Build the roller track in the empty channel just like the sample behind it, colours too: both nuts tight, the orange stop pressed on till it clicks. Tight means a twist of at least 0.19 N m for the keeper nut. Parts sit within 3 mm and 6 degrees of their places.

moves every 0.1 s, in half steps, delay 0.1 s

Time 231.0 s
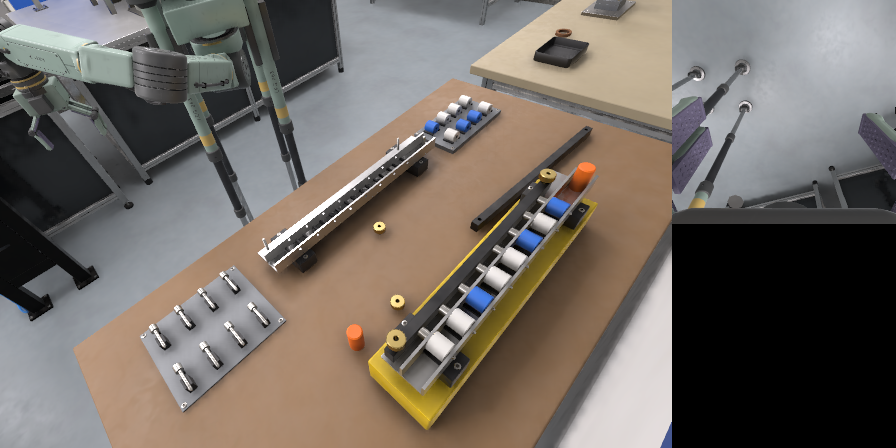C549 R321612439500600500407500463120e407570417

hold
B503498504
B512492515
B524483530
B536476543
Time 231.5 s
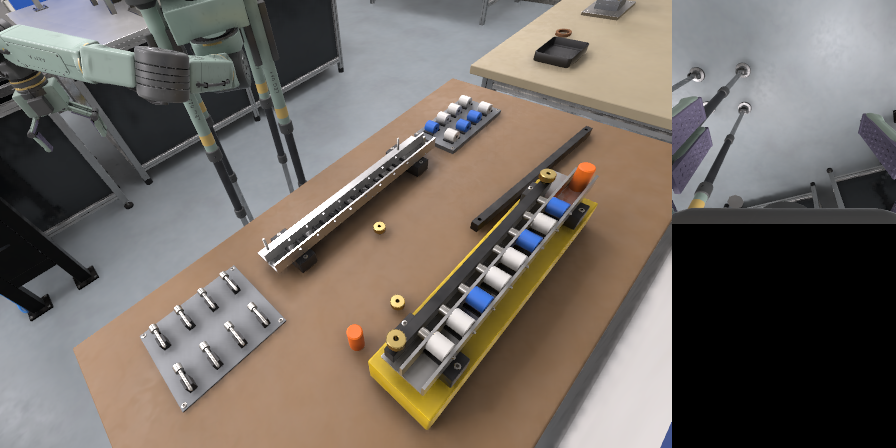C549 R323611434500600500408500461120e408570415

B546470555
B552467561
B555466564
B553467562
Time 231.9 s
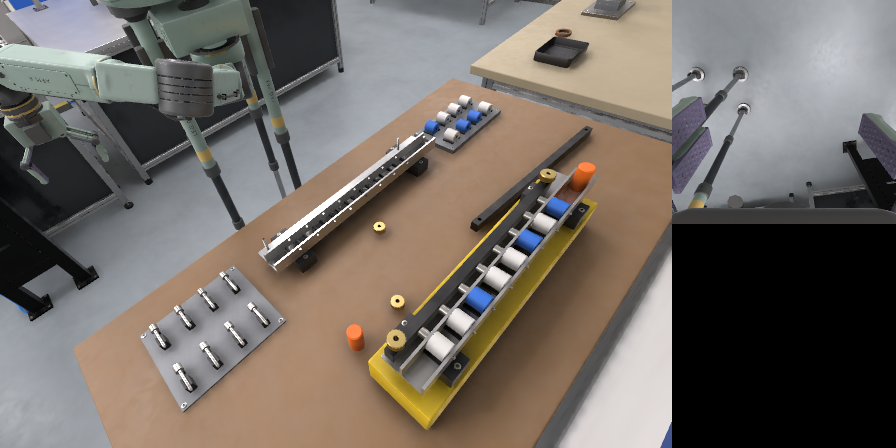C549 R339612402500600500415500447120e424570399

B548470558
B540474549
B530481536
B517489522
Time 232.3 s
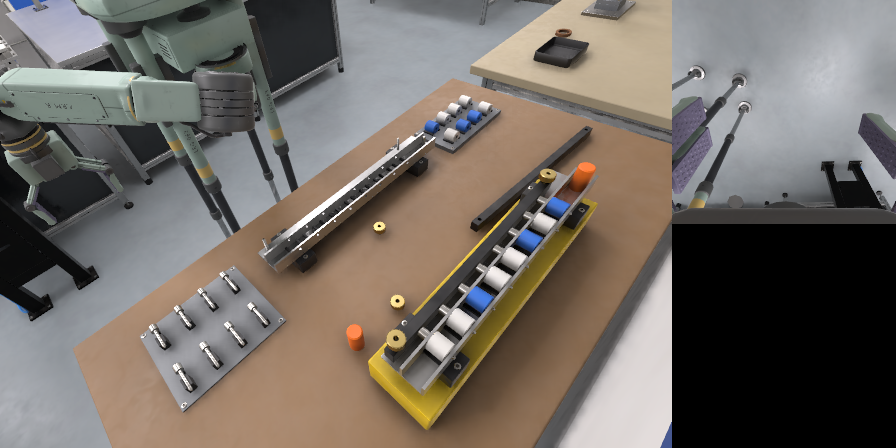C549 R361612372500600500425500433120e449570381

hold
hold
hold
hold
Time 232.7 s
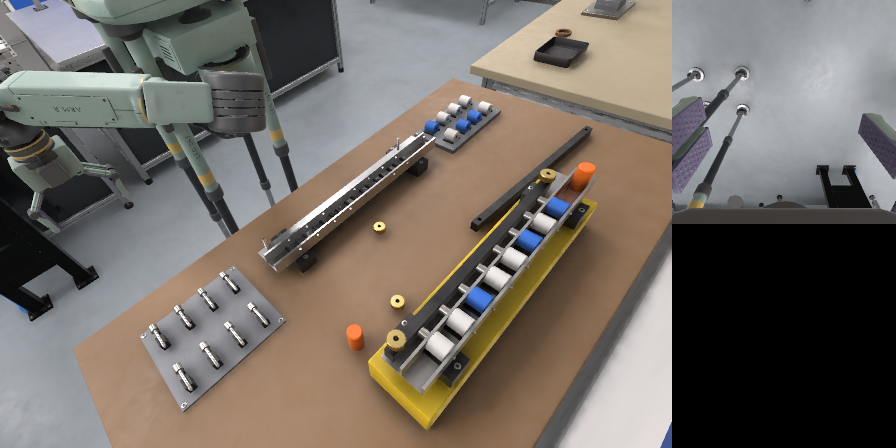C549 R363611371500600500426500432120e451570380

hold
hold
R518500505500500500460
R540502509500500500460
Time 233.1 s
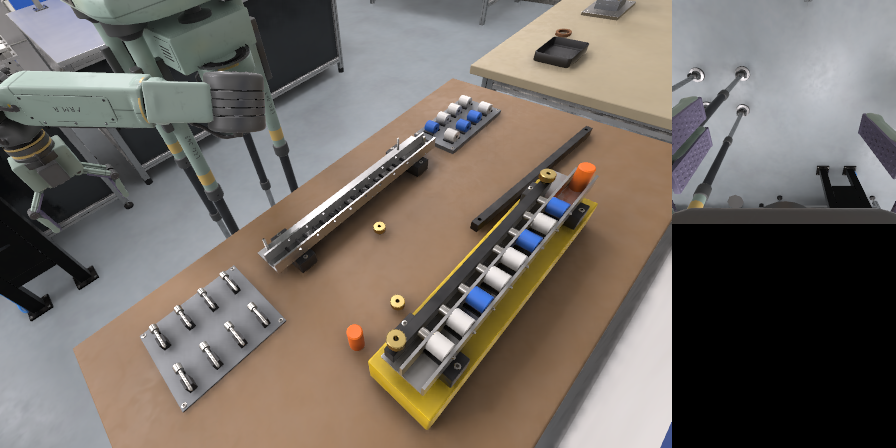C549 R363612371500600500426500432120e451570381

R567504516500500500460
R587504520500498500460
R600504523502490499460
R607504525502482499460
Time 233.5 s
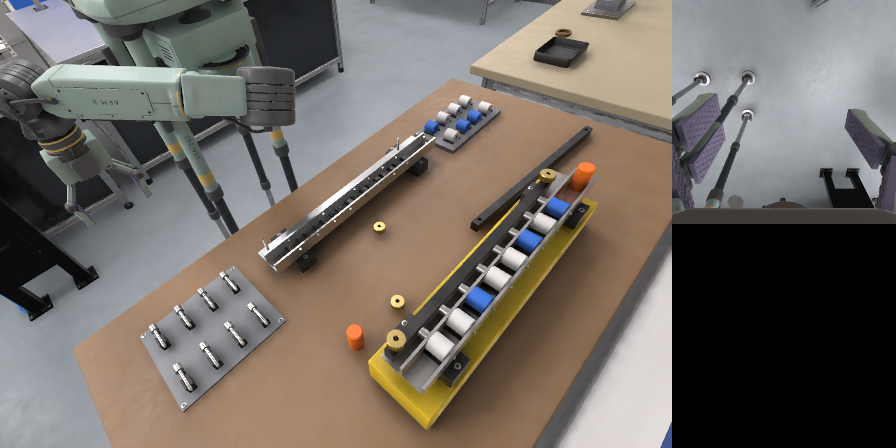C549 R381612375499600500428499430094e468573387

R610506526502476499460
R610506526502474499460
R607506525501472498465
R612506526501468498500e588502599
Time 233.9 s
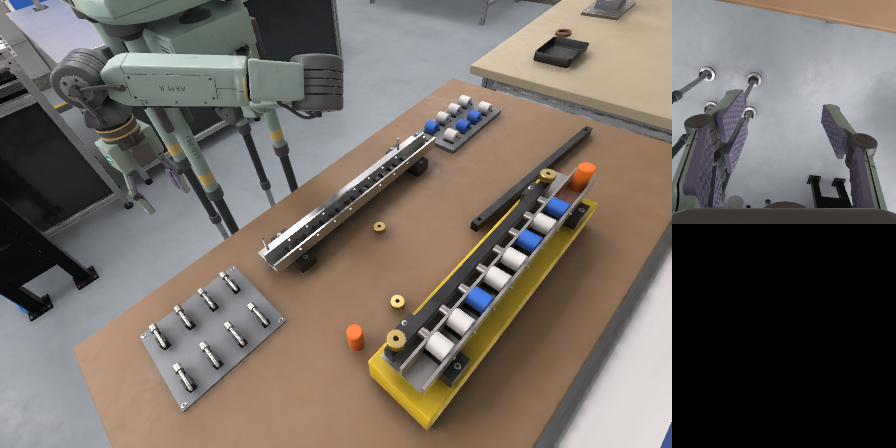C549 R400613379499600500440499420061e483576397

R612504527501466498500e584492617
R612504527500466500500e575502622
R608504529502466499500e565514616
R607506531502464499500e550500629
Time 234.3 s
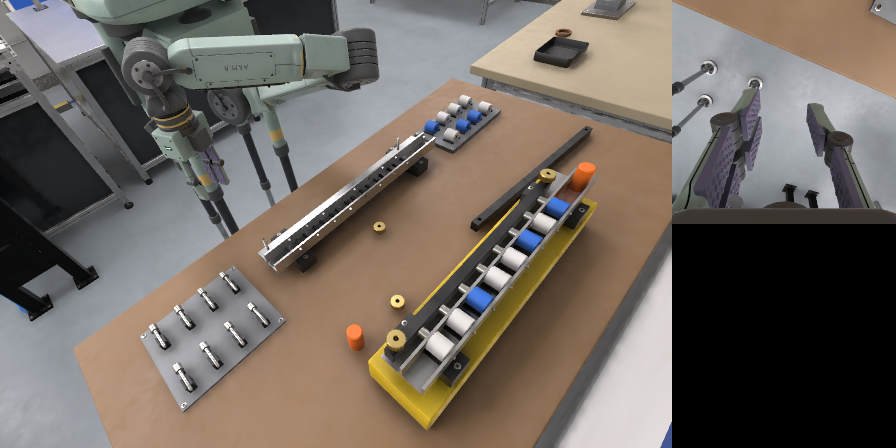C549 R423615385499600499460499408040e501577420

R610504532501462498500e542500636
R608504535501464498500e529496640
R604506536502464499500e515496637
R604506540502462499500e506502634
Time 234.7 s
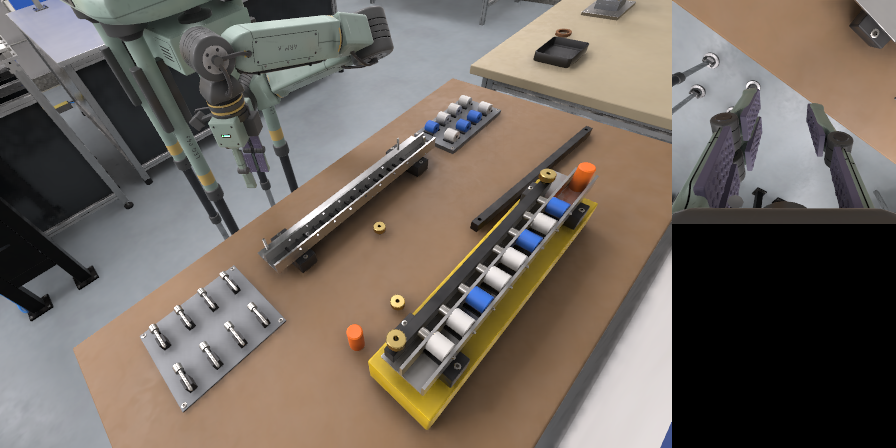C549 R445616392499600500485500401040e510578448

R605504544499462498500e493496638
R605504544499462498500e483498628
R603504545501462498500e473490621
R599506546502464499500e467492608
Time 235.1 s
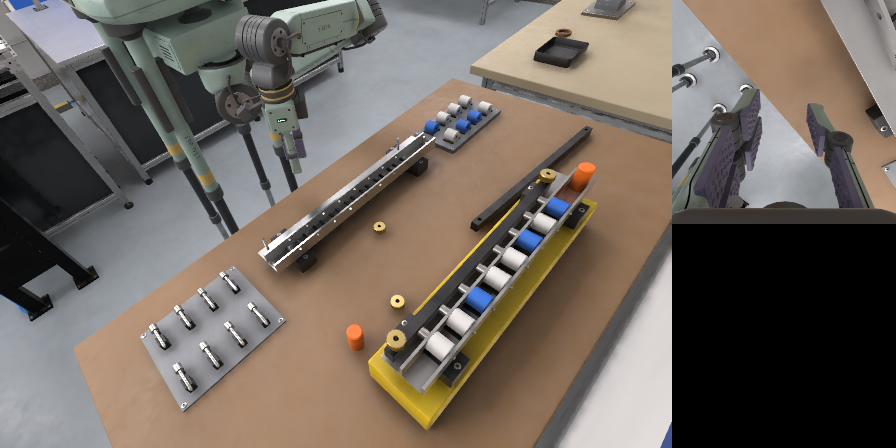C549 R470617402499600500516500401040e507578482

R600504548499464498500e466502596
R601504552499466498500e467510587
R599506554499466498500e457494581
R597506553502468499500e458486569
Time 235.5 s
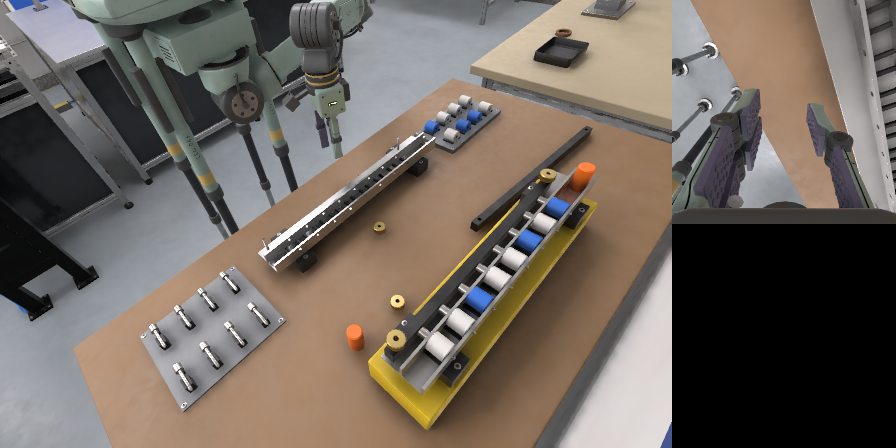C549 R488618412499600499537500407040e502579497

R599504554501468498500e466498554
R599504552499468498500e475512543
R601506554499470498500
R599504554502474499500
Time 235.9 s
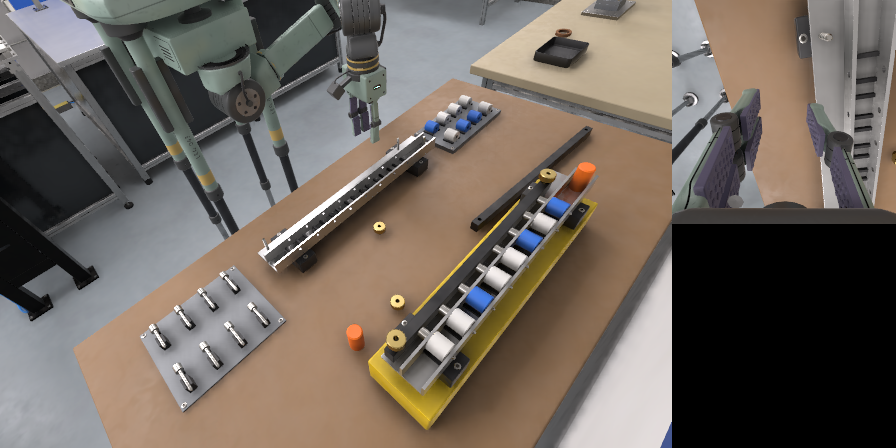C549 R508619423499600499557500418040e494579509

R599504552502480499500e481492520
R601506552501484498500e479478514
R599504552e486488510
R596506551499498498500e499506504
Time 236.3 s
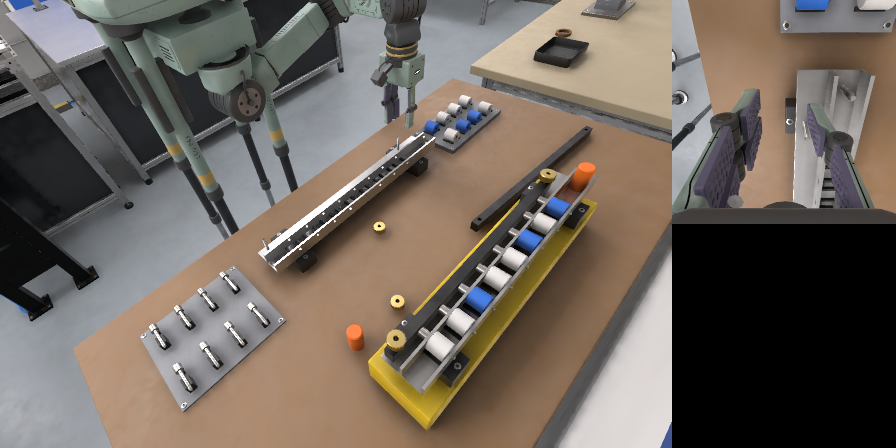C549 R528620435499600500568500427040e491578514

R586512545
R574520539
R551530525
R528534510
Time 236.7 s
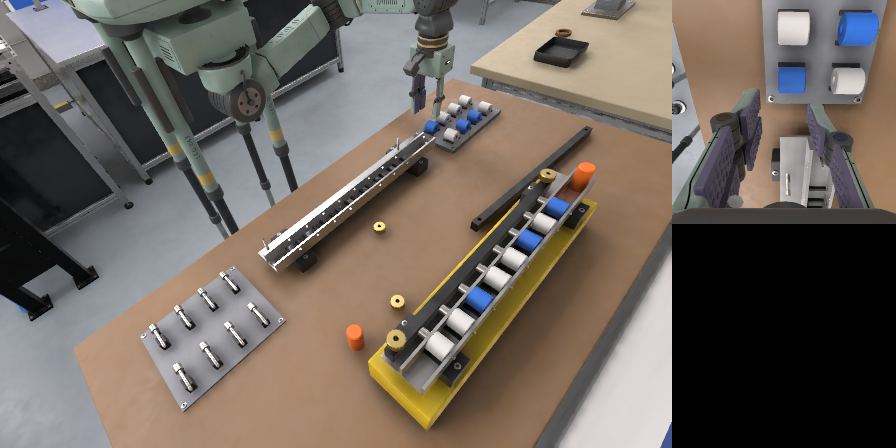C549 R546624445499600499568500427040e491582514

R511524501
hold
hold
hold
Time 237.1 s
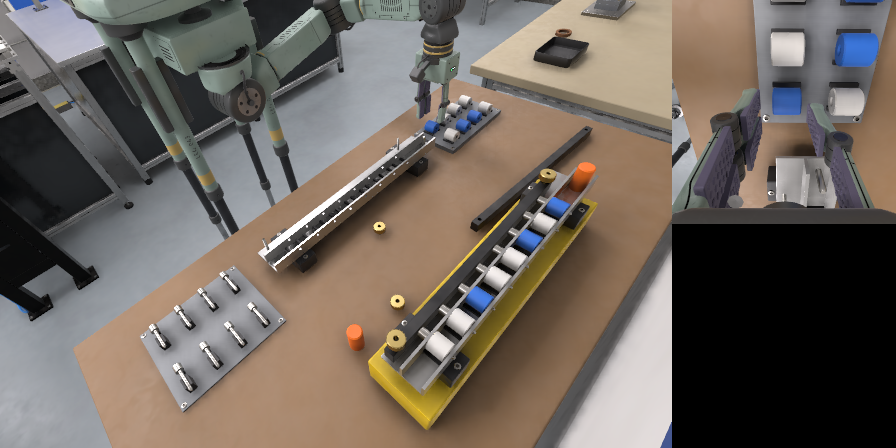C549 R547627445500600500568500427040e492583514

R501508498
R501518498
R503522495
R503518495
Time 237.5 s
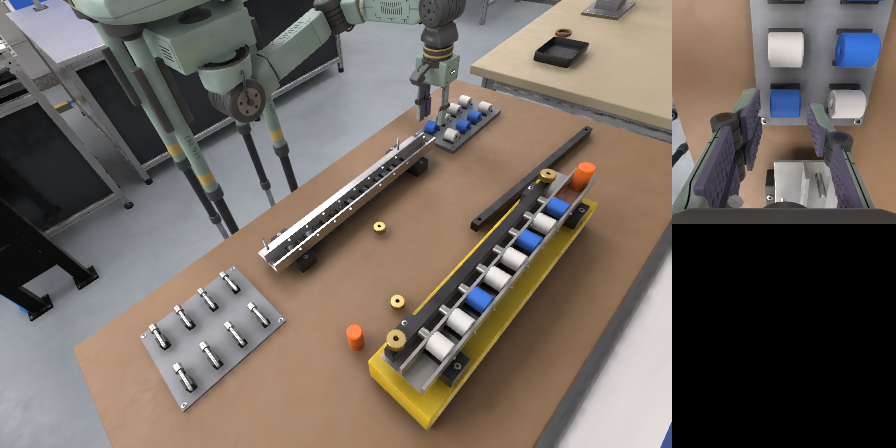C549 R547629445500600500568500426040e492584515

R501510498
R500504500
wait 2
R500500500500500500479
hold
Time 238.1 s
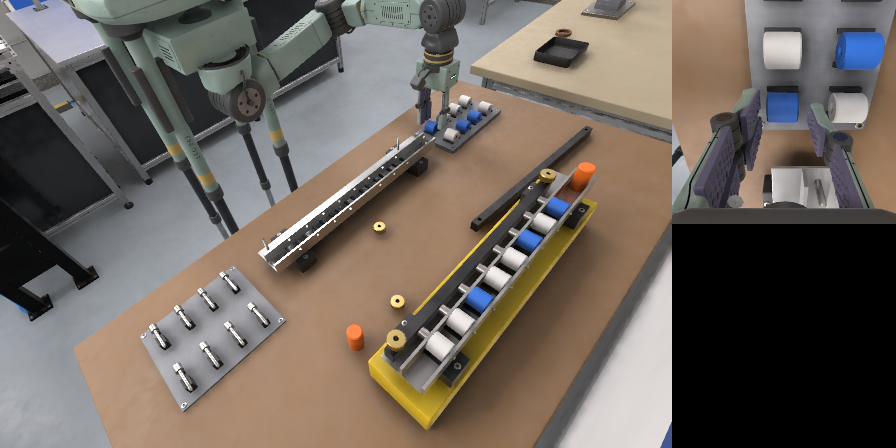C549 R548631444500600500568500426040e493585514

hold
hold
hold
hold
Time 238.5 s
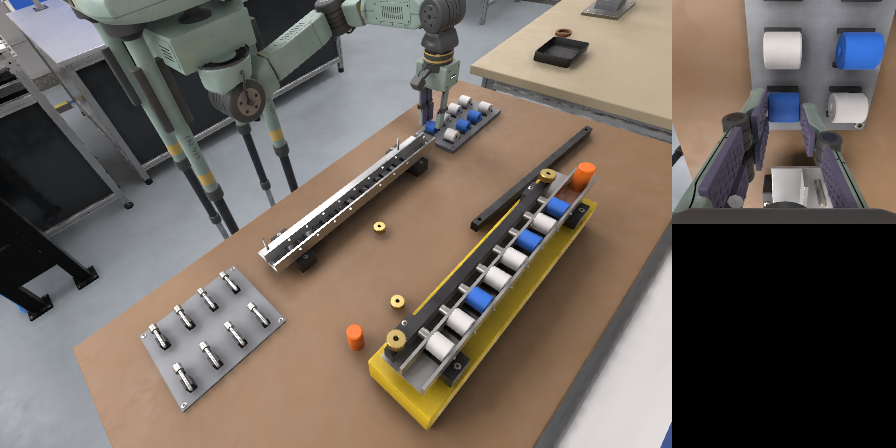C549 R548631444500600500568500426028e493585514

hold
hold
R500490500
R500472500
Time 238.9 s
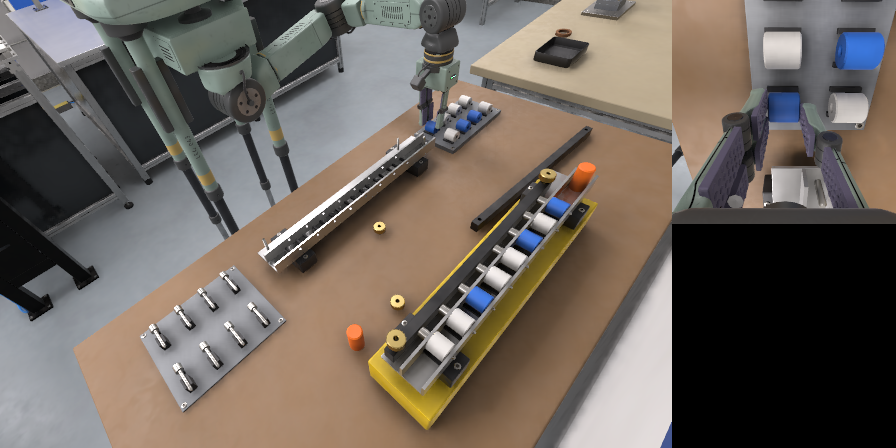C549 R548631444500600500568500426028e493585514

R497450497
R493436492
R486440479
R475456466
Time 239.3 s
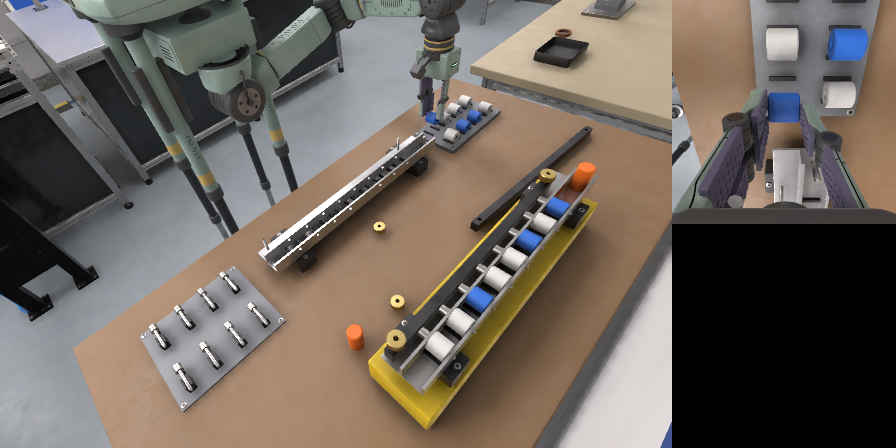C549 R547620443500600500568500426028e492579512

R463476444
R448488423
R439498414
R435500407
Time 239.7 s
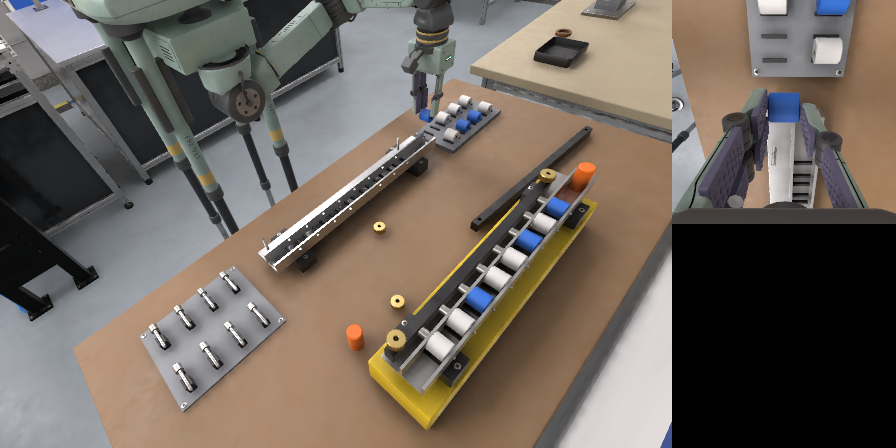C549 R540616433500600500568500427028e494576508

R438500410
R442502417
R453506433
R467514453
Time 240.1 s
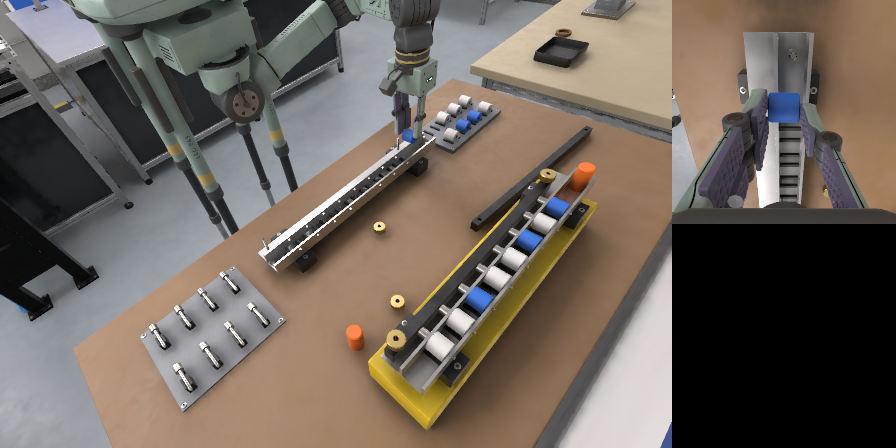C549 R526616412500600500568500426028e500573496

R482516474
hold
hold
hold
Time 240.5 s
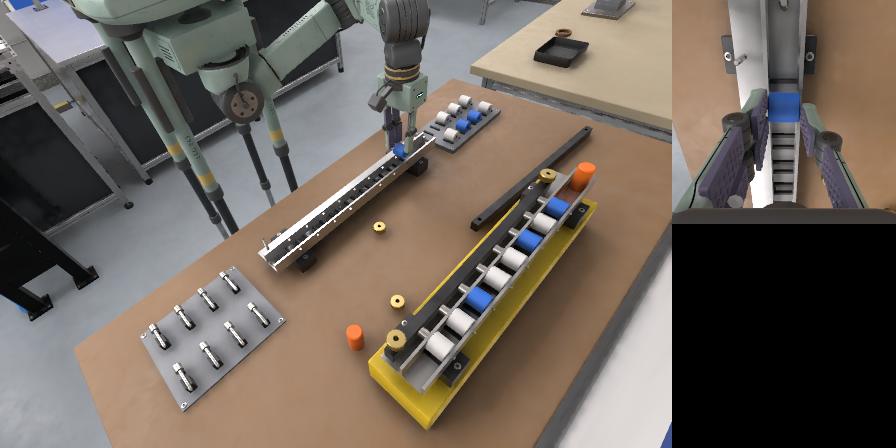C549 R523619408500600500568500426028e501573494

R500500500
R500502500
R500514500
R500526500
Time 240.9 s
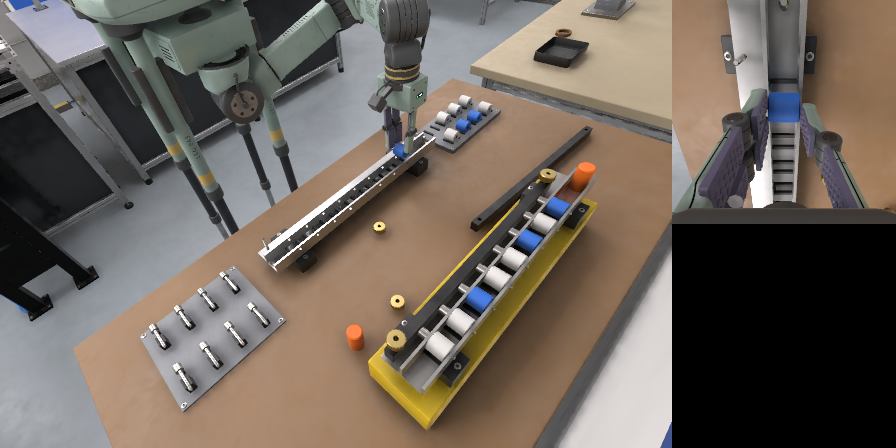C549 R523619408500600500568500426028e501573494

R500532500
R499530502
R499518502
hold
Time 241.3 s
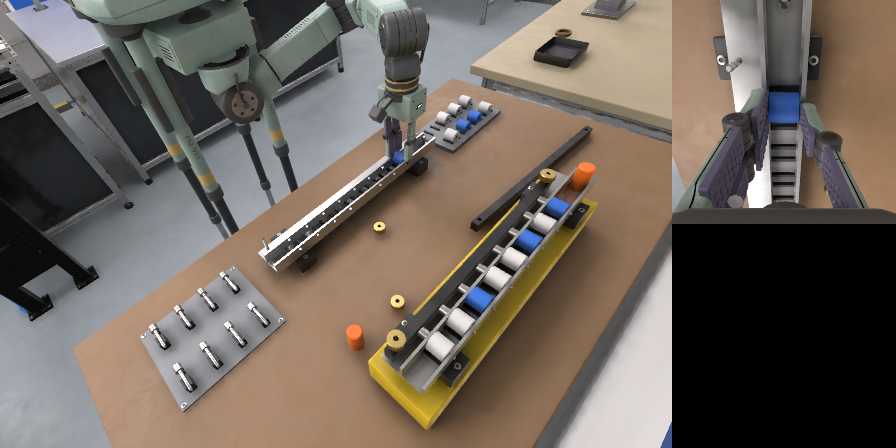C549 R522625408500600500568500427028e502576495

hold
R500500500500500500512
hold
hold
hold
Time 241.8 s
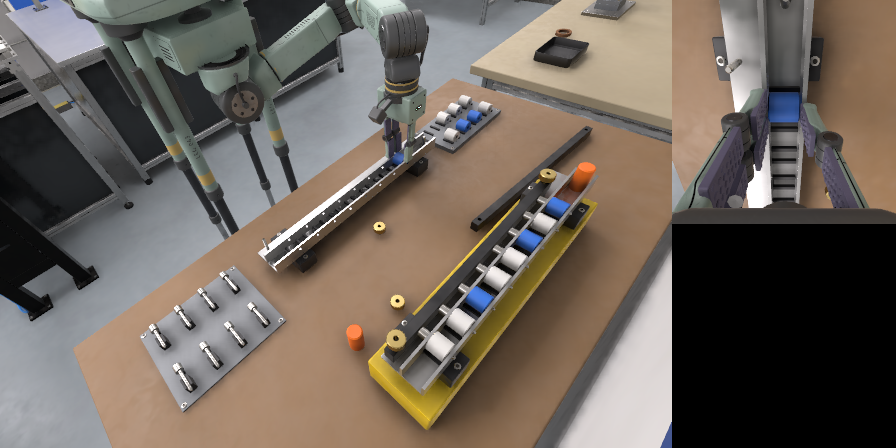C549 R522625408500600500568500427031e502576495

hold
hold
R502498499
R504486501
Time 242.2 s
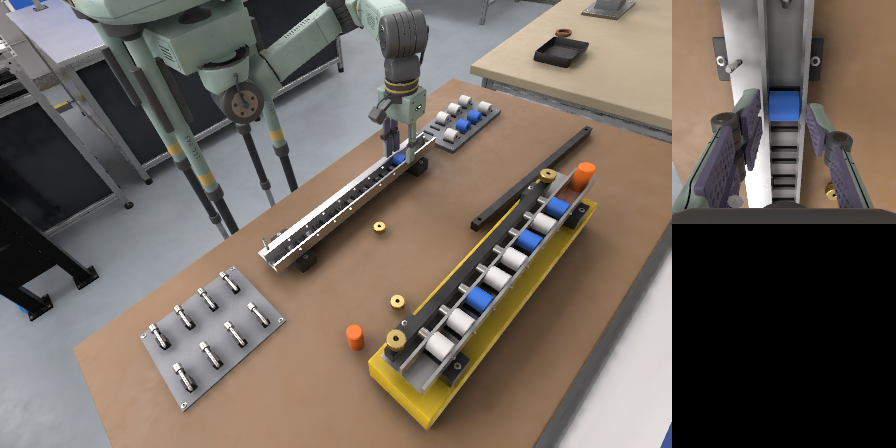C549 R523625408500600500568500427040e502576495

R510476505
R522474517
R538482529
R558490541
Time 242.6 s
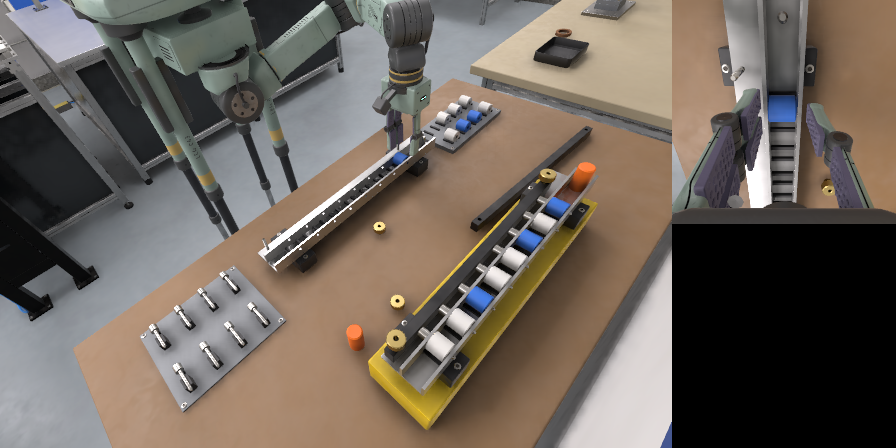C549 R526621410500600500568500426040e501575495

R571498550
R580500558
R582502559
R582502559
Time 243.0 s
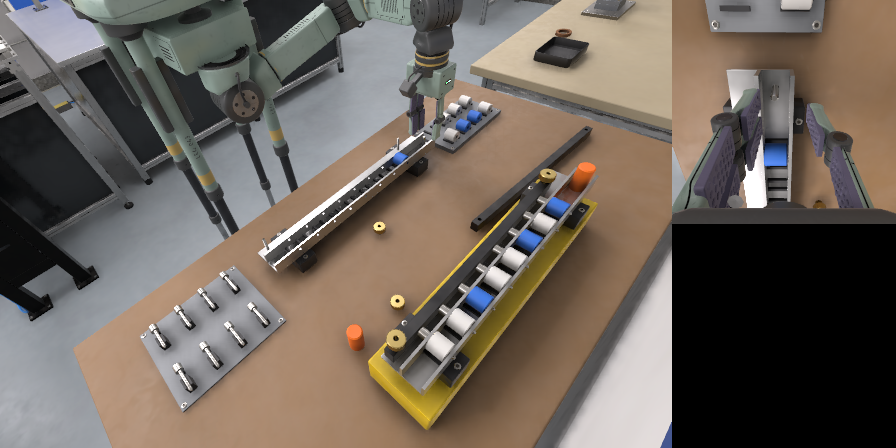C549 R540620421500600499568500427040e500577499

R577506557
R561516545
R548528534
R528536519
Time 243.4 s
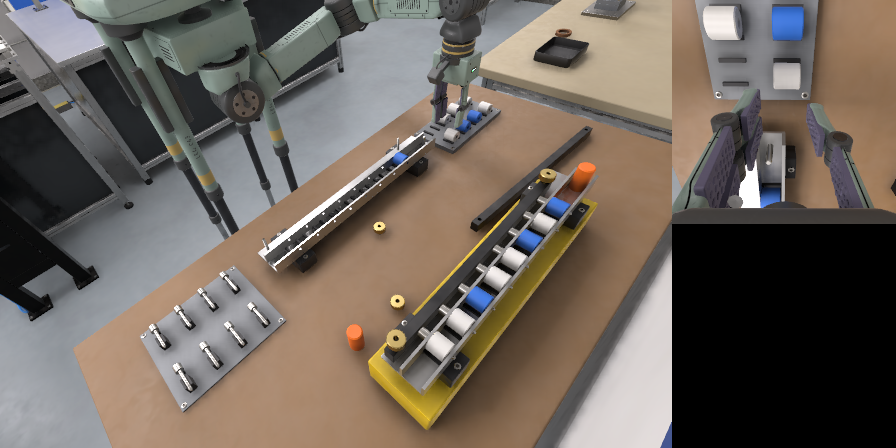C549 R555622432499600499568500426040e500580501

R515536510
R505522503
R502508501
R500500500
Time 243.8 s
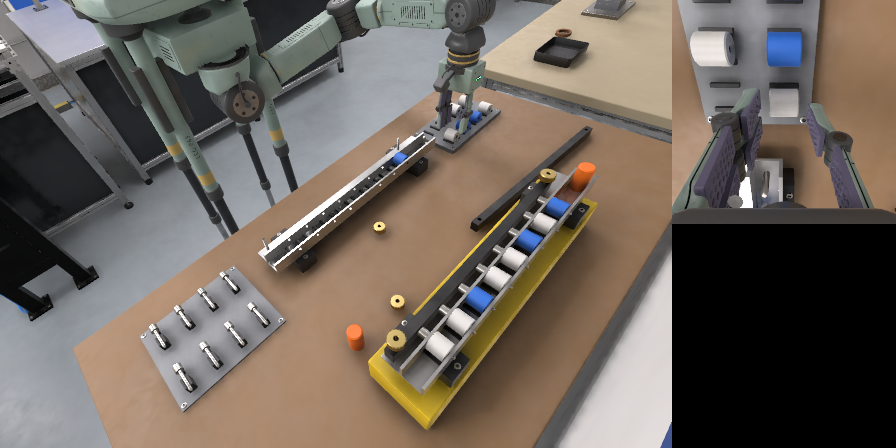C549 R558628434500600500568500426040e501584502

hold
R500502500
R500512500
R500520500
R500516500e499500502
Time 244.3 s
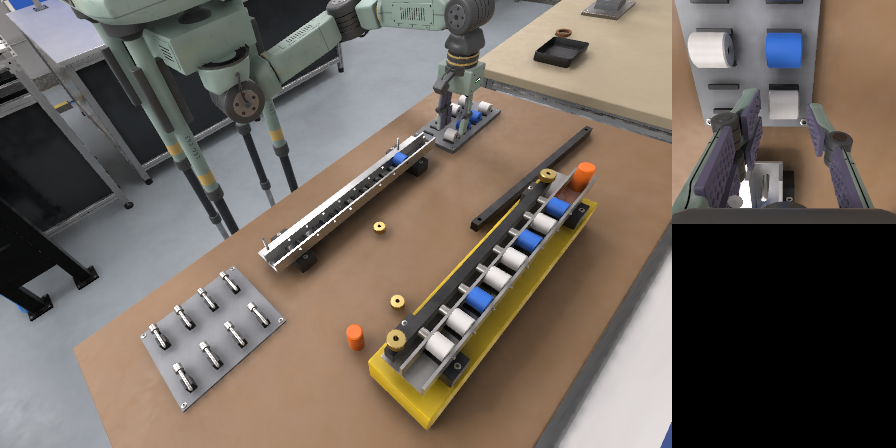C549 R558630434500600500568500426040e501584502

hold
hold
hold
R499500498500500500480
hold
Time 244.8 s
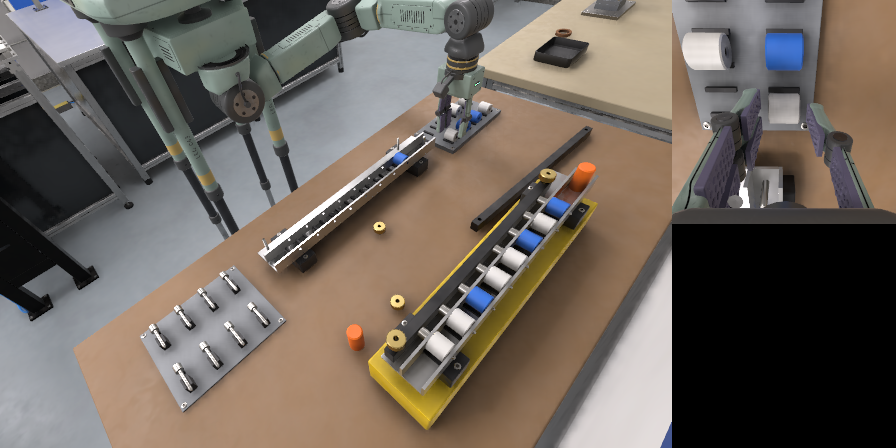C549 R558631434500600500568500427040e501584502

hold
hold
hold
hold
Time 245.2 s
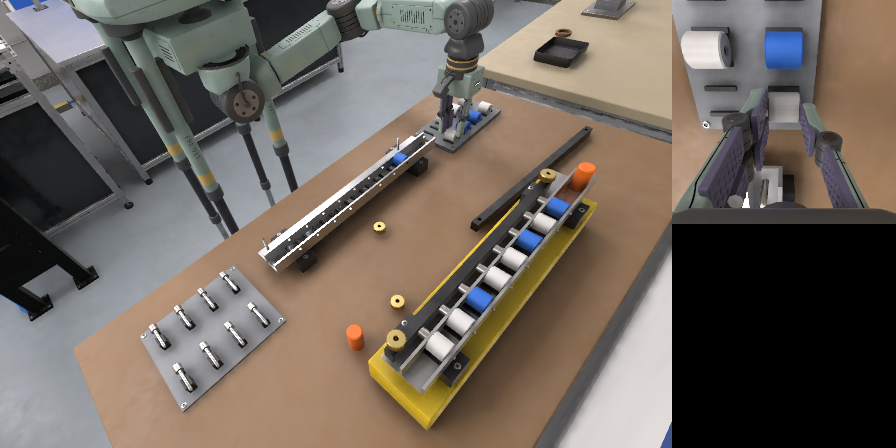C549 R558631433500600500568500426028e501584502

R501496502
R501482502
R500462500
R494444495
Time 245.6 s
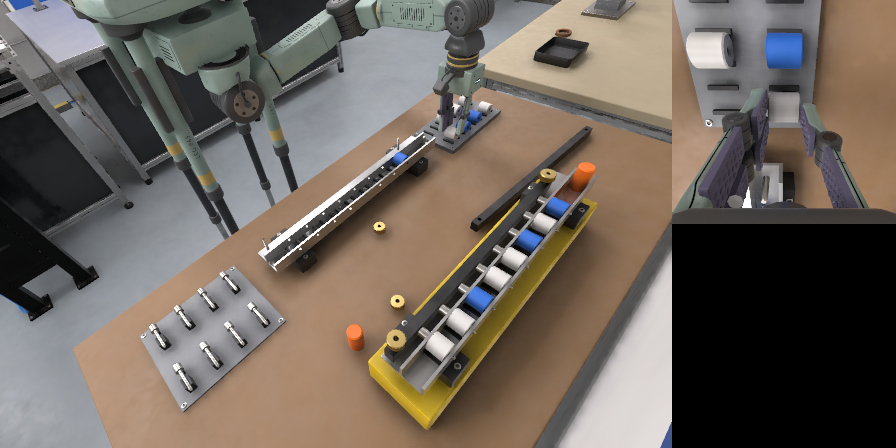C549 R558629434500600500568500427028e501583502

R487436491
R475446480
R459462468
R438482452
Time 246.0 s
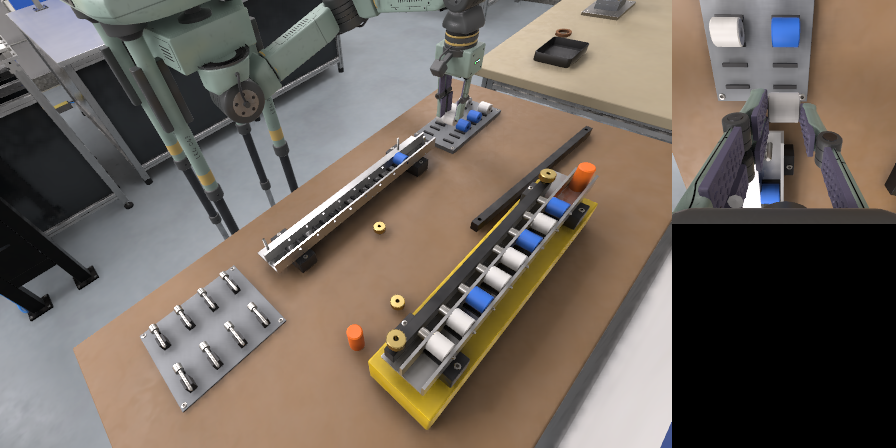C549 R554617431500600500568500427028e500578500

R422494442
R414500436
R411500430
R411500432
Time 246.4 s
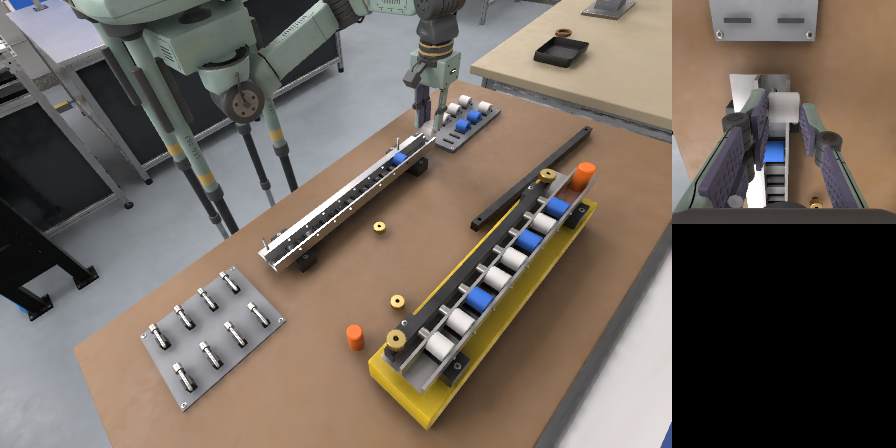C549 R538616419501600500568500426028e499574498

R409500433
R414500436
R424504441
R446510458
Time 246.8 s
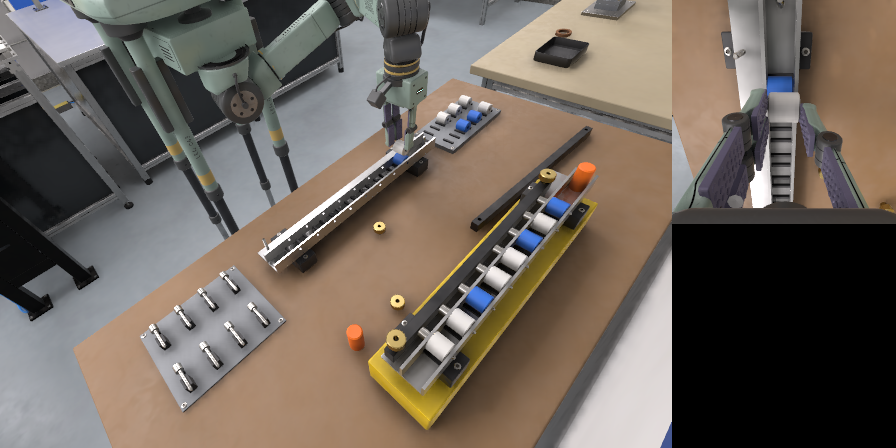C549 R521616405501600500568500427028e501571492

R465516473
R485512490
R495506497
hold
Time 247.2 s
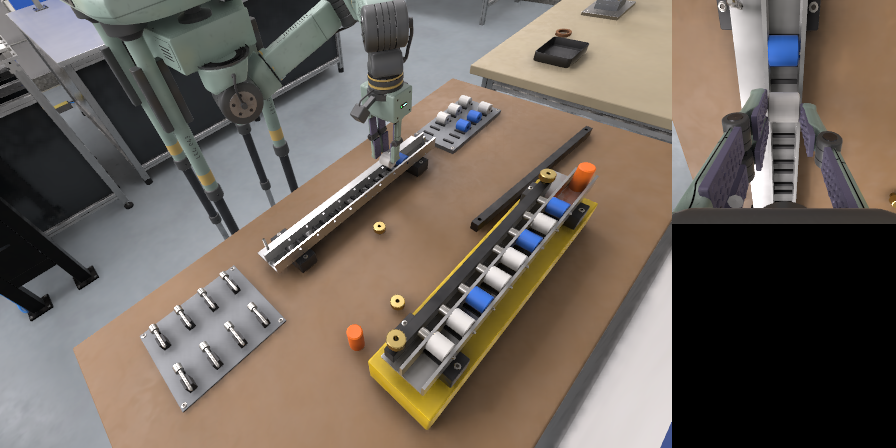C549 R514618400500600500568500427028e502571489

hold
R500514500
R500528500
R500534500
R500530500
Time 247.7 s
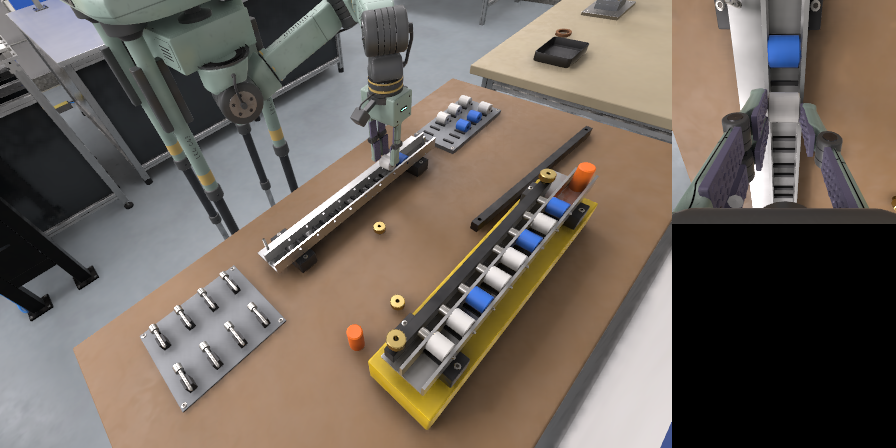C549 R514622400500600500568500426028e503573489

R500518500e500500500
hold
hold
R500500500
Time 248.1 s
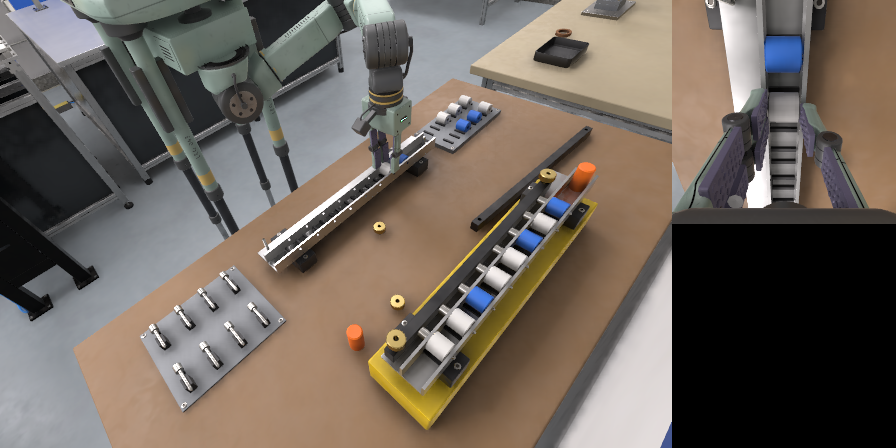C549 R514625400500600500568500427028e503573489

R500500500500500500512
hold
hold
hold
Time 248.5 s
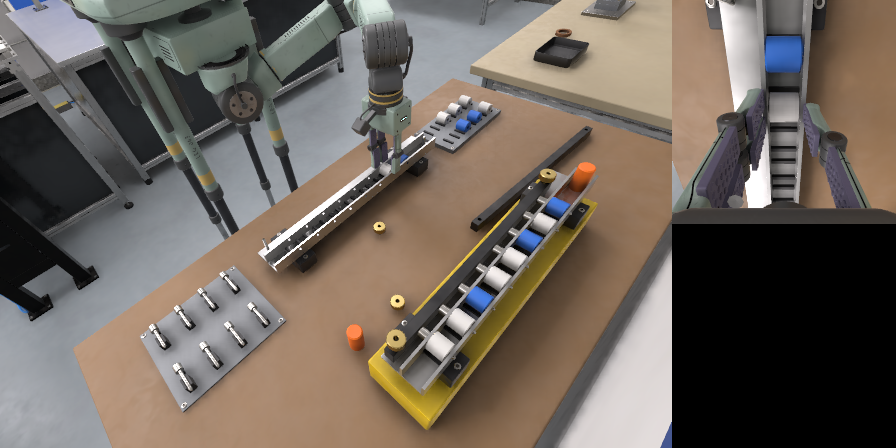C549 R514625400500600500568500427040e503573489

R500498500
R505486503
R510476507
R525474520
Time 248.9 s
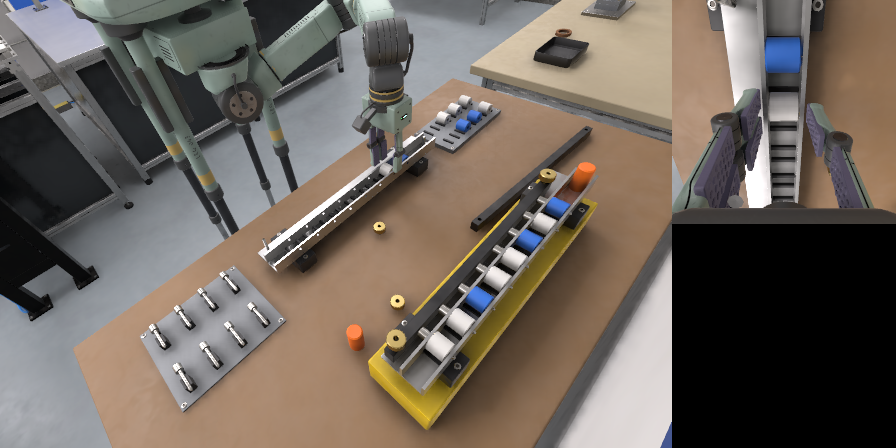C549 R515623400500600500568500427040e503572489

R541482532
R559492545
R573498556
R579500562
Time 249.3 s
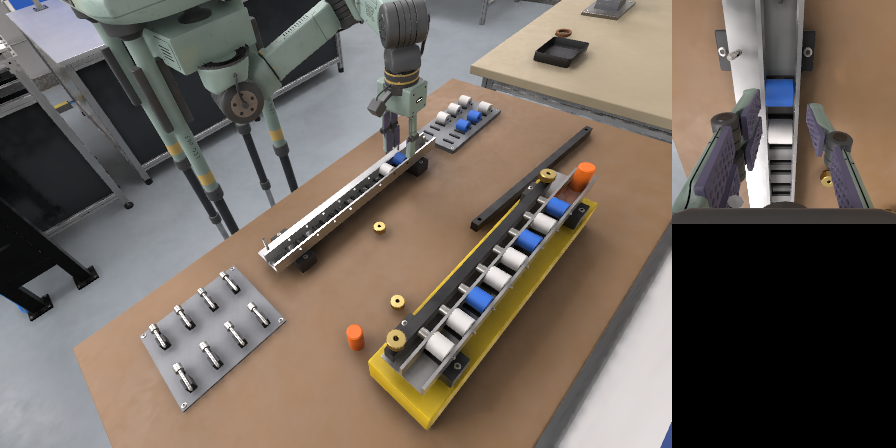C549 R526620409500600500568500426040e501574495

R582500566
R584500567
R582500566
R584500565
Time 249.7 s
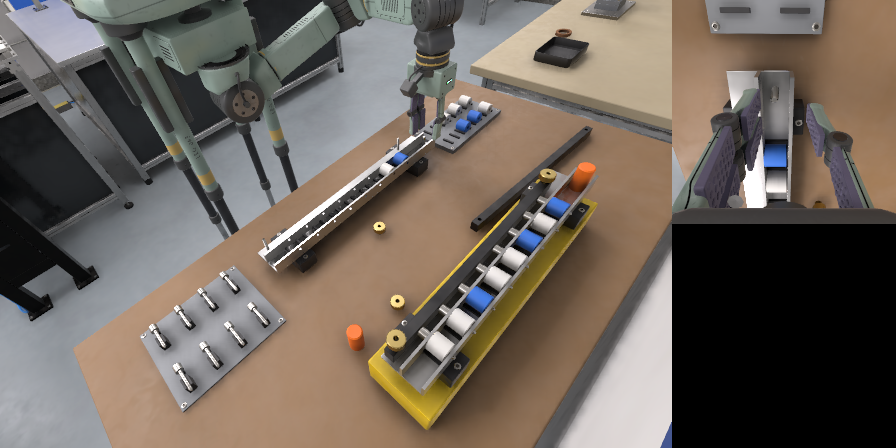C549 R541620421499600500568500427040e500576499

R581502562
R581502564
R581506562
R565514550
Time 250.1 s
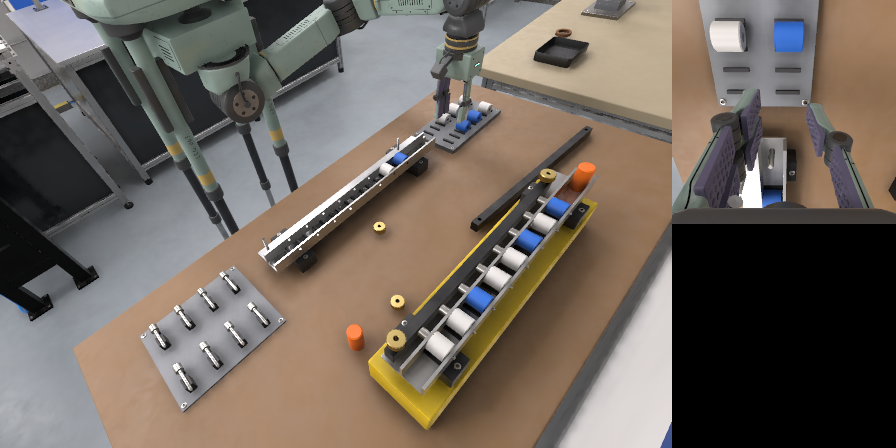C549 R558620435499600500568500427040e500579501

R551526537
R530536523
R515536510
R506526505
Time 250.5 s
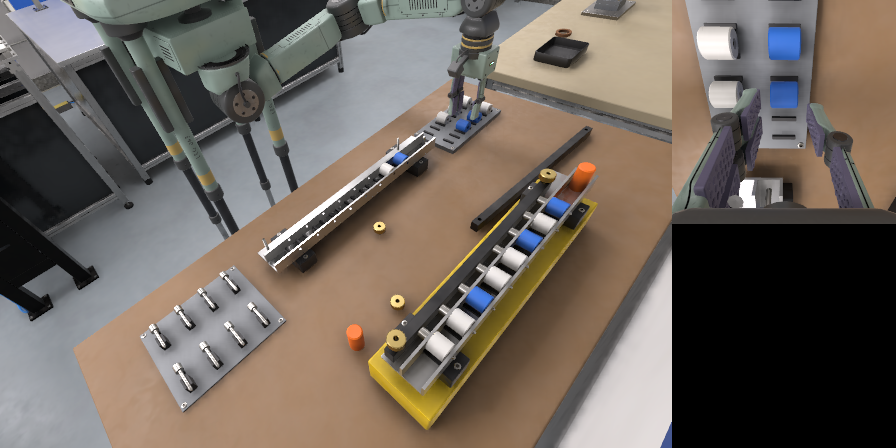C549 R567626442499600500568500427040e501582501

hold
hold
hold
hold
R499510498
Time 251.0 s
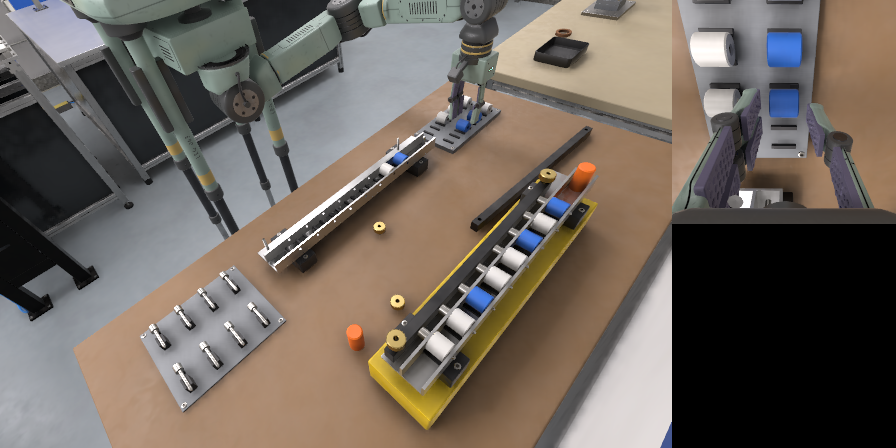C549 R567628442500600500568500427040e501584502

R499520498
R500518500
hold
hold
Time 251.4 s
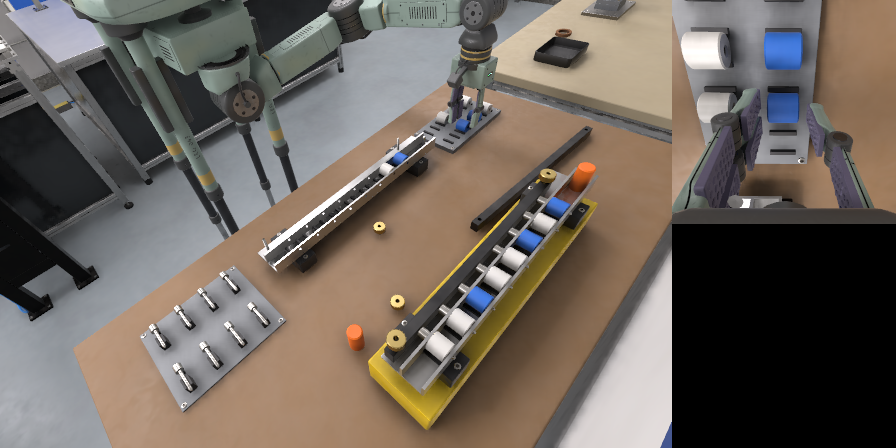C549 R567631442500600500568500427040e501585502

R500500500500500500480
hold
hold
hold
hold
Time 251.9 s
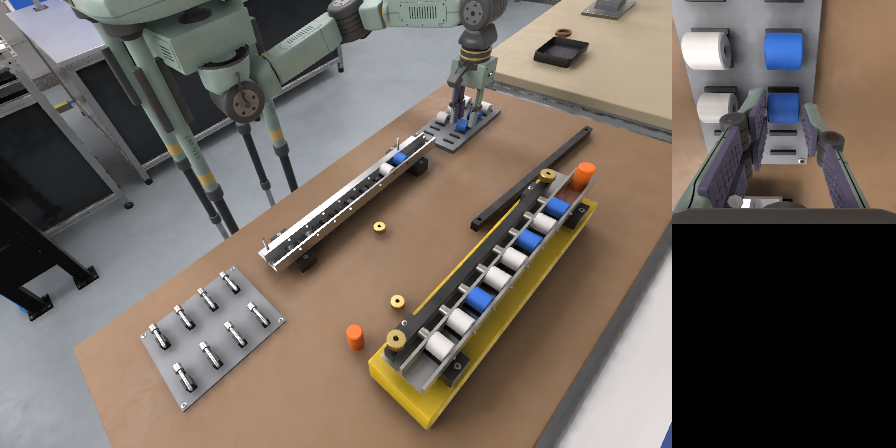C549 R567631442500600500568500427028e501585502

hold
R500496500
R500480500
R499460498
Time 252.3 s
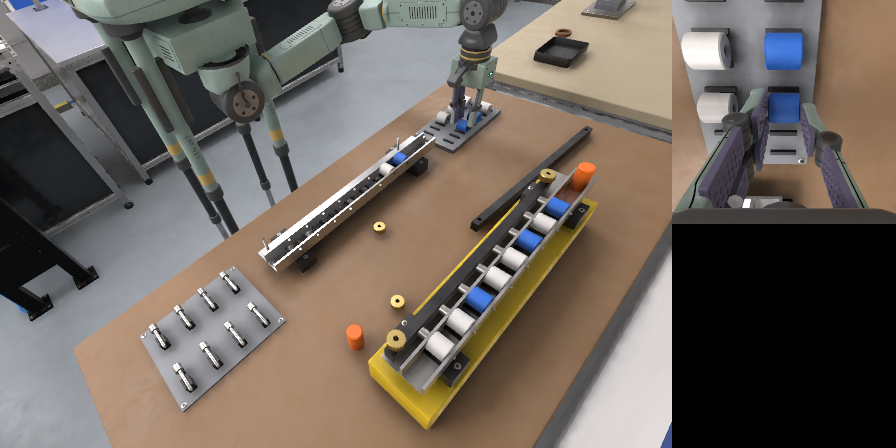C549 R567631442500600500568500427028e501585502

R494442495
R489436491
R475448480
R459464468
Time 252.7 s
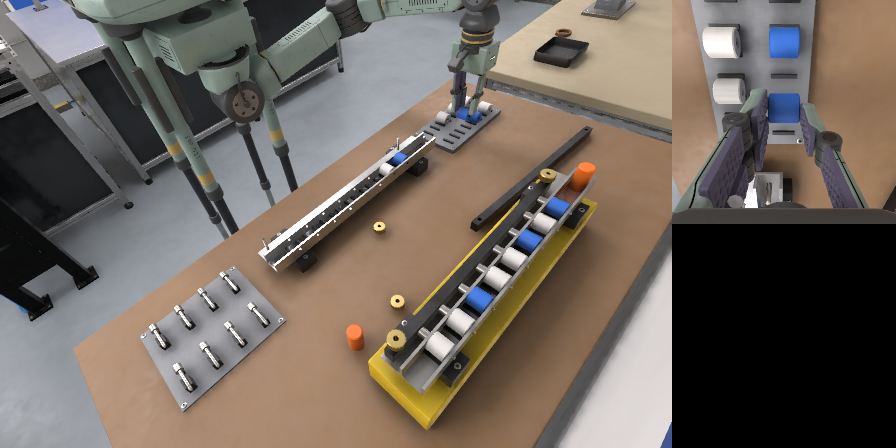C549 R566619441500600500568500427028e500579500

R438482452
R424492439
R415500429
R413502430
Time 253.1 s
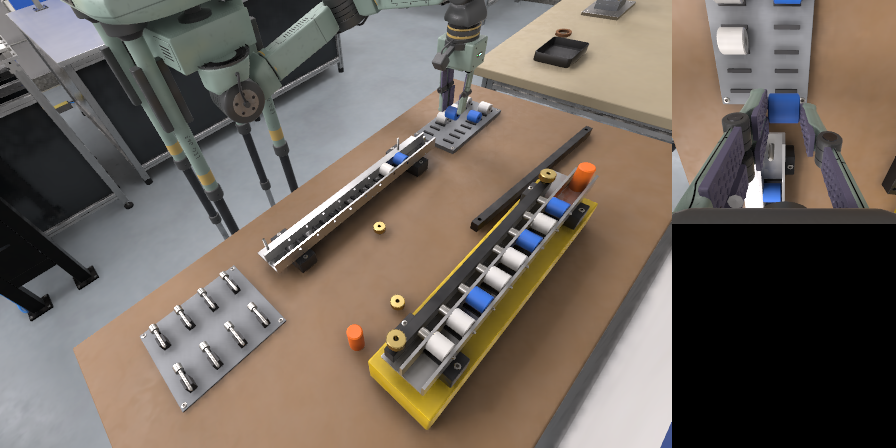C549 R554615432501600500568500427028e499576500

R410500428e500482485
R410500428e502480479
R410500427e504480472
R410500428
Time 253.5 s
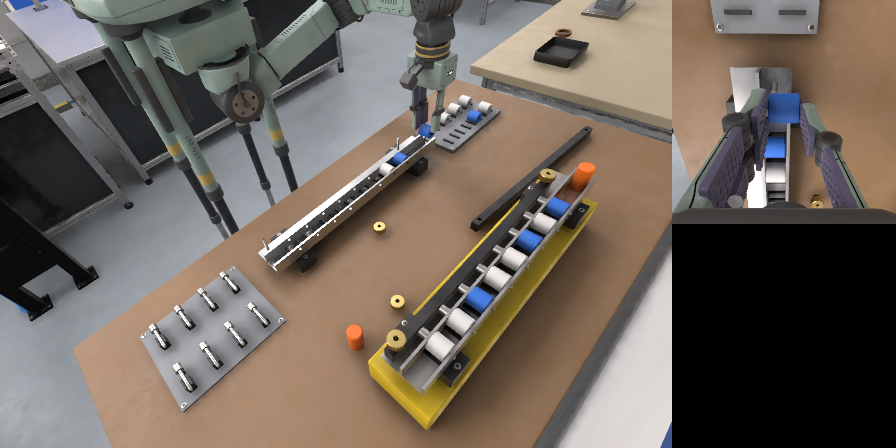C549 R536616417501600500568500427028e499573497

R410498427
R413500430
R418502433
R429504442e523512451
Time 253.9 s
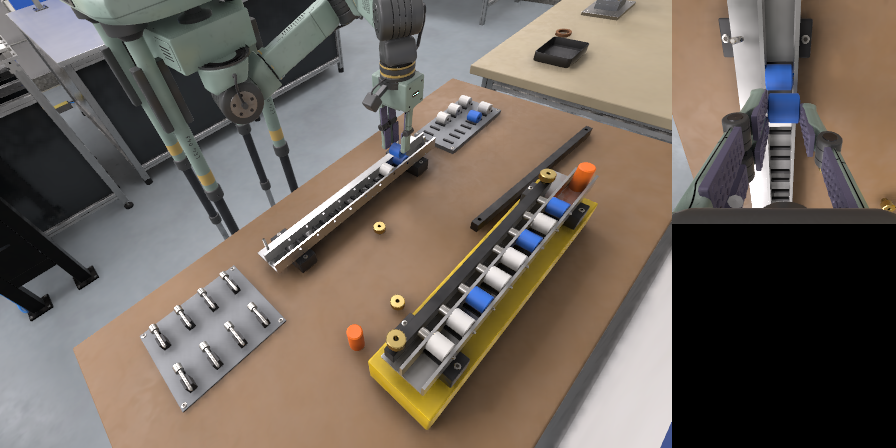C549 R518616402501600500568500427028e501569489

R445510456e524524462
R467516472e518522476
R484514488e505506490
Re501502498
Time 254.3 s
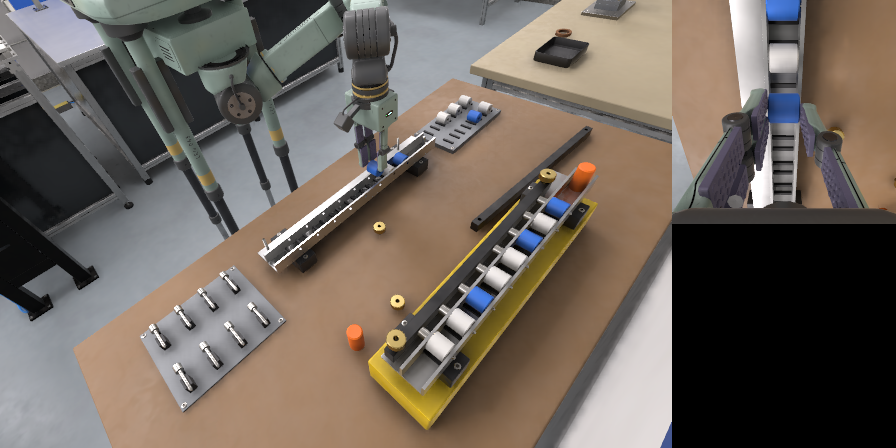C549 R506618392500600500568500427028e505572481

R500500500
hold
R500502500
R500514500
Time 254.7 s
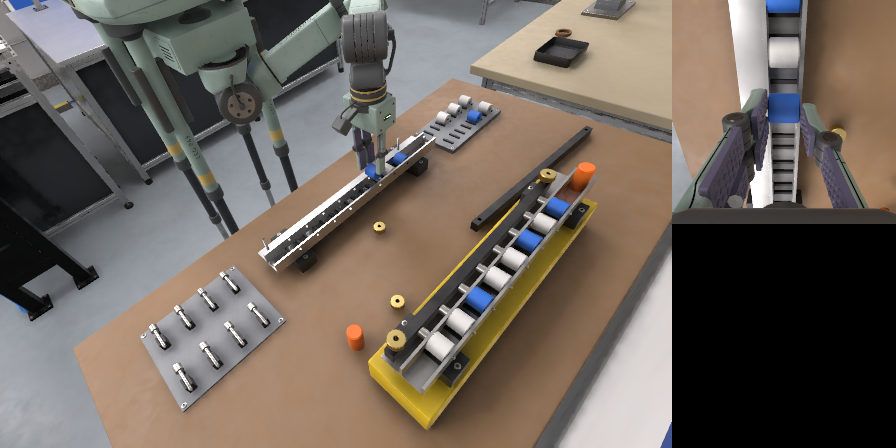C549 R506618392500600500568500427028e505572481

R500526500
R500532500
R500530500
R500520500
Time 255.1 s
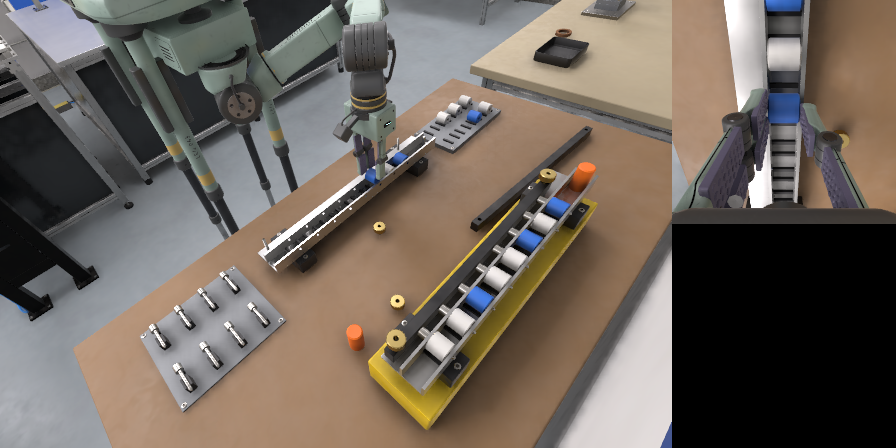C549 R506623392500600500568500427028e506574482

hold
hold
hold
R500500500500500500512
hold
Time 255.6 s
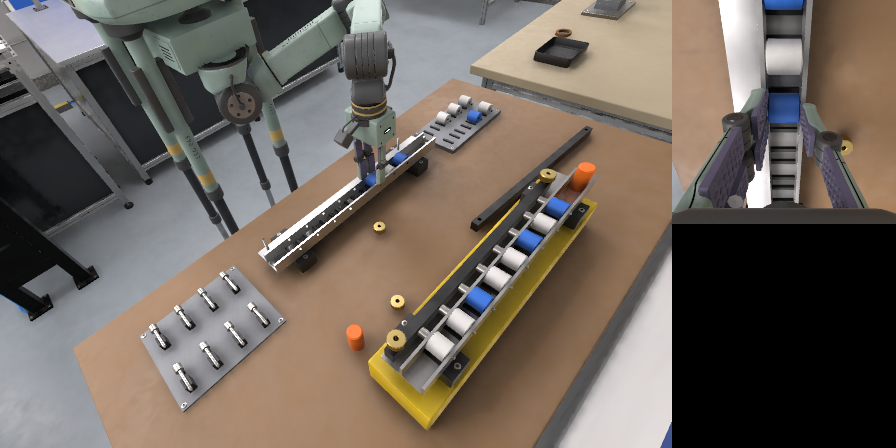C549 R506625392500600500568500427028e506575482

hold
hold
hold
hold
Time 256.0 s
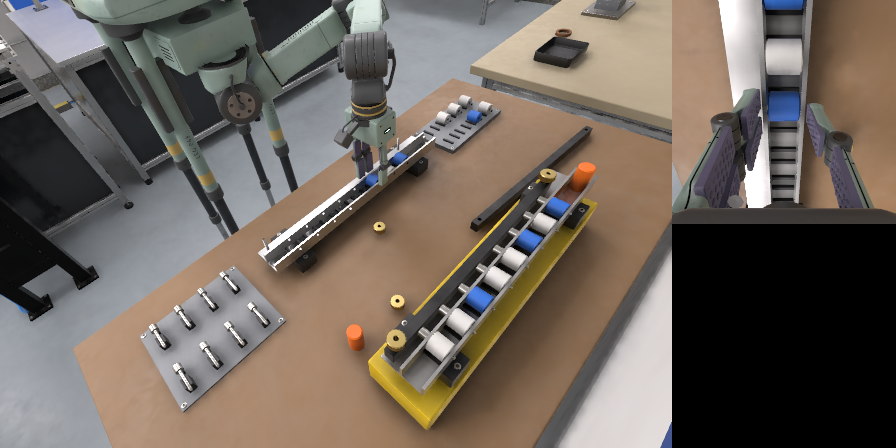C549 R506625392500600500568500427040e506575482

R503492503
R507478508
R519472522
R534478538
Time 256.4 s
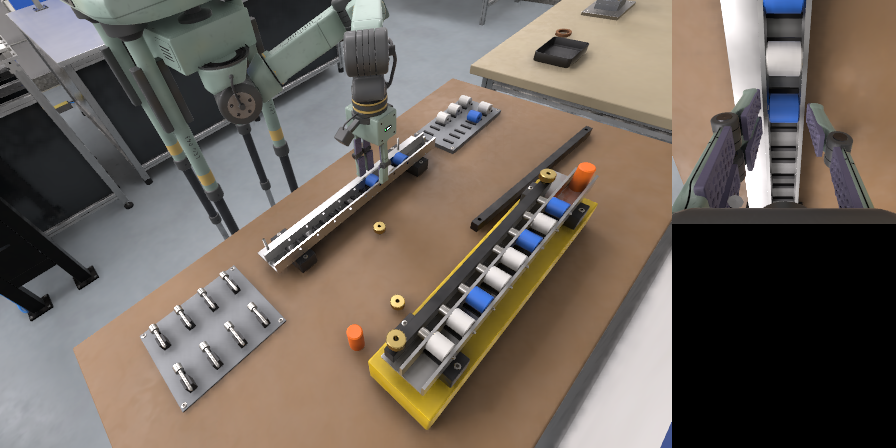C549 R507622393500600500568500426040e505574484

R553488559
R564496577
R573500587
R577500590
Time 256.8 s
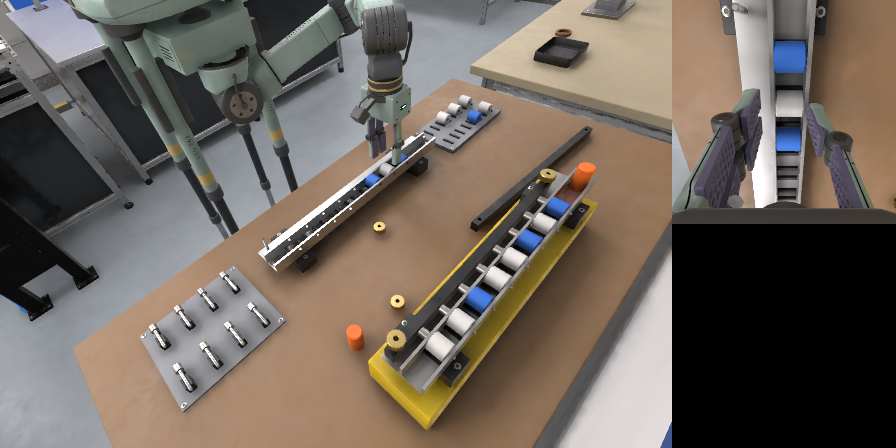C549 R516620404500600500568500427040e503576492

R577500590
R574500589
R577500590
R579500591e472494540
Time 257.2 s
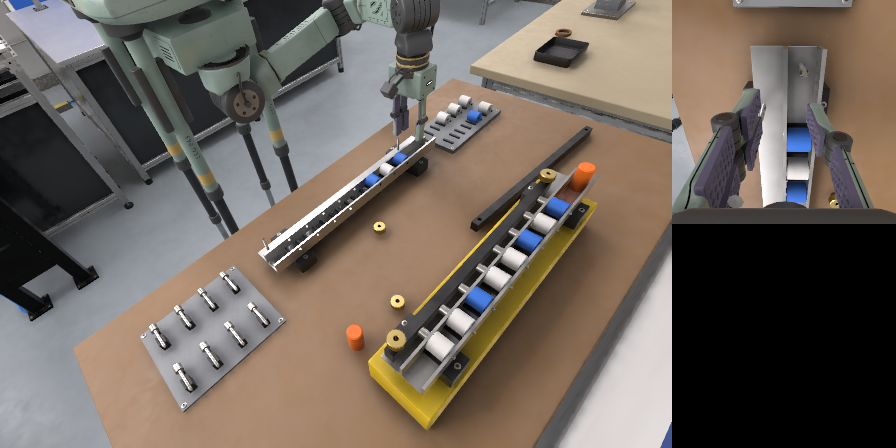C549 R531620423500600499568500426040e498580504

R579500591e470476532
R576500588e476482524
R567506580e489504518
R558518569
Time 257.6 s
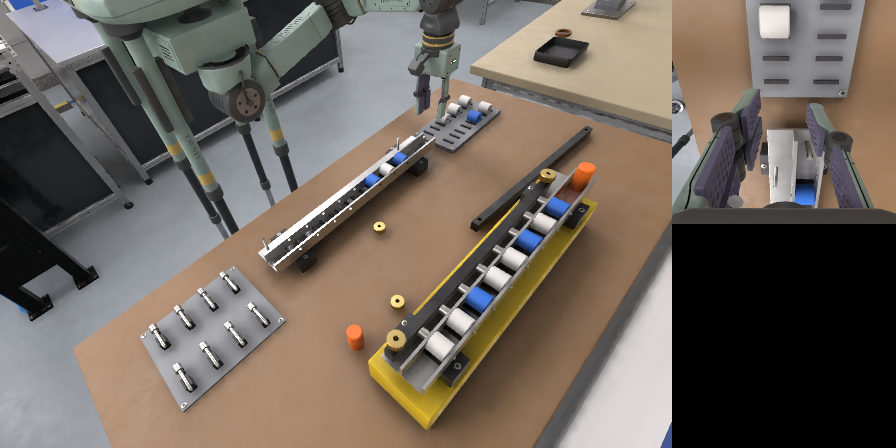C549 R549620444499600500568500427040e493579512

R543530548
R525542528
R512536513
R503518503
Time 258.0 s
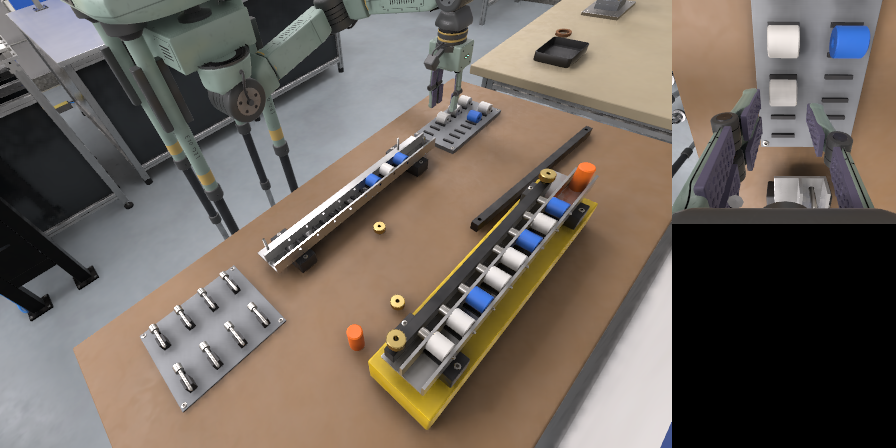C549 R556626453500600500568500427040e493583514

hold
hold
hold
R500512500
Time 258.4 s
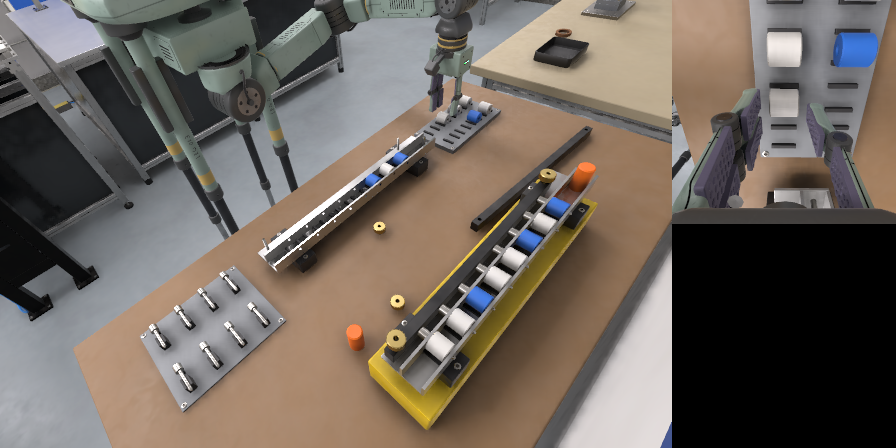C549 R557628453500600500568500427040e493584514

R500520500
R500518500
R499506498
hold
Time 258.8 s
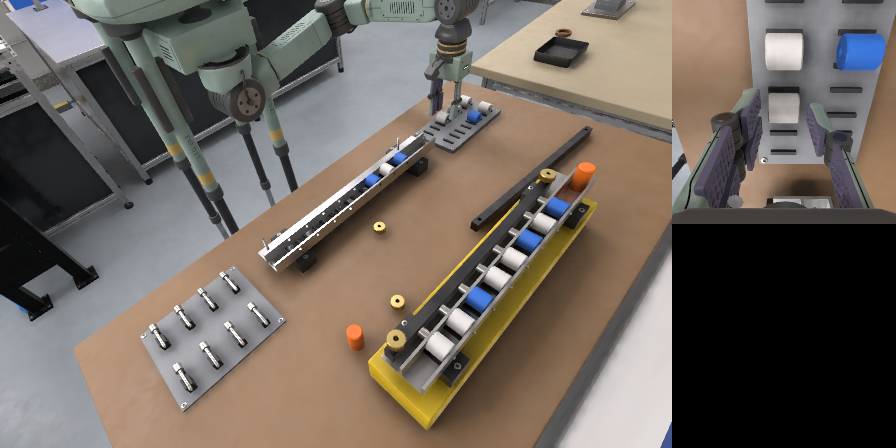C549 R557631453500600500568500427040e493585515

hold
R500500500500500500480
hold
hold
hold
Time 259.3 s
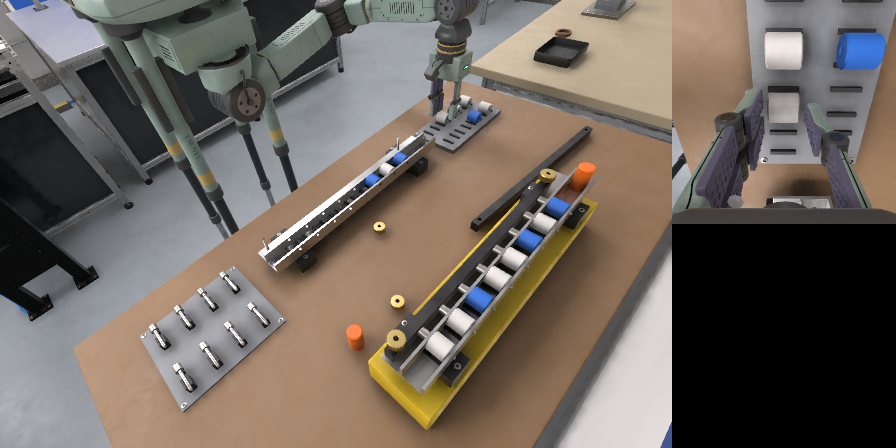C549 R557631453500600500568500427032e493585515

hold
hold
hold
hold
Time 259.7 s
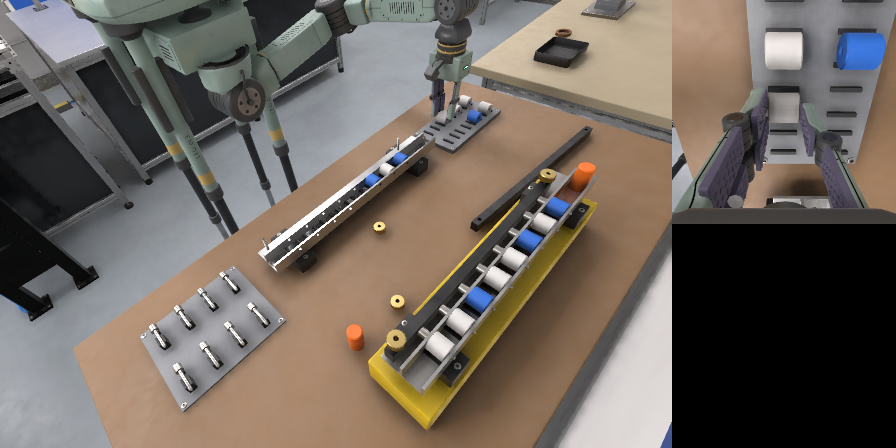C549 R557631453500600500568500427028e493585515

R500496500500500500490
R500480500
R500462500
R496444495
R490436488
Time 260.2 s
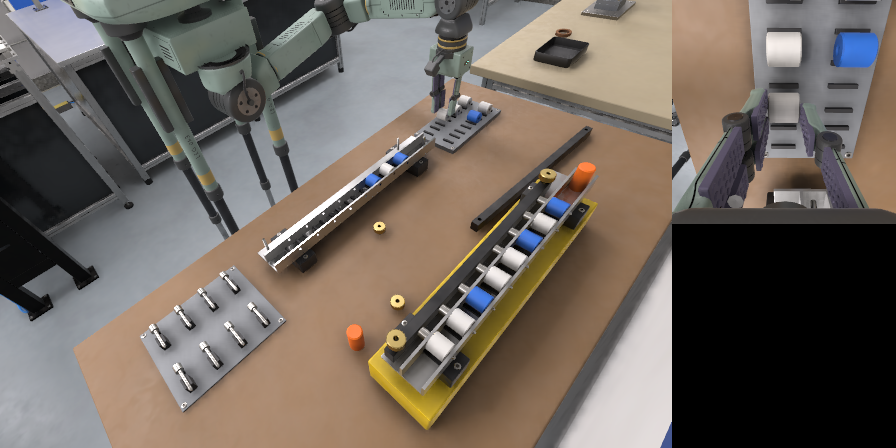C549 R557627453500600500568500427027e492584514

R478444475
R466464462
R449482440
R437494427
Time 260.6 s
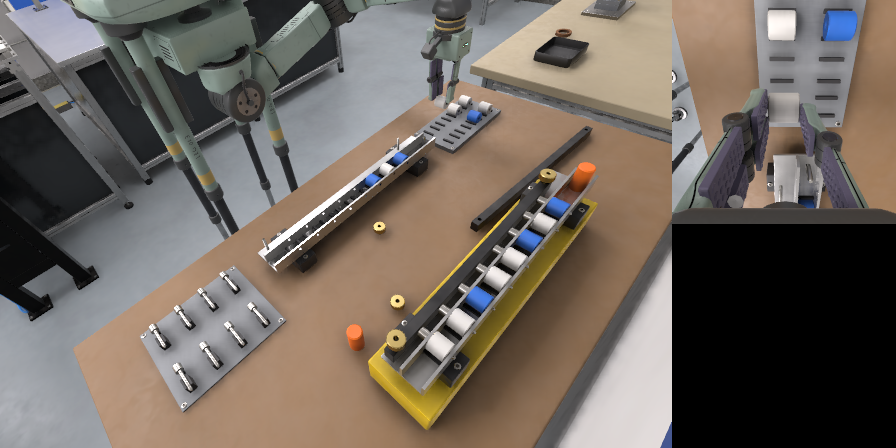C549 R553616448500600500568500427027e492578512

R428500417
R426500418
R425500416
R425500414
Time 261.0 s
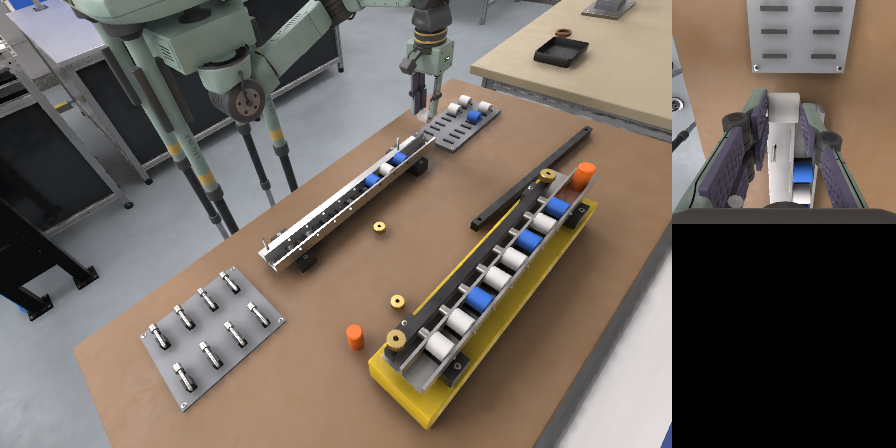C549 R539616432501600500568500427027e494575508

R424500412
R425500414e515476452
R425500414
R425500414
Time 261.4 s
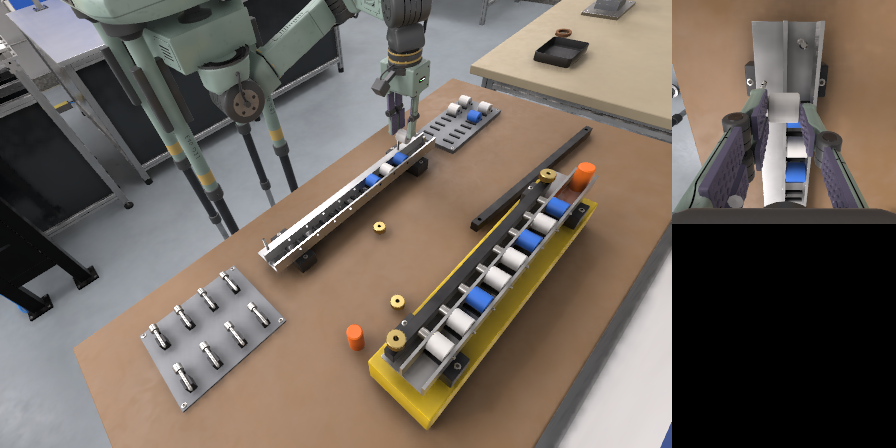C549 R521616412500600501568500427027e498569496

R425500414e532506432
R425500416e533512428
R430502418
R440502430
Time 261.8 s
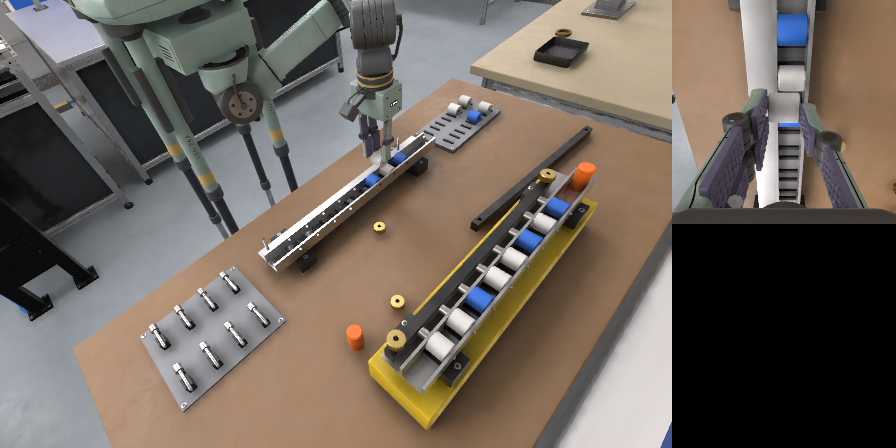C549 R506616394500600500568500427027e504569481

R454510449e518510447
R472516469e523532464
R487514485e518532482
Re507514494
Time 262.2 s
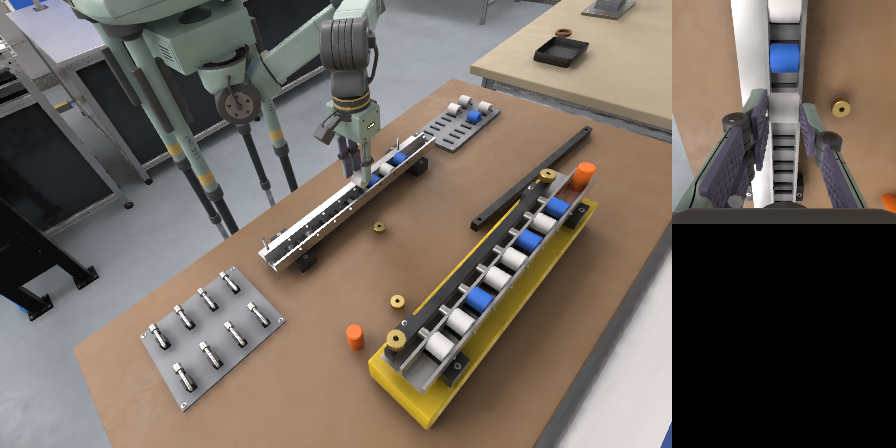C549 R498617385500600500568500427027e506571474

hold
hold
R500514500
R500528500
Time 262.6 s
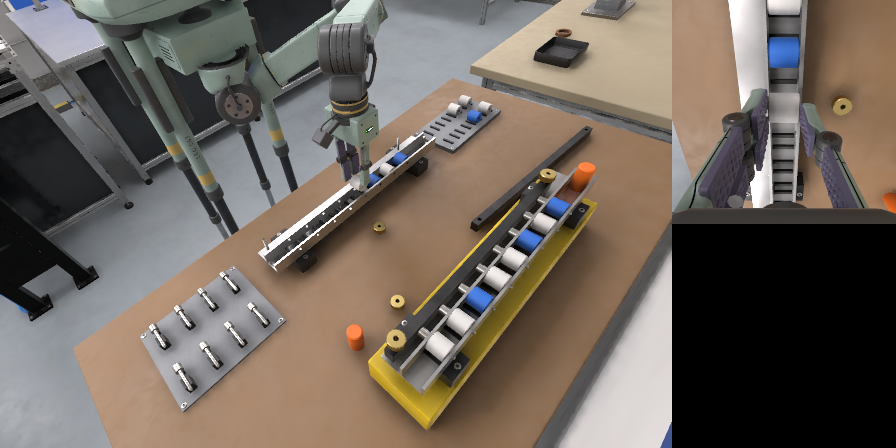C549 R497618384500600500568500427027e507573473

R500536500
R500530500
R500518500
hold
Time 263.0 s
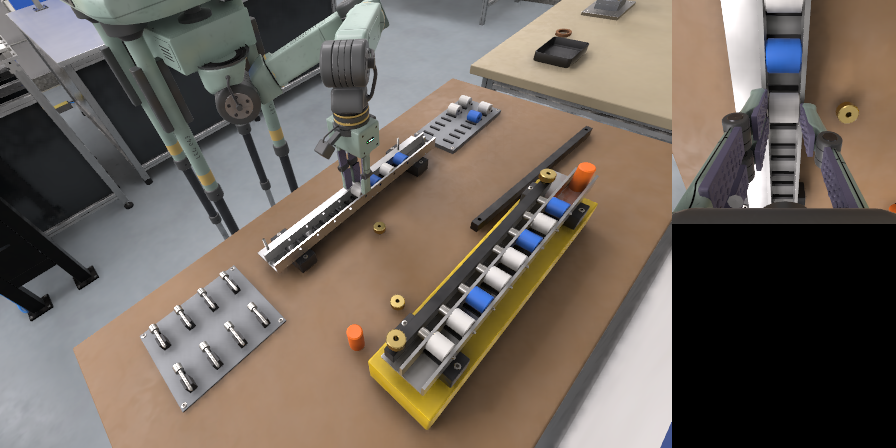C549 R497624384500600500568500427027e508576473

hold
hold
R500500500500500500512
hold
hold
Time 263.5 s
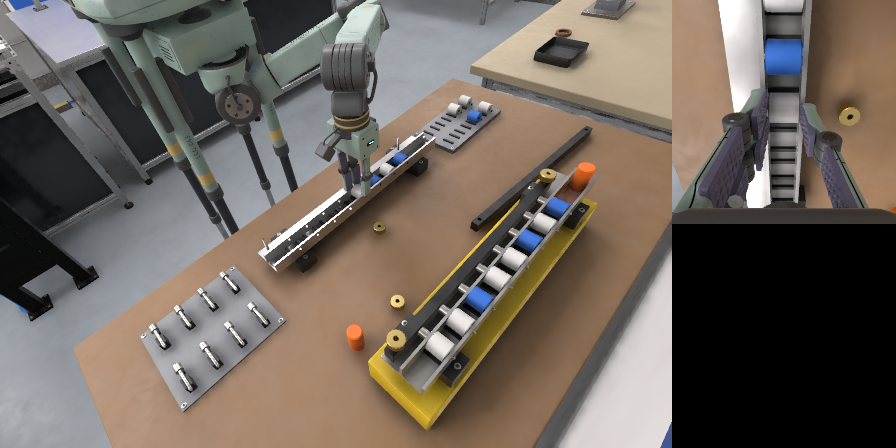C549 R497625384500600500568500427028e508576473

hold
hold
hold
R503492503
R507478508
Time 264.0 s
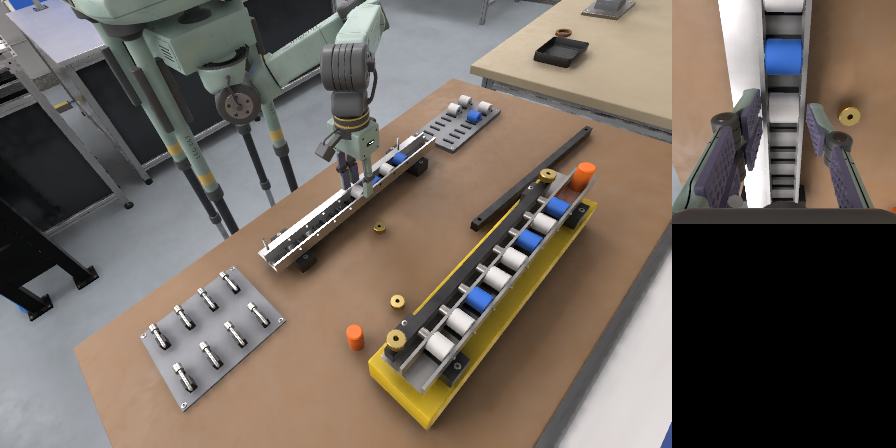C549 R497625384500600500568500427040e508576473

R519472522
R534478538
R552488558
R568496574
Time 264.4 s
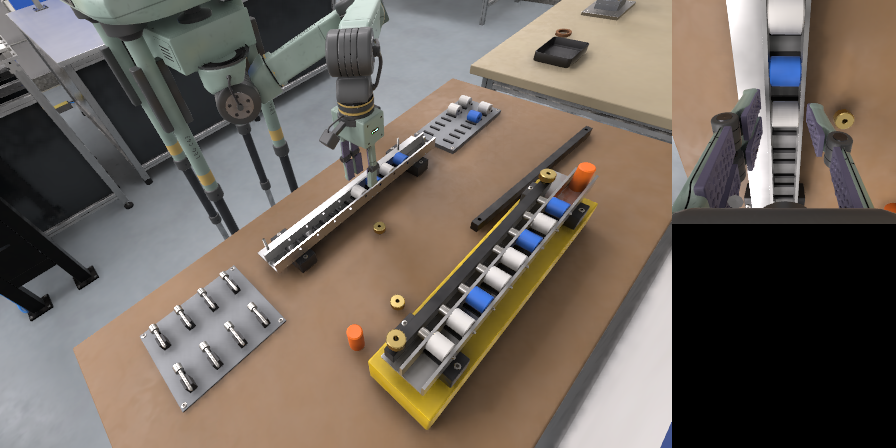C549 R502620390500600500568500427040e507576481

R575500584
R578500588
R580500587
R580502587e469496563
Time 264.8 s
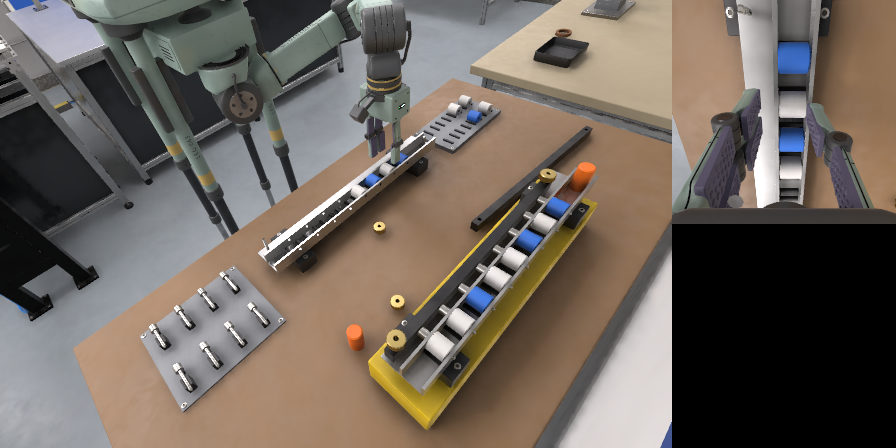C549 R516620405500600499568500427040e504580492

R577502586e463480557
R578500590e467488549
R577498586
R582500588
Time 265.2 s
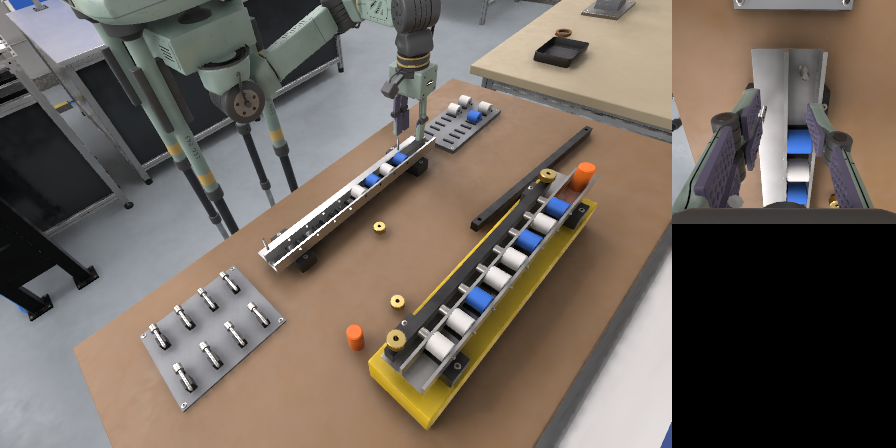C549 R532620423500600500568500427040e498579504

R580500587
R580500587
R577500586e482482516
R579502585e486478508
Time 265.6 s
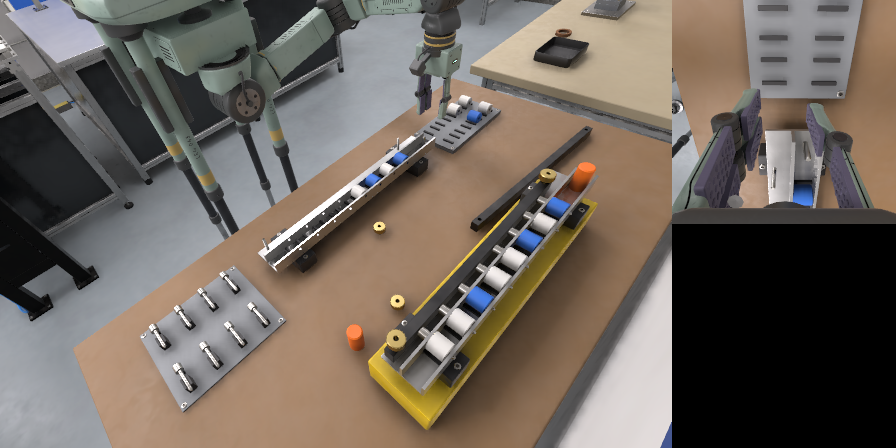C549 R550620444499600499568500426040e494581511

R574506580
R561518565
R543530546
R524540524
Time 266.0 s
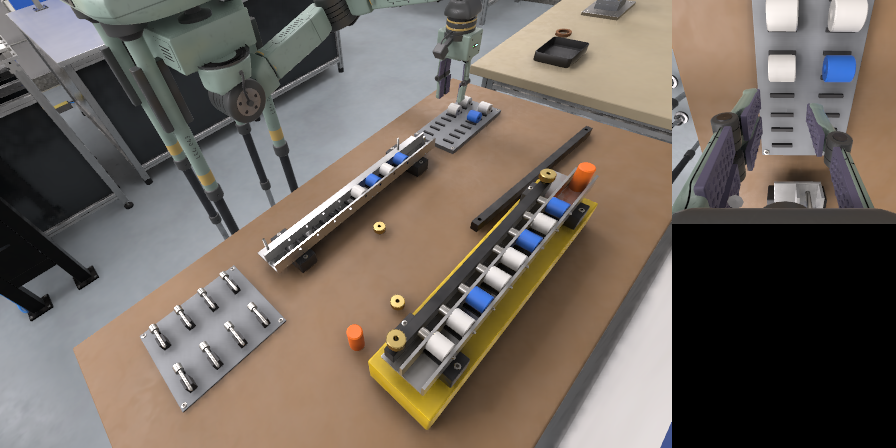C549 R563622458499600500568500427040e493581512

R512536511
R505520503
hold
hold
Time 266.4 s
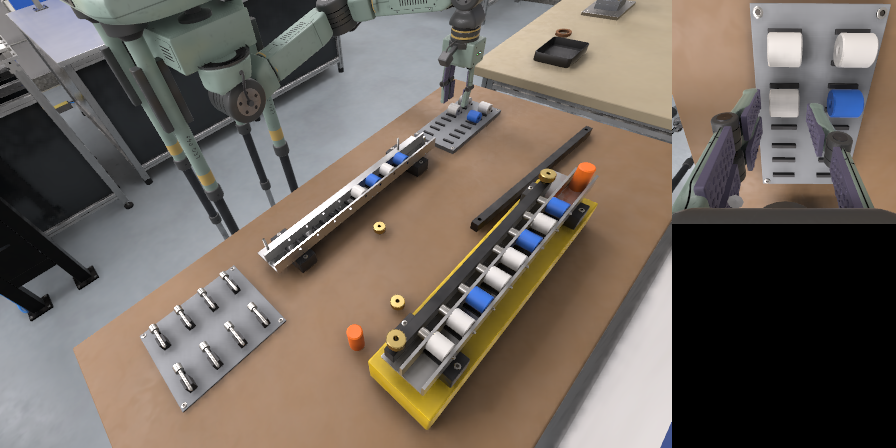C549 R566628462500600500568500427040e494584513

R499510498
R499520498
R500518500
hold
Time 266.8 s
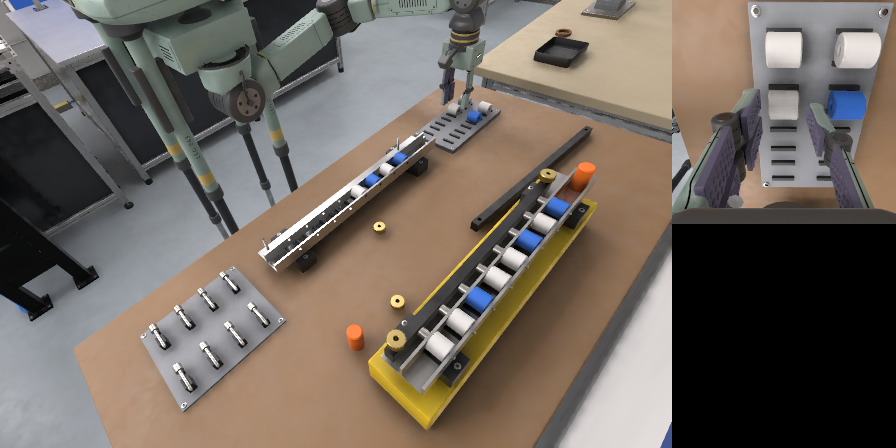C549 R566630461500600500568500427040e494585513

hold
hold
R500500500500500500480
hold
hold
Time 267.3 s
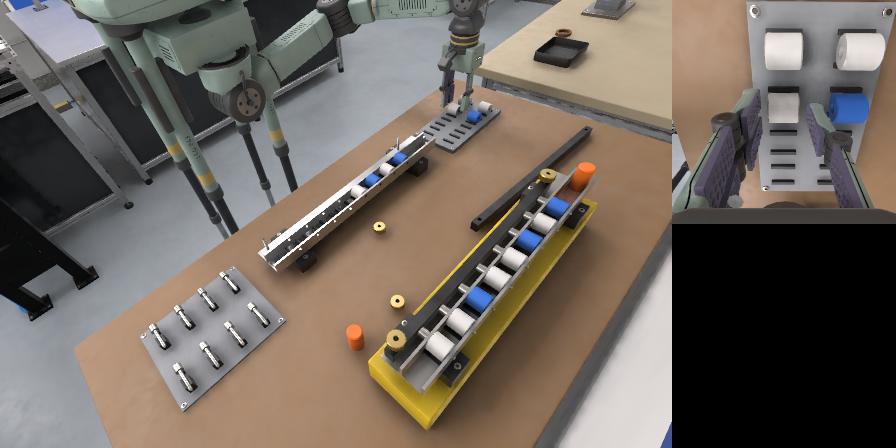C549 R566631462500600500568500427039e494585513

hold
hold
hold
hold
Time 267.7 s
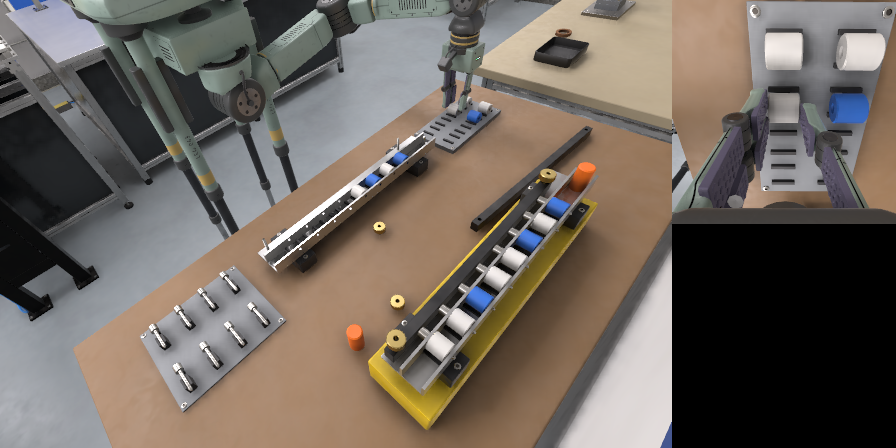C549 R566631462500600500568500427028e494585513

hold
R500490500
R500472500
R497450497
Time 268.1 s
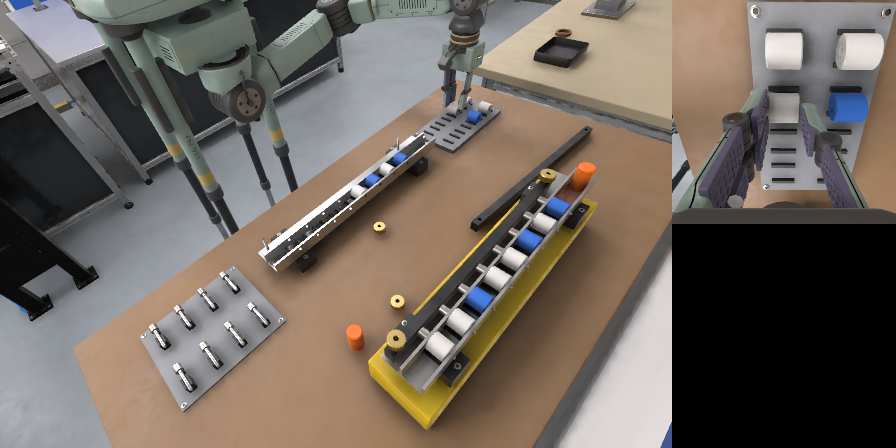C549 R566629462500600500568500427027e494584513

R493436492
R484438482
R472454469
R454476451
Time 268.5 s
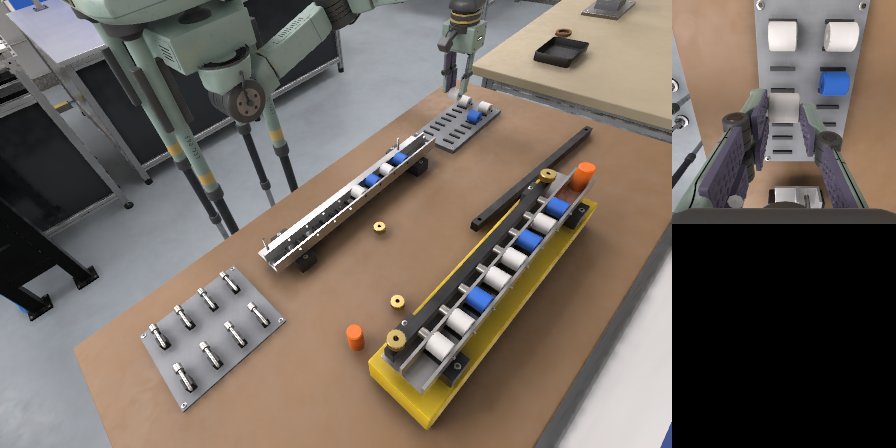C549 R564618459500600500568500427027e493579511

R441490434
R429498423
R423500416
R421500415
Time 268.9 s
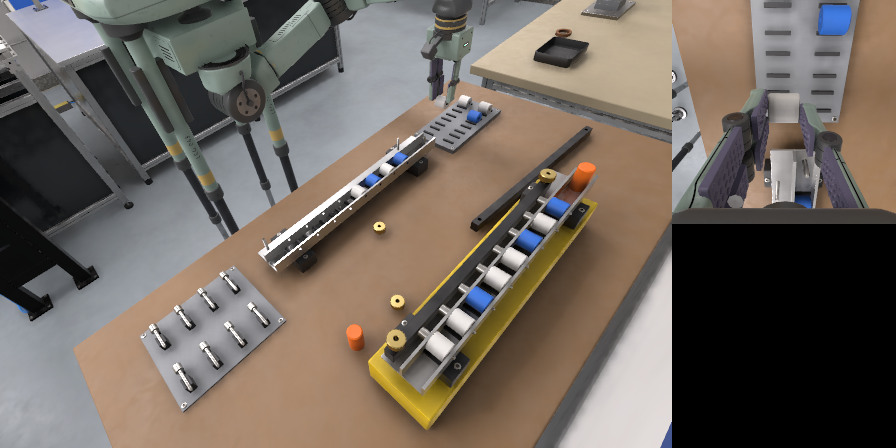C549 R551616445501600501568500427027e492576510

R421500415
R423500416
R423500414e511478467
R421500415
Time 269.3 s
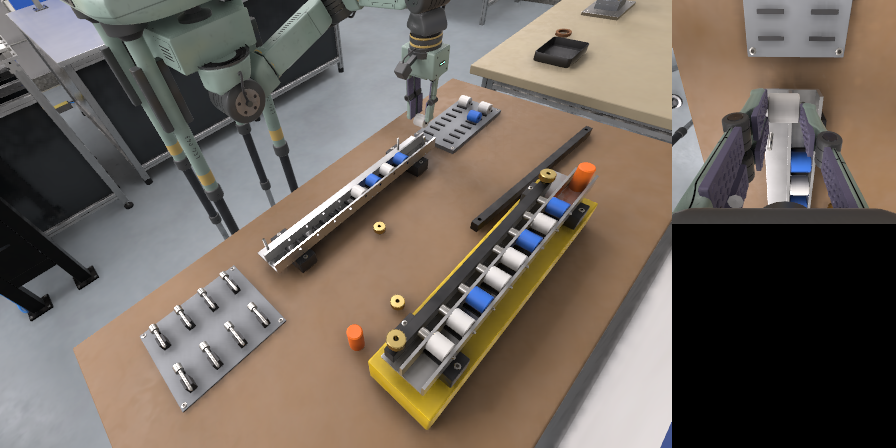C549 R535616428501600500568500427027e494574507

R423500416
R423500416
R423500414e527496444
R421500415e535510435
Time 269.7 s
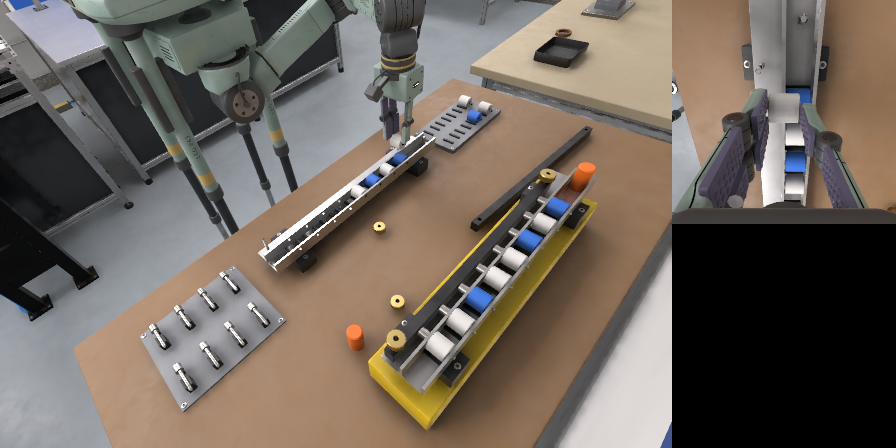C549 R519616410500600500568500427027e497569498

R424500418
R423500416
R425500416e528508417
R426502418e527514415
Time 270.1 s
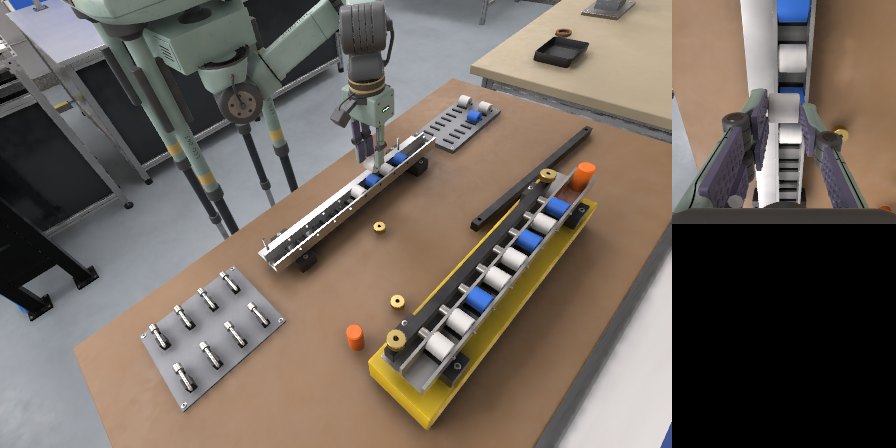C549 R503616393500600501568500427027e503568484

R432502424
R443504440
R461512459
R481516478
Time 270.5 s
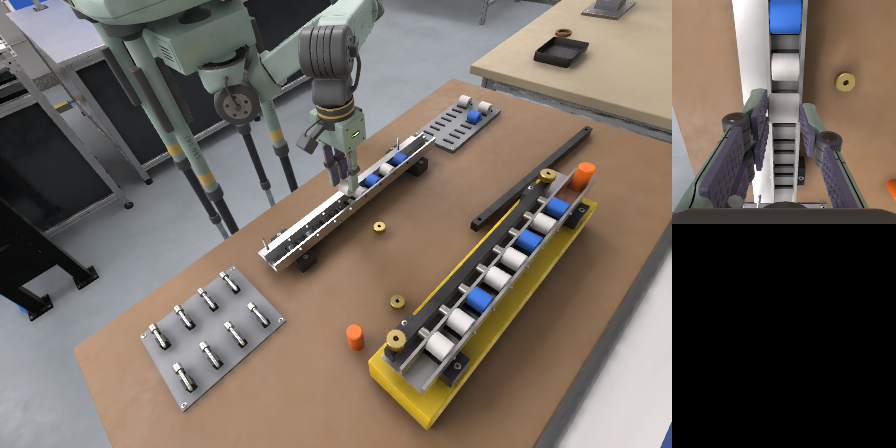C549 R490617378500600501568500427027e506568465

R493510492
hold
hold
hold
hold
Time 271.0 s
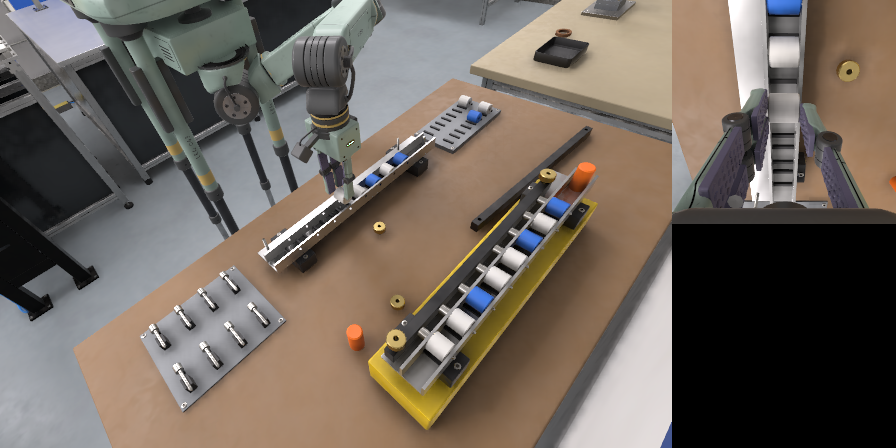C549 R489618376500600500568500427027e507569464

R501514502
R501526502
R500534500
R500530500
R500520500
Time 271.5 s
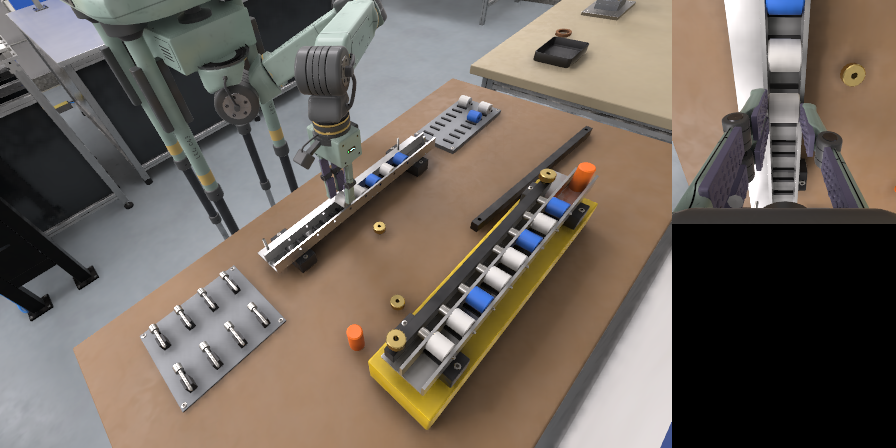C549 R489623377500600500568500427027e507571465

hold
hold
hold
R500500500500500500512
hold
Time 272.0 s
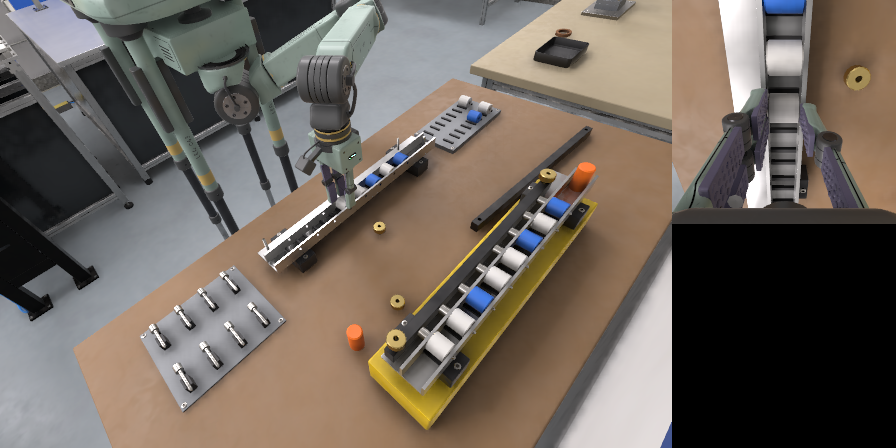C549 R489625377500600500568500427027e508572465

hold
hold
hold
hold
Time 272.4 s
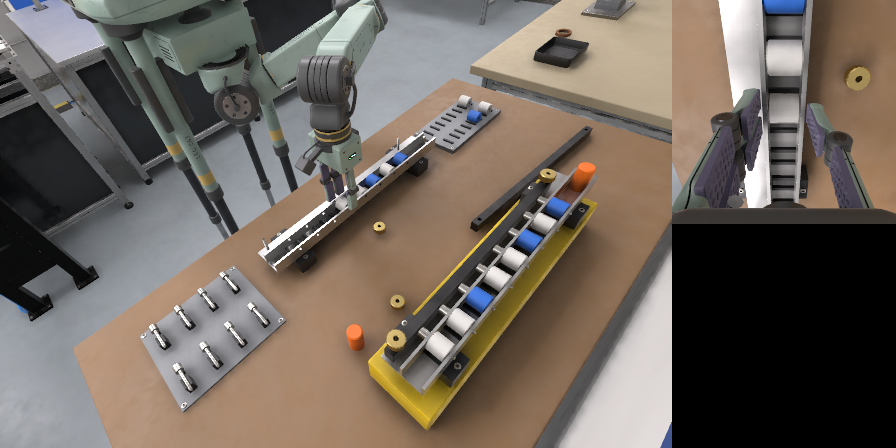C549 R489625377500600500568500427040e508572465

R502492501
R508478506
R522472517
R539478532
R558488548
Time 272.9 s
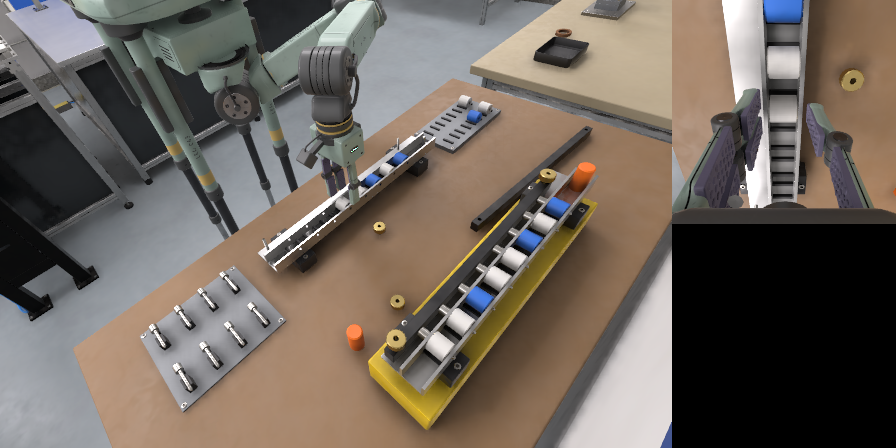C549 R492621379500600500568500427040e507571469

R575496563
R586500573
R589500576
R591500575
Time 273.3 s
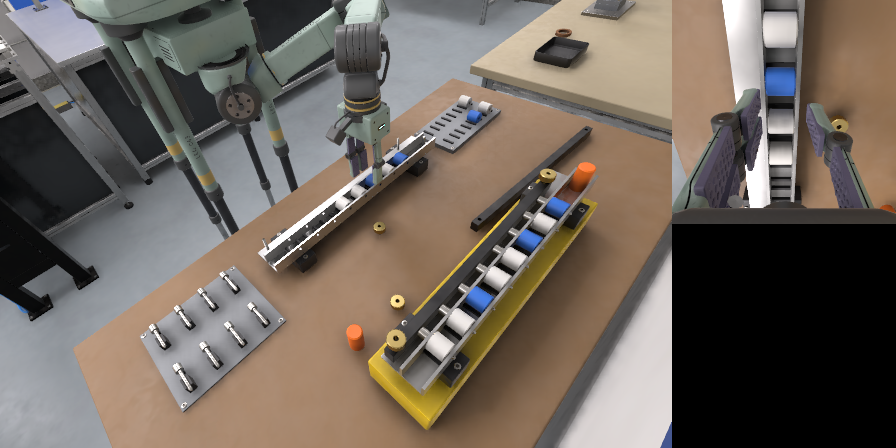C549 R505620390500600500568500427040e506574480

R590500573
R591500575
R588500574
R591500575
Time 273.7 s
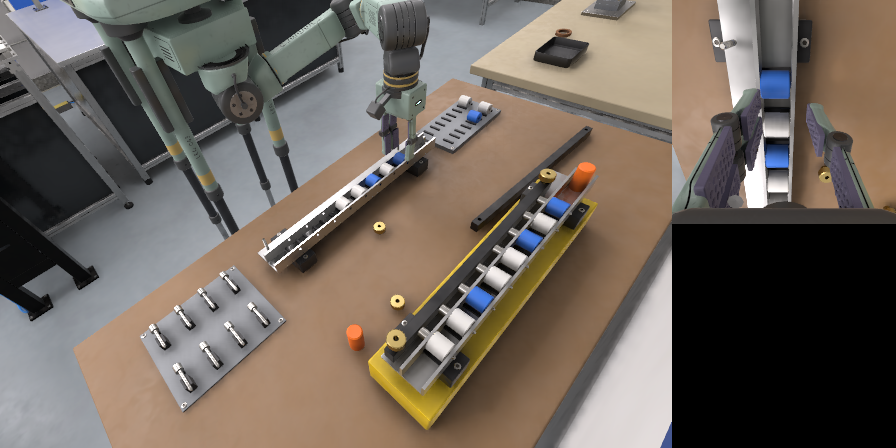C549 R524620406500600500568500426040e504579492

R591502575
R588500574
R588500574e485490521
R588500572e484476515
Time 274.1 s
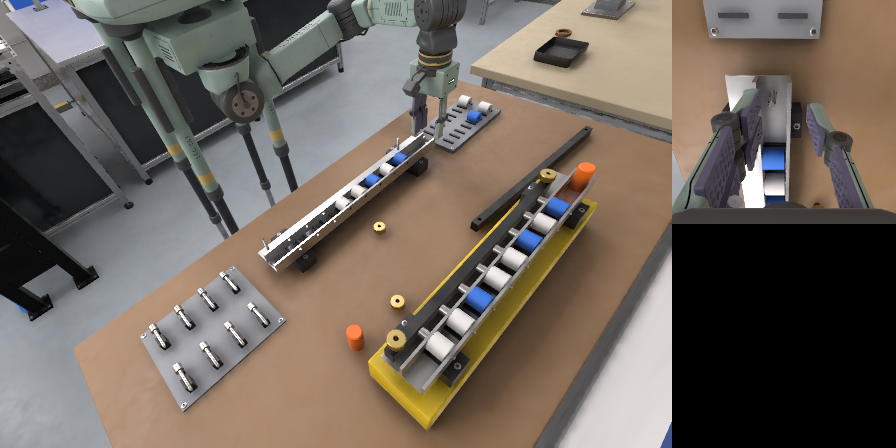C549 R542620422499600500568500427040e502582499

R588500574e492484507
R591500575
R588502572
R582506566
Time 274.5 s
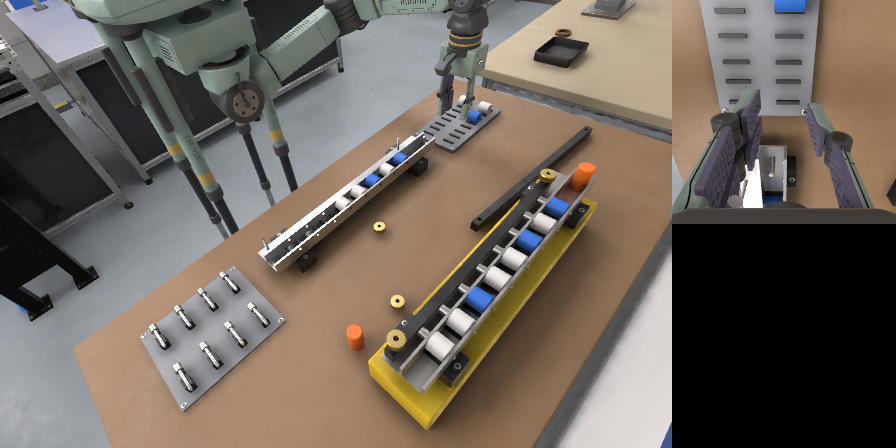C549 R563620439499600500568500427040e500580500

R568518553
R551532539
R530540523
R513536509
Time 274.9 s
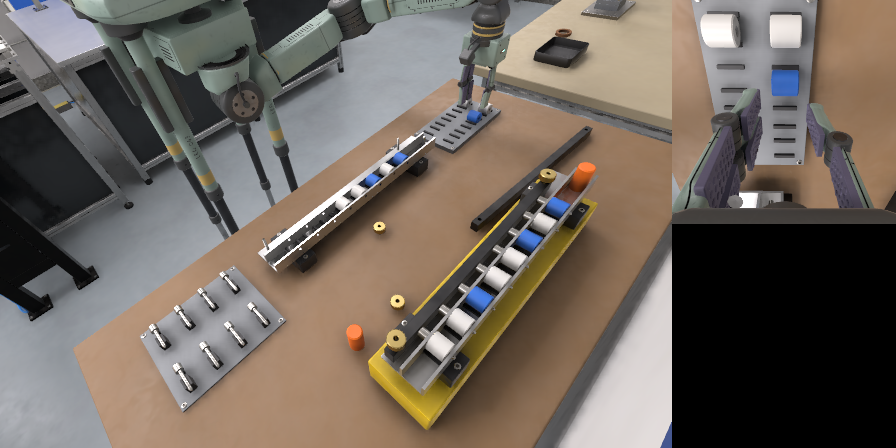C549 R575625450499600500568500427040e502584499

hold
hold
hold
R500500500
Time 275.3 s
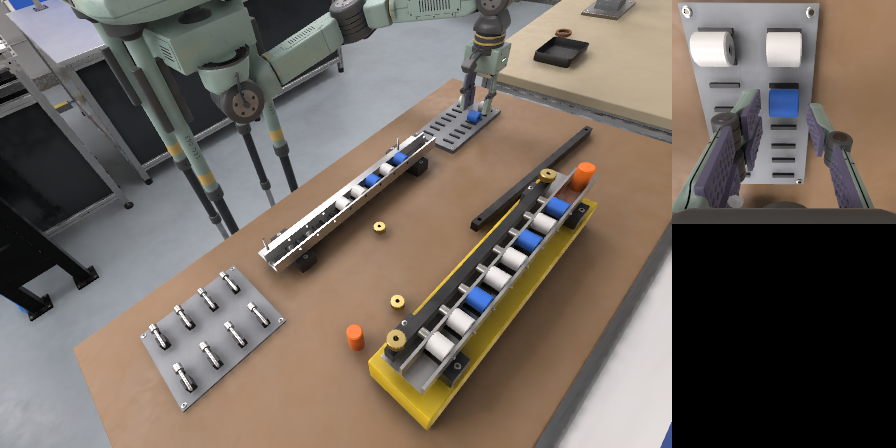C549 R576628451500600500568500427040e502585499

R500506500
R500516500
R500520500
hold
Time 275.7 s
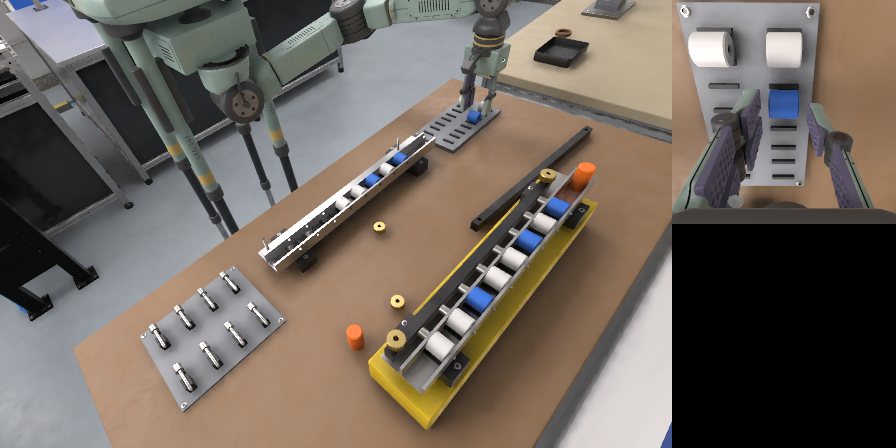C549 R576629451500600500568500427040e502586500

hold
R500500500
hold
R500500500500500500480
hold
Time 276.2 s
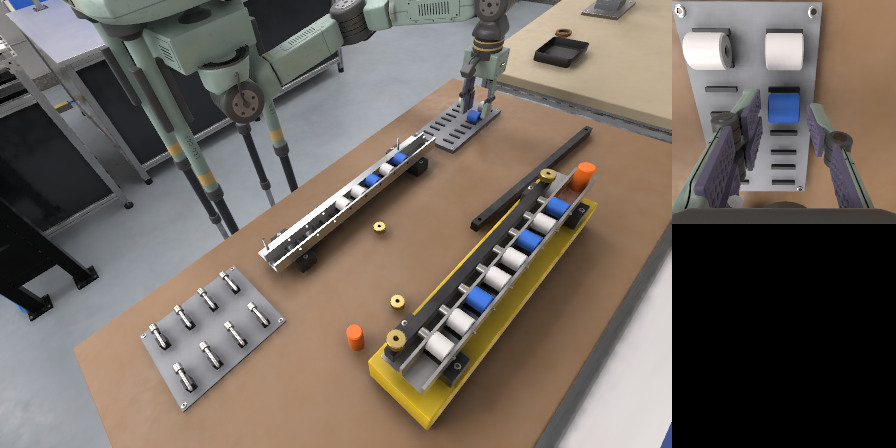C549 R576631451500600500568500427040e502586500

hold
hold
hold
hold
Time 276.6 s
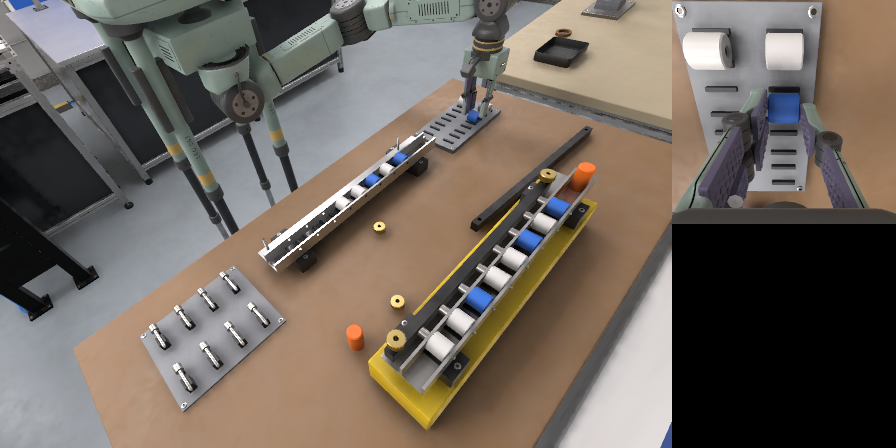C549 R576631451500600500568500427028e502586500

hold
hold
R500490500
R500472500
R498450499
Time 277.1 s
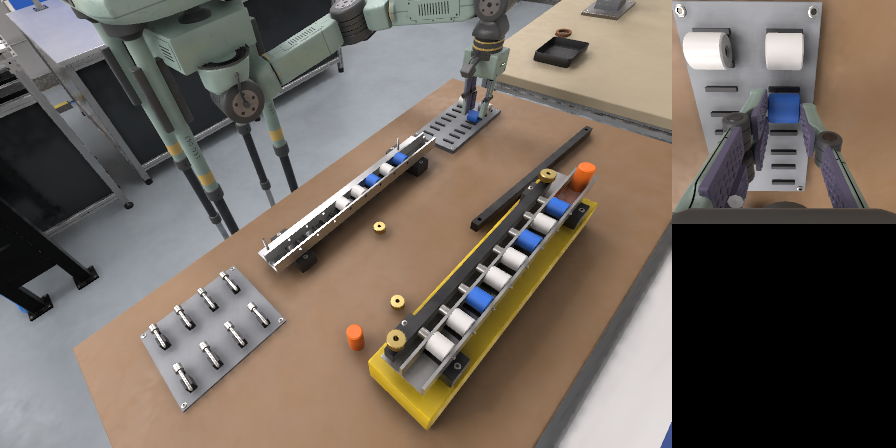C549 R576631451500600500568500427028e502586500

R494438493
R483440484
R469454472
R450474458
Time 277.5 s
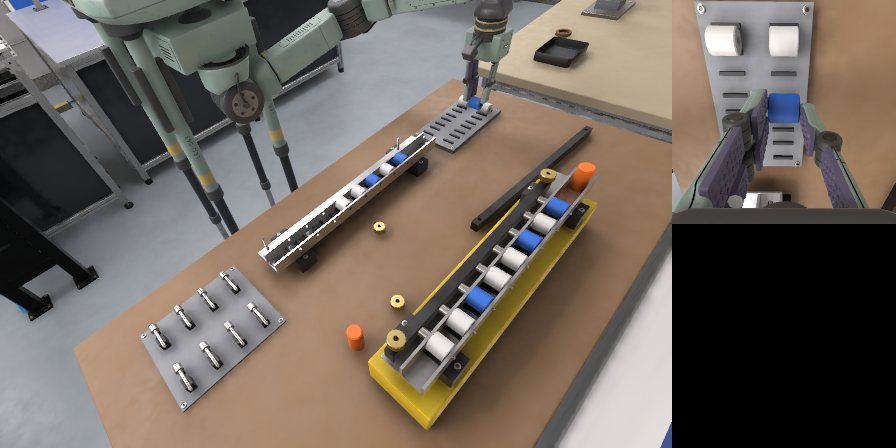C549 R575619449500600500568500427028e502580498

R434488444
R421496436
R415500429
R411502424
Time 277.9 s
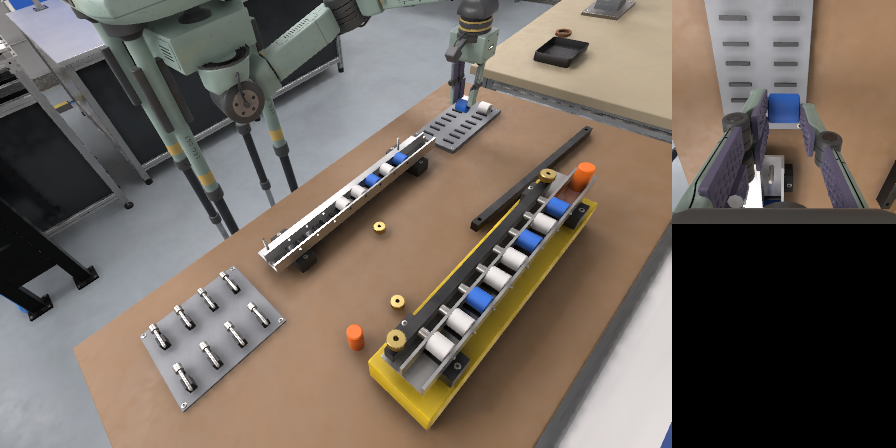C549 R562616439501600501568500427027e500577500

R411502424
R411500424
R414500427
R413500425
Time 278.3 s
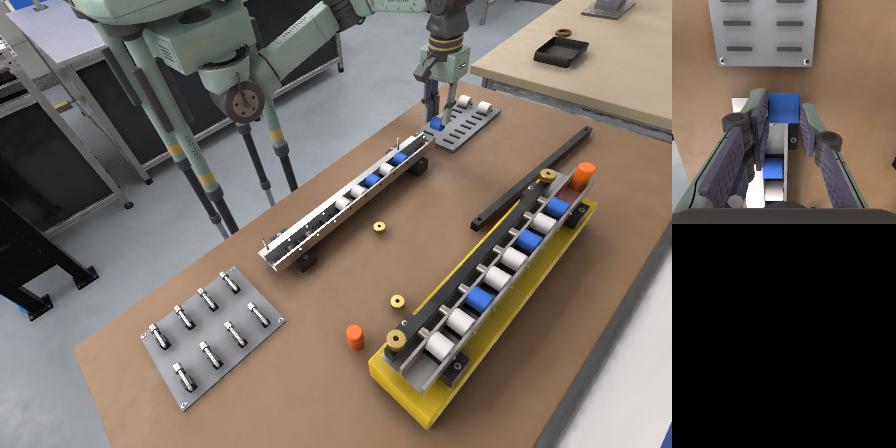C549 R544616423501600501568500427027e499575499

R411500424
R413500425
R413500425e507478460
R414500427
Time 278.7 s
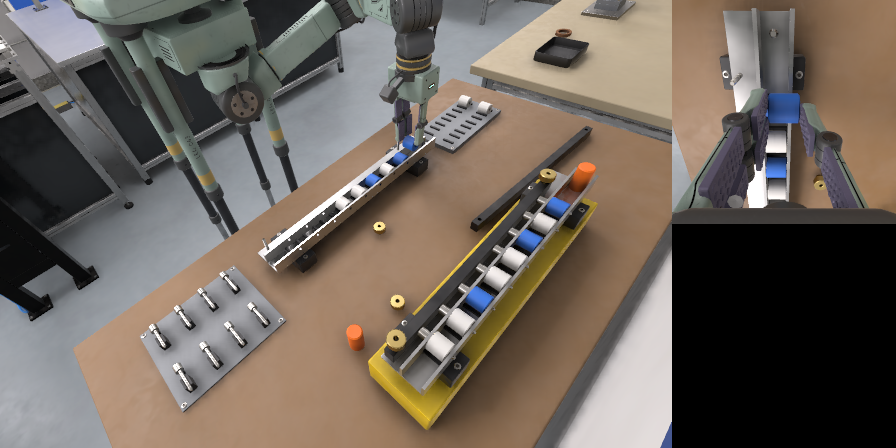C549 R526616408501600501568500427028e501572492

R412500428
R412500426e523508437
R413500425e525512428
R416500427
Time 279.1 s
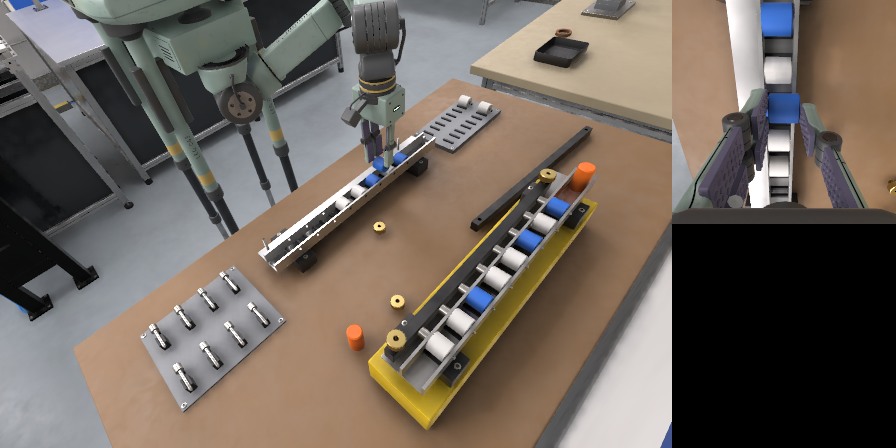C549 R508616392501600500568500427028e504569481

R412500426
R415500429e513508415
R423502435e513518417
R438506445
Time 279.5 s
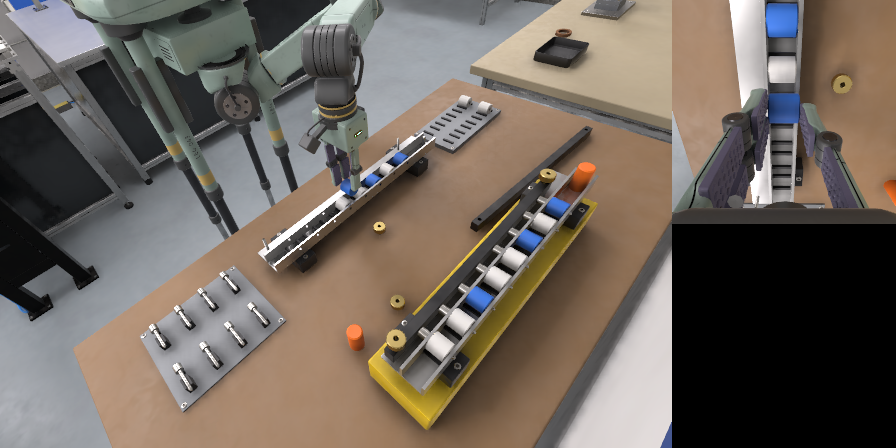C549 R491616377501600501568500427028e506569465

R458514462
R478514481
R492508494
hold
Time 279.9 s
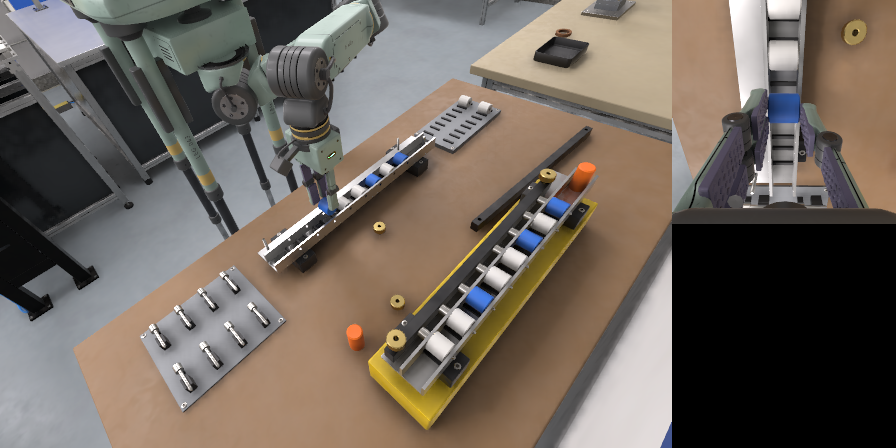C549 R481618369500600500568500427028e507570454

R500500500
hold
R500508500
R500522500
R500530500
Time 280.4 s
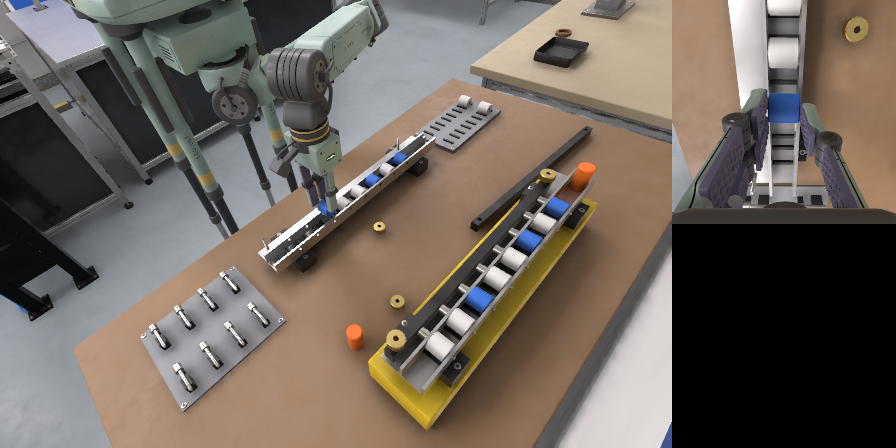C549 R481619369500600500568500427028e507570454

R500534500
R500524500
R501514502
hold
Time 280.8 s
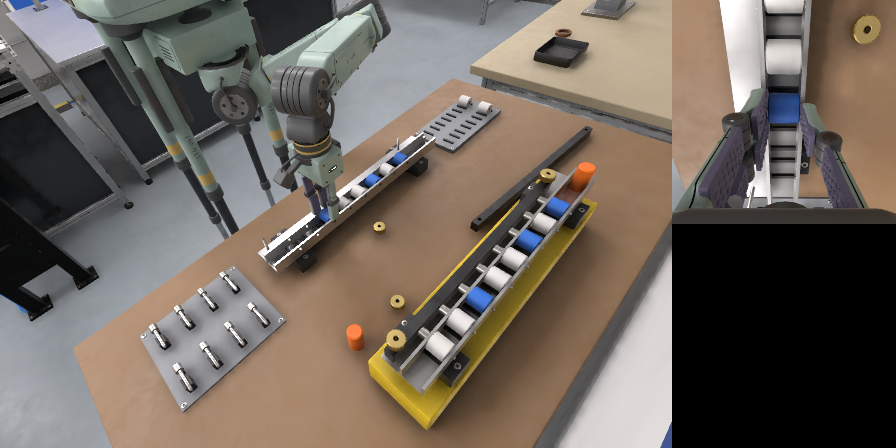C549 R481625369500600500568500427028e508573454

hold
R500500500
R500500500500500500512
hold
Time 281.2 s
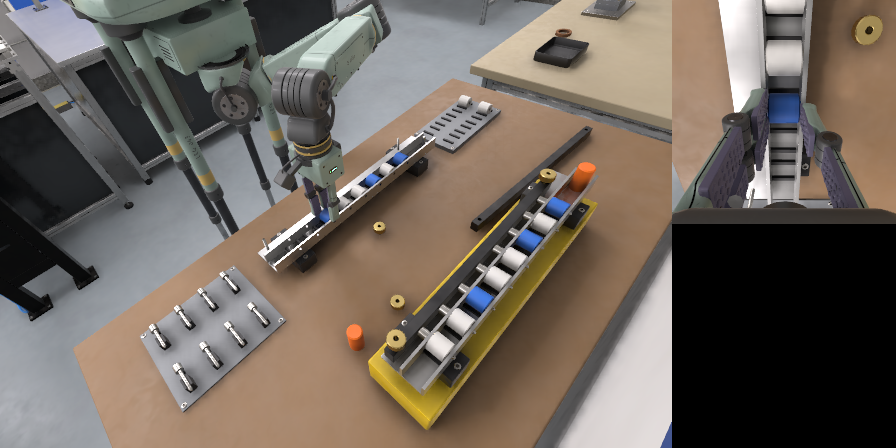C549 R481625369500600500568500427028e509573454

hold
hold
hold
hold
R502492501
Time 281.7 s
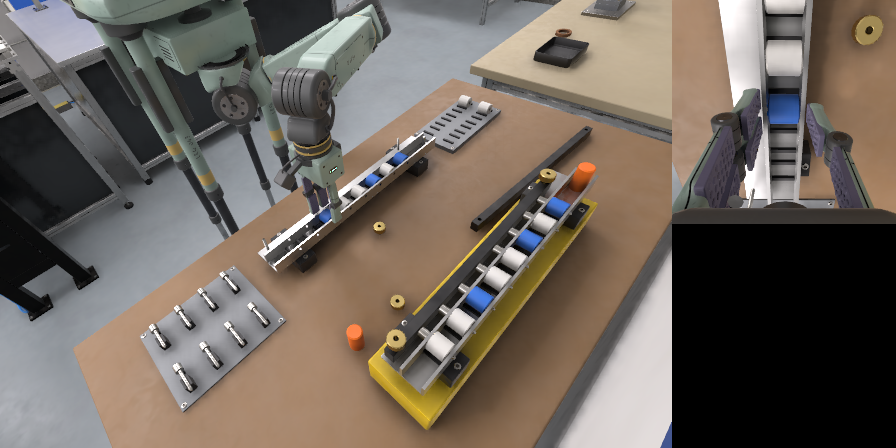C549 R481625369500600500568500427040e509573454

R506478507
R520472517
R539478532
R558490548
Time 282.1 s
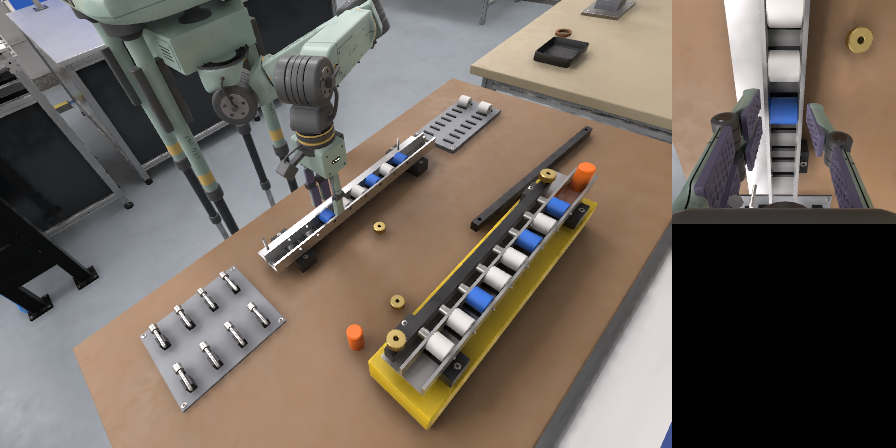C549 R483621371500600500568500427040e508572456

R575496563
R586500573
R588500574
R588500574
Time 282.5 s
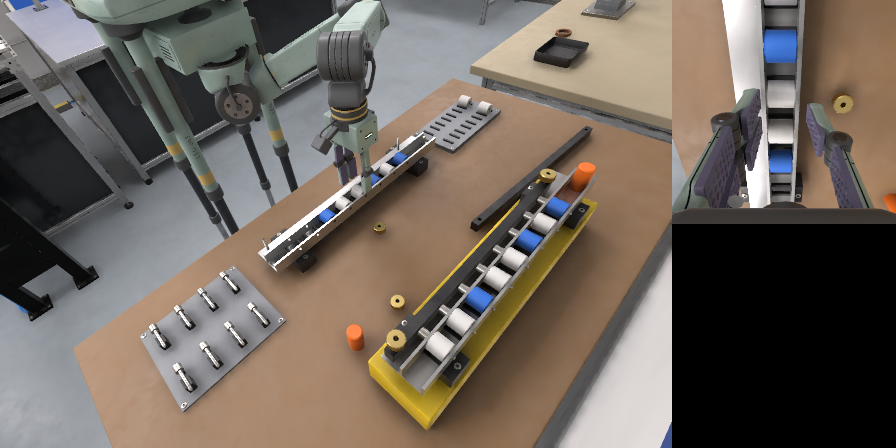C549 R499620385500600500568500427040e509575471

R587500575
R589500576
R588500574
R591500575e477496557
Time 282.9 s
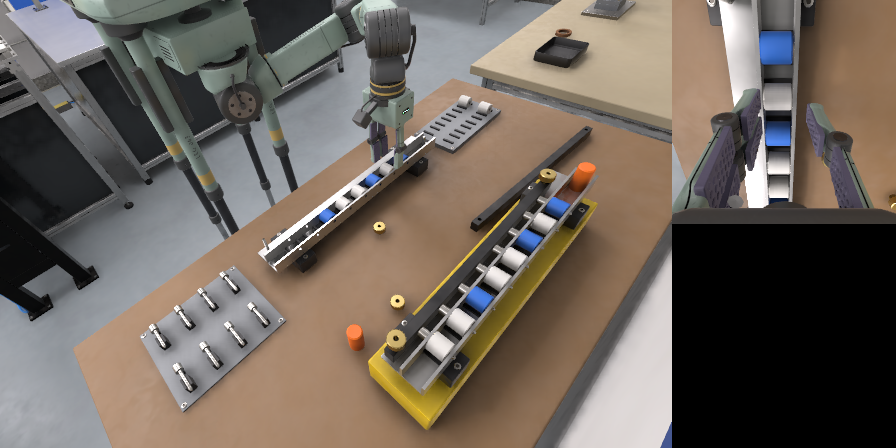C549 R520620402500600499568500427040e506581489

R589500576e473480550
R587500575e477488542
R589500576
R591502575
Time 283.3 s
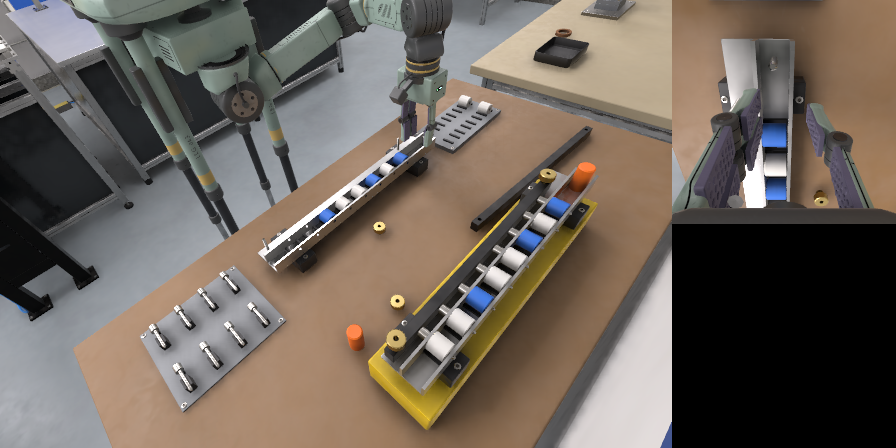C549 R535620416499600500568500426040e502579497

R588500572
R588500574
R589500576
R589500576
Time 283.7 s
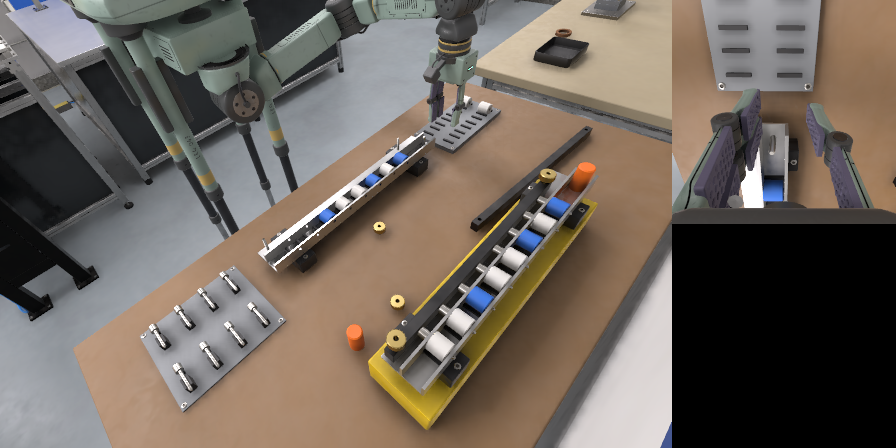C549 R556620434499600500568500427040e501582501

R591500575
R588500572
R588502574
R582508566
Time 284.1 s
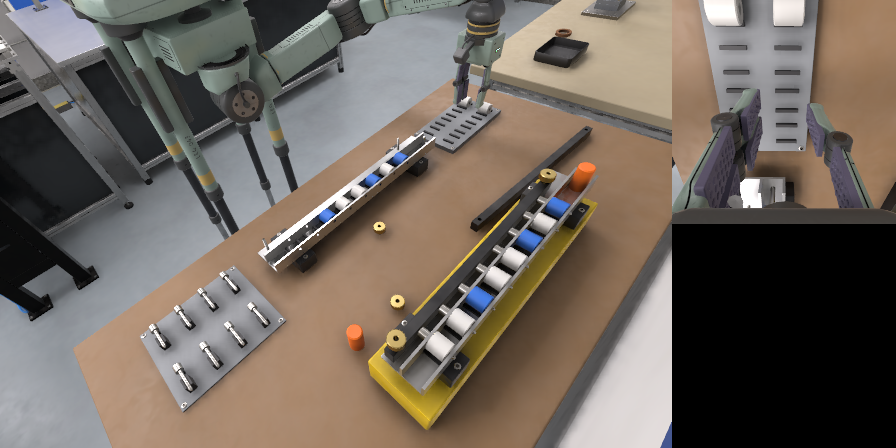C549 R574620450499600500568500427040e502583499

R568520555
R548532536
R529540521
R515534508
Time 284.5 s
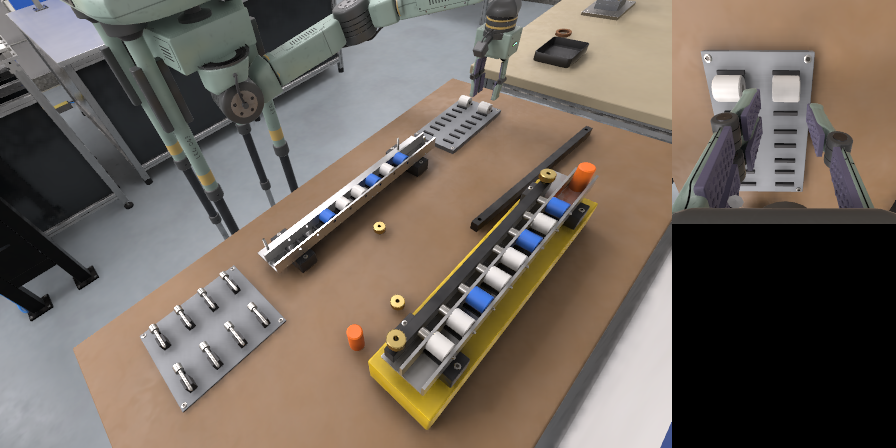C549 R584625459499600500568500427040e505585495

R505520503
hold
hold
hold
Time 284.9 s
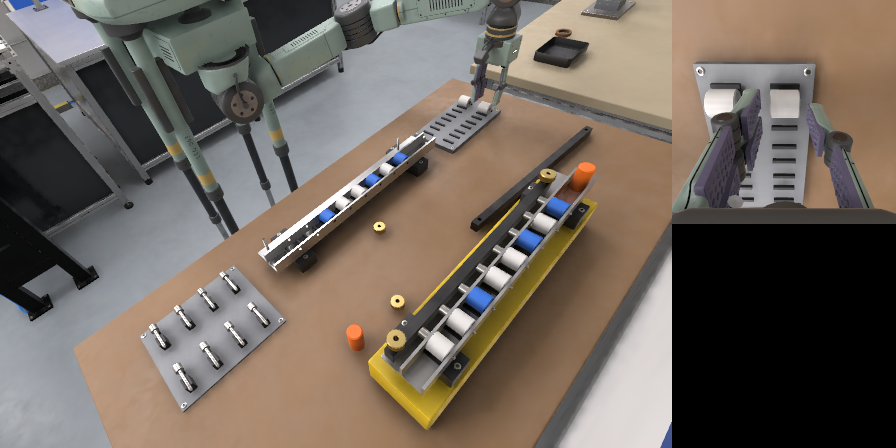C549 R585629459500600500568500427040e505587495

R501510498
R501518498
R500516500
R500506500
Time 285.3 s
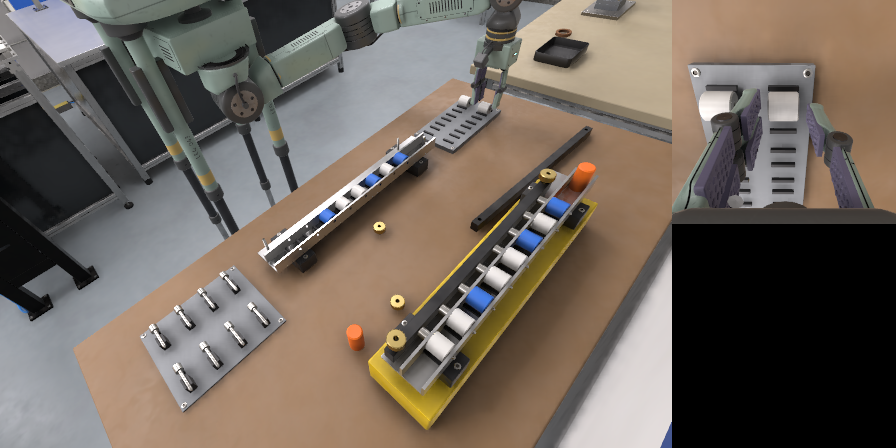C549 R585631459500600500568500427040e505588496

hold
hold
R500500500500500500480
hold
hold
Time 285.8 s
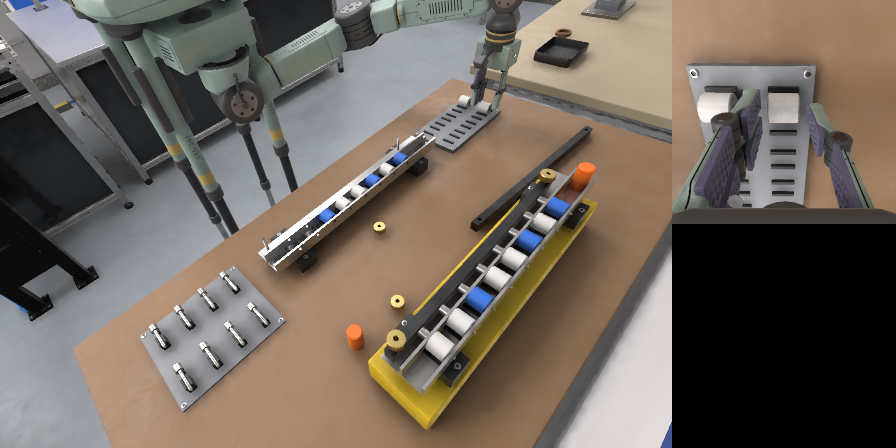C549 R585631459500600500568500427036e505588496

hold
hold
hold
hold
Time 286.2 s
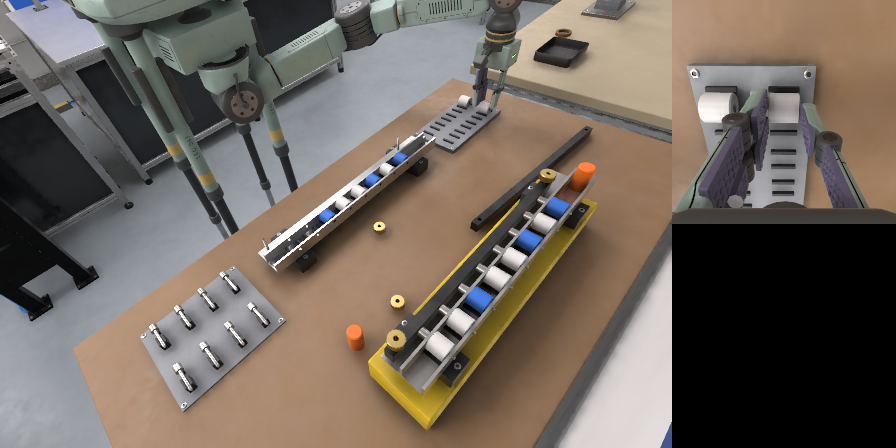C549 R585631459500600500568500427028e505588496

hold
R500490500500500500490
R500472500
R497450497
R492436494
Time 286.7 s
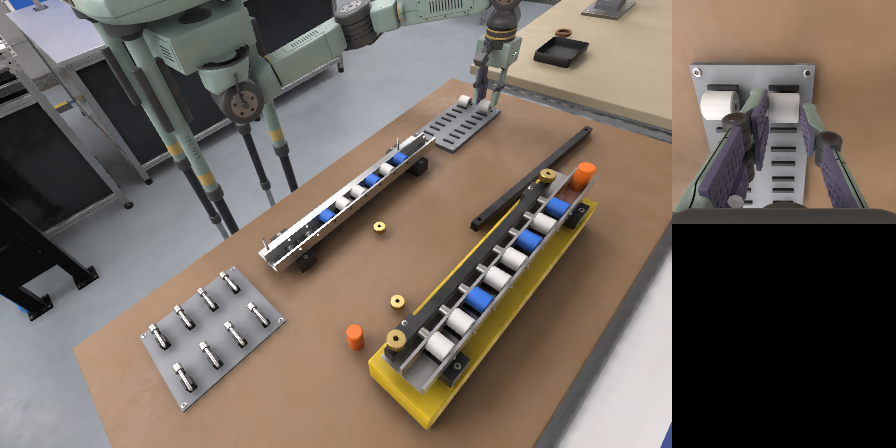C549 R585629459500600500568500427027e505587495

R483440486
R469454474
R450476458
R431488443
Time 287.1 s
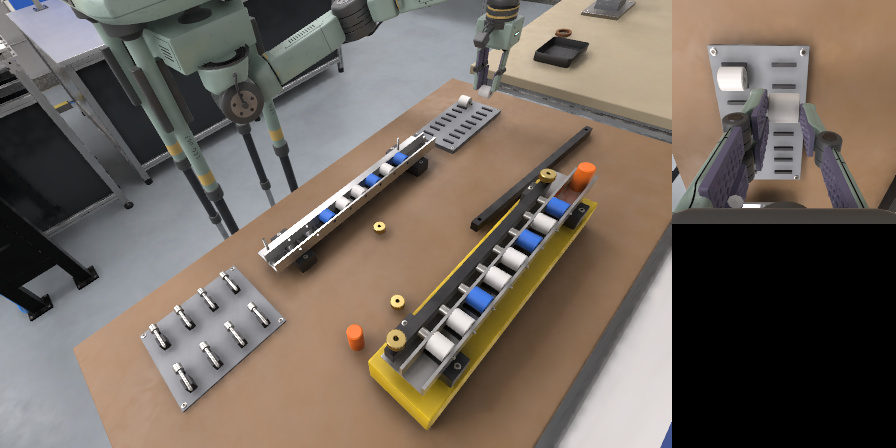C549 R582617456500600500568500427027e504581494

R420498434
R413500425
R413502425
R413500425
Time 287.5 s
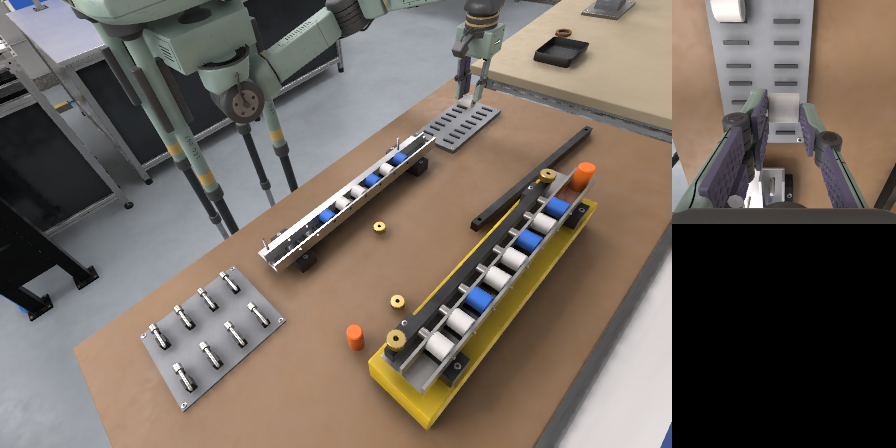C549 R567616443501600501568500427027e501580500

R411500424
R411500424
R413502425
R413500425
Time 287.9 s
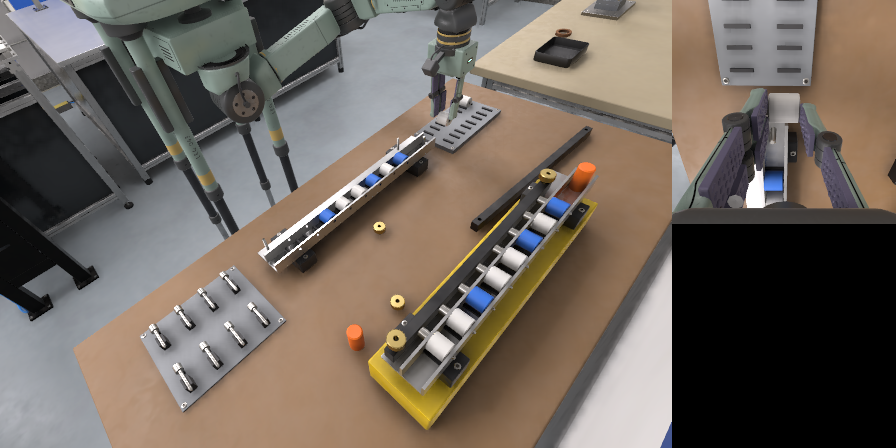C549 R547616426501600501568500427027e500578499

R411500424
R410500422
R413500423
R415500425
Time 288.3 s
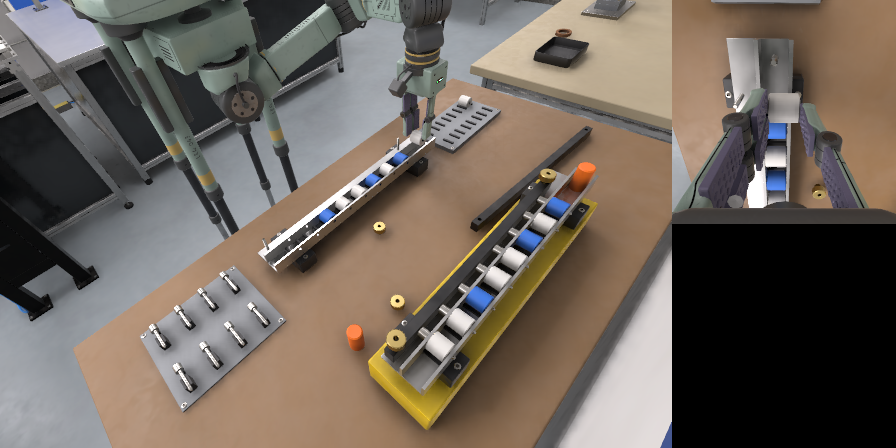C549 R531616412501600500568500427027e502576495

R413500425
R412500426
R414500427
R415500425
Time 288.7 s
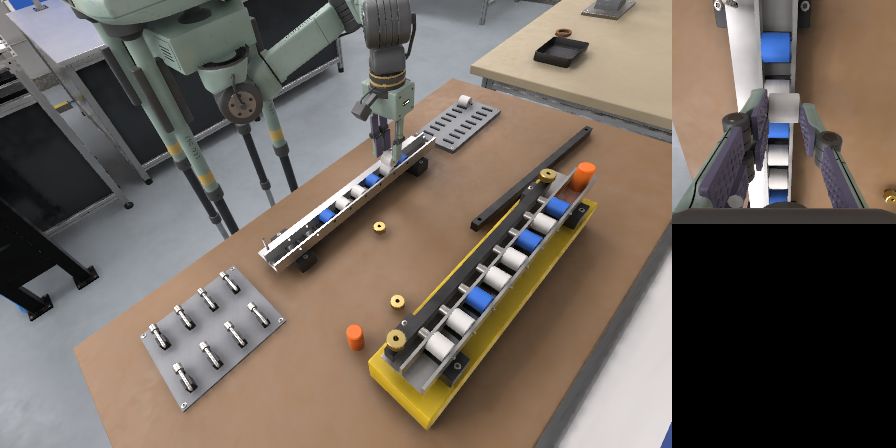C549 R513616396500600501568500427027e504572484

R413500425
R411500424e514502419
R412500426e512508413
R413500425
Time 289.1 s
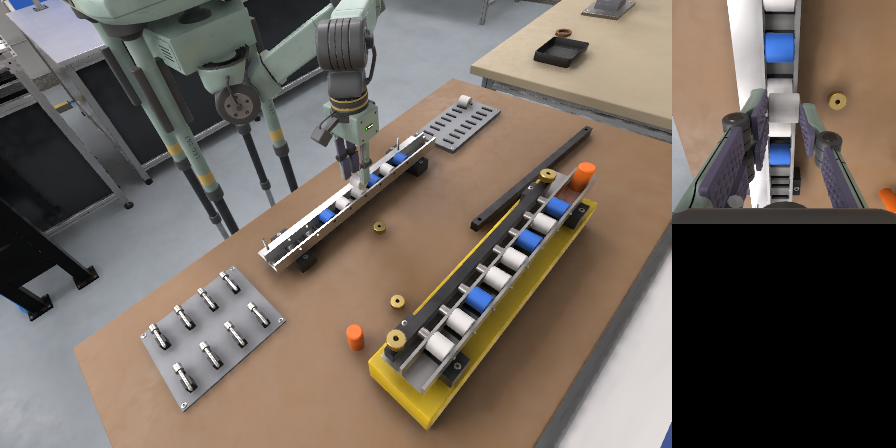C549 R495616381500600500568500427027e506569469

R416500429
R423500435e501512412
R436506446e505526424
R460516462
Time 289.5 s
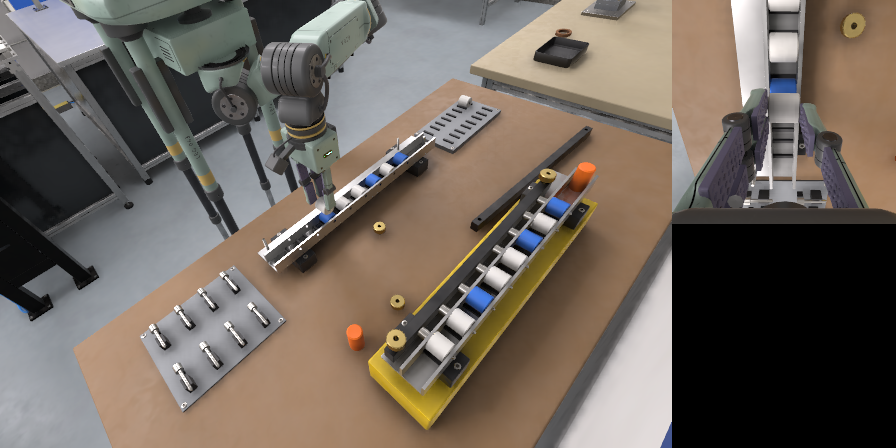C549 R478616366500600501568500427027e506569450

R477516480
hold
hold
hold
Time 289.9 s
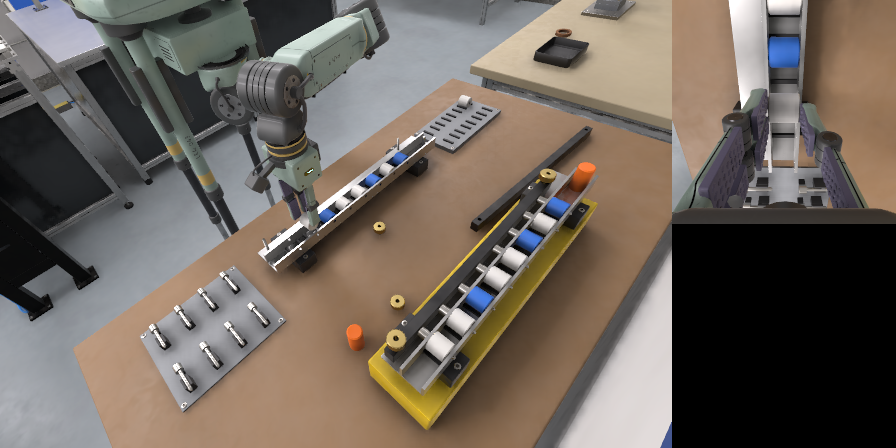C549 R472618361500600500568500427027e506572443

R500502500
hold
R500502500
hold
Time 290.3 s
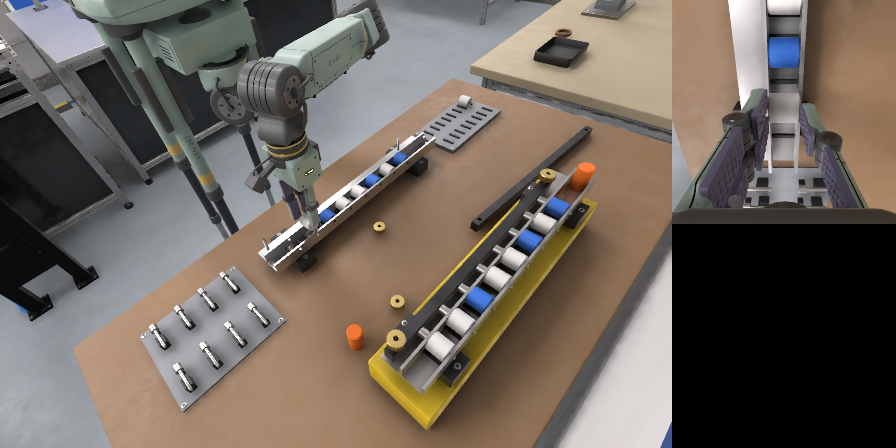C549 R472618361500600500568500427027e507572443

hold
R501514502
R499528502
R500536500
R500530500
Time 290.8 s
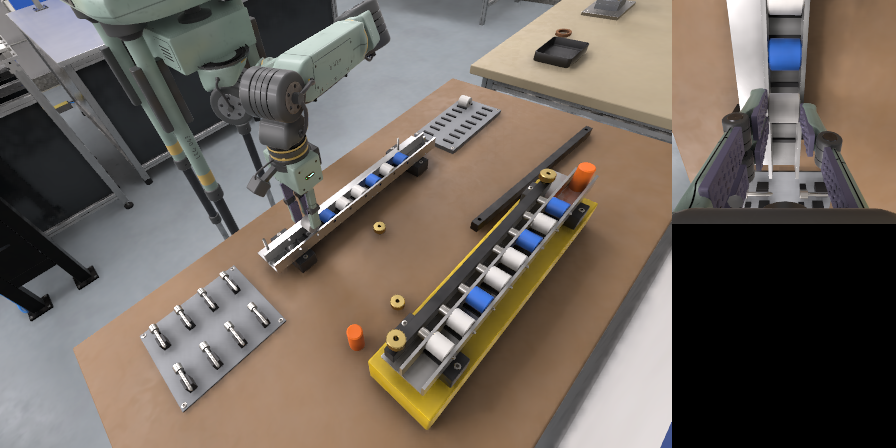C549 R472622361500600500568500427027e507574443

R500518500
R500506500
hold
hold
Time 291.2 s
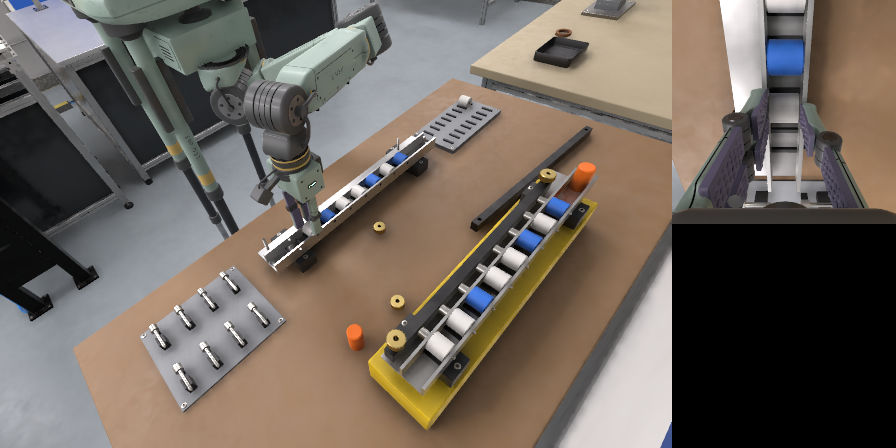C549 R472625361500600500568500427027e508575443

R500502500500500500512
hold
hold
hold
hold
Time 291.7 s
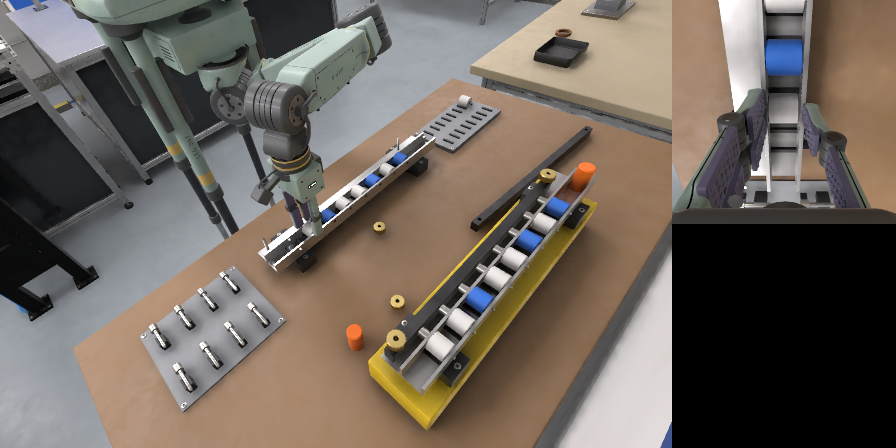C549 R472625361500600500568500427037e508575443

hold
R502492501
R506478507
R518470520
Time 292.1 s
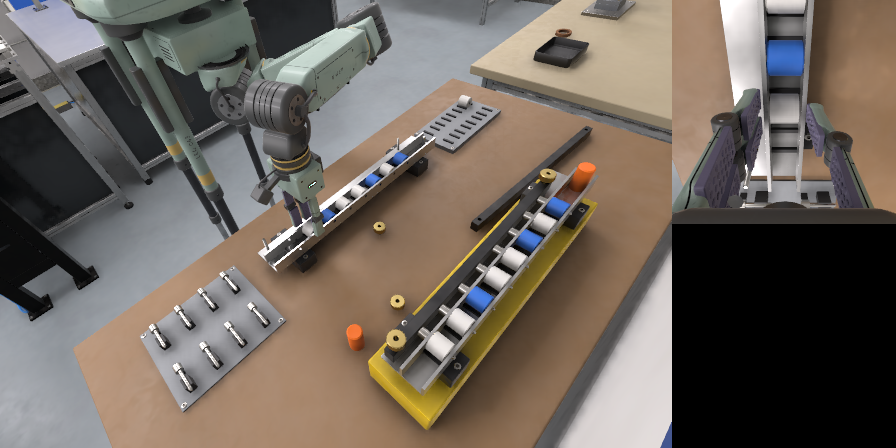C549 R472625361500600500568500426040e508575444

R535478535
R553488553
R568496570
R576498582
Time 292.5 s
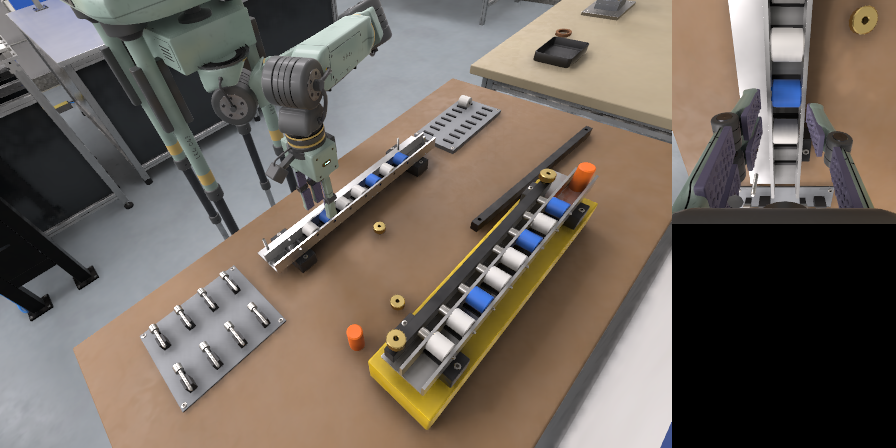C549 R482620372500600500568500426040e509575457

R579500585
R581500585
R583502584
R581500583e481504591
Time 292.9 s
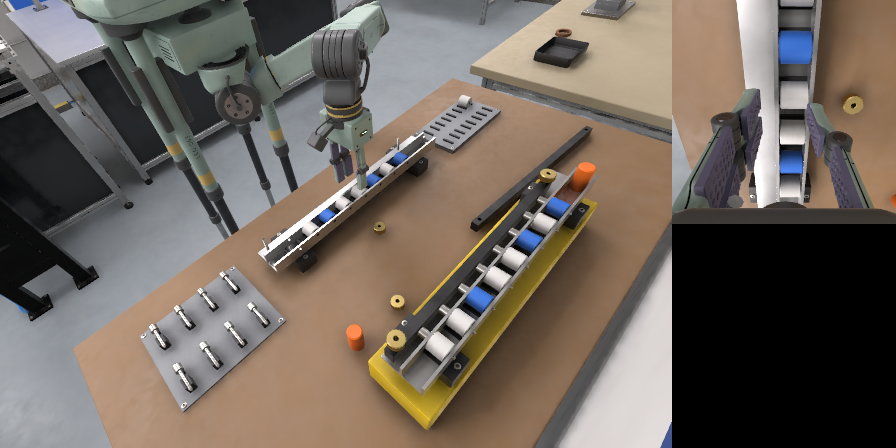C549 R499620389500600499568500426040e509580477

R581500585e470488590
R581500583e471494579
R581500585
R581502585e470500567
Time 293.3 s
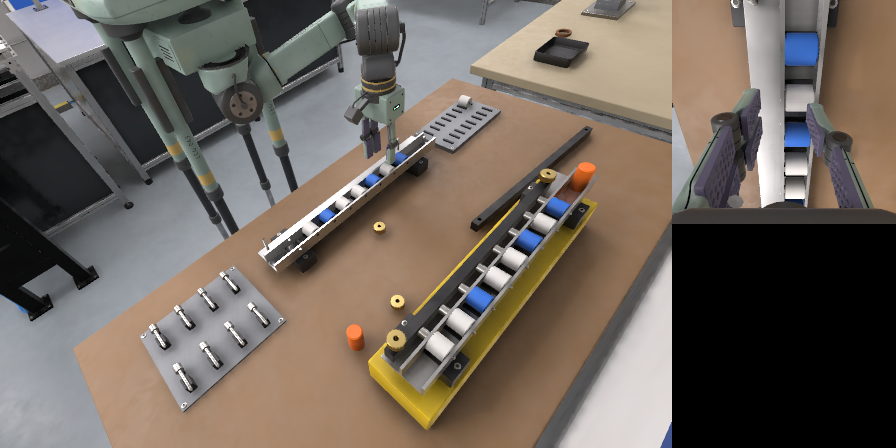C549 R513620405500600500568500426040e505579491

R581500585e464486561
R581498585e469492551
R581498585e478508544
R580502581e483512534
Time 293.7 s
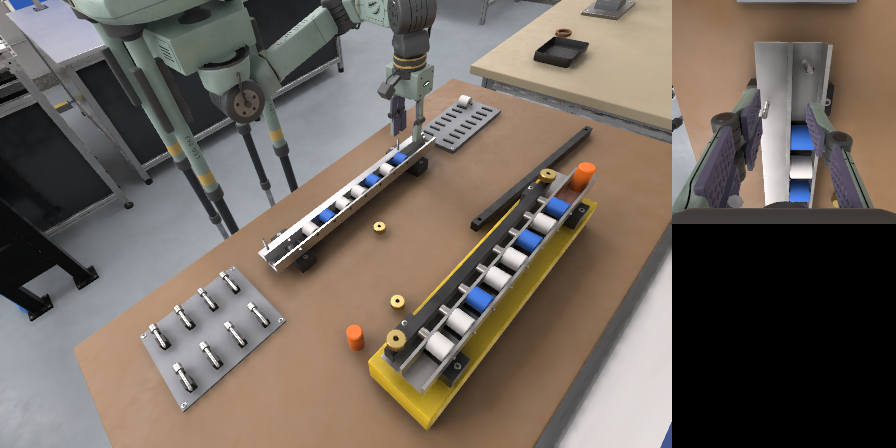C549 R530620423500600500568500426040e498579503

R580502581e483506528
R579500583e478486523
R581498585e480482518
R581500583
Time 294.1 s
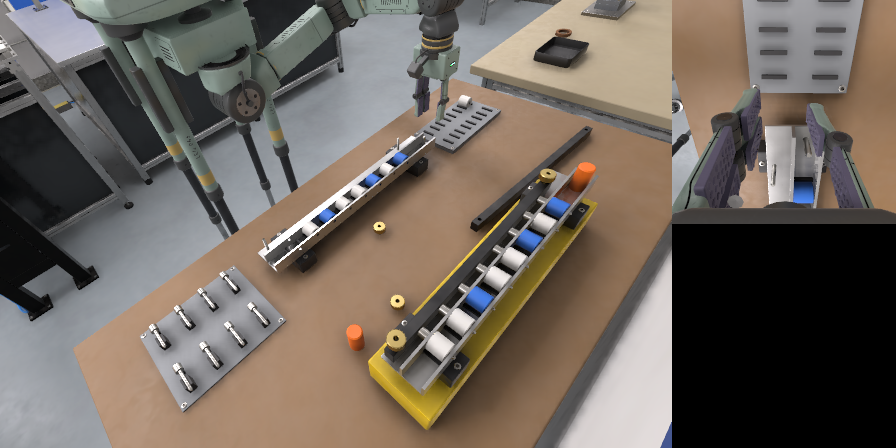C549 R547620440499600500568500426040e494580510

R580500581
R580502581
R580502581
R574508574
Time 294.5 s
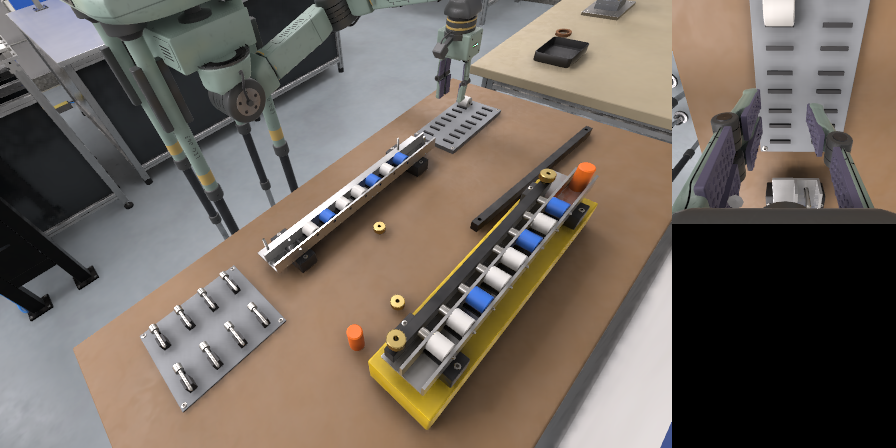C549 R563620458499600500568500427040e494580511

R562518563
R544530543
R528540523
R512536507
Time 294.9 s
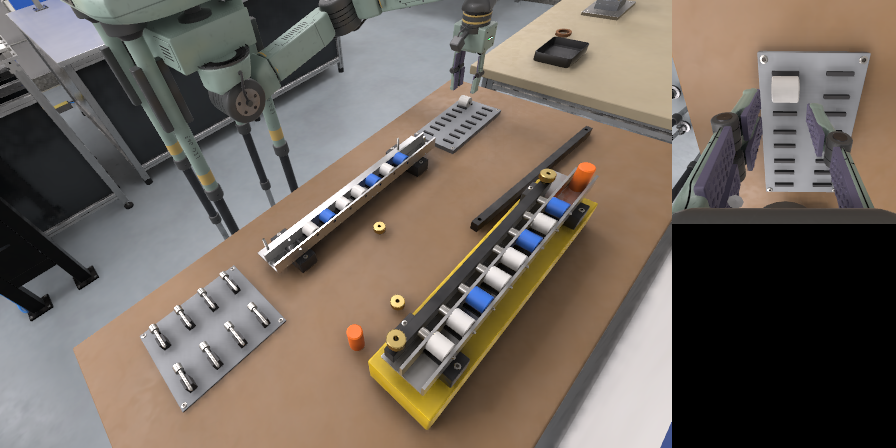C549 R574625470499600500568500426040e496583509

R504520501
hold
hold
R500500500
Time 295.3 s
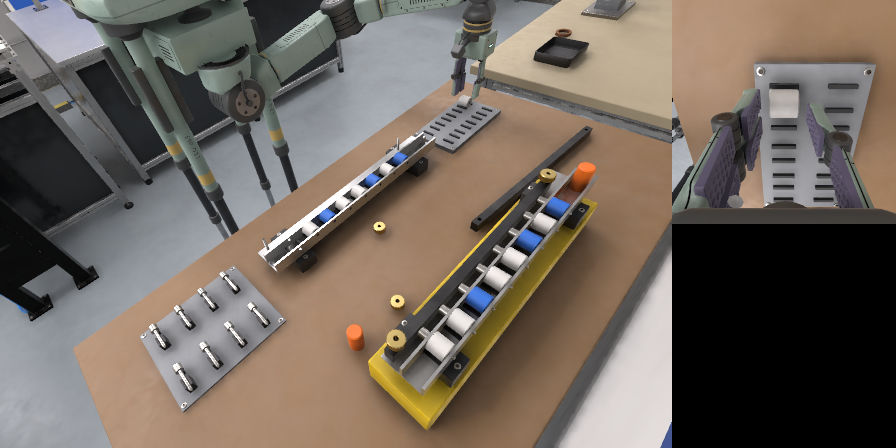C549 R575628470500600500568500427040e496586510

hold
R500498500
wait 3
R500510500
R500520500
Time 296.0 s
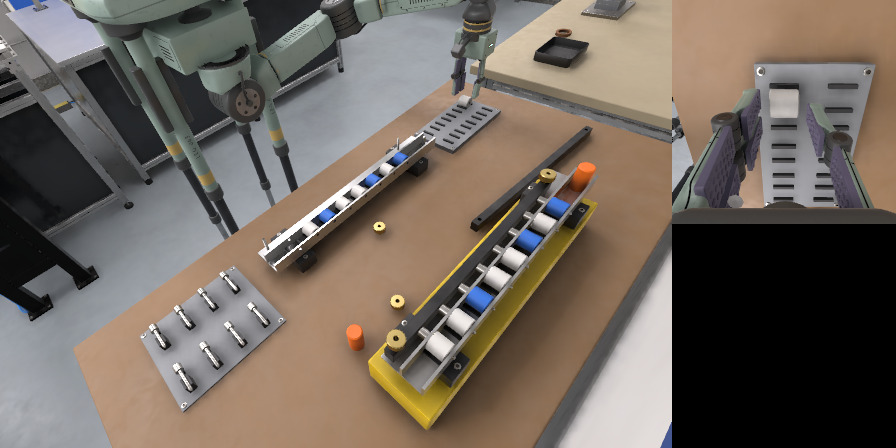C549 R575628470500600500568500427040e496585510

R500518500
hold
hold
R500500500500500500480
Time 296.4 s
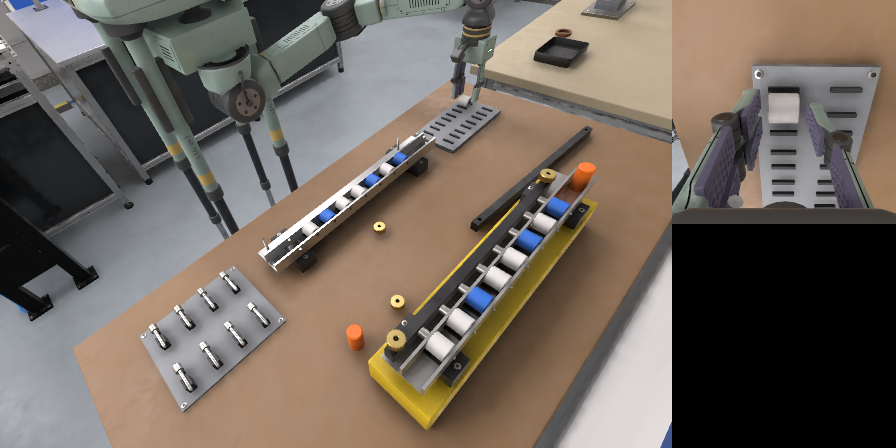C549 R575631470500600500568500427040e496587510

hold
hold
hold
hold
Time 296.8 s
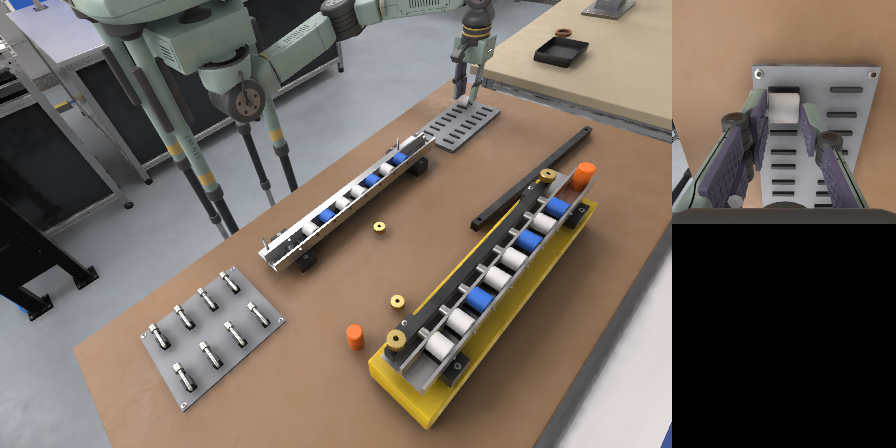C549 R575631470500600500568500427028e496587510

hold
hold
hold
R500496500
R500480500
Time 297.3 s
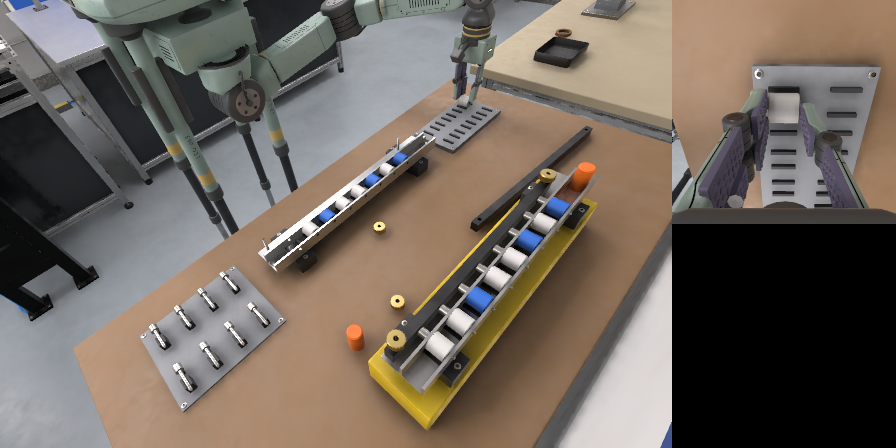C549 R575631470500600500568500427028e496587510

R500462500
R496442495
R490436488
R477444478
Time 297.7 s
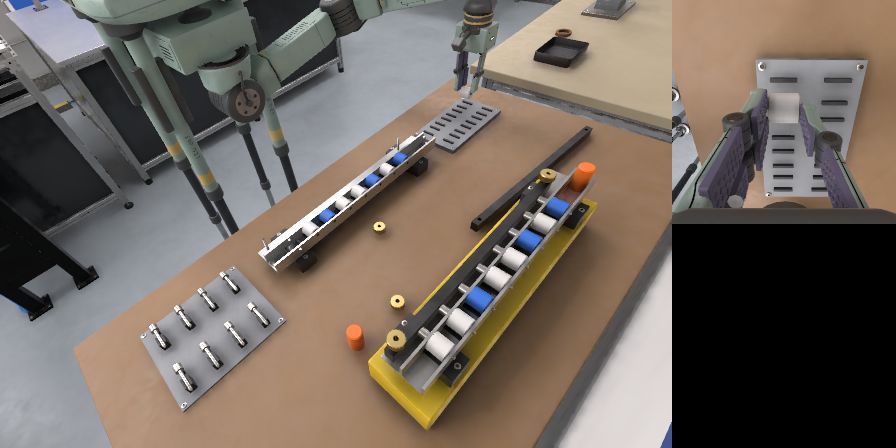C549 R574620469500600500568500426028e496582508

R464464463
R446482445
R431494429
R423500423
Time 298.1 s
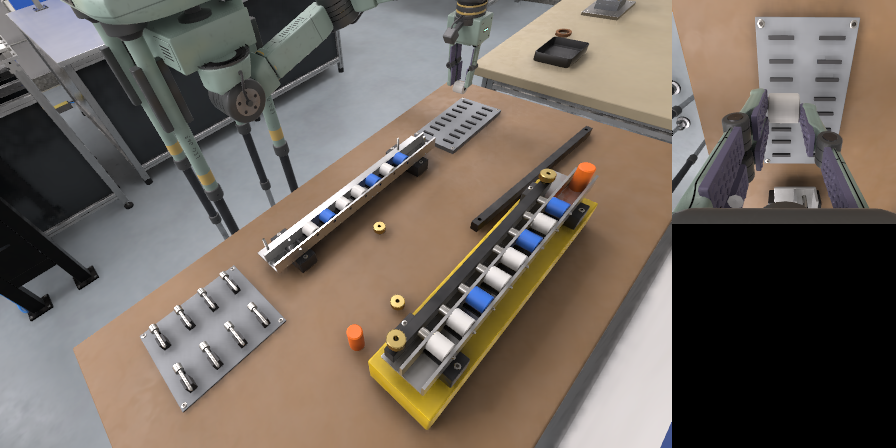C549 R566616460501600500568500427028e494579509

R422500419
R419500417
R421500417
R419500417
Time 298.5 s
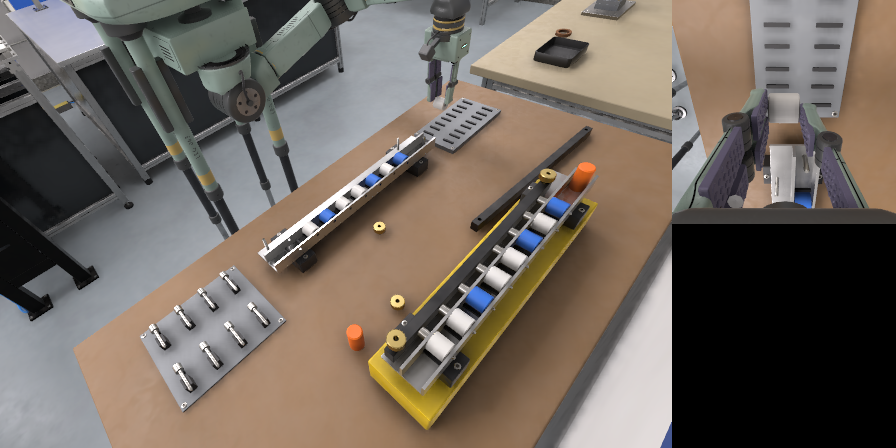C549 R548616442501600501568500427028e493576510

R419500415
R419500417
R421500417e511478467
R421500417
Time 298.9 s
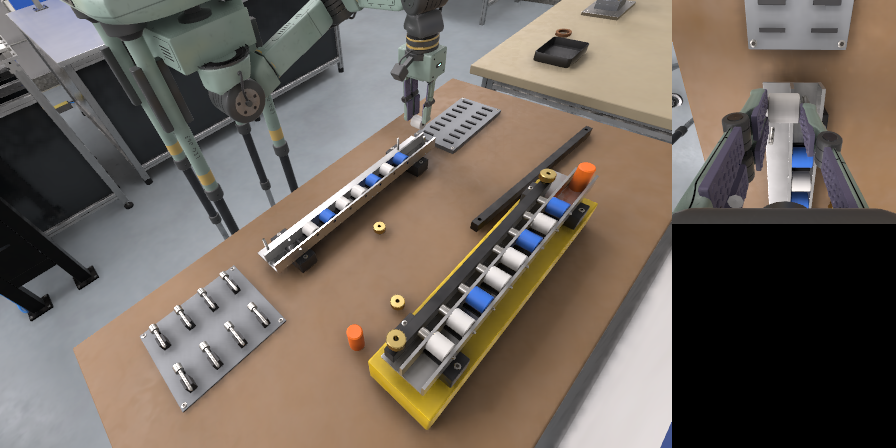C549 R534616427501600501568500427028e494574507

R419500415
R419500415
R419500417
R421500417e531504437
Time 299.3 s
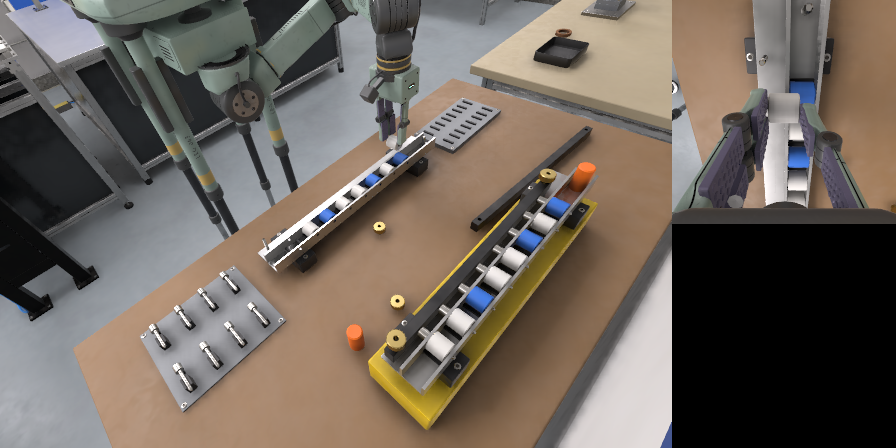C549 R515616408500600500568500427028e498568495

R419500415e534508430
R422500419
R421498417e522498419
R421500417e525510409
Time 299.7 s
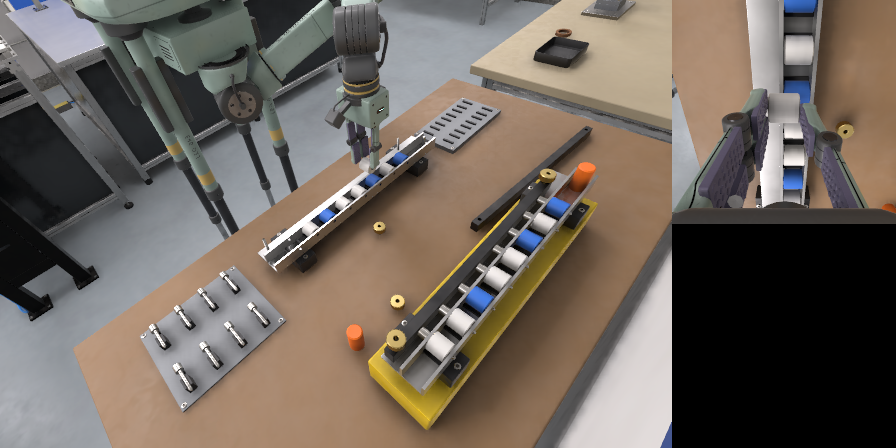C549 R501616393500600501568500427028e503568484

R421500417e519504407
R422500419e506490407
R420500419e507508398
R419500417e504514394
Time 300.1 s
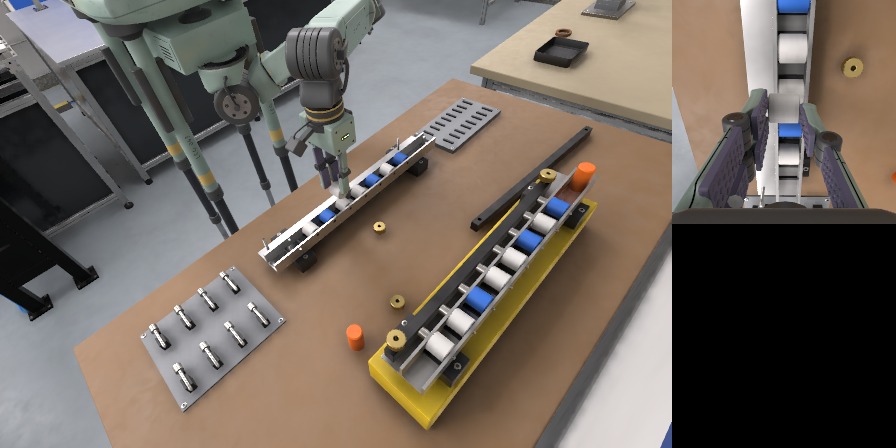C549 R483615373500600501568500427028e507569459

R422500419
R426500424
R434502432e483502415
R452510450e494526431
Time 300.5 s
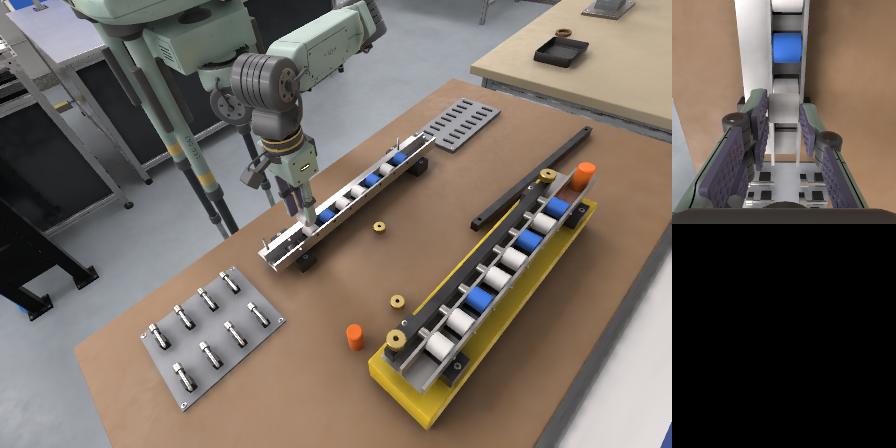C549 R468616357500600501568500427028e504569438

R472518469e500530456
R488514487
hold
hold
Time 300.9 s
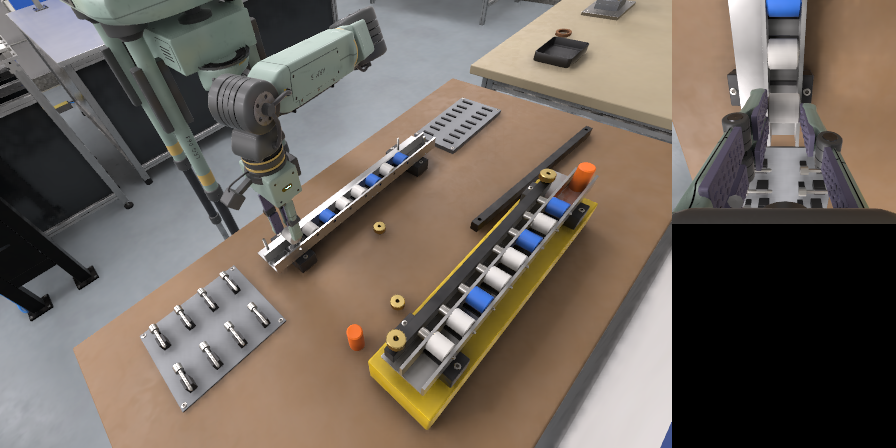C549 R464618353500600500568500427028e504573433

hold
R500514500
R500528500
R500534500
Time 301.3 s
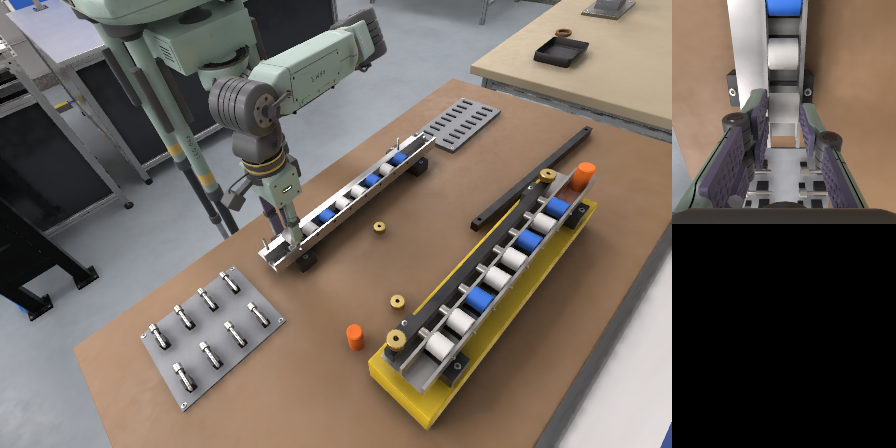C549 R464621353500600500568500426028e505574433

R500530500
R500518500
R500508500
hold
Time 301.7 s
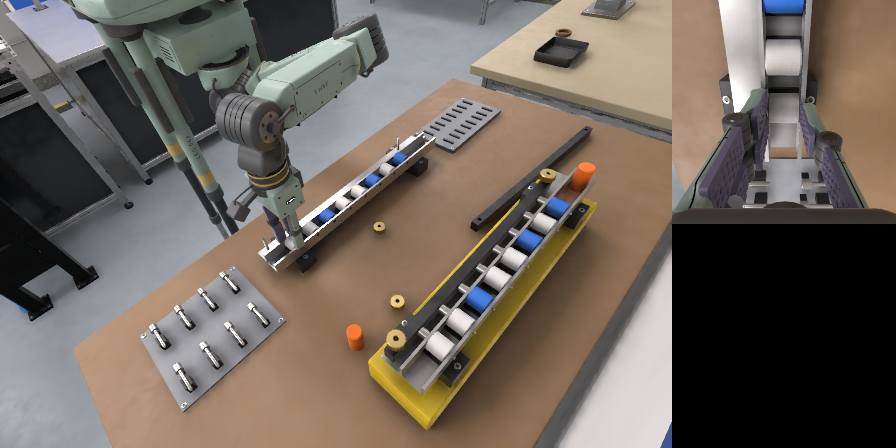C549 R464625353500600500568500427028e505575433

hold
R500500500500500500510
R500500500500500500508
hold
hold
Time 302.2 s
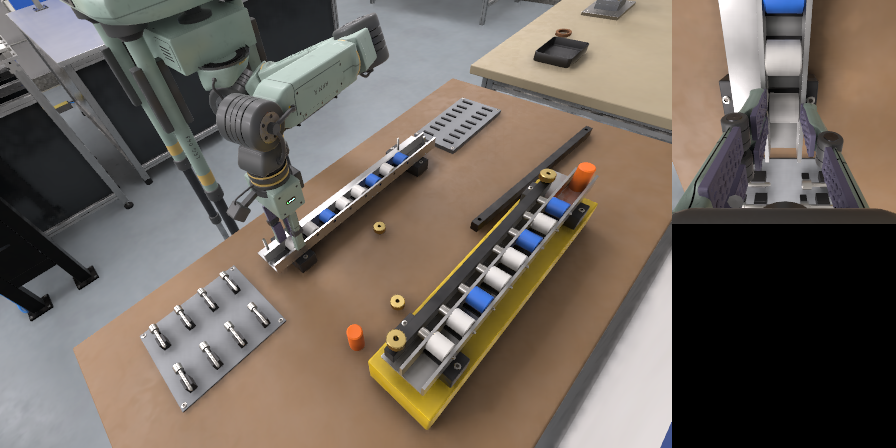C549 R464625353500600500568500427031e505576433

R500498500
R496486499
R487474498500506500500
R471472492500526500500
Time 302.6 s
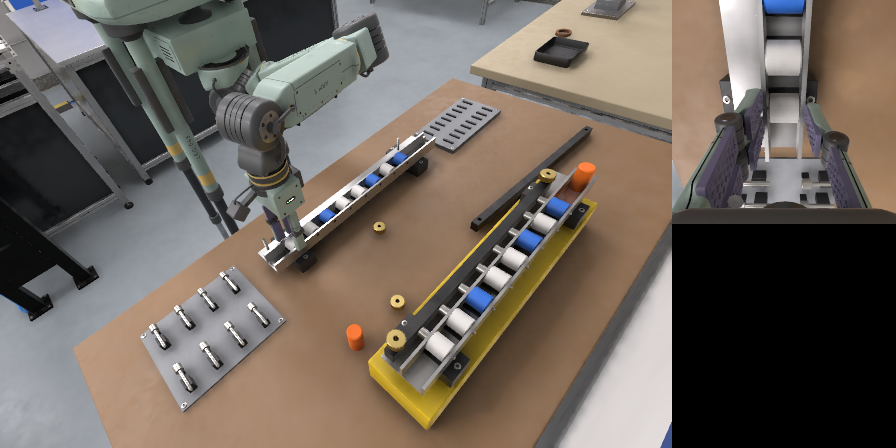C549 R464624353500600500568500427036e505575433

R459482487500546500500
R454492486500558500500
R452498487500564500500
R452500487500566500500
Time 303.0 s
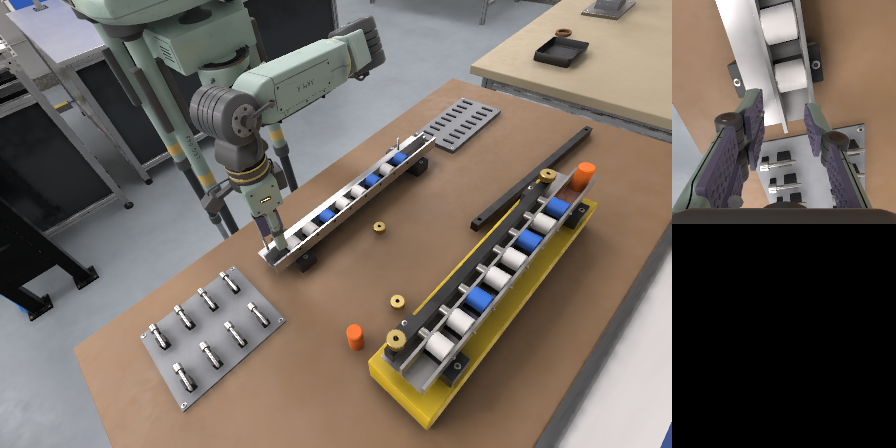C549 R456620351500600500545500411036e503575427

R452500487500568500500
R455500488500568500500
R457500488500566500500
R457500488500566500500
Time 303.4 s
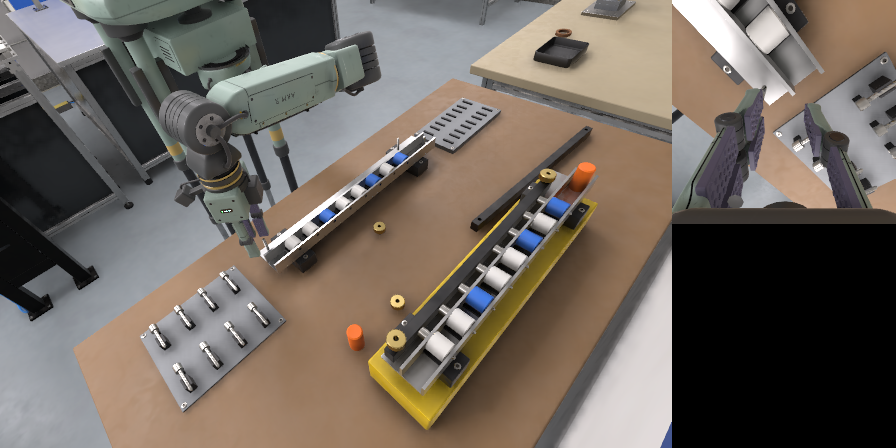C549 R445620348500600500492500400036e499579416

R454502486500566500500
R452504487500568500500
R450506486500566500500e474488468
R452516487500556500500e476486474
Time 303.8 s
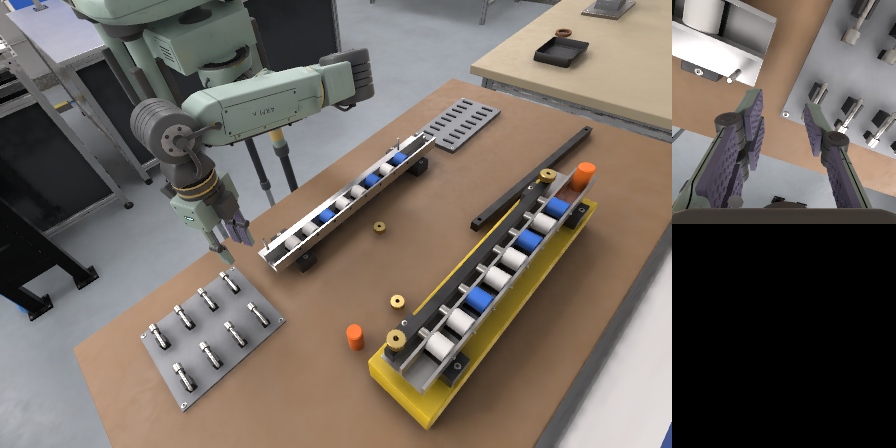C549 R437620346500600500453500412036e496581410

R455528488500544500500e479502471
R468540491501526502500e491522478
R482540495
R494526500
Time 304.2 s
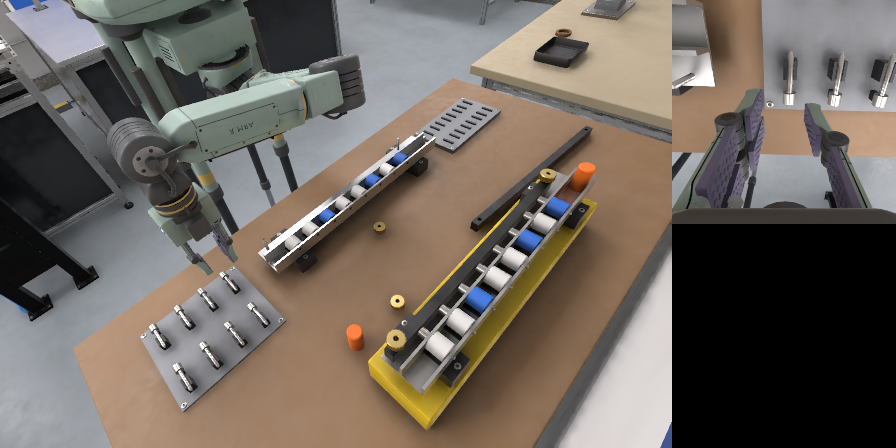C549 R428626343500600500427501432036e492581404

hold
R500500500498500501500
hold
hold
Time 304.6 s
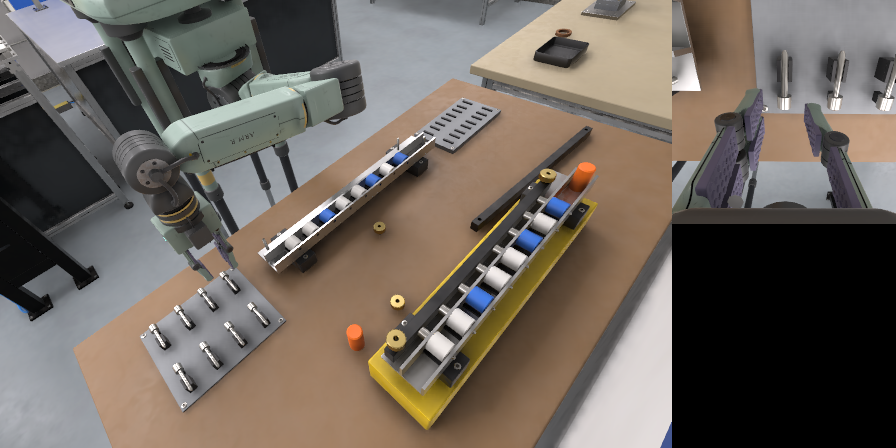C549 R427629343500600500427500432036e492583404

R500512500
R500524500
R500532500
R500528500
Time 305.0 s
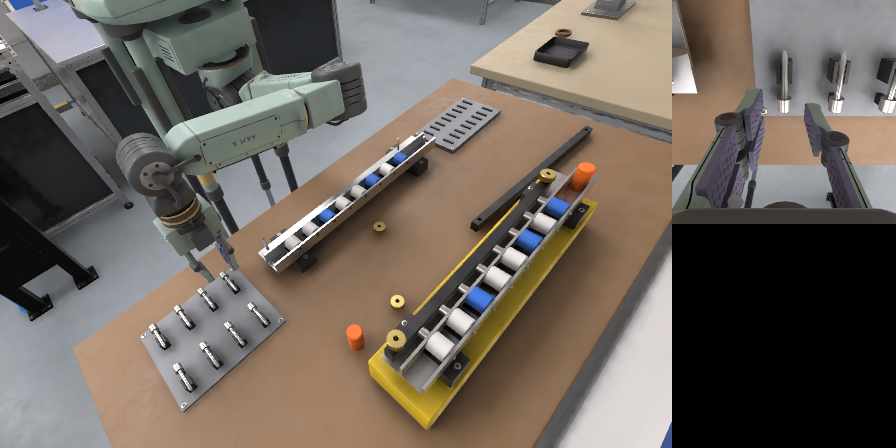C549 R427631343500600500426500432036e493584404

R502516499
R500506500
hold
hold
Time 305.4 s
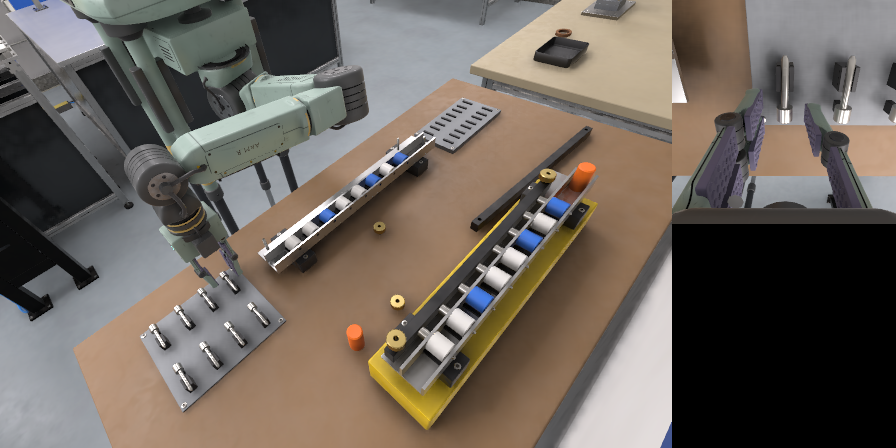C549 R427635343500600500427500432036e493586404

R500500500500500500472
hold
hold
hold
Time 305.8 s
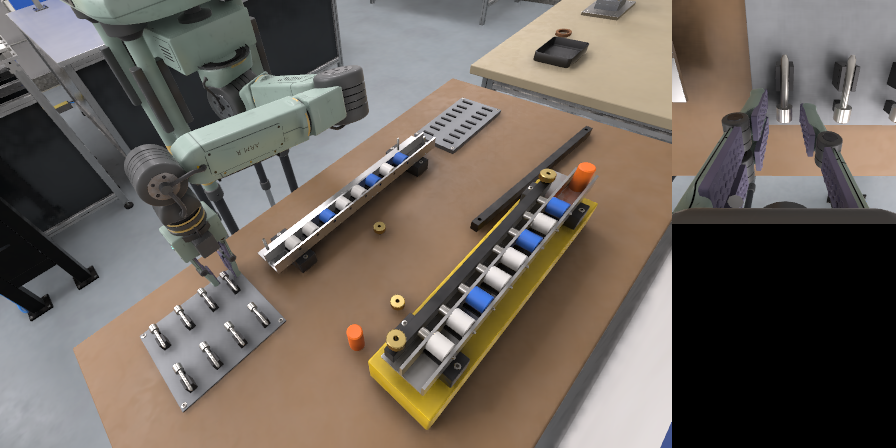C549 R427635343500600500427500432024e493586404

hold
hold
hold
hold
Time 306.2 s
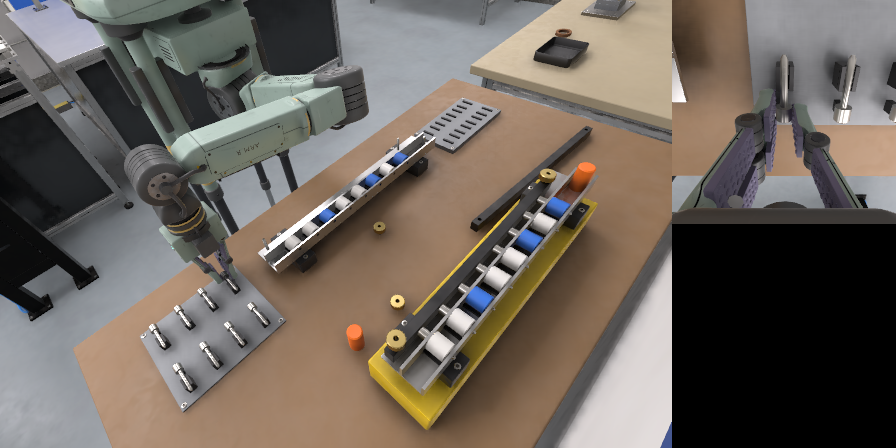C549 R427635343500600500427500432013e493586404

R500496500
R500480500
R500460500
R503440503
R508432506
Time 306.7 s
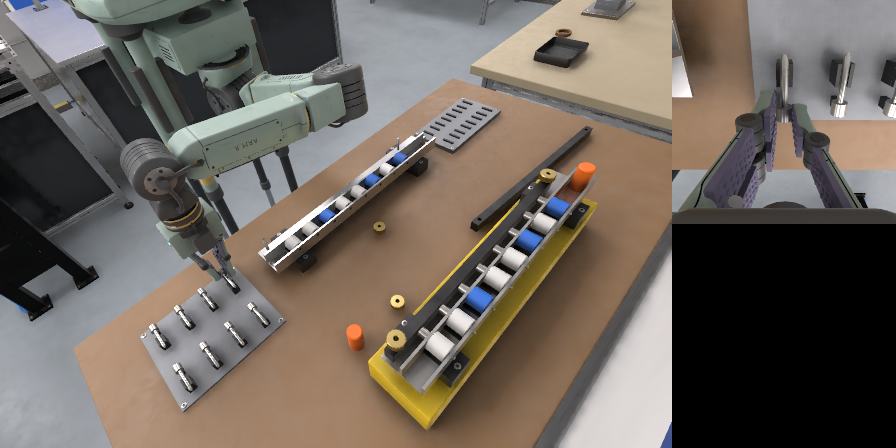C549 R427631343500600500427499432013e493584404

R520442517
R532460532
R553484551
R568494568
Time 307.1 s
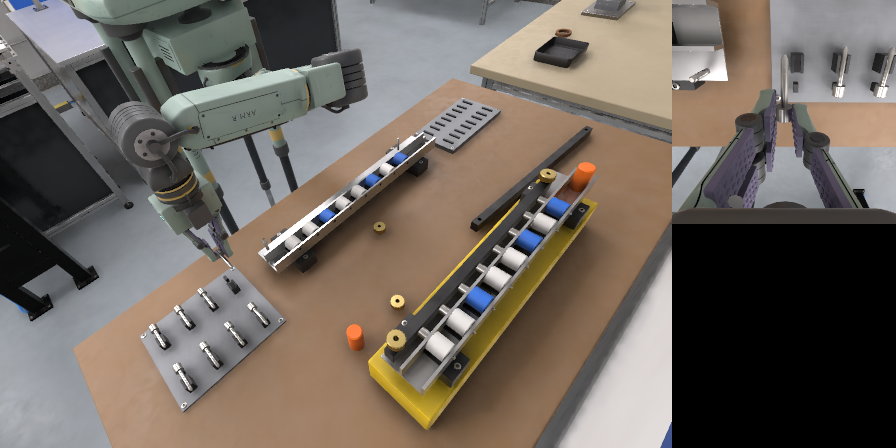C549 R431620347500600499427499432013e494579408

R579500577502500499500
R582500580e547488611
R582500580e539482618
R584500581
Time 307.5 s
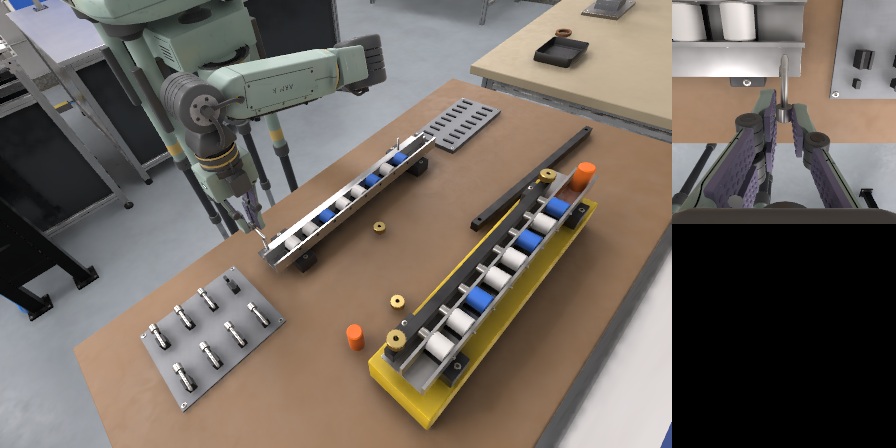C549 R446619361500600499426499432013e505580427

R582500580e528506617
R581502578e515494623
R582500580e507498623
R584500581e496494628
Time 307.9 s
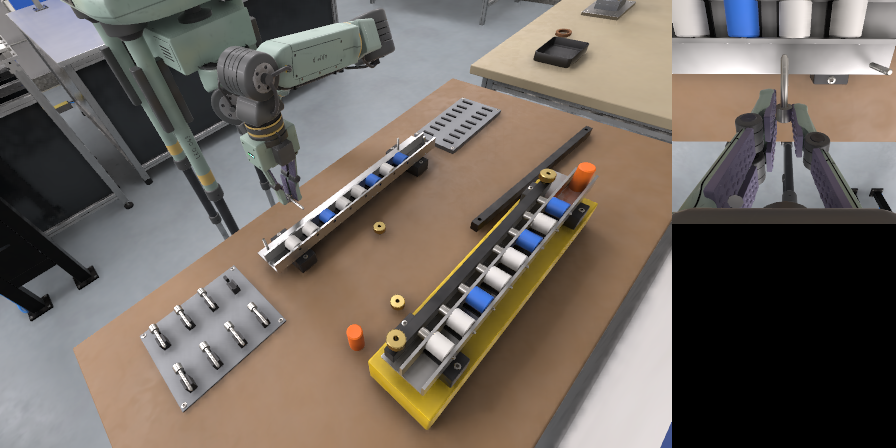C549 R463619378500600499427499432013e511579452

R581500578e489500620
R581500578e480498616
R582500580e473500614
R582500580e463492609
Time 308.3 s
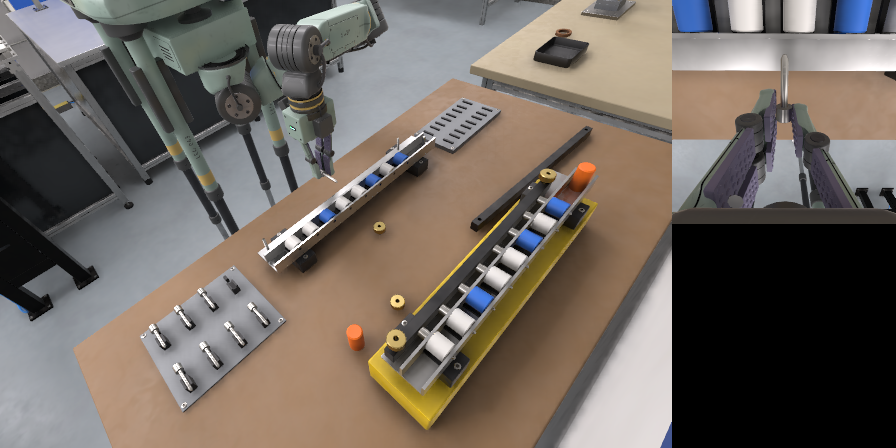C549 R480619395500600499426499432013e509579479

R582500580e458494600
R584500580e459504589
R576502574e456496578
R566506560e461492559
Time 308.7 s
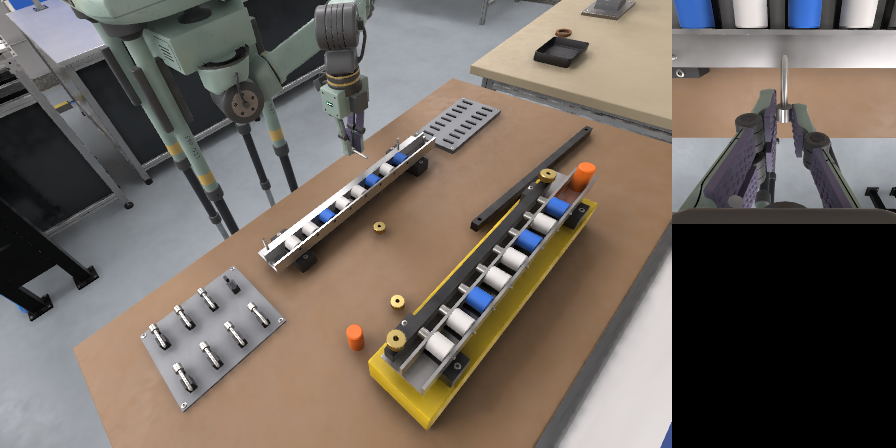C549 R499619414499600499427499432013e498579504

R552518543e476504540
R539532526e492520523
R524542510
R512540499
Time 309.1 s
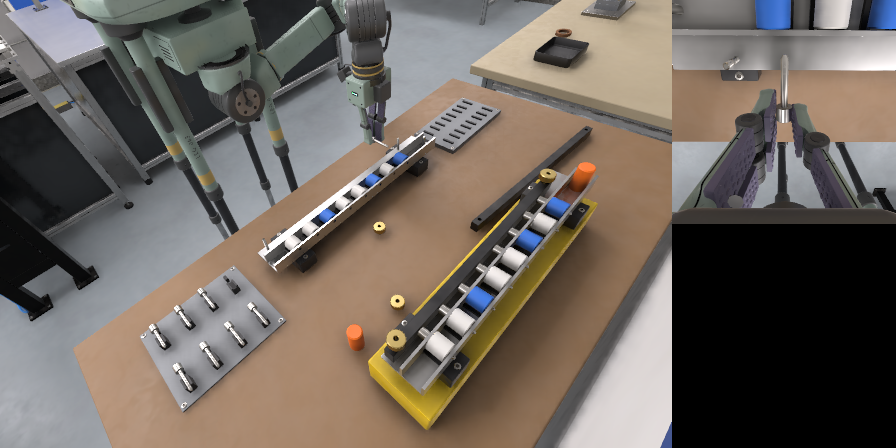C549 R508623422500600500426500432013e495581509

R503526495
hold
R500500500
hold
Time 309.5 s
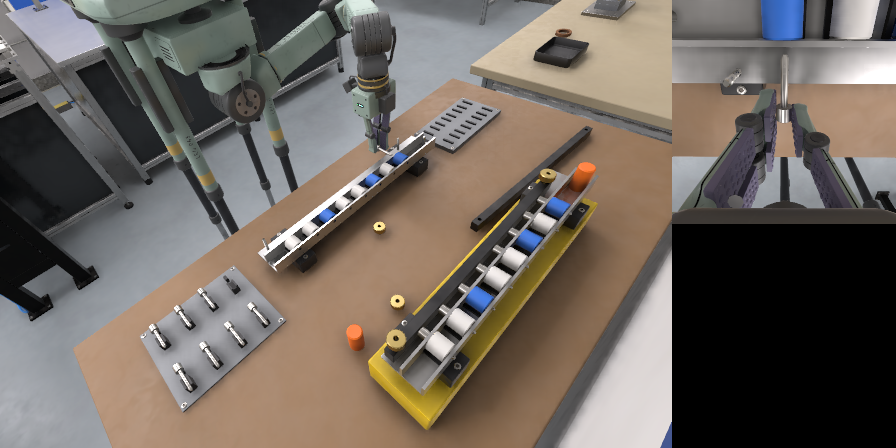C549 R510628422500600500426500432013e496583509

R502500499
R505500496
R508502491498500499500
R509502489
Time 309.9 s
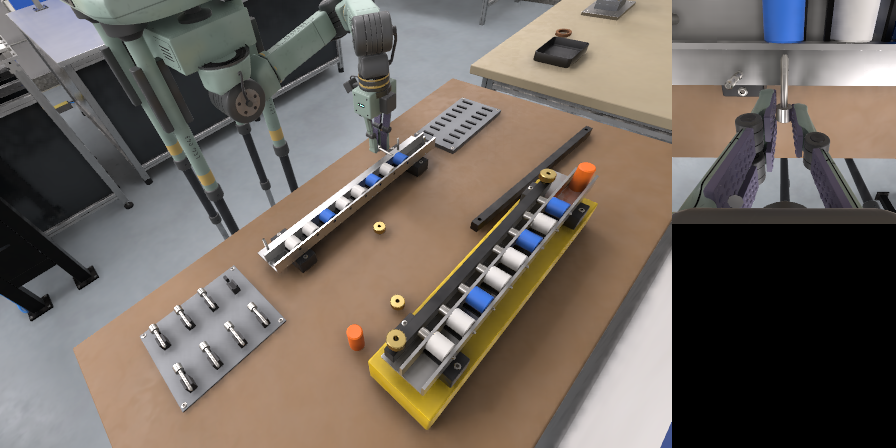C549 R511628421500600500427500432013e496584509

R509500487
R512500484
R516500483
R518500482
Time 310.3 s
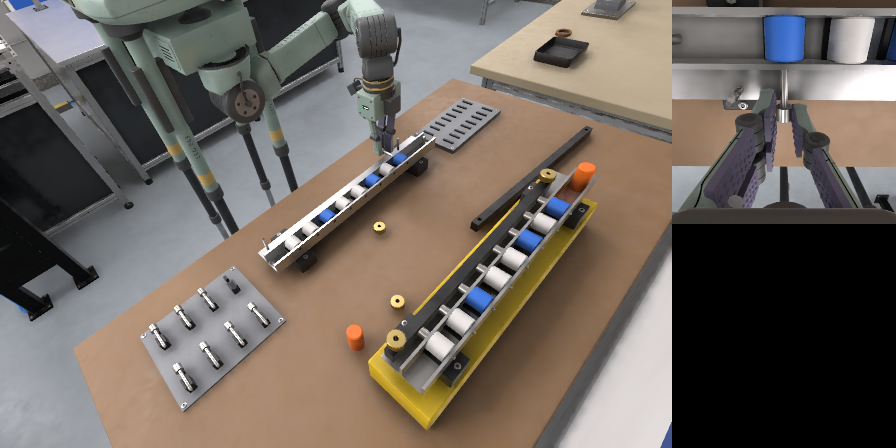C549 R513629418501600499427500432013e498584507

R514498483
R509500489
R503500497
hold
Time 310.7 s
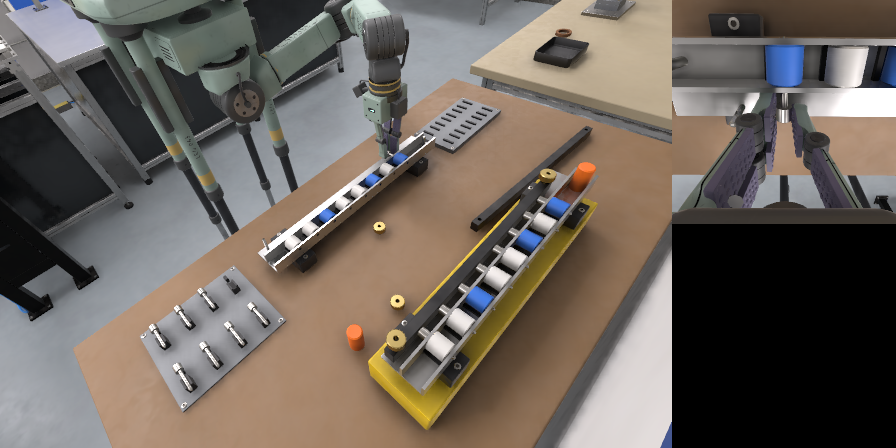C549 R516629416501600499426500432013e500584504

hold
R500500500500500500510
R500500500500500500507
hold
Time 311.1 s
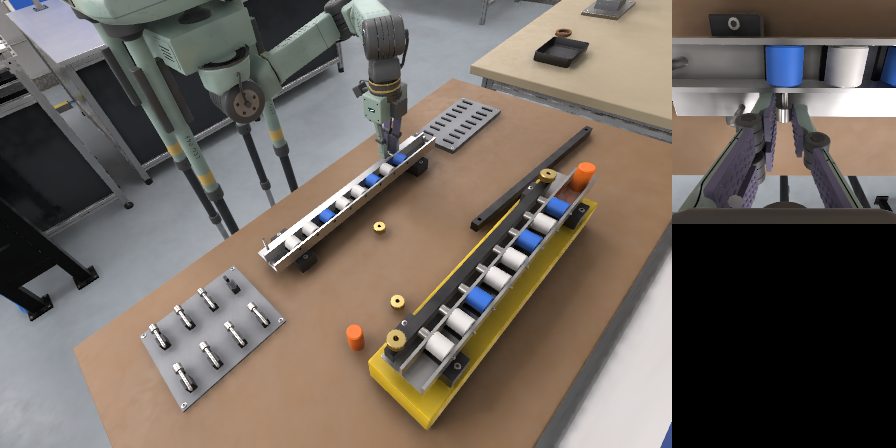C549 R515628416501600499426500432015e500584504

hold
hold
R495500506
R487500514502500501500
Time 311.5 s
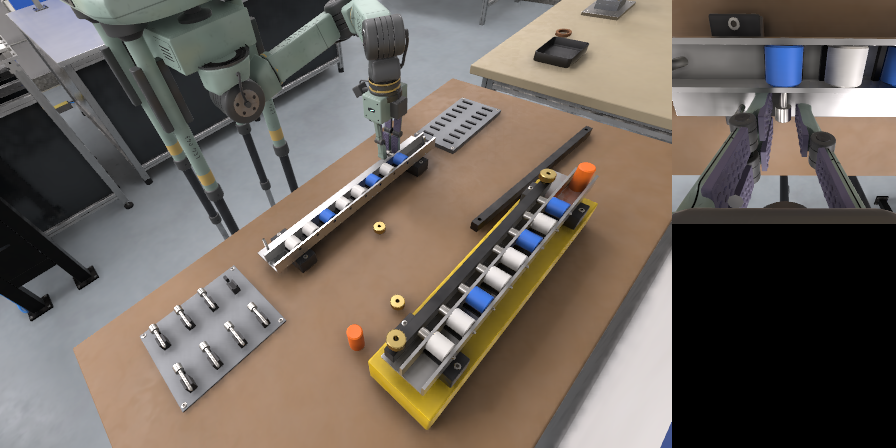C549 R515628416501600499426500432020e499584504

R480500523
R476500526
R477500519
R482502509
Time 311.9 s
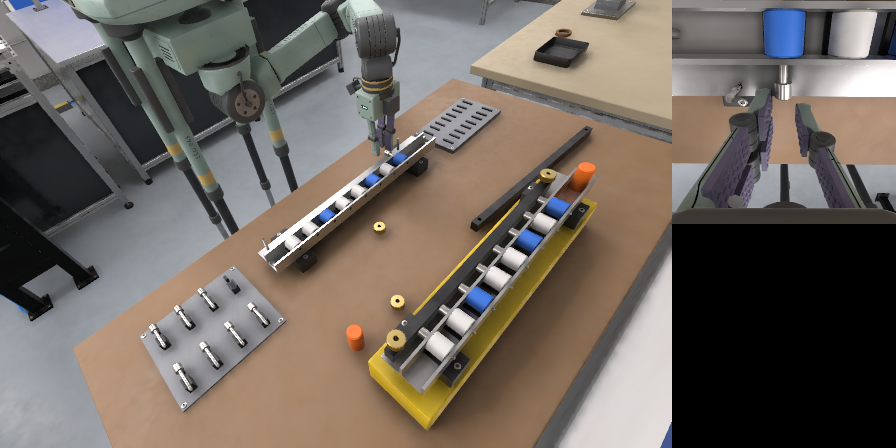C549 R511628420500600500427500432020e497584508

R486502496
R488502489
R497500484
R508500483
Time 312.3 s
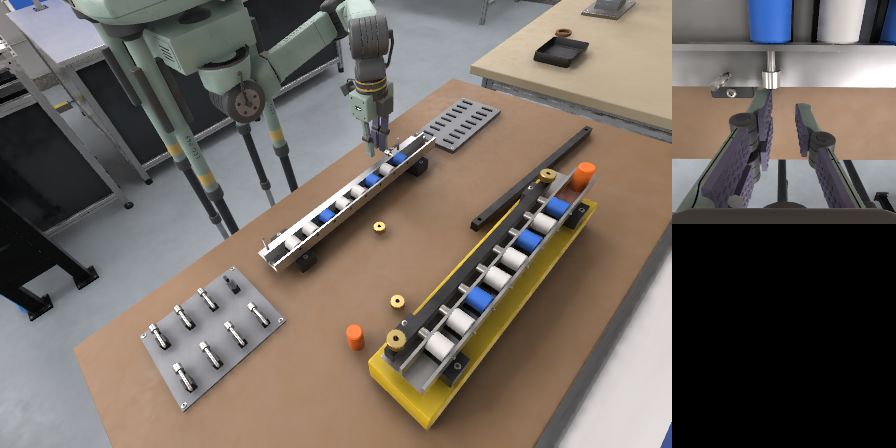C549 R508629419500600500426500432020e497584508

R514500485
R513500488
R509500489
R506500492
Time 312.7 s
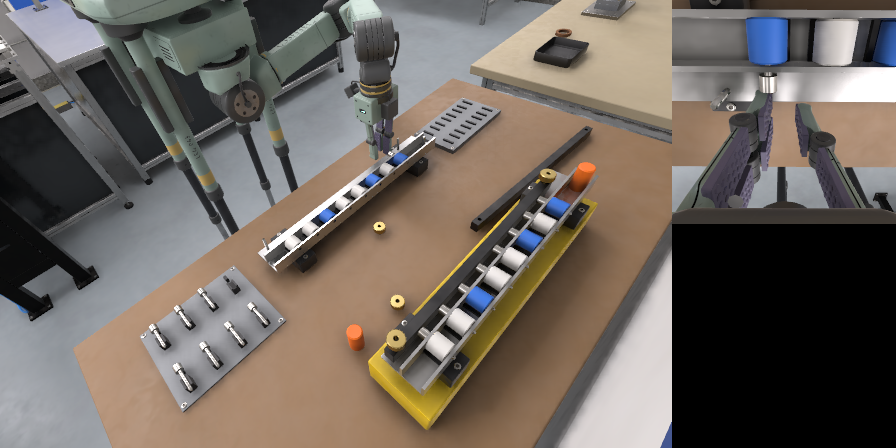C549 R511629416500600500427500432020e499583505

R503500497
hold
hold
R499482502
R495466504
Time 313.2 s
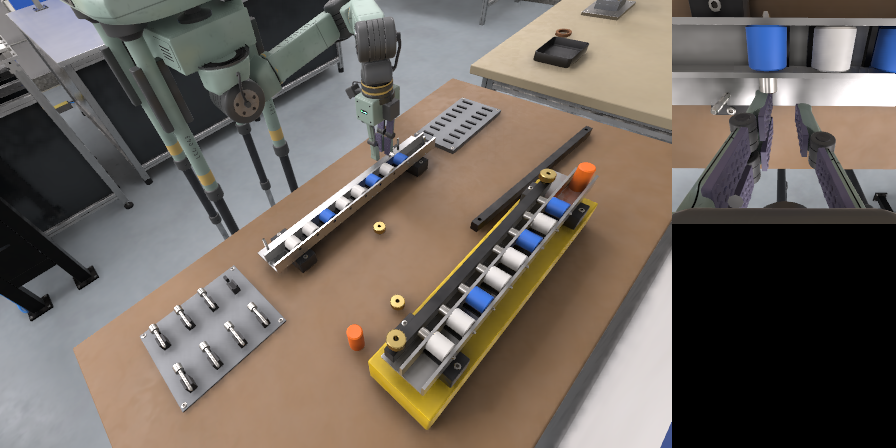C549 R511629416500600500427500432020e499583504

R489458497e493472496
R485464484
R472476460
R455490438
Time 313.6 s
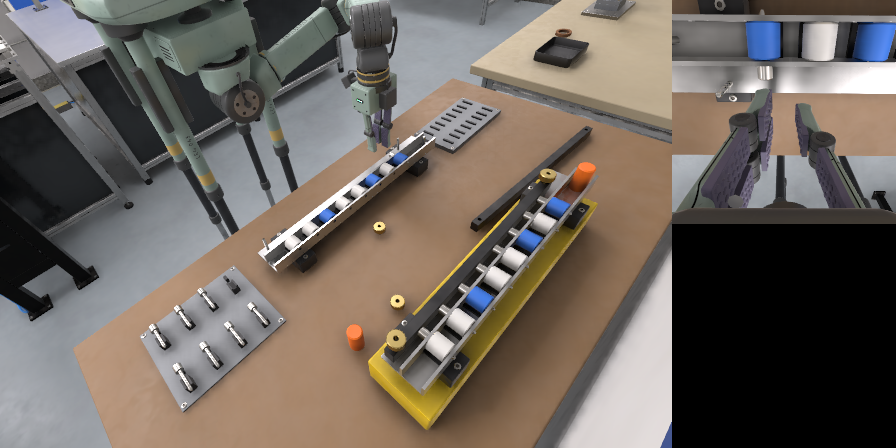C549 R509621415500600500427500432020e499579503

R441498421
R434500411
R431500408e520468405
R431500408e517474403
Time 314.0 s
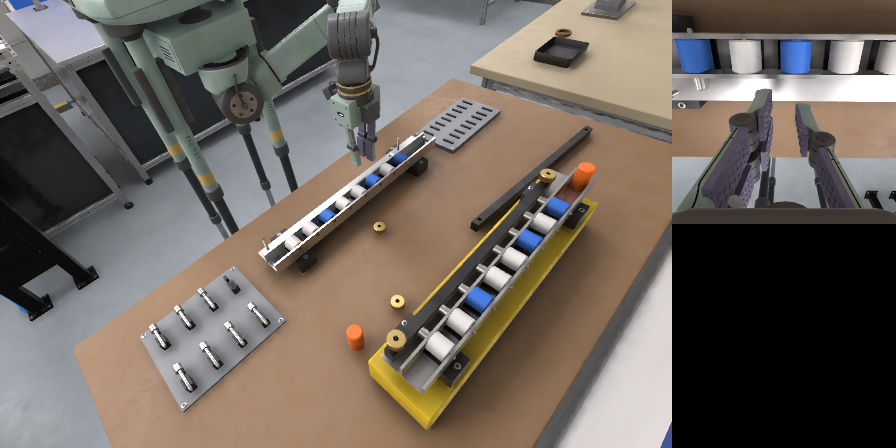C549 R498620399500600500426500432020e503574488

R431498406e523500393
R433500405e519508388
R433500405
R431500406
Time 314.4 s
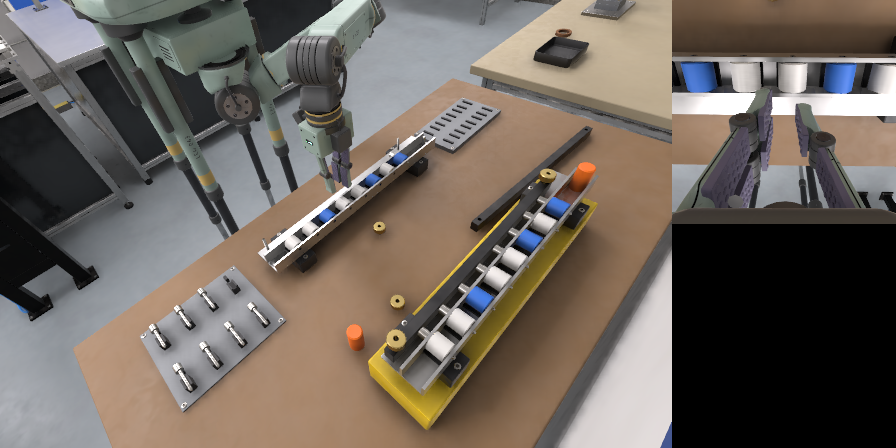C549 R483620378500600501427501432020e508571460

R431500406e497512382
R431500406e491520384
R433502407
R431500406
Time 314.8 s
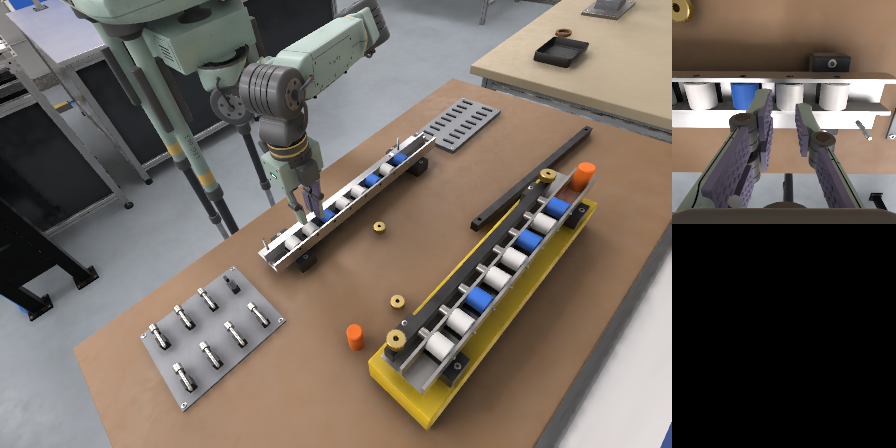C549 R470620360500600501427500432020e506572442

R431498408
R431500406
R436502408
R439508414
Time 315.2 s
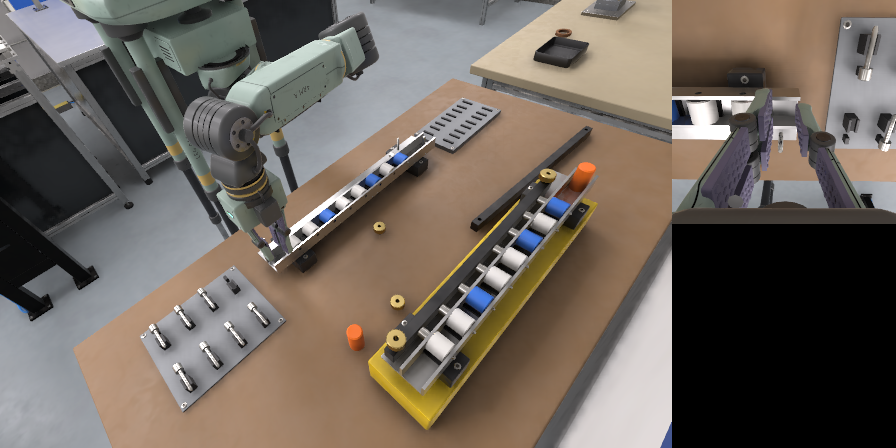C549 R456620341500600501427501432020e498571420

R451522433
R464538450
R481548470
R492548486
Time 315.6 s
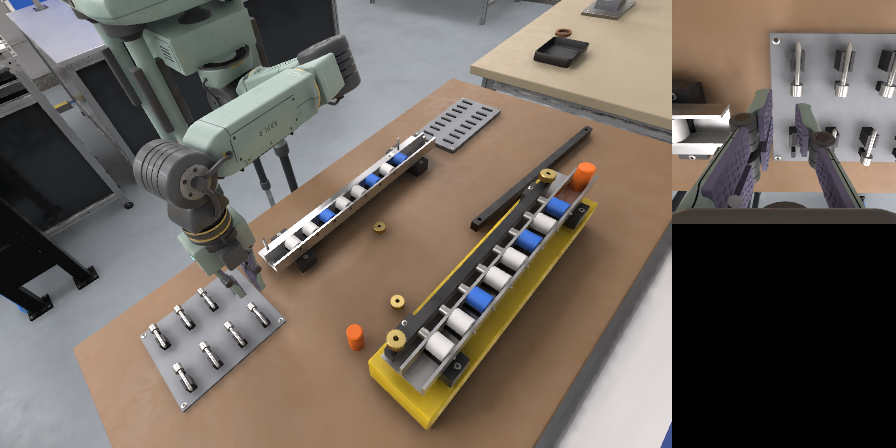C549 R445624327500600501426501432020e489574404

R499530496
hold
R500500500
hold
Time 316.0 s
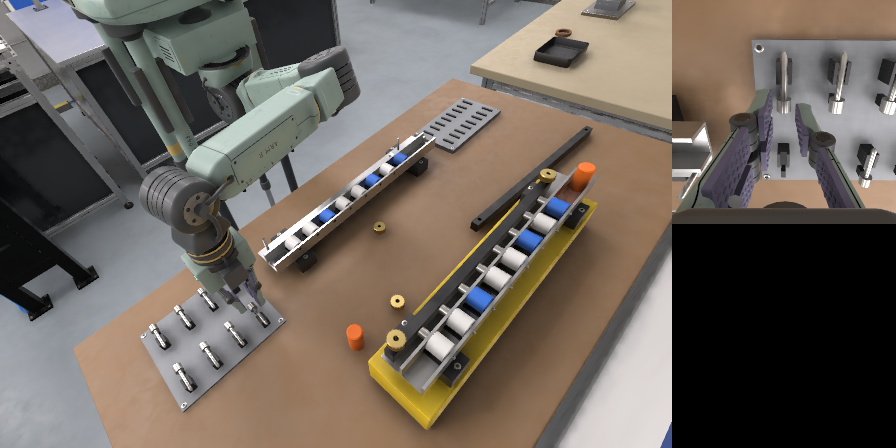C549 R444631325500600500427500432020e489577403

R500502500
R502508499
R502516499
R500520500
R500520500
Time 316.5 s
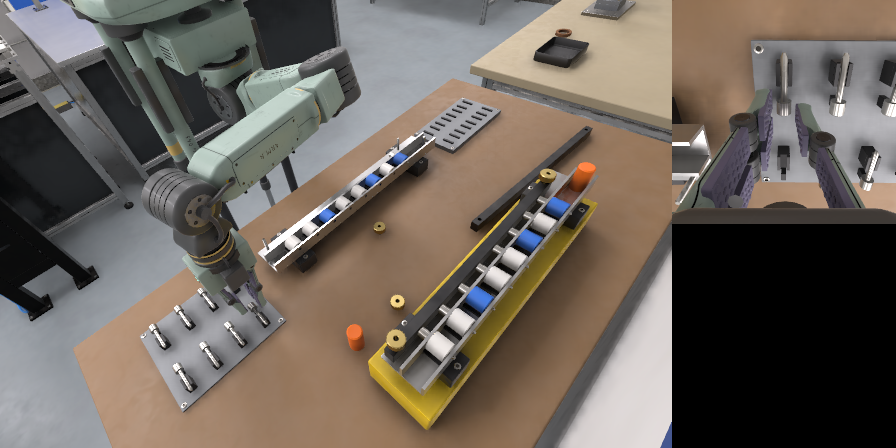C549 R444632325500600500426500432020e489578403

hold
hold
hold
R501500502500500500488
hold
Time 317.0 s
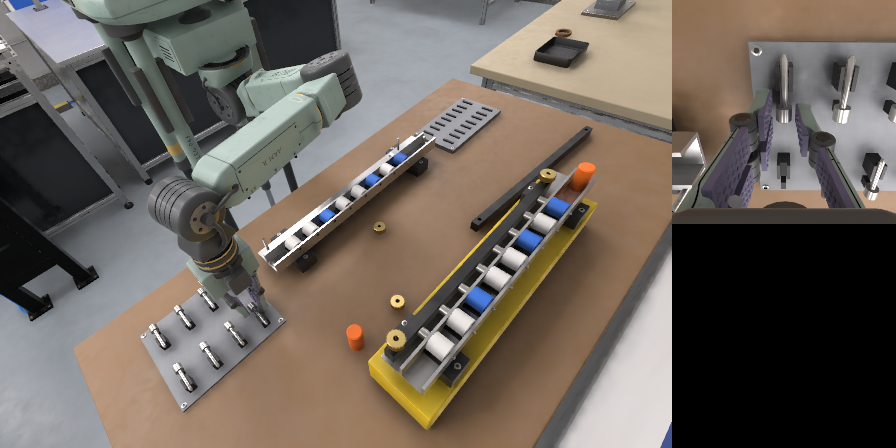C549 R444635325500600500427500432020e490579403

hold
hold
hold
hold
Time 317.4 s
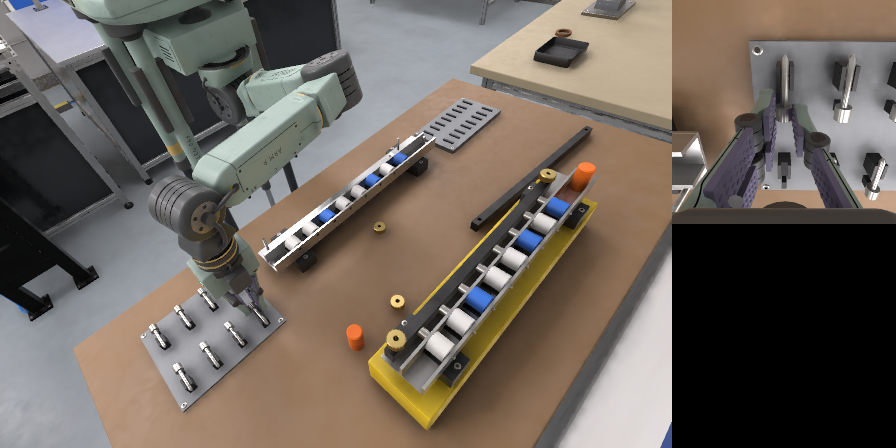C549 R444635325500600500427500432013e490579403

R500498500
R500482500
R500462500
R501442502
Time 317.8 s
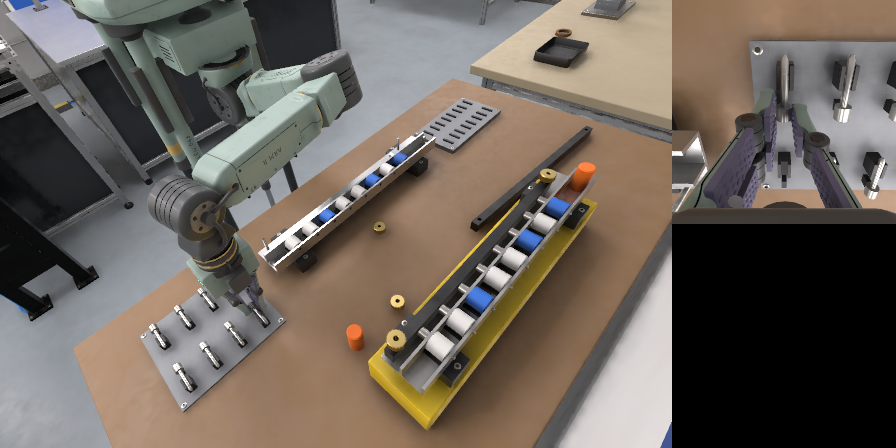C549 R444634325500600500427500432013e490578403

R504434505
R511444517
R522460533
R535480554
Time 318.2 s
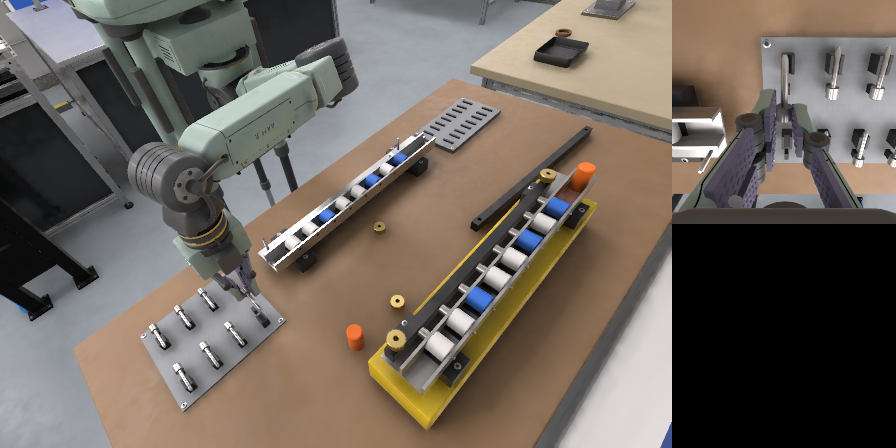C549 R445622326500600500426500432013e489573405

R546492572e544486572
R552498585
R556500590
R559500595
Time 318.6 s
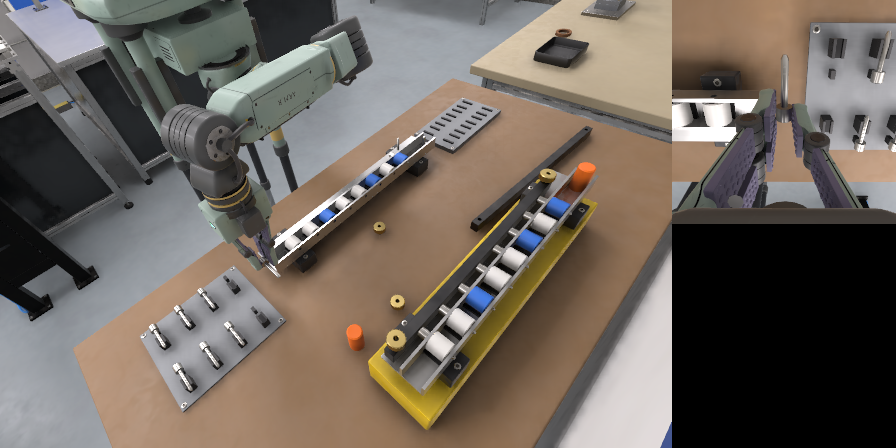C549 R455619342500600499427500432013e500570424

R559500595
R559500595
R559502593
R559502595
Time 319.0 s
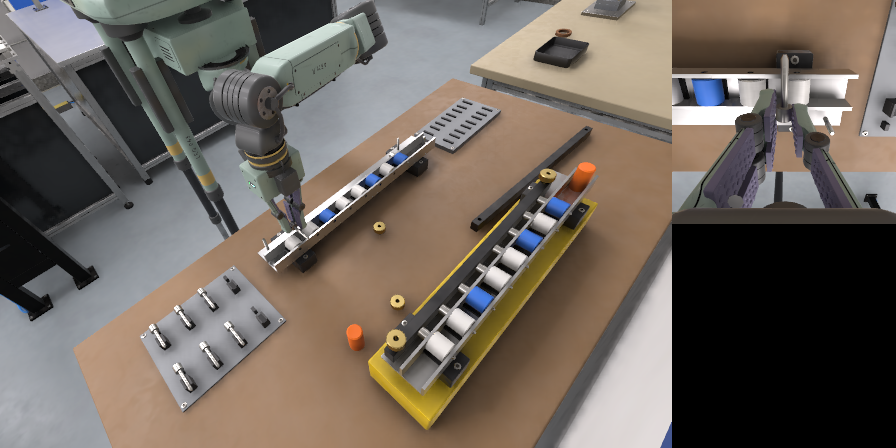C549 R466619359500600499427500432013e506572440

R559500595
R559500595e509516608
R559500593
R559500595
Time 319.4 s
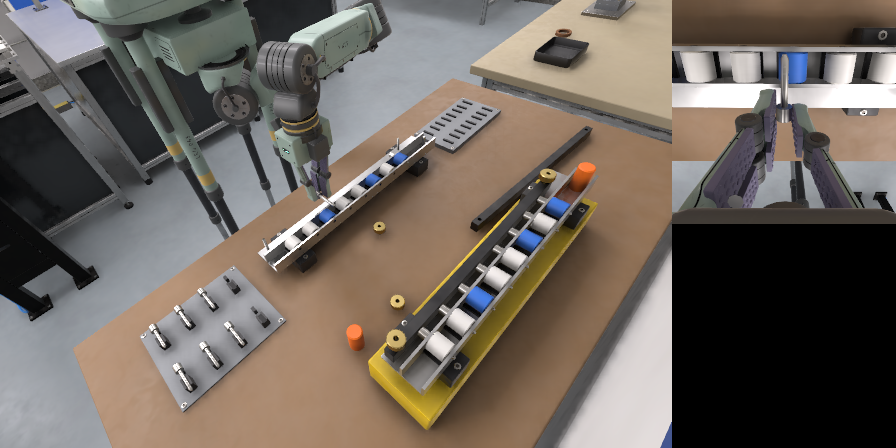C549 R478619379500600499427500432013e509575462

R559500595e488522610
R559500593e472500610
R558502591e465498606
R553502580e464500592
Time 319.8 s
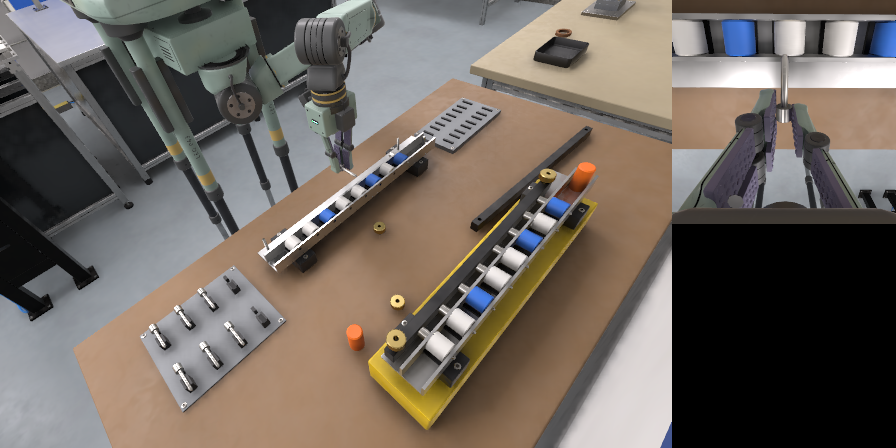C549 R490619398500600499427499432013e507579485

R545508568e462492576
R535520548e470494555
R525532528e486510531
R517540509e500520513
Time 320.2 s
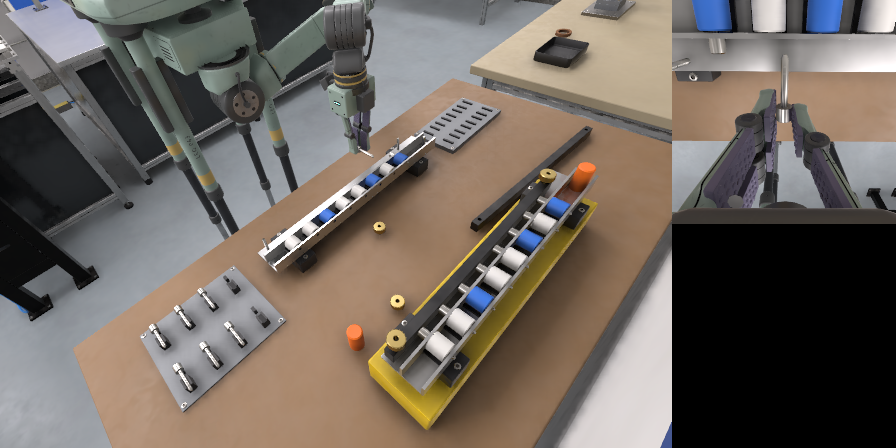C549 R499621413500600500427500432013e499578501

R510538499
R503524497
hold
hold
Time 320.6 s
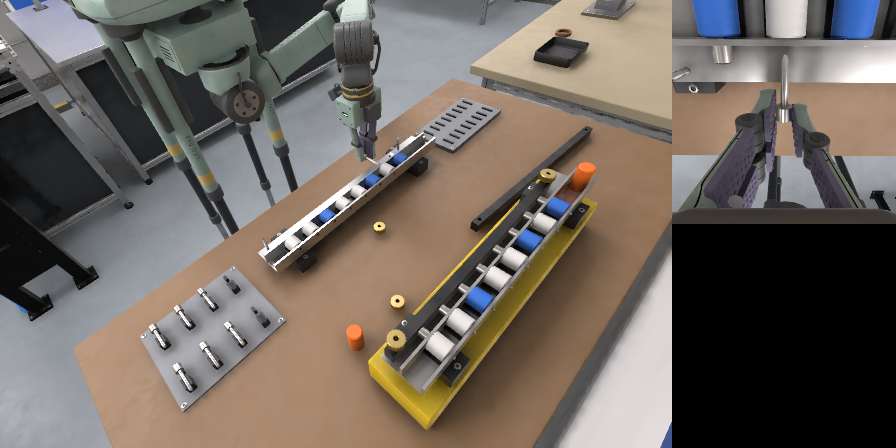C549 R502628414500600500426500432013e500582503

hold
R505500494
R510500491499500498500
R511500488
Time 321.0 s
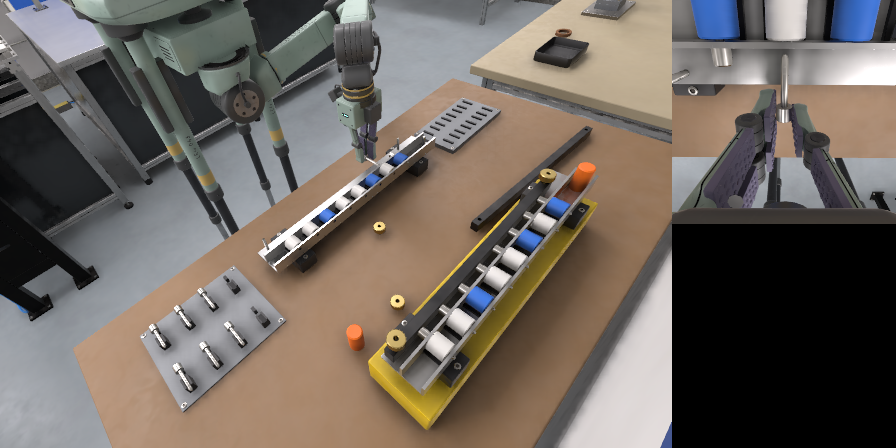C549 R502628413500600500426500432013e500582502

R511500488
R513500486
R516500483
R517500480
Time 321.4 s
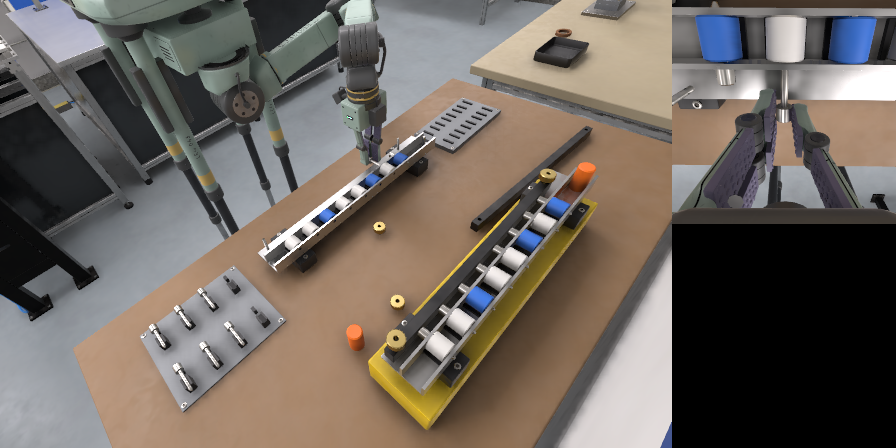C549 R505628411501600500426500432013e501582500

R516500483
R509500489498500499500
hold
hold
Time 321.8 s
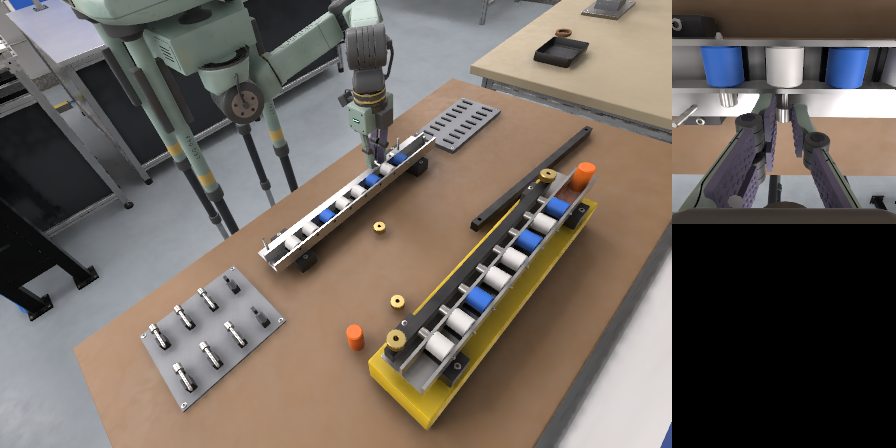C549 R507628408501600499427500432013e503582497

hold
R500500500500500500510
R500500500500500500507
hold
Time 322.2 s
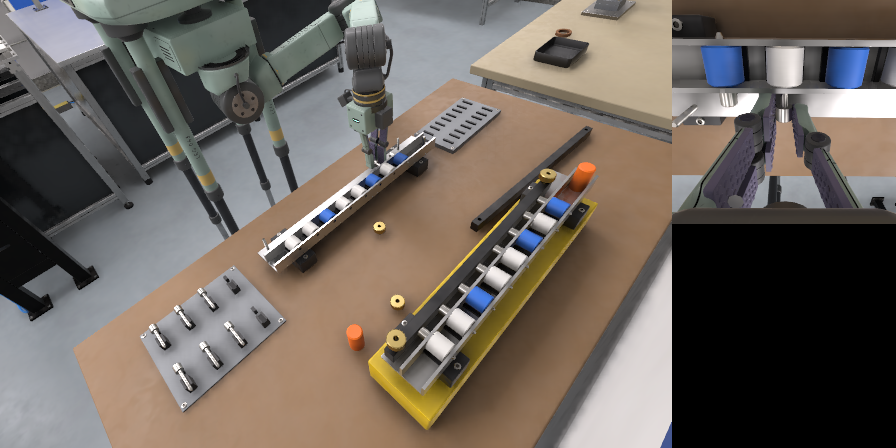C549 R507628408501600499427500432016e503582497

hold
hold
R493500506502500501500
R487500514
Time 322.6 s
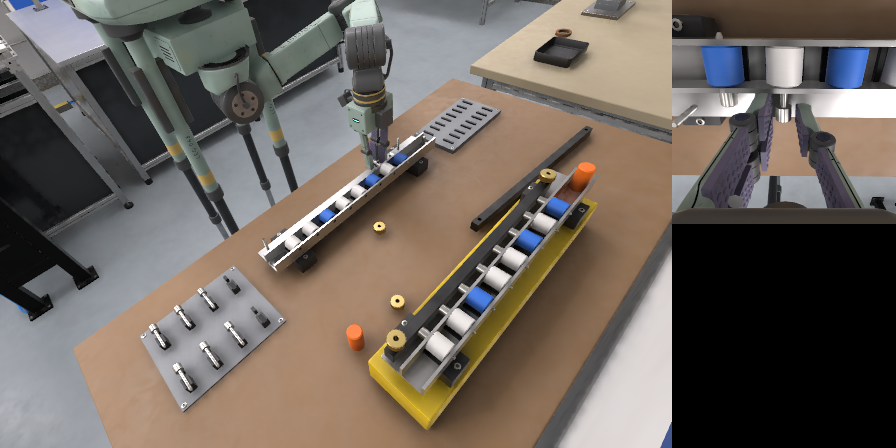C549 R507628408501600499427500432020e503582497

R480502523501500502500
R476502526
R478502519
R483500507
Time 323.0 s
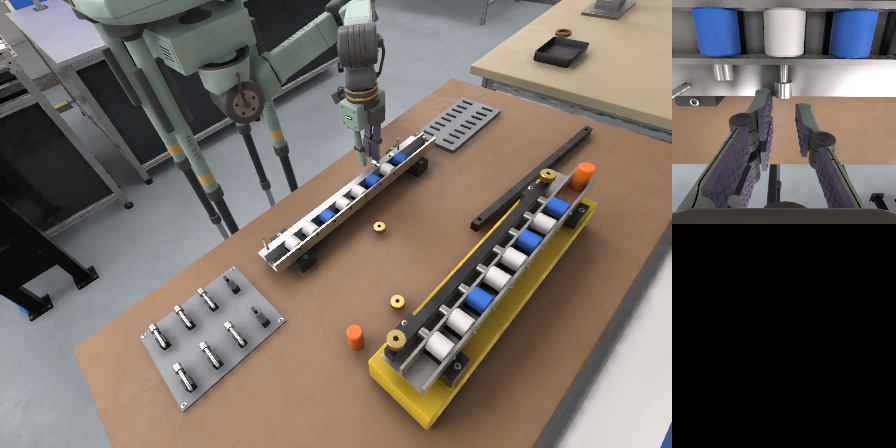C549 R503629412500600499427500432020e501583501

R484500496
R488500489
R498502486
R508502485
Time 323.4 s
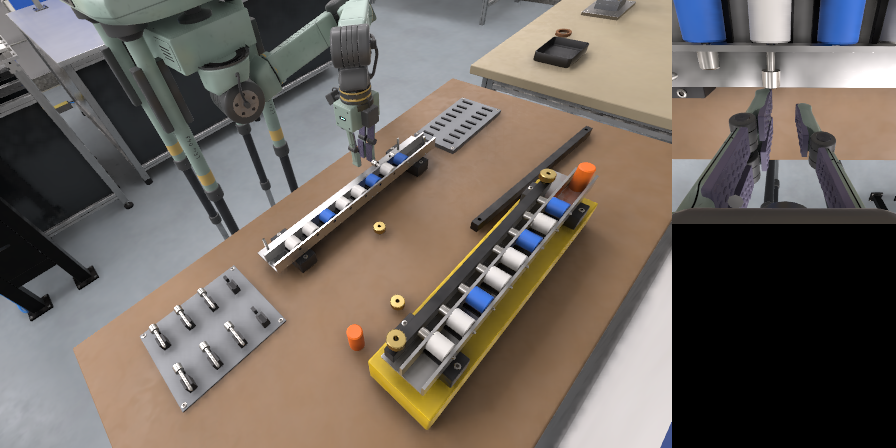C549 R500629411500600500427500432020e501582501

R513500486
R513500486
R509500489
R506500492
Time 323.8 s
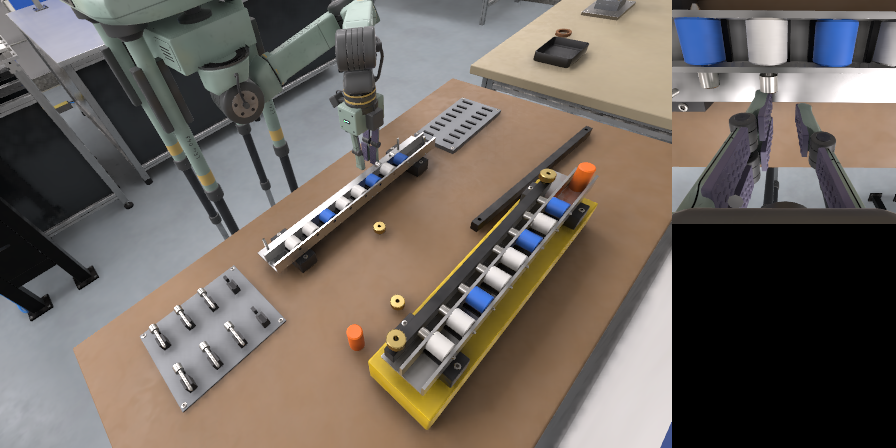C549 R503629408500600500427500432020e502582498

hold
R503500497
hold
hold
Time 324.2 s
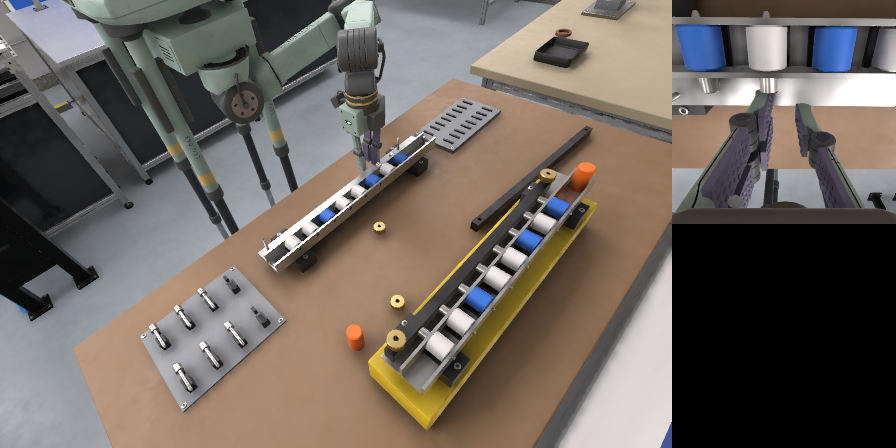C549 R503629408500600500427500432020e503582497

hold
R499484502
R495466504e490476503
R489458499
R481462487
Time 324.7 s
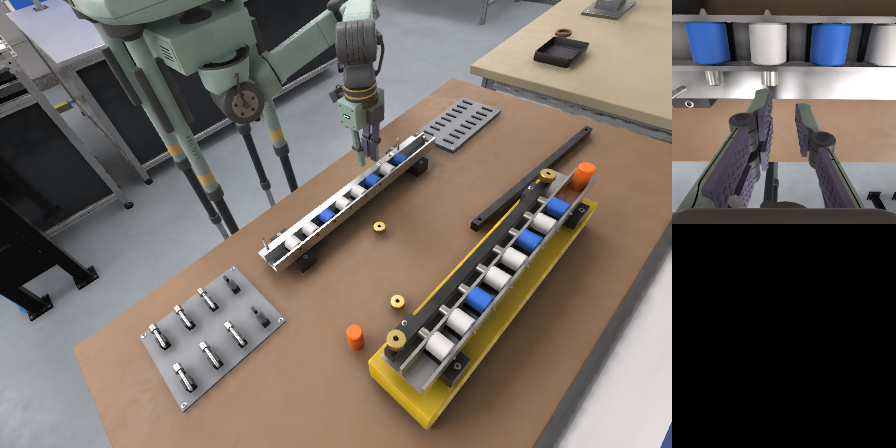C549 R502624408500600500427500432020e502580497

R463476467
R444488450
R425496437
R416500429
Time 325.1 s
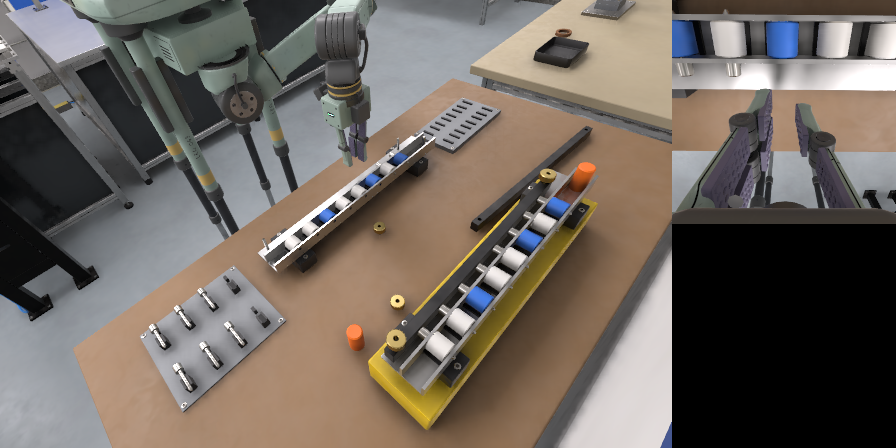C549 R494620401500600500427500432020e503575491

R413500425e517482403
R413500423e521498394
R411500424e515500389
R413500423e511508382
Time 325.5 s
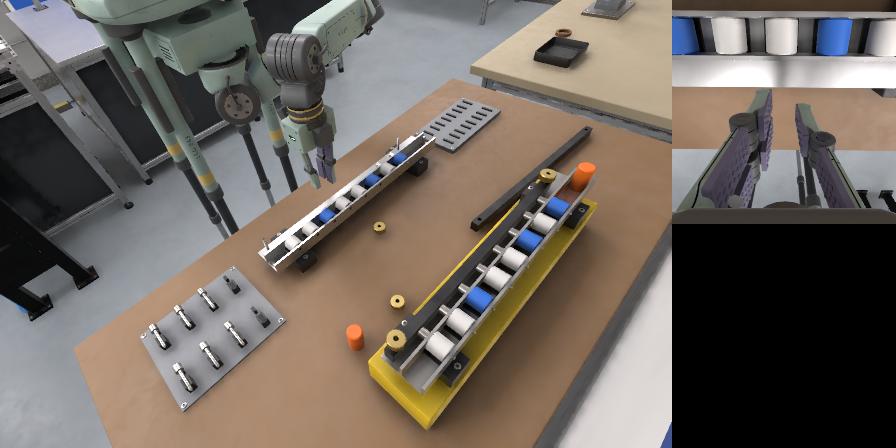C549 R476620385500600500427500432020e507571472

R413500425e501506383
R415502425e488496387
R413500425e484508382
R410498422e475510380
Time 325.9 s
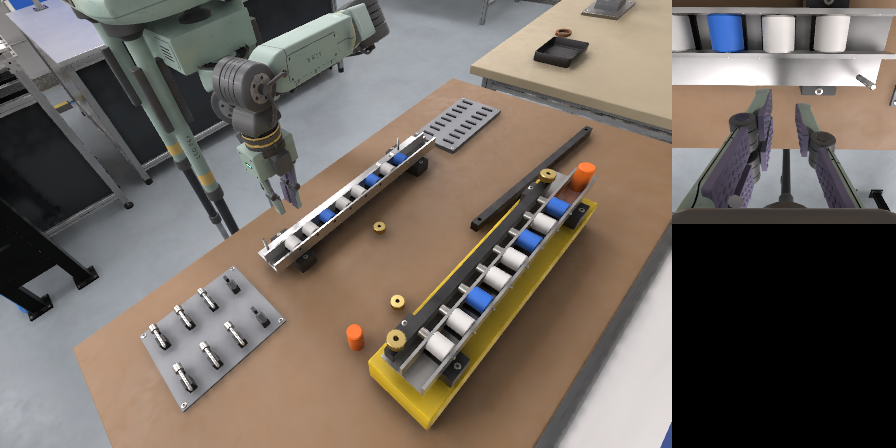C549 R458620369500600500427500432020e507571448

R413502425
R413500423
R413498425
R413500425e445506399
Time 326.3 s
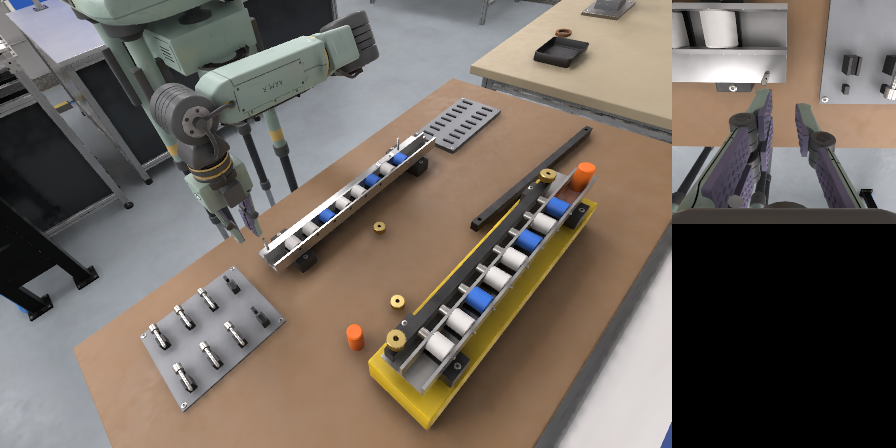C549 R440620354500600501427501432020e500571424

R416502427e445526399
R423510431
R441524447
R455536459
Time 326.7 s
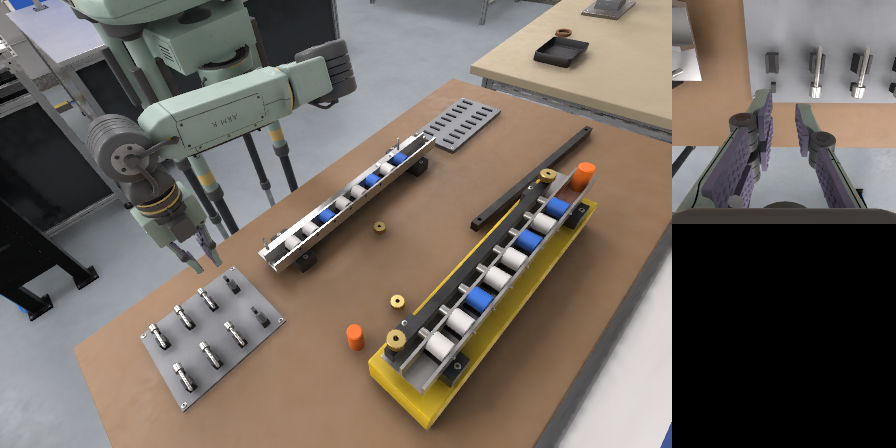C549 R423621339500600501427501432020e488573403

R474546476
R488548489
R497532497
R499510498
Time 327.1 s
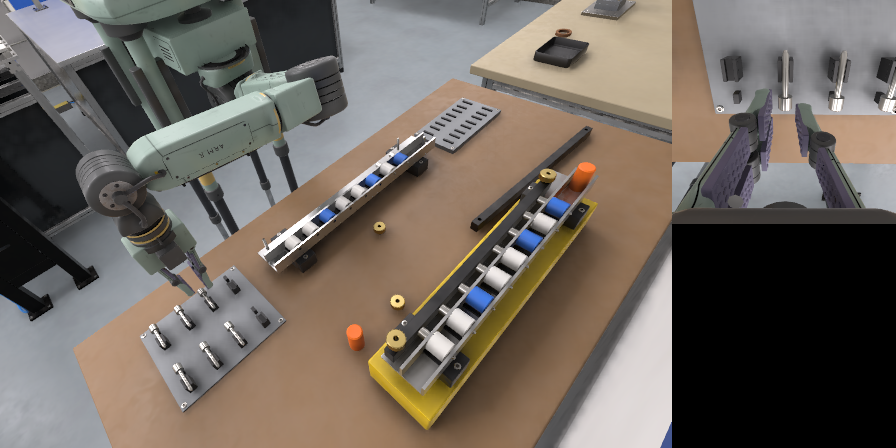C549 R418630335500600500427500432020e483577397

hold
hold
R501508502
R501518502
R502522499
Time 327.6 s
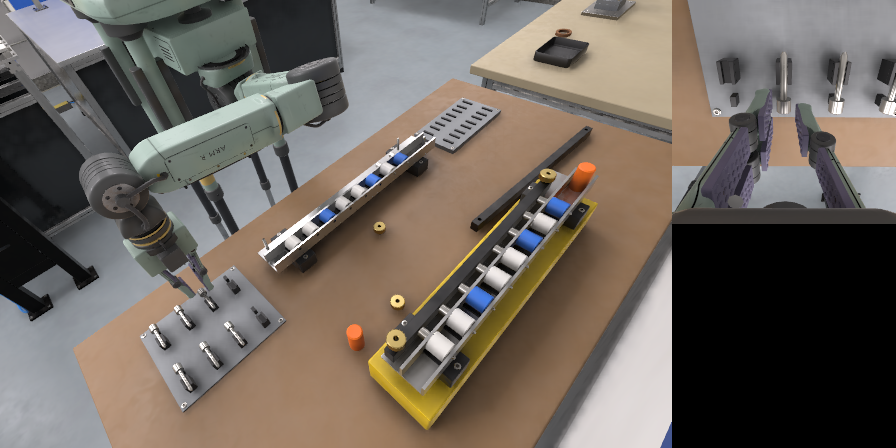C549 R418631335500600500427500432020e484578396

R502520499
R500510500
hold
hold
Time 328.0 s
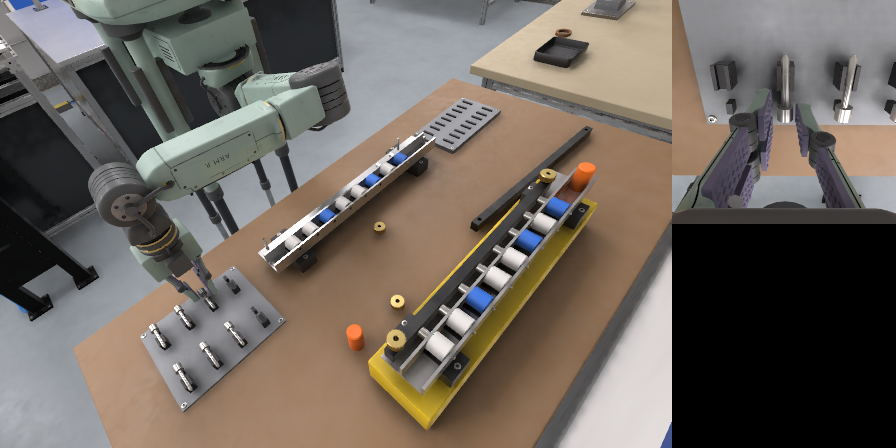C549 R418635335500600500427500432020e484580396

R500500500500500500488
hold
hold
hold
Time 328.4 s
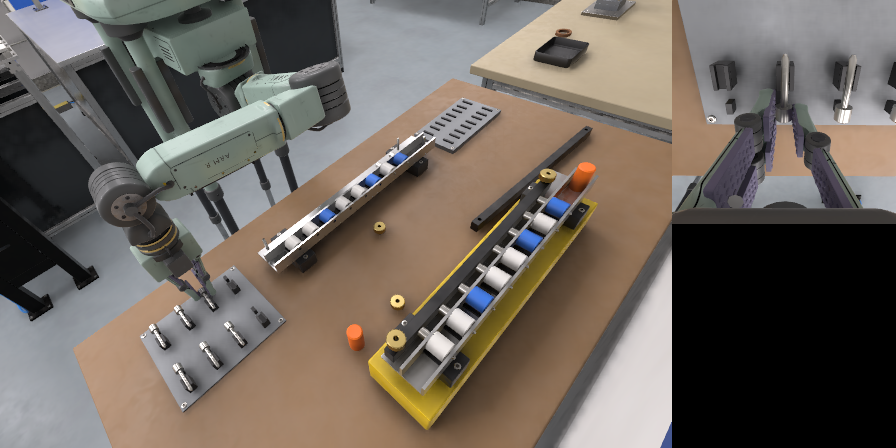C549 R418635335500600500427500432013e484580396

hold
hold
R500496500
R500480500
R500460500
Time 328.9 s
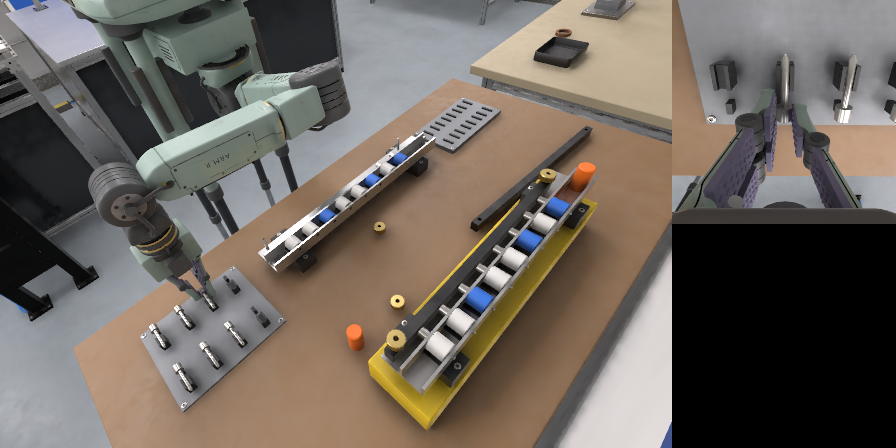C549 R418635335500600500427500432013e484579396

R502440501
R509432508
R520442519
R535462534
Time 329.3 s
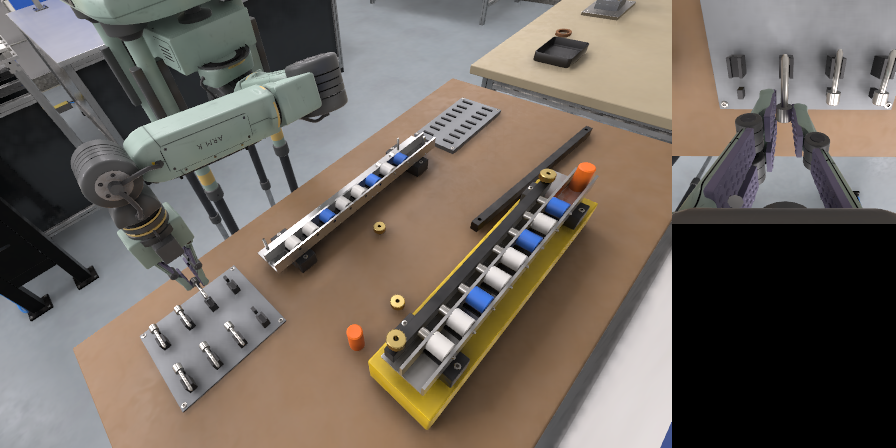C549 R419622336500600500427500432013e484574399

R553484551
R570494569
R579498579
R581500578
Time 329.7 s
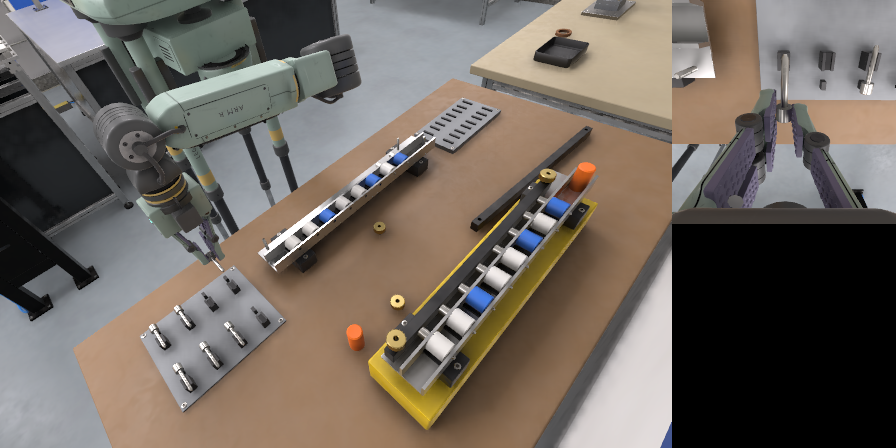C549 R429619345500600499427499432013e492573409

R584502581
R584502581
R584500581
R585500583
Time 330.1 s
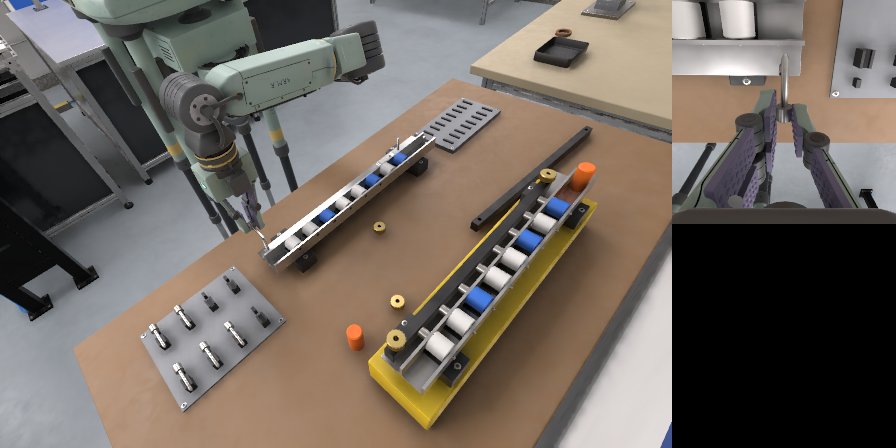C549 R446619362500600499427499432013e504576429

R585500583e529516614
R585500583e515494629
R583500582e506496627
R583500582e495496626
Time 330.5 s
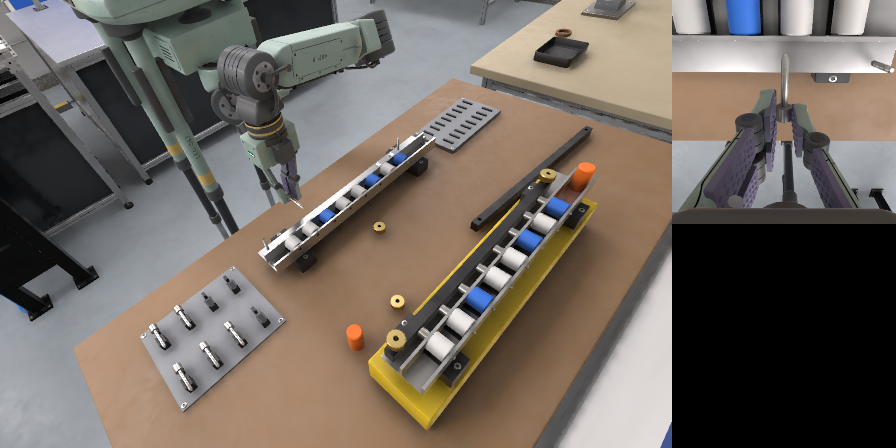C549 R463619379500600499427499432013e511579453

R584502581e487498625
R584500581e475492622
R578502575e470492609
R567506564e475504585
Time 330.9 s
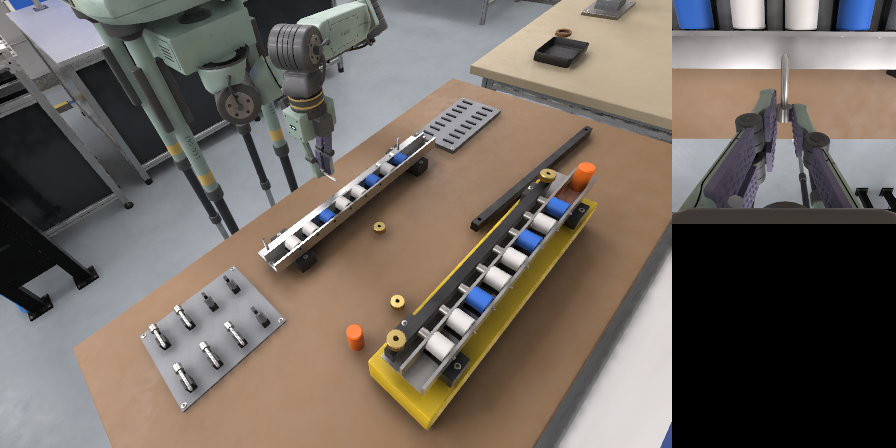C549 R480619396500600499427499432013e508579480

R553520545e483514557
R539534526e488510537
R524542510e488494522
R513540500e493492510
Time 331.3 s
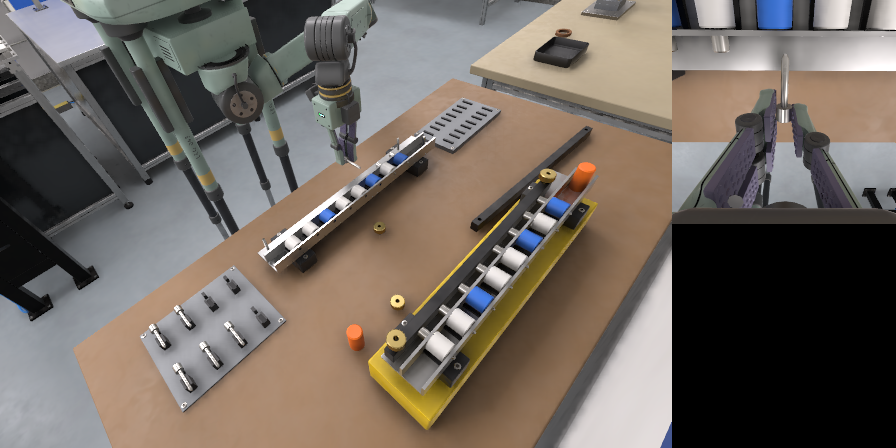C549 R492624406500600500427500432013e503580495

R505524496
hold
hold
hold
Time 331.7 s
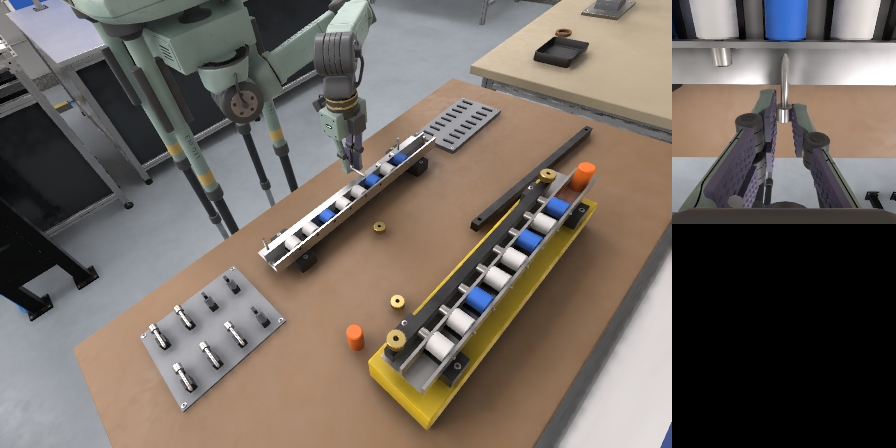C549 R493628406500600500427500432013e503580495

hold
R503500497
R508500491498500499500
R509500489
R511500488
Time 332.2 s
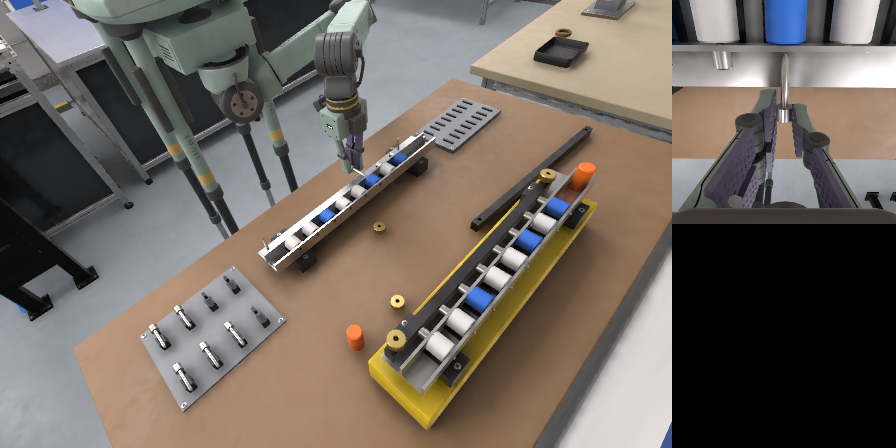C549 R494628405500600499427500432013e504580494

R513500486
R516500483
R516500483
R516500483
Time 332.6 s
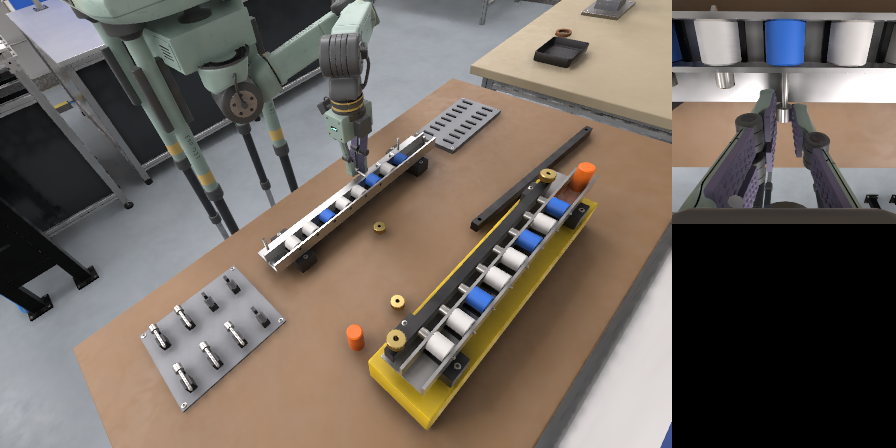C549 R496628402500600499427500432013e505580492

R509500489
hold
hold
hold
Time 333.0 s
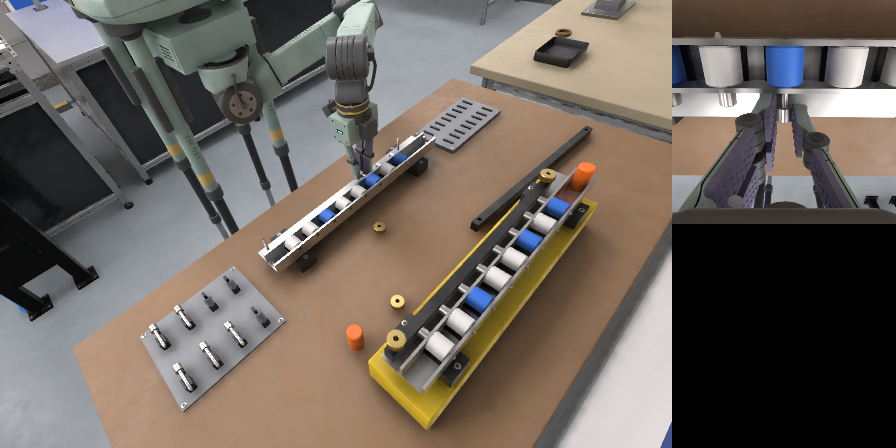C549 R499628400501600499427500432013e506580490

R500500500500500500510
R500500500500500500507
hold
hold
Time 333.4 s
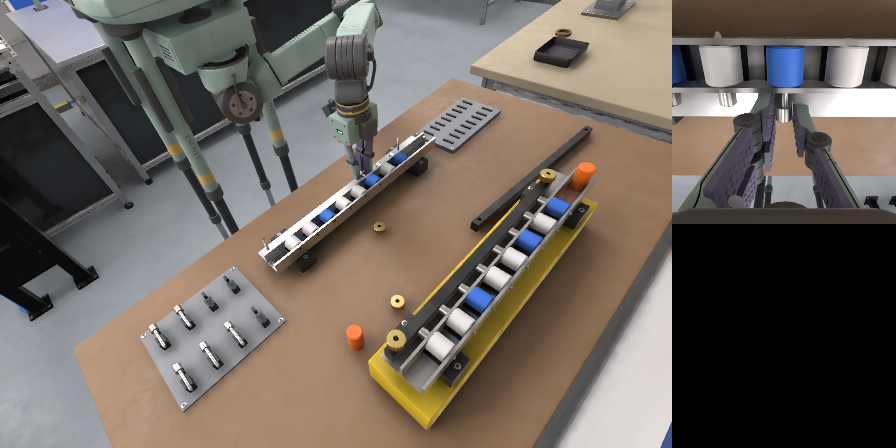C549 R499628400501600499427500432018e505580490

R497500503
R492500509502500501500
R484500517
R478500525
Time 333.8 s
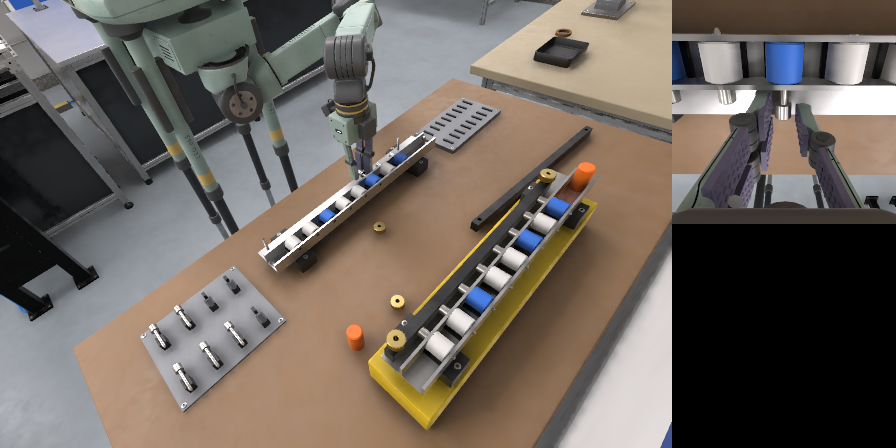C549 R498628401500600500427500432020e505580491

R478500523
R481500514
R484502501
R485502492
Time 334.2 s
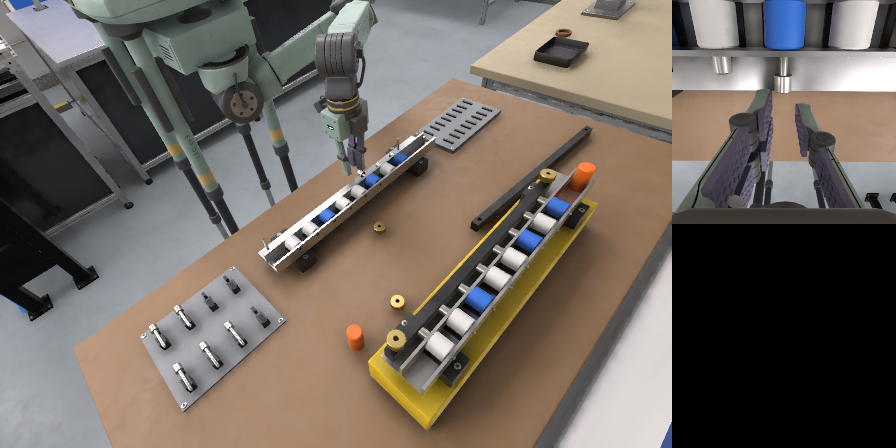C549 R494628405500600500427500432020e504580494

R492502486
R504500484
R512500484
R513500488
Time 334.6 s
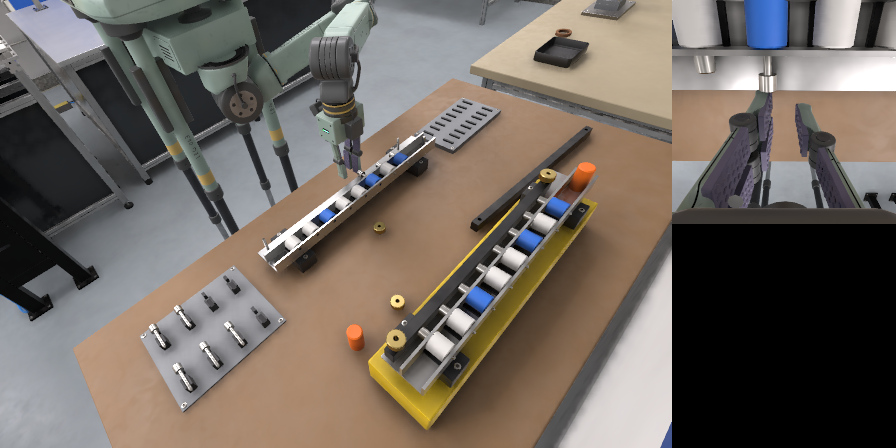C549 R492629402500600500427500432020e505580491

R509500489
R508500491
R507500494
hold
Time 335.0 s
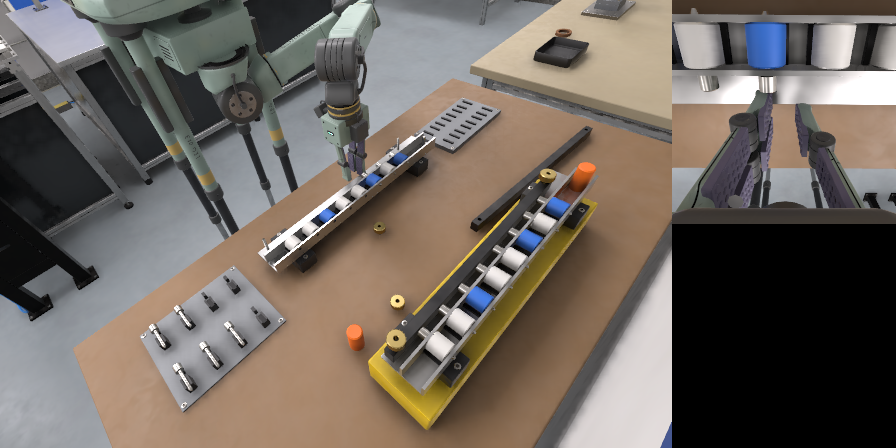C549 R494629400500600500427500432020e506580489

hold
R499482502
R495466504
R489458497e492474494
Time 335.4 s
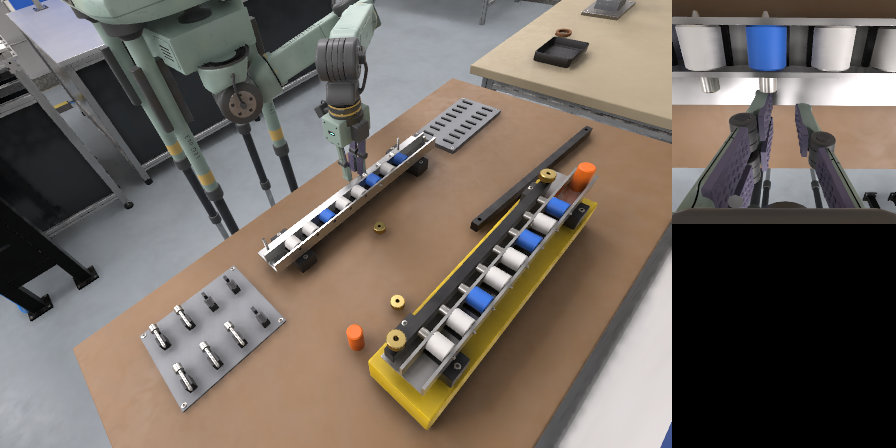C549 R494628400500600500427500432020e506579489

R484464482e496470478
R471478457
R454490434
R440496417
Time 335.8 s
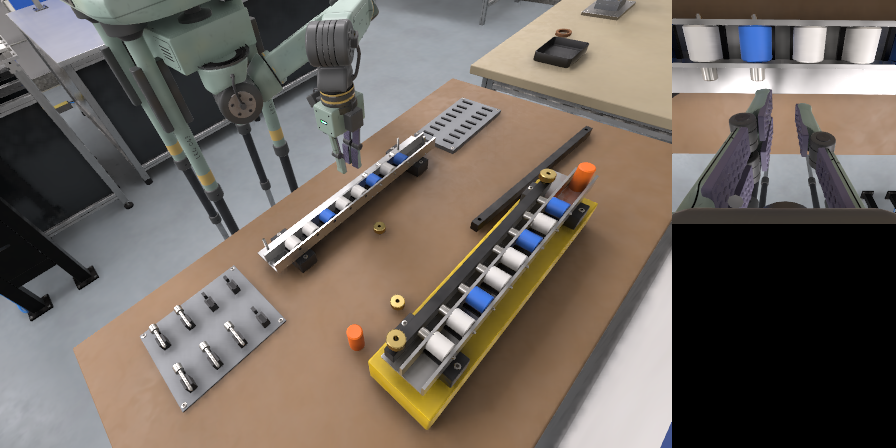C549 R491620396500600500427500432020e505574485

R436498408e513490390
R433500405e514506379
R432502403
R432502403
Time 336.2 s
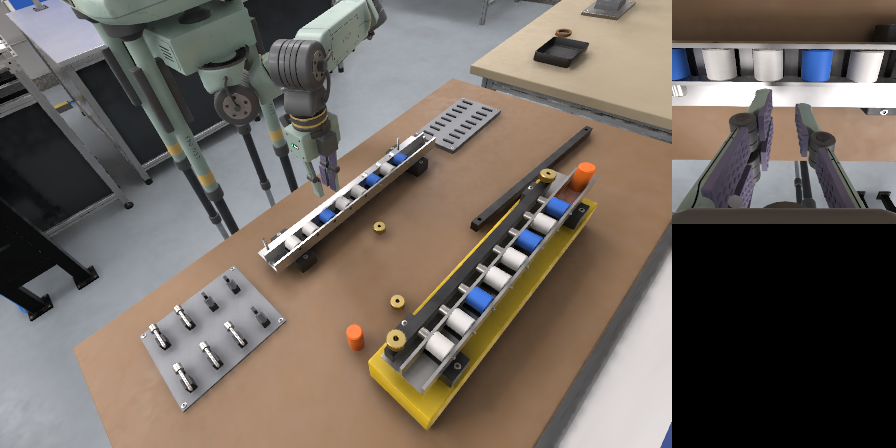C549 R478620378500600500427500432020e508571462

R432500403
R434498405e482516382
R432500403e475522380
R432502403
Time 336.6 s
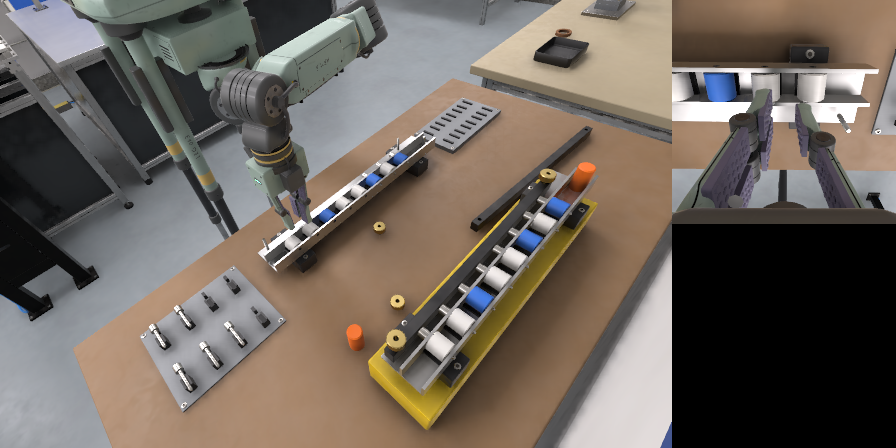C549 R464620358500600501427501432020e505571437

R431500401
R432498403
R434500405
R438504410
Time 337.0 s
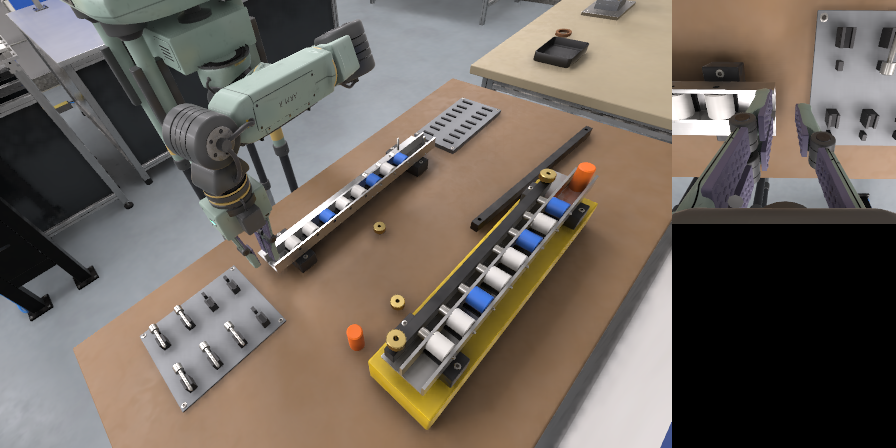C549 R450620338500600501427500432020e495572414

R442508415
R452522429
R466538448
R481548470
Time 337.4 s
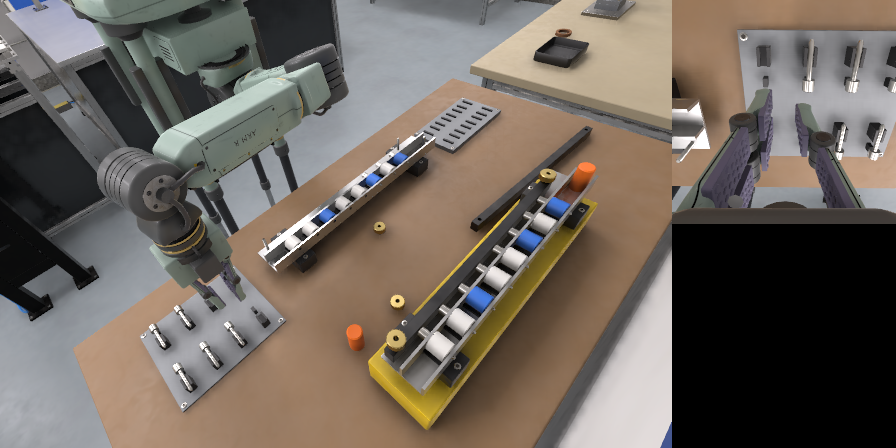C549 R437623319500600501427501432020e481575395

R491548484
R496532495
R499512498
hold
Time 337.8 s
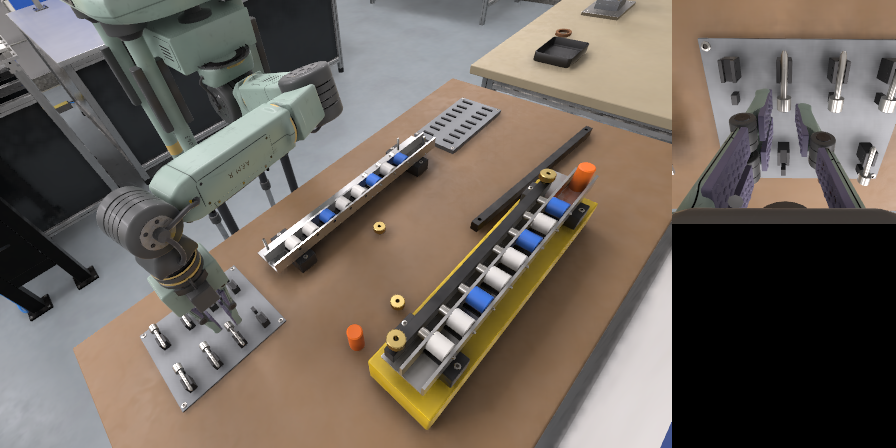C549 R435631316500600500427500432020e481579394

R502500499
R502502499
R500508500
R500516500
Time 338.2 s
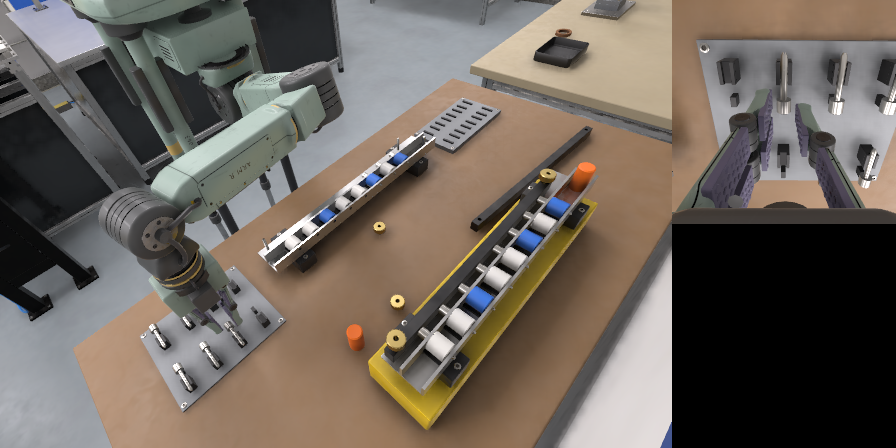C549 R435631316500600500427500432020e481579394

R501520502
R501520502
R500512500
hold
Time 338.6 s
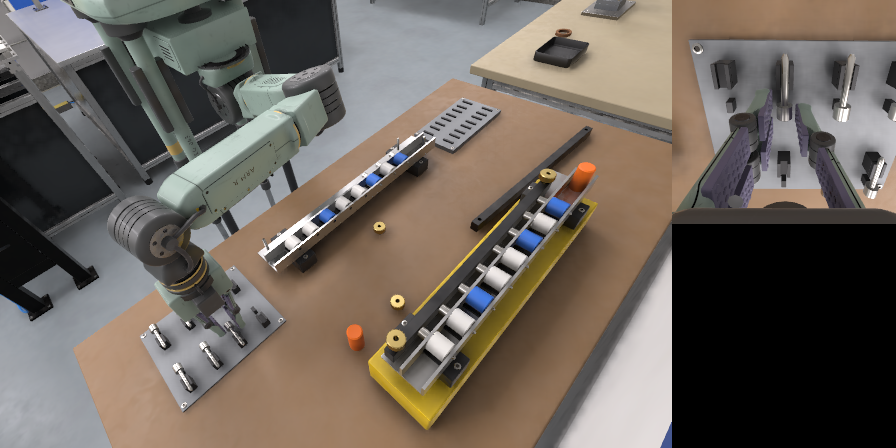C549 R435635316500600500427500432020e482580394

hold
hold
R500500500500500500488
hold
hold
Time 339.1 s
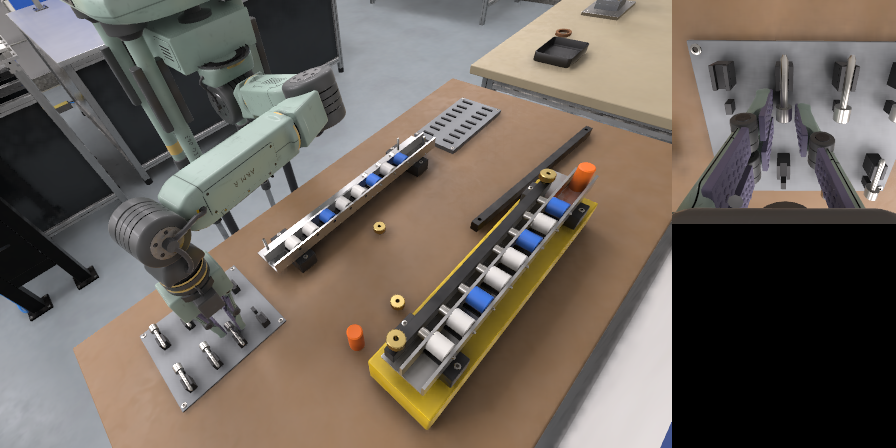C549 R435635316500600500427500432016e481581393

hold
hold
hold
R500490500
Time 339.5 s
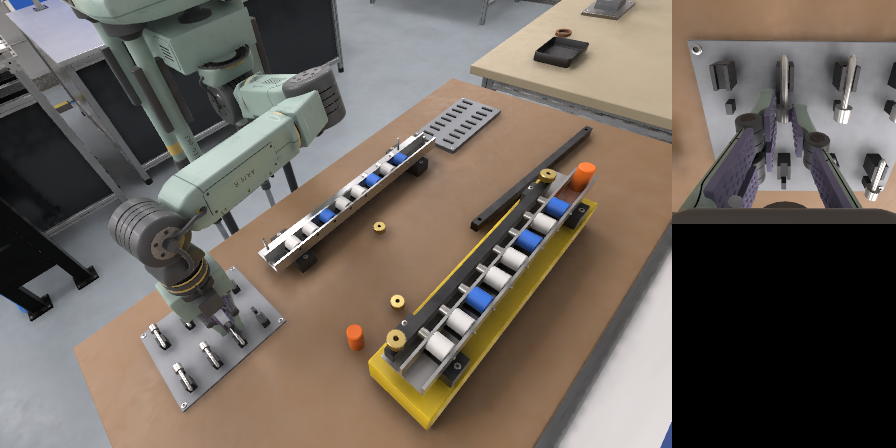C549 R435635316500600500427500432013e482581394

R500472500
R501450502
R501434504
R508436512
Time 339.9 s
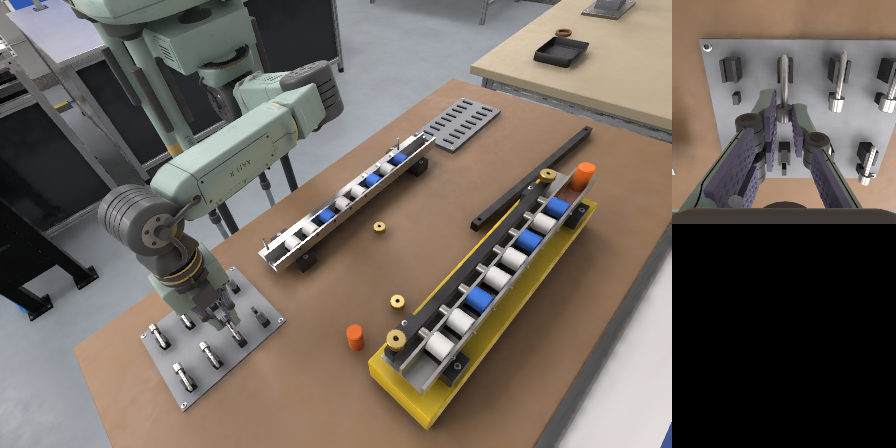C549 R435628316500600500427500432013e481578394

R516452527
R528472546
R541486567
R549496581
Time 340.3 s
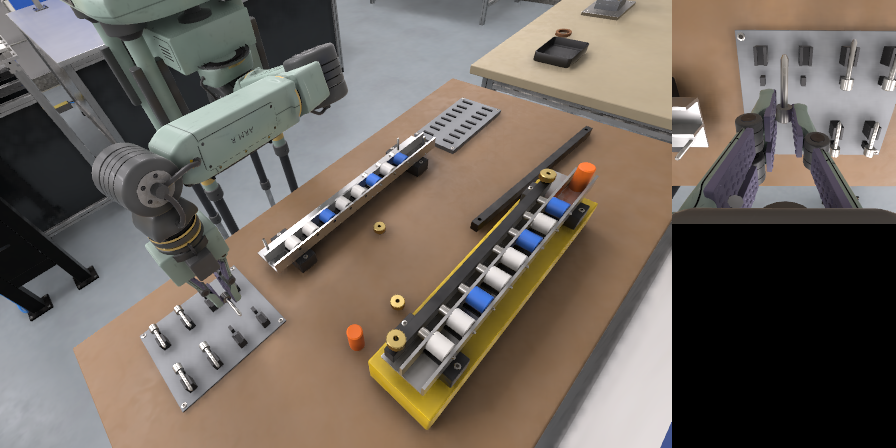C549 R440619325500600499427500432013e486573402

R554500592
R555500596e558492591
R555500596
R557500594
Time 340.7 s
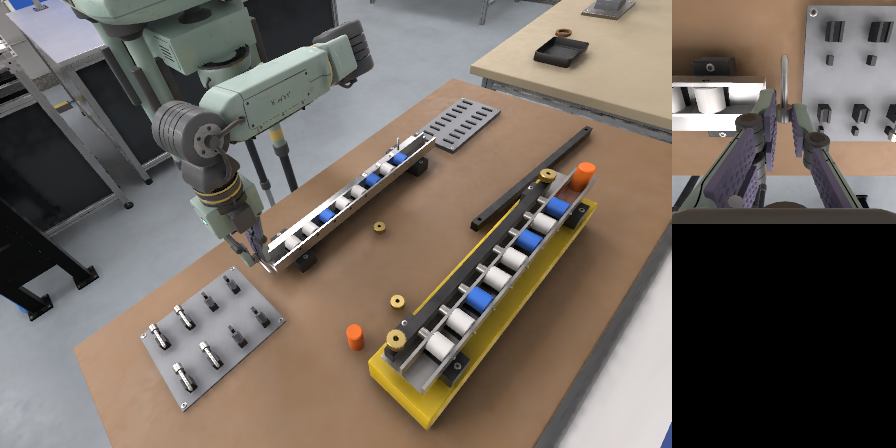C549 R450619342500600499427499432013e496572416

R557502594
R558502598
R558500598
R557500596
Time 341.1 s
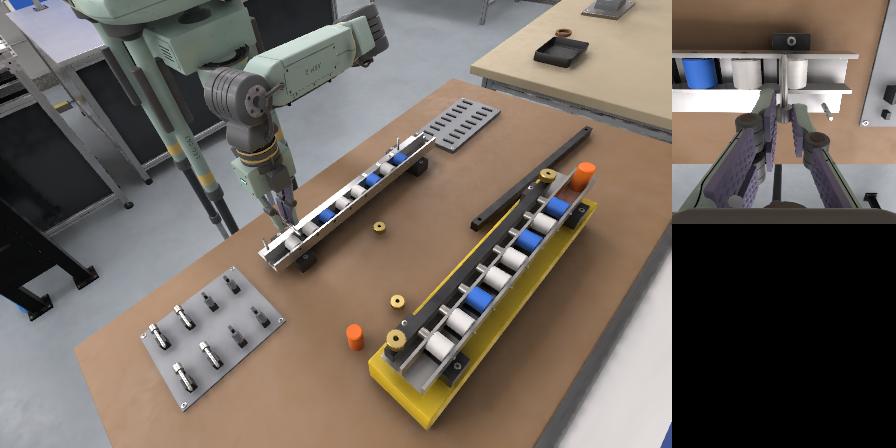C549 R463619365500600499427499432013e507574443

R558500598
R556500598
R555500596e505522609
R553502589e497520603
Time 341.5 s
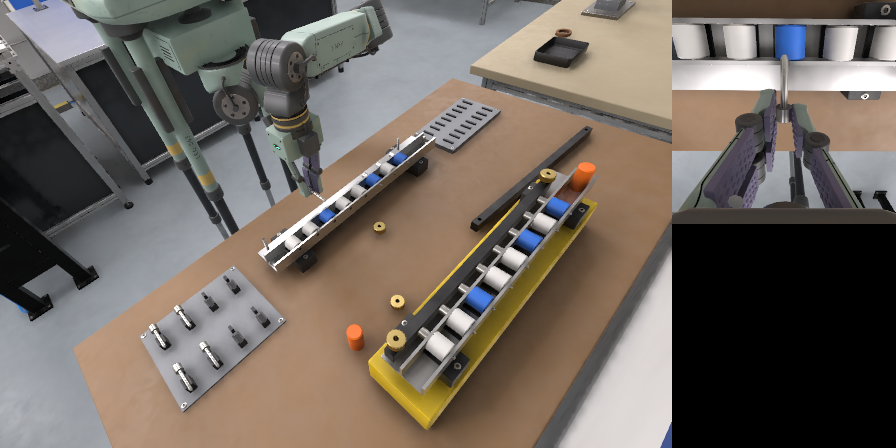C549 R475619385500600499427499432013e510578466

R548504580e486502600
R538514560e481492583
R531528541e487502556
R520538519e498518528
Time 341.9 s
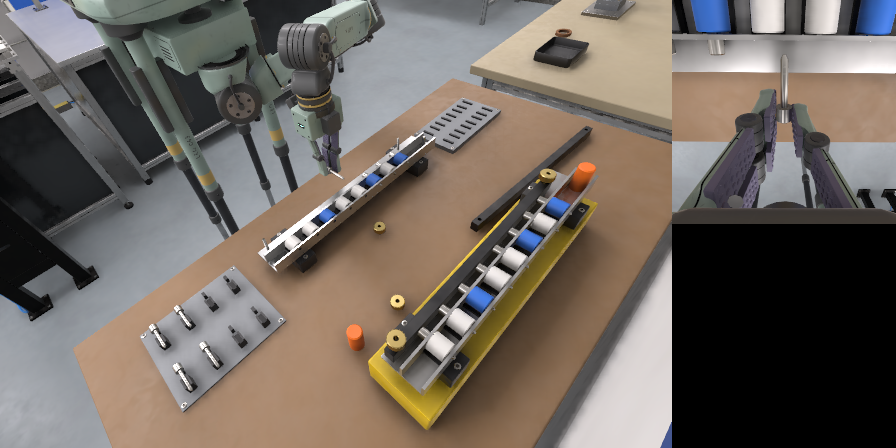C549 R482621397500600500427500432013e508579481

R514542504
R508532498
R503516497
hold
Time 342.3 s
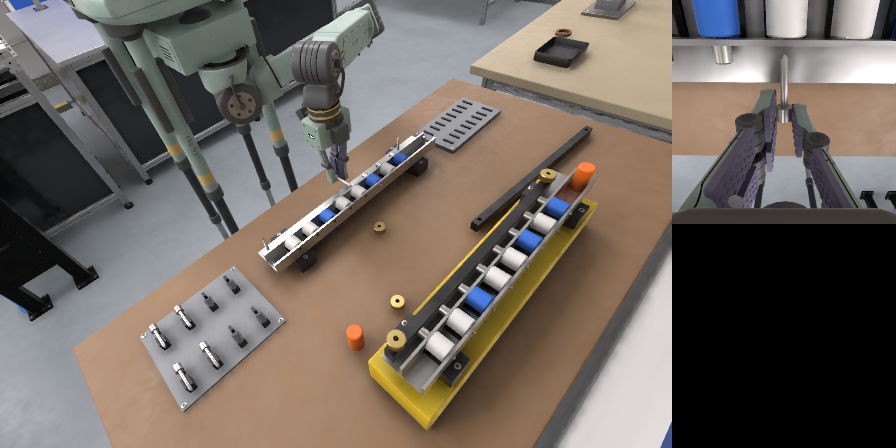C549 R485628398500600500427500432013e508583484

hold
R503500497
R508502491498500499500
R511502488
R511500486
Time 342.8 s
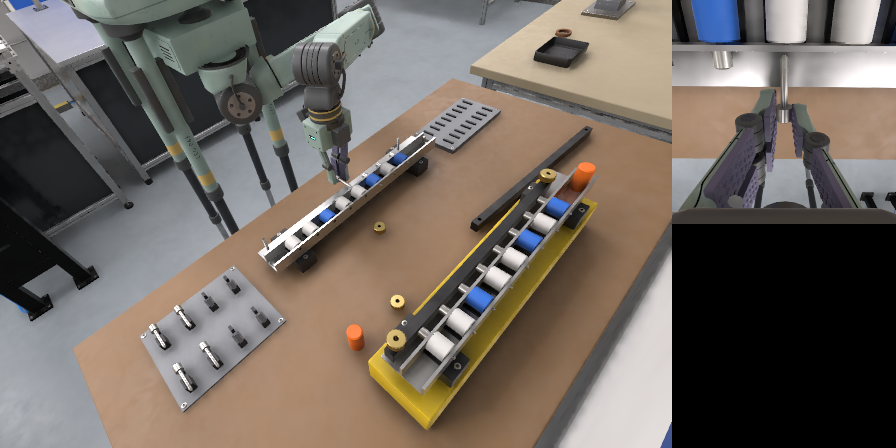C549 R486629397500600499427500432013e508583484

R513500486
R516500483
R516500483
R516500483
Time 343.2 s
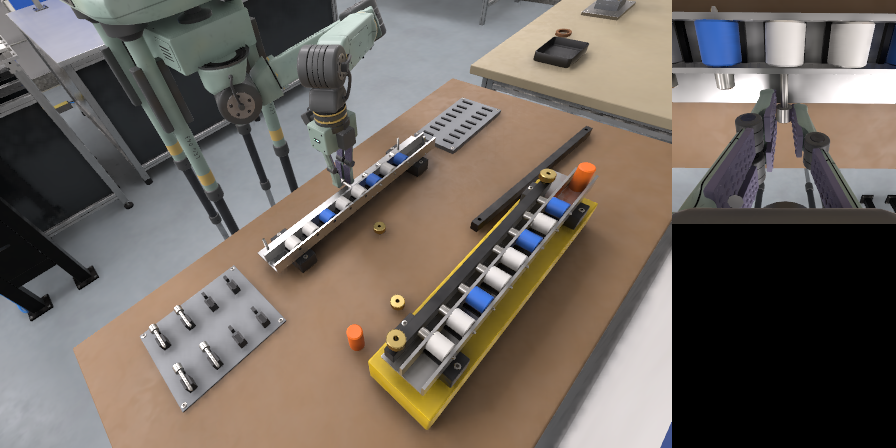C549 R488629394501600499427500432013e509583481

R509500489
hold
hold
hold
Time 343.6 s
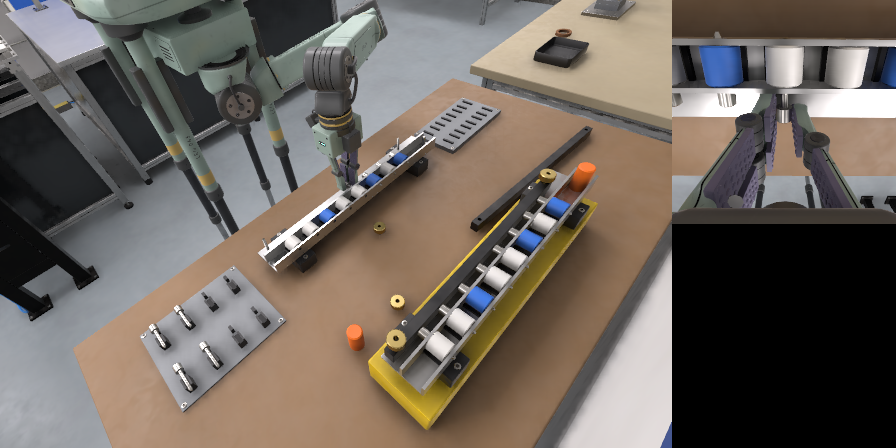C549 R490629392501600499427500432013e509583479

hold
R500500500500500500510
R500500500500500500507
hold
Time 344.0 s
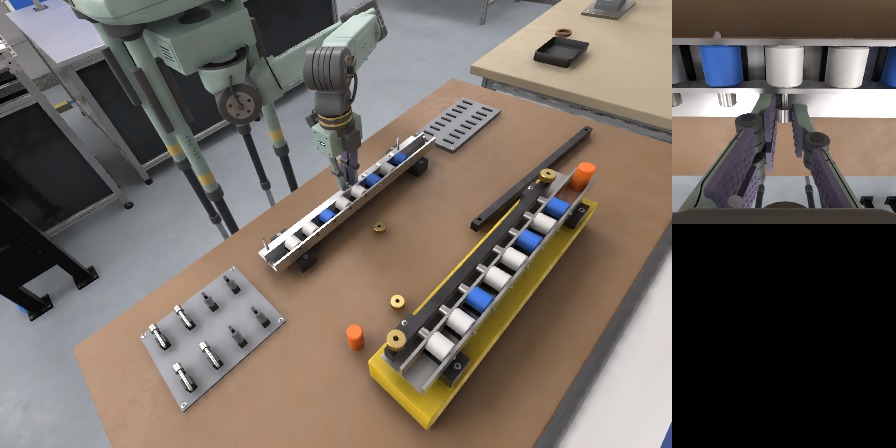C549 R490629392501600499427500432017e509583480

hold
R497498503
R492498509502500501500
R484500517
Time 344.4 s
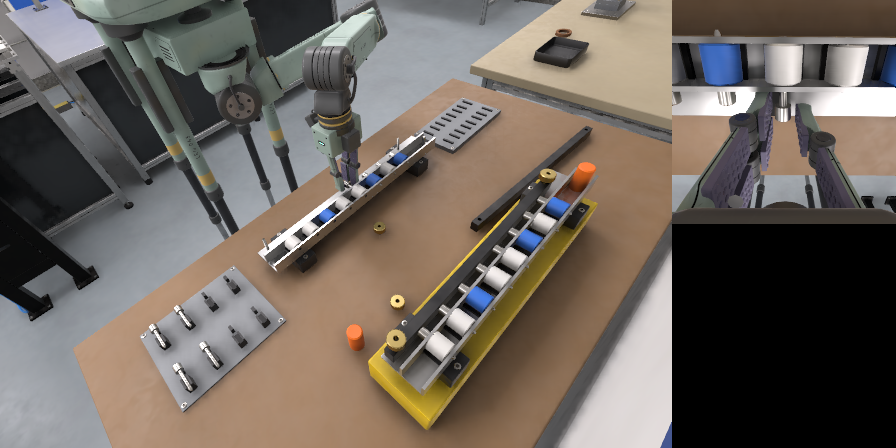C549 R490628393501600499427500432020e509583480

R478502525
R476502524
R481500514
R484500501
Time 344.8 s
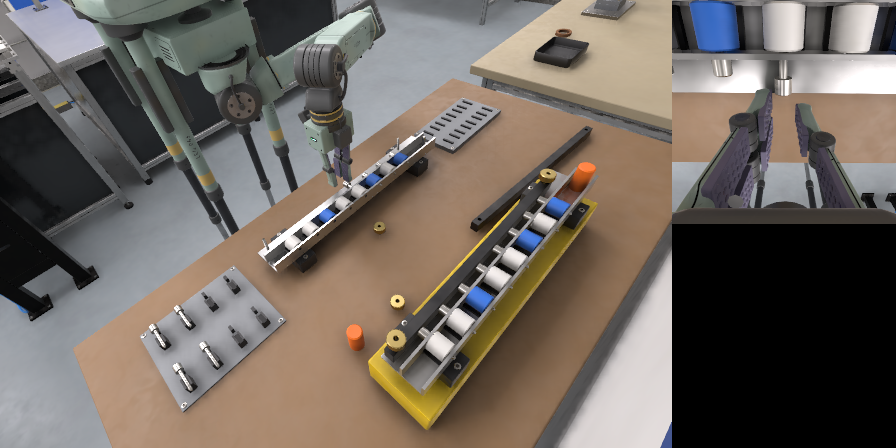C549 R485629397500600500427500432020e509583483

R485502492
R492502486
R506500484
R513500486
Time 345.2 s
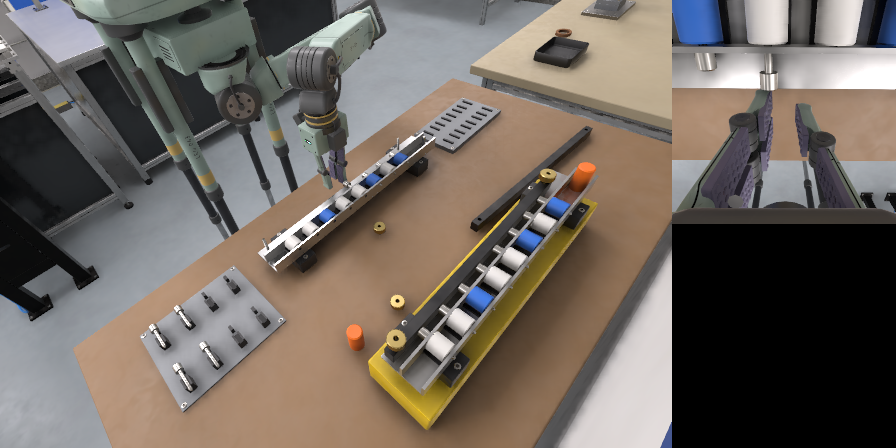C549 R483629395500600500427500432020e509583481

R513500488
R511500488
R507500490
R505500494
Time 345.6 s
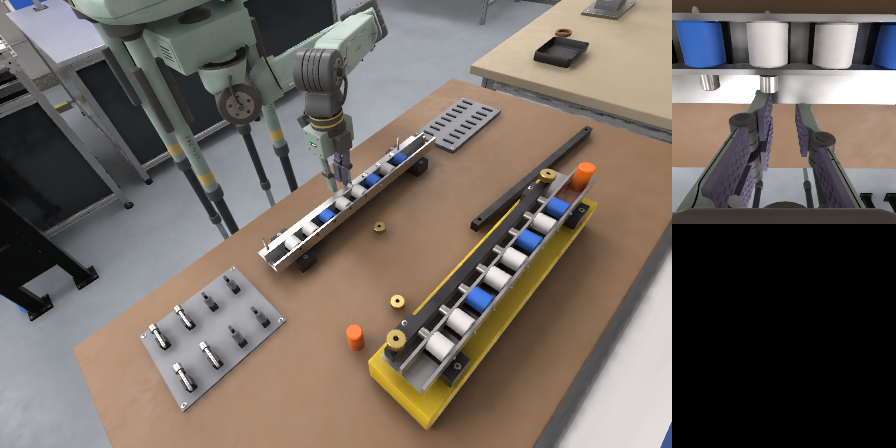C549 R486629393500600500427500432020e510583479

hold
hold
R498482501
R495466504
R489458497
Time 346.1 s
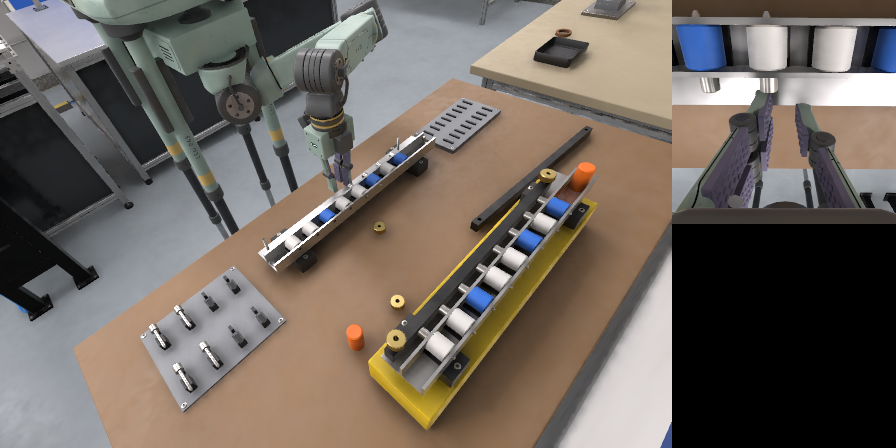C549 R486628392500600500427500432020e510582478

R480464487
R461476468e498468457
R442488450e498466436
R427496436e495466414
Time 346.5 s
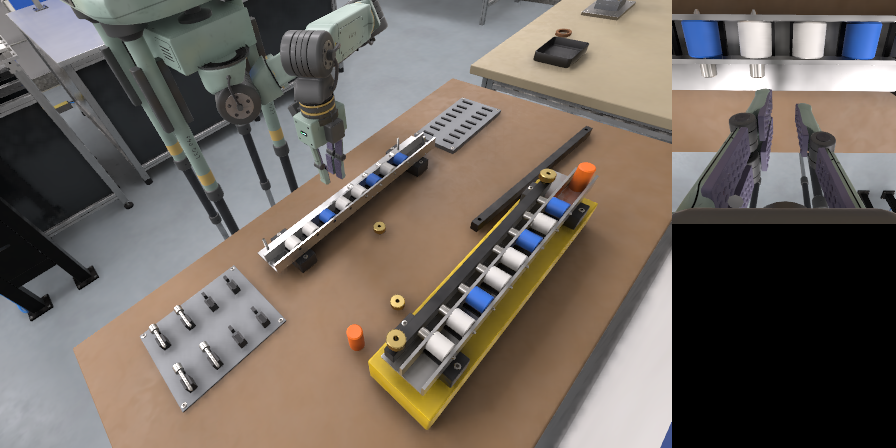C549 R480620388500600500427500432020e509575470

R416500427e492468400
R413500425e489476393
R410500422e492502379
R411500424e486508381
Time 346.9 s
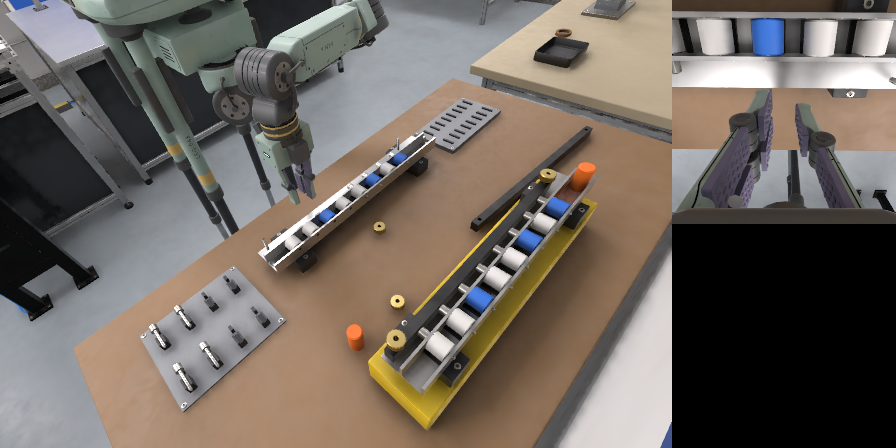C549 R463620373500600501427501432020e507571447

R411502424
R411500424
R411500424e460514387
R412500422e452520385
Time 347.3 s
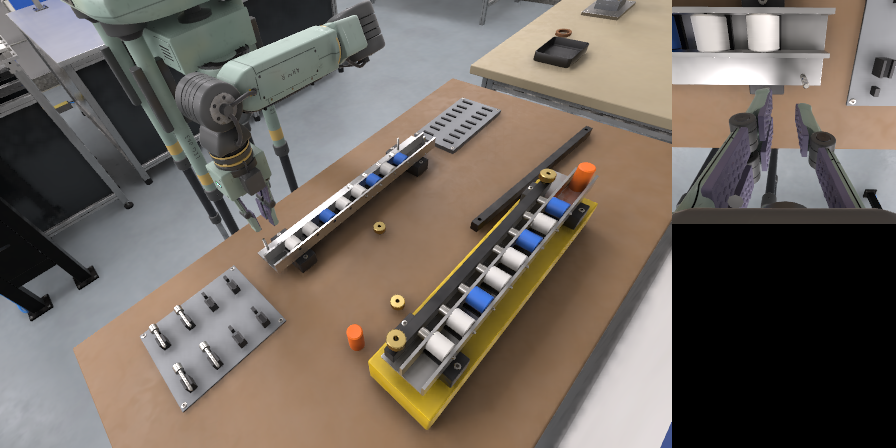C549 R445620357500600501427501432020e500571423

R415502423
R411500424
R411500424
R416502427
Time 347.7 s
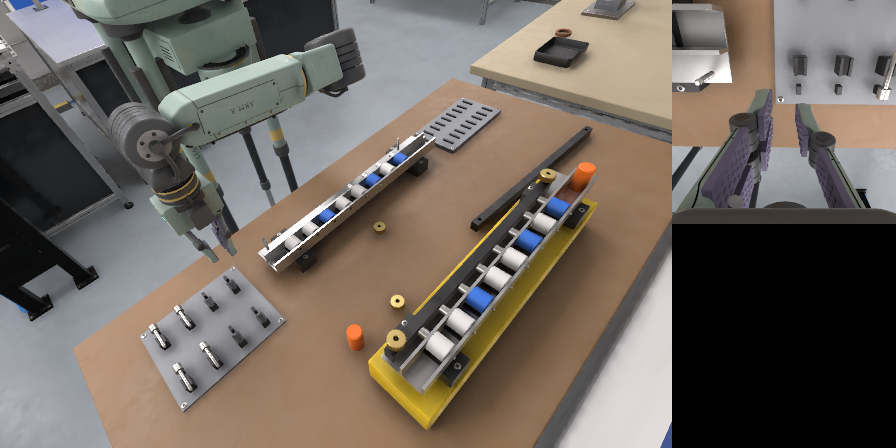C549 R426620341500600501427501432020e486572403

R424506433
R438520445
R452538458
R474548476
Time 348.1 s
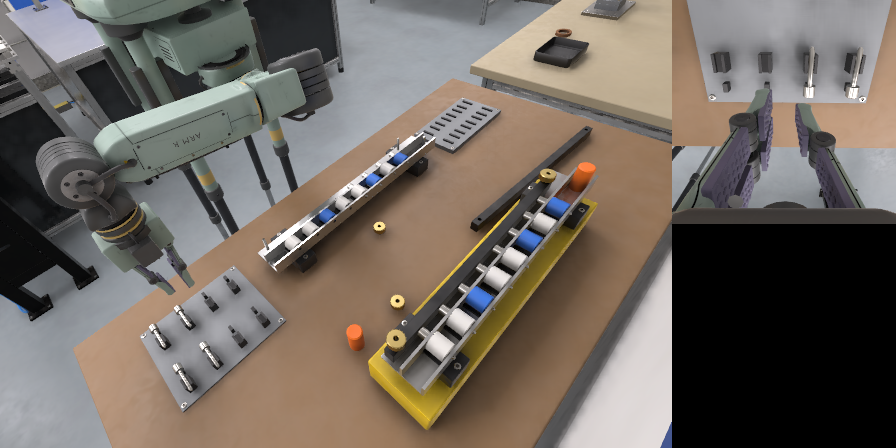C549 R412623329500600501427501432020e474574391

R488548487
R496532495
hold
hold
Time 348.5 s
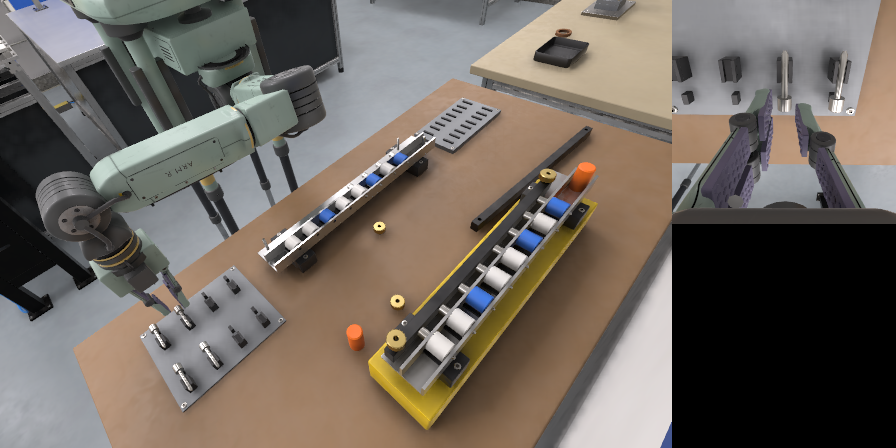C549 R409631326500600500427500432020e473577389

hold
R502508501
R501518502
R500522500
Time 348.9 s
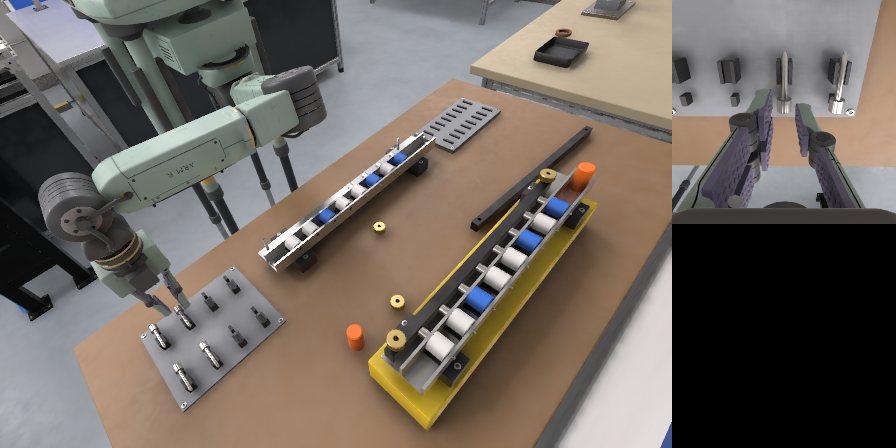C549 R409631326500600500427500432020e474577389

R500518500
R500512500
hold
hold
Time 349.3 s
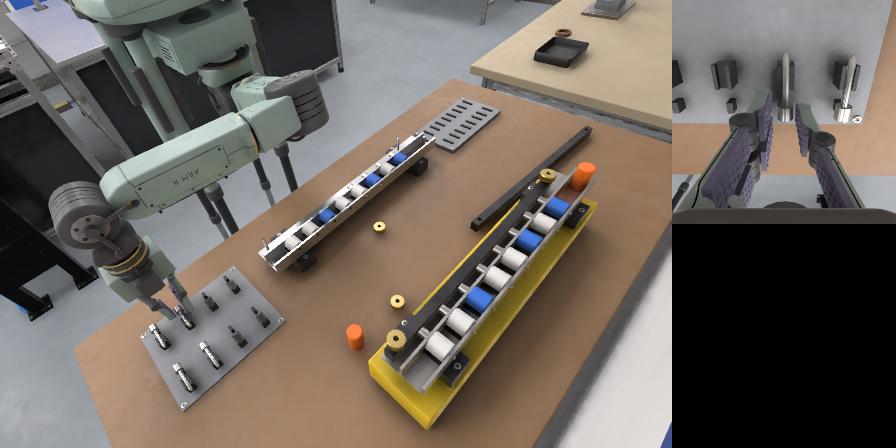C549 R409635326500600500427500432020e474579389

hold
R500500500500502500488
hold
R500500500500500500500
hold
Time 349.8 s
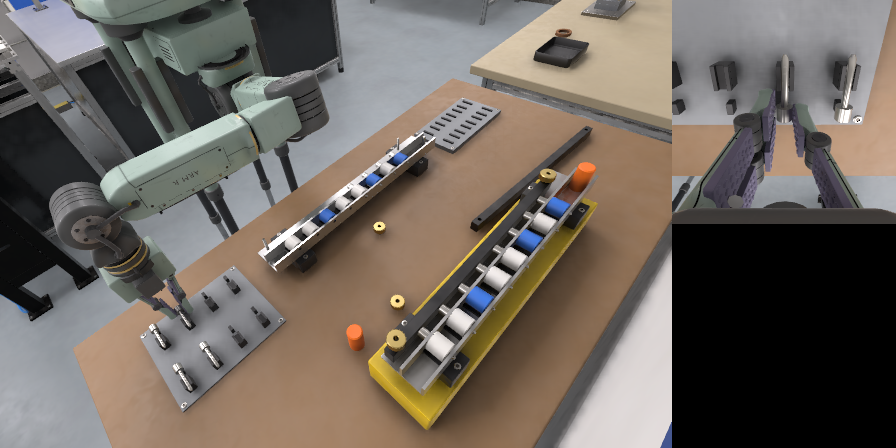C549 R409635326500600500426500433014e474579389

hold
hold
R500488500
R500470500
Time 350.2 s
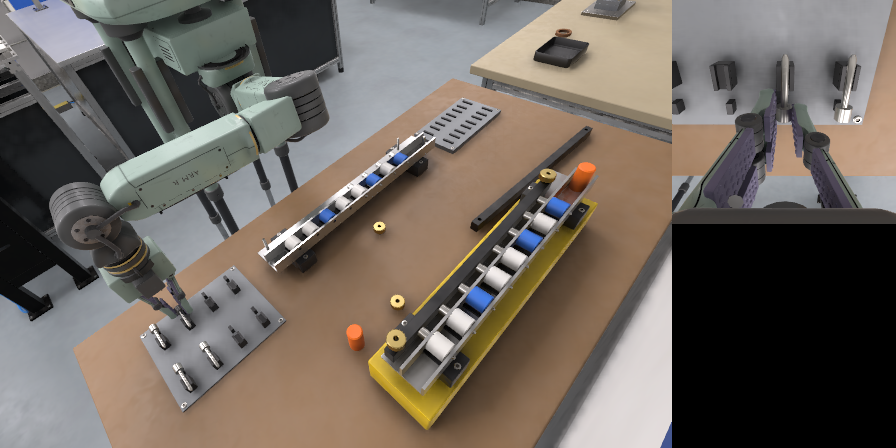C549 R409634326500600500426500432013e474579389

R502448501
R504434505
R515434514
R527454528
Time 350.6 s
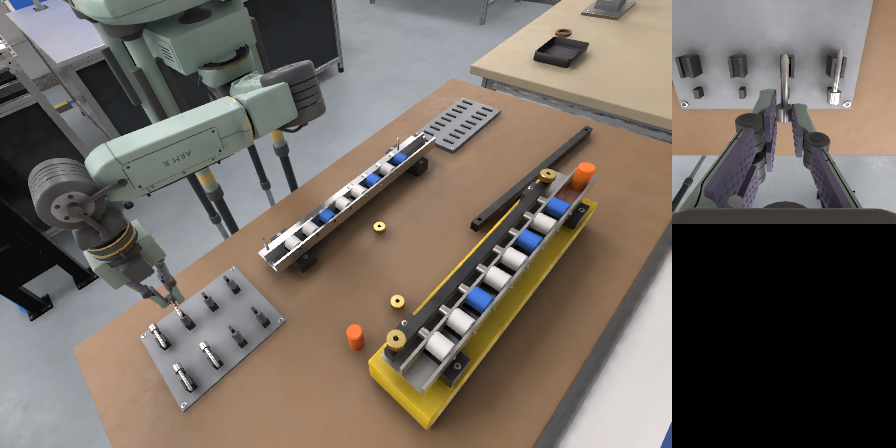C549 R410624327500600500426500432013e473575390

R546474545
R564490560
R576498576
R580500581
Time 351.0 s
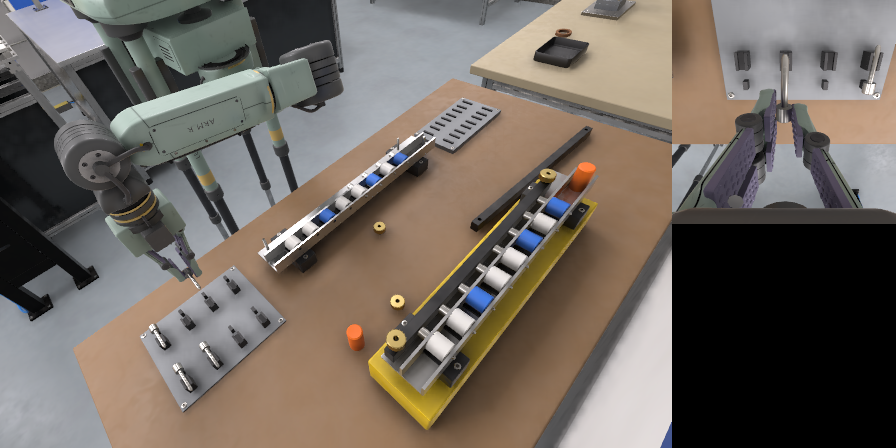C549 R420619337500600499426499432013e482571398

R583500582
R585500583e569504599
R585502583
R585502583
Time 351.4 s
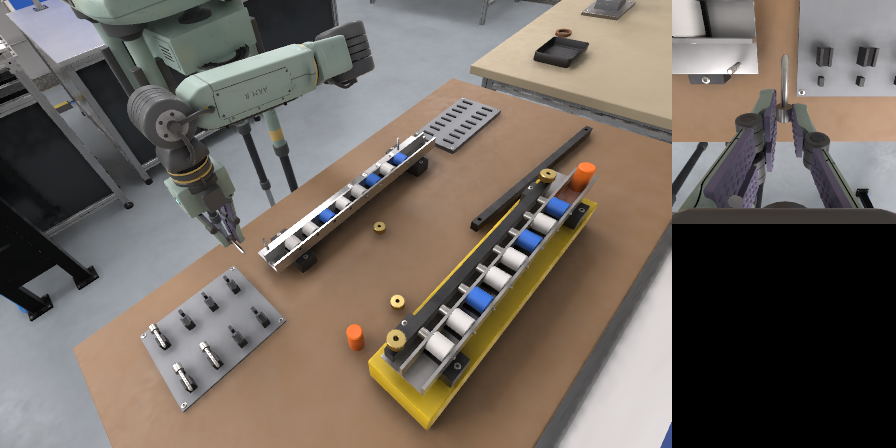C549 R437619354500600499426499432013e497572417

R585502583
R584500581
R585500583
R583500584
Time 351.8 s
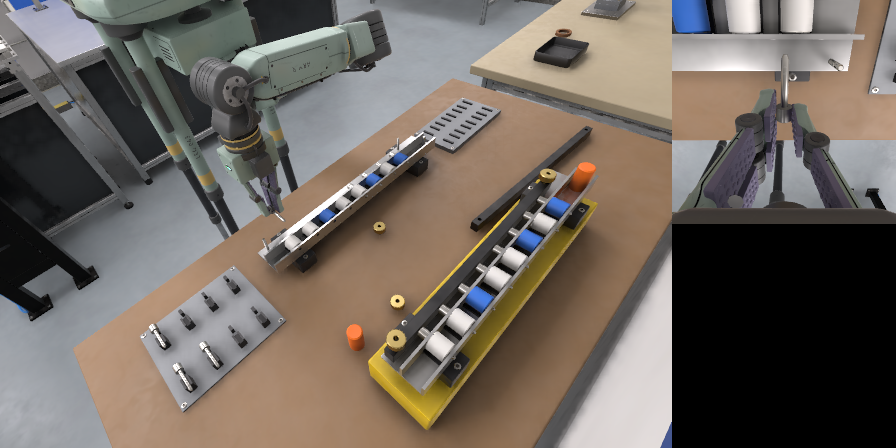C549 R454619371500600499426499432013e507576439

R579502579e512506617
R575502572e499492617
R563510557e497504590
R547526538e500520558
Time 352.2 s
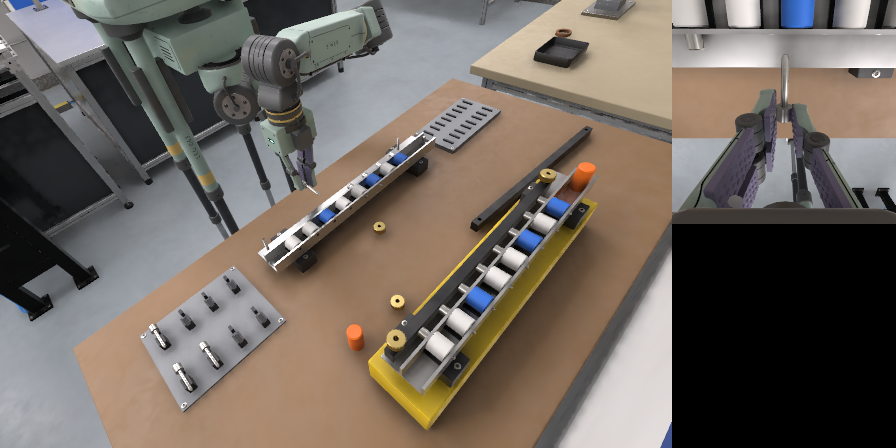C549 R470619387500600499426499432013e511579463

R532540518e505528532
R518544503
R508534498
R503516497
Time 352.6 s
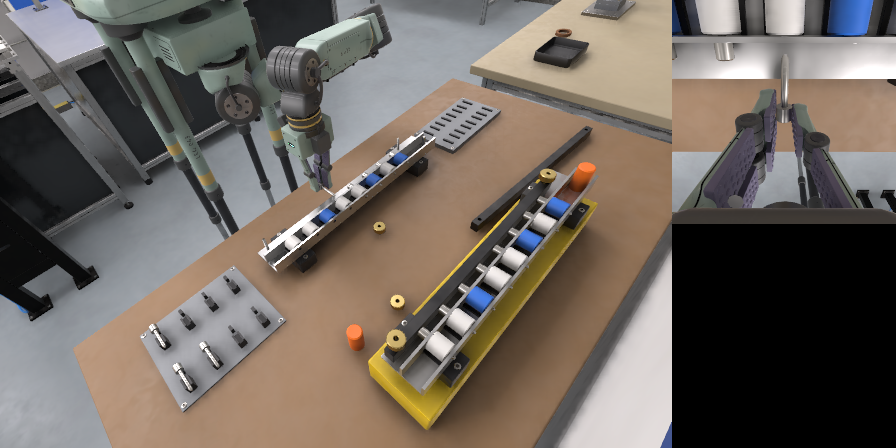C549 R476627391500600500426500432013e511584472

hold
hold
hold
R503500497499498498500
R508500491
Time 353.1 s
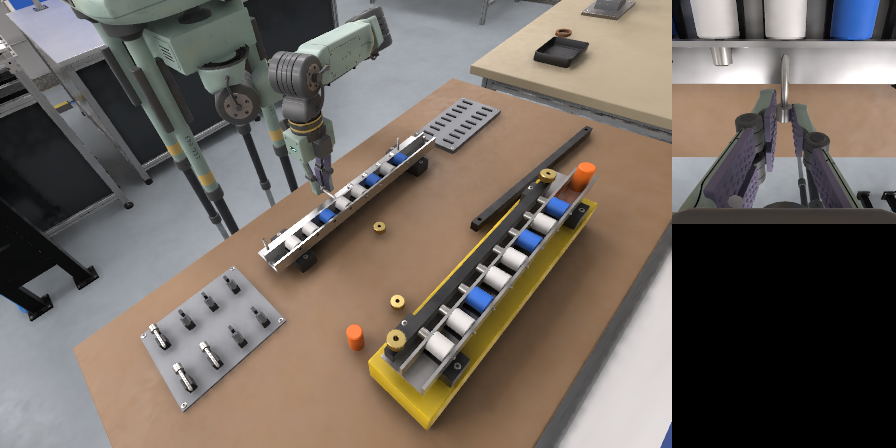C549 R476628390500600500426500432013e512585472

R509500489
R511500488498500501500
R513500486
R516500483
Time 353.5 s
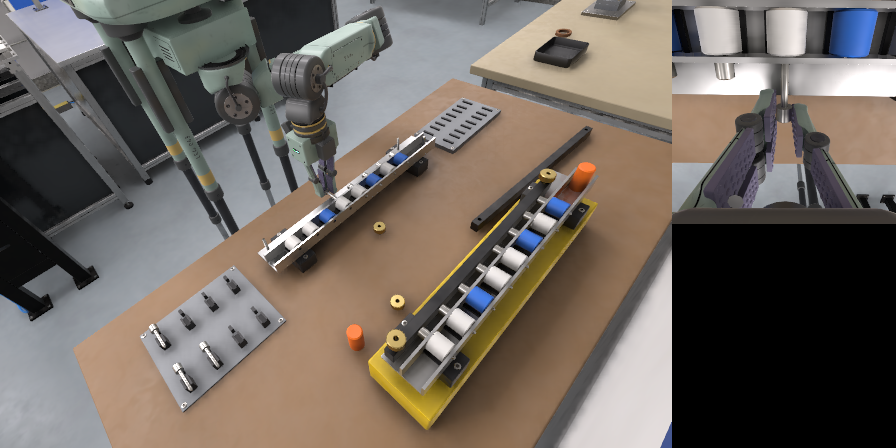C549 R478628388501600499427500432013e512585471

R515500481
R516500483
hold
R503498497
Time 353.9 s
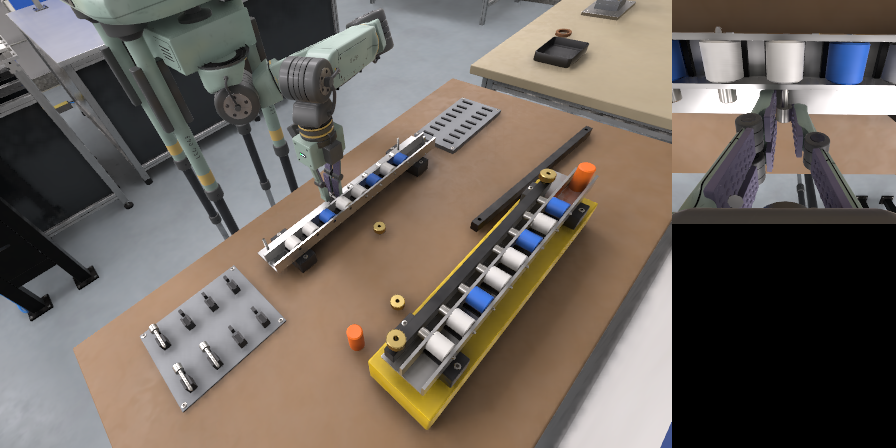C549 R482628385501600499427500432013e512585468

hold
hold
R500500500
hold
R500500500500500500510
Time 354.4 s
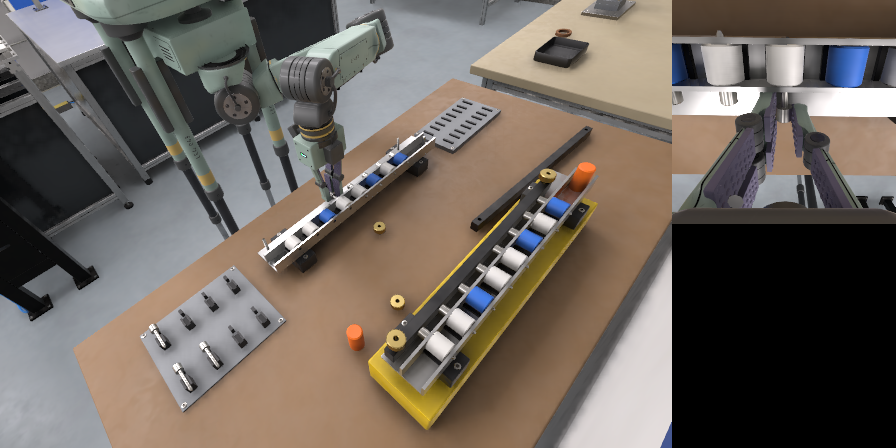C549 R482628385501600499427500432013e512585468

R500500500500500500507
hold
hold
hold
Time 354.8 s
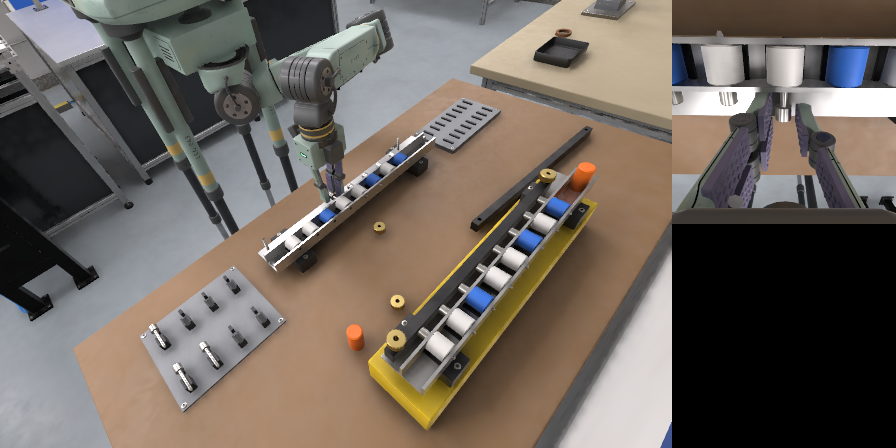C549 R482628385501600499427500432020e512585468

R493500506
R487500514502502501500
R481500522
R476502526
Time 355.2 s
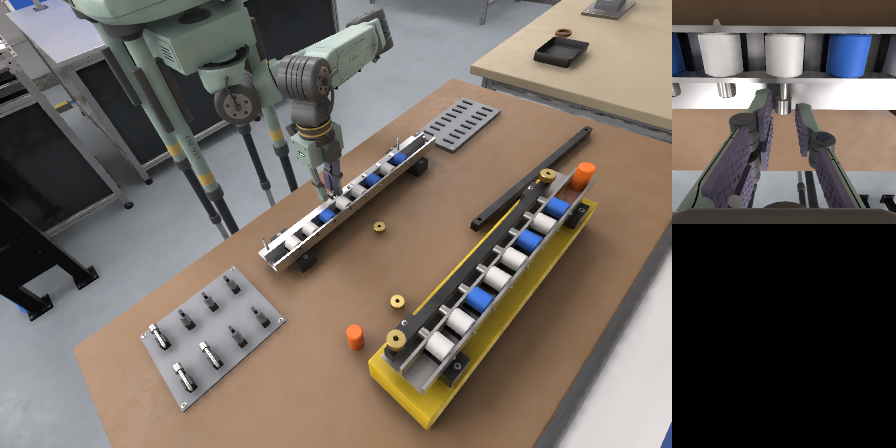C549 R480628386500600500426500432020e512585469

R478502519
R481500508
R484500496
R488502489
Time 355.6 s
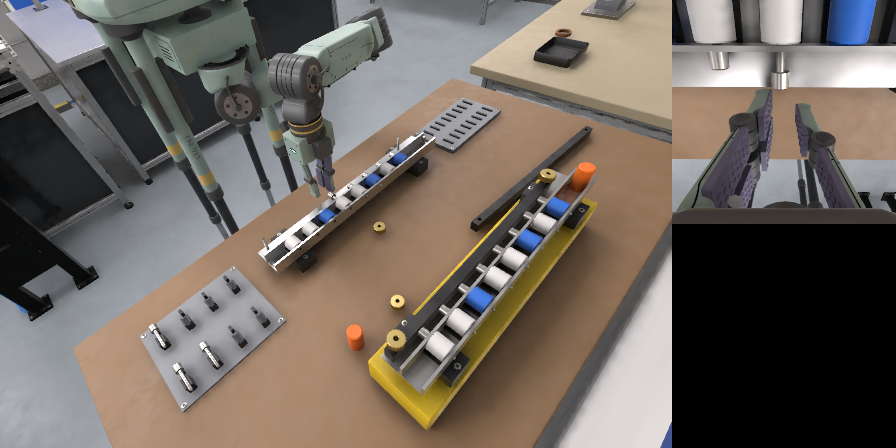C549 R476628389500600500426500432020e512585471

R497502484
R508500483
R513500486
R513500488
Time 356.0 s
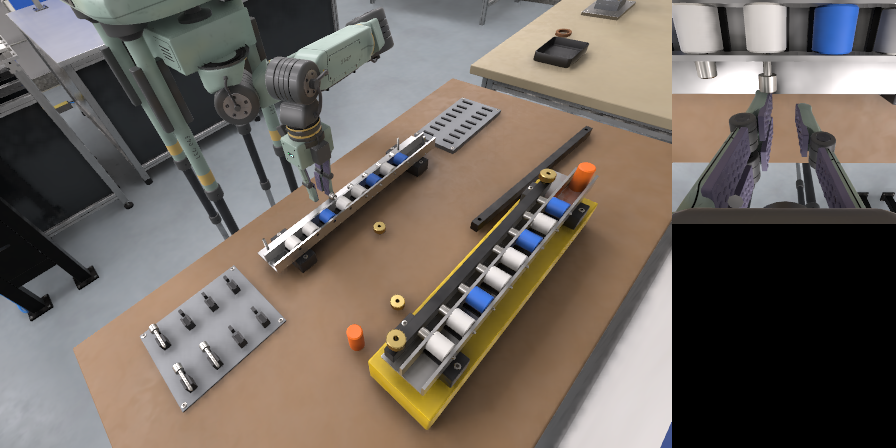C549 R476629386500600500426500432020e512585467

R510500491
R506500492
R503500495
hold
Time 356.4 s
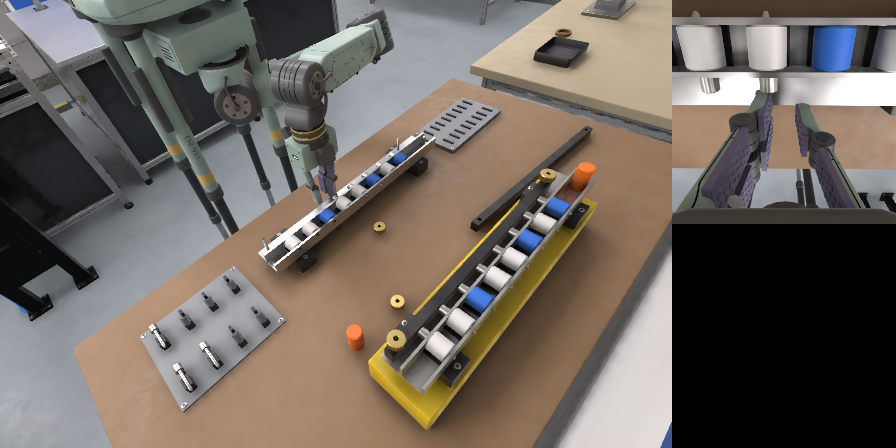C549 R477629385500600500426500432020e512585466

hold
R499484502
R495468504
R492462500
R488464487
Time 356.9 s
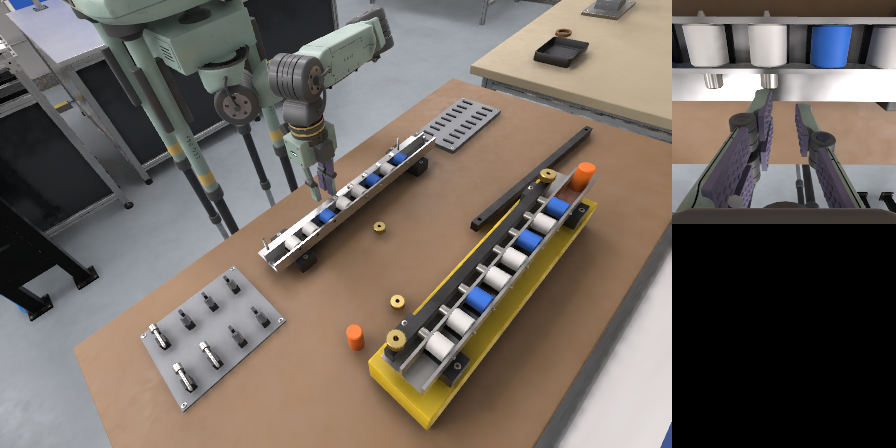C549 R477626385500600500426500432020e512583466

R478476467
R463486446
R451496425
R444500414e481472401
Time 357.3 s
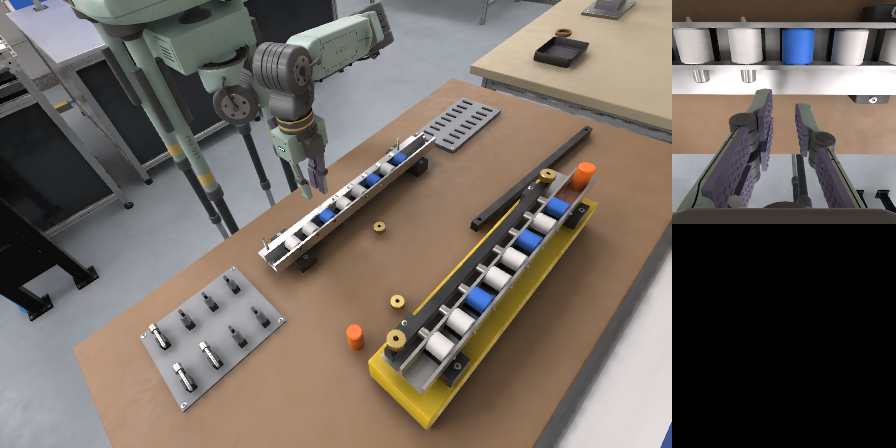C549 R471620377500600500426500432020e510578453

R441500411
R437498408
R437500408
R440502409
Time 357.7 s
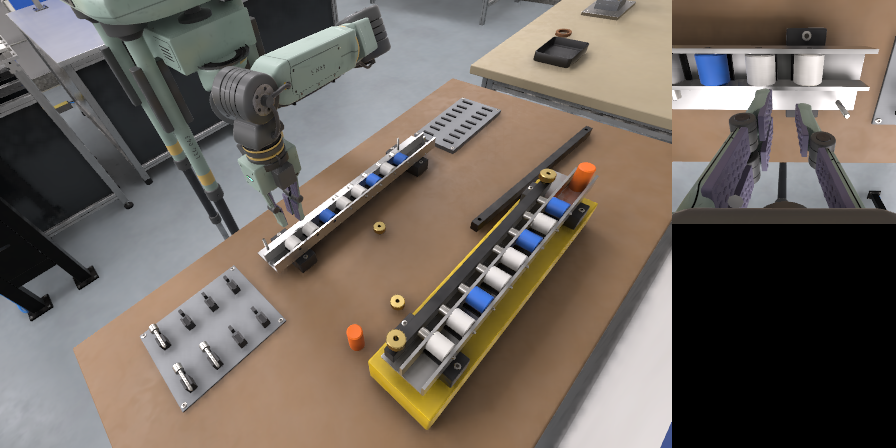C549 R461620360500600501426501432020e506574436

R439500407
R439500407
R440500409
R439500407
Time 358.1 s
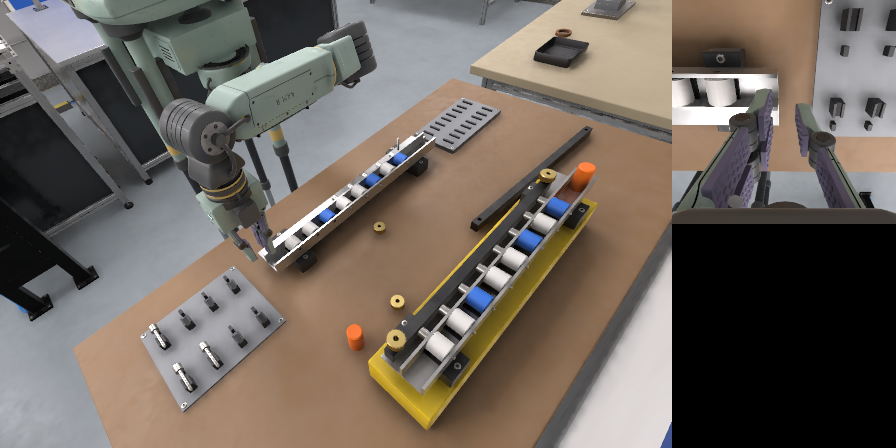C549 R448620342500600501426501432020e497573416

R437500408
R439502407
R443504413
R450510423
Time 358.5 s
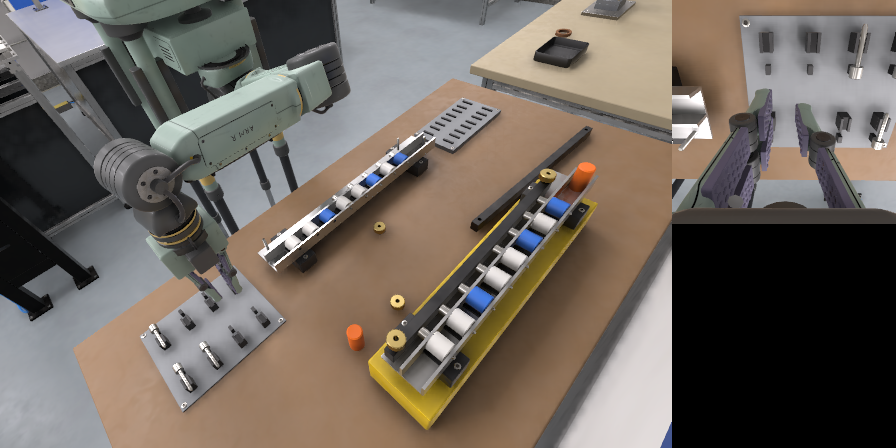C549 R436620323500600501426501432020e483574398

R459524439
R472540454
R484550473
R494546485
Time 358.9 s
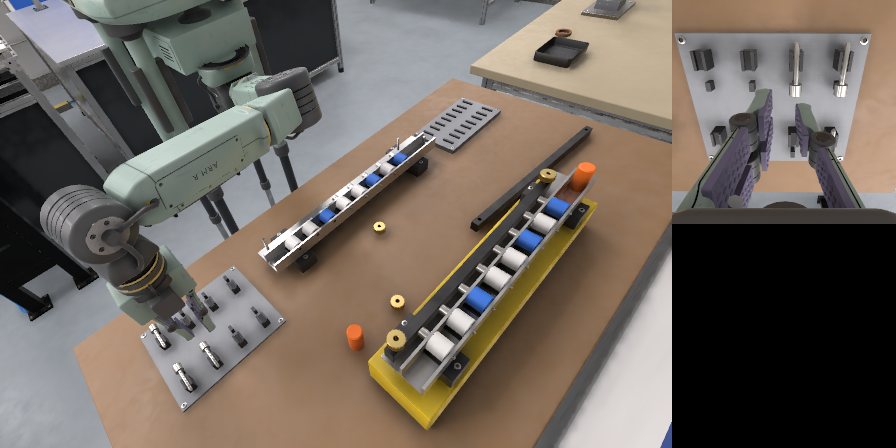C549 R427624310500600501426501432020e471577387

R499528496
R499512498
hold
hold
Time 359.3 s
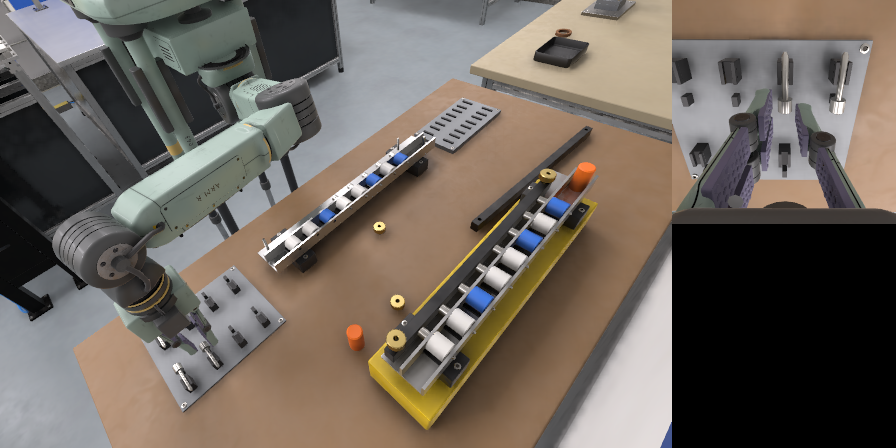C549 R426631308500600500426500432020e470580385

R500508500
R501518502
R501522502
R500518500
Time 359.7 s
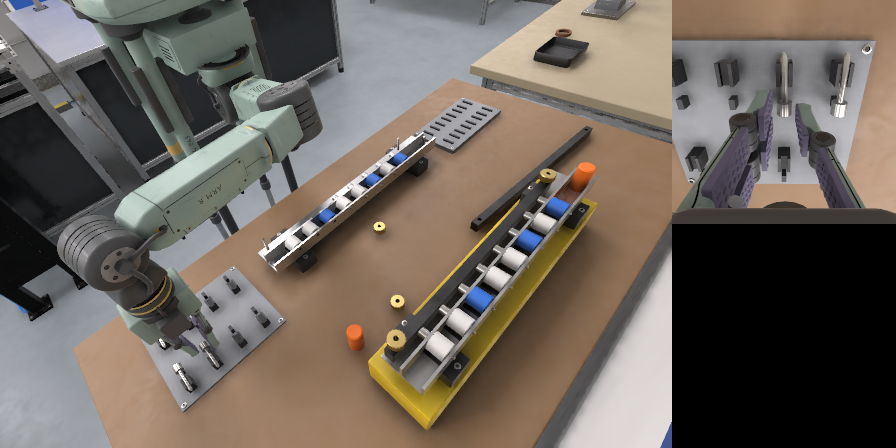C549 R426634308500600500426500433020e471582385

R500512500
hold
hold
hold
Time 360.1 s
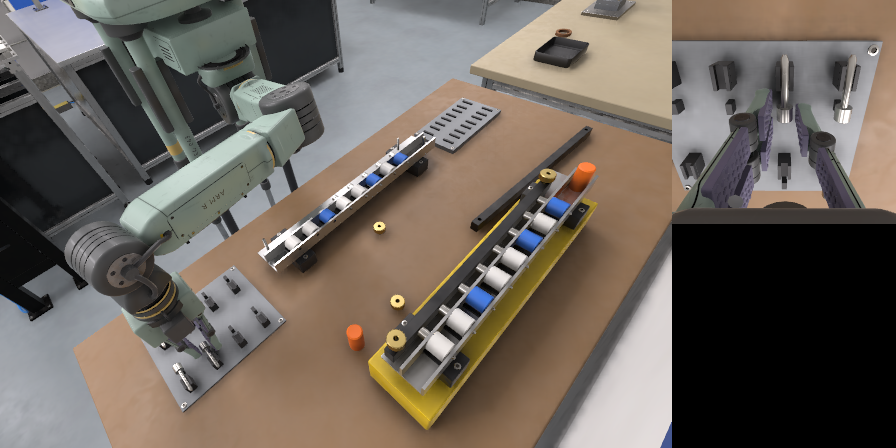C549 R426635308500600500426500432020e471583385

R500500500500500500488
hold
hold
hold
hold
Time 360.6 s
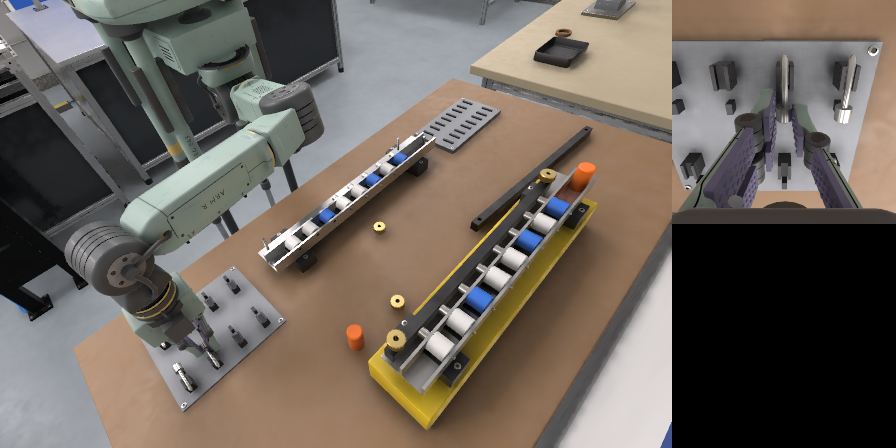C549 R426635308500600500426500432013e471582385

hold
R500490500
R500472500
R501448502
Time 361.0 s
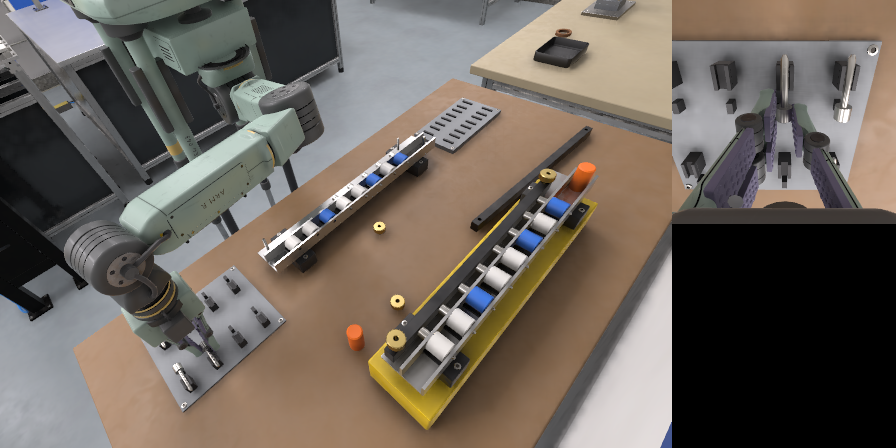C549 R426634308500600500426500432013e471582385

R501434504
R506434513
R515450529
R527472548
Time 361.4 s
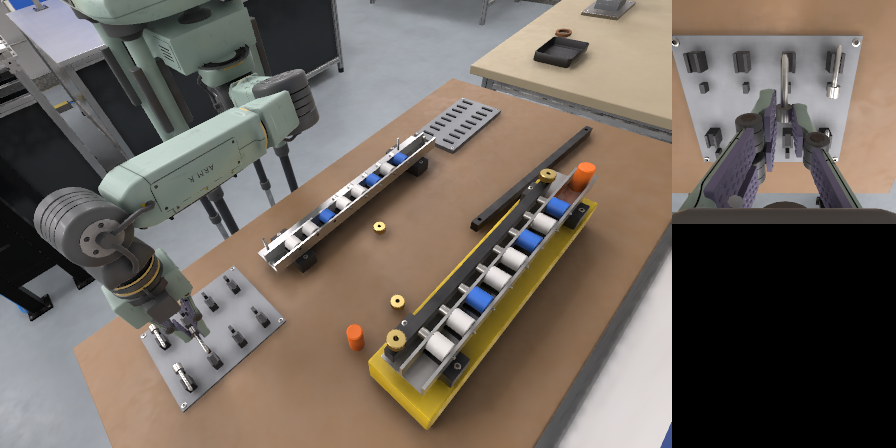C549 R427622310500600500426500433013e470577387

R539488570
R548496586e575482572
R553500597
R555500601
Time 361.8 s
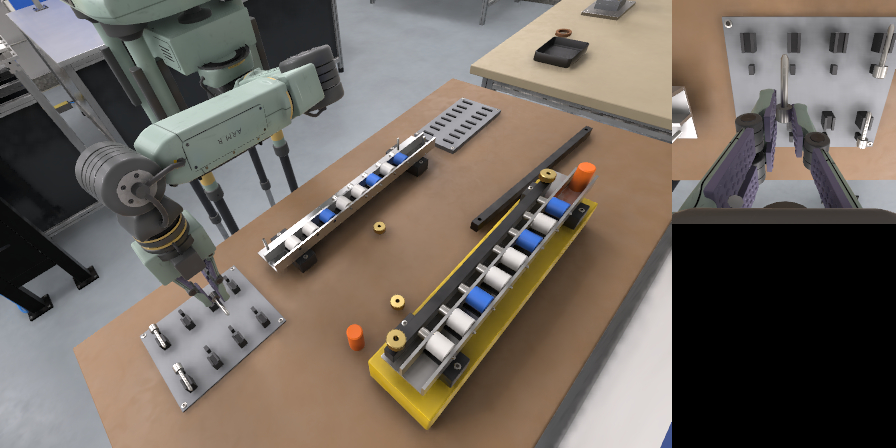C549 R436619327500600499426499432013e486572402

R555500603
R554500599
R555502601
R552502599
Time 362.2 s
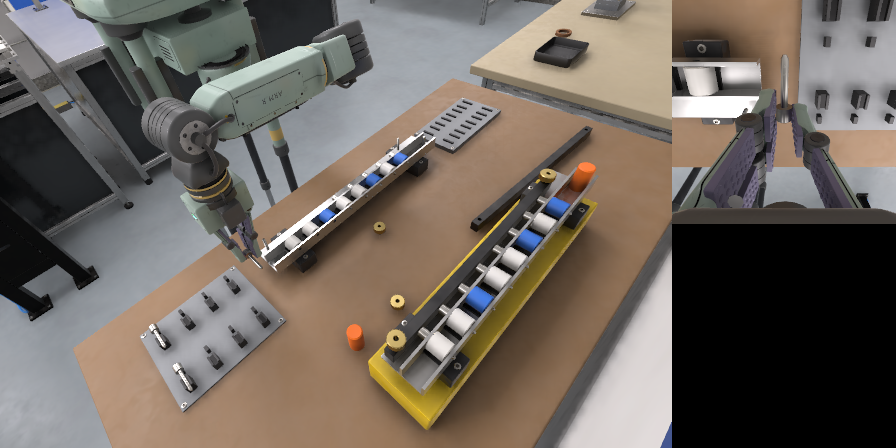C549 R447619348500600499426500432013e499572421

R555500601
R554500599
R554500599
R550502594
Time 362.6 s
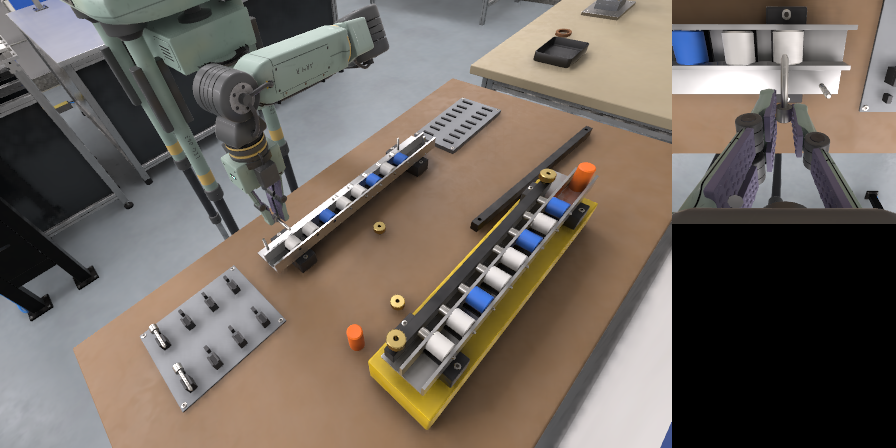C549 R457619366500600499426499432013e506573437

R546504586
R538512566e512518578
R529528542
R521538521
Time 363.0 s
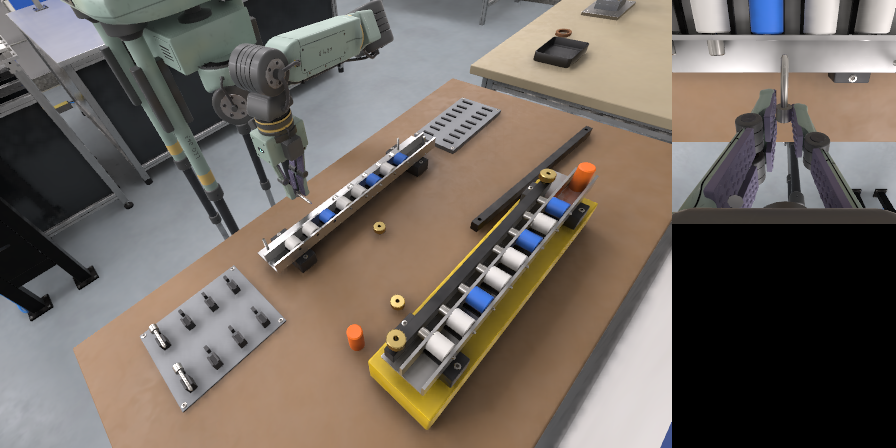C549 R465621382500600499426500432013e510578456

R512542505
R506532498
R503516497
hold
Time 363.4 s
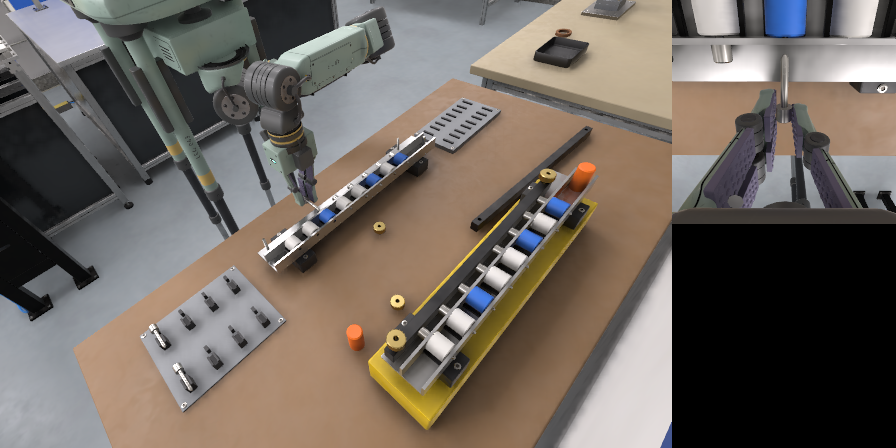C549 R468628383500600500426500433013e512582460

hold
hold
R503502495499498498500
R507502490
R511502486
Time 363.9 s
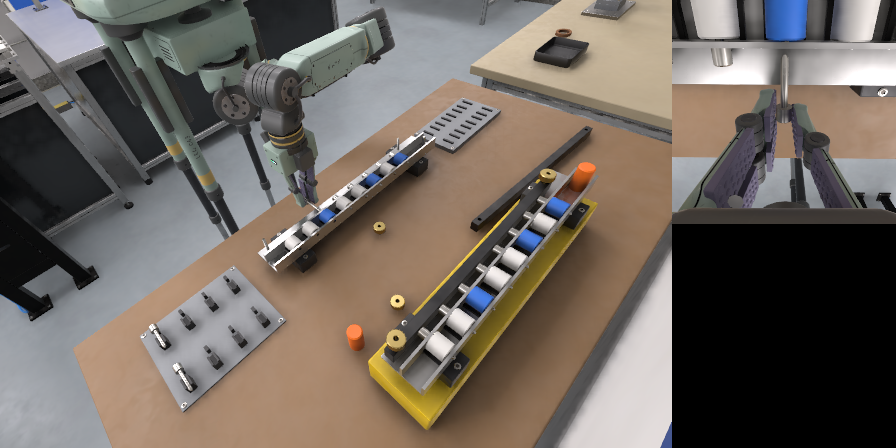C549 R468628382501600500427501432013e512582460

R511500488498500501500
R513500486
R516500483
R517500480
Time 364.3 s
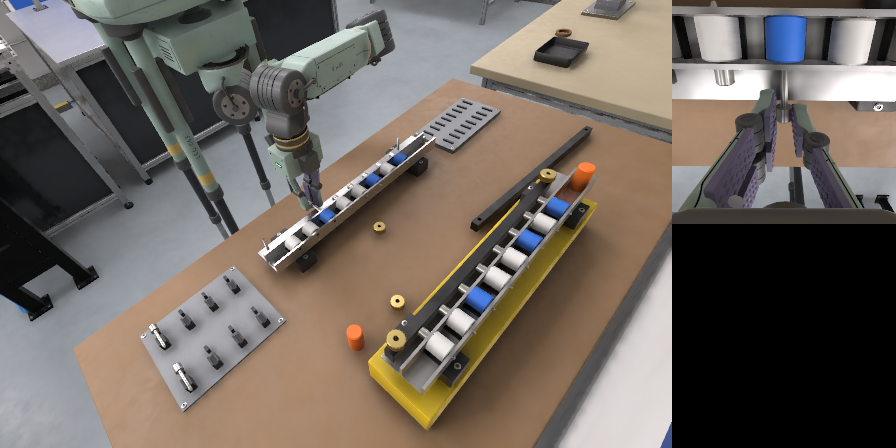C549 R471629379500600499427500432013e512583459

R516500483499500498500
hold
R503500497
hold
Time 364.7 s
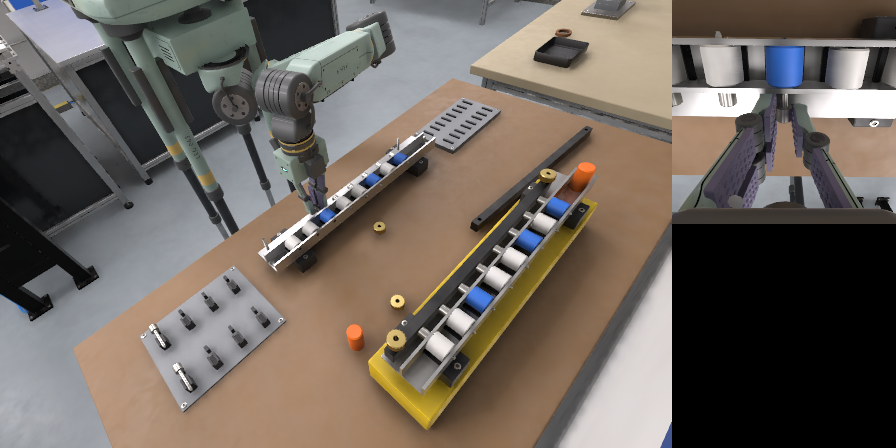C549 R473629376501600499427500432013e512583457

hold
R500500500500500500510
R500500500500500500507
hold
hold
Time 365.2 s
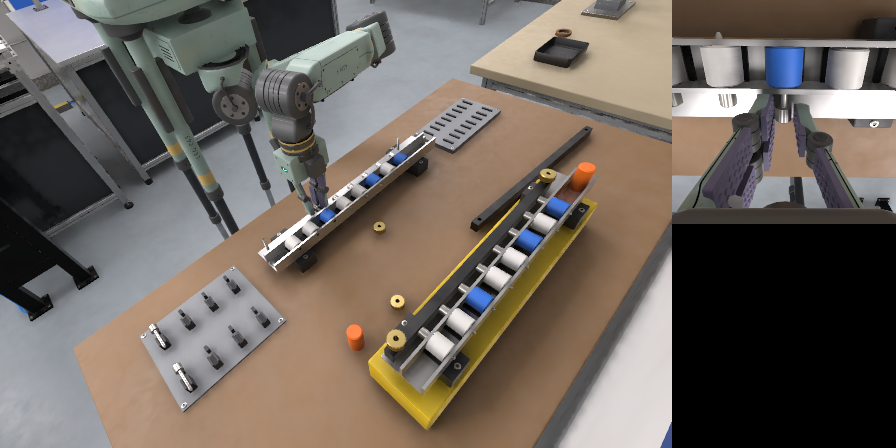C549 R473629376501600499427500432020e512583457

R498500501
R493498506501500502500
R487498514502502501500
R481500522502502501500
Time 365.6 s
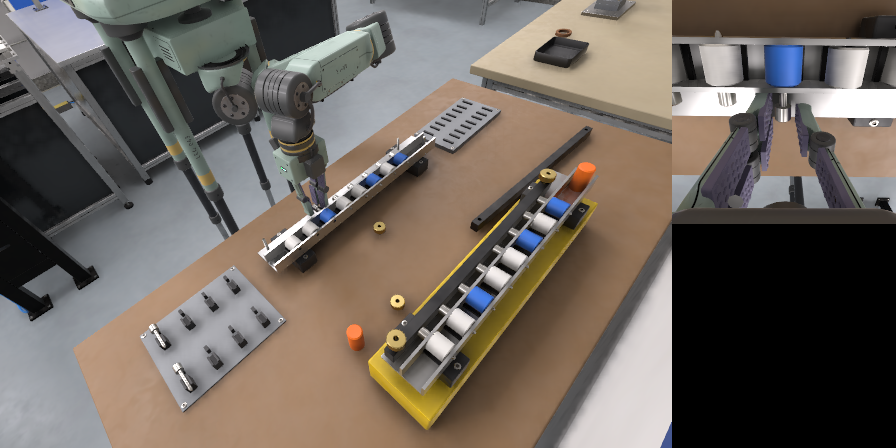C549 R473629377501600499427500432020e512583457

R478502525
R478502519
R481500508
R484500496
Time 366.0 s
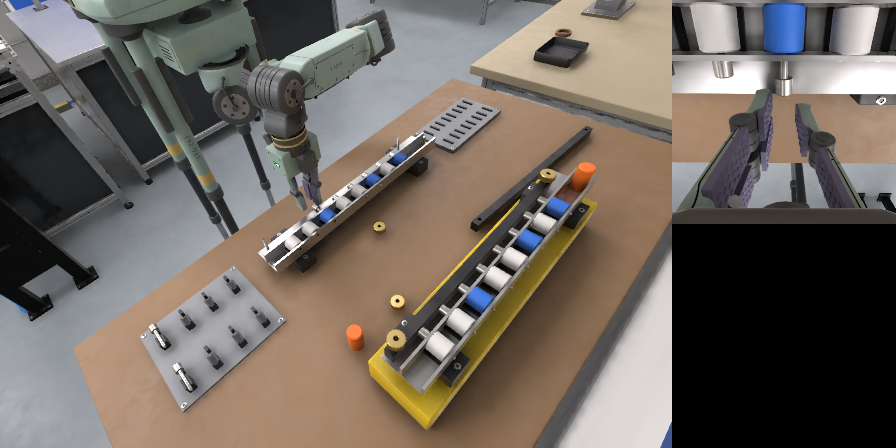C549 R469629381500600500426500432020e512583459

R488502489
R498502486
R508500483
R513500486
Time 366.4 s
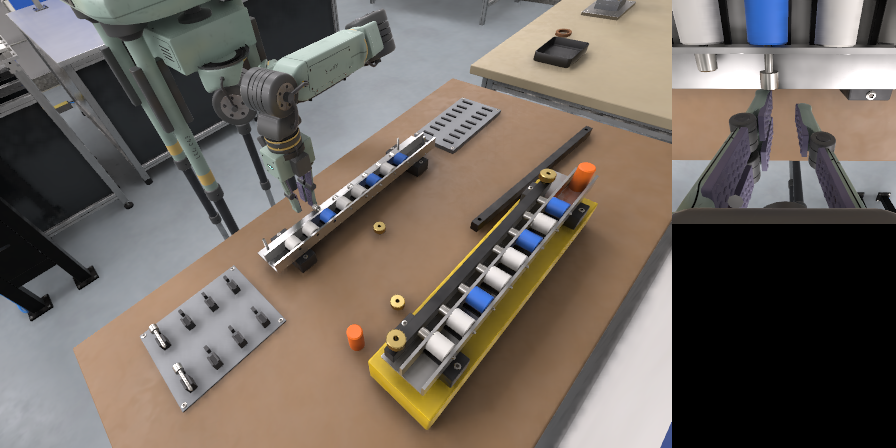C549 R467629379500600500426500432020e512582456

R513500488
R510500491
R506500492
R503500495
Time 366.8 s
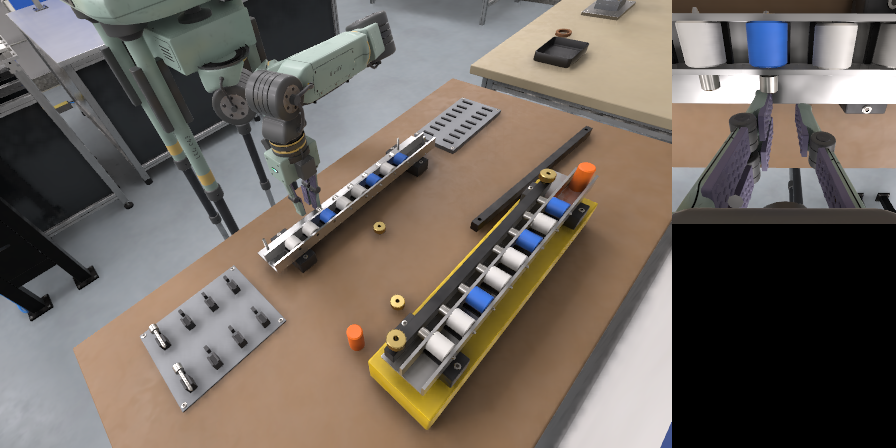C549 R469629377500600500426500432020e512582455

hold
hold
hold
hold
R498484501
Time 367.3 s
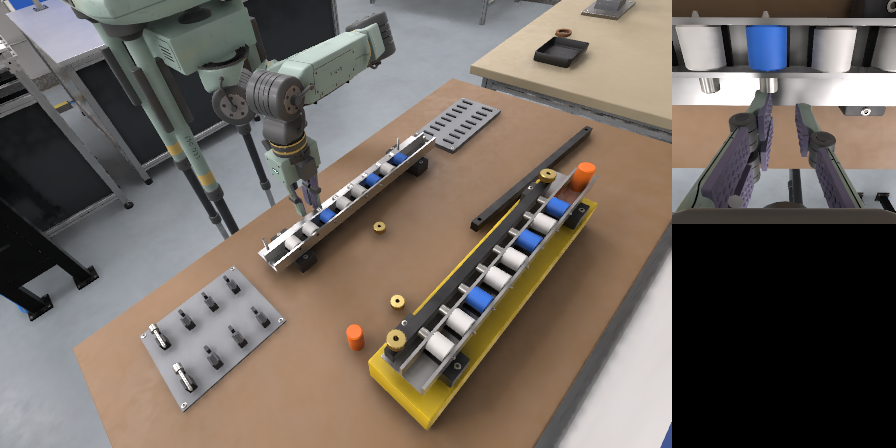C549 R469629377500600501426500432020e512582455

R495466504
R489458497
R480462487
R461476466
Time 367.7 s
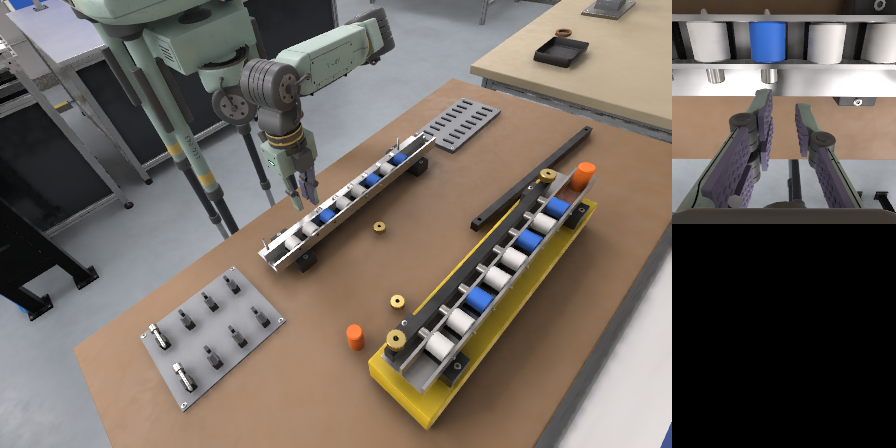C549 R468623377500600500426500432020e511580454

R441488449e482472430
R422496433e470468407
R414500427
R408500423
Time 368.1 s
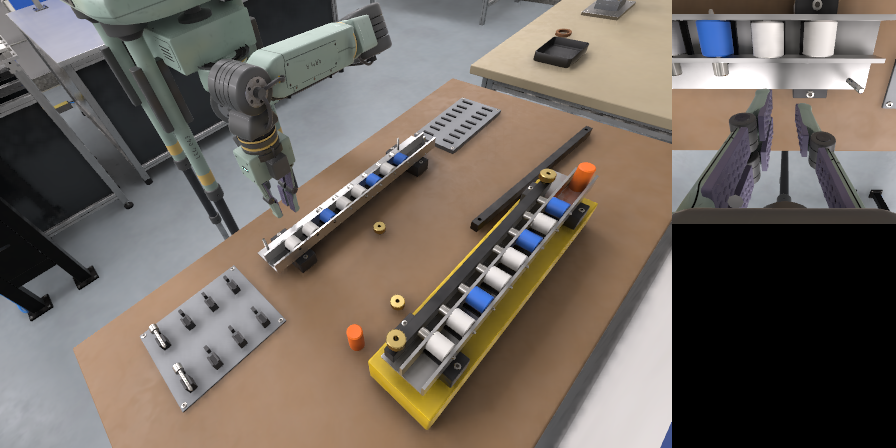C549 R455620365500600501426501432020e505573435

R411500424
R411500424
R410500422e443506398
R408500423e440522397
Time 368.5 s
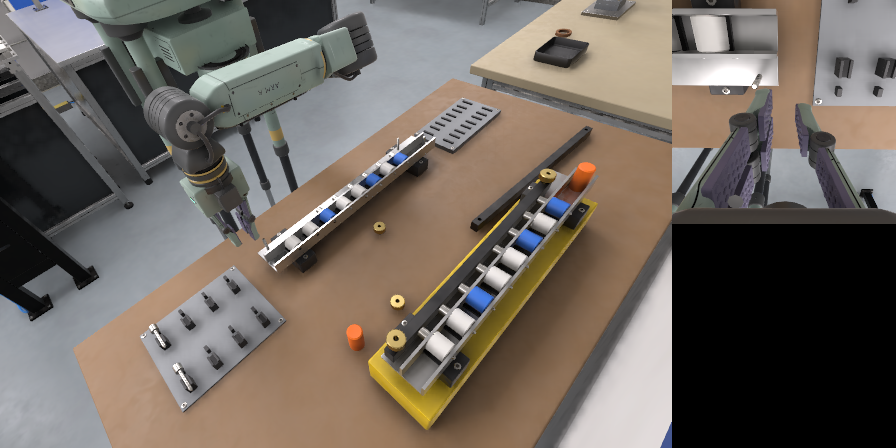C549 R436620349501600501426501432020e494571413

R410502422e434520405
R408502423
R411502424
R413502425
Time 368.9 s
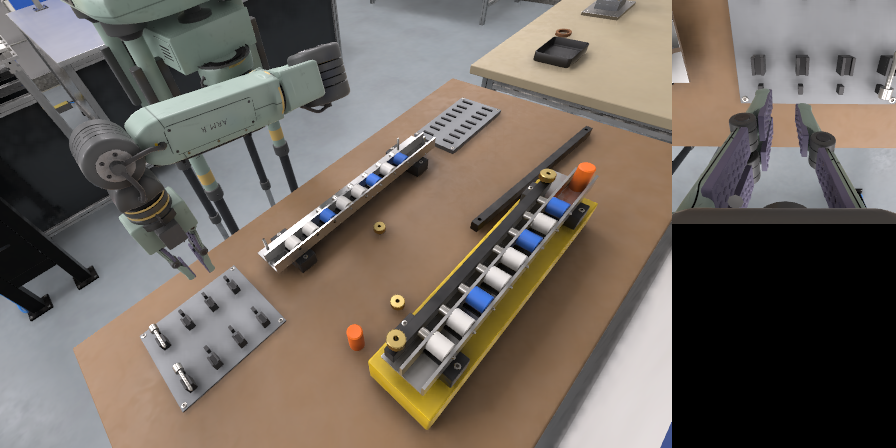C549 R420620335500600501426501432020e483573398

R418508428
R436522444
R452538458
R474548474
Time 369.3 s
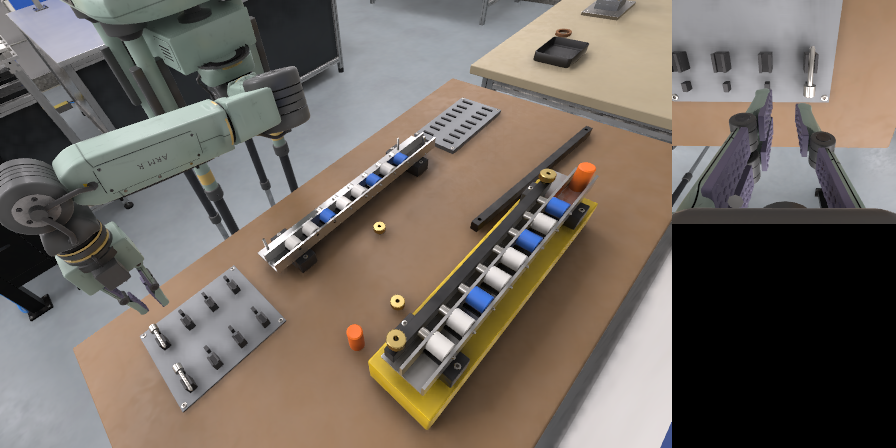C549 R402623320501600501426501432020e463576383

R488550487
R496532495
hold
hold
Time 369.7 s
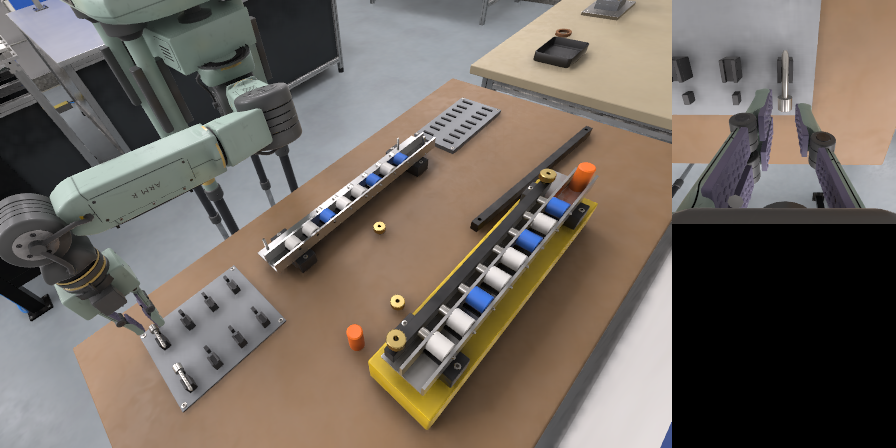C549 R400631318501600501426501432020e462579381

hold
R502508499
R502518499
R500522500
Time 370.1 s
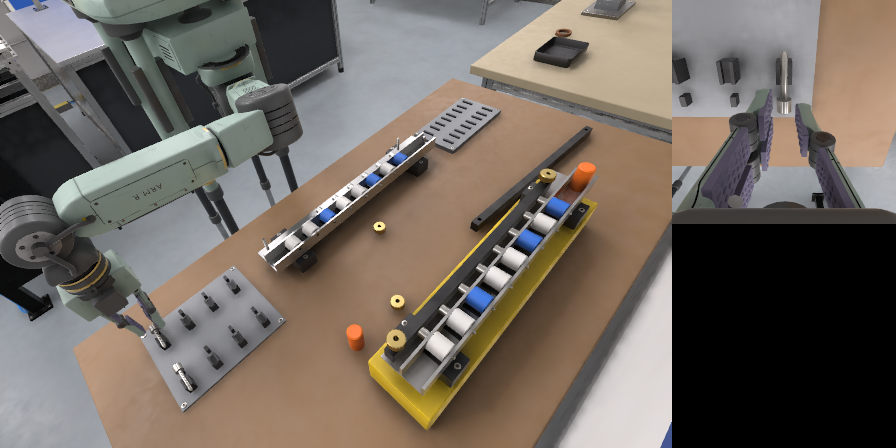C549 R400632318500600500426500432020e463580381

R500520500
hold
hold
R500500500
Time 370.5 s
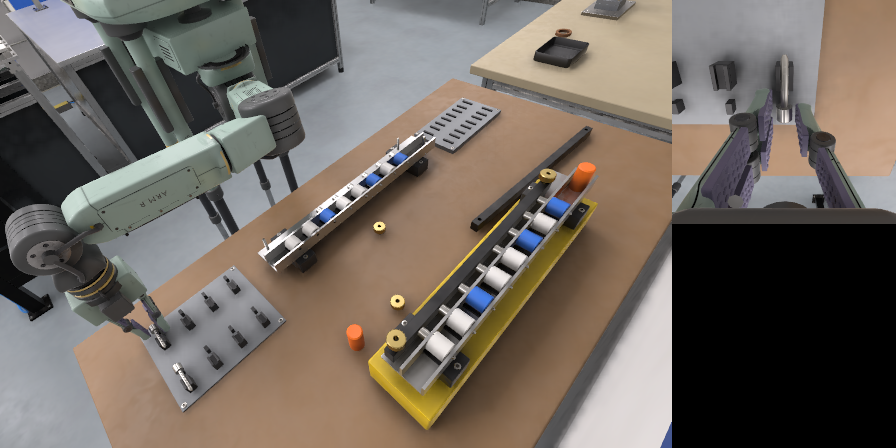C549 R400635318500600500426500432020e463581381

hold
R500500500500500500488
hold
hold
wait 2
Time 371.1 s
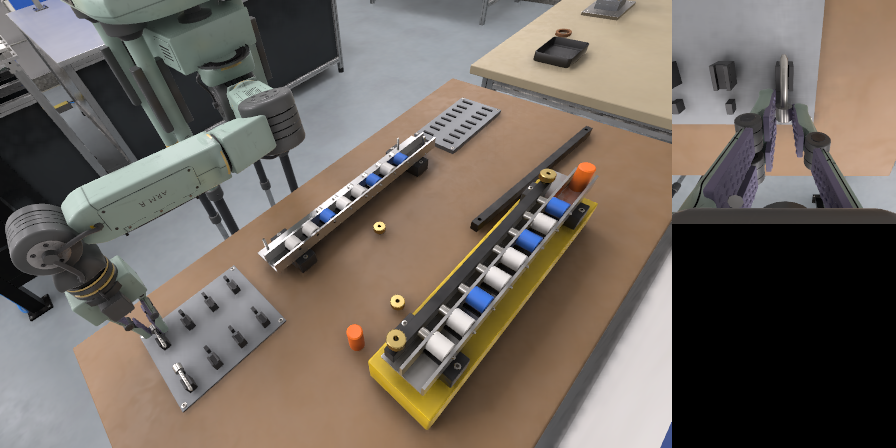C549 R400635318500600500426500432013e463581381

hold
R500498500
R500482500
R500464500
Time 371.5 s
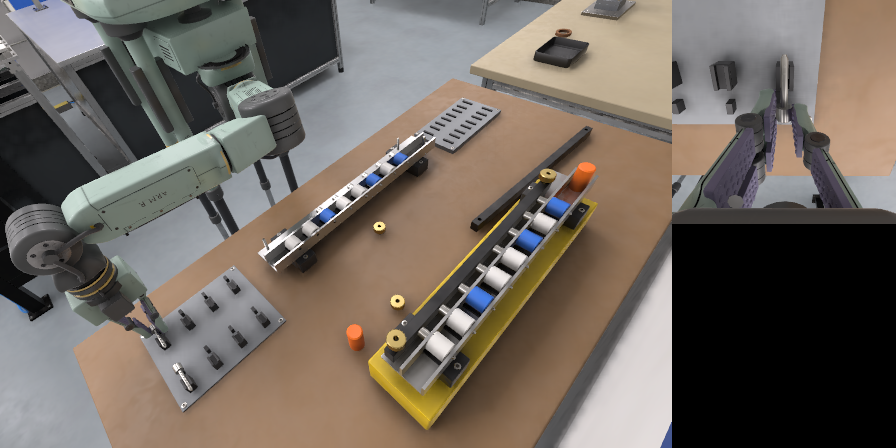C549 R400635318500600500426500432013e463581381

R501442502
R504434507
R515442516
R529460527
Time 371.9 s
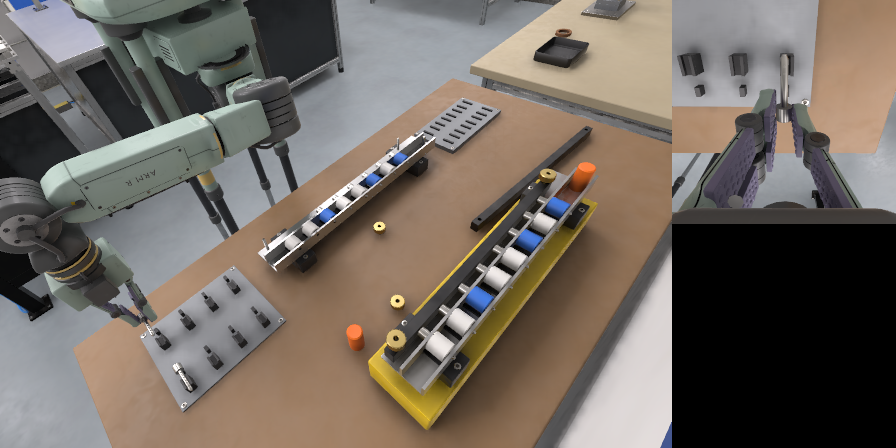C549 R400623319500600500426500432013e462577382

R544478543
R559490558
R570498569
R576500576
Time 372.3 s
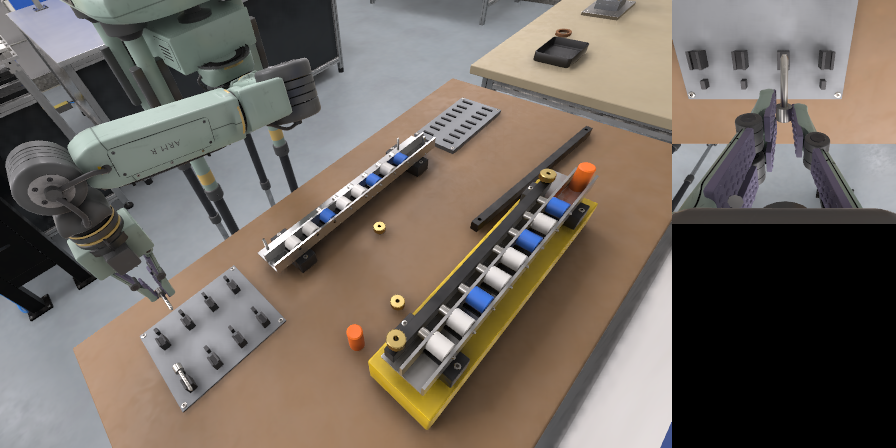C549 R410619328500600499426500433013e472573389

R579502577
R579502579
R578500579
R578500579
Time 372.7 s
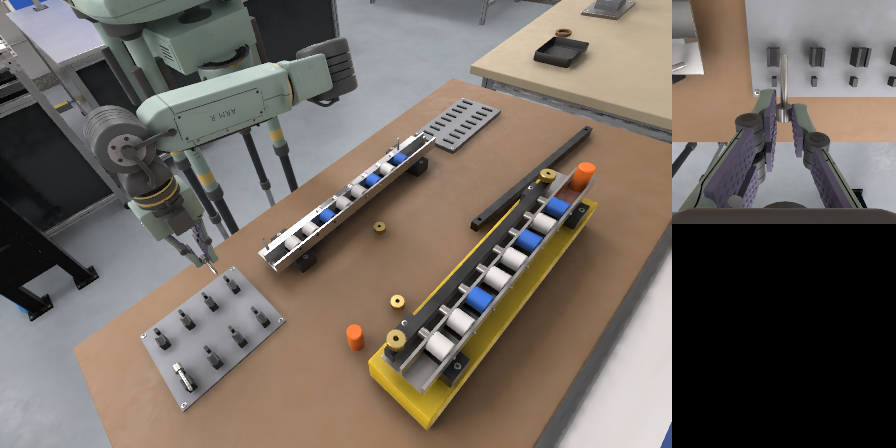C549 R426619344500600499426499432013e488573404

R579500579e564506596
R579502577
R579502579
R579500577
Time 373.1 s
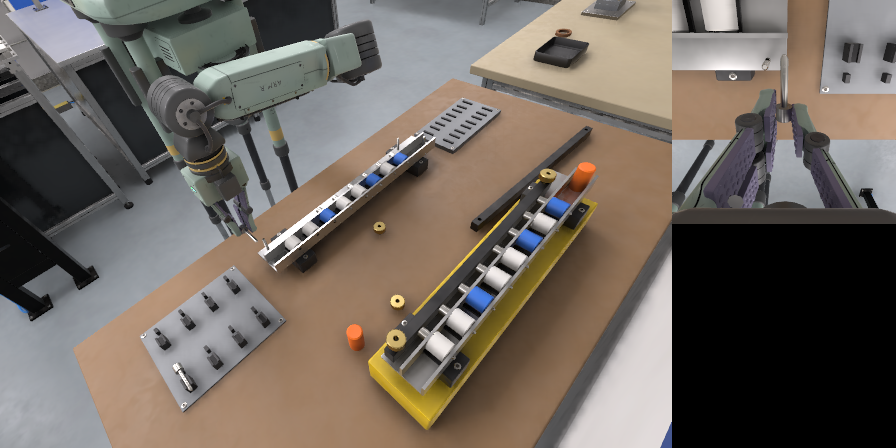C549 R442619360500600499426500432013e501574423

R570502567
R558508556
R545522539
R533534521
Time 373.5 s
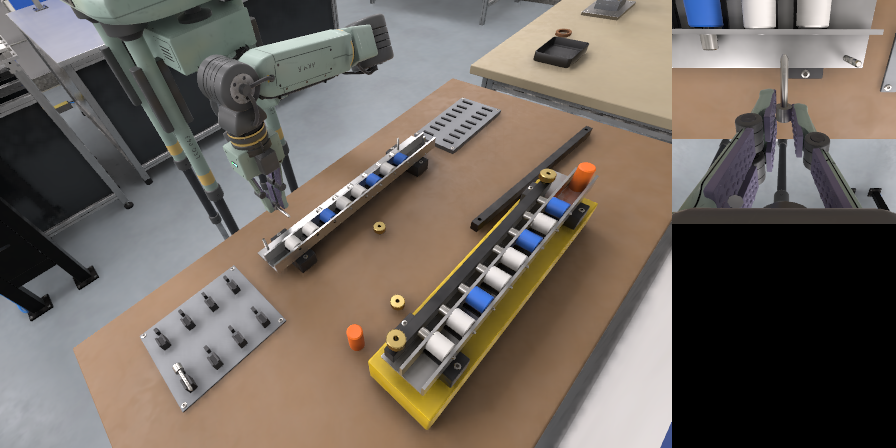C549 R455620374500600500426500433013e509579441

R521540506
R512538499
R505524496
hold
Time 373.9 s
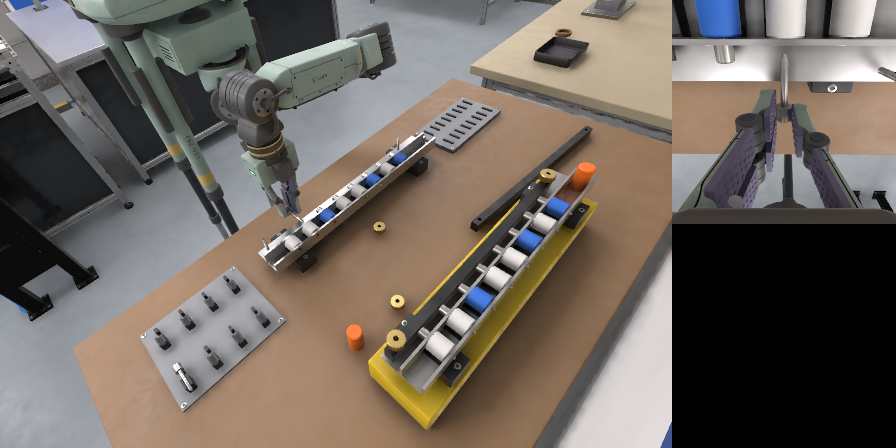C549 R459628375500600500426500432013e511585446

hold
hold
R505500494
R508502491498498499500
R509502489
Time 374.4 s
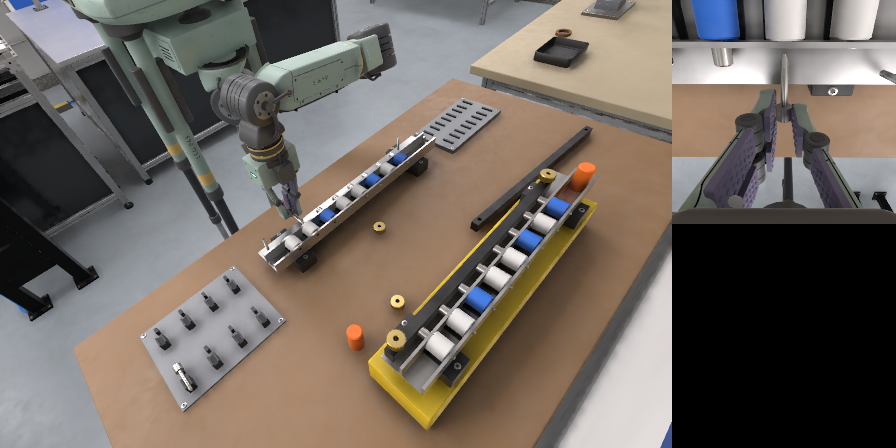C549 R460628374500600500426500432013e511585446

R511500488
R513500486
R516500483
R515500481
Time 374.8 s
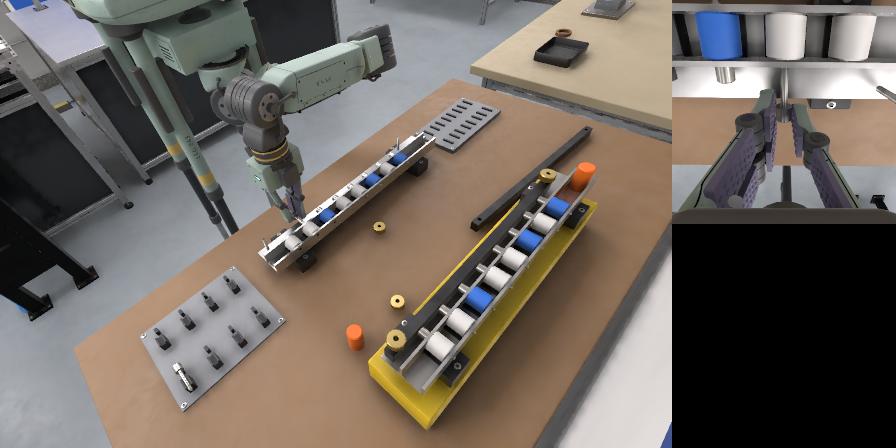C549 R462628372501600499427500432013e511585446

R516500483
R509500489
hold
R500500500
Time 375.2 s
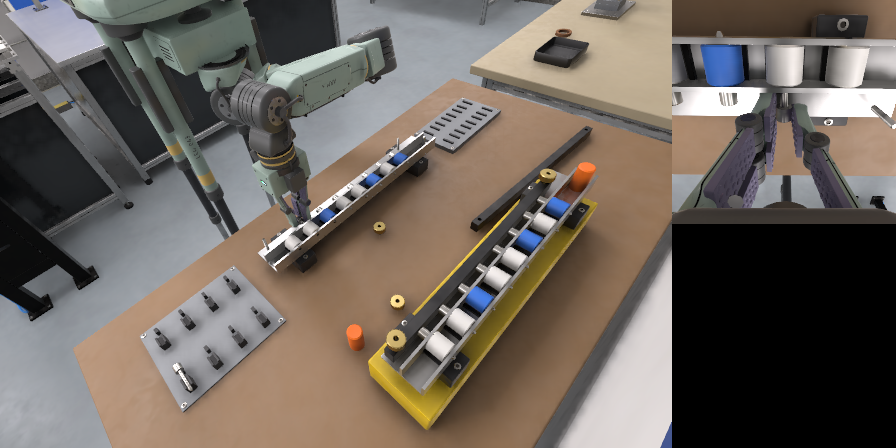C549 R465628369501600499427500432013e511586444

hold
hold
hold
R500500500500500500510
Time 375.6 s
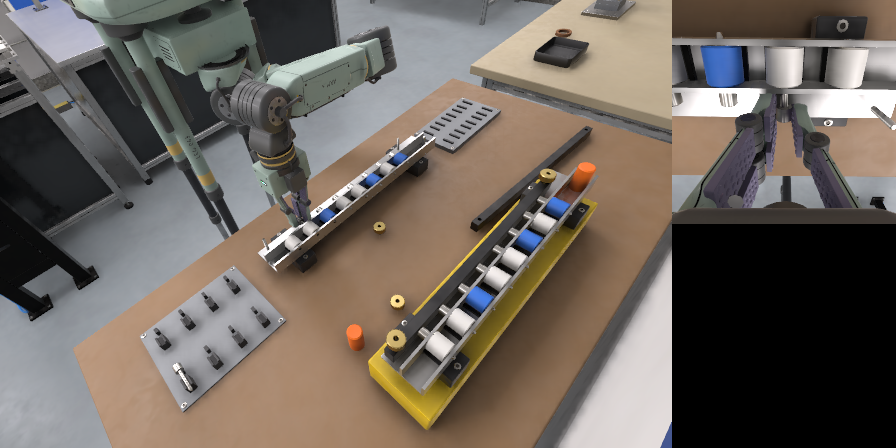C549 R465628369501600499427500432013e511586444

R500500500500500500507
hold
hold
hold
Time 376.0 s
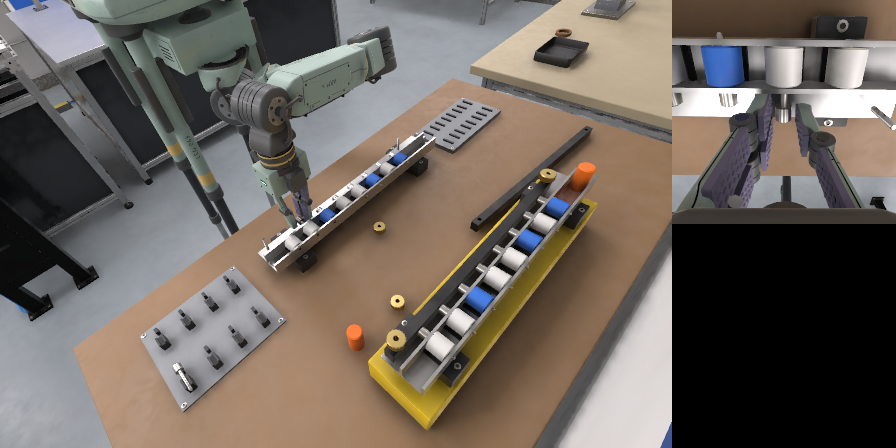C549 R465628369501600499427500432020e511586444

R493500506
R487500514502502501500
R481500522
R476502526
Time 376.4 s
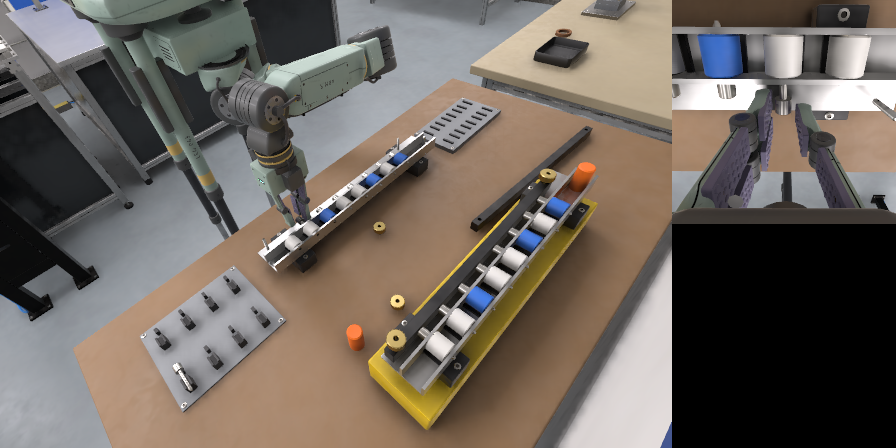C549 R463628370500600500426500432020e511586444

R478502519
R481500508
R484500496
R488502489
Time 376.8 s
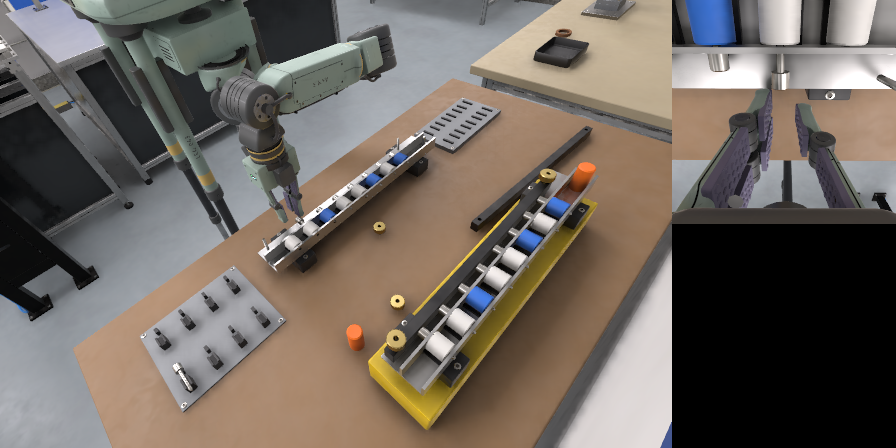C549 R459629374500600500426500433020e511585445

R497502484
R510500485
R513500486
R513500488
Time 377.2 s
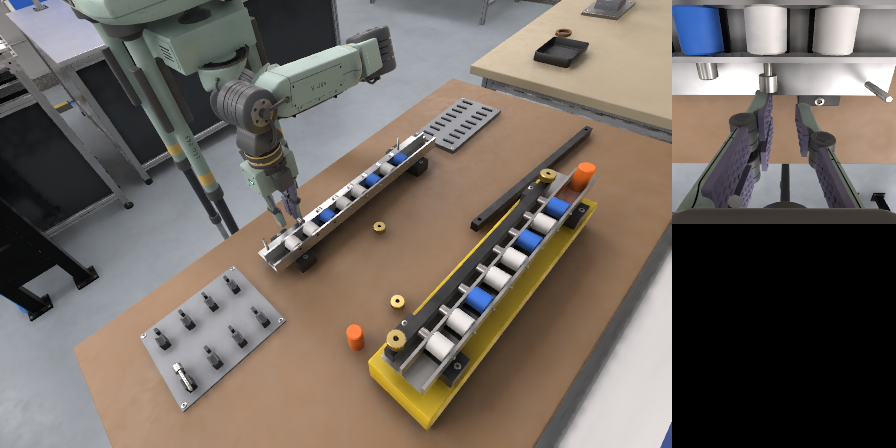C549 R460629370500600500426500432020e511585442

R509500489
R506500492
hold
hold
R500484500
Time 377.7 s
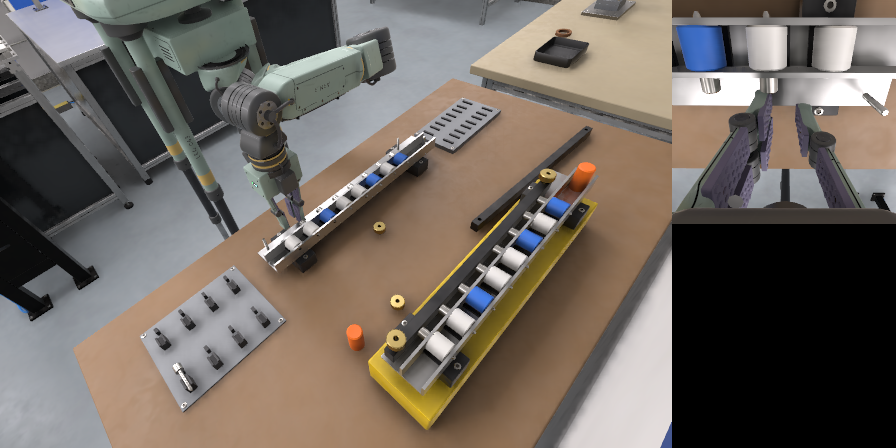C549 R461629369500600501426500433020e511585442

R497470503
R493460498
R488462487
R477474465
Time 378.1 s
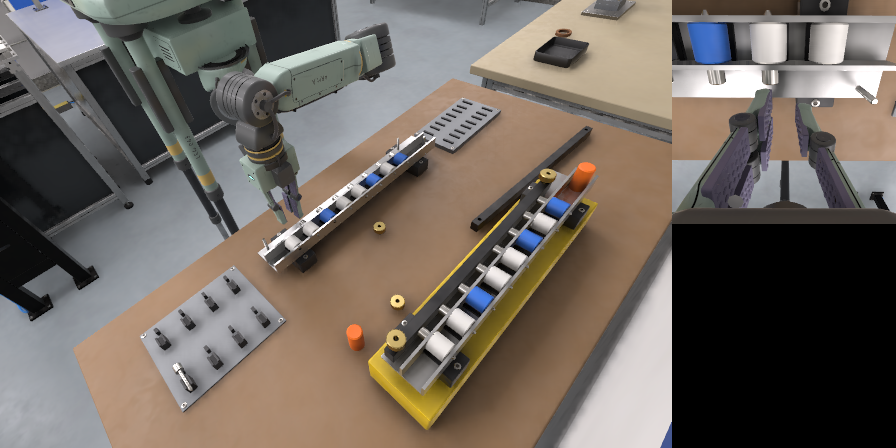C549 R460624369500600500426500432020e510583441

R465488444
R452496422
R445498412
R442500409
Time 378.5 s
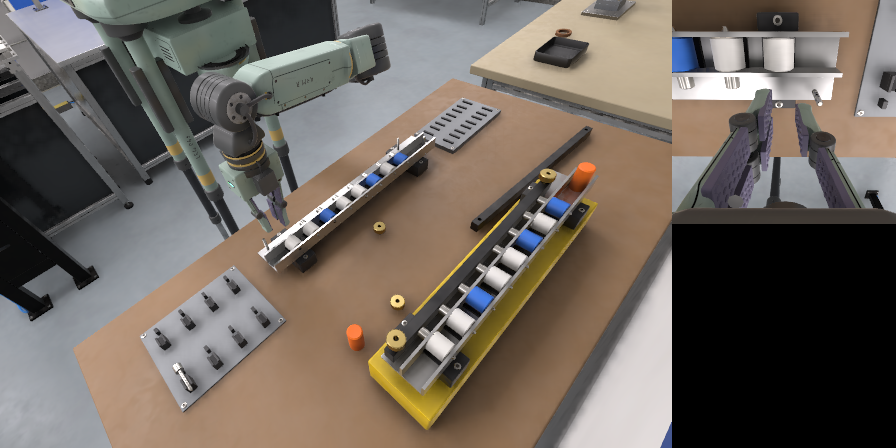C549 R453620358500600501426501433020e505579429

R441500407
R441500407
R439500405
R441500407
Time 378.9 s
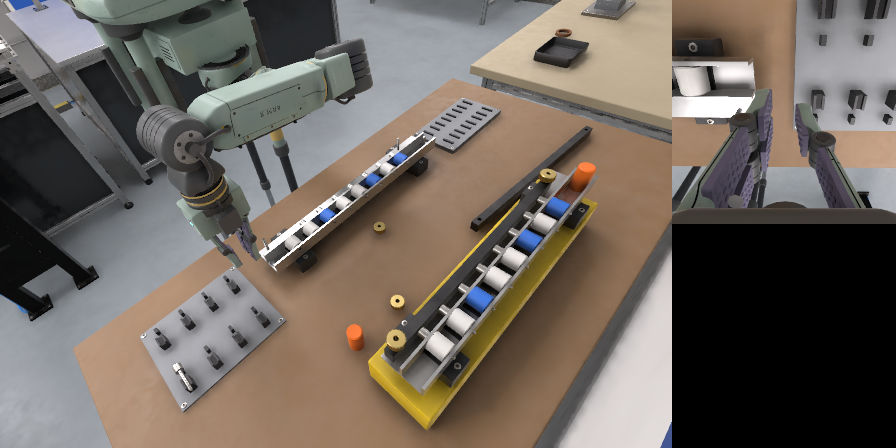C549 R441620339500600501426501432020e494577409

R441500407
R441500405
R441502405
R444506410
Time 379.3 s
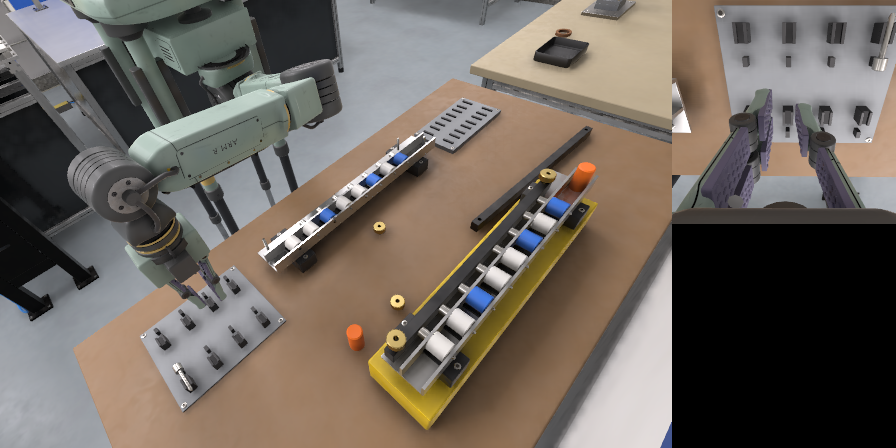C549 R429620320500600501426501433020e479577392

R449510419
R460524435
R471540452
R485550471
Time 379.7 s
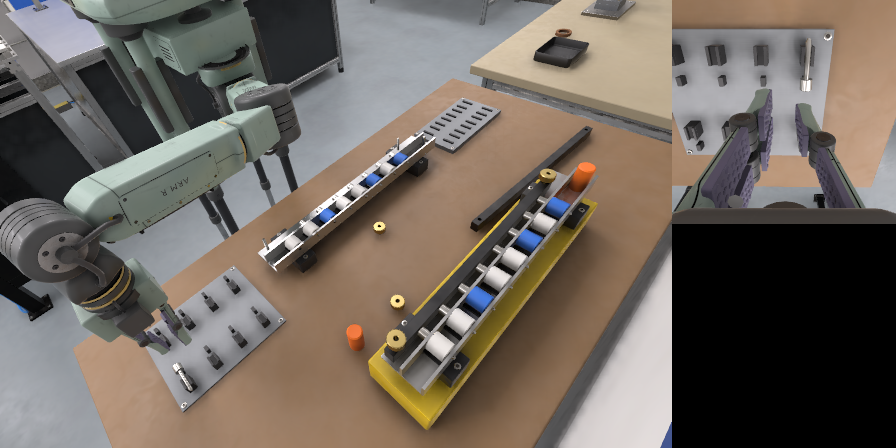C549 R418623302500600501426501432020e458581379

R494546485
R498530494
hold
R500502500
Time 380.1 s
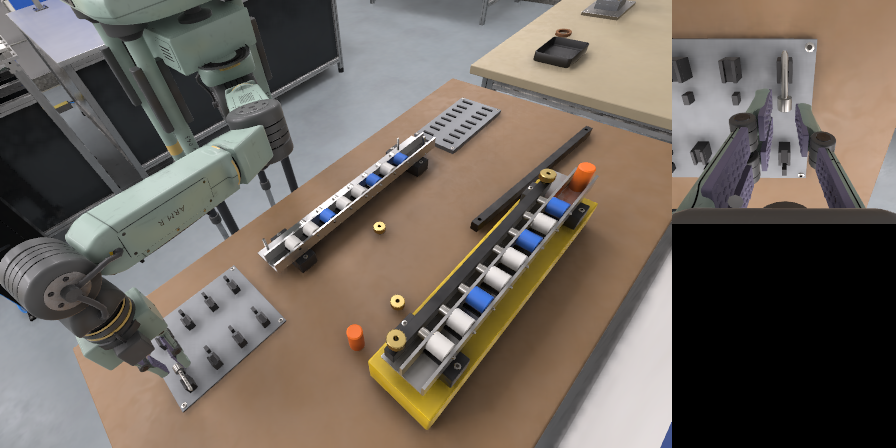C549 R417631299500600501426501433020e458584378

hold
hold
hold
R501508502
R501518502
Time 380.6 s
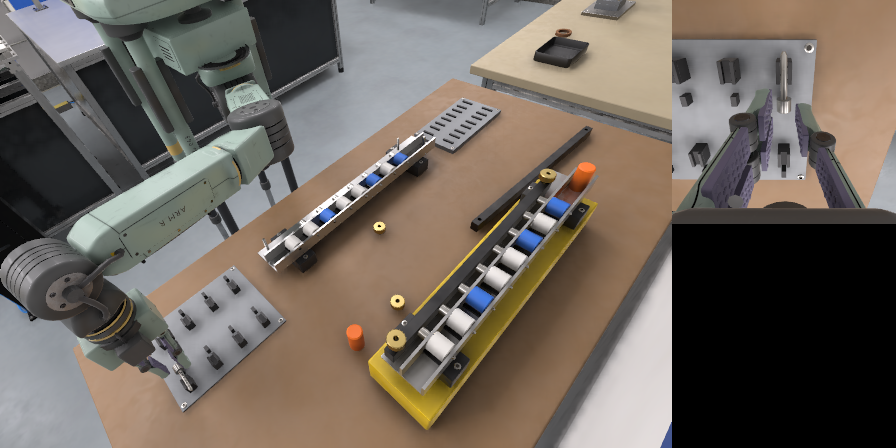C549 R417631299500600500426500433020e458584378

R500522500
R499520498
R500512500
hold
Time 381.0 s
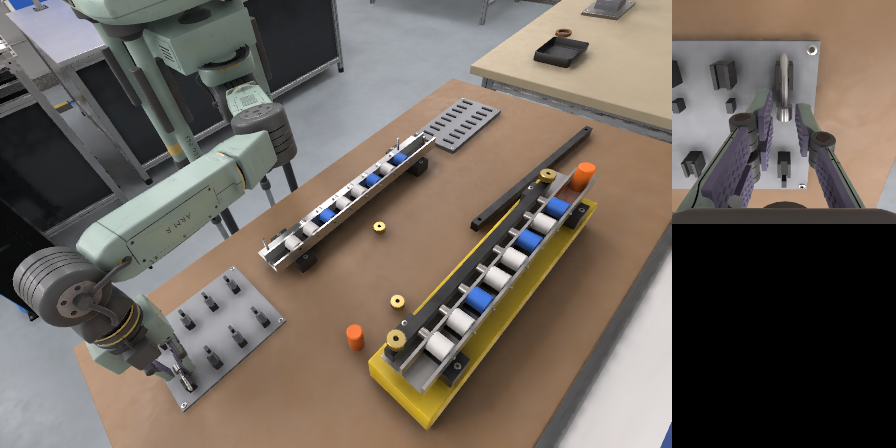C549 R417635299500600500426500433020e459586378

hold
hold
R500500500500500500488
hold
hold
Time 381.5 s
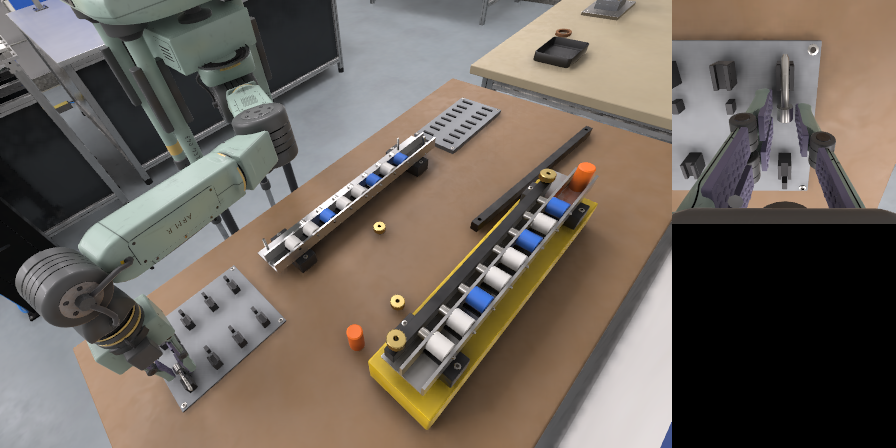C549 R417635299500600500426500433018e459586378

hold
hold
hold
R500490500
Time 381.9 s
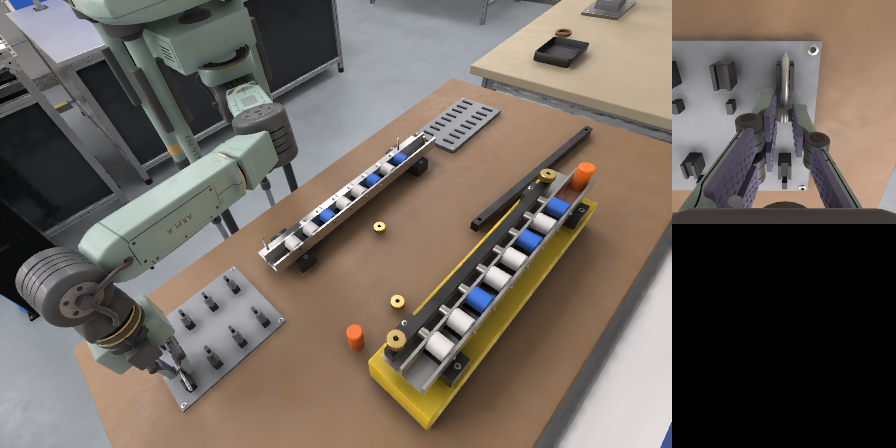C549 R417635299500600500426500433013e459586378

R500472500
R500452500
R501436502
R506436513
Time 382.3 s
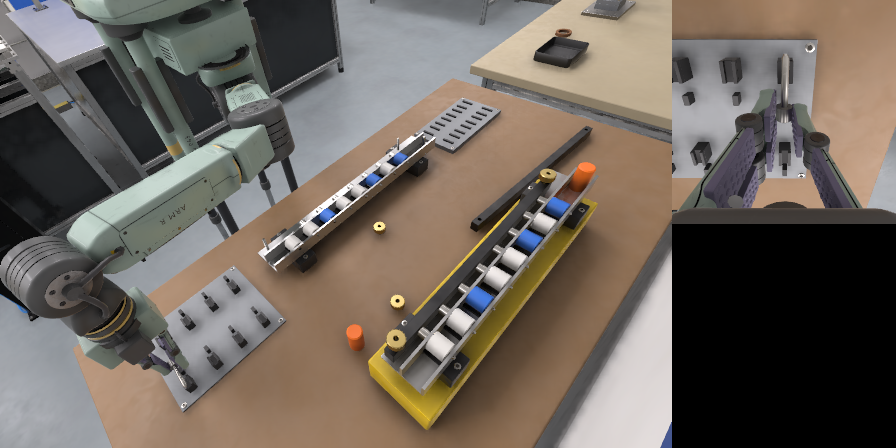C549 R417629299500600500426500433013e458584378

R512448526
R522470546
R531486564
R540496580
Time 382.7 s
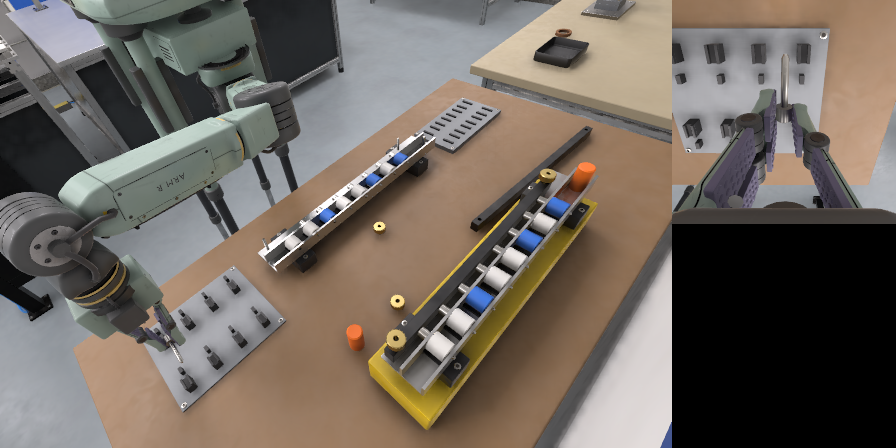C549 R421619308501600499426500433013e466578384

R546500593
R547500597
R548500599
R548500600e576490580
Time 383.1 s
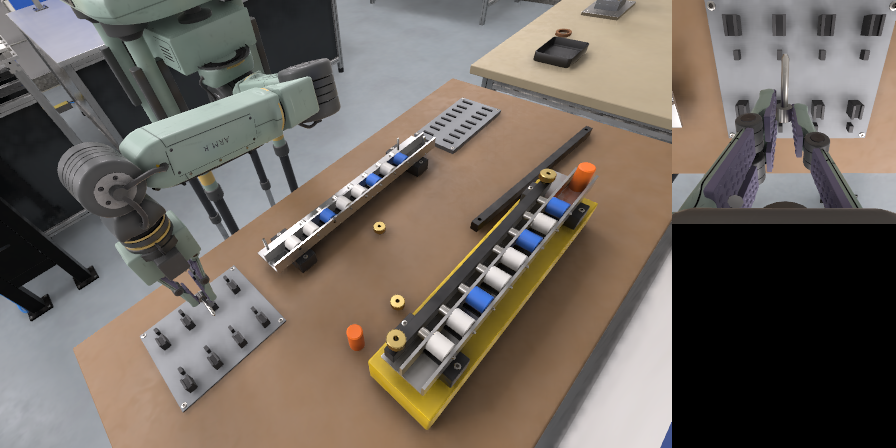C549 R429619325501600499426500433013e480576394

R548500600
R548500599
R548500599
R547500597
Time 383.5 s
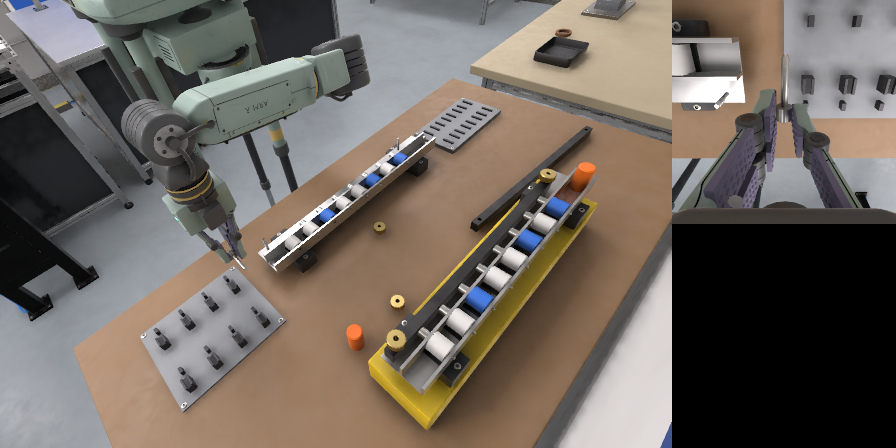C549 R439619346500600499426500433013e495575411

R545500595
R541502584
R531506564
R523516541
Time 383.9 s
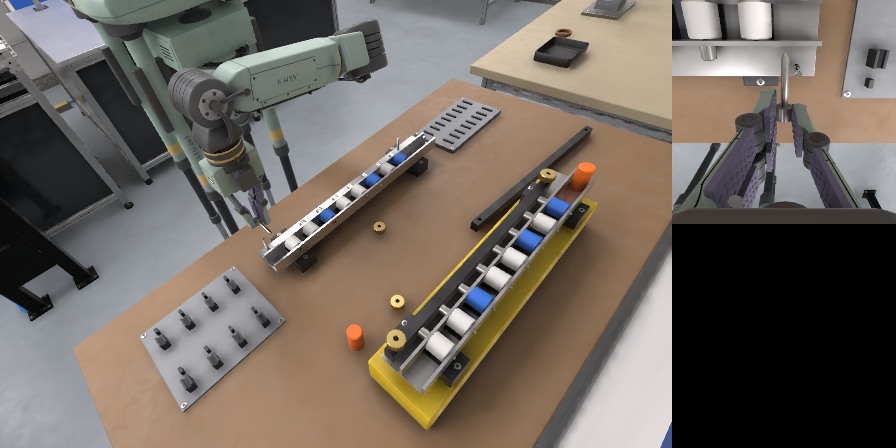C549 R447619364500600499426500432013e505577429

R516530520
R512538505
R507540496
R505532494
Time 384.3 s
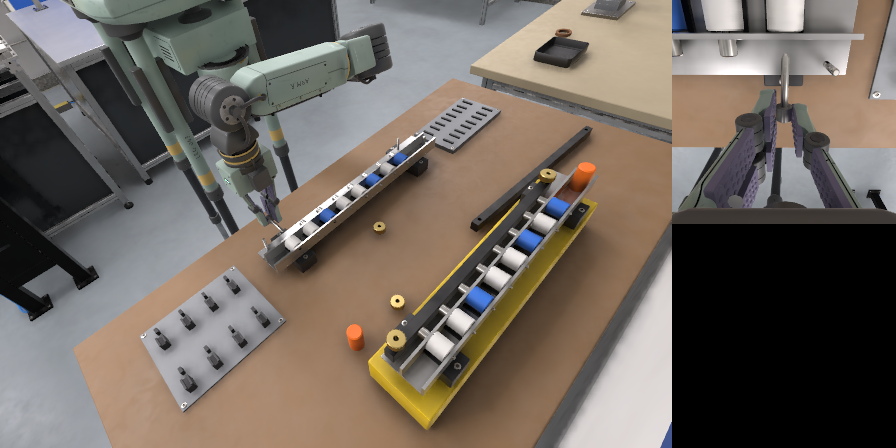C549 R451626367500600500426500432013e508581435

hold
hold
hold
hold
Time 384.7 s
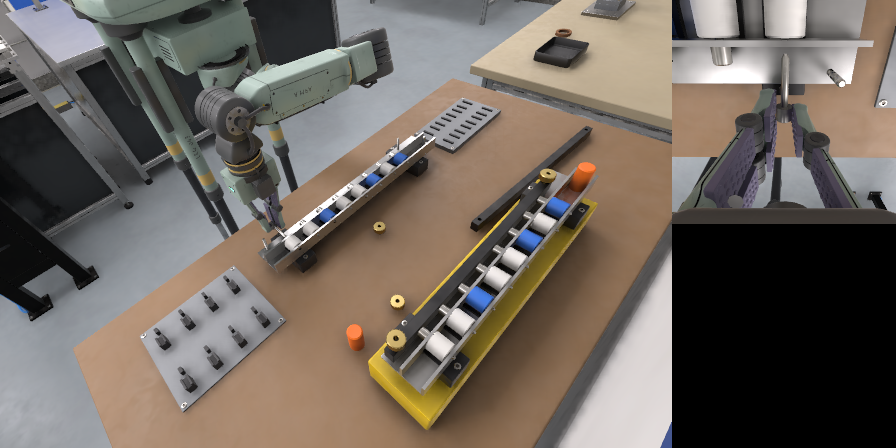C549 R451628367500600500426500433013e508583435

R505500496498498499500
R508500491498496499500
R509500489
R511500486
R513500486
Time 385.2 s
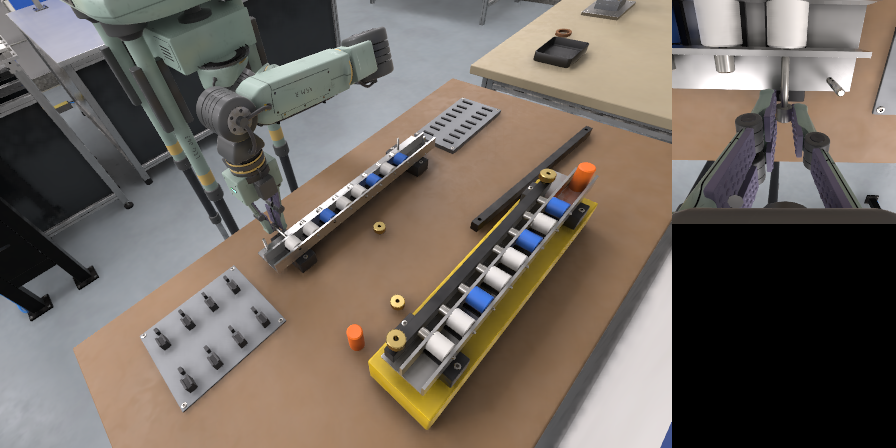C549 R452628366501600499427500431013e508582435

R516500483
R518500482
R516500483
R509500489
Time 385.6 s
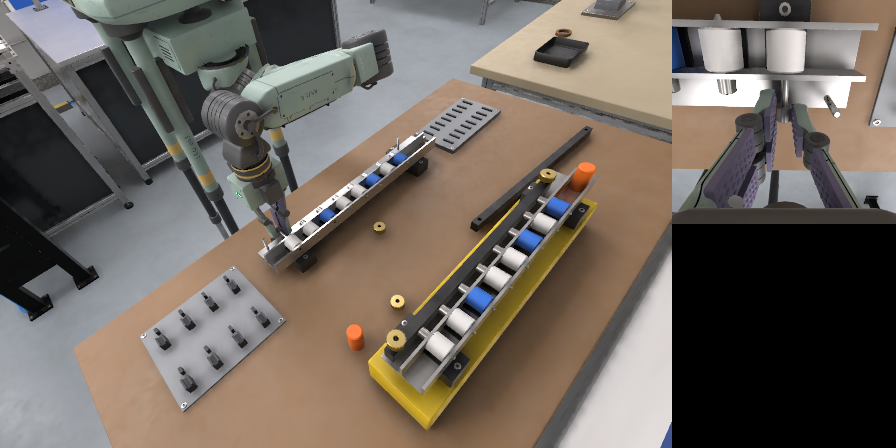C549 R455628362501600499427500431013e508583434

hold
hold
hold
R502500499500500500510
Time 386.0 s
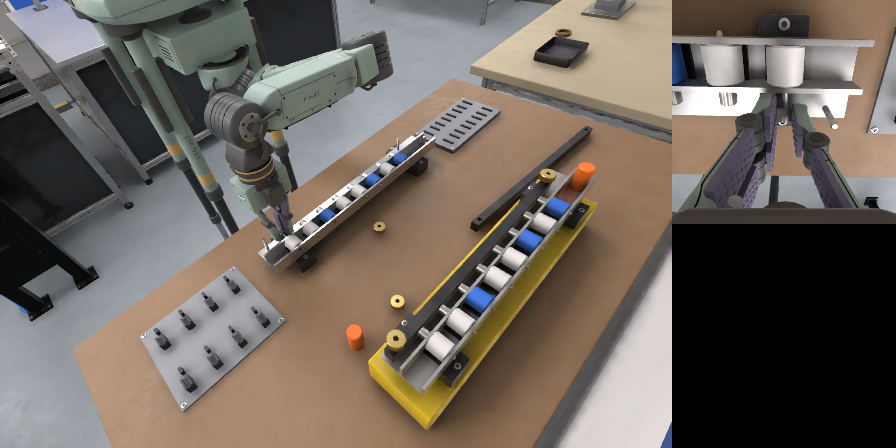C549 R456629361501600499427500431013e508583433

R502500499500500500507
hold
hold
R497500503
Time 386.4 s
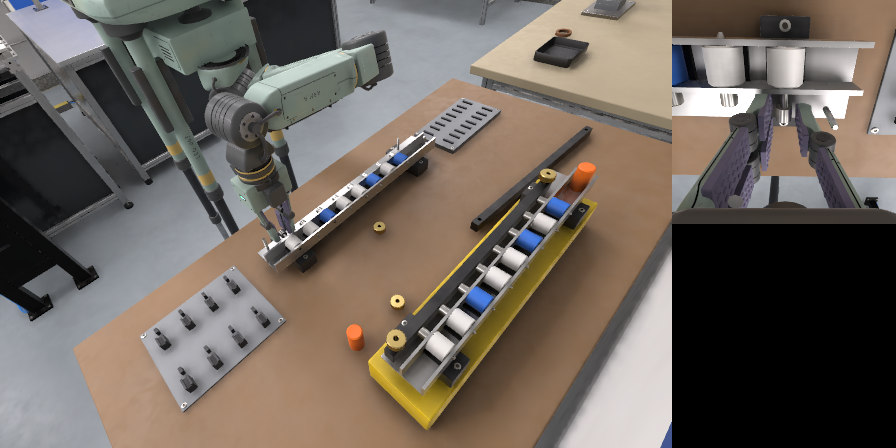C549 R457629361501600499427500431020e508583433

R490500509502502501500
R484498517
R478500525501502502500
R478502523
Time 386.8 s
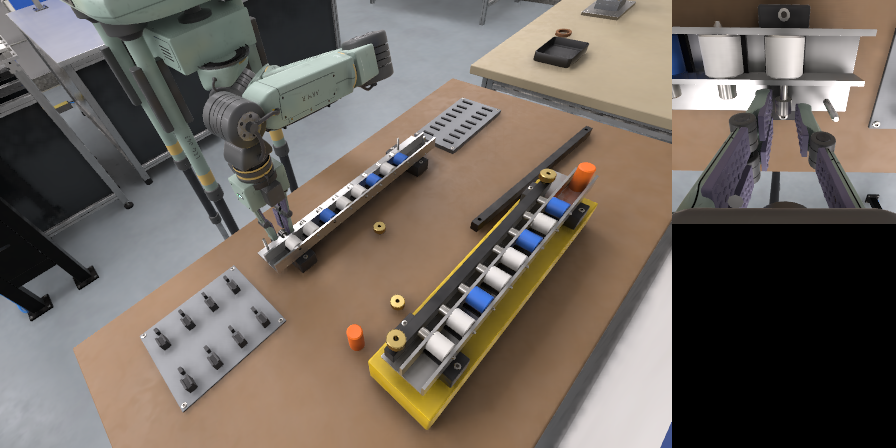C549 R455628363500600500427500432020e508583433

R479502514
R484500501
R485500492
R492502486
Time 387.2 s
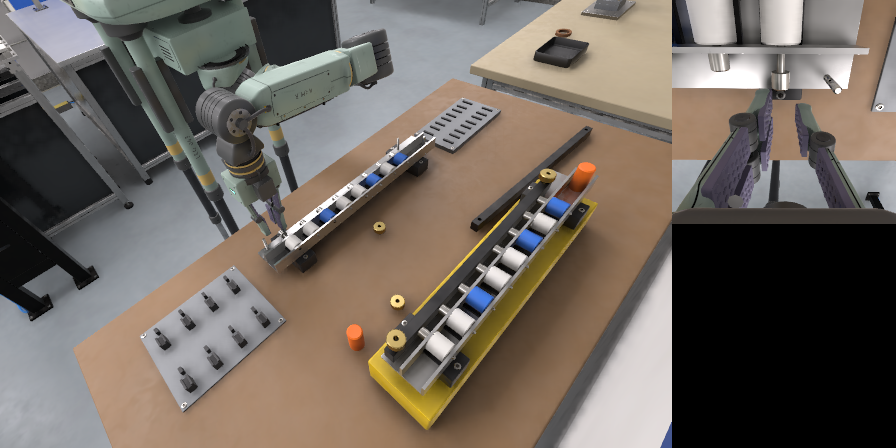C549 R450629365500600500427500432020e508583433

R504502484
R512500484
R513500488
R509500489
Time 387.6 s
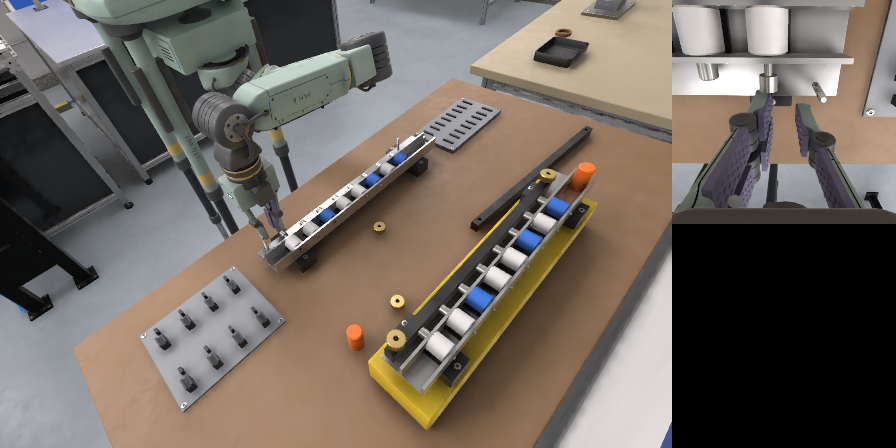C549 R451629363500600500427500432020e508583432

R508500491
R505500494
hold
hold
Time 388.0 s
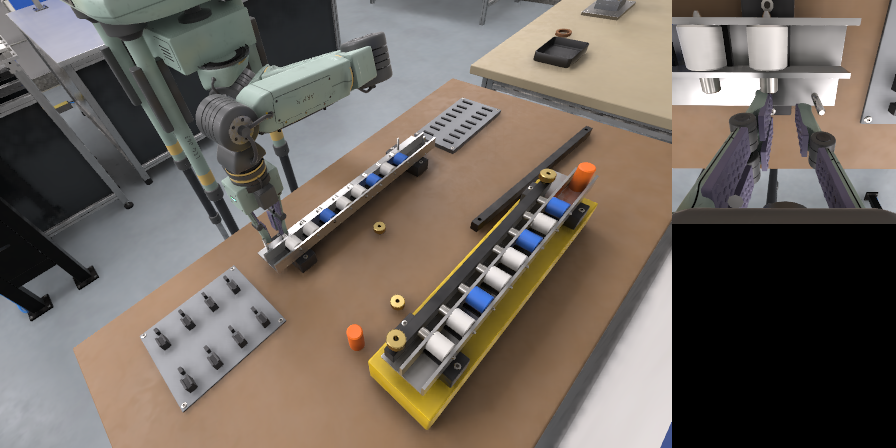C549 R452629361499600500426500432020e507583431

hold
R499484502499500498518
R497470505
R504462507
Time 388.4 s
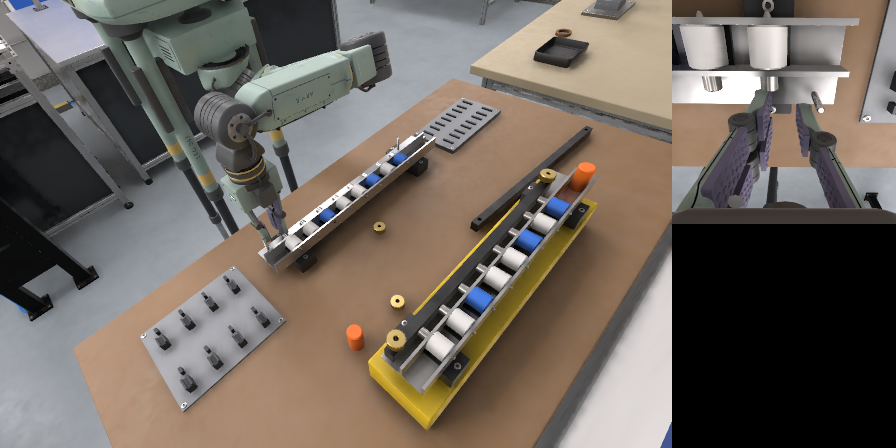C549 R452626362500600500427500432027e507581431

R517468508
R541474513
R566482520500496500500
R589488526500486500500e516498568
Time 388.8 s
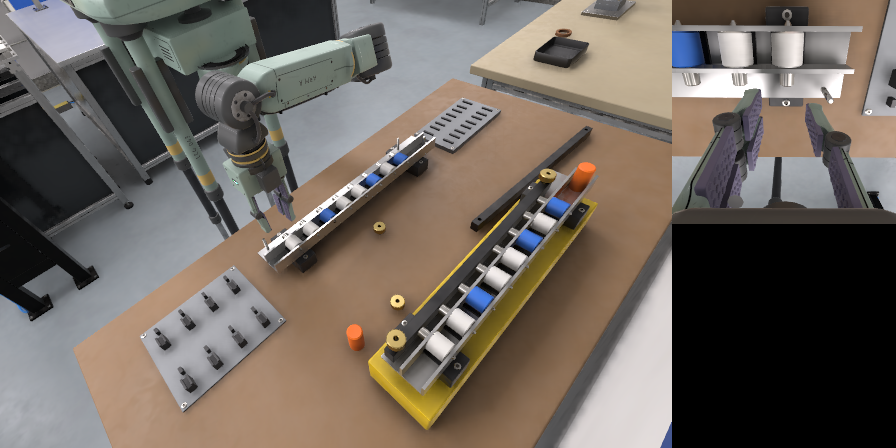C549 R458621364500600500427500432038e507580434

R600496529500476500500e509476587
R605498532500468500500e505474586
R608498533500464500500e504490578
R605500532500462500500
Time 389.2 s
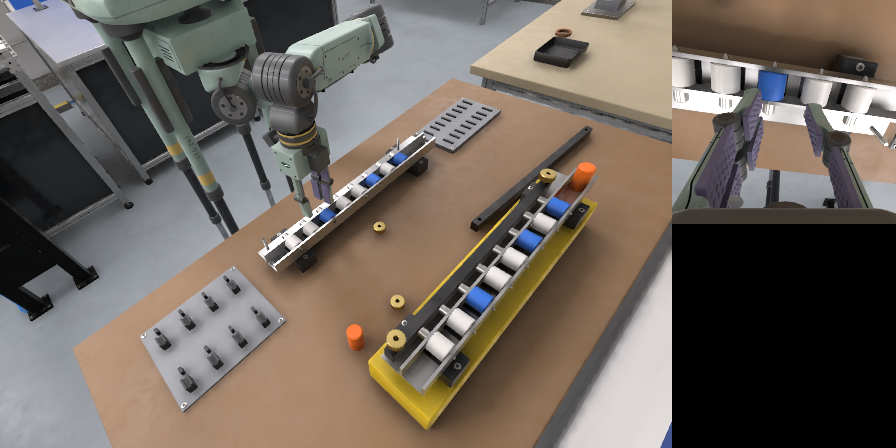C549 R478619370500600500440500420038e510578450

R607502529502460499500
R605500530502458499500
R607500531499458498500
R607500531499456498500
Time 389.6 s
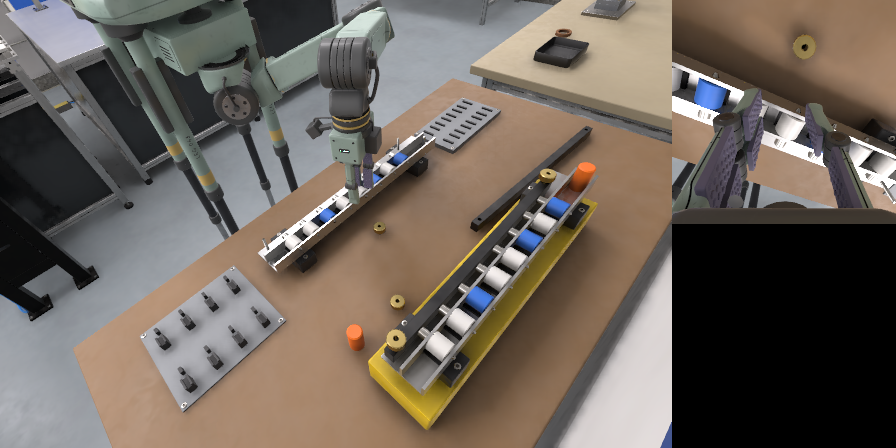C549 R500619376499600500465500406038e510579462

R605500532499456498500
R603500530500456500500
R607500531499454498500
R605500530501456498500
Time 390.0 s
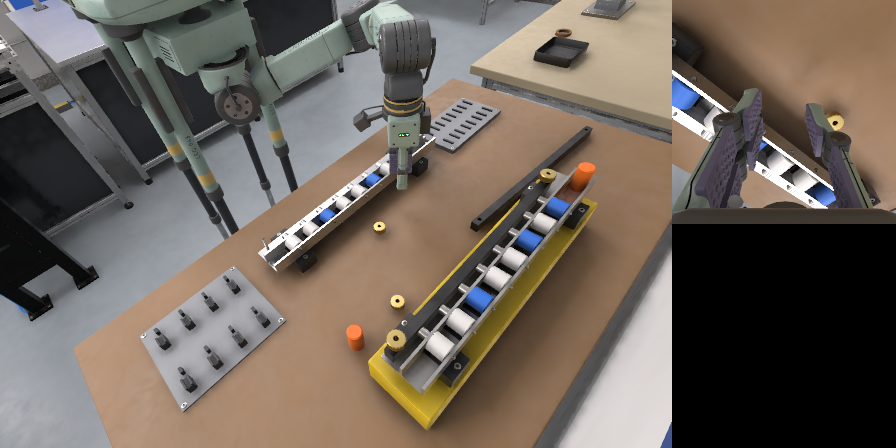C549 R522620383499600500497500400038e510579470

R605500530501456498500
R605500530499458498500
R607500531499458498500
R605500530499460498500
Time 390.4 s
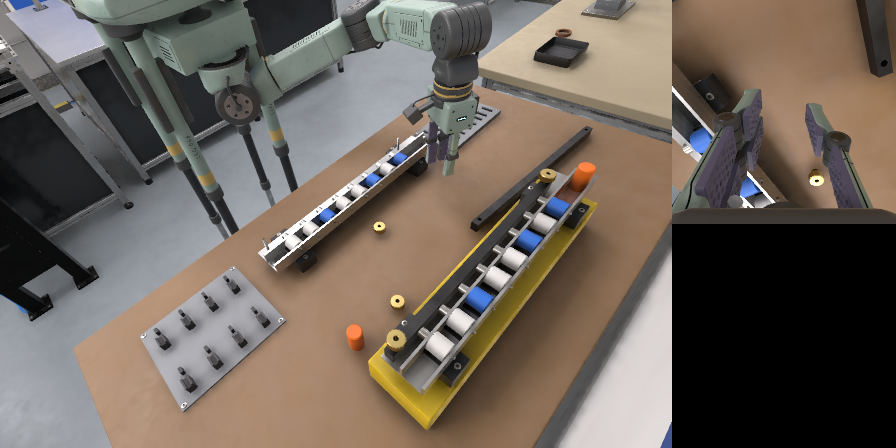C549 R544620390499600500528500404038e510579471

R602500528499462498500
R602500528499466498500
R600500527501468498500
R583500521501474498500
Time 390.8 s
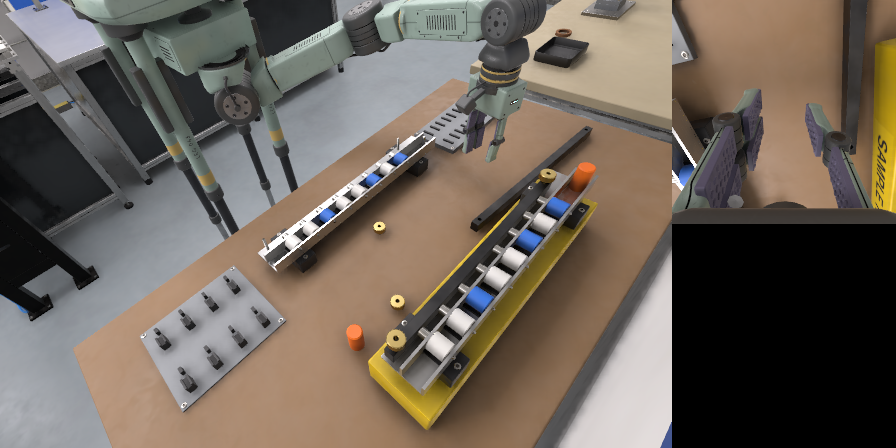C549 R565620396499600500552500415038e511580466

R563500515501482498500
R534498509499492498500
hold
R501500498499500498500
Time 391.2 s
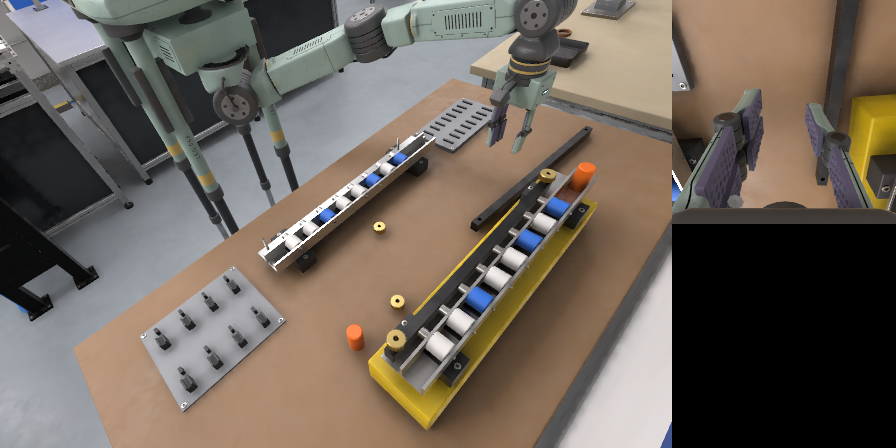C549 R576620400499600500561500421038e511581458

hold
hold
hold
hold
B503503500
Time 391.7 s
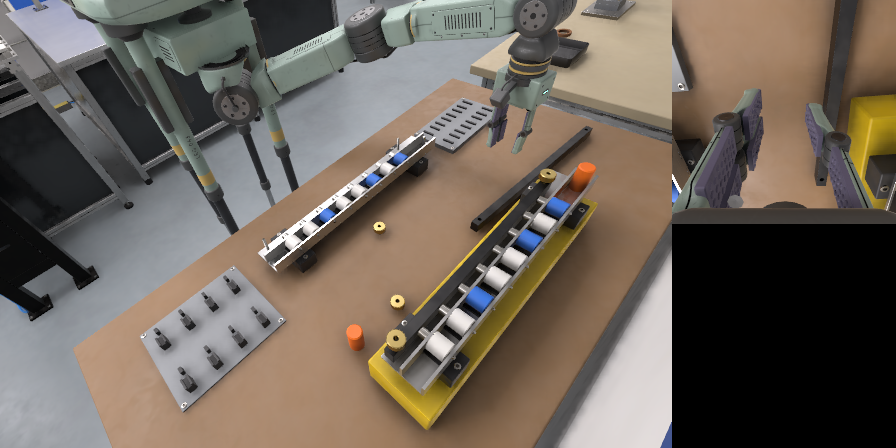C549 R576620399500600500561500421038e511581458

B513510500
B526518500
B533523500
B530521499
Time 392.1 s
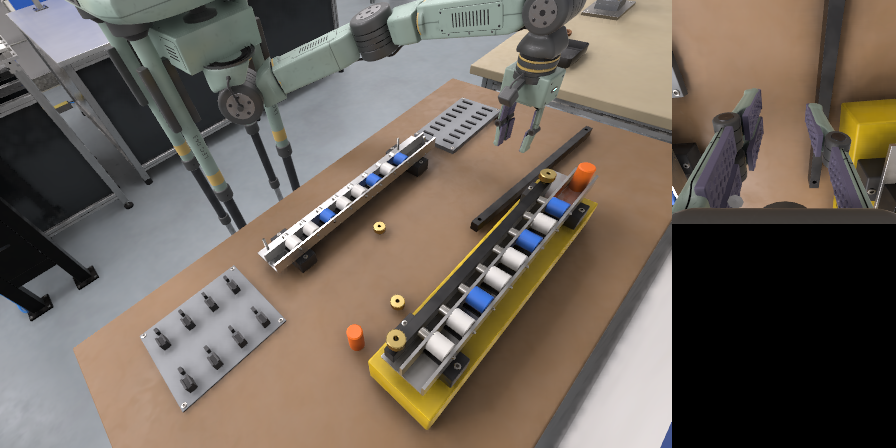C549 R582619398500600500561499421038e517581457

B519513499
hold
hold
hold
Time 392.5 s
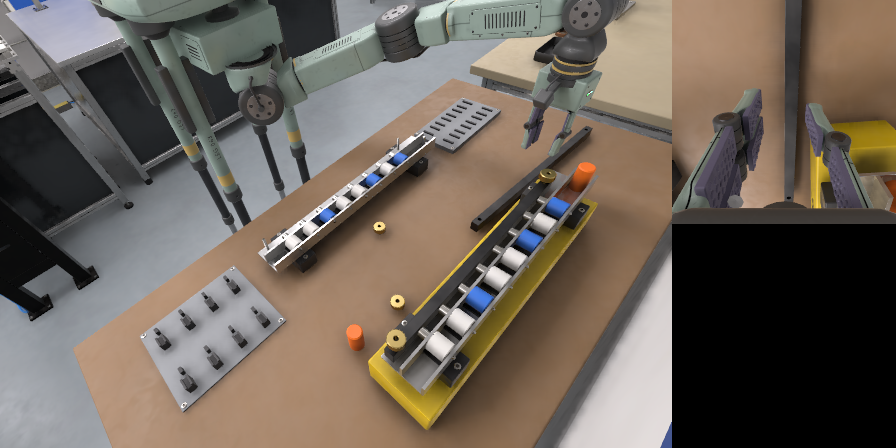C549 R592620395500600500561500421038e527581454

hold
hold
hold
R500502500
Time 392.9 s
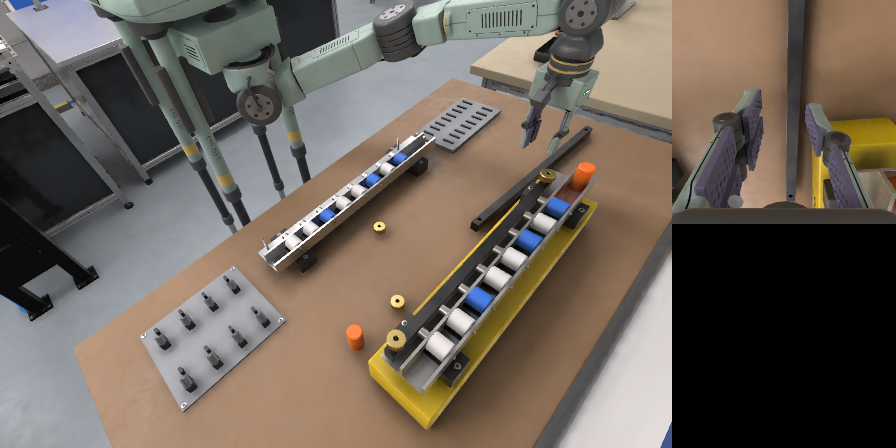C549 R592620396500600500561500421038e527581455

R504512499
R508524498
R513540496
R515548494
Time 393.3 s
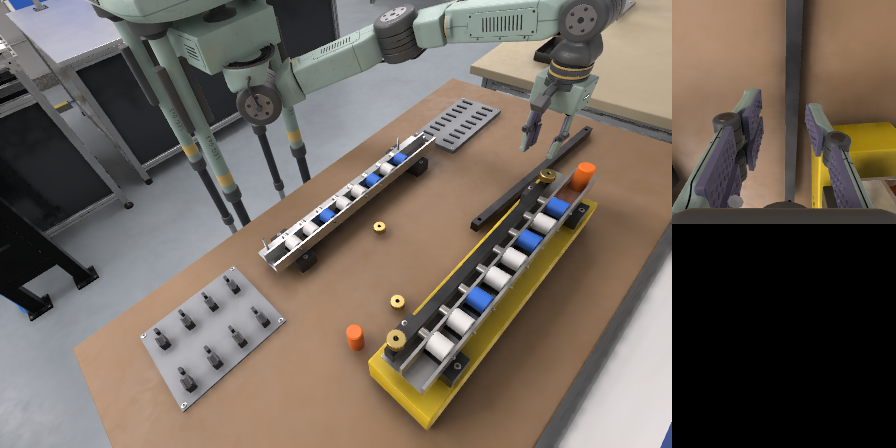C549 R593623395500600500561500421038e527582454

R513544494
R512534497
R506518500
R502506499
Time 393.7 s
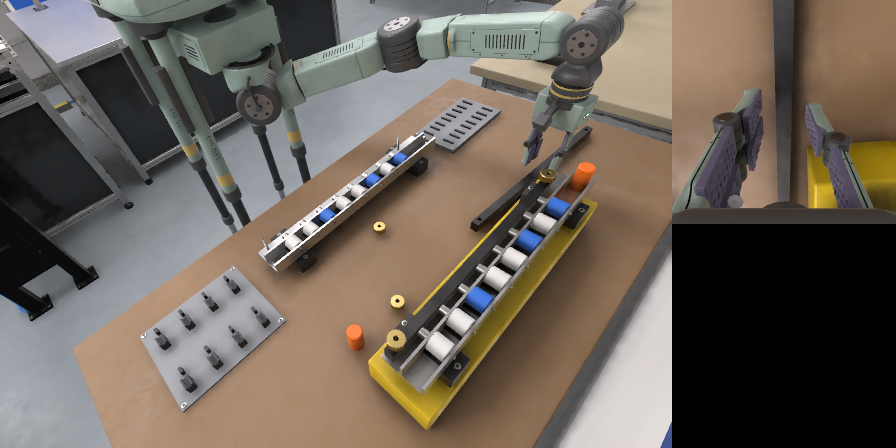C549 R595631394500600500561500421038e528586453

hold
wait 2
R500512500
R501522502
R501528502
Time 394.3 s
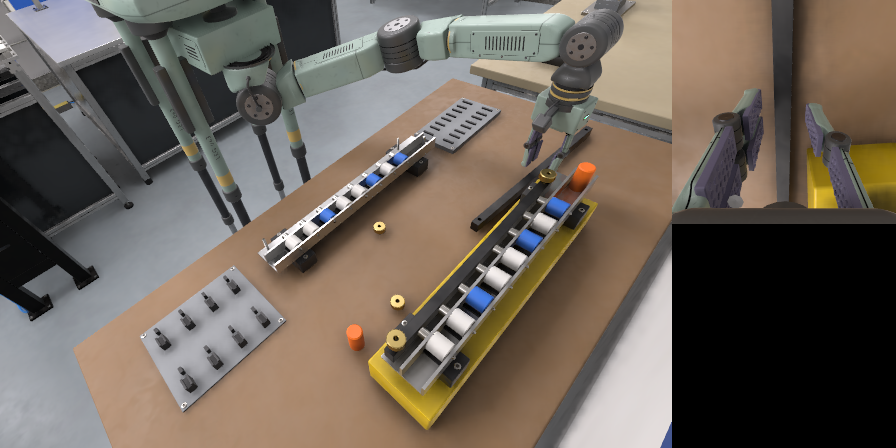C549 R595632394500600500561500421038e529587453

R498524501
R498516501
hold
hold
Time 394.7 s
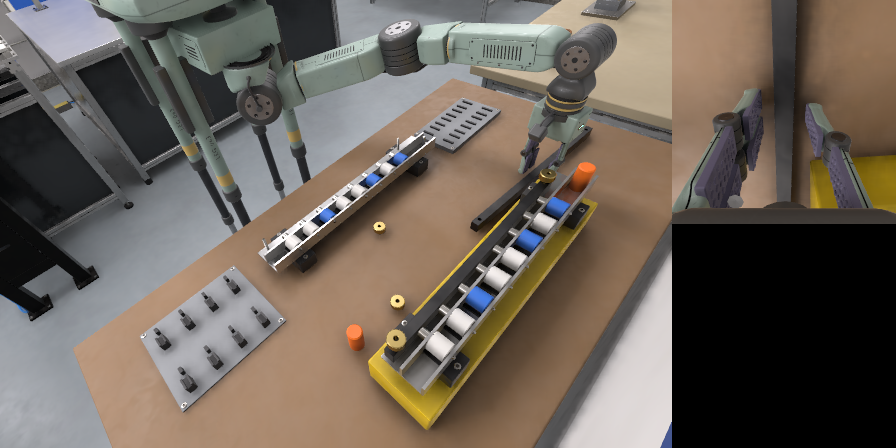C549 R595637395500600500561500421038e529589455

hold
hold
R500500500500500500471
hold
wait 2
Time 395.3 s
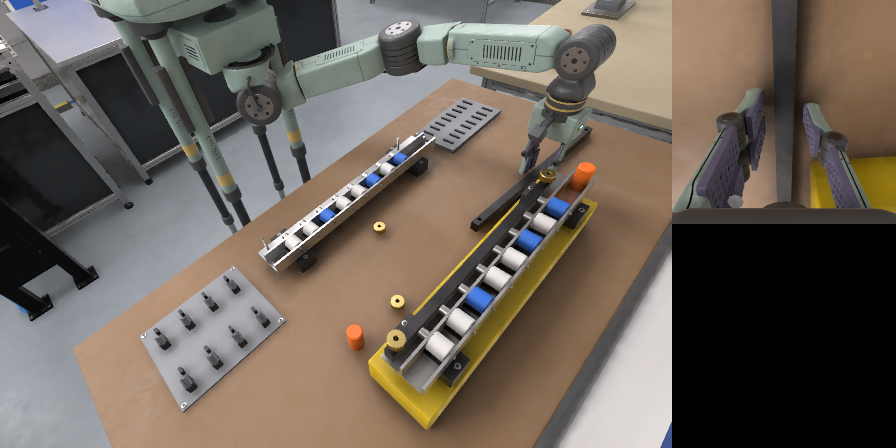C549 R595637395500600500561500421031e529589455

hold
hold
hold
hold
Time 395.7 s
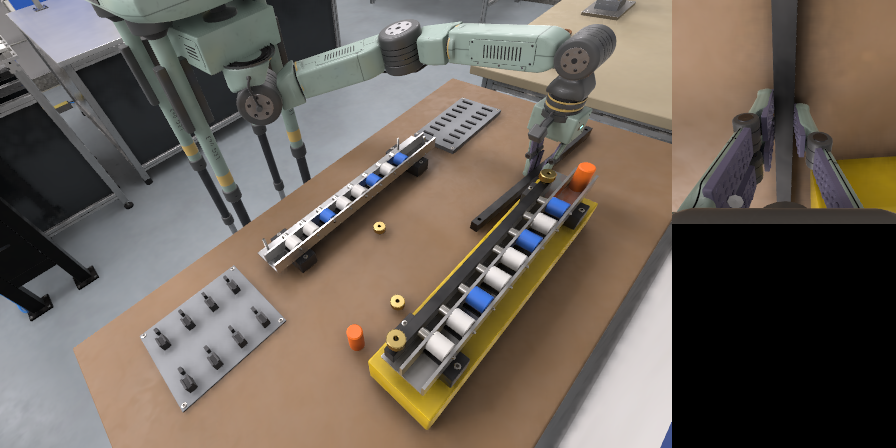C549 R595637395500600500561500421016e529589455

R500496500
R500480500
R500458500
R499430498
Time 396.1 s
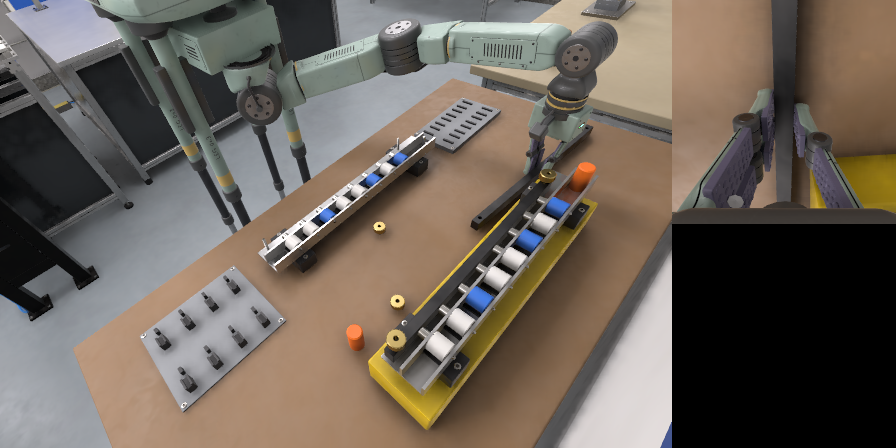C549 R595635395500600500561500421016e529589455

R498412499
R489416499
R475436499
R451464498
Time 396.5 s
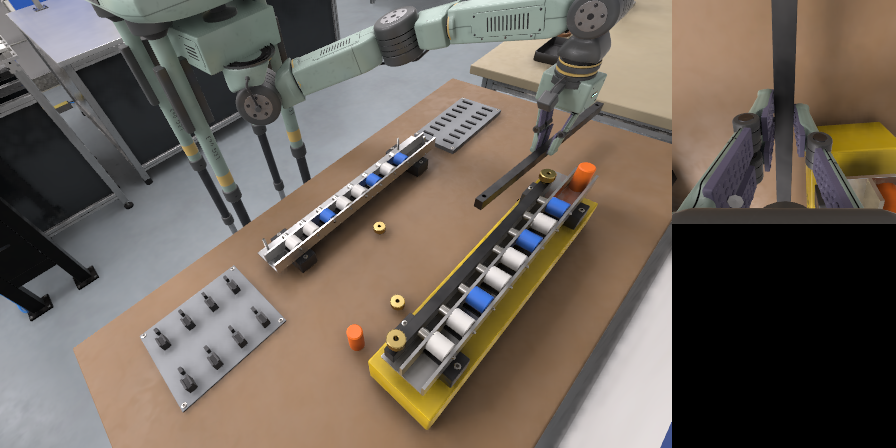C549 R593618394500600500561500421016e527580451

R429480498
R408492498501498502500
R391496497
R384500495501498502500
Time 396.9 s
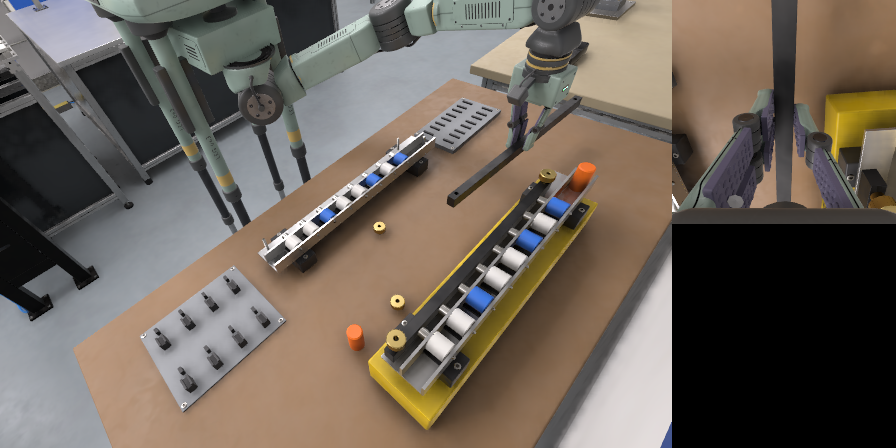C549 R578616394501600500562499421016e526578462

R381500493501498502500
R384498495499496502500
R384498495499496504500
R384498495
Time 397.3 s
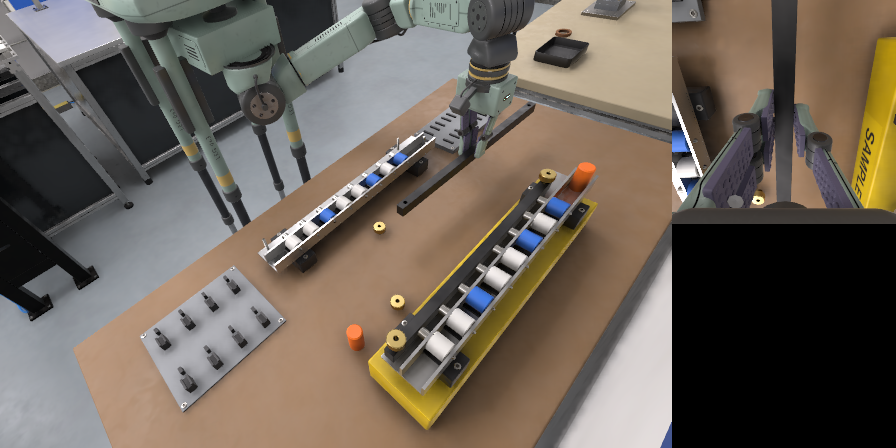C549 R554615392502600500564499423016e523575474

R383500493501498502500
R383500493501496502500
R381498493
R383498493499496502500
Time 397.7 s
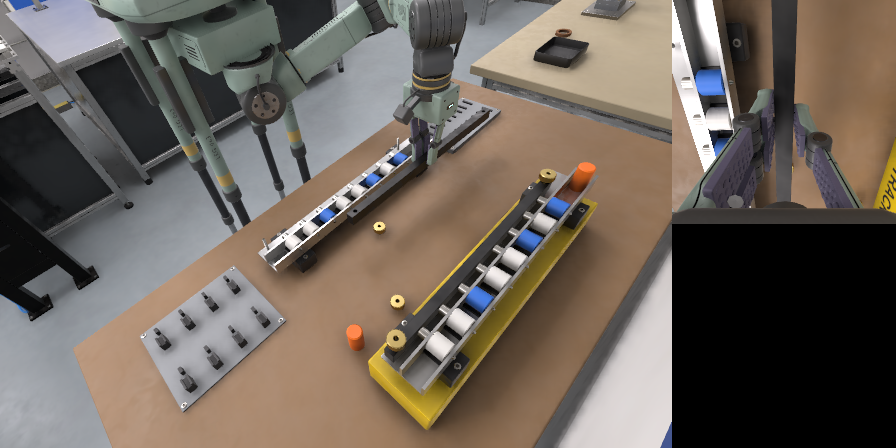C549 R530616391501600500566499424016e521573479

R386500494
R383500493501496502500e502494485
R383500493e510506472
R390500493
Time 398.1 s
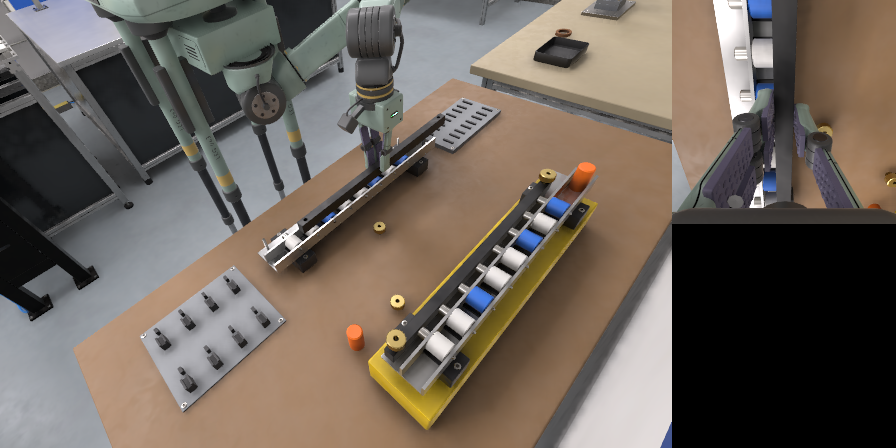C549 R506616389501600500568499426016e519569478

R401504496
R424510495e510506470
R453516495499500502500e519530472
R476512497e517530480
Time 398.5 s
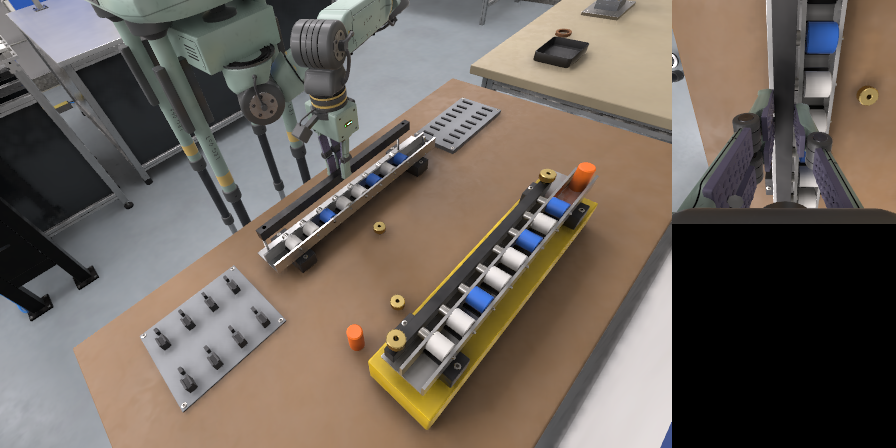C549 R488617388501600500568499426016e520568472

hold
hold
R500500500
hold
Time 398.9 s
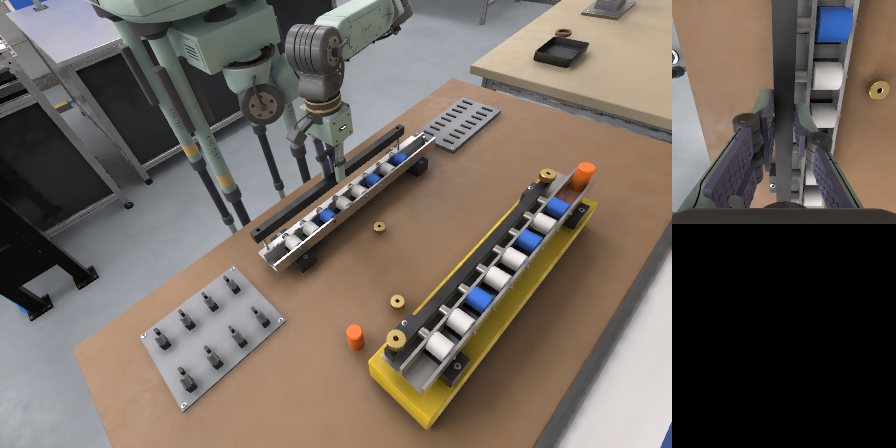C549 R486618388500600500568500426016e523572469

hold
hold
R499500498
hold
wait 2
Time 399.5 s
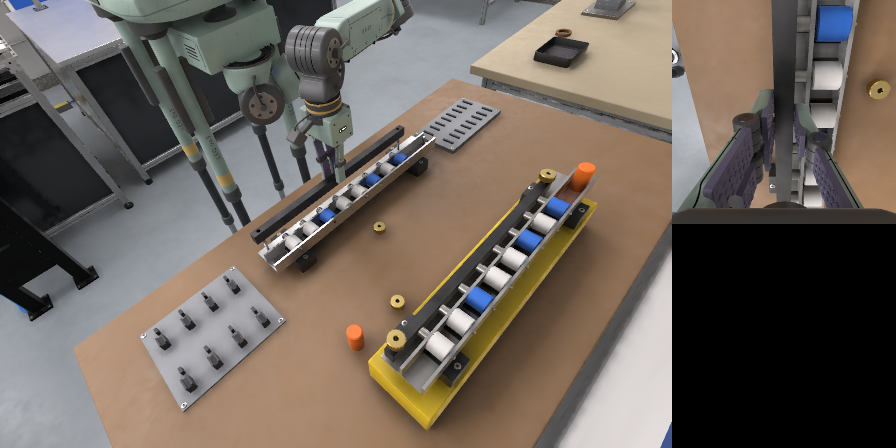C549 R486619388500600500568500426016e523572469

R501500502
R503502503
hold
R501500502501500502500
hold
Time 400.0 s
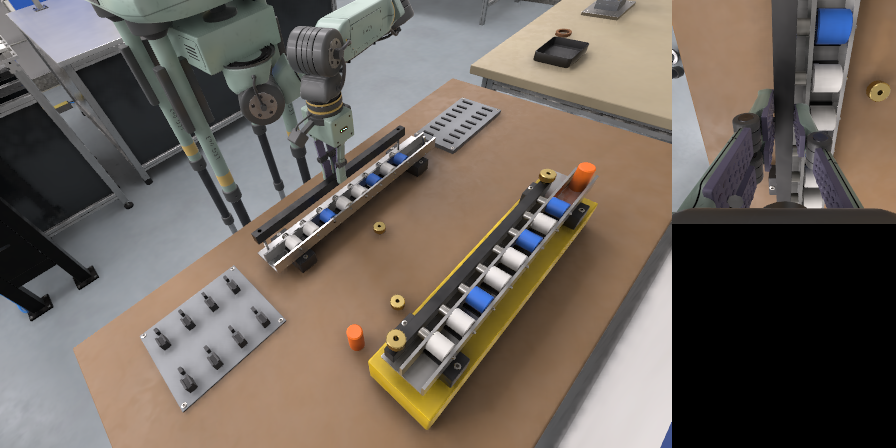C549 R486619388500600500568500426016e523573470

hold
R500502500
R498504501
R498506501
R500506500
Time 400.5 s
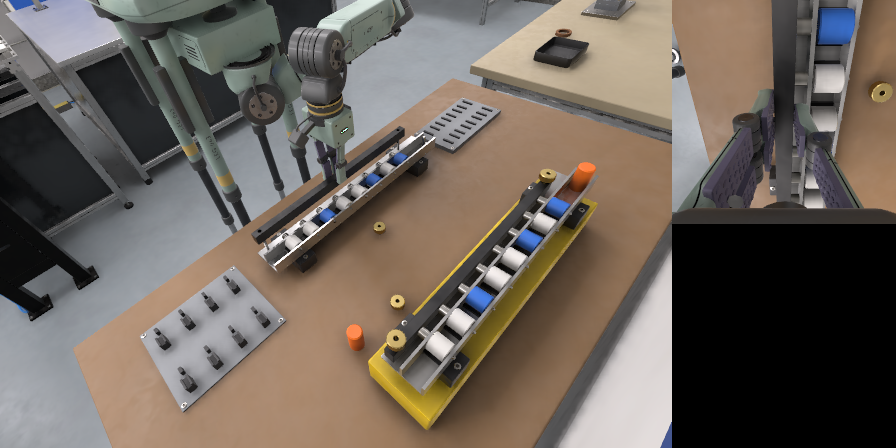C549 R486620388499600500568501426016e523573470

R500506500
R500506500
hold
hold
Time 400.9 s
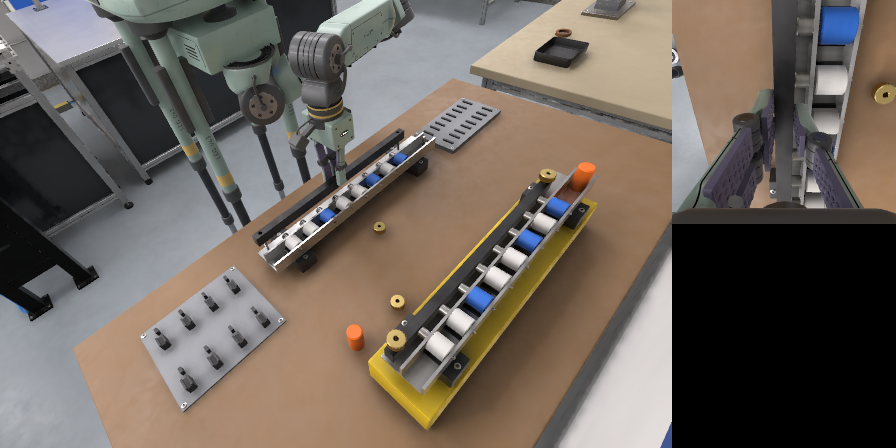C549 R486621388499600500568501426016e523574470

hold
R500508500
R500518500
R500522500
R500522500
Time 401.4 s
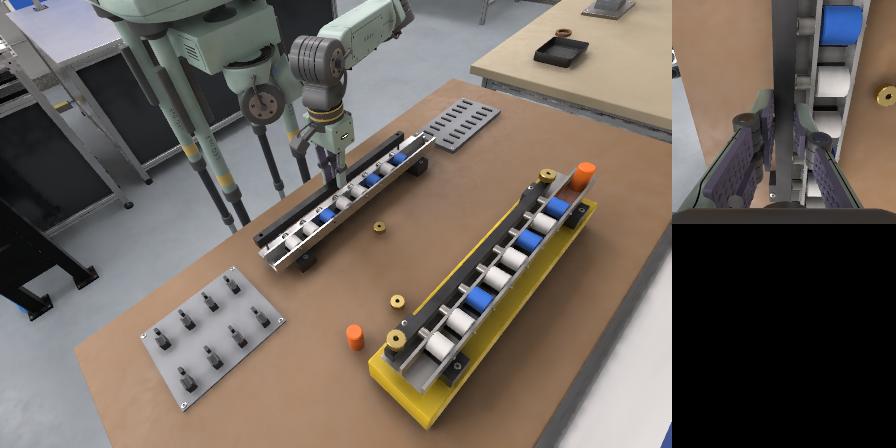C549 R486623388499600500568501426016e524575470

R500522500
R500520500
R500510500
hold
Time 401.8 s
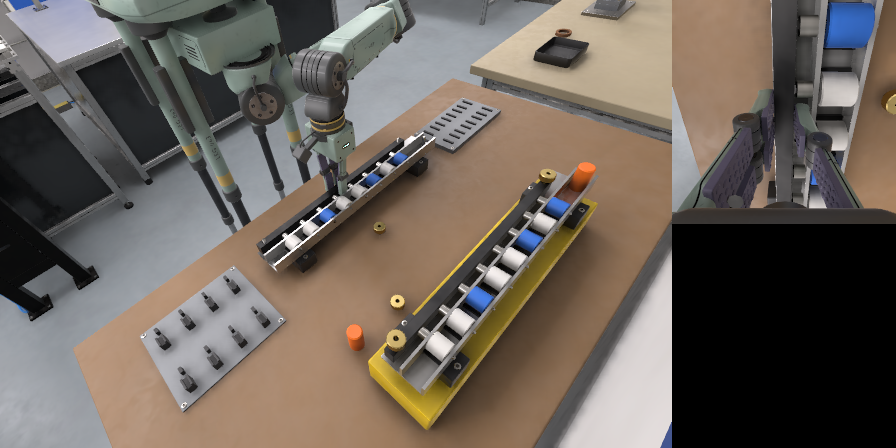C549 R486628388499600500568501426016e524577470

hold
R501502502500500500510
R501502502500500500504
R500492500
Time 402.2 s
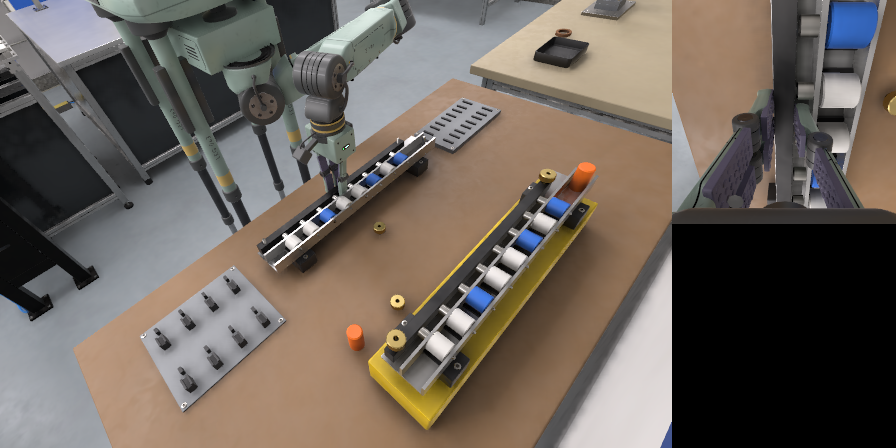C549 R486629389500600500568500426019e524577470

R500474500
R500468500
hold
hold
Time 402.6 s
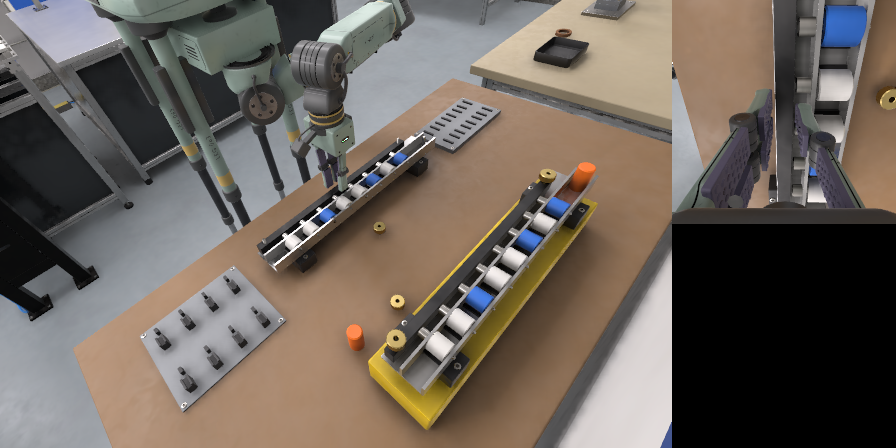C549 R486624389499600500568500426020e524575470

hold
R507492490500500500526
R519484478500496500500
R531486464500470500500
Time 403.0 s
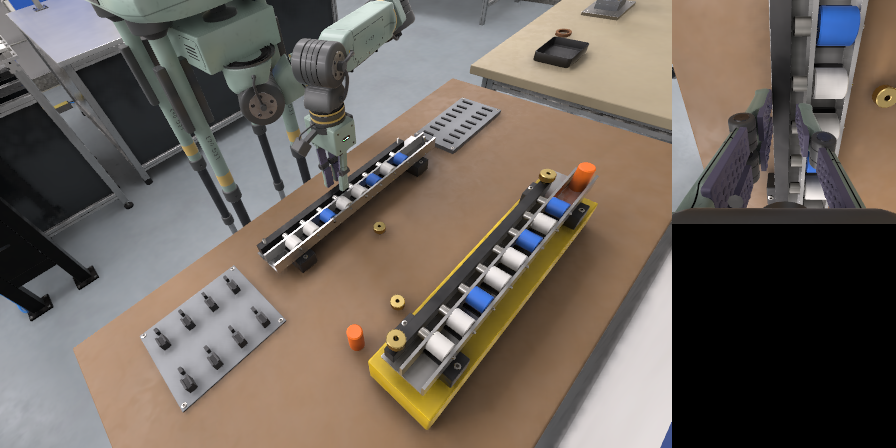C549 R487623387499600500568500426023e524575470

R539492455500444500500
R540496453500426500500e501494468
R540498453499418498500e503498468
R537500456499418498500e506510465
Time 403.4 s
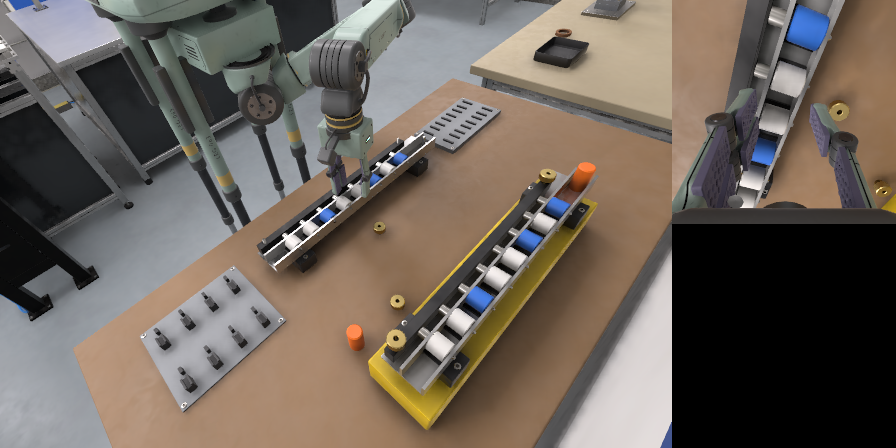C549 R495621379499600500591501459046e523572465

R536500458499418498500e503504468
R534504459500418500500
R534510459499418498500e500498471
R528524469499424498500e507516475
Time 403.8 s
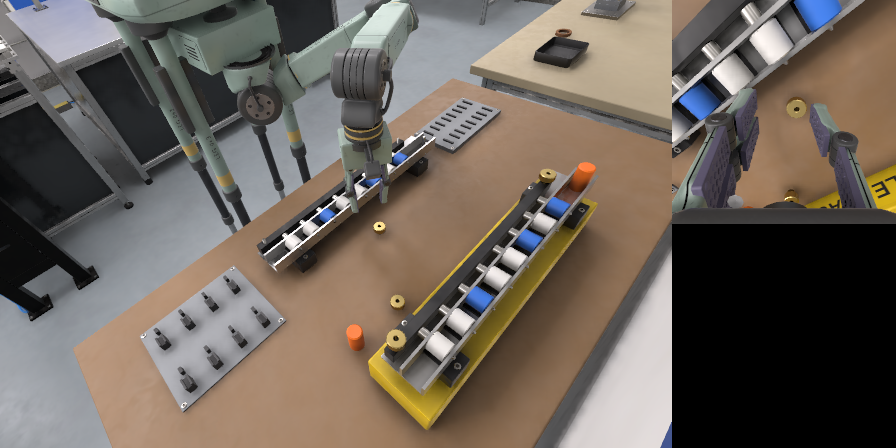C549 R503622369499600500597500524046e524572456

R520540477499432498500e508518483
R511548488499454498500
R503546495498476499500
R500528500
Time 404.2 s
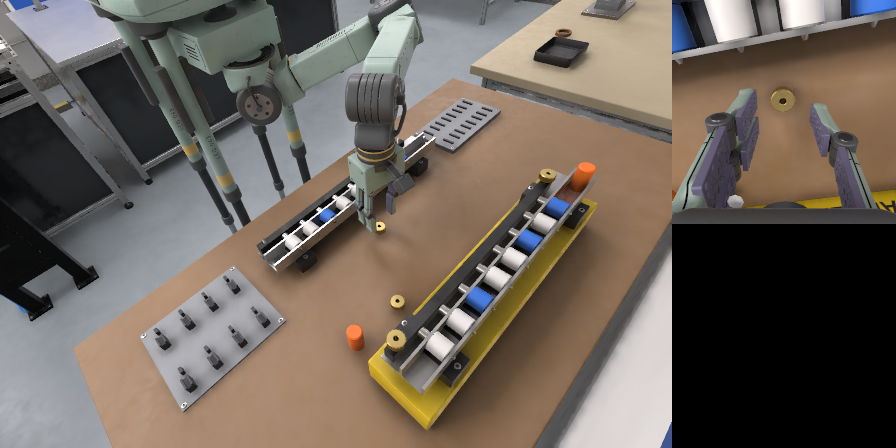C549 R506631366500600500583500556046e525575454

R500510500
R500500500500500500500
hold
R500502500
R498510501
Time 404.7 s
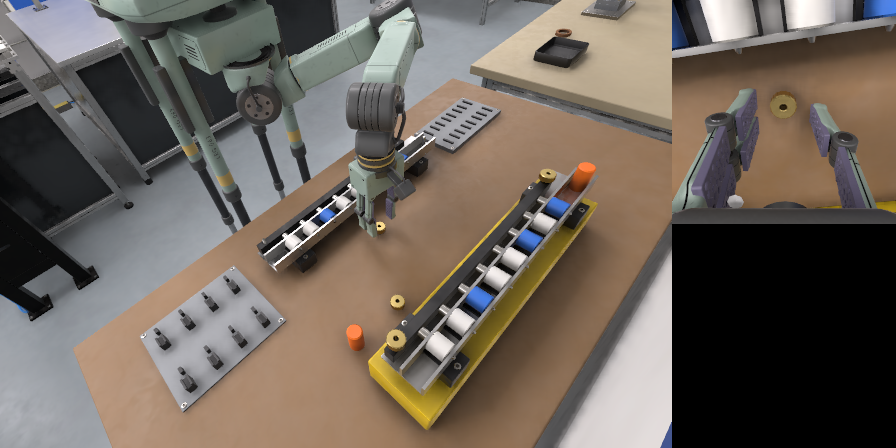C549 R506633366500600500583500556046e525576454

R498518501
R498522501
R500520500
R500512500
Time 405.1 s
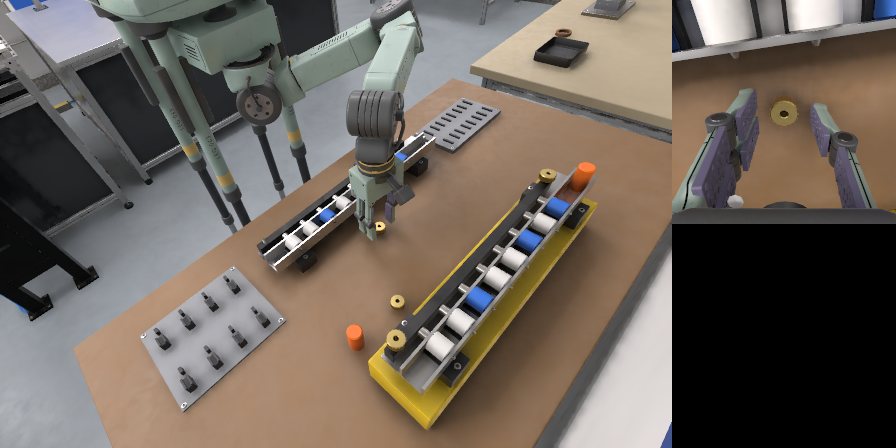C549 R506637366500600500583500556046e526578454

hold
hold
R500500500500500500470
hold
hold
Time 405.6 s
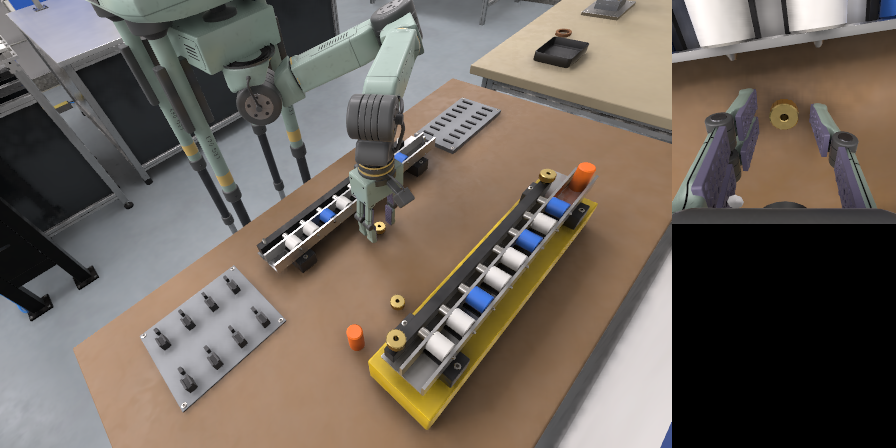C549 R506637366500600500583500556045e526578454

hold
hold
hold
hold
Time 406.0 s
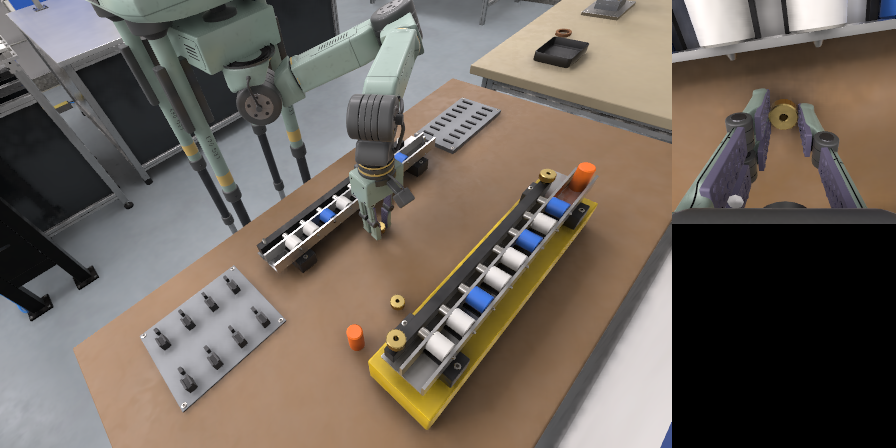C549 R506637366500600500583500556024e526578454

hold
R500496500
R500482500500500500490
R500462500500498500500
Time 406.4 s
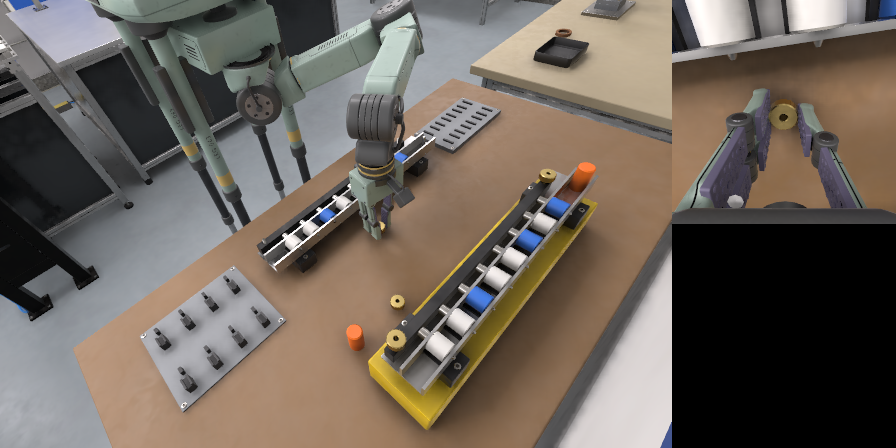C549 R506637366500600500583500556023e526578454

R501436502500484500500
R502422508500466500500e490476503
R506426521500446500500e494486514
R510444535500434500500e491480532
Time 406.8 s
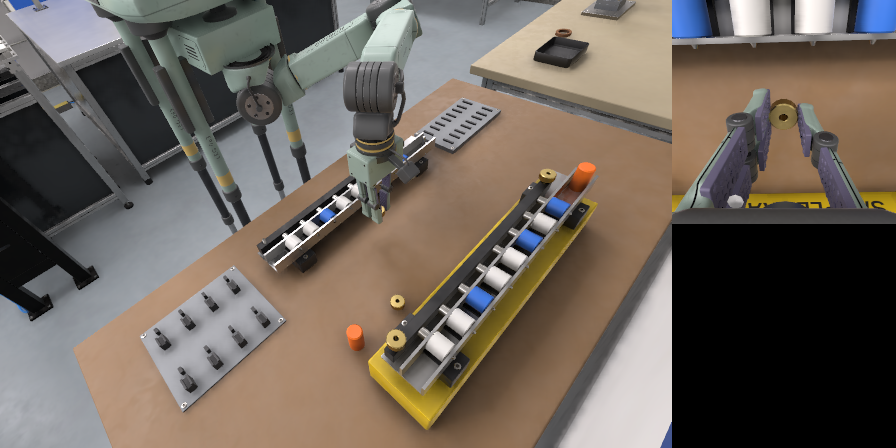C549 R506623367500600499573500569023e524573455

R517464549502424501500e489480549
R519480559501420502500e496498557
R521494563500418500500e494500564
R519498563502416499500
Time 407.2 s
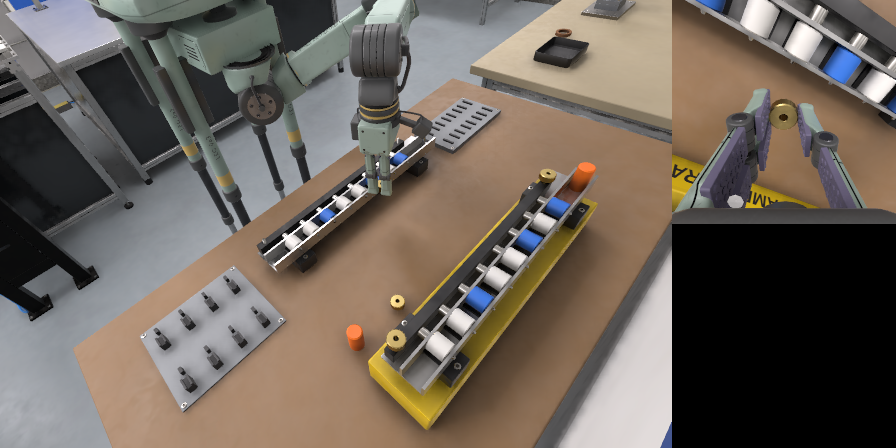C549 R510617379500600499519501598023e522571468

R518500561502416501500e487498562
R517500559501418502500e488508560
R520500561500416500500e481500564
R520500561502418499500e472486562
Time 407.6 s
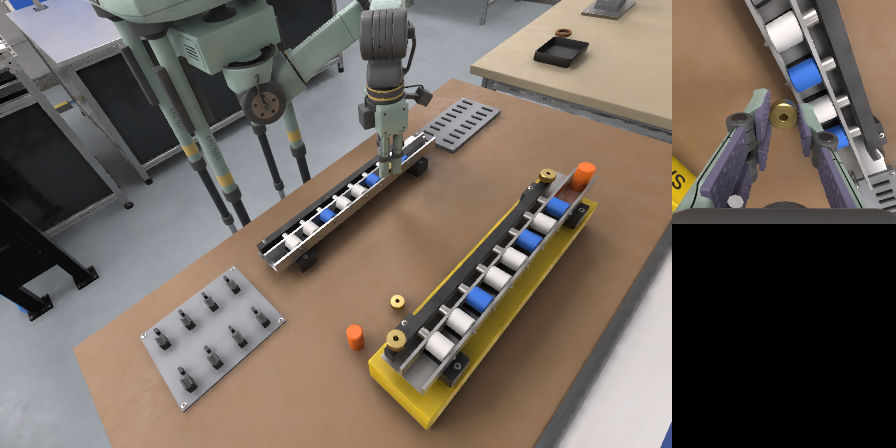C549 R513617390500600499467500595023e520570478

R519498563502418499500e480504560
R519500565500416500500e477508563
R522500569500416500500e465496566
R524500574501418502500e460496568
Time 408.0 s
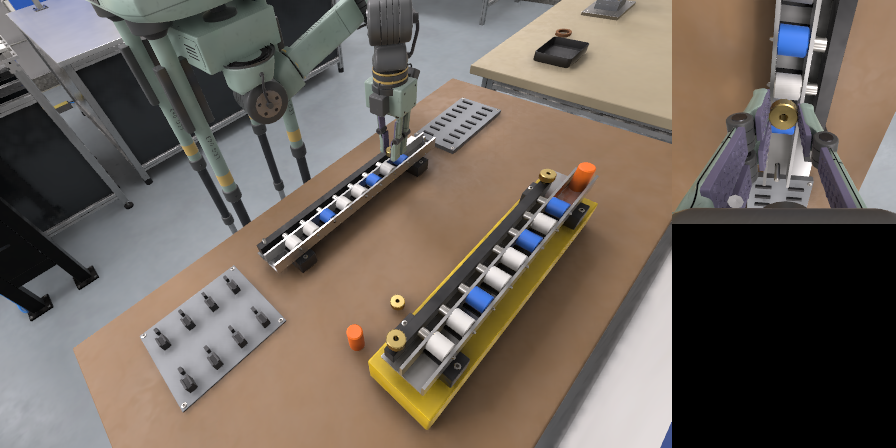C549 R517617403500600499420501560023e515570491

R523500577501434502500e460502568
R524502574502452499500e460506564
R519508559502472499500
R513514538
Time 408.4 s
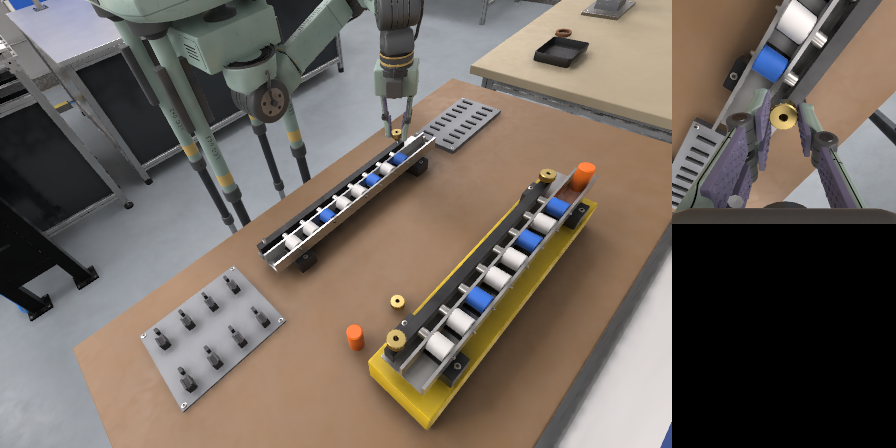C549 R522617419500600500402500521023e506570505

R506512519
R502506506500500500500
hold
hold
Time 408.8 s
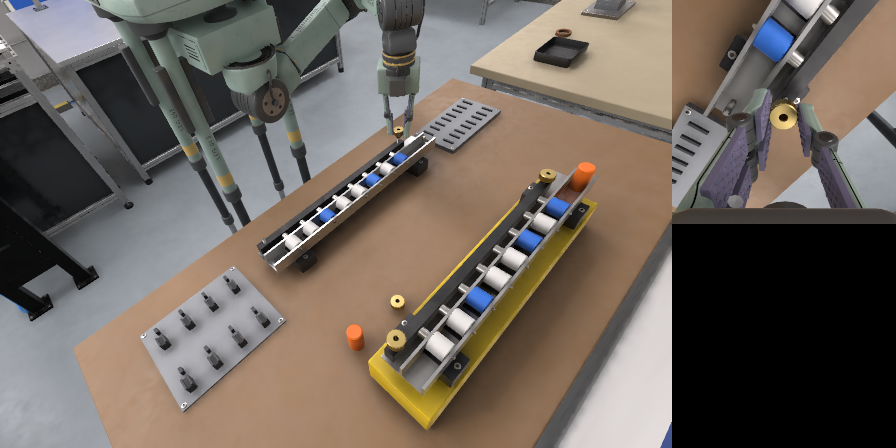C549 R523619422500600500402500518023e504572509

R500504500
R498508501
R498512499
R499512498
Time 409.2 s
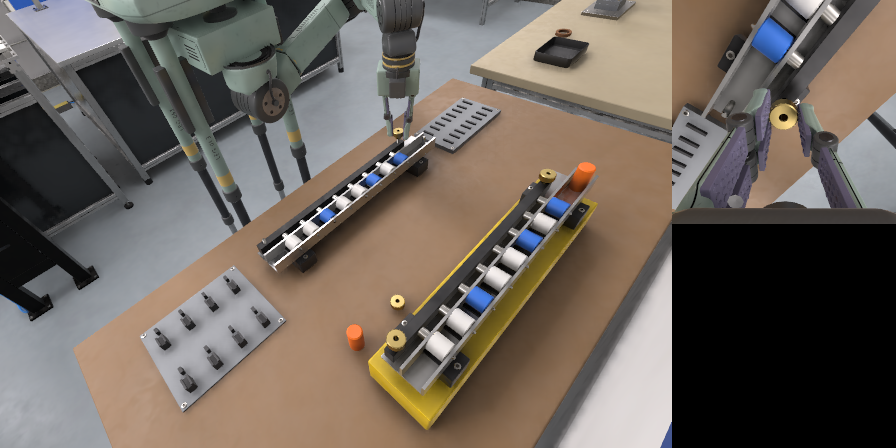C549 R523620422500600500402500518023e504573509

R500512500
R500510500
hold
hold
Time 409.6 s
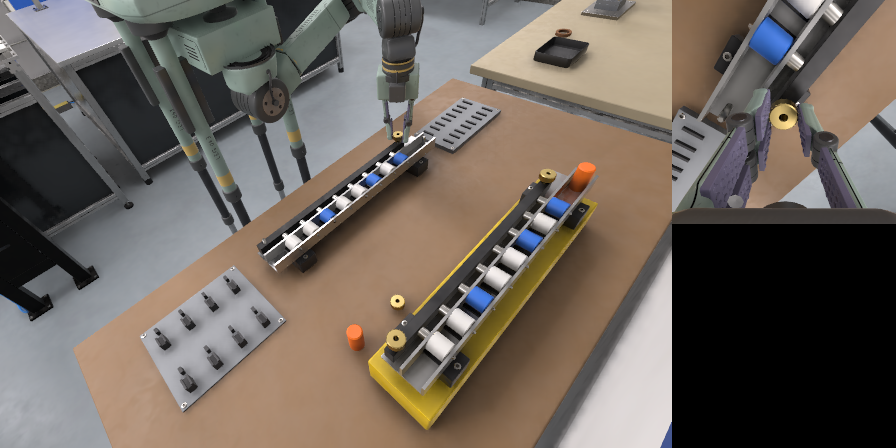C549 R523622422500600500402500518023e504573510

R500504500500550500500
R500504500500598500500
R499504498500622500500e522540496
R499504498500624500500e515528495
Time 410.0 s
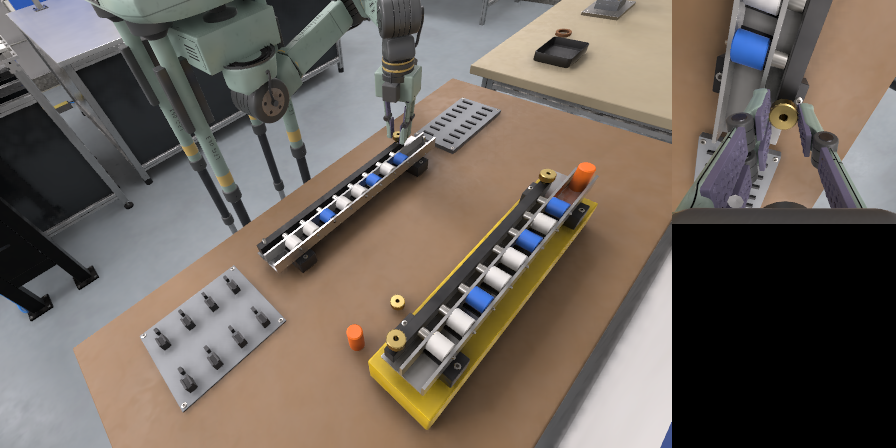C549 R523622422500600500426500567023e507579509

R499504498500626500500e506510498
R499504498500628500500e498496501
R499504498500630500500e502504499
R499504498500628500500e500500500
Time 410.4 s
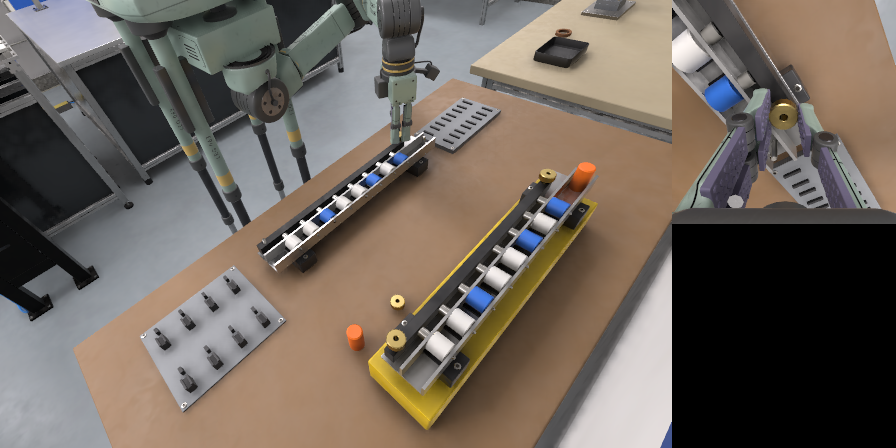C549 R523622422500600500505500600023e508580509

R499504498500628500500e499498498
R499504498500628500500e502504499
R499504498500626500500e501502498
R499504498500626500500e500500500
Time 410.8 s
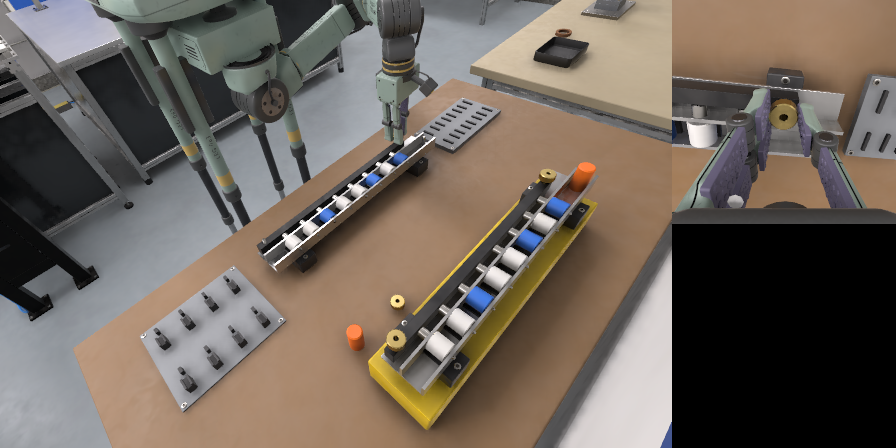C549 R523622422500600500574500568023e508581509

R499504498500628500500e500500500
R499504498500626500500e500500500
R499504498500628500500e502504499
R499504498500628500500e500500500
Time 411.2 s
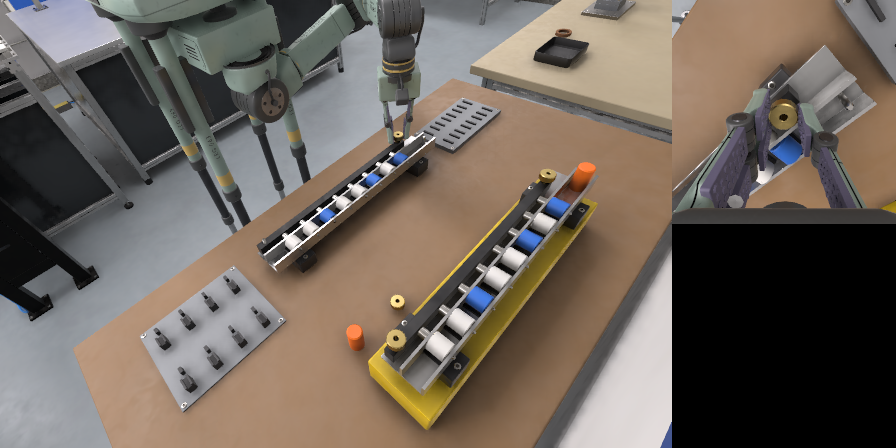C549 R523622422500600500596500474023e508581509

R499504498500626500500e500500500
R499504498500626500500e502504499
R499504498500628500500e500500500
R500504500500626500500e501502498
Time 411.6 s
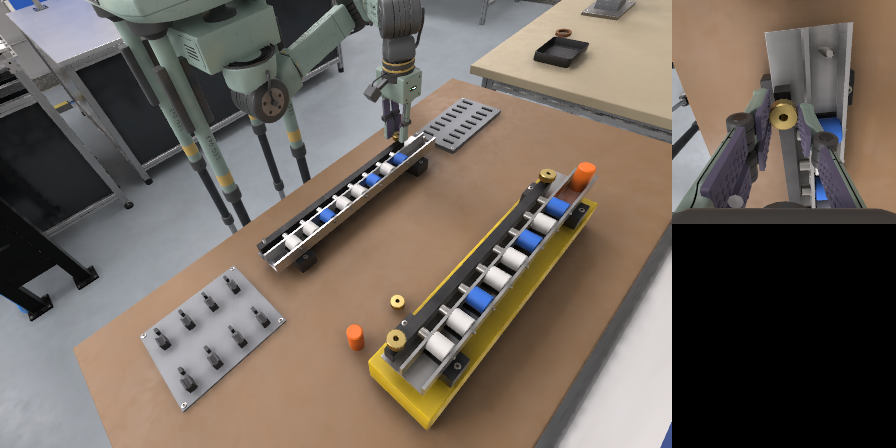C549 R523622422500600500550500413023e508581509

R500504500500628500500e501502498
R500504500500628500500e498496501
R500504500500628500500e502504499
R500504500500624500500e501502498
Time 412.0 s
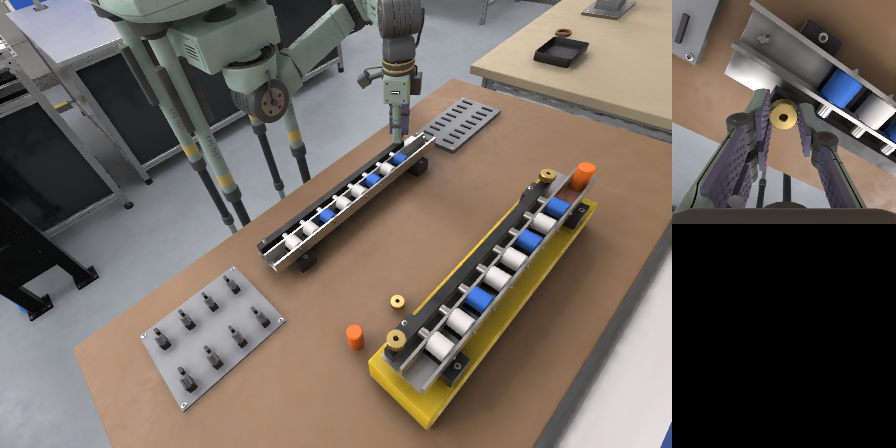C549 R523622422500600500463500407023e508580509

R500504500500626500500e510522497
R500504500500618500500
R500504500500578500500
R500504500500532500500
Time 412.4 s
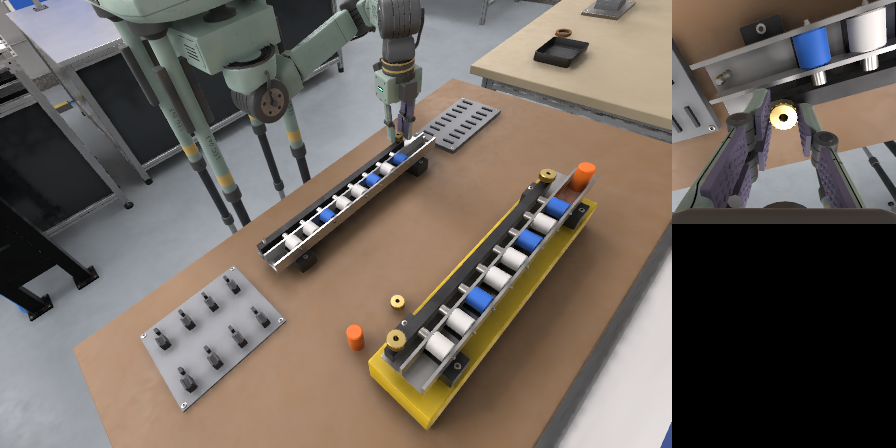C549 R523622422500600500406500465023e510584508

hold
hold
R500504500500500500510
R500504500500500500508
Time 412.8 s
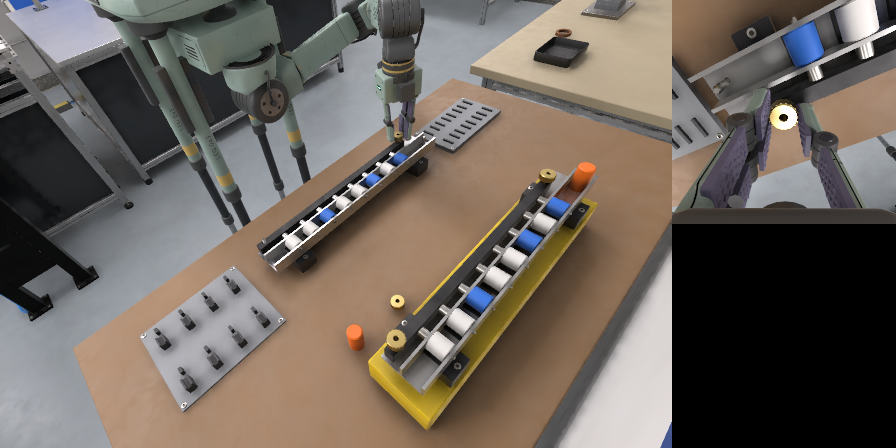C549 R523622422500600500404500470023e511587508

R500504500
hold
R500500500500492500500
R500500500500450500500e487472506
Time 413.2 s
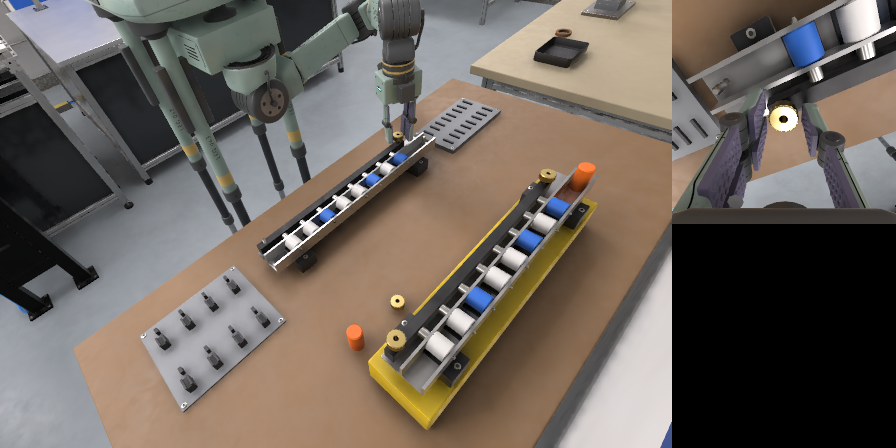C549 R523623422500600500405500470031e511587508

R500500500500406500500
R500498500500378500500
R500498500500376500500e468438505
R500500500500376500500
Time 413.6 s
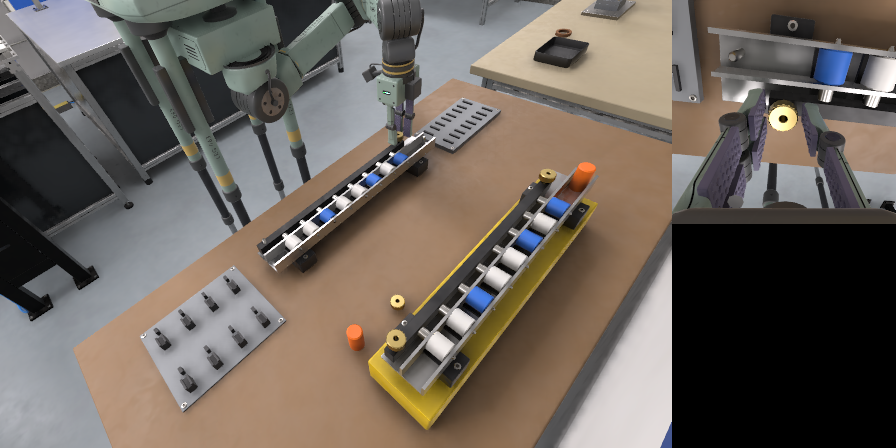C549 R523623422500600500454500411031e506576509

R500500500500376500500e482466501
R500500500500372500500e497496503
R502500499500372500500e501504502
R500500500500376500500e498498501
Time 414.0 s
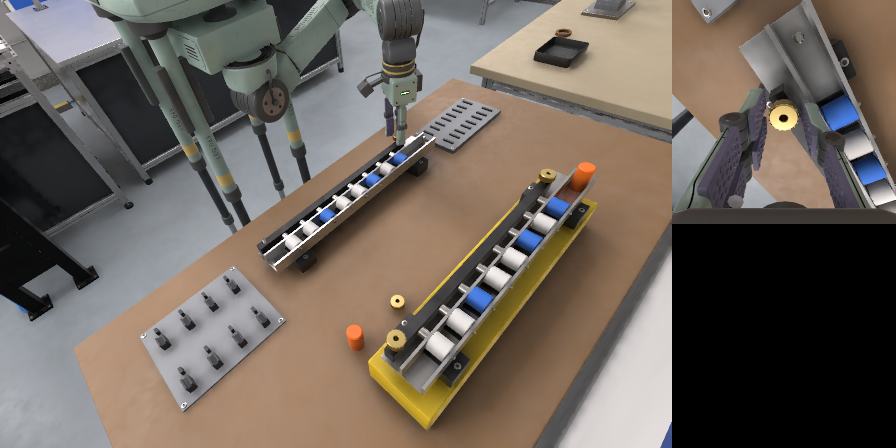C549 R523623422500600500529500404031e503571509

R500498500499374498500e502506501
R500500500499374498500e502506501
R500500500500372500500e500500500
R500500500500374500500e500500500
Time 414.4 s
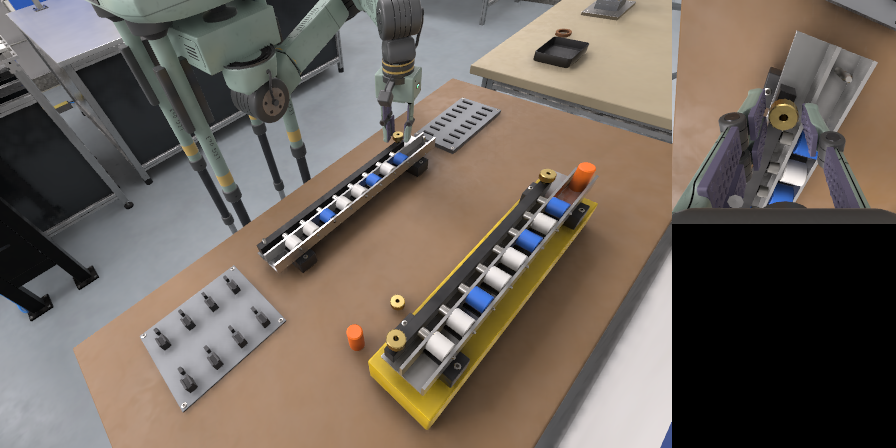C549 R523623422500600500593500463031e504572510

R500500500500374500500e502504499
R500500500500374500500e500500500
R500500500500376500500e500500500
R500500500500372500500e502504501
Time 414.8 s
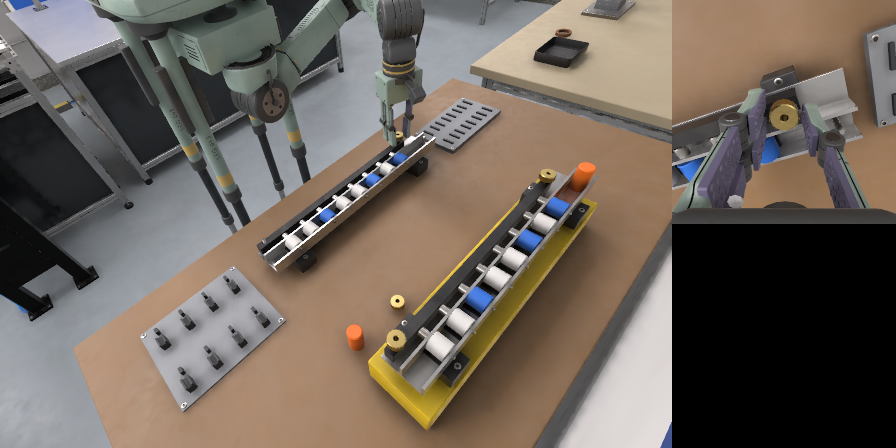C549 R523623422500600500587500549031e504572510

R500500500500372500500e502502499
R500500500500376500500e498496501
R500500500500374500500e498496499
R500500500500376500500e496494499
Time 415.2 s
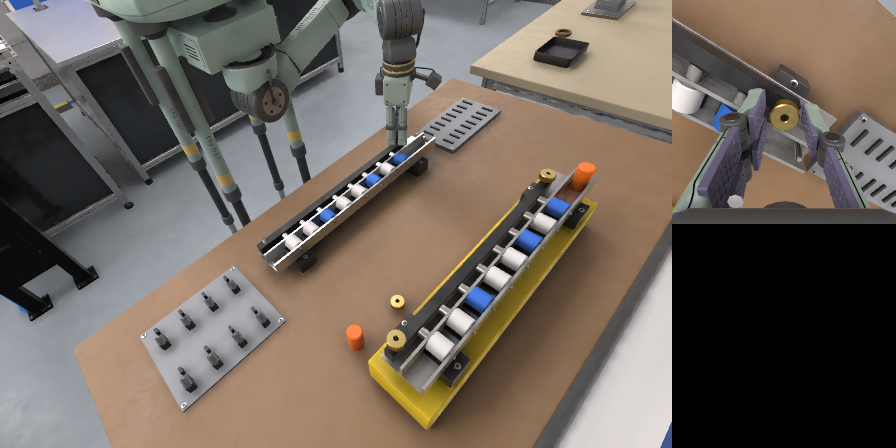C549 R523623422500600500516500599031e504572510

R500500500500372500500e498498499
R500500500500374500500e503504497
R500498500500376500500e502502499
R500500500500376500500e499496498
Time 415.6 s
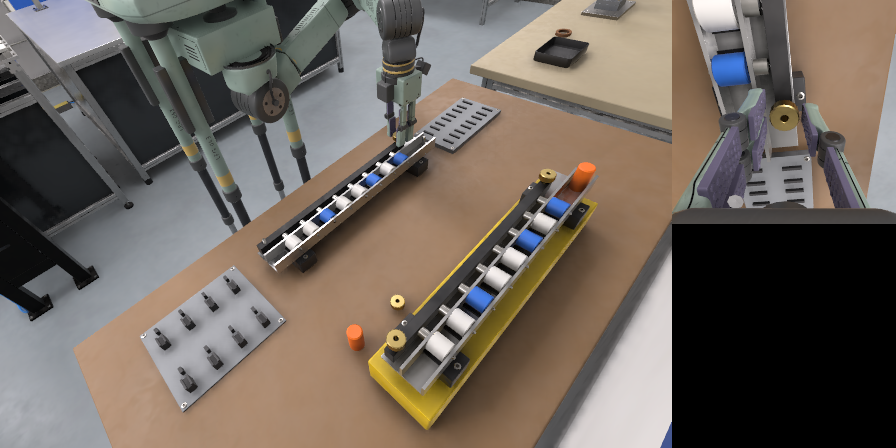C549 R523623422500600500432500573031e503571510

R500500500500384500500e504506499
R500500500500422500500e508514500
hold
hold
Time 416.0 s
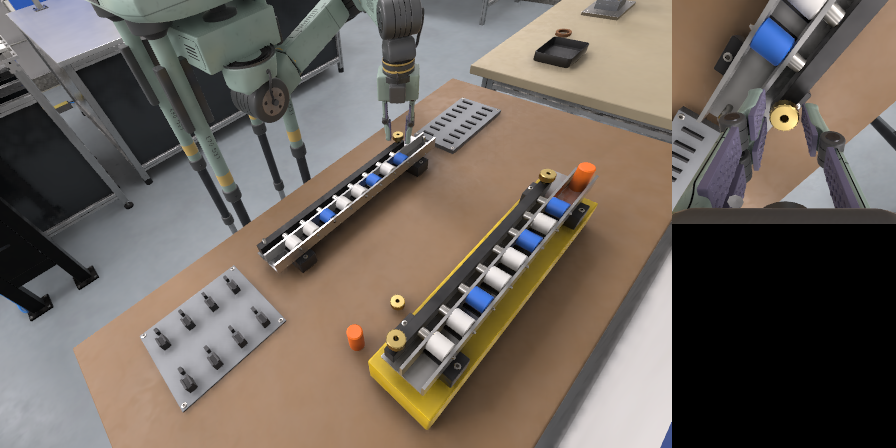C549 R523623422500600500401500516031e504573510

hold
R500500500500500500485
hold
hold
hold
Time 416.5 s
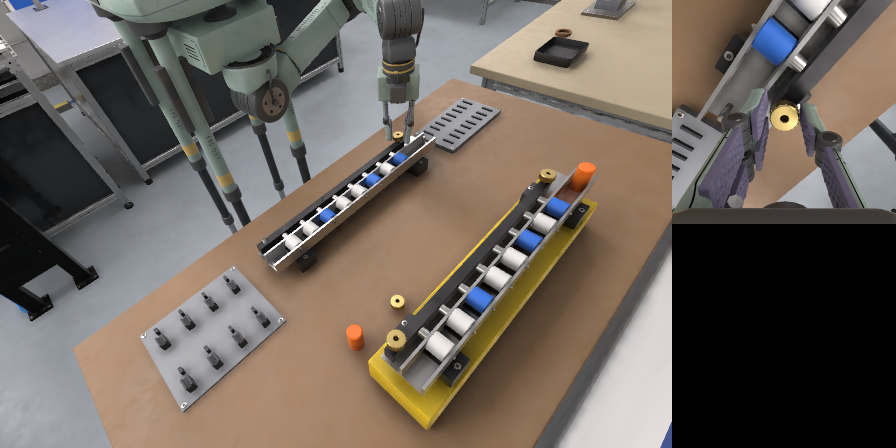C549 R523623422500600500401500515025e504573510

hold
hold
R500500500500526500500
R500500500500574500490
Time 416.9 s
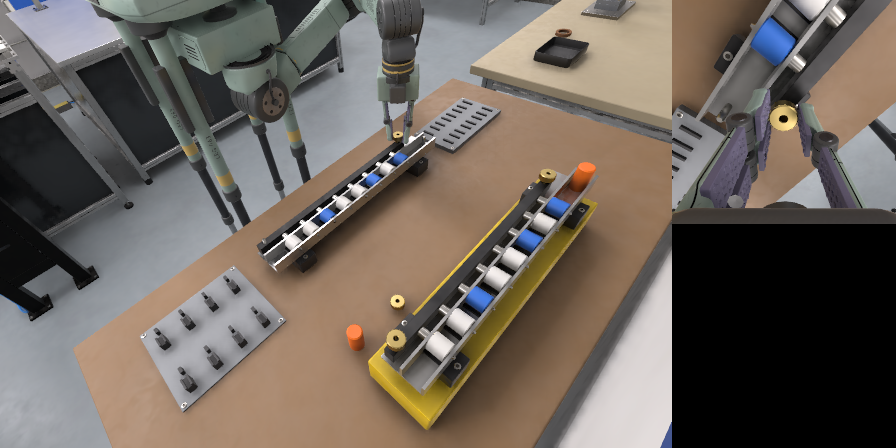C549 R523623422500600500401500516023e504573510

R500500500500612500500
R502500499500626500500e519536494
R502500499500624500500e506510498
R502500499500626500500e502504499
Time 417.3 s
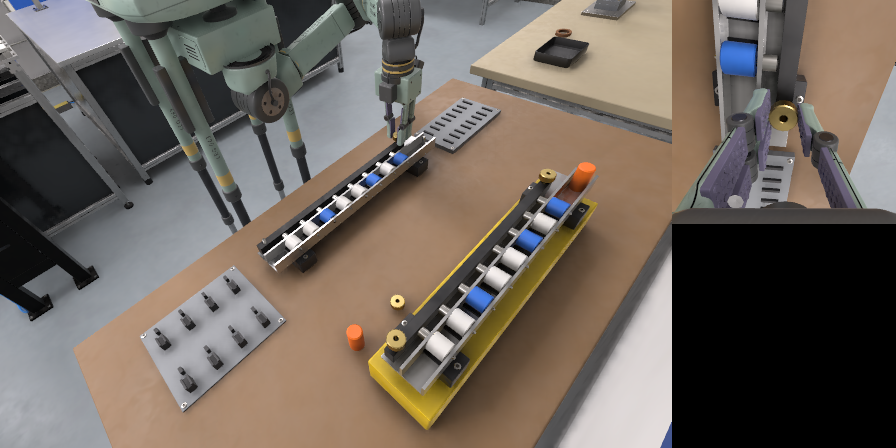C549 R523623422500600500432500574023e508580509

R502500499500628500500e500498500
R502500499500626500500e500498500
R501500498500624500500e500498500
R501500498500626500500e501500498
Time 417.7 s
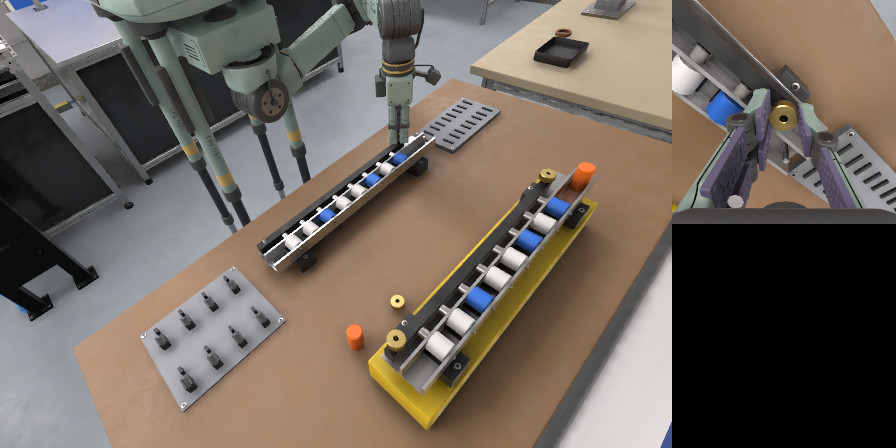C549 R523623422500600500515500599023e508580509

R501500498500626500500e502502499
R501500498500626500500e500498500
R501500498500626500500e500498500
R499500498500626500500e500500500
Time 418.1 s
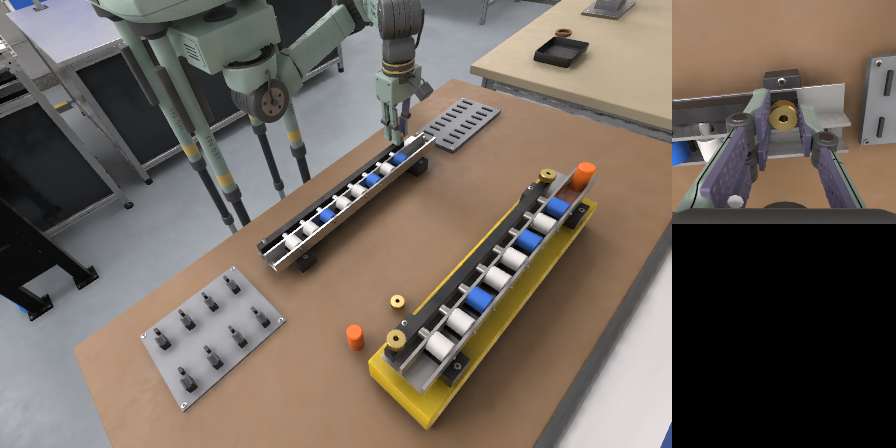C549 R523623422500600500587500550023e508581509

R499500498500626500500e498496501
R499500498500626500500e500500500
R499500498500626500500e502504499
R499500498501628502500e498494501
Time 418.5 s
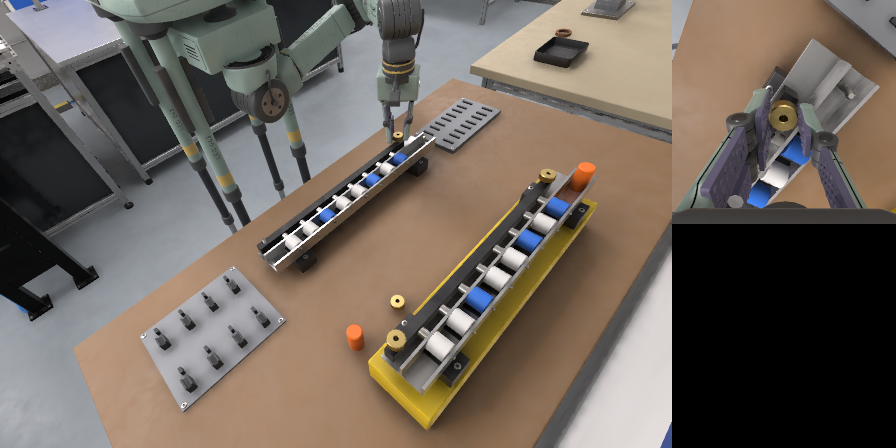C549 R523623422500600500594500465023e508581509

R499500498501626502500e502500499
R498500499500628500500e502502499
R498500499500626500500e498496501
R498500499501626502500e501502502
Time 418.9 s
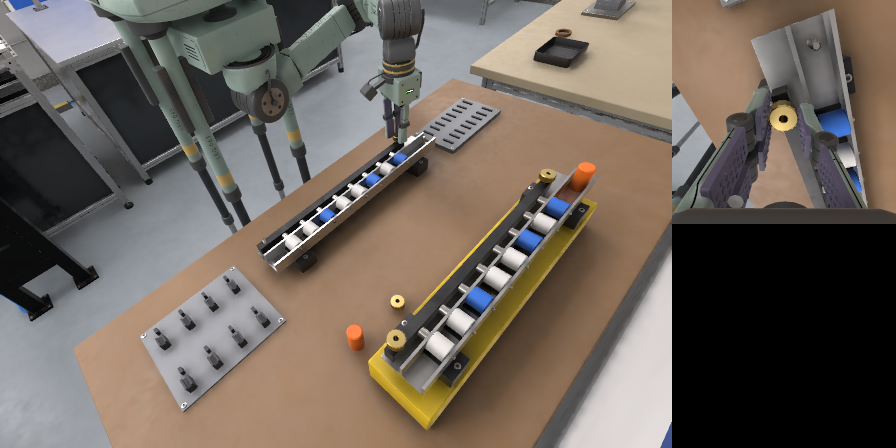C549 R523623422500600500530500405023e508581509

R498500499501628502500e500500500
R498500501501626502500e498496501
R498500501500628500500e502504499
R498500501500626500500
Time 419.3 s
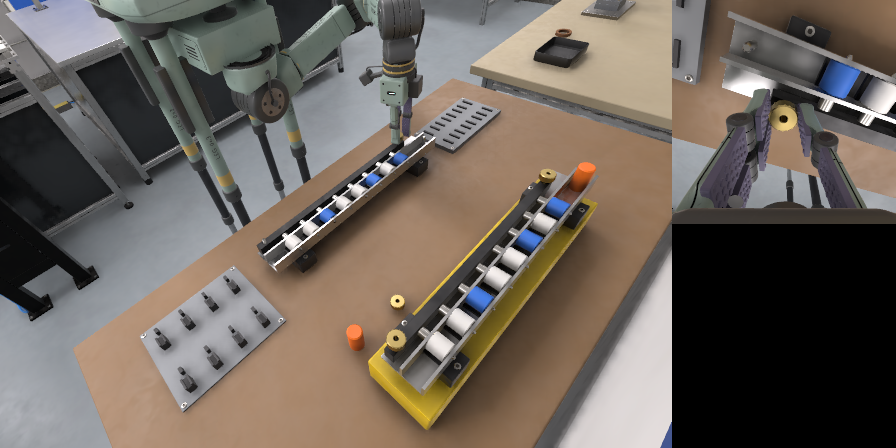C549 R523623422500600500444500417023e508581509

R500500500500598500500e518536491
R500500500500552500500
hold
hold
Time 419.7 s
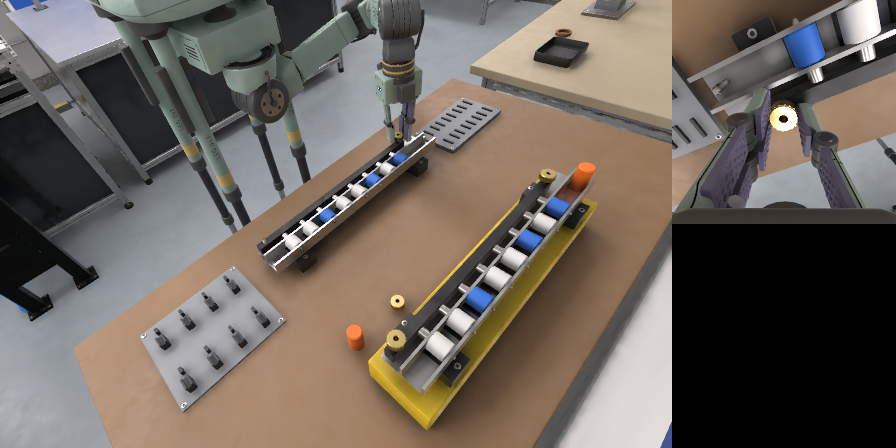C549 R523623422500600500405500470023e511586508

R500500500500500500510
R500500500500500500508
hold
hold
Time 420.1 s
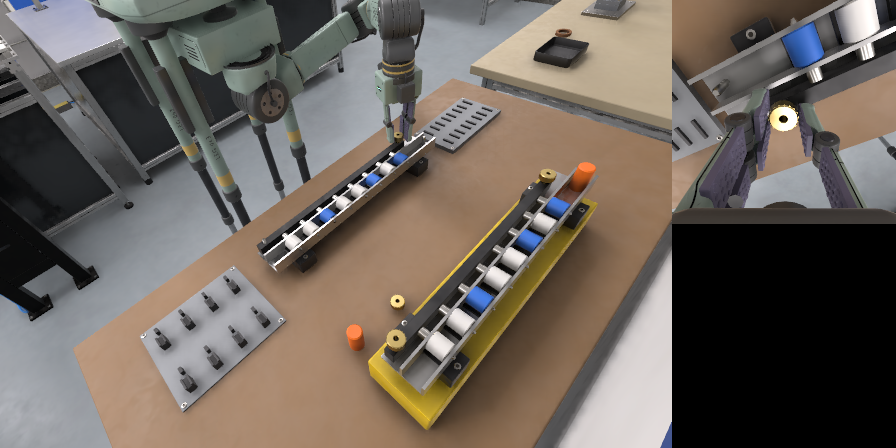C549 R523623422500600500404500471028e511586508

R500500500500492500500
R500500500500450500500
R500500500500404500500
R500500500500378500500e469438509
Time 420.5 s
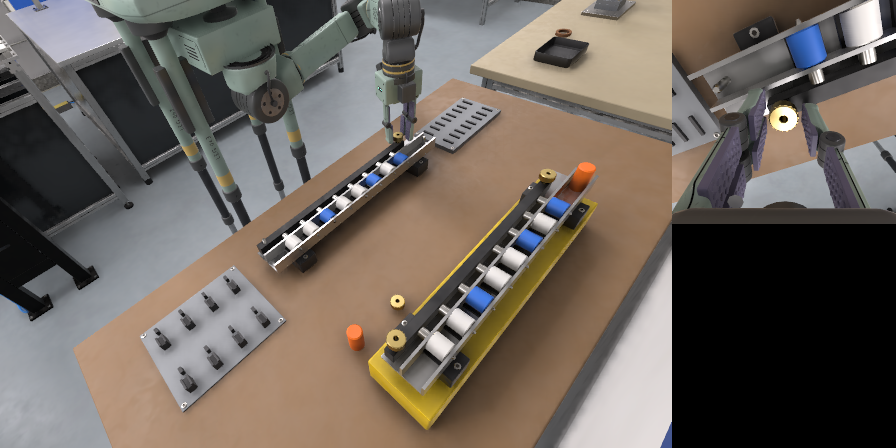C549 R523623422500600500409500459031e510585508

R500500500500376500500
R501500502500374500500e474450503
R500500500500374500500e486474502
R500500500500374500500e497496503
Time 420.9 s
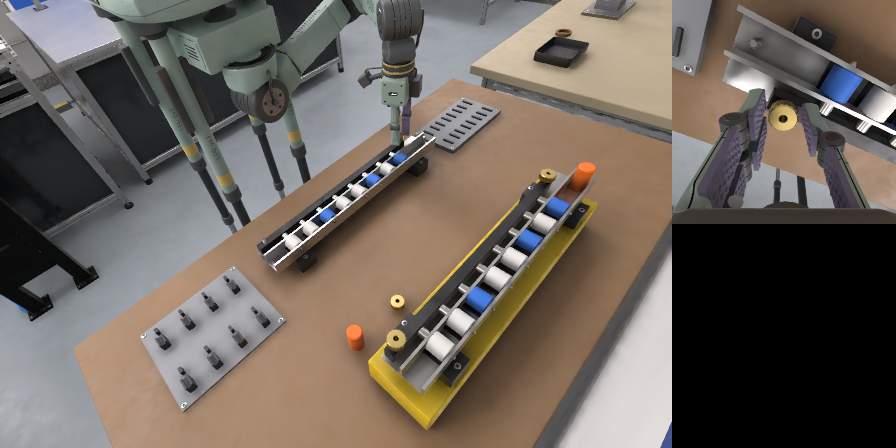C549 R523623422500600500474500404031e504573509

R500500500500374500500e496496501
R500500500500374500500e496494501
R500500500500374500500e501502502
R500500500499374498500e502506501
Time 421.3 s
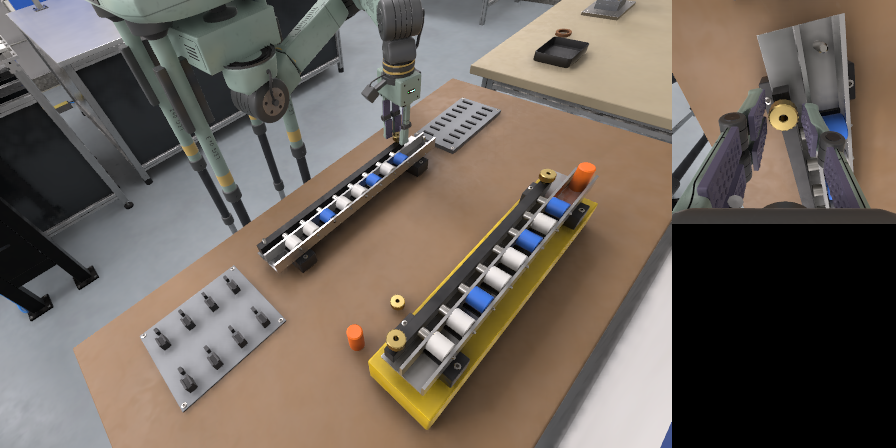C549 R523623422500600501558501419031e503571509

R500500500499374498500e498500501
R500500500500372500500e500500500
R500500500500374500500e502506501
R500500500500376500500e500500500
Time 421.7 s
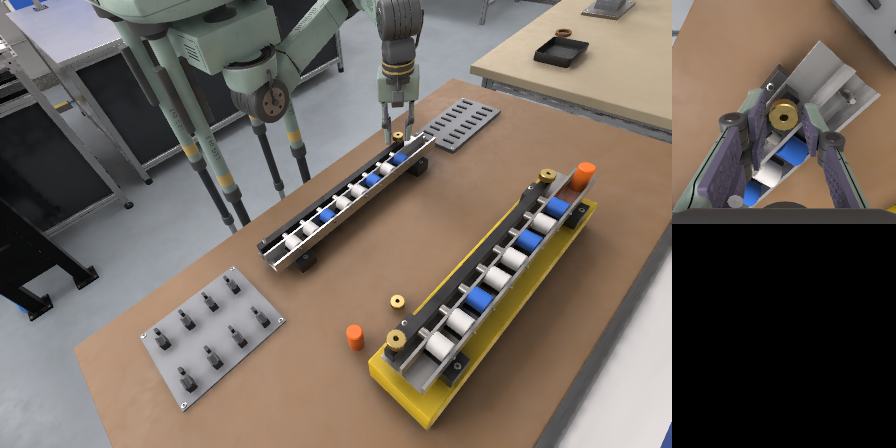C549 R523623422500600500600500496031e503571510

R500500500500374500500e500500500
R500498500500374500500e502504501
R500500500500376500500e502502499
R500500500500376500500e498498501
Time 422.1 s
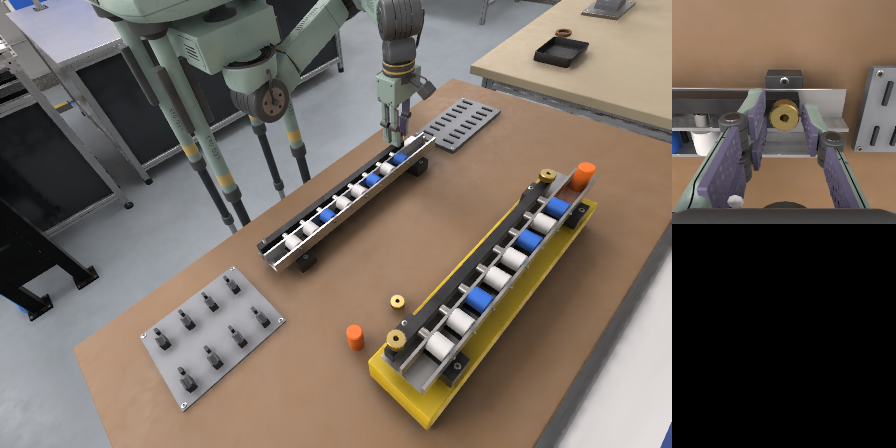C549 R523623422500600500565500576031e504572510

R500500500500372500500e502504499
R500500500500372500500e498496499
R500500500500376500500e496492499
R500500500502376499500e500498500
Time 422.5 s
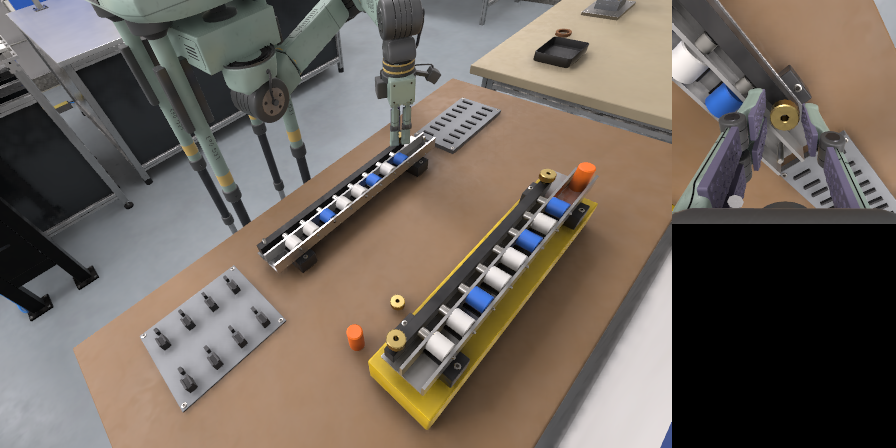C549 R523623422500600500482500598031e504572510

R500500500500372500500e502502499
R500500500500374500500e500500500
R500500500500384500500e504508501
R500500500500424500500e508516500
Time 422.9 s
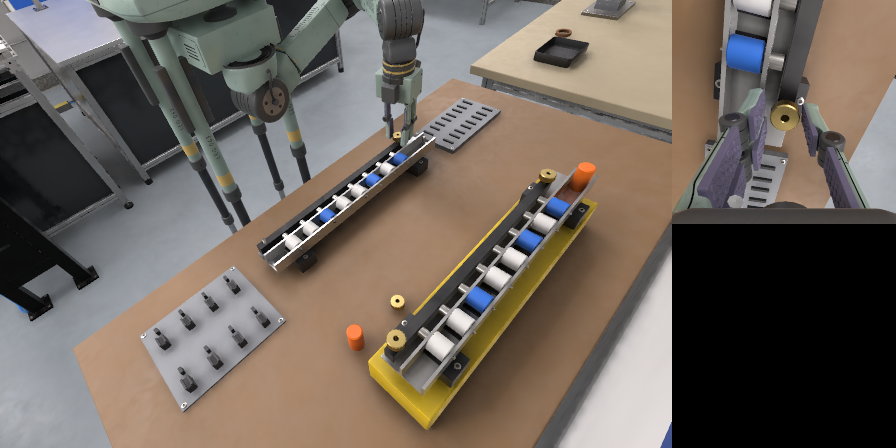C549 R523623422500600500408500538031e503572510

R500500500500468500500
hold
hold
R500502500500500500485
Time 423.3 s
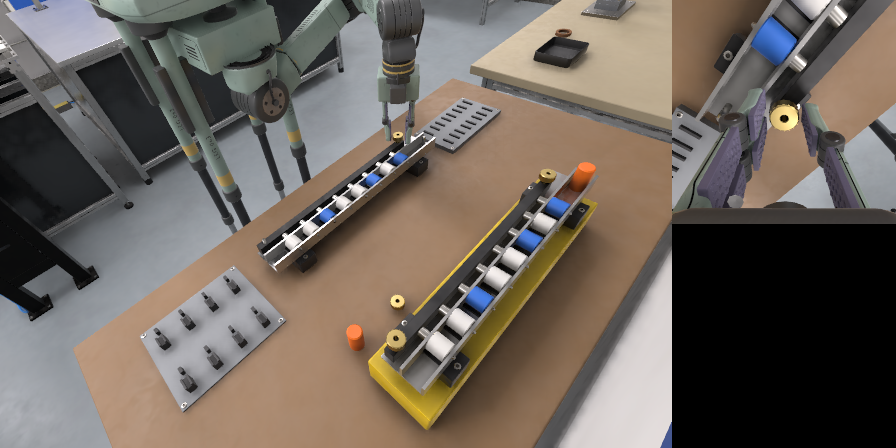C549 R523623422500600500401500515031e504573510

hold
R500500500
hold
hold
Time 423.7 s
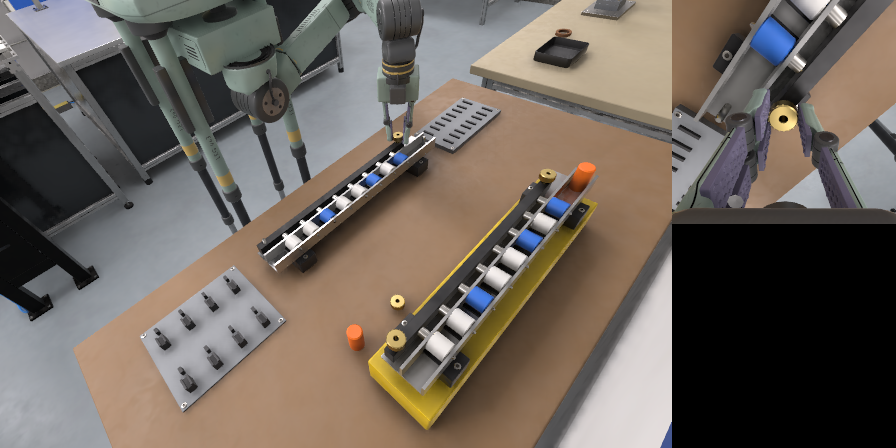C549 R523623422500600500401500515024e504573510

hold
R500498500500510500490
R500498500500550500500
R502498499500594500500
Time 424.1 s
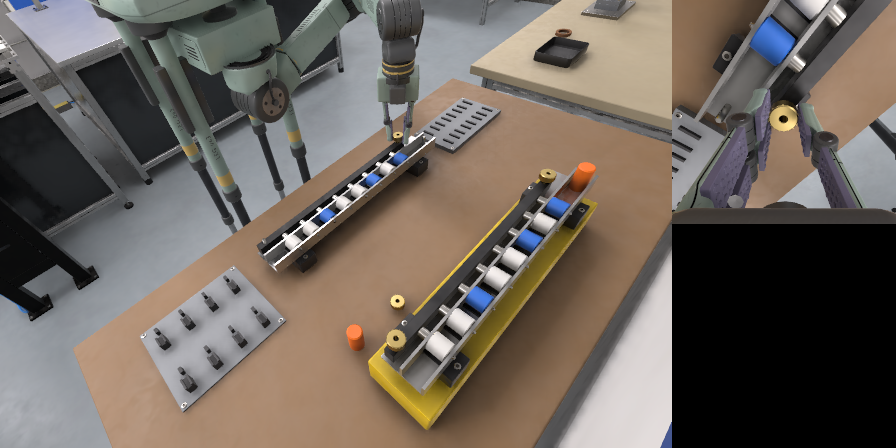C549 R523623422500600500402500518023e504573510

R502498499500620500500e524544495
R502500499500624500500e513526496
R502500499500628500500e502502499
R501500498500624500500e502500499
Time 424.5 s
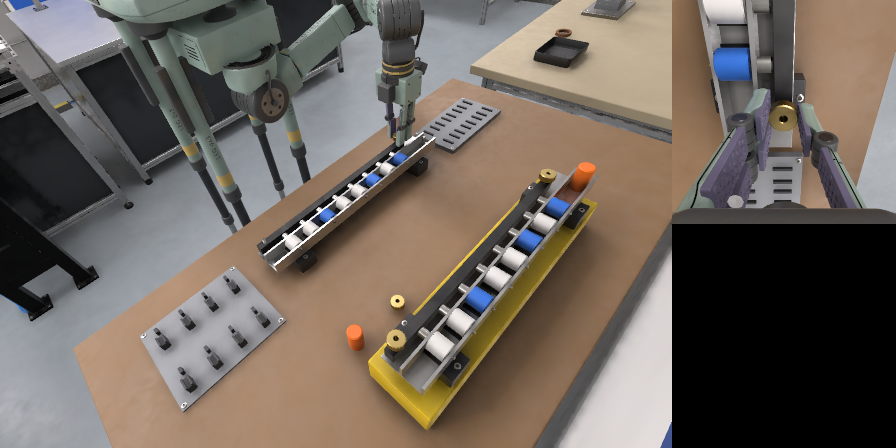C549 R523623422500600500450500587023e508581509

R501500498500626500500e502502499
R501500498500624500500e498494499
R501500498500628500500e501500498
R501500498500628500500e502502499
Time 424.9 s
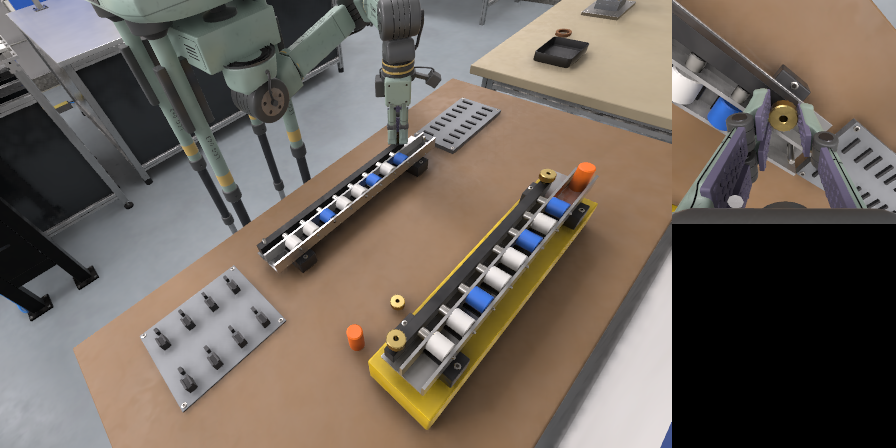C549 R523623422500600500525500597023e508581509

R499500498500626500500e498494501
R499500498500626500500e501500498
R499500498500626500500e500500500
R499500498500628500500e498494499
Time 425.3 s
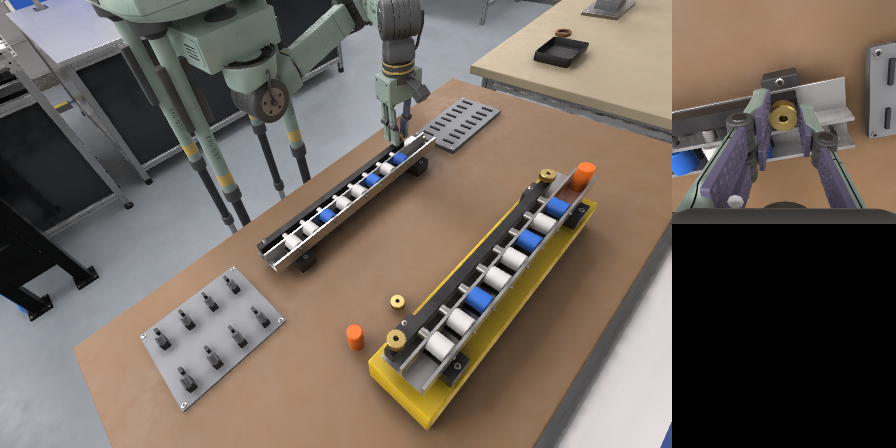C549 R523623422500600500591500541023e508581509

R499500498500626500500e501500498
R499500498500626500500e500498500
R499500498500628500500e499496498
R499500498501626502500e501500498
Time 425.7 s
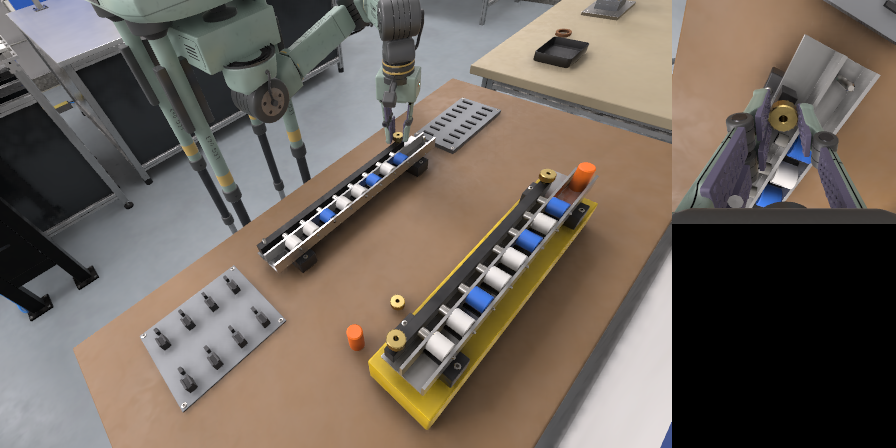C549 R523623422500600500588500453023e508581509

R499500498501626502500e500498500
R498500499500626500500e500500500
R498500501500626500500e500500500
R500500500500628500500e500500500
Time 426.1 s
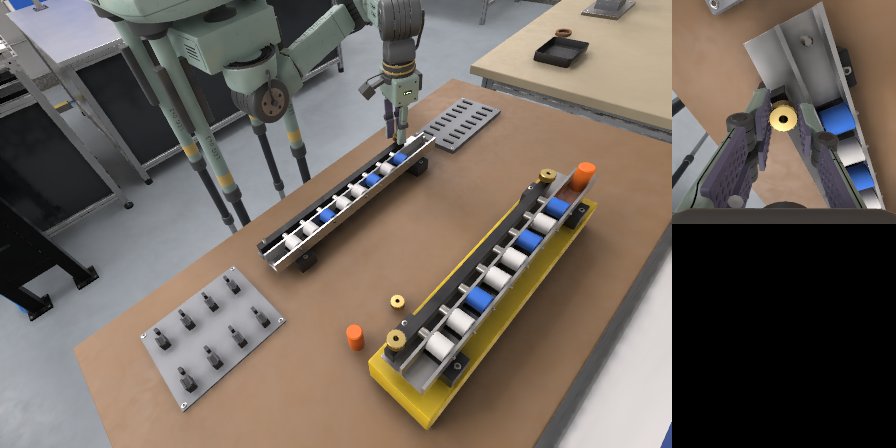C549 R523623422500600500519500402023e508580509

R500500500500626500500e504508499
R500500500500624500500e501502498
R500500500500624500500e507514496
R500500500500618500500
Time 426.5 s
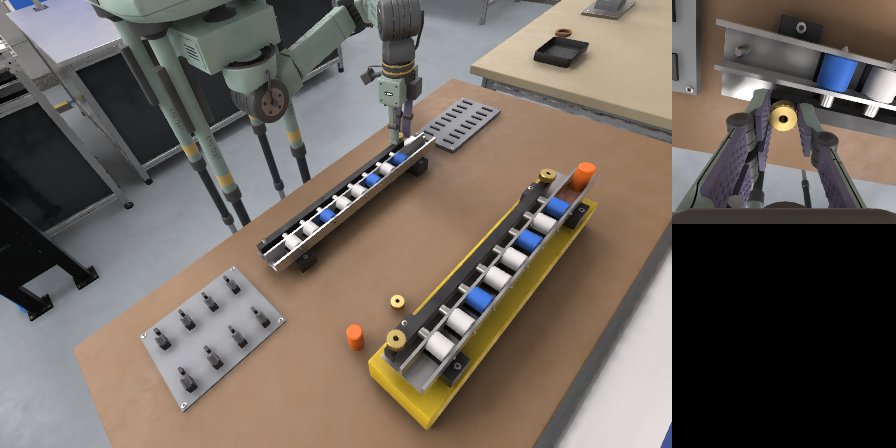C549 R523623422500600500435500424023e508581509

R500500500500578500500
hold
hold
R500500500500500500500
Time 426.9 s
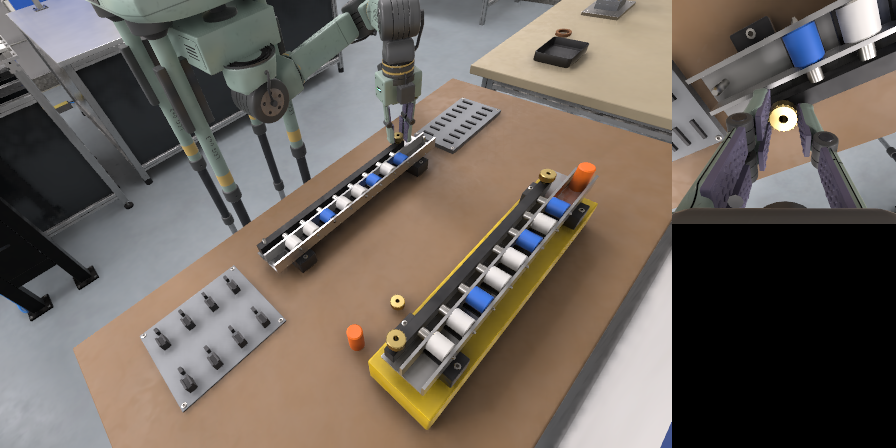C549 R523623422500600500404500471023e511587508

R500500500500500500510
R500500500500500500508
hold
hold
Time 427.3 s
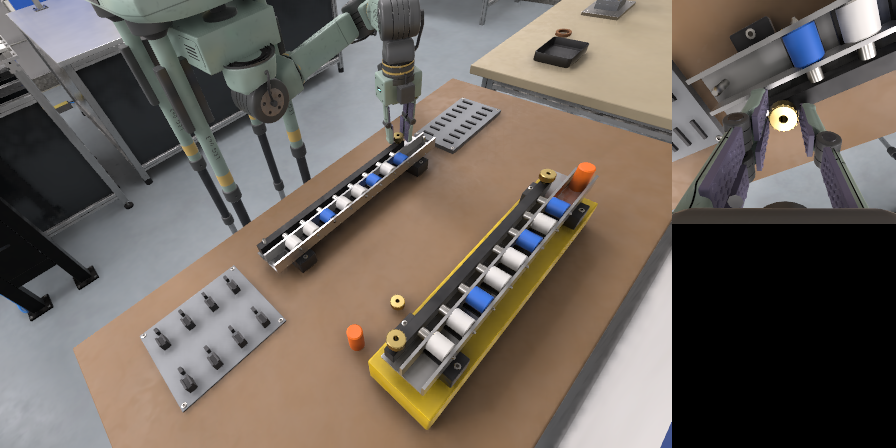C549 R523623422500600500404500471030e511587508

R500500500500492500500
R500500500500450500500e487470504
R500500500500404500500
R500498500500378500500
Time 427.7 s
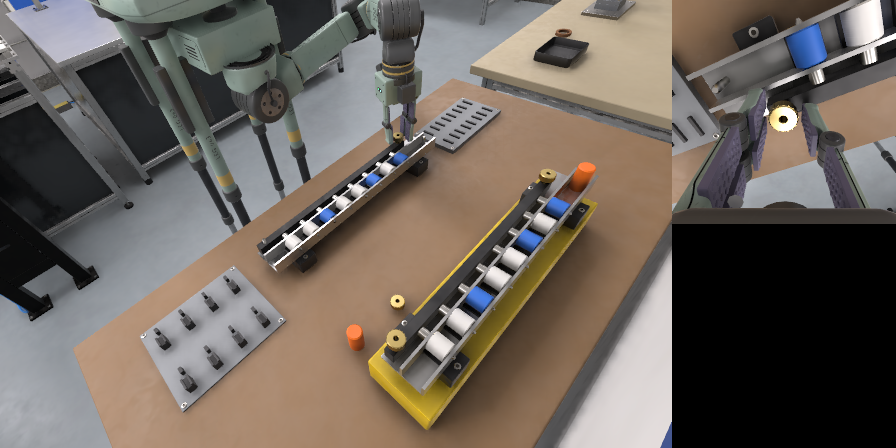C549 R523623422500600500409500459031e510585509

R500498500500374500500e468436505
R500500500500374500500e474450503
R500500500500372500500e484472503
R500500500498372501500e496498501
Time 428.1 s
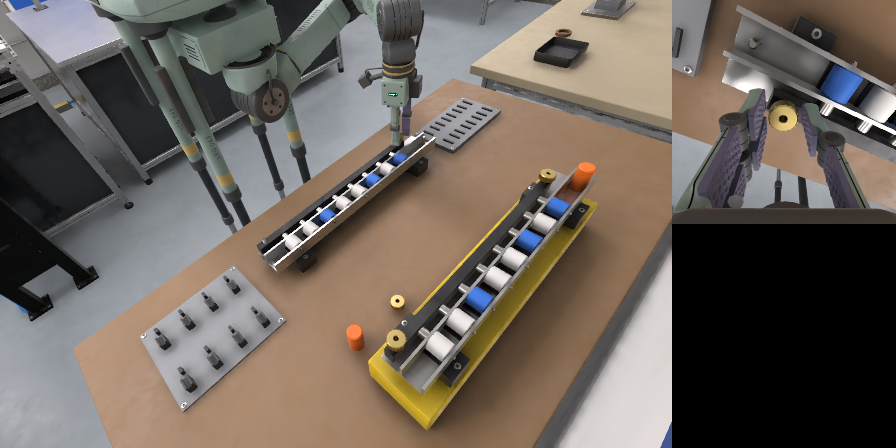C549 R523623422500600500473501404031e504573509

R500500500500374500500e502506501
R500500500500374500500e501502502
R500500500500374500500e500500500
R500500500500372500500e498496501
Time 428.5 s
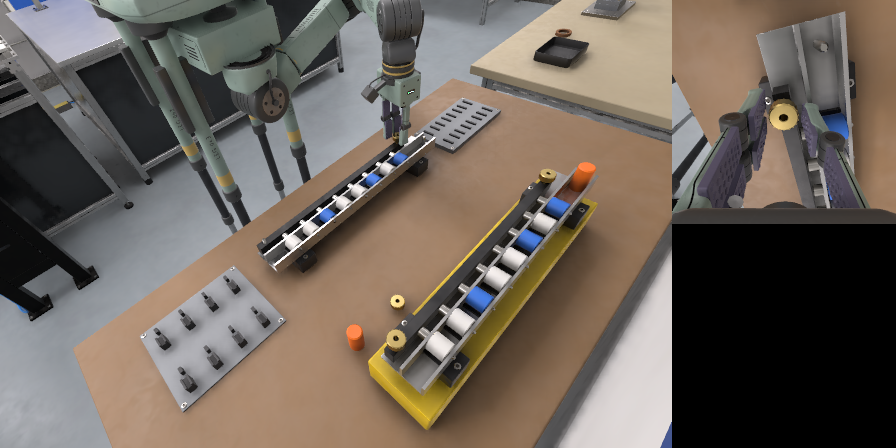C549 R523623422500600500558500419031e504572510

R500500500500376500500e496494501
R500500500500372500500e500500500
R500500500500376500500e502506501
R500500500500374500500e500500500
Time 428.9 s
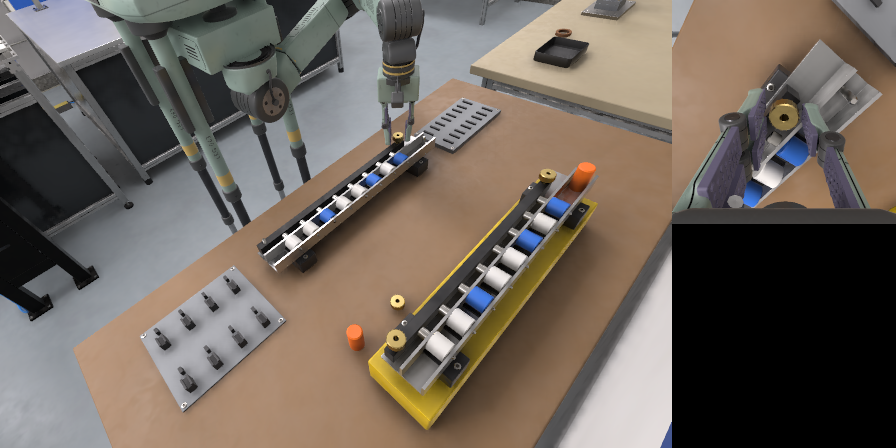C549 R523623422500600500600500495031e503572510

R500500500502374499500e500500500
R500500500502372499500e504506499
R500500500500374500500e500502500
R500500500499376498500e499498502
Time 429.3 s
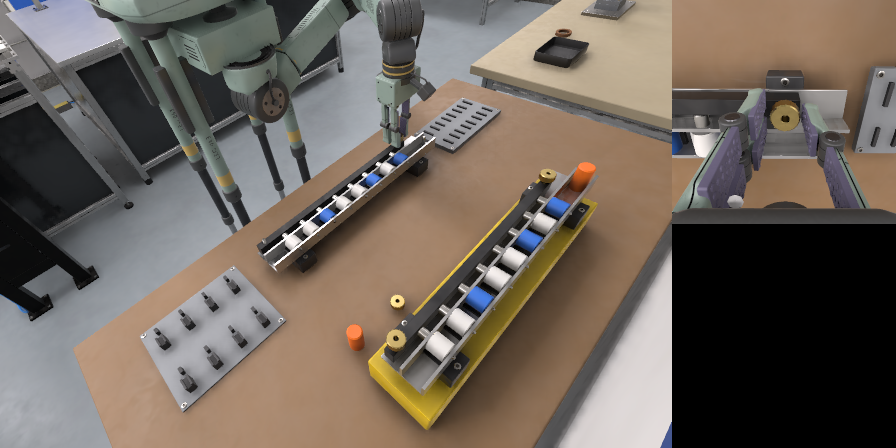C549 R523623422500600500557500582031e504572510

R500500500500374500500e502504501
R500500500500374500500e498494499
R500500500500374500500e496494499
R500498500500374500500e500500500
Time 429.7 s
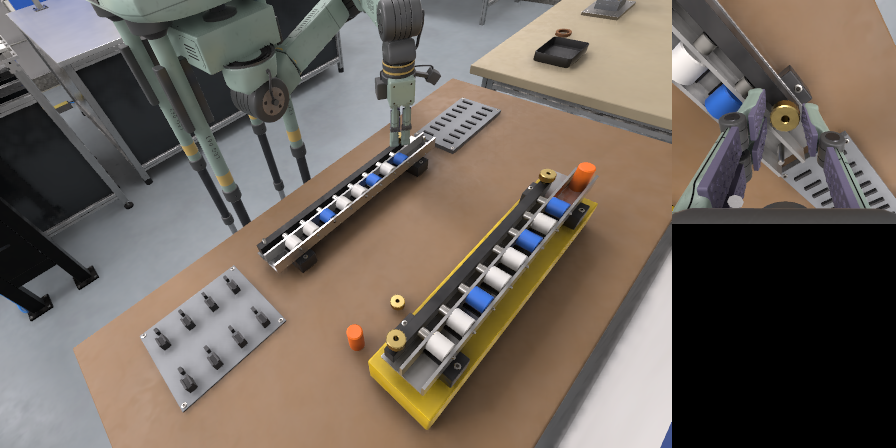C549 R523623422500600500482500598031e504572510

R500500500500376500500e502502499
R500500500500376500500e500500500
R500500500500384500500e504508499
R500500500500422500500e508514500
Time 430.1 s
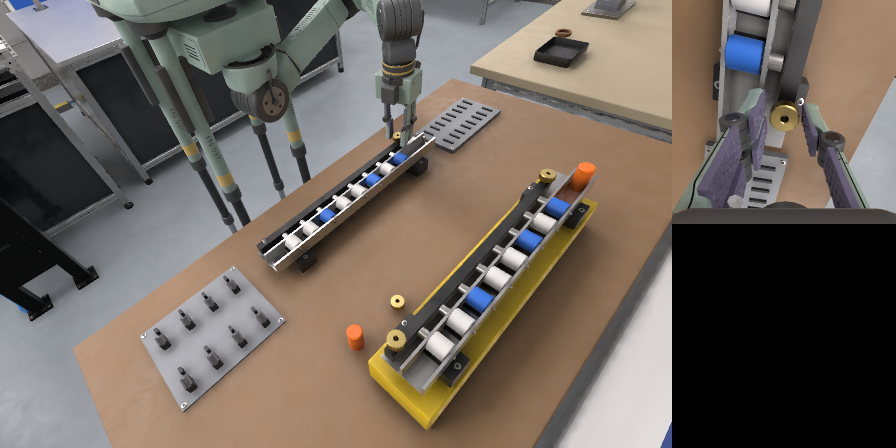C549 R523623422500600500412500548031e503572510

hold
hold
hold
R500500500500500500485
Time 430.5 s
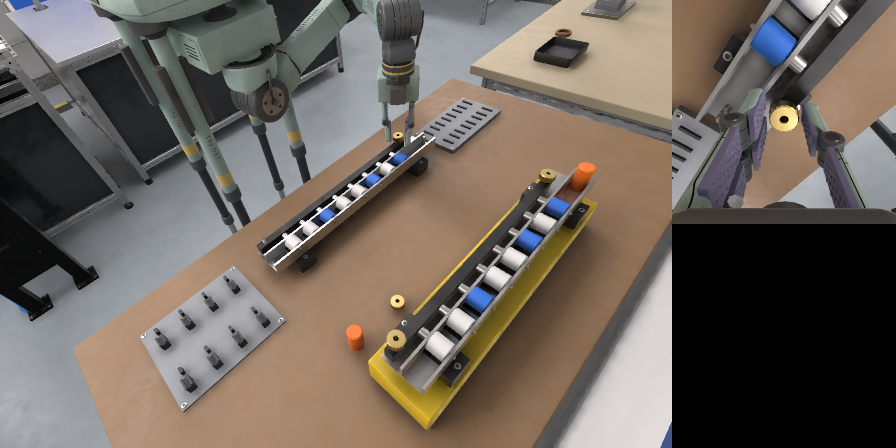C549 R523623422500600500401500516031e504573510

hold
hold
hold
hold
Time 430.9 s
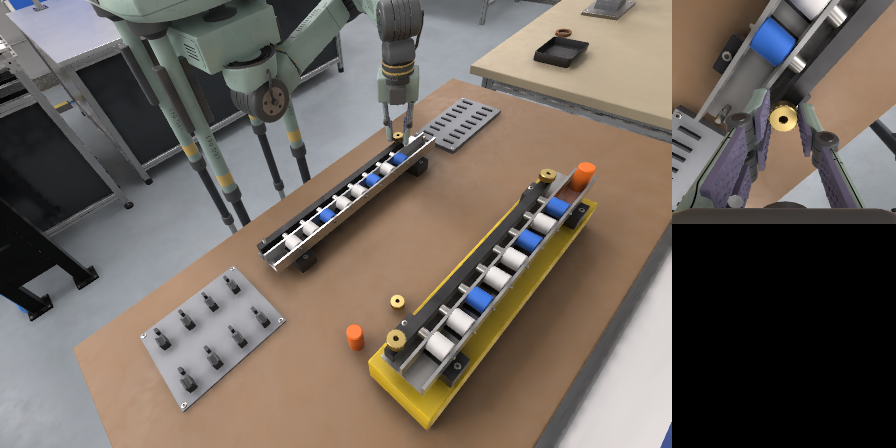C549 R523623422500600500401500515024e504573510

hold
R500500500500508500490
R500500500500550500500
R500500500500596500500
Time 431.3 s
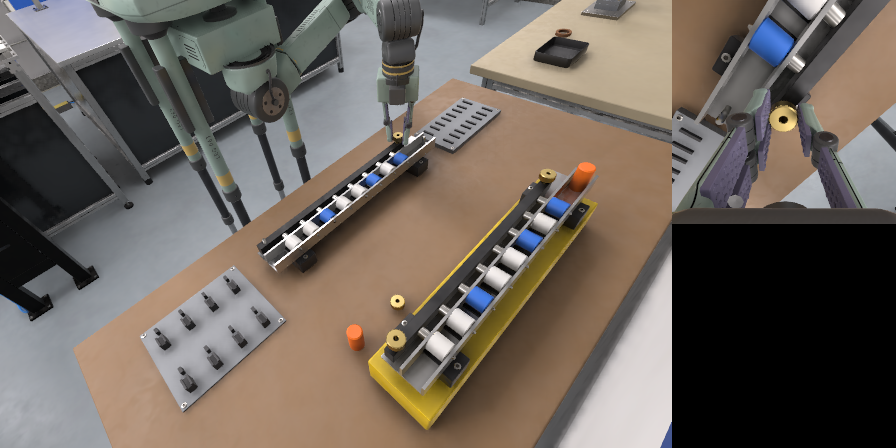C549 R523623422500600500404500528023e505575510

R502500499500620500500e524546495
R502500499500624500500e513528496
R502500499500626500500e502504499
R502500499500628500500e500500500
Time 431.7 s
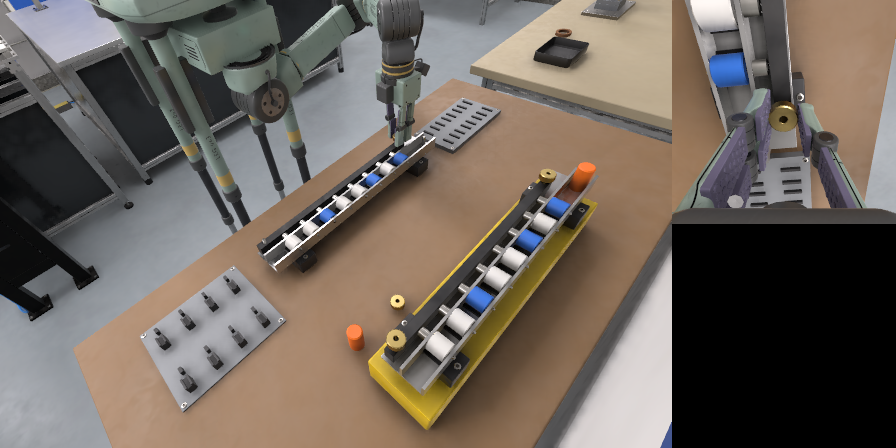C549 R523623422500600500450500587023e508581509

R502500499500624500500e501500498
R501500498500626500500e498492499
R501500498500626500500e501500498
R501500498500628500500e501500498
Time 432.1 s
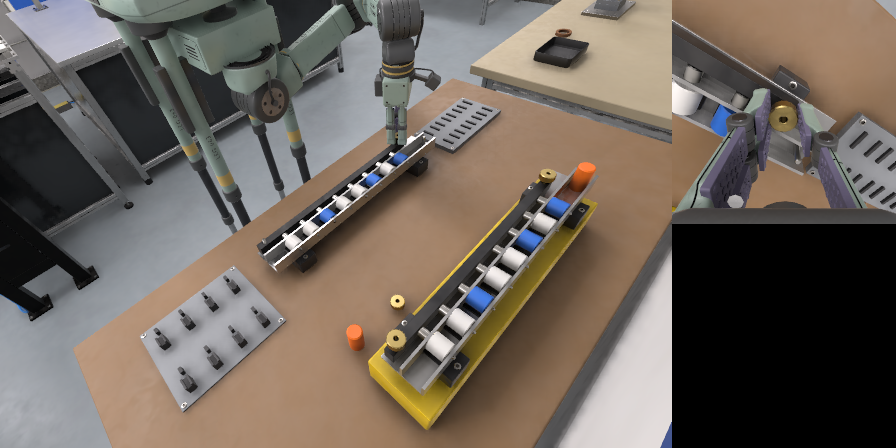C549 R523623422500600500537500593023e508581509

R501500498500624500500e498492499
R501500498500626500500e502500499
R501500498500628500500e502500499
R499500498500624500500e498494501
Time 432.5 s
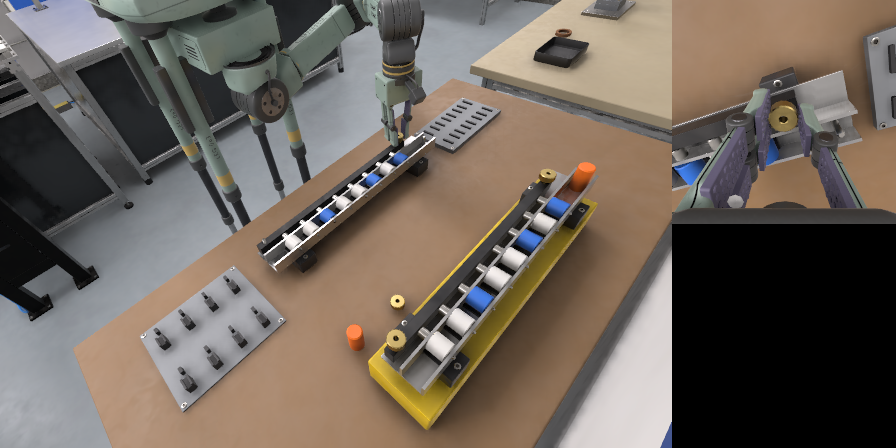C549 R523623422500600500596500529023e508581509

R499500496498626501500e500502500
R499500498500624500500e500500500
R499500498500624500500e504508499
R499500498501628502500e502502499
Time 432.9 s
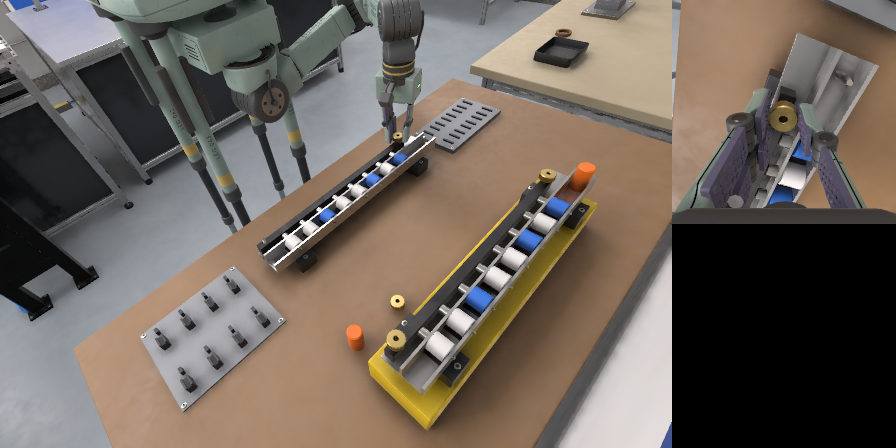C549 R523623422500600500583500445023e508581509

R498500499501628502500e497494503
R498500499501626502500e500498500
R498500499500626500500e500500500
R498500499500624500500e498496501
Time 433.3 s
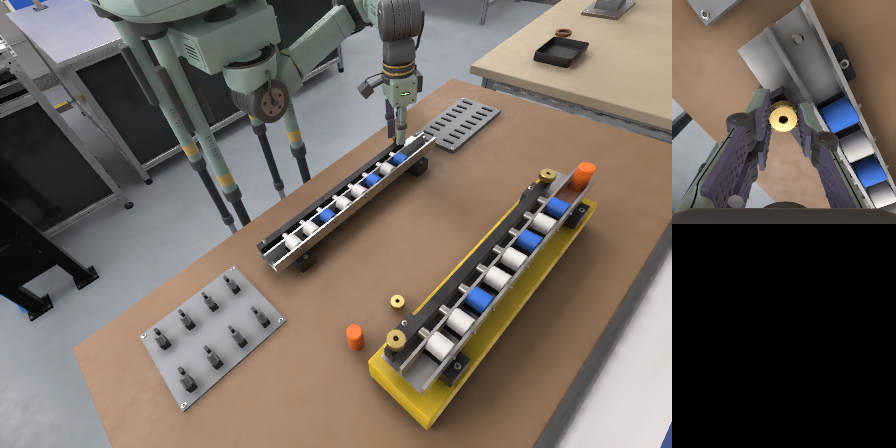C549 R523624422500600500496500400023e508581509

R498500501501624502500e501502502
R498500501501626502500e500500500
R498500501500628500500e506514498
R500500500500620500500
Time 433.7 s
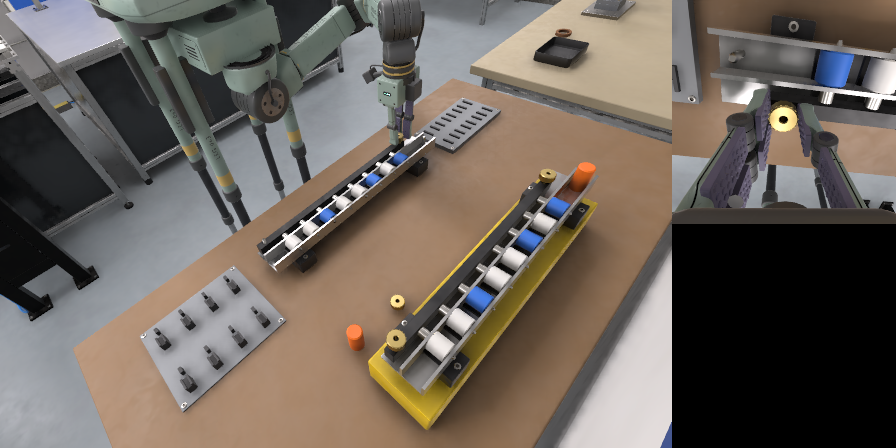C549 R523624422500600500427500432023e508581509

R500500500500576500500
R500500500500530500500
hold
hold
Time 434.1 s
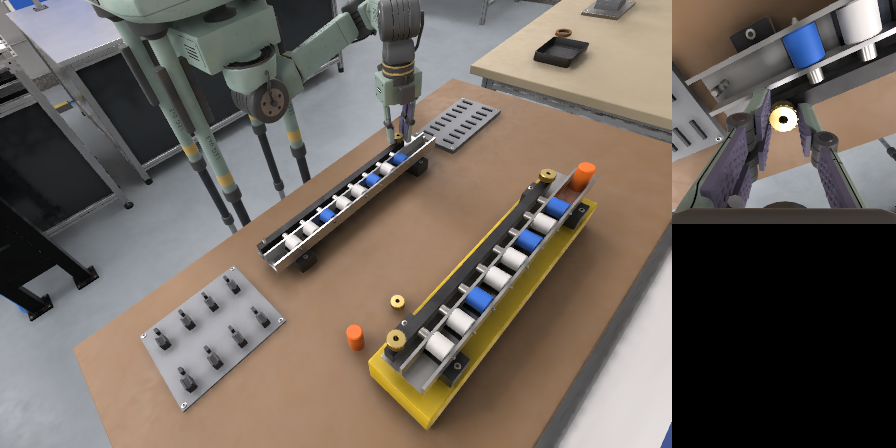C549 R523624422500600500404500471023e511586508

R500500500500500500510
R500500500500500500508
hold
hold
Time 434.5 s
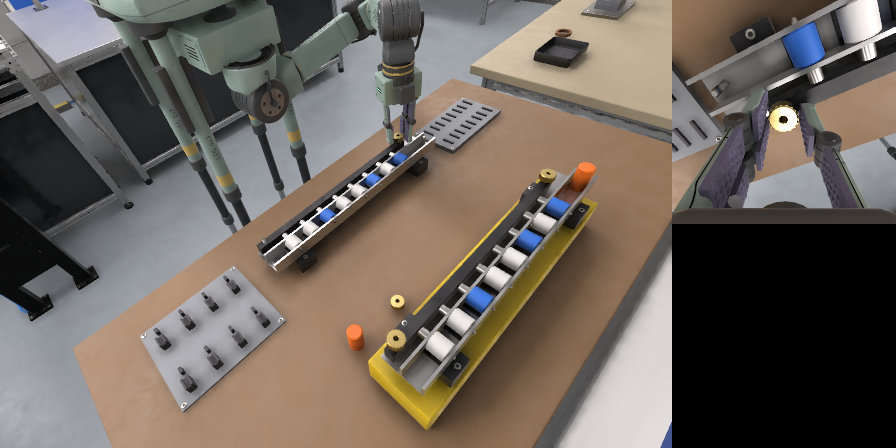C549 R523624422500600500404500471030e511586508

R500500500500492500500
R500500500500454500500e487472506
R500500500500412500500
R501500502500388500500
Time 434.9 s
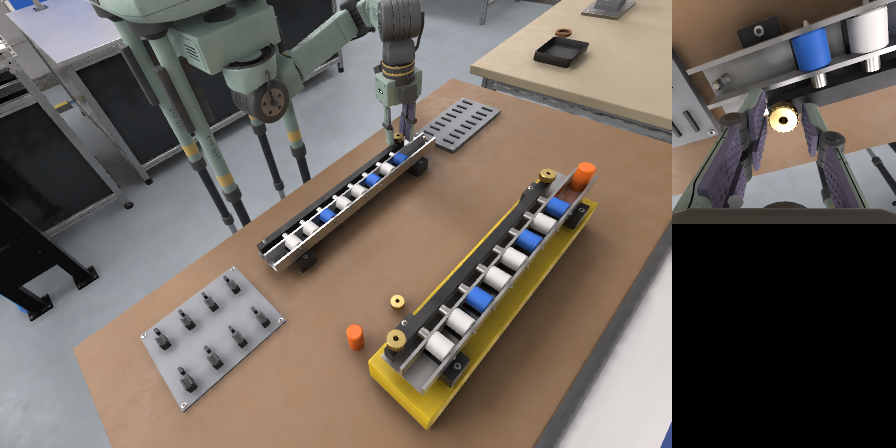C549 R523624422500600500418500443031e509582509

R500500500500384500500e471442507
R500500500500382500500
R500498500500384500500e486474502
R500500500498384501500e499502502
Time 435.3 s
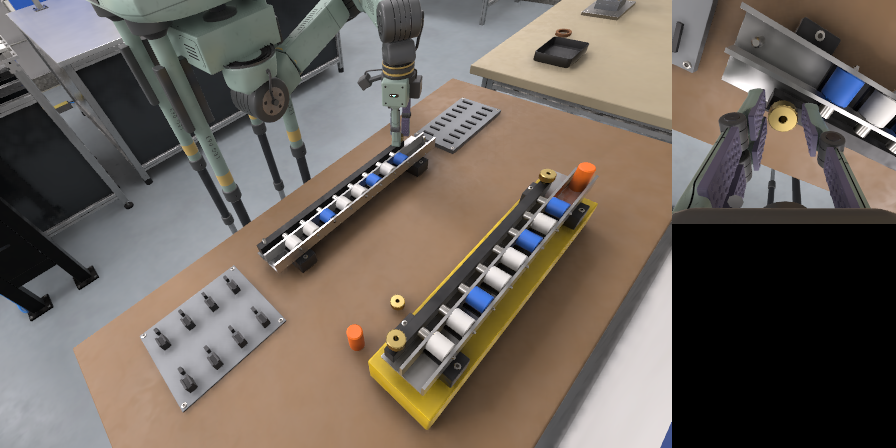C549 R523624422500600501477501403031e504572509

R500500500498386501500e497500503
R500500500500382500500e500500500
R500498500500384500500e506510498
R500500500500382500500e502504499
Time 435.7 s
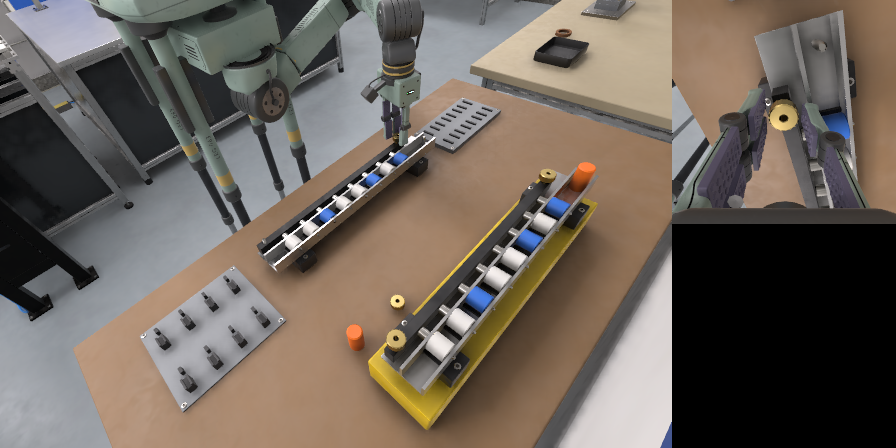C549 R523624422500600500555500417031e504572510

R500500500500382500500e500502500
R500500500500382500500e498496501
R500500500500384500500e500500500
R500500500500384500500e500500500
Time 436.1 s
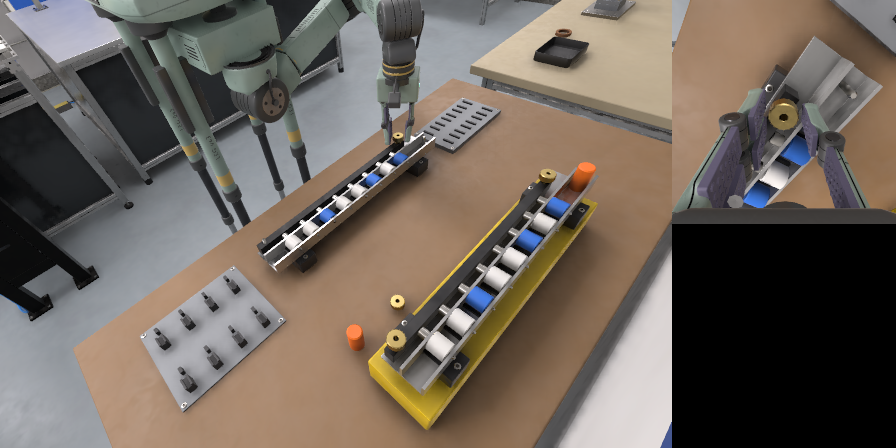C549 R523624422500600500600500496031e504572510

R500500500500384500500e498496499
R500500500500384500500e499498498
R500500500500384500500e498496501
R500500500500384500500e500500500
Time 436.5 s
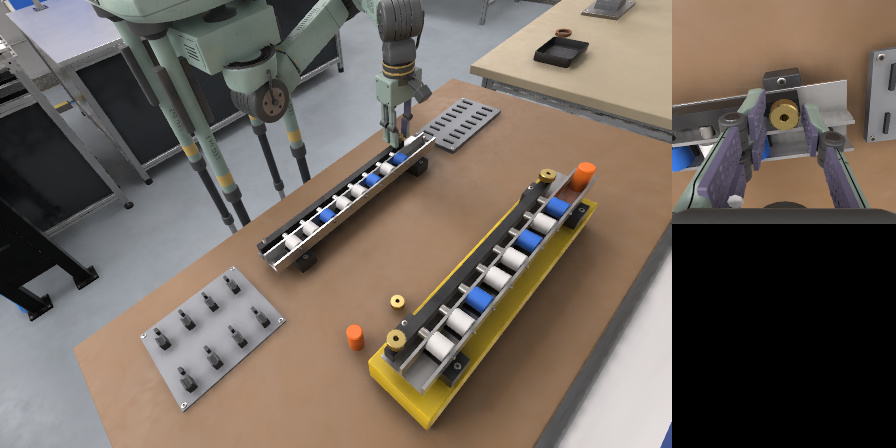C549 R523624422500600500578500563031e504572510

R500500500500382500500e504508499
R500500500500384500500e502504499
R500500500500384500500e500498500
R500500500500382500500e500498500
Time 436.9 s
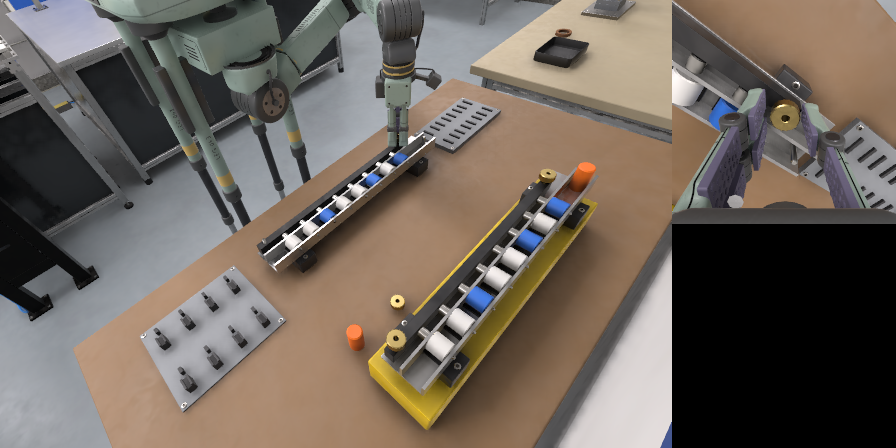C549 R523624422500600500506500600031e504573510

R500500500500390500500e499498498
R500500500500430500500
R500500500500472500500
hold
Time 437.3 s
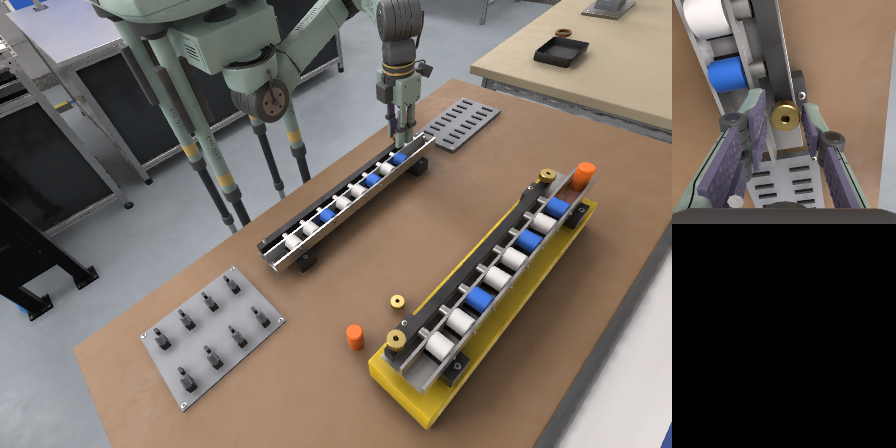C549 R523624422500600500447500585031e503572510

R500500500
R500500500500500500483
hold
hold
hold
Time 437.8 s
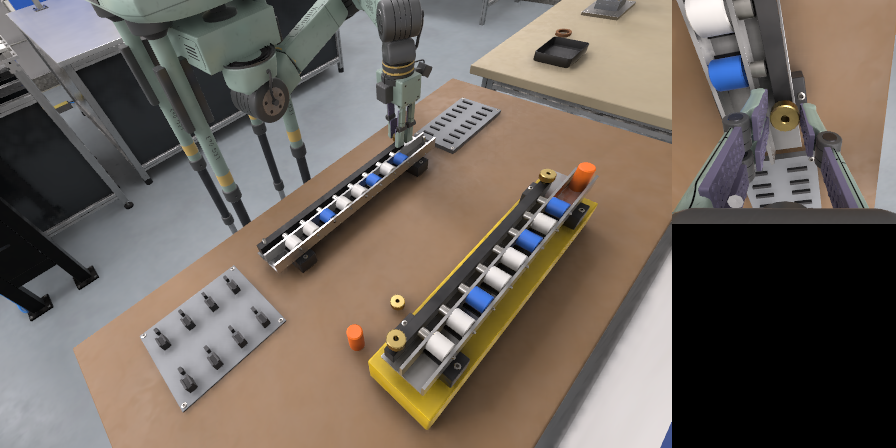C549 R523624422500600500446500584024e503571510

hold
hold
R502500499500508500500
R502500499500548500500
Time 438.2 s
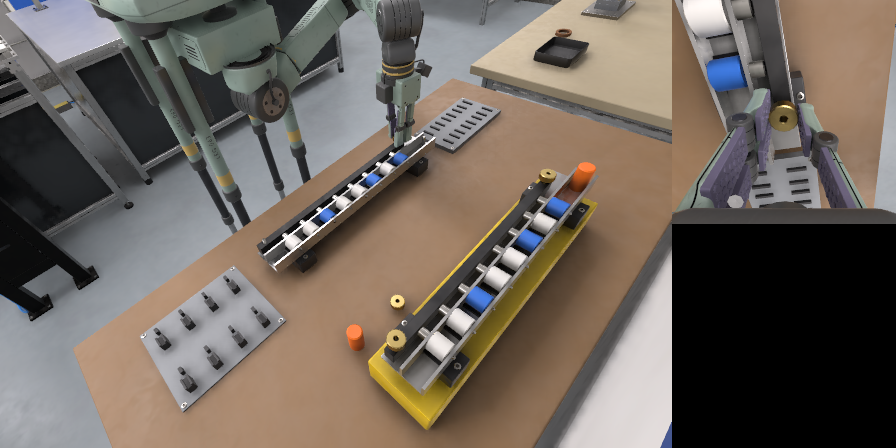C549 R523624422500600500446500584023e503571510

R502500499500594500500
R501500498500618500500
R501500498500624500500e520536496
R501500498500624500500e512522497
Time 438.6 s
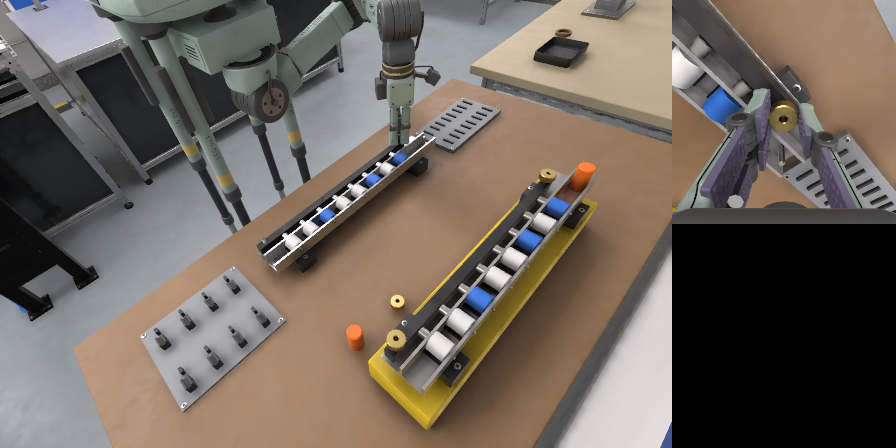C549 R523624422500600500519500598023e508580509

R501500498500624500500e502506501
R501500498500624500500e497494503
R499500498500624500500e500500500
R499500498500624500500e500500500
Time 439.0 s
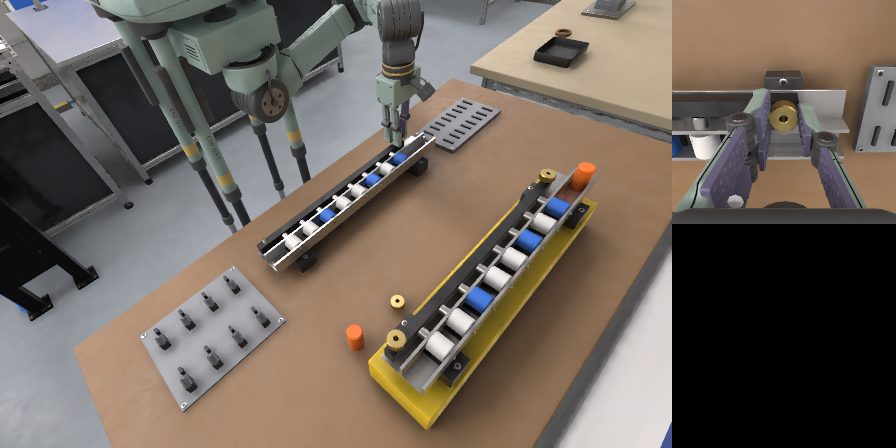C549 R523624422500600500587500550023e508581509

R499500498500626500500e502504499
R499500498500624500500e502502499
R499500498501626502500e502502499
R499500498501626502500e502502499
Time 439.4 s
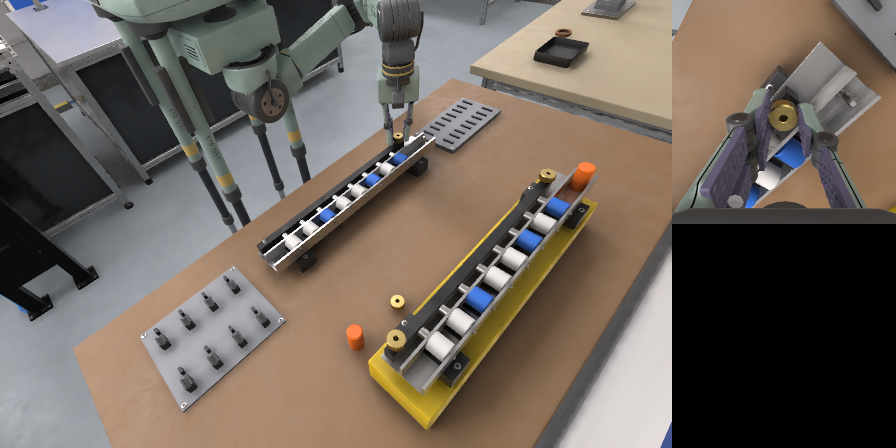C549 R523624422501600500597499475023e508581509

R501500502501624502500e498498501
R499500498499626502500e499498502
R500500500500624500500e501504502
R500500500500628500500e500500500
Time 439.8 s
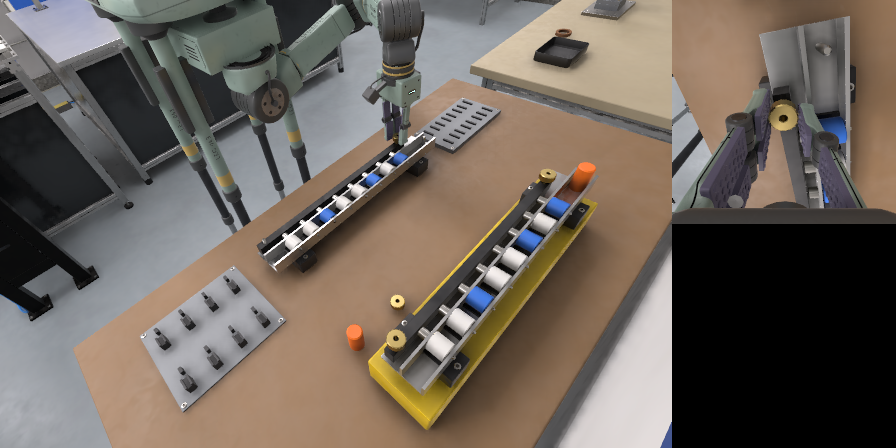C549 R523624422500600500543500410024e508581509

R500500500500618500500e504508499
R500500500500574500500
R500500500500532500500
hold
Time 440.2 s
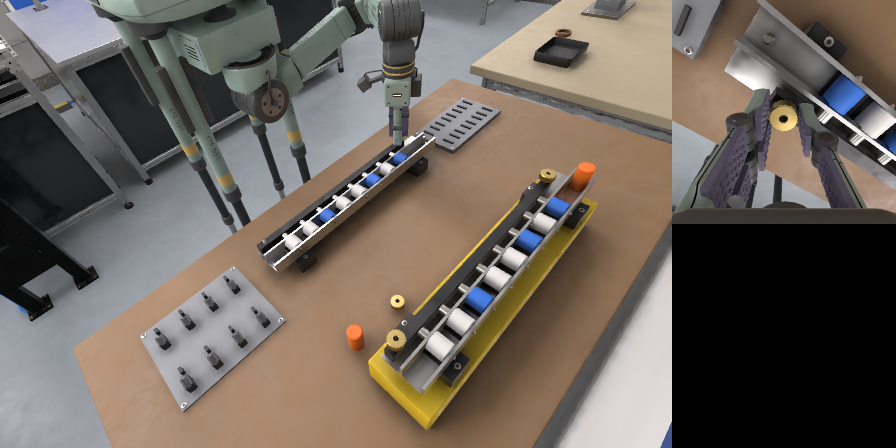C549 R523624422500600500479500402023e509582509

R500500500500502500500
hold
hold
R500500500500500500523
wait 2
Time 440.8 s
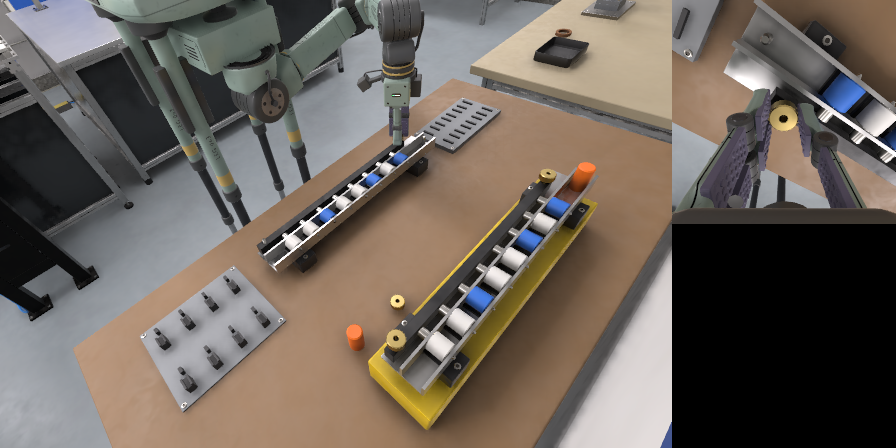C549 R523624422500600500478500402023e509583509

hold
hold
hold
R499498498
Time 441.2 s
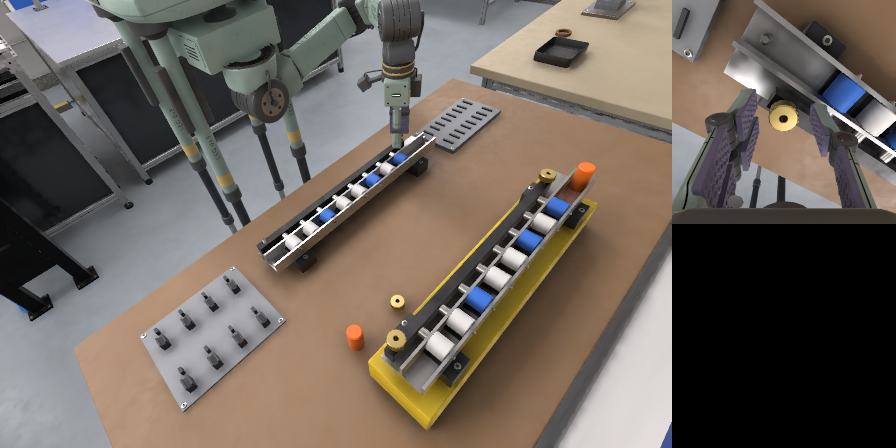C549 R523624422500600500478500402046e509583509

R498486492
R496474480
R493474456
R492482431500496500500
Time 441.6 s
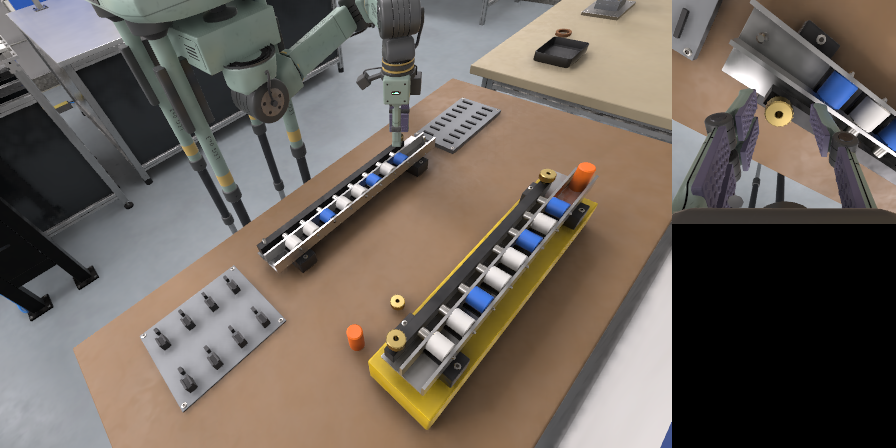C549 R522621420500600500478500402046e510581507

R488492410500476500500
R487496398500454500500e524446412
R485498394500434500500e529464402
R485500394498424501500e527478400
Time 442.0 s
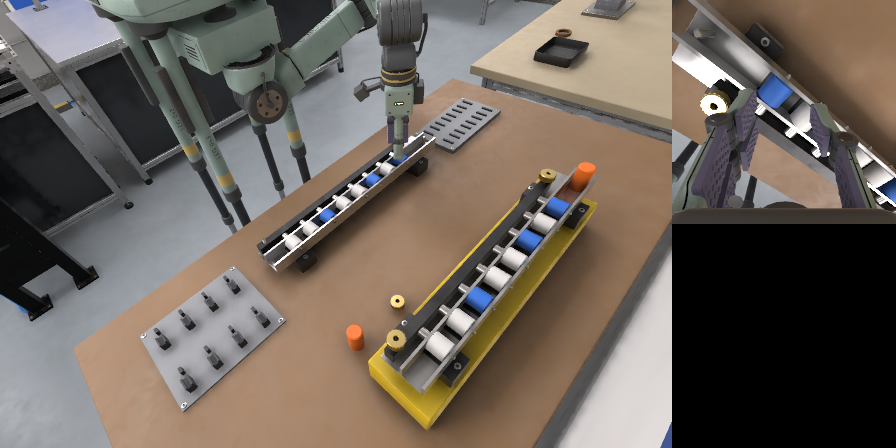C549 R520619403500600501494501400046e516573491

R486502396498420499500e529498402
R485500398498418499500e523500401
R486500404498418499500e522512404
R487500406499418498500e510500407
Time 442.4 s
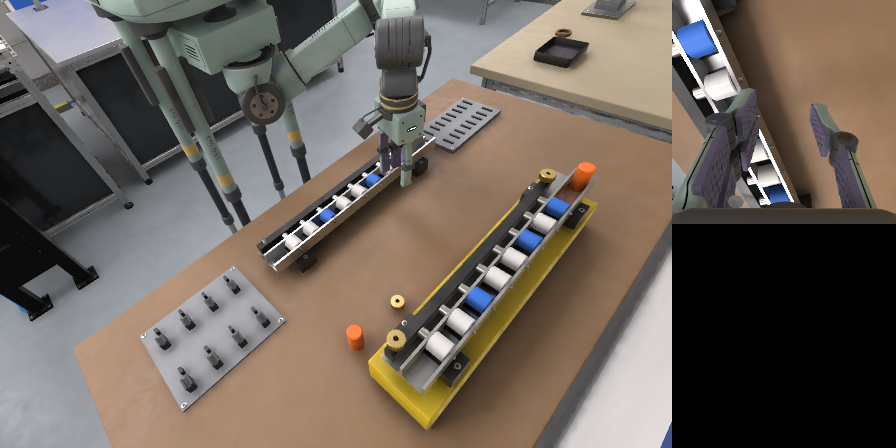C549 R517618382500600501547501412046e522570470

R487500406499418498500e506504407
R487500406498418499500e500502408
R487502406498418499500
R486500404498416501500e487498408
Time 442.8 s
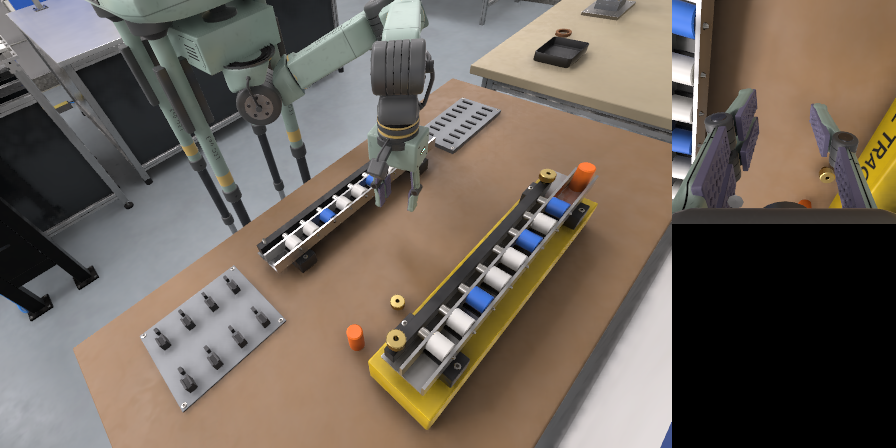C549 R515618362500600501588500453046e523571451

R486500402498416499500e484508405
R487502400499420498500e478510402
R487502398499422498500e465496402
R486502402498430499500e461496409
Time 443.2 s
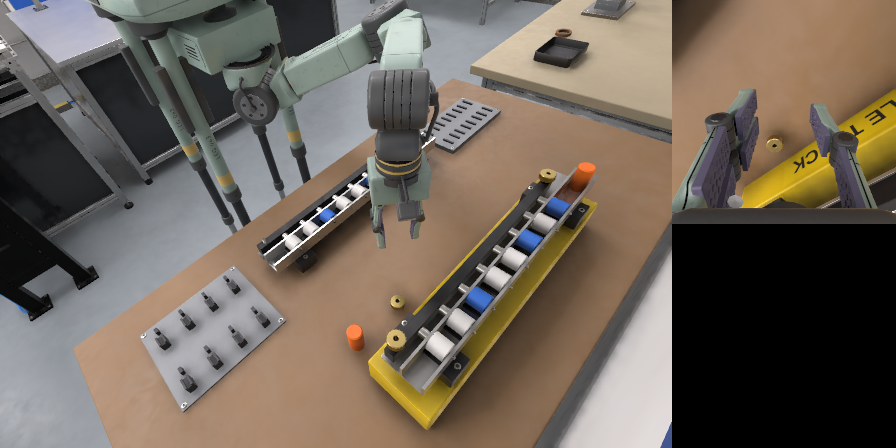C549 R512619339500600501599500517046e518571425

R489508420498444499500
R493520440498458499500
R498542465498476499500
R501558481498490501500
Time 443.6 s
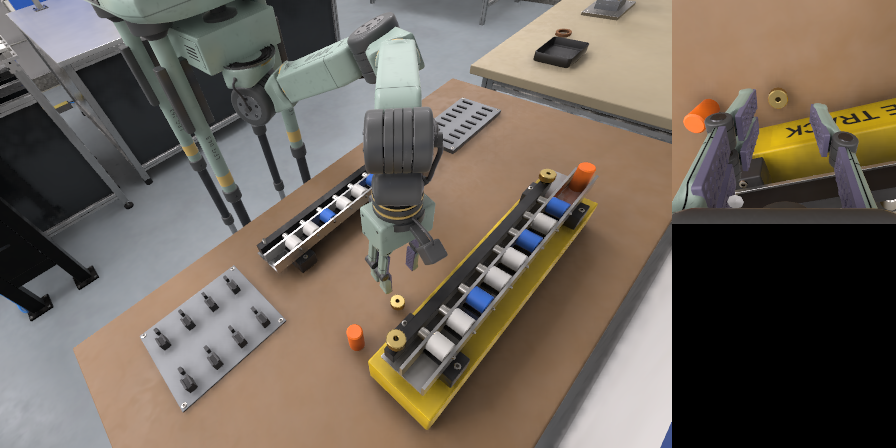C549 R510620325500600501587500549046e512572414

R502560493
R499550498
R500530500
hold
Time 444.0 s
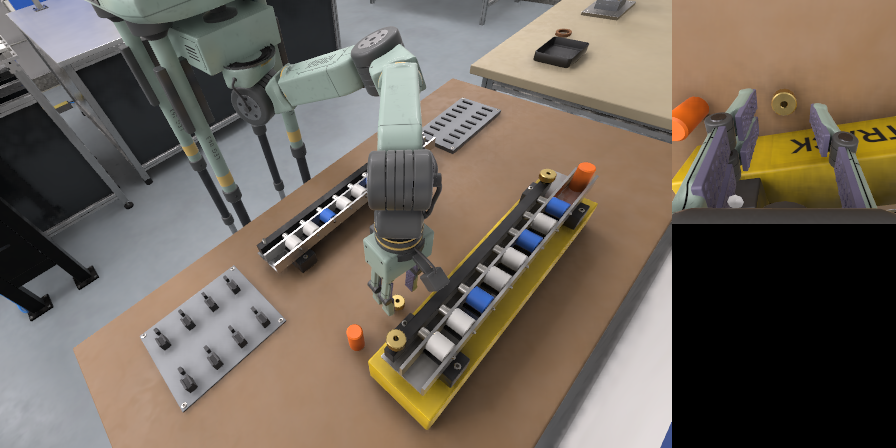C549 R509633322500600500585500553046e514577412

R501500502
hold
hold
R500508500
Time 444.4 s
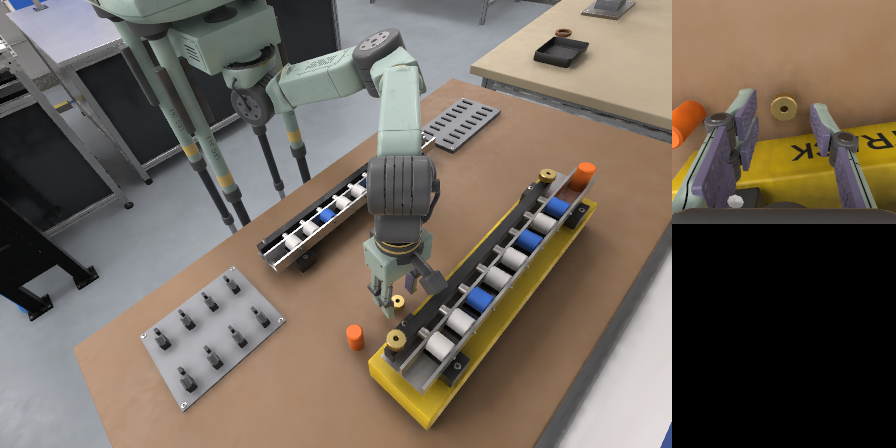C549 R509633323500600500585500553046e514577413

R499518498
R500524500
R500520500
R500512500
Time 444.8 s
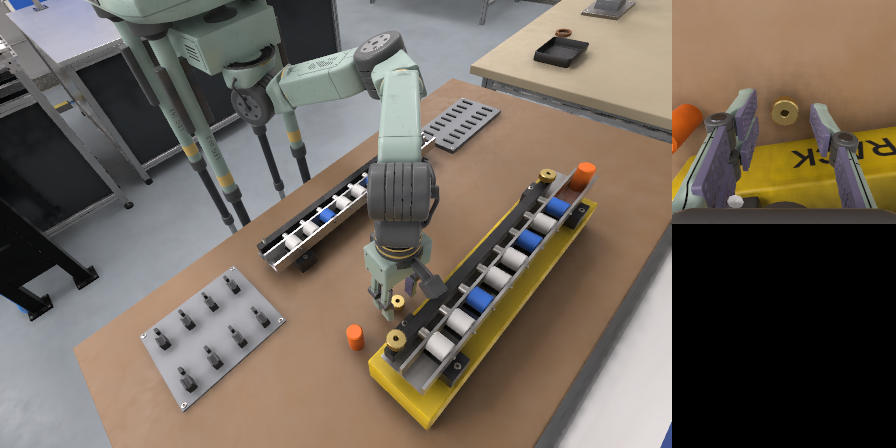C549 R509636322500600500585500553046e515579413

hold
hold
hold
R500500500500498500470
hold
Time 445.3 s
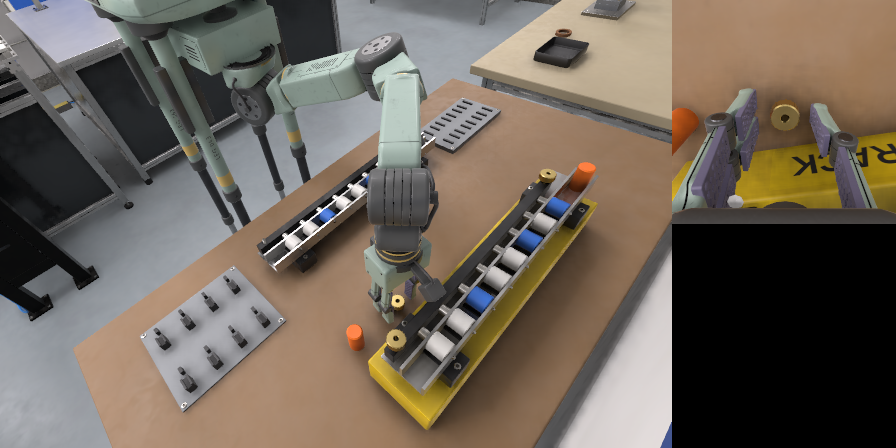C549 R509637322500600500585500553046e515579413

hold
hold
hold
hold
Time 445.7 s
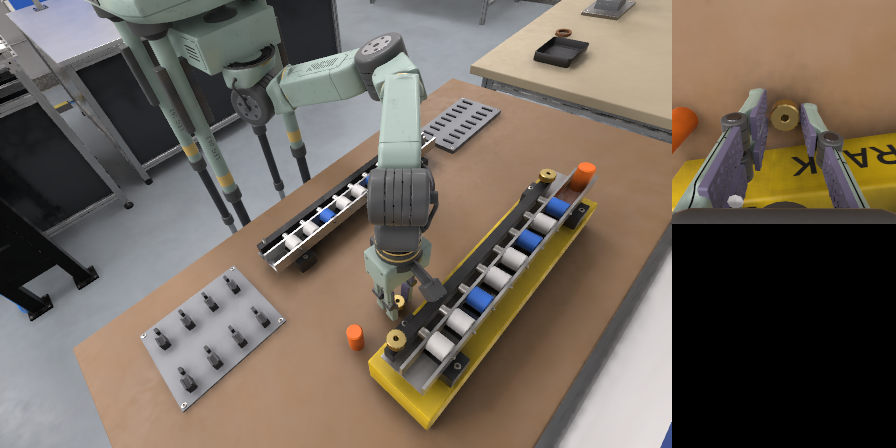C549 R509637322500600500584500554025e515579413

hold
hold
R500490500
R500474500500500500490
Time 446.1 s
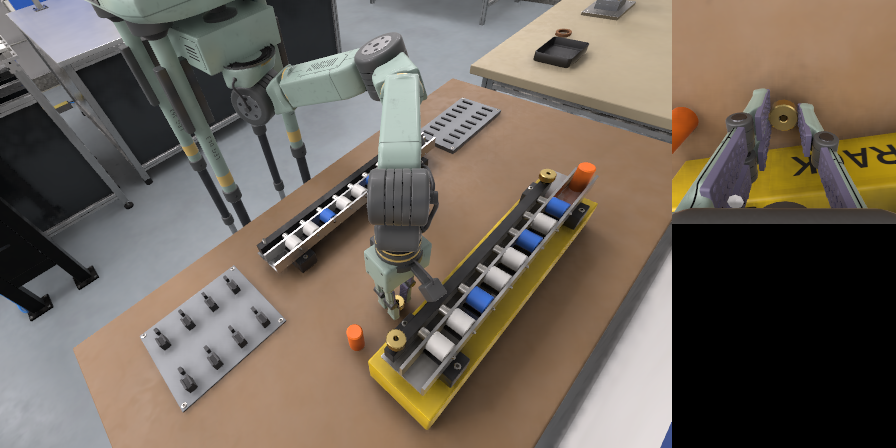C549 R509637322500600500584500554023e515579413

R498450501500498500500
R498430501500494500500
R492426507500484500500
R479434513500474500500
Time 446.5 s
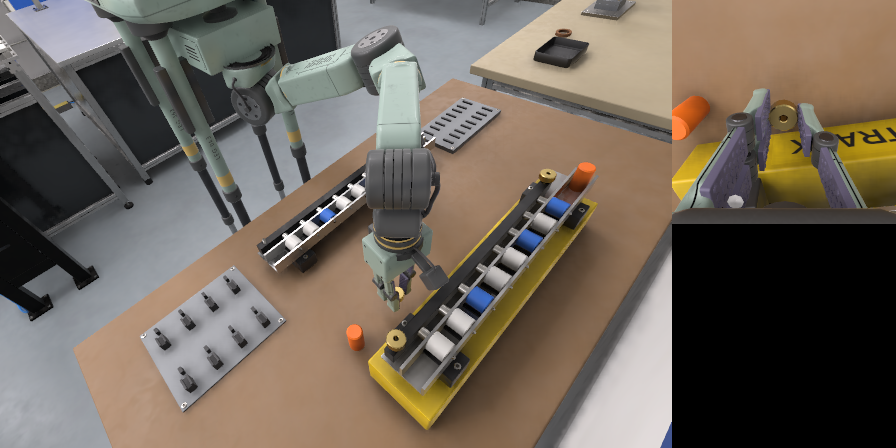C549 R509626322499600500583501556023e513573413

R463452521502464499500e495474512
R444468529502456499500e503486518
R428484538502448499500e513500521
R417494545500440500500e514502525
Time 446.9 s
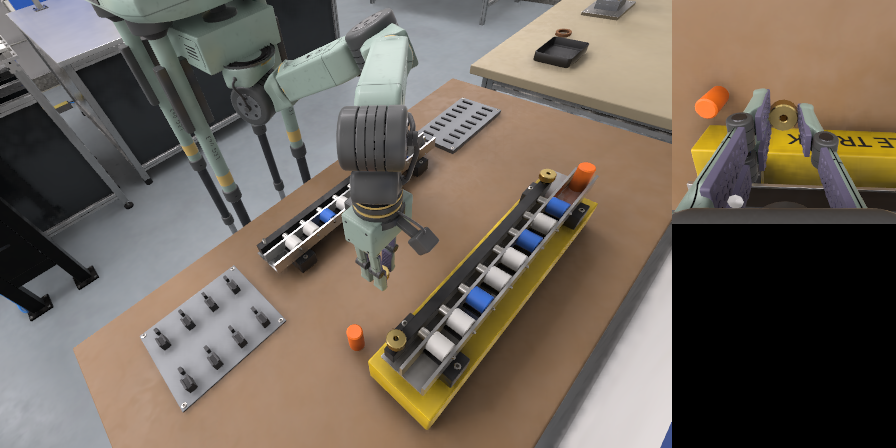C549 R502618326500600500567500574023e512570415

R407498552501430502500e513504523
R403500553501426502500e509502518
R405500551501428502500e507504508
R406502550502430501500e503500503
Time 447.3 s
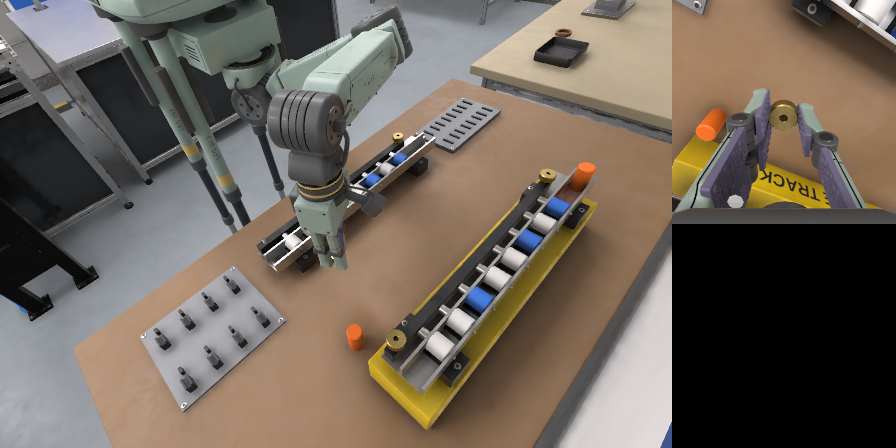C549 R483617336501600499527501596023e515570420

R406502550503432503500e501504496
R405500551501438502500e497504490
R410500549501450502500
R419500545501466502500
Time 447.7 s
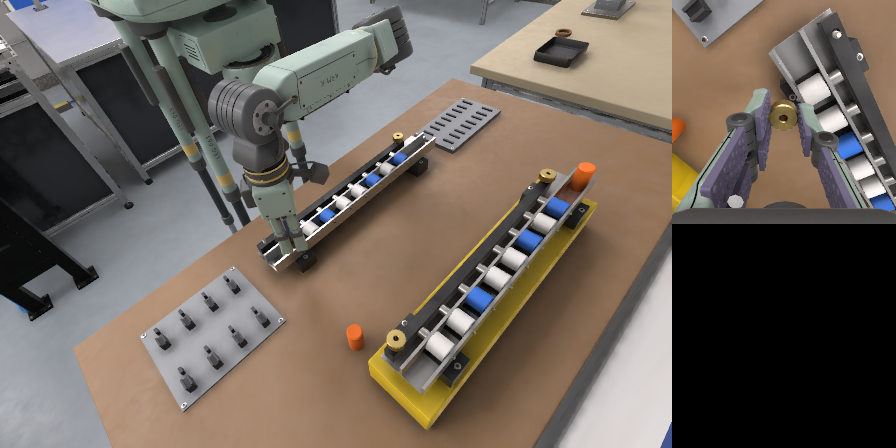C549 R464617347501600499479501598023e515570420

R435506534502482501500
R455514524
R476514511
R491508505
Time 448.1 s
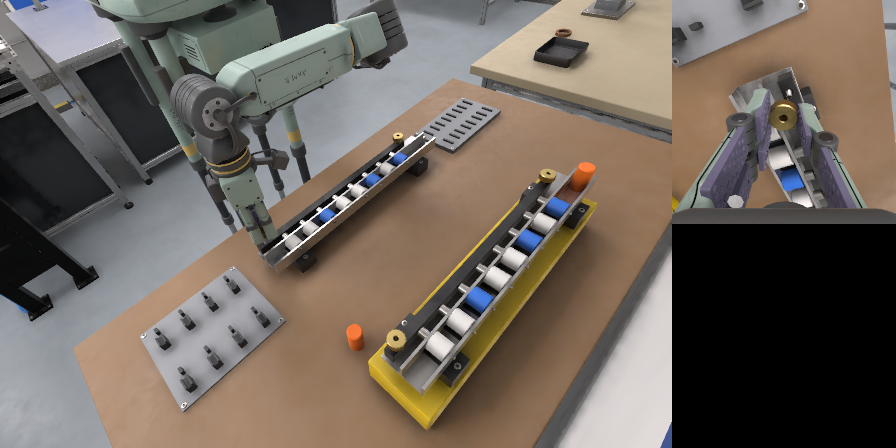C549 R450618354501600500464500593023e512566419

R498502501
hold
hold
R500504500
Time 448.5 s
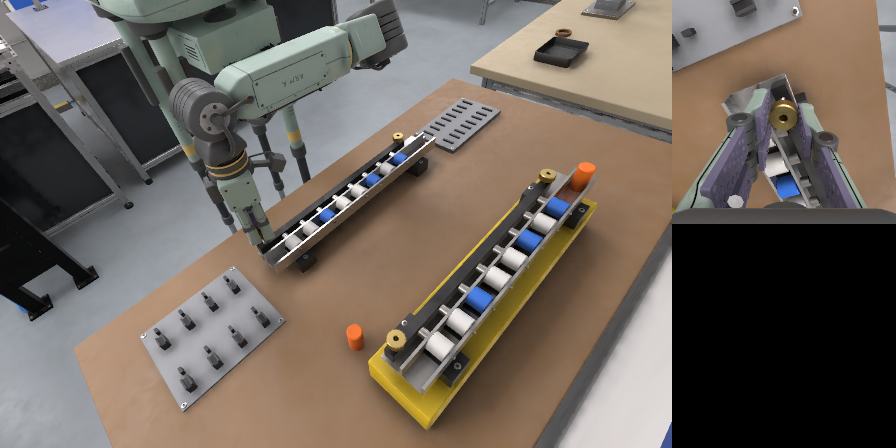C549 R449619355500600500464500593023e512566418

R499508498
R499512498
R499512498
R500512500
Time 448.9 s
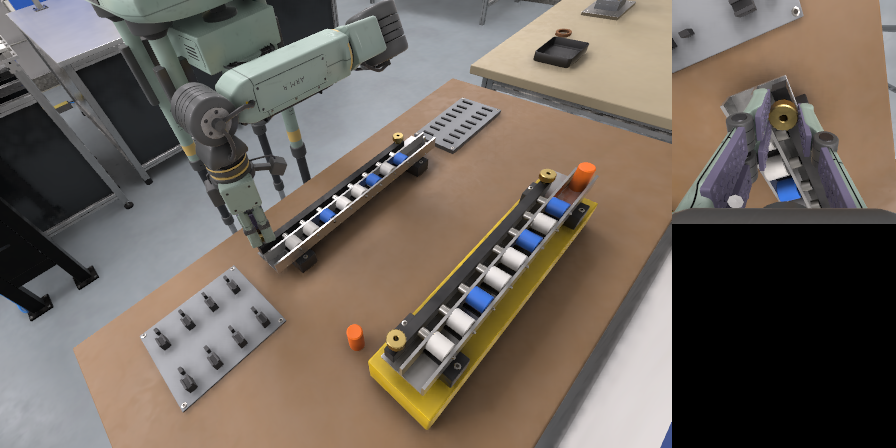C549 R449621354500600500464500593023e512567418

R500512500
hold
hold
R500504500500550500500e509530489
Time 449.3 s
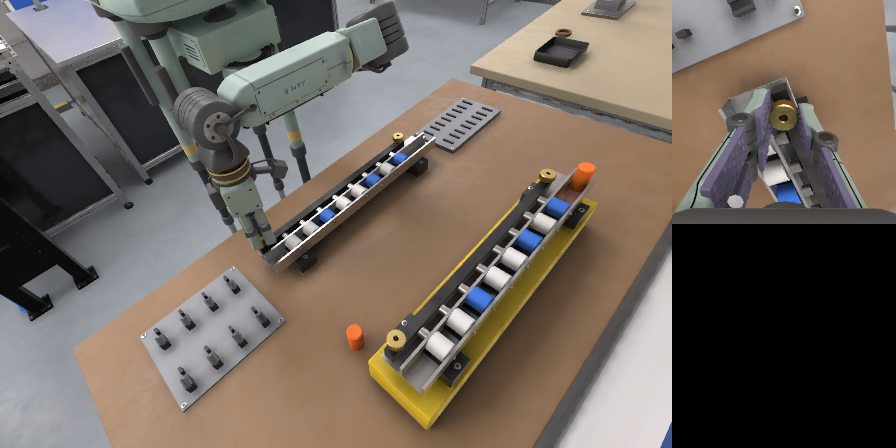C549 R449622354500600500464500593023e513567418

R500504500500598500500
R500504500501624502500
R500504500501624502500
R500504500500626500500
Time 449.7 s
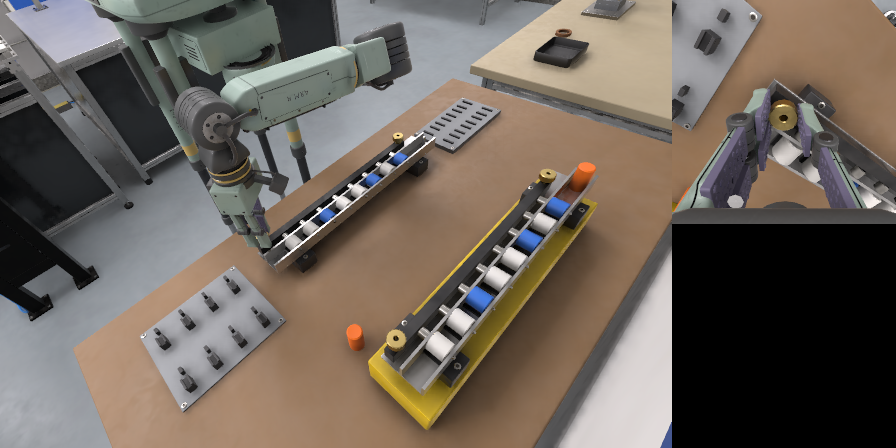C549 R449622354500600500527500596023e515574415

R498504501500628500500e502526487
R498504499500626500500e504520493
R498504499500626500500e502504499
R498504499500628500500e501498502
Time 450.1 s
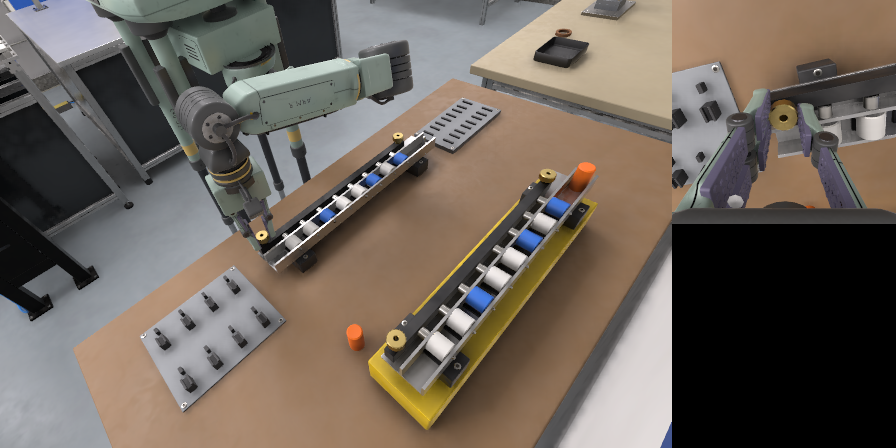C549 R449622354500600500596500529023e516581412

R498504501500628500500e501498502
R498504501500626500500e500502500
R498504501500626500500e499504498
R498504501500626500500e499504498
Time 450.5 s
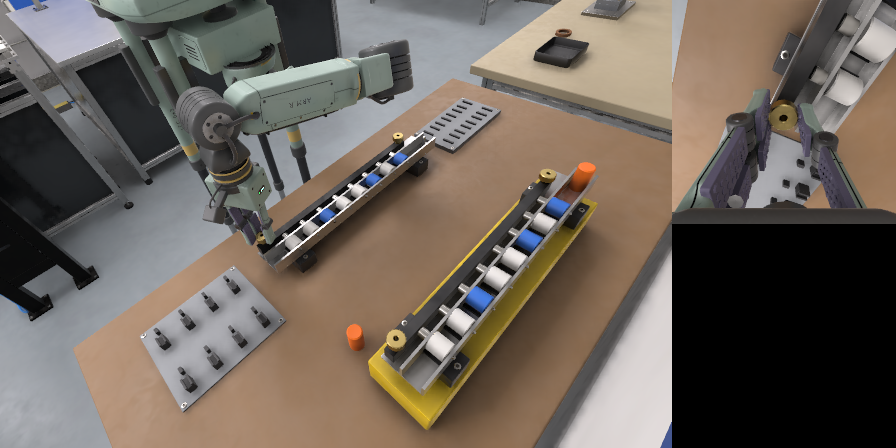C549 R449622354500600500582500443023e516581413

R498504501500626500500e499504496
R498504501500628500500e498494501
R498504501500628500500e499502498
R498504501500626500500e501498502
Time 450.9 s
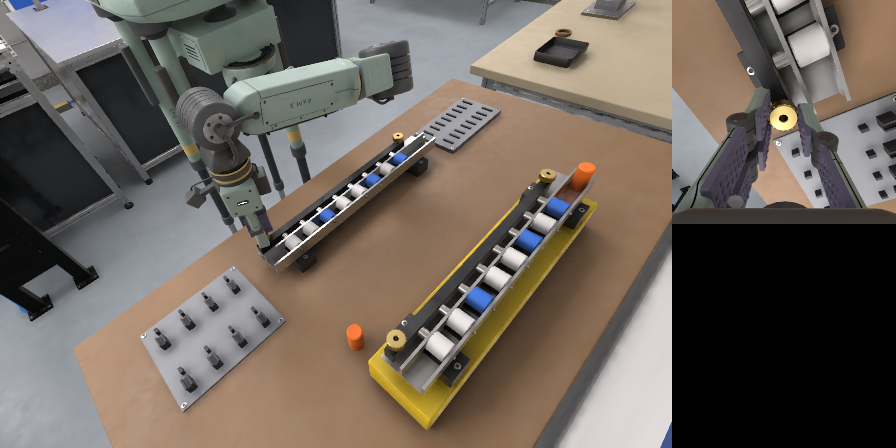C549 R449622354500600500519500402023e516581413

R498504501500628500500e501508498
R498504501500628500500e500500500
R498504501500626500500e501508498
R498504501500626500500e499494502
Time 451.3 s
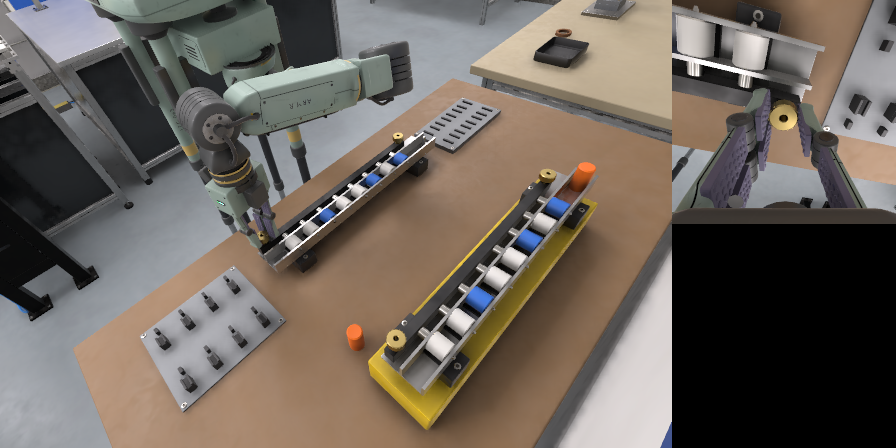C549 R449623354500600500436500423023e516581412

R498504501500628500500e501506498
R498504501500628500500e501498502
R498504501500626500500e501510496
R498504501500626500500
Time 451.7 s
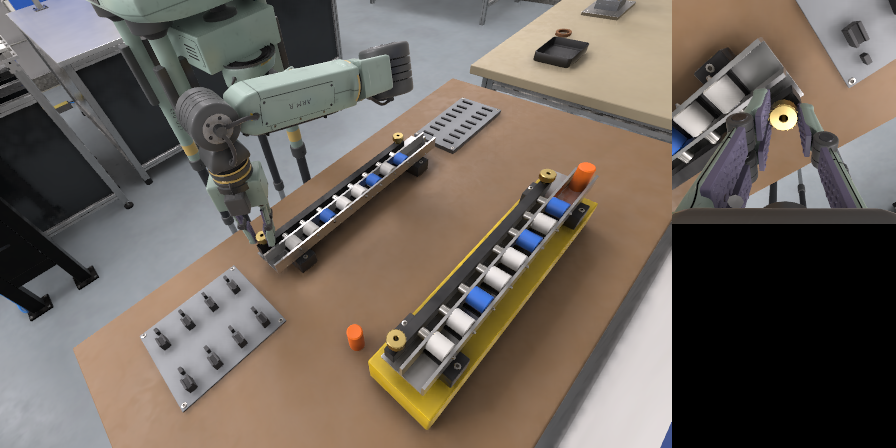C549 R449623354500600500400500502023e516581412

R498504501500616500500
R500504500500580500500
hold
hold
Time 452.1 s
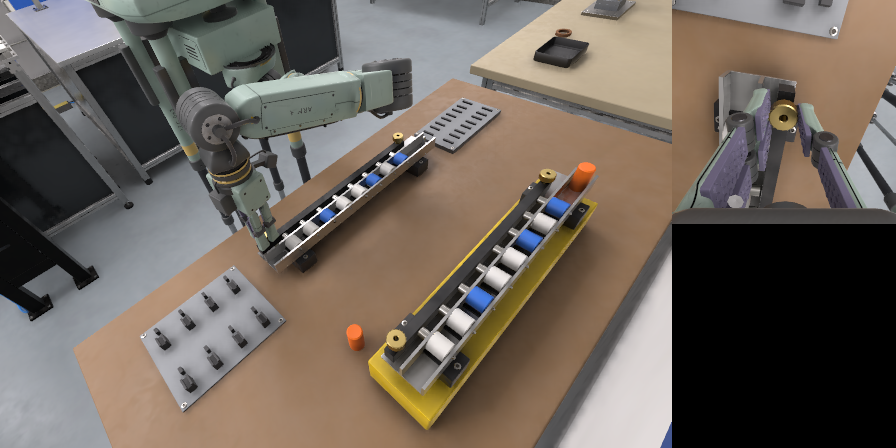C549 R449623354500600500423500564023e516587410

hold
R500504500500500500510
R500504500500500500508
hold
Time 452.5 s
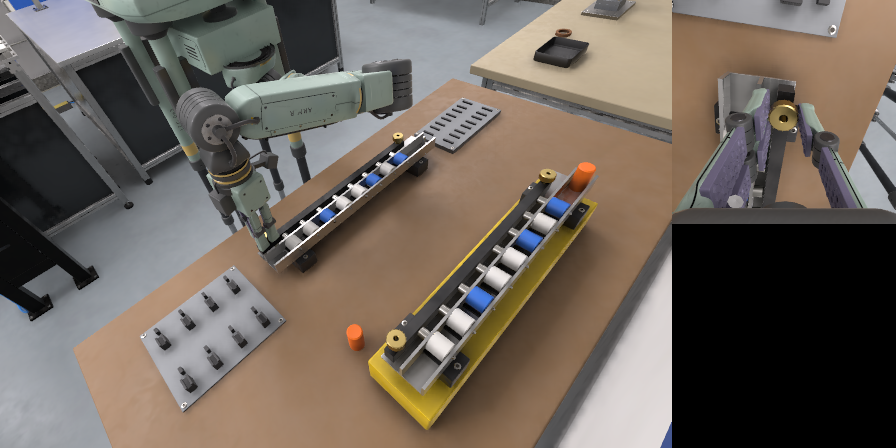C549 R449623354500600500423500564027e516587410

hold
R500500500500474500500
R500500500500426500500
R500500500500390500500
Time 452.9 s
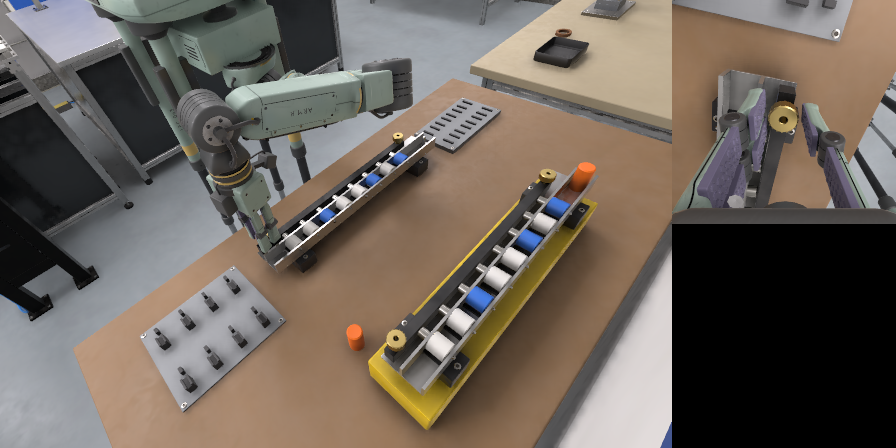C549 R449623354500600500415500553031e516587410

R498500501500378500500
R500500500500376500500e495446524
R500500500500376500500
R500498500500372500500e493460519
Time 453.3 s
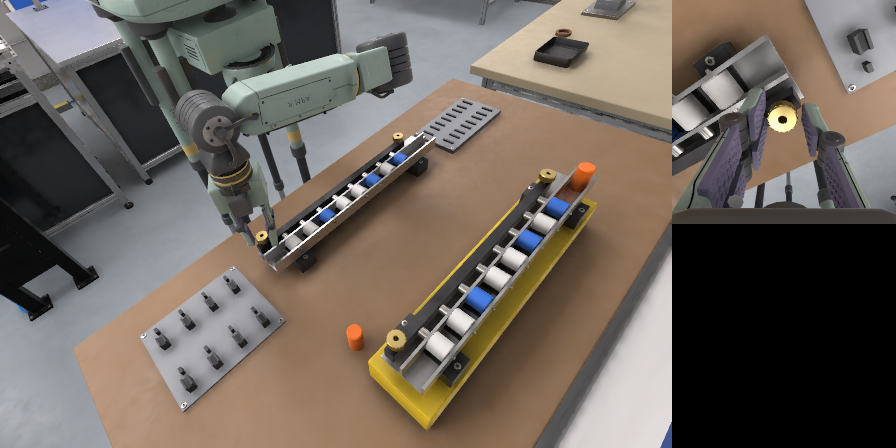C549 R449623354500600500405500470031e515578414

R500498500500372500500e497480509
R502500499500372500500e501500502
R500500500498374501500e501498504
R500500500498372501500e502504501
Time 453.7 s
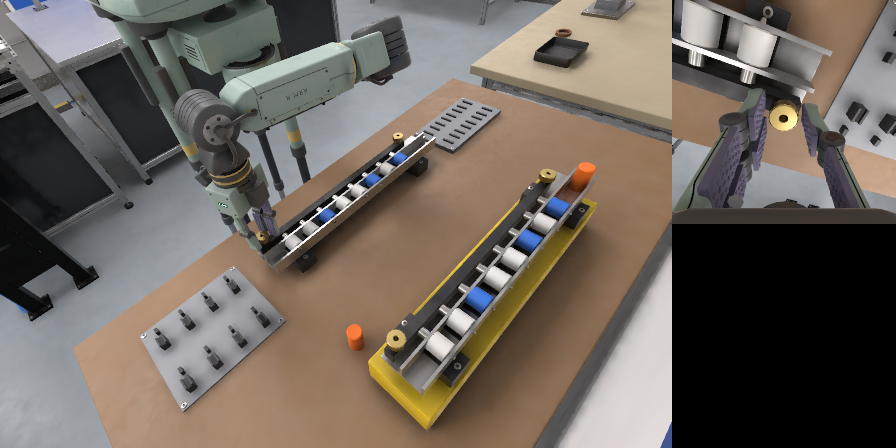C549 R449623354500600500464500407031e514572416

R500498500500374500500e502500501
R500500500501376502500e500500500
R500500500500374500500e500500500
R500500500500376500500e500502500
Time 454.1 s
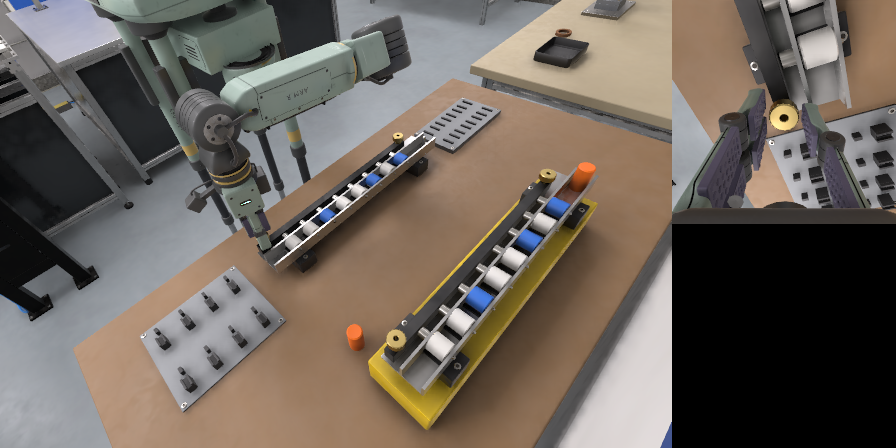C549 R449623354500600500551500414031e514572416

R498500501500376500500e501506498
R500500500500374500500e501506498
R500500500500372500500e501498502
R500500500500374500500e502502499
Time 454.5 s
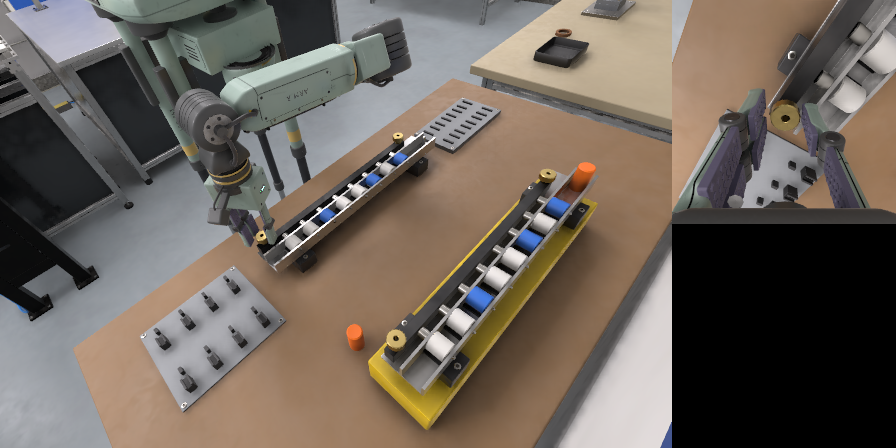C549 R449623354500600500599500486031e514573416

R500500500500374500500e501496502
R500500500500376500500e500500500
R500500500500372500500e501498502
R500500500500374500500e500500500
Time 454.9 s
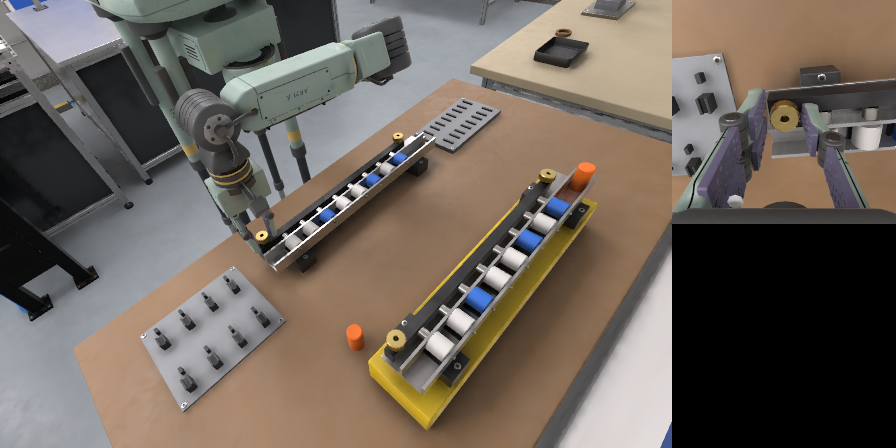C549 R449623354500600500573500569031e514572416

R500500500500374500500e500500500
R500500500500374500500e499496502
R500500500500374500500
R500500500500402500500
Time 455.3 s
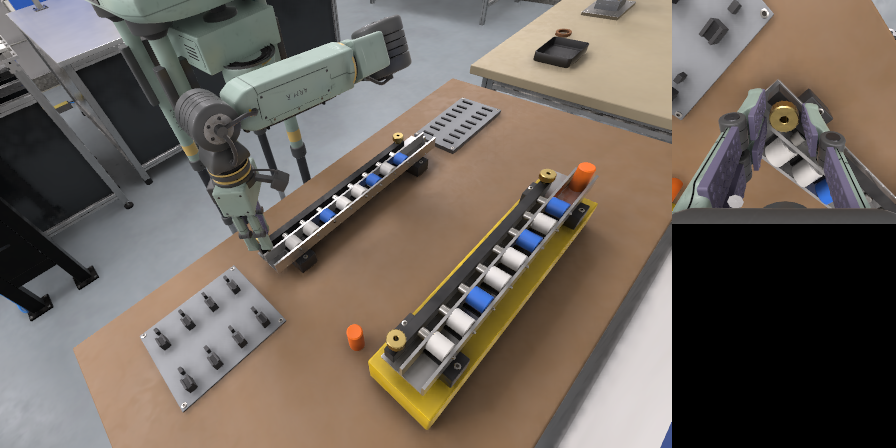C549 R449623354500600500491500600031e514572416

R500498500500450500500
hold
hold
R500500500500500500500
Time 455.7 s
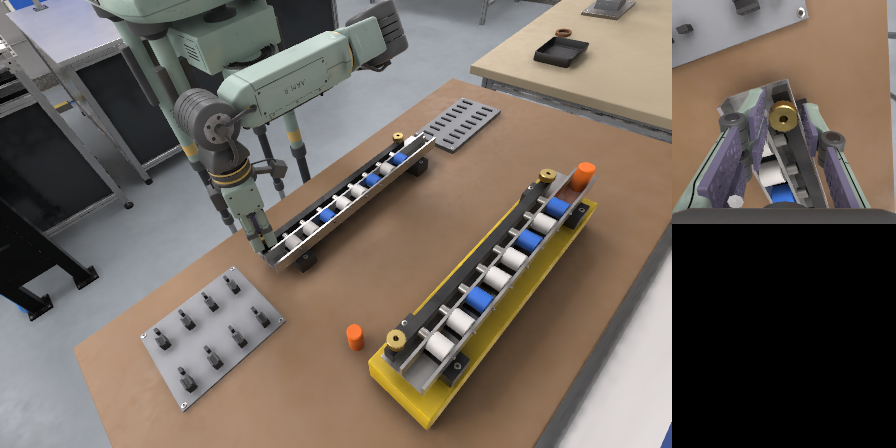C549 R449623354500600500459500591031e512567418

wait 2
R500502500500500500485
hold
R500500500
hold
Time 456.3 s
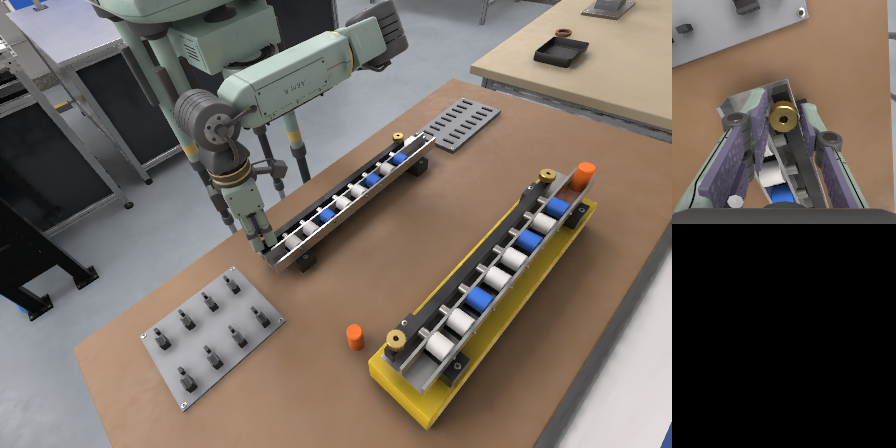C549 R449623354500600500459500591024e512567418

hold
hold
R500500500500528500490
R500500500500574500500e512538484
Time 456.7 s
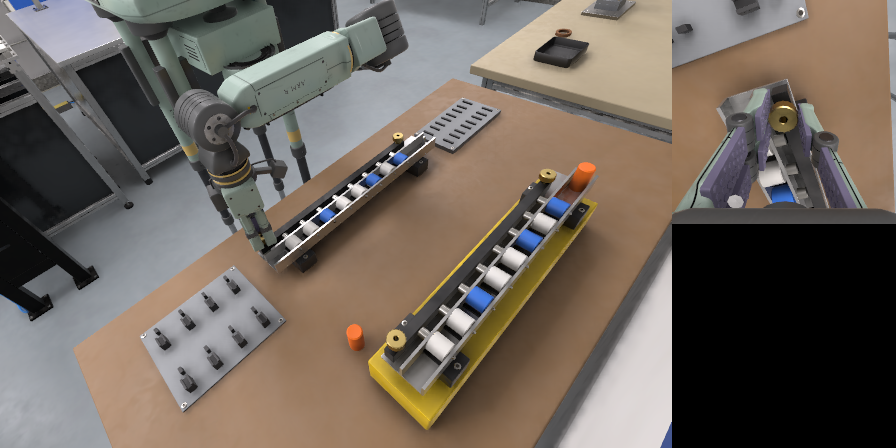C549 R449623354500600500459500591023e512567418

R500500500500610500500
R500500500500624500500
R500500500500624500500e510556476
R500500500500626500500e507544481
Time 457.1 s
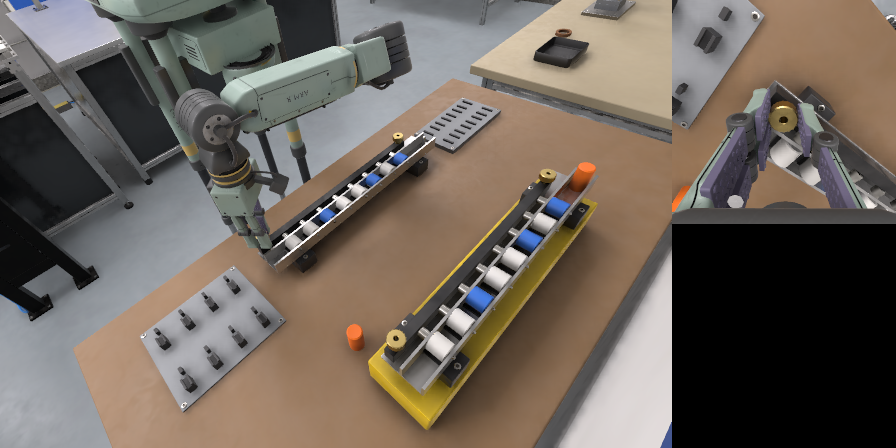C549 R449623354500600500524500597023e515575415

R499500498500628500500e501520489
R499500498500626500500e499502498
R499500498500628500500e500500500
R499500498500626500500e499494502
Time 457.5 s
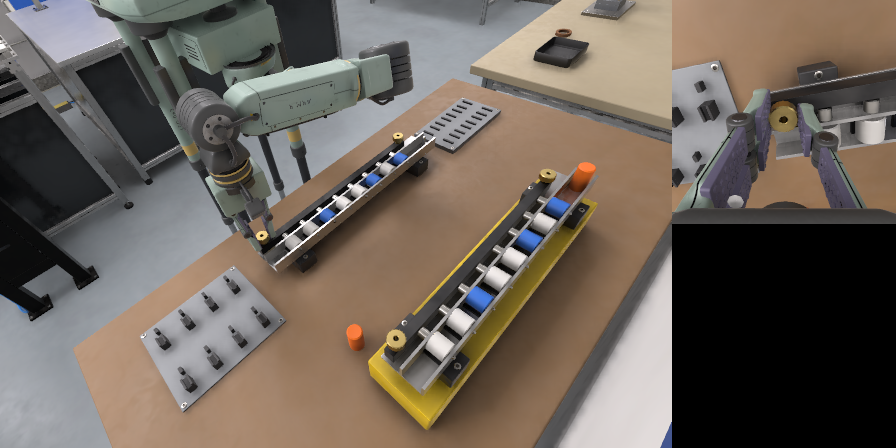C549 R449623354500600500591500542023e516581413

R498500499500626500500e499502498
R498500499500626500500e500498500
R498500499500624500500e499502498
R498500499500628500500e499492502
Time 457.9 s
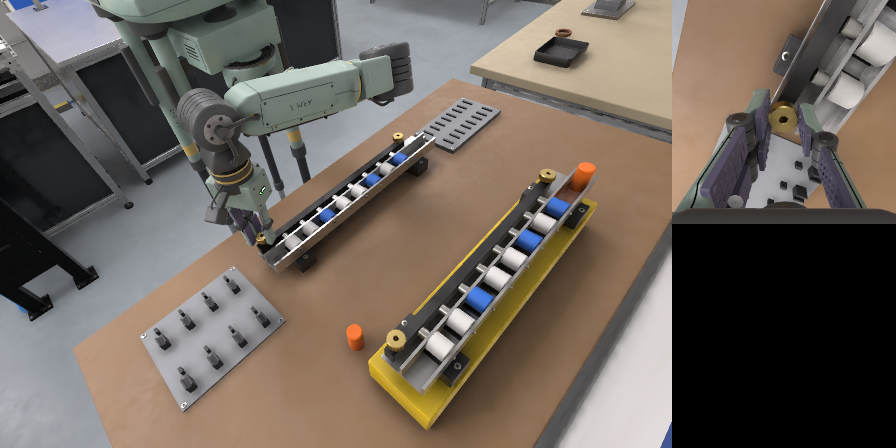C549 R449623354500600500584500446023e516581413

R496500499500628500500e499504496
R496500499500624500500e500498500
R496500501500626500500e499502498
R496500501500626500500e499492502
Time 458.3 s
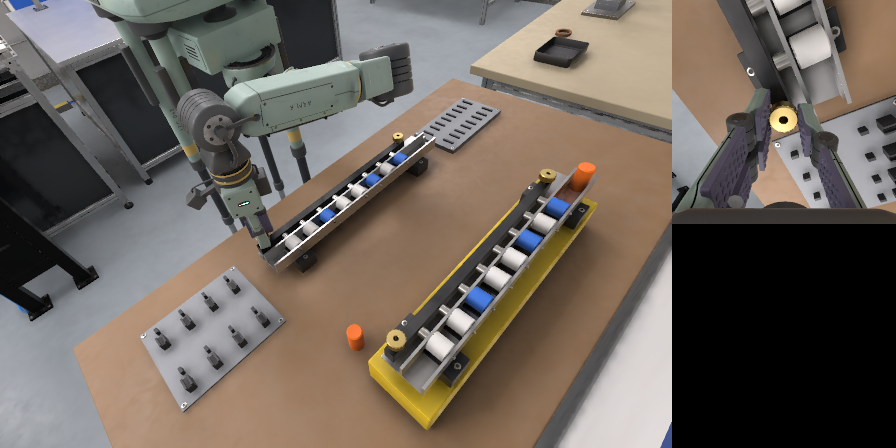C549 R449623354500600500520500402023e516581412

R496500501500624500500e499500498
R496500501500626500500e500498500
R496500501500628500500e501508498
R497500503500628500500e501500502
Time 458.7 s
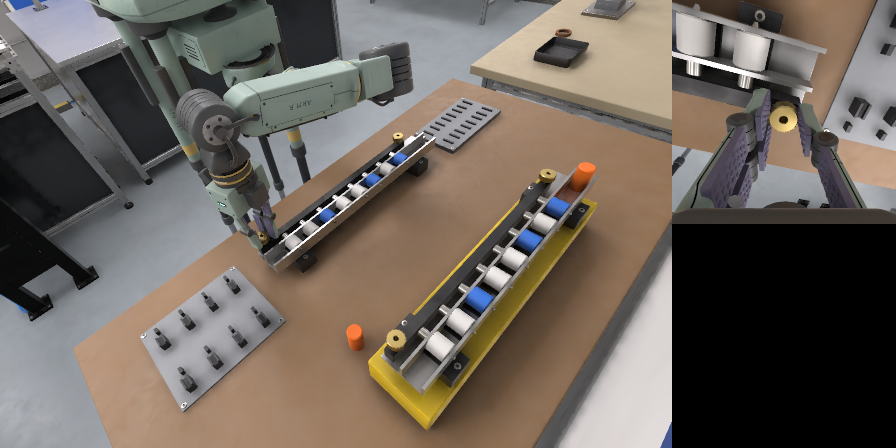C549 R449623354500600499437500422023e516581412

R499500502502628499500e499494502
R499500502502626499500e498494501
R499500502502626499500
R499500502502624499500
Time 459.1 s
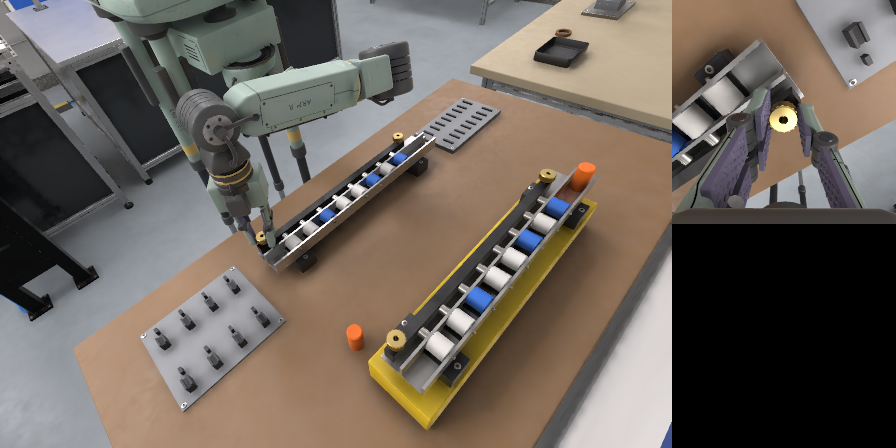C549 R449623354500600499400500502023e516581412

R499500502500600500500
R501500502500552500500
hold
hold
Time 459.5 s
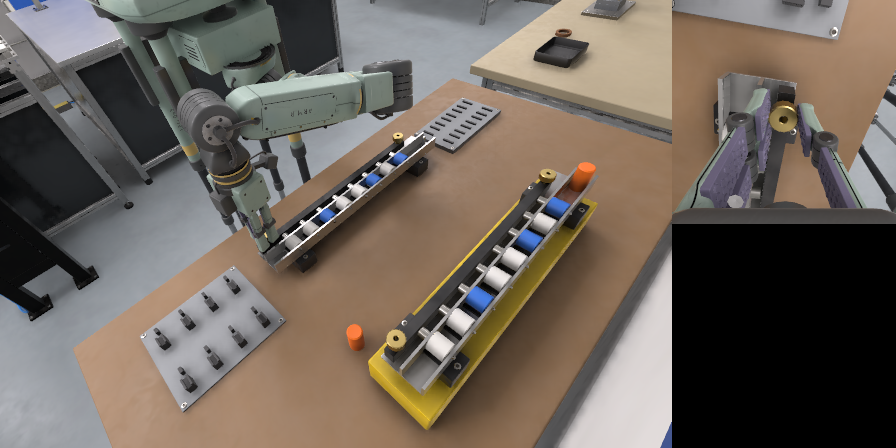C549 R449623354500600499423500563023e516588410

hold
R500500500502500499510
R500500500502500499508
hold
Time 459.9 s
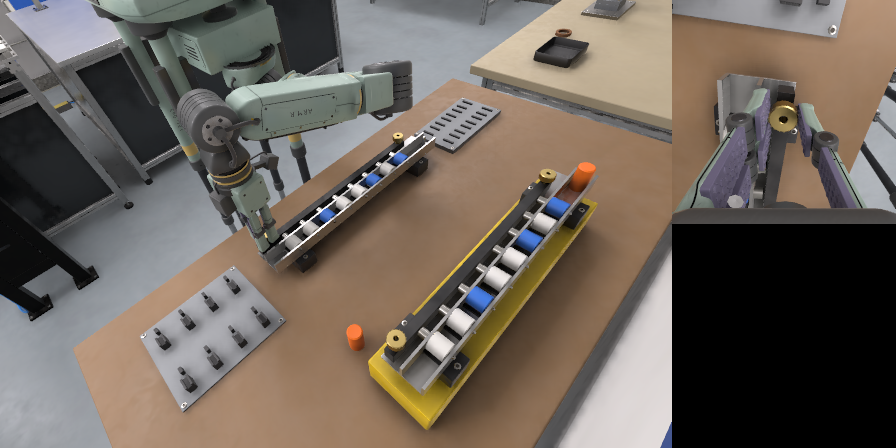C549 R449623354500600500423500564025e516588409

hold
R500500500500472500500
R500500500500424500500
R500500500500388500500e498452521
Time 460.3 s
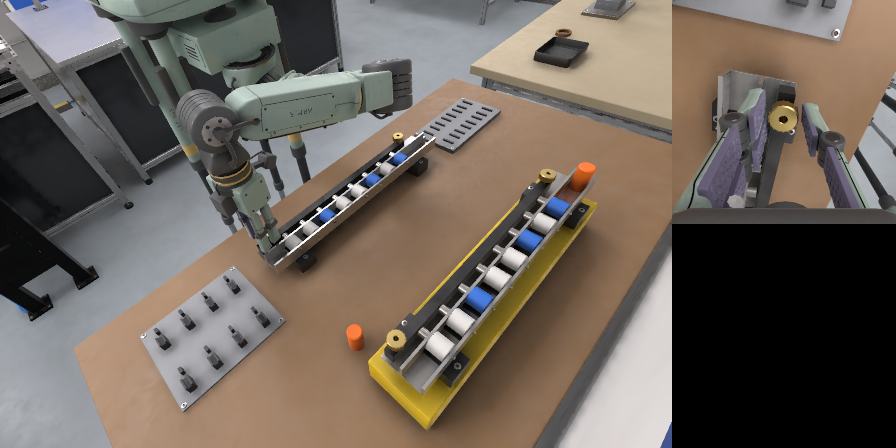C549 R449623354500600500415500553031e516587410

R500500500500378500500
R500498500500374500500
R500500500498374501500
R500500500498372501500e495464518
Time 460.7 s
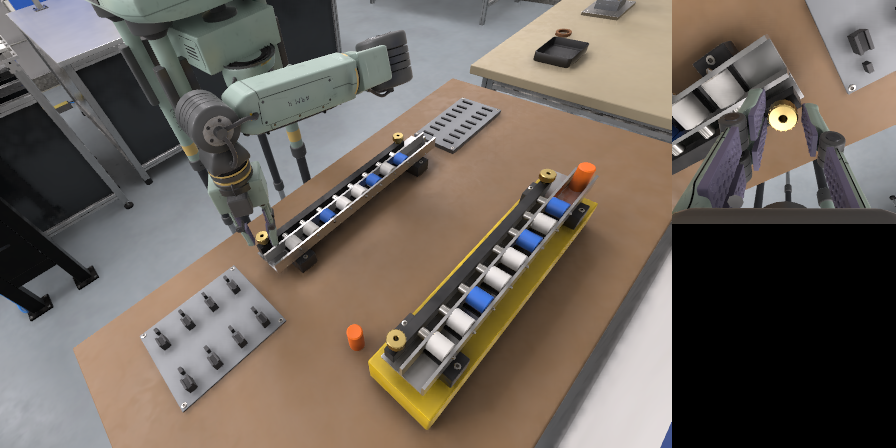C549 R449623354500600500405500469031e515577414

R501500502500376500500e497480509
R500500500501374502500e501498502
R500500500500372500500e499496502
R500500500500374500500e500502500
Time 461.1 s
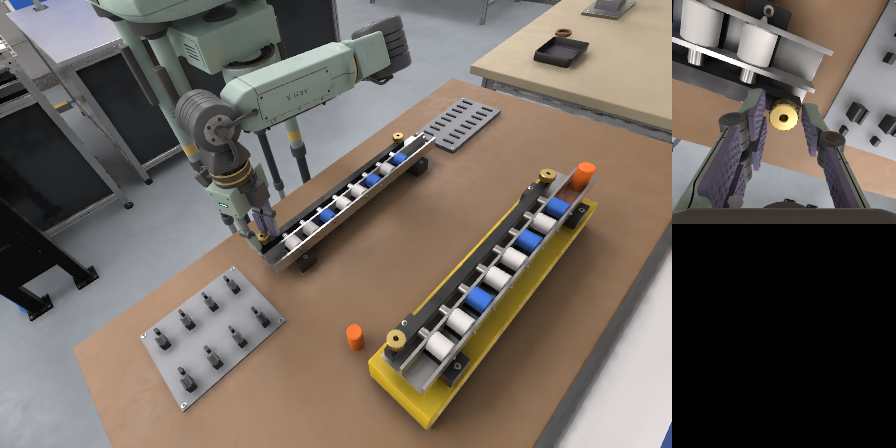C549 R449623354500600500476500403031e514572416

R500498500500376500500e503512495
R500500500500374500500e502504499
R500500500500376500500e502504499
R500500500500376500500e501498502
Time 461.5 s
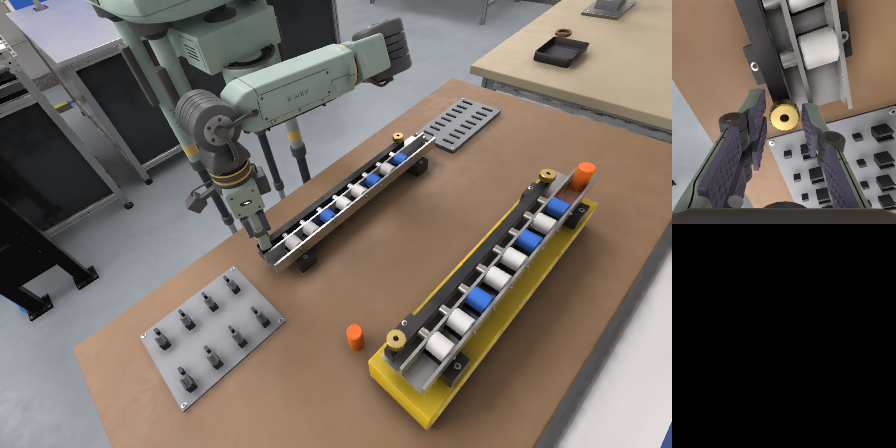C549 R449623354500600500552500414031e514573416

R500500500500376500500e502502499
R500500500500376500500e500500500
R500500500500374500500e501498502
R500500500500372500500e500502500
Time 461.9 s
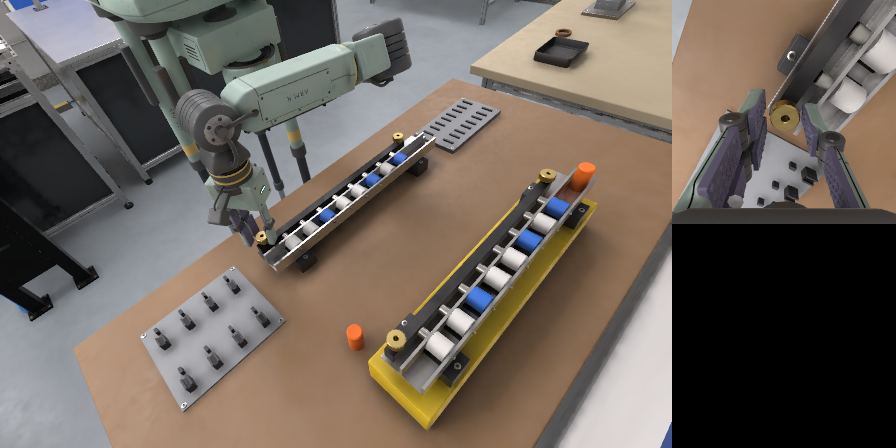C549 R449623354500600500600500498031e514573416

R500500500500376500500e499496502
R500500500500374500500e500502500
R500500500500374500500e500498500
R498500501500374500500e500498500
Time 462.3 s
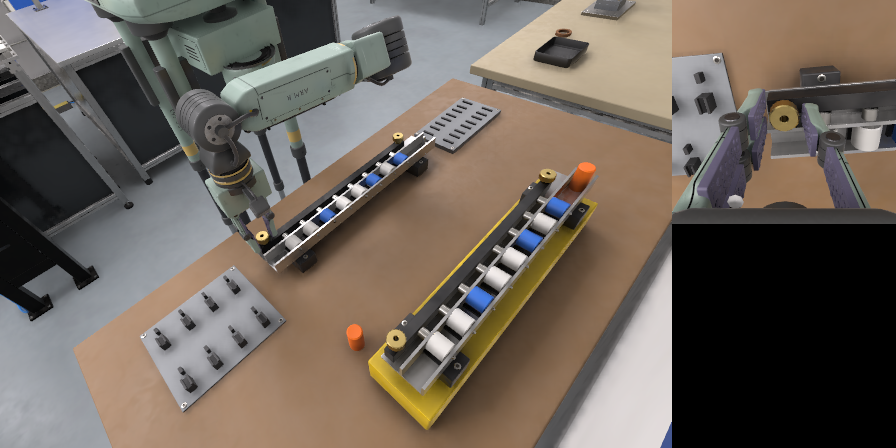C549 R449623354500600500572500569031e514572416

R500500500500376500500e499502498
R500500500500374500500e499496502
R500500500500376500500
R500500500500402500500
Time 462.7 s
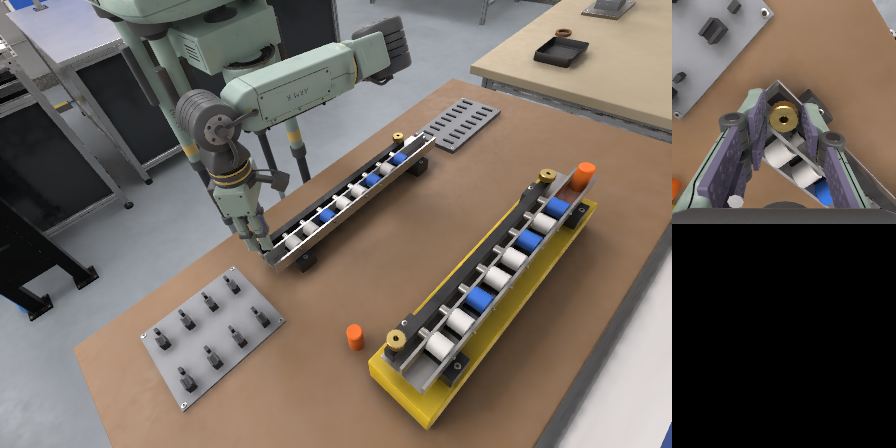C549 R449623354500600500491500600031e514572416

R500500500500450500500
hold
hold
hold
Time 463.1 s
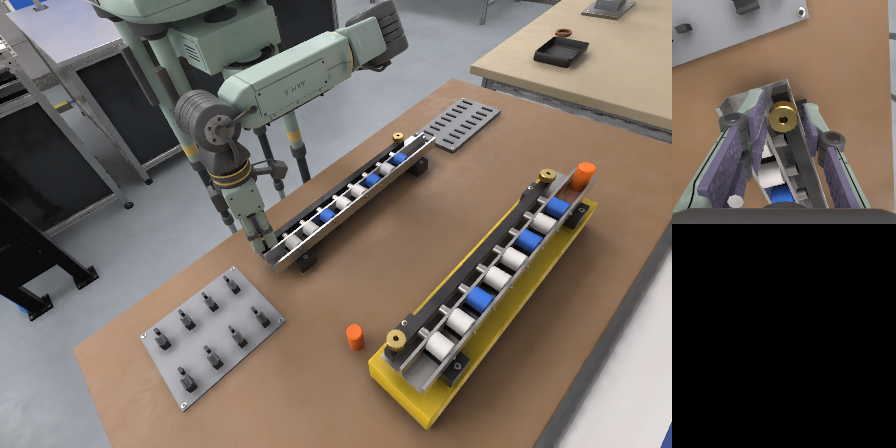C549 R449623354500600500459500591031e512567419

R500498500500500500484
hold
R500500500
Re503508497
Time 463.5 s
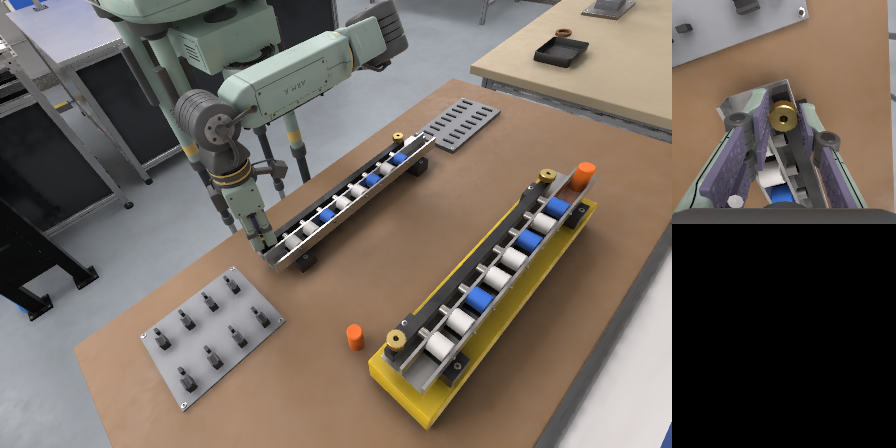C549 R449623354500600500459500591024e512567419

hold
hold
R500500500500526500500
R500500500500574500500
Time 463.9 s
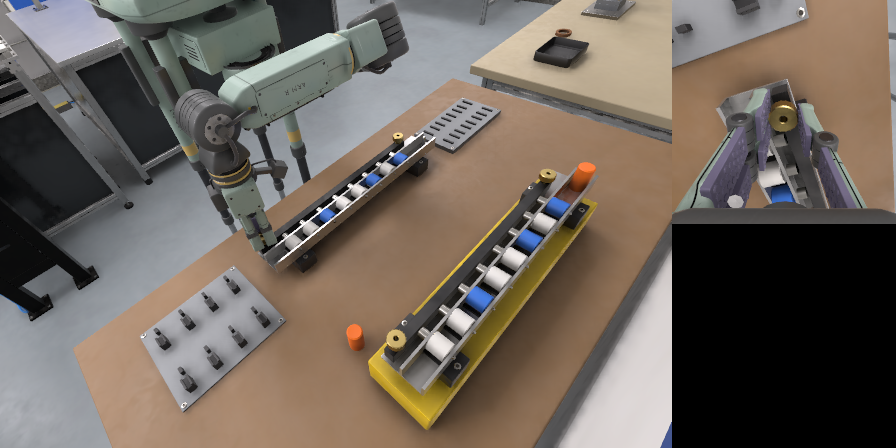C549 R449623354500600500460500592023e513568418

R500500500500612500500
R500500500500626500500e514558475
R500500500500626500500
R499500498500626500500e508542483
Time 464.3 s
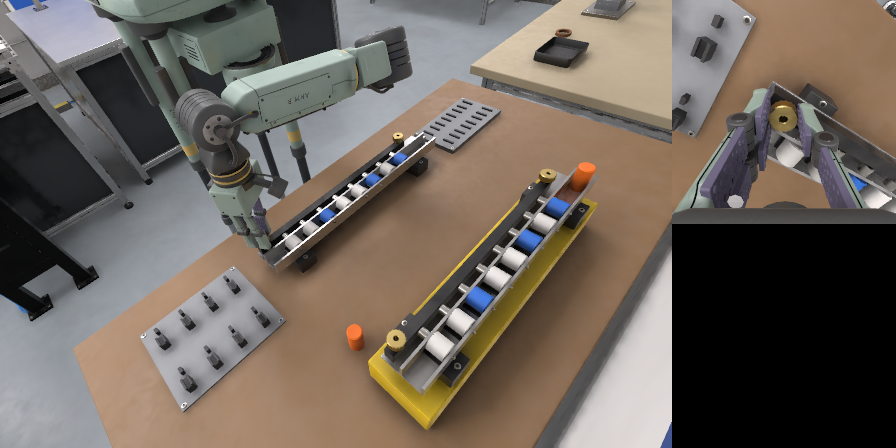C549 R449623354500600500545500589023e515579413

R499502498500626500500e502516493
R499502498500628500500e501506498
R499502498500626500500e500502500
R498502499500626500500e499494502
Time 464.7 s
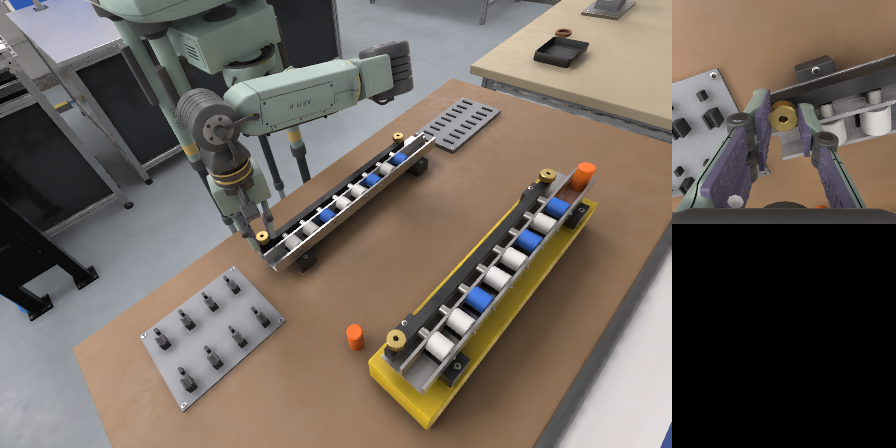C549 R449623354500600500595500531023e516581413

R498502499500624500500e500500500
R498502499500624500500e500498500
R498502499500626500500e499504496
R498502499500628500500e499492502
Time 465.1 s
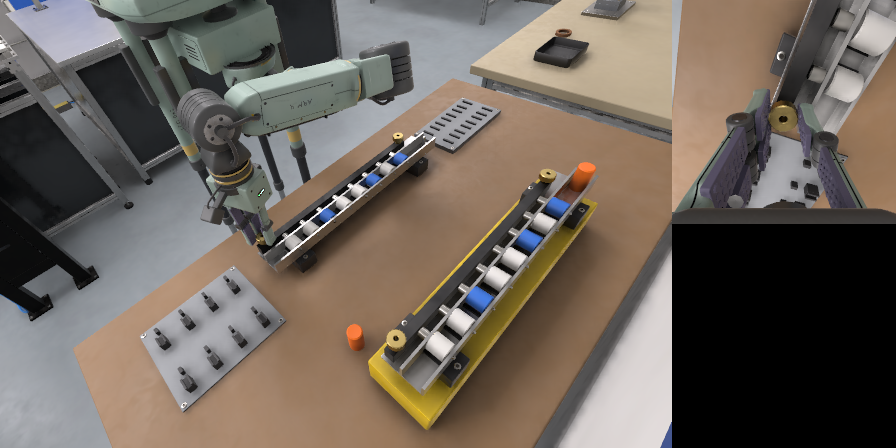C549 R449623354500600500584500446023e516581413

R496502499500626500500
R496502501500626500500e498496501
R496502501500624500500e499504498
R496502501500626500500e501496502
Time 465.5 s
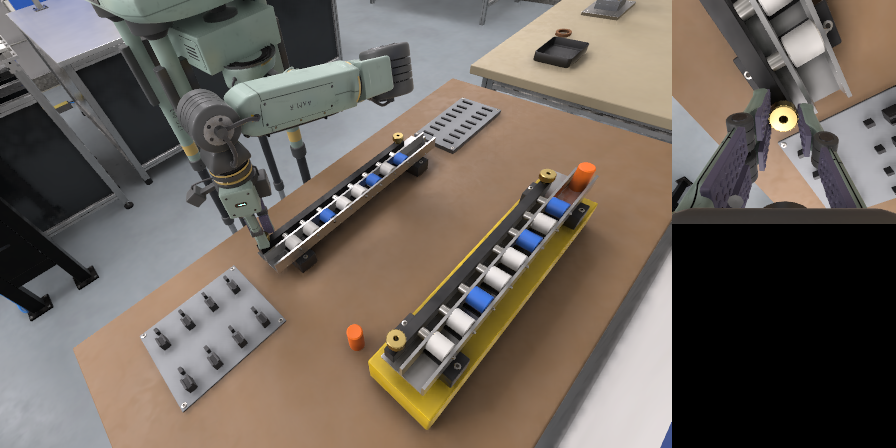C549 R449623354500600500498500400023e516581412

R496502501500626500500e500500500
R496502501500624500500e499494502
R496502501502626499500e501506498
R499502502502626499500e500498500
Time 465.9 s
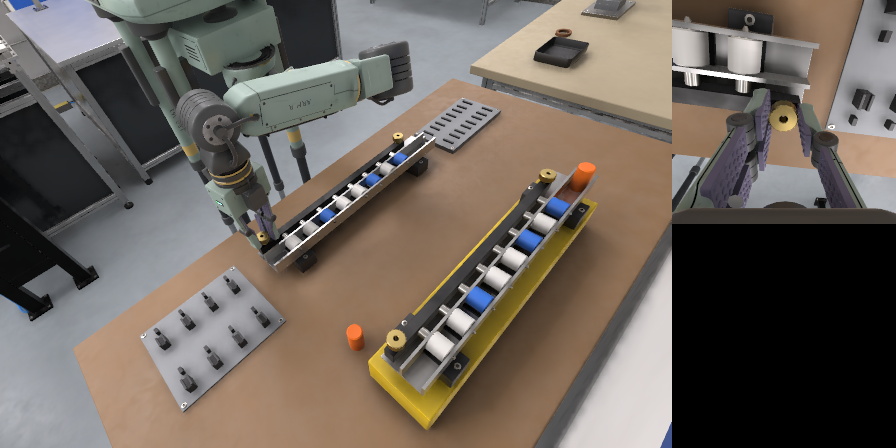C549 R449623354500600499421500439023e516581412

R499502502502626499500e501506498
R499502502502626499500e503500503
R499502502502626499500
R499502502502624499500e502530487
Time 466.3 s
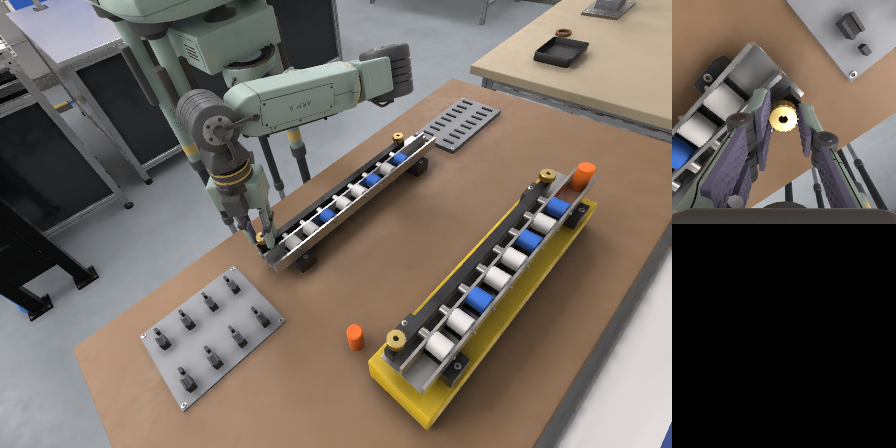C549 R449623354500600499401500513023e516582412

R500502500502598499500
R500502500500552500500
R500502500500514500500
hold
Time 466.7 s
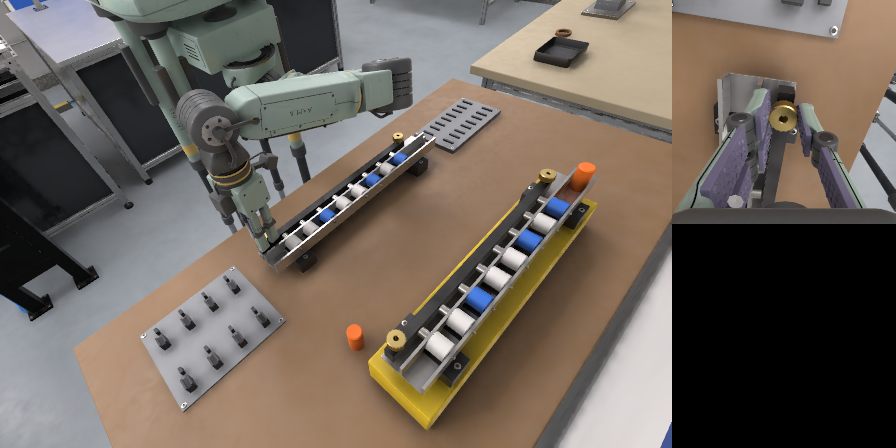C549 R449623354500600500423500564023e516587410

hold
R500502500500500500510
R500502500500500500508
hold
hold
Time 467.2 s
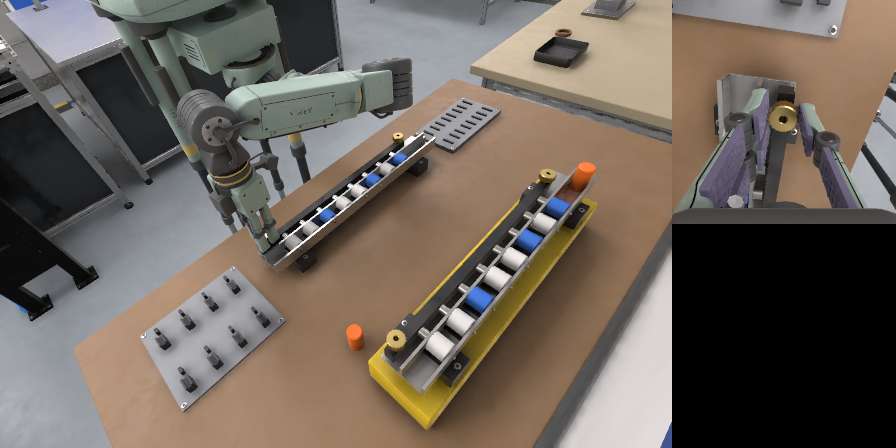C549 R449624354500600500423500564028e516587410

R500498500500472500500
R500500500500426500500
R500500500500388500500
R500500500501378502500
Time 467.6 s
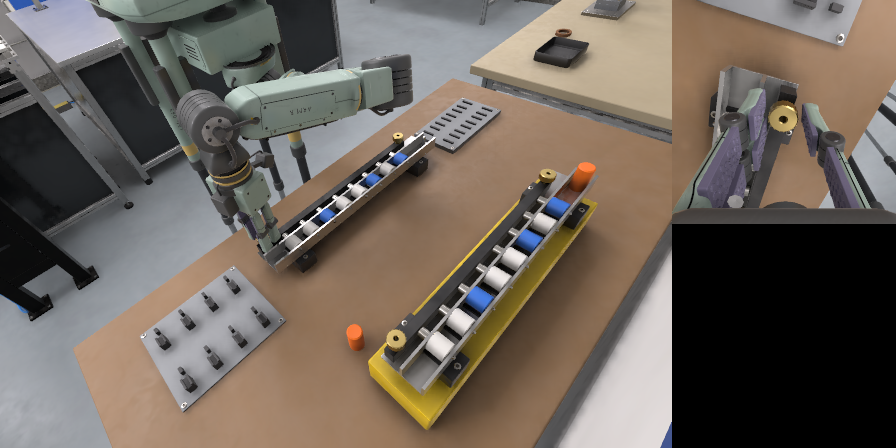C549 R449624354500600500410500544031e516584411

R500498500501374502500e495448524
R500500500500374500500
R500500500500372500500e494468514
R500500500500372500500e498486509
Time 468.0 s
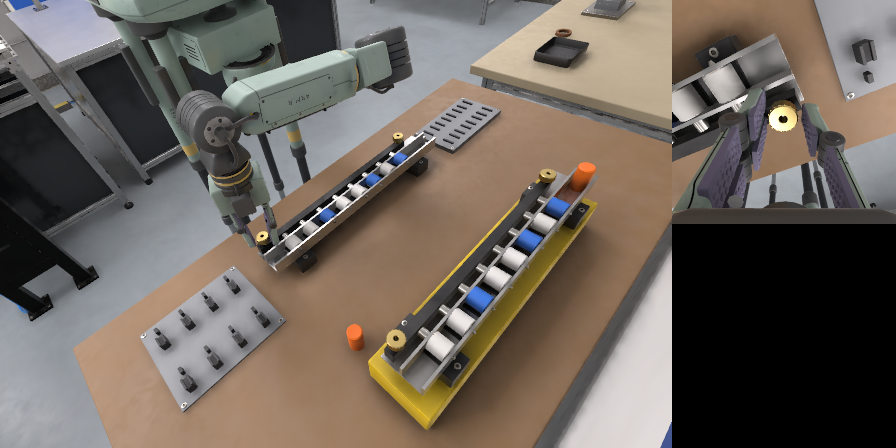C549 R449624354500600500409500459031e514574415

R502500499500376500500e502502501
R500498500500372500500e501498502
R498500501498372501500e502502501
R500500500500374500500e502504499
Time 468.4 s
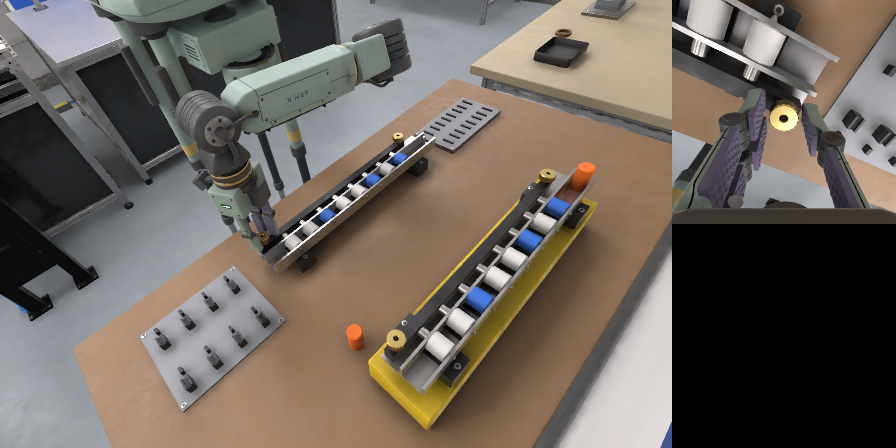C549 R449623354500600500475500403031e514573416

R500500500500376500500e501498502
R500500500500372500500e500502500
R500500500500374500500e501498502
R500500500500374500500e502504499
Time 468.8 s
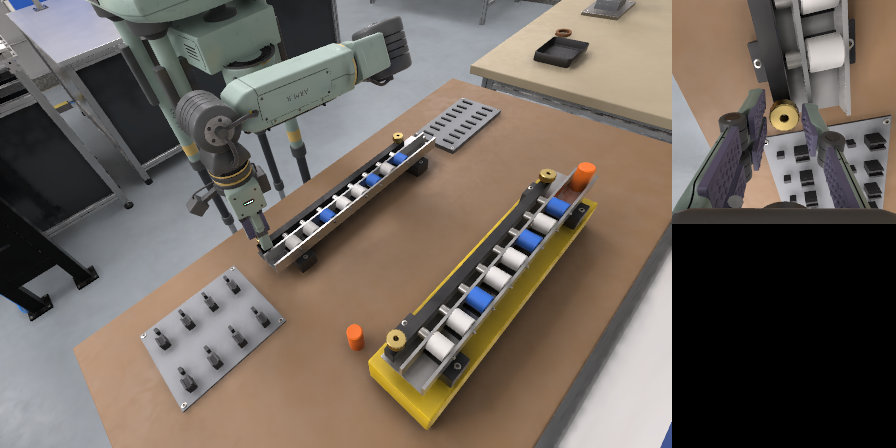C549 R449623354500600500560500420031e514573416

R500500500500374500500e500500500
R500500500500374500500e501498502
R500500500500374500500e500500500
R500500500500374500500e501498502
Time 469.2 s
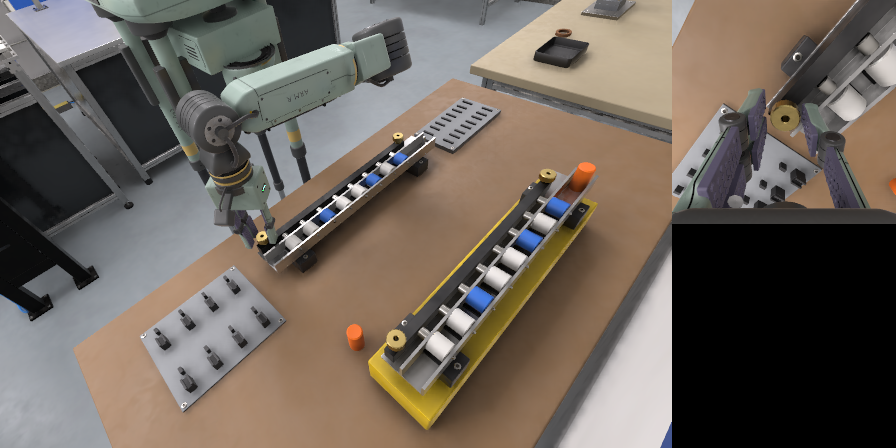C549 R449623354500600500600500497031e514573416

R500500500500372500500e499504498
R500500500500372500500e500500500
R500500500500374500500e500500500
R500500500500374500500e502502499
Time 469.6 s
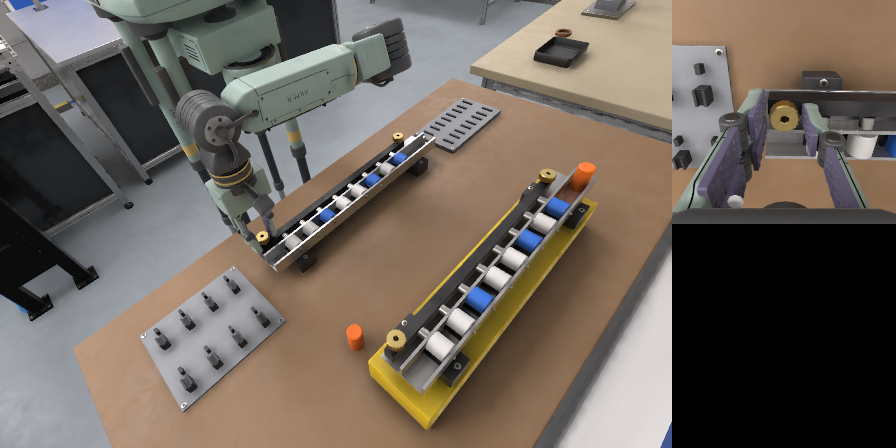C549 R449623354500600500565500576031e514573416

R500500500500372500500e499494502
R500500500500372500500
R500500500500402500500
R500500500500448500500e494482508
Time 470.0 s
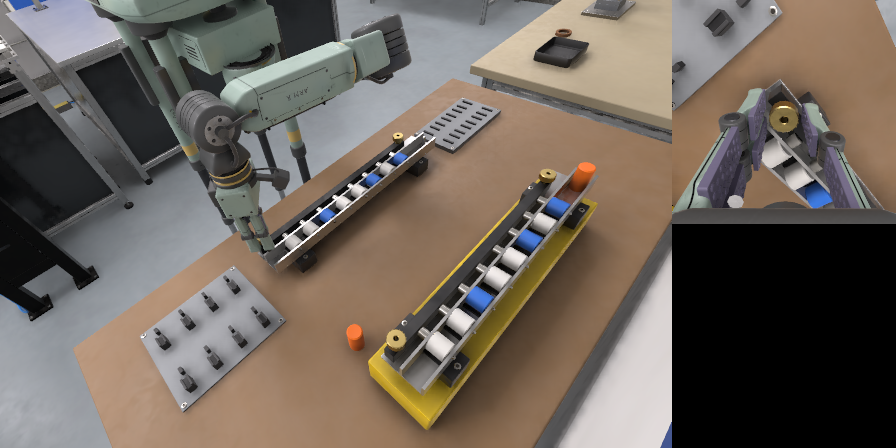C549 R449624354500600500481500598031e514570417

R500500500
R500500500501498502500
hold
hold
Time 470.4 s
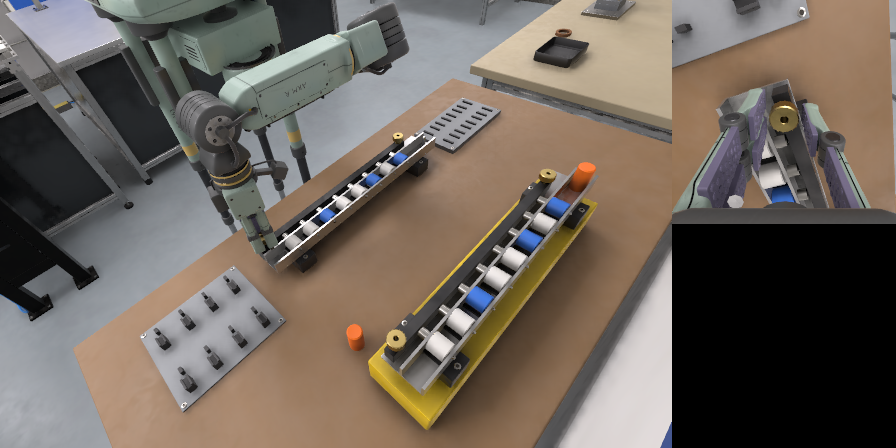C549 R449623354500600500459500591031e513568418

R500500500500502500484
hold
hold
hold
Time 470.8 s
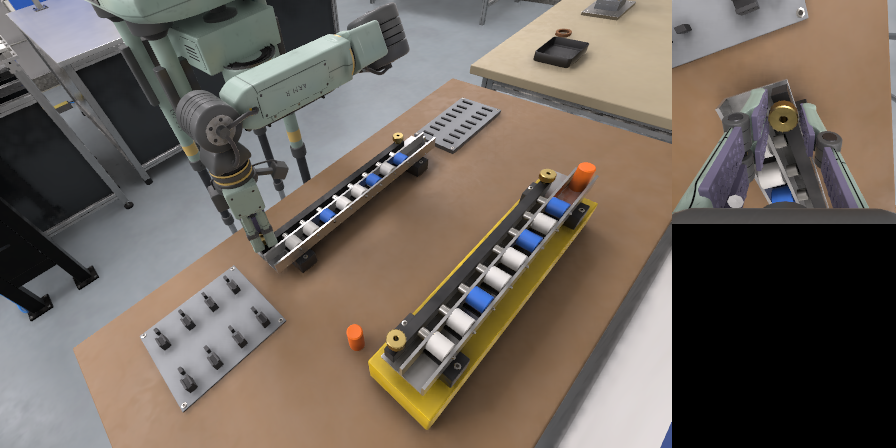C549 R449623354500600500459500591024e513568418

hold
hold
R500500500500526500500
R500500500500574500500
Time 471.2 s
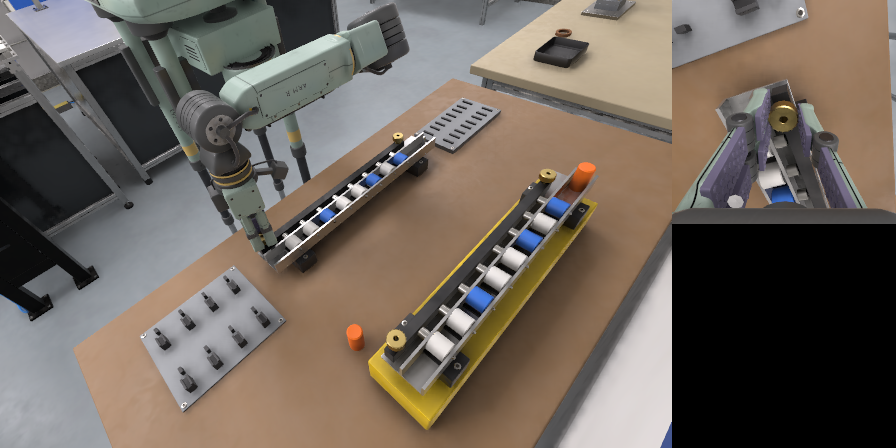C549 R449623354500600500460500592023e513569418

R500500500500610500500
R500500500500624500500e514558475
R500500500500624500500
R500500500500628500500e505540482
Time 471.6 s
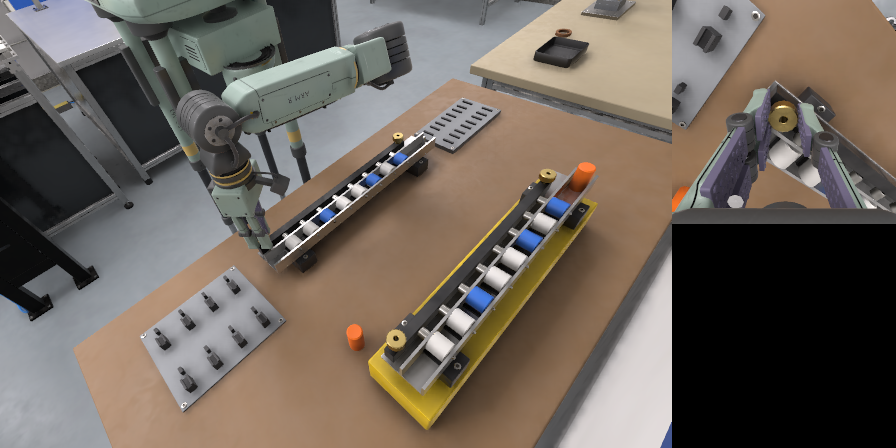C549 R449623354500600500534500594023e515579413

R499500498500626500500e502514493
R499500498500624500500e501506498
R499500498500628500500e502502501
R498500499500628500500e499492502
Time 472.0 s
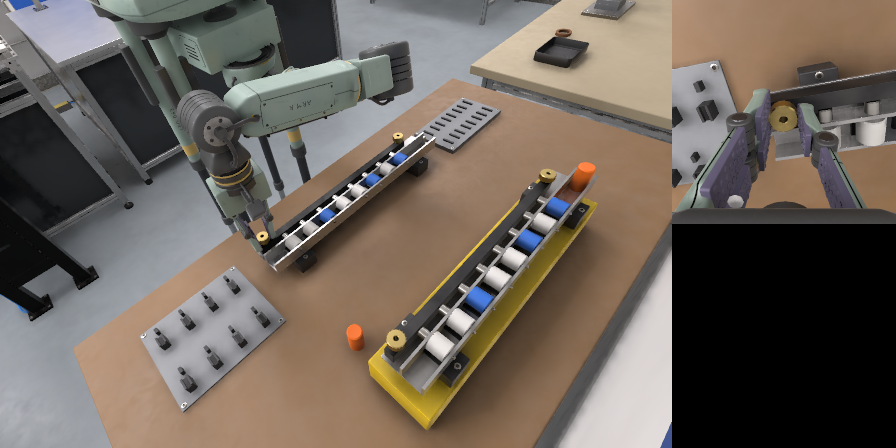C549 R449623354500600500590500543023e516581412

R498500499500628500500e501498502
R498500499500628500500e501498502
R498500499500628500500e501506498
R498502499500628500500e500498500
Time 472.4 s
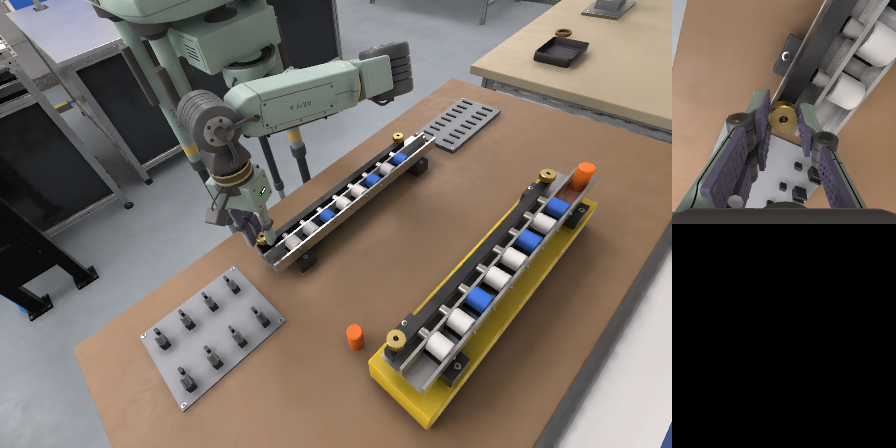C549 R449624354500600500590500456023e516581413

R498502499500626500500e502504499
R496502501500626500500e501496504
R496502501500628500500e501508498
R496502501500630500500e501496502
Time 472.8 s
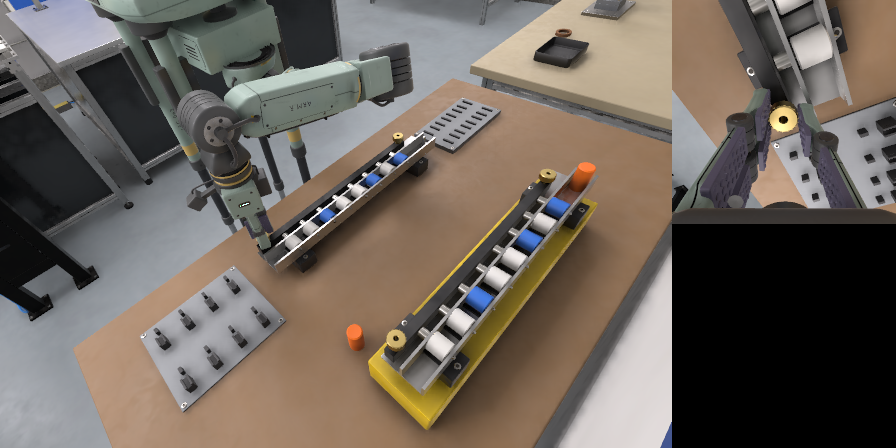C549 R449624354500600500522500402023e516581412

R496502501501626502500e502506499
R496502501501628502500e499494502
R498502501500628500500e500502500
R499502502500624500500e498496501
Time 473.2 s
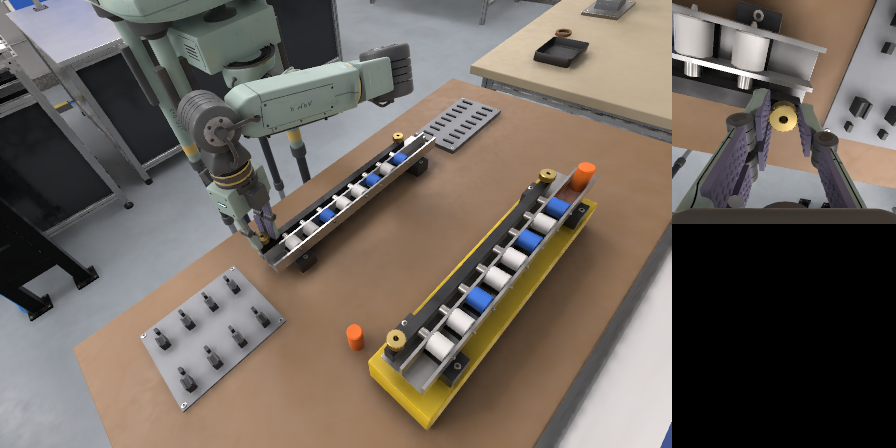C549 R449624354500600500436500423023e516581412

R499502502500624500500e499504498
R499502502502628499500e500498500
R499502502502628499500
R499502502500626500500
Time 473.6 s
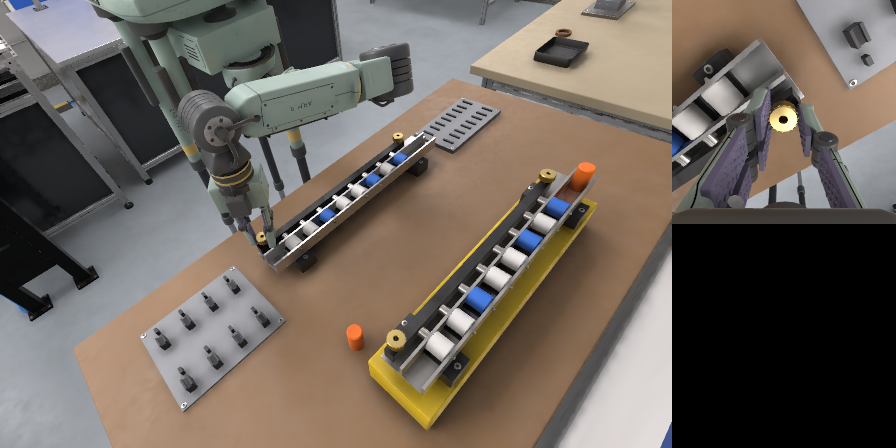C549 R449624354500600499400500502023e516582412

R498502501500600500500e500530485
R500502500500554500500
hold
hold
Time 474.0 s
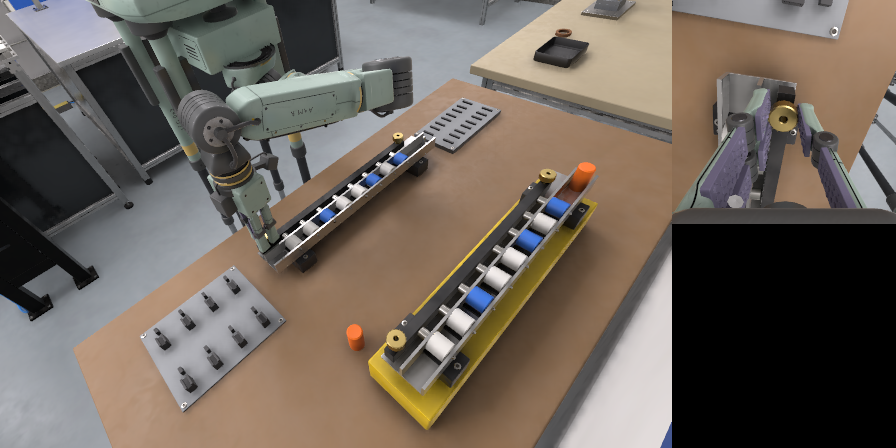C549 R449624354500600500423500564023e516586410

R500502500500498500490
hold
hold
R500502500500500500510
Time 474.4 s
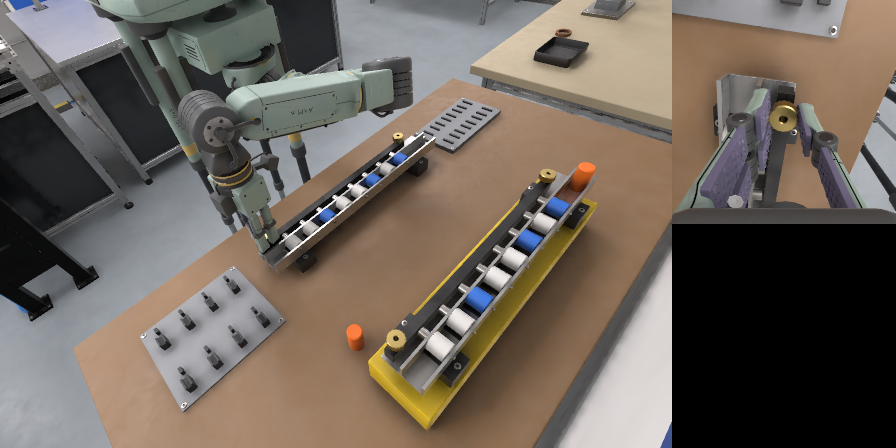C549 R449624354500600500423500564023e516586410

R500502500500500500508
hold
hold
R500498500500476500500
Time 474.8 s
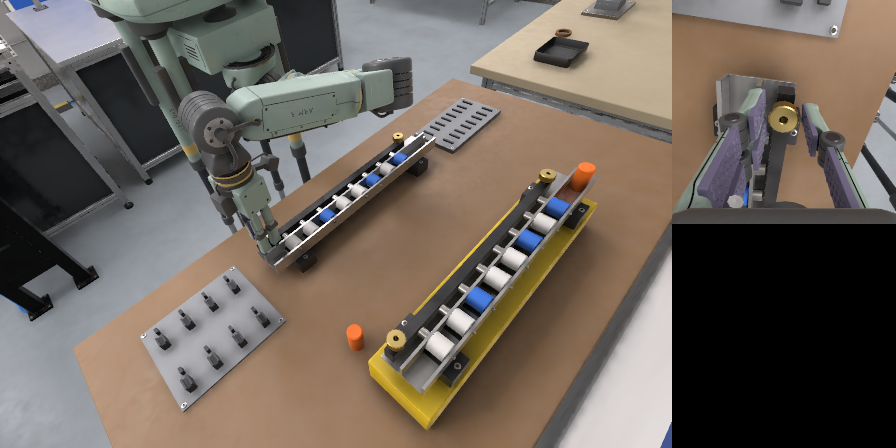C549 R449624354500600500423500564031e516587410

R500498500500430500500
R500500500500396500500
R501500502500386500500
R500500500500382500500
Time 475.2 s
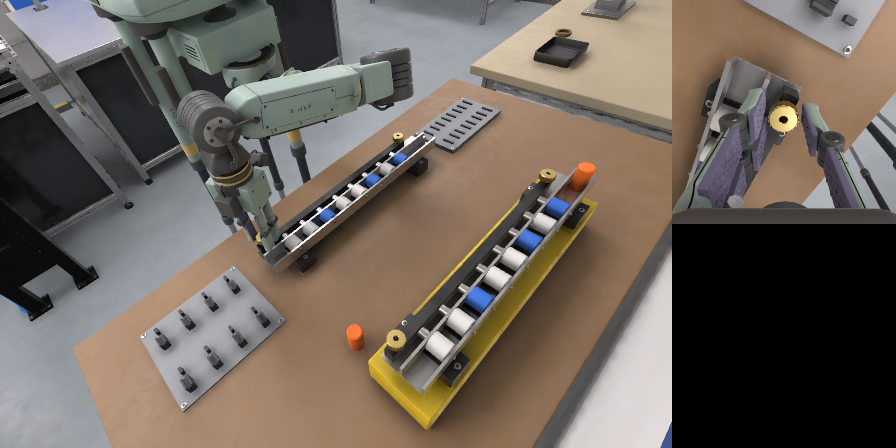C549 R449624354500600500401500517031e516580413

R500500500500384500500
R500500500501384502500e494466514
R500500500501384502500e497482509
R500500500500382500500e499494504
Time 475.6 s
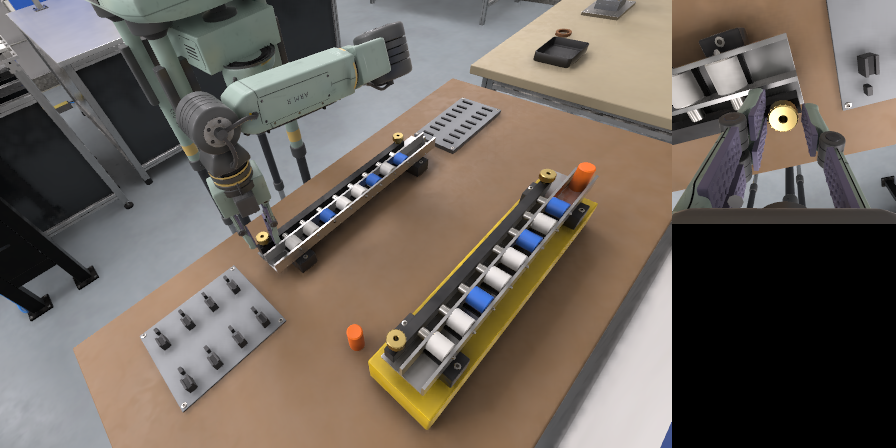C549 R449624354500600500415500447031e514574415

R500500500500382500500e499496502
R500498500500384500500e501506498
R500500500500382500500e501498502
R500500500500386500500e502502499
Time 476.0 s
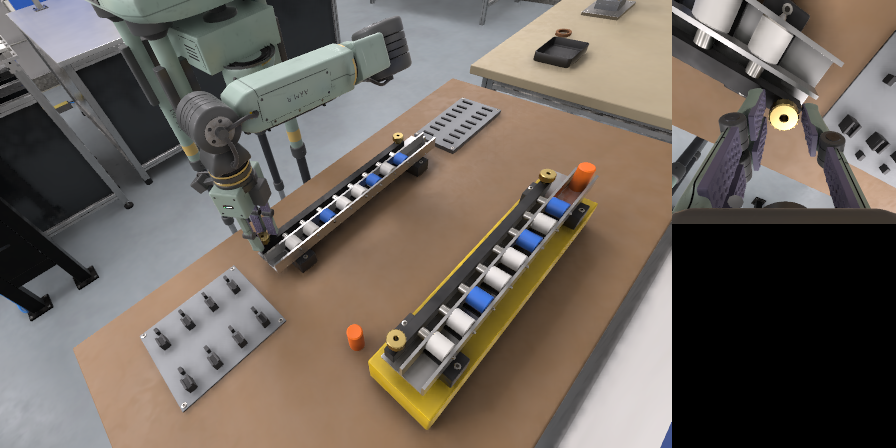C549 R449624354500600500493500400031e514573416

R500500500500384500500e499492504
R500500500500382500500e500500500
R500500500500384500500e501498502
R500500500500384500500e501506498
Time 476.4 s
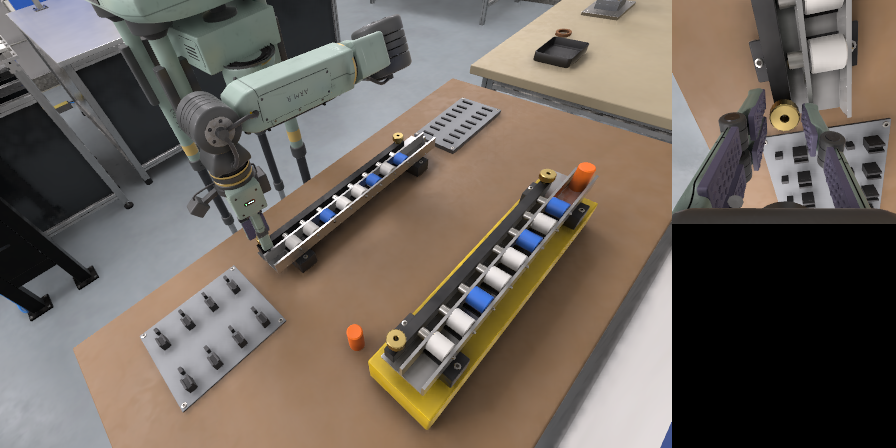C549 R449624354500600500562500421031e514572416

R500500500500384500500e501506498
R500500500500382500500e501506498
R500500500500384500500e501498502
R500500500500380500500e499496502
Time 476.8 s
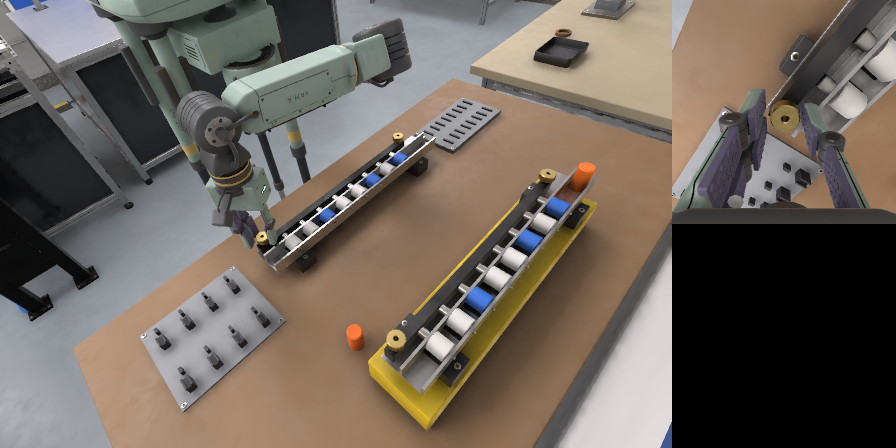C549 R449624354500600500600500491031e514573416

R500500500500384500500e499496502
R500500500500384500500e498496501
R500500500500382500500e501506498
R500500500500408500500e503510495
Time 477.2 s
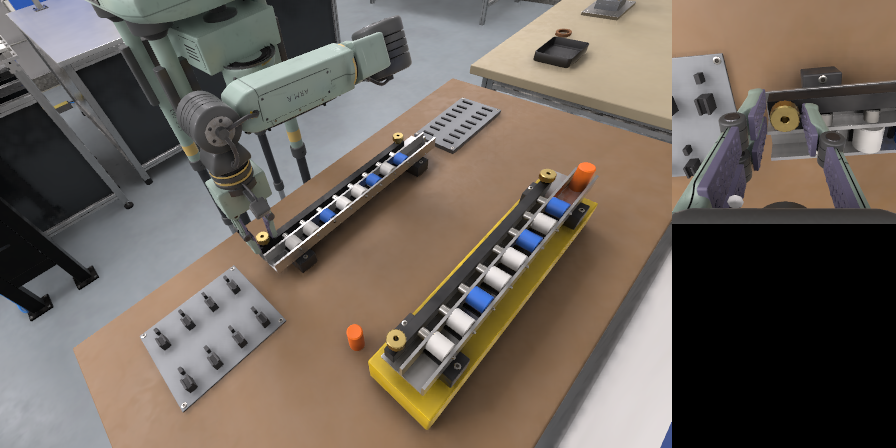C549 R449624354500600500573500569031e514572416

R500500500500454500500
R500500500500486500500
hold
hold
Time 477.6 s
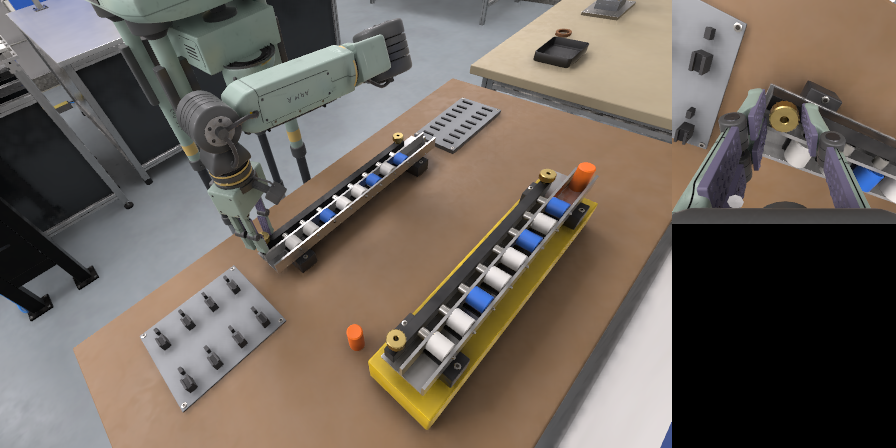C549 R449624354500600500538500593031e514573416

R500500500500502500483
hold
R500500500500500500500
hold
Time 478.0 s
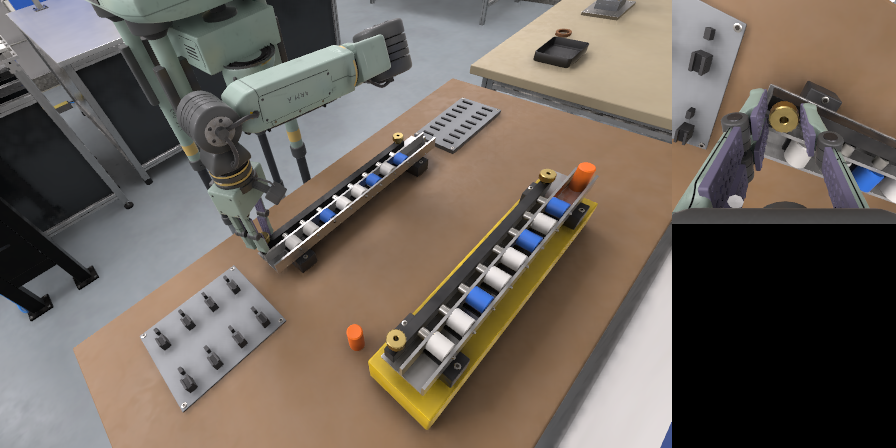C549 R449624354500600500538500592025e514573416

hold
hold
R500500500500526500500
R500500500500574500500
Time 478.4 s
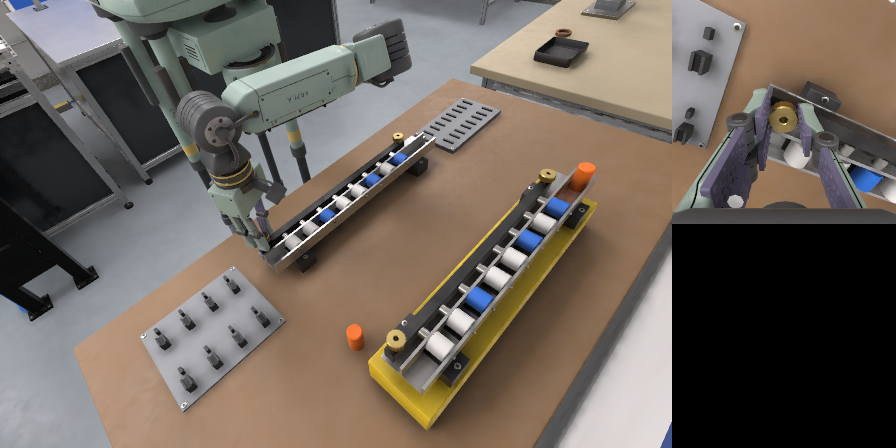C549 R449624354500600500538500592023e514573416

R499500498500608500500
R499500498500620500500
R499500498500626500500e503524489
R499500498500624500500e503514495
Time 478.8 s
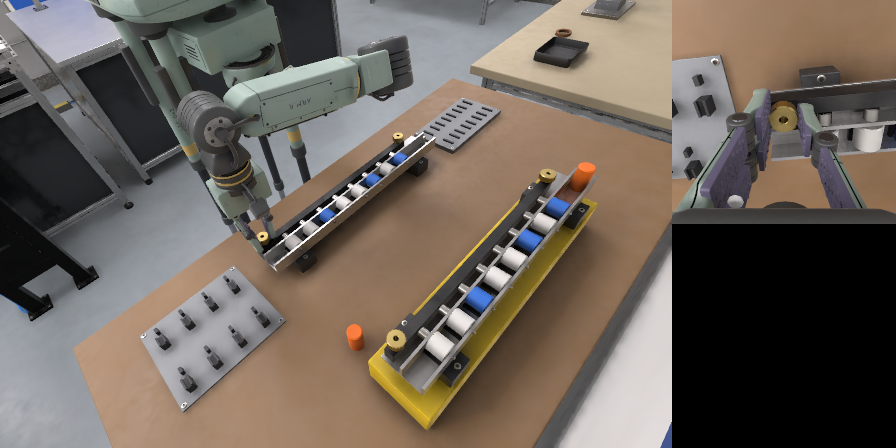C549 R449624354500600500587500550023e516580413

R498500499500622500500e501498502
R498500499500622500500e498494501
R498500499500624500500e501494504
R498500499500624500500e502504499
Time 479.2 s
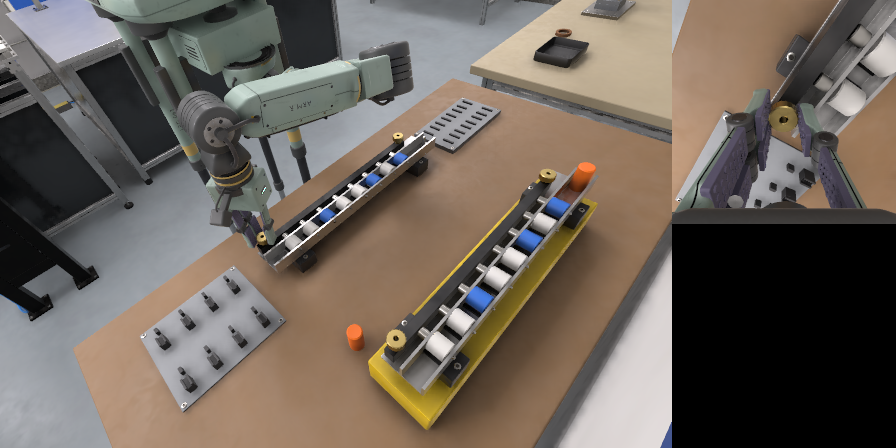C549 R449624354500600500594500465023e516581413

R498500499500624500500e499502498
R498500501501626502500e500502500
R498500501501624502500e501500502
R498500501500624500500e499502498
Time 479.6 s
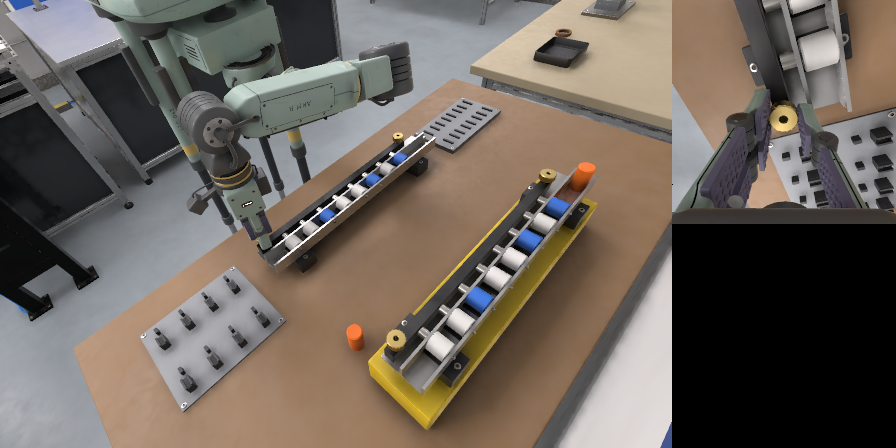C549 R449624354500600500533500406023e516581412

R501500502500626500500e499500498
R498500501502624499500e498492501
R500500500502626499500e499500498
R498500501500626500500e500500500
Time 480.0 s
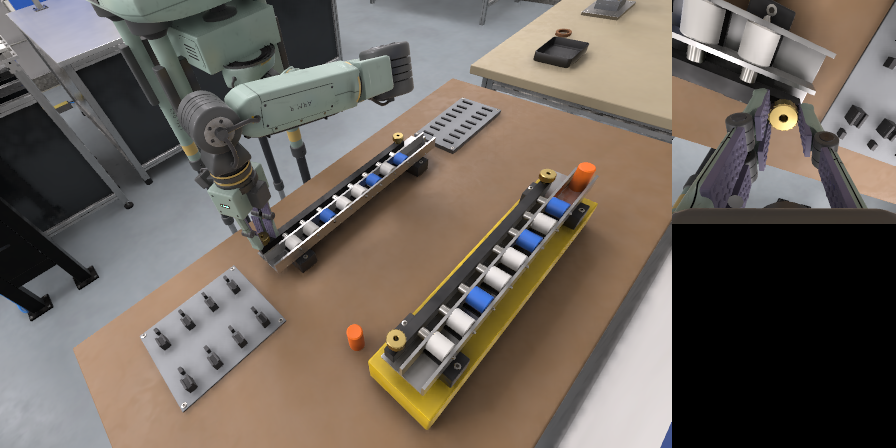C549 R449624354500600500449500414023e516581413

R498500501498598501500e499494504
R499500498498554501500
hold
hold
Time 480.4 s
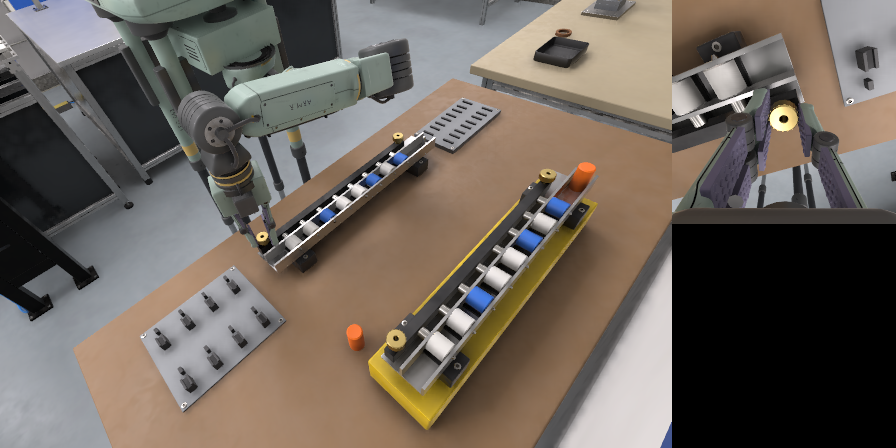C549 R449624354500600500407500464023e516580413

hold
R500498500500500500523
hold
hold
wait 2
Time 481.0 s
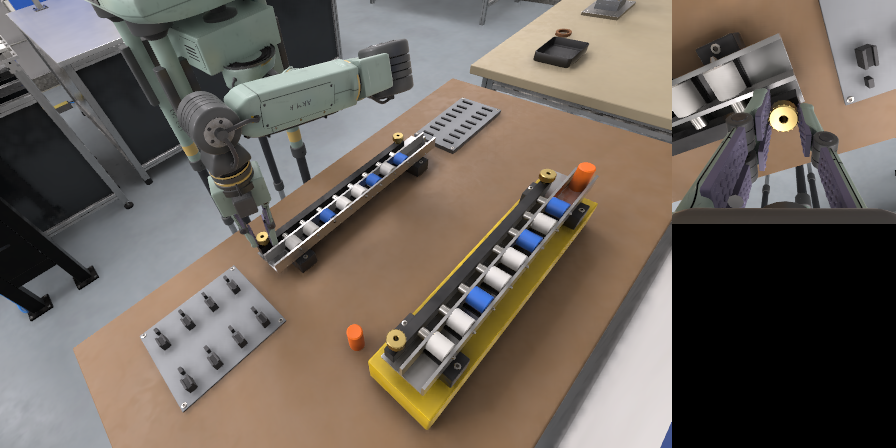C549 R449624354500600500406500465024e516580413

hold
hold
hold
R501494498
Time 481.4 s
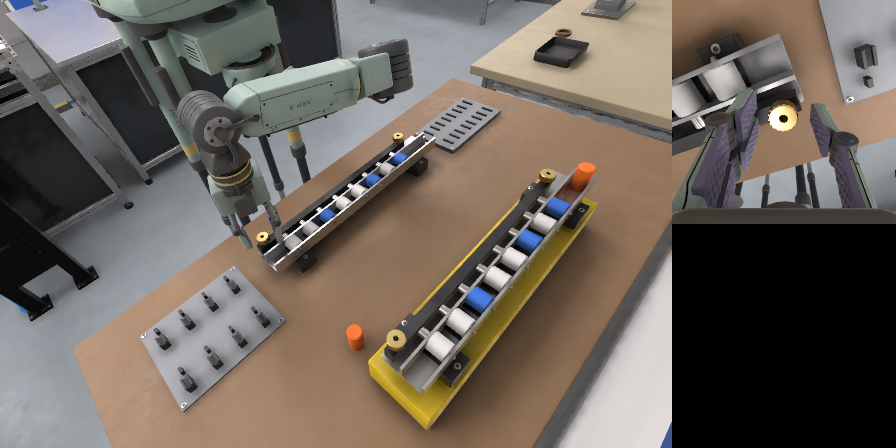C549 R449624354500600500406500465046e516580413

R506480492
R520474477500498500500
R539476455500492500500
R556486436500482500500
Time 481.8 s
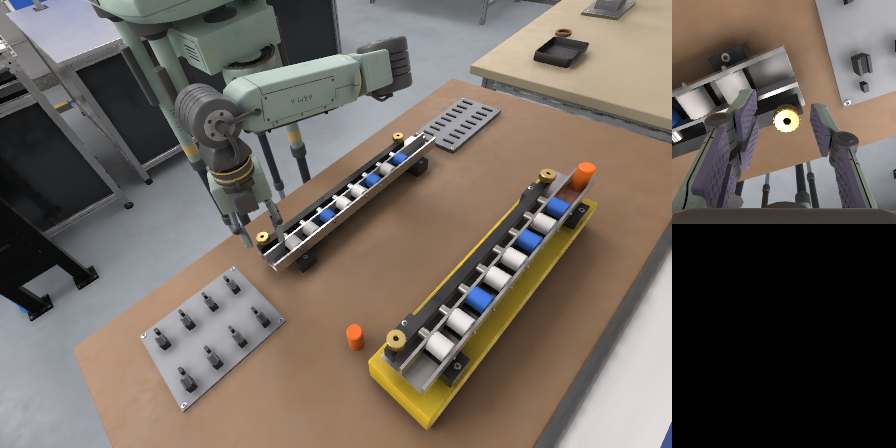C549 R452620351500600500407500464046e515579413

R567494422500470500500
R573498416500460500500
R577500413499454498500
R577500415498452499500
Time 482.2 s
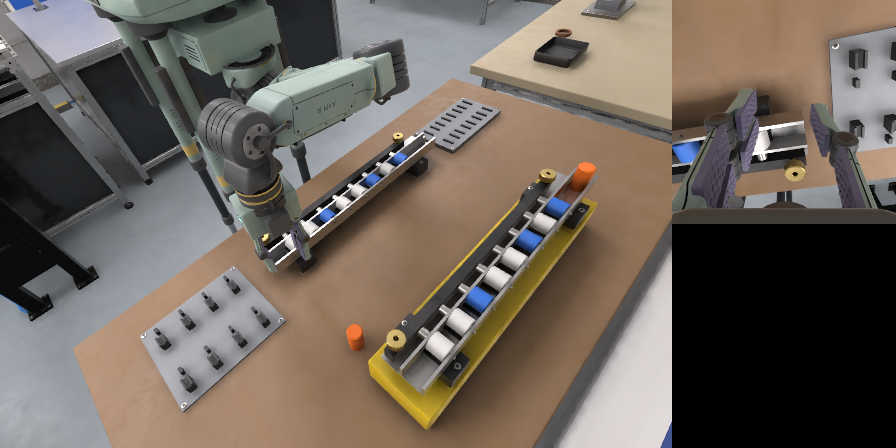C549 R466618335499600501417500444046e513579410

R573500416498452499500
R575500415498452499500
R571500416499458498500
R560506428498468499500
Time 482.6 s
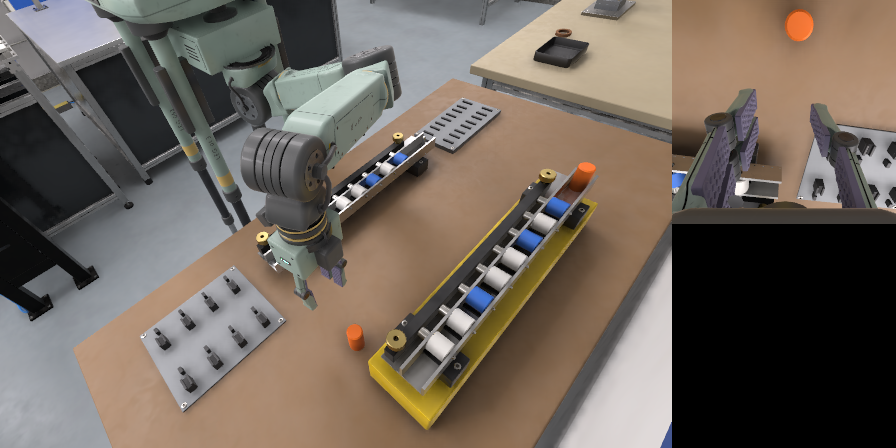C549 R481618318499600501440500420046e508579403

R548516444498478499500
R531528464498488499500
R519538478
R507534490498498499500
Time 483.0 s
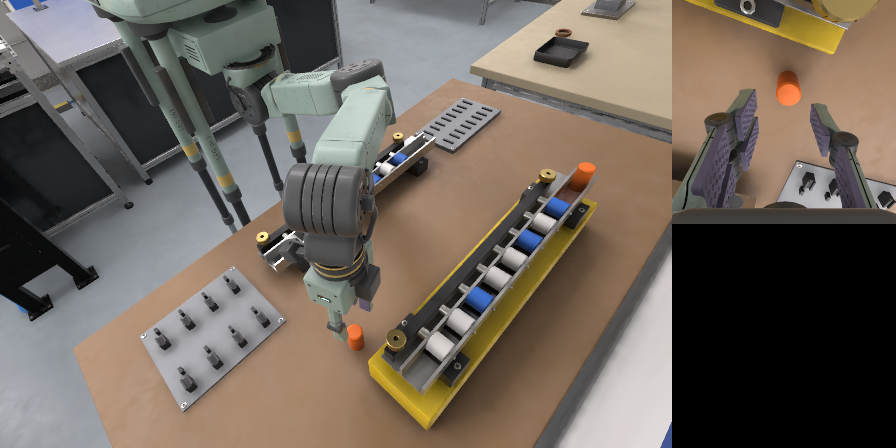C549 R490622308499600501452500412046e503581395

R503520497
hold
hold
hold
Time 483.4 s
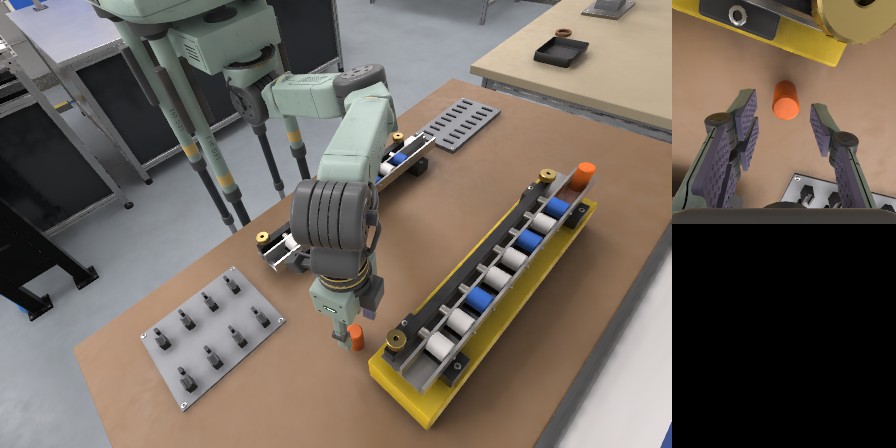C549 R491626307499600500452499412046e503583395

R498512499
R497524497
R499532498
R499528498
R500518500
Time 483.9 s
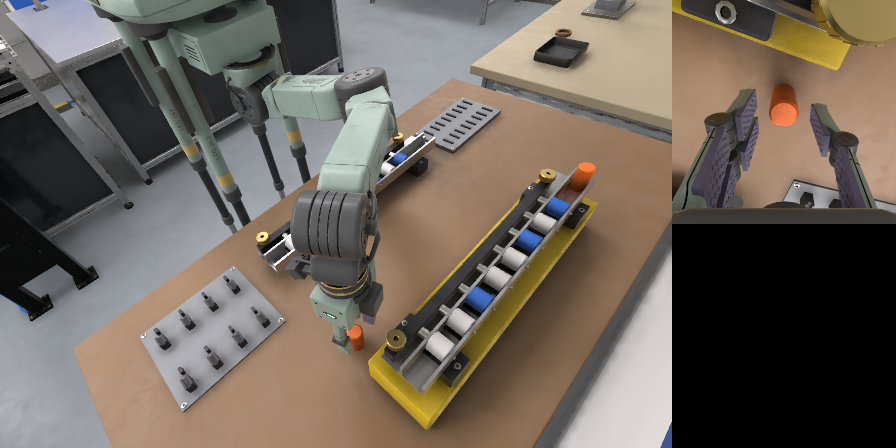C549 R491631307500600500452500412046e504586395

hold
hold
hold
R500500500500500500469
hold
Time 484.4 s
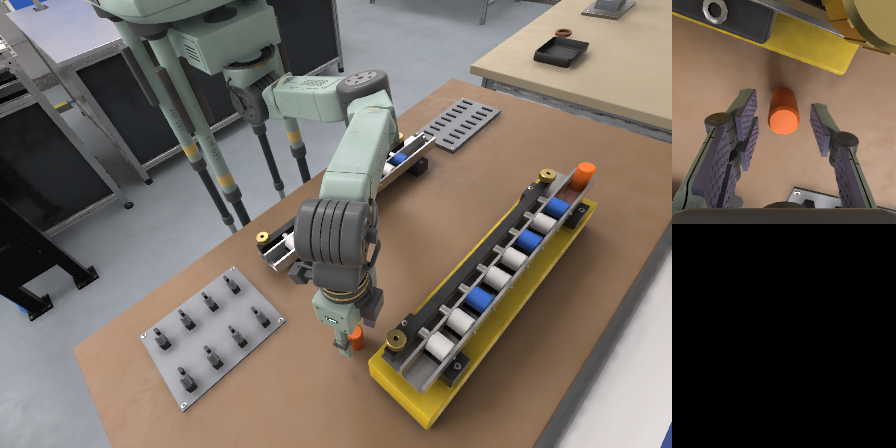C549 R491632307499600500452499412046e504586395

hold
hold
hold
hold
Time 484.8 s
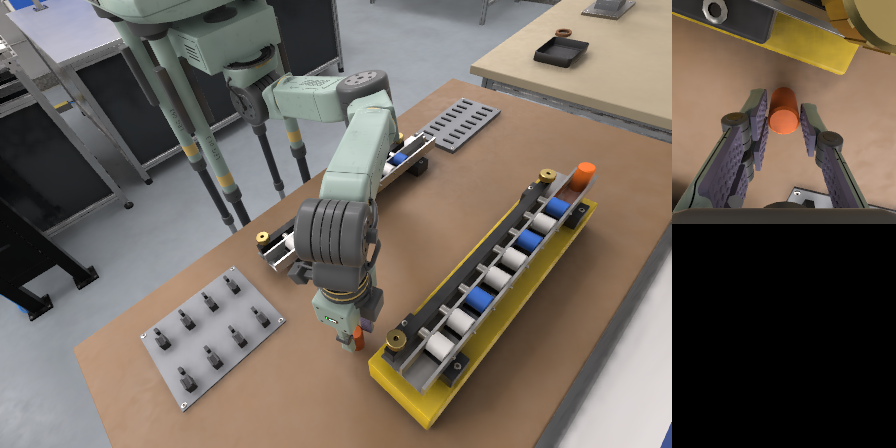C549 R491632307499600500452499412025e504586395

hold
hold
R500490500
R500470500
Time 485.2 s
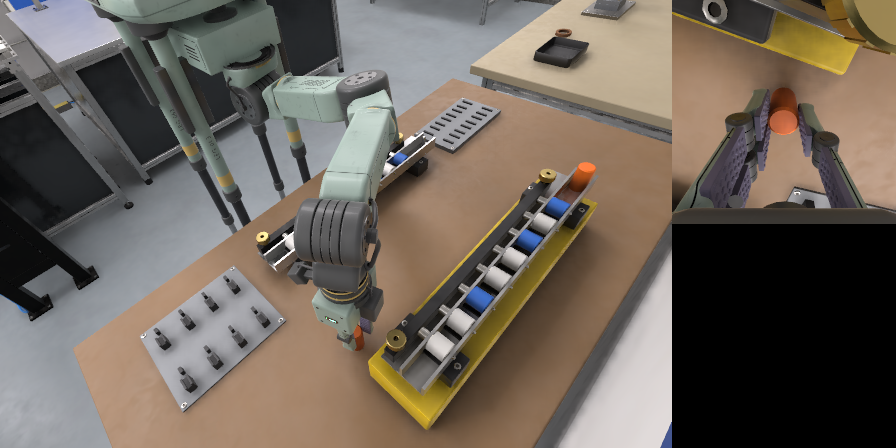C549 R491632307499600500452499412024e504586395

R501446502
R502428506
R507428517500498500500
R514440533499494498500
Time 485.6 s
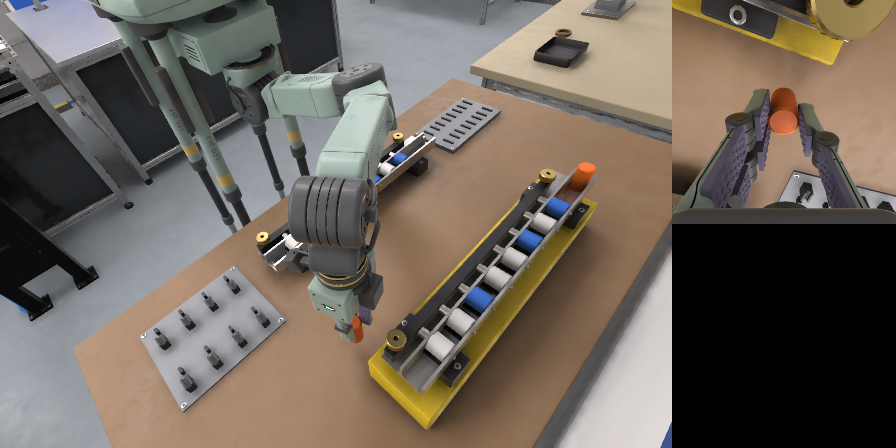C549 R491623307499600500452499412024e503581395

R523460556502486499500
R531480576502480499500
R540492593501472502500
R544498602501466502500
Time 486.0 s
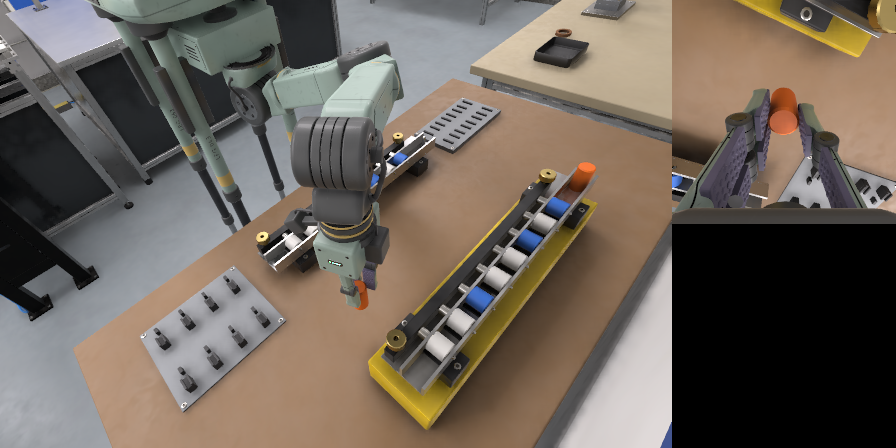C549 R495613318501600499460500408024e508576404

R545500604502464501500
R544502606502462501500
R544502608502460501500
R547502609502456501500
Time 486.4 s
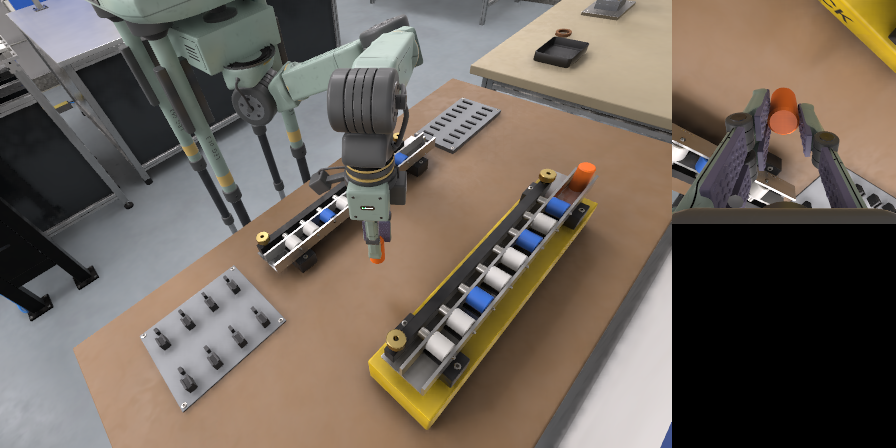C549 R505613341500600499487499401024e521574431

R546500607502456501500
R544500606501456502500
R546500607501458502500e506492613
R546502607502458501500
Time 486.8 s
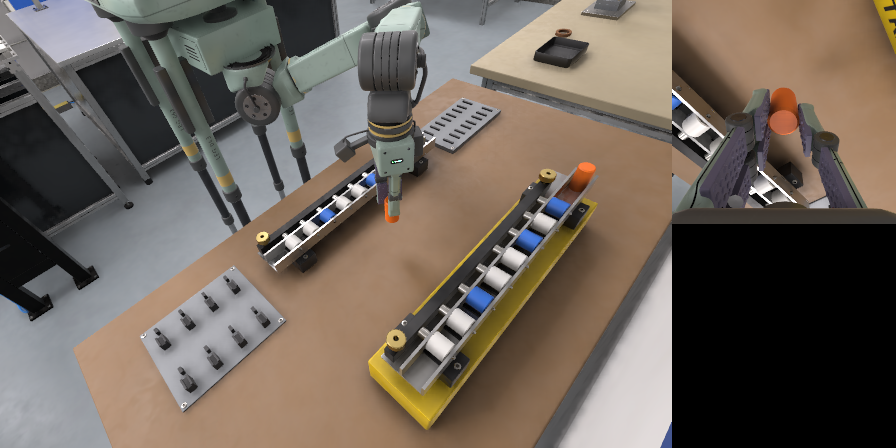C549 R513613361500600499514499401024e524574448

R546500605502458501500
R544502608502458501500
R546500607500460500500
R546500605500464500500
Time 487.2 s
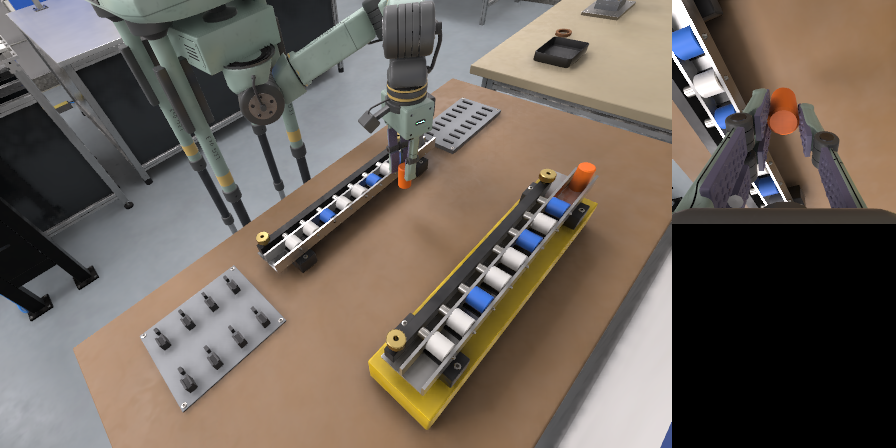C549 R522613383500600499543499410024e523573471

R546500607502464501500
R543500604502468501500
R542502600502476499500
R540502594
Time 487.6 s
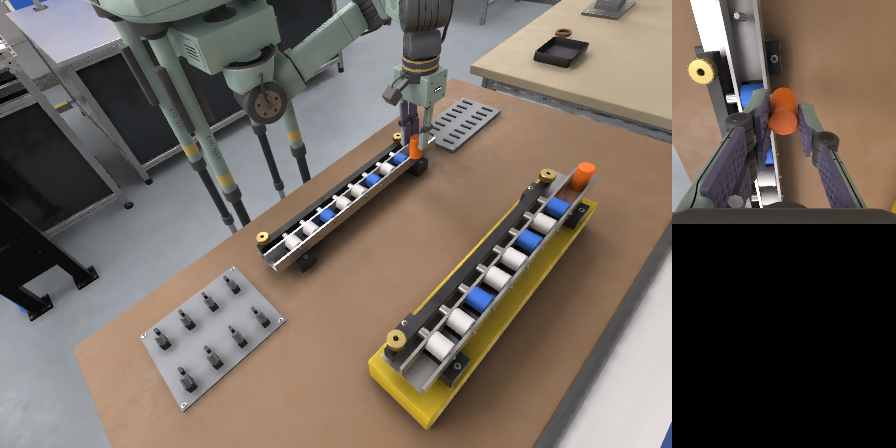C549 R531613405500600499564500423024e517575491

R533504578
R523512551
R512514528
R506508513
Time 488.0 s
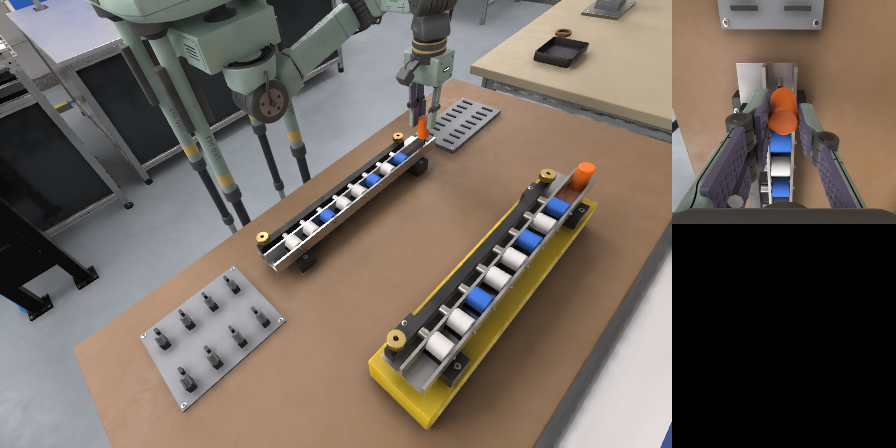C549 R538615421500600499568499426024e511579504

hold
hold
hold
R499506498
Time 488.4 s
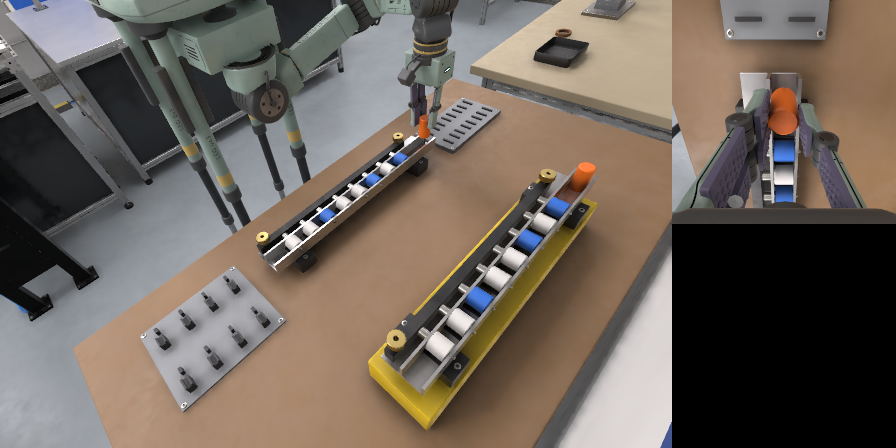C549 R538615422500600500568500426024e511580505

R499510498498500501500
R500512500
R500512500
R500518500
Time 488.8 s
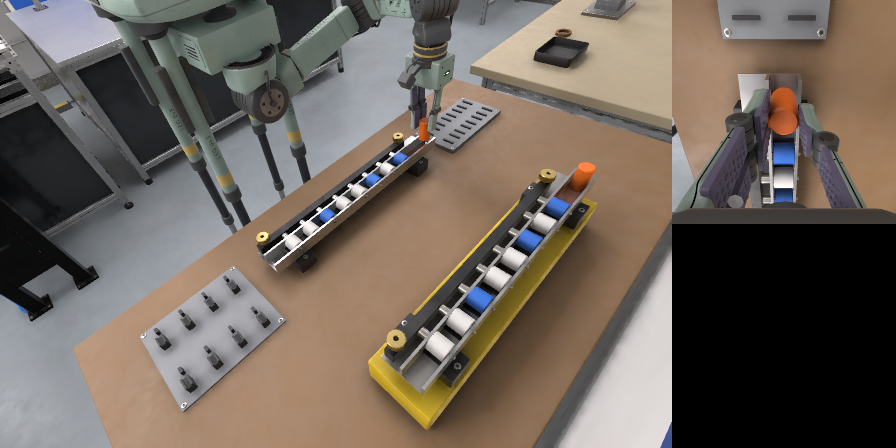C549 R538618422500600499568499426024e511581505

R500524500
R500524500
R500524500
R500518500
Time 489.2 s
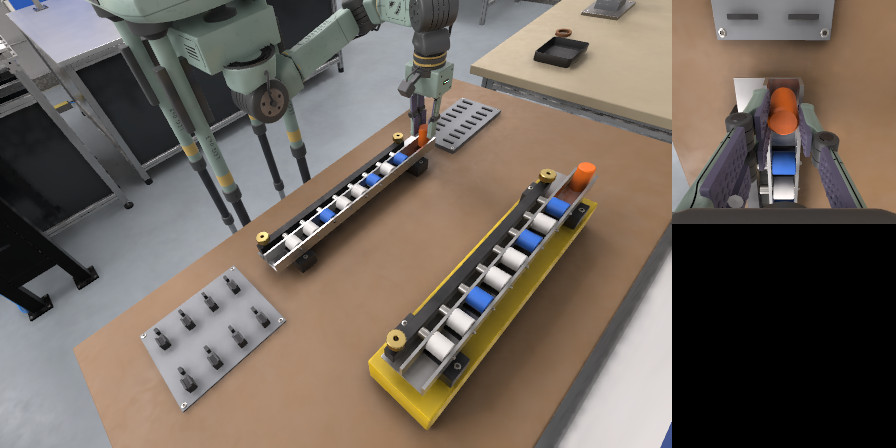C549 R538622422500600499568499426024e511583506

R500514500
R500512500
R500516500
R500522500
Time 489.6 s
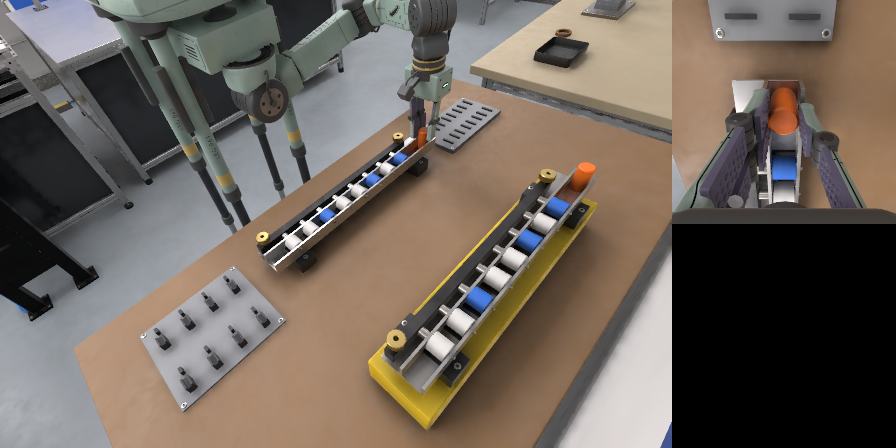C549 R538624422501600499568499426024e511584506

R502524499501500502500
hold
hold
R500516500
R500508500
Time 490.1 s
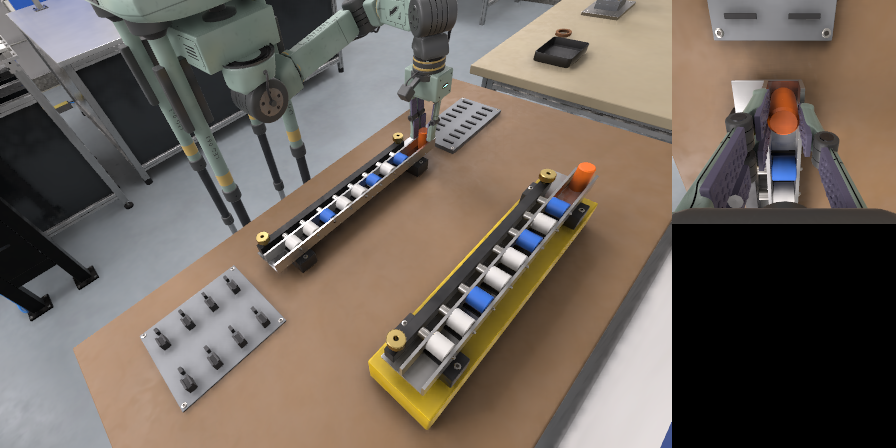C549 R538624422500600499568499426024e512584506

R500502500
R500498500
hold
hold
R500496500501500502526
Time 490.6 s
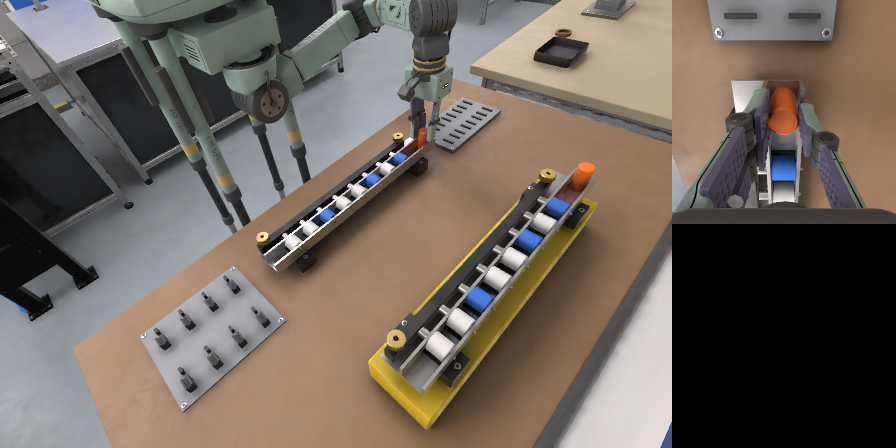C549 R538624422500600499568499426024e511584506

hold
hold
hold
hold
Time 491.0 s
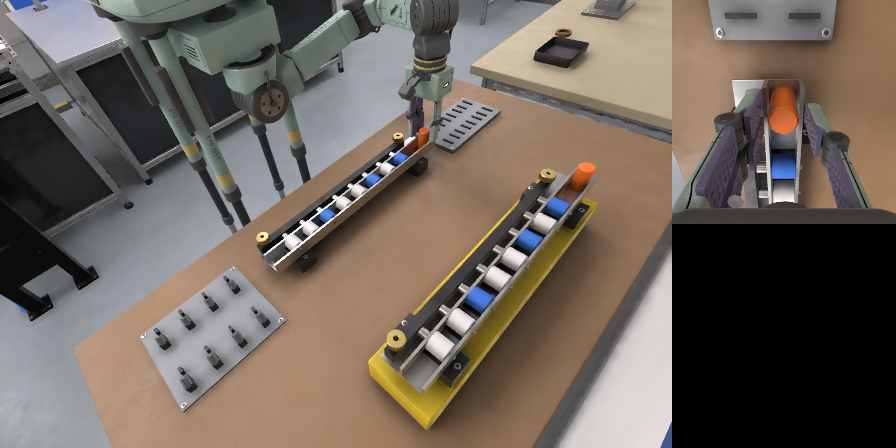C549 R538623422499600499568500426045e512584506

R500502500
hold
hold
R500490500
R500470500
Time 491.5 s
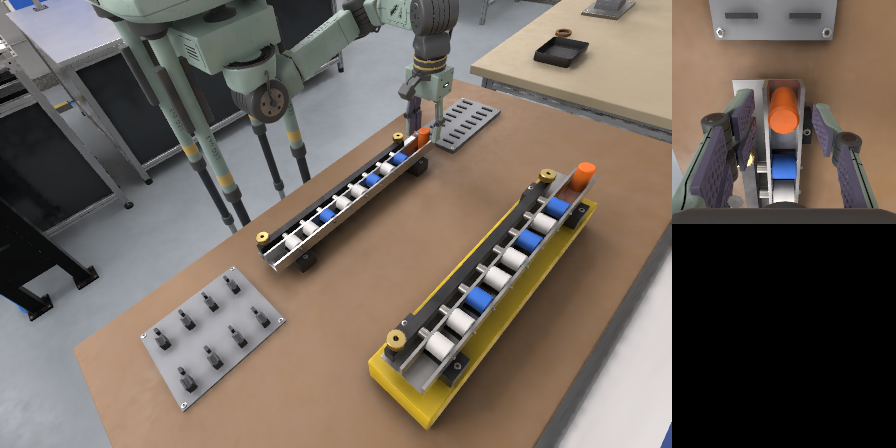C549 R538623422499600499568500426050e512584506

R498444501
R493420504e488454493
R478410511
R458410521
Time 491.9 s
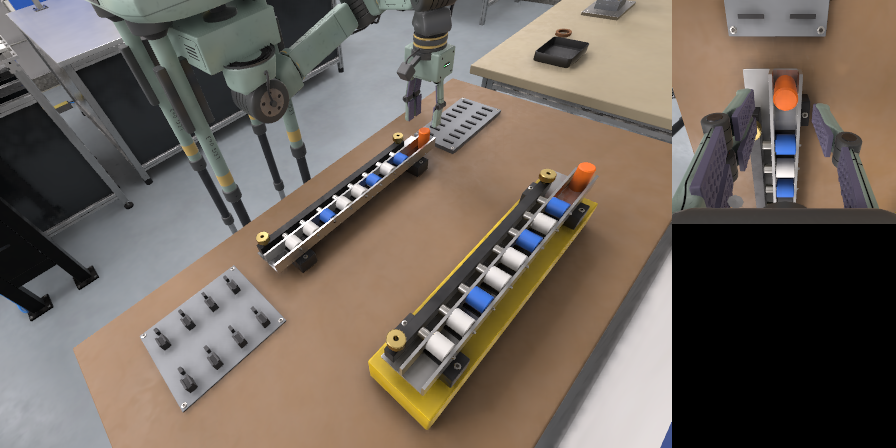C549 R537610423499600499568500426050e511579505

R447430526
R449448525
R464470519
R484488509
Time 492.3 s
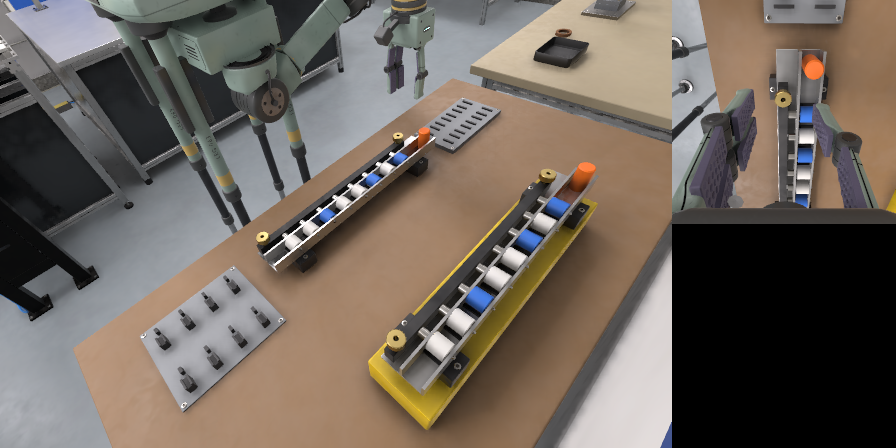C549 R527596428500600499568499426050e504571508

hold
hold
hold
hold
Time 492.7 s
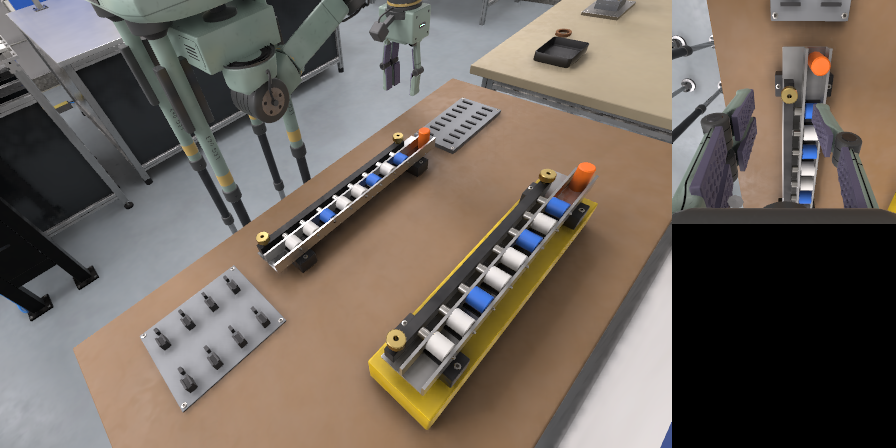C549 R526596428499600499568500426050e504570508

hold
hold
hold
hold
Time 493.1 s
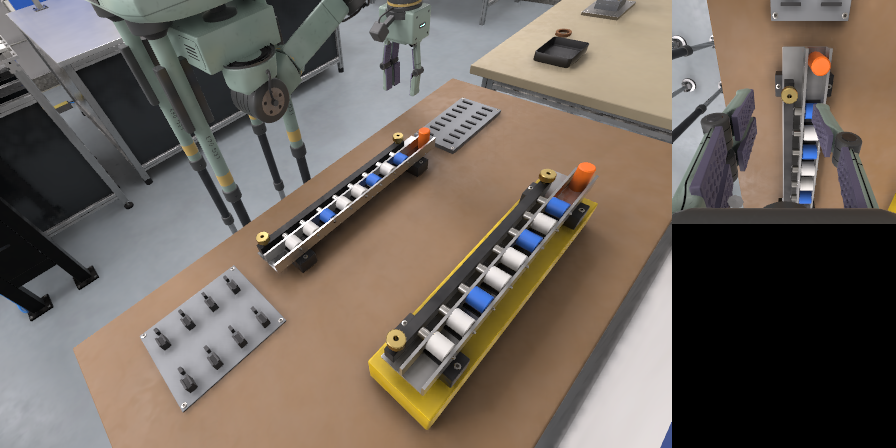C549 R526596428499600499568500426050e504570508

hold
hold
hold
hold
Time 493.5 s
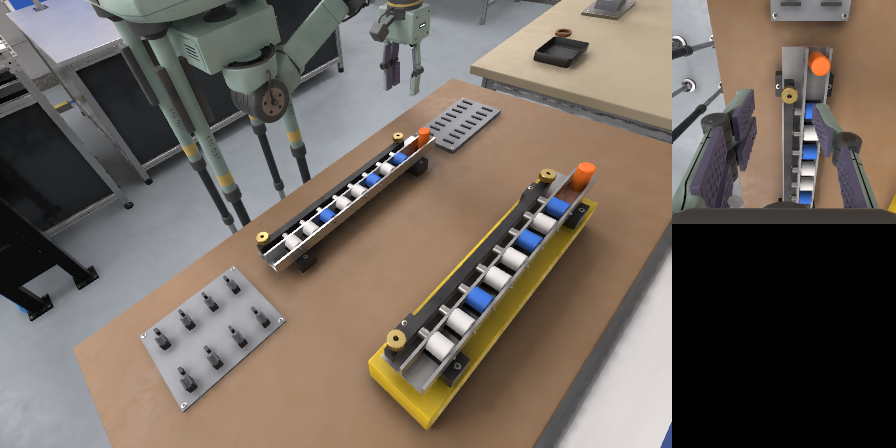C549 R526596428499600499568500426050e504570508

done
